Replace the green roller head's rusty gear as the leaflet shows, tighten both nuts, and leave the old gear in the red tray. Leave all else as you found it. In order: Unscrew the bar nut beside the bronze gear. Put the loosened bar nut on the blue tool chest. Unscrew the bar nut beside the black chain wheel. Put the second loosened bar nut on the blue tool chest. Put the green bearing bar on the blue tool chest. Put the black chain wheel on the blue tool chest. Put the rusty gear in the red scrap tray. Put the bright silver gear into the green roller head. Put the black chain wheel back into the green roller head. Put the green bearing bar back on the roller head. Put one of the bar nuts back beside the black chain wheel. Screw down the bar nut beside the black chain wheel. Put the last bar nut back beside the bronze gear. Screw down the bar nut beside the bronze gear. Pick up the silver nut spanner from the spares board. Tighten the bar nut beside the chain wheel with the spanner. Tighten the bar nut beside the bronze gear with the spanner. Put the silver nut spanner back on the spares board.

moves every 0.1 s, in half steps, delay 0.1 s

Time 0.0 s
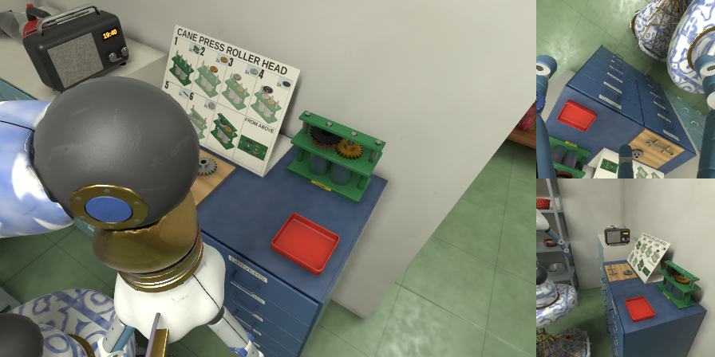C548 R484592277501600500411501546142t500418647i571541647m429541647e405549269

hold
B502497499
B507488497
B515476494
B522465491
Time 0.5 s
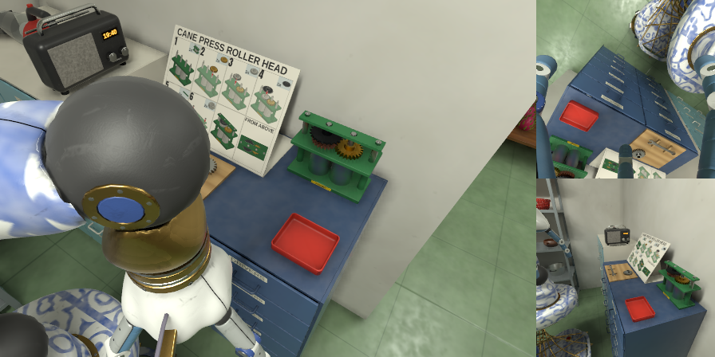C548 R489592276501600500412501547142t500418647i571541647m429541647e410549269

B527456489
B530450487
B532446486
B532446486
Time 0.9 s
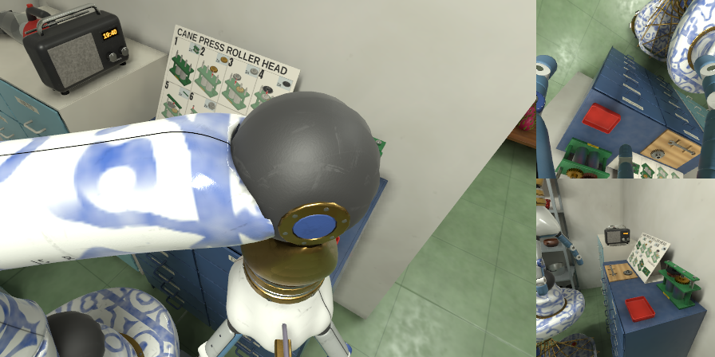C548 R513592275501600500413501550142t500418647i571541647m429541647e434549270

B531448487
B528454489
B523463491
B516475493
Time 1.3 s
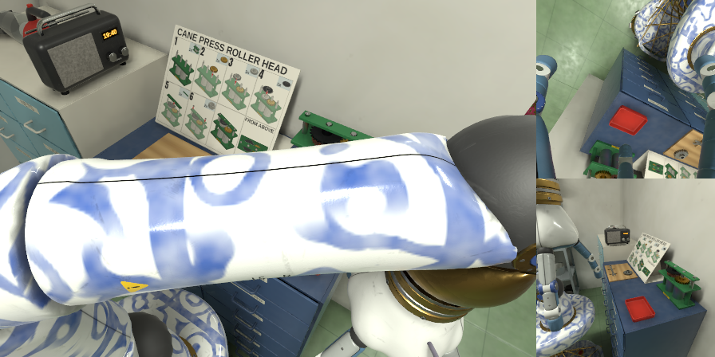C548 R534592273500600500415500553142t500418647i571541647m429541647e452549270

B508486496
hold
hold
hold
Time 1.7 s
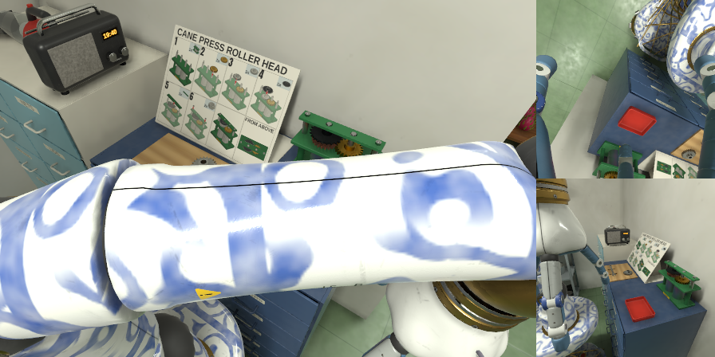C548 R539592271501600500416500554142t500418647i571541647m429541647e460549270

hold
hold
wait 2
R500498500
R500490500e500492500
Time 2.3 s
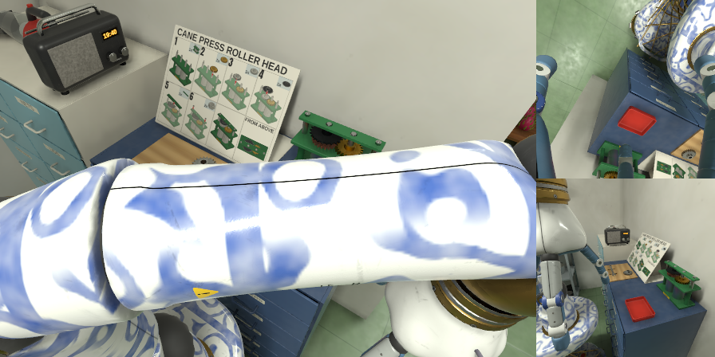C548 R540592272501600500416501554142t500418647i571541647m429541647e460549270

R500478500e500478500
R500466500e500464500
R500456500e500458500
R500446500e503456502
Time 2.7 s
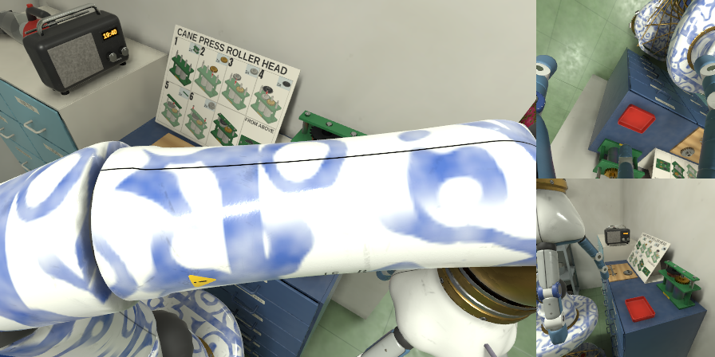C548 R539587272501600500416501554142t500418647i571541647m429541647e460543270

R500448500e503456502
R500456500e502456501
R500458500e500456500
R500458500e500456500
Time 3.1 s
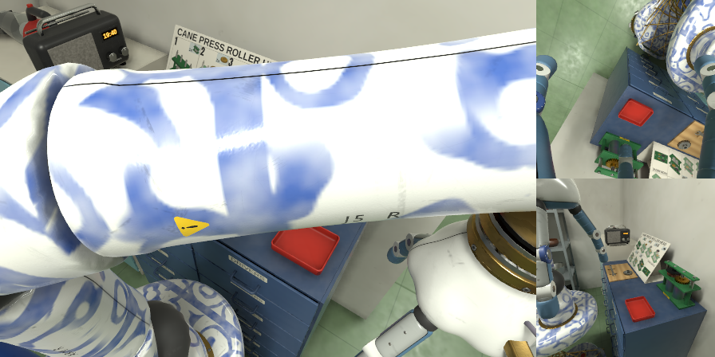C548 R539577272501600500416501553142t500418647i571541647m429541647e460534271

R500456500e500456500
R500456500e500456500
R500454500e501456498
R500454500e501456498
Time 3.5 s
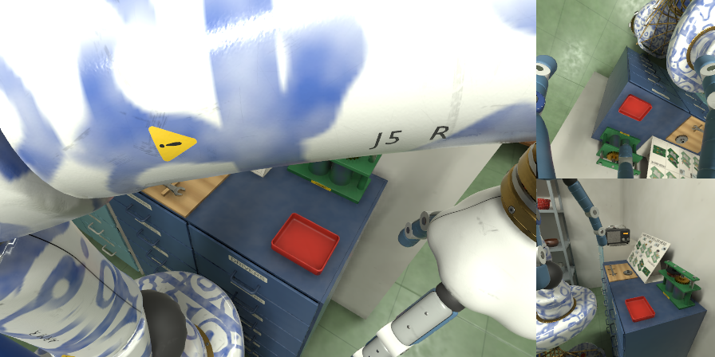C548 R539569272501600500416501553142t500418647i571541647m429541647e460527271

R500456500e500456500
R500458500e500456500
R502458501e500456500
R500462500e498456499
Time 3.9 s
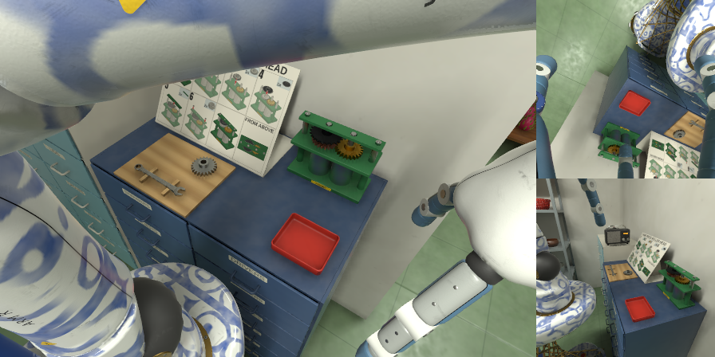C548 R539558272501600500416501554142t500418647i571541647m429541647e460516270

R500472500e497460498
R500486500e498476499
hold
hold
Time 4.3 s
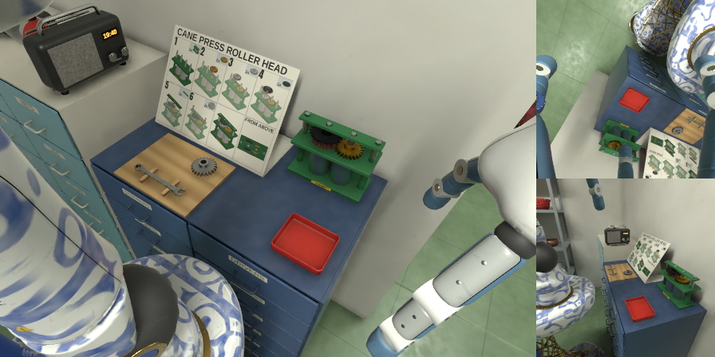C548 R539554272501600500416501554142t500418647i571541647m429541647e460510270

hold
hold
E505505
E526525
E555553
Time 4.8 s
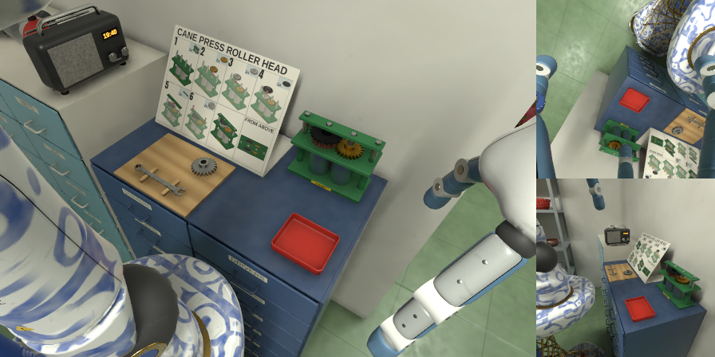C548 R539554272501600500416501554142t500418647i571541647m429541647e460511270

E579577
E585582
E566564
hold
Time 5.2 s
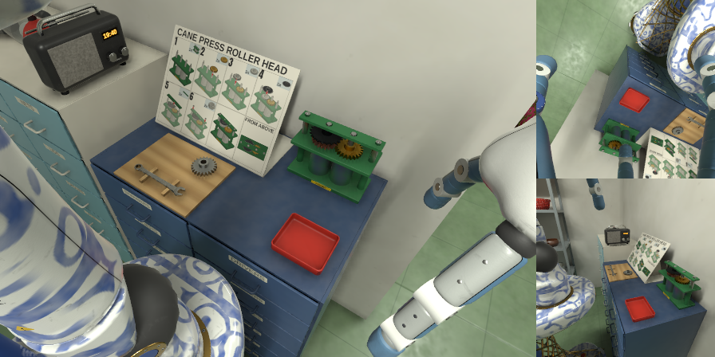C548 R539554272501600500416501554142t500418647i571541647m429541647e460511270

hold
hold
hold
hold
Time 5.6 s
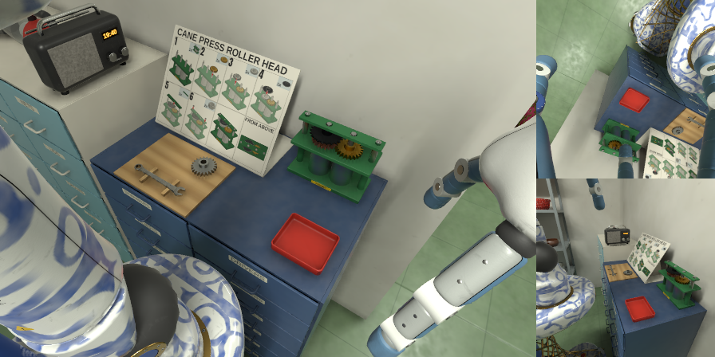C548 R539554272501600500416501554142t500418647i571541647m429541647e460511270

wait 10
R501500502500502500500
R503506512500514500500t500506500i495497500m505497500
R506514529500530500500t500512500i490494500m510494500
R514524553500540500500i490494500m510494500
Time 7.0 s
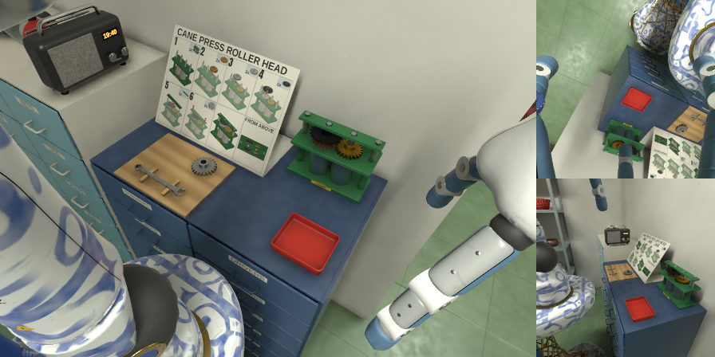C548 R540555274501600500422501562136t500424647i566538647m434538647e460511271

R519532571500544500500t500509499i491495499m509495499
R521538582500544500500t500506500i491495500m509495500
R520540584500544500500t500506500i490495500m510495500
R522538583500540500500t500506500i490494500m510494500
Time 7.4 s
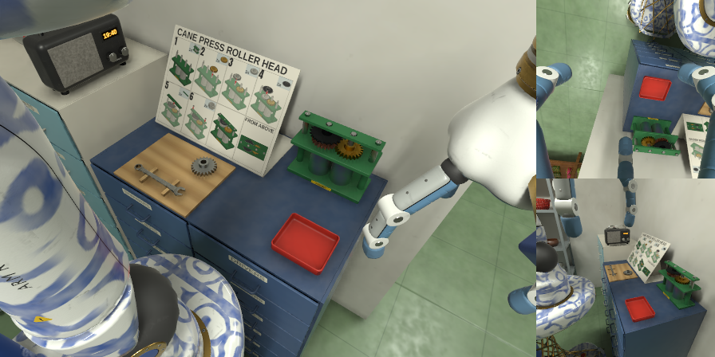C548 R544561288500600499442501581114t500433647i556532647m444532647e463510274

R522538583502538499500t500507500i490494500m510494500
R522538583502538499500t500507500i490494500m510494500
R520538584502536499500t500508500i490494500m510494500
R521538586502536499500t500508500i490494496m510494496
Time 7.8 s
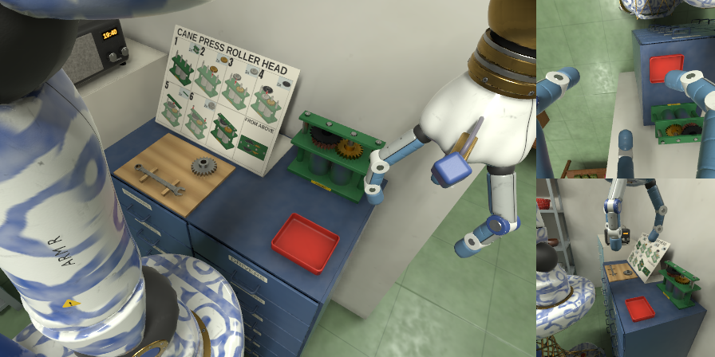C548 R548570305500600499467501594091t500441647i544525647m456525647e470510279

R522538583502536499500t500509500i490494492m510494492
R522538583502536499500t500509500i490494489m510494489
R520538584502534499500t500509498i490494489m510494489
R520538584502534499500t500511493i490495493m510494493
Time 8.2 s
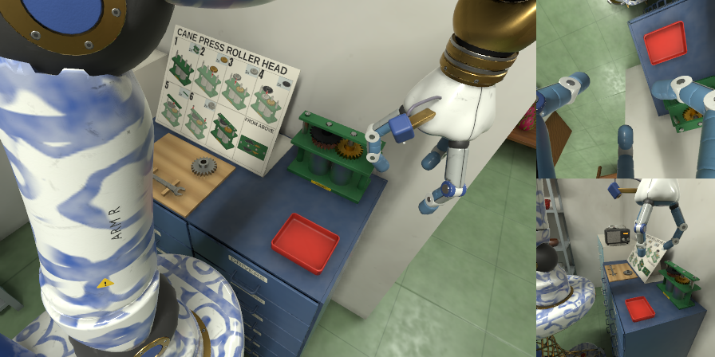C548 R552578323500600499492501600064t500452647i531518638m469518638e478511288

R522538583502536499500t500512489i490495496m509495496
R522538583502536499500t500513488i492495499m508495499
R522538583502534499500t500511492i495497499m505497499
R522538583502534499500t500509496i496497500m505498500
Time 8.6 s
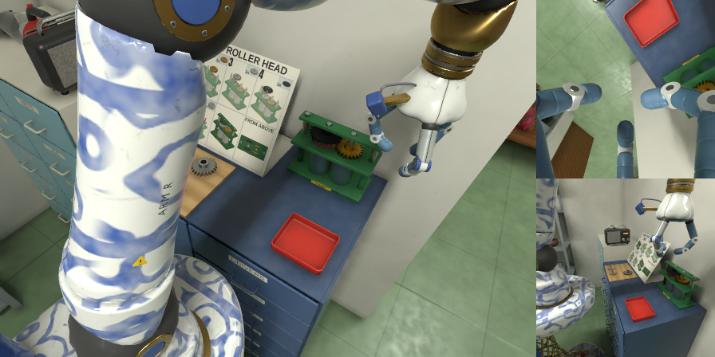C548 R557587343500600499520501598035t500469634i520511633m480511633e488516301

R522540583502534499500t500506499
R522540583502536499500t500505500i498499500m502499500
R522538583502536499500t500505500
R522538583501538497500t500502500
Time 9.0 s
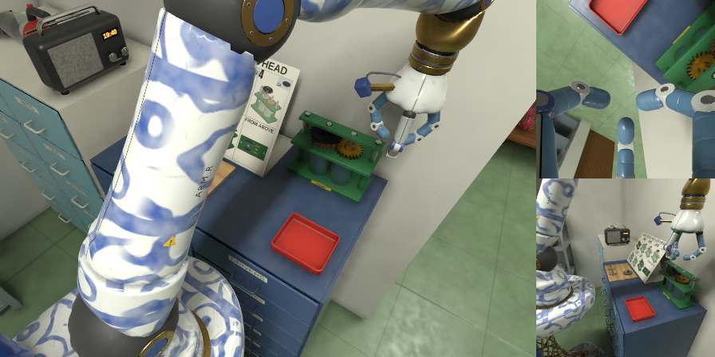C548 R561594358499600500542501591027t500475633i518510633m483510633e494521310

R522538583501538497500t500504499i496498498m504498498
R523538585502538499500t500502500i499500500m501500500
R523538585502540499500t500503498i497498498m503498498
R522538583502544499500t500501500i502501501m498501501
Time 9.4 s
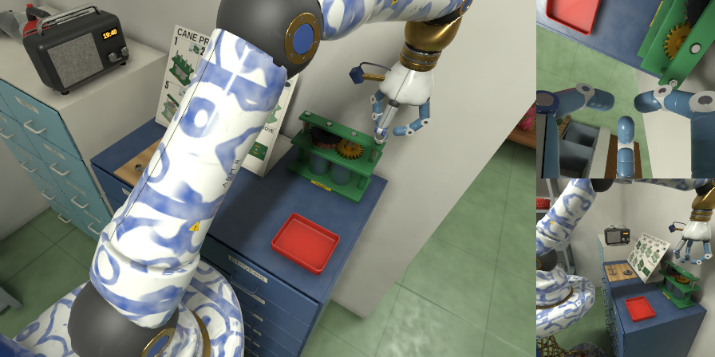C548 R565602376500600499565501576022t500479632i516509632m484509632e501532323

R521536579502546499500
R517528560502544499500i502501501
R511520540502536499500
R506508520502522499500
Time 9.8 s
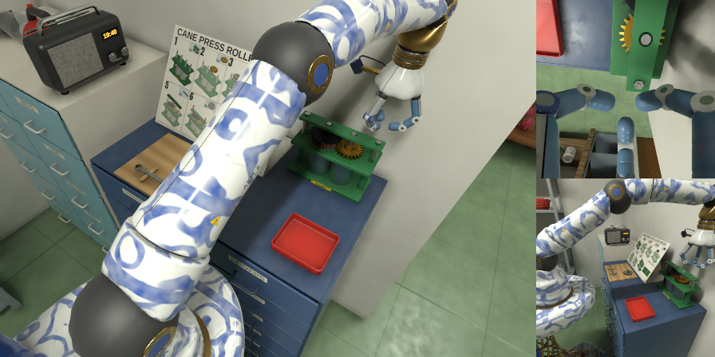C548 R569610391499600499587501550024t500480632i517510632m483510633e509549336

hold
hold
hold
hold
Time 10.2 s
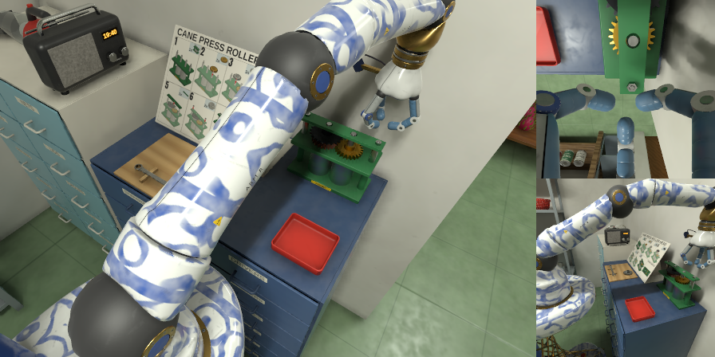C548 R569610392500600500589500546024t500480632i517510632m483510633e510550336

hold
R502498499
hold
R503498501
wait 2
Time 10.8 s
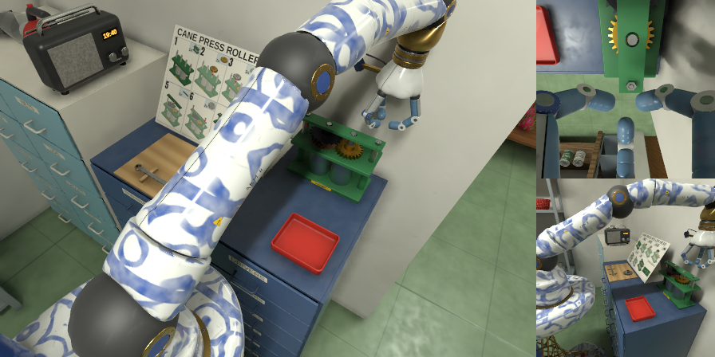C548 R570610392500600500588500547024t500480632i517510632m483510633e510550336

hold
R504518500
R508538502
R514554503
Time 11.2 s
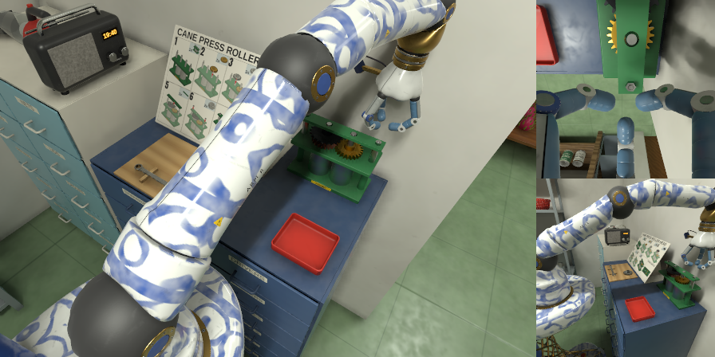C548 R571613392500600500589500547024t500480632i517510632m483510633e511552337

R514556503
R508548502
R503534501
R500522500
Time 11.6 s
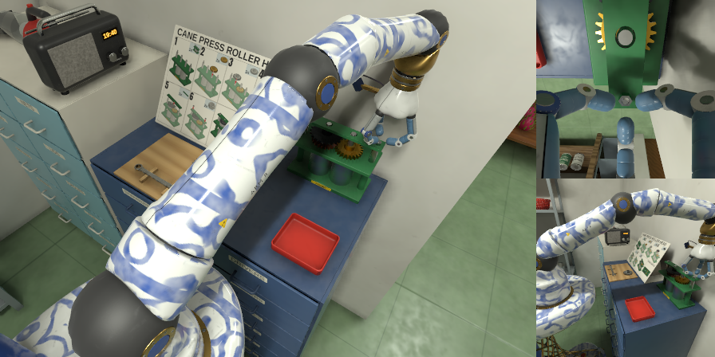C548 R572623392500600500588500547024t500480632i517510632m483510633e512555338

R500514500
R500508500
hold
hold
R500500500500502500500t500505501i496498501m504497500
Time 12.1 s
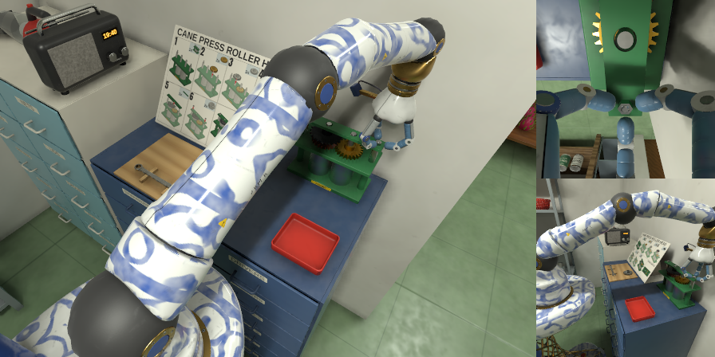C548 R572625392500600500588500547024t500480632i517510632m483510633e512555338

hold
Rm504497500
R500500500t500504500i496497500m500500499
Rt500504500i496497500
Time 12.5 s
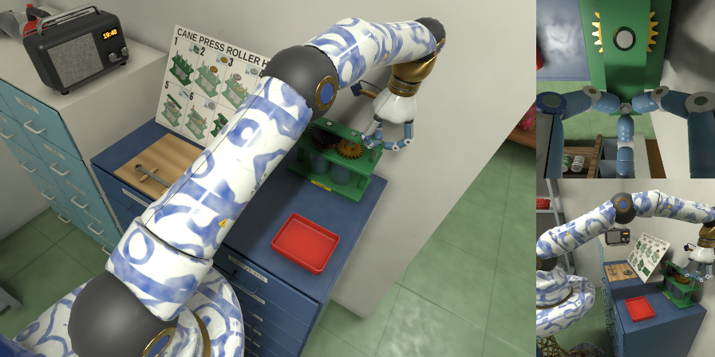C548 R572625392500600500589500546016t500485633i513508633m485509634e512555338

R500500500500498500500t500499500i496497500
R500500500500488500500t500501499i498499498m505497498
R500502500500476500500t500504496i494496494m509495495
R500502500500456500500t500509494i490494491m513493492
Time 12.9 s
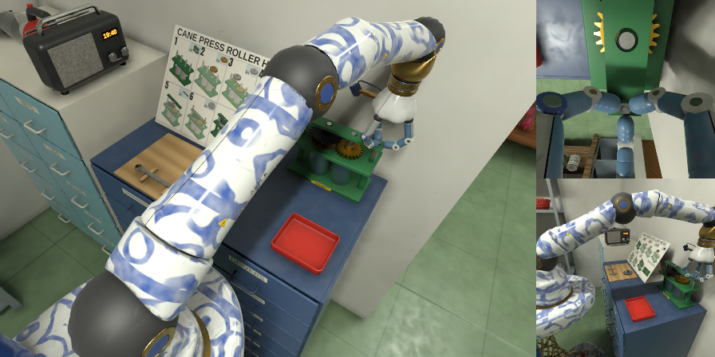C548 R572625393500600500585500553011t500486632i510507632m488507631e512555338

R502500499500438500500t500506496i493495495m507496495
R502498499500416500500t500504498i495496497m503498498
R501498497502400499500i494496496m503497498
R501498497502392499500t500505497i492495495m505496497
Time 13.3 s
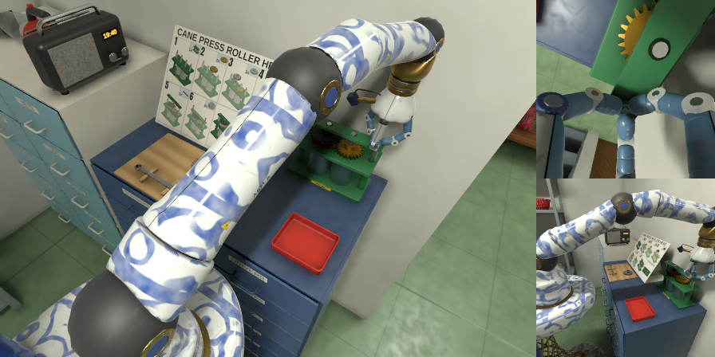C548 R572625393500600500543500590008t500487632i511506632m490506630e514554336

R501500497500388500500t500506496i491494493m506496496
R503500498500390500500t500507495i490493491m507495494
R503500498500390500500
R502500496500388500500t500506496
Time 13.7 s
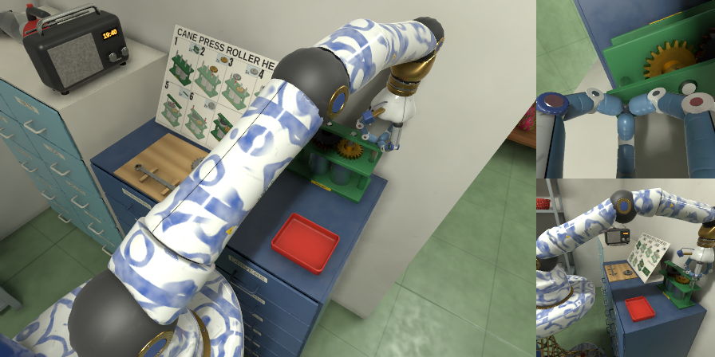C548 R572625393500600500465500594008t500488631i511507632m490506630e516554334

R502500496500390500500
R502500496500390500500
R502500496500390500500i490492491
R505500497500390500500
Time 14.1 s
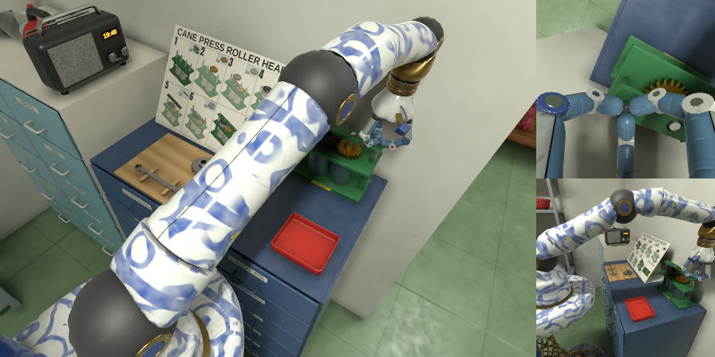C548 R572625393500600500408500540008t500488631i510507632m490507630e518554332

R505500497500390500500
R505500497500390500500
R505500497500396500500t500504498i493493494m506495496
R505500497500434500500t500501499i497498498m502498498
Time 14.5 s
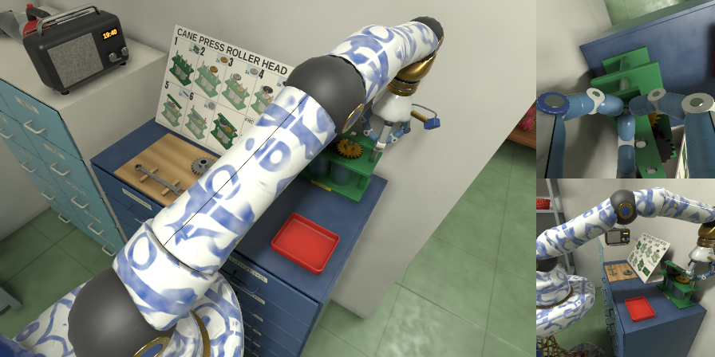C548 R572625393500600500404500472008t500489631i510507631m489507630e519554331

R503502498500484500500t500499500i501501500m501500500
R503502498500546500500t500498500m500501500e491498508
R503502498500596500500t500497501i503502501m499501500
R502502499500620500500t500497500i503502500m499500499
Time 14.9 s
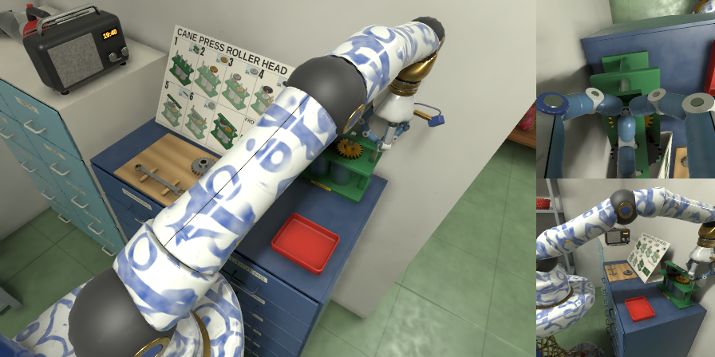C548 R572625392500600500401500485012t500487631i511508631m488509631e519554331

R502502499500628500500i503502500m499500499
R500500500500626500500i502501500m499499499
R498500501498626501500
R498500501498626501500
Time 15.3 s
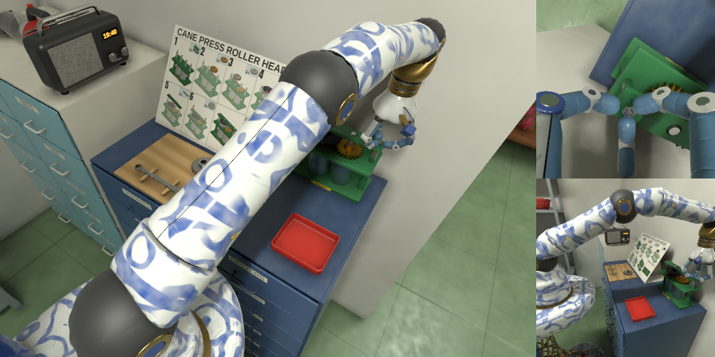C548 R572625392500600500427500569016t500485631i514509631m486509630e516554333

R500500500500626500500t500498501i501500501m500500501
R500498500500624500500
R500498500500624500500
R498502501498624501500
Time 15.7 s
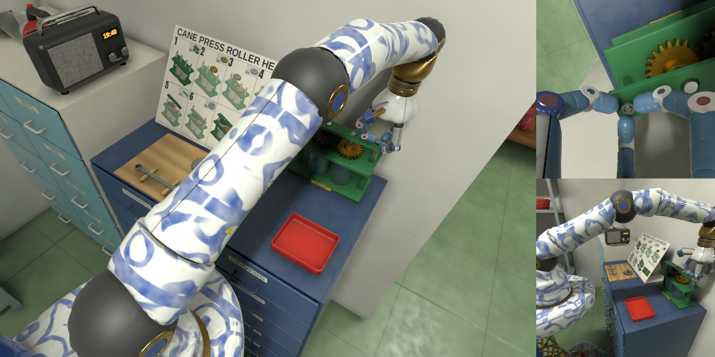C548 R572625392500600500497500600017t500483631i515509632m486509631e515554335

R498500501498626501500m499500501
R500500500500624500500i501500500
R500500500499618498500t500502501i498498500m500499501
R500500500500574500500t500504501i496497500m503498501
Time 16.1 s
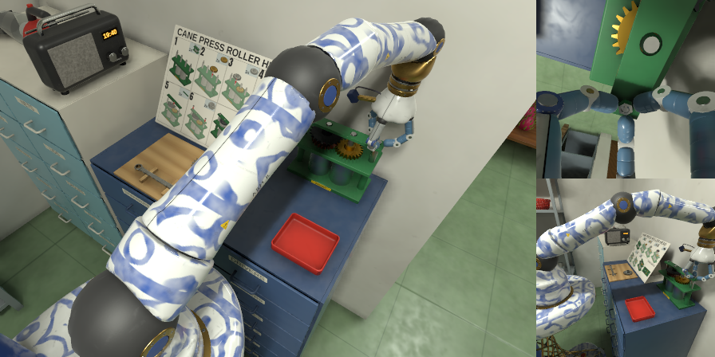C548 R572625392500600500576500565018t500483632i515509632m486509632e513555337

R500500500500522500500t500504501
R502500499500456500500t500504500i496498500m504498500
R502500499500404500500t500499500i500500501m504498500
R502500499500378500500t500500499m500499500
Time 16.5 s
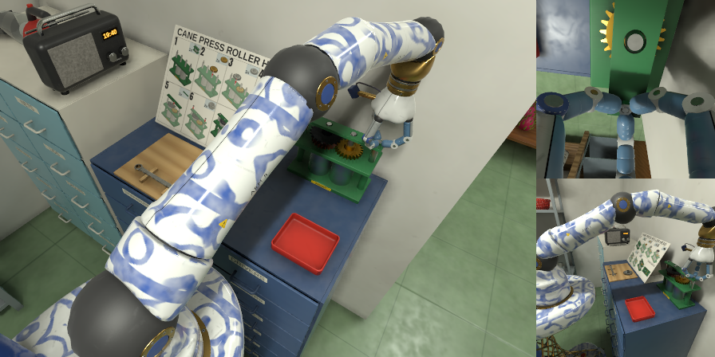C548 R572625392500600500568500573011t500486633i511507633m489507633e513555337

R502500499500376500500t500503498i495497497m504497497
R501500497500376500500t500508495i490493492m508496493
R501500497500374500500t500510494i487490489m511494491
R501500497501374502500
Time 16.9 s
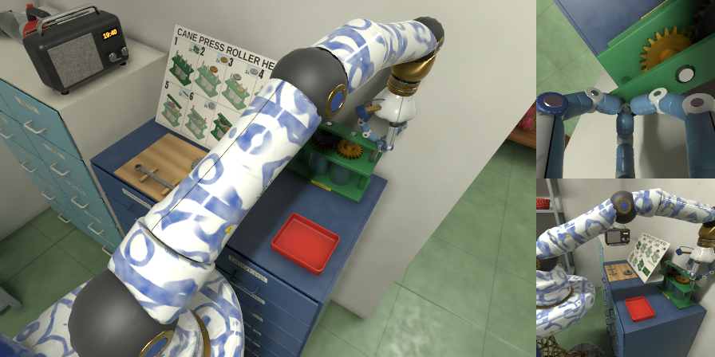C548 R572625393500600500486500599009t500488631i511508633m490506631e515554335

R501500497501376502500
R501500497500376500500i489490490
R501500497500374500500t500507496e505500492
R502500496500376500500
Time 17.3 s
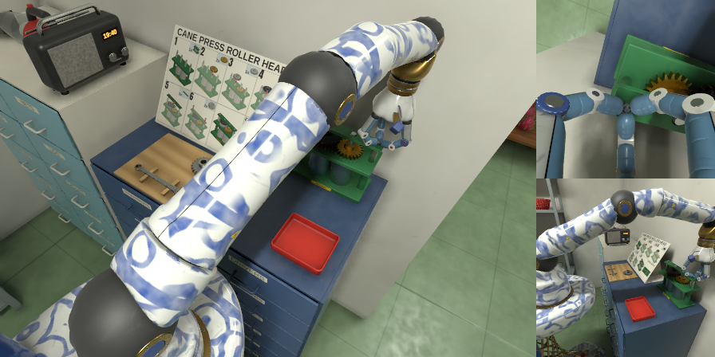C548 R572625393500600500413500550009t500488631i511508632m490506631e517554333

R501500494501376502500
R503500493501376502500
R503500493500384500500
R504500495500426500500
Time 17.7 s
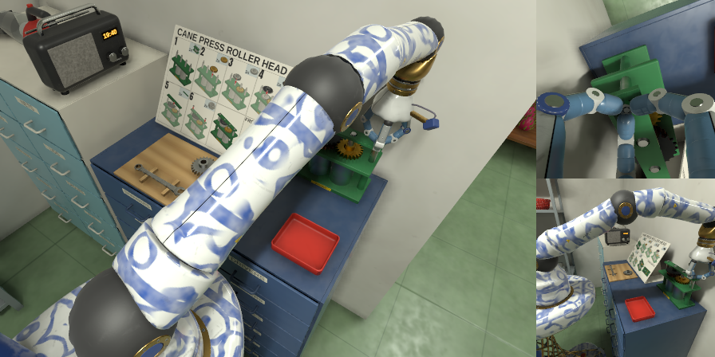C548 R572625393500600500406500465009t500488632i510507632m490506631e519555331

R504500495500472500500
hold
hold
Rt500505497i491494493m508495495
R502500496500510500500t500502499i497498498m503498498
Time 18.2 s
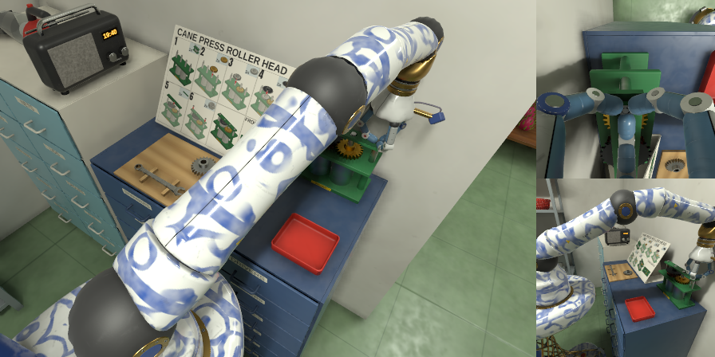C548 R572625393500600500411500453008t500488632i510506632m490507631e520555331

R502500496500552500500t500499500i501500500m499500500
R502500499500596500500t500498500i502501500
R502502499500622500500t500498500m499500499
R500502500498628501500t500497500i502502500m499500499
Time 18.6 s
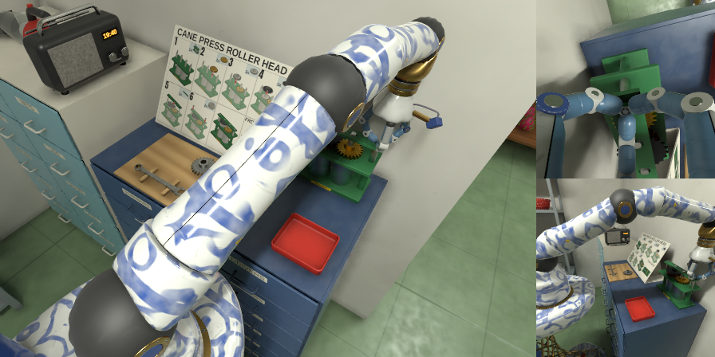C548 R572625392500600500401500485011t500487632i511506632m488509632e519554331

R500500500498628501500t500497500i503502500m497500499
R500500500497626499500
R500500500499624498500m498500500
R498500501500624500500i501501500
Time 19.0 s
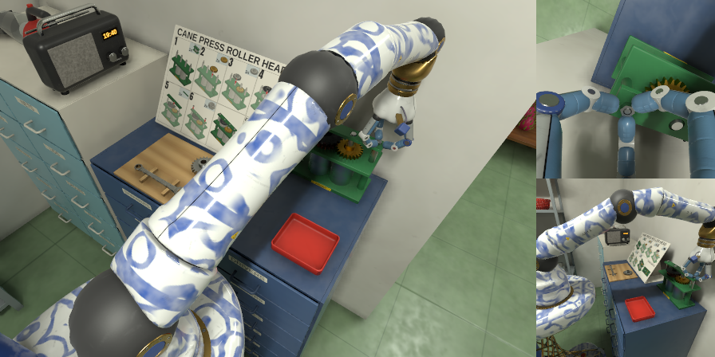C548 R572625392500600500436500577017t500484632i514508632m486509631e516554334

R498500501500624500500t500499500
R500500500500626500500t500499501m499500501
R500500500500626500500
R500500500500624500500
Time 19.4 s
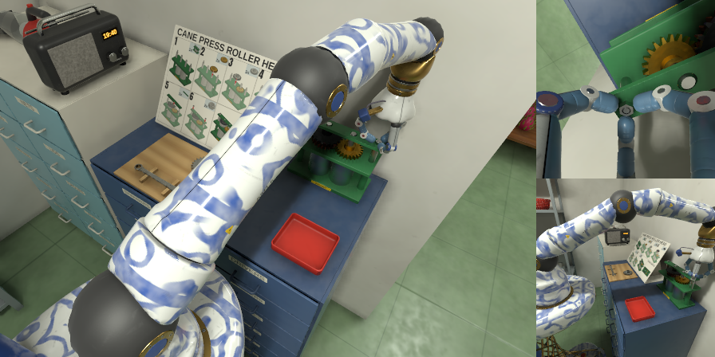C548 R572625393500600500520500598019t500483632i515509632m485509632e514554336

R500500500498624501500
R498500501498618501500t500503500i498499500m502499500e485508514
R500500500500574500500t500505500i496498500m504498500
R500500500500520500500
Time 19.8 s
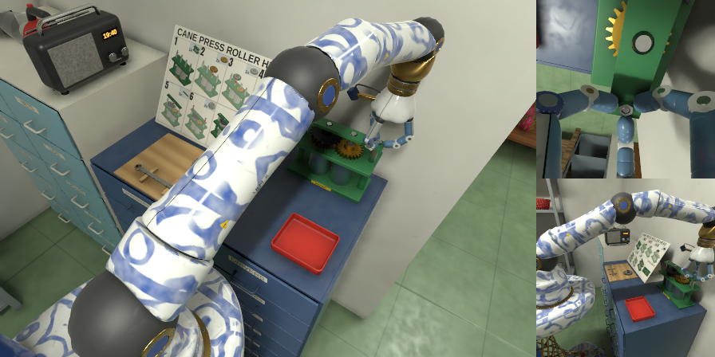C548 R572625393500600500586500550017t500484632i514508632m485509632e512555338

R502500499500454500500t500504500i496498500m504498500
R500500500502404499500t500499500i501500500m501499500
R502500499502380499500t500502498i498498498m502499498
R502500499500376500500t500504497i495496496m505497496
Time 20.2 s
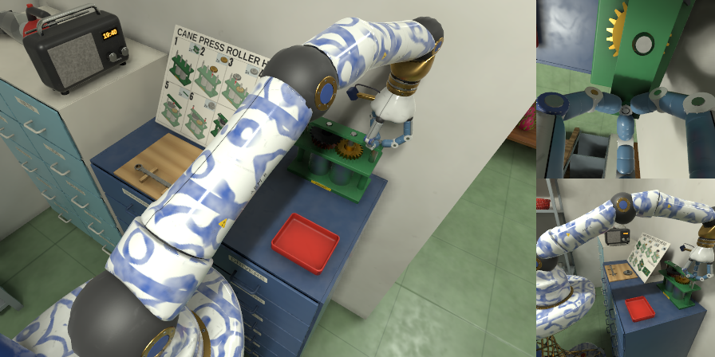C548 R572625392500600500568500573012t500486633i512508633m488507633e512554338

R500500500500376500500t500506497i492495495m507496495
R499500498500374500500
R501498497501374502500
R502500499501376502500
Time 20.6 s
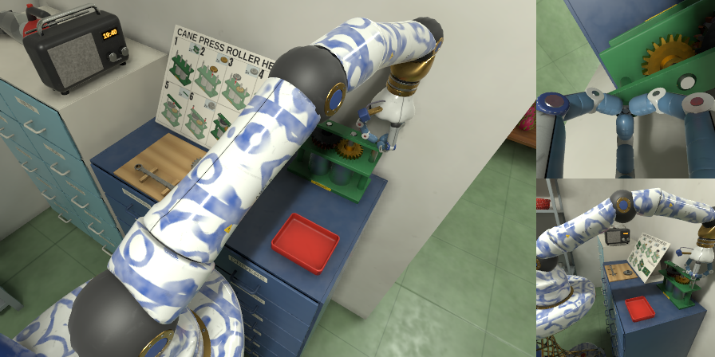C548 R572625392500600500474500597008t500488632i510507631m489506631e515554334

R502500499500376500500
R502500499500376500500
R502500499500376500500
R501500497502376499500
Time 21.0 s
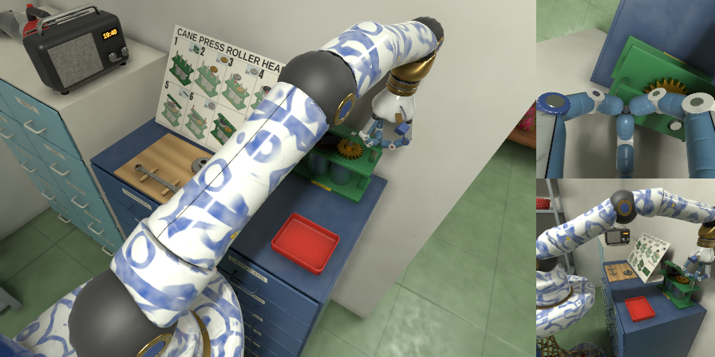C548 R572625393500600500409500540008t500488632i510507632m489506631e518555333

R501500497502376499500
R501500497500384500500t500503498i496496497m505498497
R502500499500424500500t500501499i499499499m502499499
R502500499500478500500t500499500i501500500m500501500
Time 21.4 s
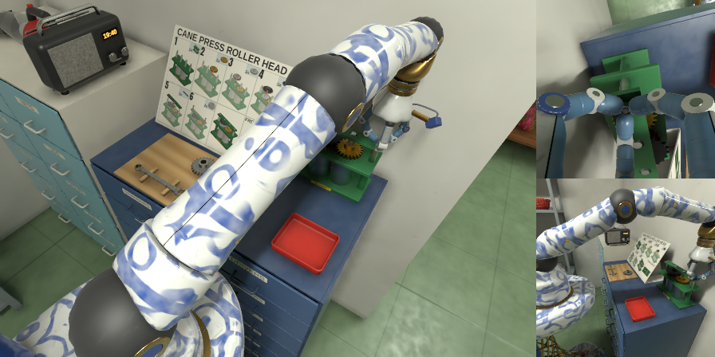C548 R572625393500600500409500459008t500488632i510507631m488506631e520554330

R501500497500544500500t500499500i502501500m499501500
R501500497500596500500t500498500i502501500
R500500500500622500500t500497500i503502500m499501499
R500500500500626500500t500497499m498500499
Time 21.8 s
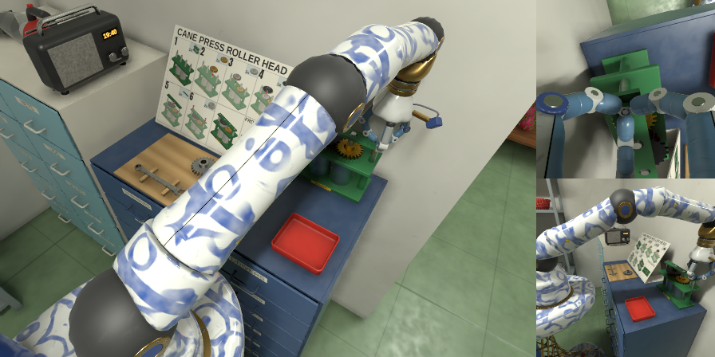C548 R572625392500600500400500497013t500486632i512508632m487508632e518554331

R500502500500626500500t500498500m498500499
R498500501500624500500
R498500501500624500500t500499501i501500501m500500501
R498500501500626500500m500501501
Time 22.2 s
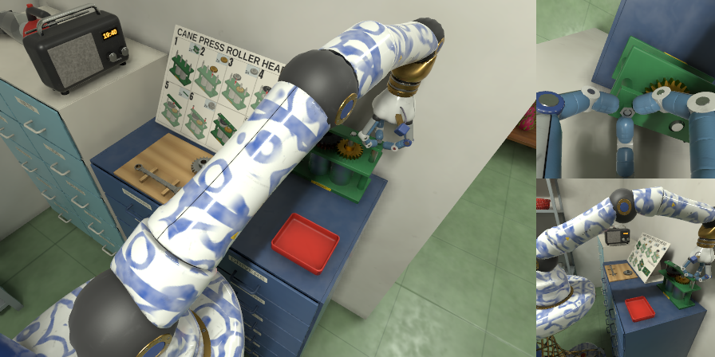C548 R572625392501600500427500569017t500484632i514509632m485508631e517553333

R500500500500626500500t500499500i502500500e485504517
R500500500498624501500t500499500i501500500
R498500501498624501500
R500500500500624500500
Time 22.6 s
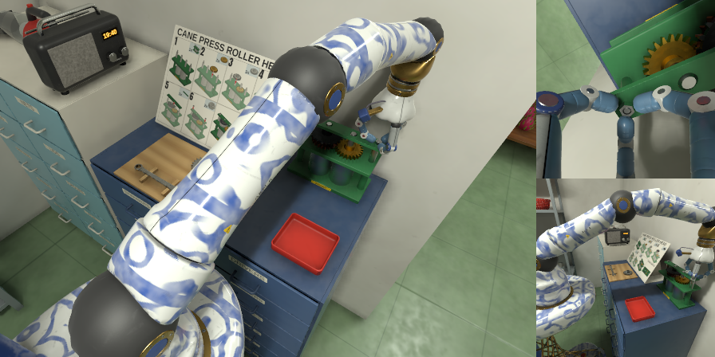C548 R572625392500600499520501598019t500483632i515509632m485509632e513555337

R500500500500626500500
R500500500500616500500t500502501i498499501m501499501
R500500500500574500500t500505501i496498501m503498501
R500500500500522500500
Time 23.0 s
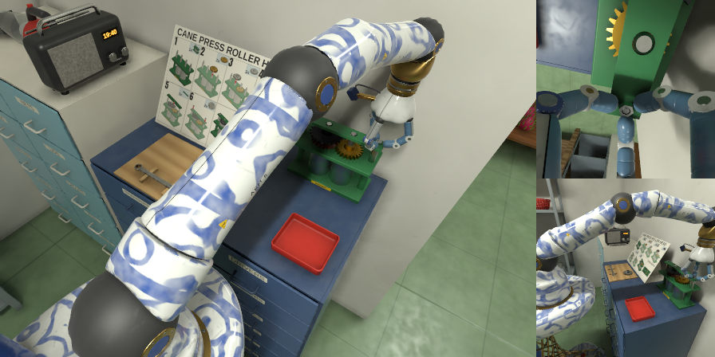C548 R572625392500600500586500551017t500484632i514508632m486509632e512555338

R500500500500456500500t500505500i496497500m504497500
R500500500500404500500t500502500i500499500m504497500
R502500499502378499500t500500499i499499499m501500499
R502502499502374499500t500502498i497497497m503499497
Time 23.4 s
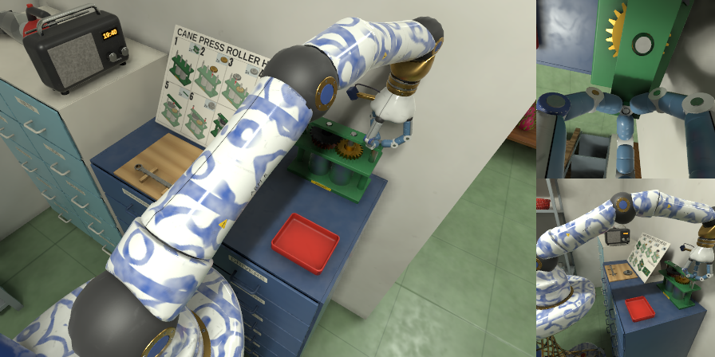C548 R572625392500600500560500580010t500487633i512508633m488506633e513554337

R500502500500376500500t500505496i493495495m506497495
R500500500500374500500t500506496i492495494m507496495
R502500499500374500500
R502498499500376500500t500505497i493496495
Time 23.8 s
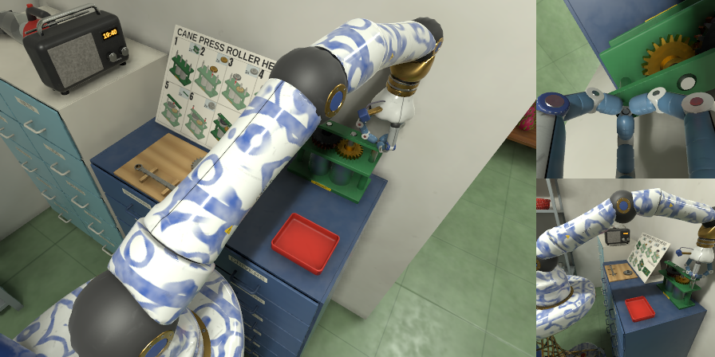C548 R572625393500600500475500597009t500488632i511507632m489506632e515554334

R502498499500376500500
R502498499500376500500
R501498497500374500500
R501500497500374500500
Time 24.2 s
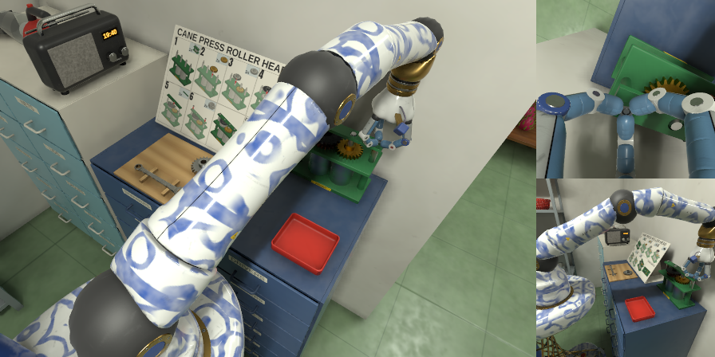C548 R572625393500600500414500551008t500488632i510507632m489506632e517554333

R501498497501374502500
R502498499501384502500
R502500499500426500500
R501498497500470500500
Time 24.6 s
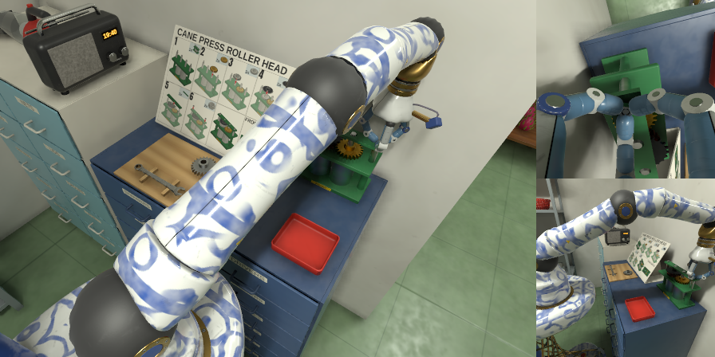C548 R572625393500600500409500459008t500488632i510507632m488506632e520555330

hold
hold
Rt500503498i496496497m506498496
R502500499502510499500t500501499i499499499m502499499
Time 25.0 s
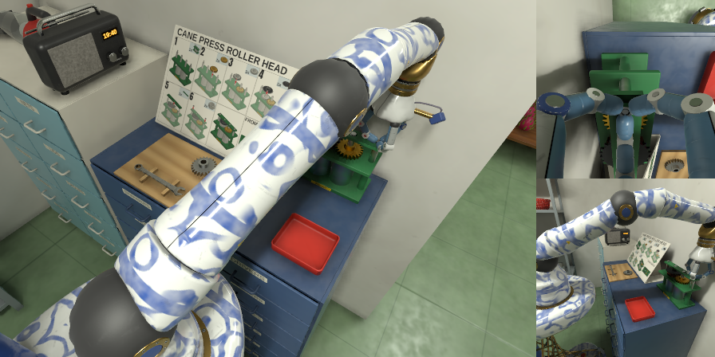C548 R572625393500600500412500453008t500488632i510507631m488506632e520555330

R500500500500552500500t500499500i501500500m499500500
R499498498500598500500t500499500i501501500m499500500
R500500500500622500500t500498500i502501500m498501500e482494513
R500500500499626498500t500497500i502502500m498501500
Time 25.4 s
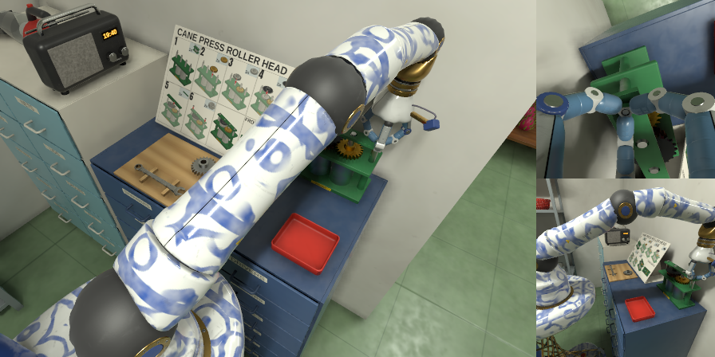C548 R572625392500600500400500497012t500487632i511507632m487507632e519554331

R500500500498624501500t500497500i503502500m497501500
R500500500500624500500
R500500500500624500500m499500500
R498500501500624500500m499500500
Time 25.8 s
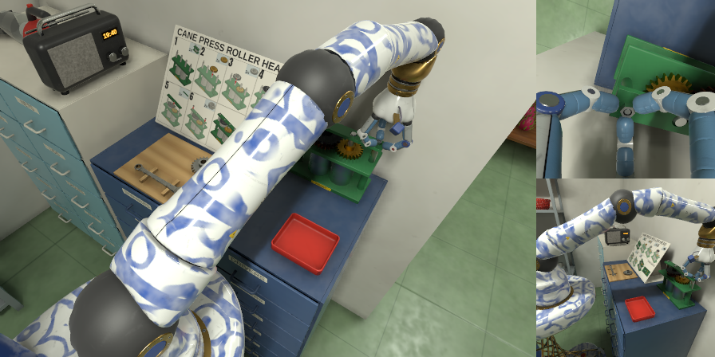C548 R572625392500600500436500576018t500484632i514509632m484508632e516554333

R498500501498624501500t500499500m501500500
R500500500498624501500
R498500501500626500500i501500500
R500500500500624500500
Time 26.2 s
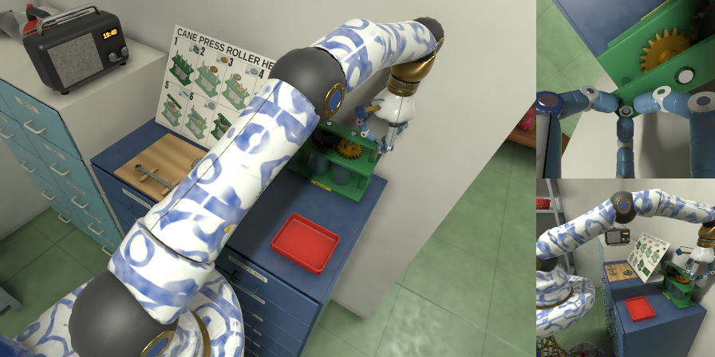C548 R572625392500600500519500598018t500483632i514509632m485508632e514554336

R499500498500624500500m499500500
R500500500498616501500t500502500i498498500m502499500
R498500501500576500500t500504501i497497501m504498501
R500500500500522500500
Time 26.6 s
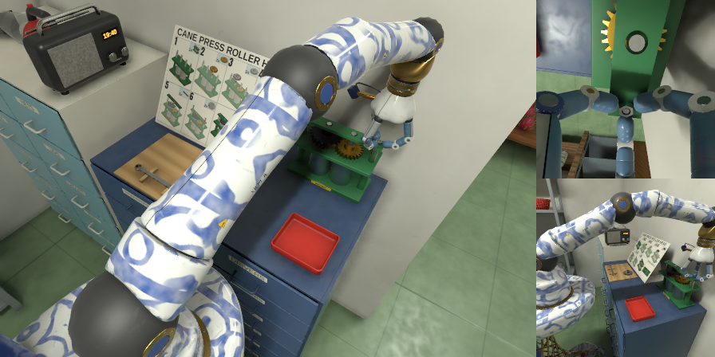C548 R572625392500600500586500551017t500484632i514509632m486508632e512555338

R500500500500454500500t500504500i496498500m504498500
R500500500500404500500t500500499i499500499m501499499
R502502499500380500500t500502498i497498497m504498497
R502500499500374500500t500504496i494496495m507498495
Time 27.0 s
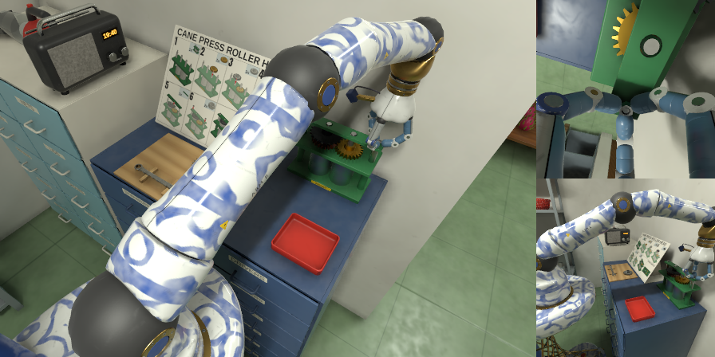C548 R572625392500600500561500580012t500486633i512508633m487506633e512555337

R500500500501374502500t500505497i493494495m508497495
R500498500501376502500
R499498498502376499500
R499498498502376499500
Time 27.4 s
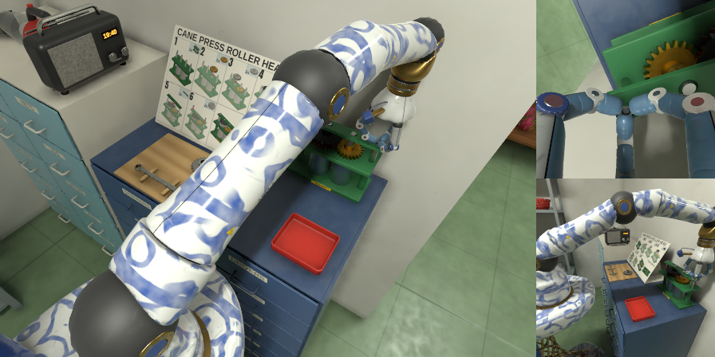C548 R572625393500600500475500597009t500488631i511507632m489505631e515555335

R501498497500374500500
R501500497500374500500
R501498497500376500500
R501498497500376500500
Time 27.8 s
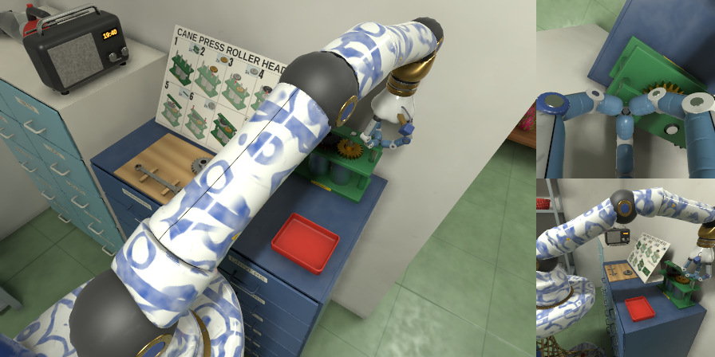C548 R572625393500600500405500530008t500488631i510507631m489505631e518554332

R501500497500376500500e507500493
R501498497501384502500i496496497m505499497
R502498496501426502500t500501499i499499499m502500499
R503498498500478500500t500499500i501500500m500501500
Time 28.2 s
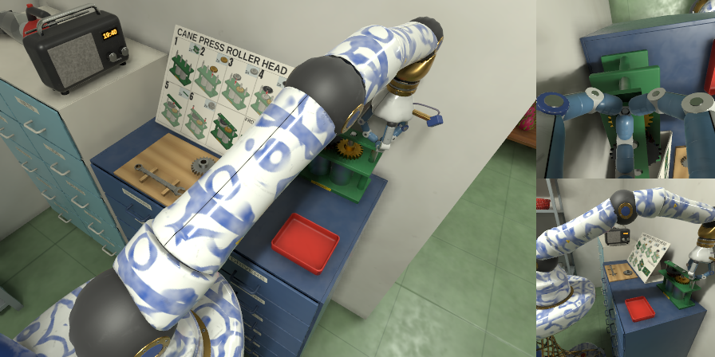C548 R572625393500600500410500456009t500488631i510507631m488506632e519555331

R502498499499544498500i501501500m499500500
R500500500500596500500t500498500i502501500m499501500
R500500500500622500500t500497500i502502500m499501499
R500500500500624500500t500497500i503502500m498501499
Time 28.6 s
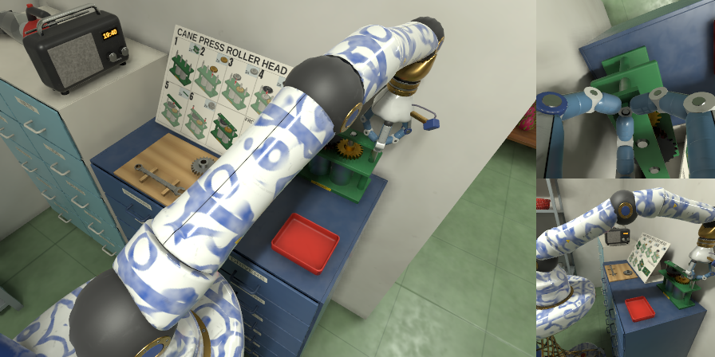C548 R572625392500600500400500497013t500486632i512507632m486507632e519555331

R500498500499624498500i502501500m499500499
R499498498500624500500
R497500499500624500500
R500500500500626500500t500499501i501500501m499501501
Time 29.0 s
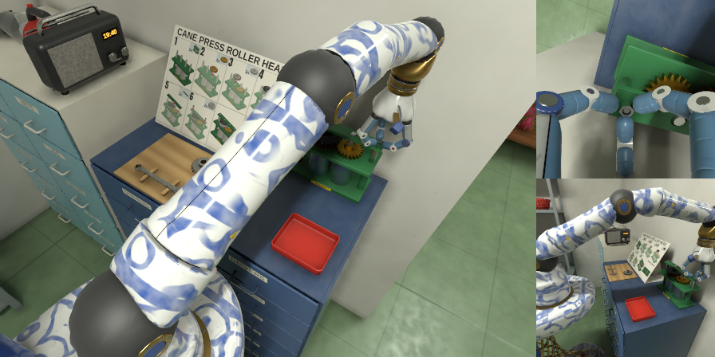C548 R572625392500600500435500576017t500483632i514509632m485508632e516554333

R500500500498626501500
R500500500498624501500
R498500501500624500500
R498500501500624500500
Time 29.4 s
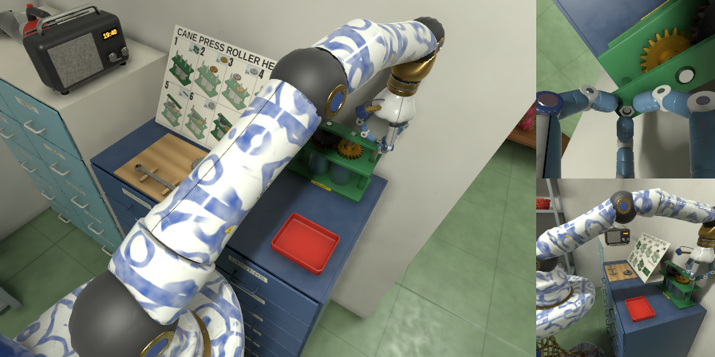C548 R572625392500600500520500598019t500483633i515509633m485508632e514554335

R500500500500624500500
R500500500498616501500t500503500i498499500m502499500e486506516
R500500500500574500500t500505500i496498500m504498500
R500500500500522500500t500505500
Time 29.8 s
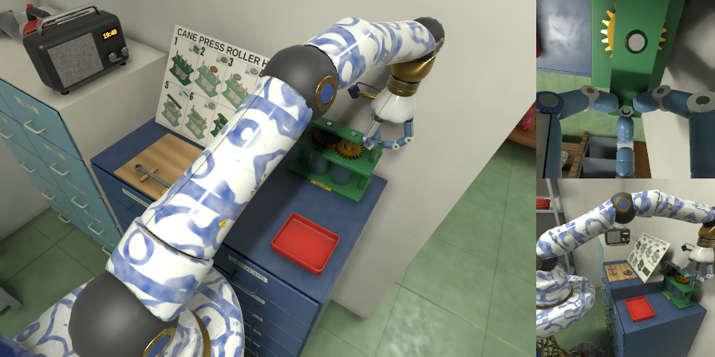C548 R572625392500600500586500551017t500484633i514508633m485508632e512555338

R500500500500456500500t500505500i496497500m504498500
R500500500500404500500t500499500i500499500m504498500
R502500499502380499500t500500499i499499499m501500499
R502500499500374500500t500503498i496497497m504498497
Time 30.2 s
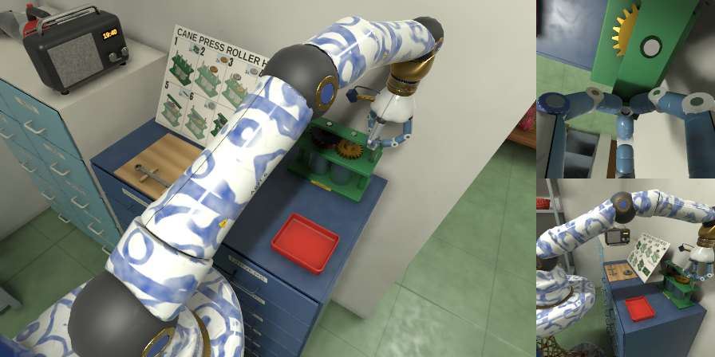C548 R572625392500600500560500580011t500487633i512507633m488506633e512555338

R500500500500374500500t500506496i493496495m506497495
R500500500500376500500t500506496i492495494m507497495
R502498499500376500500
R502498499500376500500t500505497i493496495
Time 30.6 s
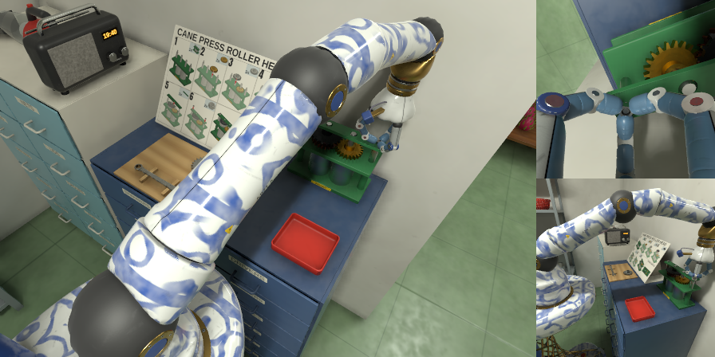C548 R572625393500600500475500597009t500488632i511507632m489506632e514554335

R500498500501376502500
R501498497501374502500
R501498497500374500500
R501498497502376499500
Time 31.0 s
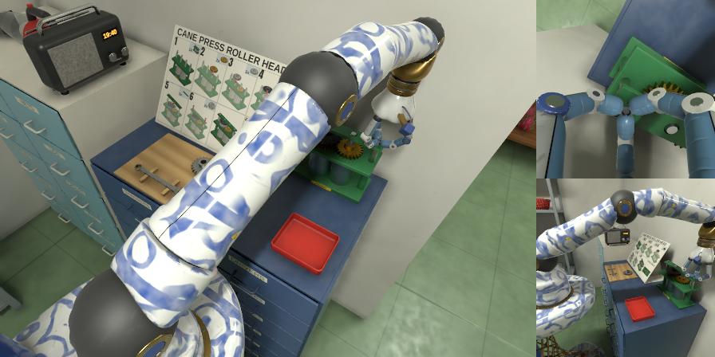C548 R572625393500600500408500540008t500489632i510507632m489506632e517554333

R501498497502376499500
R501498497500382500500
R501498497500424500500
R501498497500472500500
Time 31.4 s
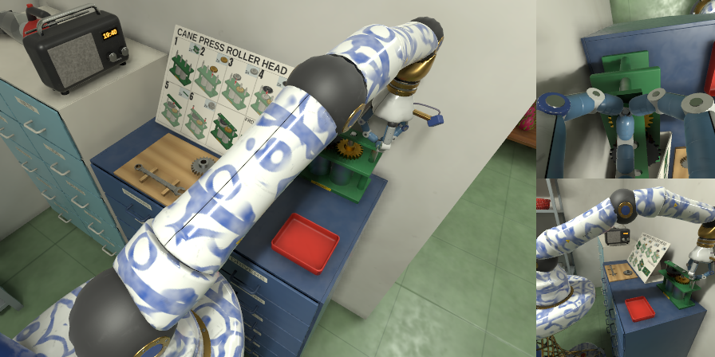C548 R572625393500600500409500459008t500488632i510507632m488506632e519554331

hold
Ri495495496
Rt500503498i496496497m506497497
Rt500501499i499499499m502499499
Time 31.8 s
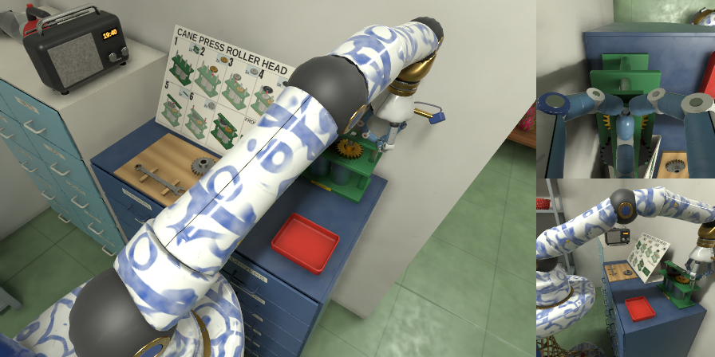C548 R572625393500600500411500454008t500488632i510507632m488506632e520554330

R501498497500510500500t500499500i500501500m499500500
R501498497500550500500t500499500i501501500m499501500
R500498500500596500500t500498500i502501500m499501500
R498500501500620500500t500497500i503501500m499501499
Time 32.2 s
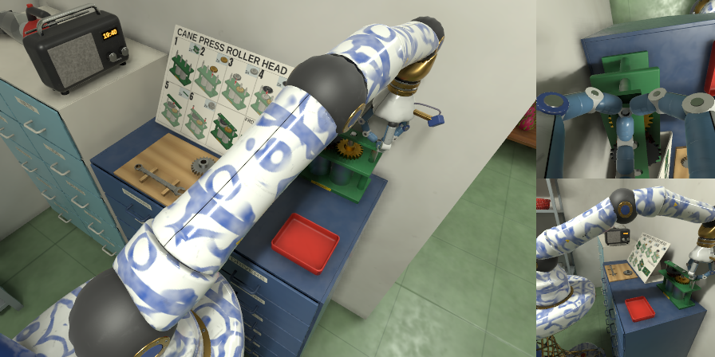C548 R572625392501600500403501475012t500487632i511507632m486508633e519554330

R498500501500626500500t500497500i503502500m498501499
R500500500500624500500m498501499
R500500500500624500500t500498500
R498500501500624500500i501500500
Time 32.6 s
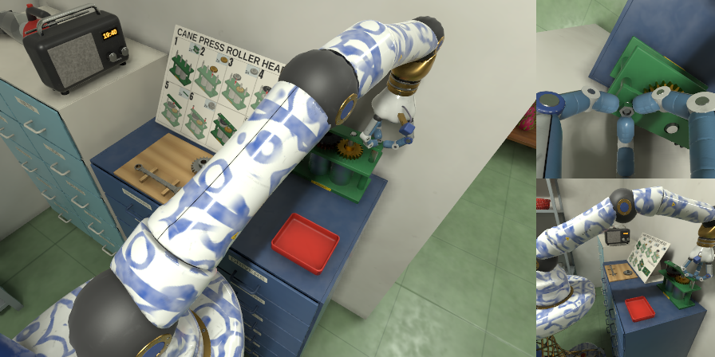C548 R572625392501600500420500560017t500484632i514509632m485509632e517553333

R498500501500626500500i501500500
R500500500500626500500
R500500500498624501500m500500501
R500500500500624500500e486506516
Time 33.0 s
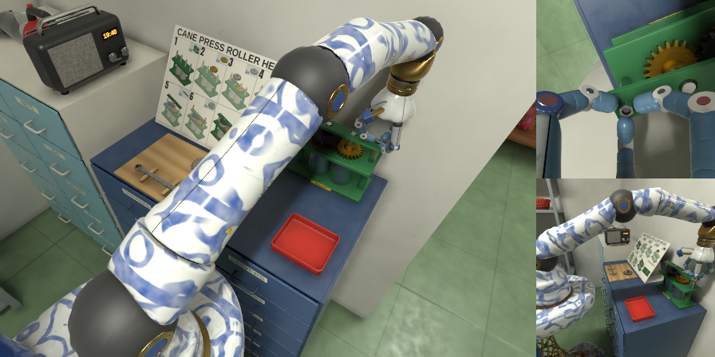C548 R572625392501600500497500600019t500483632i515509632m484509632e515553335

R500500500500626500500i501500501
R498498501500626500500
R500500500500616500500t500502501i498498501m502499500
R500500500500574500500t500504501i496497500m505497500
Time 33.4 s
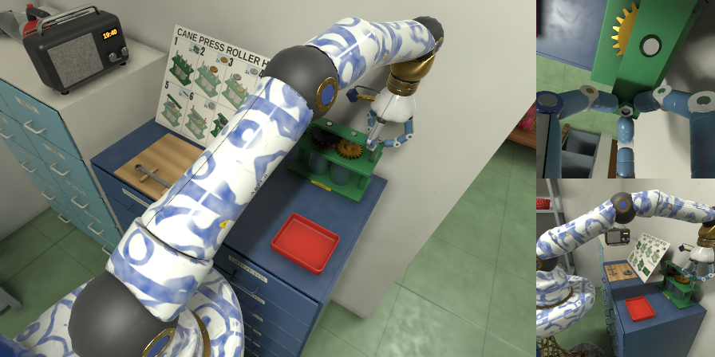C548 R572625393500600500576500564020t500483632i515509633m484509633e512555338

R499500498500520500500t500505501i495497500
R500500500500454500500t500505500i495497500m505497500
R502498499500404500500t500505500i499500500m505497500
R502500499501380502500t500501498i498498498m502499498
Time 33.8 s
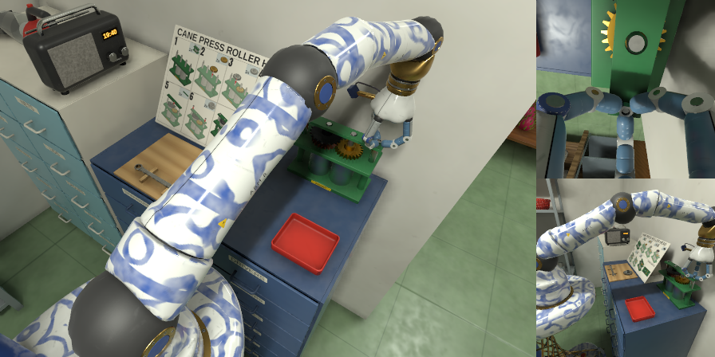C548 R572625393500600500576500565010t500487634i511507633m488506633e512555338

R502500499501376502500t500503497i495497496m505498496
R500500500502376499500t500505495i491495493m507496493
R500498500502374499500
R500498500500374500500
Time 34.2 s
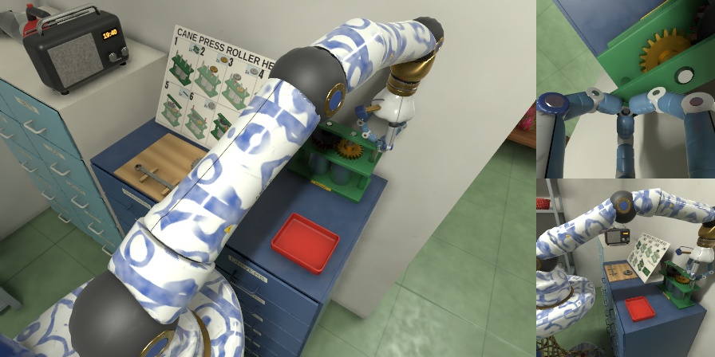C548 R572625393500600500496500600009t500488632i511506632m489506632e514554336

R502498499500376500500i493495495m507497495
R501498497500376500500m507497496
R501498497500376500500
R502498499500376500500
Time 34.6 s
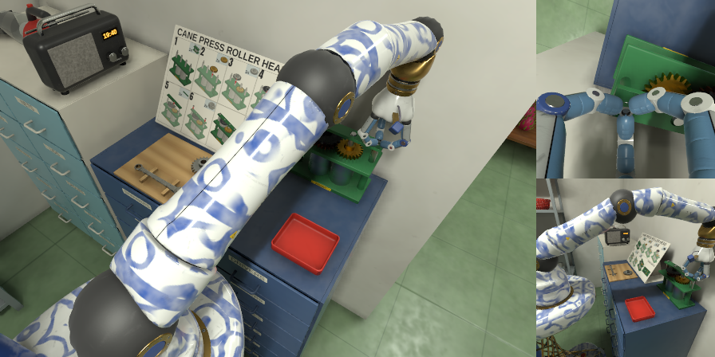C548 R572625393500600500420500560008t500488632i511506632m489506632e516554333

R502498499501376502500
R501498497501374502500
R501498497500384500500t500503498i495497496m505497496
R501498497502424499500t500501499i498499499m502499499
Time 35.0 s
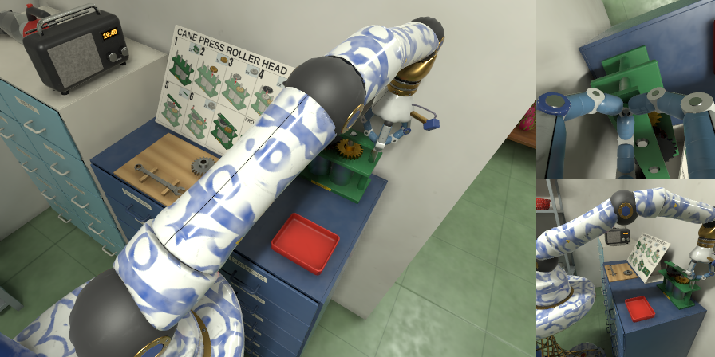C548 R572625393500600500403500475008t500488632i510506632m489506632e519555331

R502498499500478500500t500499500i501500500m500501500
R502496499500546500500t500499500i502501500m500501500
R500498500500596500500t500498500i502501500m499501499
R497498499500620500500t500497500i503501500m499501499
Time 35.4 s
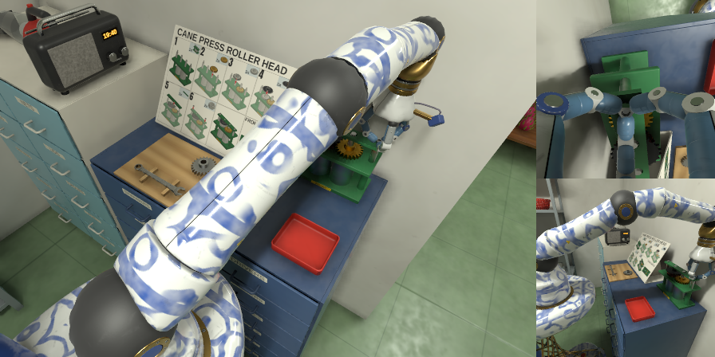C548 R572625392500600500401500486012t500487632i512507632m487508633e519554331

R500500500500624500500t500496500i503502500m497501499e484496515
R500500500500626500500
R498500501500626500500
R498500501498624501500
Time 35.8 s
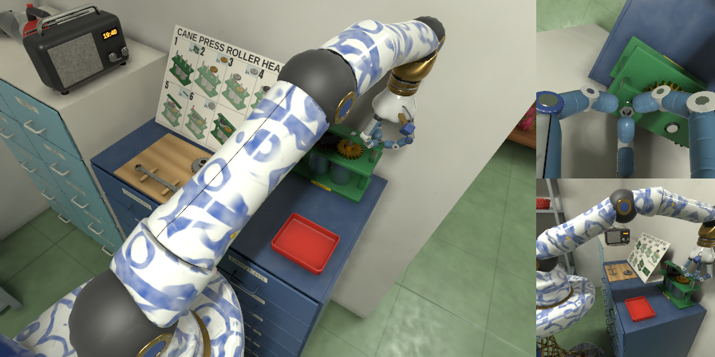C548 R572625392500600500427500569019t500483632i515509632m485509632e516553333

R500500500498624501500i501500500
R500500500498624501500
R500500500499624498500
R498500501499626498500
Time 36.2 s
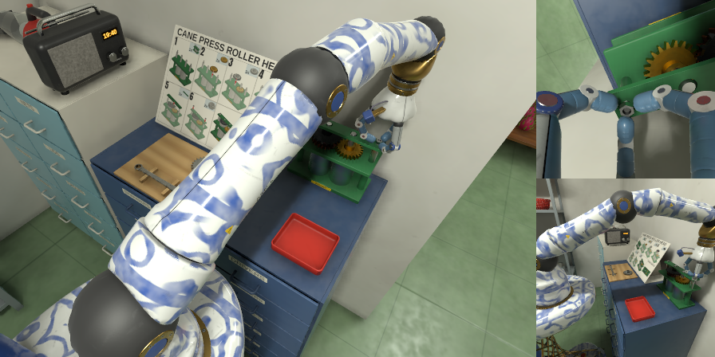C548 R572625392500600500497500600019t500483632i515509632m484509632e515554335

R498500501500624500500
R500500500500624500500
R500500500500618500500t500503500i498499500m502499500
R498498501500576500500t500505500i496498500m504498500
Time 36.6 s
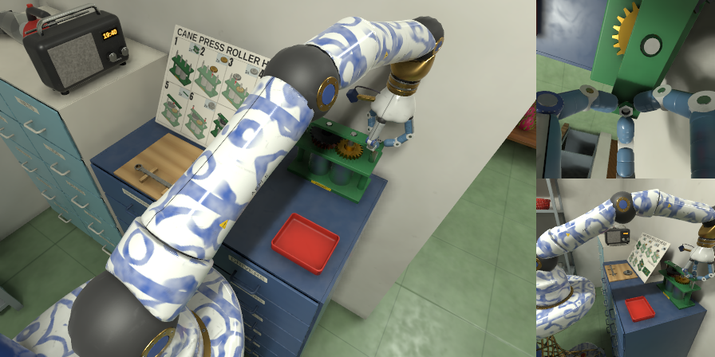C548 R572625393500600500582500557019t500483632i515509632m485509632e512555338

R499498498500522500500i496498500
R502500499500454500500t500504500i496498500m504498500
R502500499500404500500t500504500i496498500m504498500
R502500499500380500500t500500499i499499499m501499499
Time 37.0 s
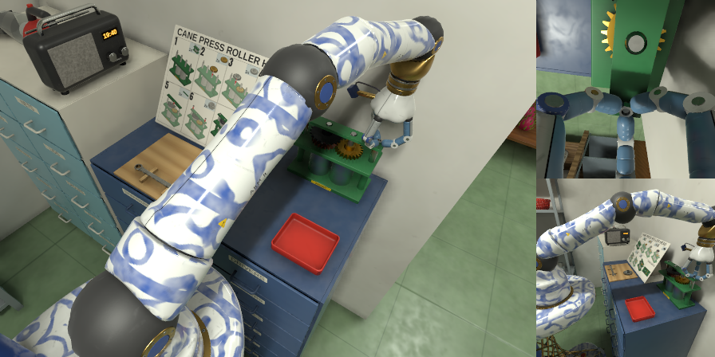C548 R572625392500600500569500573011t500487633i512507633m488507633e512554337

R502500499501374502500t500502498i496498497m503498497
R502500499501374502500t500504496i493496494m506496495
R500500500500376500500m507496495
R502498499502376499500t500505497i493495495
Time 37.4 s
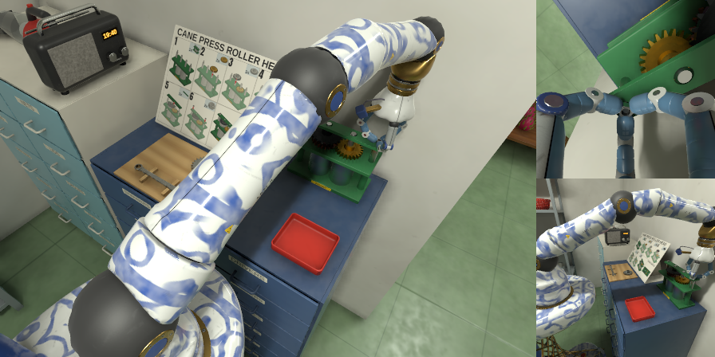C548 R572625392500600500497500600009t500488632i511507632m489506631e514554335

R500498500500374500500
R501498497500376500500
R502498499500376500500
R502498499501376502500
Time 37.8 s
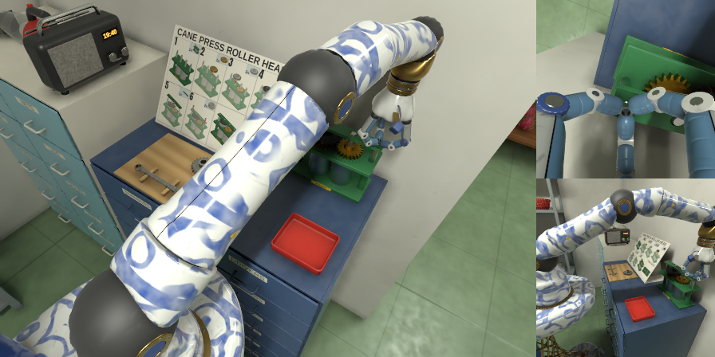C548 R572625393500600500420500560009t500488631i511506632m489506631e516554333

R501498497501376502500
R501498497500376500500
R501498497502382499500
R502498499500424500500
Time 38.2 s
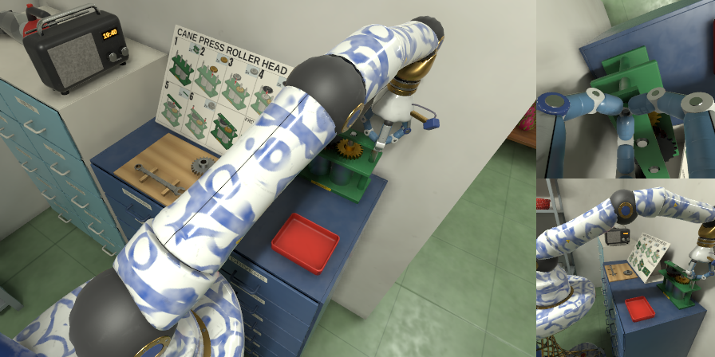C548 R572625393500600499403500475008t500488632i511506632m489506632e519554331

R502498499500470500500
hold
hold
Rt500503498i496497497m505497497
R500498500500510500500t500501499i498499499m502499499
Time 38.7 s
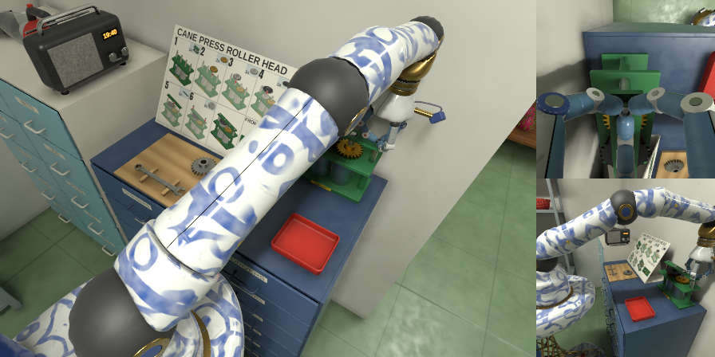C548 R572625393500600500412500453008t500488632i510506632m489506632e520555330

R500498500500548500500t500499500i501500500m499500500e490496506
R500498500500590500500t500499500i501501500m499501500
R500498500500614500500t500498500i502501500m498500500
R500500500500618500500t500497500i502502500m498501500
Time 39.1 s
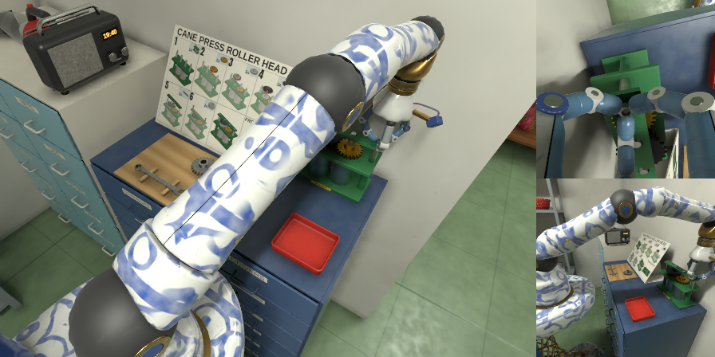C548 R572625393500600500401500483011t500487632i512506632m487508632e519554331

R500500500500616500500i502502499m498501499
R499500498500616500500t500498500i502502499m498501499
R498500501500616500500m500500499
R498500501500616500500t500499500i501501500m500500501
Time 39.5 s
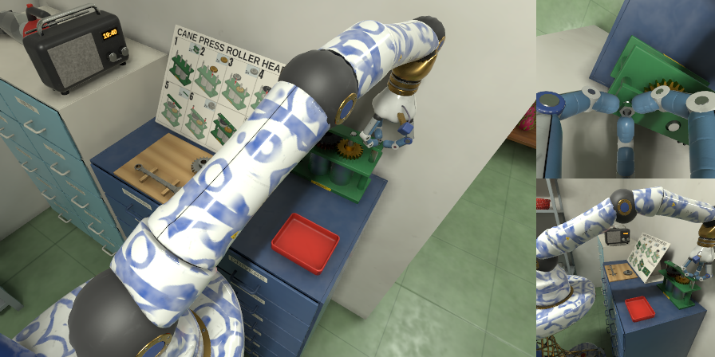C548 R572625392500600500429500570017t500484632i514508631m485509632e516553333

R498500501498618501500i501500501m500500501
R500500500498610501500t500502501i499499501m501499501
R500500500500570500500t500504501i497498501m504498500
R500498500500526500500
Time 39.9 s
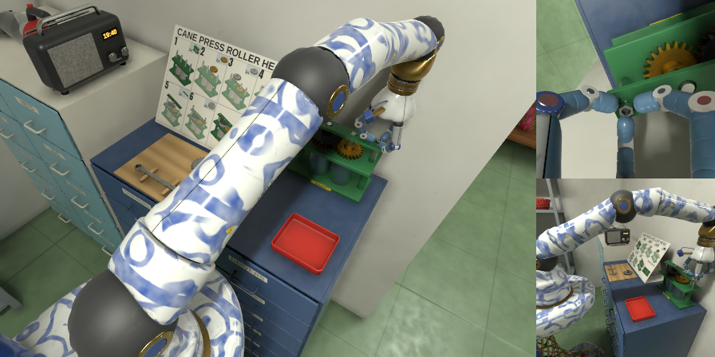C548 R572625393500600500493500600018t500484632i515509632m485509632e515554335

R499498498500504500500t500503500i496498500m504498500
R500500500500492500500t500503497i496498497m504498497
R500500500500452500500t500507494i490494492m510494492
R500500500500410500500t500510492i487492488m513492488
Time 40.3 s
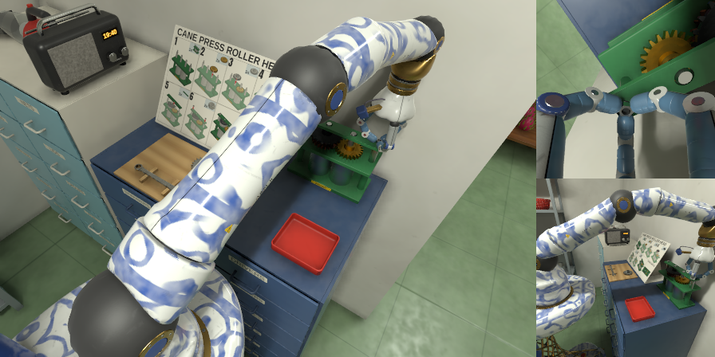C548 R572624393500600500503500600011t500487633i512507633m488507633e514554335

R502498499500390500500i488493490m512493490
R501496497500384500500t500510494i487493491m512493491
R501496497500382500500
R499496498503382501500
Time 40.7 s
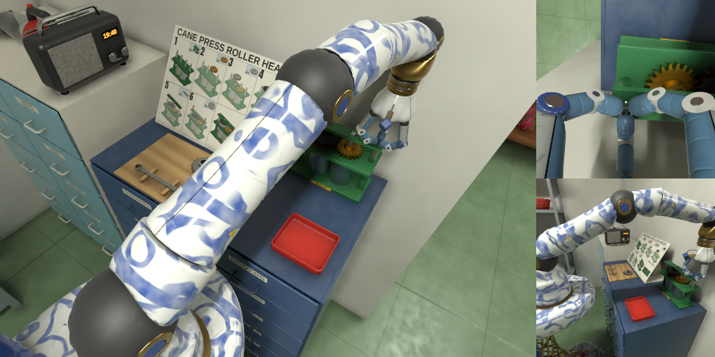C548 R572625393500600499429500570007t500489631i510506631m490506631e517554333

R500498500501384502500i488492491
R502498499500386500500t500508495i489493492m511493492
R502498499500384500500t500507496i491493493m511494493
R501496497502390499500i491494493m510494493
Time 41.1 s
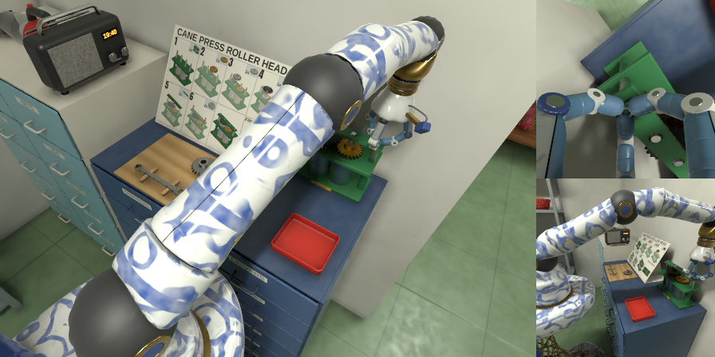C548 R572625393500600499400500505007t500489631i510506631m490506631e519554332

R501496497503430501500t500506496i492494494m509495494
R501494497500474500500i493495494
R501492497500496500500t500506496i493495495m508496494
R501490497t500505496i494496495
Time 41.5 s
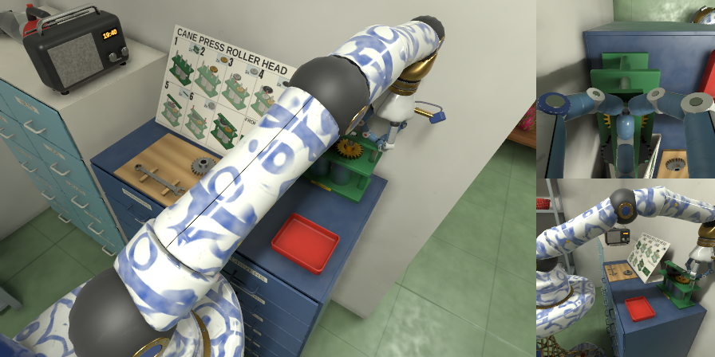C548 R572624393500600500411500454008t500488632i510506631m489506632e520554330

Rm508496494
Rt500505497i495496496m508496494
hold
Rt500504497
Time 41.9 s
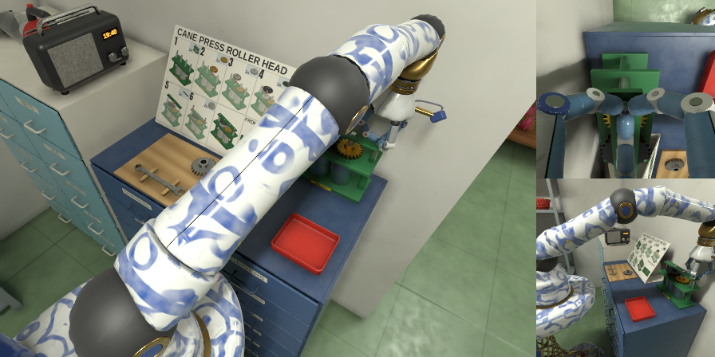C548 R572624393500600500412500453008t500488632i510506631m489506633e520554330

Rt500503498i497498498m506497496
Rt500501499i499500499m502499499
R502500499t500499500i500501500m499500500
R502504499i501501500m499501500
R500508500500510500500t500497500i503501500m498501500
R500508500500552500500t500497500i503502500m497501500
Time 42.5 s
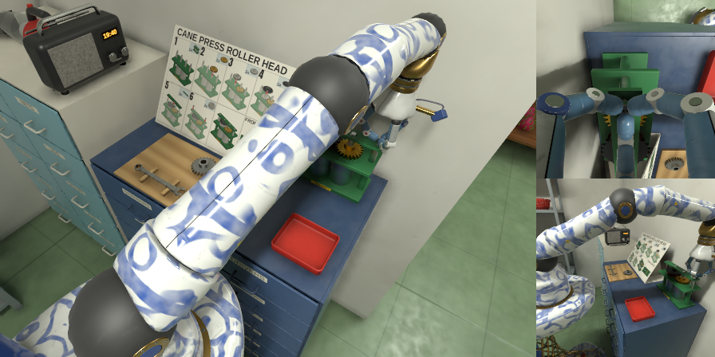C548 R572623392500600500411500454009t500488632i510506631m488507632e520554330

R500506500500596500500t500496500i504502500m496502500e487500513
R500502500500620500500t500497500
R498500501498626501500m498501500
R499498498498624501500t500499500m500500501
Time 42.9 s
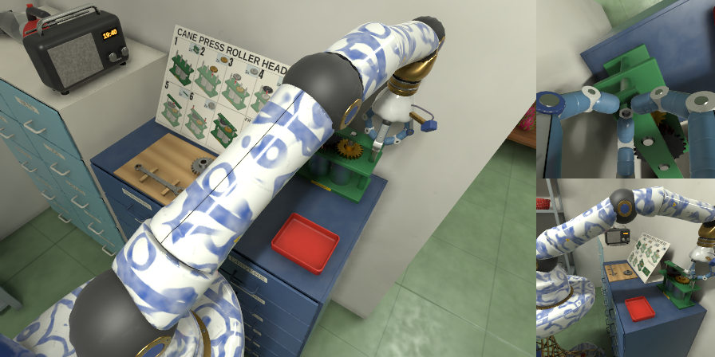C548 R572625392500600500400500509017t500484632i514508631m484509632e518554332

R500500500500624500500i501501501
R498500501500624500500m501500500
R498500501498624501500t500499501
R500500500498624501500
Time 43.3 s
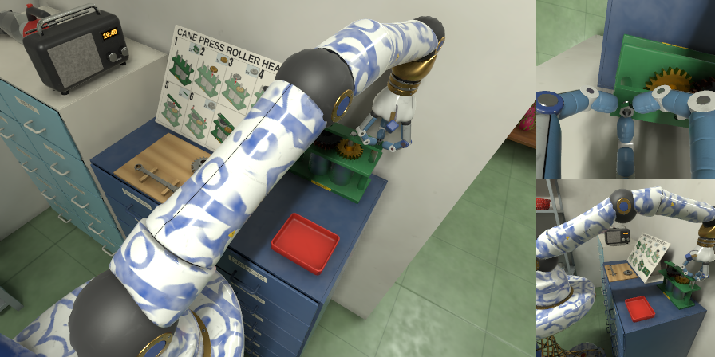C548 R572625392500600500454500589019t500483632i515508632m484509633e515554335

R500500500499626498500
R500498500499624498500i501500501
R500498500500624500500
R500500500500624500500
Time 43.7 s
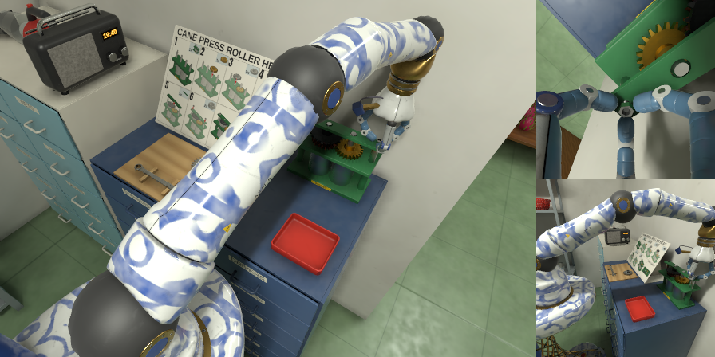C548 R572624392500600500531500595019t500482633i515509632m485509632e513554336

R499500498500618500500t500503500i498499500m502498500
R498500501500574500500t500505500i495498500m504497500
R500500500500528500500t500505500
Rt500502500i498499500m502499500
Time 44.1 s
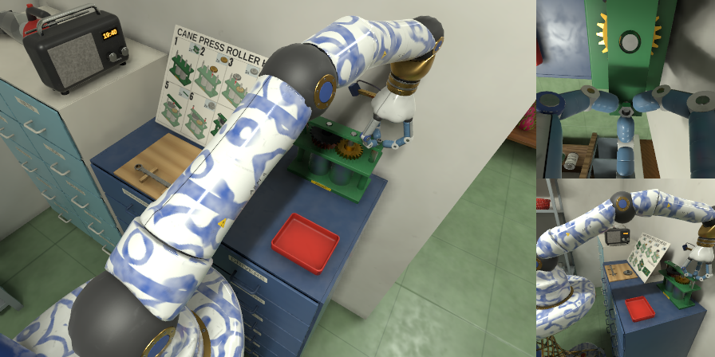C548 R572625392500600500589500546014t500485633i513507633m487507633e512555338

R500498500500492500500t500504497i494497496m506497496
R500498500500450500500t500507494i490494492m510494492
R502498499500404500500i490494492
R502498499500380500500t500506496
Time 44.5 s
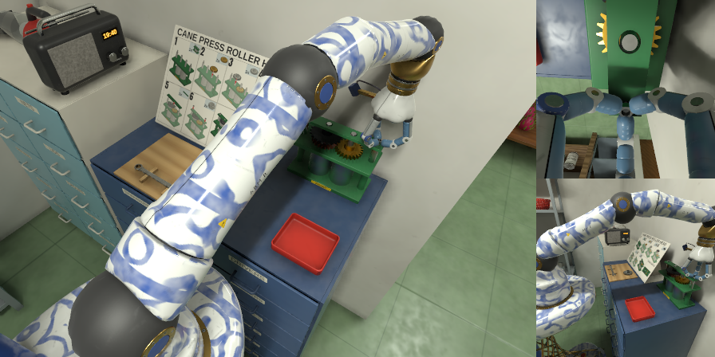C548 R572625393500600500582500558009t500488631i510506632m489506631e512555338

R500500500500376500500t500507496i490494493m510495493
R500500500501376502500t500508495i488493491m512494491
R499498498501376502500t500509495m512493491
R501500497500376500500
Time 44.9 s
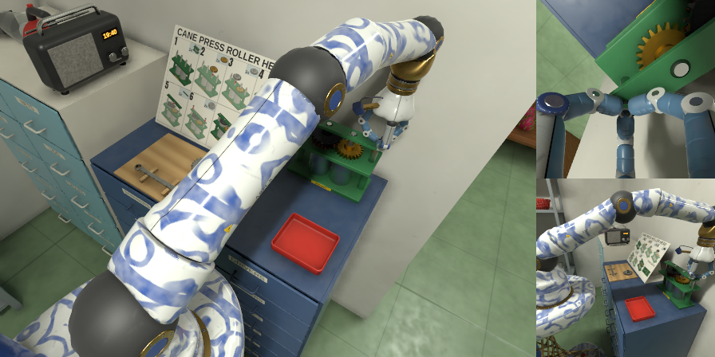C548 R572624393500600500508500600007t500488631i510506631m490506631e514554335

R500500500502374499500t500508495m511493492e504496495
R500500500500374500500i489494492m511494493
R500500500500374500500t500507495m510494493
R502500499500376500500i490494493
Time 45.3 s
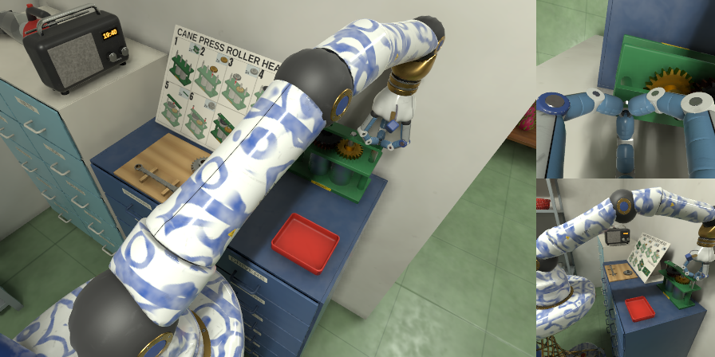C548 R572625392500600500420500560007t500488631i510506631m490506631e516554333

R501498497501376502500m510495493
R499498498501376502500t500506496i491494494
R500500500500386500500
R500498500502426499500m509495494
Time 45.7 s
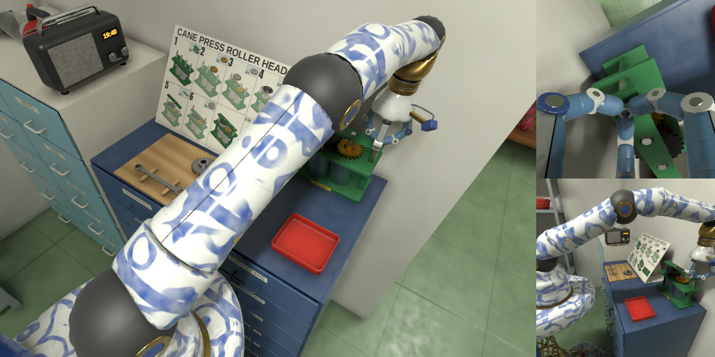C548 R572624392500600500401500486007t500488631i510506631m490506631e519554331

R500496500502470499500i491495493
R502494499
R500494500
hold
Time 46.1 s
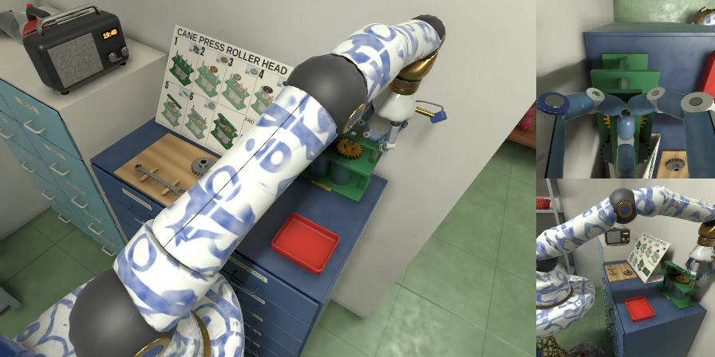C548 R572624392500600500411500454008t500488631i510506631m490506631e519554330

R500496500
R500498500
hold
hold
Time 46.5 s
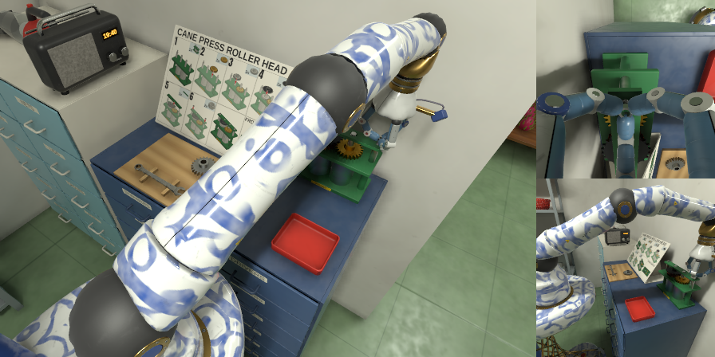C548 R572623392500600500411500454008t500488631i510506631m490506631e519554330

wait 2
R497500499
hold
R500500500
hold
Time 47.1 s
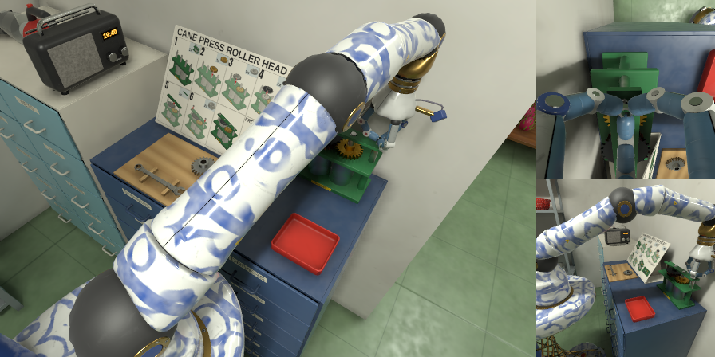C548 R572623392500600500411500454008t500488631i510506631m490506631e519553330

hold
R499490498
R497482499500504500500
R492476498500522500500
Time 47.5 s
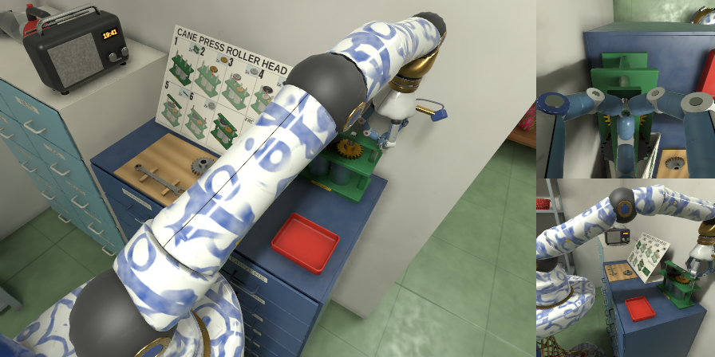C548 R572622392500600500411500455008t500488631i510506631m490506631e519553330

R482474495498546501500
R466478488498572501500
R453488485500590500500
R444498483500602500500
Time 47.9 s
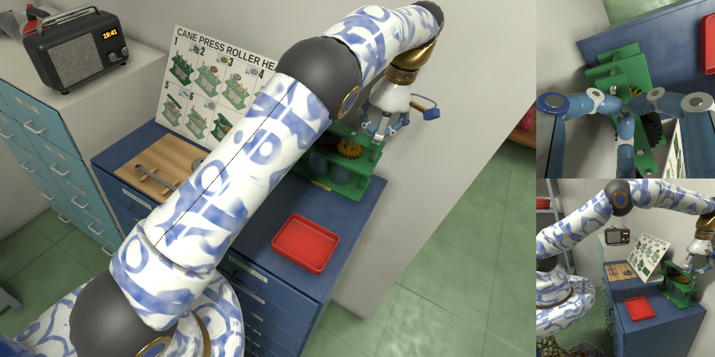C548 R567618391500600500400500491008t500488631i510506631m490506631e516548329

R442506482498604501500
R442512482498602501500
R443518481498602501500
R443524481498602501500i491496494m508494494
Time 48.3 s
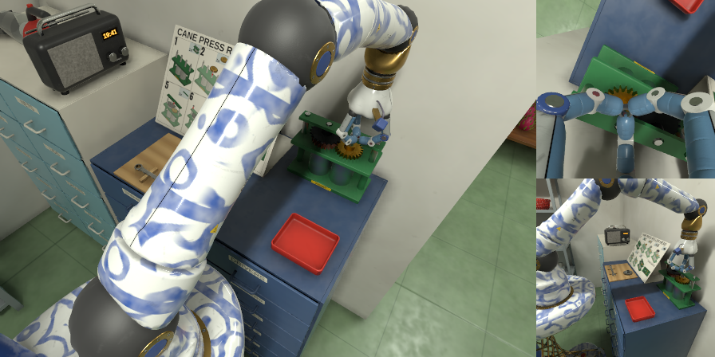C548 R553620387500600500426500567007t500488631i510506631m490506631e504535326

R444530483498604501500
R445536485498604501500e452480506
R447544484498604501500
R450552484497602499500
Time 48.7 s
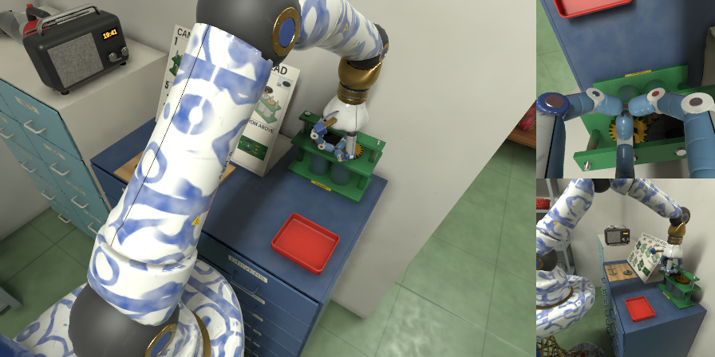C548 R544626383500600500483500598008t500488631i510506631m489505631e496531326

R452560483499602498500
R453572485500602500500
R457584487500600500500
R463600490498594501500
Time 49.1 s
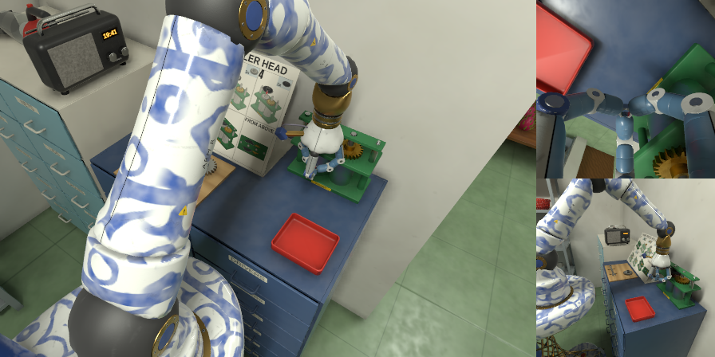C548 R533640380500600500553500585008t500488631i510506631m489505631e489531330

R471606492500584500500
R482596495500564500500
R492578498500542500500
R497554499500520500500
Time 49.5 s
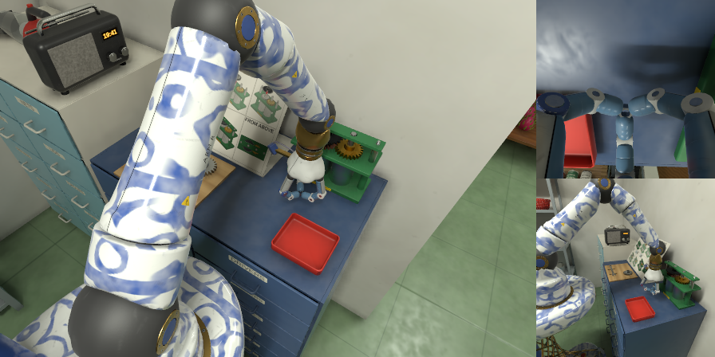C548 R528662379500600499590500543008t500488631i510506631m489505631e487540341

R499536498502508499500i492494494m510495493
R500522500
R500516500
hold
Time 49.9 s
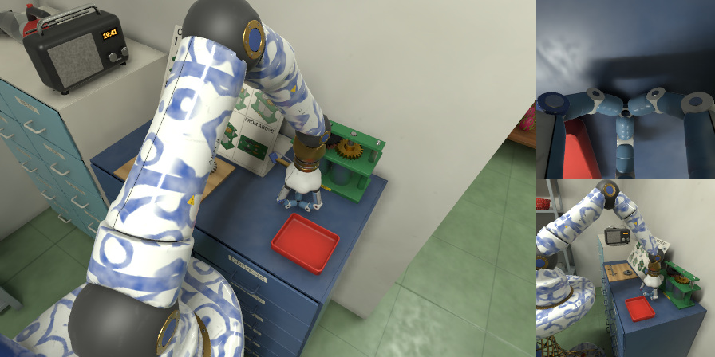C548 R528668378500600500592500539007t500488631i510506631m490506631e489543343

hold
R500502500i493496495m508496495
R500500500t500502499i497498499m503498499
Rt500499500i501500500m499500500
Rt500498500i501501500m499501500
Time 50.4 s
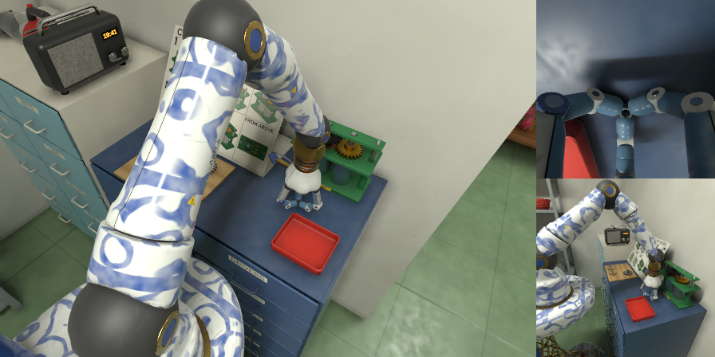C548 R528668378500600500592500539008t500488631i511506631m489506631e489543343

R500498500t500498500i502501500m498501500
R500494500t500498500i502501500m498501500
R500486500t500495500i504503500m496503500
R499476498t500495501i504503501m496503501
R497456495500496500500e482474486
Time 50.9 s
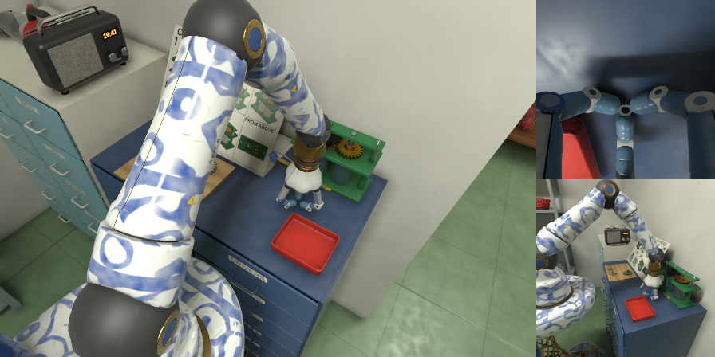C548 R528666379500600500592500539017t500483631i514508631m486508631e488542342

R494430494500490500500i502501501
R492400498498480501500m499501501
R494380509498470501500
R498376527500458500500
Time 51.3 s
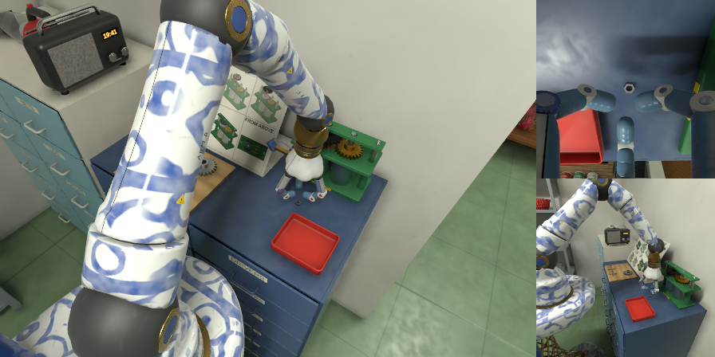C548 R527653378500600500589500546022t500481632i516509632m484510632e484535337

R500378545500444500500m499500500
R504388566498432501500
R510398584498420501500
R515418599500408500500
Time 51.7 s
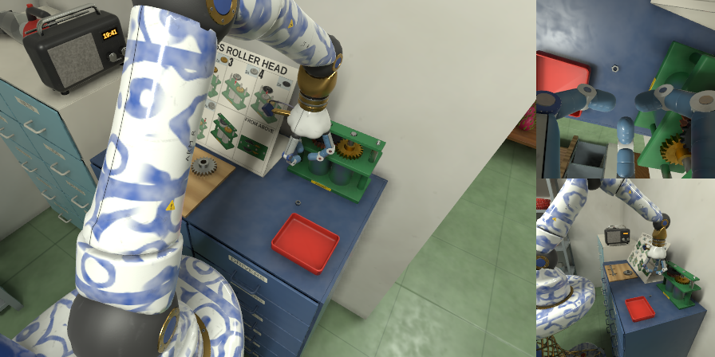C548 R527628387500600501565500576023t500480632i517509632m483510633e482528330

R516434608500400500500
R517458605500400500500
R517480591500406500500
R513500563503426501500
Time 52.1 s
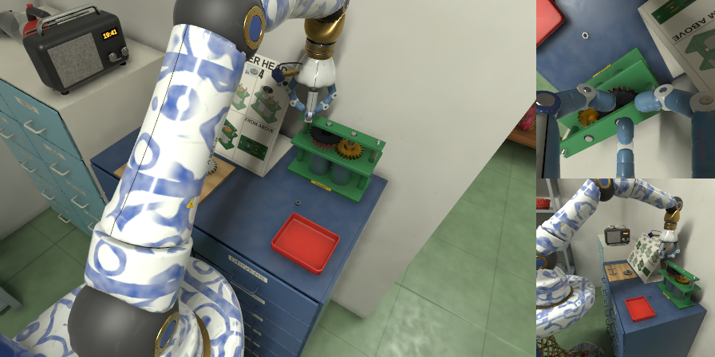C548 R530614408500600499503501600023t500480632i517509632m483510632e490539339

R508512535503448501500
R502510515503470501500
hold
hold
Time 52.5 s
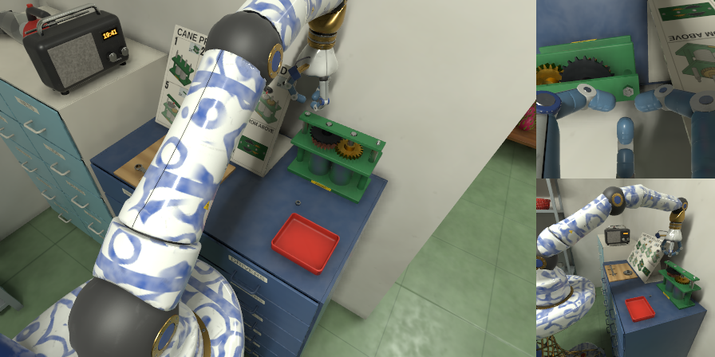C548 R532615417500600500463500593023t500480632i517509632m483510632e495549345

hold
R501510502500516500500
R499520503500532500500
R500528504499546498500
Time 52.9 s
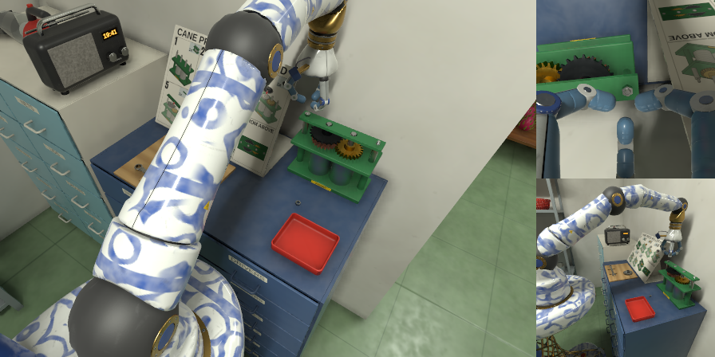C548 R532615417500600500466500594023t500480632i517509632m483510632e494549345

R499530506500548500500
R499532503500532500500
R500530500
R500522500
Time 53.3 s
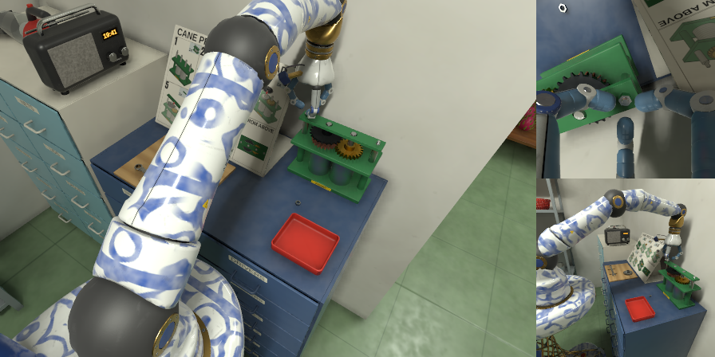C548 R532622418500600500495500600023t500480632i517509632m483510632e494551346

R498516501i501501500
hold
hold
R500502500t500499501i501501501
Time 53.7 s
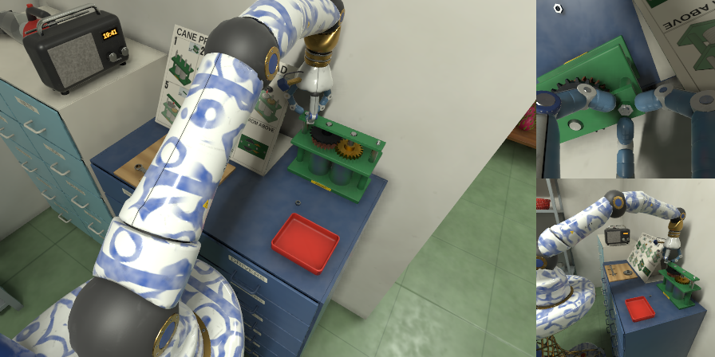C548 R532625418500600500495500600023t500481632i517509632m483510632e494551347

hold
Rt500502501i498500501m502499501
Rt500504501i496498501m504498501
R500500500
Rt500504500i496497500m504498500
Rt500504500i495497500m504498500
Rt500504500m504497500
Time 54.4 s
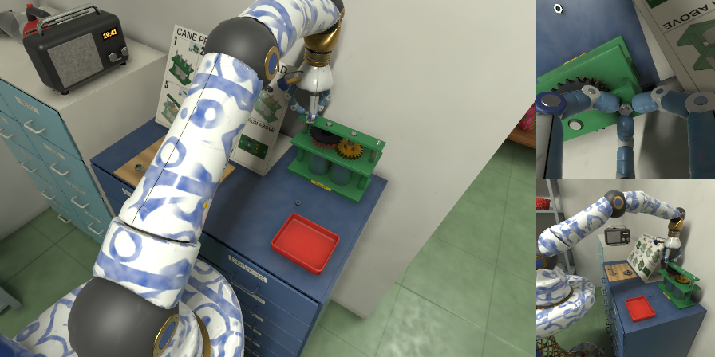C548 R532625418500600500495500600014t500485633i513507633m487508633e494551347

Rt500504500i495498500m504498500
R500502500500490500500t500501499i497499498m502499498
R500502500500476500500t500504496i493496494m507496494
R500502500500456500500t500507493i489493490m511494490
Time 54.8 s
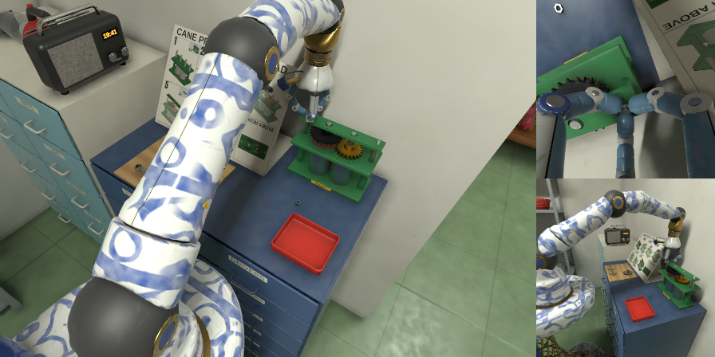C548 R531625418500600500493500600009t500487633i510506633m489506633e494551347

R502500499500438500500t500508494i489493491m512494491
R502500499500422500500
R502500499500410500500
R502500499500404500500e508502497
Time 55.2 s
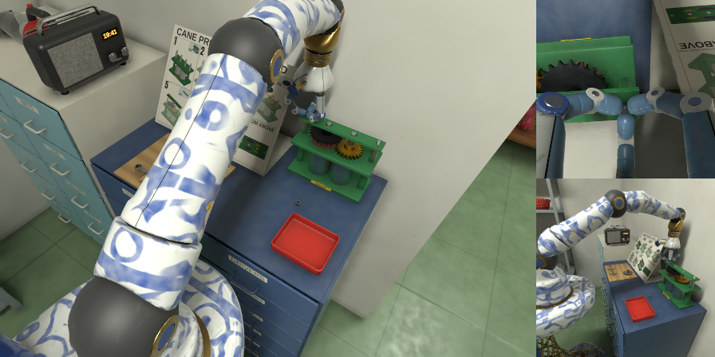C548 R531625418500600500453500588008t500488631i510505632m490506631e495551346

R502500499501410502500t500506497i491495494m508495494
R500500500500442500500t500502499i497498498m503498498
R500500500500482500500t500499500i501500500m499500500
R500500500500524500500t500498500i501501500m499501500
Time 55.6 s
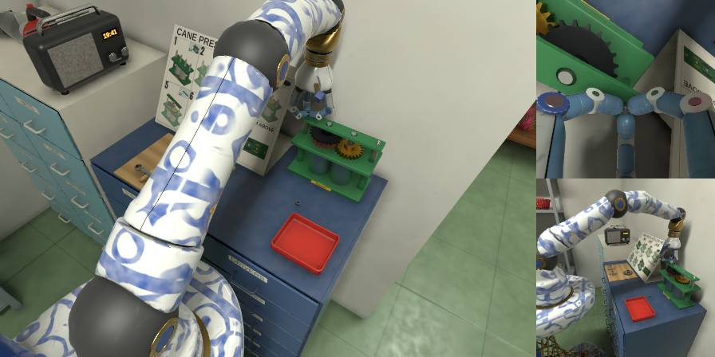C548 R531625418500600500412500548008t500488632i510505632m490507632e497551345

R502500499500558500500t500498500i502501500m498501500
R500500500500586500500t500497500i502501500m498501500
R500500500500604500500i502502500m497501500
R498500501500610500500i502502500
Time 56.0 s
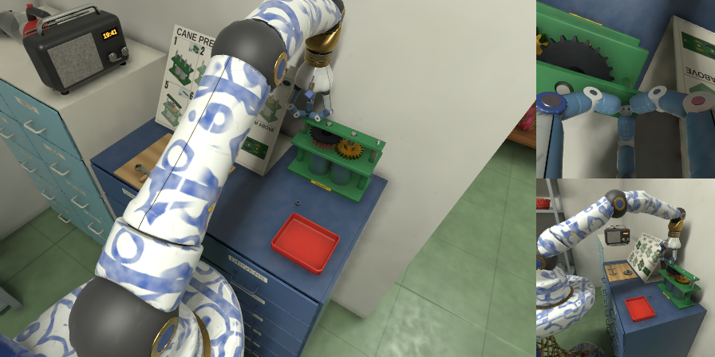C548 R532625418500600500441500581014t500485632i513506632m487508632e495551346

R500500500500602500500t500503501i498500501m501499501
R500500500500564500500t500505501i496498501m503498501
R500500500500520500500
R500500500500476500500t500505500i495498500m504497500
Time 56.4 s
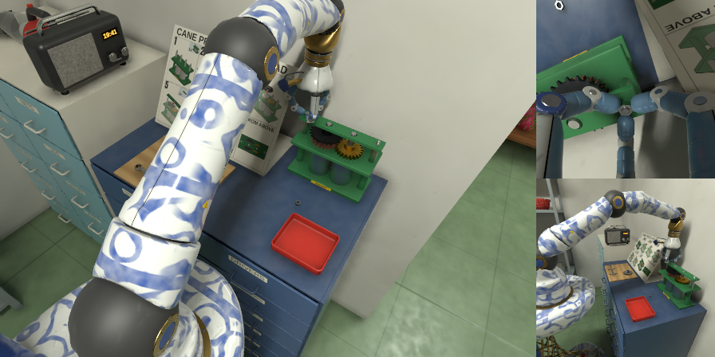C548 R532625418500600500494500600013t500486632i513507633m487508632e493551347

R501502502500442500500t500500499i499500499m501499499
R501502502500412500500t500504497i495497496m505497496
R501502502500394500500t500507494i491494492m510495492
R502502499500390500500t500510493i488492490m512494491
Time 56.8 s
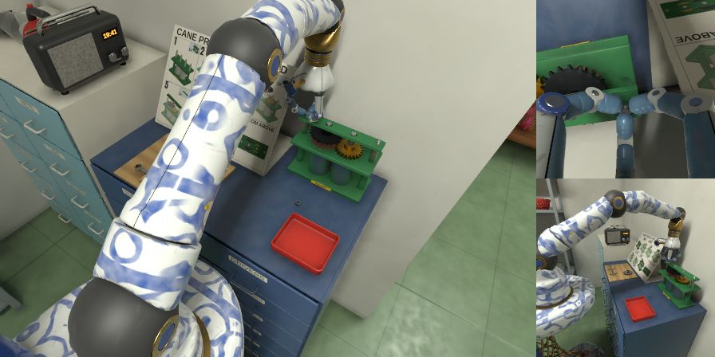C548 R532625418500600500461500592010t500487633i511507633m488506633e495551346

R502500499500400500500t500507495i491494493m509496494
R500500500500436500500t500502499i497498498m502498498
R500500500500478500500t500499501i500501501m499500501
R500500500500524500500t500497500i501501500m498500500
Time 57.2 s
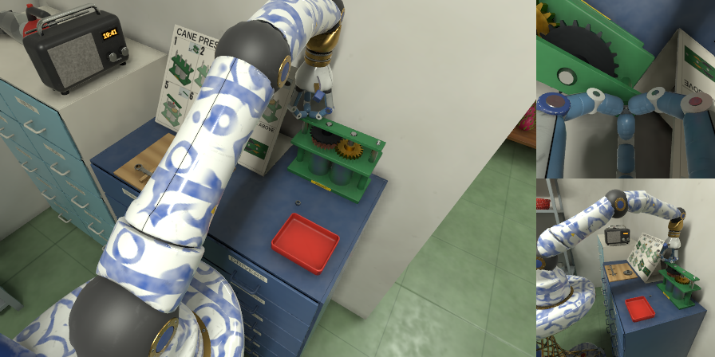C548 R532625418500600500412500547008t500488632i511506632m489506632e497551345

R500500500500556500500t500497500i502502500m497501500
R500502500500586500500t500497500i502502500m497501500
R500500500500606500500t500496500i503502500m496501500e481502512
R500500500500610500500i503502500
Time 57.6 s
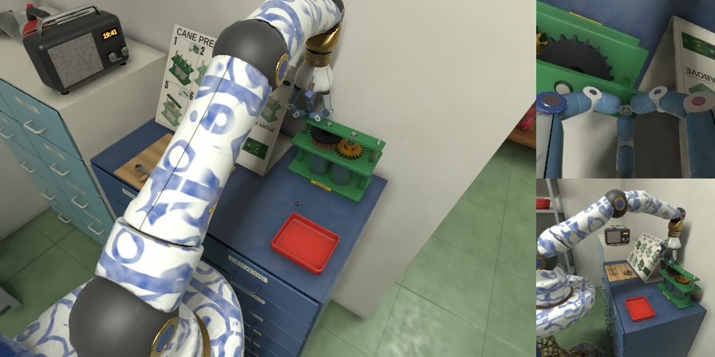C548 R532625418500600500441500581014t500485632i513507632m486508632e495551346

R498500501500600500500t500503500i501501500m502499500
R500500500500562500500m504499500
R500500500500520500500
R500500500500476500500t500504500m504498500
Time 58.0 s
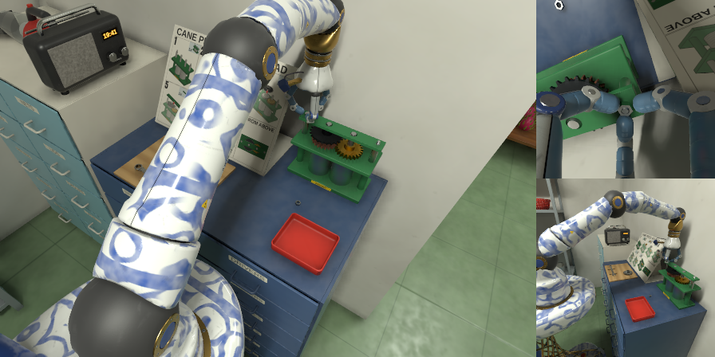C548 R532625418500600500495500600014t500486632i515509632m487507632e493551347

R500500500500444500500t500499500m504498500
R500500500500414500500t500500499i498499499m502499499
R500500500500396500500t500504497i493496496m506497495
R500500500500390500500t500508495i489494493m510495492
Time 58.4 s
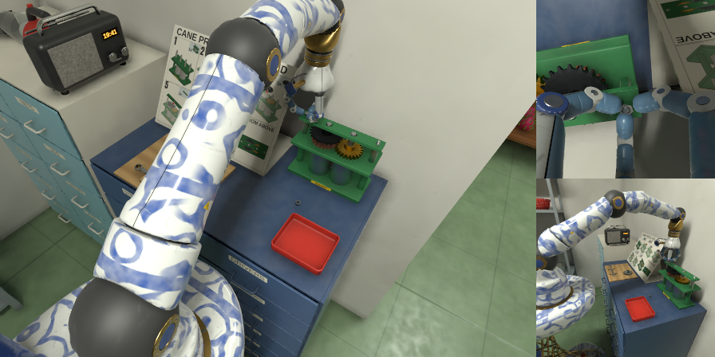C548 R532625418500600500452500588012t500486632i514508632m489505632e495551346

R500500500500398500500t500507496i492495494m509496494
R500500500500436500500t500501499i499499499m503499498
R499500498500480500500t500498501i502501501m499500501
R499500498500524500500t500497501i503502501m498501501
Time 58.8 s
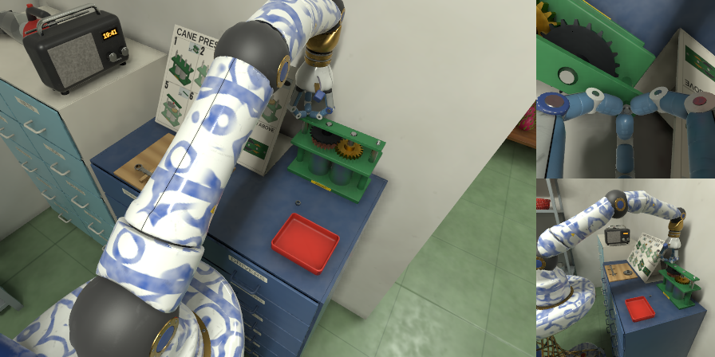C548 R532625418500600500412500548010t500488631i512507631m489506632e497551345

R497500499500556500500t500496501i504502501
R500500500500586500500t500497500m498502500
R500500500500606500500i501500500
R500500500500610500500i499499500m498501500
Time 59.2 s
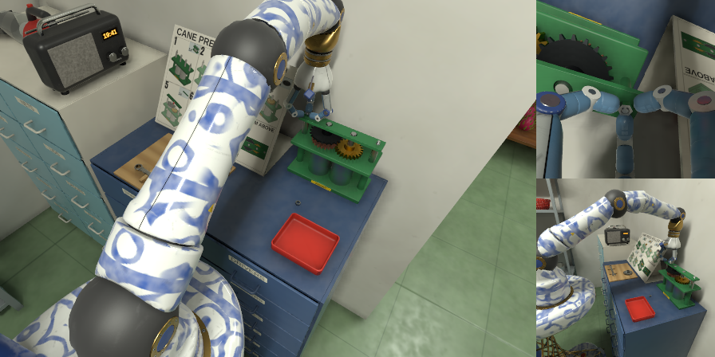C548 R532625418500600500434500575016t500484632i516509632m487506632e496551345

R500500500500600500500t500503500m502499500
R500500500500564500500t500505501i496498501m504498501
R500500500498520501500
R500500500498476501500t500499500i496498500m499501500
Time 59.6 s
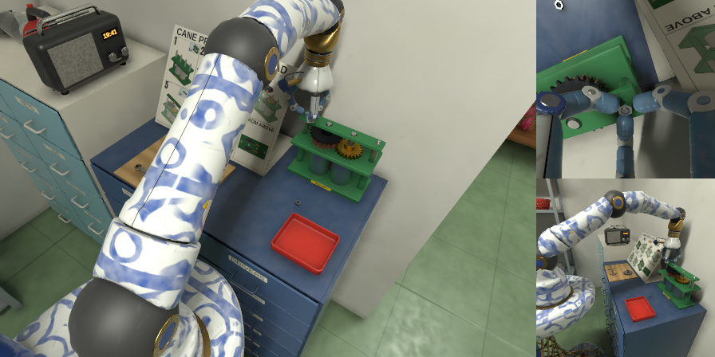C548 R532625418500600500495500600013t500486633i514508633m488507633e494551347

R500502500500442500500i495497500
R500502500500412500500t500503498i497498498m504498498
R500502500500394500500t500508496i494496495m510495495
R502502499501390502500t500511494i491493491m514492491
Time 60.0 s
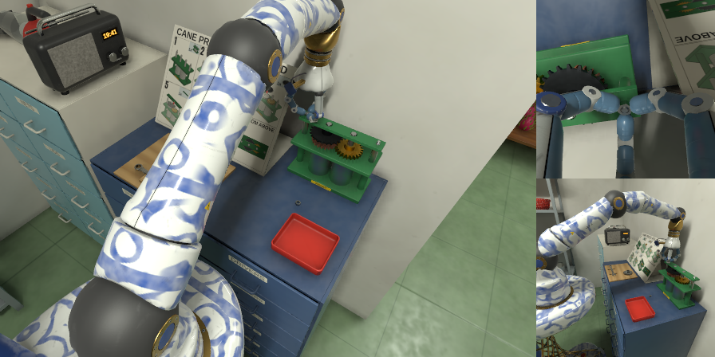C548 R531625418500600500451500587010t500486632i511507633m488507632e496551346

R502500499501400502500t500510494i490493491
R500500500500436500500
Rt500508495i491492492
R500500500500496500500t500507496i493493494m510494493
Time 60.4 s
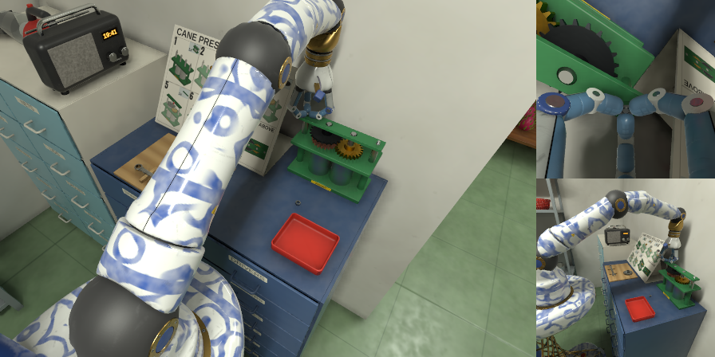C548 R532625418500600500411500546008t500488632i510507631m490506632e498551345

Rt500505497i495494495m508495494
hold
Rt500504498i496495497m506496496
Rt500502499i498499499m502499499
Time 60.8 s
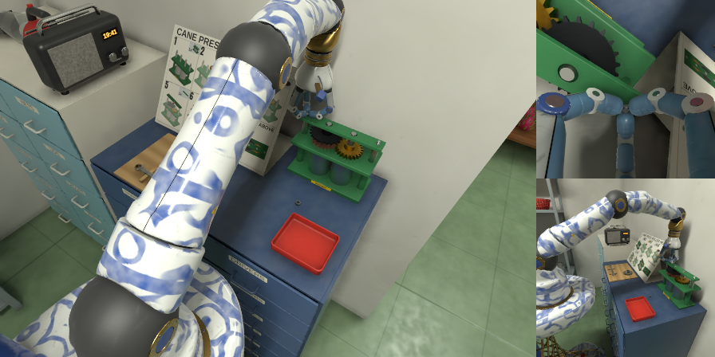C548 R531625418500600500411500546008t500488632i510507631m490506632e498551345

R499500498500506500500t500499500i500501500m499500500
R499500498500528500500i501501500m499501500
R500502500500556500500t500498500i502501500m499501500e485498507
R500502500500584500500t500497500i502501500m498501500
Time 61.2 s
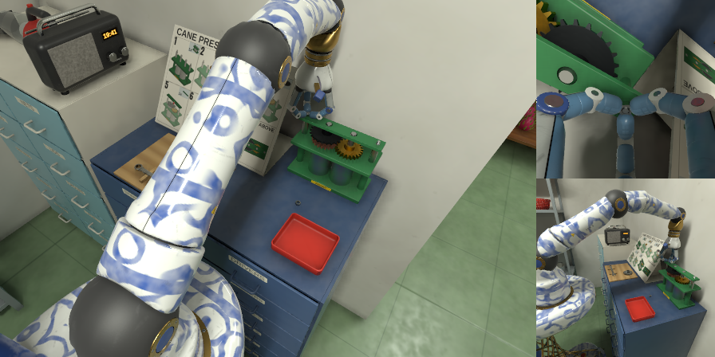C548 R531625418500600500418500557011t500487632i511508632m488507632e496551345

R500500500500604500500t500496500i503502500m497501500
R500500500500610500500m496501500
R500500500500602500500t500502501i499498501m499500501
R498500501500564500500t500505501i497497501m499500501
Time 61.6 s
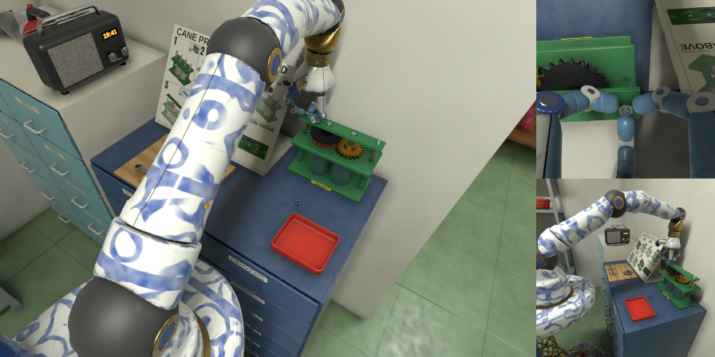C548 R531625418500600500476500597017t500483632i514509632m486508632e493551347

R500500500500520500500
R500502500500476500500t500505500i496497500
R500502500500444500500t500499500i495497500
R501502502500414500500t500501498i498499498m503499498
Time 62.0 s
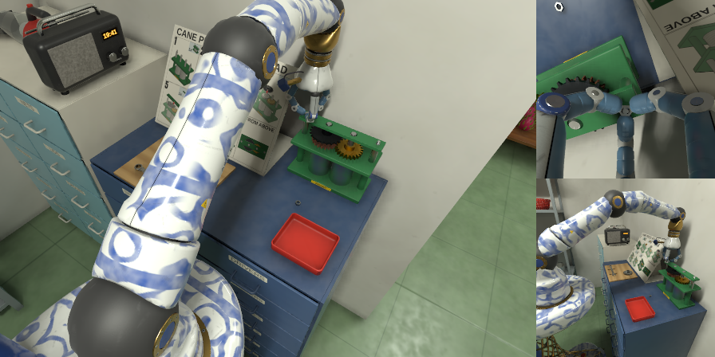C548 R531625418500600500488500599012t500488633i511507633m486508633e493551347

R503502501500394500500t500503497i496497496m506497496
R503502501500388500500t500507496i495495495m508496495
R503500501500396500500t500505498i496496497m505497497
R501500502500434500500t500501500i498499500m500499500
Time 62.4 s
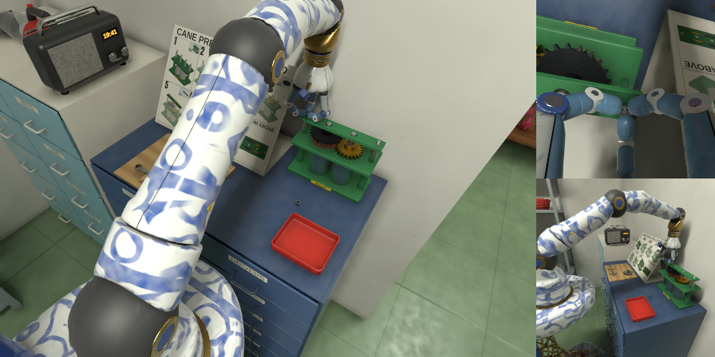C548 R531625418500600500429500570009t500488632i510506632m488507631e496551345

R501500502500478500500t500498500i500501500m497501501
R501500502500524500500t500497500i501501500m496501501
R500500500500556500500t500497500i501502500m496502501
R500500500500586500500t500497500i502502500m497502500
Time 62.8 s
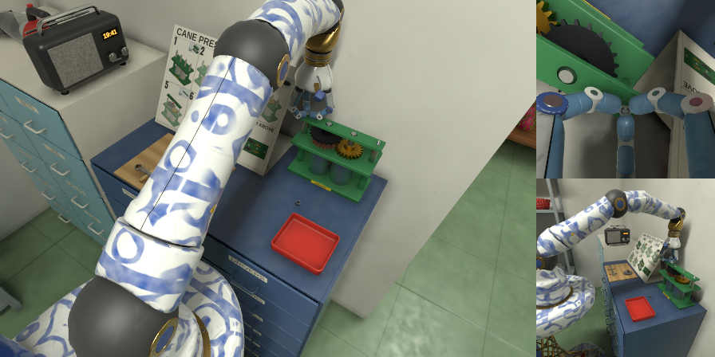C548 R531625418500600500415500553012t500486632i511507633m487508632e497551345

R500500500500604500500t500497500
R498500501500610500500t500498500m501500500
R500500500500602500500t500503500i498498500m502499501
R500500500500564500500t500505500i496497500m503498501
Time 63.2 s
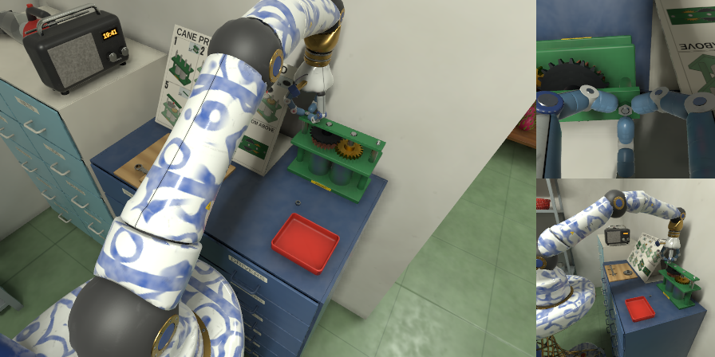C548 R531625418500600500468500595018t500483632i513508632m484509632e494551346

R500500500500520500500m504497500
R500500500500476500500t500504500i498499500m504497500
R502502499500444500500t500499500i501500500m504497500
R502502499500414500500t500501499i498498499m502499499
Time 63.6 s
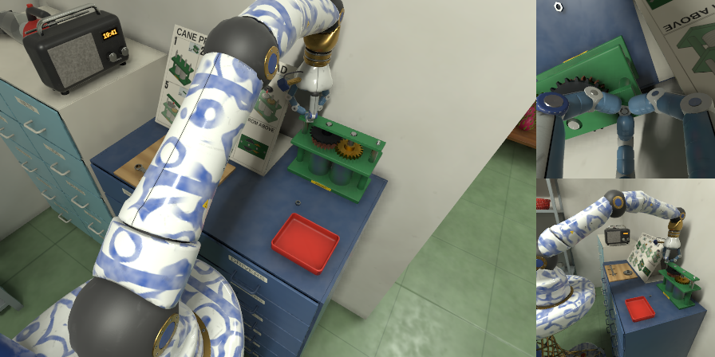C548 R531625418500600500483500599010t500487633i510507633m487507633e494551346

R500502500500394500500t500503498i495496496m504498497
R500502500500390500500t500506496i491494494m506498495
R502500499500398500500t500504497i494496495m505498496
R502500499500436500500t500501499i498499499m501499499e503502501
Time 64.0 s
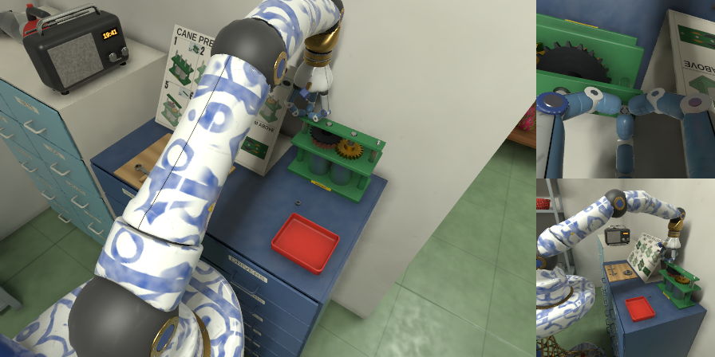C548 R531625418500600500422500563009t500487632i510506632m489506632e497551345

R500500500500478500500t500498501i501501501m499500501
R500500500500524500500t500497501i502501501m498500501
R500500500500558500500t500497501i503502501m498501501
R500500500500586500500t500497500i503502500m497501500
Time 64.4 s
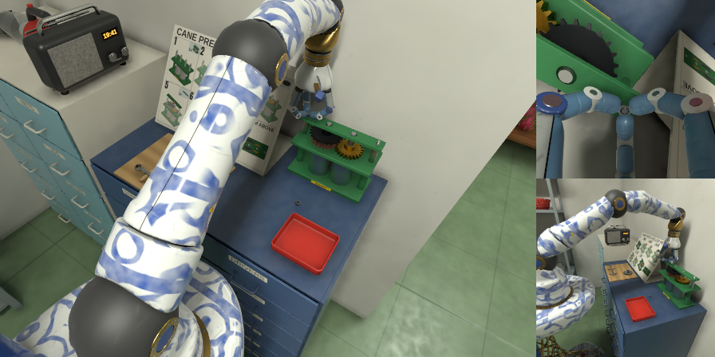C548 R531625418500600500415500552012t500485632i511507633m488507632e496551345

R500502500500604500500t500496500i503502500m497502500
R500502500500610500500i503502500m497502500
R500500500500602500500t500503500i498498500m503499500
R498500501500564500500t500505500i496497500
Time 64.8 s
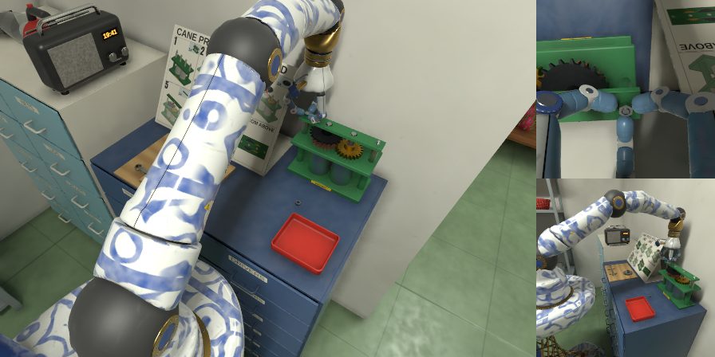C548 R531625418500600500477500597019t500481632i514509632m485508632e493551346

R500500500500520500500i496497500
R500500500500476500500t500505500i496497500m504498500
R502500499500444500500t500502500i501500500m500501500
R500502500500414500500t500501499i497498498m503499498
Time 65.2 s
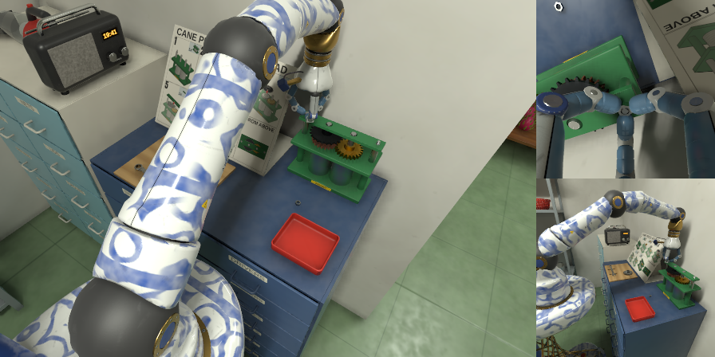C548 R531625418500600500488500599011t500486633i511507633m487507633e493551347

R502502499500394500500t500503497i494496496m506497496
R500502500500390500500t500504496i492495494m508495494
R503500501500400500500t500503497i494497496m506497496
R501500502500436500500t500501500i499499499m501500499
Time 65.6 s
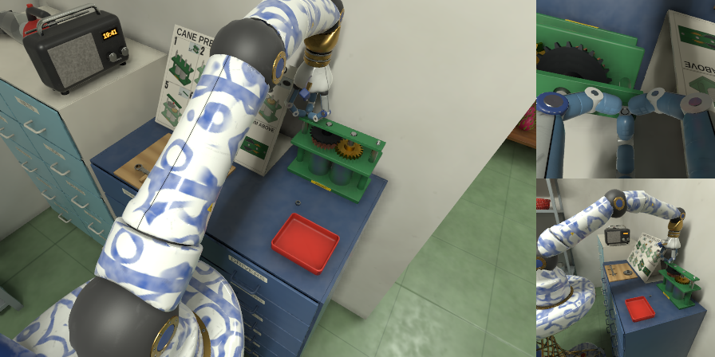C548 R531625418500600500428500569009t500487632i510506632m489506632e496551345

R502500499500480500500t500499501i501501501m499501501
R500500500500524500500t500498501i502501501m497501501
R500500500500556500500t500497500i502502500m497501500
R500500500500586500500t500497500i503502500m497502500
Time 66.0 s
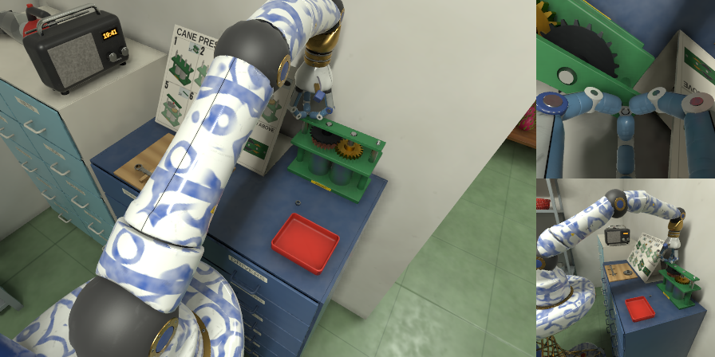C548 R531625418500600500418500557012t500486632i512506633m487507632e497551345

R500500500500606500500t500497500m497502500
R498500501500610500500i503502500
R500500500500602500500t500503500i498499500m502499500
R500500500500562500500t500505500i496498500m504498500
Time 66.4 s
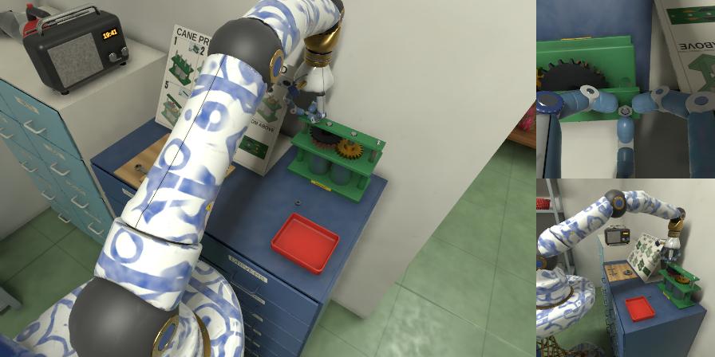C548 R531625418500600500477500597019t500483632i514509632m484509632e494551346

R500500500500520500500
R500500500500476500500t500504500i496497500m504498500
R500500500500444500500t500499500i500499500m501499500e501500502
R502500499500414500500t500501499i498498498m502499498
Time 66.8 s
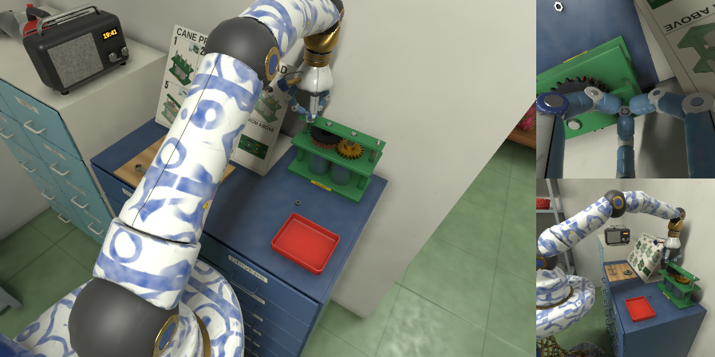C548 R531625418500600500483500599011t500487633i511507633m488507633e494551346

R500502500500394500500t500503497i495497496m505497496
R502500499500390500500t500506496i493496495m507496495
R500500500500400500500
R500500500500438500500
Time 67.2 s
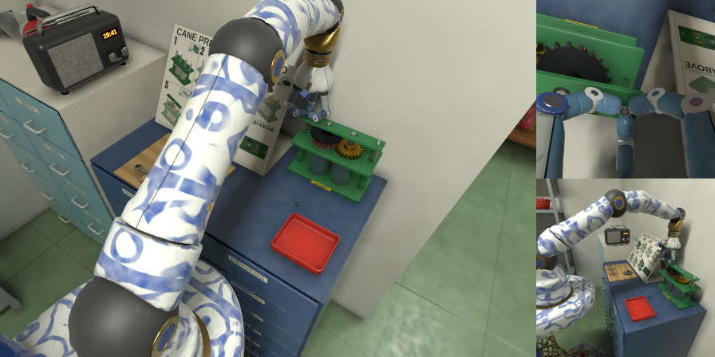C548 R531625418500600500422500562009t500488631i510506632m489506631e496551345

R500500500500476500500t500504498i494496496
hold
R500498500500500500500
Rt500503498i495497497m504498497
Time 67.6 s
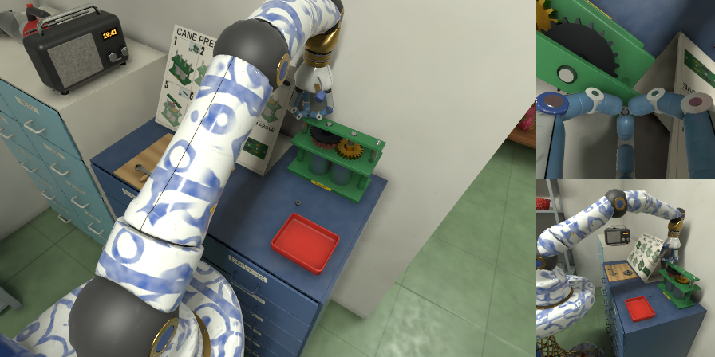C548 R531625418500600500411500546009t500487632i510506632m489506631e497551345

Rt500501499i498499499m502499499
R500500500500504500500t500499500i500501500m499500500
R500500500500528500500t500499500i501501500m499501500
R500500500500556500500t500498500i502501500m498501500
R500500500500586500500t500497500i502501500m498501500
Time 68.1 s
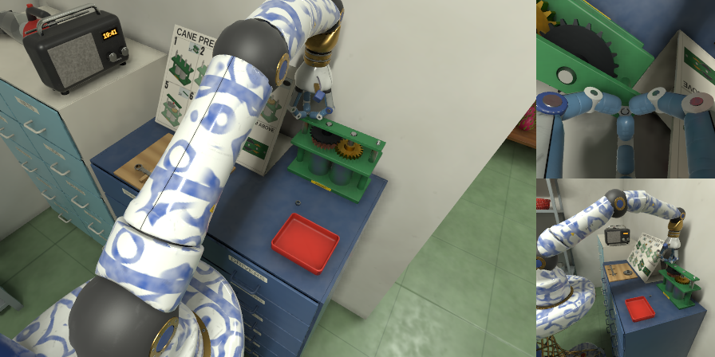C548 R531625418500600500415500553011t500486632i511507632m488507632e496551345

R500500500500604500500i502501500m498501500
R498500501500610500500i502502500
R500500500500602500500t500503501i498499501m502499501
R500500500500562500500t500505501i496498501m503498501
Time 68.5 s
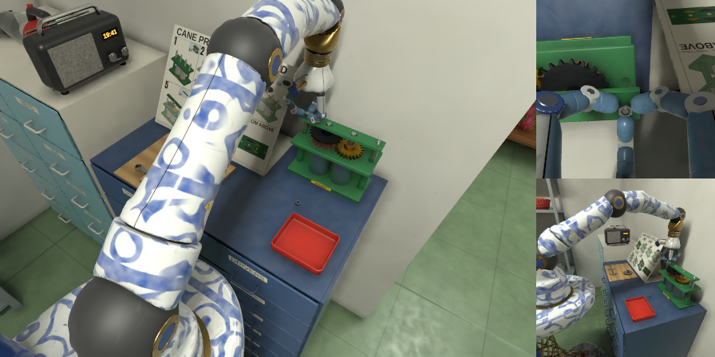C548 R531625418500600500468500595016t500483632i513508632m486508632e494551346

R502500499500520500500
R500500500500476500500t500505500i496497500m504498500
R500502500500442500500t500501498i498498498m502499498
R500502500500412500500t500503497i495497496m505497496
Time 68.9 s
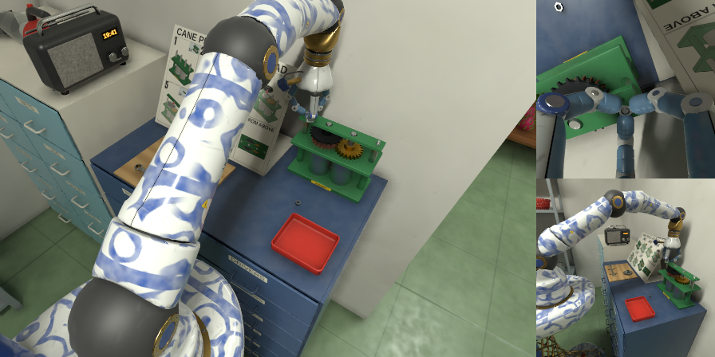C548 R531625418500600500489500599010t500487633i511507633m488507633e493551346

R500502500500394500500t500505495i493495493m508496493
R500500500500390500500i493495495m508496495
R502500499500398500500t500504498i495497497m505498497
R500500500500436500500t500501500i498499500m501499500
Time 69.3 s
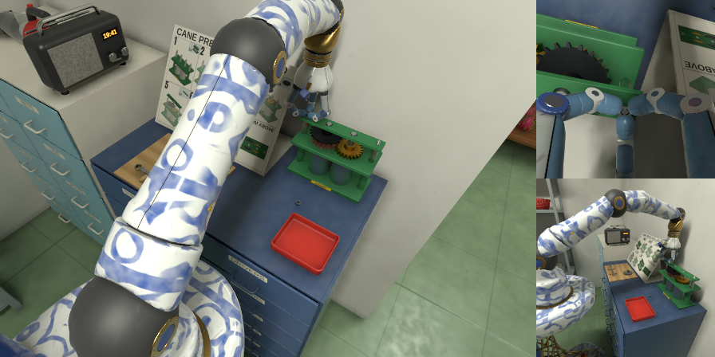C548 R531625418500600500422500562008t500488632i510506632m489506631e497551345

R500498500500480500500t500499500i500501500m499500500
R500500500500524500500t500498500i501501500m498501500
R500500500500556500500t500498500i502501500m498501500
R500500500500586500500t500497500i502502500m497501500
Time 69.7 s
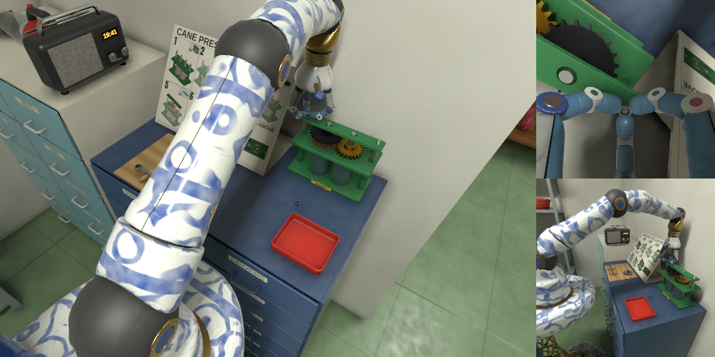C548 R531625418500600500418500557012t500486632i511507632m487507632e497551345

R500500500500604500500t500496500i503502500m497501500
R498500501500610500500t500497500i503502500m499501500e480504513
R500500500500600500500t500503500i498498500m503499500
R500500500500564500500t500505500
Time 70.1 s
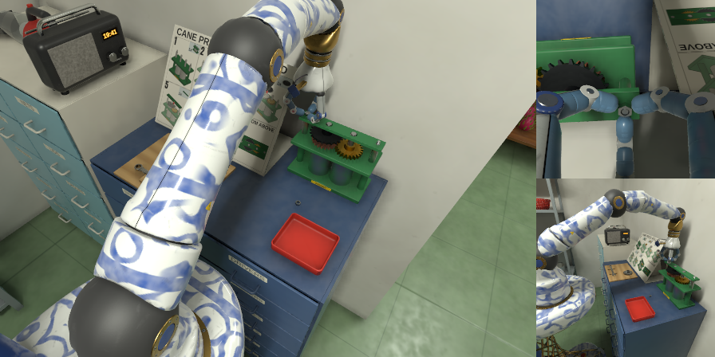C548 R531625418500600500468500595018t500482632i513508632m485508632e494551346

R500500500500520500500m504498500
R500500500500476500500t500504500i496498500m504498500
R500500500500444500500t500500499i499499499m501500499
R502500499500414500500t500502498i496498497m504499497
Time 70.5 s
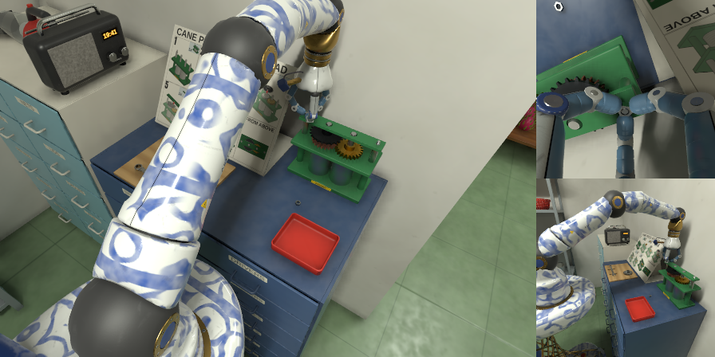C548 R531625418500600500488500599011t500487633i511507633m487507633e493551347

R500502500500396500500t500504497i494496495m507497495
R500500500500390500500t500505497i493496495
R500498500500398500500t500503498i495497497m505497497
R500498500500436500500t500501499i499499499m501499499
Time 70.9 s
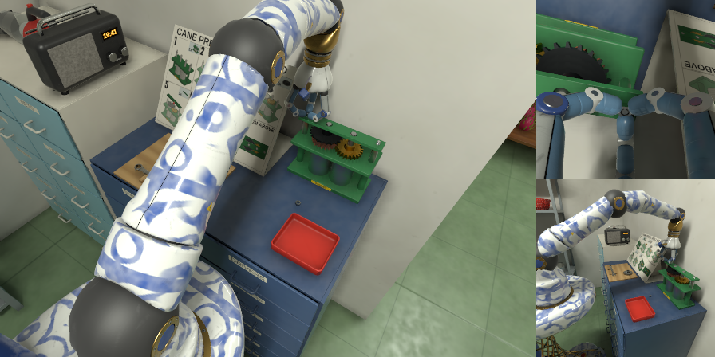C548 R531625418500600500428500569009t500487632i510506631m489506631e496551345

R500498500500480500500t500499500i501501500m499501500
R500500500500524500500t500498500i502501500m498501500
R500500500500556500500t500498500i502502500m498502500
R500500500500586500500t500497500i502502500m497502500
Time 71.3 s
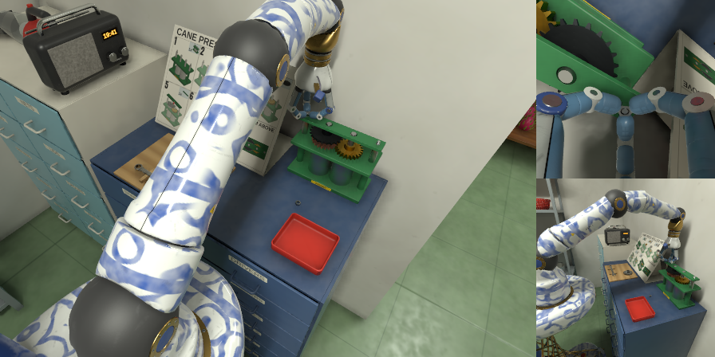C548 R531625418500600500418500557012t500485632i512507632m487507632e496551345

R500500500500604500500i502502500m498501500
R500500500500610500500i503501500
R500500500500600500500t500503501i498498501m502499501
R499500498500564500500t500505501i497498501m503498501
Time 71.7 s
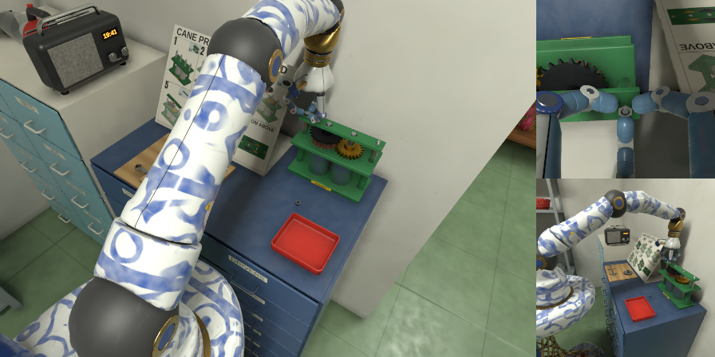C548 R531625418500600500467500594017t500483632i514508632m485508632e494551346

R499500498498520501500
R500500500500476500500t500504500i496498500m504498500
R501502502500444500500t500500499i499499499m501500499
R500502500500414500500t500502498i497498498m504499498
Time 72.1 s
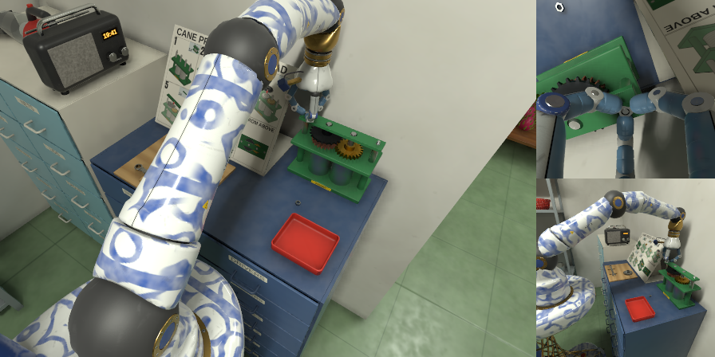C548 R531625418500600500488500599011t500487633i511507633m487507633e494551346

R500502500500396500500t500504496i494496495m506497495
R500500500500388500500t500506496i493496495m508496495
R500500500500398500500t500504498i495497497m505497497
R500498500500436500500t500501500i499499500m501499500
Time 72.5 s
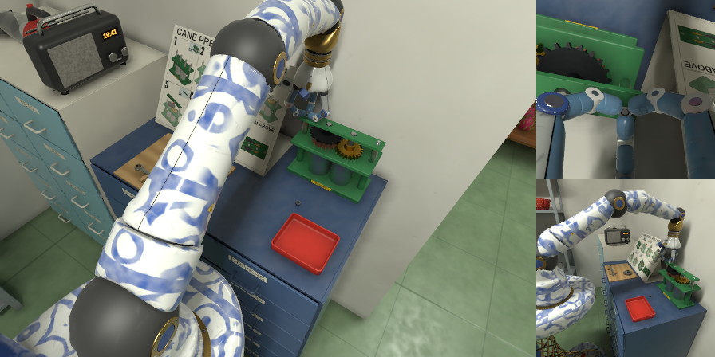C548 R531625418500600500422500562009t500488632i510506632m489506631e497551345

R500498500500480500500t500499501i501501501m499501501
R500500500500524500500t500498500i502501500m498501500
R500500500500556500500t500497500i502502500m498502500
R500500500500586500500t500497500i503502500m497501500e482500509
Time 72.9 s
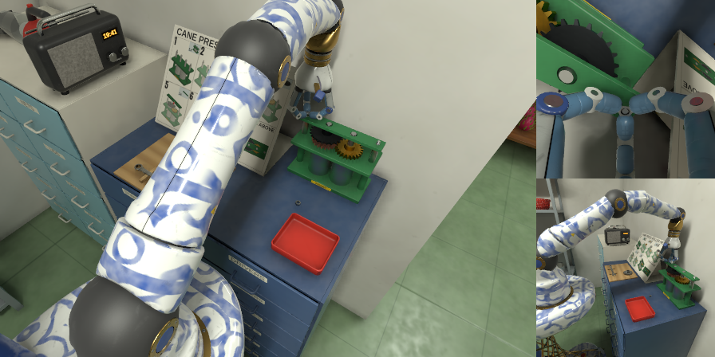C548 R531625418500600500418500557012t500486632i512507632m487507632e497551345

R500500500500604500500t500497500m497501500
R498500501500610500500i502501500m499501500
R500500500500602500500t500503500i498498500m503499500
R500500500500564500500t500505500i496498500m504498500
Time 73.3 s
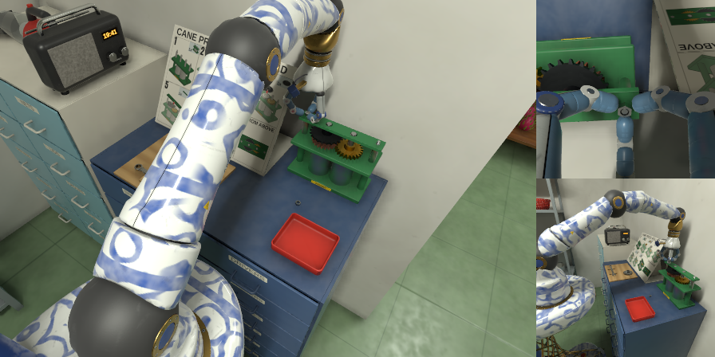C548 R531625418500600500468500595018t500483632i514508632m485508632e494551346

R500500500500520500500
R500500500500476500500t500504500i496498500m504498500
R500500500500442500500t500500499i499500500m501500500
R500502500500414500500t500502498i497498497m504498497
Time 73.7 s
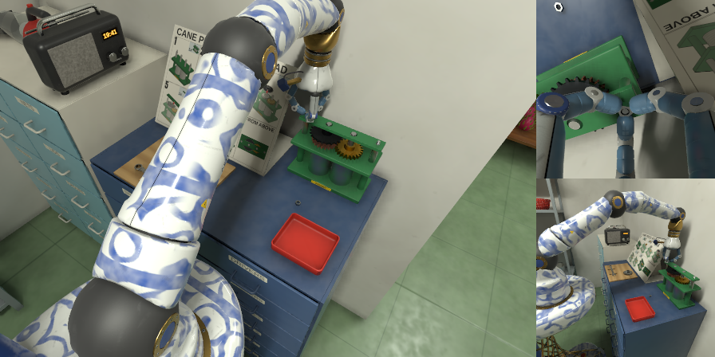C548 R531625418500600500489500599011t500487633i511507633m487507633e493551347

R500502500500396500500t500504497i494496495m506497495
R502500499500390500500t500506496i493495494m508496494
R502500499500398500500t500505497i494496496m507497496
R500500500500434500500
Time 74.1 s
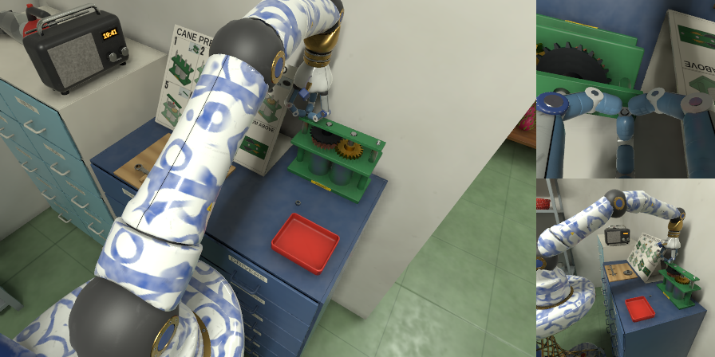C548 R531625418500600500428500570009t500487632i510506632m488506632e496551345

R500498500m506496496
hold
hold
Rt500502499i497498498m503498498
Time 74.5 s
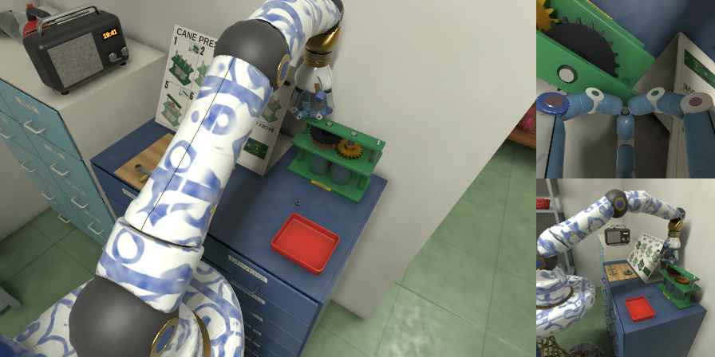C548 R531625418500600500411500546009t500488632i510506632m489506631e497551345

R500498500500504500500t500500499i499500500m501500500
R500498500500528500500t500499500i501500500m499501500
R500500500500556500500t500498500i501501500m498501500
R500500500500586500500t500498500i502501500
R498500501500604500500t500497500i502502500m497501500
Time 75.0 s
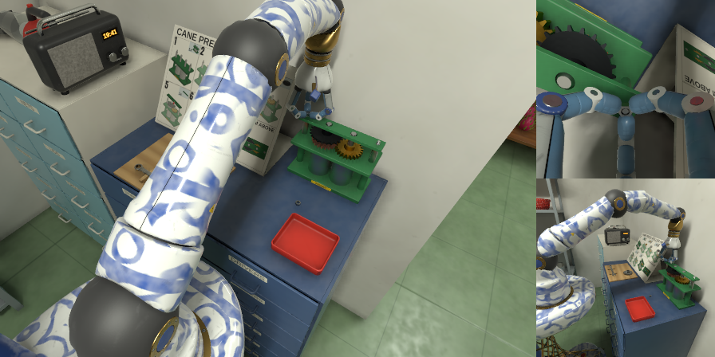C548 R531625418500600500422500562012t500486632i512506632m488508632e496551345

R498500501500610500500
R500500500500600500500t500503500i498499500m502499500
R499500498500562500500t500505501i496498501m503498501
R501500497500520500500
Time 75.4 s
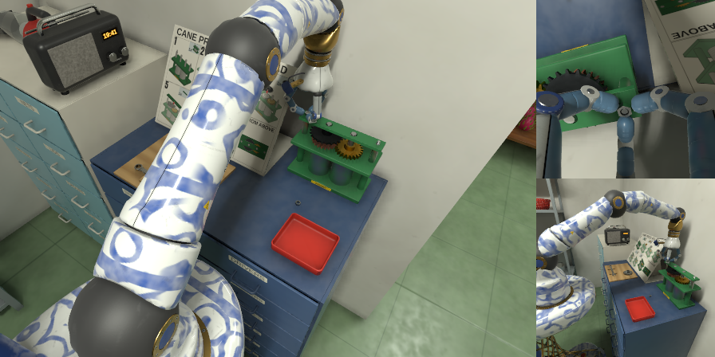C548 R531625418500600500491500600014t500485632i513507632m486508632e493551346

R500500500500476500500t500499500i496498500
R500502500500444500500t500501499i498499498m502498498
R502502499500414500500t500503497i496497496m506497496
R502502499500394500500t500507496i494496494m508497494
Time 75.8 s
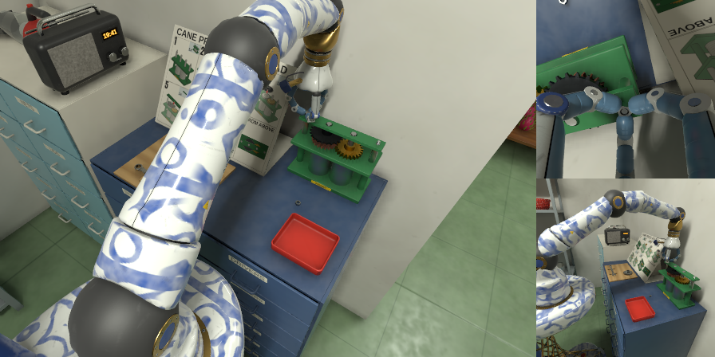C548 R531625418500600500470500595010t500486633i510506633m487506633e495551346

R500500500500388500500i494495495
R500500500500398500500t500504498i495497497m505498497
R500498500500436500500t500501499i498499499m501499499
R500498500500480500500t500499500i500501500m499500500
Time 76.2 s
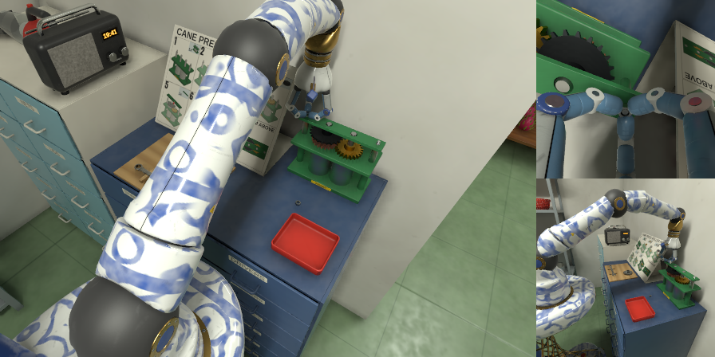C548 R531625418500600500417500556008t500488632i510506632m489507632e497551345

R500498500500524500500t500498500i501501500m498500500e492500505
R500500500500556500500t500497500i502501500m498501500
R498500501500586500500t500497500i502502500m497501500
R500500500500606500500t500497500i503502500
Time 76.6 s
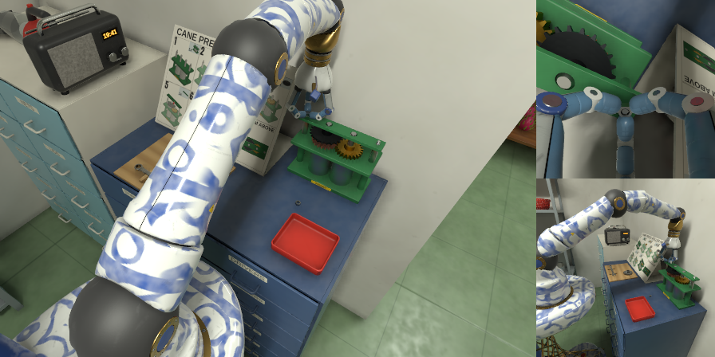C548 R531625418500600500427500568013t500485632i512507632m486507632e495551345

R500500500500610500500
R500500500500600500500t500503500i498498500m502499500
R500500500500564500500t500505500i496497500m504498500
R500500500500520500500
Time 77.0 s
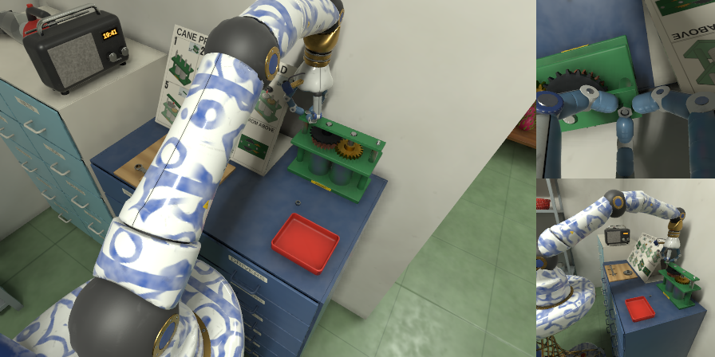C548 R531625418500600500484500599017t500483632i514508632m485508632e493551346

R500500500500476500500t500504500i496498500m504498500
R500500500500444500500t500500499i499499499m501500499
R500500500500414500500t500502498i496498497m504499497
R502500499500396500500t500504497i494496495m507497495
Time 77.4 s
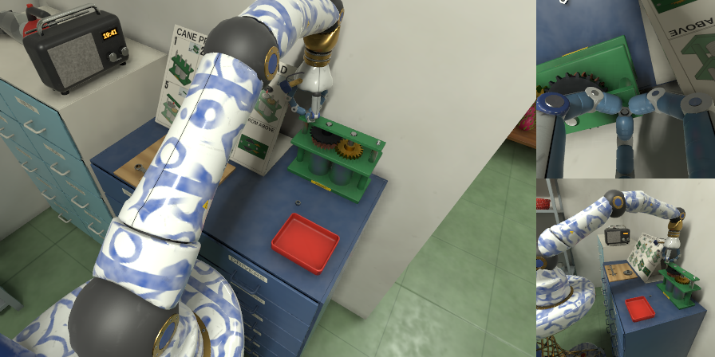C548 R531625418500600500476500597010t500487633i510506633m487506633e494551346

R502500499500390500500t500505497
R502498499500400500500t500504498i495497497m505498497
R500498500500436500500t500501499i498499499m501499499
R500498500500480500500t500499500i501501500m499500500
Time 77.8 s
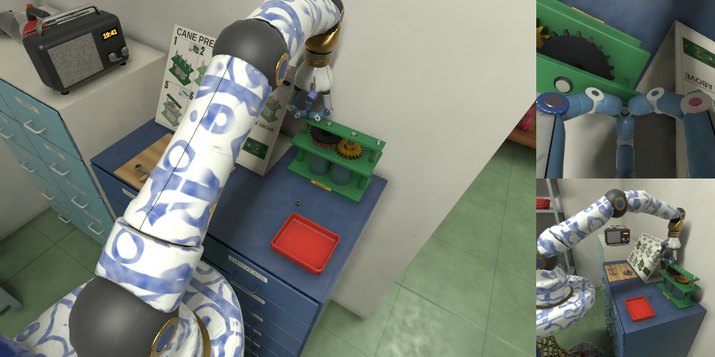C548 R531625418500600500414500550009t500488632i510506632m488506631e497551345

R500498500500524500500t500498500i501501500m498501500
R500500500500556500500t500497500i502501500m498501500
R498500501500586500500t500497500i502501500m497502500
R500500500500606500500i502501500m498501500
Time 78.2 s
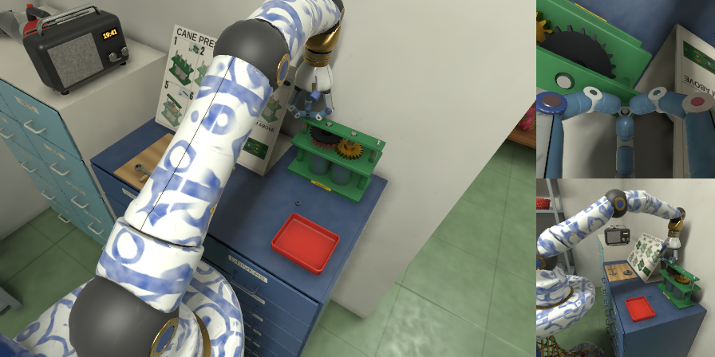C548 R531625418500600500427500568014t500485632i512507632m486507632e496551345

R500500500500610500500t500498500i503502500
R500500500500600500500t500503500i498499500m502499501e480502510
R500500500500562500500t500505501i496498501m504499501
R500500500500520500500
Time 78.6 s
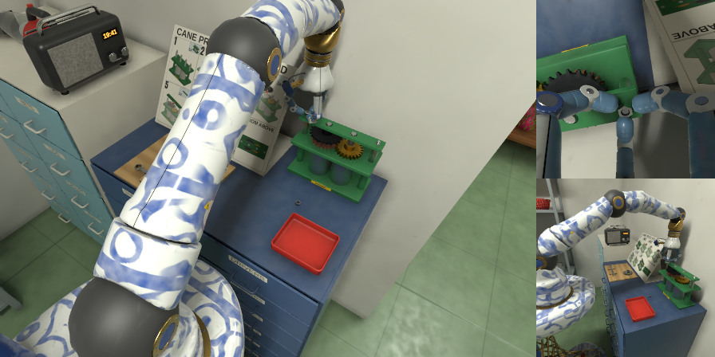C548 R531625418500600500491500600016t500484632i513508632m485508632e493551347

R499500498500476500500t500504500i496497500m504498500
R500500500500444500500t500501499i499499499m501499499
R500502500500414500500t500502498i496497497m504497497
R500502500500396500500t500504496i494495494m507496494
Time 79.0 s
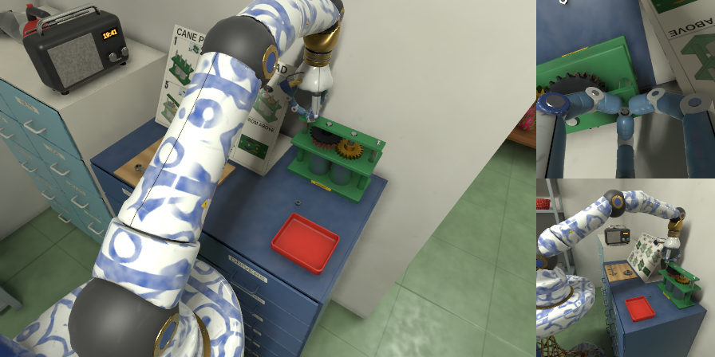C548 R531625418500600500476500597010t500487633i510507633m487507633e493551346

R502500499500390500500t500506496i493495494m508496494
R502498499500398500500t500504497i495496496m506497496
R500498500500436500500t500501500i498499500m501499500
R500498500500480500500t500499501i501501501m499500501
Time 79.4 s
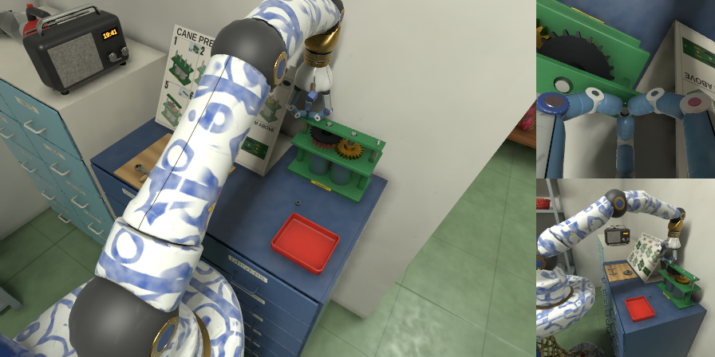C548 R531625418500600500413500550009t500488632i510506632m488506632e497551345

R500498500500524500500t500498500m498501500
R500500500500556500500t500498500i502502500m498501500
R500500500500586500500t500497500i502502500m497502500
R500500500500604500500t500497500i503502499
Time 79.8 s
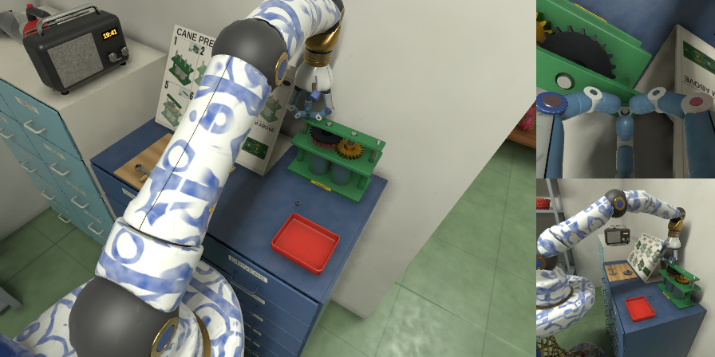C548 R531625418500600500422500562012t500485632i511507633m487507632e496551345

R498500501500610500500i503502500m498501500
R500500500500602500500t500504500i497498500m503499500
R500500500500566500500t500506500m504498500
R502500499500520500500i496497500m504498500
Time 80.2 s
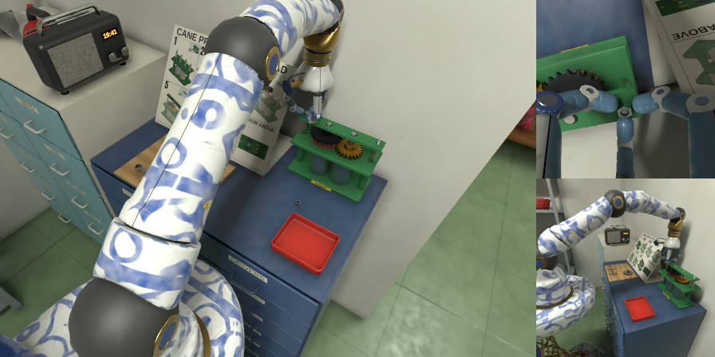C548 R531625418500600500485500599017t500483633i514509633m485508632e493551346

R500500500500476500500t500505500i496497500m504498500
R500500500500442500500t500501499i498498499m502499499
R500500500500414500500t500503497i495497496m505498496
R500502500500396500500t500505496i493495494m508496494
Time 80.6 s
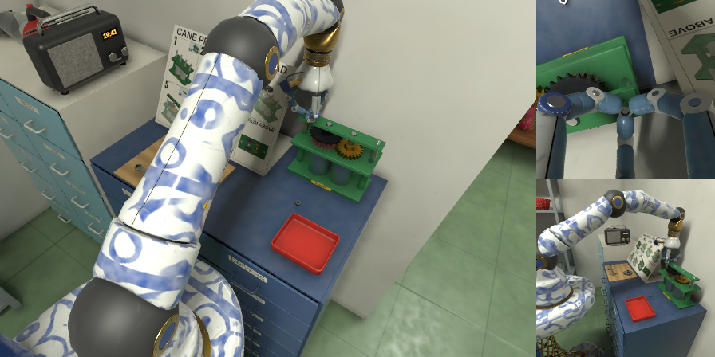C548 R531625418500600500476500597010t500488634i510507634m487507633e494551346

R500500500500390500500t500506496i493495494
R500498500500398500500
R500498500500434500500
Rm506497496
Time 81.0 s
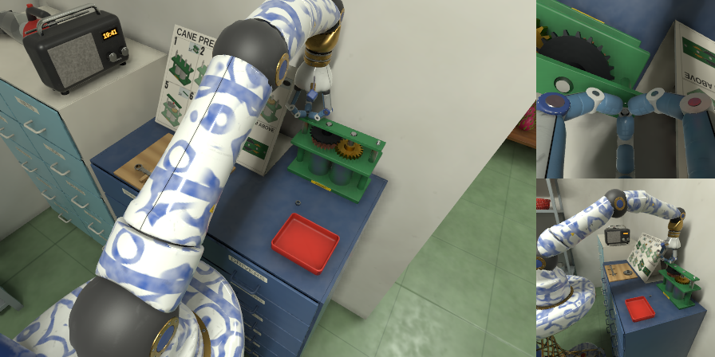C548 R531625418500600500413500550008t500488632i510506632m489506632e497551345

hold
hold
Rt500503498i497498498m503498498
R500498500500504500500t500500499i499500500m501500500
R500498500500528500500t500499500i501500500m499500500
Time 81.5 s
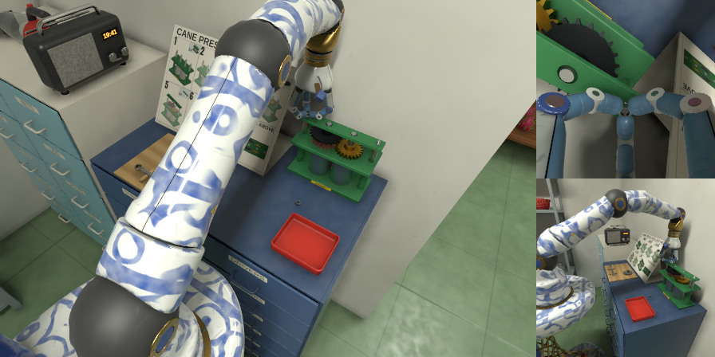C548 R531625418500600500411500546009t500488632i510506632m488506632e497551345

R500500500500556500500t500498500i501501500m499501500
R500500500500586500500t500498500i502501499m498501499
R500500500500604500500t500497500i502502500m497501500
R500500500500610500500t500497500i503502500m496502500e479502511
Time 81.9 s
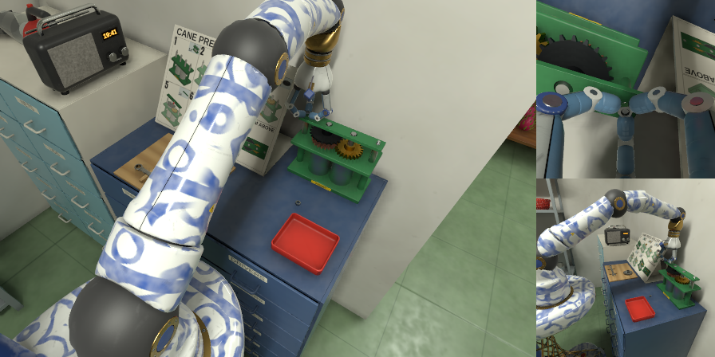C548 R531625418500600500434500575013t500485633i512507633m487508632e496551345

R500500500500600500500t500503500i498499500m502499501
R498500501500564500500t500505500i496497500m504498500
R500500500498520501500i496497500m504498500
R502500499498476501500t500500499i496497500m504497500
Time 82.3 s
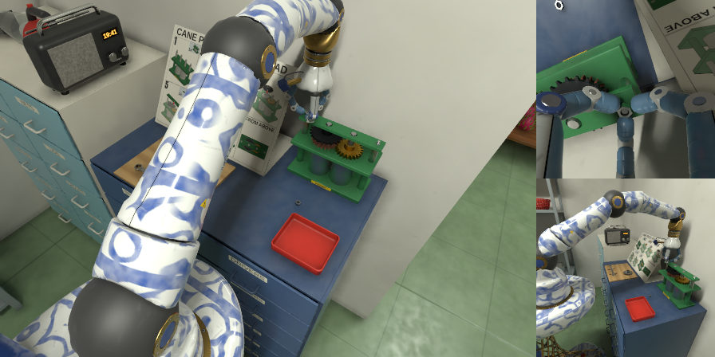C548 R531625418500600500494500600013t500486633i512507633m487508633e493551347

R500500500500444500500t500501499i498499499m502499499
R499500498502414499500t500504497i496497496m505498496
R501500497500394500500t500507496i493496494m507497494
R502500499500390500500m508496494
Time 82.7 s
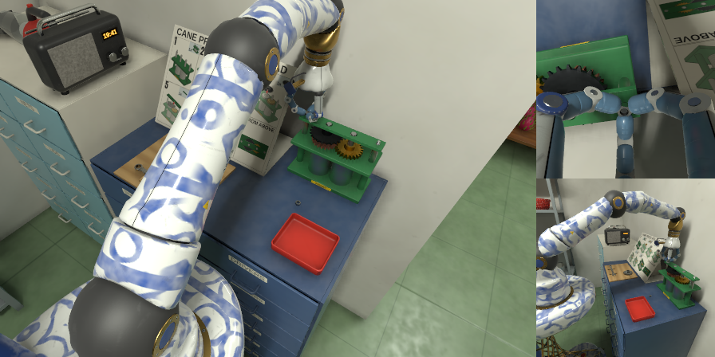C548 R531625418500600500460500592010t500487633i510506633m488507633e494551346

R500498500500400500500t500504497i495497496m505497496
R500498500500436500500t500501499i498499499m501499499
R500498500500478500500t500499500i501500500m499500500
R500498500500524500500t500498500i501501500m498501500
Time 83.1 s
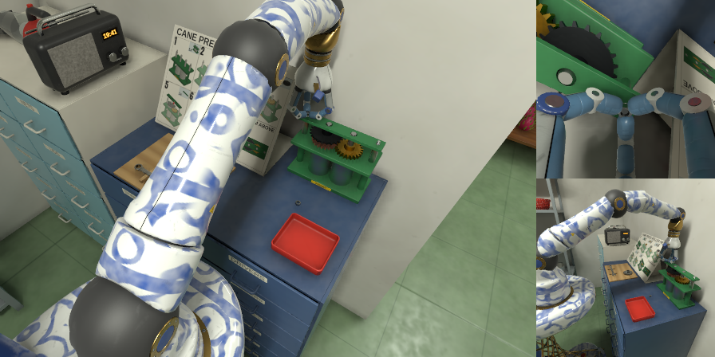C548 R531625418500600500412500548009t500487632i510506632m488507632e497551345

R500498500500558500500t500498500i502501500m498501500
R500500500500586500500t500497500i502501500m497501500
R500500500500604500500t500497500i503502500m497501501
R500500500500610500500m498501501
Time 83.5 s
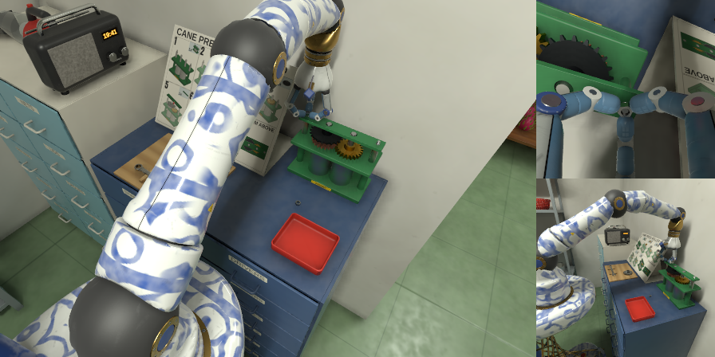C548 R531625418500600500434500575014t500485632i512507633m486508632e495551345

R500500500500602500500t500503500i497499500m502499500
R500500500500562500500t500505500i496498500m505498500
R500500500500520500500
R500500500500476500500t500504500i496497500m504498500
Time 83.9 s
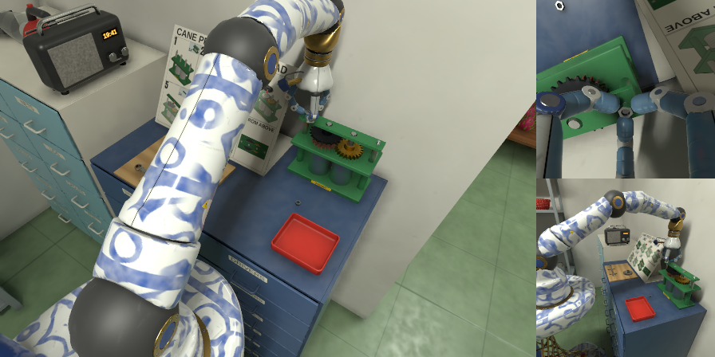C548 R531625418500600500495500600012t500486632i511507633m487507633e493551347

R500500500500444500500t500500499i499499499m501500499
R500500500500414500500t500502498i496497497m504498497
R502500499500396500500t500504496i494496494m507497494
R502500499500390500500t500506496i493495494m508496494
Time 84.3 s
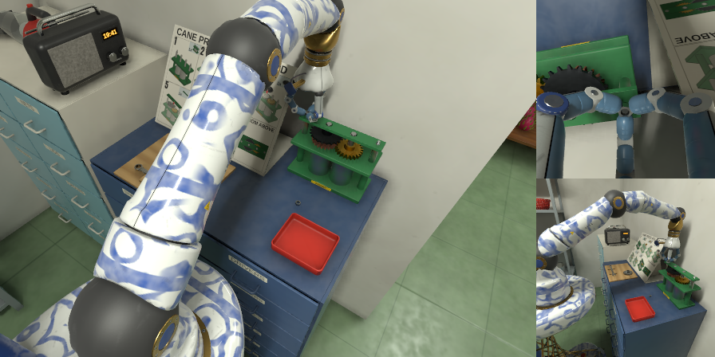C548 R531625418500600500451500587010t500487632i510506633m488506632e495551346

R500498500500398500500t500504498i495497496m505497497
R500498500500436500500t500501500i498499500m501499500
R500498500500480500500t500499501i501501501m499500501
R500498500500524500500t500498500i501501500m498501500
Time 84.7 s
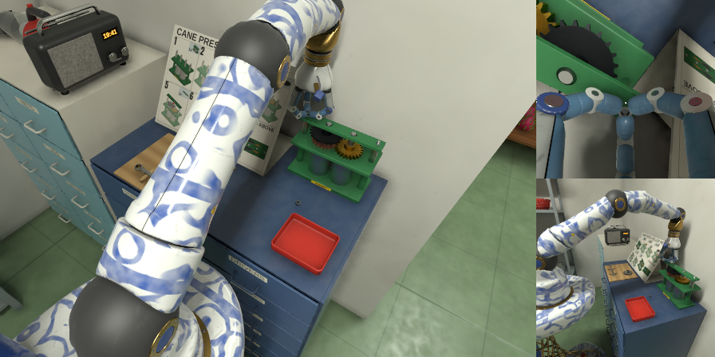C548 R531625418500600500412500548009t500487632i510506632m488506632e497551345

R500498500500556500500t500497500i502501500m498501500
R499500498500586500500t500497500i502501500m497502500
R499500498500606500500t500497500i503502500
R500500500500610500500i503502500e479500511
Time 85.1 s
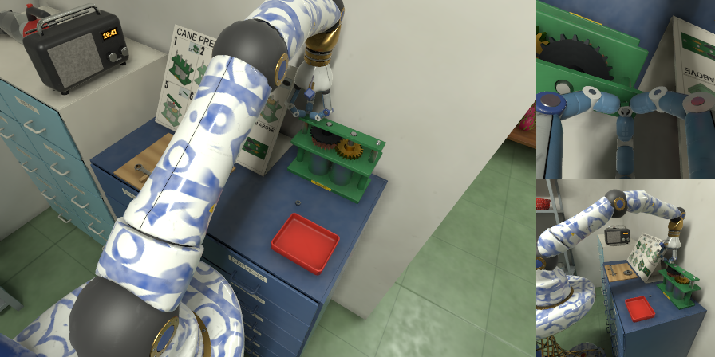C548 R531625418500600500441500581015t500484632i513507633m486508632e495551345

R500500500500600500500t500503500i497498500m503499500
R498500501500564500500t500505500m504498500
R500498500500520500500t500505500m504498500
R500500500500476500500t500505500i495497500m501500500
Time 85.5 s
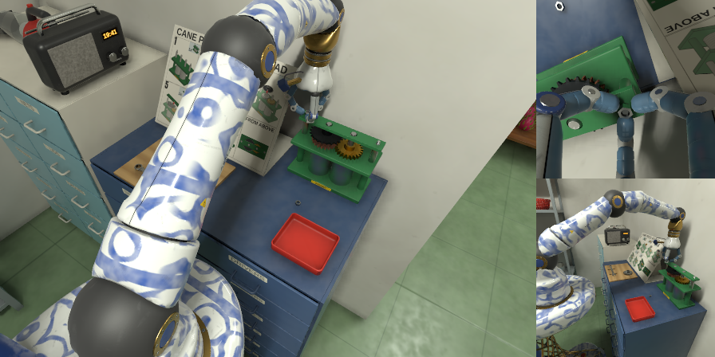C548 R531625418500600500494500600013t500485632i512507633m486508633e493551347

R500500500500444500500t500500499i498499499m502499499
R502500499500414500500t500502498i496497497m505498497
R502500499500394500500t500504496i494496494m508496494
R502500499500390500500t500505496i493495494m509495494
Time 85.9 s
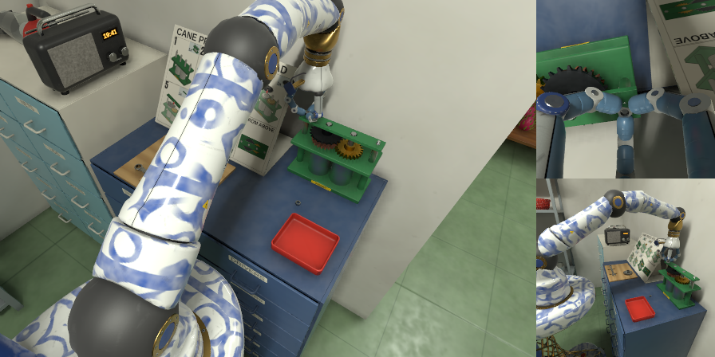C548 R531625418500600500461500592010t500487633i510506633m487507633e494551346

R500498500500398500500t500504498i494497496m506497496
R500498500500436500500t500501500i498499500m501499500
R500498500500480500500t500499501i501501501m499501501
R500498500500524500500t500498500i501501500m498501500
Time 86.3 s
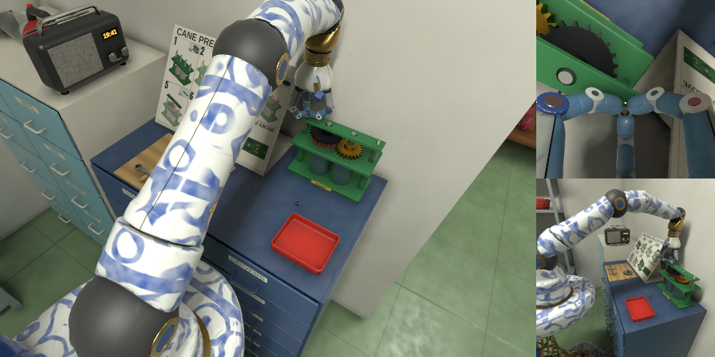C548 R531625418500600500412500547009t500487632i510505633m488507632e497551345

R500500500500556500500t500497500i502501500m498501500
R500500500500586500500t500497500i502502500m497501500
R500500500500604500500t500497500i503502500
R500500500500610500500m498501500
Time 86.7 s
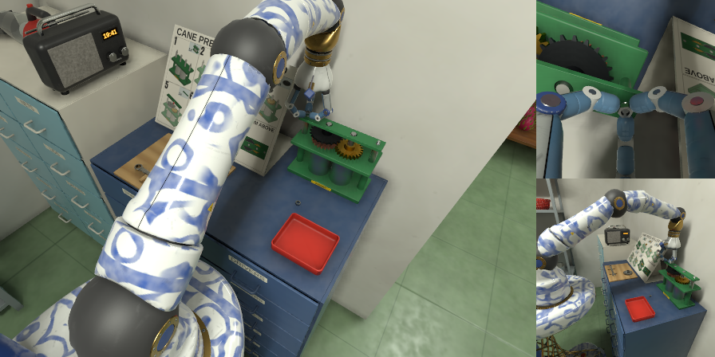C548 R531625418500600500441500581015t500484633i513507633m486508633e495551346

R500500500500602500500t500503500i496498499m503499500
R500500500500564500500t500505500m505498499
R500500500500520500500t500505500
R500498500500476500500t500505500i499500500m505497500
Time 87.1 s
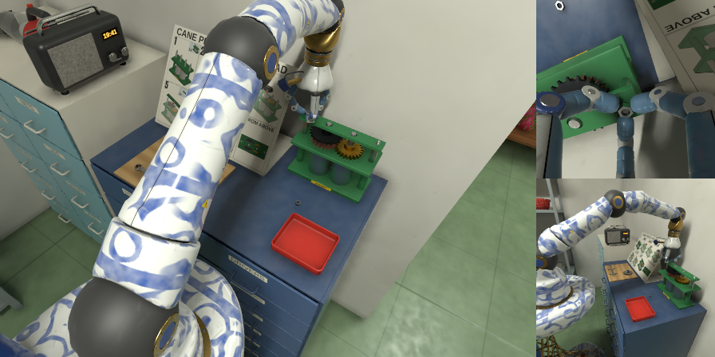C548 R531625418500600500494500600013t500485633i512507633m487508633e493551347

R500498500500444500500t500500499i498499498m502499499
R500500500500414500500t500502497i495497496m505497496
R500500500500394500500t500504496i492495494m507496494
R501500497500390500500t500505496
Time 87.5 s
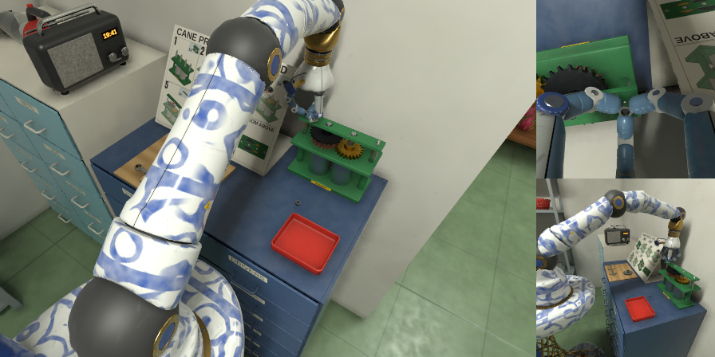C548 R531625418500600500451500587010t500487632i511506632m488506632e495551346

R501498497500400500500t500505497
R500498500500436500500
Rm507497495
R500498500
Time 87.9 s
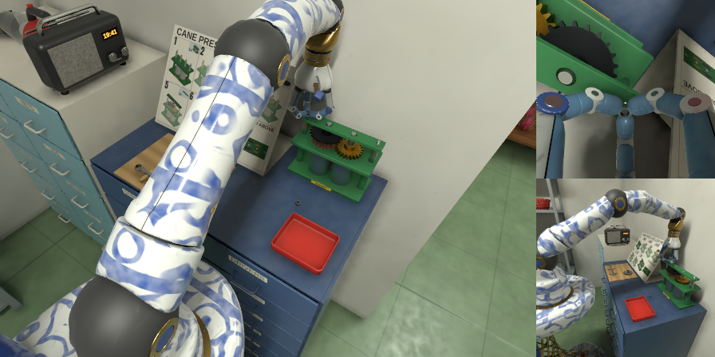C548 R531625418500600500412500548008t500487632i510506632m489506632e497551345

hold
Rt500503498i495497497m505498497
Rt500501499i498499499m502499499
R500498500500504500500t500499500i501500500m499500500
R500498500500528500500t500499500i501501500m499500500
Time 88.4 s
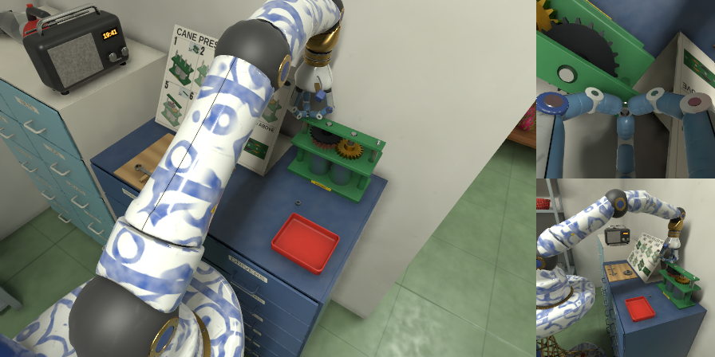C548 R531625418500600500411500547009t500487632i510506632m489507632e497551345

R500498500500556500500t500498500i501501500m498501500
R500498500500584500500t500497500i502501500m498501500
R500500500500604500500t500497499i502502499m497502499
R500500500500610500500t500498500m498501500e480502510
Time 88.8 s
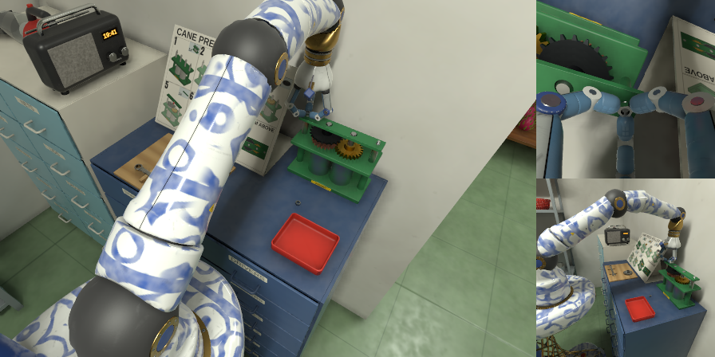C548 R531625418500600500441500581014t500484632i513507633m487508632e495551346

R500500500500600500500t500503501i497499500m503499501
R499500498500564500500t500505501
R499500498500520500500
R500500500500476500500t500505500i496497500m502498499
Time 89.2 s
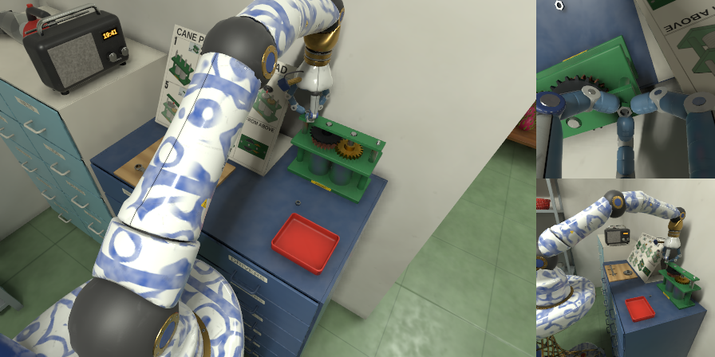C548 R531625418500600500495500600011t500486633i511507633m488508633e493551347

R500500500500444500500t500500499i499499499
R500500500500414500500t500502498i496497497m505497496
R500500500500394500500t500504496i494496494m508496494
R502500499500390500500t500506496i493495494m509496494
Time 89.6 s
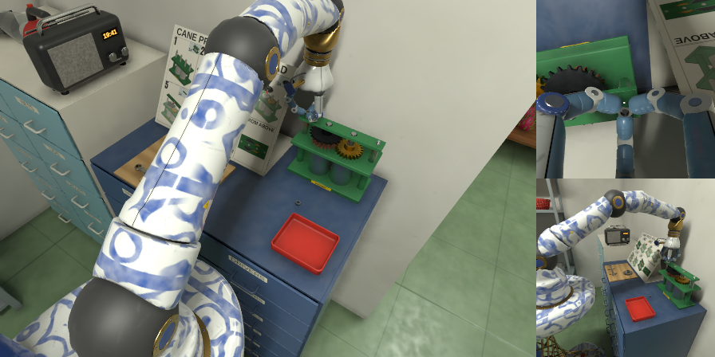C548 R531625418500600500460500592010t500487633i510506633m487507633e494551346

R502498499500398500500t500504497i495497496m506497496
R500498500500436500500t500501500i498499500m502499500
R500498500500480500500t500499501i501501501m499500501
R500498500500524500500t500498500m498501500
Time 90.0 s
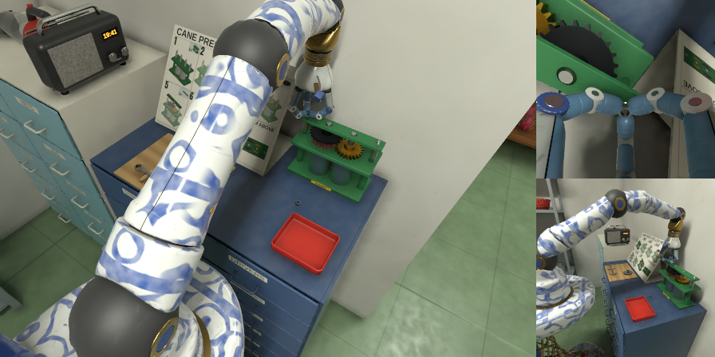C548 R531625418500600500411500546009t500487632i510506632m488506633e497551345

R500498500500558500500t500497500i502501500m497501500
R500500500500586500500t500497500i502502500
R500500500500604500500t500497500i503502499m497501500
R498500501500610500500
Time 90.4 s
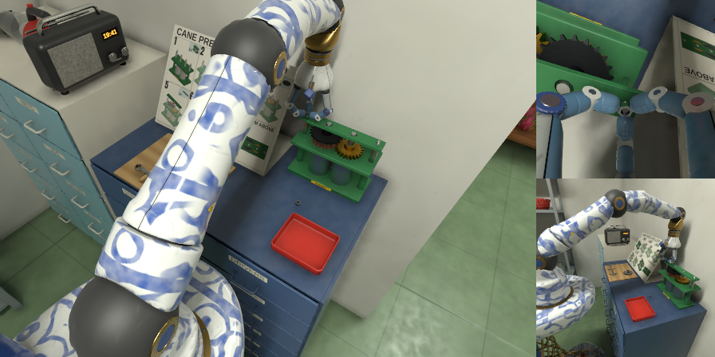C548 R531625418500600500433500575014t500484633i512507633m486507633e496551345

R500500500500600500500t500504500i497498500m504499500
R499500498500564500500t500506500m505498500
R501500497500520500500
R500498500500476500500t500505500i496497500
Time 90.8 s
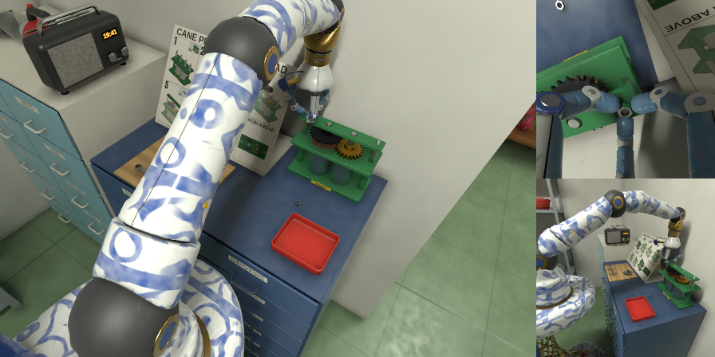C548 R531625418500600500495500600011t500487633i511507633m488507633e493551346

R500500500500444500500t500501499i498498498m503498498
R500500500500414500500t500503497i495497495m506497495
R500500500500394500500t500505495i492495493m509495493
R500500500500390500500
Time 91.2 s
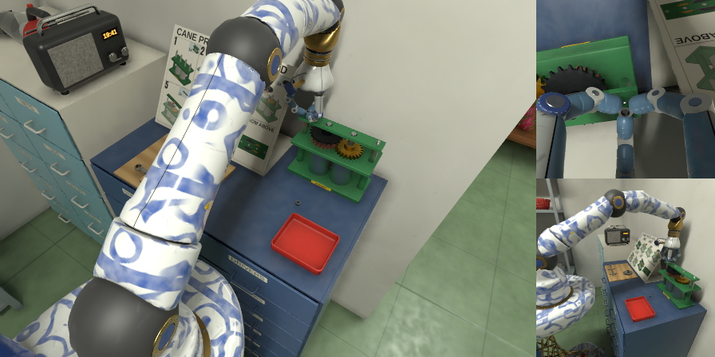C548 R531625418500600500460500592010t500487633i511506633m488507633e495551346

R500498500500400500500t500504497i495497496m506497496
R500498500500436500500t500501500i498499499m502499499
R500498500500480500500t500499500i501501500m499501500
R500498500500524500500t500498500i501501500m498501500
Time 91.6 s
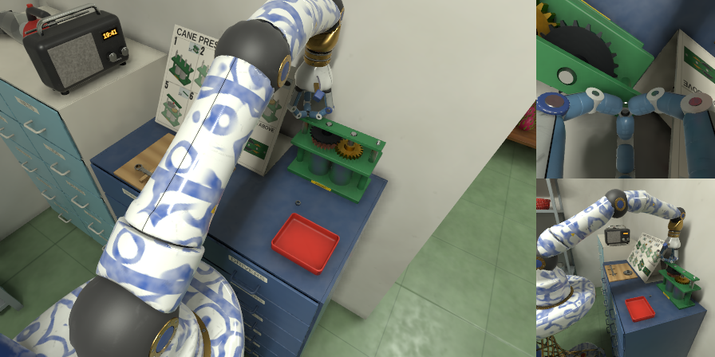C548 R531625418500600500411500546009t500487632i511506632m488506632e497551345

R500498500500556500500t500498500i502501500m498501500e487500506
R498498501500586500500t500497500i502501500m497501500
R500500500500606500500t500497500i503502500m497502500
R499500498500610500500t500497500
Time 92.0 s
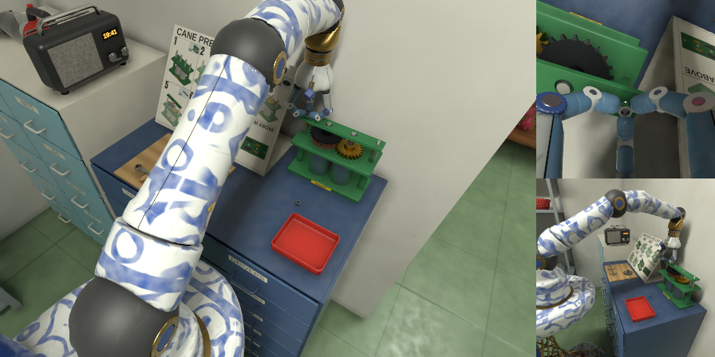C548 R531625418500600500433500575014t500485633i512507632m486507633e495551346

R499500498500600500500t500503500i497498500m503499500
R500498500500564500500t500505500m504498500
R500500500500520500500
R500500500500476500500t500505500i496497500m505497500
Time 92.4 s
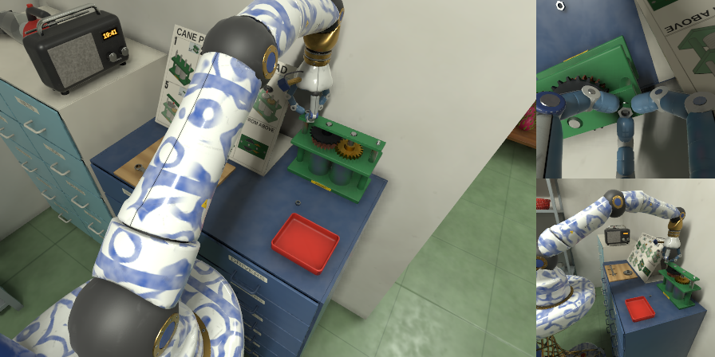C548 R531625418500600500495500600012t500486633i512507633m487507633e493551347

R500500500500444500500t500500499i498499499m502499499
R500500500500414500500t500502498i496497497m505498497
R502500499500394500500t500504496i493496494m507496494
R502500499500390500500t500506496m508496494
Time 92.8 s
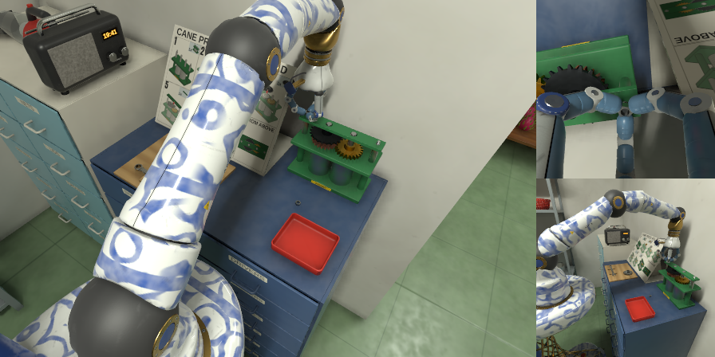C548 R531625418500600500451500587010t500487632i510506633m488507633e495551346

R502498499500400500500t500504497i495497496m505497496
R500498500500436500500t500501499i498499499m502499499
R500498500500480500500t500499501i501500501m499500501
R500498500500524500500t500498501i501501501m498501501
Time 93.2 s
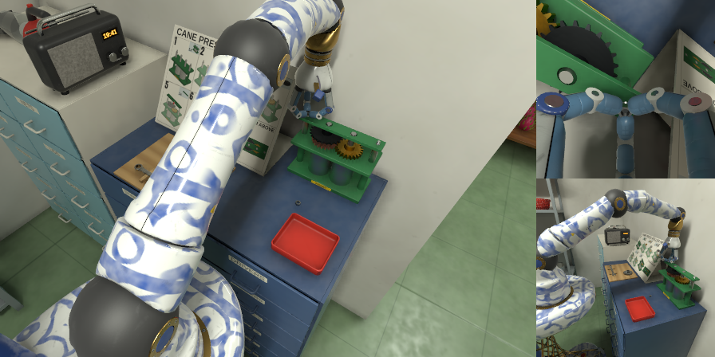C548 R531625418500600500412500548009t500487632i510506632m488506632e497551345

R500500500500556500500t500497500i502501500m498501500
R500500500500586500500t500497500i502502500m497502500
R500500500500606500500t500497500i503502500
R498500501500610500500t500498500
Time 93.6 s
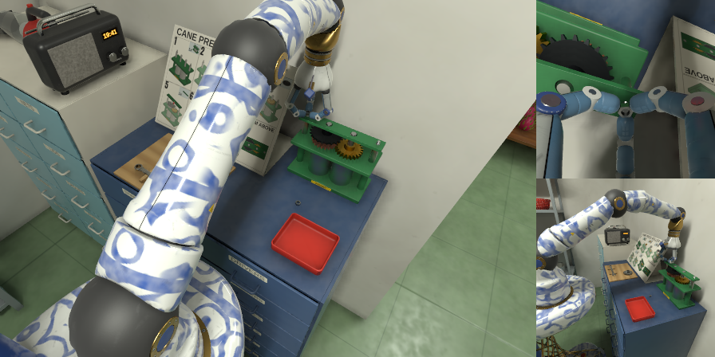C548 R531625418500600500433500575014t500484632i512507633m486508633e496551345

R500500500500602500500t500503500i497498500m503498500
R500500500500564500500t500506500i495497500m505497500
R499500498500520500500
R499500498500476500500t500505500i495497499m505497499e497500502
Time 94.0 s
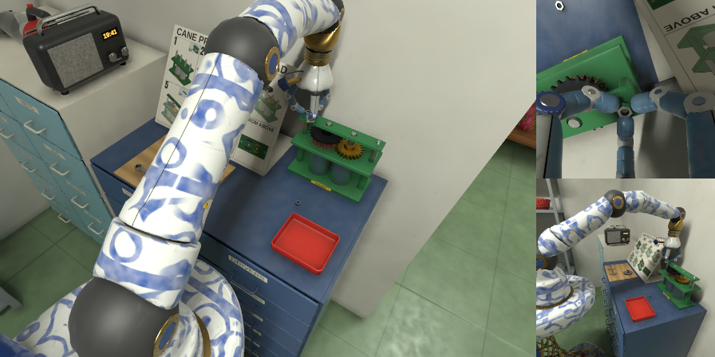C548 R531625418500600500495500600011t500486633i511506633m488507633e494551346

R500500500500442500500t500501499i497498498m503499498
R500500500500414500500t500502497i495496495m506497495
R502500499500396500500t500505495i492495493m509495493
R502500499500390500500
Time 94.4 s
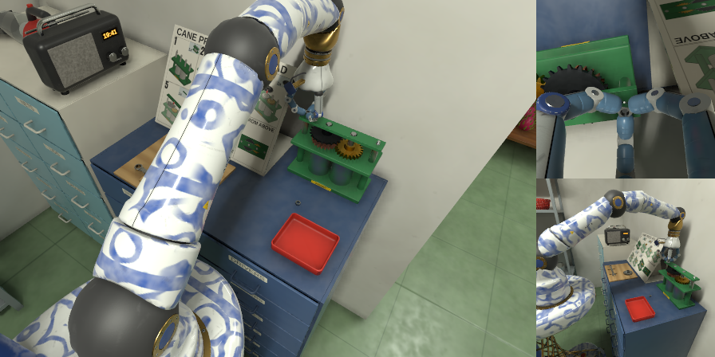C548 R531625418500600500460500592010t500487633i510506633m488507633e494551346

R500498500500398500500t500505497m508496495
R500498500500436500500m507496495
R500498500
R500498500500496500500
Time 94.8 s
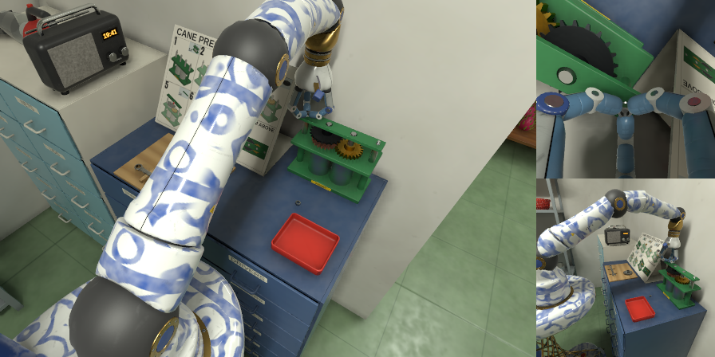C548 R531625418500600500411500546008t500488632i510505632m489506632e497551345

hold
Rt500503498i494497496m505497496
Rt500501499i498499499m502499499
R502498499500506500500t500499500i501500500m499500500
R502498499500528500500t500499500i501501500m499501500
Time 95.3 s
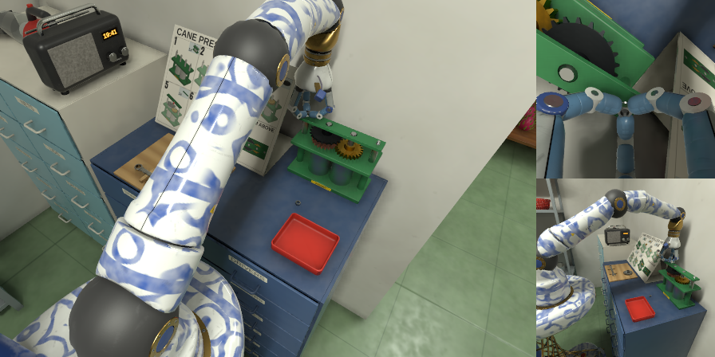C548 R531625418500600500411500546009t500487632i510506633m489506633e497551345

R500498500500556500500t500498500i501501500m498501500
R499498498500586500500t500497499i502501499
R499500498500604500500t500496499i503502499m497501499
R500500500500608500500t500498500
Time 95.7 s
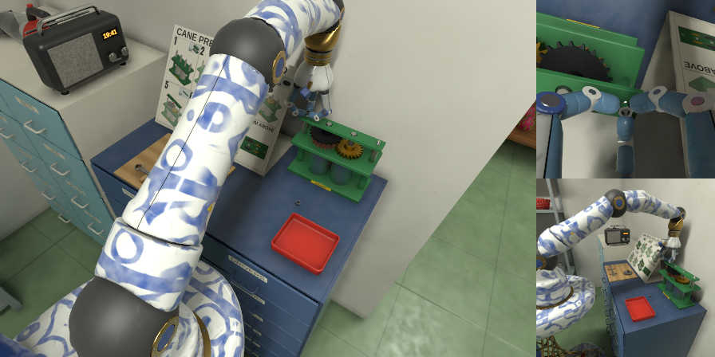C548 R531624418500600500441500581014t500484632i513507633m486508633e496551345

R500500500500600500500t500503501i497499500m501500500
R498500501500564500500m500500501
R500500500500522500500t500505501m500501501
R500500500500476500500t500505500i496498500
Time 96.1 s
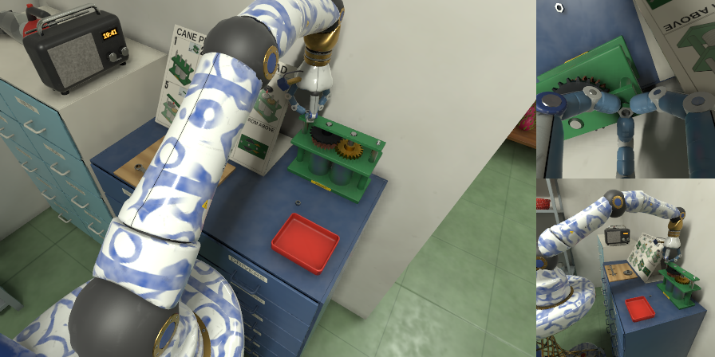C548 R531625418500600500495500600013t500486633i511506633m486508633e493551346

R500500500500442500500i500501500
R502498499500414500500t500501498i498498498m503498498
R503500501500396500500t500502497i495496496m506496496
R501500502500390500500t500504496i492494494m509495495
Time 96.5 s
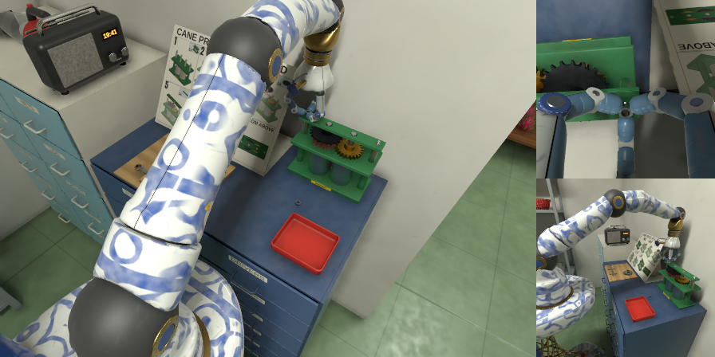C548 R531625418500600500443500582011t500487632i511506632m487508632e495551345

R500498500501398502500m507496496
R500498500501436502500t500505497
R502498499500476500500m505497497
Ri494497496m504497498
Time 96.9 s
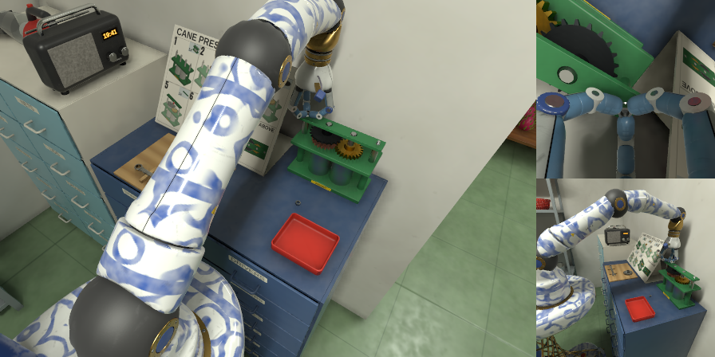C548 R531625418500600500411500546009t500488632i510505632m488507631e497551344

Rt500503498i495497497m503498499
hold
Rm503498498
Rt500502499i497498498m502499499
Rt500501500i499500500m501500500
R500500500500514500500t500499500i501500500m499500500
R500500500500542500500t500498500i501501500m498501500
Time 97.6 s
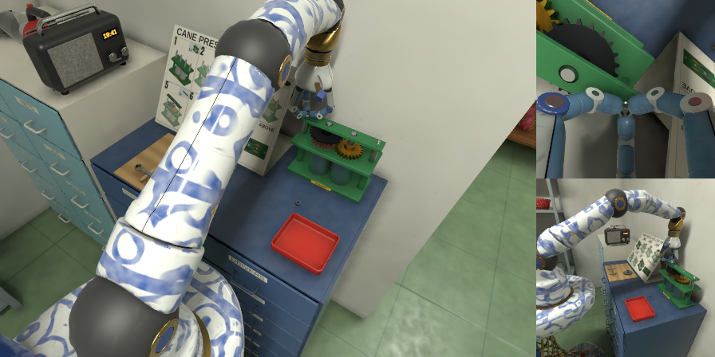C548 R531624418500600500413500549010t500487633i511506633m488508633e497551344

R498500501500572500500t500497499i502501499m498501499e485500510
R498500501500596500500t500497499i502502499m497501499
R498500501500608500500t500497500i503502500m498501500
R500500500500608500500i502501500m499500500
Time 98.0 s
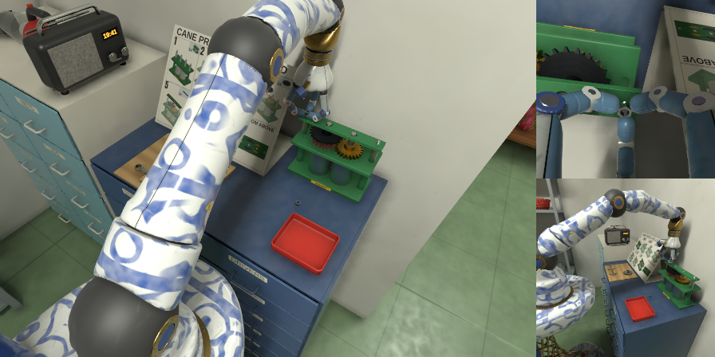C548 R531625418500600500450500587015t500484632i513507632m485509632e495550346

R500500500498584501500t500505501i497498501m503498501
R502500499498542501500t500505500i496498500
R500500500500512500500t500505500m504498501
Rt500501499i498499498m501499499
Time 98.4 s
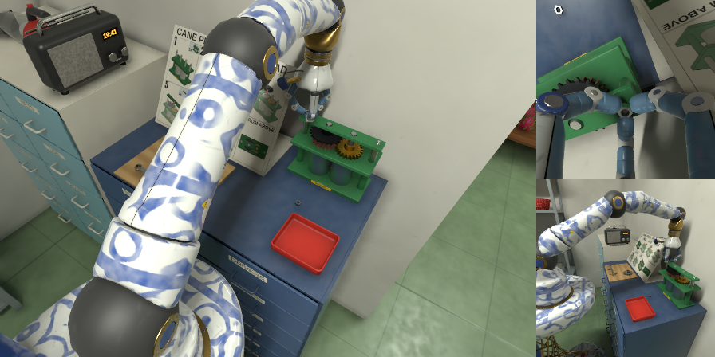C548 R531625418500600500496500600011t500487633i512506633m487508633e493551347

R499498498500484500500t500503497i494497496m505497496
R500500500500458500500t500506495i491495493m508495493
R502498499500428500500i492495494
R500498500500402500500t500506496i492495494m509495494
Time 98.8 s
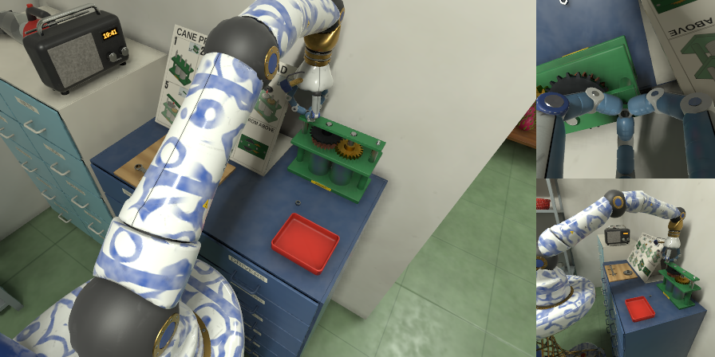C548 R531625418500600500469500595008t500488631i510505631m488507631e494551346

R502500499500392500500t500508496i490494493m510494493
R500500500500392500500t500509495i489493492m512494492
R500498500501416502500i488493491m512493492
R500496500500458500500i488494492m511493493
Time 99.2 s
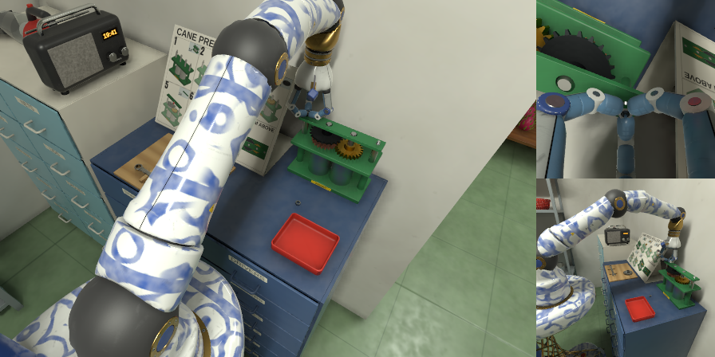C548 R531624418500600500417500555007t500489631i510505631m489507631e496551345

R499494498500488500500t500508495i489494492m509493493
R497492499t500506496i491496494m507495495
Rt500504498i494497497m505496497
hold
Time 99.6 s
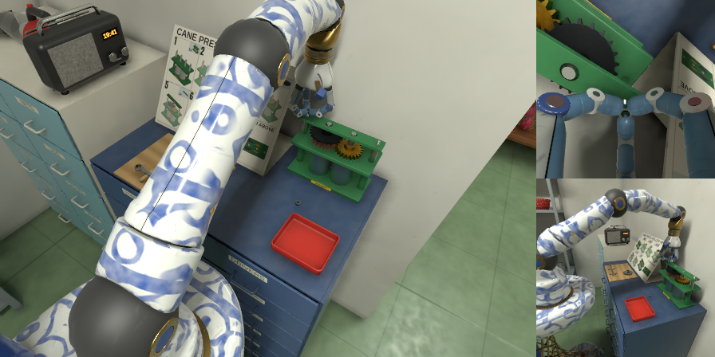C548 R531623418500600500411500546008t500488632i510505632m489507632e497550345

hold
R500490500i495497496m505497496
R498482497500502500500t500504498m504497497
R478480481500510500500t500503498i495497497
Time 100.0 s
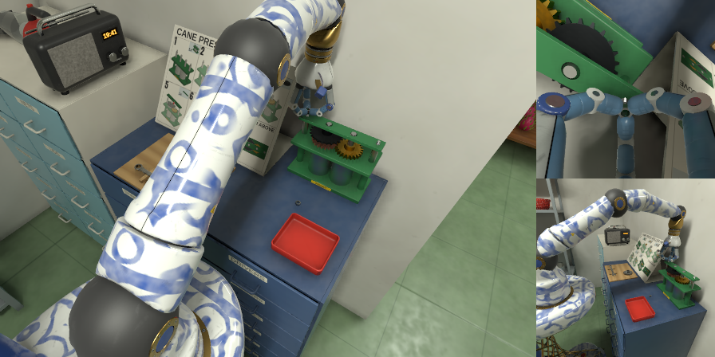C548 R531622418500600500411500546008t500488632i510505632m489507632e497550345

R455486458500522500500
R429506436500542500500
R417532425500562500500t500504497i494497496m505497496e436420451
R417558425497578499500t500505497m506496496
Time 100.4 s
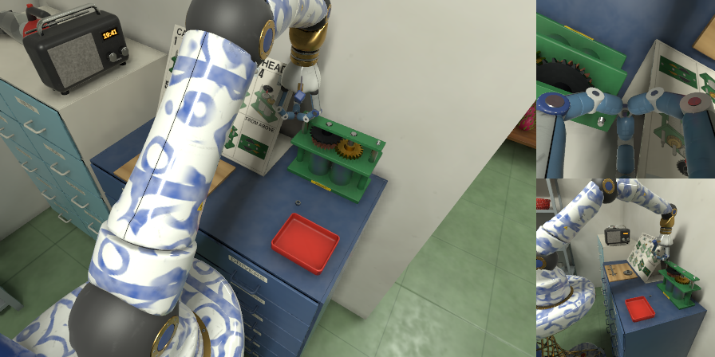C548 R521622408500600501424500564009t500488632i510505632m488507632e491538338

R422576429497584499500t500505496i493496495
R429592436498586501500m507496496
R435602442498588501500t500506496
R445610450498588501500i492495495m507495495
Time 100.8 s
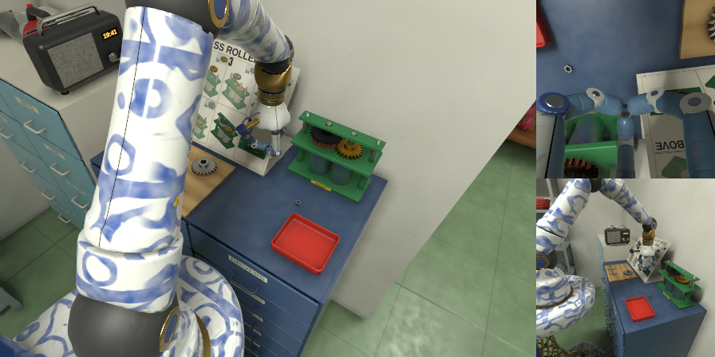C548 R505639394500600501474499596008t500488631i510505632m489507632e479529332

R455612458498584501500i492495494
R469598473500568500500
R483580485500550500500
R493558493500528500500
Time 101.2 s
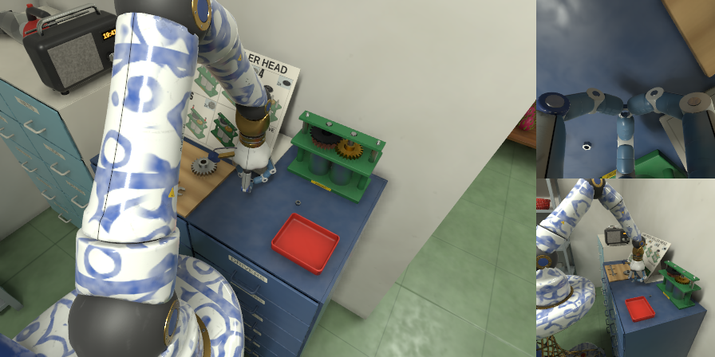C548 R497660386500600500527500596008t500488631i510505632m489507632e474534338

R498538497
R500522500t500505498i494497496m506496496
R500514500t500503498i495497497m505497497
R500508500
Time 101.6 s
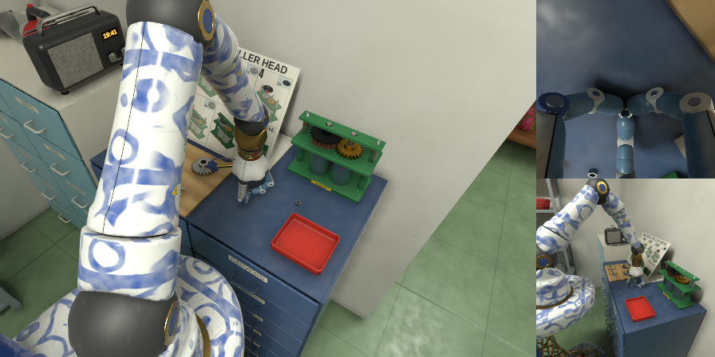C548 R496668386500600500535500594008t500488632i510505632m489506632e474539343

Rt500504498
Rt500505497i493496496m506496496
R500504500t500507496i491495494m508495494
Rt500506497i493496495m507496495
R500502500t500502499i497499499m502498499
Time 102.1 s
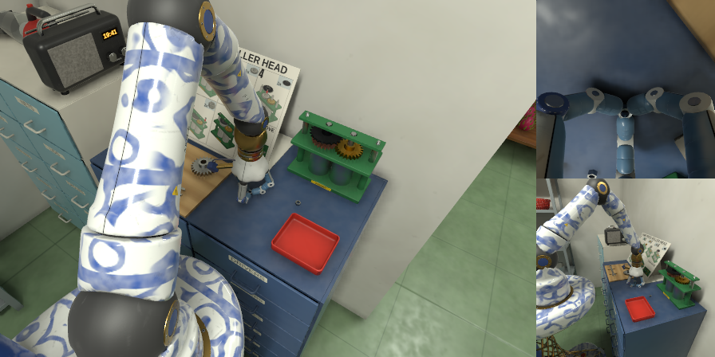C548 R496668386500600500535500594008t500488631i510505631m489506631e474539343

R500500500t500499500i501500500m499500500
Rt500498500i501501500m499501500
R500500500t500498500i502501500m498501500
R500496500t500497500i502501500m498501500
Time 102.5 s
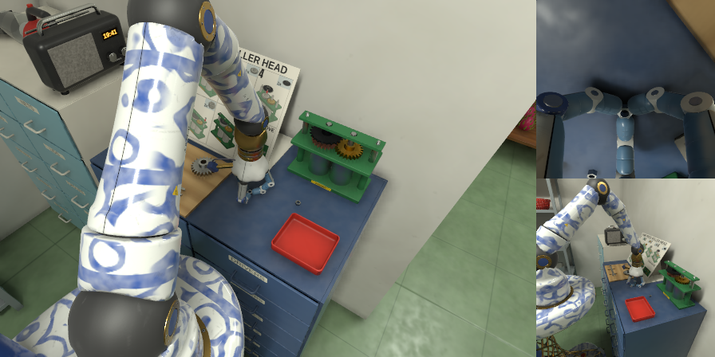C548 R496668386500600500535500594011t500486631i511506631m487507631e474539343

R500492500t500494500i506504500m495503500
R500486500t500495501i506504501m495503501
R500478500t500498501i504503501m498501501
R503460501t500494501i506504501m495503501
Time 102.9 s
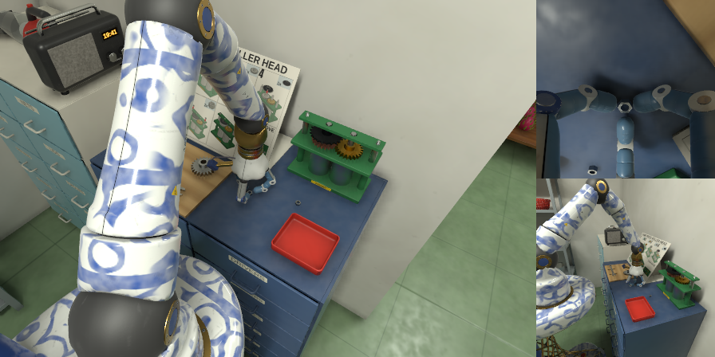C548 R496666386500600500535500594022t500481632i516509632m483509632e474538342

R508438502500502500500t500489501i509506501m491505501
R522414505500504500500t500485503i514508505m487508505e491464463
R535396511500506500500t500485508i516509511m484509511e493464459
R548392517500506500500t500484513i516509513m484510513
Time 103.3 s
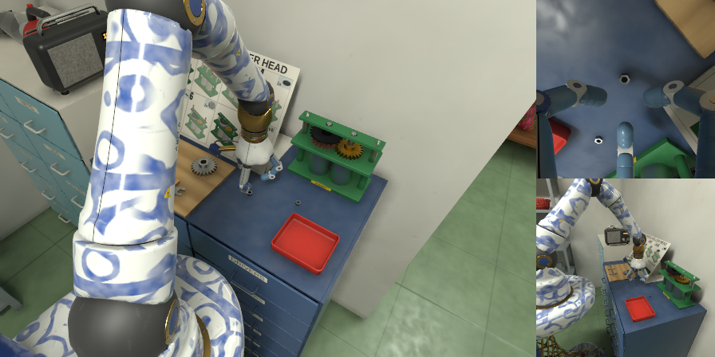C548 R500649387500600501537499593051t500467636i529517637m471516637e472530334

R560396521498506501500t500483510i516510509m483510509
R572402524498508501500t500487506i511507505
R578408527499508498500i507504501
R585416529499510498500
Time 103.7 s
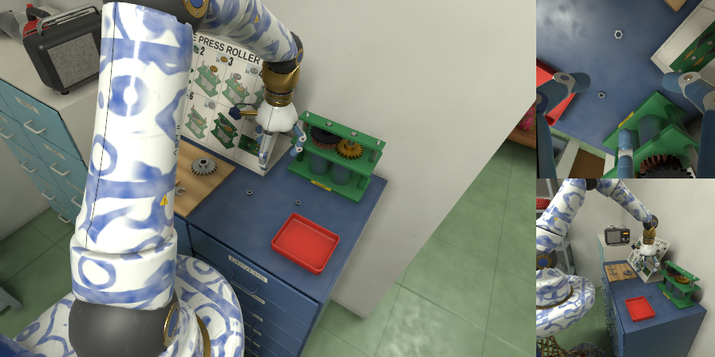C548 R512630391500600500542500591085t500451647i544526647m456526646e475527330

R590424531500510500500t500497500
R598436533500510500500t500498500
R602446535500508500500
R606462537500508500500
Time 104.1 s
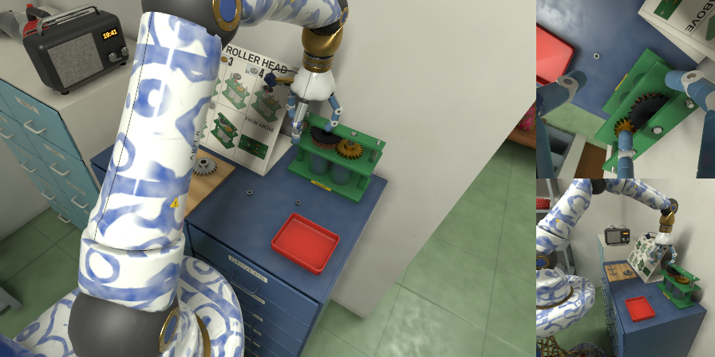C548 R533614399500600500548500588089t500447647i546527646m454526646e485534335

R603480537500508500500
R584498528
R558506520502504499500
R530506510
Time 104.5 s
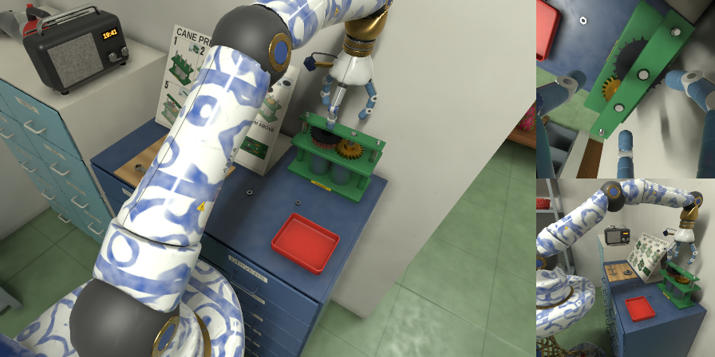C548 R549612404499600499552501586090t500447647i546527646m454526646e497545341

hold
hold
hold
hold
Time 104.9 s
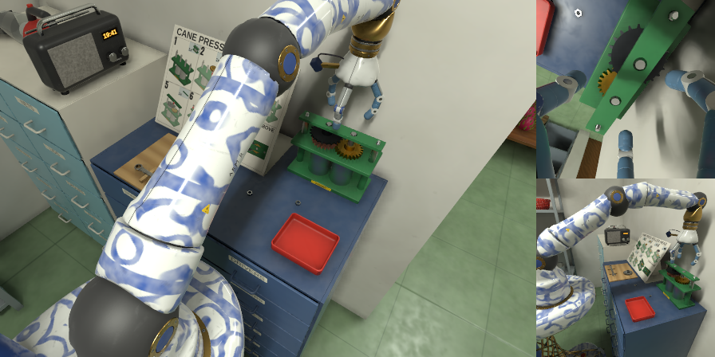C548 R552612405500600500552500585090t500447647i546527646m454526646e500549342

Rt500495501i504502501m496502501
Rt500486502i512507502m488507502
Rt500477501i520511501m480512501
R500500500t500479499i521512499m479512499
Rt500484498m485509498
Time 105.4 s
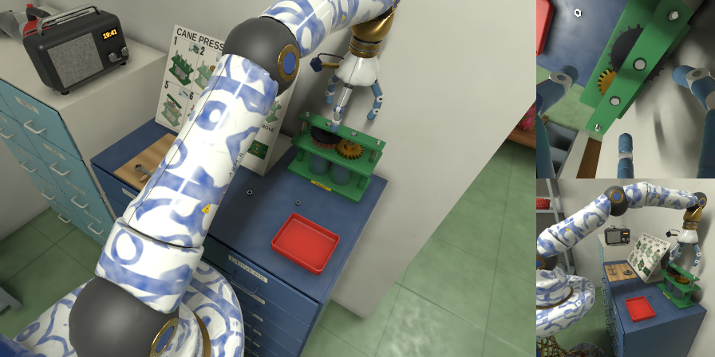C548 R552612405500600500552500585123t500430649i560535648m440535648e500549342

hold
hold
hold
hold
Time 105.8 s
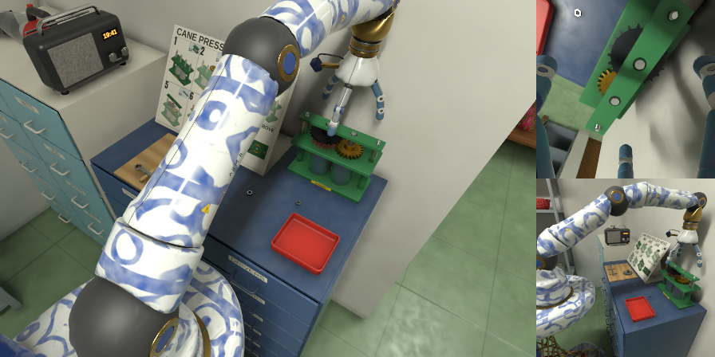C548 R552612405500600500552500585142t500418647i570540647m429541646e500549342

R500510500t500510500i495497500m505497500
R500520500t500513500i490495500m510494500
R500530500500502500500i490494500m511494500
R501534502t500508500i491495500m510494500
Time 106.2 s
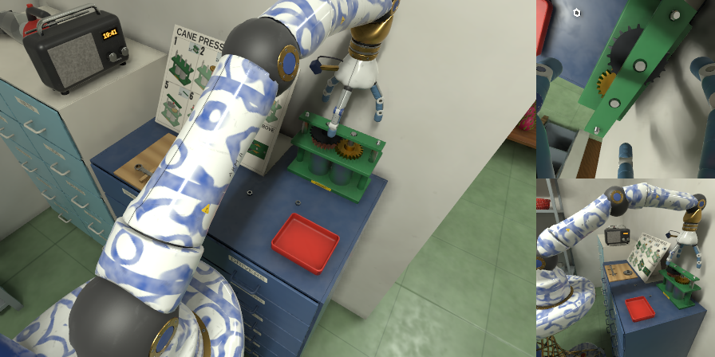C548 R552615405500600500552500585130t500428647i563537647m436537647e500549342

R501538502500502500500t500506500i491495500m510494500
R500538500t500505500i491495500m509494500
R500532500t500505500i497498500m504497500
R500522500t500506500i497498500m503498500
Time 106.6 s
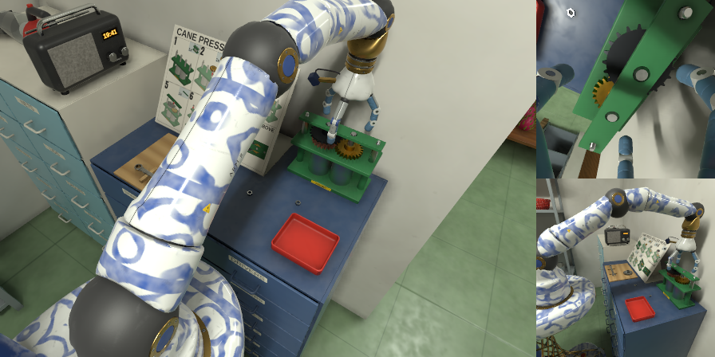C548 R552623405500600500554500584108t500436647i553531647m448530647e500551343

R500512500t500499500i495497500m506497500
Rt500511500i478488498m522488498
Rt500501500i499499500m501500500
Rt500507500i495497500m504498500
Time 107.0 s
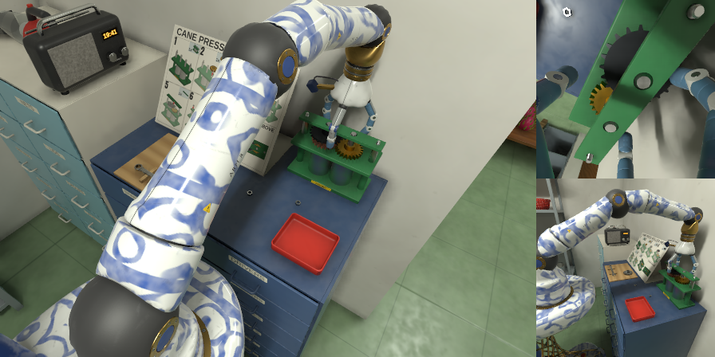C548 R552625405500600500554500584087t500442647i542525647m459524646e500551344

Rt500497499i499499500m499500500
Rt500503500i496498500m500499500
Rt500504500i496498500m499500500
Rt500506500i496497500
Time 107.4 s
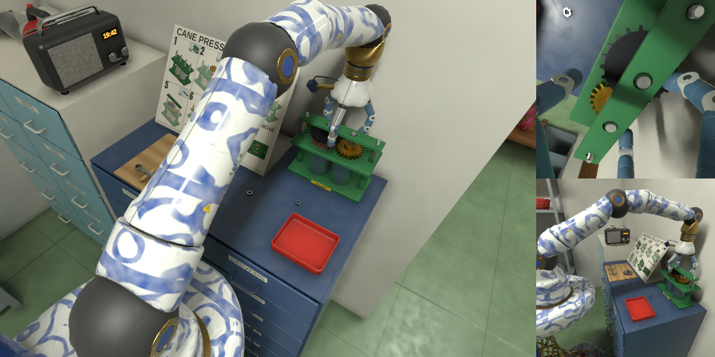C548 R552625405500600500554500584087t500443647i542525647m458525646e499551344

Rt500505500i496497500
Rt500505500i496497500
Rt500505500i496497500
Rt500505500i496496500
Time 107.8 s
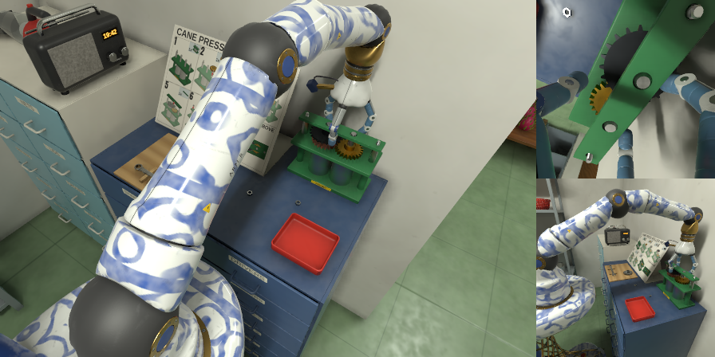C548 R552625405500600500554500584081t500451647i539524647m456525647e499551344

Rt500505500i496496500
Rt500505500
Rt500505500i496496499
Rt500505500i496496499
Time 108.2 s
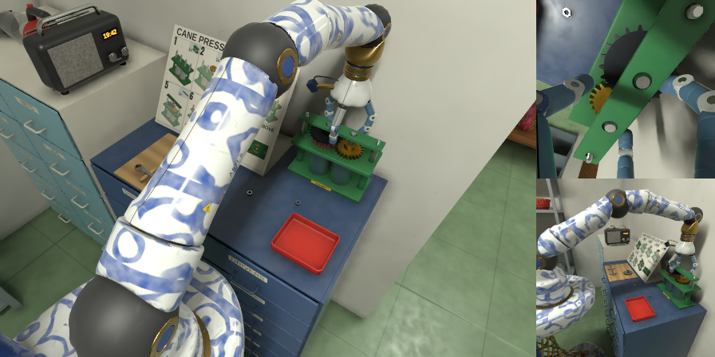C548 R552625405500600500554500584076t500456647i538523647m456525647e500551344

Rt500505500i496496499
Rt500506500i500498500
Rt500506500
Rt500506500
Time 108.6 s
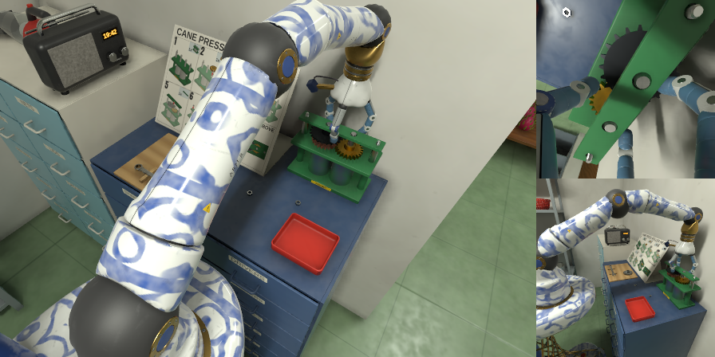C548 R552625405500600500554500584071t500463647i537523647m456525647e500551344

Rt500506500
Rt500506500
Rt500506500
Rt500506500
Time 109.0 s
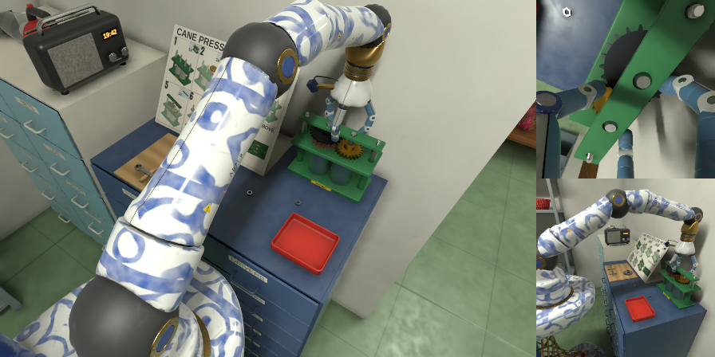C548 R552625405500600500554500584067t500470647i537523647m456525647e500551344

Rt500506500
Rt500506500
Rt500503499i497497499m503498500
Rt500507497i490492498m510494499
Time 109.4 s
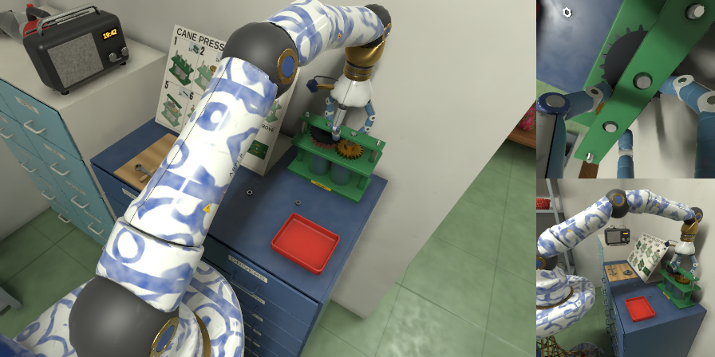C548 R552625405500600500554500584064t500475648i537524647m456525647e499551344

Rt500511494i483488495m517490497
Rt500514494i482487495m517490497
Rt500516493i485486495m513490497
Rt500517493i490486496m507490498
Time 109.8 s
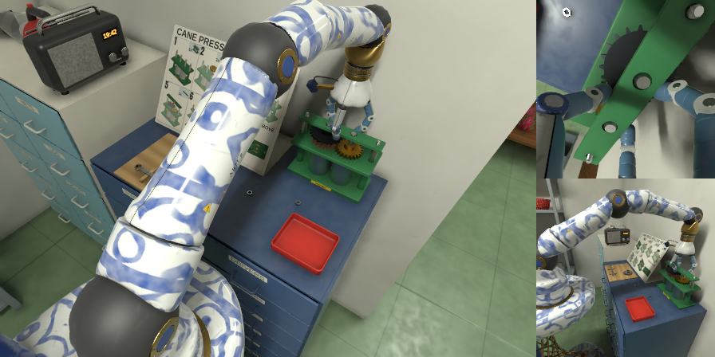C548 R552625405500600500554500584050t500476646i528522645m468523645e500551344

Rt500516495i493485497m504489499
Rt500516494
Ri494483496m503488498
hold
R502498499
R502496499i495483496m502488498
R502494499
R500490500i496482496m501488498
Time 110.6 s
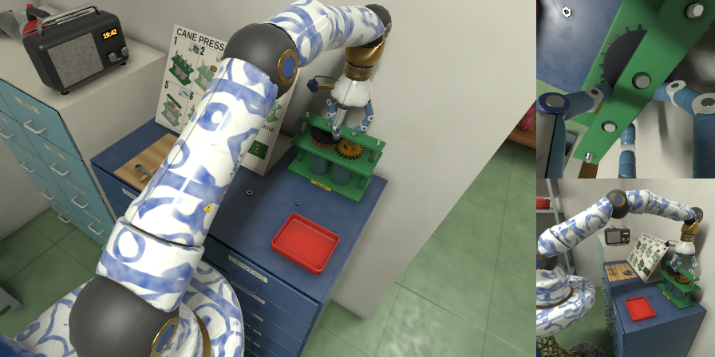C548 R552625405500600500554500584050t500475647i528521646m468522646e500551344

R499482498
R499476498
R499470498i496483497m500488499
R498468497
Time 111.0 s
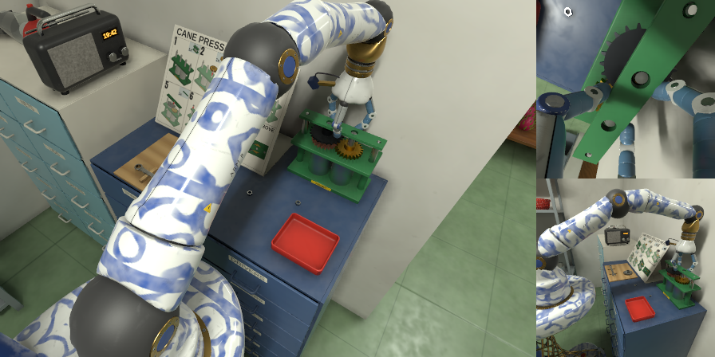C548 R552623406500600500554500584050t500475647i528521646m468521646e500551343

R480468487500498500500
R455472474500496500500
R429480459500490500500
R414492450500486500500e430422459
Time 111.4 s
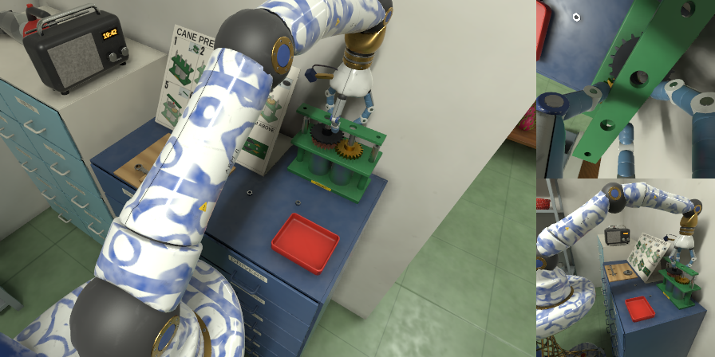C548 R548617403500600500553500585050t500473648i528519646m467520646e496544341

R409512449498484501500
R411532449498482501500
R421552453498480501500
R430566459498480501500
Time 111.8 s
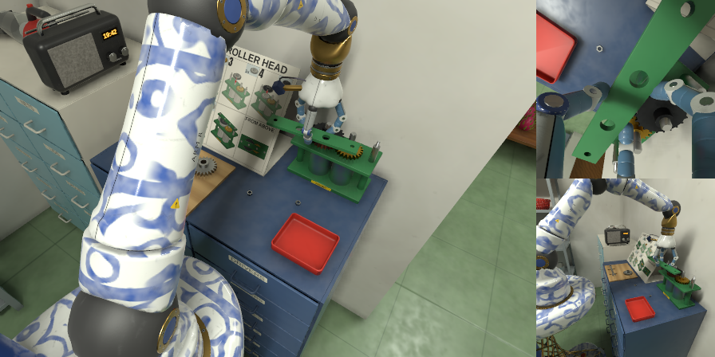C548 R530620393500600501543499590050t500473648i528519646m467520646e483530332

R438578466498480501500
R449586471498482501500
R462594477500484500500t501520492i497486497m499489498
R472598485500488500500
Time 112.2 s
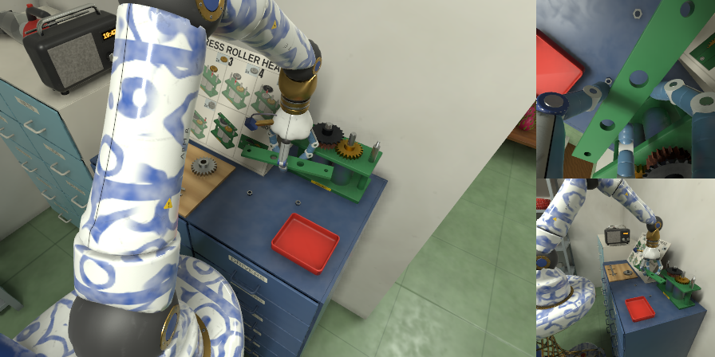C548 R516639385500600500528500596050t500473648i528519646m467520646e479529331

R482592490500490500500
R491582494500492500500t500518493i489491496m511493497
R496560498
R499544498
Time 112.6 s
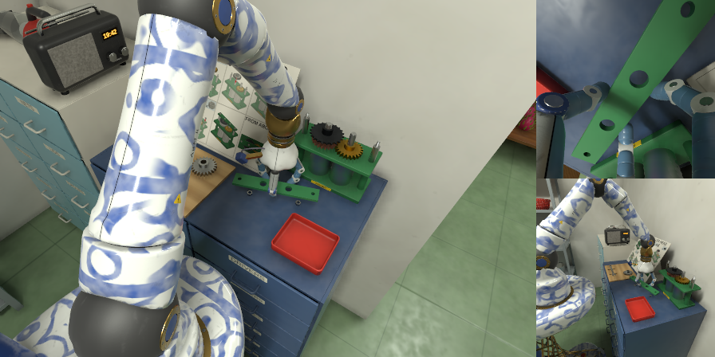C548 R513656383500600500522500598050t500473648i528520646m467520646e481534337

R500526500i491488496m506491498
R499518498
R500508500i493487496m503490498
hold
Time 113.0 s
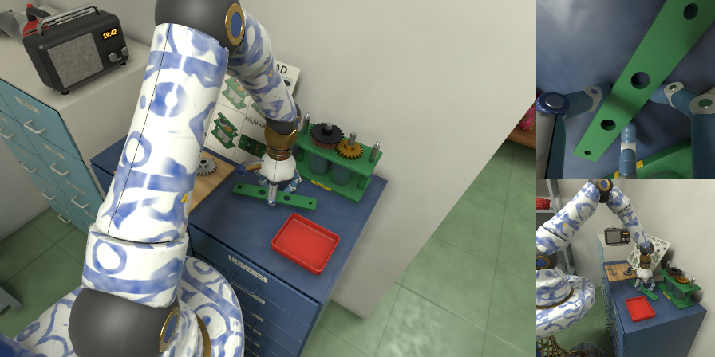C548 R513664383500600500522500598046t500474648i525521645m472521645e483538340

hold
R500498500t500517493i494486496
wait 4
Ri495485496m502489498
hold
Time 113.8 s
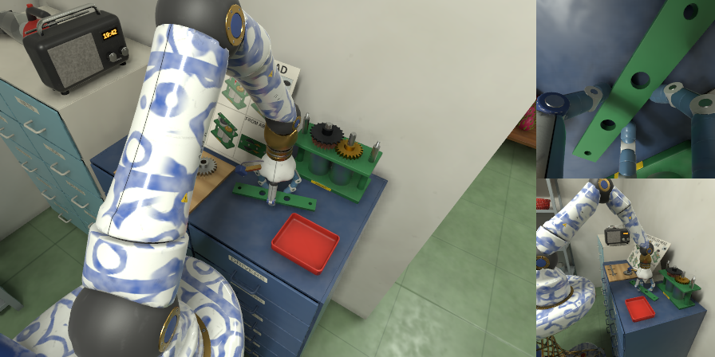C548 R513664383500600500522500598046t500474647i525521645m471521645e483538340

hold
Rt500514495i495490498m503494499
R502502499t500506498i499496499m501497499
Rt500499500i501500500m499500500
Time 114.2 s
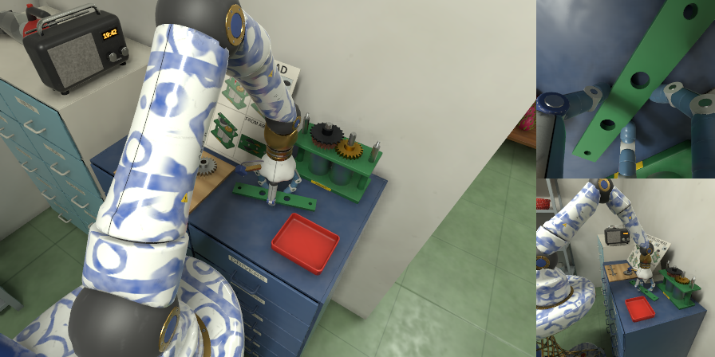C548 R513664383500600500522500598047t500474647i525521645m471521645e483538340

Ri501500500m499500500
Rt500498500i502500500m498500500
Rt500497500i502500500m497500500
Rt500493500i505501500m494502500
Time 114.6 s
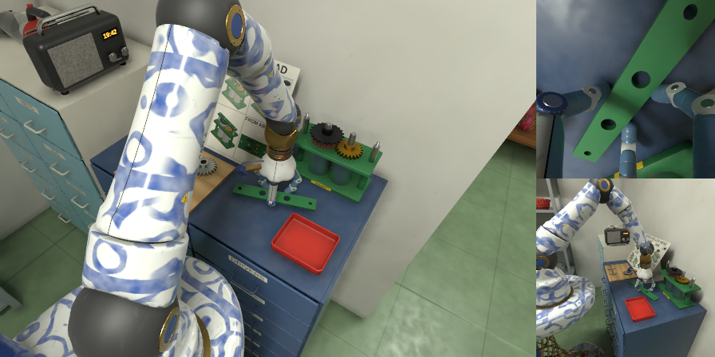C548 R513664383500600500522500598051t500473647i527523646m470522645e483538340

Rt500481500i513503501m487504501
R499496498t500474498i520506500m480507500
R499488498t500469497i524507500m481508501
R500478500t500483498i514504500m489505500
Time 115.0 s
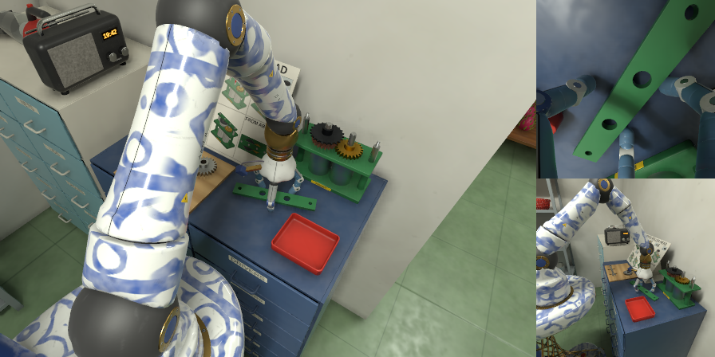C548 R513663382500600500522500598091t500448646i545528646m452528646e483537340

R501468502t500505500i496496500m505497500
R505448504500498500500t500516502i489493500m510493500
R513428509i489494500m511493500
R518408514500494500500t500512500i490494500m511494500
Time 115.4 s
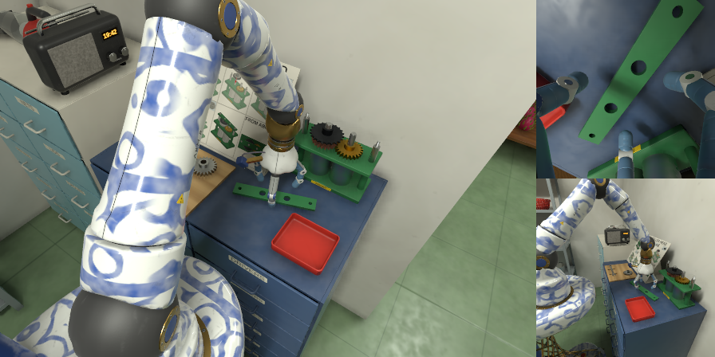C548 R513655383500600500521500598083t500452646i543524646m456526646e482534337

R523394518498492501500t500511500i490494500m511494500
R528388522498488501500t500511500i490494500m510494500
R533388526500484500500t500511500i490494500m510494500
R539394532500478500500t500505500i496498500m509495500
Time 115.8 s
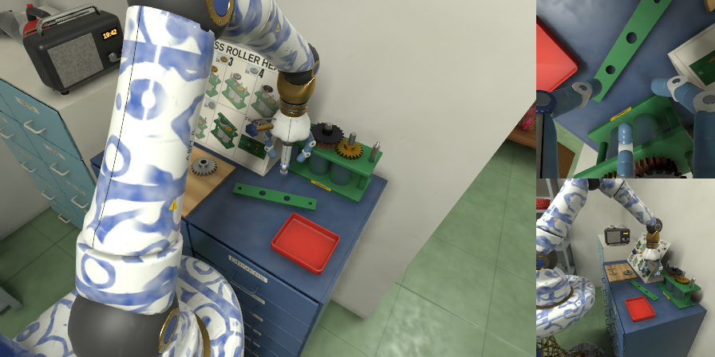C548 R519630388500600500512500599054t500467647i531517646m469518647e481527328

R549402540500468500500t500504500i496498500m504498500
R565422554500454500500t500500501i499500500
R577448563500444500500t500504499i495497499m504498499
R581480565500442500500t500501500i499499500m502499500
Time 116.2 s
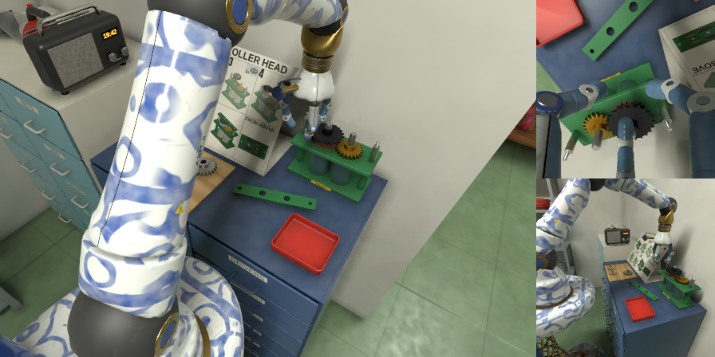C548 R530615397500600500488500599046t500470647i528516646m473516647e485529329

R574504562500448500500t500504499i497498499m503498499
R560512550500462500500t500499501i500500501m500500501
R541510536502476499500t500499500
R522506519502488499500i500500501
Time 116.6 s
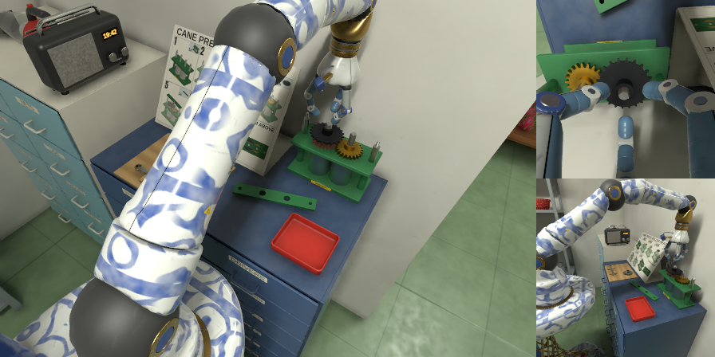C548 R543614408500600499457501590041t500472647i525515646m475515646e498545340

hold
hold
R500500500
R500502500
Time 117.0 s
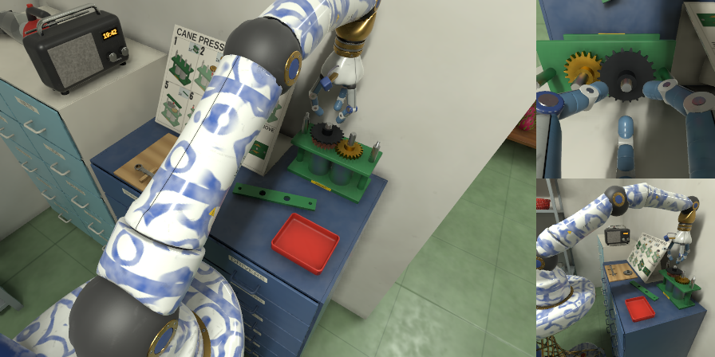C548 R545615410500600499454501589042t500471646i525515647m475515647e500549342

R500510500
R500520500
R500530500
R500536500
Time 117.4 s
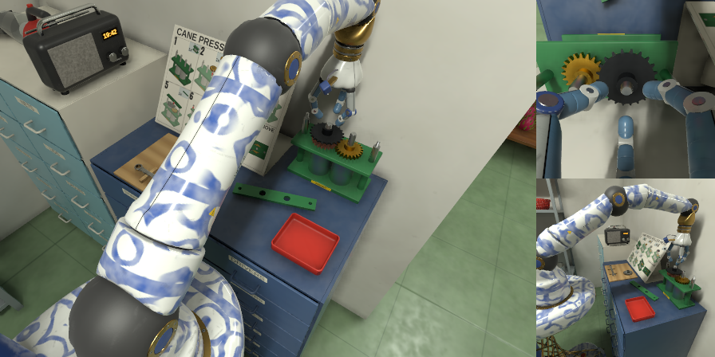C548 R545619410500600500454501589042t500471646i525514647m475515647e500549342

R500540500
R500538500
R500532500
R500522500t500502501i497498500m503498500
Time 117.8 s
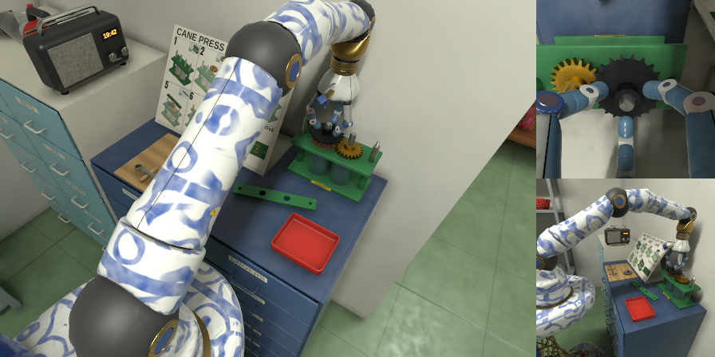C548 R545626409500600499454501589042t500471646i525514647m475515647e500550343

Rt500504501i495497500m505497500
R500502500t500505500
Rt500506500i495497500m505497500
Rt500506500i495497500m505497500
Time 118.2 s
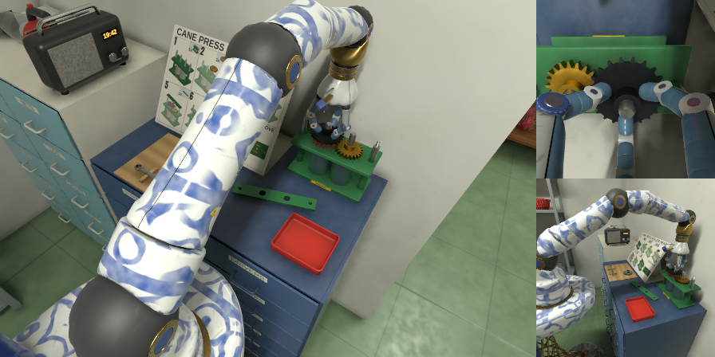C548 R545628410500600500454500589032t500476647i521512647m479512647e501551343

Rt500506500i495497500m505497500
R500500500t500506500i499500500m505497500
Rt500502499i498499499m502499499
Rt500507497i490495496m508495496
Rt500512494i482490491m515491491
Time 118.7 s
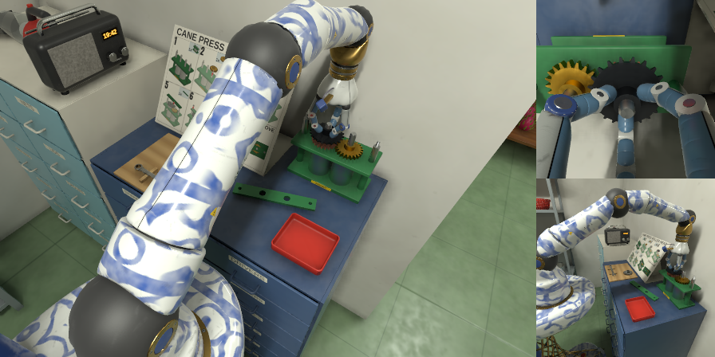C548 R545628410500600500454500589023t500482647i518510647m483509646e501551343

Ri484491492
Rt500511495m514493493
R500492500
R500484500
R500472500t500511495i484491492m515493493
R499464498t500513494i482490490m517492491
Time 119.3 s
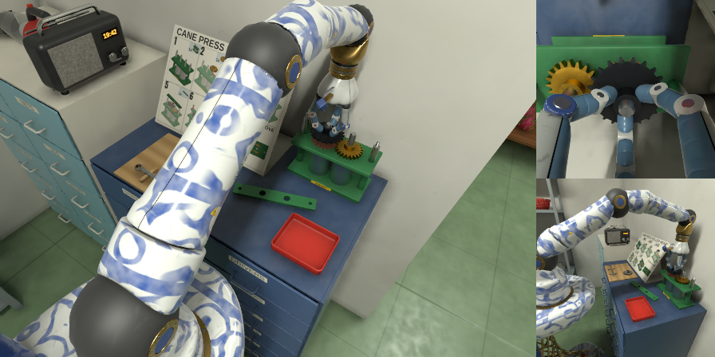C548 R545626410500600500454501589022t500482647i518510647m483509646e500550343

R499452498t500514493i480489489m519491490
R496444493t500515493i479488488m519490489
R473448472
R447458446t500514493m520491489e450414451
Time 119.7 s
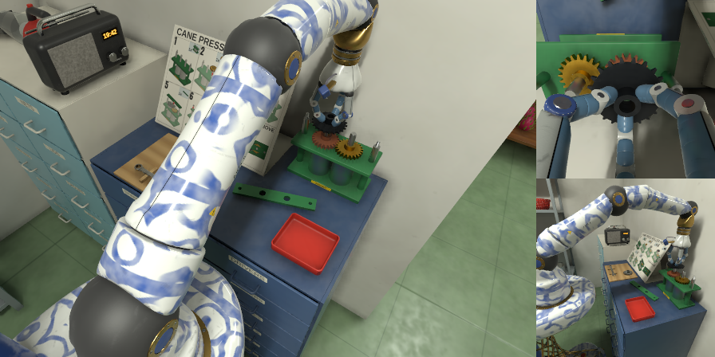C548 R545618409500600500454500589022t500482646i518510647m484509646e500548341

R429486424500498500500e436404436
R423518416
R425550418
R429566424
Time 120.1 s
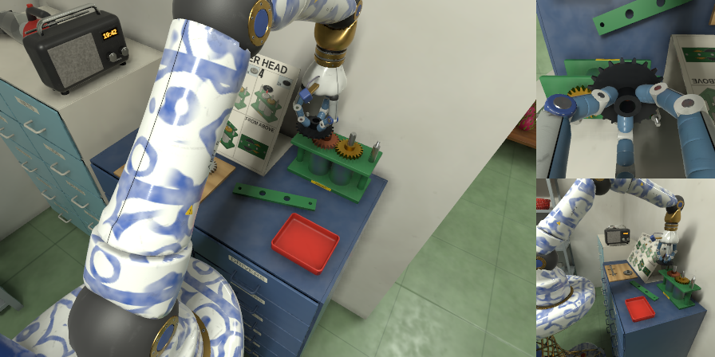C548 R530617393501600501453500588022t500483646i518510647m484509646e486527326

R433576431
R437582433
R440586434498498501500
R442588437
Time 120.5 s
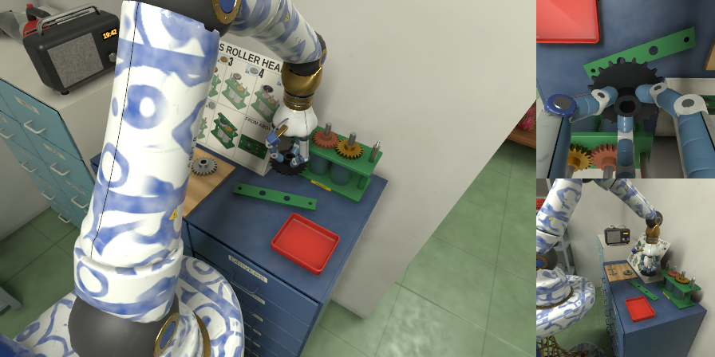C548 R518631381501600500453500588022t500483646i518510647m484509646e482523322

R442588437
R443586439
R446576444m520492489
R457562454
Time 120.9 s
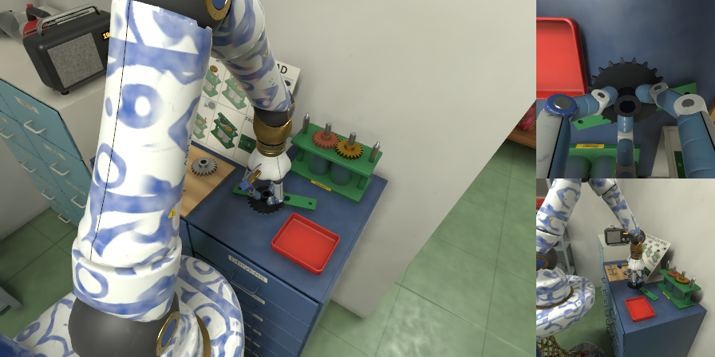C548 R504652366500600500452500588022t500483646i518510647m484509646e481524324

R473548472
R491536489
R499524498
R500514500
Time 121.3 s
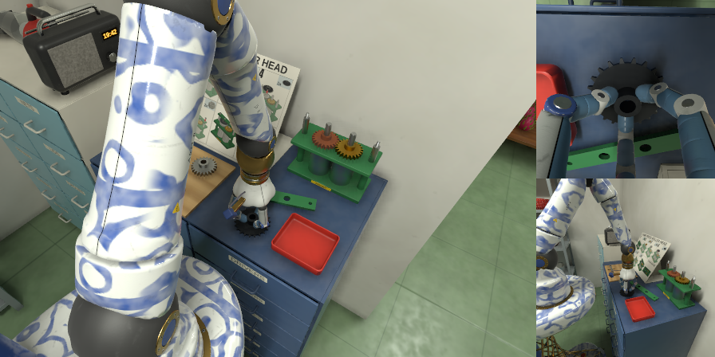C548 R499662361500600500453500588022t500483646i518510647m484510646e482527328

R500506500
hold
hold
R500498500
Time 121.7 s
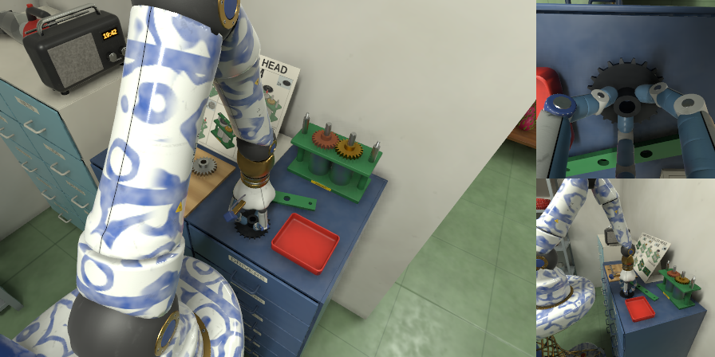C548 R499662361500600500452500588022t500482646i518510646m484509646e482527328

hold
hold
hold
R500498500i479490488m521493489
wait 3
R500504500t500509496i485492492m515495493
R500506500t500503499i495498498m504498498
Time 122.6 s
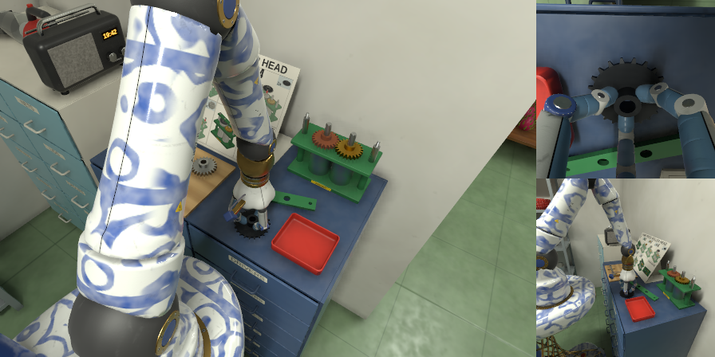C548 R499662361500600500452500588022t500483646i518510647m484510646e482527328

Rt500499500i500500501m499500500
Rt500499500i501501500m499501500
R502500499t500498500i502501500m499501500
R502492499t500498500i503502500m498502500
R502480499t500493500i505503500m495503500
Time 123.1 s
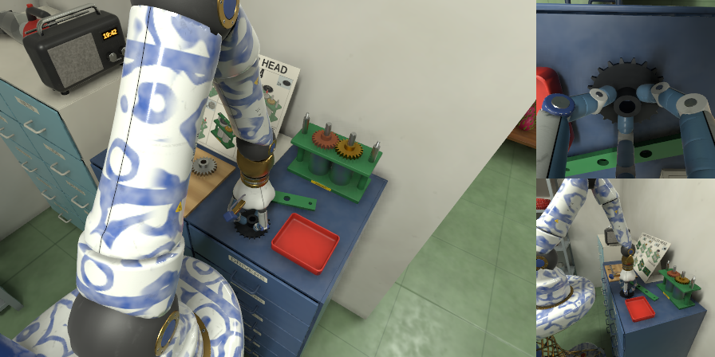C548 R499662361500600500452500588027t500480646i520512647m482511646e482527328

R502468503t500492500i506504500m493504500
R515452516t500493500i504502500
R533434534
R548416550
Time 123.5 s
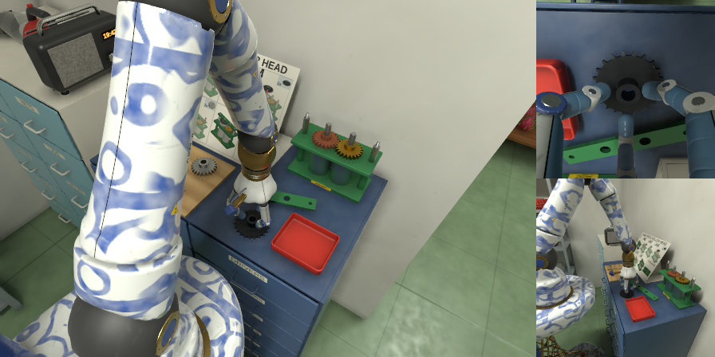C548 R500656362500600500452500588040t500473646i525515647m477514646e481524324

R557408561
R563404567
R567406569
R568412571
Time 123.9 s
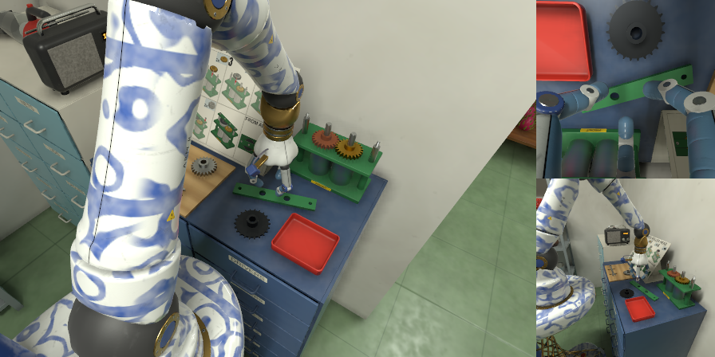C548 R512638374500600500452500588042t500471646i526514647m475515646e481522320

R570416574
R576424580500502500500
R578436583
R583454587
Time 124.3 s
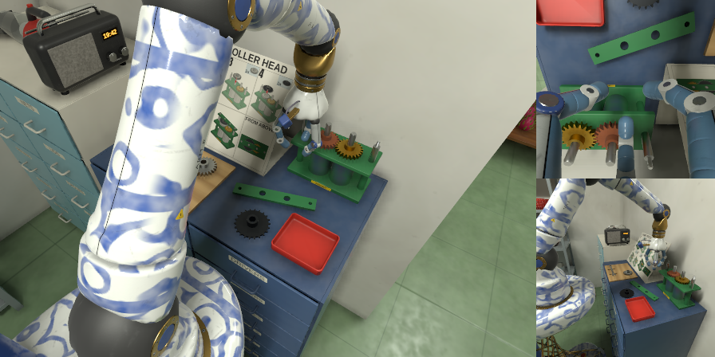C548 R528619392500600499453501588042t500471646i526514647m475515646e489530328

R580472586
R567494569
R548508550
R526508526
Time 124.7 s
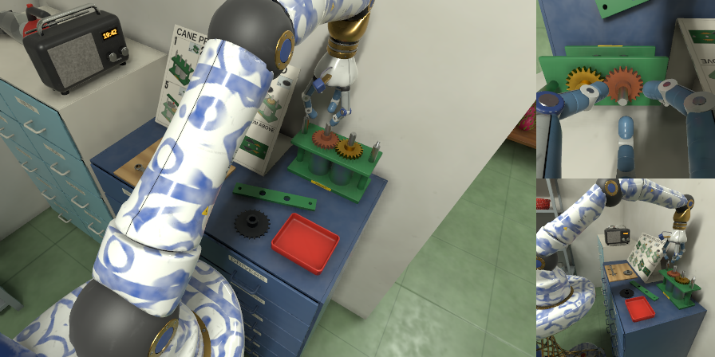C548 R543614407500600499453501588042t500471646i526514647m475515646e500547340

R509504511
hold
hold
R500518500
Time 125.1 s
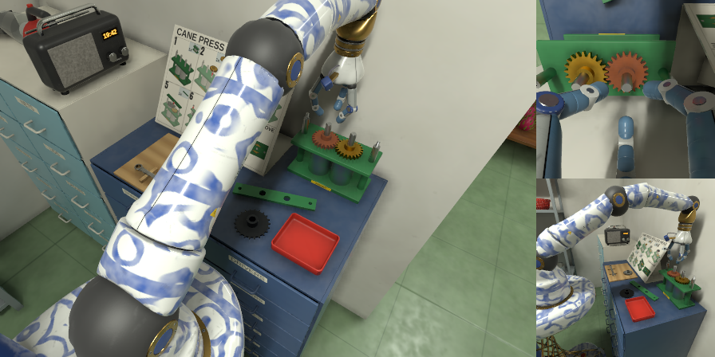C548 R545615409500600499453500588042t500471646i526514647m475515646e501549341

R500536500
R500554500
R500560500
R500556500502502499500
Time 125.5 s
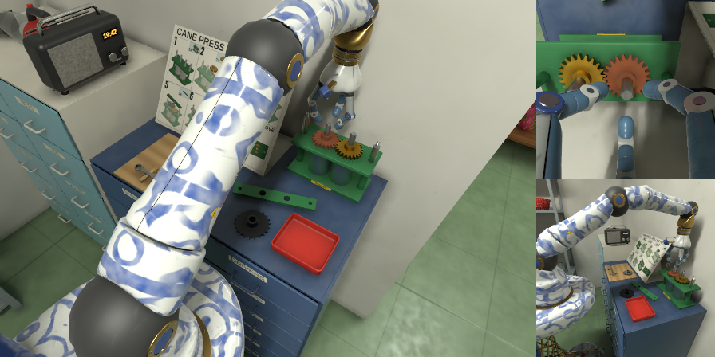C548 R545621409500600499453501588042t500471646i526514647m475515646e501550342

R498544501
R498532501
R500522500t500502500i497499500m502498500
Rt500505500i495498500m504497500
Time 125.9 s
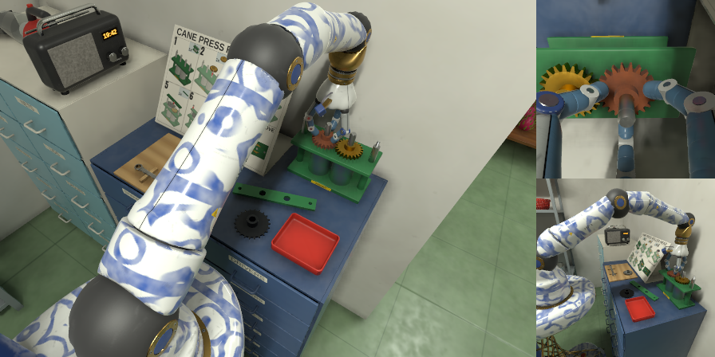C548 R545631410500600500454500589042t500471646i526514647m475515646e501551343

hold
R500502500t500504500i496498500m504498500
Rt500504500i496497500m504498500
Rt500504500i496497500m504498500
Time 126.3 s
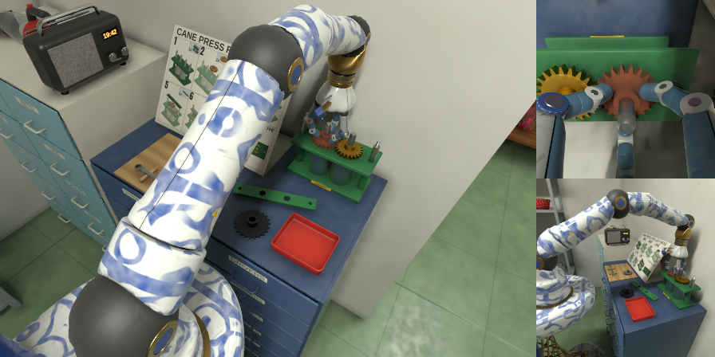C548 R545632410500600500454500589032t500477646i521512646m479512646e501551343

Rt500504500i496498500m504498500
Rt500504500i496498500m504498500
Rt500499500i501500500m504498500
Rt500503498i496497498m503498498
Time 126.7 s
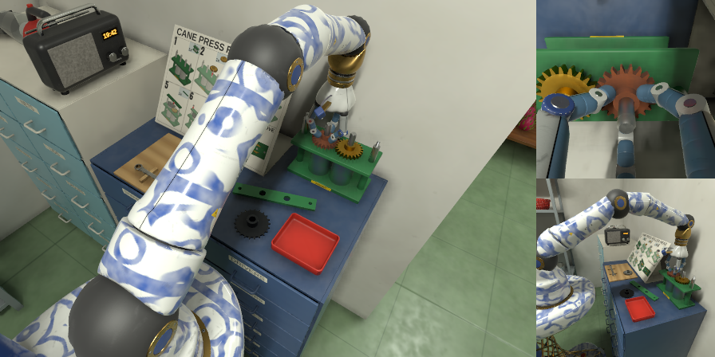C548 R545632410500600500454500589025t500480647i519511647m483510647e501551343

Rt500509496i489493494m510494494
Rt500515493i481490490m516490490
R502496499t500515493i481489489m517490490
R500488500i481489490
R500476500m517491491
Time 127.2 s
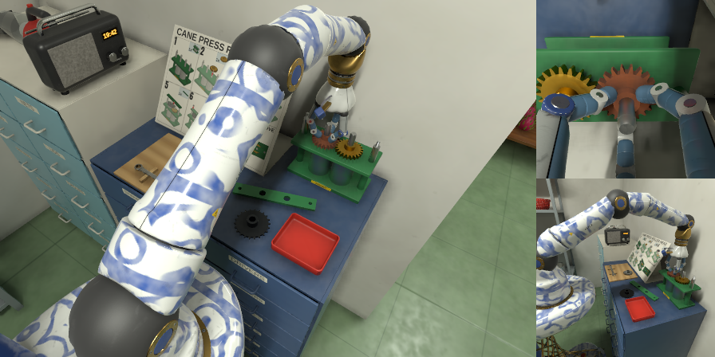C548 R545632410500600500454500589022t500482646i518511646m484509645e501551343

R499464498
R500456500
R500446500
R499438498
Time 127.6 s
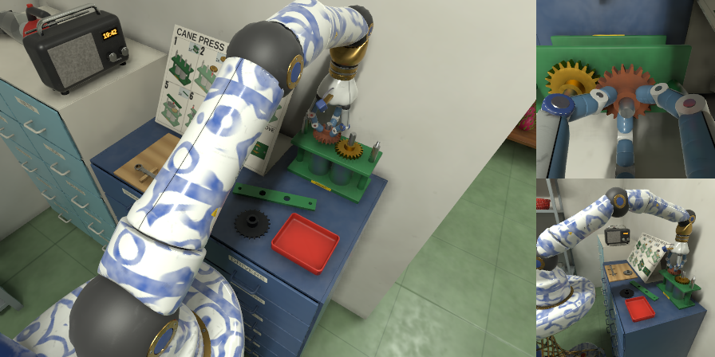C548 R545625410501600500454500589022t500482646i518511646m484509645e501549342

R497434492
R491448459e479450471
R482466422e465416444
R475488396
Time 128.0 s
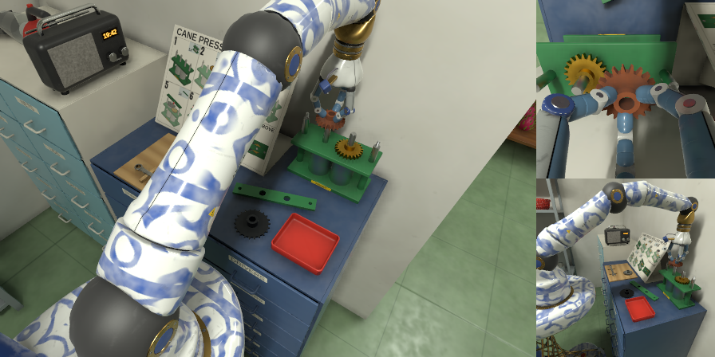C548 R544615407501600500454500589022t500482646i518511646m484509645e499544339

R473506389i482488490m517493491
R474528391
R472540392
R474548396
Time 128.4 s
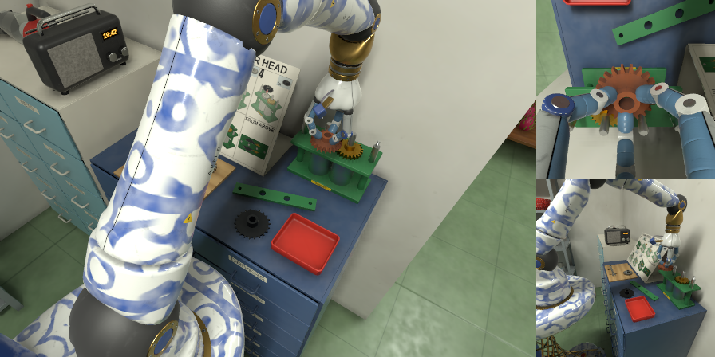C548 R538617382501600501454499589022t500482646i518510646m484509645e490524320

R478554401
R477562403
R477566408
R476568409
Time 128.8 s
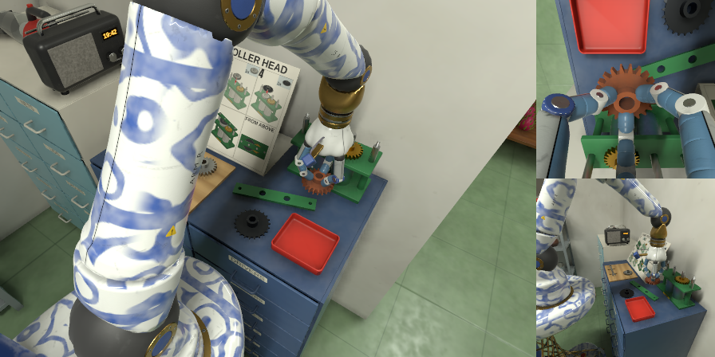C548 R534628364501600501454500589022t500482646i518510646m485510645e487520313

R479566414
R482556426
R486544445
R492530469
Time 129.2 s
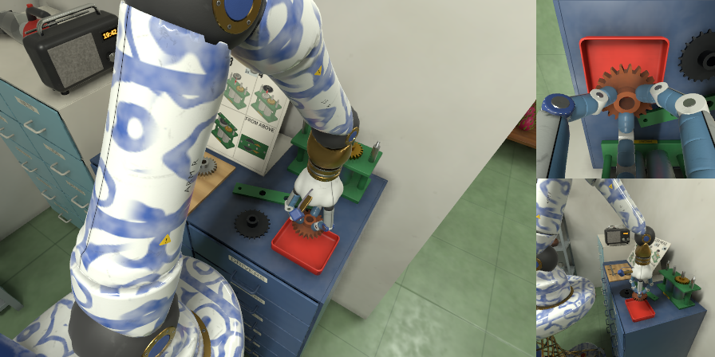C548 R529643345501600501454500589022t500482646i518510646m485510645e489519308

R498520489i480489489
R500510500
hold
hold
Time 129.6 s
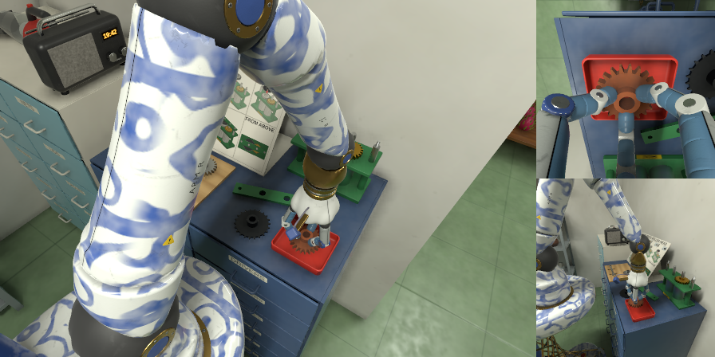C548 R528647342501600500454500589022t500482646i518510646m485510645e490520309

hold
R505508511
R508520521
R513530528
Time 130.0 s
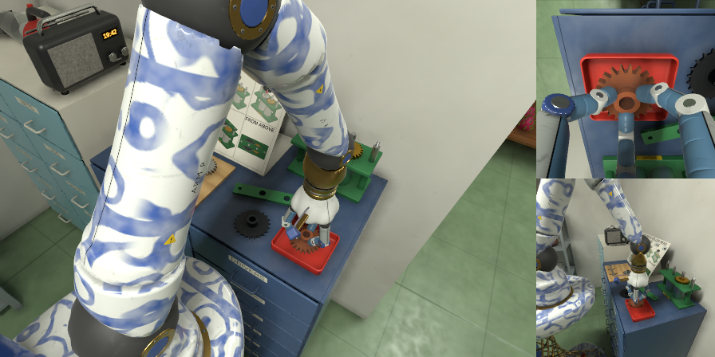C548 R529648343501600500454500589022t500482646i518510646m485510645e490520310

R512536526
R508540516
R503540508
R500534500
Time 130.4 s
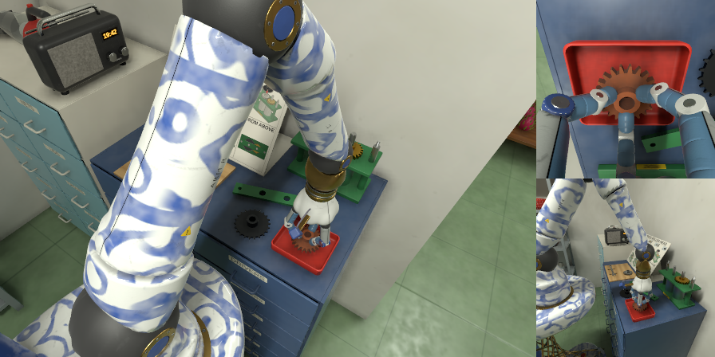C548 R531656348500600500454500589022t500482646i518510646m485510645e496525317

R499524498
hold
hold
R500506500
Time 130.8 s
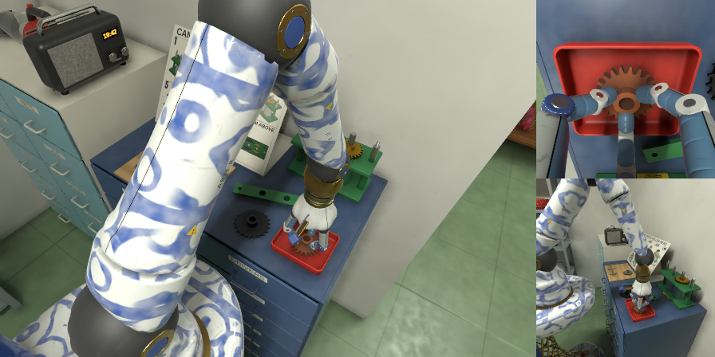C548 R531660348500600500454500589022t500482646i518510646m484510645e498528320

hold
R500498500
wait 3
R500502500t501511495i484490491m514493493
R499506498t500505498i493496497m506497497
Rt500499500i500500501m499500500
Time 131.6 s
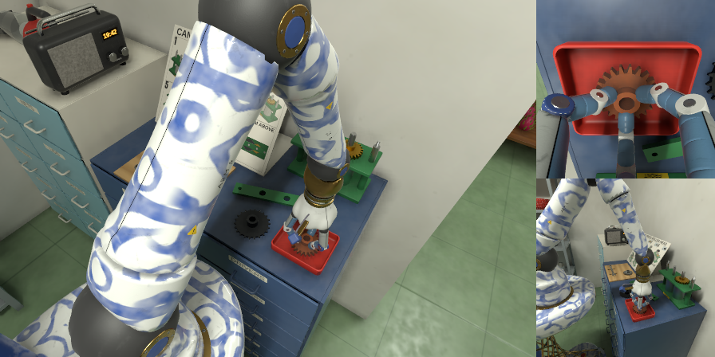C548 R531660348500600500454500589022t500481646i518510646m484510645e498528320

Ri501501500m499501500
R500500500t500498500i502501500m499501500
R500490500t500498500i503501500m499501500
R500476500t500495500i504502500m496502500
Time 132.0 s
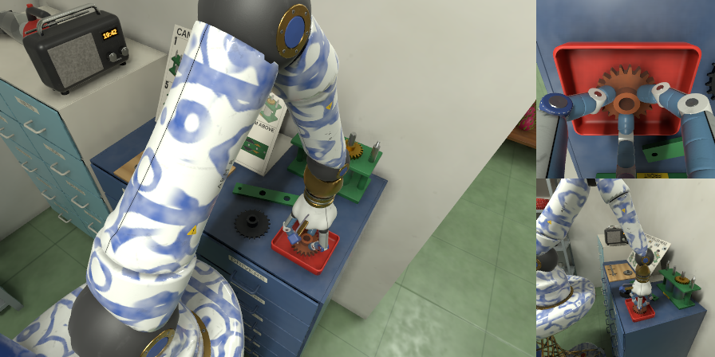C548 R531660348500600500454500589027t500479646i519512646m482511646e498528319

R496462500t500493500i506503500m494503500
R482456513i504503501m494503501
R464456532t500496501
R440460554m497501501
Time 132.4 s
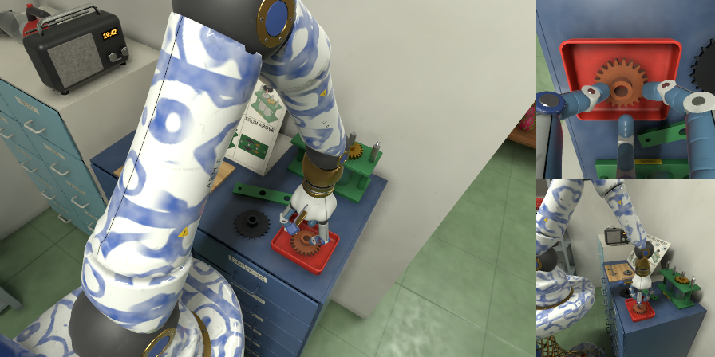C548 R528652350501600500454500589039t500473646i524514646m477514646e494524316

R419464570
R409470576
R408476579
R407482582
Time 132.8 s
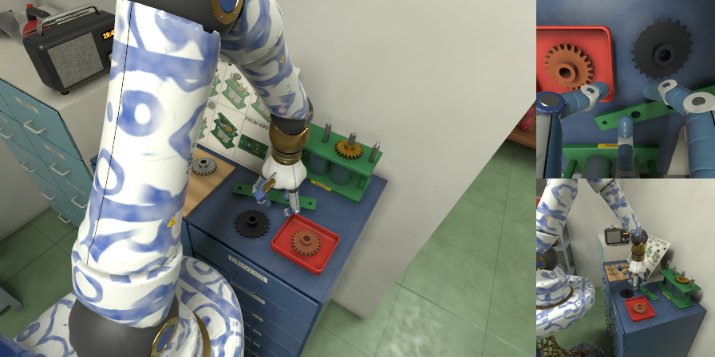C548 R510645366501600500454500589041t500472647i525515647m475514647e482521319

R406484580
R405488578
R406490580
R407492582
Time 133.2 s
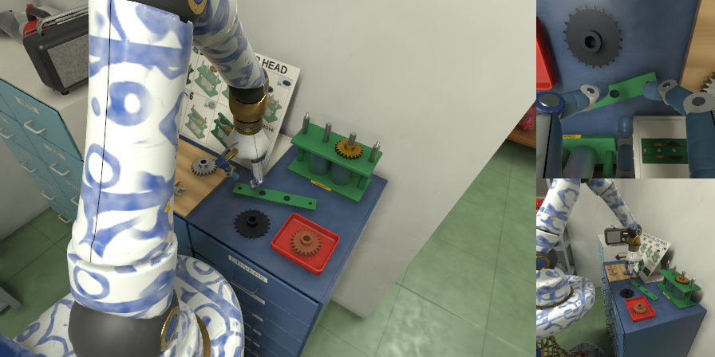C548 R490642383501600500454500589041t500472647i525515647m475514647e474524325

R406496580e458526543
R406502580e456532547
R410508575
R430518561
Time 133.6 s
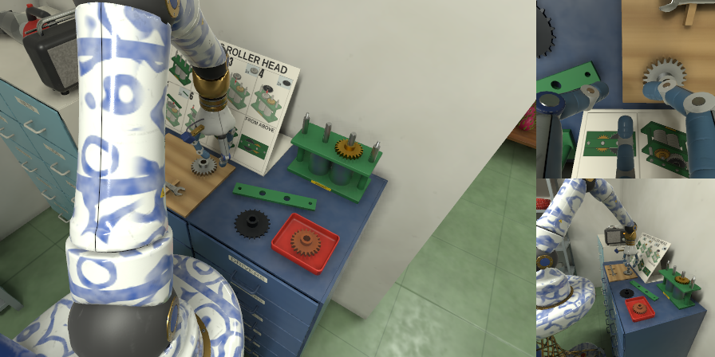C548 R471642400501600500454501589041t500472647i525515647m475514647e465530335

R451526543
R476526522
R493522507
hold
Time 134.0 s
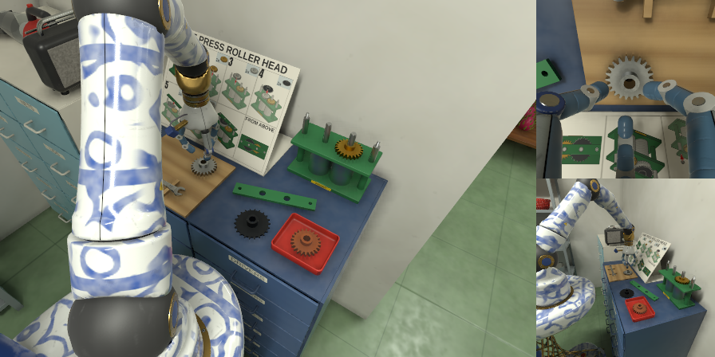C548 R464647406500600500454500589041t500472647i525515647m475514647e462535340

hold
hold
R499510503
R498520504
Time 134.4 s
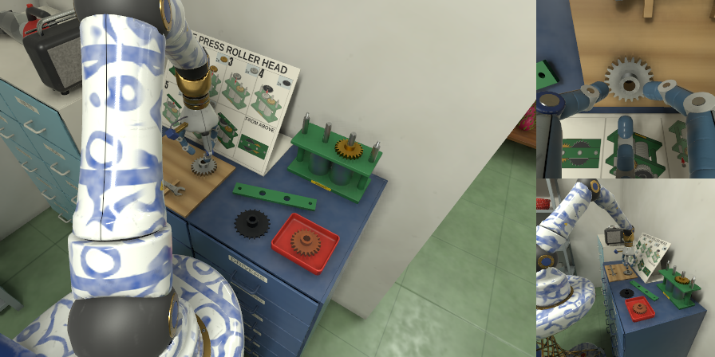C548 R464648406500600500454500589041t500472647i525515647m475514647e462536341

R496528505
R496532505
R496534505
R498532501
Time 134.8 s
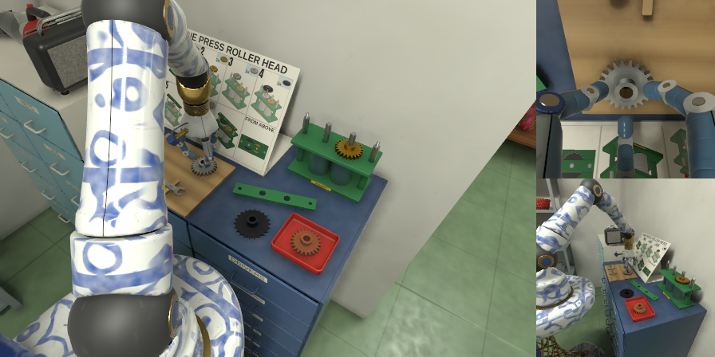C548 R464655407500600500454500589041t500472647i525515647m475514647e462540344

R500524500
R500516500t500503500i497498500m503499500
R500508500t500505500i496497500m505497500
Rt500505500i496497500m502499500
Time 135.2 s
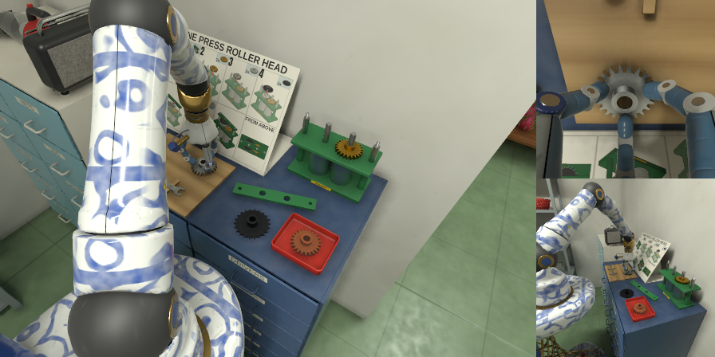C548 R463658407500600501454500589038t500474647i523514647m476514647e462541346

Rt500505500i495497500m501500500
Rt500505500i495497500
Rt500505500
Rt500500499i495497500
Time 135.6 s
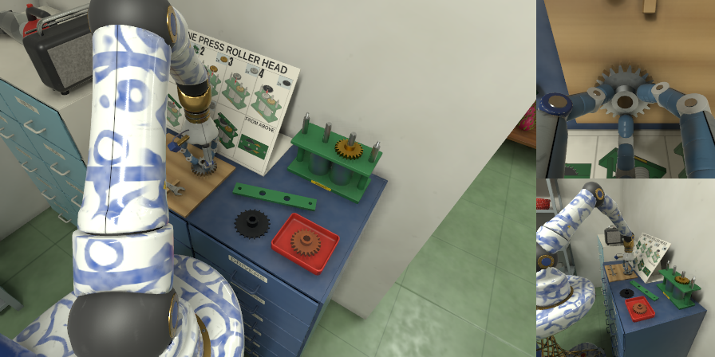C548 R464658407500600501454500589032t500478647i519511647m476514647e462541345

Rt500503498i496498498m505497498
Rt500509496i489494495m512492495
Rt500516494i484491491m520489491
Rt500517493i482490490m521488490
Rm521488490
R499496498498502501500t500515493i482489489
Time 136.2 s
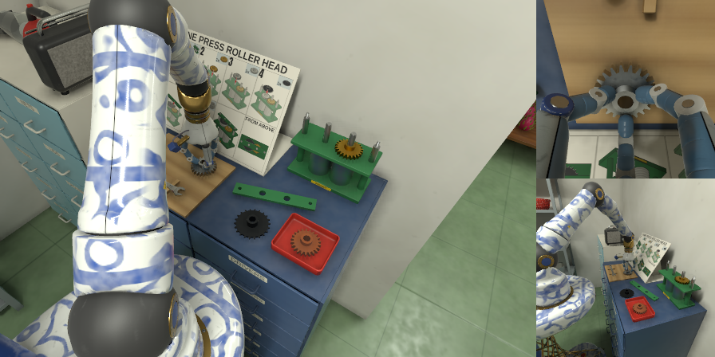C548 R464659407500600501454499589029t500480646i517511646m476514647e462541345

R499490498
R500478500i484486490m513492494
R504466500
R529454501i485485490
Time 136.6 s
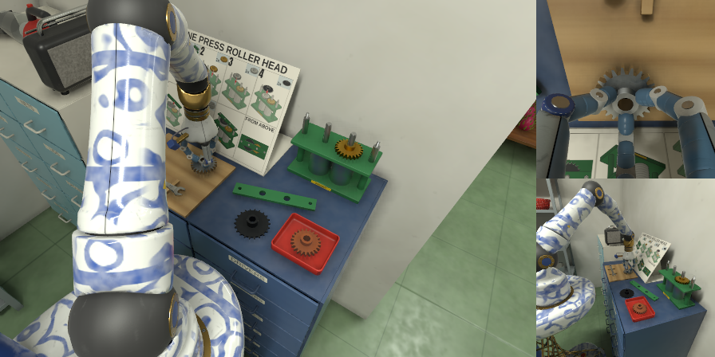C548 R464655407500600500455500589022t500481646i515512646m483510645e462540344

R558442502
R581430501
R591420502
R598414502500498500500t500515493i485485490m512492493
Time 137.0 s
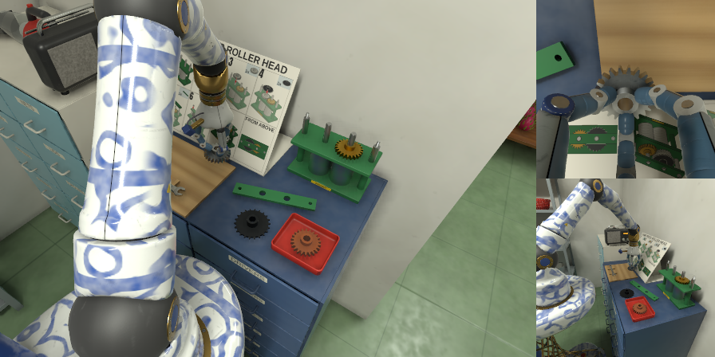C548 R478641407500600500455500589022t500481646i516510646m484511645e469534339

R598414502
R598414502
R598418502
R601422503
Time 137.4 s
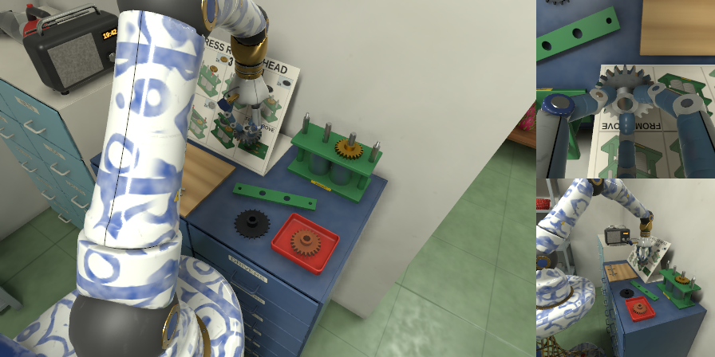C548 R496626408500600501454499589022t500481646i517508646m484511644e476532335

R605428502i483488490m511490494
R611436504
R615448503
R620468503
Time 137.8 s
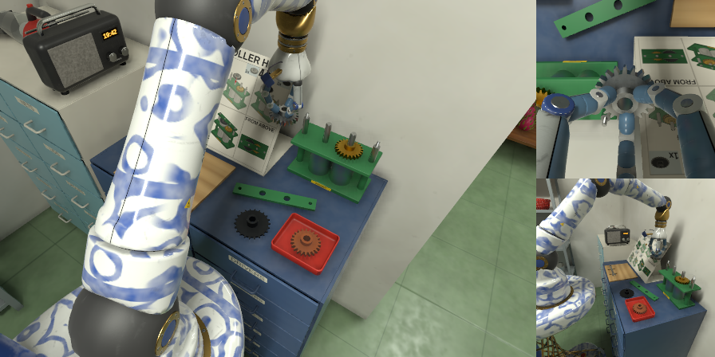C548 R522611408500600500454500589022t500481646i516508646m484511645e488535335

R620490503
R603512502
R575524503
R539524502i484488490m511489493
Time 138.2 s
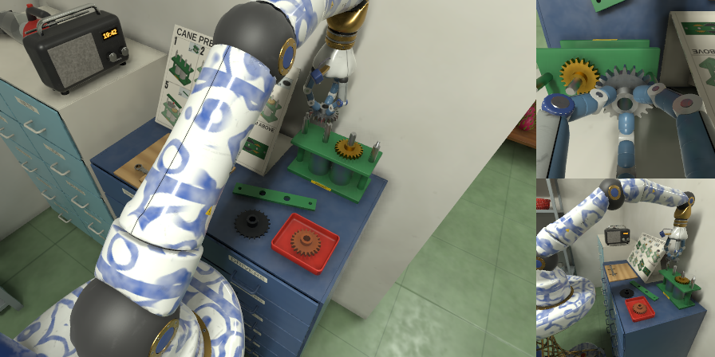C548 R541611409499600500454500589022t500481646i516508646m484511645e497544339

R513520501
R500510500
hold
hold
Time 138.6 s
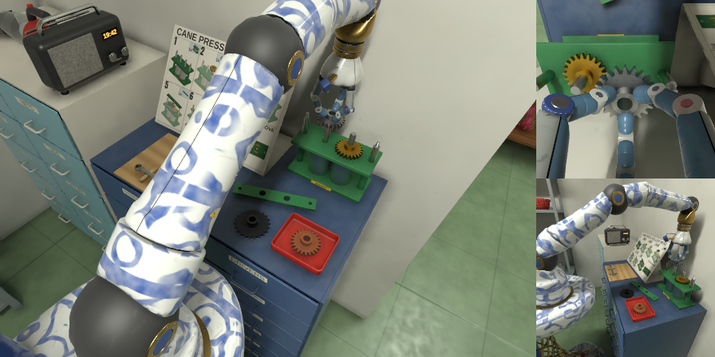C548 R544615409500600500454500589022t500481646i516508646m483510645e501548340

R501500502500514500500
R502504503500526500500
R502510503500522500500
R501514502
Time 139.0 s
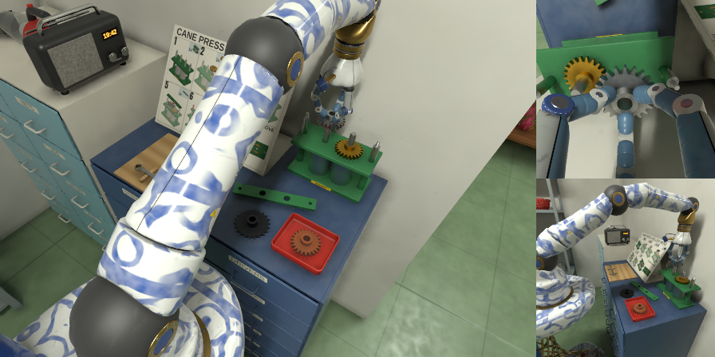C548 R545616410500600500464500593022t500481646i516508646m483510645e501548341

R499520498
R499524498
R500526500
R500528500
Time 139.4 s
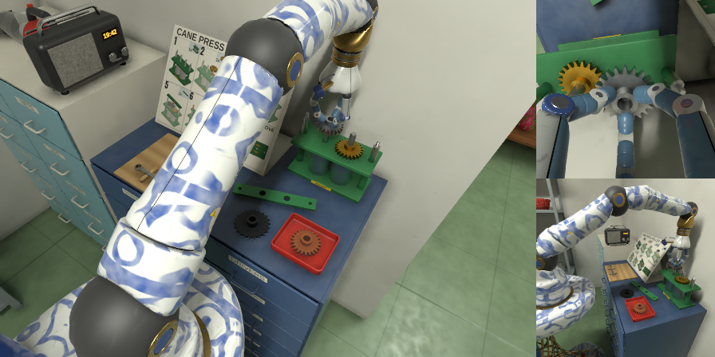C548 R545621410500600500466500594022t500481646i516508646m483510645e501549341

R500528500e494504506
R500526500
R502522499
R502518499
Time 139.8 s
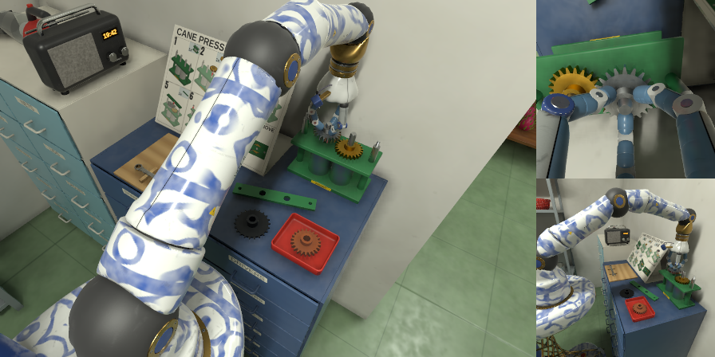C548 R545628410500600500466500594022t500481646i516508646m483510645e500551343

hold
hold
hold
R502500499
R502504499
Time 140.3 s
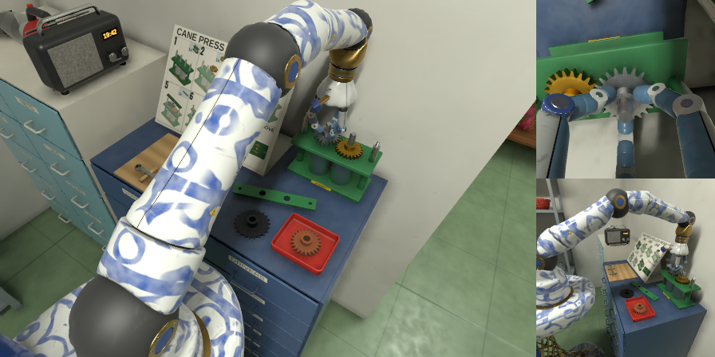C548 R545629410500600500466500594022t500481646i516508646m483509645e500551343

R502506499
R500508500t501515493i484487490m510490494
R500508500
R502508499
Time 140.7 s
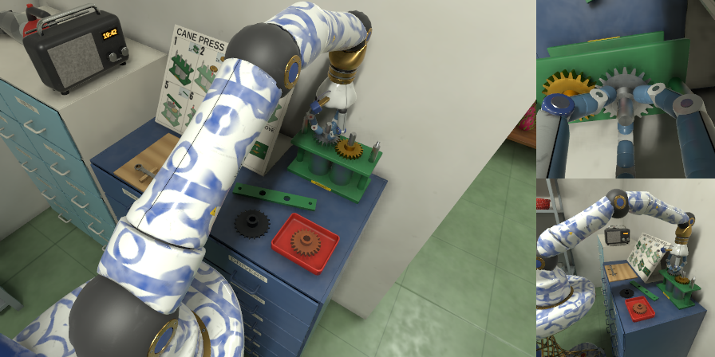C548 R545631410500600500466500594022t500481646i516508646m483509645e500551343

R502508499
R502508499
R502506499
Rt501514494m510491494
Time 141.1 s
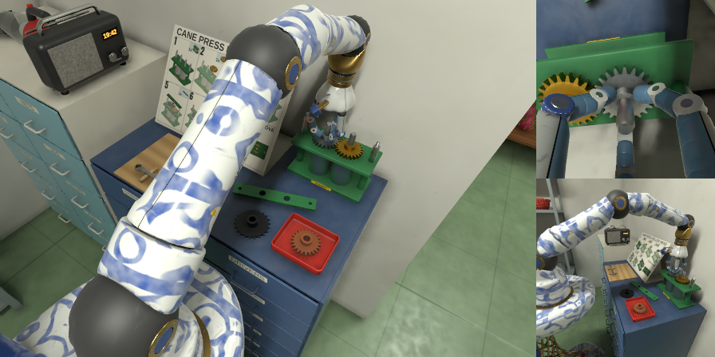C548 R545632410500600500466500594022t500481646i516508646m483509645e501552343

Rt501515494
Rt501514494
hold
R500498500t501514493m510492494
hold
Rt501515493
hold
R500498500
Rt501515493
Rt501515493
Rt501515493
R500500500t501510495i488490493m507494496
R500502500t500503499i496497498m502498499
R502504499t500499500i501500500m499500500
Rt500499500i501501500m499501500
Rt500498500i502501500m498501500
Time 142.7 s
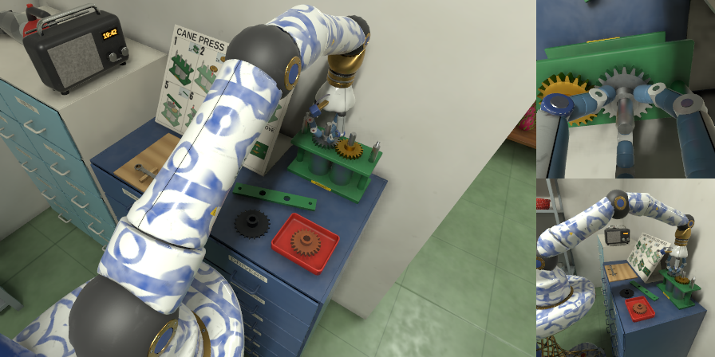C548 R545632410500600500466500594024t500480646i517509646m482509645e501552343

R500496500t500497500i502501500m498501500
R500486500t500492500i507504500m494503500
R500472500t500492500i507505500m494504501
R499462498t500495500i505504500m496503501
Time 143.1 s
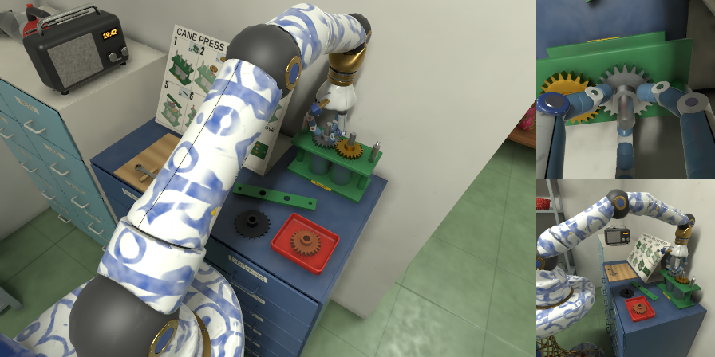C548 R545630410500600500466500594033t500475646i521511646m479511645e501551343

R499450498m498502501
R493446493m499501501
R466456465500498500500
R436474432500496500500
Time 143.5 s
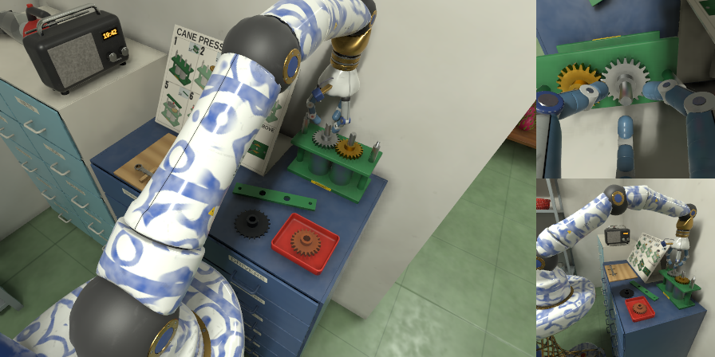C548 R544621408500600500466500594041t500471646i525514646m475514646e500548341

R416496411500494500500
R411520407498492501500
R415542409498490501500
R416556411498490501500
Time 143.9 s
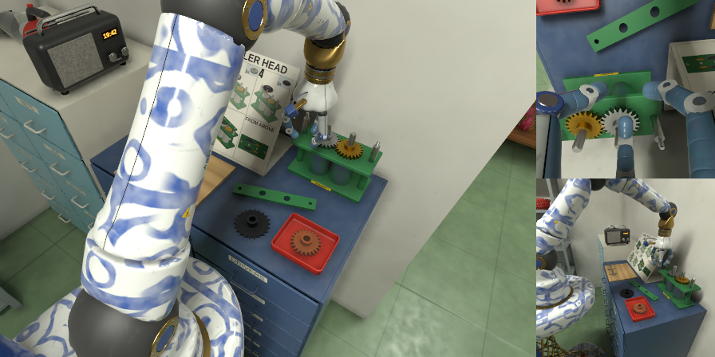C548 R527622391500600501461499592042t500471646i525514646m475514646e489529328

R420566414498492501500
R423574419498492501500
R428580423498492501500
R430580426498492501500
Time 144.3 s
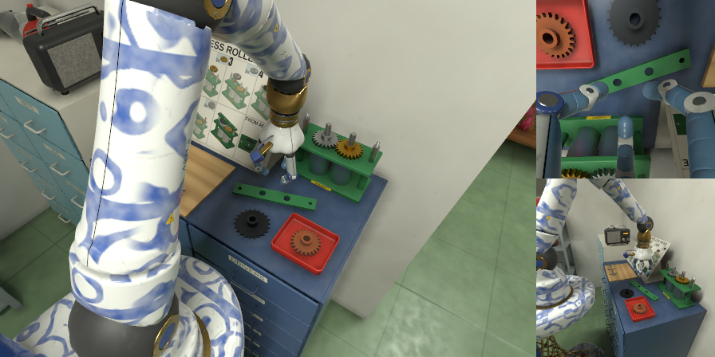C548 R510636373500600501456499590042t500471646i525514646m475514646e482521318

R442570437498494501500
R456554452498496501500
R477538474
R492524491
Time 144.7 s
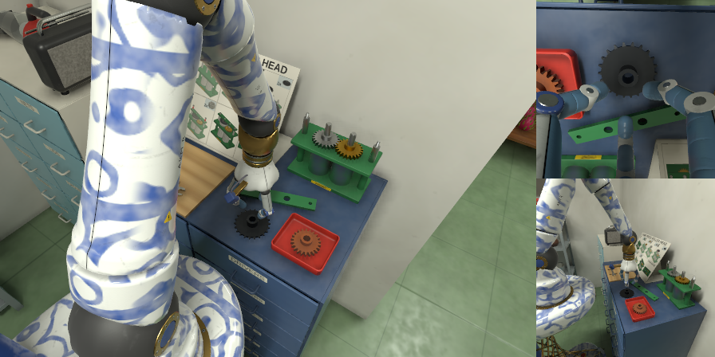C548 R499649361500600501452499588042t500471646i525514646m475514646e479520317

hold
R500502500
hold
hold
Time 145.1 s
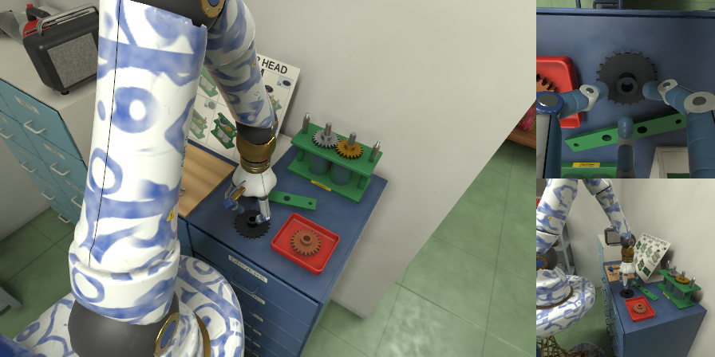C548 R499651361500600500452500588042t500471646i525514646m475514646e480521319

R500524500
R500546500
R501550502
R501538502
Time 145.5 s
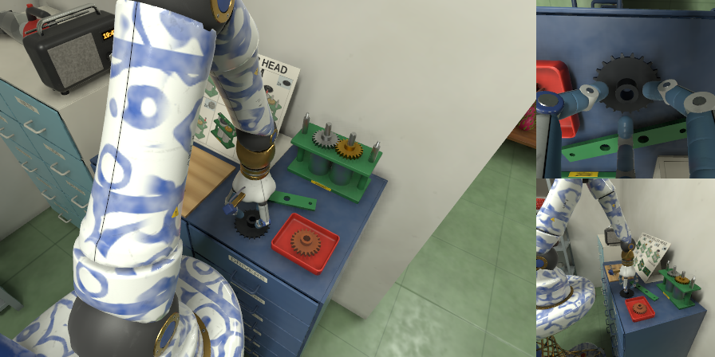C548 R499658361500600500452500588042t500471646i525514646m475514646e482524323

R499526498
R499516498t500502500i498499500m502499500
R500508500t500504500i496498500m504498500
Rt500504500
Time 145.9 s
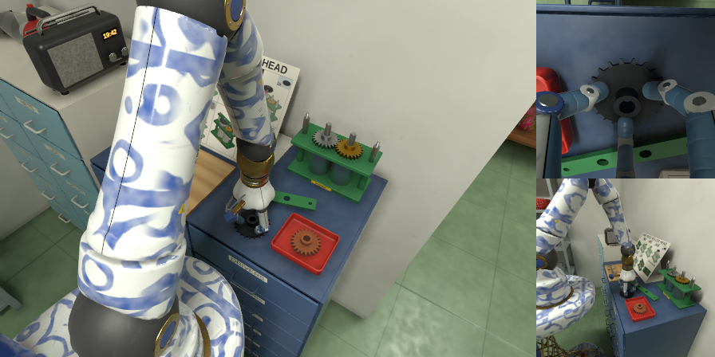C548 R499662361500600500452500588040t500472646i524514646m476514646e484527327

Rt500504500i496498500m504498500
Rt500504500i496498500m504498500
Rt500504500i496498500m504498500
Rt500504500i496498500m504498500
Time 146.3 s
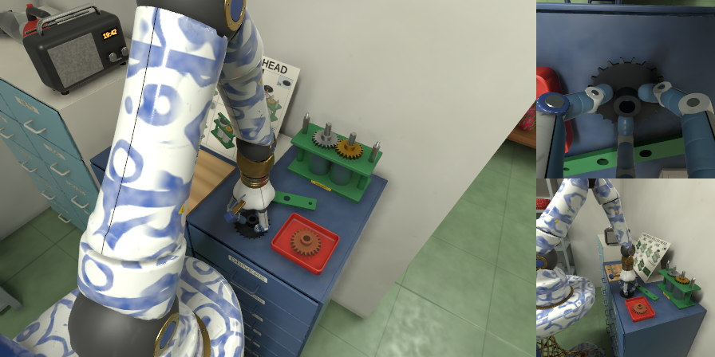C548 R499662361500600501452500588029t500478646i520512646m480511646e484527327

Rt500504500i501500500m504498500
Rt500504500i501500500m504498500
Rt500499500i499499500m501500500
Rt500505498i491494496m507496497
Rt500510495i483490492m513492493
Rt500515493i480489489m518489490
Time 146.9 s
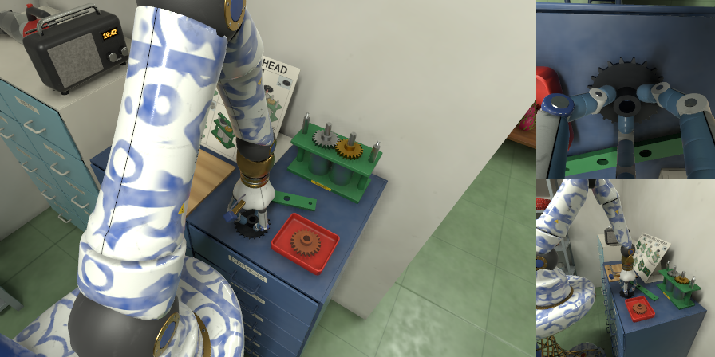C548 R499663361500600501452500588024t500481646i519511646m483510646e484527327

hold
R502494499t500513494
R500486500m517491490
R500476500
R502466503
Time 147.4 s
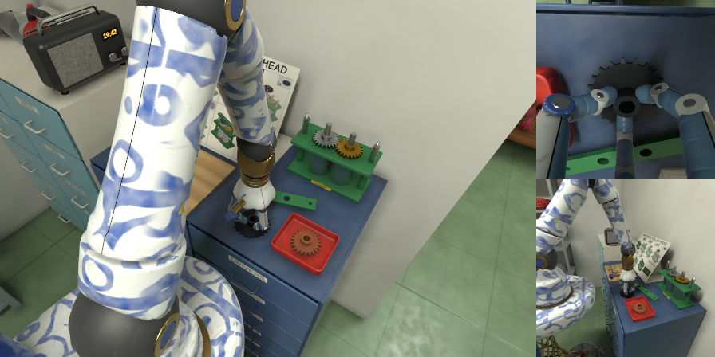C548 R499662361500600500452500588022t500482646i518510646m483508646e483527326

R519452519
R538436538e491488482
R553420554e495490484
R557410561m518493491
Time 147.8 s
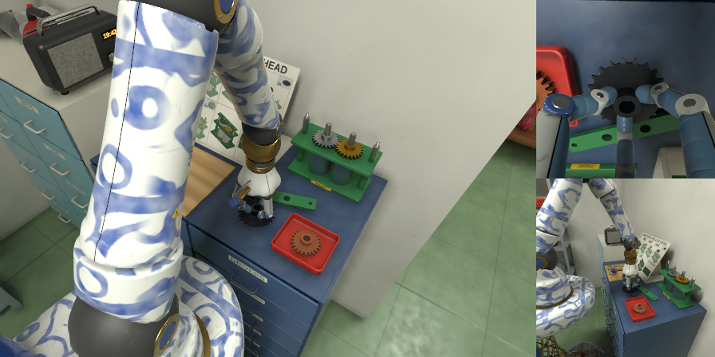C548 R504650366500600500452500588022t500482646i518510646m483508646e481523321

R561402563
R562402565
R562406565500502500500
R566408567
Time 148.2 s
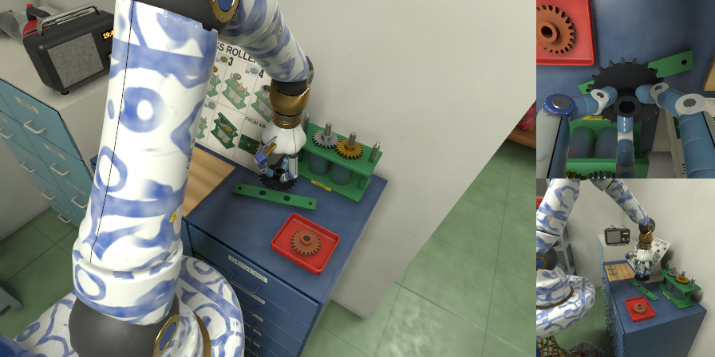C548 R515633378500600500452500588022t500482646i518510646m484509646e483522320

R568414571
R572422577
R578446583
R582470585502502499500
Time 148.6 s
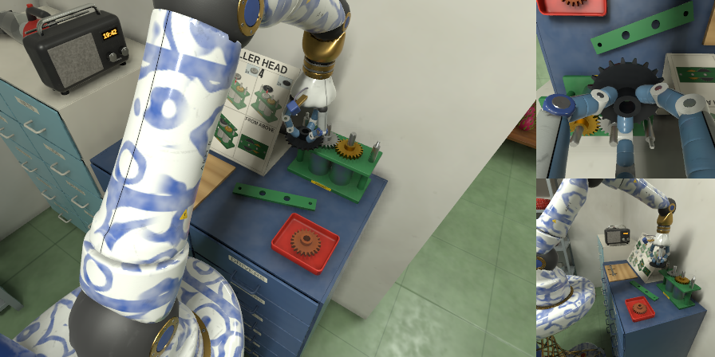C548 R531613395499600500453500588022t500482646i518510646m484509646e492532330

R570502574
R555524558
R530530533
R510522512
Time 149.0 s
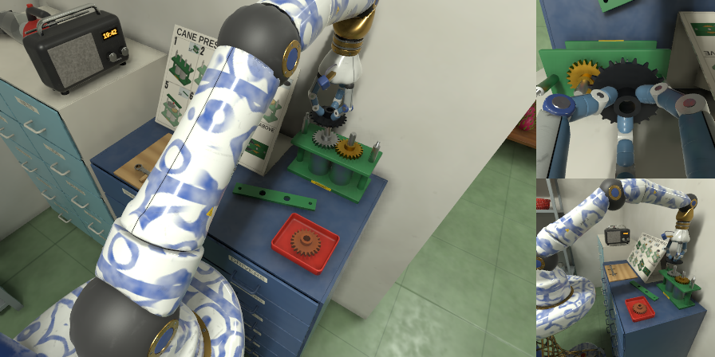C548 R544613408499600499454500589022t500482646i518510646m484509646e500546340

R500510500
hold
R501500502
Rm518493490
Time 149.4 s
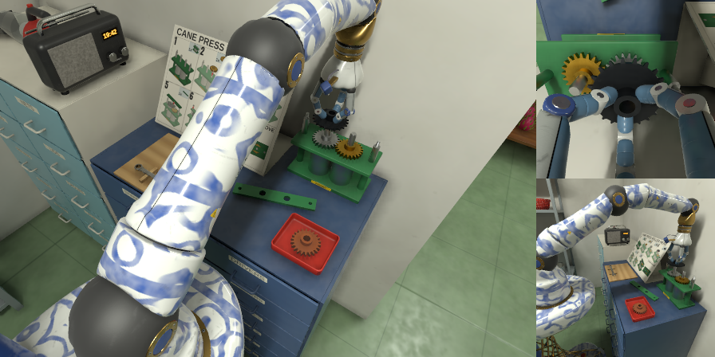C548 R545617409500600500454500589022t500482646i518510646m484509646e501549341

hold
R499500498
R499504498
R499508498
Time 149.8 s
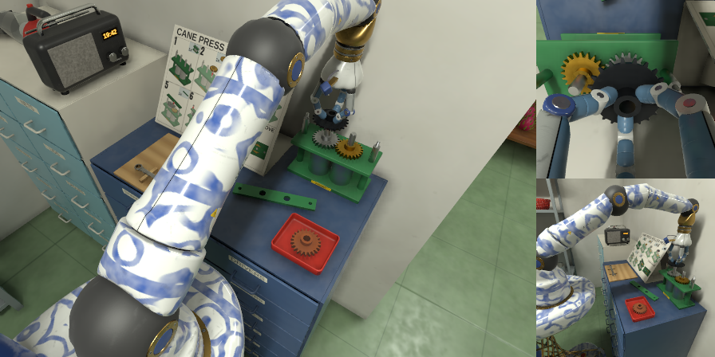C548 R545617410500600500454500589022t500482646i518510646m484509646e501549341

R500512500
R500514500
R500518500
R499522498
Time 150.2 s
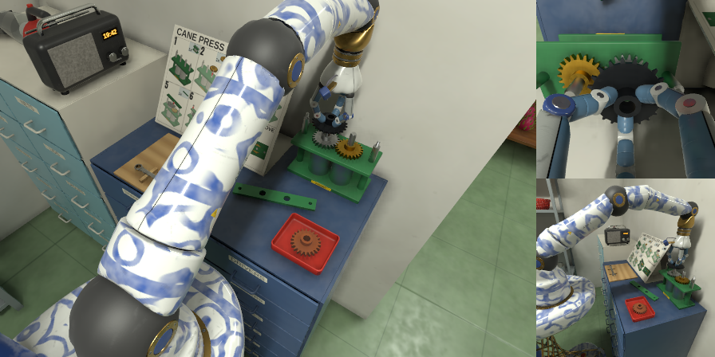C548 R545621410500600500454500589022t500482646i518510646m484509646e501549341

R500524500i481491490m518494491
R500522500
R500520500
R500518500
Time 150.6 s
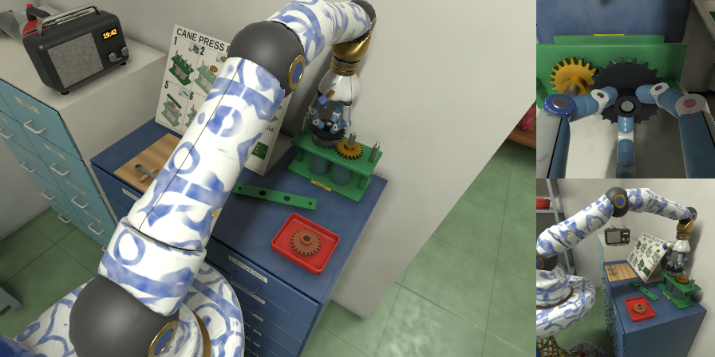C548 R545626410500600500454500589022t500482646i518510646m484510646e501550342

R500514500
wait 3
R500500500t500506498i490495496m510497496
Rt500501500i499500500m501500500
Rt500499500i501500500m499500500
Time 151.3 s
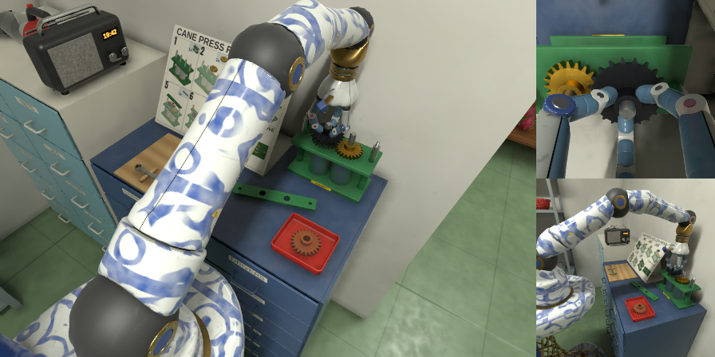C548 R545628410500600500454500589024t500481646i519511646m483510646e501551342

R500498500t500499500i501501500m499501500
R500492500t500498499i502501499m498501499
R499480498t500497499
R499464498t500491500i506504500m494504500
R495454496t500496501i503502501m497502501
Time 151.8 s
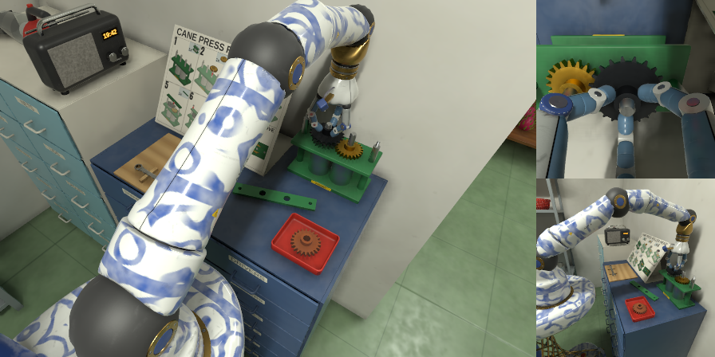C548 R545626410500600500454500589028t500479646i520512646m481511646e501550342

R473458477500508500500t500492501i507504501m493504501
R445468454500516500500t500489501i510505501m490506501
R422482436500526500500t500484500i514508500m486508500
R413500429498536501500t500482500i516509500m484509500
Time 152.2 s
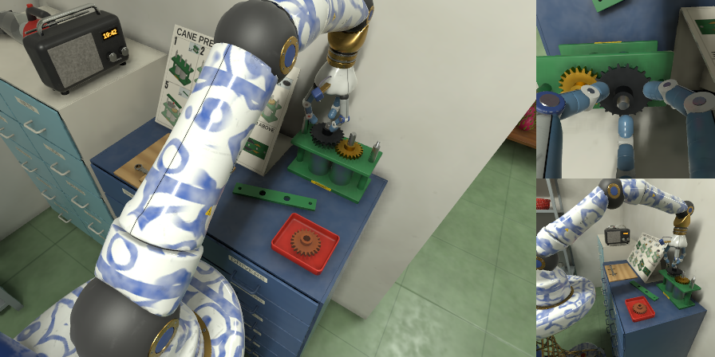C548 R540618405500600501459499591044t500470647i527516647m475515647e496540337

R416526430498544501500t500482500i517510500m483509500
R422548433498550501500t500483500i515509500m484509500
R433572443497550502500i510505500e457478484
R445588454497546502500
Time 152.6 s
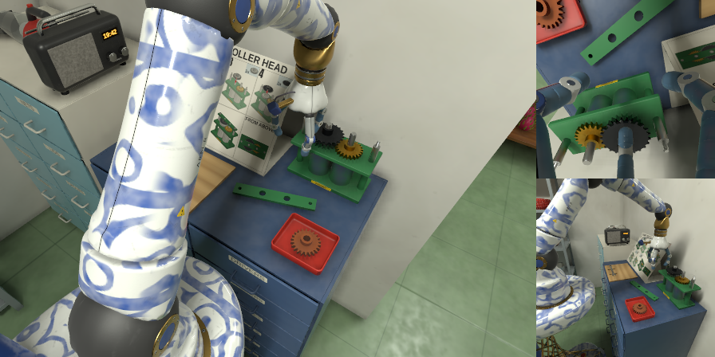C548 R521624389500600501492499600092t500446647i547528647m454527647e482526325

R459602469498538501500
R473602479500530500500
R485590488500520500500
R494572494500512500500
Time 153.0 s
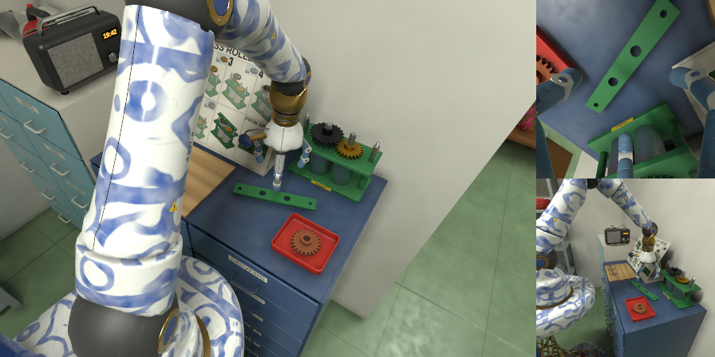C548 R513645383500600500518500598099t500442647i550528647m450529647e481529331

R499548498500506500500
R500526500
R500510500
hold
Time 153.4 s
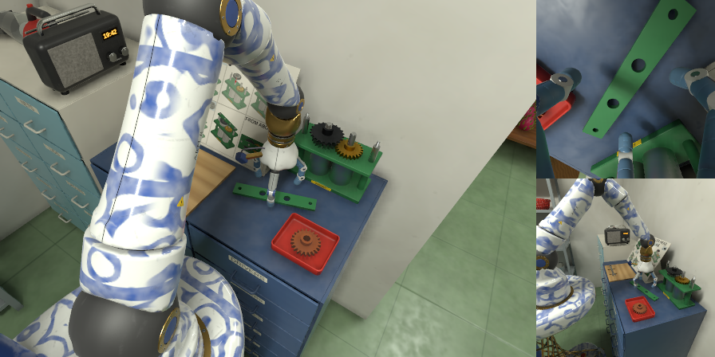C548 R513654382500600500522500598099t500442647i550528647m450529647e482533334

hold
R500500500
R500502500
R500518500500502500500
R503534501500504500500
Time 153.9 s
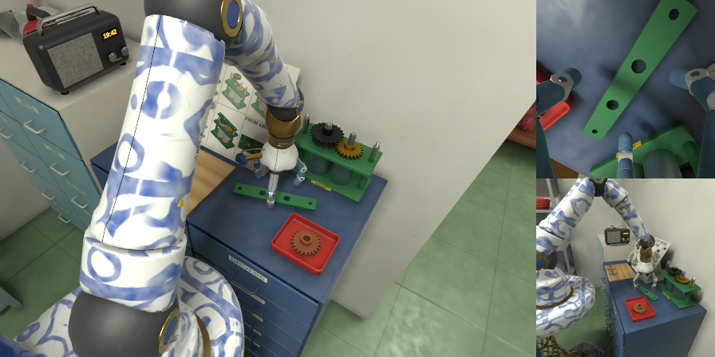C548 R513654382500600500522500598099t500442647i550528647m450529647e482533335

R503540501
R500534500
R500524500
R500516500
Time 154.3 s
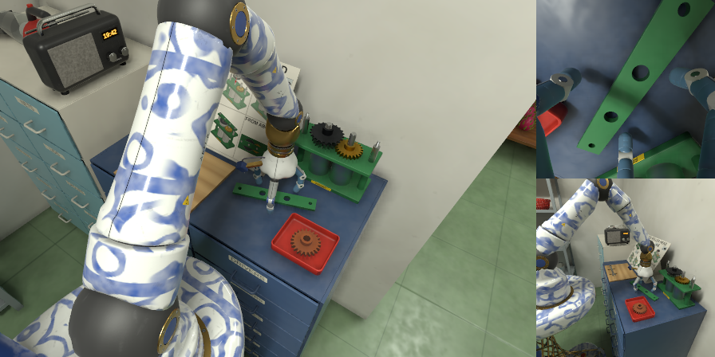C548 R513662383500600500523500597099t500442647i550528647m450529647e484537338

R500508500
hold
hold
Rt500506500i496499500m504497500
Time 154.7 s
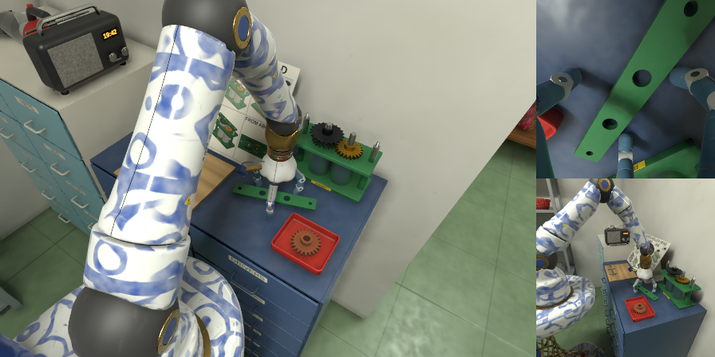C548 R513664382500600500523500597100t500442647i550528647m450529647e485538339

R500500500
hold
Ri497498500m504498500
Ri496498500m505498500
hold
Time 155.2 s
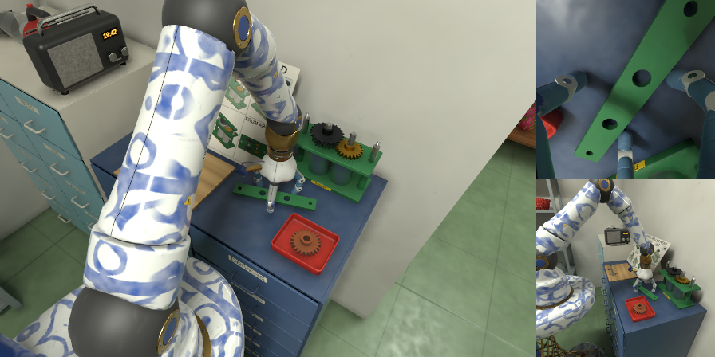C548 R513664383500600500523500597090t500448647i546527647m454526647e485538339

Rt500503500i496498500m504498500
Rt500504500i496497500m504497500
Rt500505500i496497500m504497500
Rt500505500i496497500m504497500
Rt500505500i496497500m504498500
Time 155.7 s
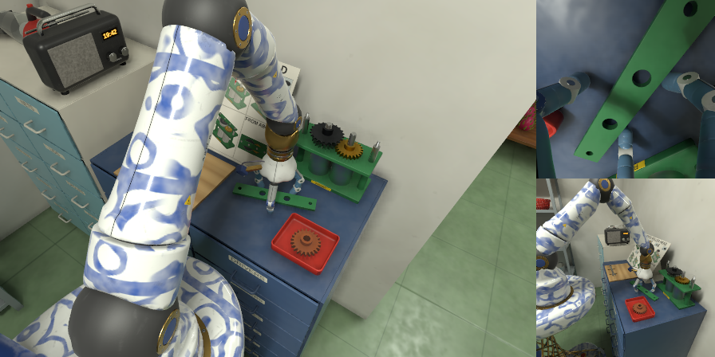C548 R513664383500600500523500597080t500451647i542524647m459524647e485538339

Rt500505500i496497500m504498500
Rt500505500i496497500m504498500
Rt500505500i500500499m504497500
Rt500505500m504497500
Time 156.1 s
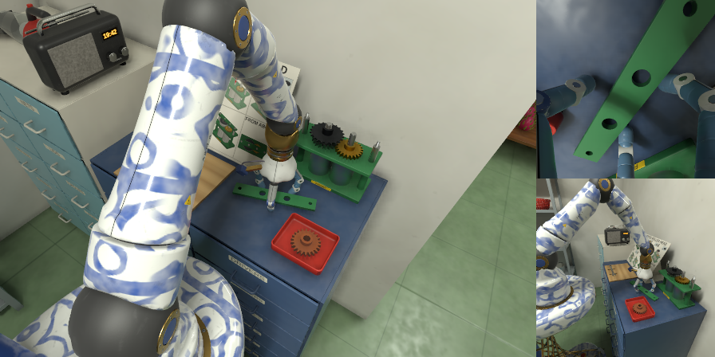C548 R513664383500600500523500597071t500458647i539522647m462523647e485538339

Rt500505500i501501500m504497500
Rt500505500m504497500
Rt500505500m500499500
Rt500505500m499500500
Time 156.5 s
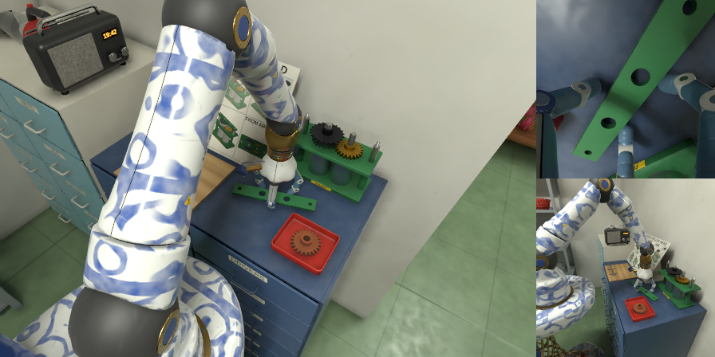C548 R513664383500600500523500597066t500464647i539523647m464521647e485538339

Rt500505500m499500500
Rt500505500
Rt500505500
Rt500505500
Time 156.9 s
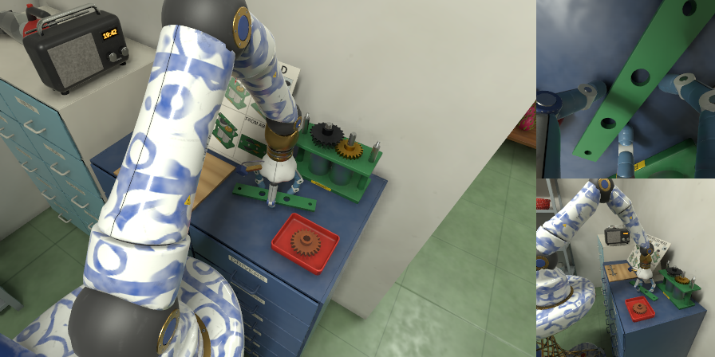C548 R513664383500600500523500597063t500470647i539523647m464521647e485538339

Rt500505500
Rt500504498i494496499m506496499
Rt500509496i487492497m513492497
Rt500512494i482489495m519488494
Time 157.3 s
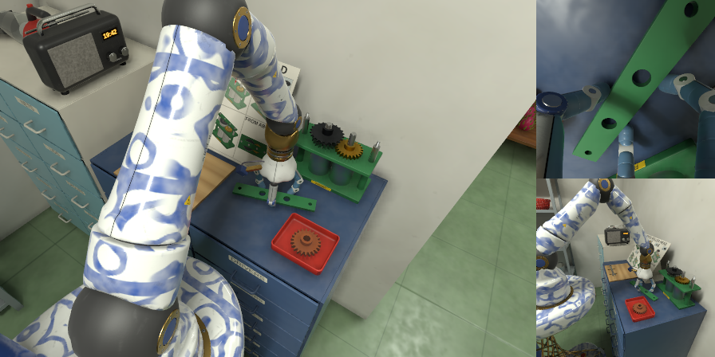C548 R513664382500600500523500597059t500473647i538522647m465521647e485538339

Rt500513495i486491496m515489495
Rt500516494i490490497m511488496
Ri495490499m506488498
Rt500515495i496490499m505487498
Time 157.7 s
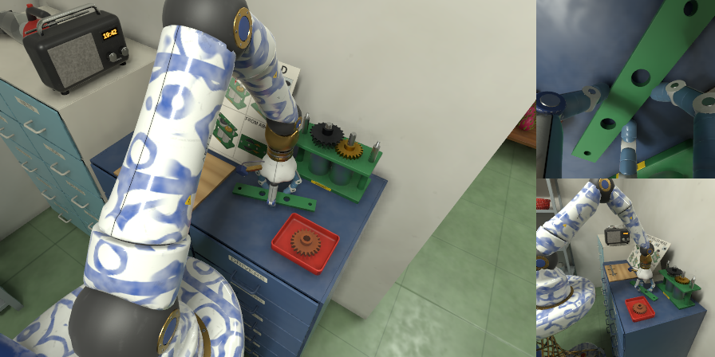C548 R513664383500600500523500597046t500473646i528520645m474520645e485538339

hold
Ri497488498m505485497
R500496500
R500492500
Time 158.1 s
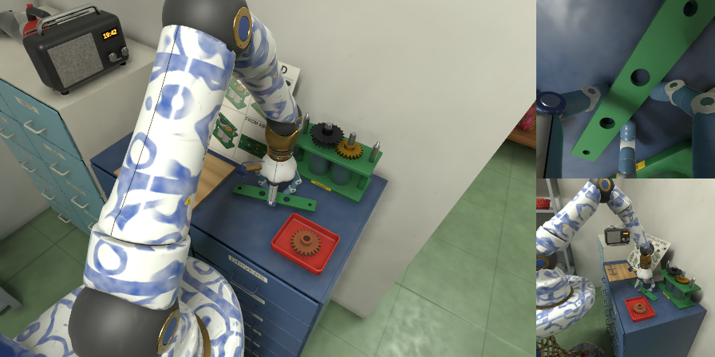C548 R513664383500600500523500597046t500472647i528519645m474518645e485538339

R500482500t500517494i498489498m504486497
R499470498
R502454499i499489498m502486497
R503430501500502500500
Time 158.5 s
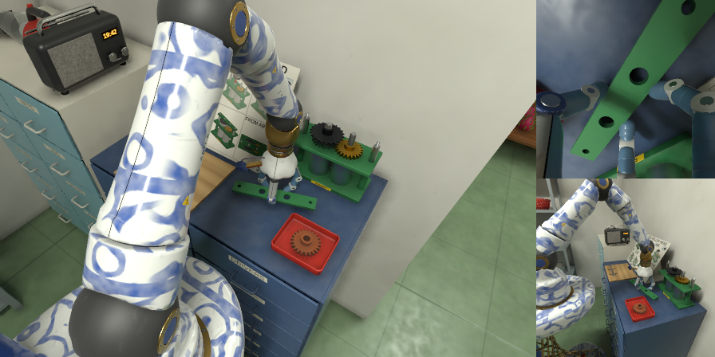C548 R513660382500600500523500597046t500471647i528518645m474517646e484536338

R509408504500504500500t500518493i500489499
R517390508500506500500
R528384515498510501500
R537386522498512501500
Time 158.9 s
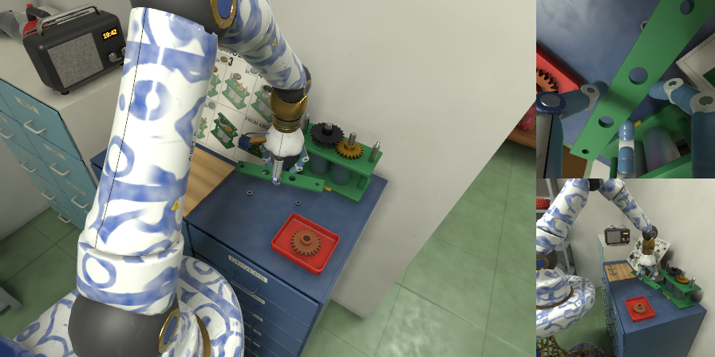C548 R516638384500600501528499596047t500471648i529518646m474517646e481527328

R549392528498514501500
R557400535500516500500
R570414541500518500500
R582428548500520500500
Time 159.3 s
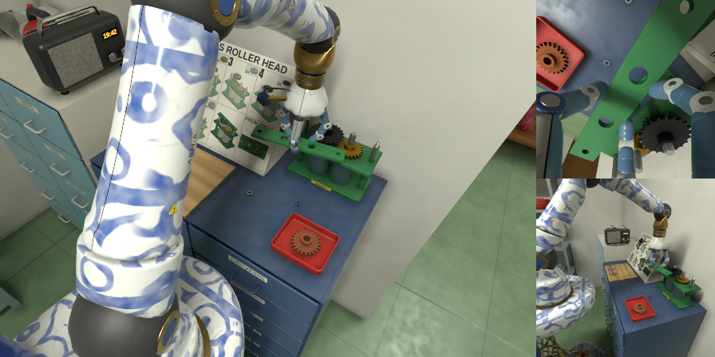C548 R528617391500600500539500592047t500471648i529518646m474517646e484528328

R590452552500520500500
R596478558499520498500i501489498m502487497
R587506552501516497500
R568524540502512499500
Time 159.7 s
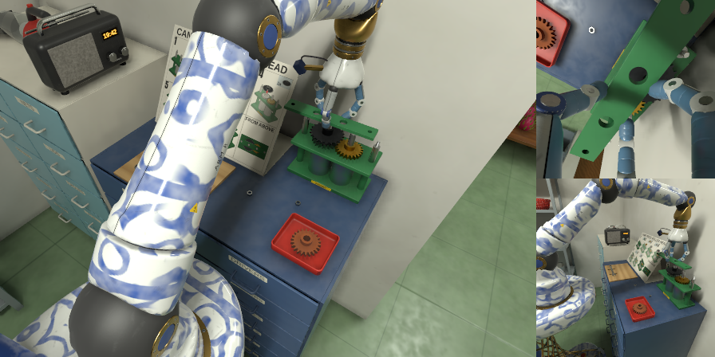C548 R547612403500600499551501586047t500471648i529518646m474517646e496543339

R544528524
R520522513
R505514504
R500508500
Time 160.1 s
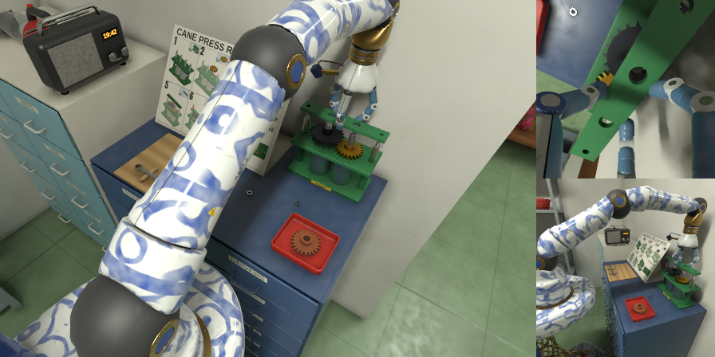C548 R553617406499600500553501585047t500471648i529517646m474517645e502551342

hold
R500500500
hold
hold
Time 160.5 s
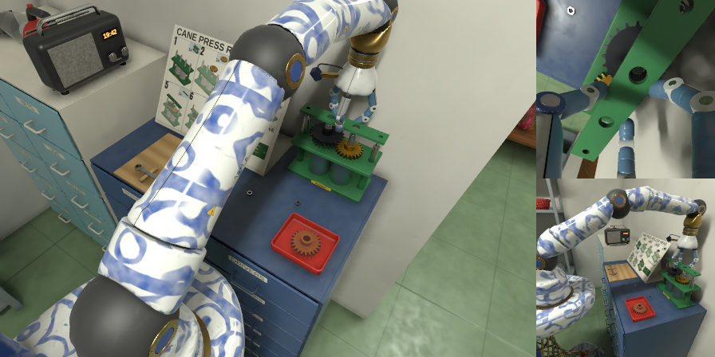C548 R553618406500600500553500585047t500471648i529517646m474517645e502551342

R499496498
Rt500519492
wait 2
R500496500
R501500502498500504500
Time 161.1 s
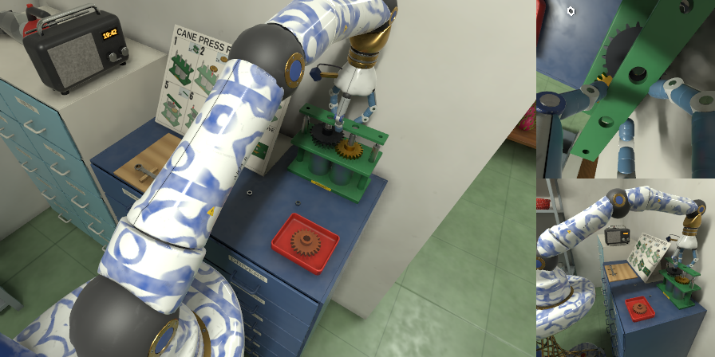C548 R552618406500600500553500585047t500471647i529517646m474517645e502551342

R504504502496500505500
R505508504496498505500
R501508502498498504500
R500508500
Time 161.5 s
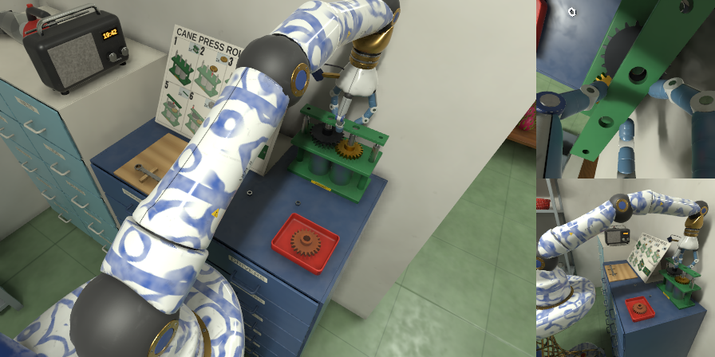C548 R553620407497600498552503585047t500471647i529517646m474517645e505556344

R501508497
R501508497
R499506498
R500508500
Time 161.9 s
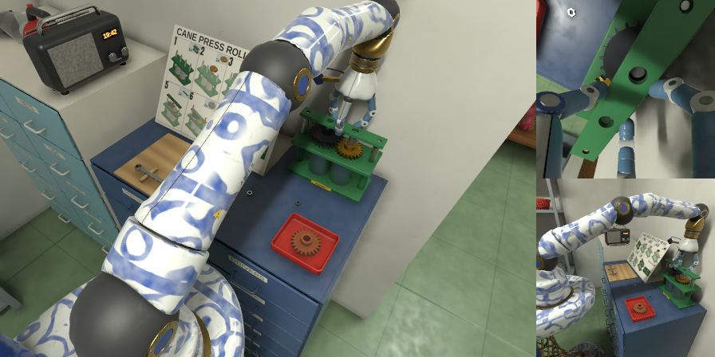C548 R553622406496600498552504585047t500471647i529517646m474517645e505557344

R500508500
R500508500
R499506498
R499506498
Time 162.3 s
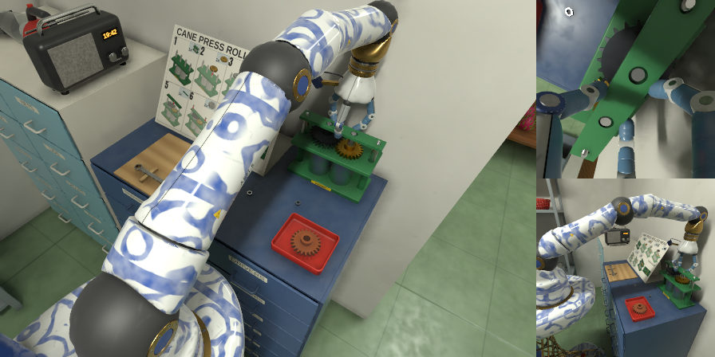C548 R553624407496600498552504585047t500471647i529517646m474517645e505557344

hold
hold
R500498500
hold
R500498500
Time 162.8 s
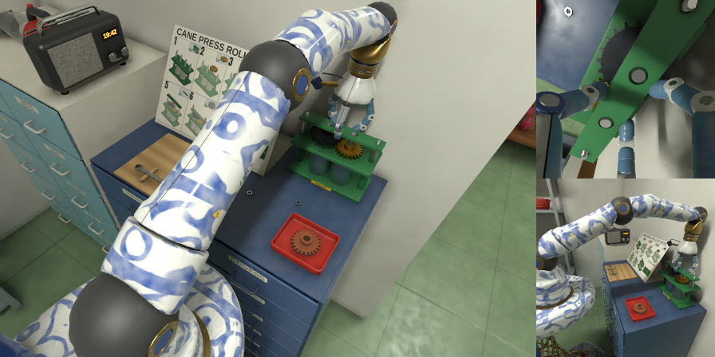C548 R553625407497600498552504585047t500471647i529517646m474517645e505557344

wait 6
R500502500t500510496i500496499m502495499
R500506500t500501500i499500500m501500500
Rt500499500i501500500m499500500
Rt500498500i502500500m498500500
Rt500498500i503500500m497500500
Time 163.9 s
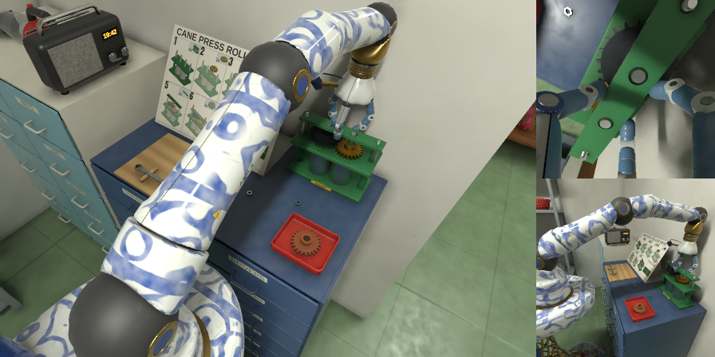C548 R553625407497600498552504585048t500469647i529518645m474518645e505557345

Rt500498500i504501500m496501500
Rt500489499i510505501m490504501
R499498498t500485499i517508501m482508501
R499492498502502496500t500482499i517509501m482509501
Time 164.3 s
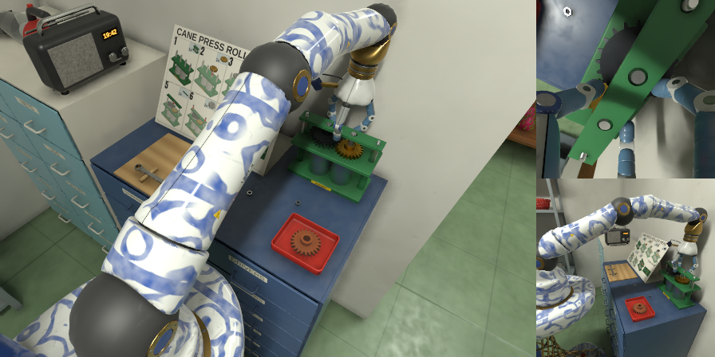C548 R553626407496600498552504585057t500465647i533520646m470519645e505557345

R499484498505502492500t500487499
R499472498t500492500i504503500m495503500
R500464500i499500500
R500468500i498499500
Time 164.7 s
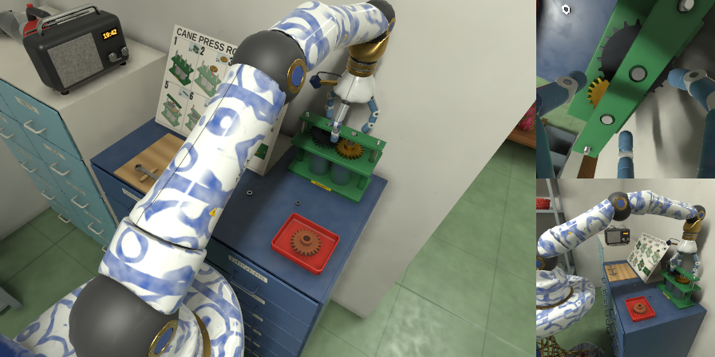C548 R553621406500600500553500585093t500446646i549528647m453527646e502553343

R500474500
R499484498
R500494500
hold
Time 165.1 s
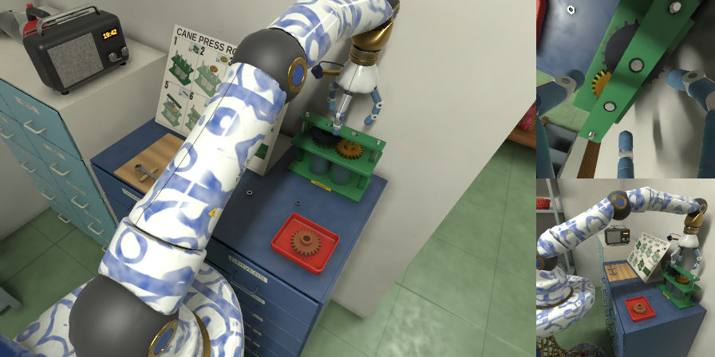C548 R553617406500600500553500585093t500446647i547527647m453527646e503552343

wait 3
Rt500496501i503502501m497502501
Rt500487502i511506502m489506502
Rt500481502i519511501m481511501
Rt500478499i520511499m480511499
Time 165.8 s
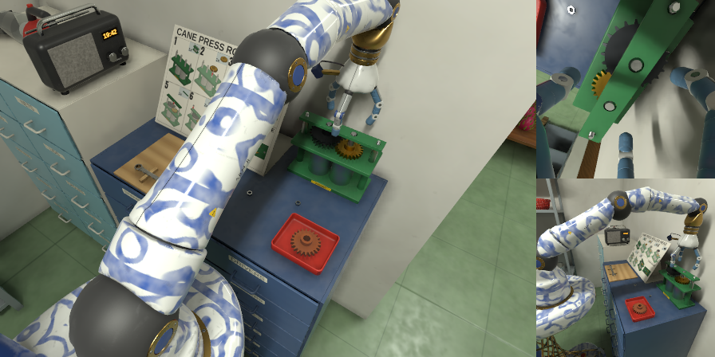C548 R553617406500600500553500585108t500438648i554531648m447531648e503553343

Ri514508498m486508498
Rt500491498
hold
hold
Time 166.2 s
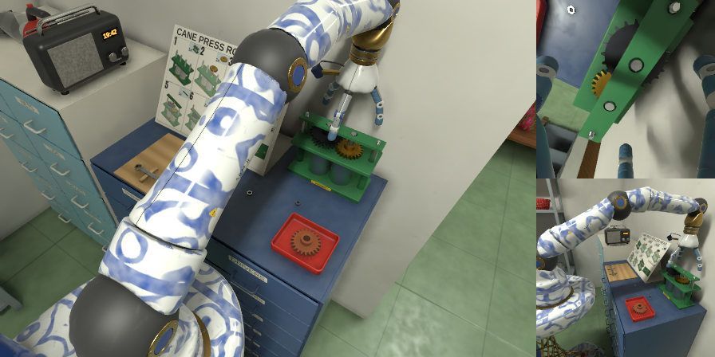C548 R553617406500600500553500585142t500418647i571541647m430541647e503553343

hold
R481490493502496499500t500506500i497498500m503498500
R457480484502494499500t500512500i492496500m508495500
R420478470500488500500t500512500i490494500m510494500
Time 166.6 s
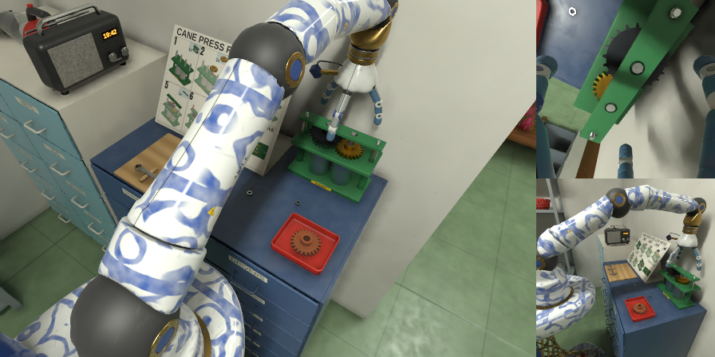C548 R551616406500600500552500586142t500421647i569540647m431540647e501550342

R396486462498484501500t500510500i491495500m510494500
R382506456498480501500t500507500i491495500m510494500
R380528455500476500500t500505500i491495500m510494500
R385552456498474501500t500505500i491495500m510494500
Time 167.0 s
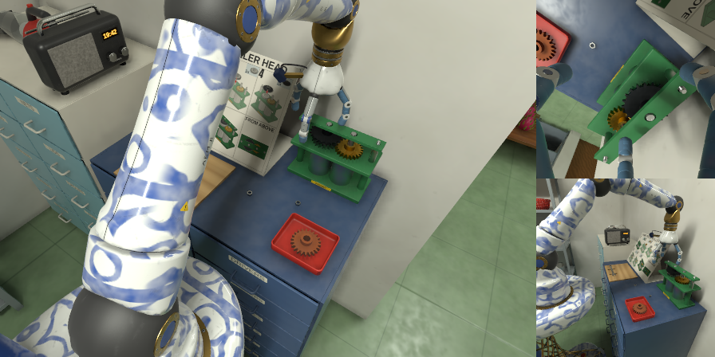C548 R529615398500600501541499591115t500434647i557533647m444532647e487533333

R392568459498474501500t500505500i491495500m510494500
R404582464498474501500t500507500i491495500m510494500
R413594467498476501500t500508500i491494500m510494500
R426606473498478501500t500508500i491494500m510494497
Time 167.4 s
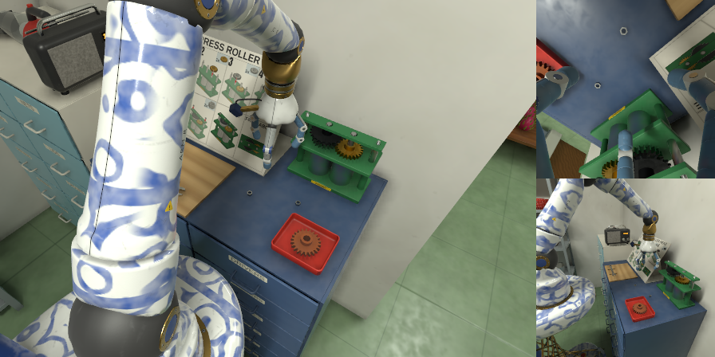C548 R505633389500600500521500598091t500442647i545526647m457525647e477525327

R442610480500480500500t500508499i490494496m510494492
R463602486500484500500t500508500i490494492m510494489
R479584492501488502500t500508500i489494489m511494489
R492556498t500511496i490494489m510495493
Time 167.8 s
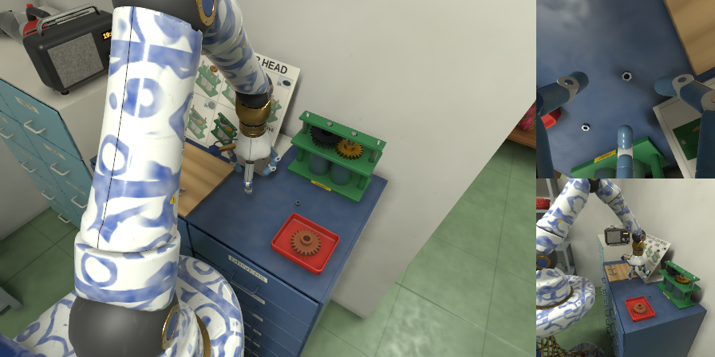C548 R497652386500600500510500600067t500451646i534520642m469518638e476529332

R499530498500498500500t500512491i490495492m510495496
R500510500t500512488i491495496m508495498
Rt500511490i492495499m505497499
Rt500509494i495497500m504497500
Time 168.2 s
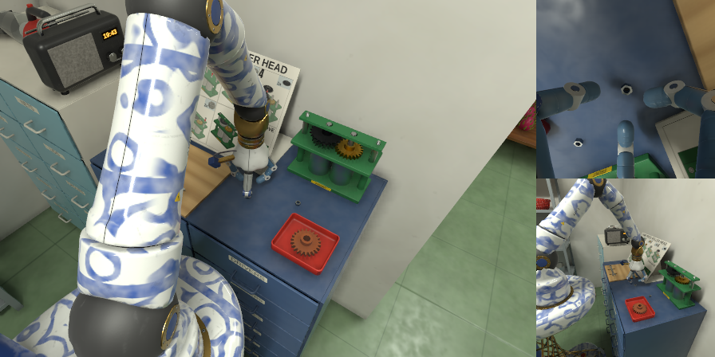C548 R496658386500600500508500600041t500465637i523513633m479512633e477533336

R500500500t500507497i496497500
Rt500506499i497499500m502499500
Rt500505500i498499500
Rt500505500
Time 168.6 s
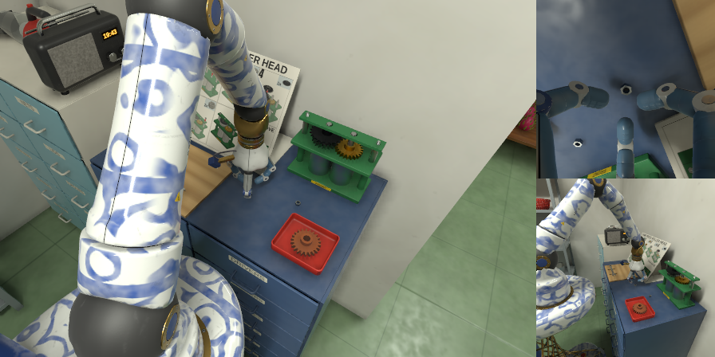C548 R496658386500600500508500600028t500475633i518510633m482510633e477533336

Rt500502499i499499499m501499499
Rt500503498i495497497m505497497
Rt500502500i499500500m501500500
Rt500502499i497498498m503498498
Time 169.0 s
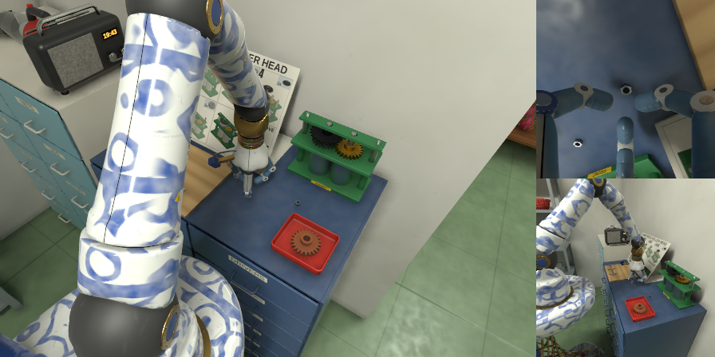C548 R496658386500600500508500600022t500478631i516509631m484509631e477533336

Rt500501501i502501501m498502501
R500506500500512500500i502501501m498501501
R501516502500526500500
R501524502500538500500
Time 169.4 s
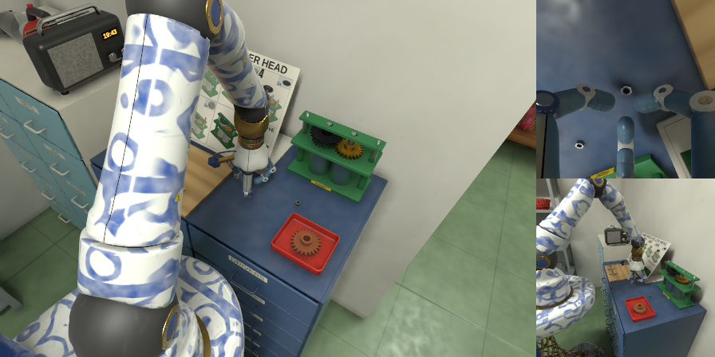C548 R496659386500600500514500599023t500480632i516509632m484510632e477533337

R501528502500544500500
R500530500500534500500
R500530500
R499526498
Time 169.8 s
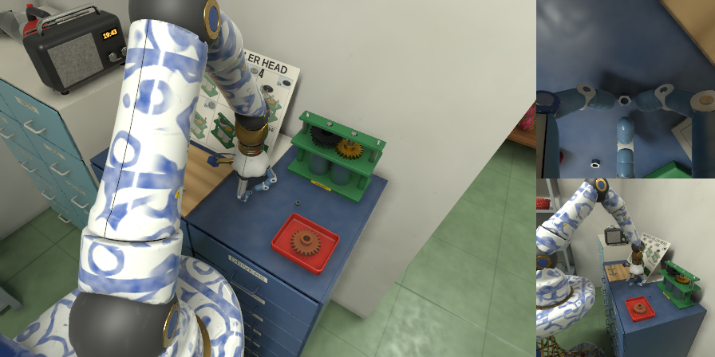C548 R496665386500600500538500592023t500480632i517510632m483510632e476537341

R500518500
hold
hold
Rt500502501i499500501m501500501
Rt500505501i496498501m504498501
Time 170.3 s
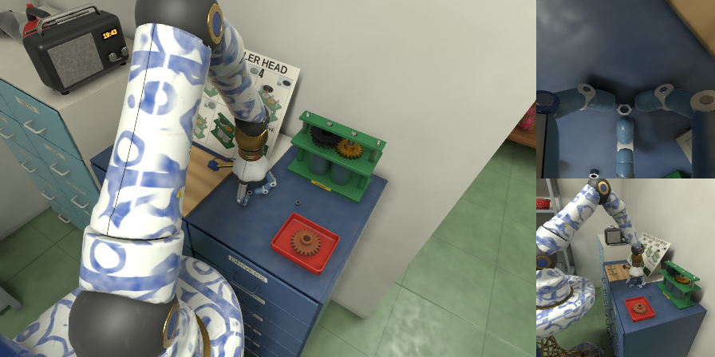C548 R496668386500600500538500592023t500480632i517509632m483509632e476539342

hold
Rt500504500i496498500m504498500
Rt500504500i496498500m504498500
R501500497t500501499i498499499m502499499
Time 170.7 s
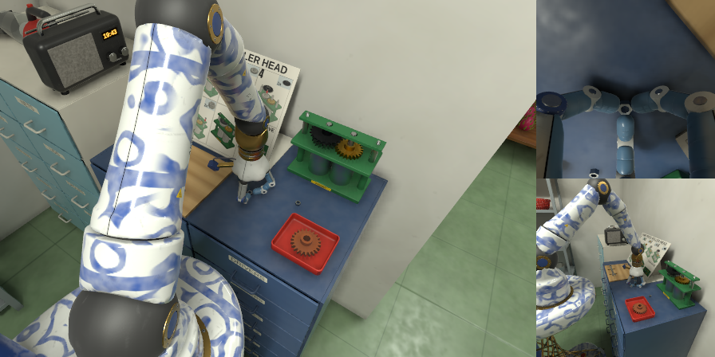C548 R497668386500600500538500592014t500485632i513507632m487507632e476539342

Rt500508494i488493491m512493491
Rt500513489i481489483m519489483
R500500500t500514490
Rt500513491i483490485m517491485
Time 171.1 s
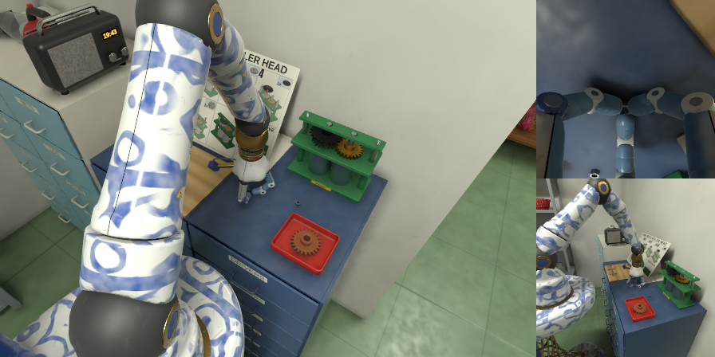C548 R497668386500600500538500592008t500487631i510506631m490506631e477539342

Rt500512492i484491487m516491487
Rt500510493i485491488m515491488
R500496500i486492488m514492488
R500490500t500509493i486492489m513492489
R500484500t500509494i487493490m513493490
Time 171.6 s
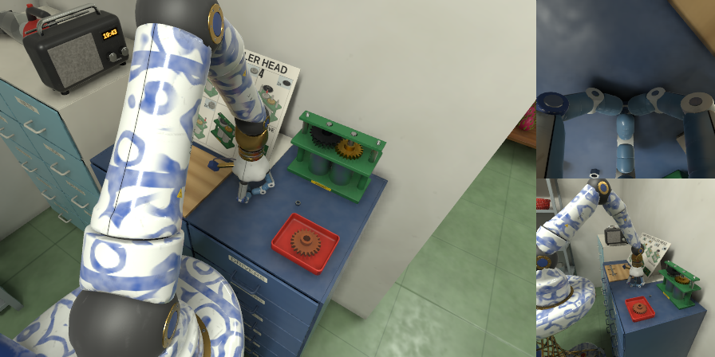C548 R497667386500600500538500592008t500488631i510506631m490506631e476538342

R500476500t500508494i488493490m512493490
R504458502500492500500m512493491
R508438505500482500500t500508495i488493491
R517416513500468500500i489493491m511493491
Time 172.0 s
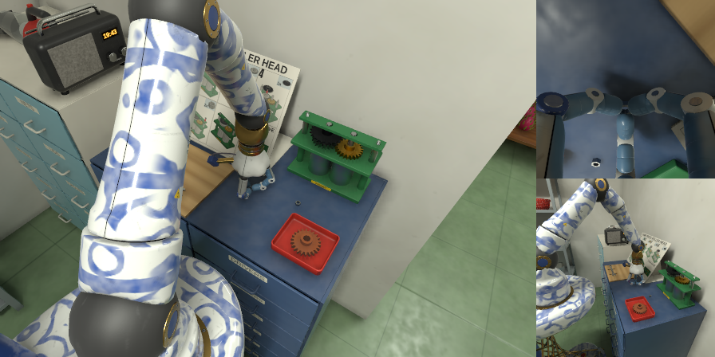C548 R497662386500600500536500593008t500488631i510506631m490506631e476536339

R527400523500456500500
R537392533500444500500
R543390539500436500500
R551394544500430500500
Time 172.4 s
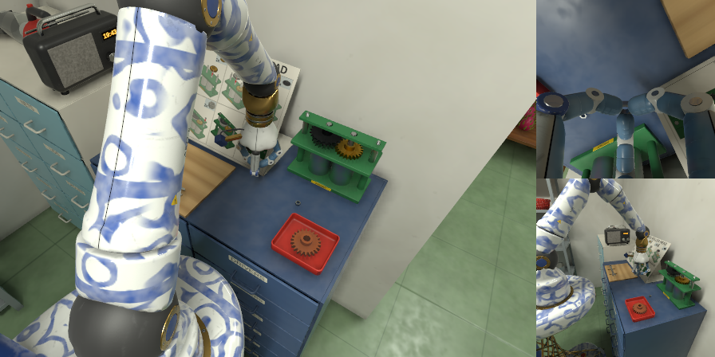C548 R502643390500600501507499600008t500488631i510506631m490506631e478529331

R557400549500426500500t500507495i489494492m511494492
R564410557498422501500
R568420563498418501500
R574444569500418500500m510494492
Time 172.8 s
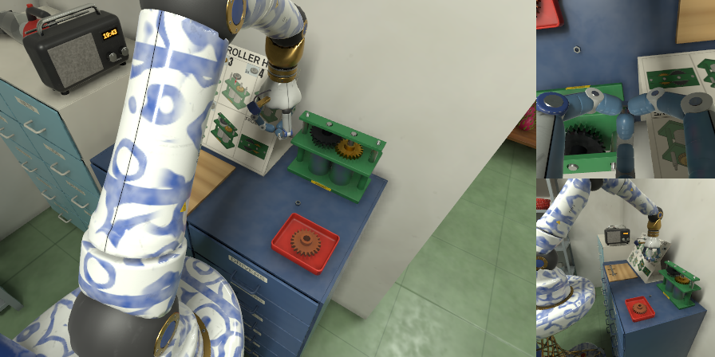C548 R513622401500600500456500590008t500488631i510506631m490506631e485530330

R578468571503422501500
R569498561503438501500
R553520547502456499500
R530528529502476499500
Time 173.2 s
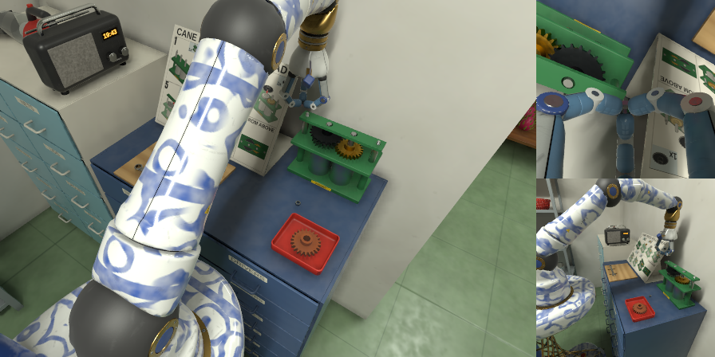C548 R528614414499600500417499556008t500488631i510506631m490506631e496543340

R513524513
R504514502
hold
hold
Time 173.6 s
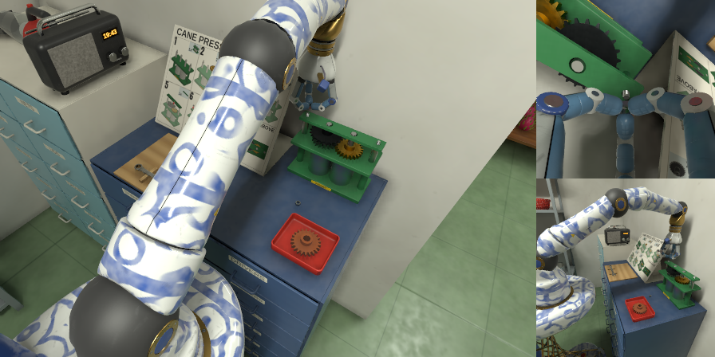C548 R532619418500600500411500546008t500488631i510506631m490506631e499550343

R500500500
R500504500
R498508501
R498512501
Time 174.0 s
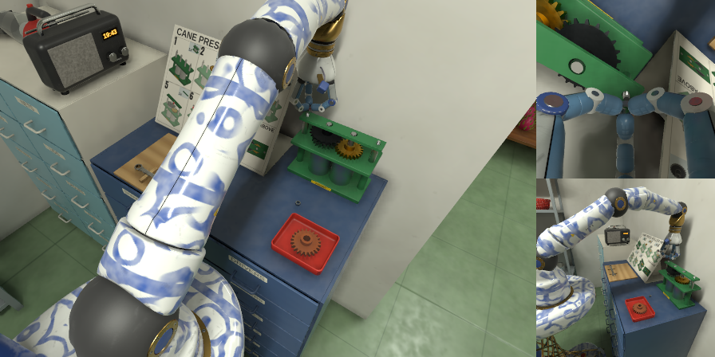C548 R532620418500600500411500547008t500488631i510506631m490506631e499550343

R500512500
R500510500
R500510500
R500510500
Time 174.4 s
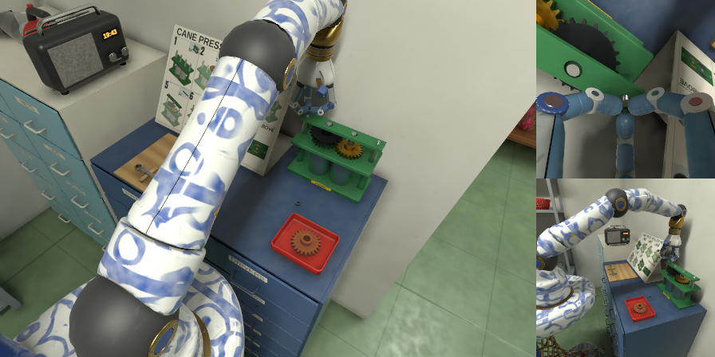C548 R532622418500600500411500547008t500488631i510506631m490506631e499551344

R500510500
R500510500
R499508498
R502506499
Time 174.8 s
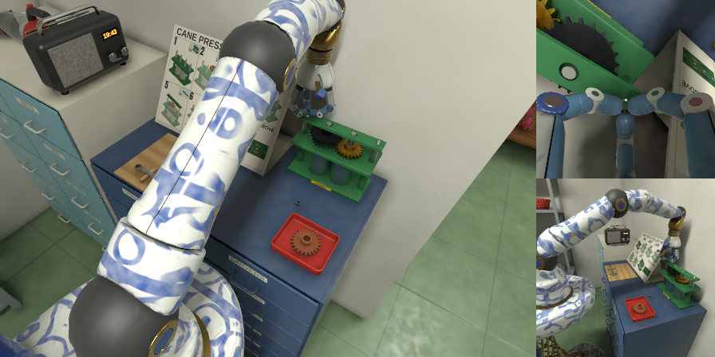C548 R531624418500600501411499546008t500488631i510506631m490506631e499551344

R502500499
Ri489493491
hold
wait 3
R502500499500512500500
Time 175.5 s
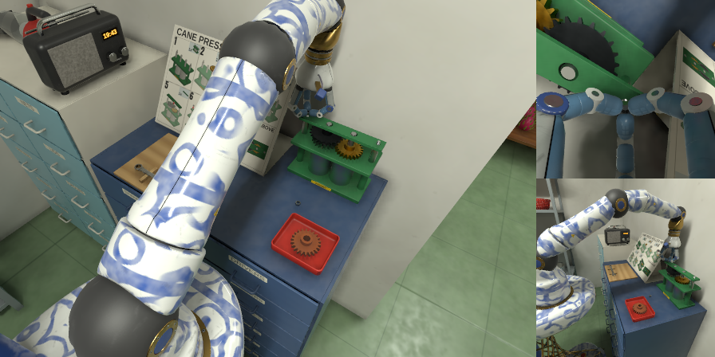C548 R531624418500600501411500547008t500488631i510506631m490506631e499551344

R502500499500530500500t500506496i491494492m509494493
R502500499498554501500t500505497i492494493m508495494
R501500497498574501500i492494494
R501500497500584500500t500504497i493495494m507495494
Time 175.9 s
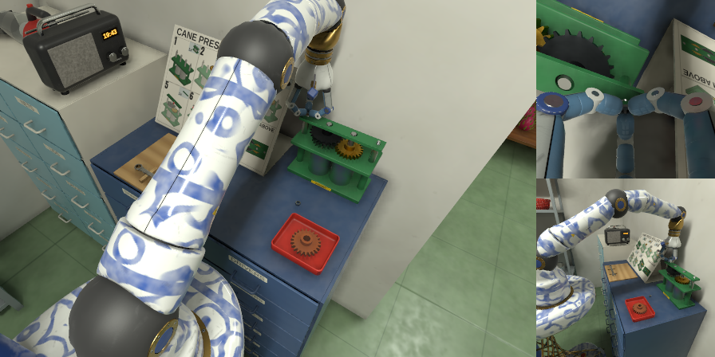C548 R531624418499600500427499569008t500488631i510506631m490506631e498551344

R501500497499586498500m507495495
R501500497498586501500
R502502499498582501500t500503498i495496496m505496496
R501502497500552500500t500501500i498499499m502499499
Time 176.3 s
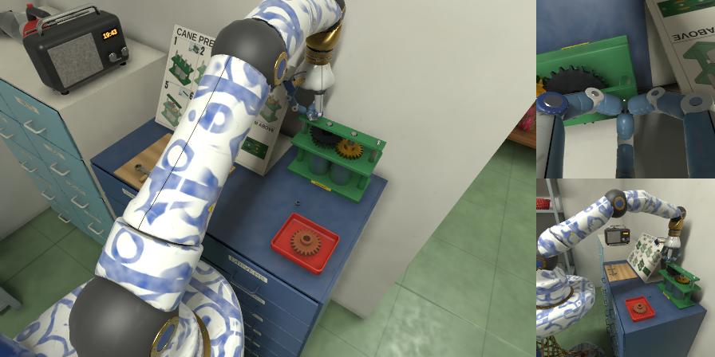C548 R532624418499600500486500599008t500488631i510506631m490506631e496551345

R499502498500516500500t500499500i500501500m499500500
R499502498500476500500t500498500i501501500m499501500
R502502499500444500500t500498500i502501500m498501500
R502500499500414500500t500497500i502501500m498501500
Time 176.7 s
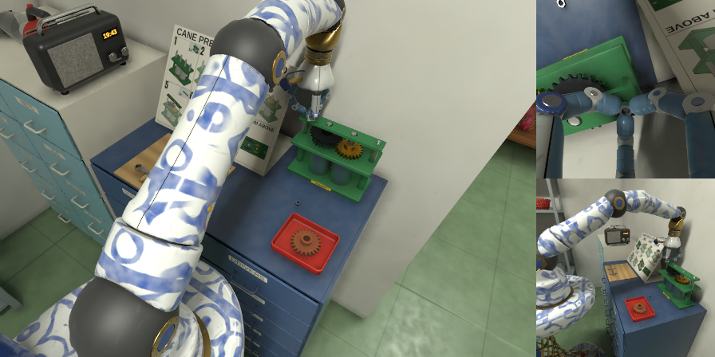C548 R531624418500600500482500598011t500486631i511507632m488507631e496551345

R500500500500396500500i502501500m498501500
R500500500502392499500i502500500m498501500
R500498500503400501500t500502501i501500501m501500501
R500498500500436500500t500504501m503499501
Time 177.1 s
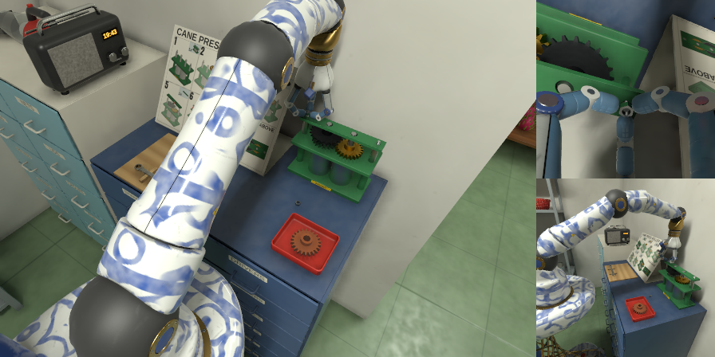C548 R531624418500600500422500562016t500484631i514508632m486508632e498551344

R500500500500480500500t500504501
R498500501500524500500t500504500m504498500
R499500498500556500500t500499500m504497500
R499500498500586500500t500501499i497498498m502498498
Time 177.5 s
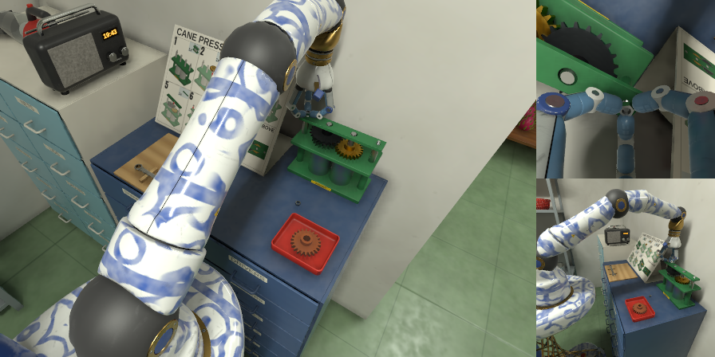C548 R532624418500600500418500557012t500488633i514508633m489507633e499551344

R499500498498604501500t500503497i494497496m505496495
R499500498498610501500t500507496i491495494m508495493
R500500500500600500500t500505497i494497496m506496495
R500498500500564500500t500501500i499500500m502499500
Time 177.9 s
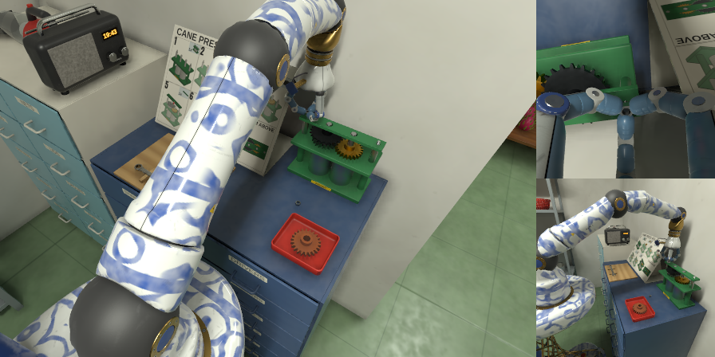C548 R532625418500600500485500599008t500488632i511506631m490506632e496551345

R500498500500520500500t500498501i502501501m499501501
R500498500500476500500t500497501i503502501m498501501
R499500498500444500500t500497500i503502500m498501500
R500500500500414500500t500497500i503502500m497502500
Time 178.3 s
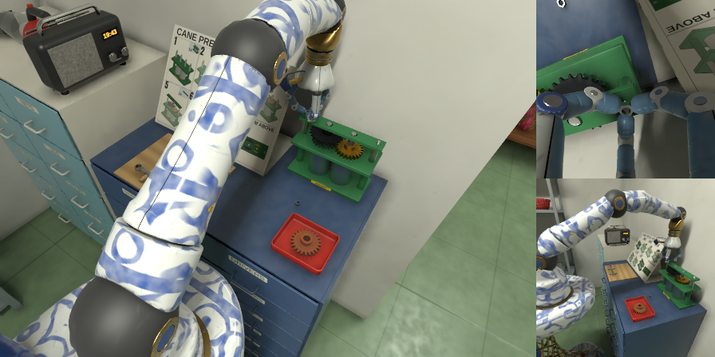C548 R531624418499600500476500597014t500485633i514508632m488507633e496551345

R500500500502396499500t500497500i502501500
R500498500502390499500t500498500
R500498500500400500500t500503500i499499501m503498500
R502500499500436500500t500505500i497498501m505497500
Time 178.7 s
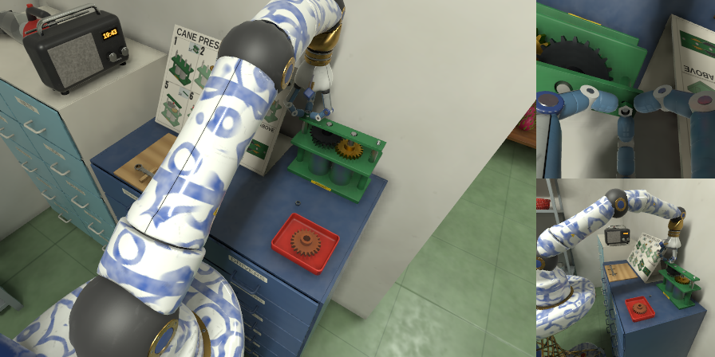C548 R531624418500600500417500556018t500483633i515509632m486509633e499551344

R500500500500480500500t500505500
R499500498500524500500t500505500i496498500m505497499
R499500498500556500500t500499500i495498500m500500499
R499500498500586500500i495497500
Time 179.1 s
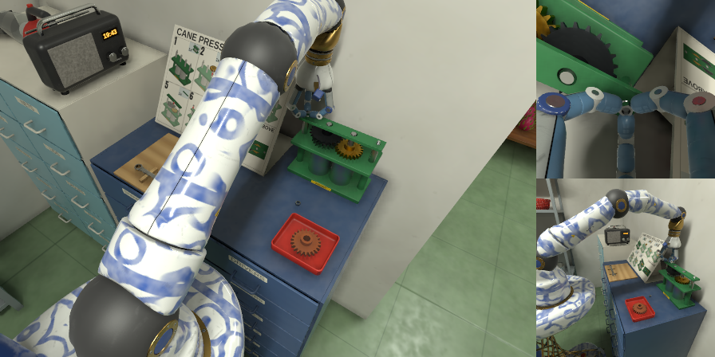C548 R532624418500600500422500562010t500488633i512507633m489507634e499551344

R500500500500604500500t500502498i498499498m504497497
R500500500498610501500t500506497i496497496m508494495
R500500500498602501500t500506497i496498496m508495495
R500500500500564500500t500501500i498499500m502499499
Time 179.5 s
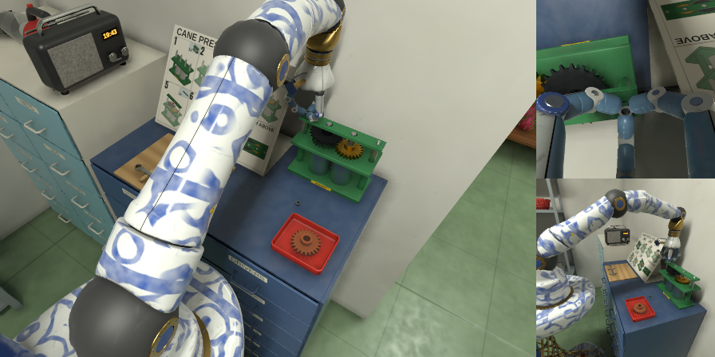C548 R531624418499600500476500597009t500488633i511506632m489507633e497551345

R500498500500520500500t500498500i500500501m498501500
R500498500500476500500t500497501i501501501m497502501
R500500500500444500500t500496500i501501500m497502500
R502500499502414499500t500496500i502501500m497502500
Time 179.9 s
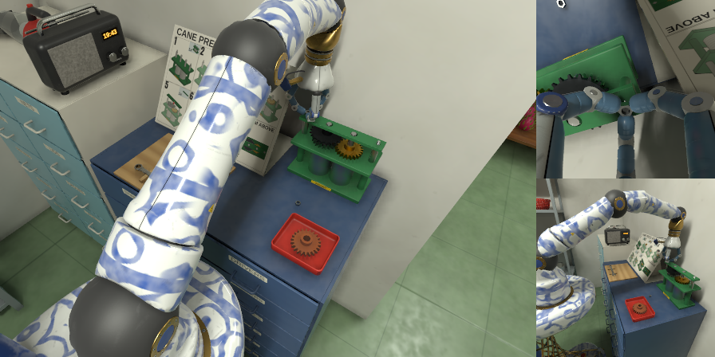C548 R531624418499600500483500598013t500485633i512507634m487508633e496551345

R502500499502396499500i504502500m497502500
R502500499500390500500i504502500m498501500
R500498500500400500500t500504499i496498499m503497499
R500500500500436500500t500506499m505496499
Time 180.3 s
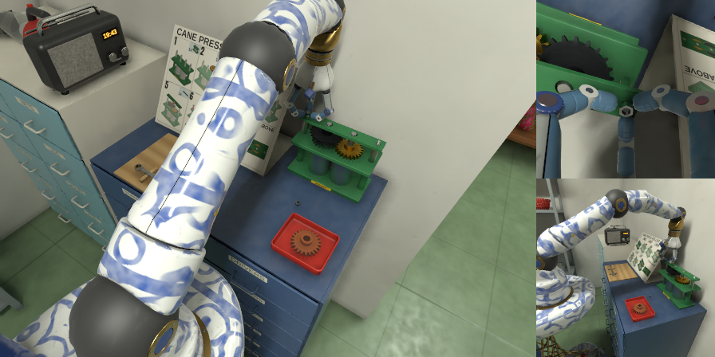C548 R532624418500600500417500556019t500483633i515508633m485510633e499551344

R499500498500480500500
R500500500500524500500t500505500i499500499m505497499
R500500500500556500500t500500499i498499498m502499498
R500500500500586500500t500502498i494497496m505497496e482498509
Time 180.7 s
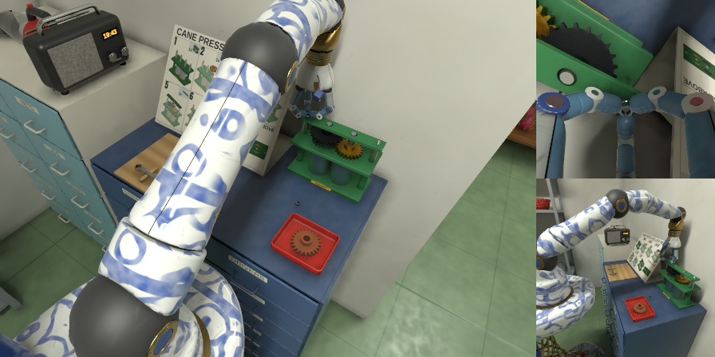C548 R532624418500600500422500562011t500487633i512507633m489507633e499551344

R499500498500604500500t500504496i490494494m508495494
R500500500500610500500t500506496i490494493m509494493
R500500500498602501500t500504498i493496496m506496496
R500498500498566501500t500501500i498499499m502499499
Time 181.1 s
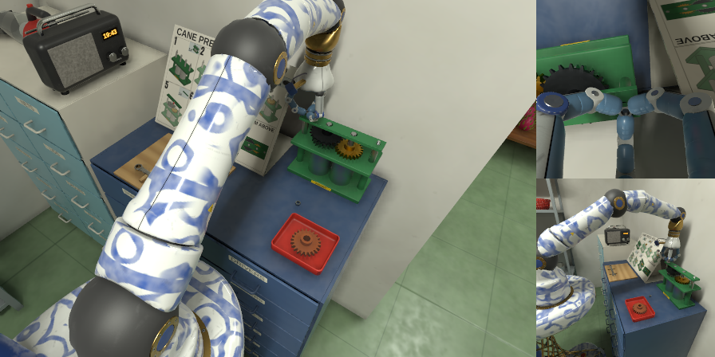C548 R531625418500600500484500599008t500488632i510505632m489506632e496551345

R500498500500520500500t500499500i501501500m499501500
R502498499500476500500t500498500i502501500m499502500
R502500499500444500500t500498500i502502500m498502500
R502500499500414500500t500497500i503502500m498502500
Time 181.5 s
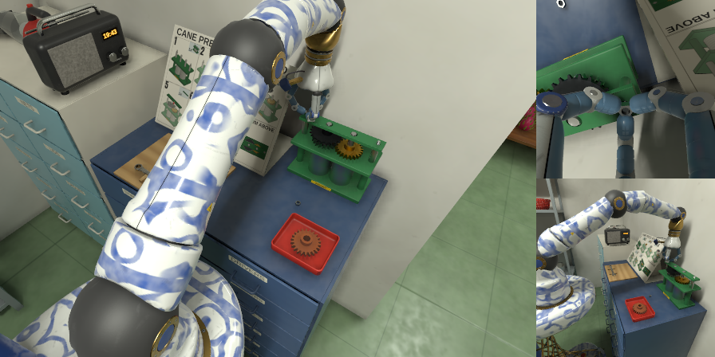C548 R532624418499600500483500599012t500486632i512507633m488507632e496551346

R499500498502396499500m497501500
R500498500502390499500i502501500m498501500
R500498500500398500500t500503500i497498500m502498500
R500500500500436500500t500505500i495497499m504498500
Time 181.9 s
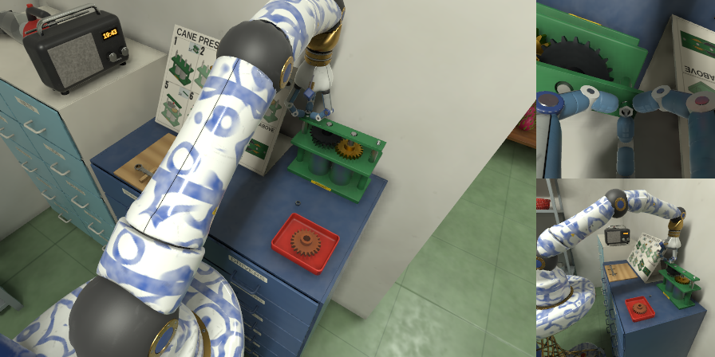C548 R531624418500600500422500562018t500483632i515508633m485509632e498551344

R500500500500480500500i495497499
R499500498500524500500t500504500i498499500m504498500
R500500500500556500500t500500499i498499498m502499498
R500500500500586500500t500503498i494497496m505497496
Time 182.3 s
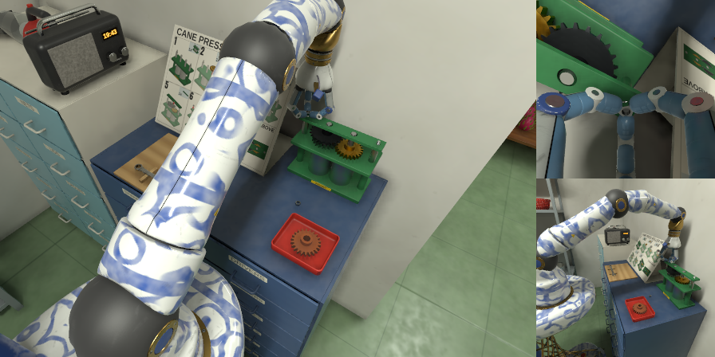C548 R532624418500600500422500563010t500488633i512507633m488507633e498551344

R500500500500604500500t500505496i491495493m508495493
R500500500500610500500t500506496
R500500500500600500500
R500498500500564500500
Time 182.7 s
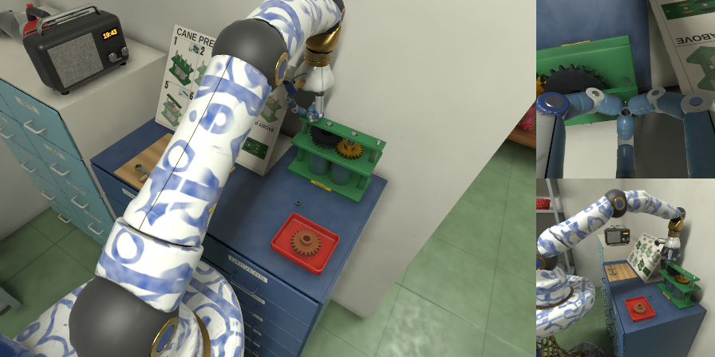C548 R532625418500600500484500599008t500488632i511506632m489506631e496551345

R500498500500526500500
Rt500504498i493497496m506497497
Rt500503498i495497497m504497497
Rt500502499i496498498m503498498
Rt500501499i498499499m501499499
R502498499500494500500t500500499i500500499m500500499
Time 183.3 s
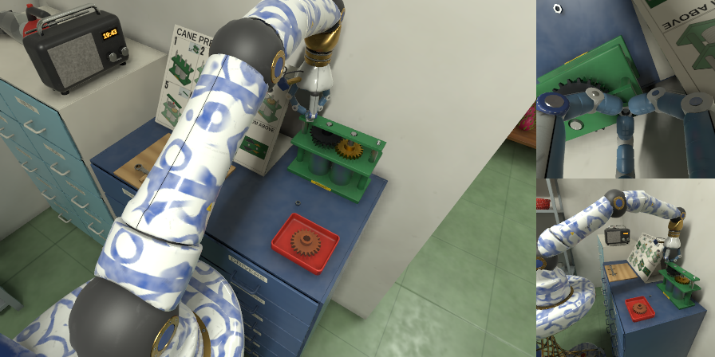C548 R531625418500600500496500600009t500488632i511506632m489506632e495551345

R502498499500472500500t500499500i501501500m499501500
R502498499500444500500t500498499i502501499m499501499
R500500500500416500500t500497500m498502500
R500500500500396500500t500497500i502501499
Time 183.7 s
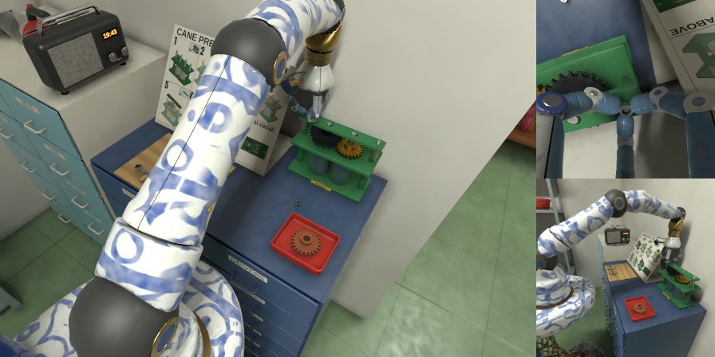C548 R532624418500600500469500595013t500486631i513508632m488507631e497551345

R499500498501390502500
R499500498501398502500t500502501i501500501m501499501
R502500499500436500500t500505501i501500501m503498501
R500500500500480500500
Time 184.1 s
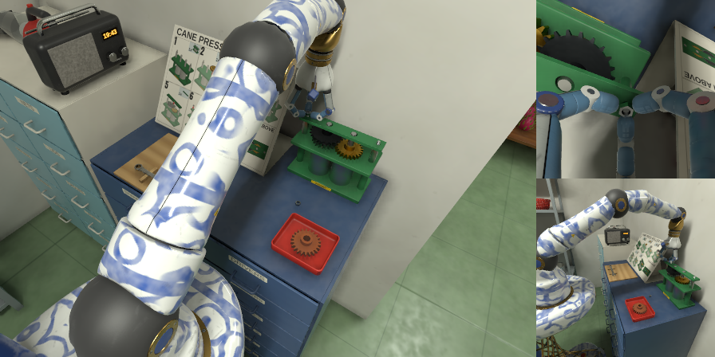C548 R532625418499600500417499555016t500484632i514508632m486508632e499551344

R500500500500524500500t500505500m504498500
R499500498500558500500t500500499i499500499m501499499
R497500499500586500500t500502498i496498498m504497497
R497500499500604500500t500504496i492496495m507495494
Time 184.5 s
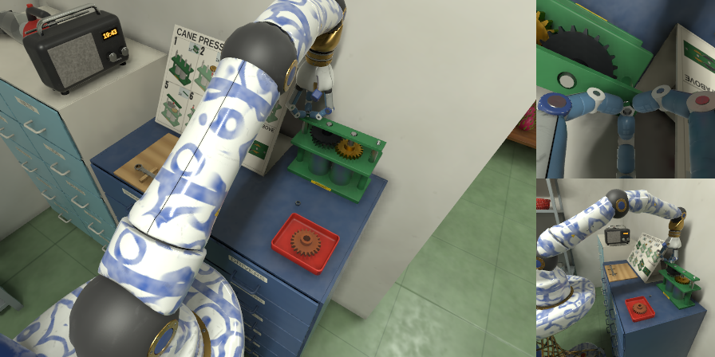C548 R532625418500600500427499568012t500488633i514508632m488507633e498551344

R500500500498610501500t500506496i491495495m509494493
R500500500498600501500t500504498i495497497m506496496
R500498500499564498500t500501499i499500499m502499499
R500498500499522498500t500499501i502501501m499501501
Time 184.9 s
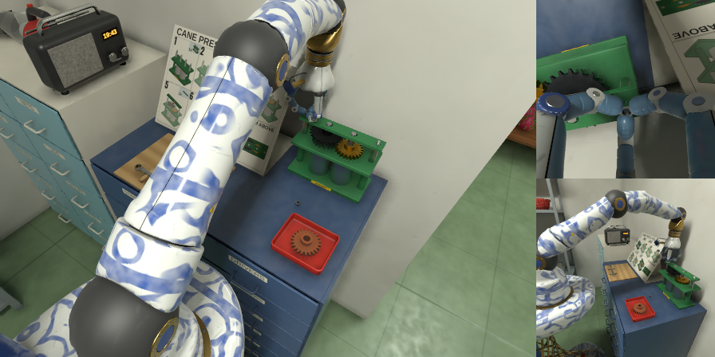C548 R532625418499600500484500599008t500488632i511506631m489506632e496551345

R500498500500476500500t500498500i502502500m498501500
R500498500501442502500t500497500i503502500m497502500
R500500500501414502500t500497500i503502500m497502500
R502500499502396499500i502501500
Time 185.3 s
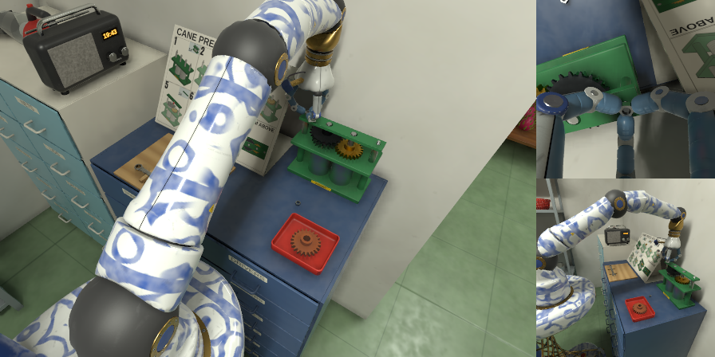C548 R532625418499600500476500597013t500486632i513508631m487507632e497551345

R502500499502390499500t500497500i500500501m498501500
R499498498500398500500t500503500m502498500
R500498500500436500500t500505500i497498501m504497500
R500500500500480500500t500505500i497498501
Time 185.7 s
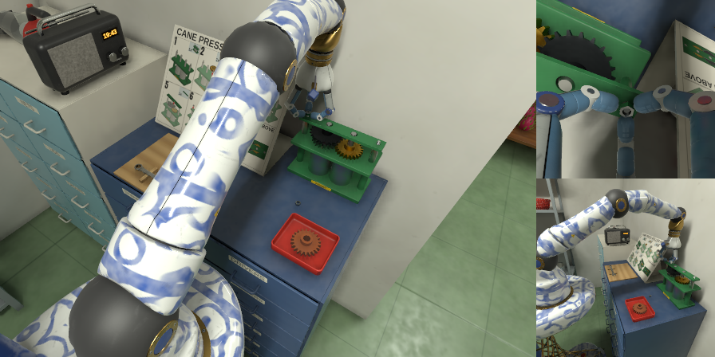C548 R532625418500600500417500555018t500484632i515509632m485509632e499551344

R500500500500524500500t500504500i496498501m504498500
R499500498500556500500t500499500i496498500m500500499
R499502498500586500500t500500499i499500499m501499499
R498502501500606500500t500502498i497498497m504497497
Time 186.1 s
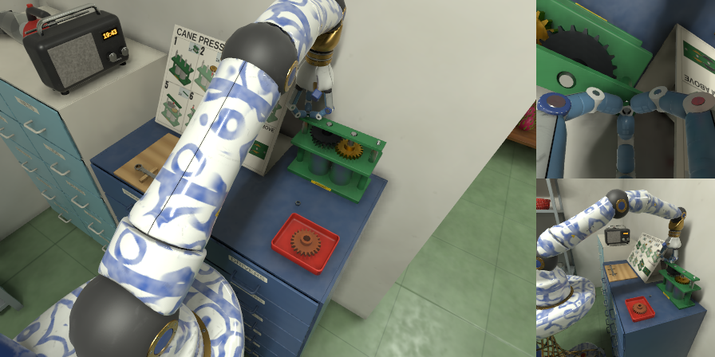C548 R532625418500600500422500562011t500488633i512507633m488507633e499551344

R500500500498610501500t500506496i494497495m508495495
R500500500498602501500t500505497i494497496
R500500500499564498500t500501499i498499499m501499499e484500508
R500498500499520498500t500498501i501501501m498501501
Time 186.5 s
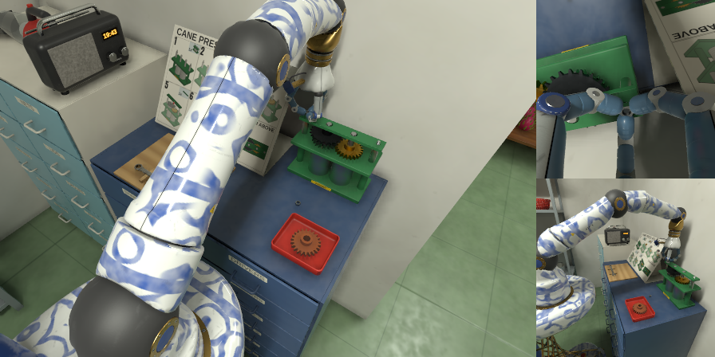C548 R532625418499600500491500600009t500488632i511506632m489506632e496551345

R500498500500476500500t500497501i502501501m497502501
R502500499501444502500t500497500i503502500m497502500
R502500499500414500500t500497500i503502500m497502500
R500498500502394499500t500497500
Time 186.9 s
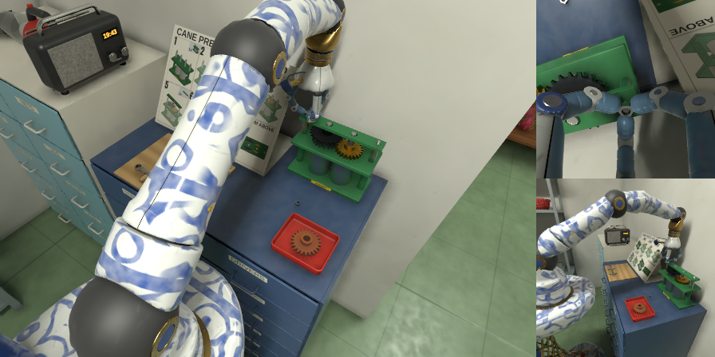C548 R532625418499600500469500595015t500485633i513508632m486508633e497551345

R500498500502390499500
R500500500500400500500t500504500i498499500m503498500
R500500500500436500500t500506500i496498500m505497500
R500500500500480500500
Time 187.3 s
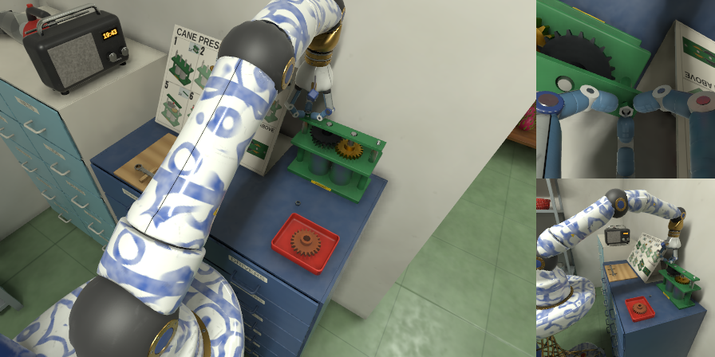C548 R532625418500600500417500556018t500483633i515509632m485509633e499551344

R499498498500524500500t500505500i496497500m505497500
R499500498500558500500t500500499i499499500m501499499
R500500500500586500500t500502497i496498497m505497496
R500500500500604500500t500505495i493496494m508495493
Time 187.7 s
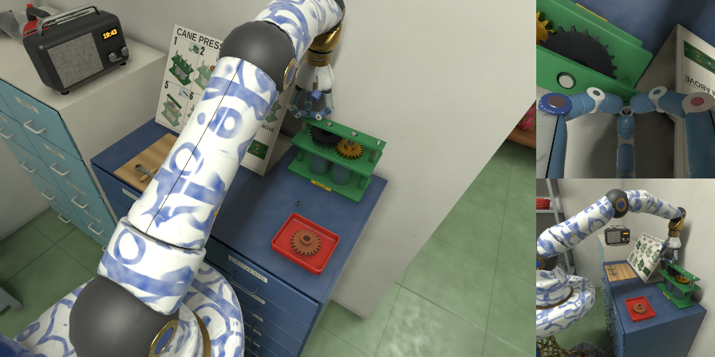C548 R532625418500600500422500562010t500488634i512507633m488507634e498551344

R500500500498610501500t500507495i491495493m510494492
R500498500498602501500t500505497i494497495m507496495
R500498500500564500500t500501499i498499499m502499499
R500498500500520500500t500499501i501501501m499501501
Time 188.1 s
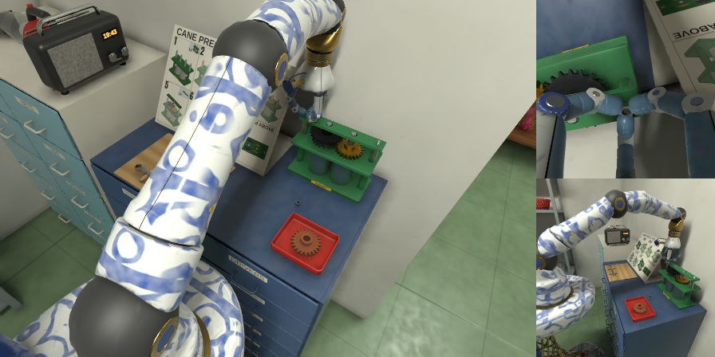C548 R532625418499600500491500600008t500488632i511506632m489506632e496551346

R500498500500476500500t500498501i502501501m498501501
R500498500500442500500t500497500i502501500m498501500
R499500498502414499500t500497500i502502500m497502500
R499500498502396499500t500497500i503502500m497502500
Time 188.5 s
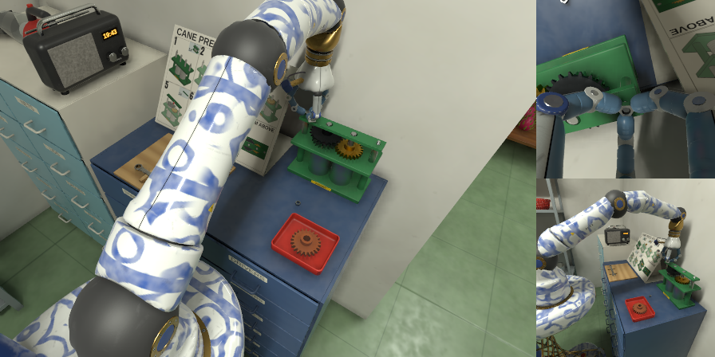C548 R532625418500600500476500597013t500486633i513507633m488507633e496551345

R502500499500390500500t500497500
R501498502500398500500t500503500i497498500m503498500
R500500500500438500500t500506500i495497500m505497500
R499500498500480500500t500505500
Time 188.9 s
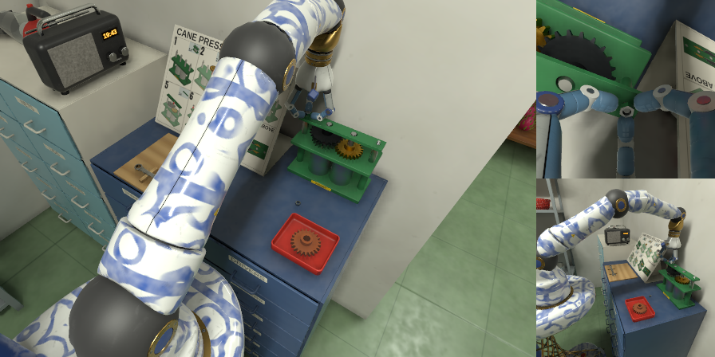C548 R532625418500600500413500550016t500485633i514508633m486508633e499551344

R500500500500524500500t500505500i495497500m505497500
R500500500500556500500t500501499i499499499m502499498
R500500500500586500500t500503497i495498496m505497496
R500500500500606500500t500505495i491496493m508495493
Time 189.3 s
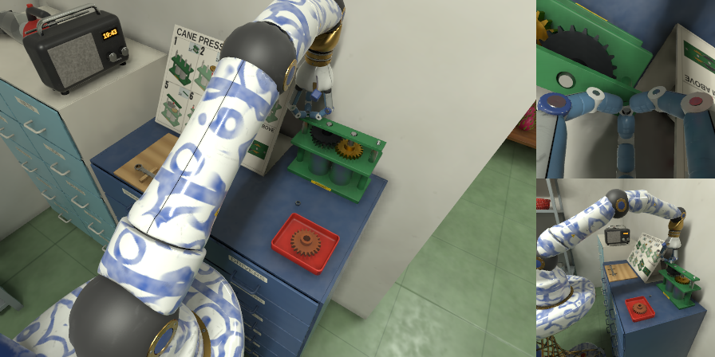C548 R532625418500600500422500562010t500488634i512506634m489507634e499551344

R500500500498610501500t500507495i490495492m510494492
R500498500500600500500t500506496m509494493
R500498500500564500500i491495494
R500498500500526500500m508495494
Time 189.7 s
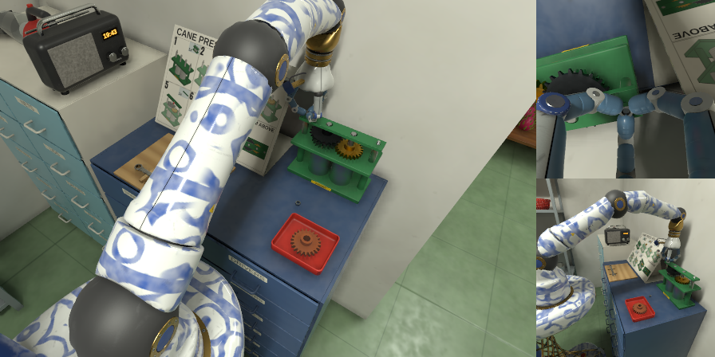C548 R532625418500600500491500600008t500488632i511506632m490506632e496551345

R500498500t500505497i493496495m507496495
Rt500504498i494497496m505497497
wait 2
Rm506496496
R500496500
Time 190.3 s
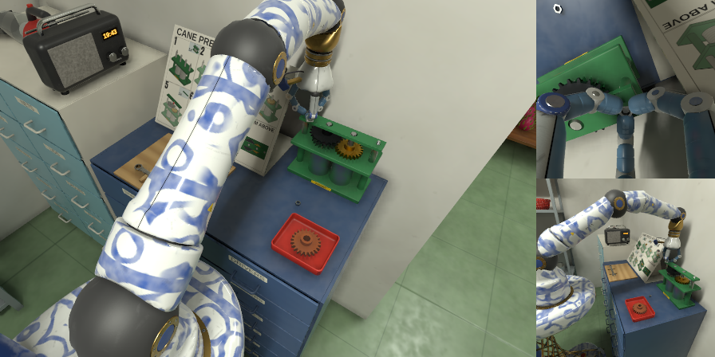C548 R532625418500600500496500600009t500488633i511506632m489506633e496551345

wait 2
R499498498t500503498i495498497m504497497
R499498498500496500500t500501499i498499499m502499499
R500498500500472500500t500499500i501500500m499500500
R500498500500444500500t500498500i501500500m499501500
R500498500500414500500t500498500i502501500m499501500
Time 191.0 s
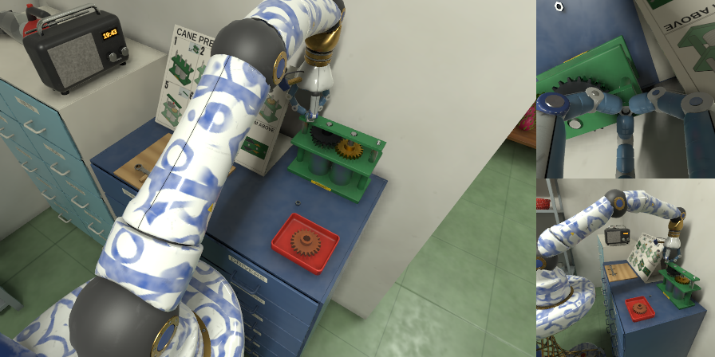C548 R532625418500600500488500599010t500487633i511506633m488506633e496551345

R502500499500396500500t500498500i502501500m498502500
R502500499501390502500t500496499i504502499m497502499
R501500497501398502500t500503499i499500499m504498499
R499500498502438499500t500506500i499500500
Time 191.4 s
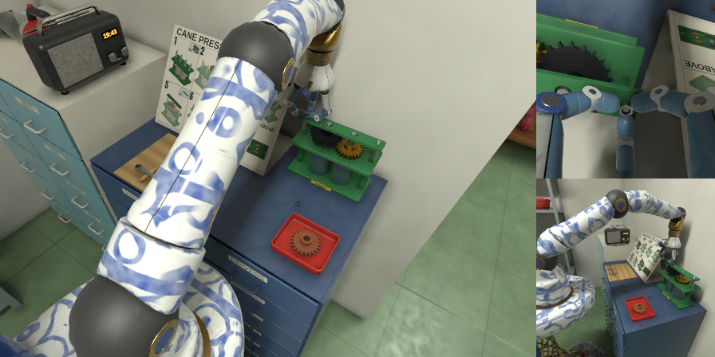C548 R532625418499600500421499562017t500483633i514508633m486508633e500551344

R500500500502480499500t500505500i500501500
R500500500500524500500t500505500i501501500m500500499
R500500500498558501500t500501498i497498498m504498497
R497500499498586501500t500504497i493496496m507496495
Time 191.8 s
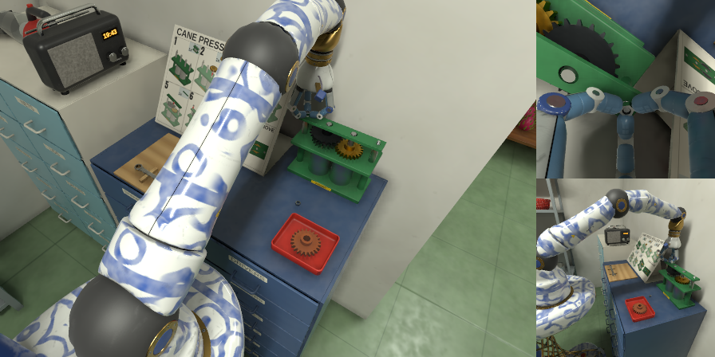C548 R532625418500600501415499552012t500488633i514508632m488507633e500551343

R497500499500604500500t500505495i490494494m510493493e479496508
R497500499499610498500i492496495
R498498501499600498500t500504497i495497497m507496496
R500498500500562500500t500501500i499499500m502499499
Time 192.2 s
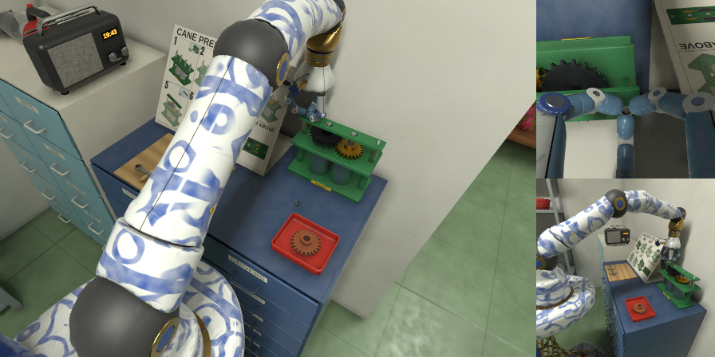C548 R532625418500600500468500595008t500488632i511507631m489506632e496551345

R500498500500520500500t500499500i501500500m500501500
R500498500500476500500t500499500i502501500m499502500
R500500500500444500500t500498500i502501500m498502500
R502500499500414500500t500498500i503502500
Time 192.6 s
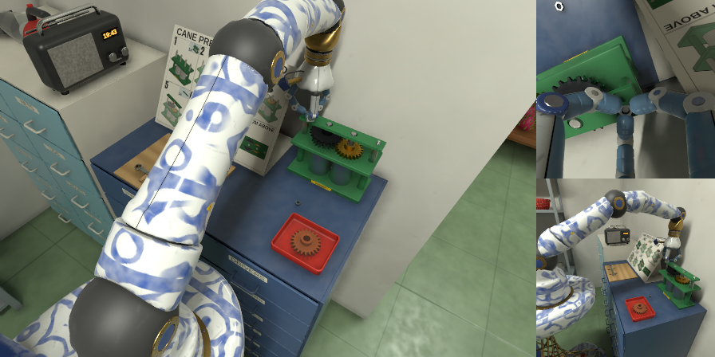C548 R531625418500600500488500599011t500487633i512507631m488507633e495551346

R500500500500396500500t500497500m497502500
R500500500501390502500i501501500
R501500497501400502500t500503500i499499501m503498500
R502498499502436499500t500505500i497498501
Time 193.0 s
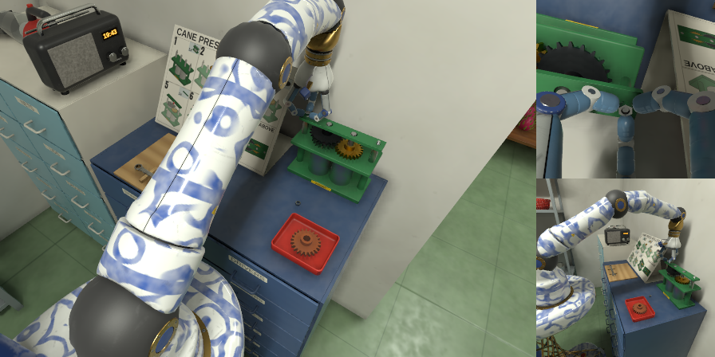C548 R531625418500600500428500569017t500484633i514509632m486509633e498551344

R500498500502480499500t500505500i497498501
R498500501500524500500t500505500i496498501m500500499
R499500498500558500500t500500499i496498500
R497500499500586500500t500501498i497499498m504497497
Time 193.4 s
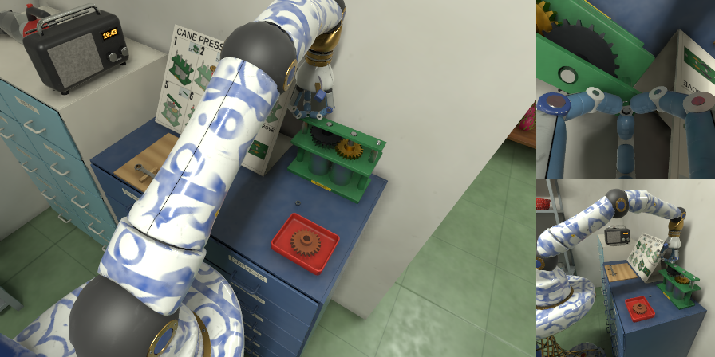C548 R532625418500600500418499557011t500488633i512507633m488508633e499551344

R498500501498604501500t500504497i494497495m508495496
R501500502498610501500t500507495i492496493m511493493
R500498500499600498500t500505497i494497496m507496496
R500498500499564498500t500501499i498499499m501499499
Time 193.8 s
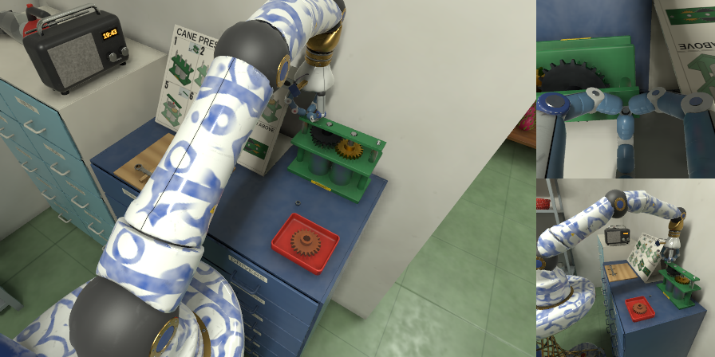C548 R532625418499600500476500597008t500488632i511506632m489506632e496551345

R500498500500520500500t500499501i500501501m498501501
R500498500501476502500t500498500i501501500m497502500
R500498500500444500500t500498500i502502500m497502500
R502500499500414500500t500497500i503501500m497502500
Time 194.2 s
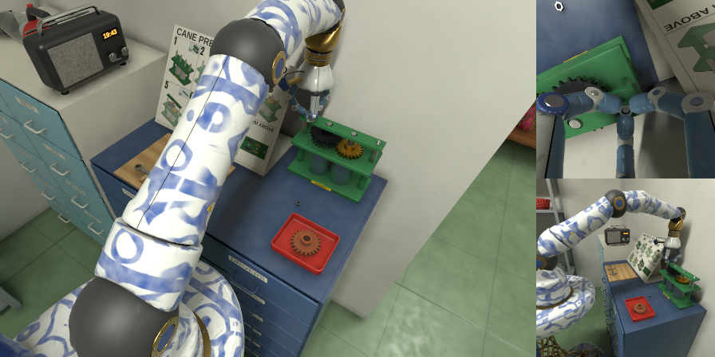C548 R531625418500600500488500599011t500487633i512507633m487507633e496551345

R500500500500396500500t500496500i503502500
R502500499501390502500i503502500
R500500500501398502500t500504500i497498500m503498500
R500500500502436499500t500506500i495497500m505497500
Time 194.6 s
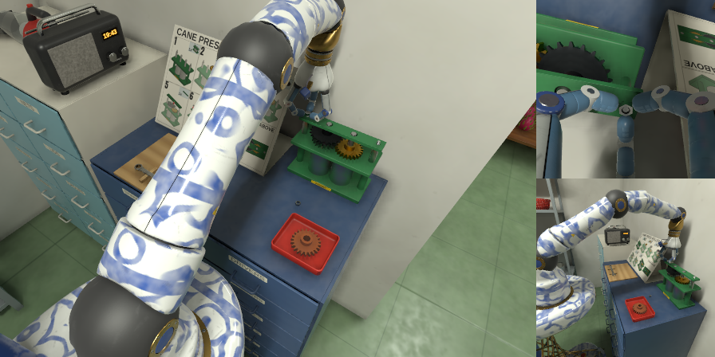C548 R532625418499600500422499562019t500482633i515509633m485509633e499552344

R499500498502480499500
R499498498500524500500t500505500i495497500m505497500
R500500500498558501500t500501498i498499498m502499498
R500500500500586500500t500503497i495497496m506496495
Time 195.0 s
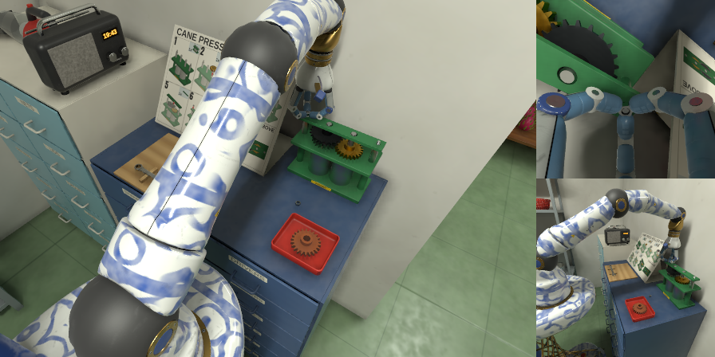C548 R532625418499600500418499557010t500488634i511507634m488507634e499551344

R500500500499604498500t500506495i491495493m508495493
R500498500499610498500t500507495i490495493m509494493
R500498500498602501500t500505497i493496495m507496495
R500498500500564500500t500501499i498499499m502499499
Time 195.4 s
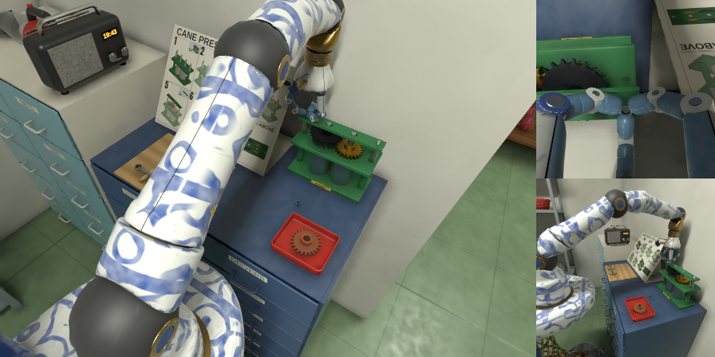C548 R531625418500600500467500594008t500488632i510506633m489506632e497551345

R500498500500520500500t500499500i501500500m499501500
R499498498500476500500t500498500i502501500m498501500
R500500500500444500500t500498500i502501500m498501500
R500500500500414500500t500497500i502502500m498502500
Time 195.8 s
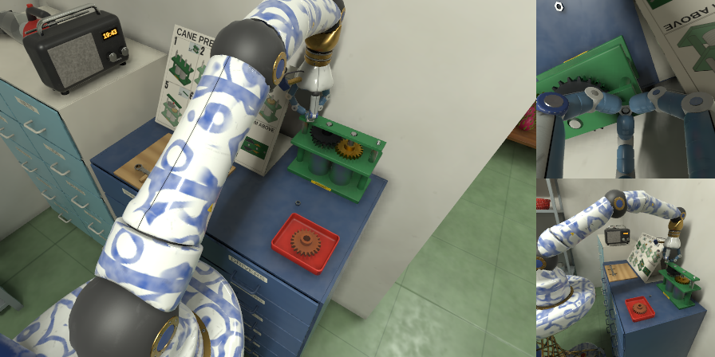C548 R531625418500600500482500598012t500486633i512507633m487507633e496551345

R502500499501396502500t500496500i503502500m497502500
R502498499501390502500
R502498499502398499500t500504500i497498500m503498500
R500500500502436499500t500506500i495497500
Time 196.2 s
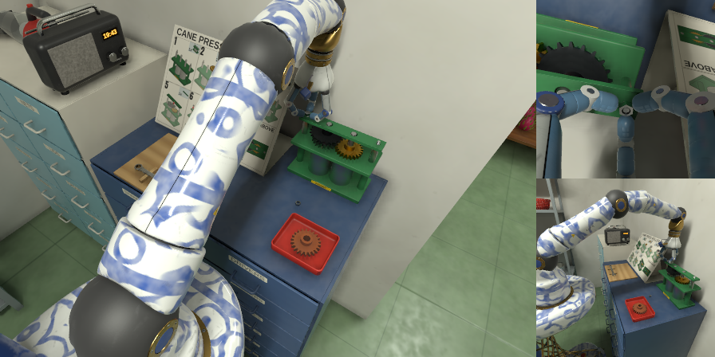C548 R532625418499600500428499569018t500483633i515508633m485509633e499551344

R499500498500480500500
R500500500500524500500t500505500i495497499m505497500
R500500500500556500500t500501499i497498498m503498498
R500500500500586500500t500503497i494497495m506496496
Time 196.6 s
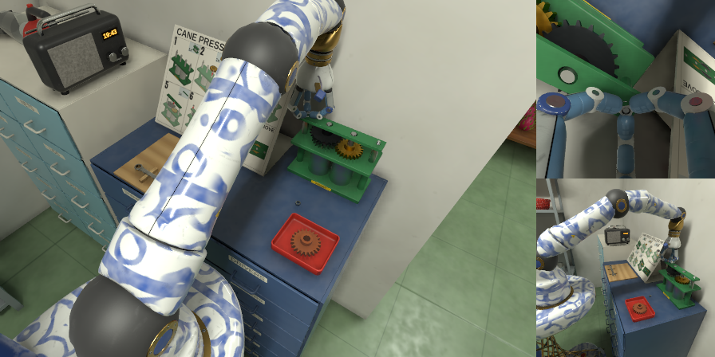C548 R532625418500600500415500553010t500488633i511506634m488507633e499551343

R498500501498606501500t500506495i490495492m509494492
R500500500498610501500
R500498500500600500500
R500498500499564498500
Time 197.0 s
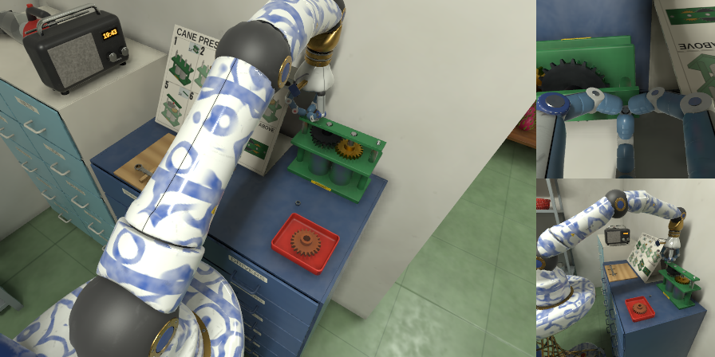C548 R531625418499600500476500597008t500488632i510506632m489506632e496551345

R500498500500526500500m508496495e490500506
hold
hold
hold
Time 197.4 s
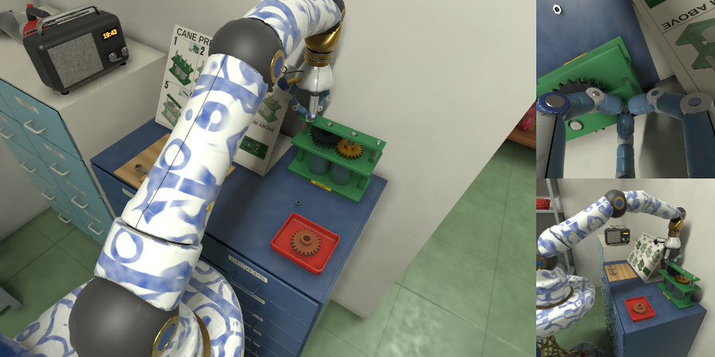C548 R531625418500600500496500600008t500488632i510506632m489506632e495551346

Rt500504497i494496496m506497496
R500498500500494500500t500502499i498499499m502499499
R500498500500472500500t500499500i501500500m499500500
R502500499500444500500t500499500i501501500m499501500
R502500499500414500500t500498500i502501500m499501500
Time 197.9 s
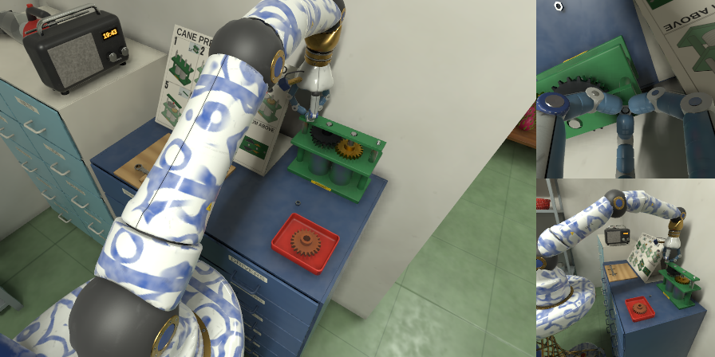C548 R531625418500600500483500599010t500487633i511507633m488506633e496551345

R501500497500394500500t500498499i502501499m498502499
R499500498500390500500t500496499i503501499m497502499
R500500500502400499500t500503500i500499499m500501500
R500500500502436499500t500505500i500499500m500501500
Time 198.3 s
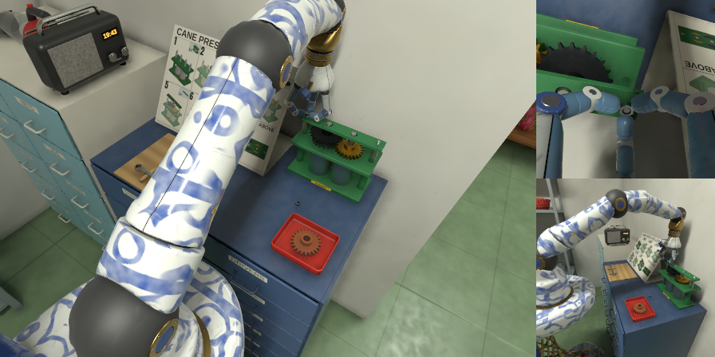C548 R532625418500600500428500569015t500485632i513508633m486508632e498551344

R500498500500480500500t500505500i500500501m500500501
R500498500500524500500t500505500i500501500m499500500
R498500501500556500500t500501498i497499498m503498498
R497500499500586500500t500503497i493496496m506496496
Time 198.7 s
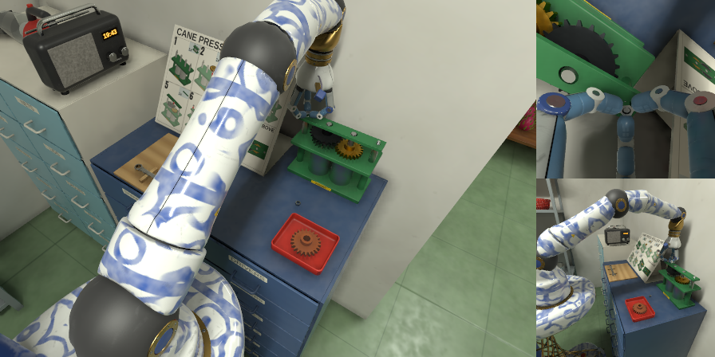C548 R532625418500600500418500557013t500489633i514508633m486508632e498551344

R498500501498606501500t500505495i491495494m509495494
R498498501498610501500
R498498501500600500500t500505497i495497496m505497497
R500498500500564500500t500502499i498499499m501500499
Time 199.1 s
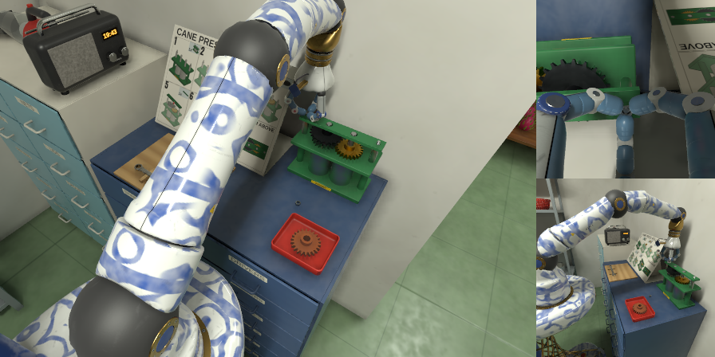C548 R532625418499600500477500597009t500488632i511506631m488506631e496551345

R500498500500520500500t500499500i501500500m499501500
R500500500500476500500t500498500i502501500m498502500
R500500500500444500500t500498499i503501500m498502500
R500500500500414500500t500498499i503502500m497502500
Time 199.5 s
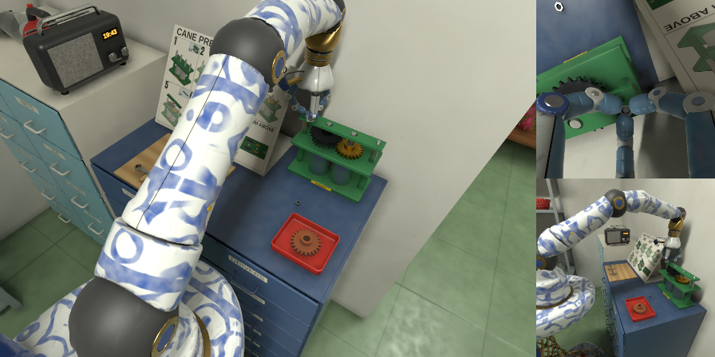C548 R531625418499600500488500599011t500487632i512507631m487507631e496551345

R500500500500396500500t500498500m499501500
R502500499502390499500i501501500
R502500499502400499500t500502501i499499501m501500502
R500498500500438500500t500504501i497498501m502499502
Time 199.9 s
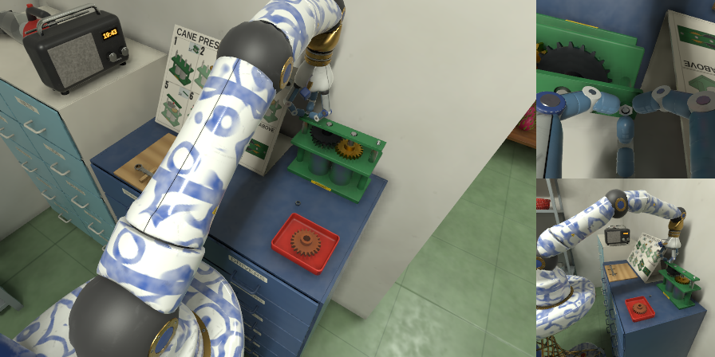C548 R531625418500600500428500569016t500485632i514508631m485508631e498551344

R500498500500480500500m503498501
R500500500500524500500t500504500i496498500m504498500
R499500498500556500500t500499500i496498500m504497500
R498500501500586500500t500501499i498499499m502499499
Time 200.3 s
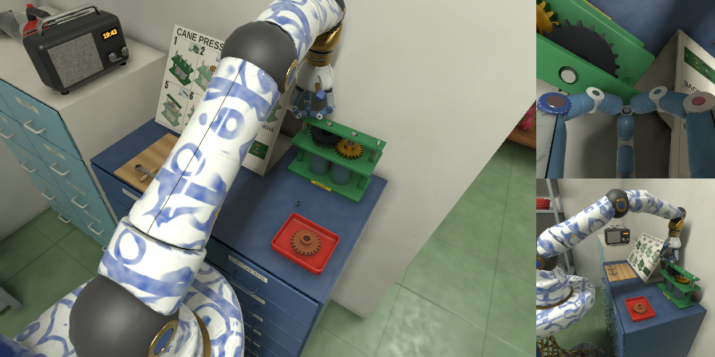C548 R532625418500600500415500553011t500488633i512507633m487507633e499551344

R498500501498604501500t500504497i495498496m505497496
R500500500498610501500t500507495i492496494m508496493
R500502500500600500500t500506496i494497495m506496495
R500500500500564500500t500501499i498499499m501499499
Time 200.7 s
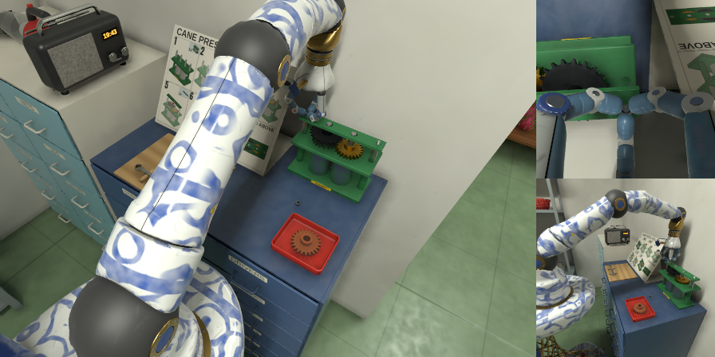C548 R532625418499600500477500597008t500488632i511506632m489506632e496551345

R500500500500520500500t500498501i501500501m499501502
R500500500500476500500t500497501i502501501m498501501
R500500500500442500500t500497501i503501501m497502501
R500500500500414500500t500497500i503501500m497502500
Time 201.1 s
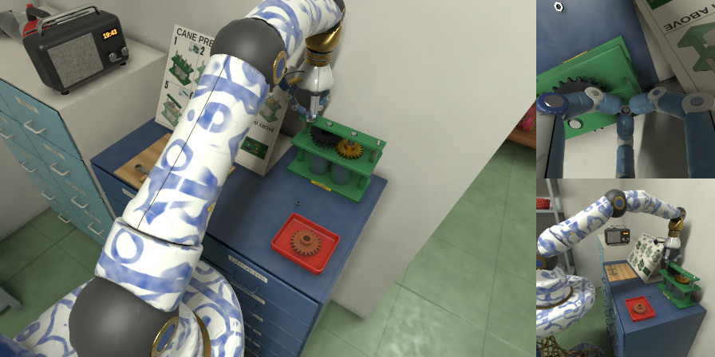C548 R531625418500600500488500599011t500487633i512507633m488507633e496551345

R502500499500396500500t500496500i504502500m497502500
R502498499500390500500
R500500500502398499500t500504500i497499500m503498500
R500500500502436499500t500506500i495498500m505497500
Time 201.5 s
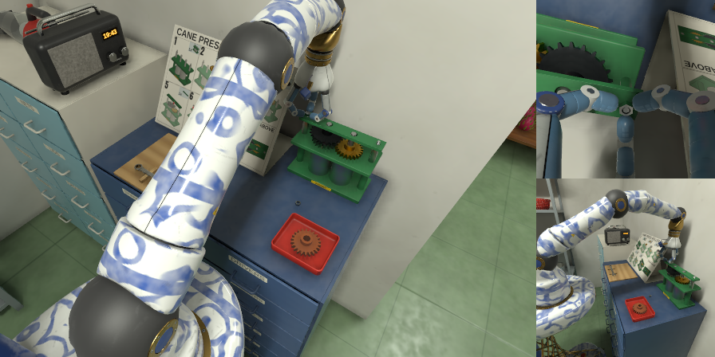C548 R531625418500600500428500569019t500483633i515508633m484509633e499551344

R499500498500480500500
R500498500500524500500t500505500i495497500m505497500
R500500500500558500500t500500499i499500499m501500499
R500500500500586500500t500503497i496498497m504497496
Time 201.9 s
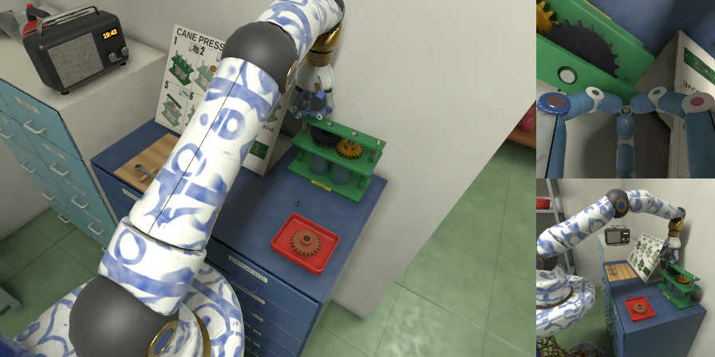C548 R532625418500600500418500557010t500488634i512506634m488507634e499551344

R500500500498606501500t500505496i493496494m507495494
R500500500498610501500t500507495i491495493m510494493
R500498500500602500500t500505497i493496496m507496496
R500498500500564500500t500501499i498499499m502499499
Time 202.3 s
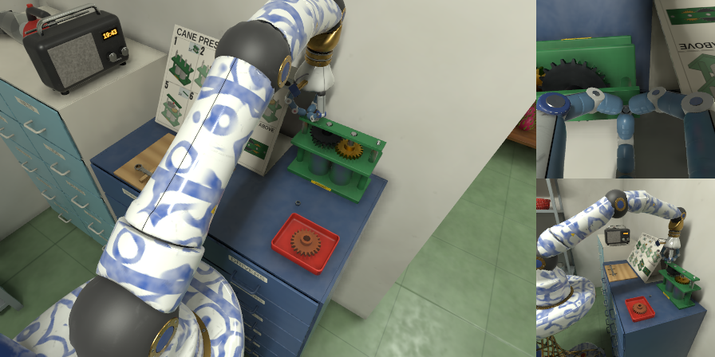C548 R532625418499600500468500595008t500488632i511506632m489506632e497551345

R500498500500520500500t500499500i501501500m499501500
R500500500500476500500t500498500i502501500m498501500
R499500498500444500500t500498500i502502500m497501500
R500500500500414500500t500497500i502502500m497502500
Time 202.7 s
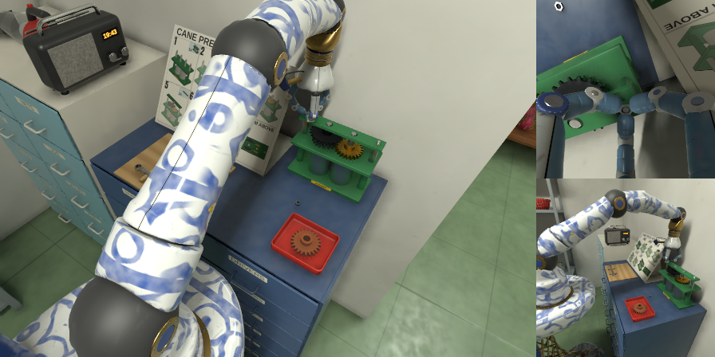C548 R531625418500600500483500599012t500486633i512507633m488507633e497551345

R500498500500394500500t500496500i503502500m497502500
R502500499500390500500e507502496
R501500497503400501500t500504500i497498500m503498500
R500500500500438500500t500506500m504497500
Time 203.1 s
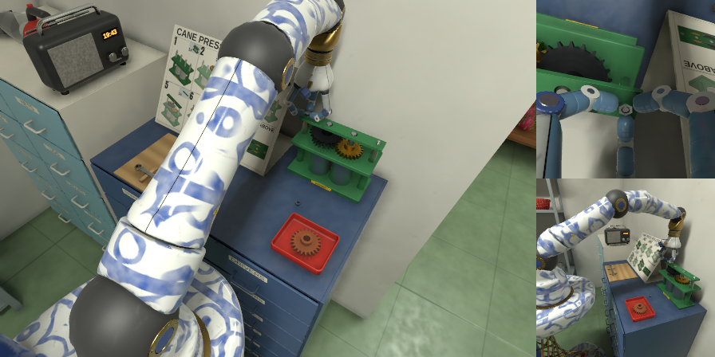C548 R532625418500600500422500562019t500483633i515509633m485509633e499551344

R500498500500478500500
R498500501500524500500t500505500i495497500m500500499
R499500498500556500500t500501499i498499499m502499499
R500500500500586500500t500503497i495498496m505497496
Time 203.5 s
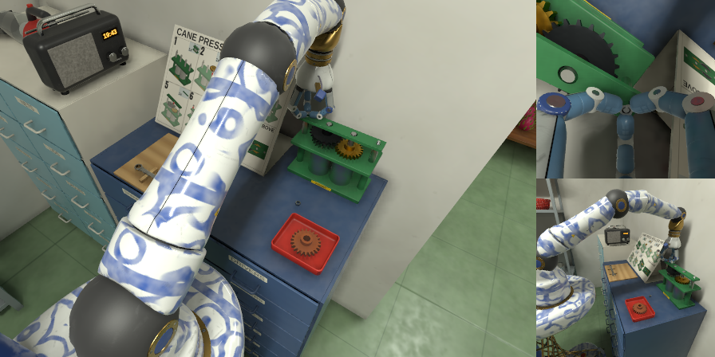C548 R532625418500600500415500553011t500488633i512507633m488507633e499551344

R498500501500606500500t500505495i493496493m509494494
R498500501500610500500t500506495i491495493m510494493
R500498500498602501500m508495494
R500498500498564501500i493496495
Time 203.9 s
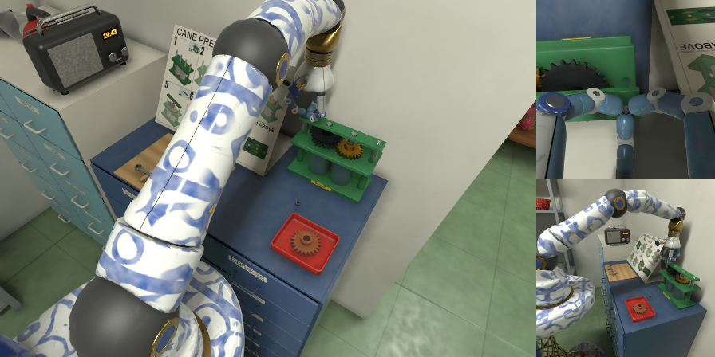C548 R531625418500600501468499595008t500488632i510506631m488506632e496550345

R500498500500526500500
Rm509496495
hold
Rt500504497i495496496m507497496
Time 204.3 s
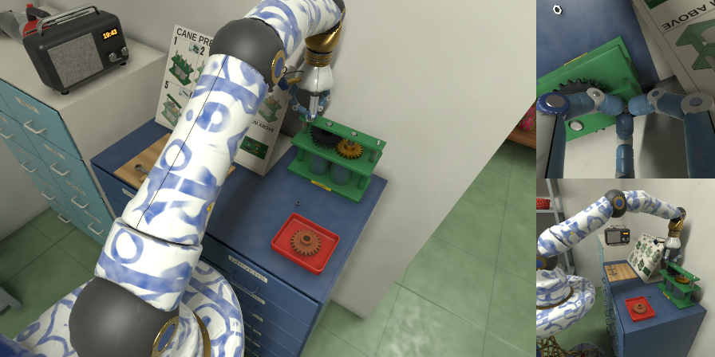C548 R531625418499600500496500600008t500489632i510506632m488506632e495551345

Rt500501499i498499499m502499499
R500500500500494500500t500499500i501500500m499500500
R500500500500472500500t500499500i501501500m499501500
R500500500500444500500t500498500i502501500m498501500
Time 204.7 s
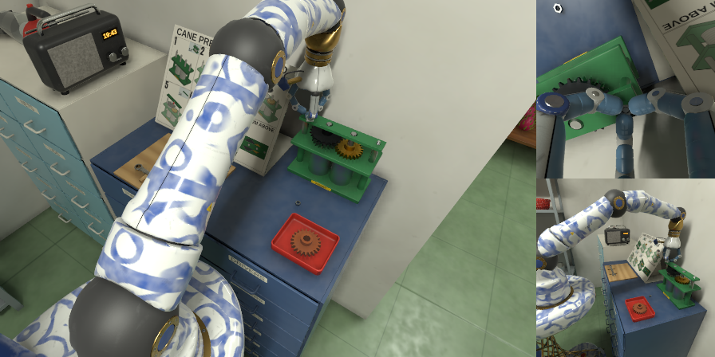C548 R531625418499600500488499599010t500487632i511507632m487506633e496551345

R502500499500414500500t500497500i502501500m498502499
R500500500500396500500t500496500i503502500m497502500
R502500499502390499500
R500500500502400499500t500503501i498499501m503500501
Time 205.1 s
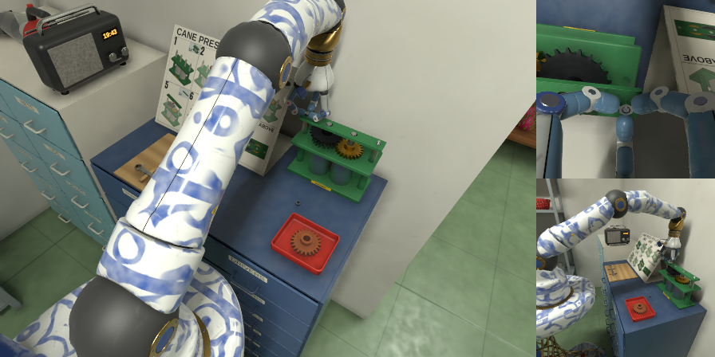C548 R531625418499600500435500576016t500484632i513508632m485508632e498551345

R500498500500436500500t500505501i497498501m504499501
R500498500500480500500
R500500500500524500500t500505500i496497500m505497500
R499500498500558500500t500500499i500499500m505497500
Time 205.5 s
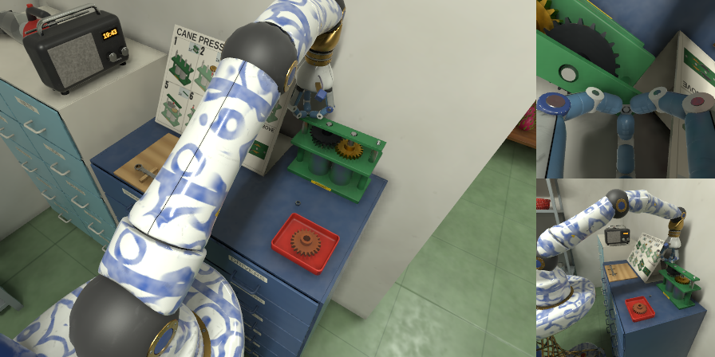C548 R532624418500600500412500548011t500488633i512507633m488507633e499551344

R498500501498586501500t500502498i497498497m504497497
R498502501498604501500t500504496i493496494m506496494
R499502498500610500500t500507495i490495492m509494491
R499500498500602500500t500505497i493497496m506496495
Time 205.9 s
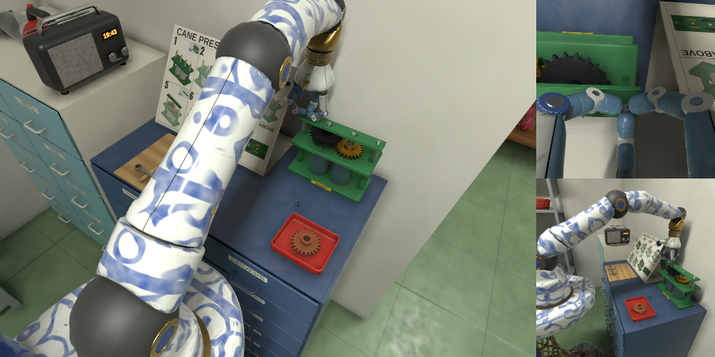C548 R532625418500600500467500595008t500488632i511506632m489506632e497551345

R500500500500564500500t500501499i498499499m502499499
R500500500500520500500t500498501i502500501m500501501
R500500500500476500500t500498501i503501501m499501501
R500500500500444500500t500497501m499501501
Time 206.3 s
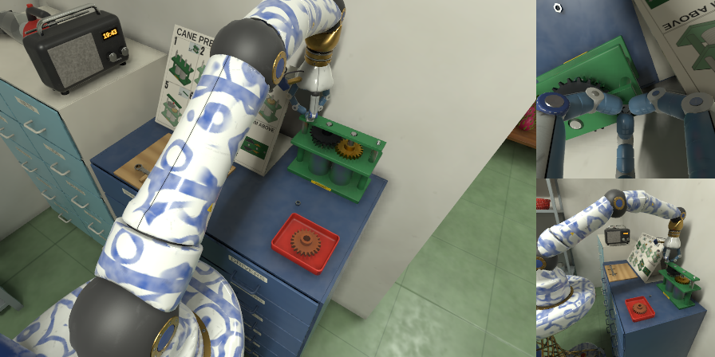C548 R531625418500600501492499600010t500487632i511507632m488506633e496551345

R500500500500414500500t500497500i503501500m498502500
R502500499500394500500t500495500i504502500m496503500
R502500499500390500500t500497500i503501500
R500500500502400499500t500504500i497499500m504498499
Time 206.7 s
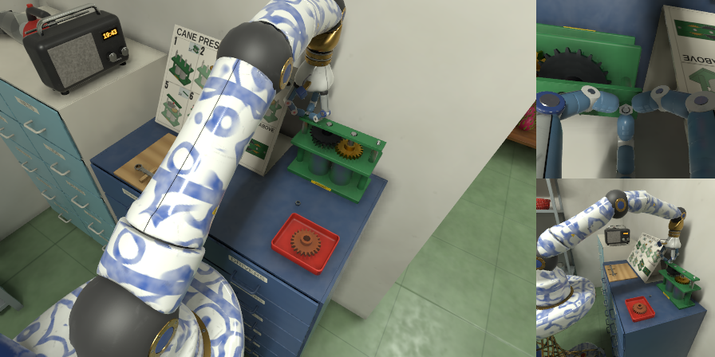C548 R532625418499600500428500569019t500482633i515508633m485509634e499551344

R500498500502436499500
R499498498500480500500t500506500i495498500
R500500500500524500500t500505500i495497500m505497500
R500500500500558500500t500500499m500499500
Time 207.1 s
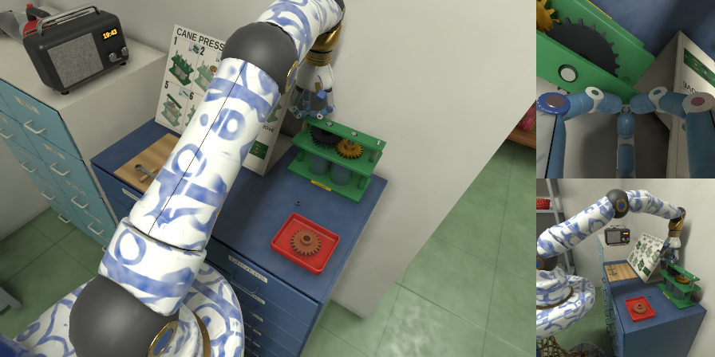C548 R531625418500600500412500548010t500487633i512507633m489507633e500551344

R499500498500586500500t500502498i497499498m503497497
R500502500498604501500t500504496i494497495m506495494
R500500500498610501500t500507495i492496492m510494491
R500500500500602500500t500505497i494497495m508495495
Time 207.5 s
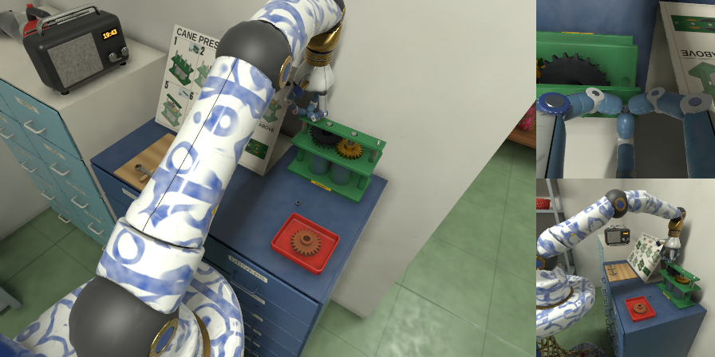C548 R531625418499600500467500594008t500488632i510506632m489506632e497551345

R500500500500564500500t500501499i498499499m502499499
R500498500500520500500t500499501i501500501m499501501
R500500500500476500500t500498501i502501501m498501501
R500500500500444500500t500497500m497502500
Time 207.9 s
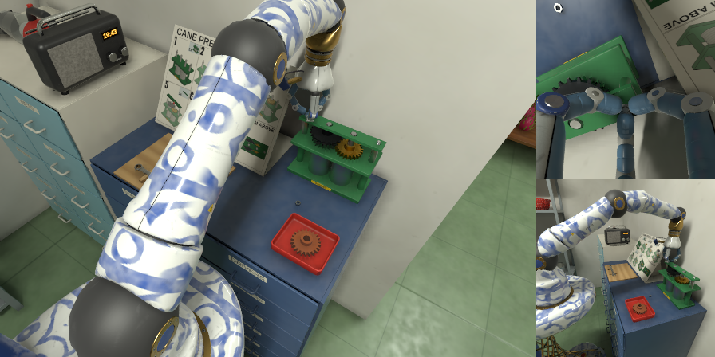C548 R531625418500600500492500600010t500487633i511506633m489507633e496551345

R500500500500414500500t500497500i503501500m497502500
R502500499500396500500t500495500i504502500m496503500
R502500499502390499500m497502500
R500500500503400501500t500504500i497498500m503498500
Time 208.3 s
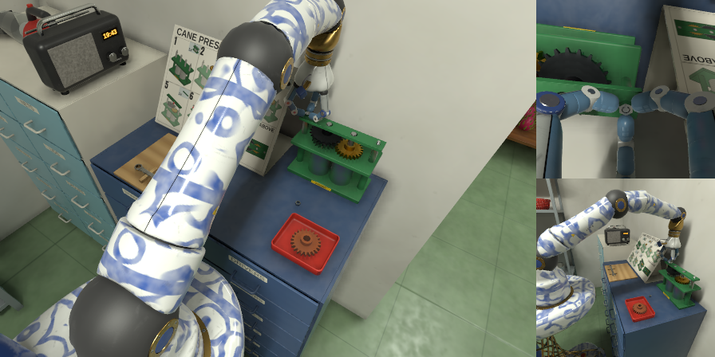C548 R532625418500600500435500576018t500483633i514508633m485509633e498551344

R499498498500436500500m505497500
R500498500500480500500
R500500500500524500500t500505499i495497499m505497499e489500505
R500500500500556500500t500500499i498500499m502499498
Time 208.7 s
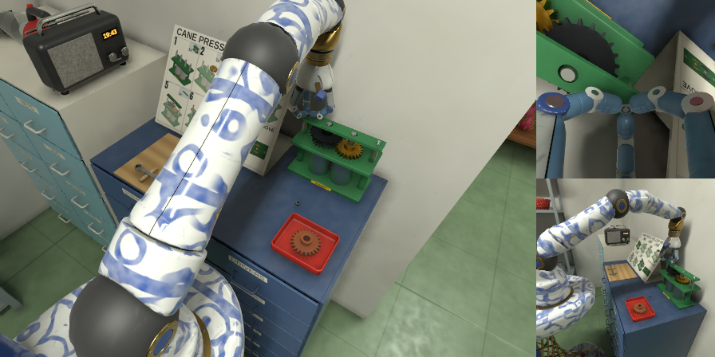C548 R532625418500600500415499552010t500488633i512506633m488507634e499551344

R500500500500586500500t500502498i495498496m505497496
R500500500498604501500t500505496i492496494m508495494
R500500500498610501500t500507496i490495493m509494493
R500500500499602498500t500504497i493497495m506496495
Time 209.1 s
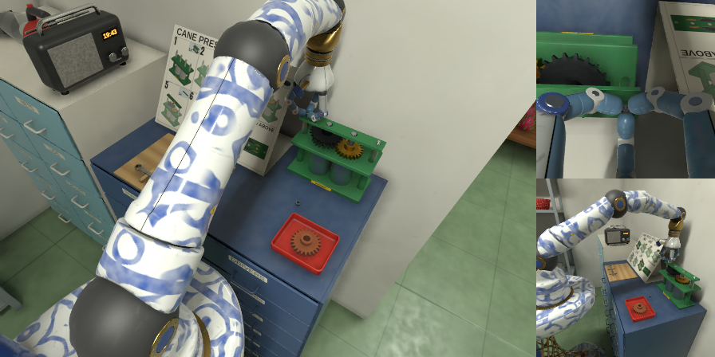C548 R531625418499600500458500591008t500488632i511505632m489506632e497551345

R500500500499564498500t500501499i498499499m502499499
R500500500500520500500t500499500i501500500m499501500
R502500499501476502500t500498500i502501500m499502500
R502500499500444500500t500497500i503501500m498502500
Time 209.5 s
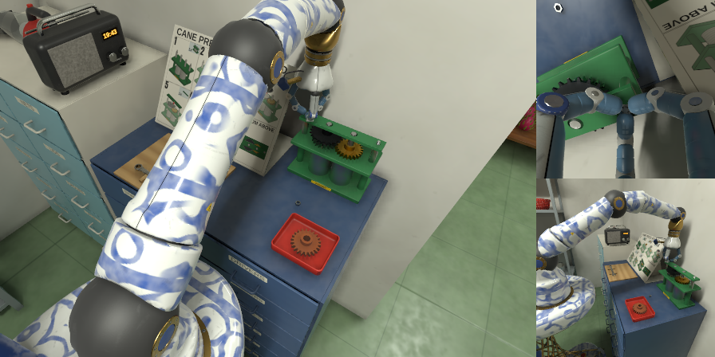C548 R531625418500600500493500600010t500487632i511506632m488506633e495551346

R500500500500414500500t500497500i503501500m498502500
R500500500500396500500t500497500i504502500m497502500
R502498499500390500500t500498500
R502498499500400500500t500503501i497499500m503498500
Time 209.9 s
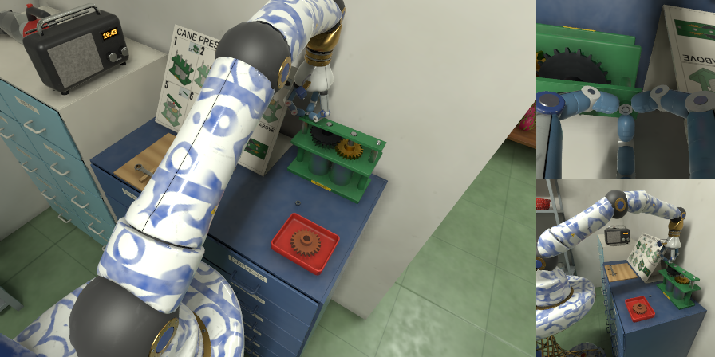C548 R532625418500600500435500576017t500484632i515508632m486509633e497551345

R500500500501436502500t500505501m504497500
R500500500503480501500
R498500501502524499500t500505500i495498500m504497500
R497500499499556498500t500500499i499500499m501499499
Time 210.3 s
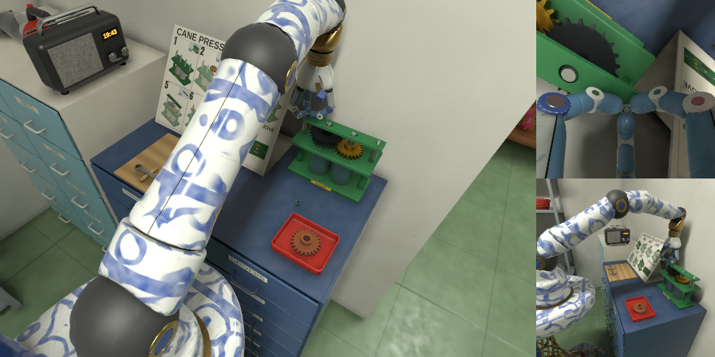C548 R532625418500600501413499549010t500488633i512507633m489507633e499551344

R499500498498586501500t500502498i496498497m504497497
R500500500498604501500t500505496i493497495m507496494
R500500500500610500500t500507495i491496494m509495493
R498500501500600500500t500506496
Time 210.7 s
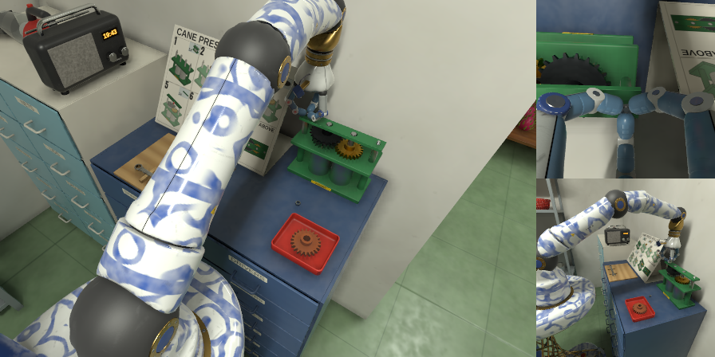C548 R532625418500600500458500591008t500488632i511506632m489506632e497551345

R500500500500564500500
hold
R500500500500504500500
Ri493495494
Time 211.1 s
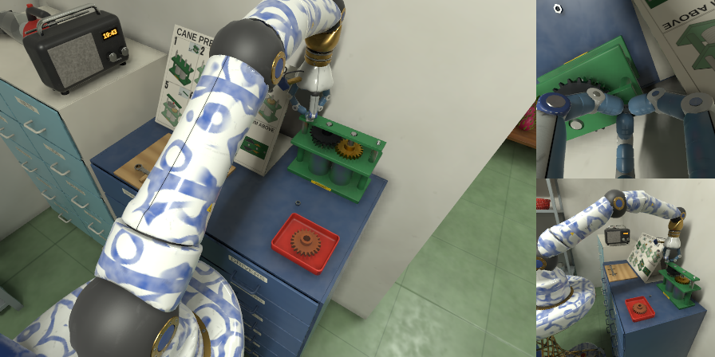C548 R532625418500600500496500600008t500489632i510506632m489506632e495551345

Rt500504497i495496496m507497495
Rt500501499i498499499m502499499
R500500500500494500500t500499500i501500500m499500500
R500500500500472500500t500499500i501501500m499501500
R500500500500444500500t500498500i502501500m498501500
R500500500500414500500t500497500i503502500m498502500
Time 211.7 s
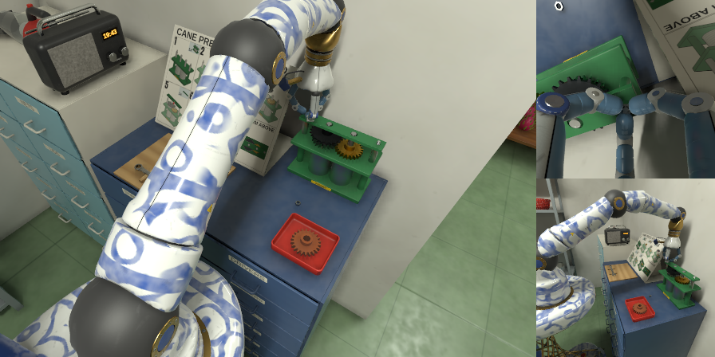C548 R532625418500600500482500598010t500487632i511507632m488506632e496551345

R500500500500396500500t500496500i504502500m496502500
R502500499500390500500t500496500i503502500m497502500
R500500500502398499500t500503501i498499501m503499501
R500500500502436499500t500505501i497498501
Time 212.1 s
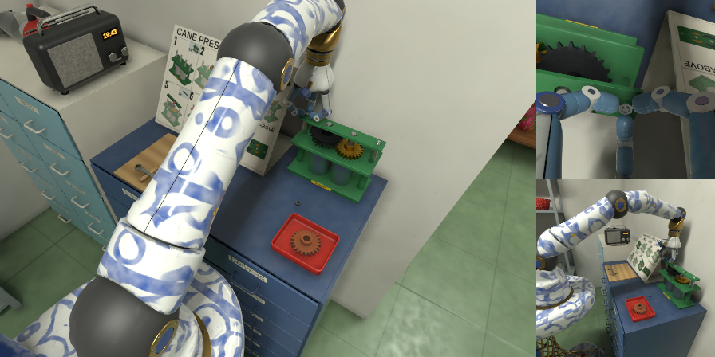C548 R531625418500600500428500569017t500484632i514509632m485508632e498551344

R499498498500482500500t500505500m504498500
R500498500500524500500t500505500i496497500m505497500
R500500500500556500500t500500499i496497499m501500499
R500500500500586500500t500501499i499499499m502499499
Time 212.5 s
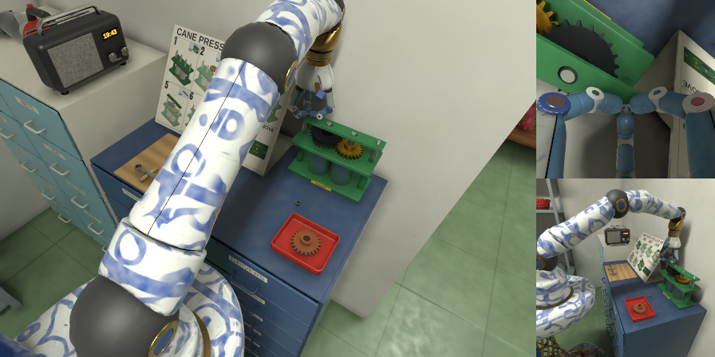C548 R532625418500600500415500552010t500488633i512507633m488507633e499551344

R500500500498606501500t500503497i496498496m505497496
R500500500498610501500t500506496i493497494m508495494
R500500500500600500500i493497496m507495495
R500500500500564500500t500501499i498499499m502499499
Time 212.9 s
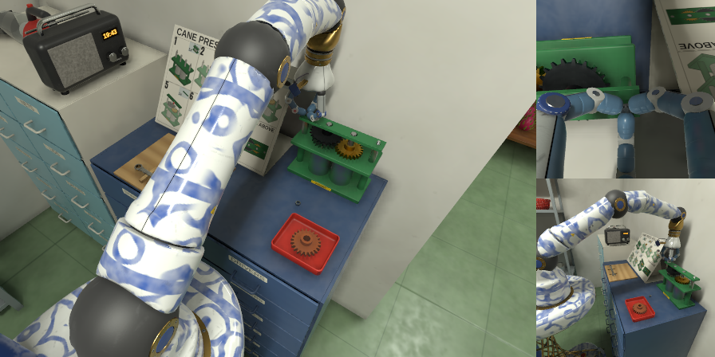C548 R532625418500600500476500597008t500488632i511506632m489506633e496551345

R500500500500522500500t500499501i501500501m499501501
R500500500500476500500t500497501i502500501m498502501
R500502500500444500500t500497501i503501501m497502501
R500502500500414500500t500496500i503501500m497502500
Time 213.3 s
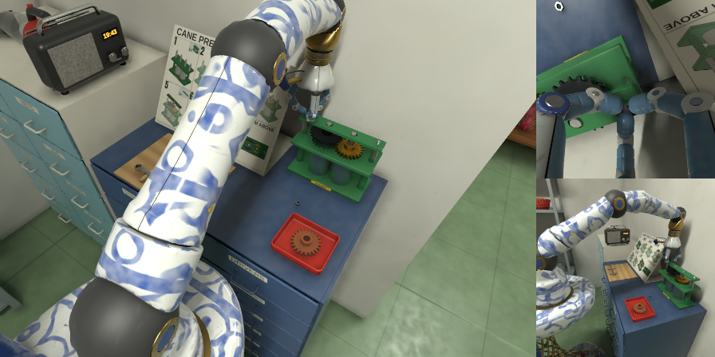C548 R532624418500600500488500599010t500487633i511506633m489507633e496551345

R502500499500396500500t500496500i504502500m496503500
R501498497500390500500m497502500
R500500500500398500500t500504500i496499500m504498500
R500500500502436499500t500506500m505497499
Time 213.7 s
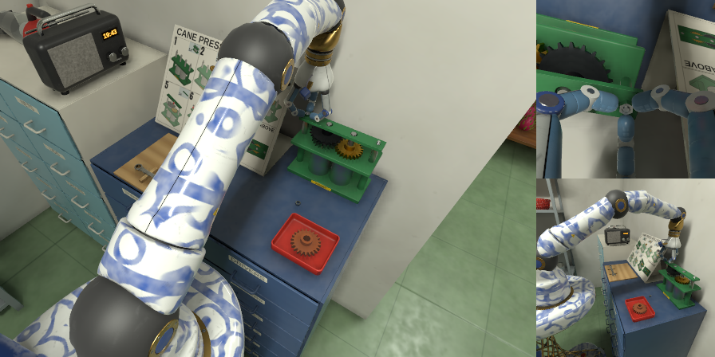C548 R531625418500600500428500569019t500483633i515508633m485509633e499551344

R500500500501480502500m505496499
R499498498500524500500t500505499i495497499m505497499
R500500500500556500500t500501498i498498498m503498498
R500500500500586500500t500503497i495497496m506496496
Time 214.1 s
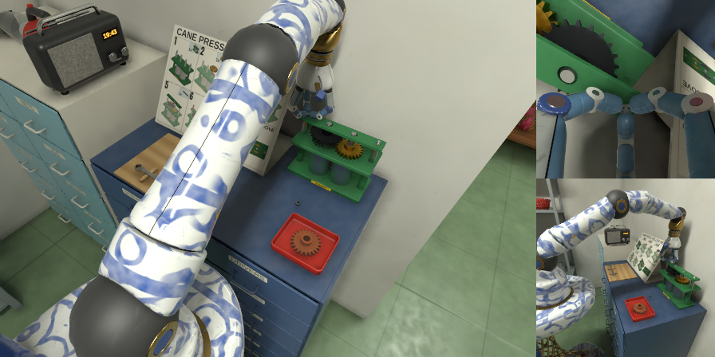C548 R531625418500600500415500552010t500488633i511507633m489507633e499551344

R500500500500606500500t500506495i491495493m509494493
R500500500498610501500m509494493
R500498500498602501500e480500510
R500498500500564500500
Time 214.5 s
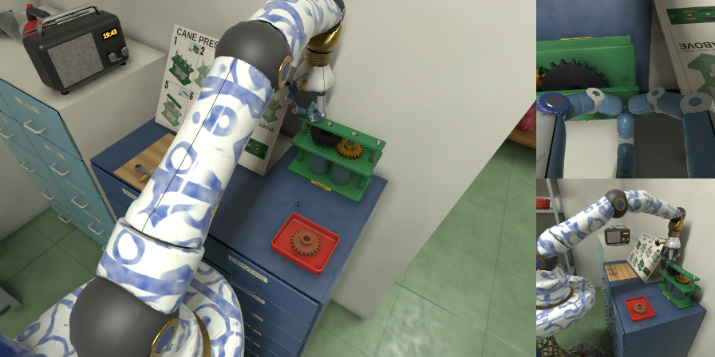C548 R531625418499600500476500597008t500488632i510506632m489506633e496551345

hold
Rt500505497i493496495m507497494
Rt500504498i495497496m506497496
Rt500503498i496497497m505498497
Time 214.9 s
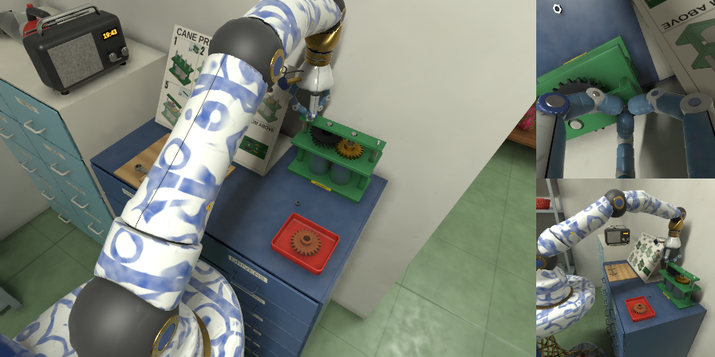C548 R532624418500600501496499600007t500488632i510506632m489506632e495551346

Rt500501499i499499499m502499499
R500500500500496500500t500499500i501500500m499500500
R500500500500472500500t500498500i501501500m499501500
R500502500500444500500t500497500i502501500m498501500
R502502499500414500500t500497500i503502500m497502500
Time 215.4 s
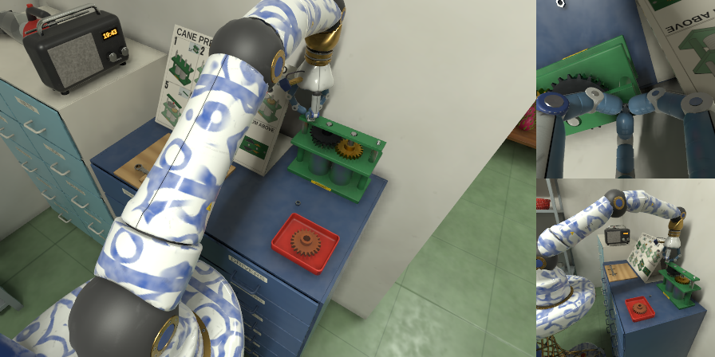C548 R532624418500600500482499598010t500487632i511506632m489506633e495551346

R501500497500396500500t500496500i505503500m495503500
R499500498500390500500i505502500
R500498500502398499500t500503500i498499500m503499500
R500500500502436499500t500505500
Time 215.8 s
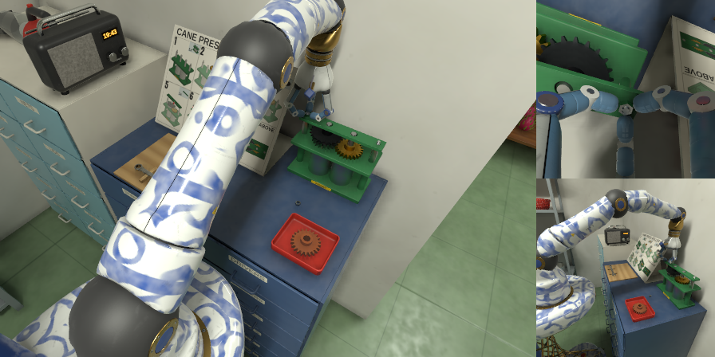C548 R531625418500600500421500562019t500483632i515509632m484509633e498551344

R502500499500476500500
Rt500504500i496497500m504497500
R500498500500506500500t500504500i496497500m500500499
R499500498500528500500t500499500i499499500m501499499
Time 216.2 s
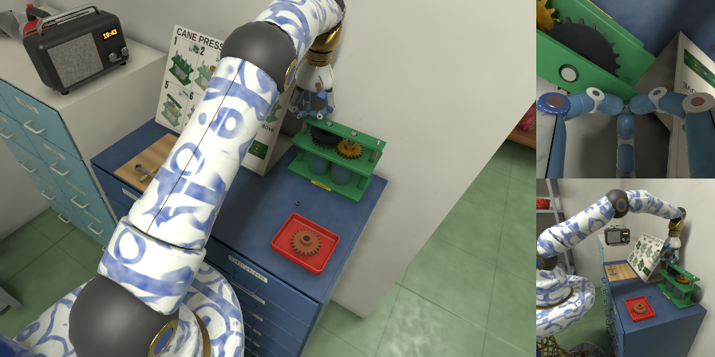C548 R532625418500600500412500547009t500489633i511506633m489507633e499551344

R500500500500556500500t500503497i495497495m506496495
R498500501500586500500t500502497i496498496m506496496
R500500500500606500500t500503498m506496497
R500500500498610501500t500504498i495498497
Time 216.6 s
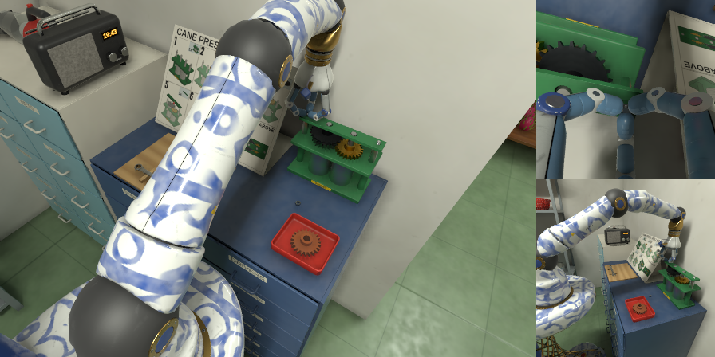C548 R531625418500600501450499586008t500488632i510506632m489506632e497550345

R500500500498600501500t500503499i496498498m505498498
R500502500500564500500t500501499i499499499m501499499
R500502500500520500500t500499500i501500500m499501500
R500502500500476500500t500498500i501501500m498501500
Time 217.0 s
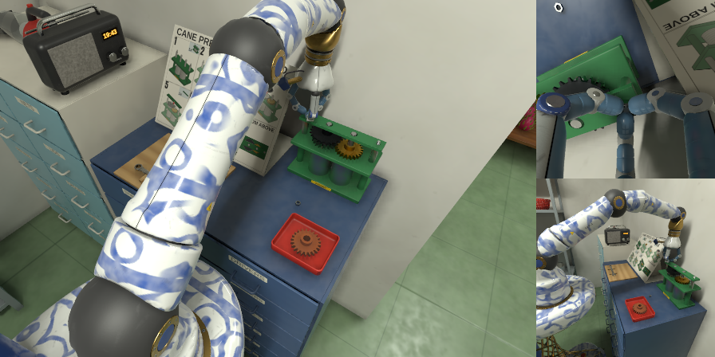C548 R532624418500600500495500600008t500488632i511506632m489506632e495551345

R500502500500444500500t500497500i502501500m498501500
R500500500500414500500t500497500i503502500m497502500
R500500500500394500500t500496500i504502500m497502500
R502500499502390499500
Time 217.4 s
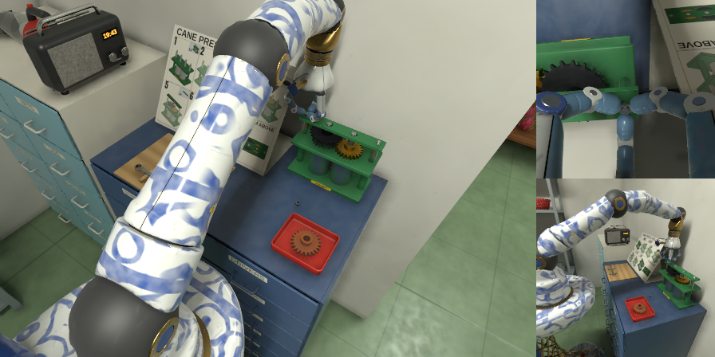C548 R531625418500600500443500582015t500485632i513508632m486508632e498551345

R502500499502400499500t500503501i498499501m503499500
R500498500500436500500m504498500
hold
R500500500500496500500t500505500i496497500m504497500
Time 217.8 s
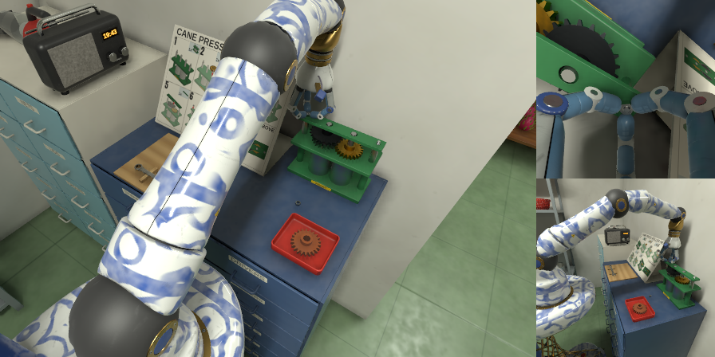C548 R532625418500600500411500546011t500487633i512507633m488507633e499551344

R499500498500504500500i495497500m504497500
R499500498500528500500t500501499i497498498m503498498
R500500500500558500500t500502497i495497495m505497495
R500502500500586500500i496498495m505497495
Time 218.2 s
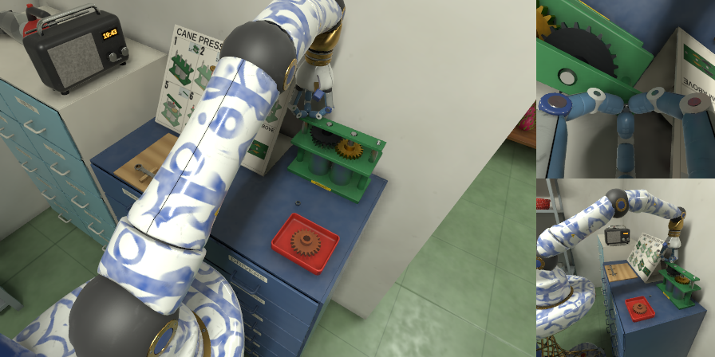C548 R532624418500600500418500557008t500488633i511506633m489506633e499551344

R500500500500604500500i496498497
R500500500498612501500
R500500500498602501500t500503498i495498496m505497496
R500500500500564500500t500504498i494497496m506496496
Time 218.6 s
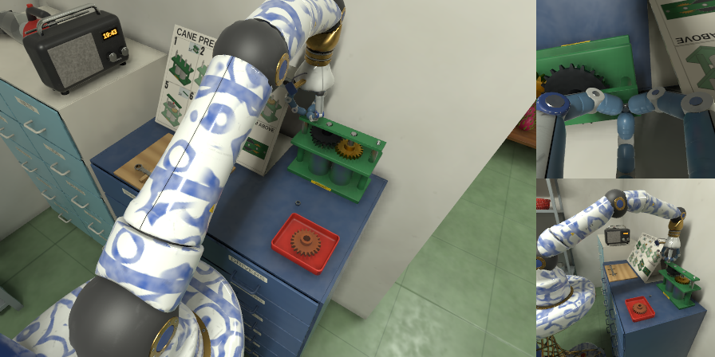C548 R532625418500600500485500599009t500488632i512505632m490507632e496551345

Rt500505497i492497495m506495495
R500500500500504500500i491497495m507494495
Rt500506496i490497494m507494494
Rm508493493
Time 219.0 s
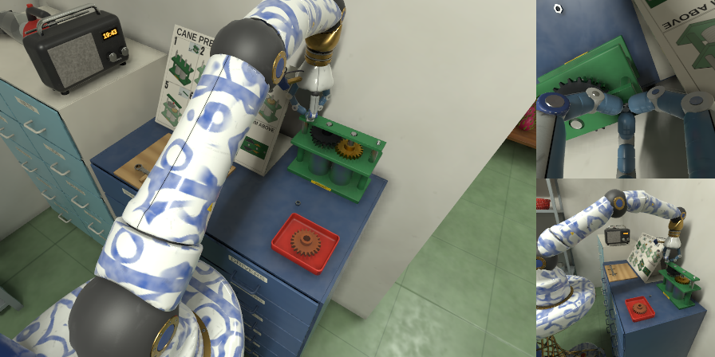C548 R532625418500600500496500600009t500488632i512505632m490507632e496551345

Rt500507496i489497493m509493493
Rt500507495i488496492m509492492
R500502500
Rt500508495i487495491m511492491
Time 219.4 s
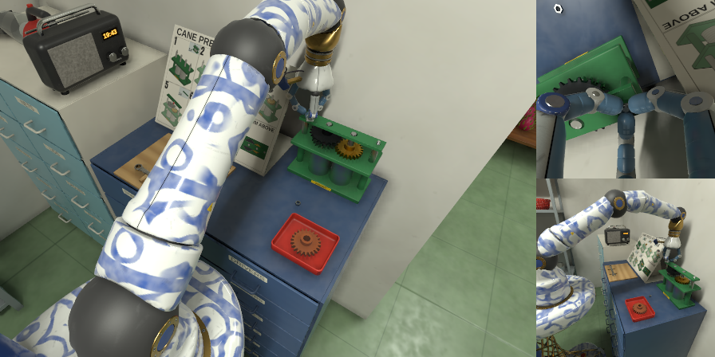C548 R532625418500600500495500600009t500488632i511505632m490507632e496551345

hold
R500502500t500509494i486495490m512491490
Rt500510493m513491489
Ri485494489m514490488
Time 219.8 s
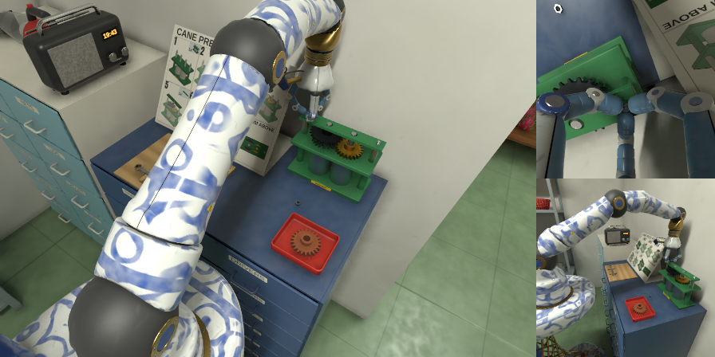C548 R532625418500600500495500600008t500488632i511506632m489506632e496551345

Rt500505497i492497495m507495495
Rt500499500i500499500m501500500
Ri501500500m499501500
Rt500498500i502501500m498501500
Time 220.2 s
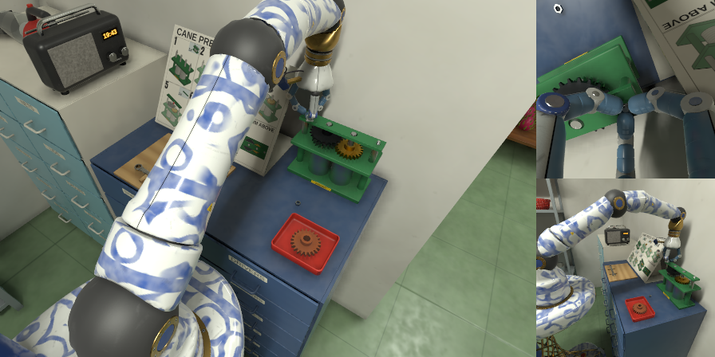C548 R532625418500600500495500600009t500488632i511505632m489506632e496551345

R500498500t500497500i503502500m497502500
R500492500t500496500i503502500m497502500
R500482500t500494500i505504500m495503500
R499472498i504503500
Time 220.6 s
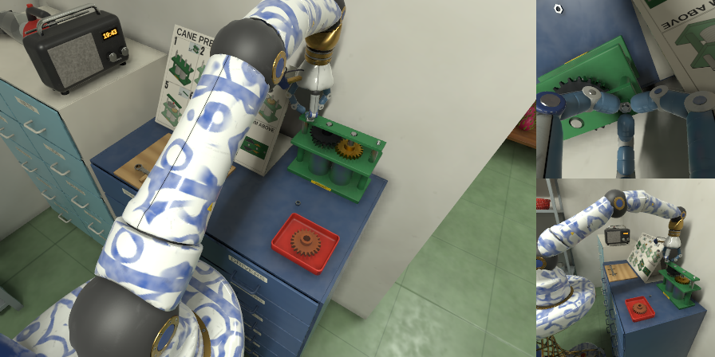C548 R531623418500600500496500600017t500483632i514508632m486509632e496551345

R500470500
R500472500
R502480499
hold
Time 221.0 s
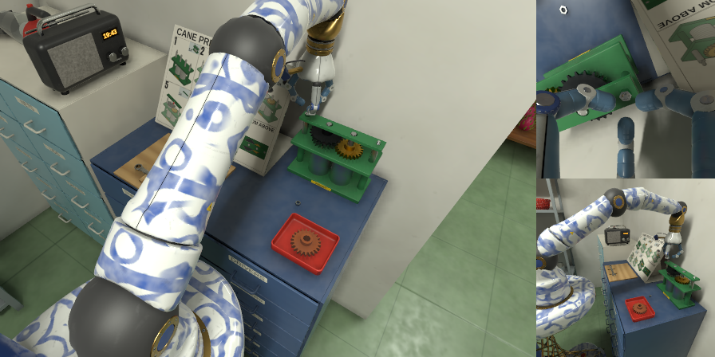C548 R531618418500600500496500600023t500480632i517510632m483510632e495550345

hold
hold
R497492488500516500500
R494486471500534500500
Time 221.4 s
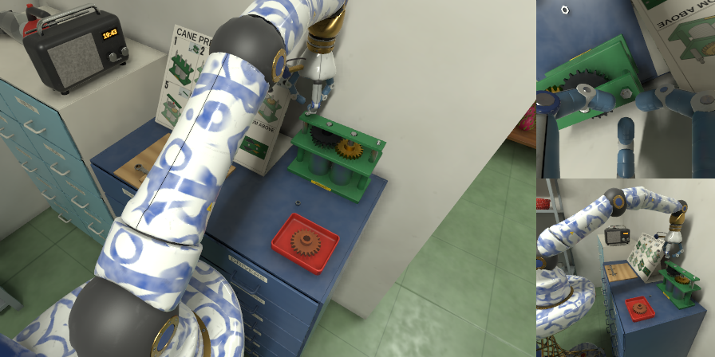C548 R532617417500600500500500600024t500480632i517510632m483510632e495549344

R488496436500554500500
R485516408500568500500
R484538387498576501500e456422438
R484556385498578501500
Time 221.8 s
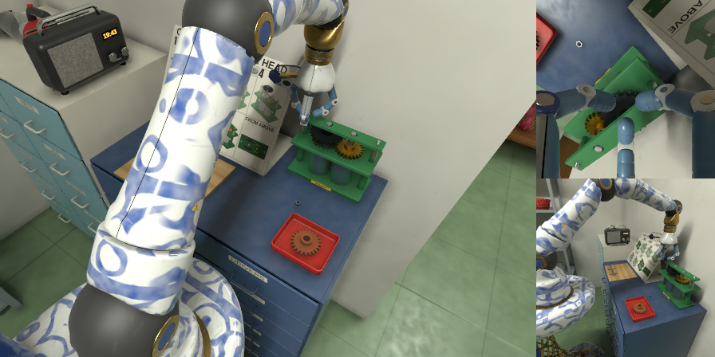C548 R529618403500600501537499593024t500480632i517510632m483510632e491537336

R487578393498576501500
R493594405497572499500
R499610430497564502500
R502618454497554502500
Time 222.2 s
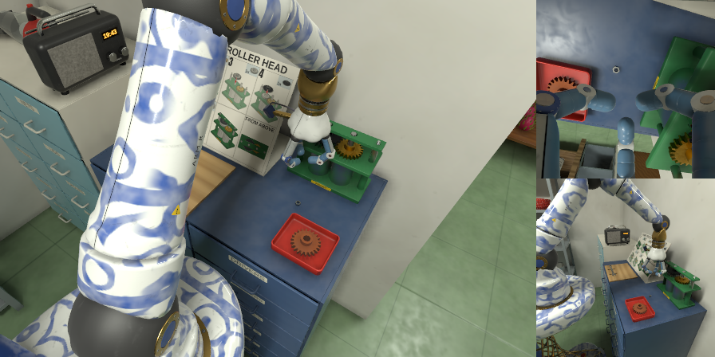C548 R527635382500600501579499561024t500480632i517510632m483510632e485528328

R506608480498538501500
R509584499499524498500
R505554504
R502530503
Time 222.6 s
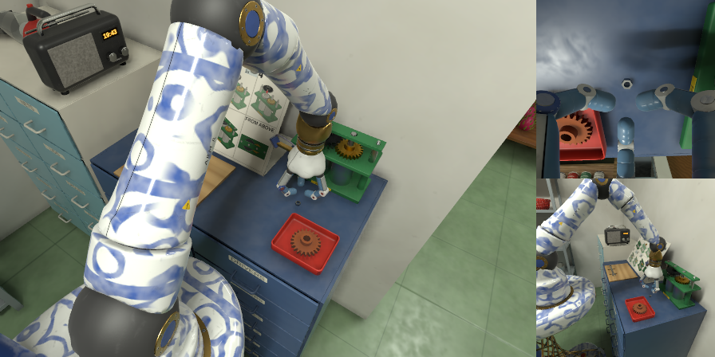C548 R528657379500600499592500539024t500480632i517510632m483510632e488537337

R500512500502500499500
hold
hold
hold
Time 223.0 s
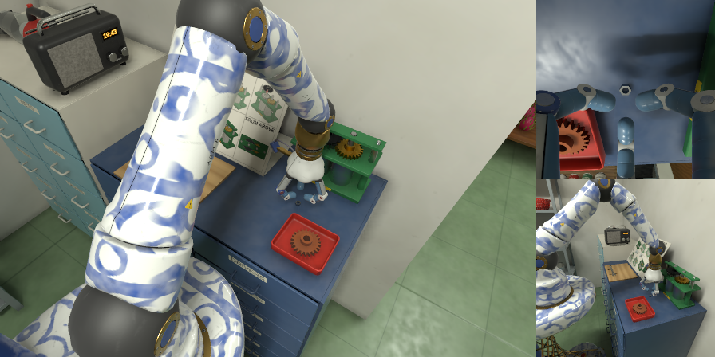C548 R528658379500600500592500539024t500480632i517510632m483510632e489537337

hold
R502522499
R501542497501502502500
R502544499
R500534500500500500500
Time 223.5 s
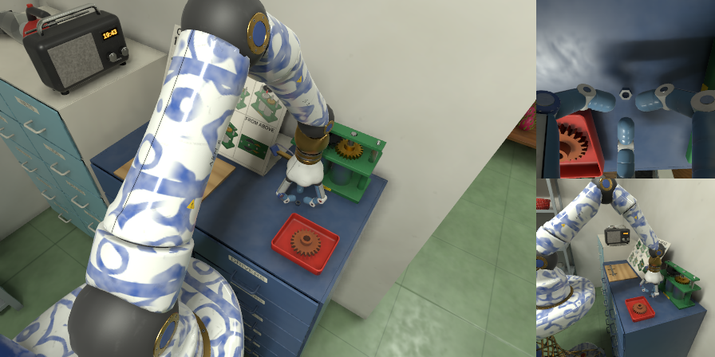C548 R528664378499600500593500538024t500480632i517510632m483510632e491541339

R500524500
R498514501
R500506500
Rt500500501m500500501
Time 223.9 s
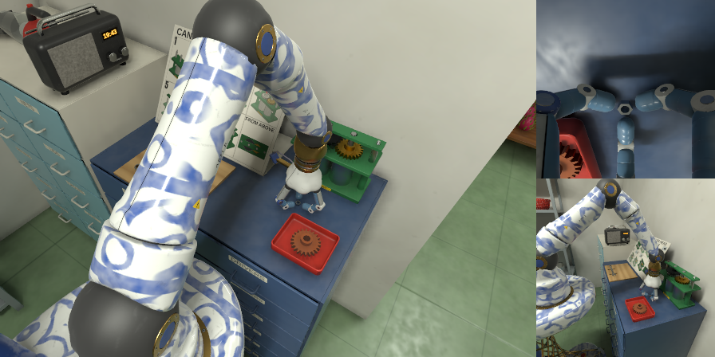C548 R529668378500600500592500538023t500480632i517509632m483510632e492543341

Ri500501501
hold
Rt500502501i498500501m501499501
Rt500504501i496498501m503498501
R500502500t500504500
Rt500504500i496498500m504498500
R500502500t500504500i496497500m504497500
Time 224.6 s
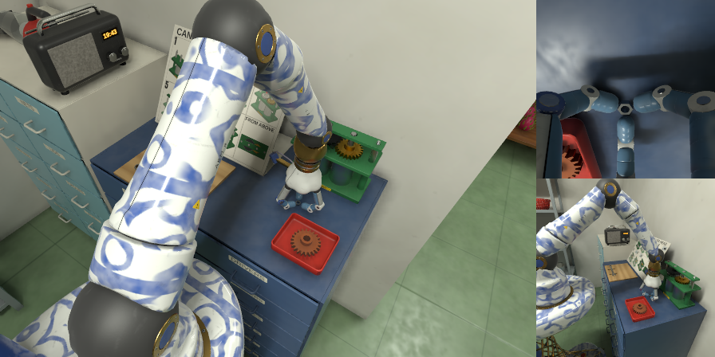C548 R529668378500600500592500538016t500484632i514508632m486509632e492542341

R499500498t500504500m504498500
Rt500503498i495497497m505497497
Rt500509493i486492489m513492489
Rt500514488i480489481m519489482
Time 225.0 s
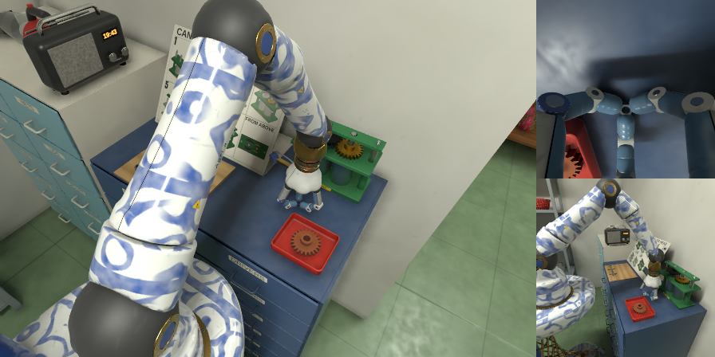C548 R528668378500600500592500538010t500487633i511506633m489507632e492542341

Rt500511491i484491486m516491486
Rt500510493i485491488m515492488
Rt500509494i487492489m513492490
R500494500t500508494i487493490m512493490
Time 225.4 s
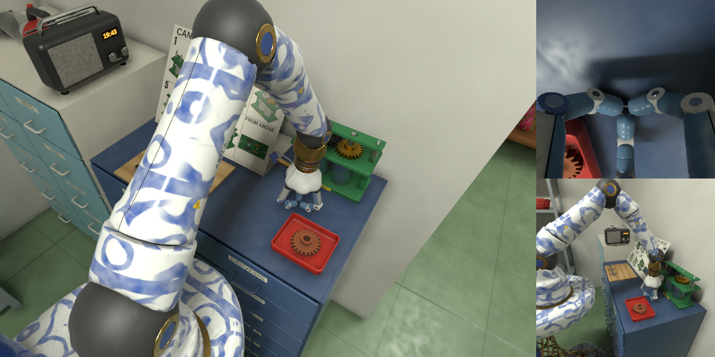C548 R528668378500600500592500538008t500488631i510506631m489506631e492542341

R500490500i488493491m512493491
R500482500t500507495i489493491m511494491
R500472500i489494491m511494492
R503452501500490500500t500506495i489494492m510494492
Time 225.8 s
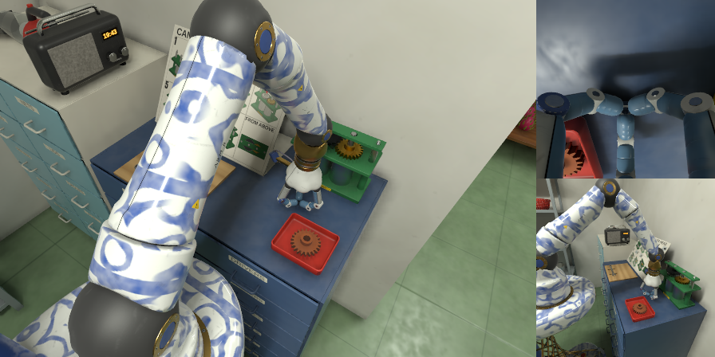C548 R528666378500600500592500538008t500488631i510506631m489506631e491541340

R506432501500474500500i490494492
R514406503500450500500
R522390505500430500500
R531390509498412501500
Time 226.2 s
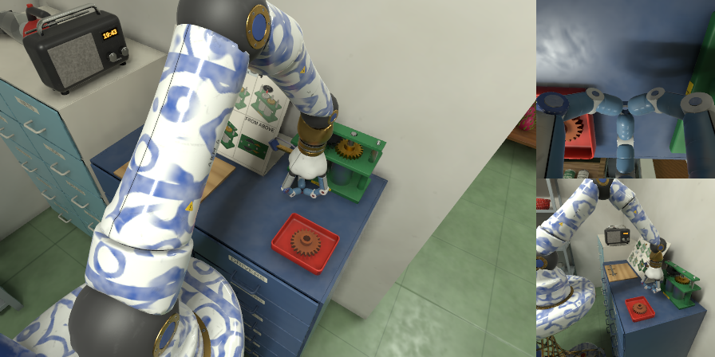C548 R530649379500600501580499560008t500488631i510506631m489506631e490532331

R538398512498400501500t500507495i489494491m511494491
R541414512500396500500
R542426511500394500500
R546434513500392500500
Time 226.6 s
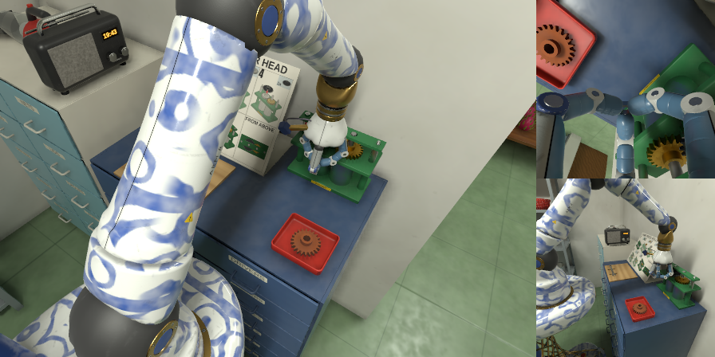C548 R537631381500600500531500595008t500488631i510506631m489506631e493529325

R547444515500394500500
R547452515500394500500
R547458515500394500500
R550466516501394502500
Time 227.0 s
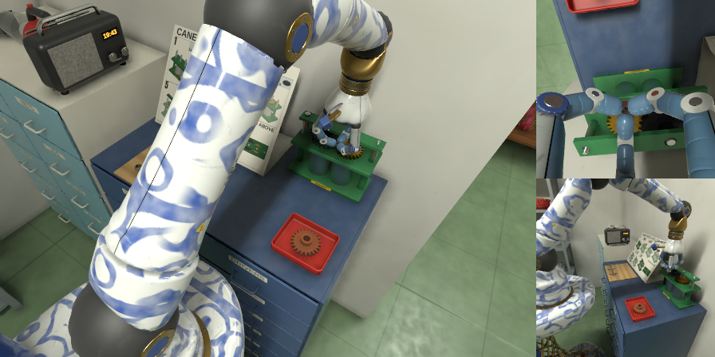C548 R546619384500600500456500590008t500488631i510506631m489506631e500530322

R552474515501394502500
R555480515500394500500
R557488519502394499500
R559502519502396499500
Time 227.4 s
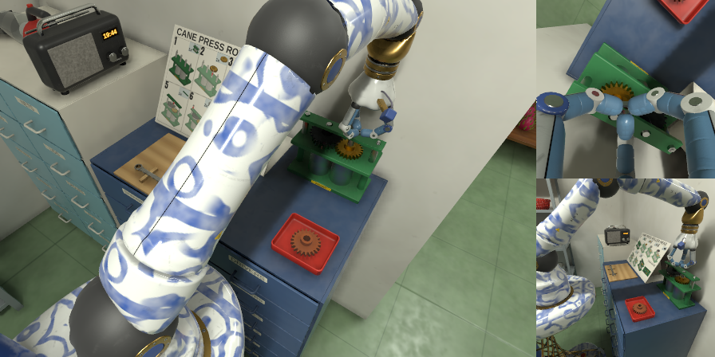C548 R558613388500600499403500525008t500488631i510506631m489506631e512540324

R561514518502402499500
R556522517502420499500
R545528515500442500500
R524526508500468500500
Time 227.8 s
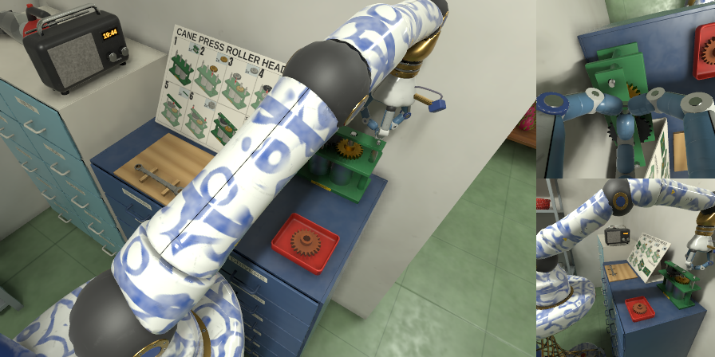C548 R570616392499600500407499463008t500488631i510506631m489506631e520553329

R508520505
R501510502
R500504500
hold
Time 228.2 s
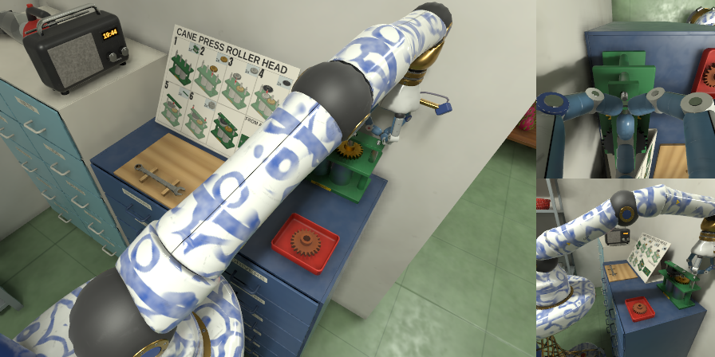C548 R572619392499600499411499454008t500488631i510506631m489506631e521555330

R500498500502500499500
R500498500
hold
R500500500
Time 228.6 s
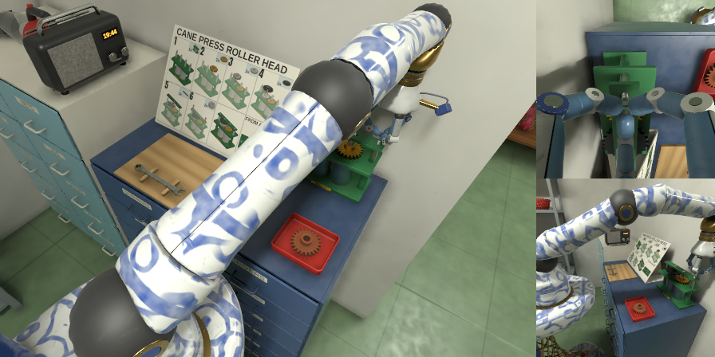C548 R572619392500600500411500454008t500488631i510506631m489506631e521555329

R498504501t500508495i488493490
R497508502
R497510502
R498510501
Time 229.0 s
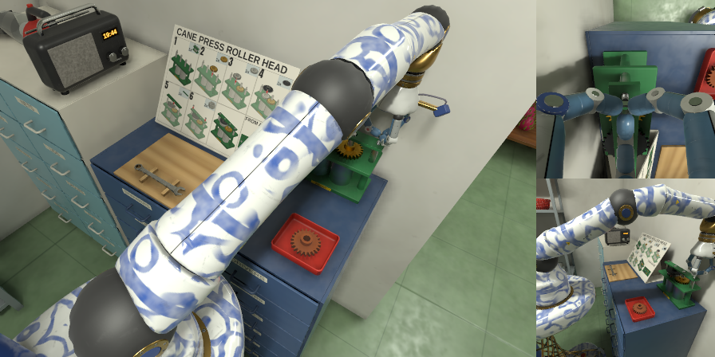C548 R572620393500600500411500454008t500488631i510506631m489506631e521554329

R500510500
R500510500
R500510500
R500510500
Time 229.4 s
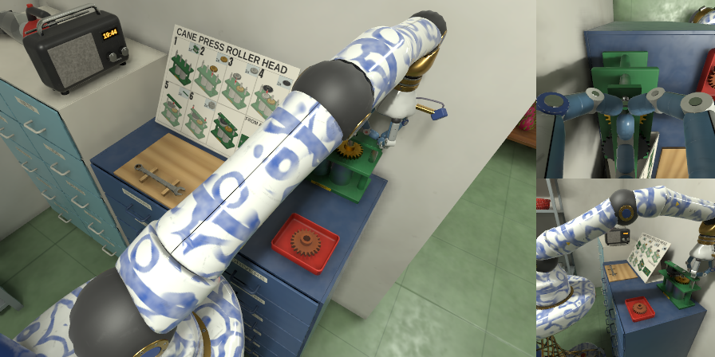C548 R572623393500600500411500454008t500488631i510506631m489506631e521555329

R502510499
R502508499
R500500500
hold
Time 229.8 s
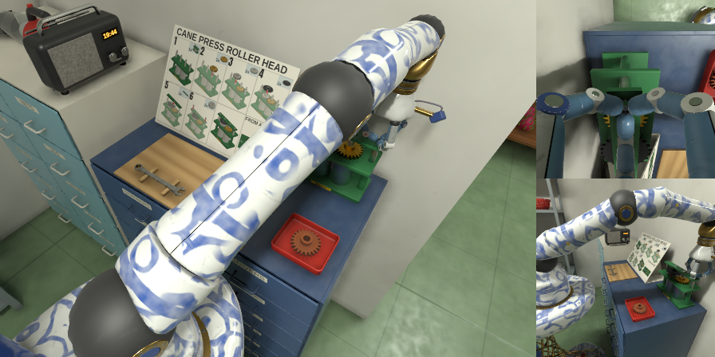C548 R572624393500600500411500454008t500488631i510506631m489506631e521555329

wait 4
R500500500500502500500
R500500500500514500500t500506496i490494492m510494492
R500500500500532500500t500505497i491495493m509495493
R500500500500566500500m508495494
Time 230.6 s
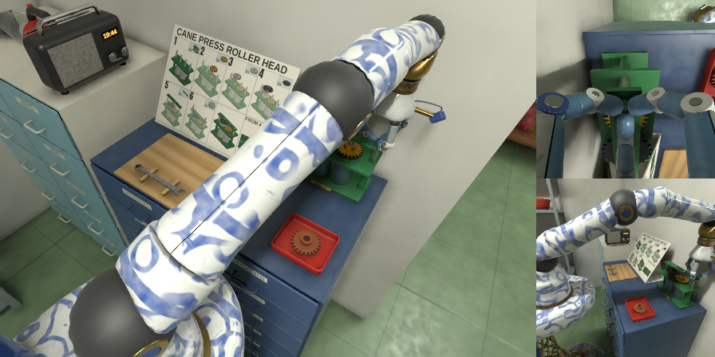C548 R572624393500600500408500460008t500488631i510506631m489506631e521555329

R500500500498600501500t500504497
R500500500498616501500t500504498i492496494
R500500500499620498500m507496495
R500500500499620498500
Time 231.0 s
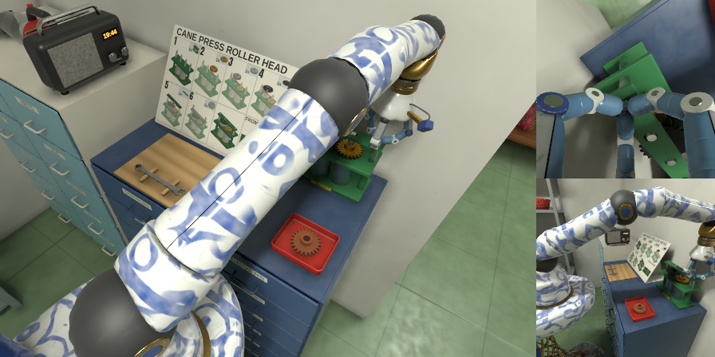C548 R572624393499600500402499518008t500488631i510506631m489506631e520555330

R500500500500620500500t500504498i493496495
R500500500498620501500
R500500500498620501500
R500500500500620500500
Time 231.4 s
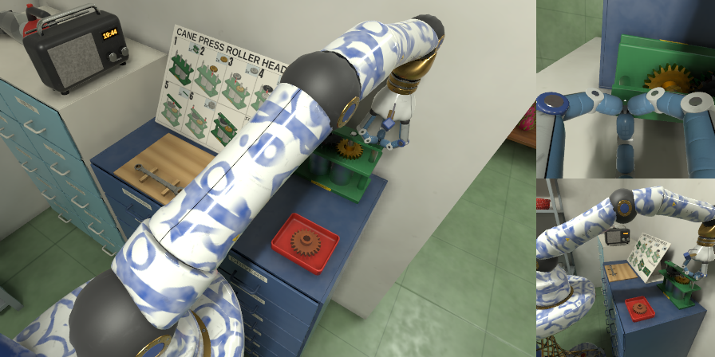C548 R572624393500600500460500591008t500488631i510505631m489506631e517554333

R500502500500620500500
R500502500498620501500
R500502500498620501500
R500502500499620498500
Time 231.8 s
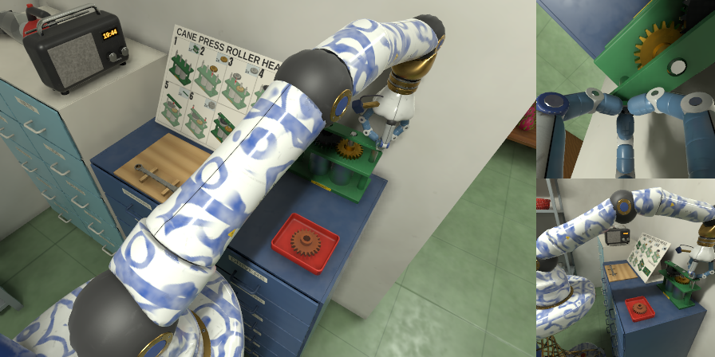C548 R572624393500600500533500594008t500488632i510505631m489506631e515554334

R498502501499612498500t500503498i495497496m505497496
R498502501500572500500t500501500i498499499m502499499
R498502501500524500500t500499500i501500500m499500500
R499502498500480500500t500498500i501501500m499501500
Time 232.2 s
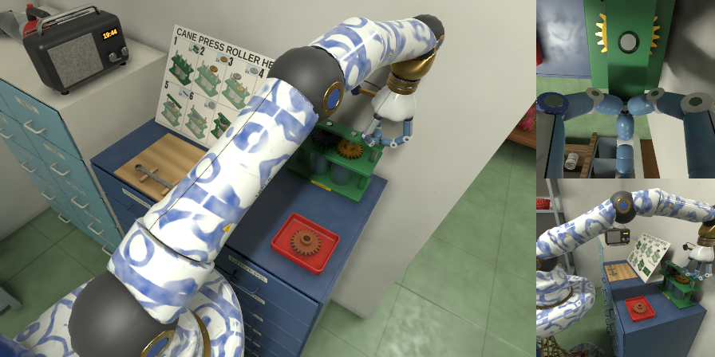C548 R572624393500600500588500548008t500488632i510506631m489506631e514554336

R500502500500450500500t500498500i502501500m498501500
R500500500500420500500t500497500i502501500m498501500
R500500500501396502500i503501500m498501500
R500498500501386502500t500498500
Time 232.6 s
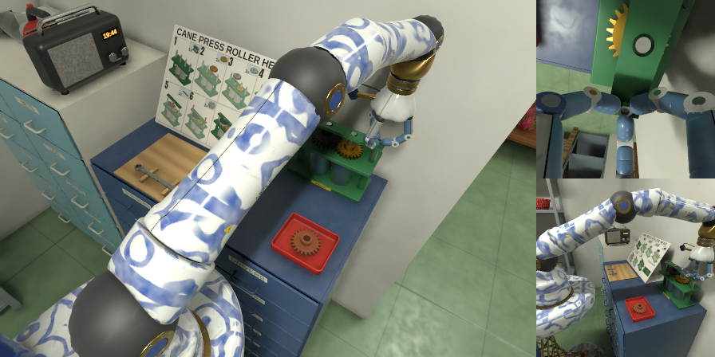C548 R572624393500600500562500579014t500485632i512507631m486507632e515554335

R500500500500384500500m499501500
R502500499502384499500
R499498498502384499500t500499501i501501501m499501501
R501498497500384500500
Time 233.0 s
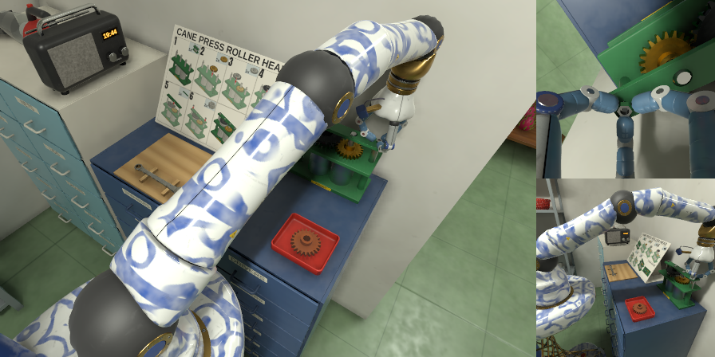C548 R572624393500600500493500600017t500483632i514508631m485508632e516554333

R500500500500384500500i501501501
R502500499500384500500
R502500499500384500500
R500498500500384500500
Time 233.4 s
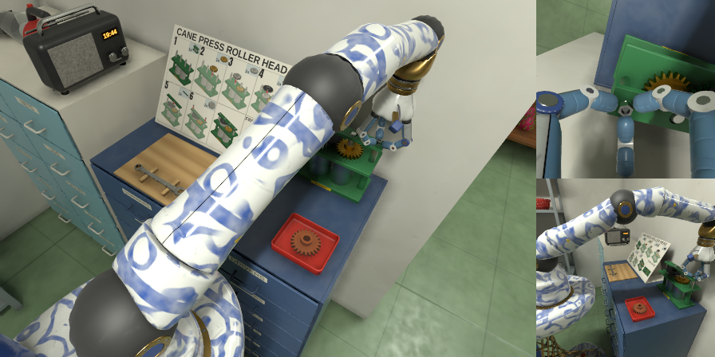C548 R572624393500600500416500554019t500483633i515509632m485508632e519554331

R500500500501384502500
R500500500501384502500
R501500497500392500500t500503500i498499500m502499500
R500500500502430499500t500505500i496498500m504498500
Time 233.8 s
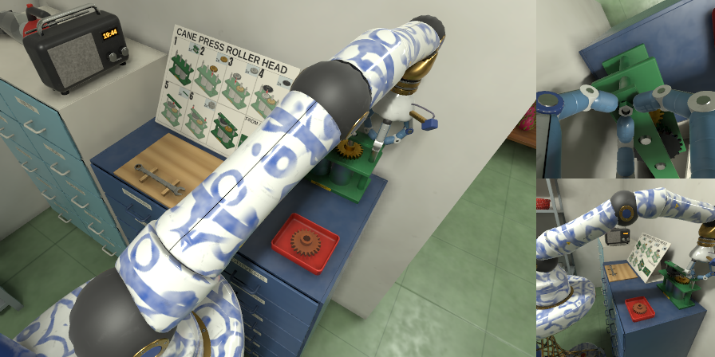C548 R572624393499600500403499474019t500483633i515509632m485508632e521556329

R500500500502476499500t500505500
R500500500500520500500t500505500i496498500m504498500
R500498500500550500500t500499500i496498500m502499500
R500500500500580500500t500500499i499500500m501500500
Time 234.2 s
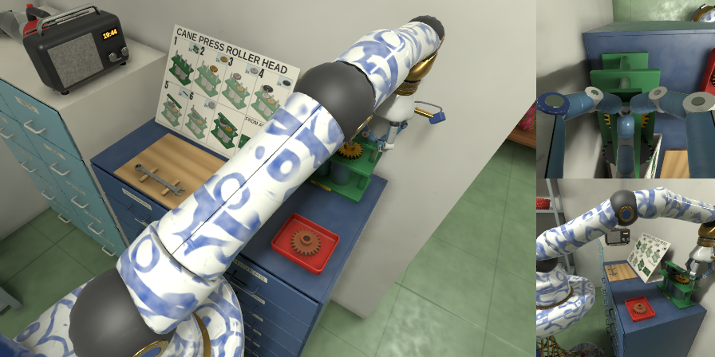C548 R572624393500600500407500464010t500487633i512507633m488507633e521555329

R499500498500604500500t500503498i496498497m503497497
R500500500500614500500t500506496i494497494m507495494
R500500500498616501500t500507495i492495493m509494493
R498500501498616501500t500506496
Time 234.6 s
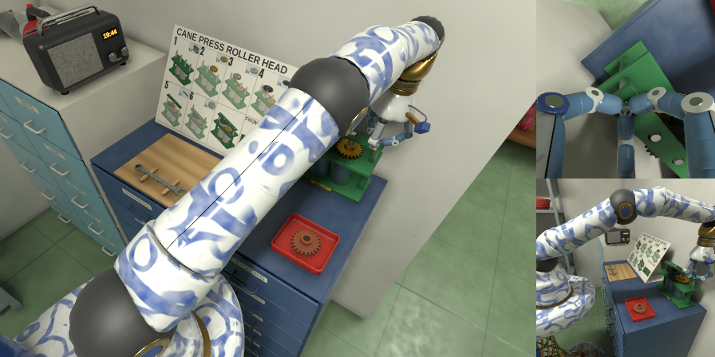C548 R572625393500600500407500536009t500488632i511506632m489507632e519554331

R498498501497616499500i492496495
R500498500499616498500m507495495
R500498500500616500500
R500498500500616500500
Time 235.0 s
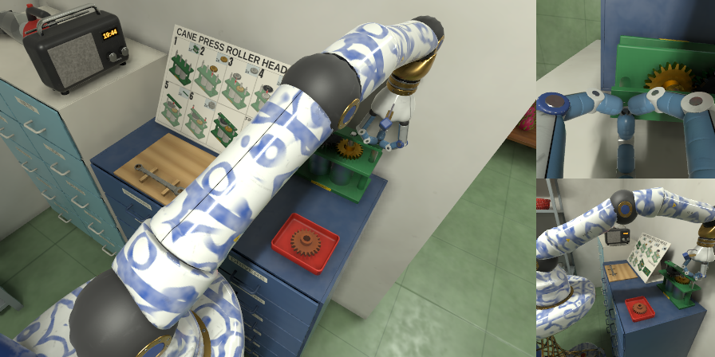C548 R572625393500600500454500589008t500488632i511506632m490506631e518554332

R498500501498616501500
R498500501500618500500
R498500501500616500500
R500500500498614501500
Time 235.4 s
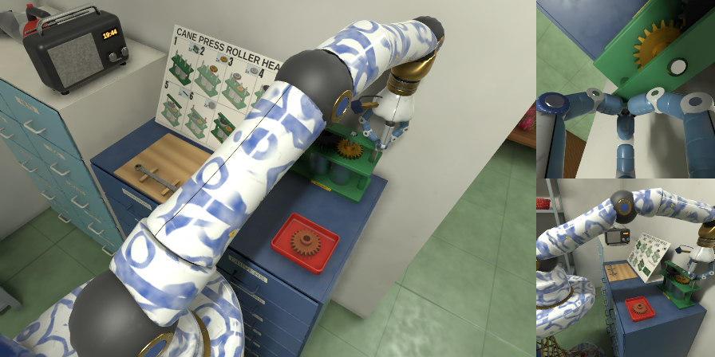C548 R572625393500600500546500589008t500488632i510506632m489506632e515554335

R500500500498608501500
R500500500499570498500
R500500500499528498500
hold
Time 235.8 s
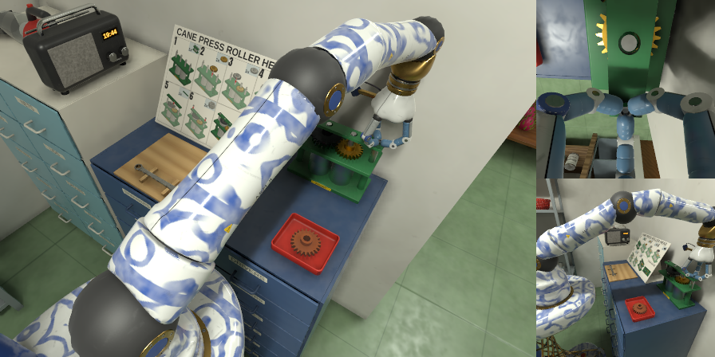C548 R572625393500600500588500548008t500488632i510506632m489506632e514554336

hold
R498498501t500504497i495497496m506496496
R498498501500494500500t500501499i498499499m502499499
R498498501500476500500t500499500i501500500m499500500
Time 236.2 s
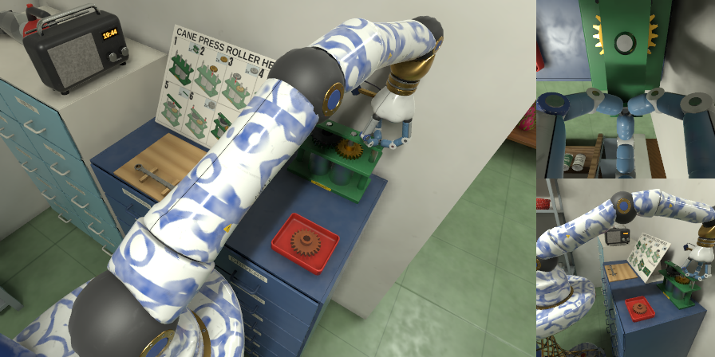C548 R572625393500600499589500546008t500488632i510506632m489506632e514555336

R500498500501450502500t500499500i501501500m499501500
R500500500501420502500t500498500i502501500m499501500
R502500499502398499500t500497500i502501500m499501500
R500500500502386499500t500496500i503501500m498502500
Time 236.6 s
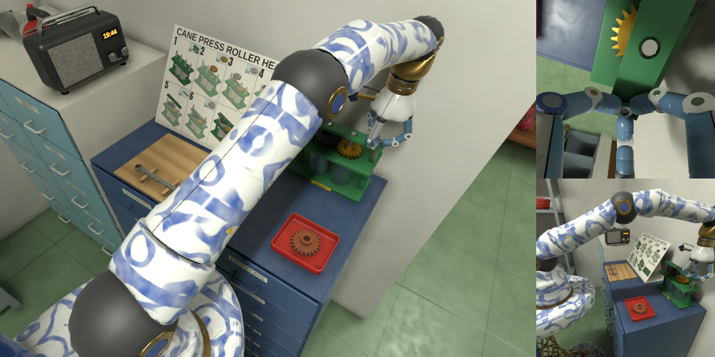C548 R572625393500600500562500579013t500486632i512507632m486507633e515555335

R499498498500384500500t500497499m498502499
R501500497500384500500i502501500m499501499
R500500500501384502500t500499500
R500500500501384502500t500500501m500500501
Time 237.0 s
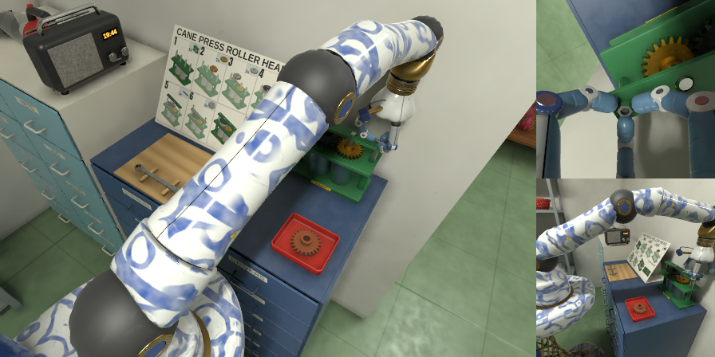C548 R572625393500600500483500599018t500482632i514508632m485509632e516554333

R500500500500384500500i501501501
R500498500500384500500
R500498500500384500500
R502500499502384499500
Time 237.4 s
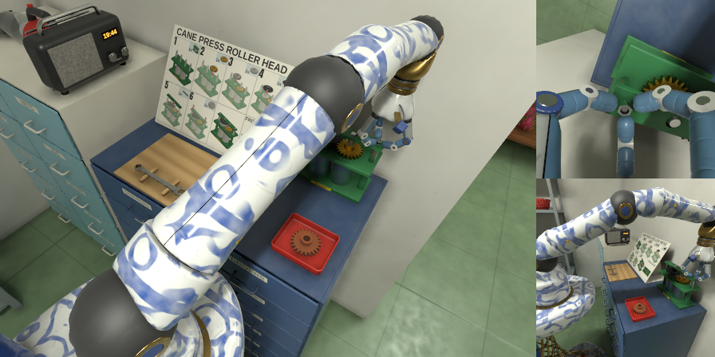C548 R572624393500600500410500544019t500482633i515509633m485509633e519555331

R501500497503384501500
R500498500501384502500
R500500500500392500500t500503500i497498500m503499500
R500500500500430500500t500505500i496497500m505497500
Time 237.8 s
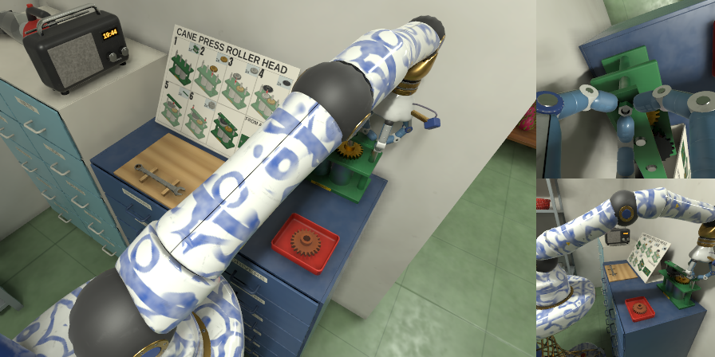C548 R572624393500600500403500474019t500482633i515509633m485509633e521555329

R499500498500476500500t500505500i495497500
R500500500500520500500t500505500i495497500m505497500
R500500500500550500500t500499500i495497500m500500499
R500500500500580500500t500501498i497498497m503498497
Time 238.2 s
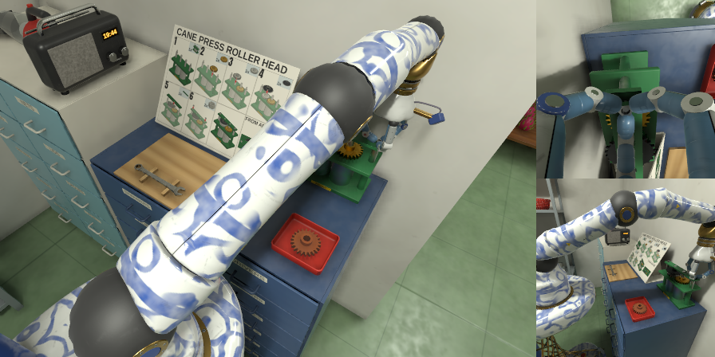C548 R572624393500600500407500464010t500487633i511506634m489507634e522555329

R500502500500604500500t500504496i494497494m506496494
R499502503499614498500t500507495i491496492m510494493
R501500502499616498500m509494494
R500498500500616500500
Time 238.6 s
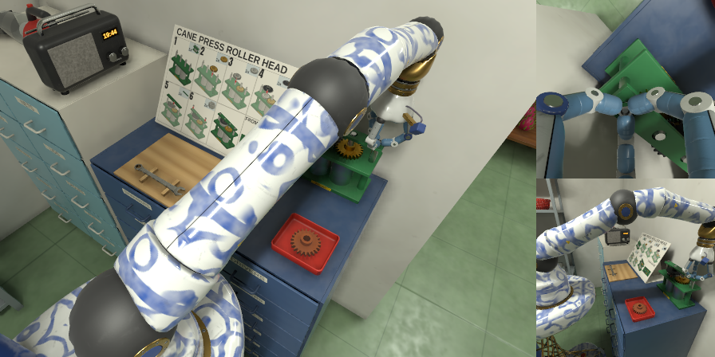C548 R572625393500600500406500535008t500487632i511505632m490506631e520555330

R500498500500618500500t500505497m507495495
R500498500498616501500
R498500501498616501500
R500500500500616500500
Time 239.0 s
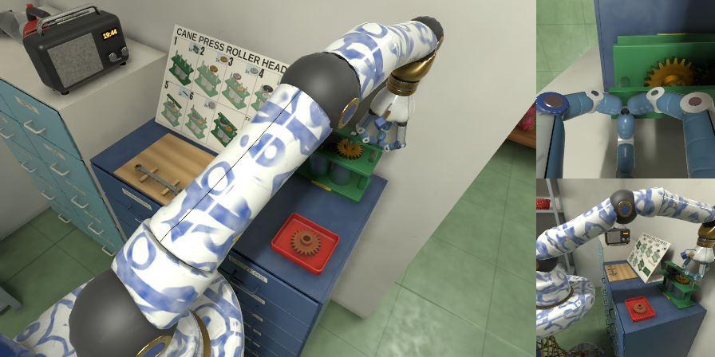C548 R572625393500600500474500597008t500487632i510505632m490506632e517554333

R500498500500616500500
R498500501498616501500
R498500501498616501500
R498500501499616498500
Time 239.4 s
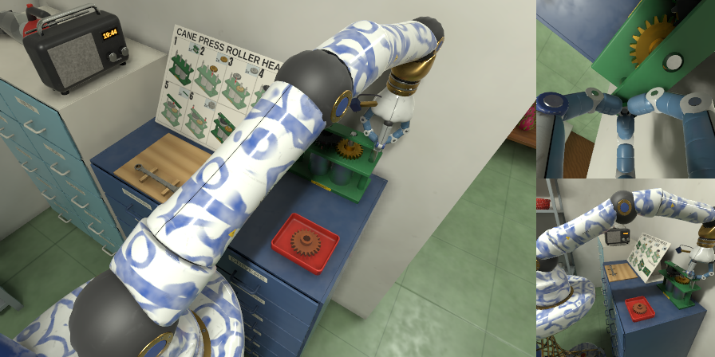C548 R572625393499600500545500589008t500487632i510505632m489506632e516554334

R498500501499608498500t500504497i494497496m506496496
R498498501500570500500t500501499i498499499m502499499
R499498498500524500500t500499500i501500500m501500500
R499498498500480500500t500498500m499500500
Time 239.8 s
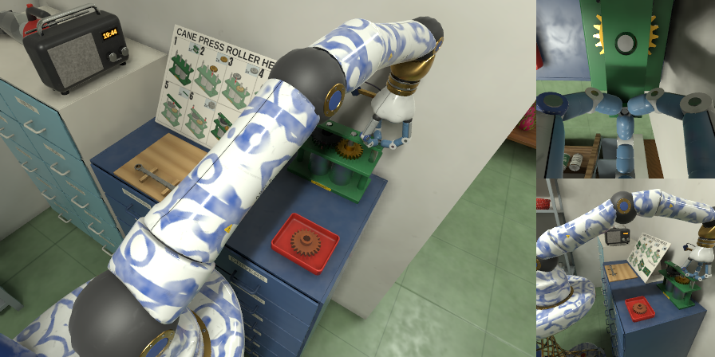C548 R572625393500600500589500546010t500487632i510506632m488507632e514554336

R498500501500450500500t500498500i502501500m499501500
R500500500500418500500t500497500i502501499m498501499
R500500500500396500500i503501499m498502499
R500498500501386502500i502501500
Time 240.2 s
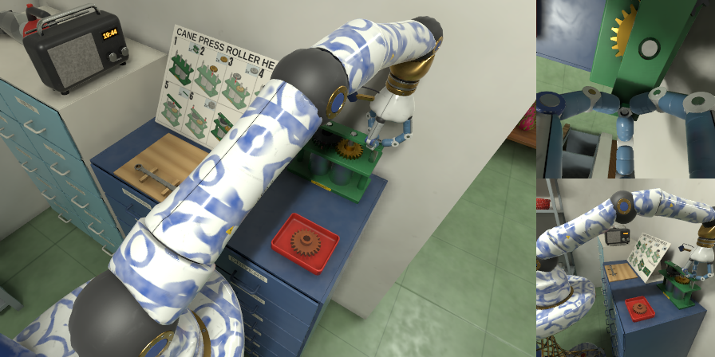C548 R572625393500600500561500579014t500484632i512507632m486507632e515554335

R500500500501386502500
R501500497502384499500i501501500
R501500497502384499500i502501501
R500498500500382500500t500499501m499500501
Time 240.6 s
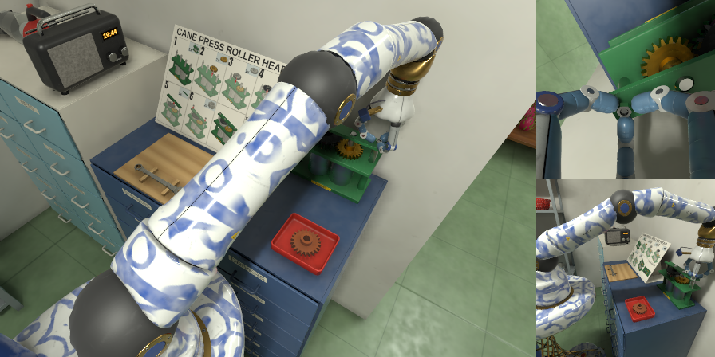C548 R572625393500600500484500599017t500483632i514508632m485509632e517554333

R500500500500384500500
R500500500500384500500
R499498498501384502500
R502500499501384502500i500501500
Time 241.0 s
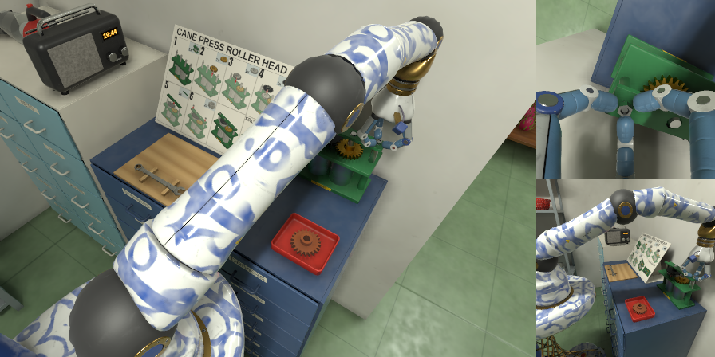C548 R571625393500600500415500553019t500482633i515508632m484509633e519554331

R503500501500384500500
R500500500502384499500
R497500499500392500500t500503500i498499500m503499500
R499498498500430500500t500505500i496497500m505498500
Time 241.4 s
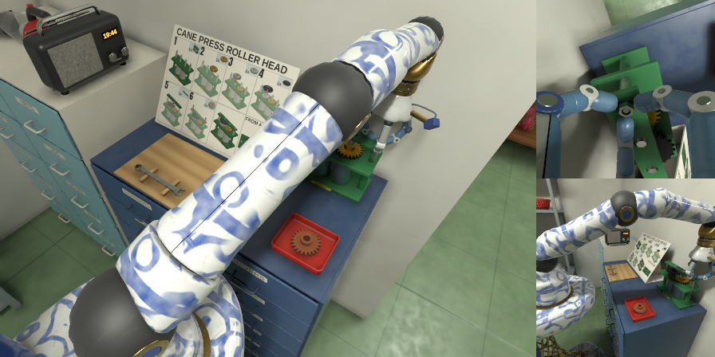C548 R571625393500600500404500474019t500482633i515509633m484509633e521555329

R502498499500478500500t500505500
R500500500500520500500t500505500i496497500m505497500
R500500500500550500500t500499500i496498500m500499500
R500500500500580500500t500500499i499500499m501499499
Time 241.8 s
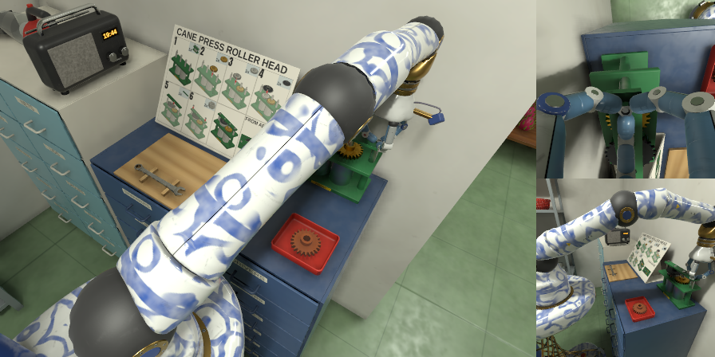C548 R572625393500600500407500464010t500487633i512506633m489507633e522555329

R500500500500604500500t500503497i496498496m504497496
R498500501500614500500t500507496i493496494m508495494
R498500501500616500500t500507496i491495494m509494493
R500498500500616500500m508495494
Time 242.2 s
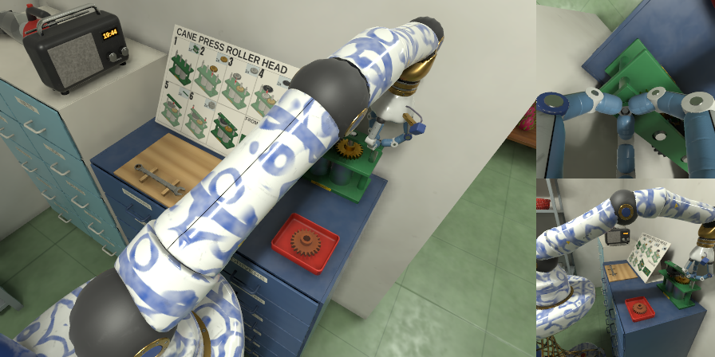C548 R572625393500600500411500545008t500488632i511505632m490506632e520554330

R500498500497618499500i492496495
R500498500497618499500
R498498501500616500500
R498498501500616500500
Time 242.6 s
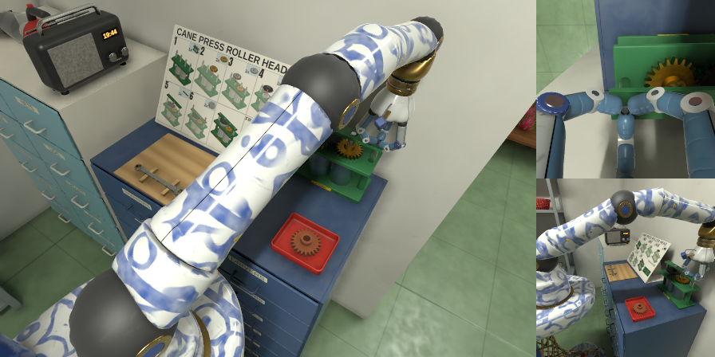C548 R572625393500600500474500597008t500488632i510505632m490506632e517554333

R498498501500616500500
R498498501500616500500
R500498500500616500500
R498498501498614501500
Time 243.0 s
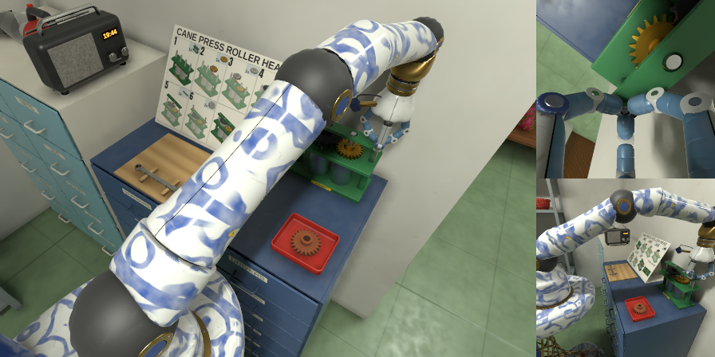C548 R572625393500600500554500584008t500488632i510505632m489506632e515554334

R498498501497608499500
R498498501499570498500
R498498501500528500500
hold
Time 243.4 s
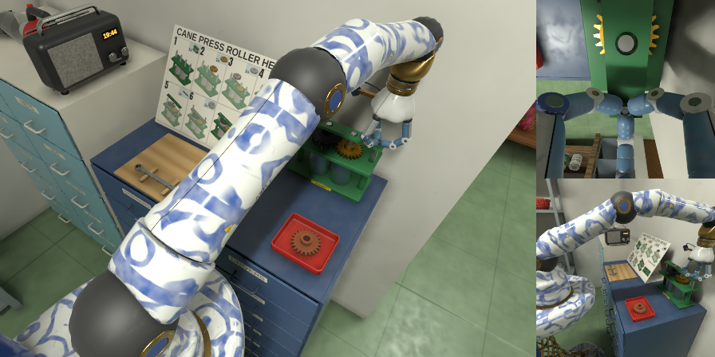C548 R572625393500600500589500546008t500488632i510506632m489506632e514554336

hold
Rt500505497i495497496m506496496
R498498501500494500500t500502499i498499499m502499499
R498498501500474500500t500499500i501500500m500501500
R500498500502450499500t500498500i501500500m499501500
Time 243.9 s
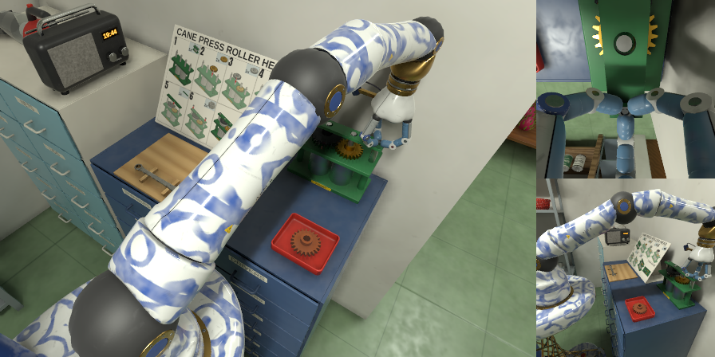C548 R572625393499600500589501546009t500488632i510506632m489507632e514555336

R500500500502420499500t500498500i502501500
R499500498500396500500t500497499i502501499m499501499
R499500498500386500500t500496500i504502500m498502499
R500500500500382500500m498502499
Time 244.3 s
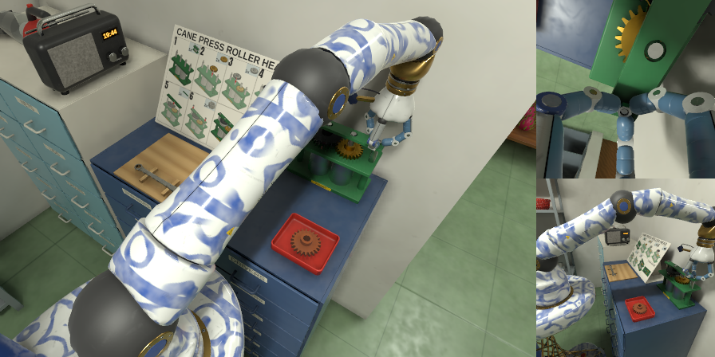C548 R571625393500600500544500590014t500484632i512507632m486508633e516554334

R502498499500384500500t500499500
R502500499500384500500m499500500
R502500499501384502500
R500500500501384502500
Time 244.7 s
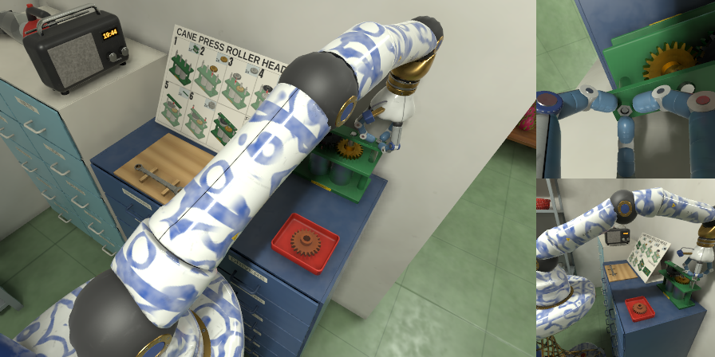C548 R572625393500600500473500596019t500482632i515508632m485509632e517554333

R500498500500384500500t500499500
R499498498502384499500m500500501
R499500498502386499500
R502500499500384500500
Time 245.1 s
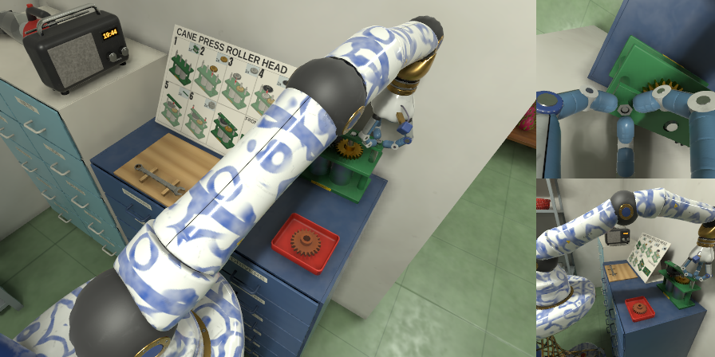C548 R571625393500600500406500535019t500482632i515508632m484509632e520554330

R502500499500384500500
R500500500501392502500t500503501i498499501m503499500
R500498500501430502500t500505501i496498501m505497500
R500500500500476500500t500505500
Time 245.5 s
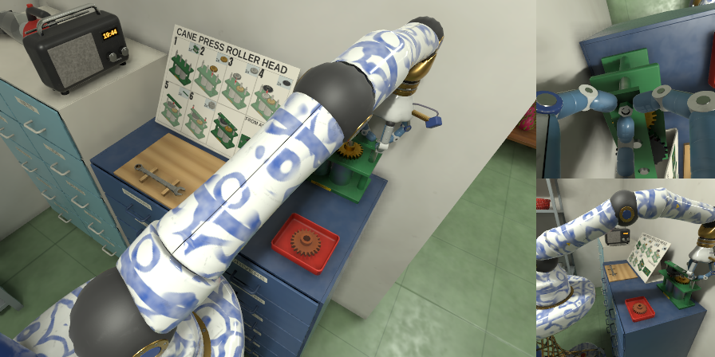C548 R572625393500600500406500465019t500482632i515508632m485509633e522555329

R500500500500520500500t500505500i495497500m505497500
R499500498500550500500t500505500i495497500m501500500
R500500500500580500500t500501499i498499498m502499498
R498500501499602498500t500503497i495498495m506496495
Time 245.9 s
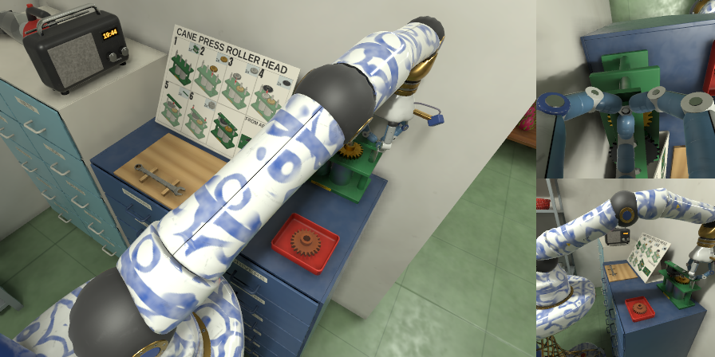C548 R572625393500600500403500476010t500487634i511506634m488507634e521555329

R498500501499614498500t500505495i492496493m510494493
R498498501500618500500t500506495i491495493m509494493
R500498500500616500500i491496494m508495494
R500498500500616500500
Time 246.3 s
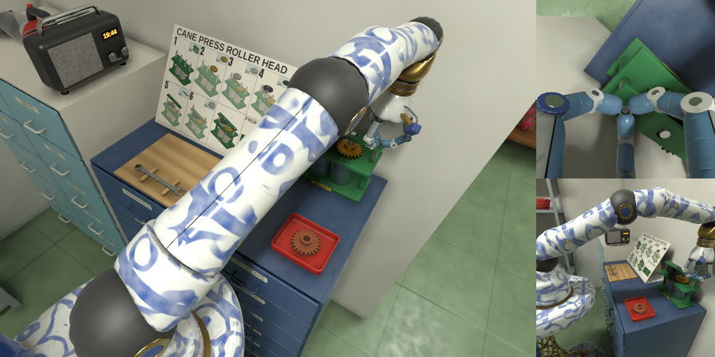C548 R572625393500600500416500555008t500488632i511505632m490506632e519554331

R500498500498616501500
R500498500498616501500
R498498501497616499500
R498498501499618498500e482496513
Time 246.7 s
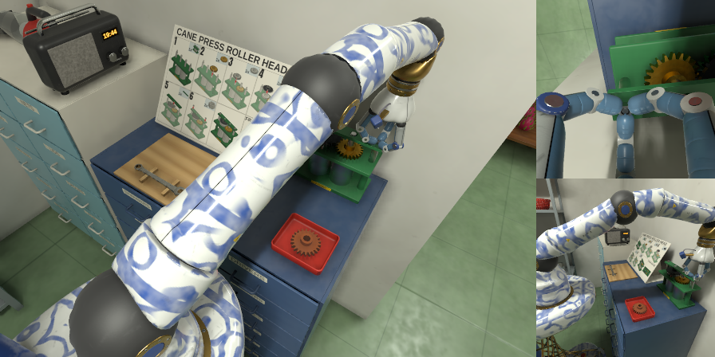C548 R572625393499600500474500596008t500488632i511506632m490506632e518555333

R498498501500616500500
R498498501500614500500
R498498501500616500500
R498498501499610498500t500504497i494497496m506497496
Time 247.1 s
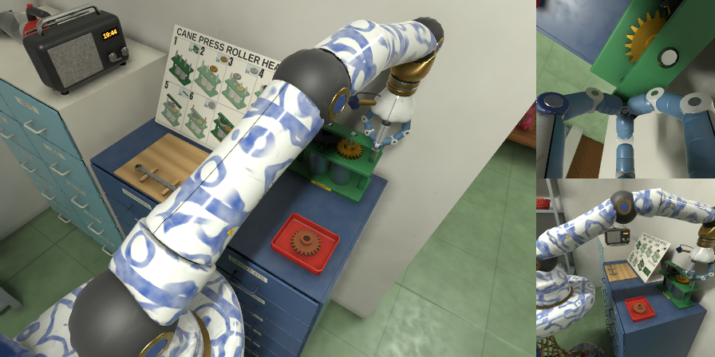C548 R572625393500600500562500578008t500487632i510506632m489506632e514554335

R498498501500570500500t500501499i498499499m502499499
R497498499500522500500t500499500i501500500m499500500
R499498498500480500500t500499500i501501500
R498498501500450500500t500498500i502501500m499501500
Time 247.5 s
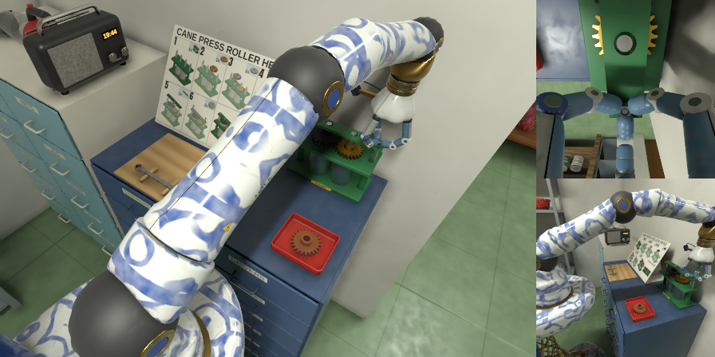C548 R572625393500600500588500548011t500486632i511506633m488506633e513554336

R500500500500420500500t500497499i502501499m499501499
R500500500500396500500t500496500i503501500m498502499
R501500497500386500500t500498500
R500500500500384500500
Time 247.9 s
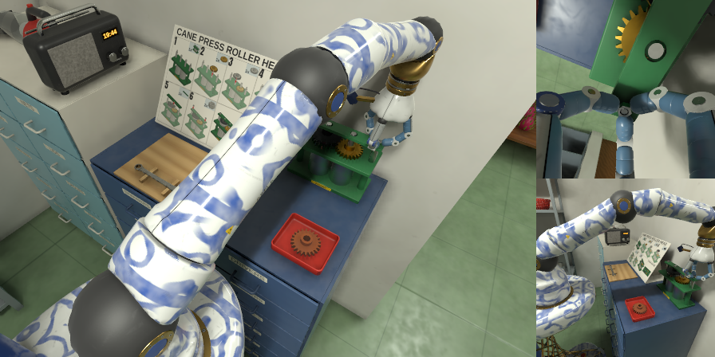C548 R572625393500600500553500585015t500484632i513507632m486507632e515554335

R502498499500384500500i502501500
R500498500500384500500
R499500498501384502500t500499500i501501500
R499500498501384502500
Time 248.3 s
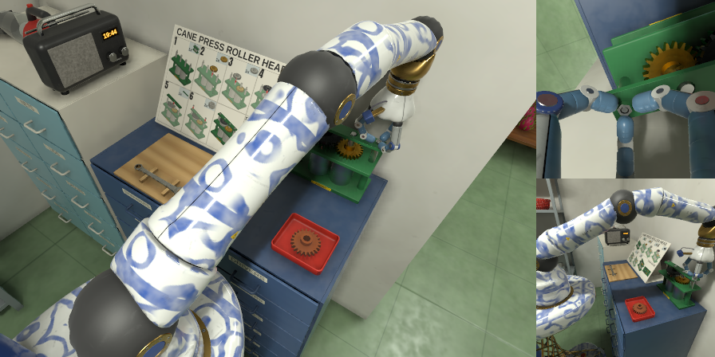C548 R572625393500600500473500596018t500483632i515508632m485508632e517554333

R502500499500384500500
R502498499502384499500
R500500500502384499500
R502498499500384500500
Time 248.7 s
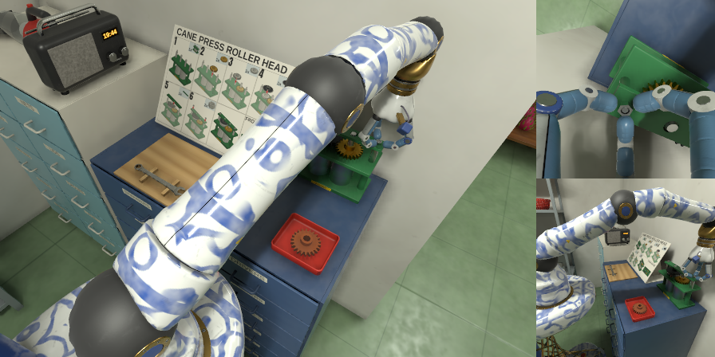C548 R572625393500600500410500544019t500482632i515509632m485508632e519554331

R500500500500384500500
R502500499500392500500t500503501i498499501m502499501
R500500500500430500500t500505501i496498501m504498501
R500500500500476500500i496498500
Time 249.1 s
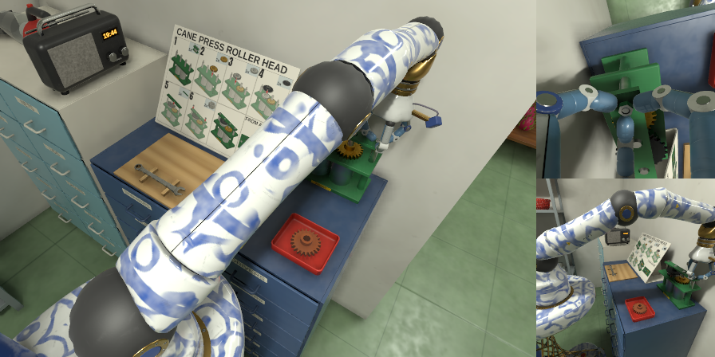C548 R572625393500600500409500458017t500483633i514508633m485508633e522555329

R500500500500520500500t500505500i495497500m505498500
R499498498500550500500t500505500i499499500m505497500
R500500500500582500500t500501499i498499498m502499498
R500500500500604500500t500503496i494497495m505496495
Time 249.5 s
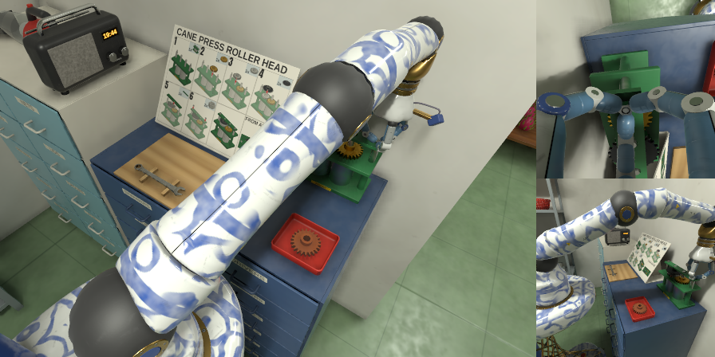C548 R572625393500600500405500469010t500487634i512506634m489507634e521555329

R500500500500614500500t500505494i490495492m508495492
R500500500500616500500t500506495m509494493
R498498501499616498500i491496494m508495494
R498496501499616498500t500505497
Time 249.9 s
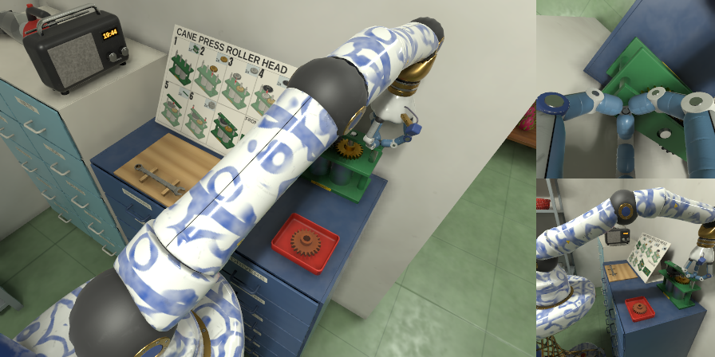C548 R572625393500600500416500554008t500488631i511506632m490506632e519554331

R498498501500616500500
R498498501500616500500
R500498500498616501500
R498498501498616501500
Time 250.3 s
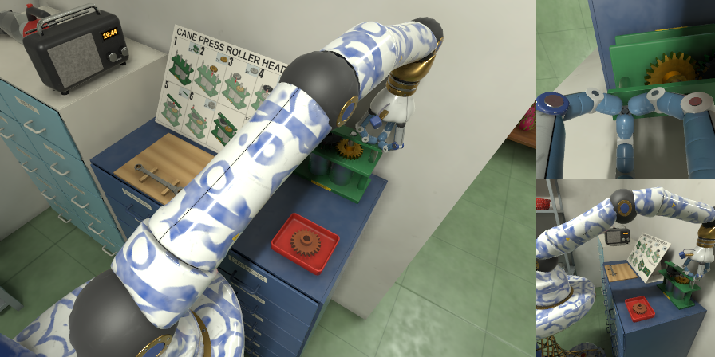C548 R572625393500600500484500599008t500487632i510506632m489505632e517554333

R498498501500616500500
R498498501500616500500
R498498501500616500500
R498498501500608500500
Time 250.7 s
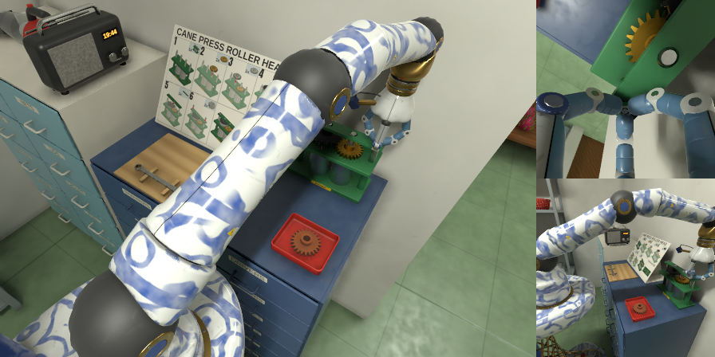C548 R572625393500600500555500584008t500488632i510506632m489505632e515554335

R498498501499570498500
R498498501500528500500i493495495
R498498501500504500500
hold
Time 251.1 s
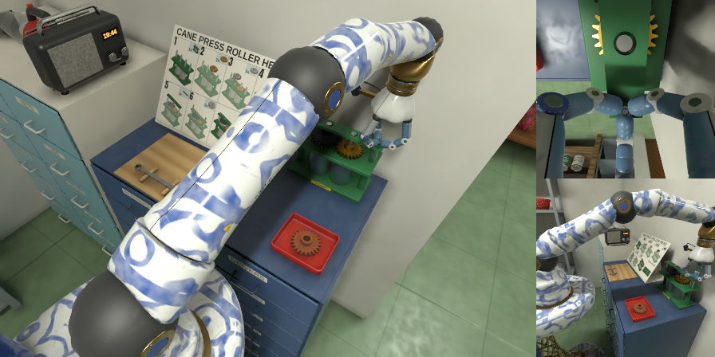C548 R572625393500600500589500545008t500488632i510506632m489505632e514554336

Rt500504498i495497497m507497496
Rt500501499i498499499m503499499
R498498501500494500500t500499500i500501500m499500500
R498498501500474500500t500499500i501501500m499501500
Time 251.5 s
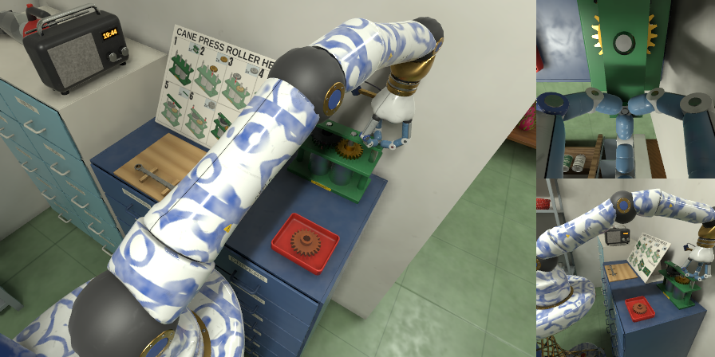C548 R572625393500600500589500545009t500487632i510506632m488506633e514554336

R497498499500450500500t500498499i502501499m499501499
R499500498500420500500t500497499i503501499m499501499
R502500499500396500500t500497500i503501500m498502499
R502500499500386500500
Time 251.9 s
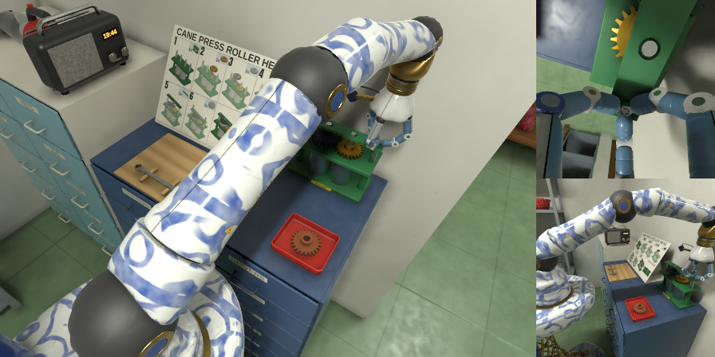C548 R572625393500600500562500578014t500484631i512507632m486507632e514554335

R500500500500384500500
R499500498500384500500i502501500
R500500500501382502500t500499500
R502498499501382502500i502501500
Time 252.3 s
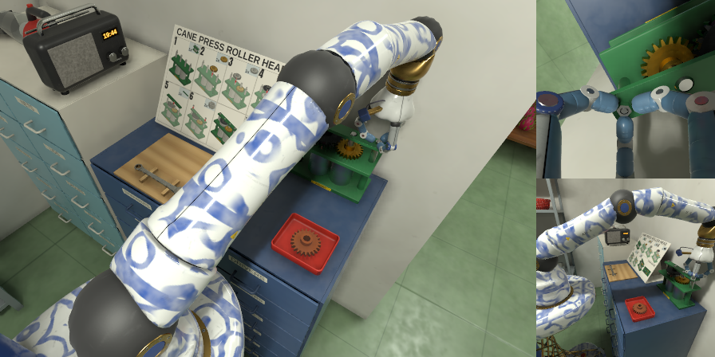C548 R572625393500600500473500596018t500483632i514508632m484508632e517554333

R500500500500384500500
R500500500502386499500i501500501
R500500500500384500500t500500501
R502498499500384500500
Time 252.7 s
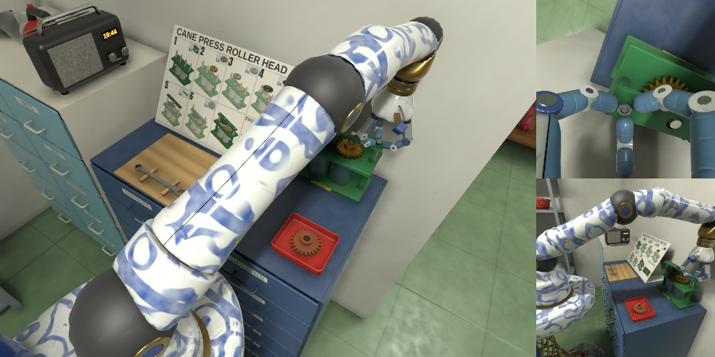C548 R572625393500600500416500554020t500482632i516509632m484508632e519554331

R500498500501384502500m500501500
R499500498501384502500
R501500497500392500500t500503500i497499500m502499501
R500500500502430499500t500505500i495498500m504498501
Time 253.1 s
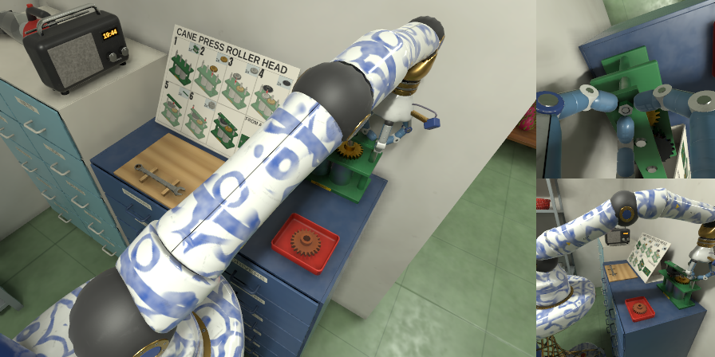C548 R572625393500600500404499473020t500482633i516509633m484509632e521555329

R500500500500476500500t500505500
R500500500500520500500t500505500i495497500m505497500
R498500501500550500500t500500499i495497500m505497500
R498500501500580500500t500500499i499499499m501499499
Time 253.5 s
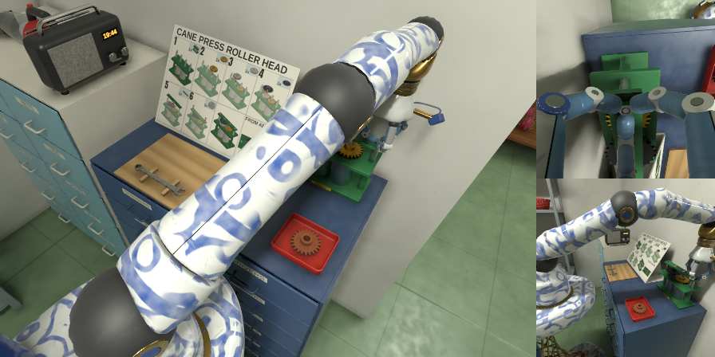C548 R572625393500600500407500464010t500487633i512507633m488507633e522555329

R500500500500604500500t500503497i495498496m504497496
R500500500500616500500t500507496i492497494m506496494
R500500500500616500500t500508495i490496492m508495493
R500498500499616498500t500507496i491496493m508495494
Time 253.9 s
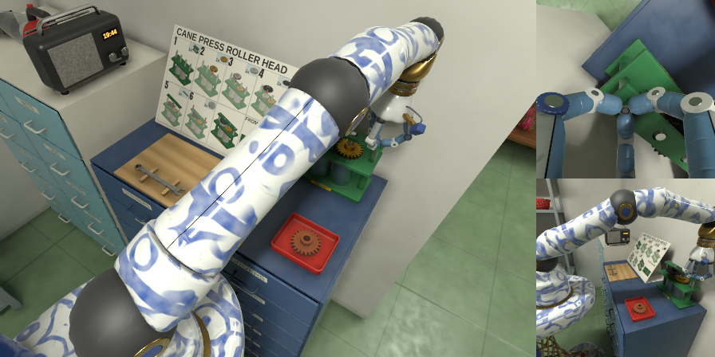C548 R572625393500600500411500546008t500488632i510506632m489506632e519554330

R498498501497616499500i492495494
R498498501498616501500
R498498501500616500500
R500498500500616500500
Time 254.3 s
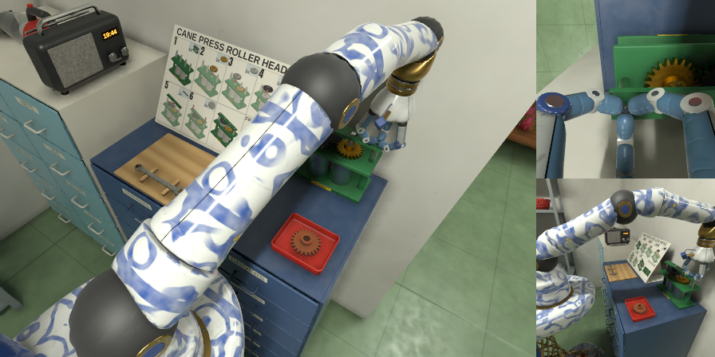C548 R572625393500600500464500593008t500488632i510506632m489506632e518554332

R498498501500616500500
R498500501500616500500
R498500501497616499500
R498500501498616501500
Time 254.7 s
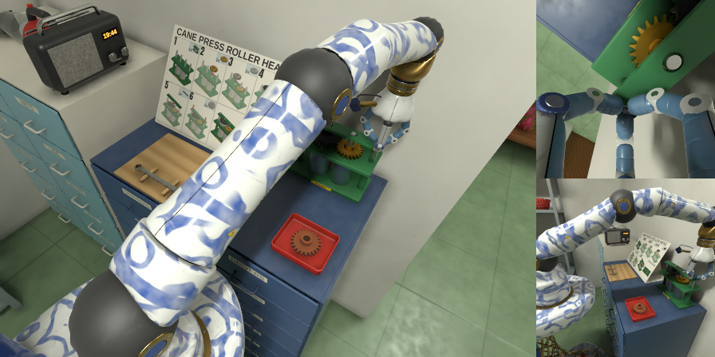C548 R572625393500600500554500584008t500488632i510506632m489506632e515554335

R500500500500608500500
R500500500500570500500
hold
R498500501500504500500
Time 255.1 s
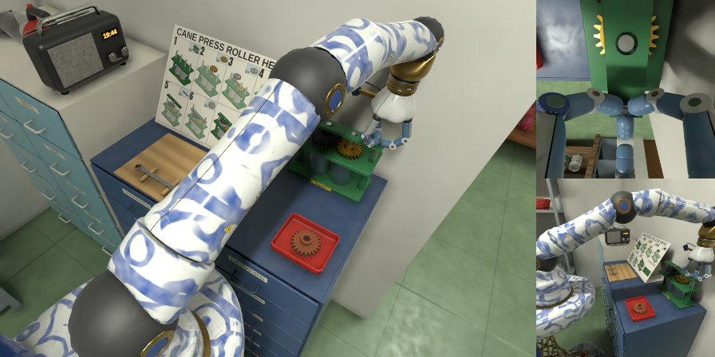C548 R572625393499600500589500546008t500488632i510506632m489506632e514554336

hold
hold
R500500500t500504497i495496496m507497496
R500500500500496500500t500501499i498499499m502499499
R500500500500476500500t500499500i501500500m499500500
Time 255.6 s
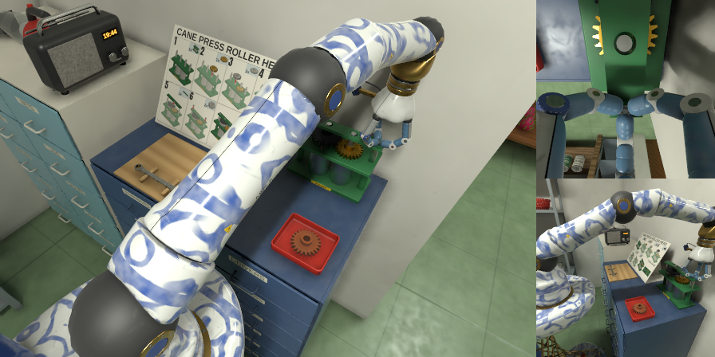C548 R572625393500600500589500546008t500488632i510506632m489506632e514554336

R500500500500450500500t500499500i501501500m499501500
R502500499500418500500t500498500i502501500m499501500
R502500499500396500500t500498500i502501500m499502500
R502500499500388500500t500496500i504502500m497502500
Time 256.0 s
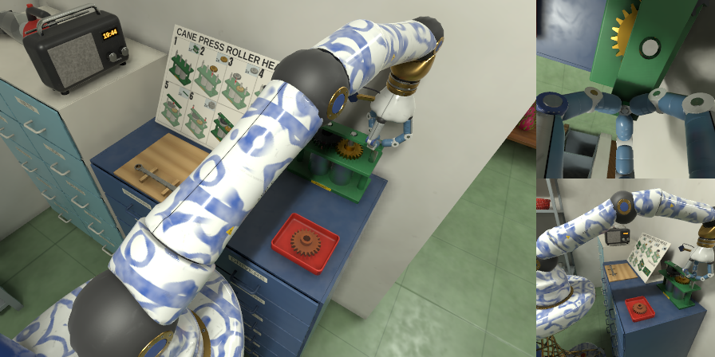C548 R572625393500600500561500579012t500486633i511507632m487507633e515555335

R500498500502386499500m497502499
R500498500503384501500i502501500
R499498498500384500500i501500500m499501500
R501500497500384500500i501500500
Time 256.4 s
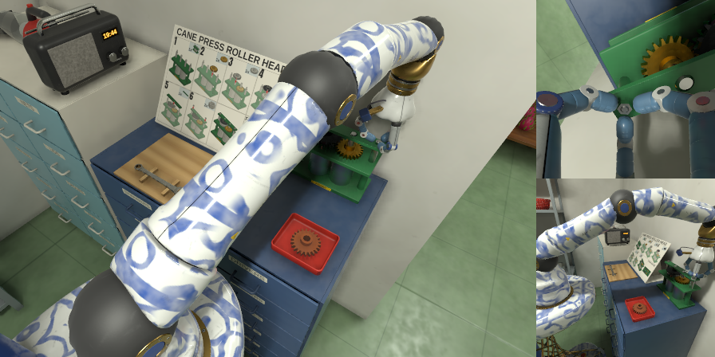C548 R572625393500600500483500599019t500482632i514509632m484508632e517554333

R500500500500384500500
R502500499500384500500m501500500
R500500500500384500500
R500500500501384502500
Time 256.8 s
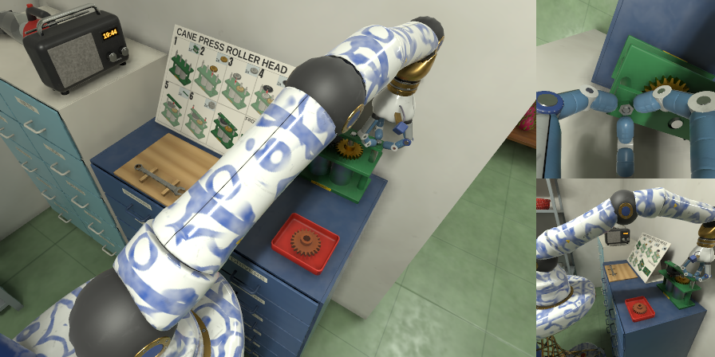C548 R572625393500600500415500553020t500482632i515509632m484509632e519555331

R500500500501384502500
R500500500502384499500
R499500498502392499500t500503500i498499500m502499500
R499498498500430500500t500505500i496498500m504498500
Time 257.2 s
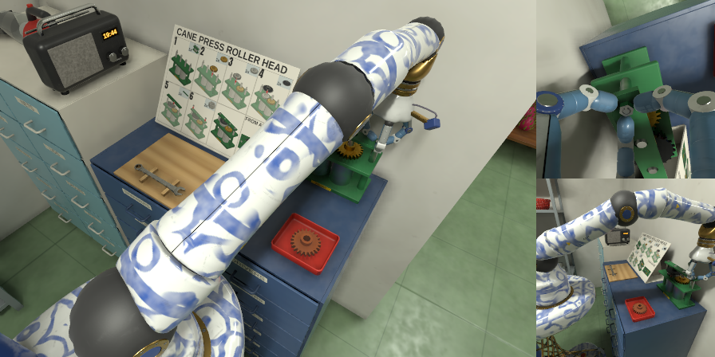C548 R572625393500600500404500474019t500482632i515509632m485509632e521555329

hold
R501500502500496500500t500504500i496497500m504498500
R500500500500504500500t500504500i496497500m500500501
R500500500500524500500t500499500i496497500m499500500
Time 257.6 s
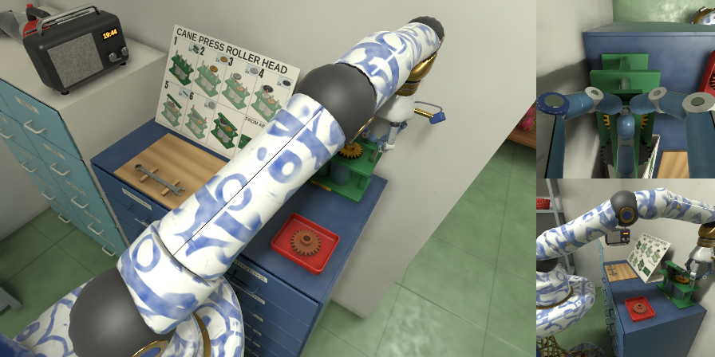C548 R572625393500600500411500454010t500487633i511507632m488507633e522555329

R500500500500550500500t500502498i497498497m504497497
R498500501500580500500t500506495i492496493m510494492
R498500501500604500500t500510493i487494489m515491489
R500500500500614500500t500511493i485493488m515491488
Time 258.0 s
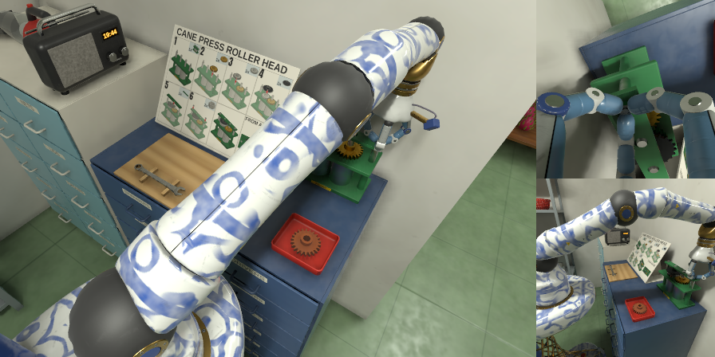C548 R572625393500600500400500495008t500488632i510506632m489507632e521555329

R500500500500616500500i486492488
R501500502498616501500
R499500503498616501500
R499500503499616498500
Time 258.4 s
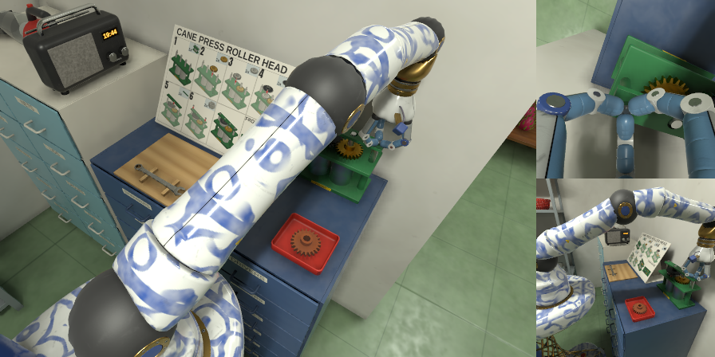C548 R572625393499600500429500571008t500489632i510506632m489506632e519554331

R501500502499616498500
R501500502498616501500
R501500502498616501500
R501500502500616500500
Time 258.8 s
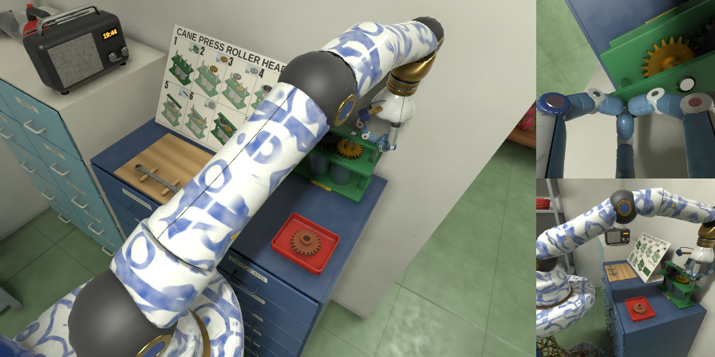C548 R572625393499600500515500599008t500489632i510506632m489506632e516554334

R501500502499616498500
R501500502499616498500
R501500502500608500500t500507495i489493491m512494492
R500500500500570500500t500503498i496498497m504498497
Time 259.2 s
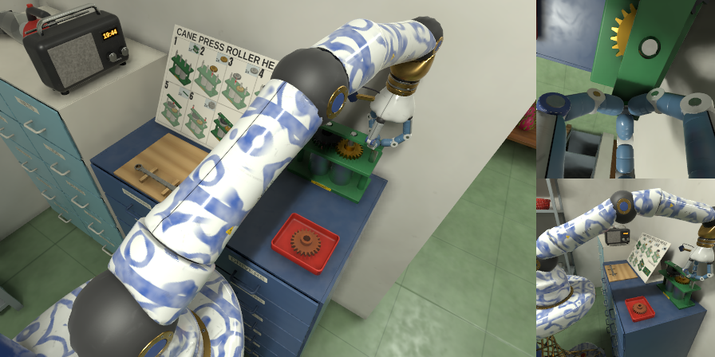C548 R572625393500600500583500556008t500489632i510506632m489506632e514554335

R500500500500524500500t500499500i501500500m499500500
R500500500500478500500t500498500i501501500m499501500
R500500500500444500500t500498500i502501500m498501500
R502500499500414500500t500497500i503501500m498502500
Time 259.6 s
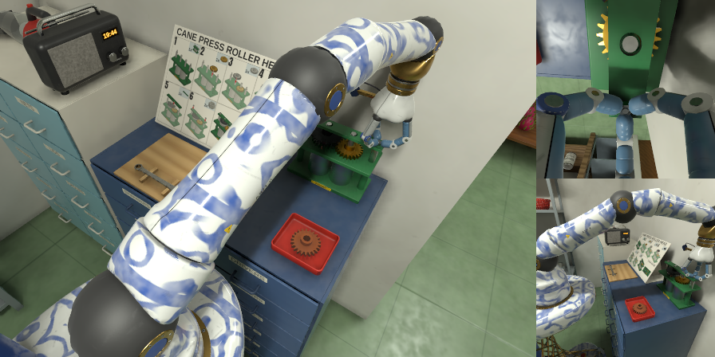C548 R572625393500600500582500557010t500487632i511507632m487506632e514554336

R500500500500394500500t500496500i504502500m497502500
R500500500501388502500t500496500
R502500499501400502500t500502501i498499501m502499501
R502500499500436500500t500505501m504498501
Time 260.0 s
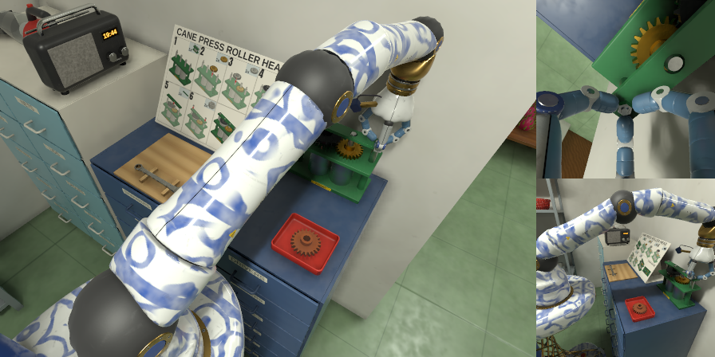C548 R572625393500600500524500597018t500483632i514508632m485508632e516554334

Rm504498500
Rt500505500m505498500
R498500501500506500500t500500499i500500499m505498500
R498500501500528500500t500501499i499499499m501500499e491500508
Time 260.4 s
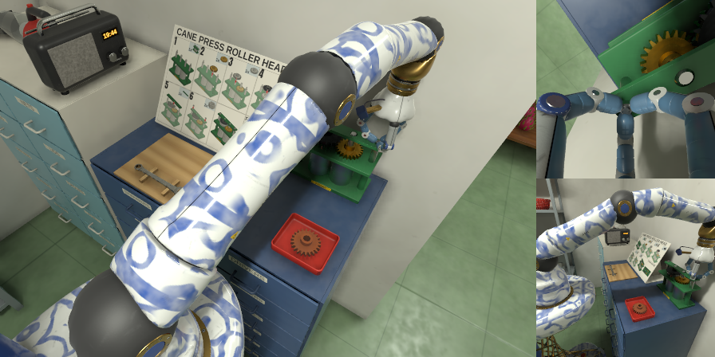C548 R572625393500600500505500600010t500488633i512507633m489506633e517554333

R498500501500556500500t500505496i493495495m506496495
R498500501500586500500t500510494i487492491m511493490
R500500500500604500500t500513491i484491487m515491486
R500500500500608500500i486492489m515491487
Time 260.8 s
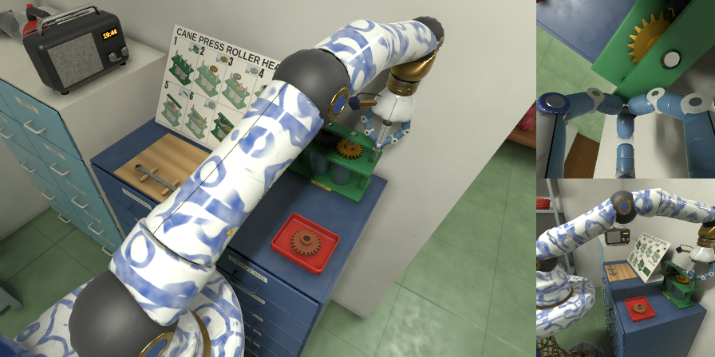C548 R572625393500600500549500587008t500488632i510506632m489506632e515554335

R500500500500600500500
R500500500500564500500t500511492i486491489
R500500500499526498500
hold
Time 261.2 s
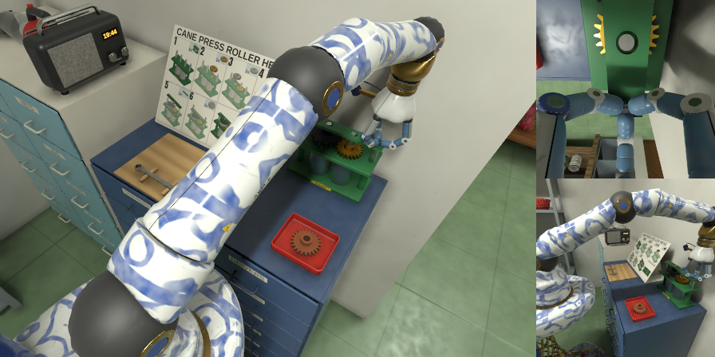C548 R572625393500600500589500546008t500488632i510506632m489506632e513554336

hold
Rt500509494i489493492m512493491
Rt500503498i496498497m504497497
Rt500499500i501500500m499500500
Rt500498500i501501500m499501500
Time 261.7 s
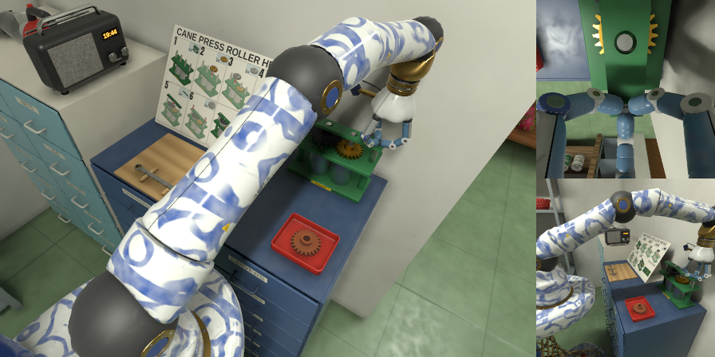C548 R572625393500600500589500546008t500488633i510506632m489506633e513554336

R498494501t500498500i502501500m498501500
R500486500498496501500t500497500i502501500m498501500
R500476500500472500500t500494500i505503500m495503500
R502472499501444502500t500494500i505503500m495503500
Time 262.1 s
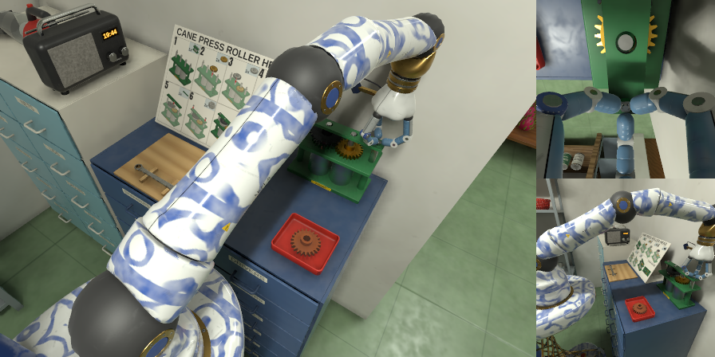C548 R572622393500600500585500552015t500484633i513508632m487508633e514554336

R499470498501430502500
R500476500500432500500
R500484500500456500500
R500494500
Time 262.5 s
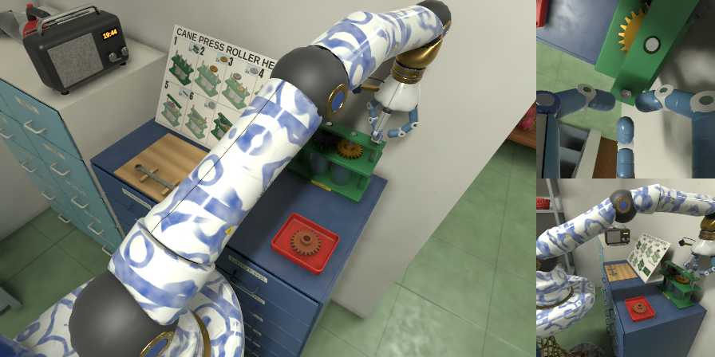C548 R572617393500600500555500583023t500480633i517510632m483510633e515554335

Ri501500500
hold
Ri501500501
Rt500493506i506504506m494504506
Rt500478513i523513515m477513515
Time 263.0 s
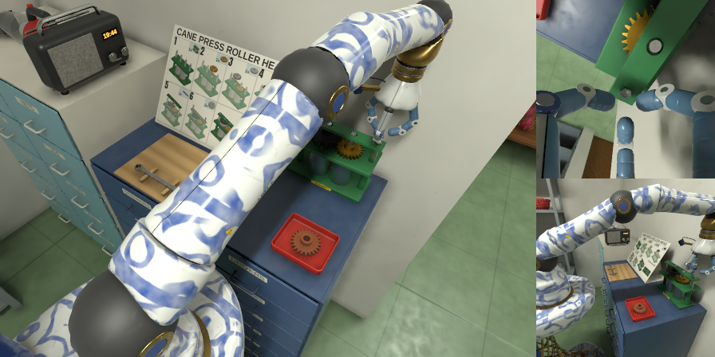C548 R572617393500600500554500584026t500479634i518511634m482510634e515554335

Rt500458516i538522516m461522516
Rt500450509i546526508m454526508
Rt500463502i532518501m468519501
Rt500476497i520511497m481512497
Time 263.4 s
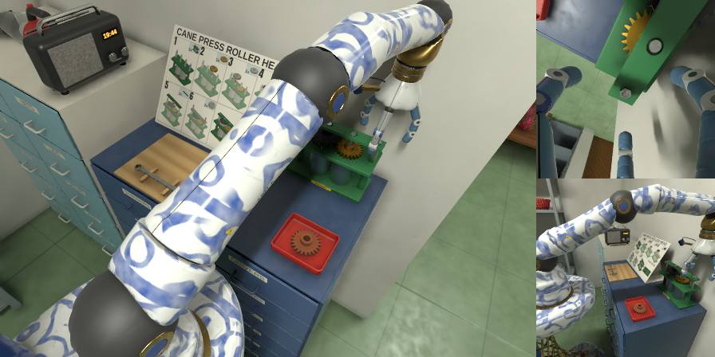C548 R572617393500600500554500584118t500434650i558533650m442533650e515554335

Ri508505498
hold
R497498499t500504499i498499499m501499499
R479494501500504500500t500513500i493496500m506496500
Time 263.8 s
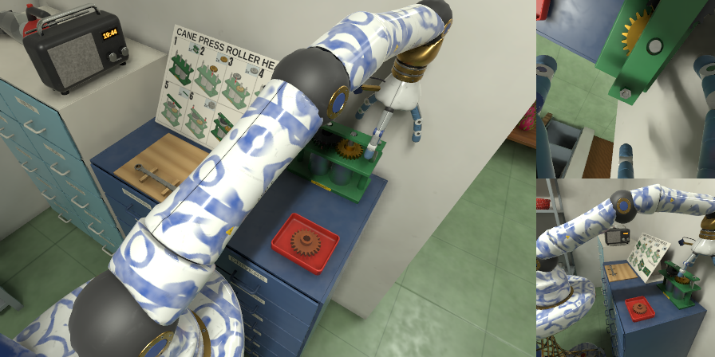C548 R572617393500600500554500584142t500418647i571541647m430541647e515554335

R456488502500510500500t500514500i490494500m509494500
R422482504499518498500t500511500i490494500m509494500
R397480506500526500500t500506499i491495499m509495499
R381486506500532500500t500504499i491495499m509495499
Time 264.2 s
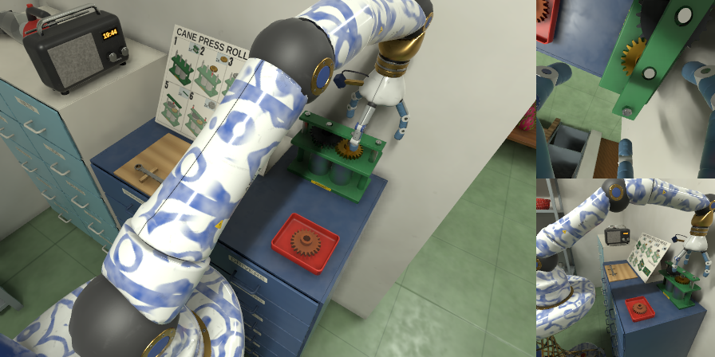C548 R560615393500600500562500579120t500433647i559534647m440534647e508545333

R374492506500538500500t500504500i490495500m509495500
R372500507498542501500t500505500i489494500m510494500
R374508506498546501500t500507500i489494500m510494500
R374516506498548501500t500508500i490494500m510494500
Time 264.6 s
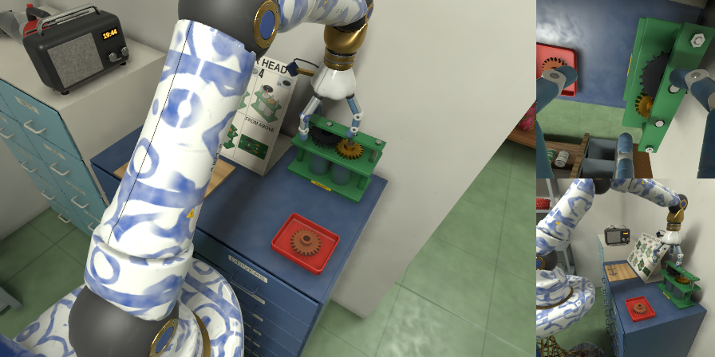C548 R535614395501600500581499558099t500439646i548528647m451528647e492532330

R374520506498548501500t500508500i490494500m510494500
R375522508499548503500t500508500i490494500m510494500
R377526507500550500500t500508500i490494500m510494500
R377530507500550500500t500508500i490494500m511494500
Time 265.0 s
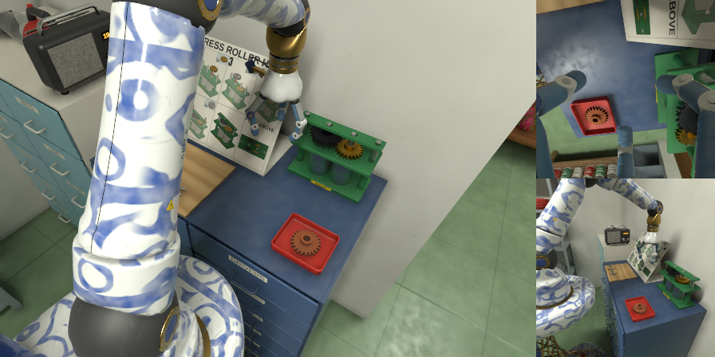C548 R508619396500600500596500526075t500449646i536521647m462521647e478526327

R377532507500550500500t500511500i490494500m511494500
R378536506498550501500t500512500i490494500m511494500
R378536506498548501500t500512500i494497500m509495500
R377538507501548502500t500512500i496497500m505497500
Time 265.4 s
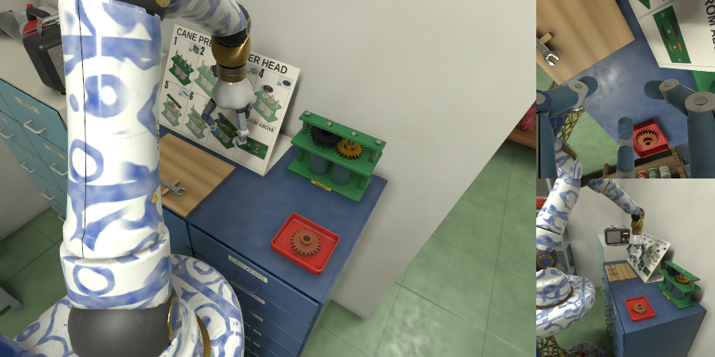C548 R483626398501600500600499490049t500461646i525514647m474515647e467525327

R378536506501548502500t500512500i497498500m503498500
R377536504500546500500t500501500i497498499m504498499
R377536507500544500500t500506497i488493495m512493495
R378536508500542500500t500503500i499500500m501500500
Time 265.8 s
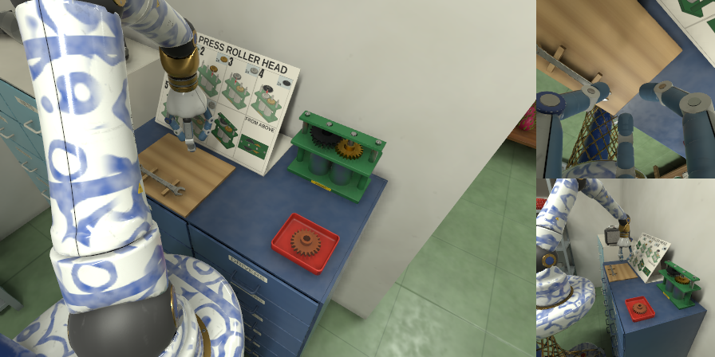C548 R454634399501600500589499455033t500471646i520511646m481511646e452528330

R378536506500540500500t500506499i495497498m505497498
R380532505500534500500t500511497i490494495m510494495
R389526504501530502500t500500501i504502501m496502501
R412518503501522502500t500498502
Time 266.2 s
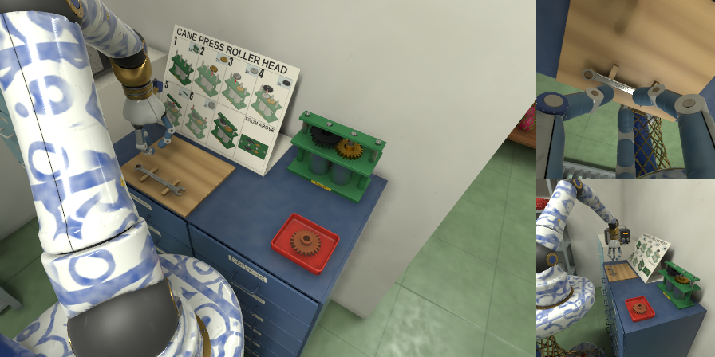C548 R429641401501600499575499434014t500481644i512506642m489506642e439534333

R438512503501514502500t500495503
R468506501i504503502m495503502
hold
R500498500
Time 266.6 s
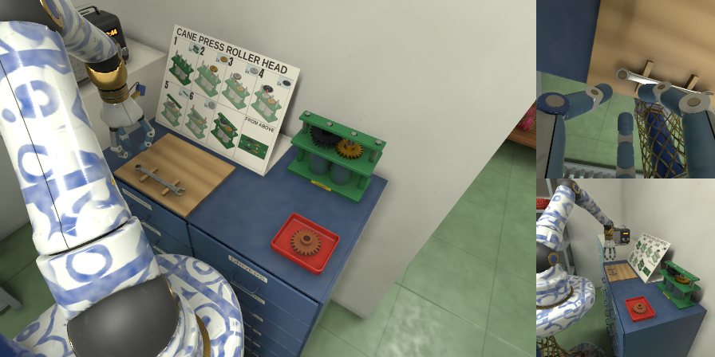C548 R421643401500600500570500429032t500476647i521512646m480512646e434537333

R501498502500502500500
hold
R500500500500500500500
R502502499
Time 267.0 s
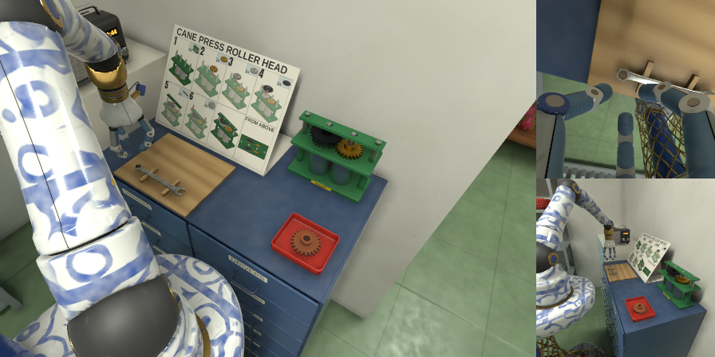C548 R421643401500600500570500428032t500476647i521512646m479512647e434537333

R501516502
R498534504
R495548508
R495554508
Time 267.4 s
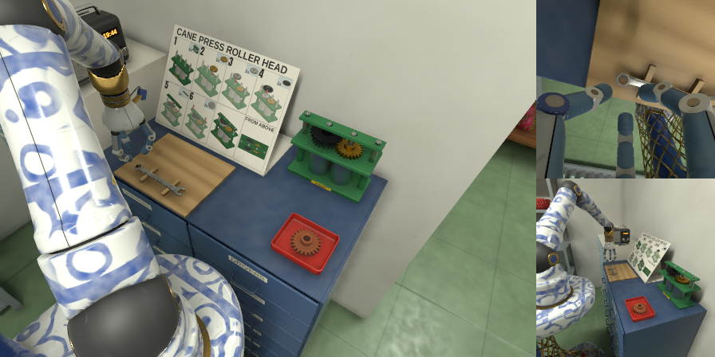C548 R421649402500600500570500429032t500476647i521512646m479512647e433540336

R498552504
R498546501
R500536500
R500528500
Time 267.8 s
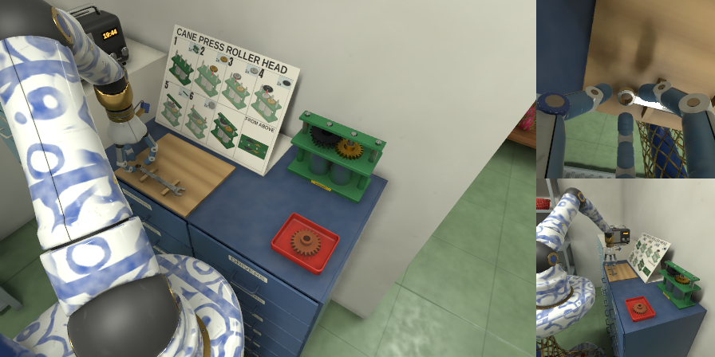C548 R420658402500600499570500429032t500476647i521512646m479512647e432544339

R502522499
R502514499
R500508500
hold
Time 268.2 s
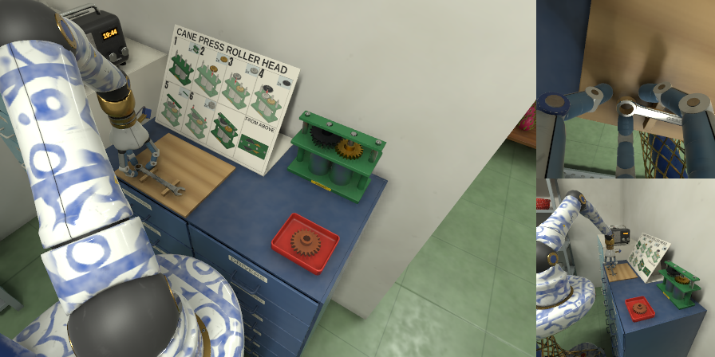C548 R420661403500600500570500429032t500476647i520512646m479512647e431547341

hold
R502500499
R502496499t500503500i499498500m502499500
Rt500505500i494496500m504498500
R499496498t500505500
Rt500505500i496498500m504497500
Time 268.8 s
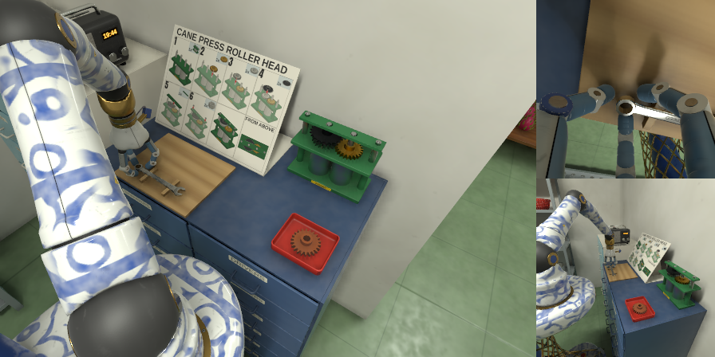C548 R420661402500600500570500429026t500479647i518510646m481511647e431546341

Rt500505500i496498500m504497500
Ri497498500m504497500
Rt500503499i495498498m505498498
Rt500507495i488494493m512494493
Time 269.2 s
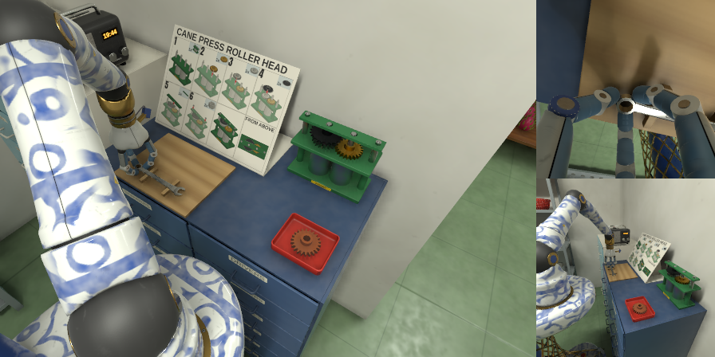C548 R420661402500600500570500429018t500484647i515508647m484509647e431546340

Rt500513493i482490489m518490489
Rt500512493m518490489
Rt500512494i483491490m518491489
hold
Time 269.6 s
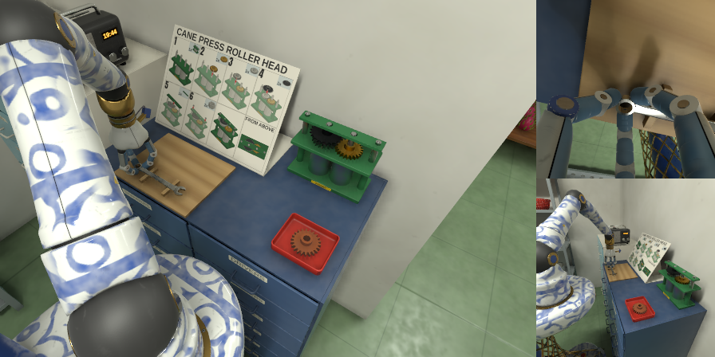C548 R420661402500600500570500429014t500486645i513507645m485507646e431546340

hold
R500494500
R500488500
R500482500
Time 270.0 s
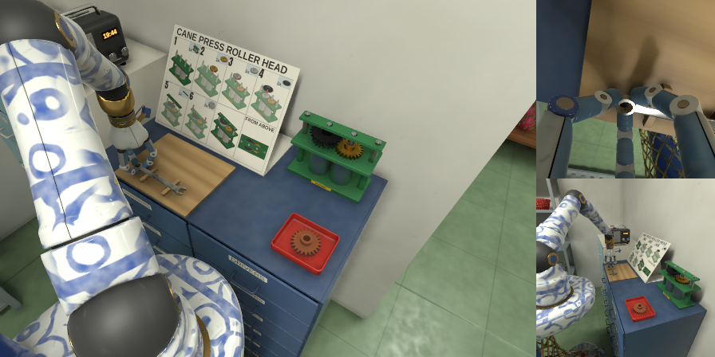C548 R420660402500600500570500429014t500486645i513507645m485507646e431546340

R502476499
R502472499
R502472499
R501476502t500510495i481493489m517490489
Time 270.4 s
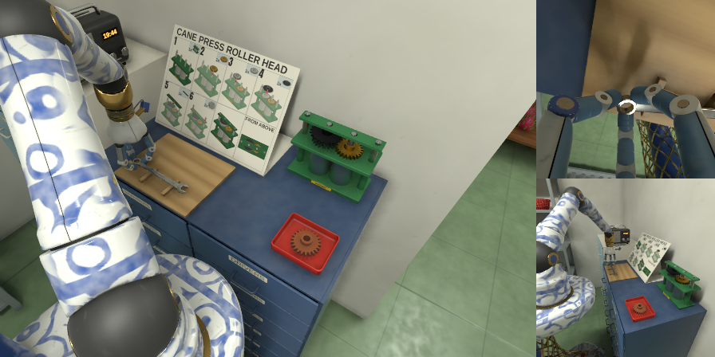C548 R420655402500600500570500429014t500487645i514506646m486508646e432543338

R500482500
R500490500
hold
hold
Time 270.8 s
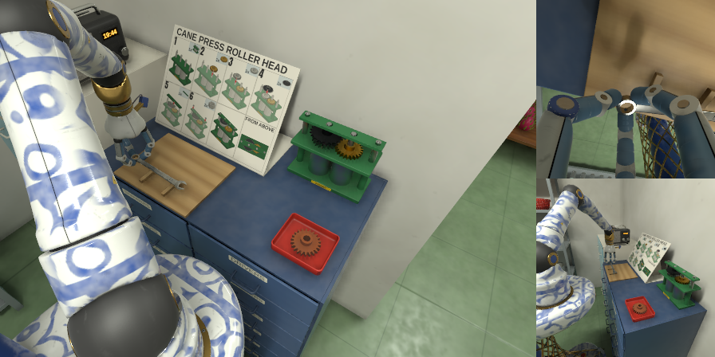C548 R420652402500600500570500429014t500487645i514507646m485508646e433542337

hold
R500492500
R503482498500498500500
R521474496499496498500
R542466492498492497500
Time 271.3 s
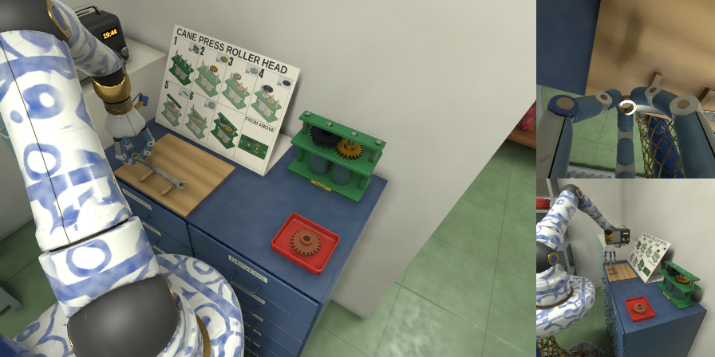C548 R421650402500600500571500429014t500487645i514507646m485508646e434540336

R562456489498484497500
R579446486501476497500
R588440485501468497500
R594436484498462497500
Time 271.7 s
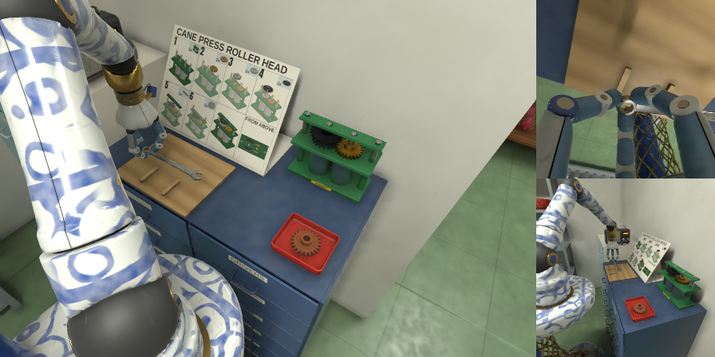C548 R432642400502600500578499437014t500487645i513507646m485508646e439534333

R594436484498458497500
R594436484500454496500
R594436484500450496500
R596436484500446496500
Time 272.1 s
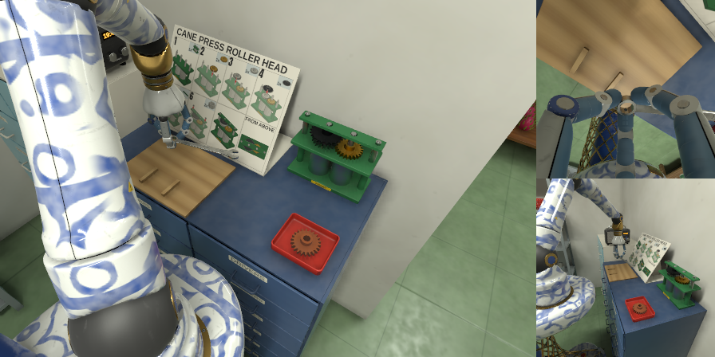C548 R454628397504600501594497467014t500487645i513507646m485508646e453523324

R596438484500444496500i480493489m518490489
R598440483500440496500
R598442483501436497500
R600446482501434497500
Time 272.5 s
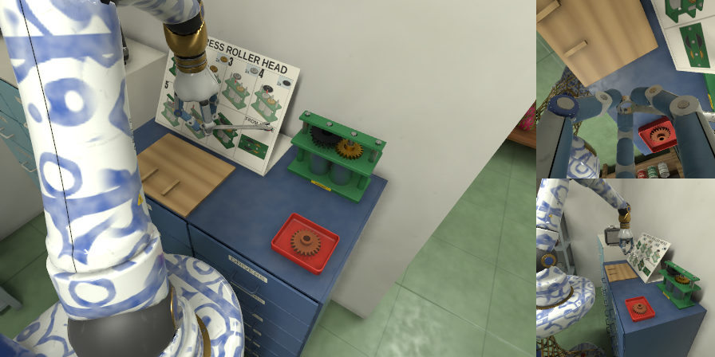C548 R474615393505600503600494508014t500487644i513508646m485508646e463518316

R601450481502432496500
R601454481502430496500
R603460483501428497500
R603466483502428499500
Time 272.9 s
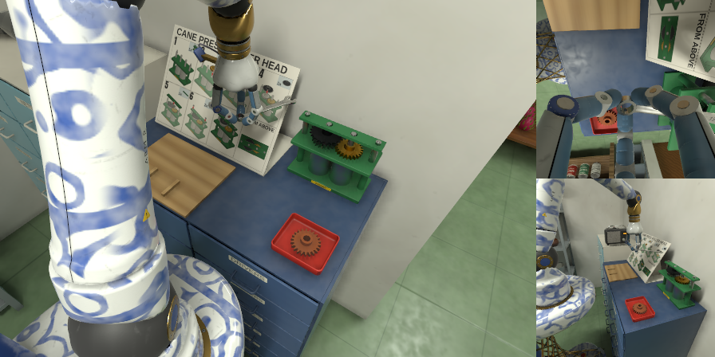C548 R495605389504600508584492554014t500487644i513508646m485508646e470516311

R603474483503428498500
R604480482503428498500t500509496i481492488m519490488
R607490482503428498500
R610502483504430500500
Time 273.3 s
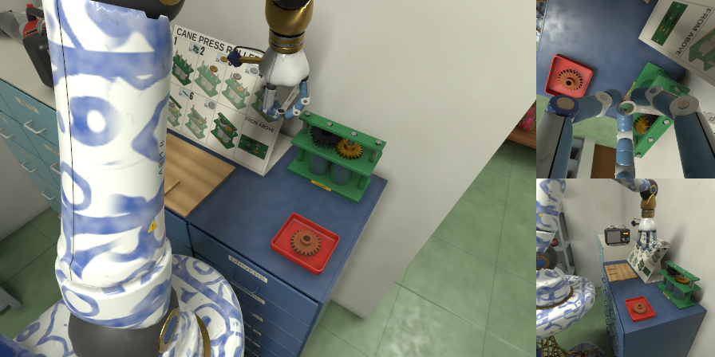C548 R517600386501599510546490588014t500487645i513508646m485508646e478517311

R609516481503434501500
R606526481503438501500
R596536484504446500500
R586542486504456500500
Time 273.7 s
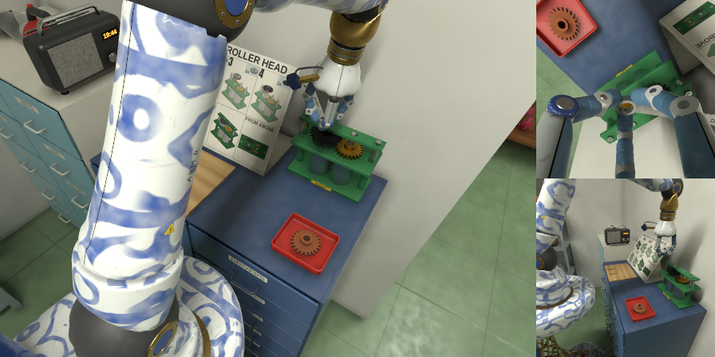C548 R539604382495599511501489599014t500486645i513508645m485508646e492523316

R566540489504470500500
R549534491503480501500
R527526495503490501500
R509516499m520491488
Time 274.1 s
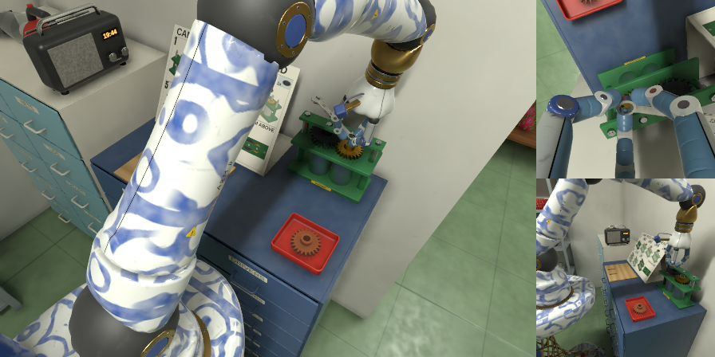C548 R551611380492599511482487598014t500486645i513508645m485508646e499527318

R500508500
hold
hold
R499508503498498497500
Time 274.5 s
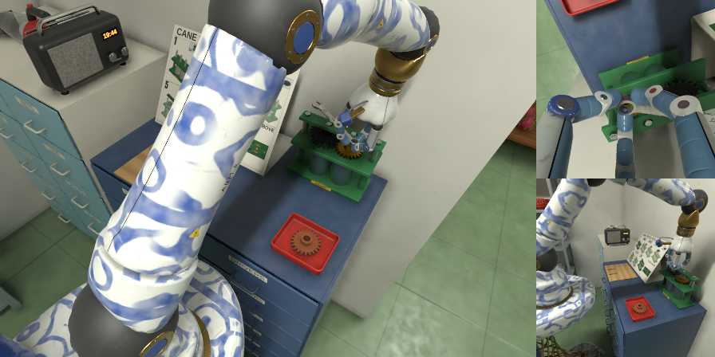C548 R552613379491599512481487597014t500486645i513507645m485508646e500528319

R500518504493496493500e490506518
R502528506492494491500
R502532506492494491500
R501532502
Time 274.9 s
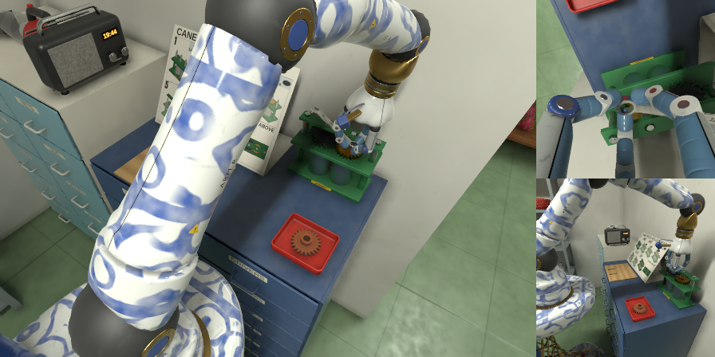C548 R552617380495600508478491597014t500487645i513507645m485508646e499529321

R500528500
R499520498
R499514498
R496506498
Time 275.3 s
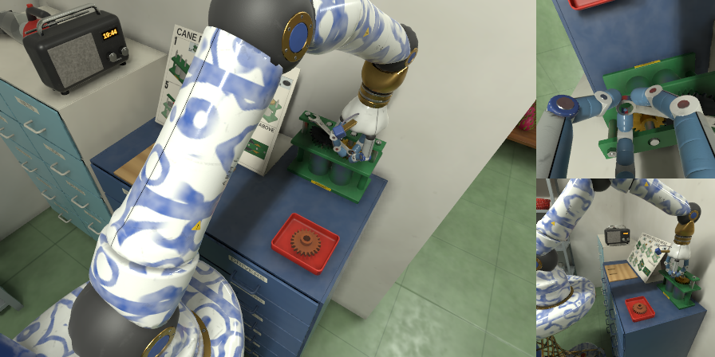C548 R553623380497600506477494597014t500486645i513507645m485508646e500531324

R493502497
hold
hold
hold
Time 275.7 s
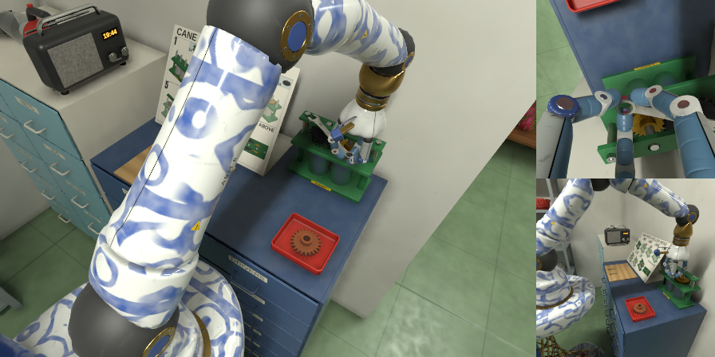C548 R552624380497600506477494597014t500486645i513507645m485508646e499531323

R500498500500498500500
hold
R498500501500498500500t499509496i481493489m521492488
R496500505
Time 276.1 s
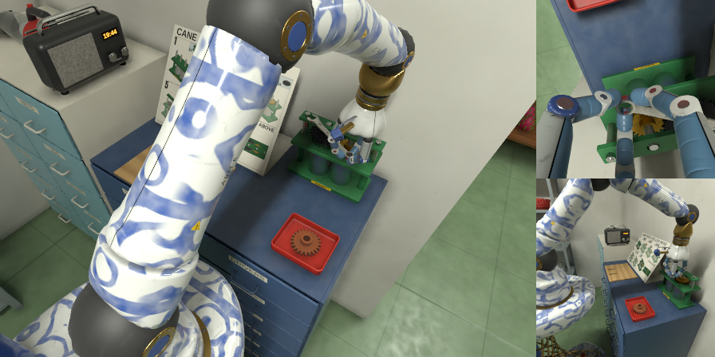C548 R552624380497600506476494597014t500486645i513507645m485508646e499531323

R494500506
R493500507
R494500509
R495498510
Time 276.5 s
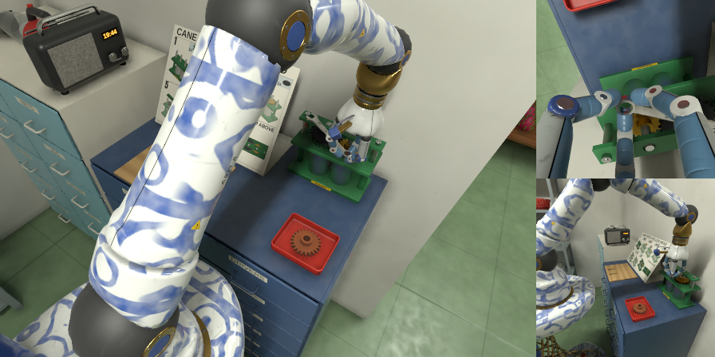C548 R550624382497600506475494597014t500486645i513507645m485508646e499531324

R495498510
R495500510
R492500510
R495500508
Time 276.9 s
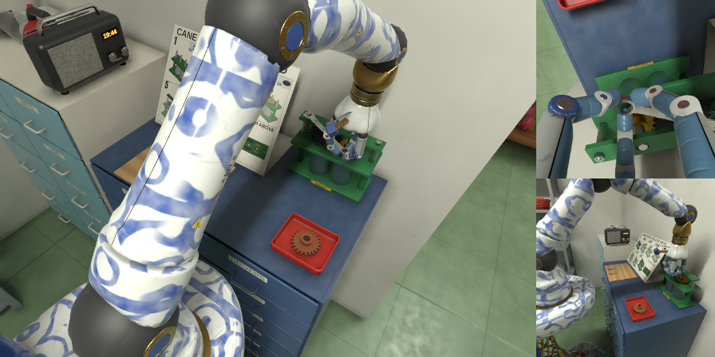C548 R549624383497600506475494597014t500486645i513507645m485508646e499531325

hold
hold
R486498497497508499500
R473498491494520499500t499513493i478491486m525490484
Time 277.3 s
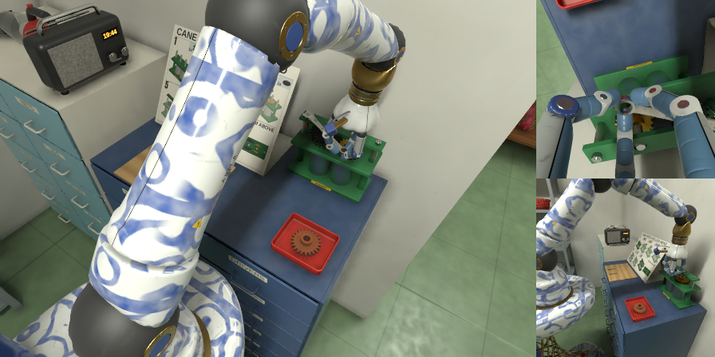C548 R549624384497600505476494597014t500486645i513507645m485508646e498532325

R459498488493530497500t499513493i477491485m525489483
R449500487493538497500t499513493m526489483
R444500490492540498500t499514493i477491485
R444498493493542500500t499515492i476490485m527489482
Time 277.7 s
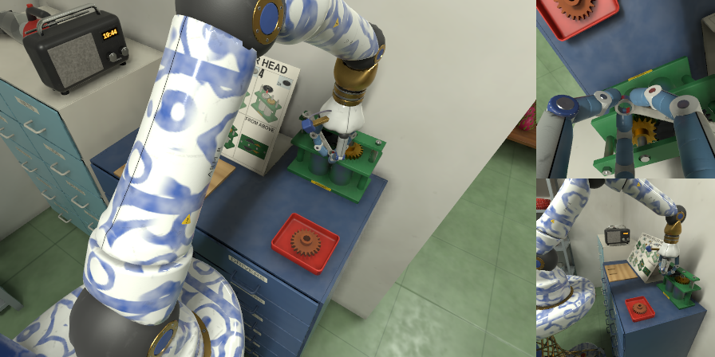C548 R541624381500600501498499600014t500486645i512507645m485507645e492528324

R442498498493542500500
R442498501493544500500
R442500506494542502500
R444500509498542501500
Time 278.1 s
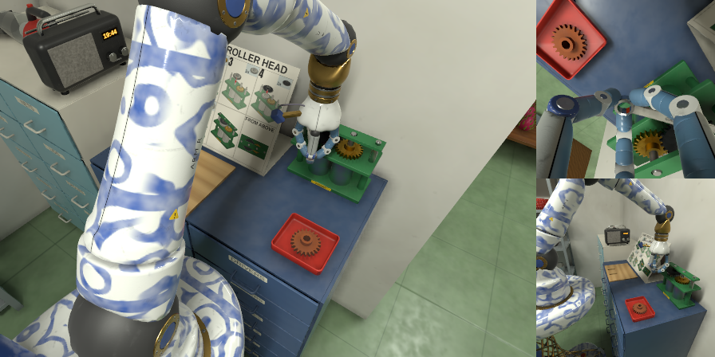C548 R529624380500600496528503596014t500486645i512506645m485507645e485525324

R445498514500542500500
R443498519500542500500
R446500522498542501500t499515492i478491486m527490483
R448500526501542502500
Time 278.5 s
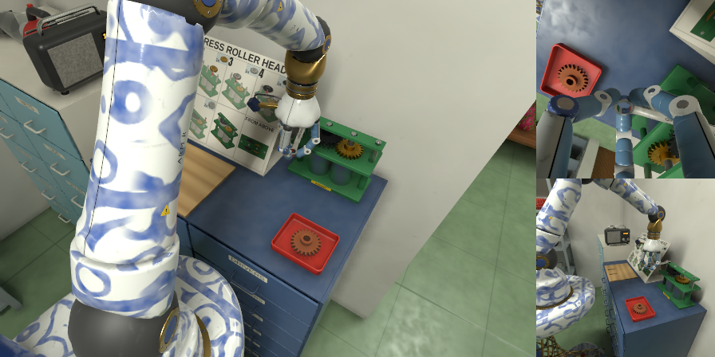C548 R518624382499600496555504583014t500485645i512506644m485506645e479524324

R449498532501542502500
R451498535500542500500
R453500539500542500500
R457500541501542502500
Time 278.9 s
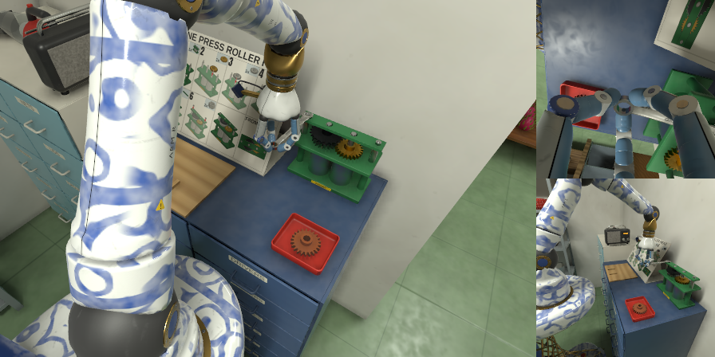C548 R508624388498600496577504563014t500485645i512506644m484506646e474525326

R461498543501542502500e475516525
R463498547500542500500
R466500552500542500500t499515492i479492487m528491482
R469500552500542500500t499515492
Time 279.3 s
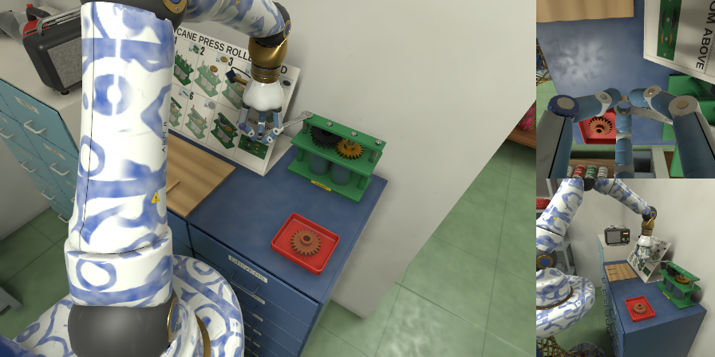C548 R501624396497600497593504537014t500486645i511506644m484507646e469528331

R473498555503542501500t499515492
R479498556503542501500t499515492
R484500550503536501500t499514492
R488500541502526499500t498514492i481492488
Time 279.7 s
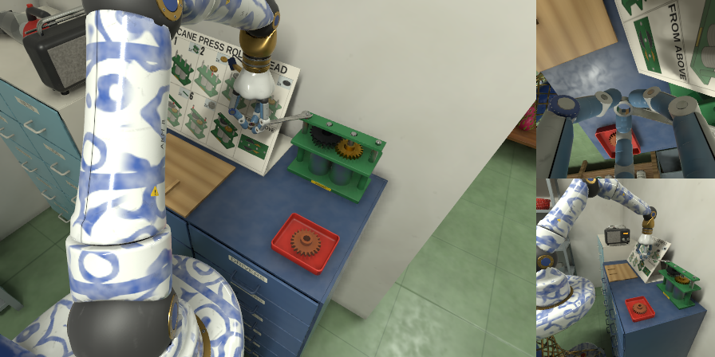C548 R496624406496600498600504509013t500486645i511506644m483507646e467533337

R494500528502514499500t498514492
Rt498514493
R500498507503502501500t498514492i481491488m530490481
Rt498514492
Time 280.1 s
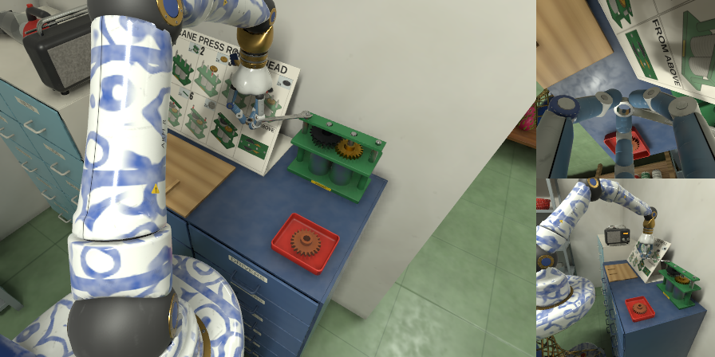C548 R495624410496600498600504500013t500487645i510507644m483508646e466536340

R500498504t498514492
R502498499501492502500t498513492i482491488
R504498491501486502500t498513492
R507500484502484499500t498513492
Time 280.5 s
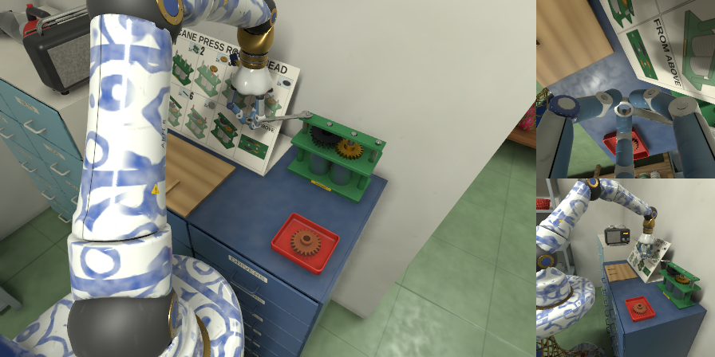C548 R495624409496600499600504502013t500487645i511507644m483508646e466535340

R507500484502486499500t498514492i480490487m531489480
R503498489t498516491i478489485m534487475
R497498492t498517490i477488484m535487474
R490500492t498517490m535487475
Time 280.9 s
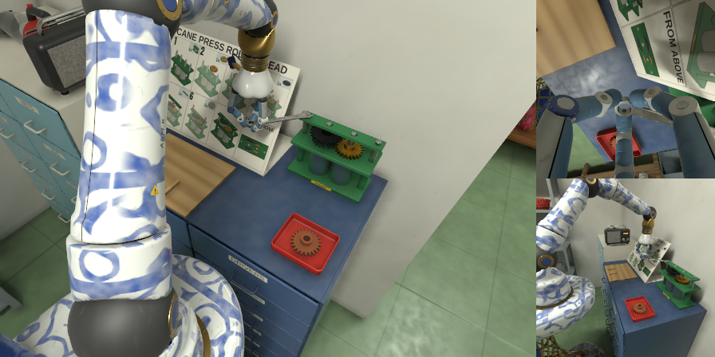C548 R496624406496600499599504510013t500487645i511507644m484507645e466533337

R486500490t498517490m533488477
R484500489t498517490
R485498491t498517490
R489498493t498517490m534488476
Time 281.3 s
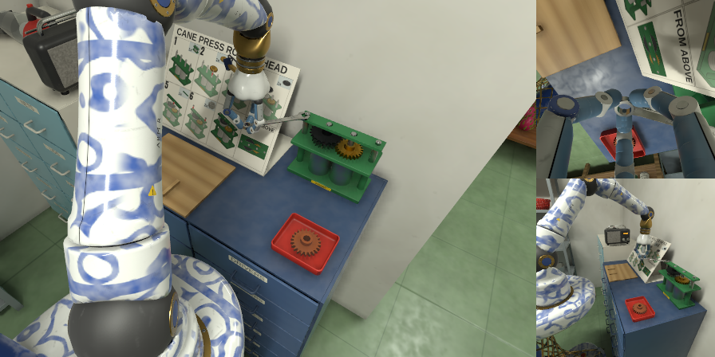C548 R493624404496600499599504510013t500487645i511507644m484507645e465531336

Rt498517490i477488484
R500500500498498501500t498517490
Rt498517490
Rt498517490m534487476
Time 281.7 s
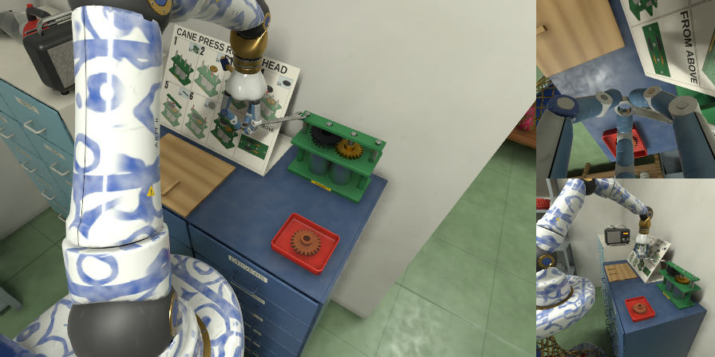C548 R492624404496600499599504510013t500487645i511506644m484508645e464530335

Rt498516491i478489485m532488478
R499498498503500493500t498514493i481491488m530490481
R496494498504500488500t498512494i483492490m528491483
R496486498505498485500t498511494i484493491m527492484
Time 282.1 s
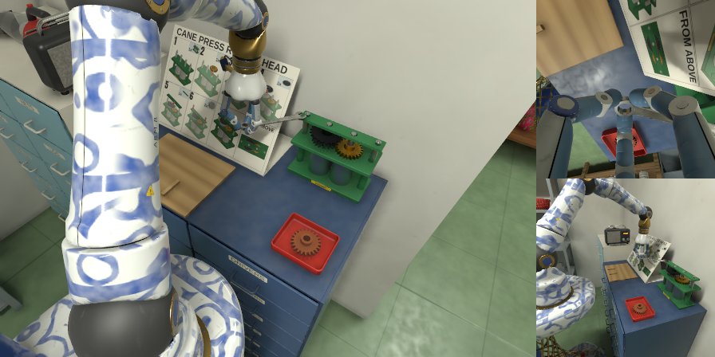C548 R492623404499600500599501510013t500487645i512506645m484508645e464530335

R499478498507498484500t498510495m526492485
R499470498505500485500t498509496i482495491m523489486
R499462498504498488500t498508497i480496490m521488487
R506472494502490492500t498507497i480497490m520487487
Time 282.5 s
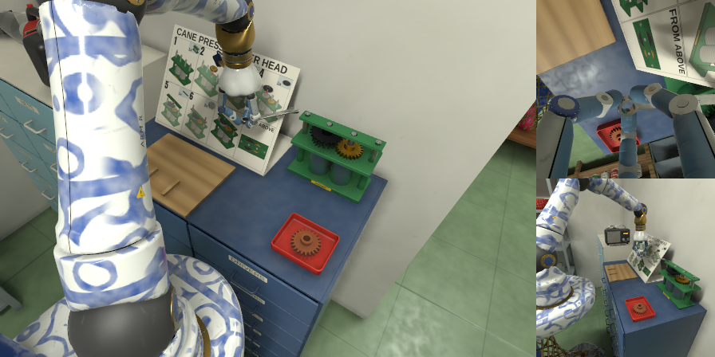C548 R492618403509600503599491511014t500488644i515505646m488512645e460527330

R515484486501478497500t498507497
R529488475500466500500t498507496i480497490m519487487
R544484461500458500500t498507496i480498490
R560478446500450500500t498506496
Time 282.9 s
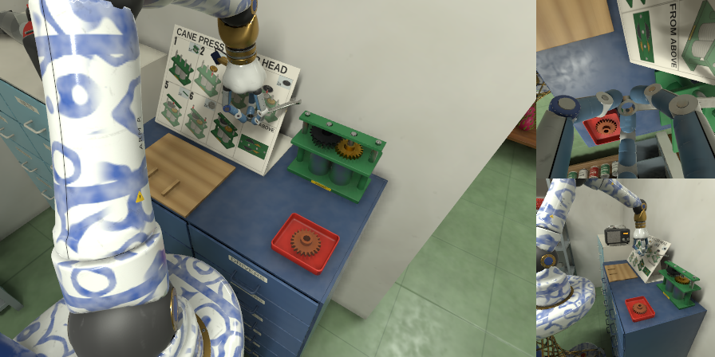C548 R496615400510599506595489528014t500488644i514506646m487511645e461524326

R571476436500444500500t498506497
R578476429500438500500t498506497
R582480427500436500500t498506497i481498490
R576488433500438500500t499506497
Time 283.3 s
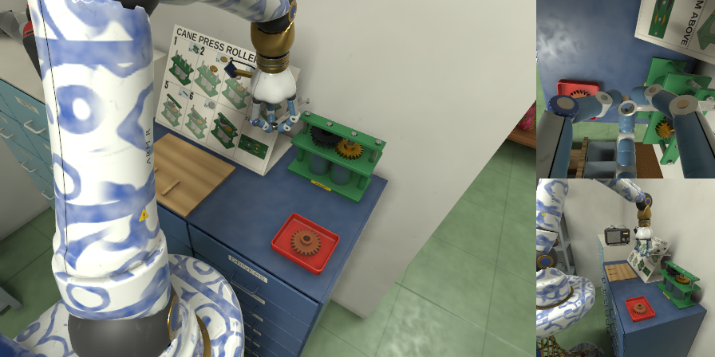C548 R513610385506599510572488568014t500487644i514507646m486510645e471517313

R565496445500444500500t499506498m520488488
R545508460500454500500t499506498
R531518474500464500500t499506498
R514520489499478498500t499506497i482498491
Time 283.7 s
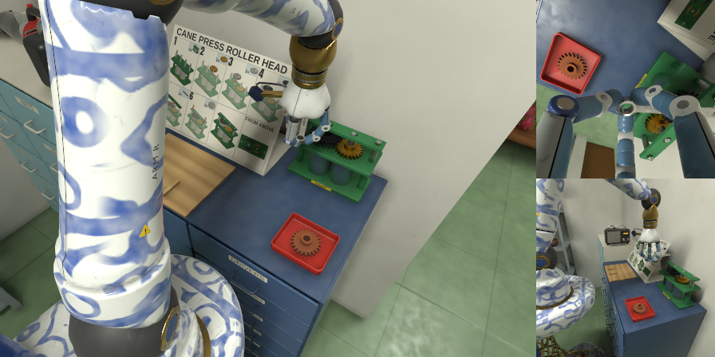C548 R522610376503599512547488587014t500487645i513507645m485509646e475516309

R505516497t499506497m521489487
R500508500t499506497
Rt499506498
Rt499506498
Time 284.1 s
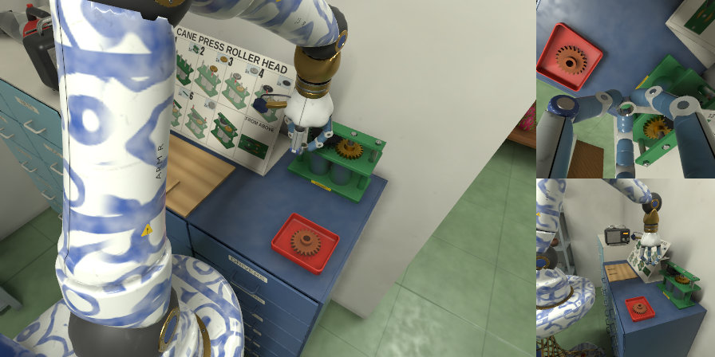C548 R524613375503599511541489590014t500487644i512508645m484508646e476517310

Rt499506498
R500500500t498506497
R501508502501502502500t498506497
R501518502499504503500t498506497m522490487
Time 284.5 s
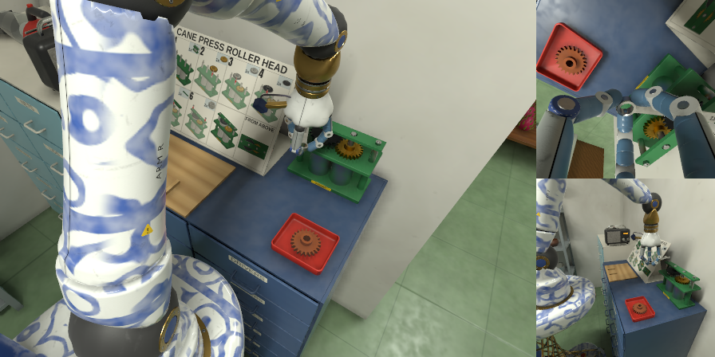C548 R524614375503599511542489590014t500487645i512508645m484508646e476517310

R504528502498504504500t498506497
R505532504498504504500t498506497
R505532504t498506497
R501528502t498506498
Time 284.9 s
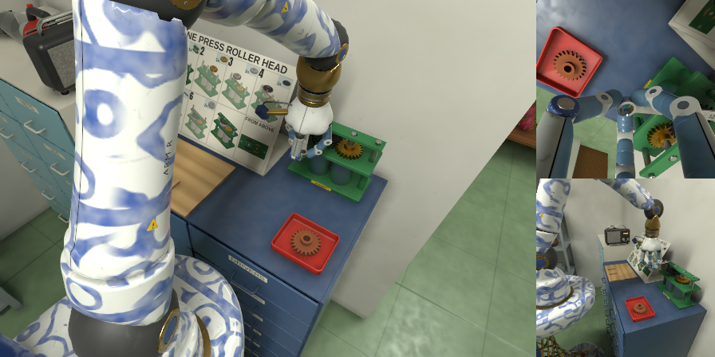C548 R524620376500600510545491589014t500487644i512508645m484509646e478519315

R499520498t498506498
R497512499t498506497
R496506500t498506497
R492502503t498506497
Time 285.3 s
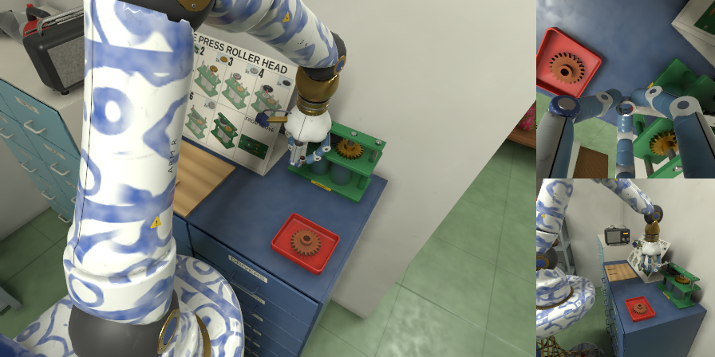C548 R524624376500600510545491589014t500487645i512508645m484508646e479519316

Rt498506497
Rt498506497i482496491
Rt498506497
Rt498506497
Rt498506497
R502498499500498500500t498506497m523491487
R504500500500494500500t498506497
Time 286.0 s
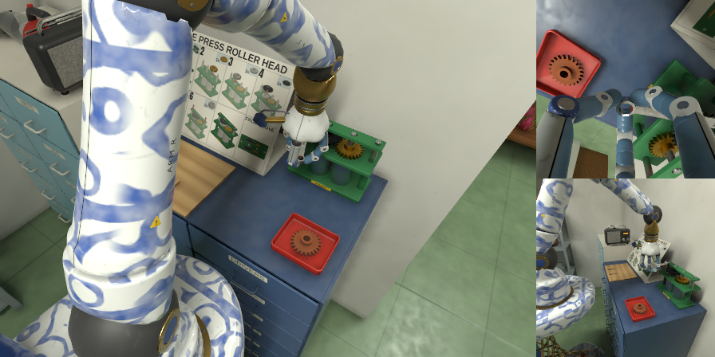C548 R523624376500599510545491589014t500487645i512508645m484508646e478519316

R504500502t498506497
R502500506t498506497
R498498508t498506497
R499498510t498506497
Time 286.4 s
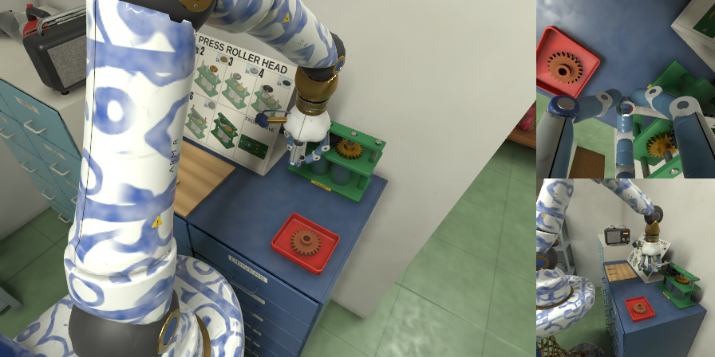C548 R524624377500600510542491590014t500487645i512508645m484508646e479520316

R500500512t498506497
R502500511t498506497
R502500511t498506497
R502500511t498506497
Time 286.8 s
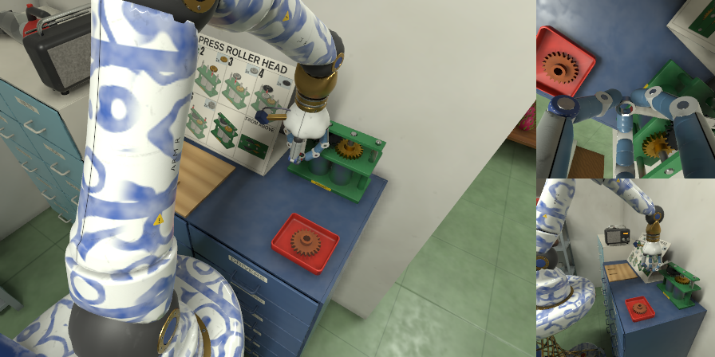C548 R524624379500600510542491590014t500487645i512508645m484508646e479521318

R502500511t498506497
R500498507t498506497
Rt498507497i483496491
Rt498507497
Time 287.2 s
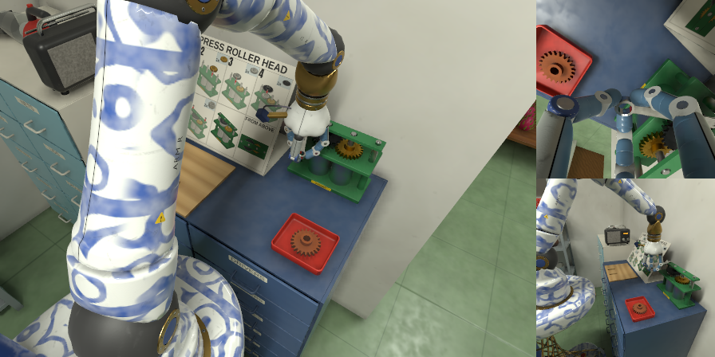C548 R524624380500600510542491590014t500486645i512507645m484508646e480521319

Rt498507497
R498500504500504500500t498511495i479494488m531488479
R487500506496510500500t498512494i479494487m531487478e484504512
R474498512491520501500t498512494m530489480e478504518
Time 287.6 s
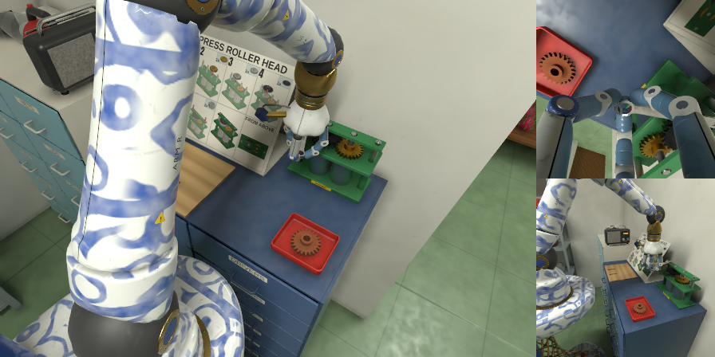C548 R524624381500600509544492589014t500486645i512507645m484507646e479521319

R461498517491528501500t498511494m527490482
R456500520491534501500t498512494m528490482
R449500525490536504500t498512493i479494487m529489481
R448500530490538504500t498513493i478494486m531488479
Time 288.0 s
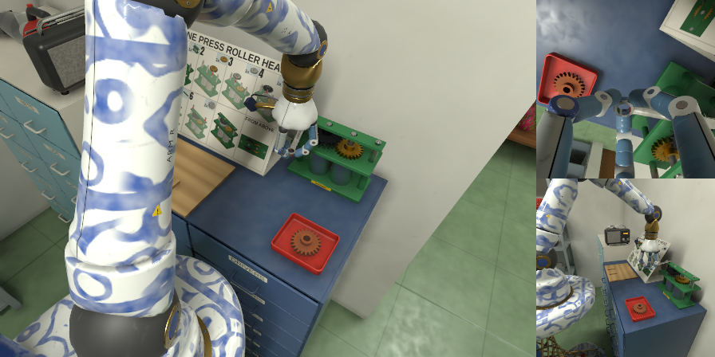C548 R517624383500600503562498579014t500486645i511506644m483508646e475522323

R452500533490538504500t498513493
R454498536493536504500t498514492i478493486m532488478
R453500539498536504500t498514492
R456498542501538502500t498514492m533487477
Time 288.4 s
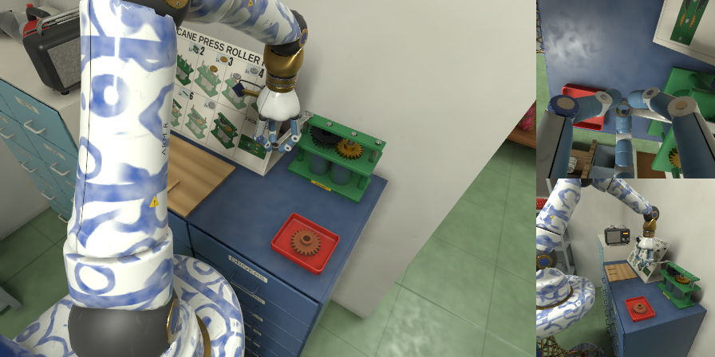C548 R508624389498600497582504557013t500487645i509506644m482508646e470526329

R459500544501538502500t498514492m534487477
R464498544501534502500t498515492m535487476
R471500540501528502500t498515492
R478500533503520501500t497515492m536487475
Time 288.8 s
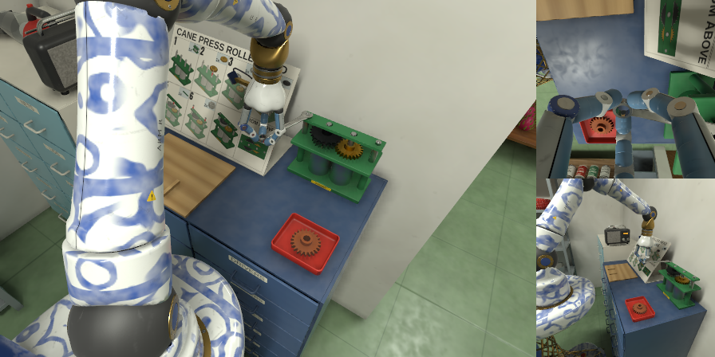C548 R501624396497600497593504535013t500487644i508506643m481508646e467528333

R488500522503512501500t497514492i480493487
R492498514t497514493i481493488m536487476
R495498510t497513493
Rt497513493
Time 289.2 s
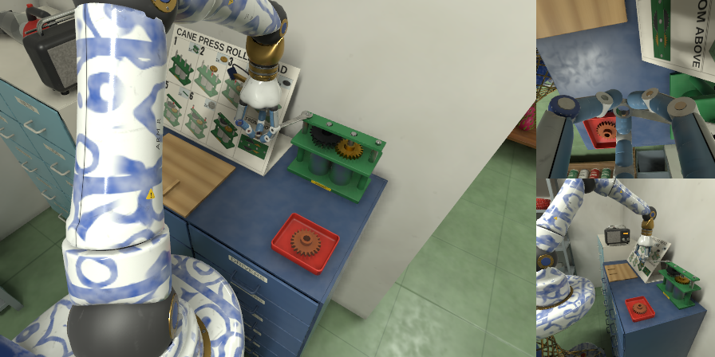C548 R500624397497600497595504530013t500487645i509506644m481508646e466529333

R497500507503496501500t497513493i482494489m535487477
R503498498503488501500t497512493i482495489m534488477
R508498490501482502500t497512493
R512500485500482500500t497512493i482495489m533488478
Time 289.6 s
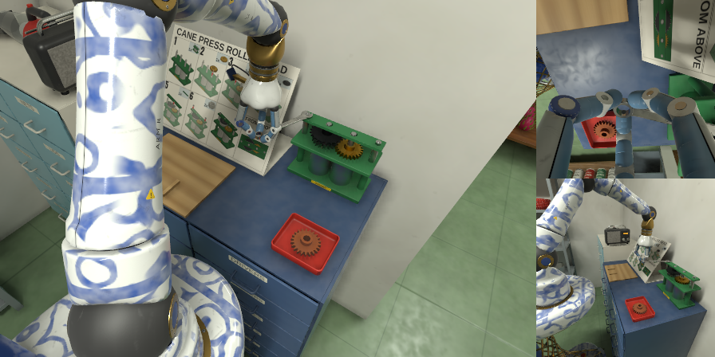C548 R501624396497600498594504535013t500487645i509507644m482508646e467528333

R510500486500484500500t497512493i481494489m533488478
R505498490t497513493i480493488m534488477
R499500491t497514493
R494500490t497513492m535488476
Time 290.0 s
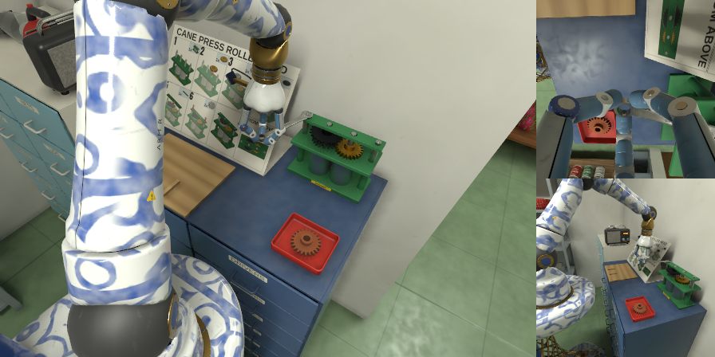C548 R502624394497600497590504543013t500487644i510507644m483508645e468527331

R489500486t497513492
R488498484t497513493m534488477
R491498486t497512493
R495500492t497513493i479492487m535487476
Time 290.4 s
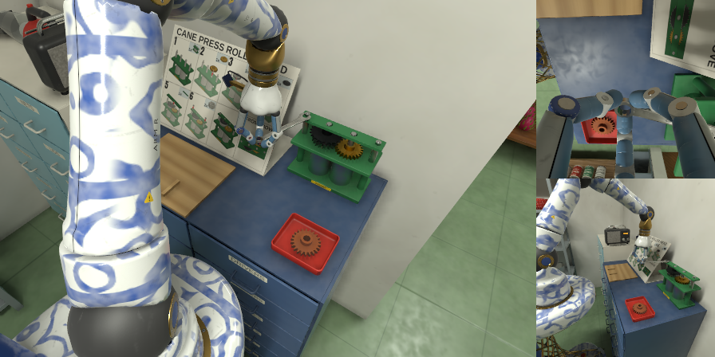C548 R500623391497600498590504543013t500488644i510507644m483509645e467525329

Rt497513493
Rt497513493
Rt497513493
R499498498502500499500t498511494i481494489m532488479
R498496497506500494500t498509495i483496491m531489481
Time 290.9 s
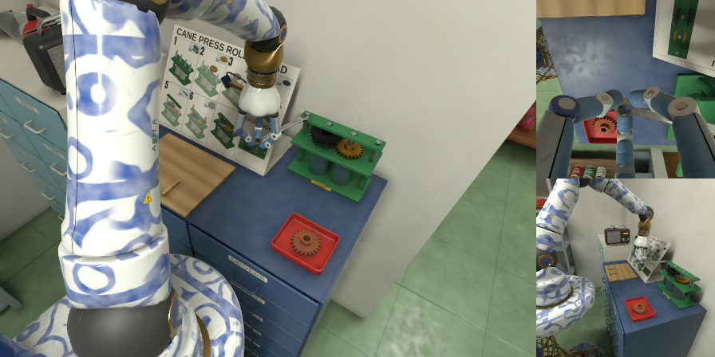C548 R500624390497600497590504543013t500488644i510507644m483509645e467525328

R498490497508498490500t498508496i484497492m529490482
R496484498510498486500t498508496i484497492m528490483
R499476498510500486500t498507497i484497492m527490484
R499468498510500489500t498506497i484497492m527491484
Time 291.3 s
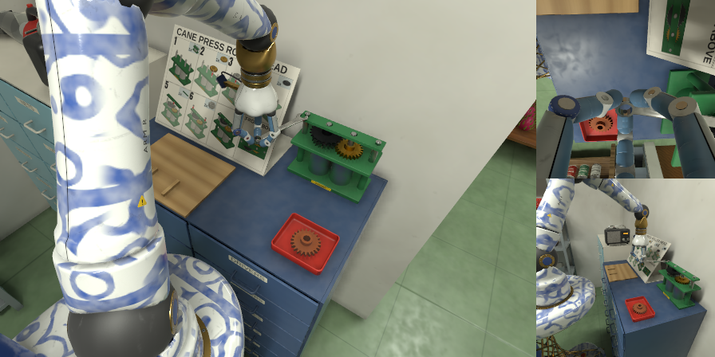C548 R500621390506600505590493543014t500488644i511508645m483509645e464521322

R503466498507496493500t498506497i484497492m526491485
R510474494502486496500t498506497
R523482488501476497500t498505498i483497491m525490485
R542484481500468500500t498505498
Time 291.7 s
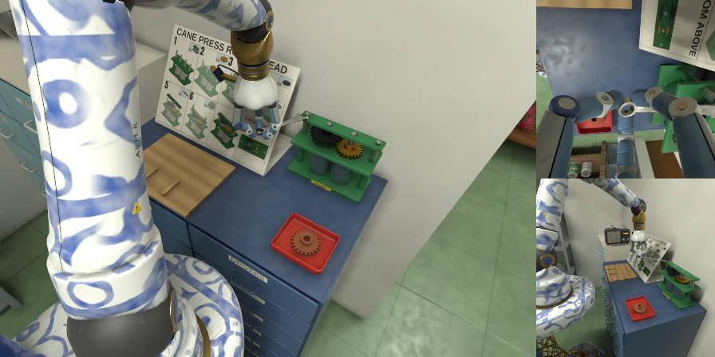C548 R502615389508599508585489551014t500488644i511509646m484510645e465518317

R561480473500462500500t498504498
R580474466500456500500t498505498
R594472458502454499500t498505498m524490486
R599472454502456499500t498504498
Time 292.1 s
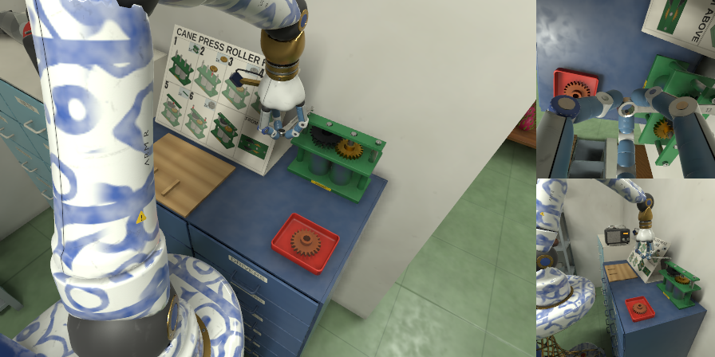C548 R515611383506599510570489571014t500488644i512509646m484510645e469517314

R601474453500456500500t498504498
R602480455500458500500t498504498i482496490e535508504
R602484455500460500500t498504498
R601488453500462500500t498504498
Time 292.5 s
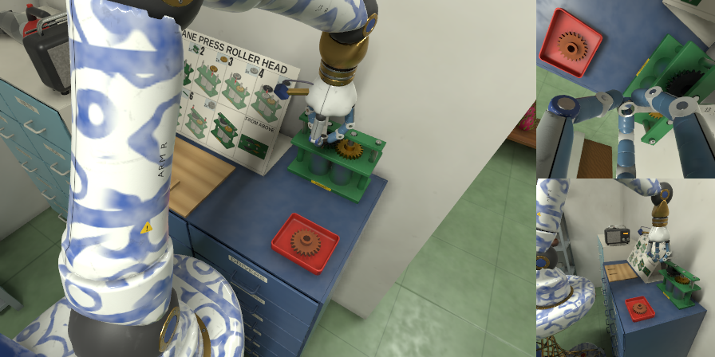C548 R538606373502599512542489590014t500488644i512508646m484510645e480518313

R602492452500464500500t498504498
R603498454502466499500t498504498
R603502454502468499500t498504498
R602508452502470499500t498504499
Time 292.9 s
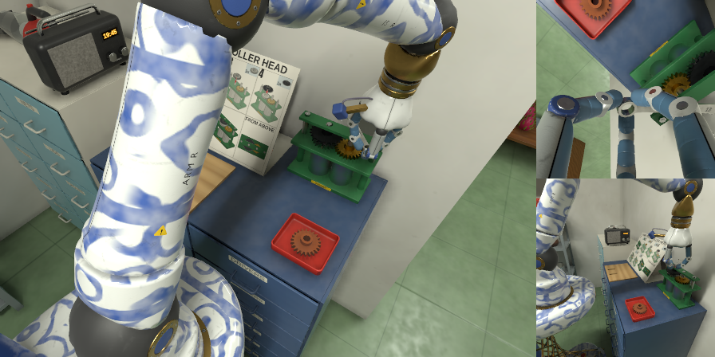C548 R559605363498599512518489598014t500488644i512508646m484510645e492523315

R599514454502474499500t498504499
R594520458501478497500t498504499
R584524461501482497500t498504498
R566524470502486499500t498505498
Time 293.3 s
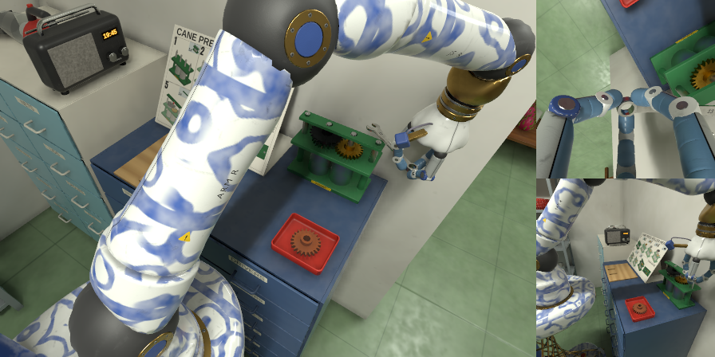C548 R579609354497599511502489599014t500488645i512508646m484510645e507531316

R546520478502490499500t498504498
R521516492t498504498
R506510498t498504498
R500506500t498504498
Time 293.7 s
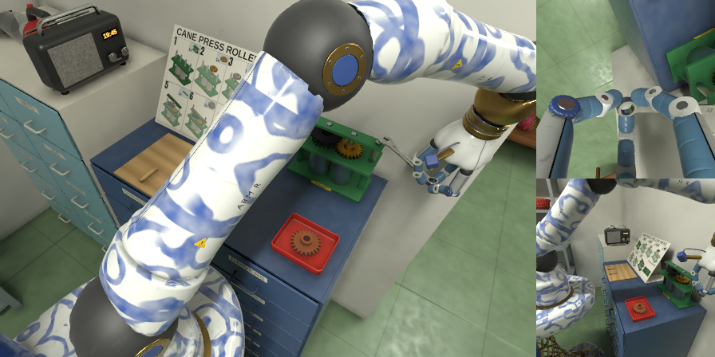C548 R585613351496599512497488599014t500488644i512508646m484510645e512534316

Rt498504498i481497489
Rt498504498m523489486
Rt498504498
R498502501500502500500t498504498
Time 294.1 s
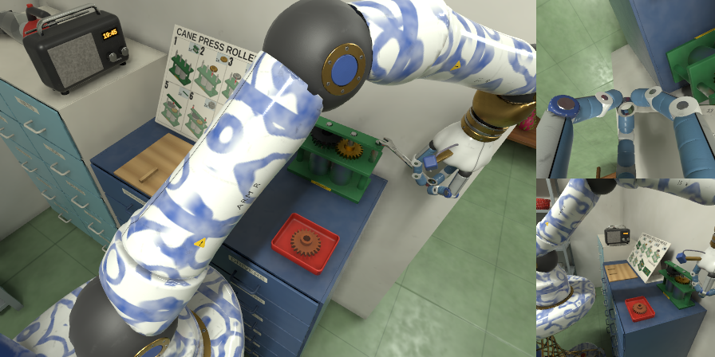C548 R585613351497599512497488599014t500487644i512508646m484509645e512534316

R501512502498504504500t498504498i482497490
R501522502497506507500t498505498m524490486
R504532502497506507500t498505498
R504534502499506506500t498505498
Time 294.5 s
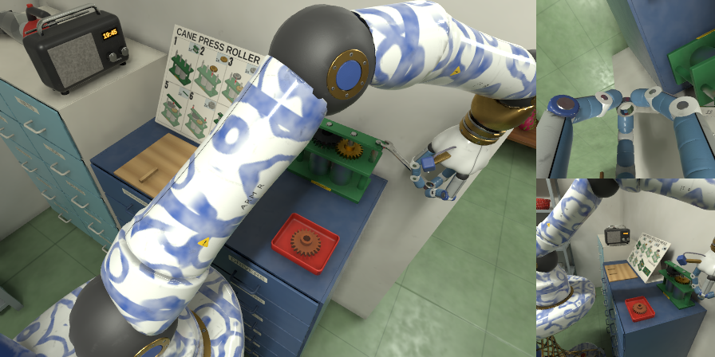C548 R585618351493599510501490600014t500487644i512508645m484509645e514537318

R501530502t498504498
R500524500t498504498
R499518498500500500500t498505498
R499512498t498505498
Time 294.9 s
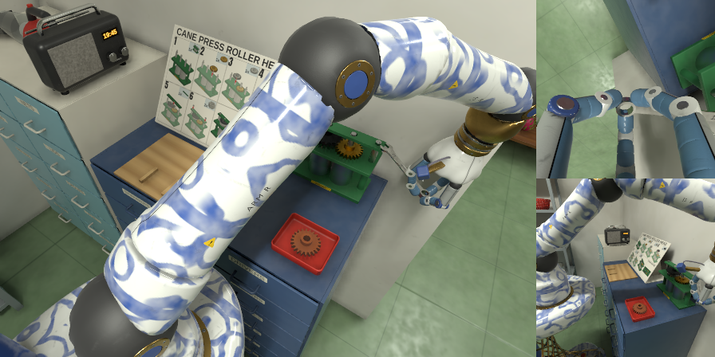C548 R585623351492599510503491600014t500487644i512508645m484509645e516539318

R496506498t498505498
R492500498t498505498
Rt498505498
Rt498505498
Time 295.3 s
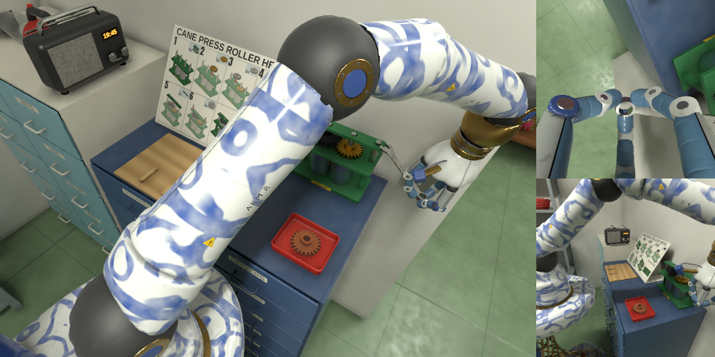C548 R584624351492599510503491600014t500487645i511508645m484509645e515539318

Rt498505497
Rt498505497
Rt498505497
R499500498500496500500t498505498
R496500498t498505498
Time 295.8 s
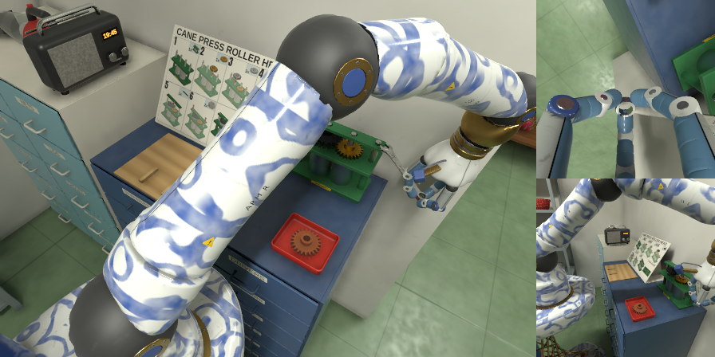C548 R584624351492599510503491600014t500487644i511508645m484509645e515539318

R494500502500496500500t498505498i483497491
R493498507t498505498
R495498510t498505498m524491486
R495500510t498506498
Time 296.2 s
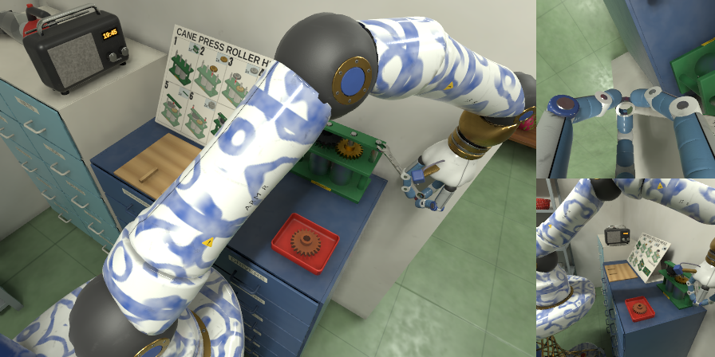C548 R583624351492599509500491600014t500487645i511508645m484509645e515538318

R496500512t498506498
R497500511t498506497
R496500512t498506497
R496500512t498506497e496506512
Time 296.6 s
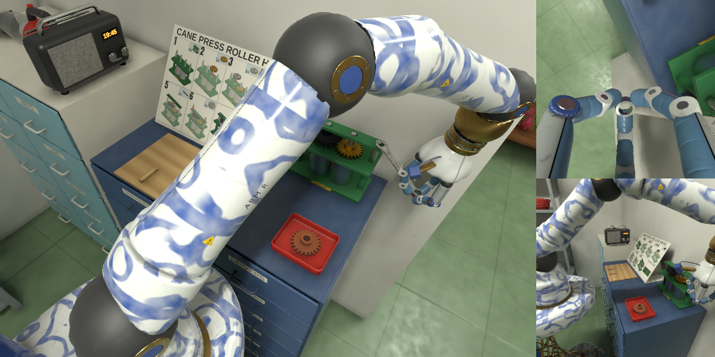C548 R582624354492599509500491600014t500487645i511508645m484508645e514539320

R496498512t498506497i483497491e496504512
R500498500t498507497e504498495
R501498497t498507497
Rt498507497m524493487
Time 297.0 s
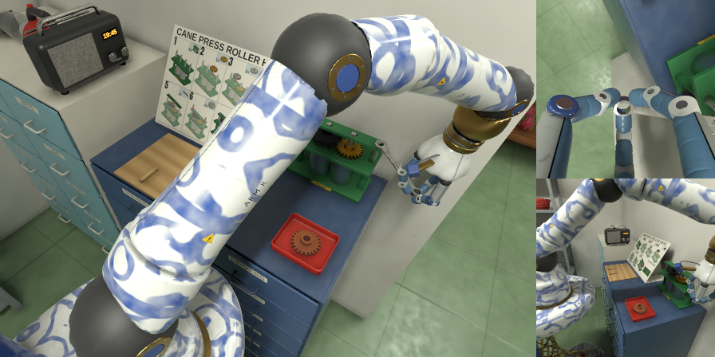C548 R582624354492599509500491600014t500486645i511507645m484507645e514539320

Rt498507497
Rt498507497
Rt498507497
R503500501500498500500t498507497
R508500502500494500500t498507497
R511498503500492500500t498507497
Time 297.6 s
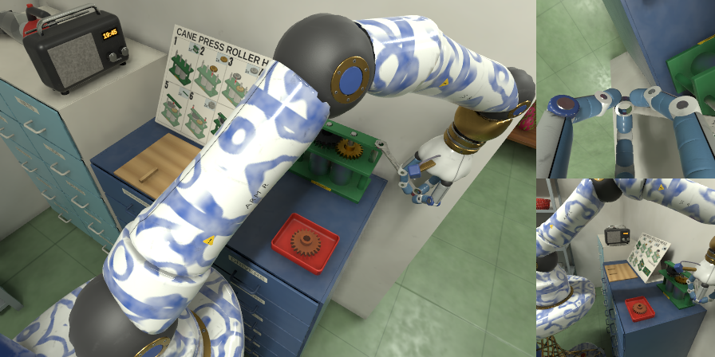C548 R583624354492599509499491600014t500486645i512507645m484508645e515539320

Rt498507497
Rt498506497
Rt498506497
Rt498506497
R498500501t498506497
R498500504t498506497
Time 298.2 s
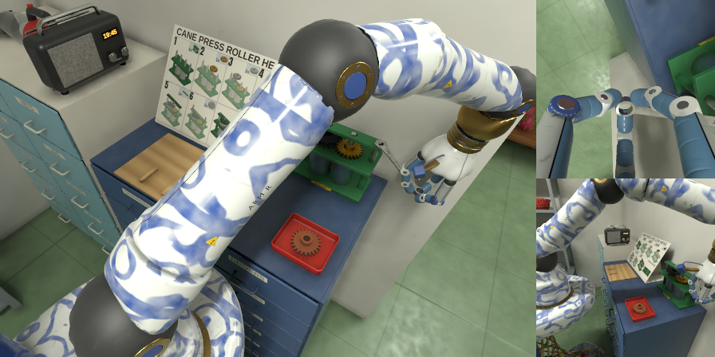C548 R584624354492599509496491600014t500487645i512508645m484508645e516540320

R495500508t498506497
R494500509t498506497
R494498506t498506497
Rt498506497m524492487
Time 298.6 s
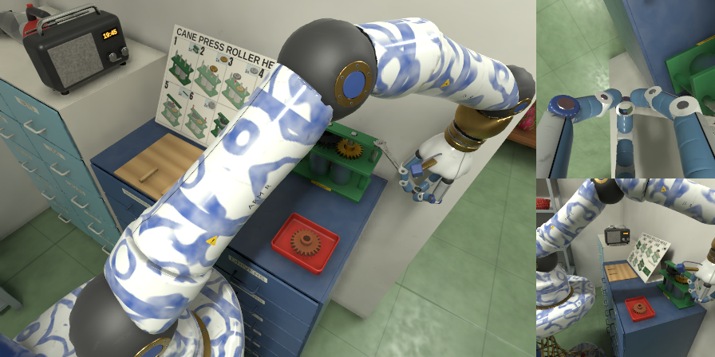C548 R583624356492599509496491600014t500486645i512507645m484508645e515540320

Rt498507497
R499500503t498507497
Rt498507497
R494500502498504501500t498510495i480495488m529489481
R483500499496512498500t498510495i479494488m530489481
R467500497492522495500t498510495m528490482
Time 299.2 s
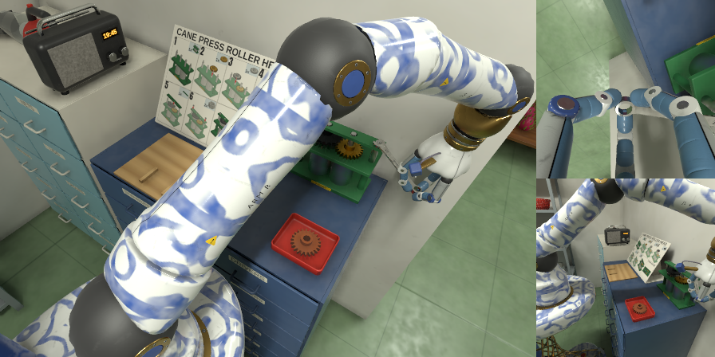C548 R583624356492599508497491600014t500486645i512507645m484508645e515540320

R455498495490532495500t498510495m528490483
R447498498490538495500t498510494
R444498502488538496500t498510494
R445500506489538497500t498510494
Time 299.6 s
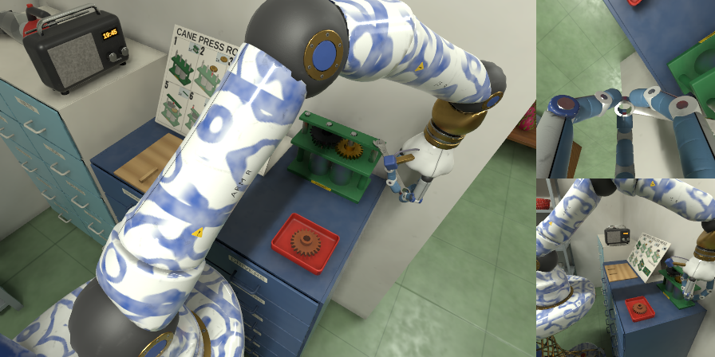C548 R575624354497600504518497598014t500486645i511507645m484508645e506534322

R447500510489540497500t498512494i479495488m529490482
R446500512490540499500t498513493i478494487m532489479
R447498517493540500500t498514493
R449500520497540502500t498514493m531489480
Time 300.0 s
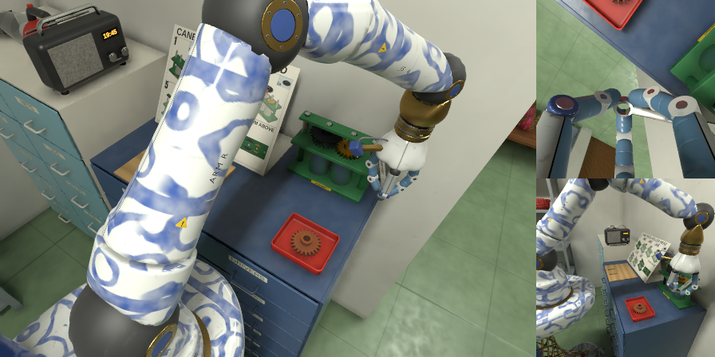C548 R564624355499600497544503590014t500486645i511506644m484507645e497530324

R451498524498540501500t498514493
R450500526500538500500t498514492
R453500530500538500500t498513493i479495488m530490481
R455498533499540503500t498513493i480495489
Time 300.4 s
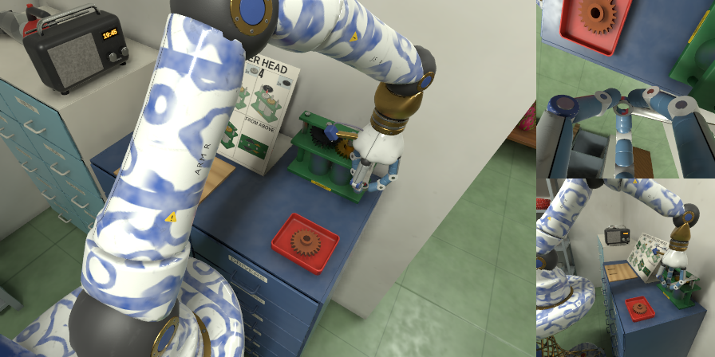C548 R553624360498600497570504571013t500486645i511506644m483507645e489528325

R459498536499540503500t498513493e471504518
R461500539500540500500t498513493i481496489
R463500542500540500500t498513493
R465498546500540500500t498512493
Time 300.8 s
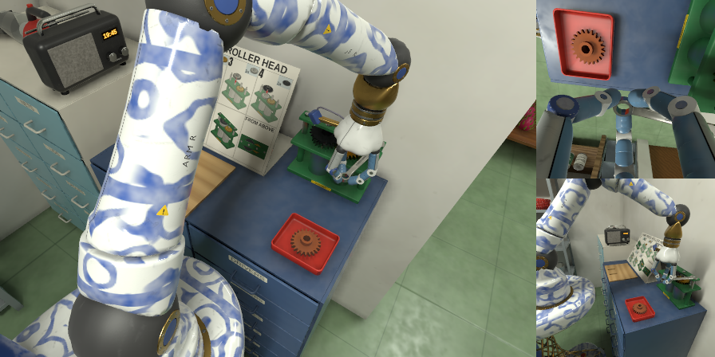C548 R545624366497600497587504549014t500486645i511506644m483507645e483528329

R469500548500540500500t498513493
R471500551500540500500t498513493m530491481
R476500553501540502500t498513493
R479500553501540502500t498513493m531490481
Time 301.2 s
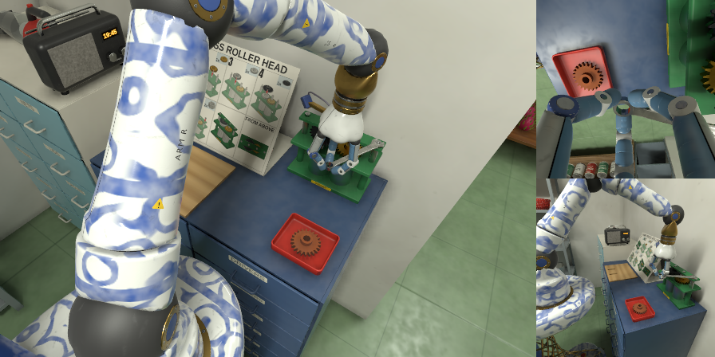C548 R539624374497600498597504526013t500486645i510506644m483507645e480530332

R483500556500540500500t498513493
R486500553500536500500t498514492i481496489
R491498546500530500500t498513493
R495498534503520501500t498513493i481496490m531490480
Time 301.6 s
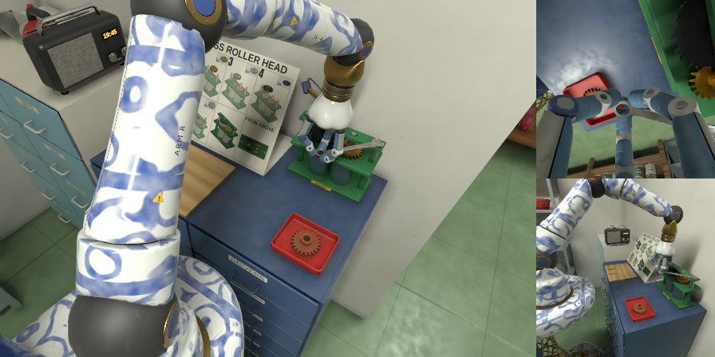C548 R536624384496600498600504498013t500486645i510506644m483507645e478534337

R498500520503510501500t498513493
Rt498513493
Rt498513493
Rt498512493
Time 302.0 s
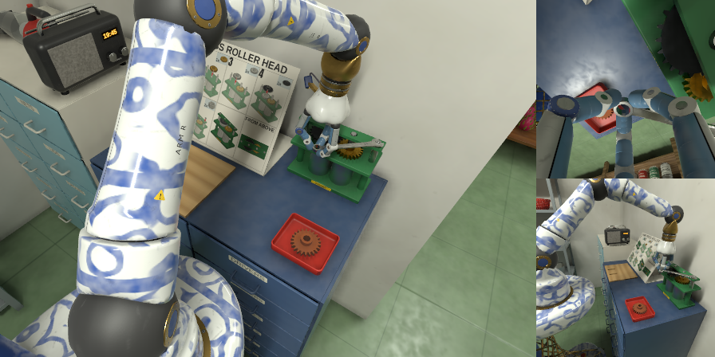C548 R535624387495600499599504489013t500486645i510506644m483508646e478536339

R501498513502504499500t498512493i482496490
R499500524500514500500t498512493
R500500538500524500500t498512493
R502500553500534500500t498512493
R505500556502538499500t498513493
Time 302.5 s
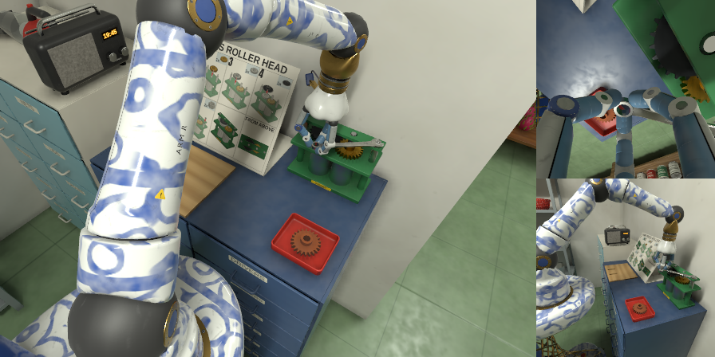C548 R535624391495600499597504477013t500487645i510506644m483508646e478539342

R508500550502534499500t498513493i481495490m532489479
R508500535503522501500t498513493
R506500520503510501500t498512494
R505500511t498512494i482495490m533489479
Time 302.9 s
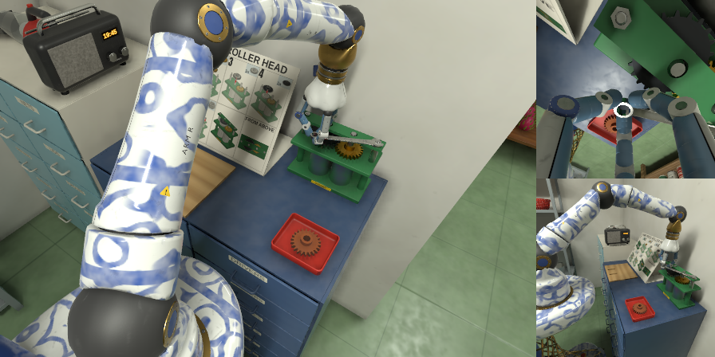C548 R535624399495600500591504458013t500487645i509507644m482508646e480544346

Rt498512494
Rt498511494i483496491m532490480
R502500503502498499500t498510495i484497492m531490481
R501500494502490499500t498510494
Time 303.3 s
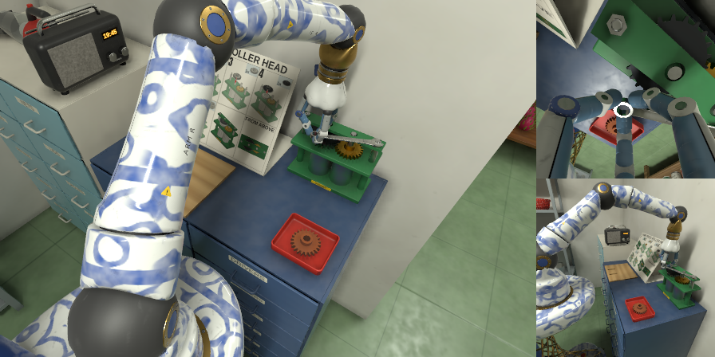C548 R535624399495600500591504458013t500487645i510507644m482508646e480543346

R500498486500484500500t498510495i484497492m530491482
R500498481500484500500t498509495i484497492
R499498484500488500500t498509495
R498500489500492500500t498509495i484497492m529491483
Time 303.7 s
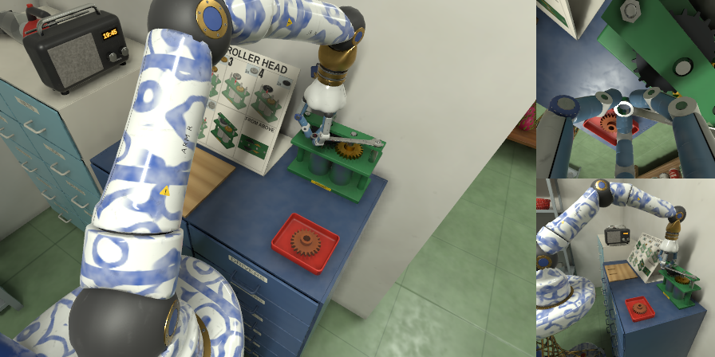C548 R535624396496600500594504467014t500487645i510507645m483508646e479541344

R494500494t498509495
R488500496t498509495
R483498496t498509495i483496491e483494499
R481500496t498509495m529490482
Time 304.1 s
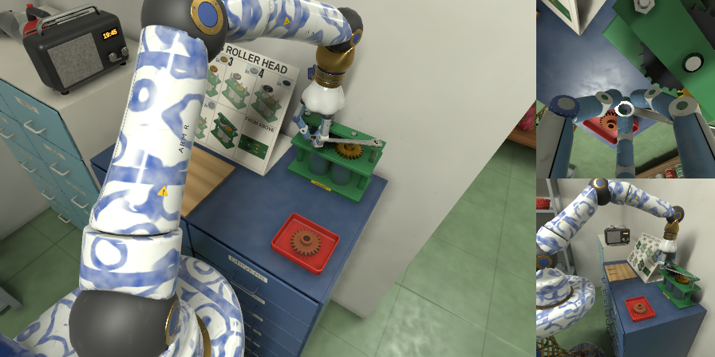C548 R533624395496600500595504468014t500487645i511508645m484509646e477539343

R483500496t498509495
Rt498509495
R497500499t498509495
Rt498509495i482495490
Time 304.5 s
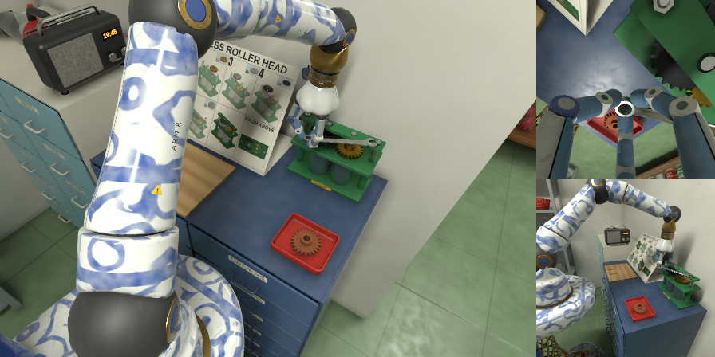C548 R530624395496600500595504468014t500487645i511508645m484509645e475538342

Rt498509495
R499498498501500497500t498509496i483496491m528490483
R497494499500500493500t498508496i483497492m527491484
R496490500500500486500t498508496i484497492m526491484
R496484500499500484500t498507496i484498492m526491485
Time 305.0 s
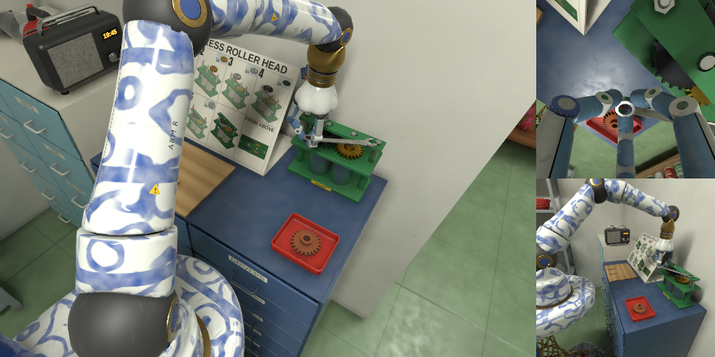C548 R530623395499600500595501468014t500487645i511508645m484509646e473538342

R497476499499500484500t498507496m525491485
R499466498499500487500t498506497
R501466497498498489500t498506497
R503478493499490494500t498505498
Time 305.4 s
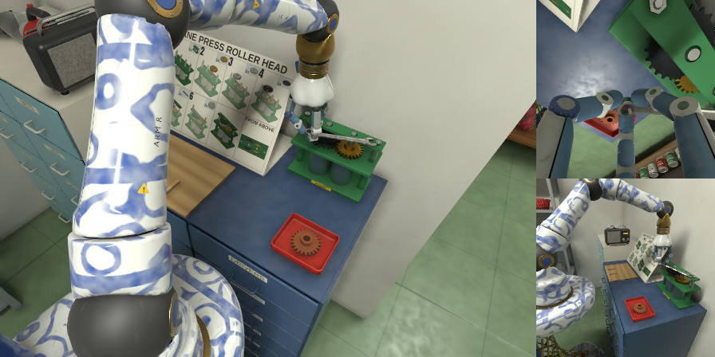C548 R530618395510600500594491468014t500488644i512509646m484510646e468535340

R506490487501482497500t498505498m524490486
R511492479502478499500t498505498
R516490469500474500500t498505498
R519488459500470500500t498505498
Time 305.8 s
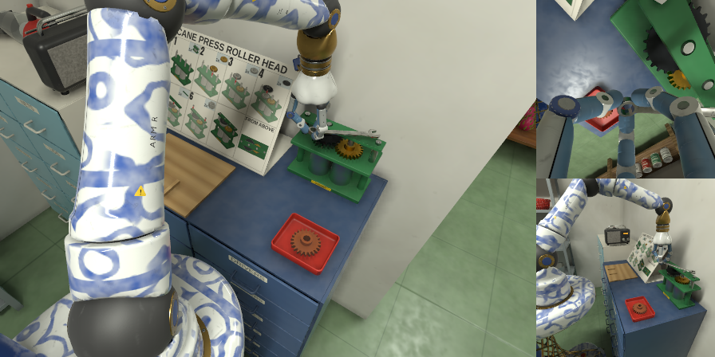C548 R532615390512599502598489483014t500488644i512509646m484510646e468531335

R523486450500466500500t498505498
R527482445500464500500t498505498
R528482442500462500500t498505498
R529484441500462500500t498505498
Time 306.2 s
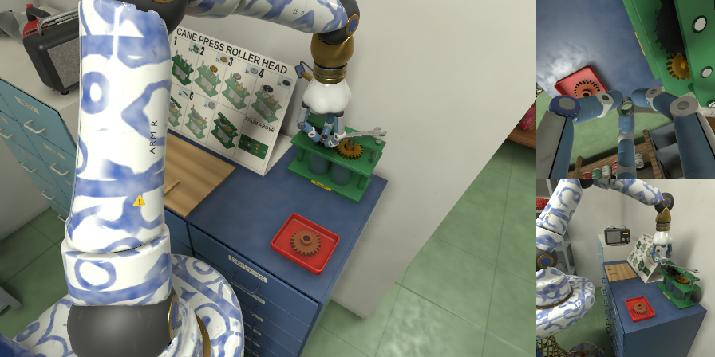C548 R536612381511599504599489505014t500488644i512509646m484510646e470526329

R528486440500464500500t498505498
R528488440500464500500t498505498
R528490440500462500500t498505498
R529492441499462498500t498505498
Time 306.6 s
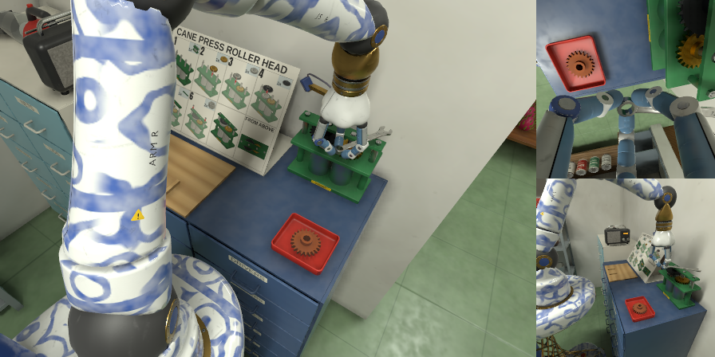C548 R543609367509599508593489535014t500488644i512509646m484510646e475519317

R528496447499462498500t498505498
R522500453500466500500t498505498
R517506463500470500500t498504498
R511514476500474500500t498504498
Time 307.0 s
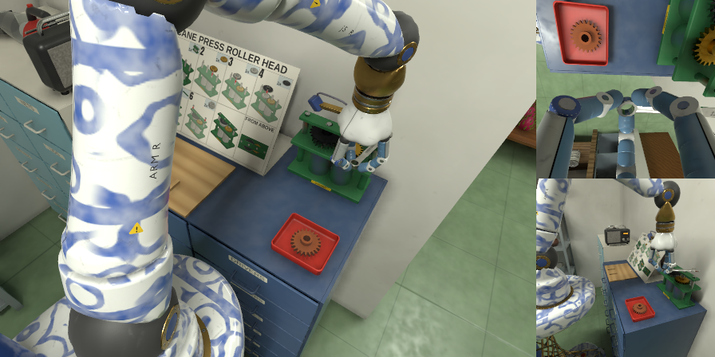C548 R548610357507599509581489557014t500488644i512509646m484510646e479517312

R508518486500482500500t498504498i482497491
R503518493500490500500t498504498m523489486
R501512497t498504498
Rt498504498
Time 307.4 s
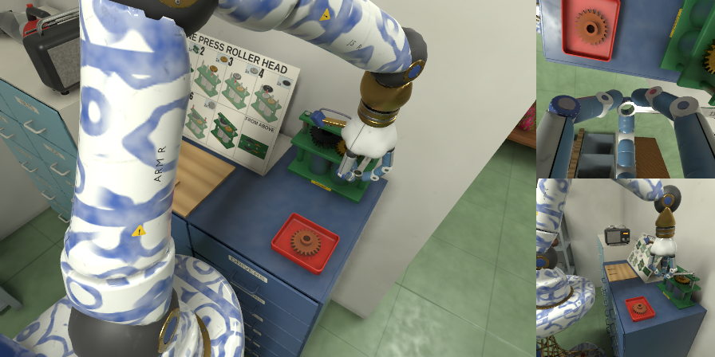C548 R548613355506599510576489564014t500488644i512509646m484510646e480518312

Rt498505498
Rt498505498
Rt498504498
R501504502t498504498
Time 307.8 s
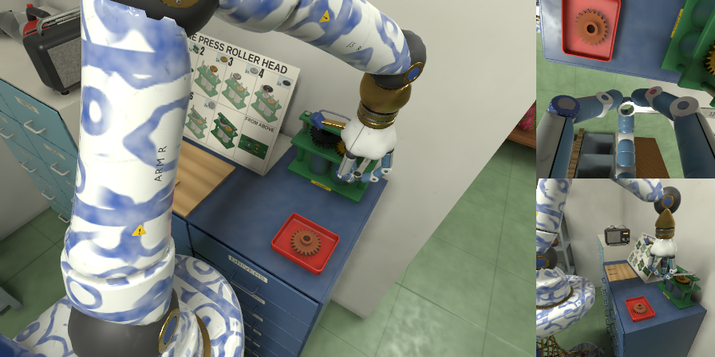C548 R548613355506599510576489564014t500488644i512509646m484510646e480518312

R501512502502502503500t498504498
R502522503502502506500t498504498
R503530505503502508500t498504498
R502532503503502505500t498504498
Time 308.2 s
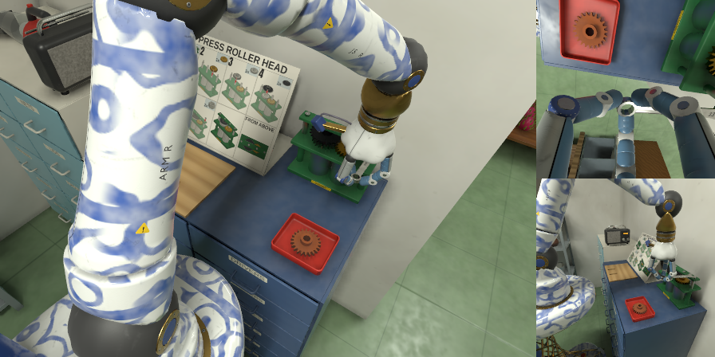C548 R549618356502599510577491563014t500488644i512509646m484510646e483520315

R501528502t498504498
R500522500t498504498i482496490e502510515
R500518500500500500500t498504498
R498512501t498505499
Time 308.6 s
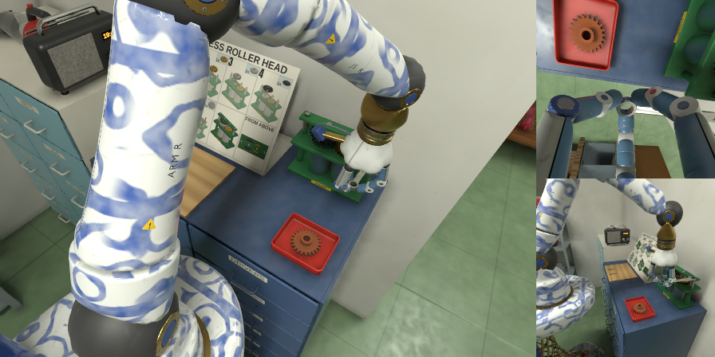C548 R549622356502599511578492563014t500487644i512508645m484510646e484521317

R495504503t498505498i483497491
R493500504t498505498
Rt498505497
Rt498505497
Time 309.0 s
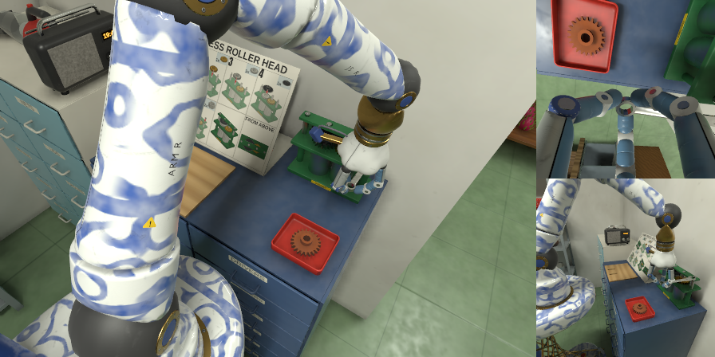C548 R548623357502599511578492563014t500487645i512508645m484509646e483522318

Rt498505497
Rt498505498
Rt498505498
R503498498500496500500t498505498
R504498500t498505498
R505500504500496500500t498505498
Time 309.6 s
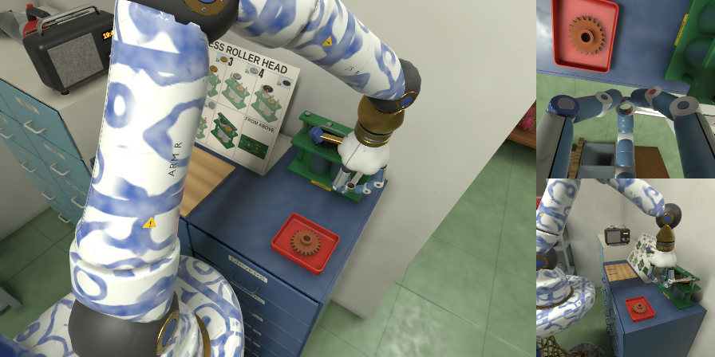C548 R548623357501599511577492564014t500487645i512508645m484509645e484521318

R503500508t498505498
R504500510500500500500t498505497
R504498510t498506497
R506500510t498506497
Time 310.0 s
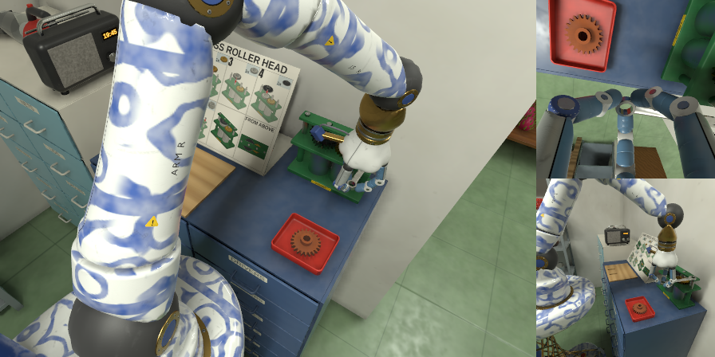C548 R549623358501599511576492564014t500487645i512508645m484509645e484522319

R508500509t498505498
R508500509t498505498
R506498510t498505498
Rt498506497
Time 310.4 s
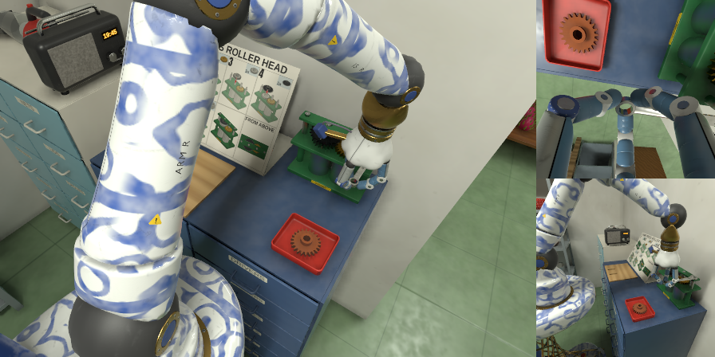C548 R551623360501599511576492564014t500487645i512508645m484509645e485523320

Rt498506497
R500500500t498506497
Rt498506497
Rt498506497
Rt498506497
Rt498506497
Rt498506498
R499500503500502500500t498510495i479495488m532486477
R491500508496510500500t498512494i477494486m534484474
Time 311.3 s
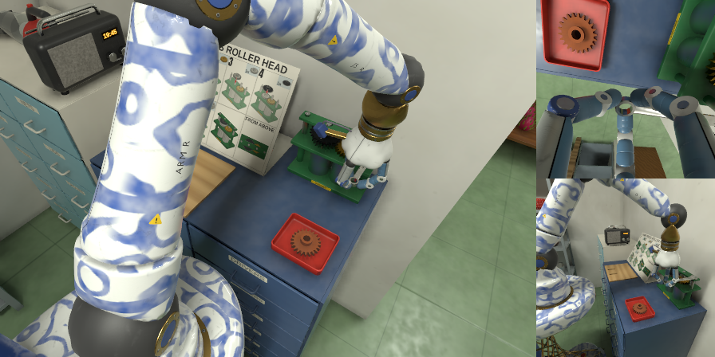C548 R551623361501599511576492564014t500487645i512507645m484509645e485524321

R482498516492518503500t498511494i477494487m530487479
R474498526490526504500t498511494m528488481
R470500531489530505500t498511494i478495487
R464500537489532505500t498510495i479496488
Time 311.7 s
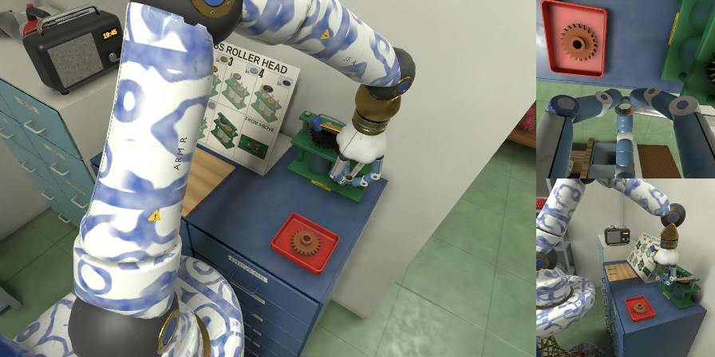C548 R548623363501600507583496555013t500487645i511507645m484508645e483525323

R461500543492534505500t498510495
R463500547492534505500t498511495m531487480
R469502545493532507500t498511495
R474502542496526505500t498510494
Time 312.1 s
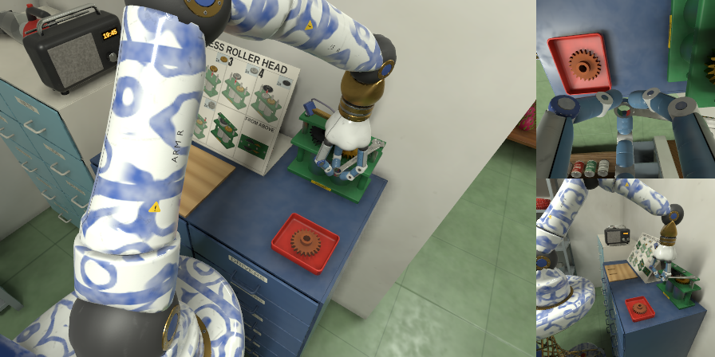C548 R542623370498600498595502531013t500488645i509507644m482509646e480529331

R481500533501520502500t498509495i482497490m531487480
R486500523t498509495i483497491m531487481
Rt498509495
R493500511501500502500t498509495m531487480
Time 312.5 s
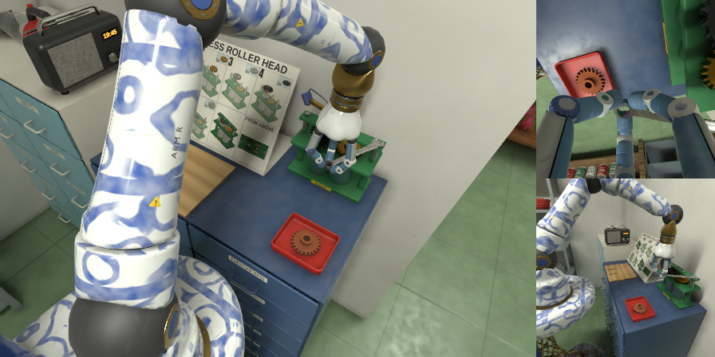C548 R539623374497600498598503520013t500488644i509507644m481510646e478530333

Rt498509495i484497491
R495500510t498508495
R495500508501498502500t498508496
R502500499503490501500t498509495m532486479
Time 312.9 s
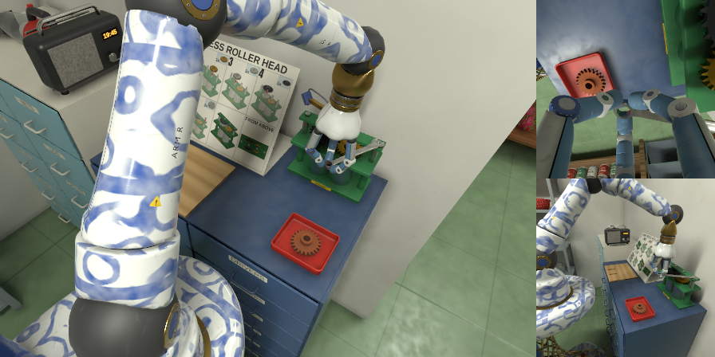C548 R539623374497600498598504520013t500488644i508507644m481510646e479530333

R505500490503482501500t498509495i483496490m533486478
R509498485500480500500t498510495i483497491
R509500485500484500500t498510495i482496490
R504500488t498510494
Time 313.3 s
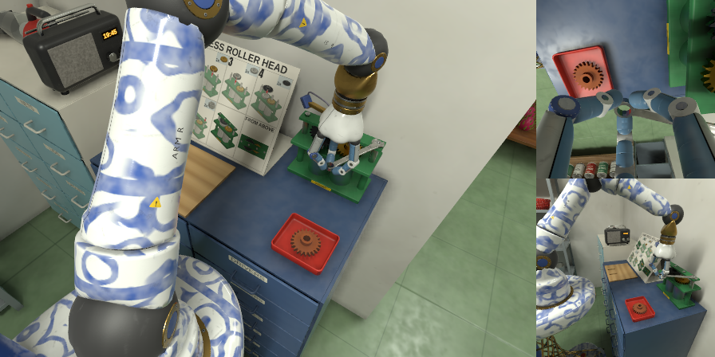C548 R540623372497600498595503530013t500488644i509507644m482509645e480529331

R498500489t498510494
R493498488t498510495
R489500486498498501500t498510495i481495489m533486478
R486500485t498511494m533486477
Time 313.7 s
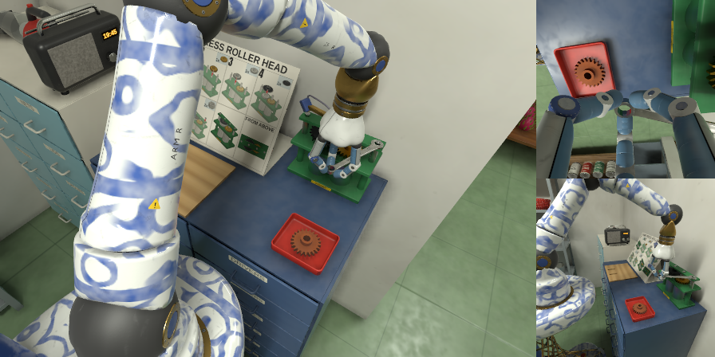C548 R539624369497600498595503533013t500488644i510507644m482509645e479527329

R488500489t498511494
R493498493t498511494
Rt498510495m533486478
Rt498510495m532486478
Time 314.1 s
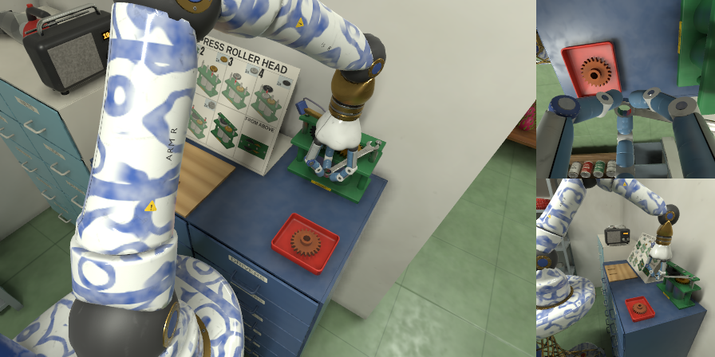C548 R538623367497600498594504533013t500488644i510507644m483509645e478526328

Rt498510495i481496490
R499500498502500499500t498509495i482498491m531487480
R498498497504500495500t498508496i483499492m529488482
R498492497508500490500t498507496i484499492m528488483
R496484498510500486500t498507497m527488484
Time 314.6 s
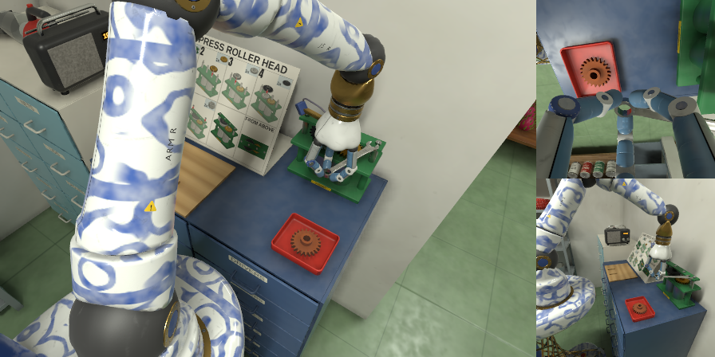C548 R538623367499600499594501533014t500488644i510507645m483510645e477524325

R496478498510500486500t498507496i485499492m526488484
R499468498507500489500t498506497m526489485e475480471
R499466498505502490500t498506497m525489485
R492478503503510493500t498505498
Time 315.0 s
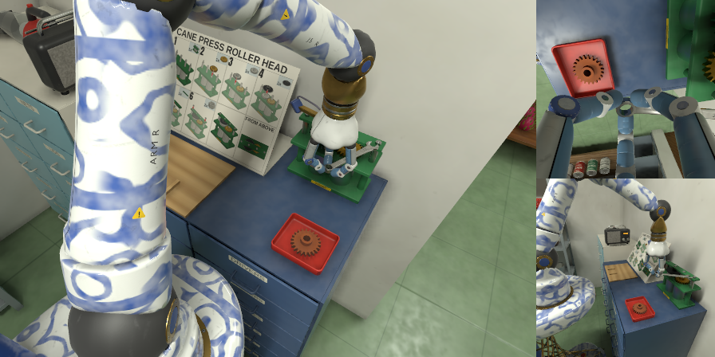C548 R538618367508599506594490533014t500488644i512508645m484510645e472520319

R484494505501516497500t498505498
R473504510500520500500t498505498
R461510513500524500500t498505498m524488486
R447512514500526500500t498505498
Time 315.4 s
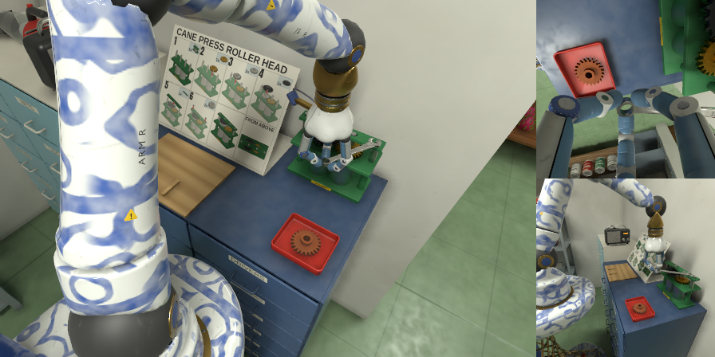C548 R534617368511599506597488523014t500488644i512508645m484510645e470520319

R436514519500528500500t498505498
R427516522498530501500t498505498
R421518524498530501500t498505498
R417518526500528500500t498505498e450508508
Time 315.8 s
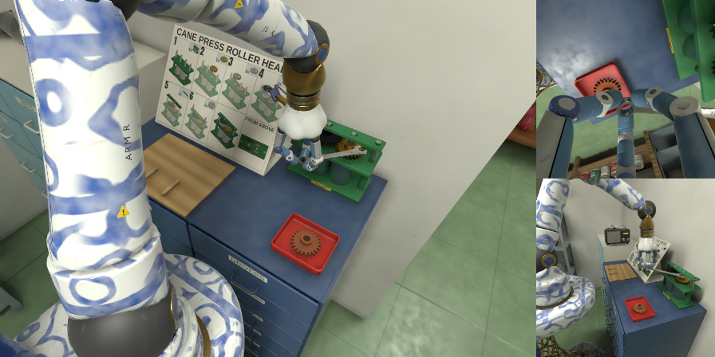C548 R520620372511599503599489501014t500488644i512508645m484510645e461520319

R417518526500528500500t498505498
R417520526500528500500t498505497
R416520524500526500500t498506497
R416520524500524500500t498505498
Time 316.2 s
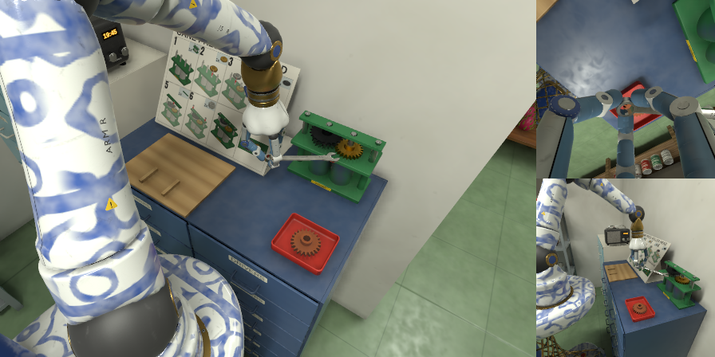C548 R505624377512599501598488483014t500488644i512508645m484509645e453522321

R416520524500524500500t498505498
R419522525500524500500t498505498
R419522525500524500500t498505498
R419520525500522500500t498505498
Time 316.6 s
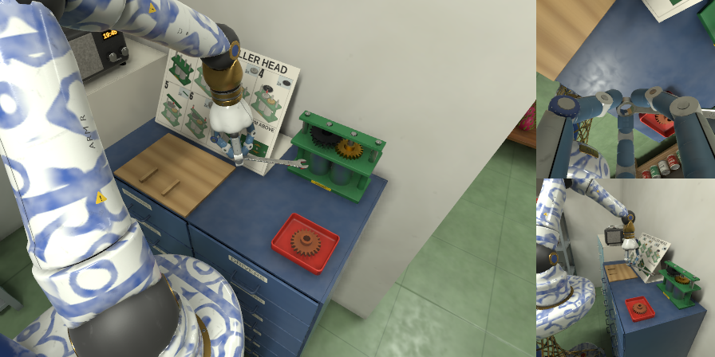C548 R485629383512599499592488464014t500488644i512508645m484509645e441526323

R416522524500522500500t498505498
R417522526501520502500t498505498
R419522525499520503500t498505498e451532512
R419522525500520500500t498505498e451536512
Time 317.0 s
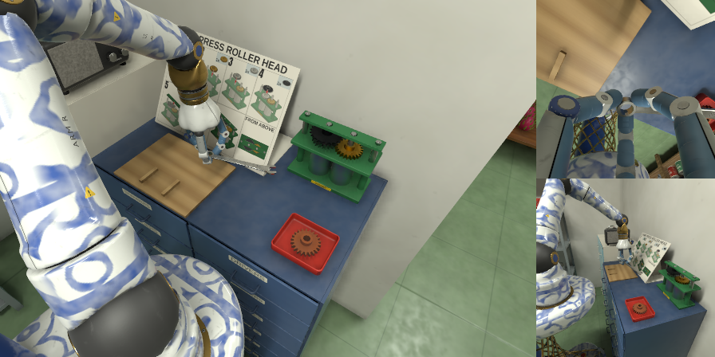C548 R468633389512599497586489450014t500487644i512508645m484509645e431532326

R416524524500518500500t498505498
R418524523500518500500t498505498
R421524524500518500500t498505498i483497492
R419524525500516500500t498505498
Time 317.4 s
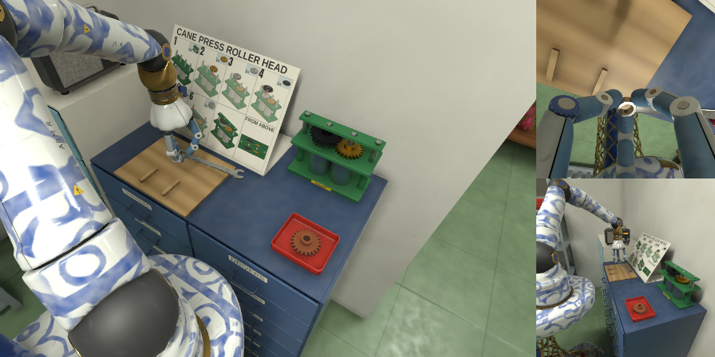C548 R451638394511599495578488438014t500487645i512508645m484509645e422540328

R419524525500516500500t498505498
R421524524500514500500t498505497i483497491
R425526524501512502500t498505497
R430524520501512502500t498505497
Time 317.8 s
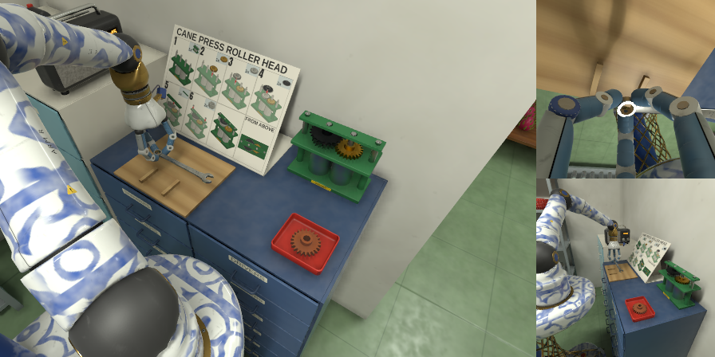C548 R434644399511599494571488430014t500487644i512508646m484509645e416548330

R439520519501510502500t498505498
R447516514500506500500t498505498
R461516510500504500500t498505498
R478514507t498505498
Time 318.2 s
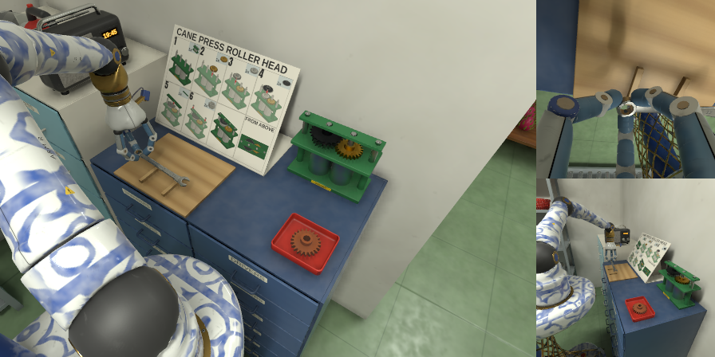C548 R423648403510599494566488426014t500487644i512508646m484509645e413553332

R495512503t498505498
Rt498505498
Rt498505498
Rt498505498i482497491
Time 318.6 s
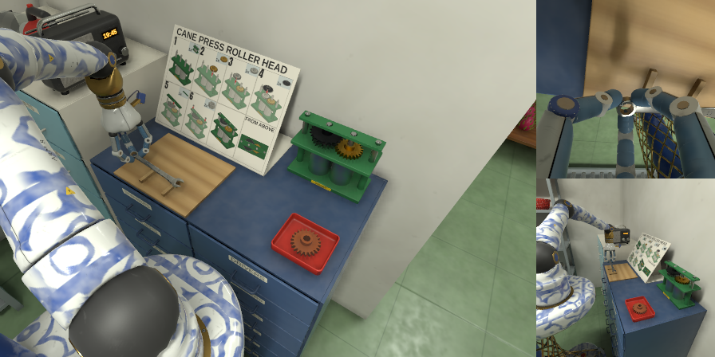C548 R420650404510599494566488426014t500487644i512508646m484509645e412556333

Rt498505498
R500502500501502497500t498505498
R499512498500502493500t498505498e485518498
R499522498499500487500t498505498e478532499
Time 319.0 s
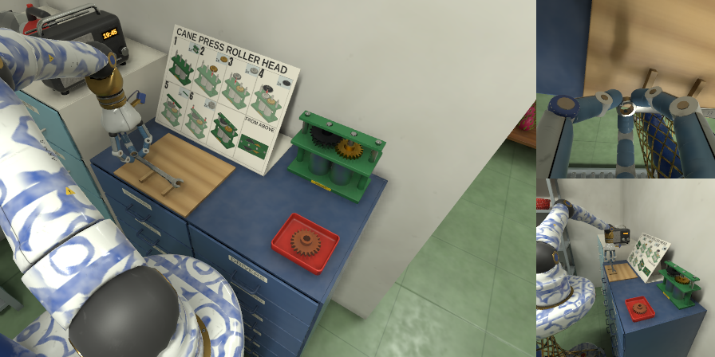C548 R420650404510599494565488425014t500487644i512508646m484509645e412556333

R499530498498498485500t498505498m524490486e478538502
R500536500499498487500t498505498
R500536500t498505498
R500532500t498505498
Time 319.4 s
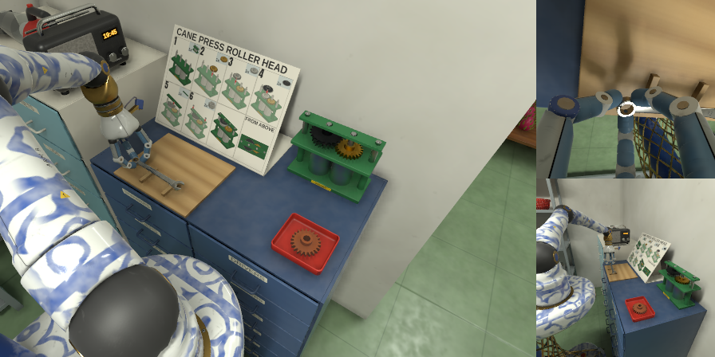C548 R420656403519598493564482426014t500487644i512508646m484509645e408563333

R502522499t498505498
R500514500t498505498
Rt498505498i482496490
Rt498504498
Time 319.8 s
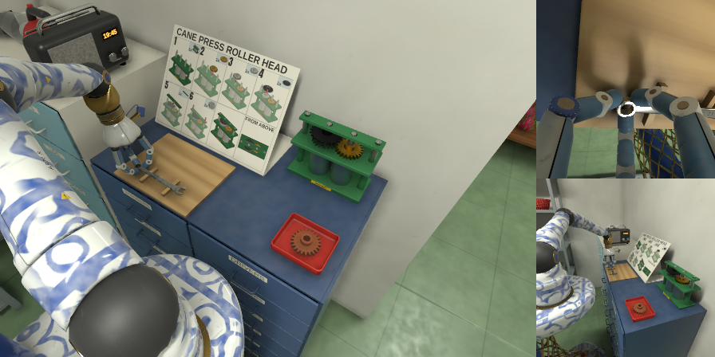C548 R420661403520598493564481426014t500488644i512508646m484509645e407565334

R499504498t498504499
Rt498504499
R500500500t498504499
Rt498504499
Rt498504498
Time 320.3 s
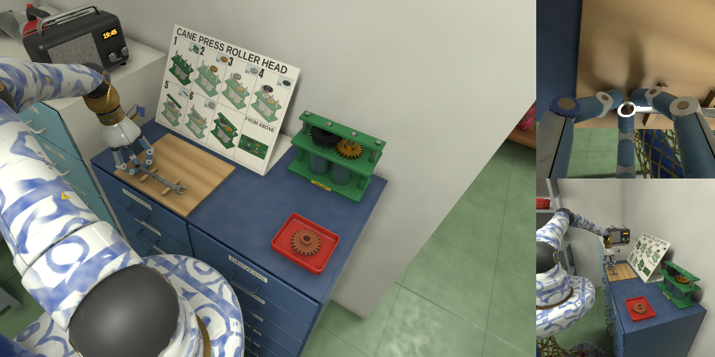C548 R420661404520598493564482426014t500488644i512508645m484510645e407565334

R500500500t498504498
Rt498504498m523489486
Rt498504498
Rt498504499
Rt498504499
Rt499504499i485495492m520491489
R500502500t499501499i493499497m509496496
R501506497t500499500i500501500m499500500
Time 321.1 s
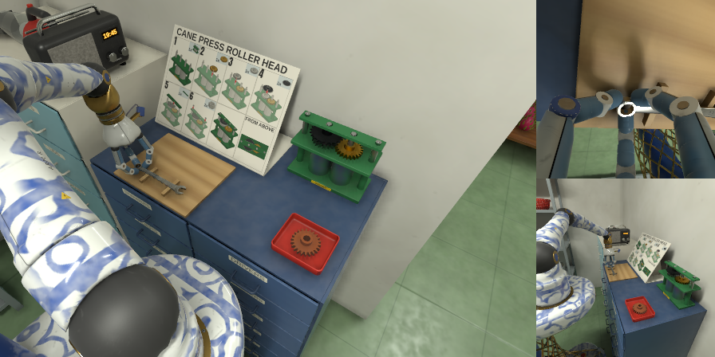C548 R420661404520598493564482426014t500488645i512508646m484510646e407565334

Ri501501500m499500500
Rt500497501i501501500m499500500
Ri502501500m499500500
Rt500495501i503502500m498501500
R500502500t500494501m497501500
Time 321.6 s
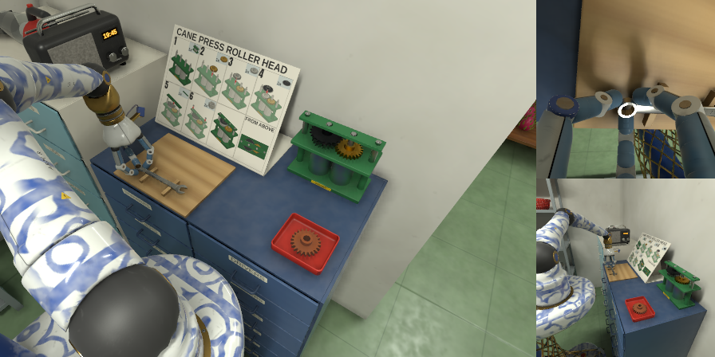C548 R420661403520598493564482426018t500487644i514509646m482511646e407565334

R500498500t500494501
R500490500t500494502m498501500
R500482500t500495502m501500500
R500476500t500497501i502501500m502499500
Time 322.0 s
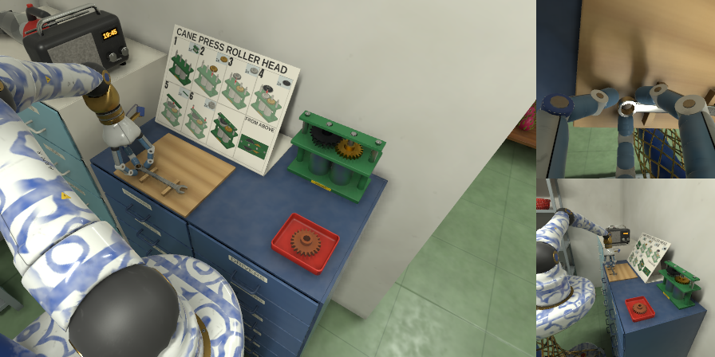C548 R420660403520598493564481426025t500481645i517511646m479512646e407564334

R501470497t500496501i504501500m500500501
R492456484500500504500t500491501i509504500m494503500
R483438468504500510500t500485501i513506500m489506500
R473416453506500513500t500485501i513507501m488507500
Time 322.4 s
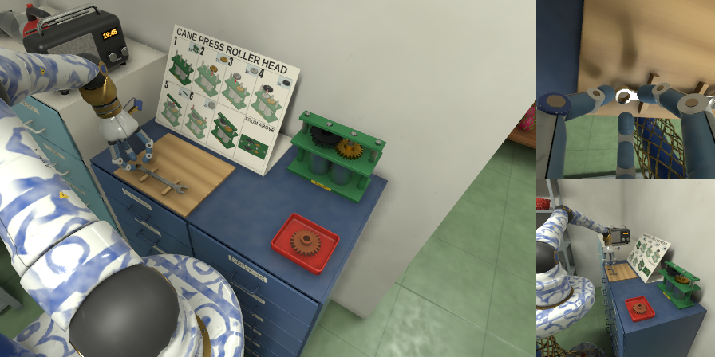C548 R419653402518598494565483426035t500475646i522513646m478513646e408557329

R467402443504500514500
R464398440504500514500
R467396443503500512500i502501500e521426425
R475416452503500512500e524442440
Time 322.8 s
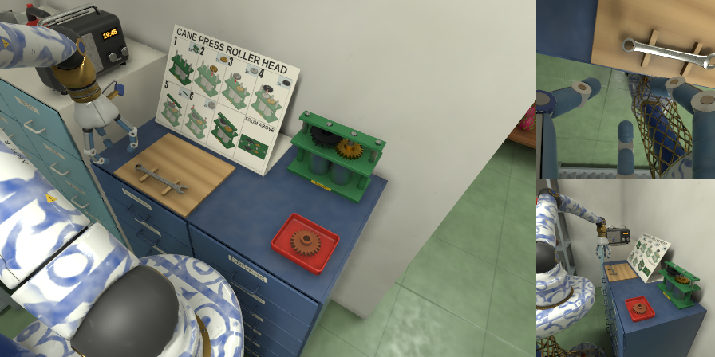C548 R412633390508600498566494425059t500462647i532519647m468519646e411539313

R481440467501498513500e526454458
R490466480501498509500
R496486493500500504500
hold
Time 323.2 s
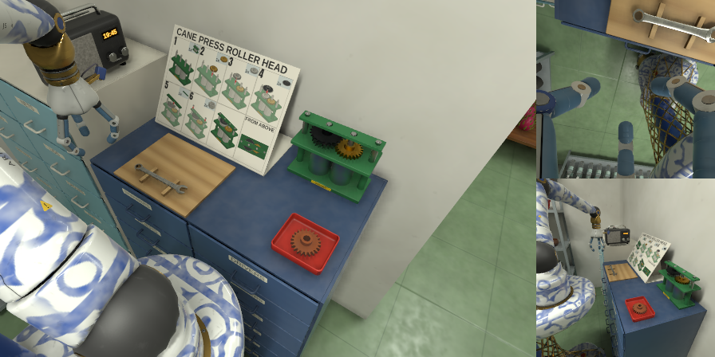C548 R408622384500600501567500426059t500462647i533519647m468519646e415532307

hold
hold
hold
hold
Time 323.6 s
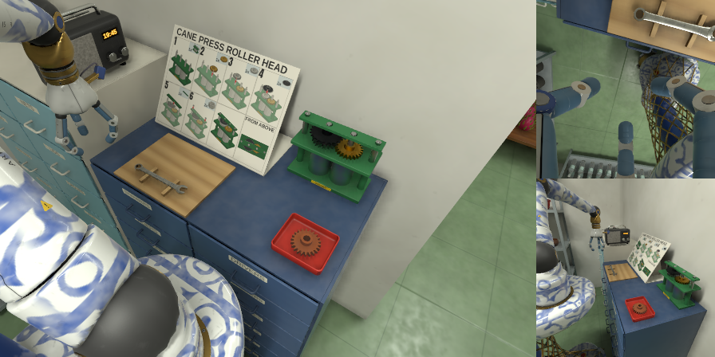C548 R408622384500600501567500425060t500462647i533519647m468519646e415532307

hold
hold
hold
hold
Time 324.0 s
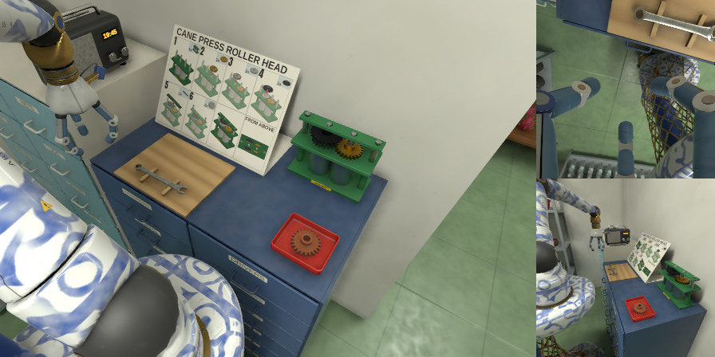C548 R408622384500600500567500425060t500462647i533519647m468519646e415532307

hold
hold
hold
hold
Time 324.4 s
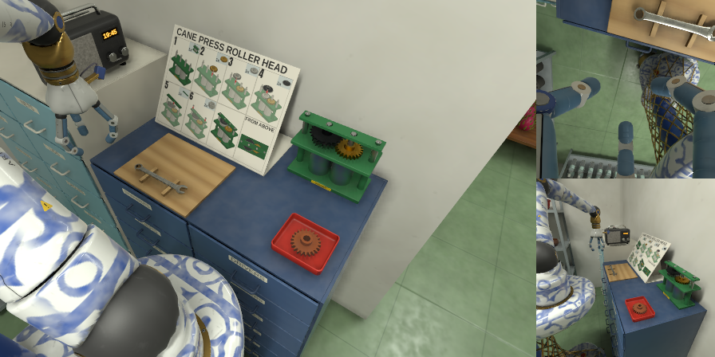C548 R408622384500600500567500425060t500462647i533519647m468519646e415532307

done
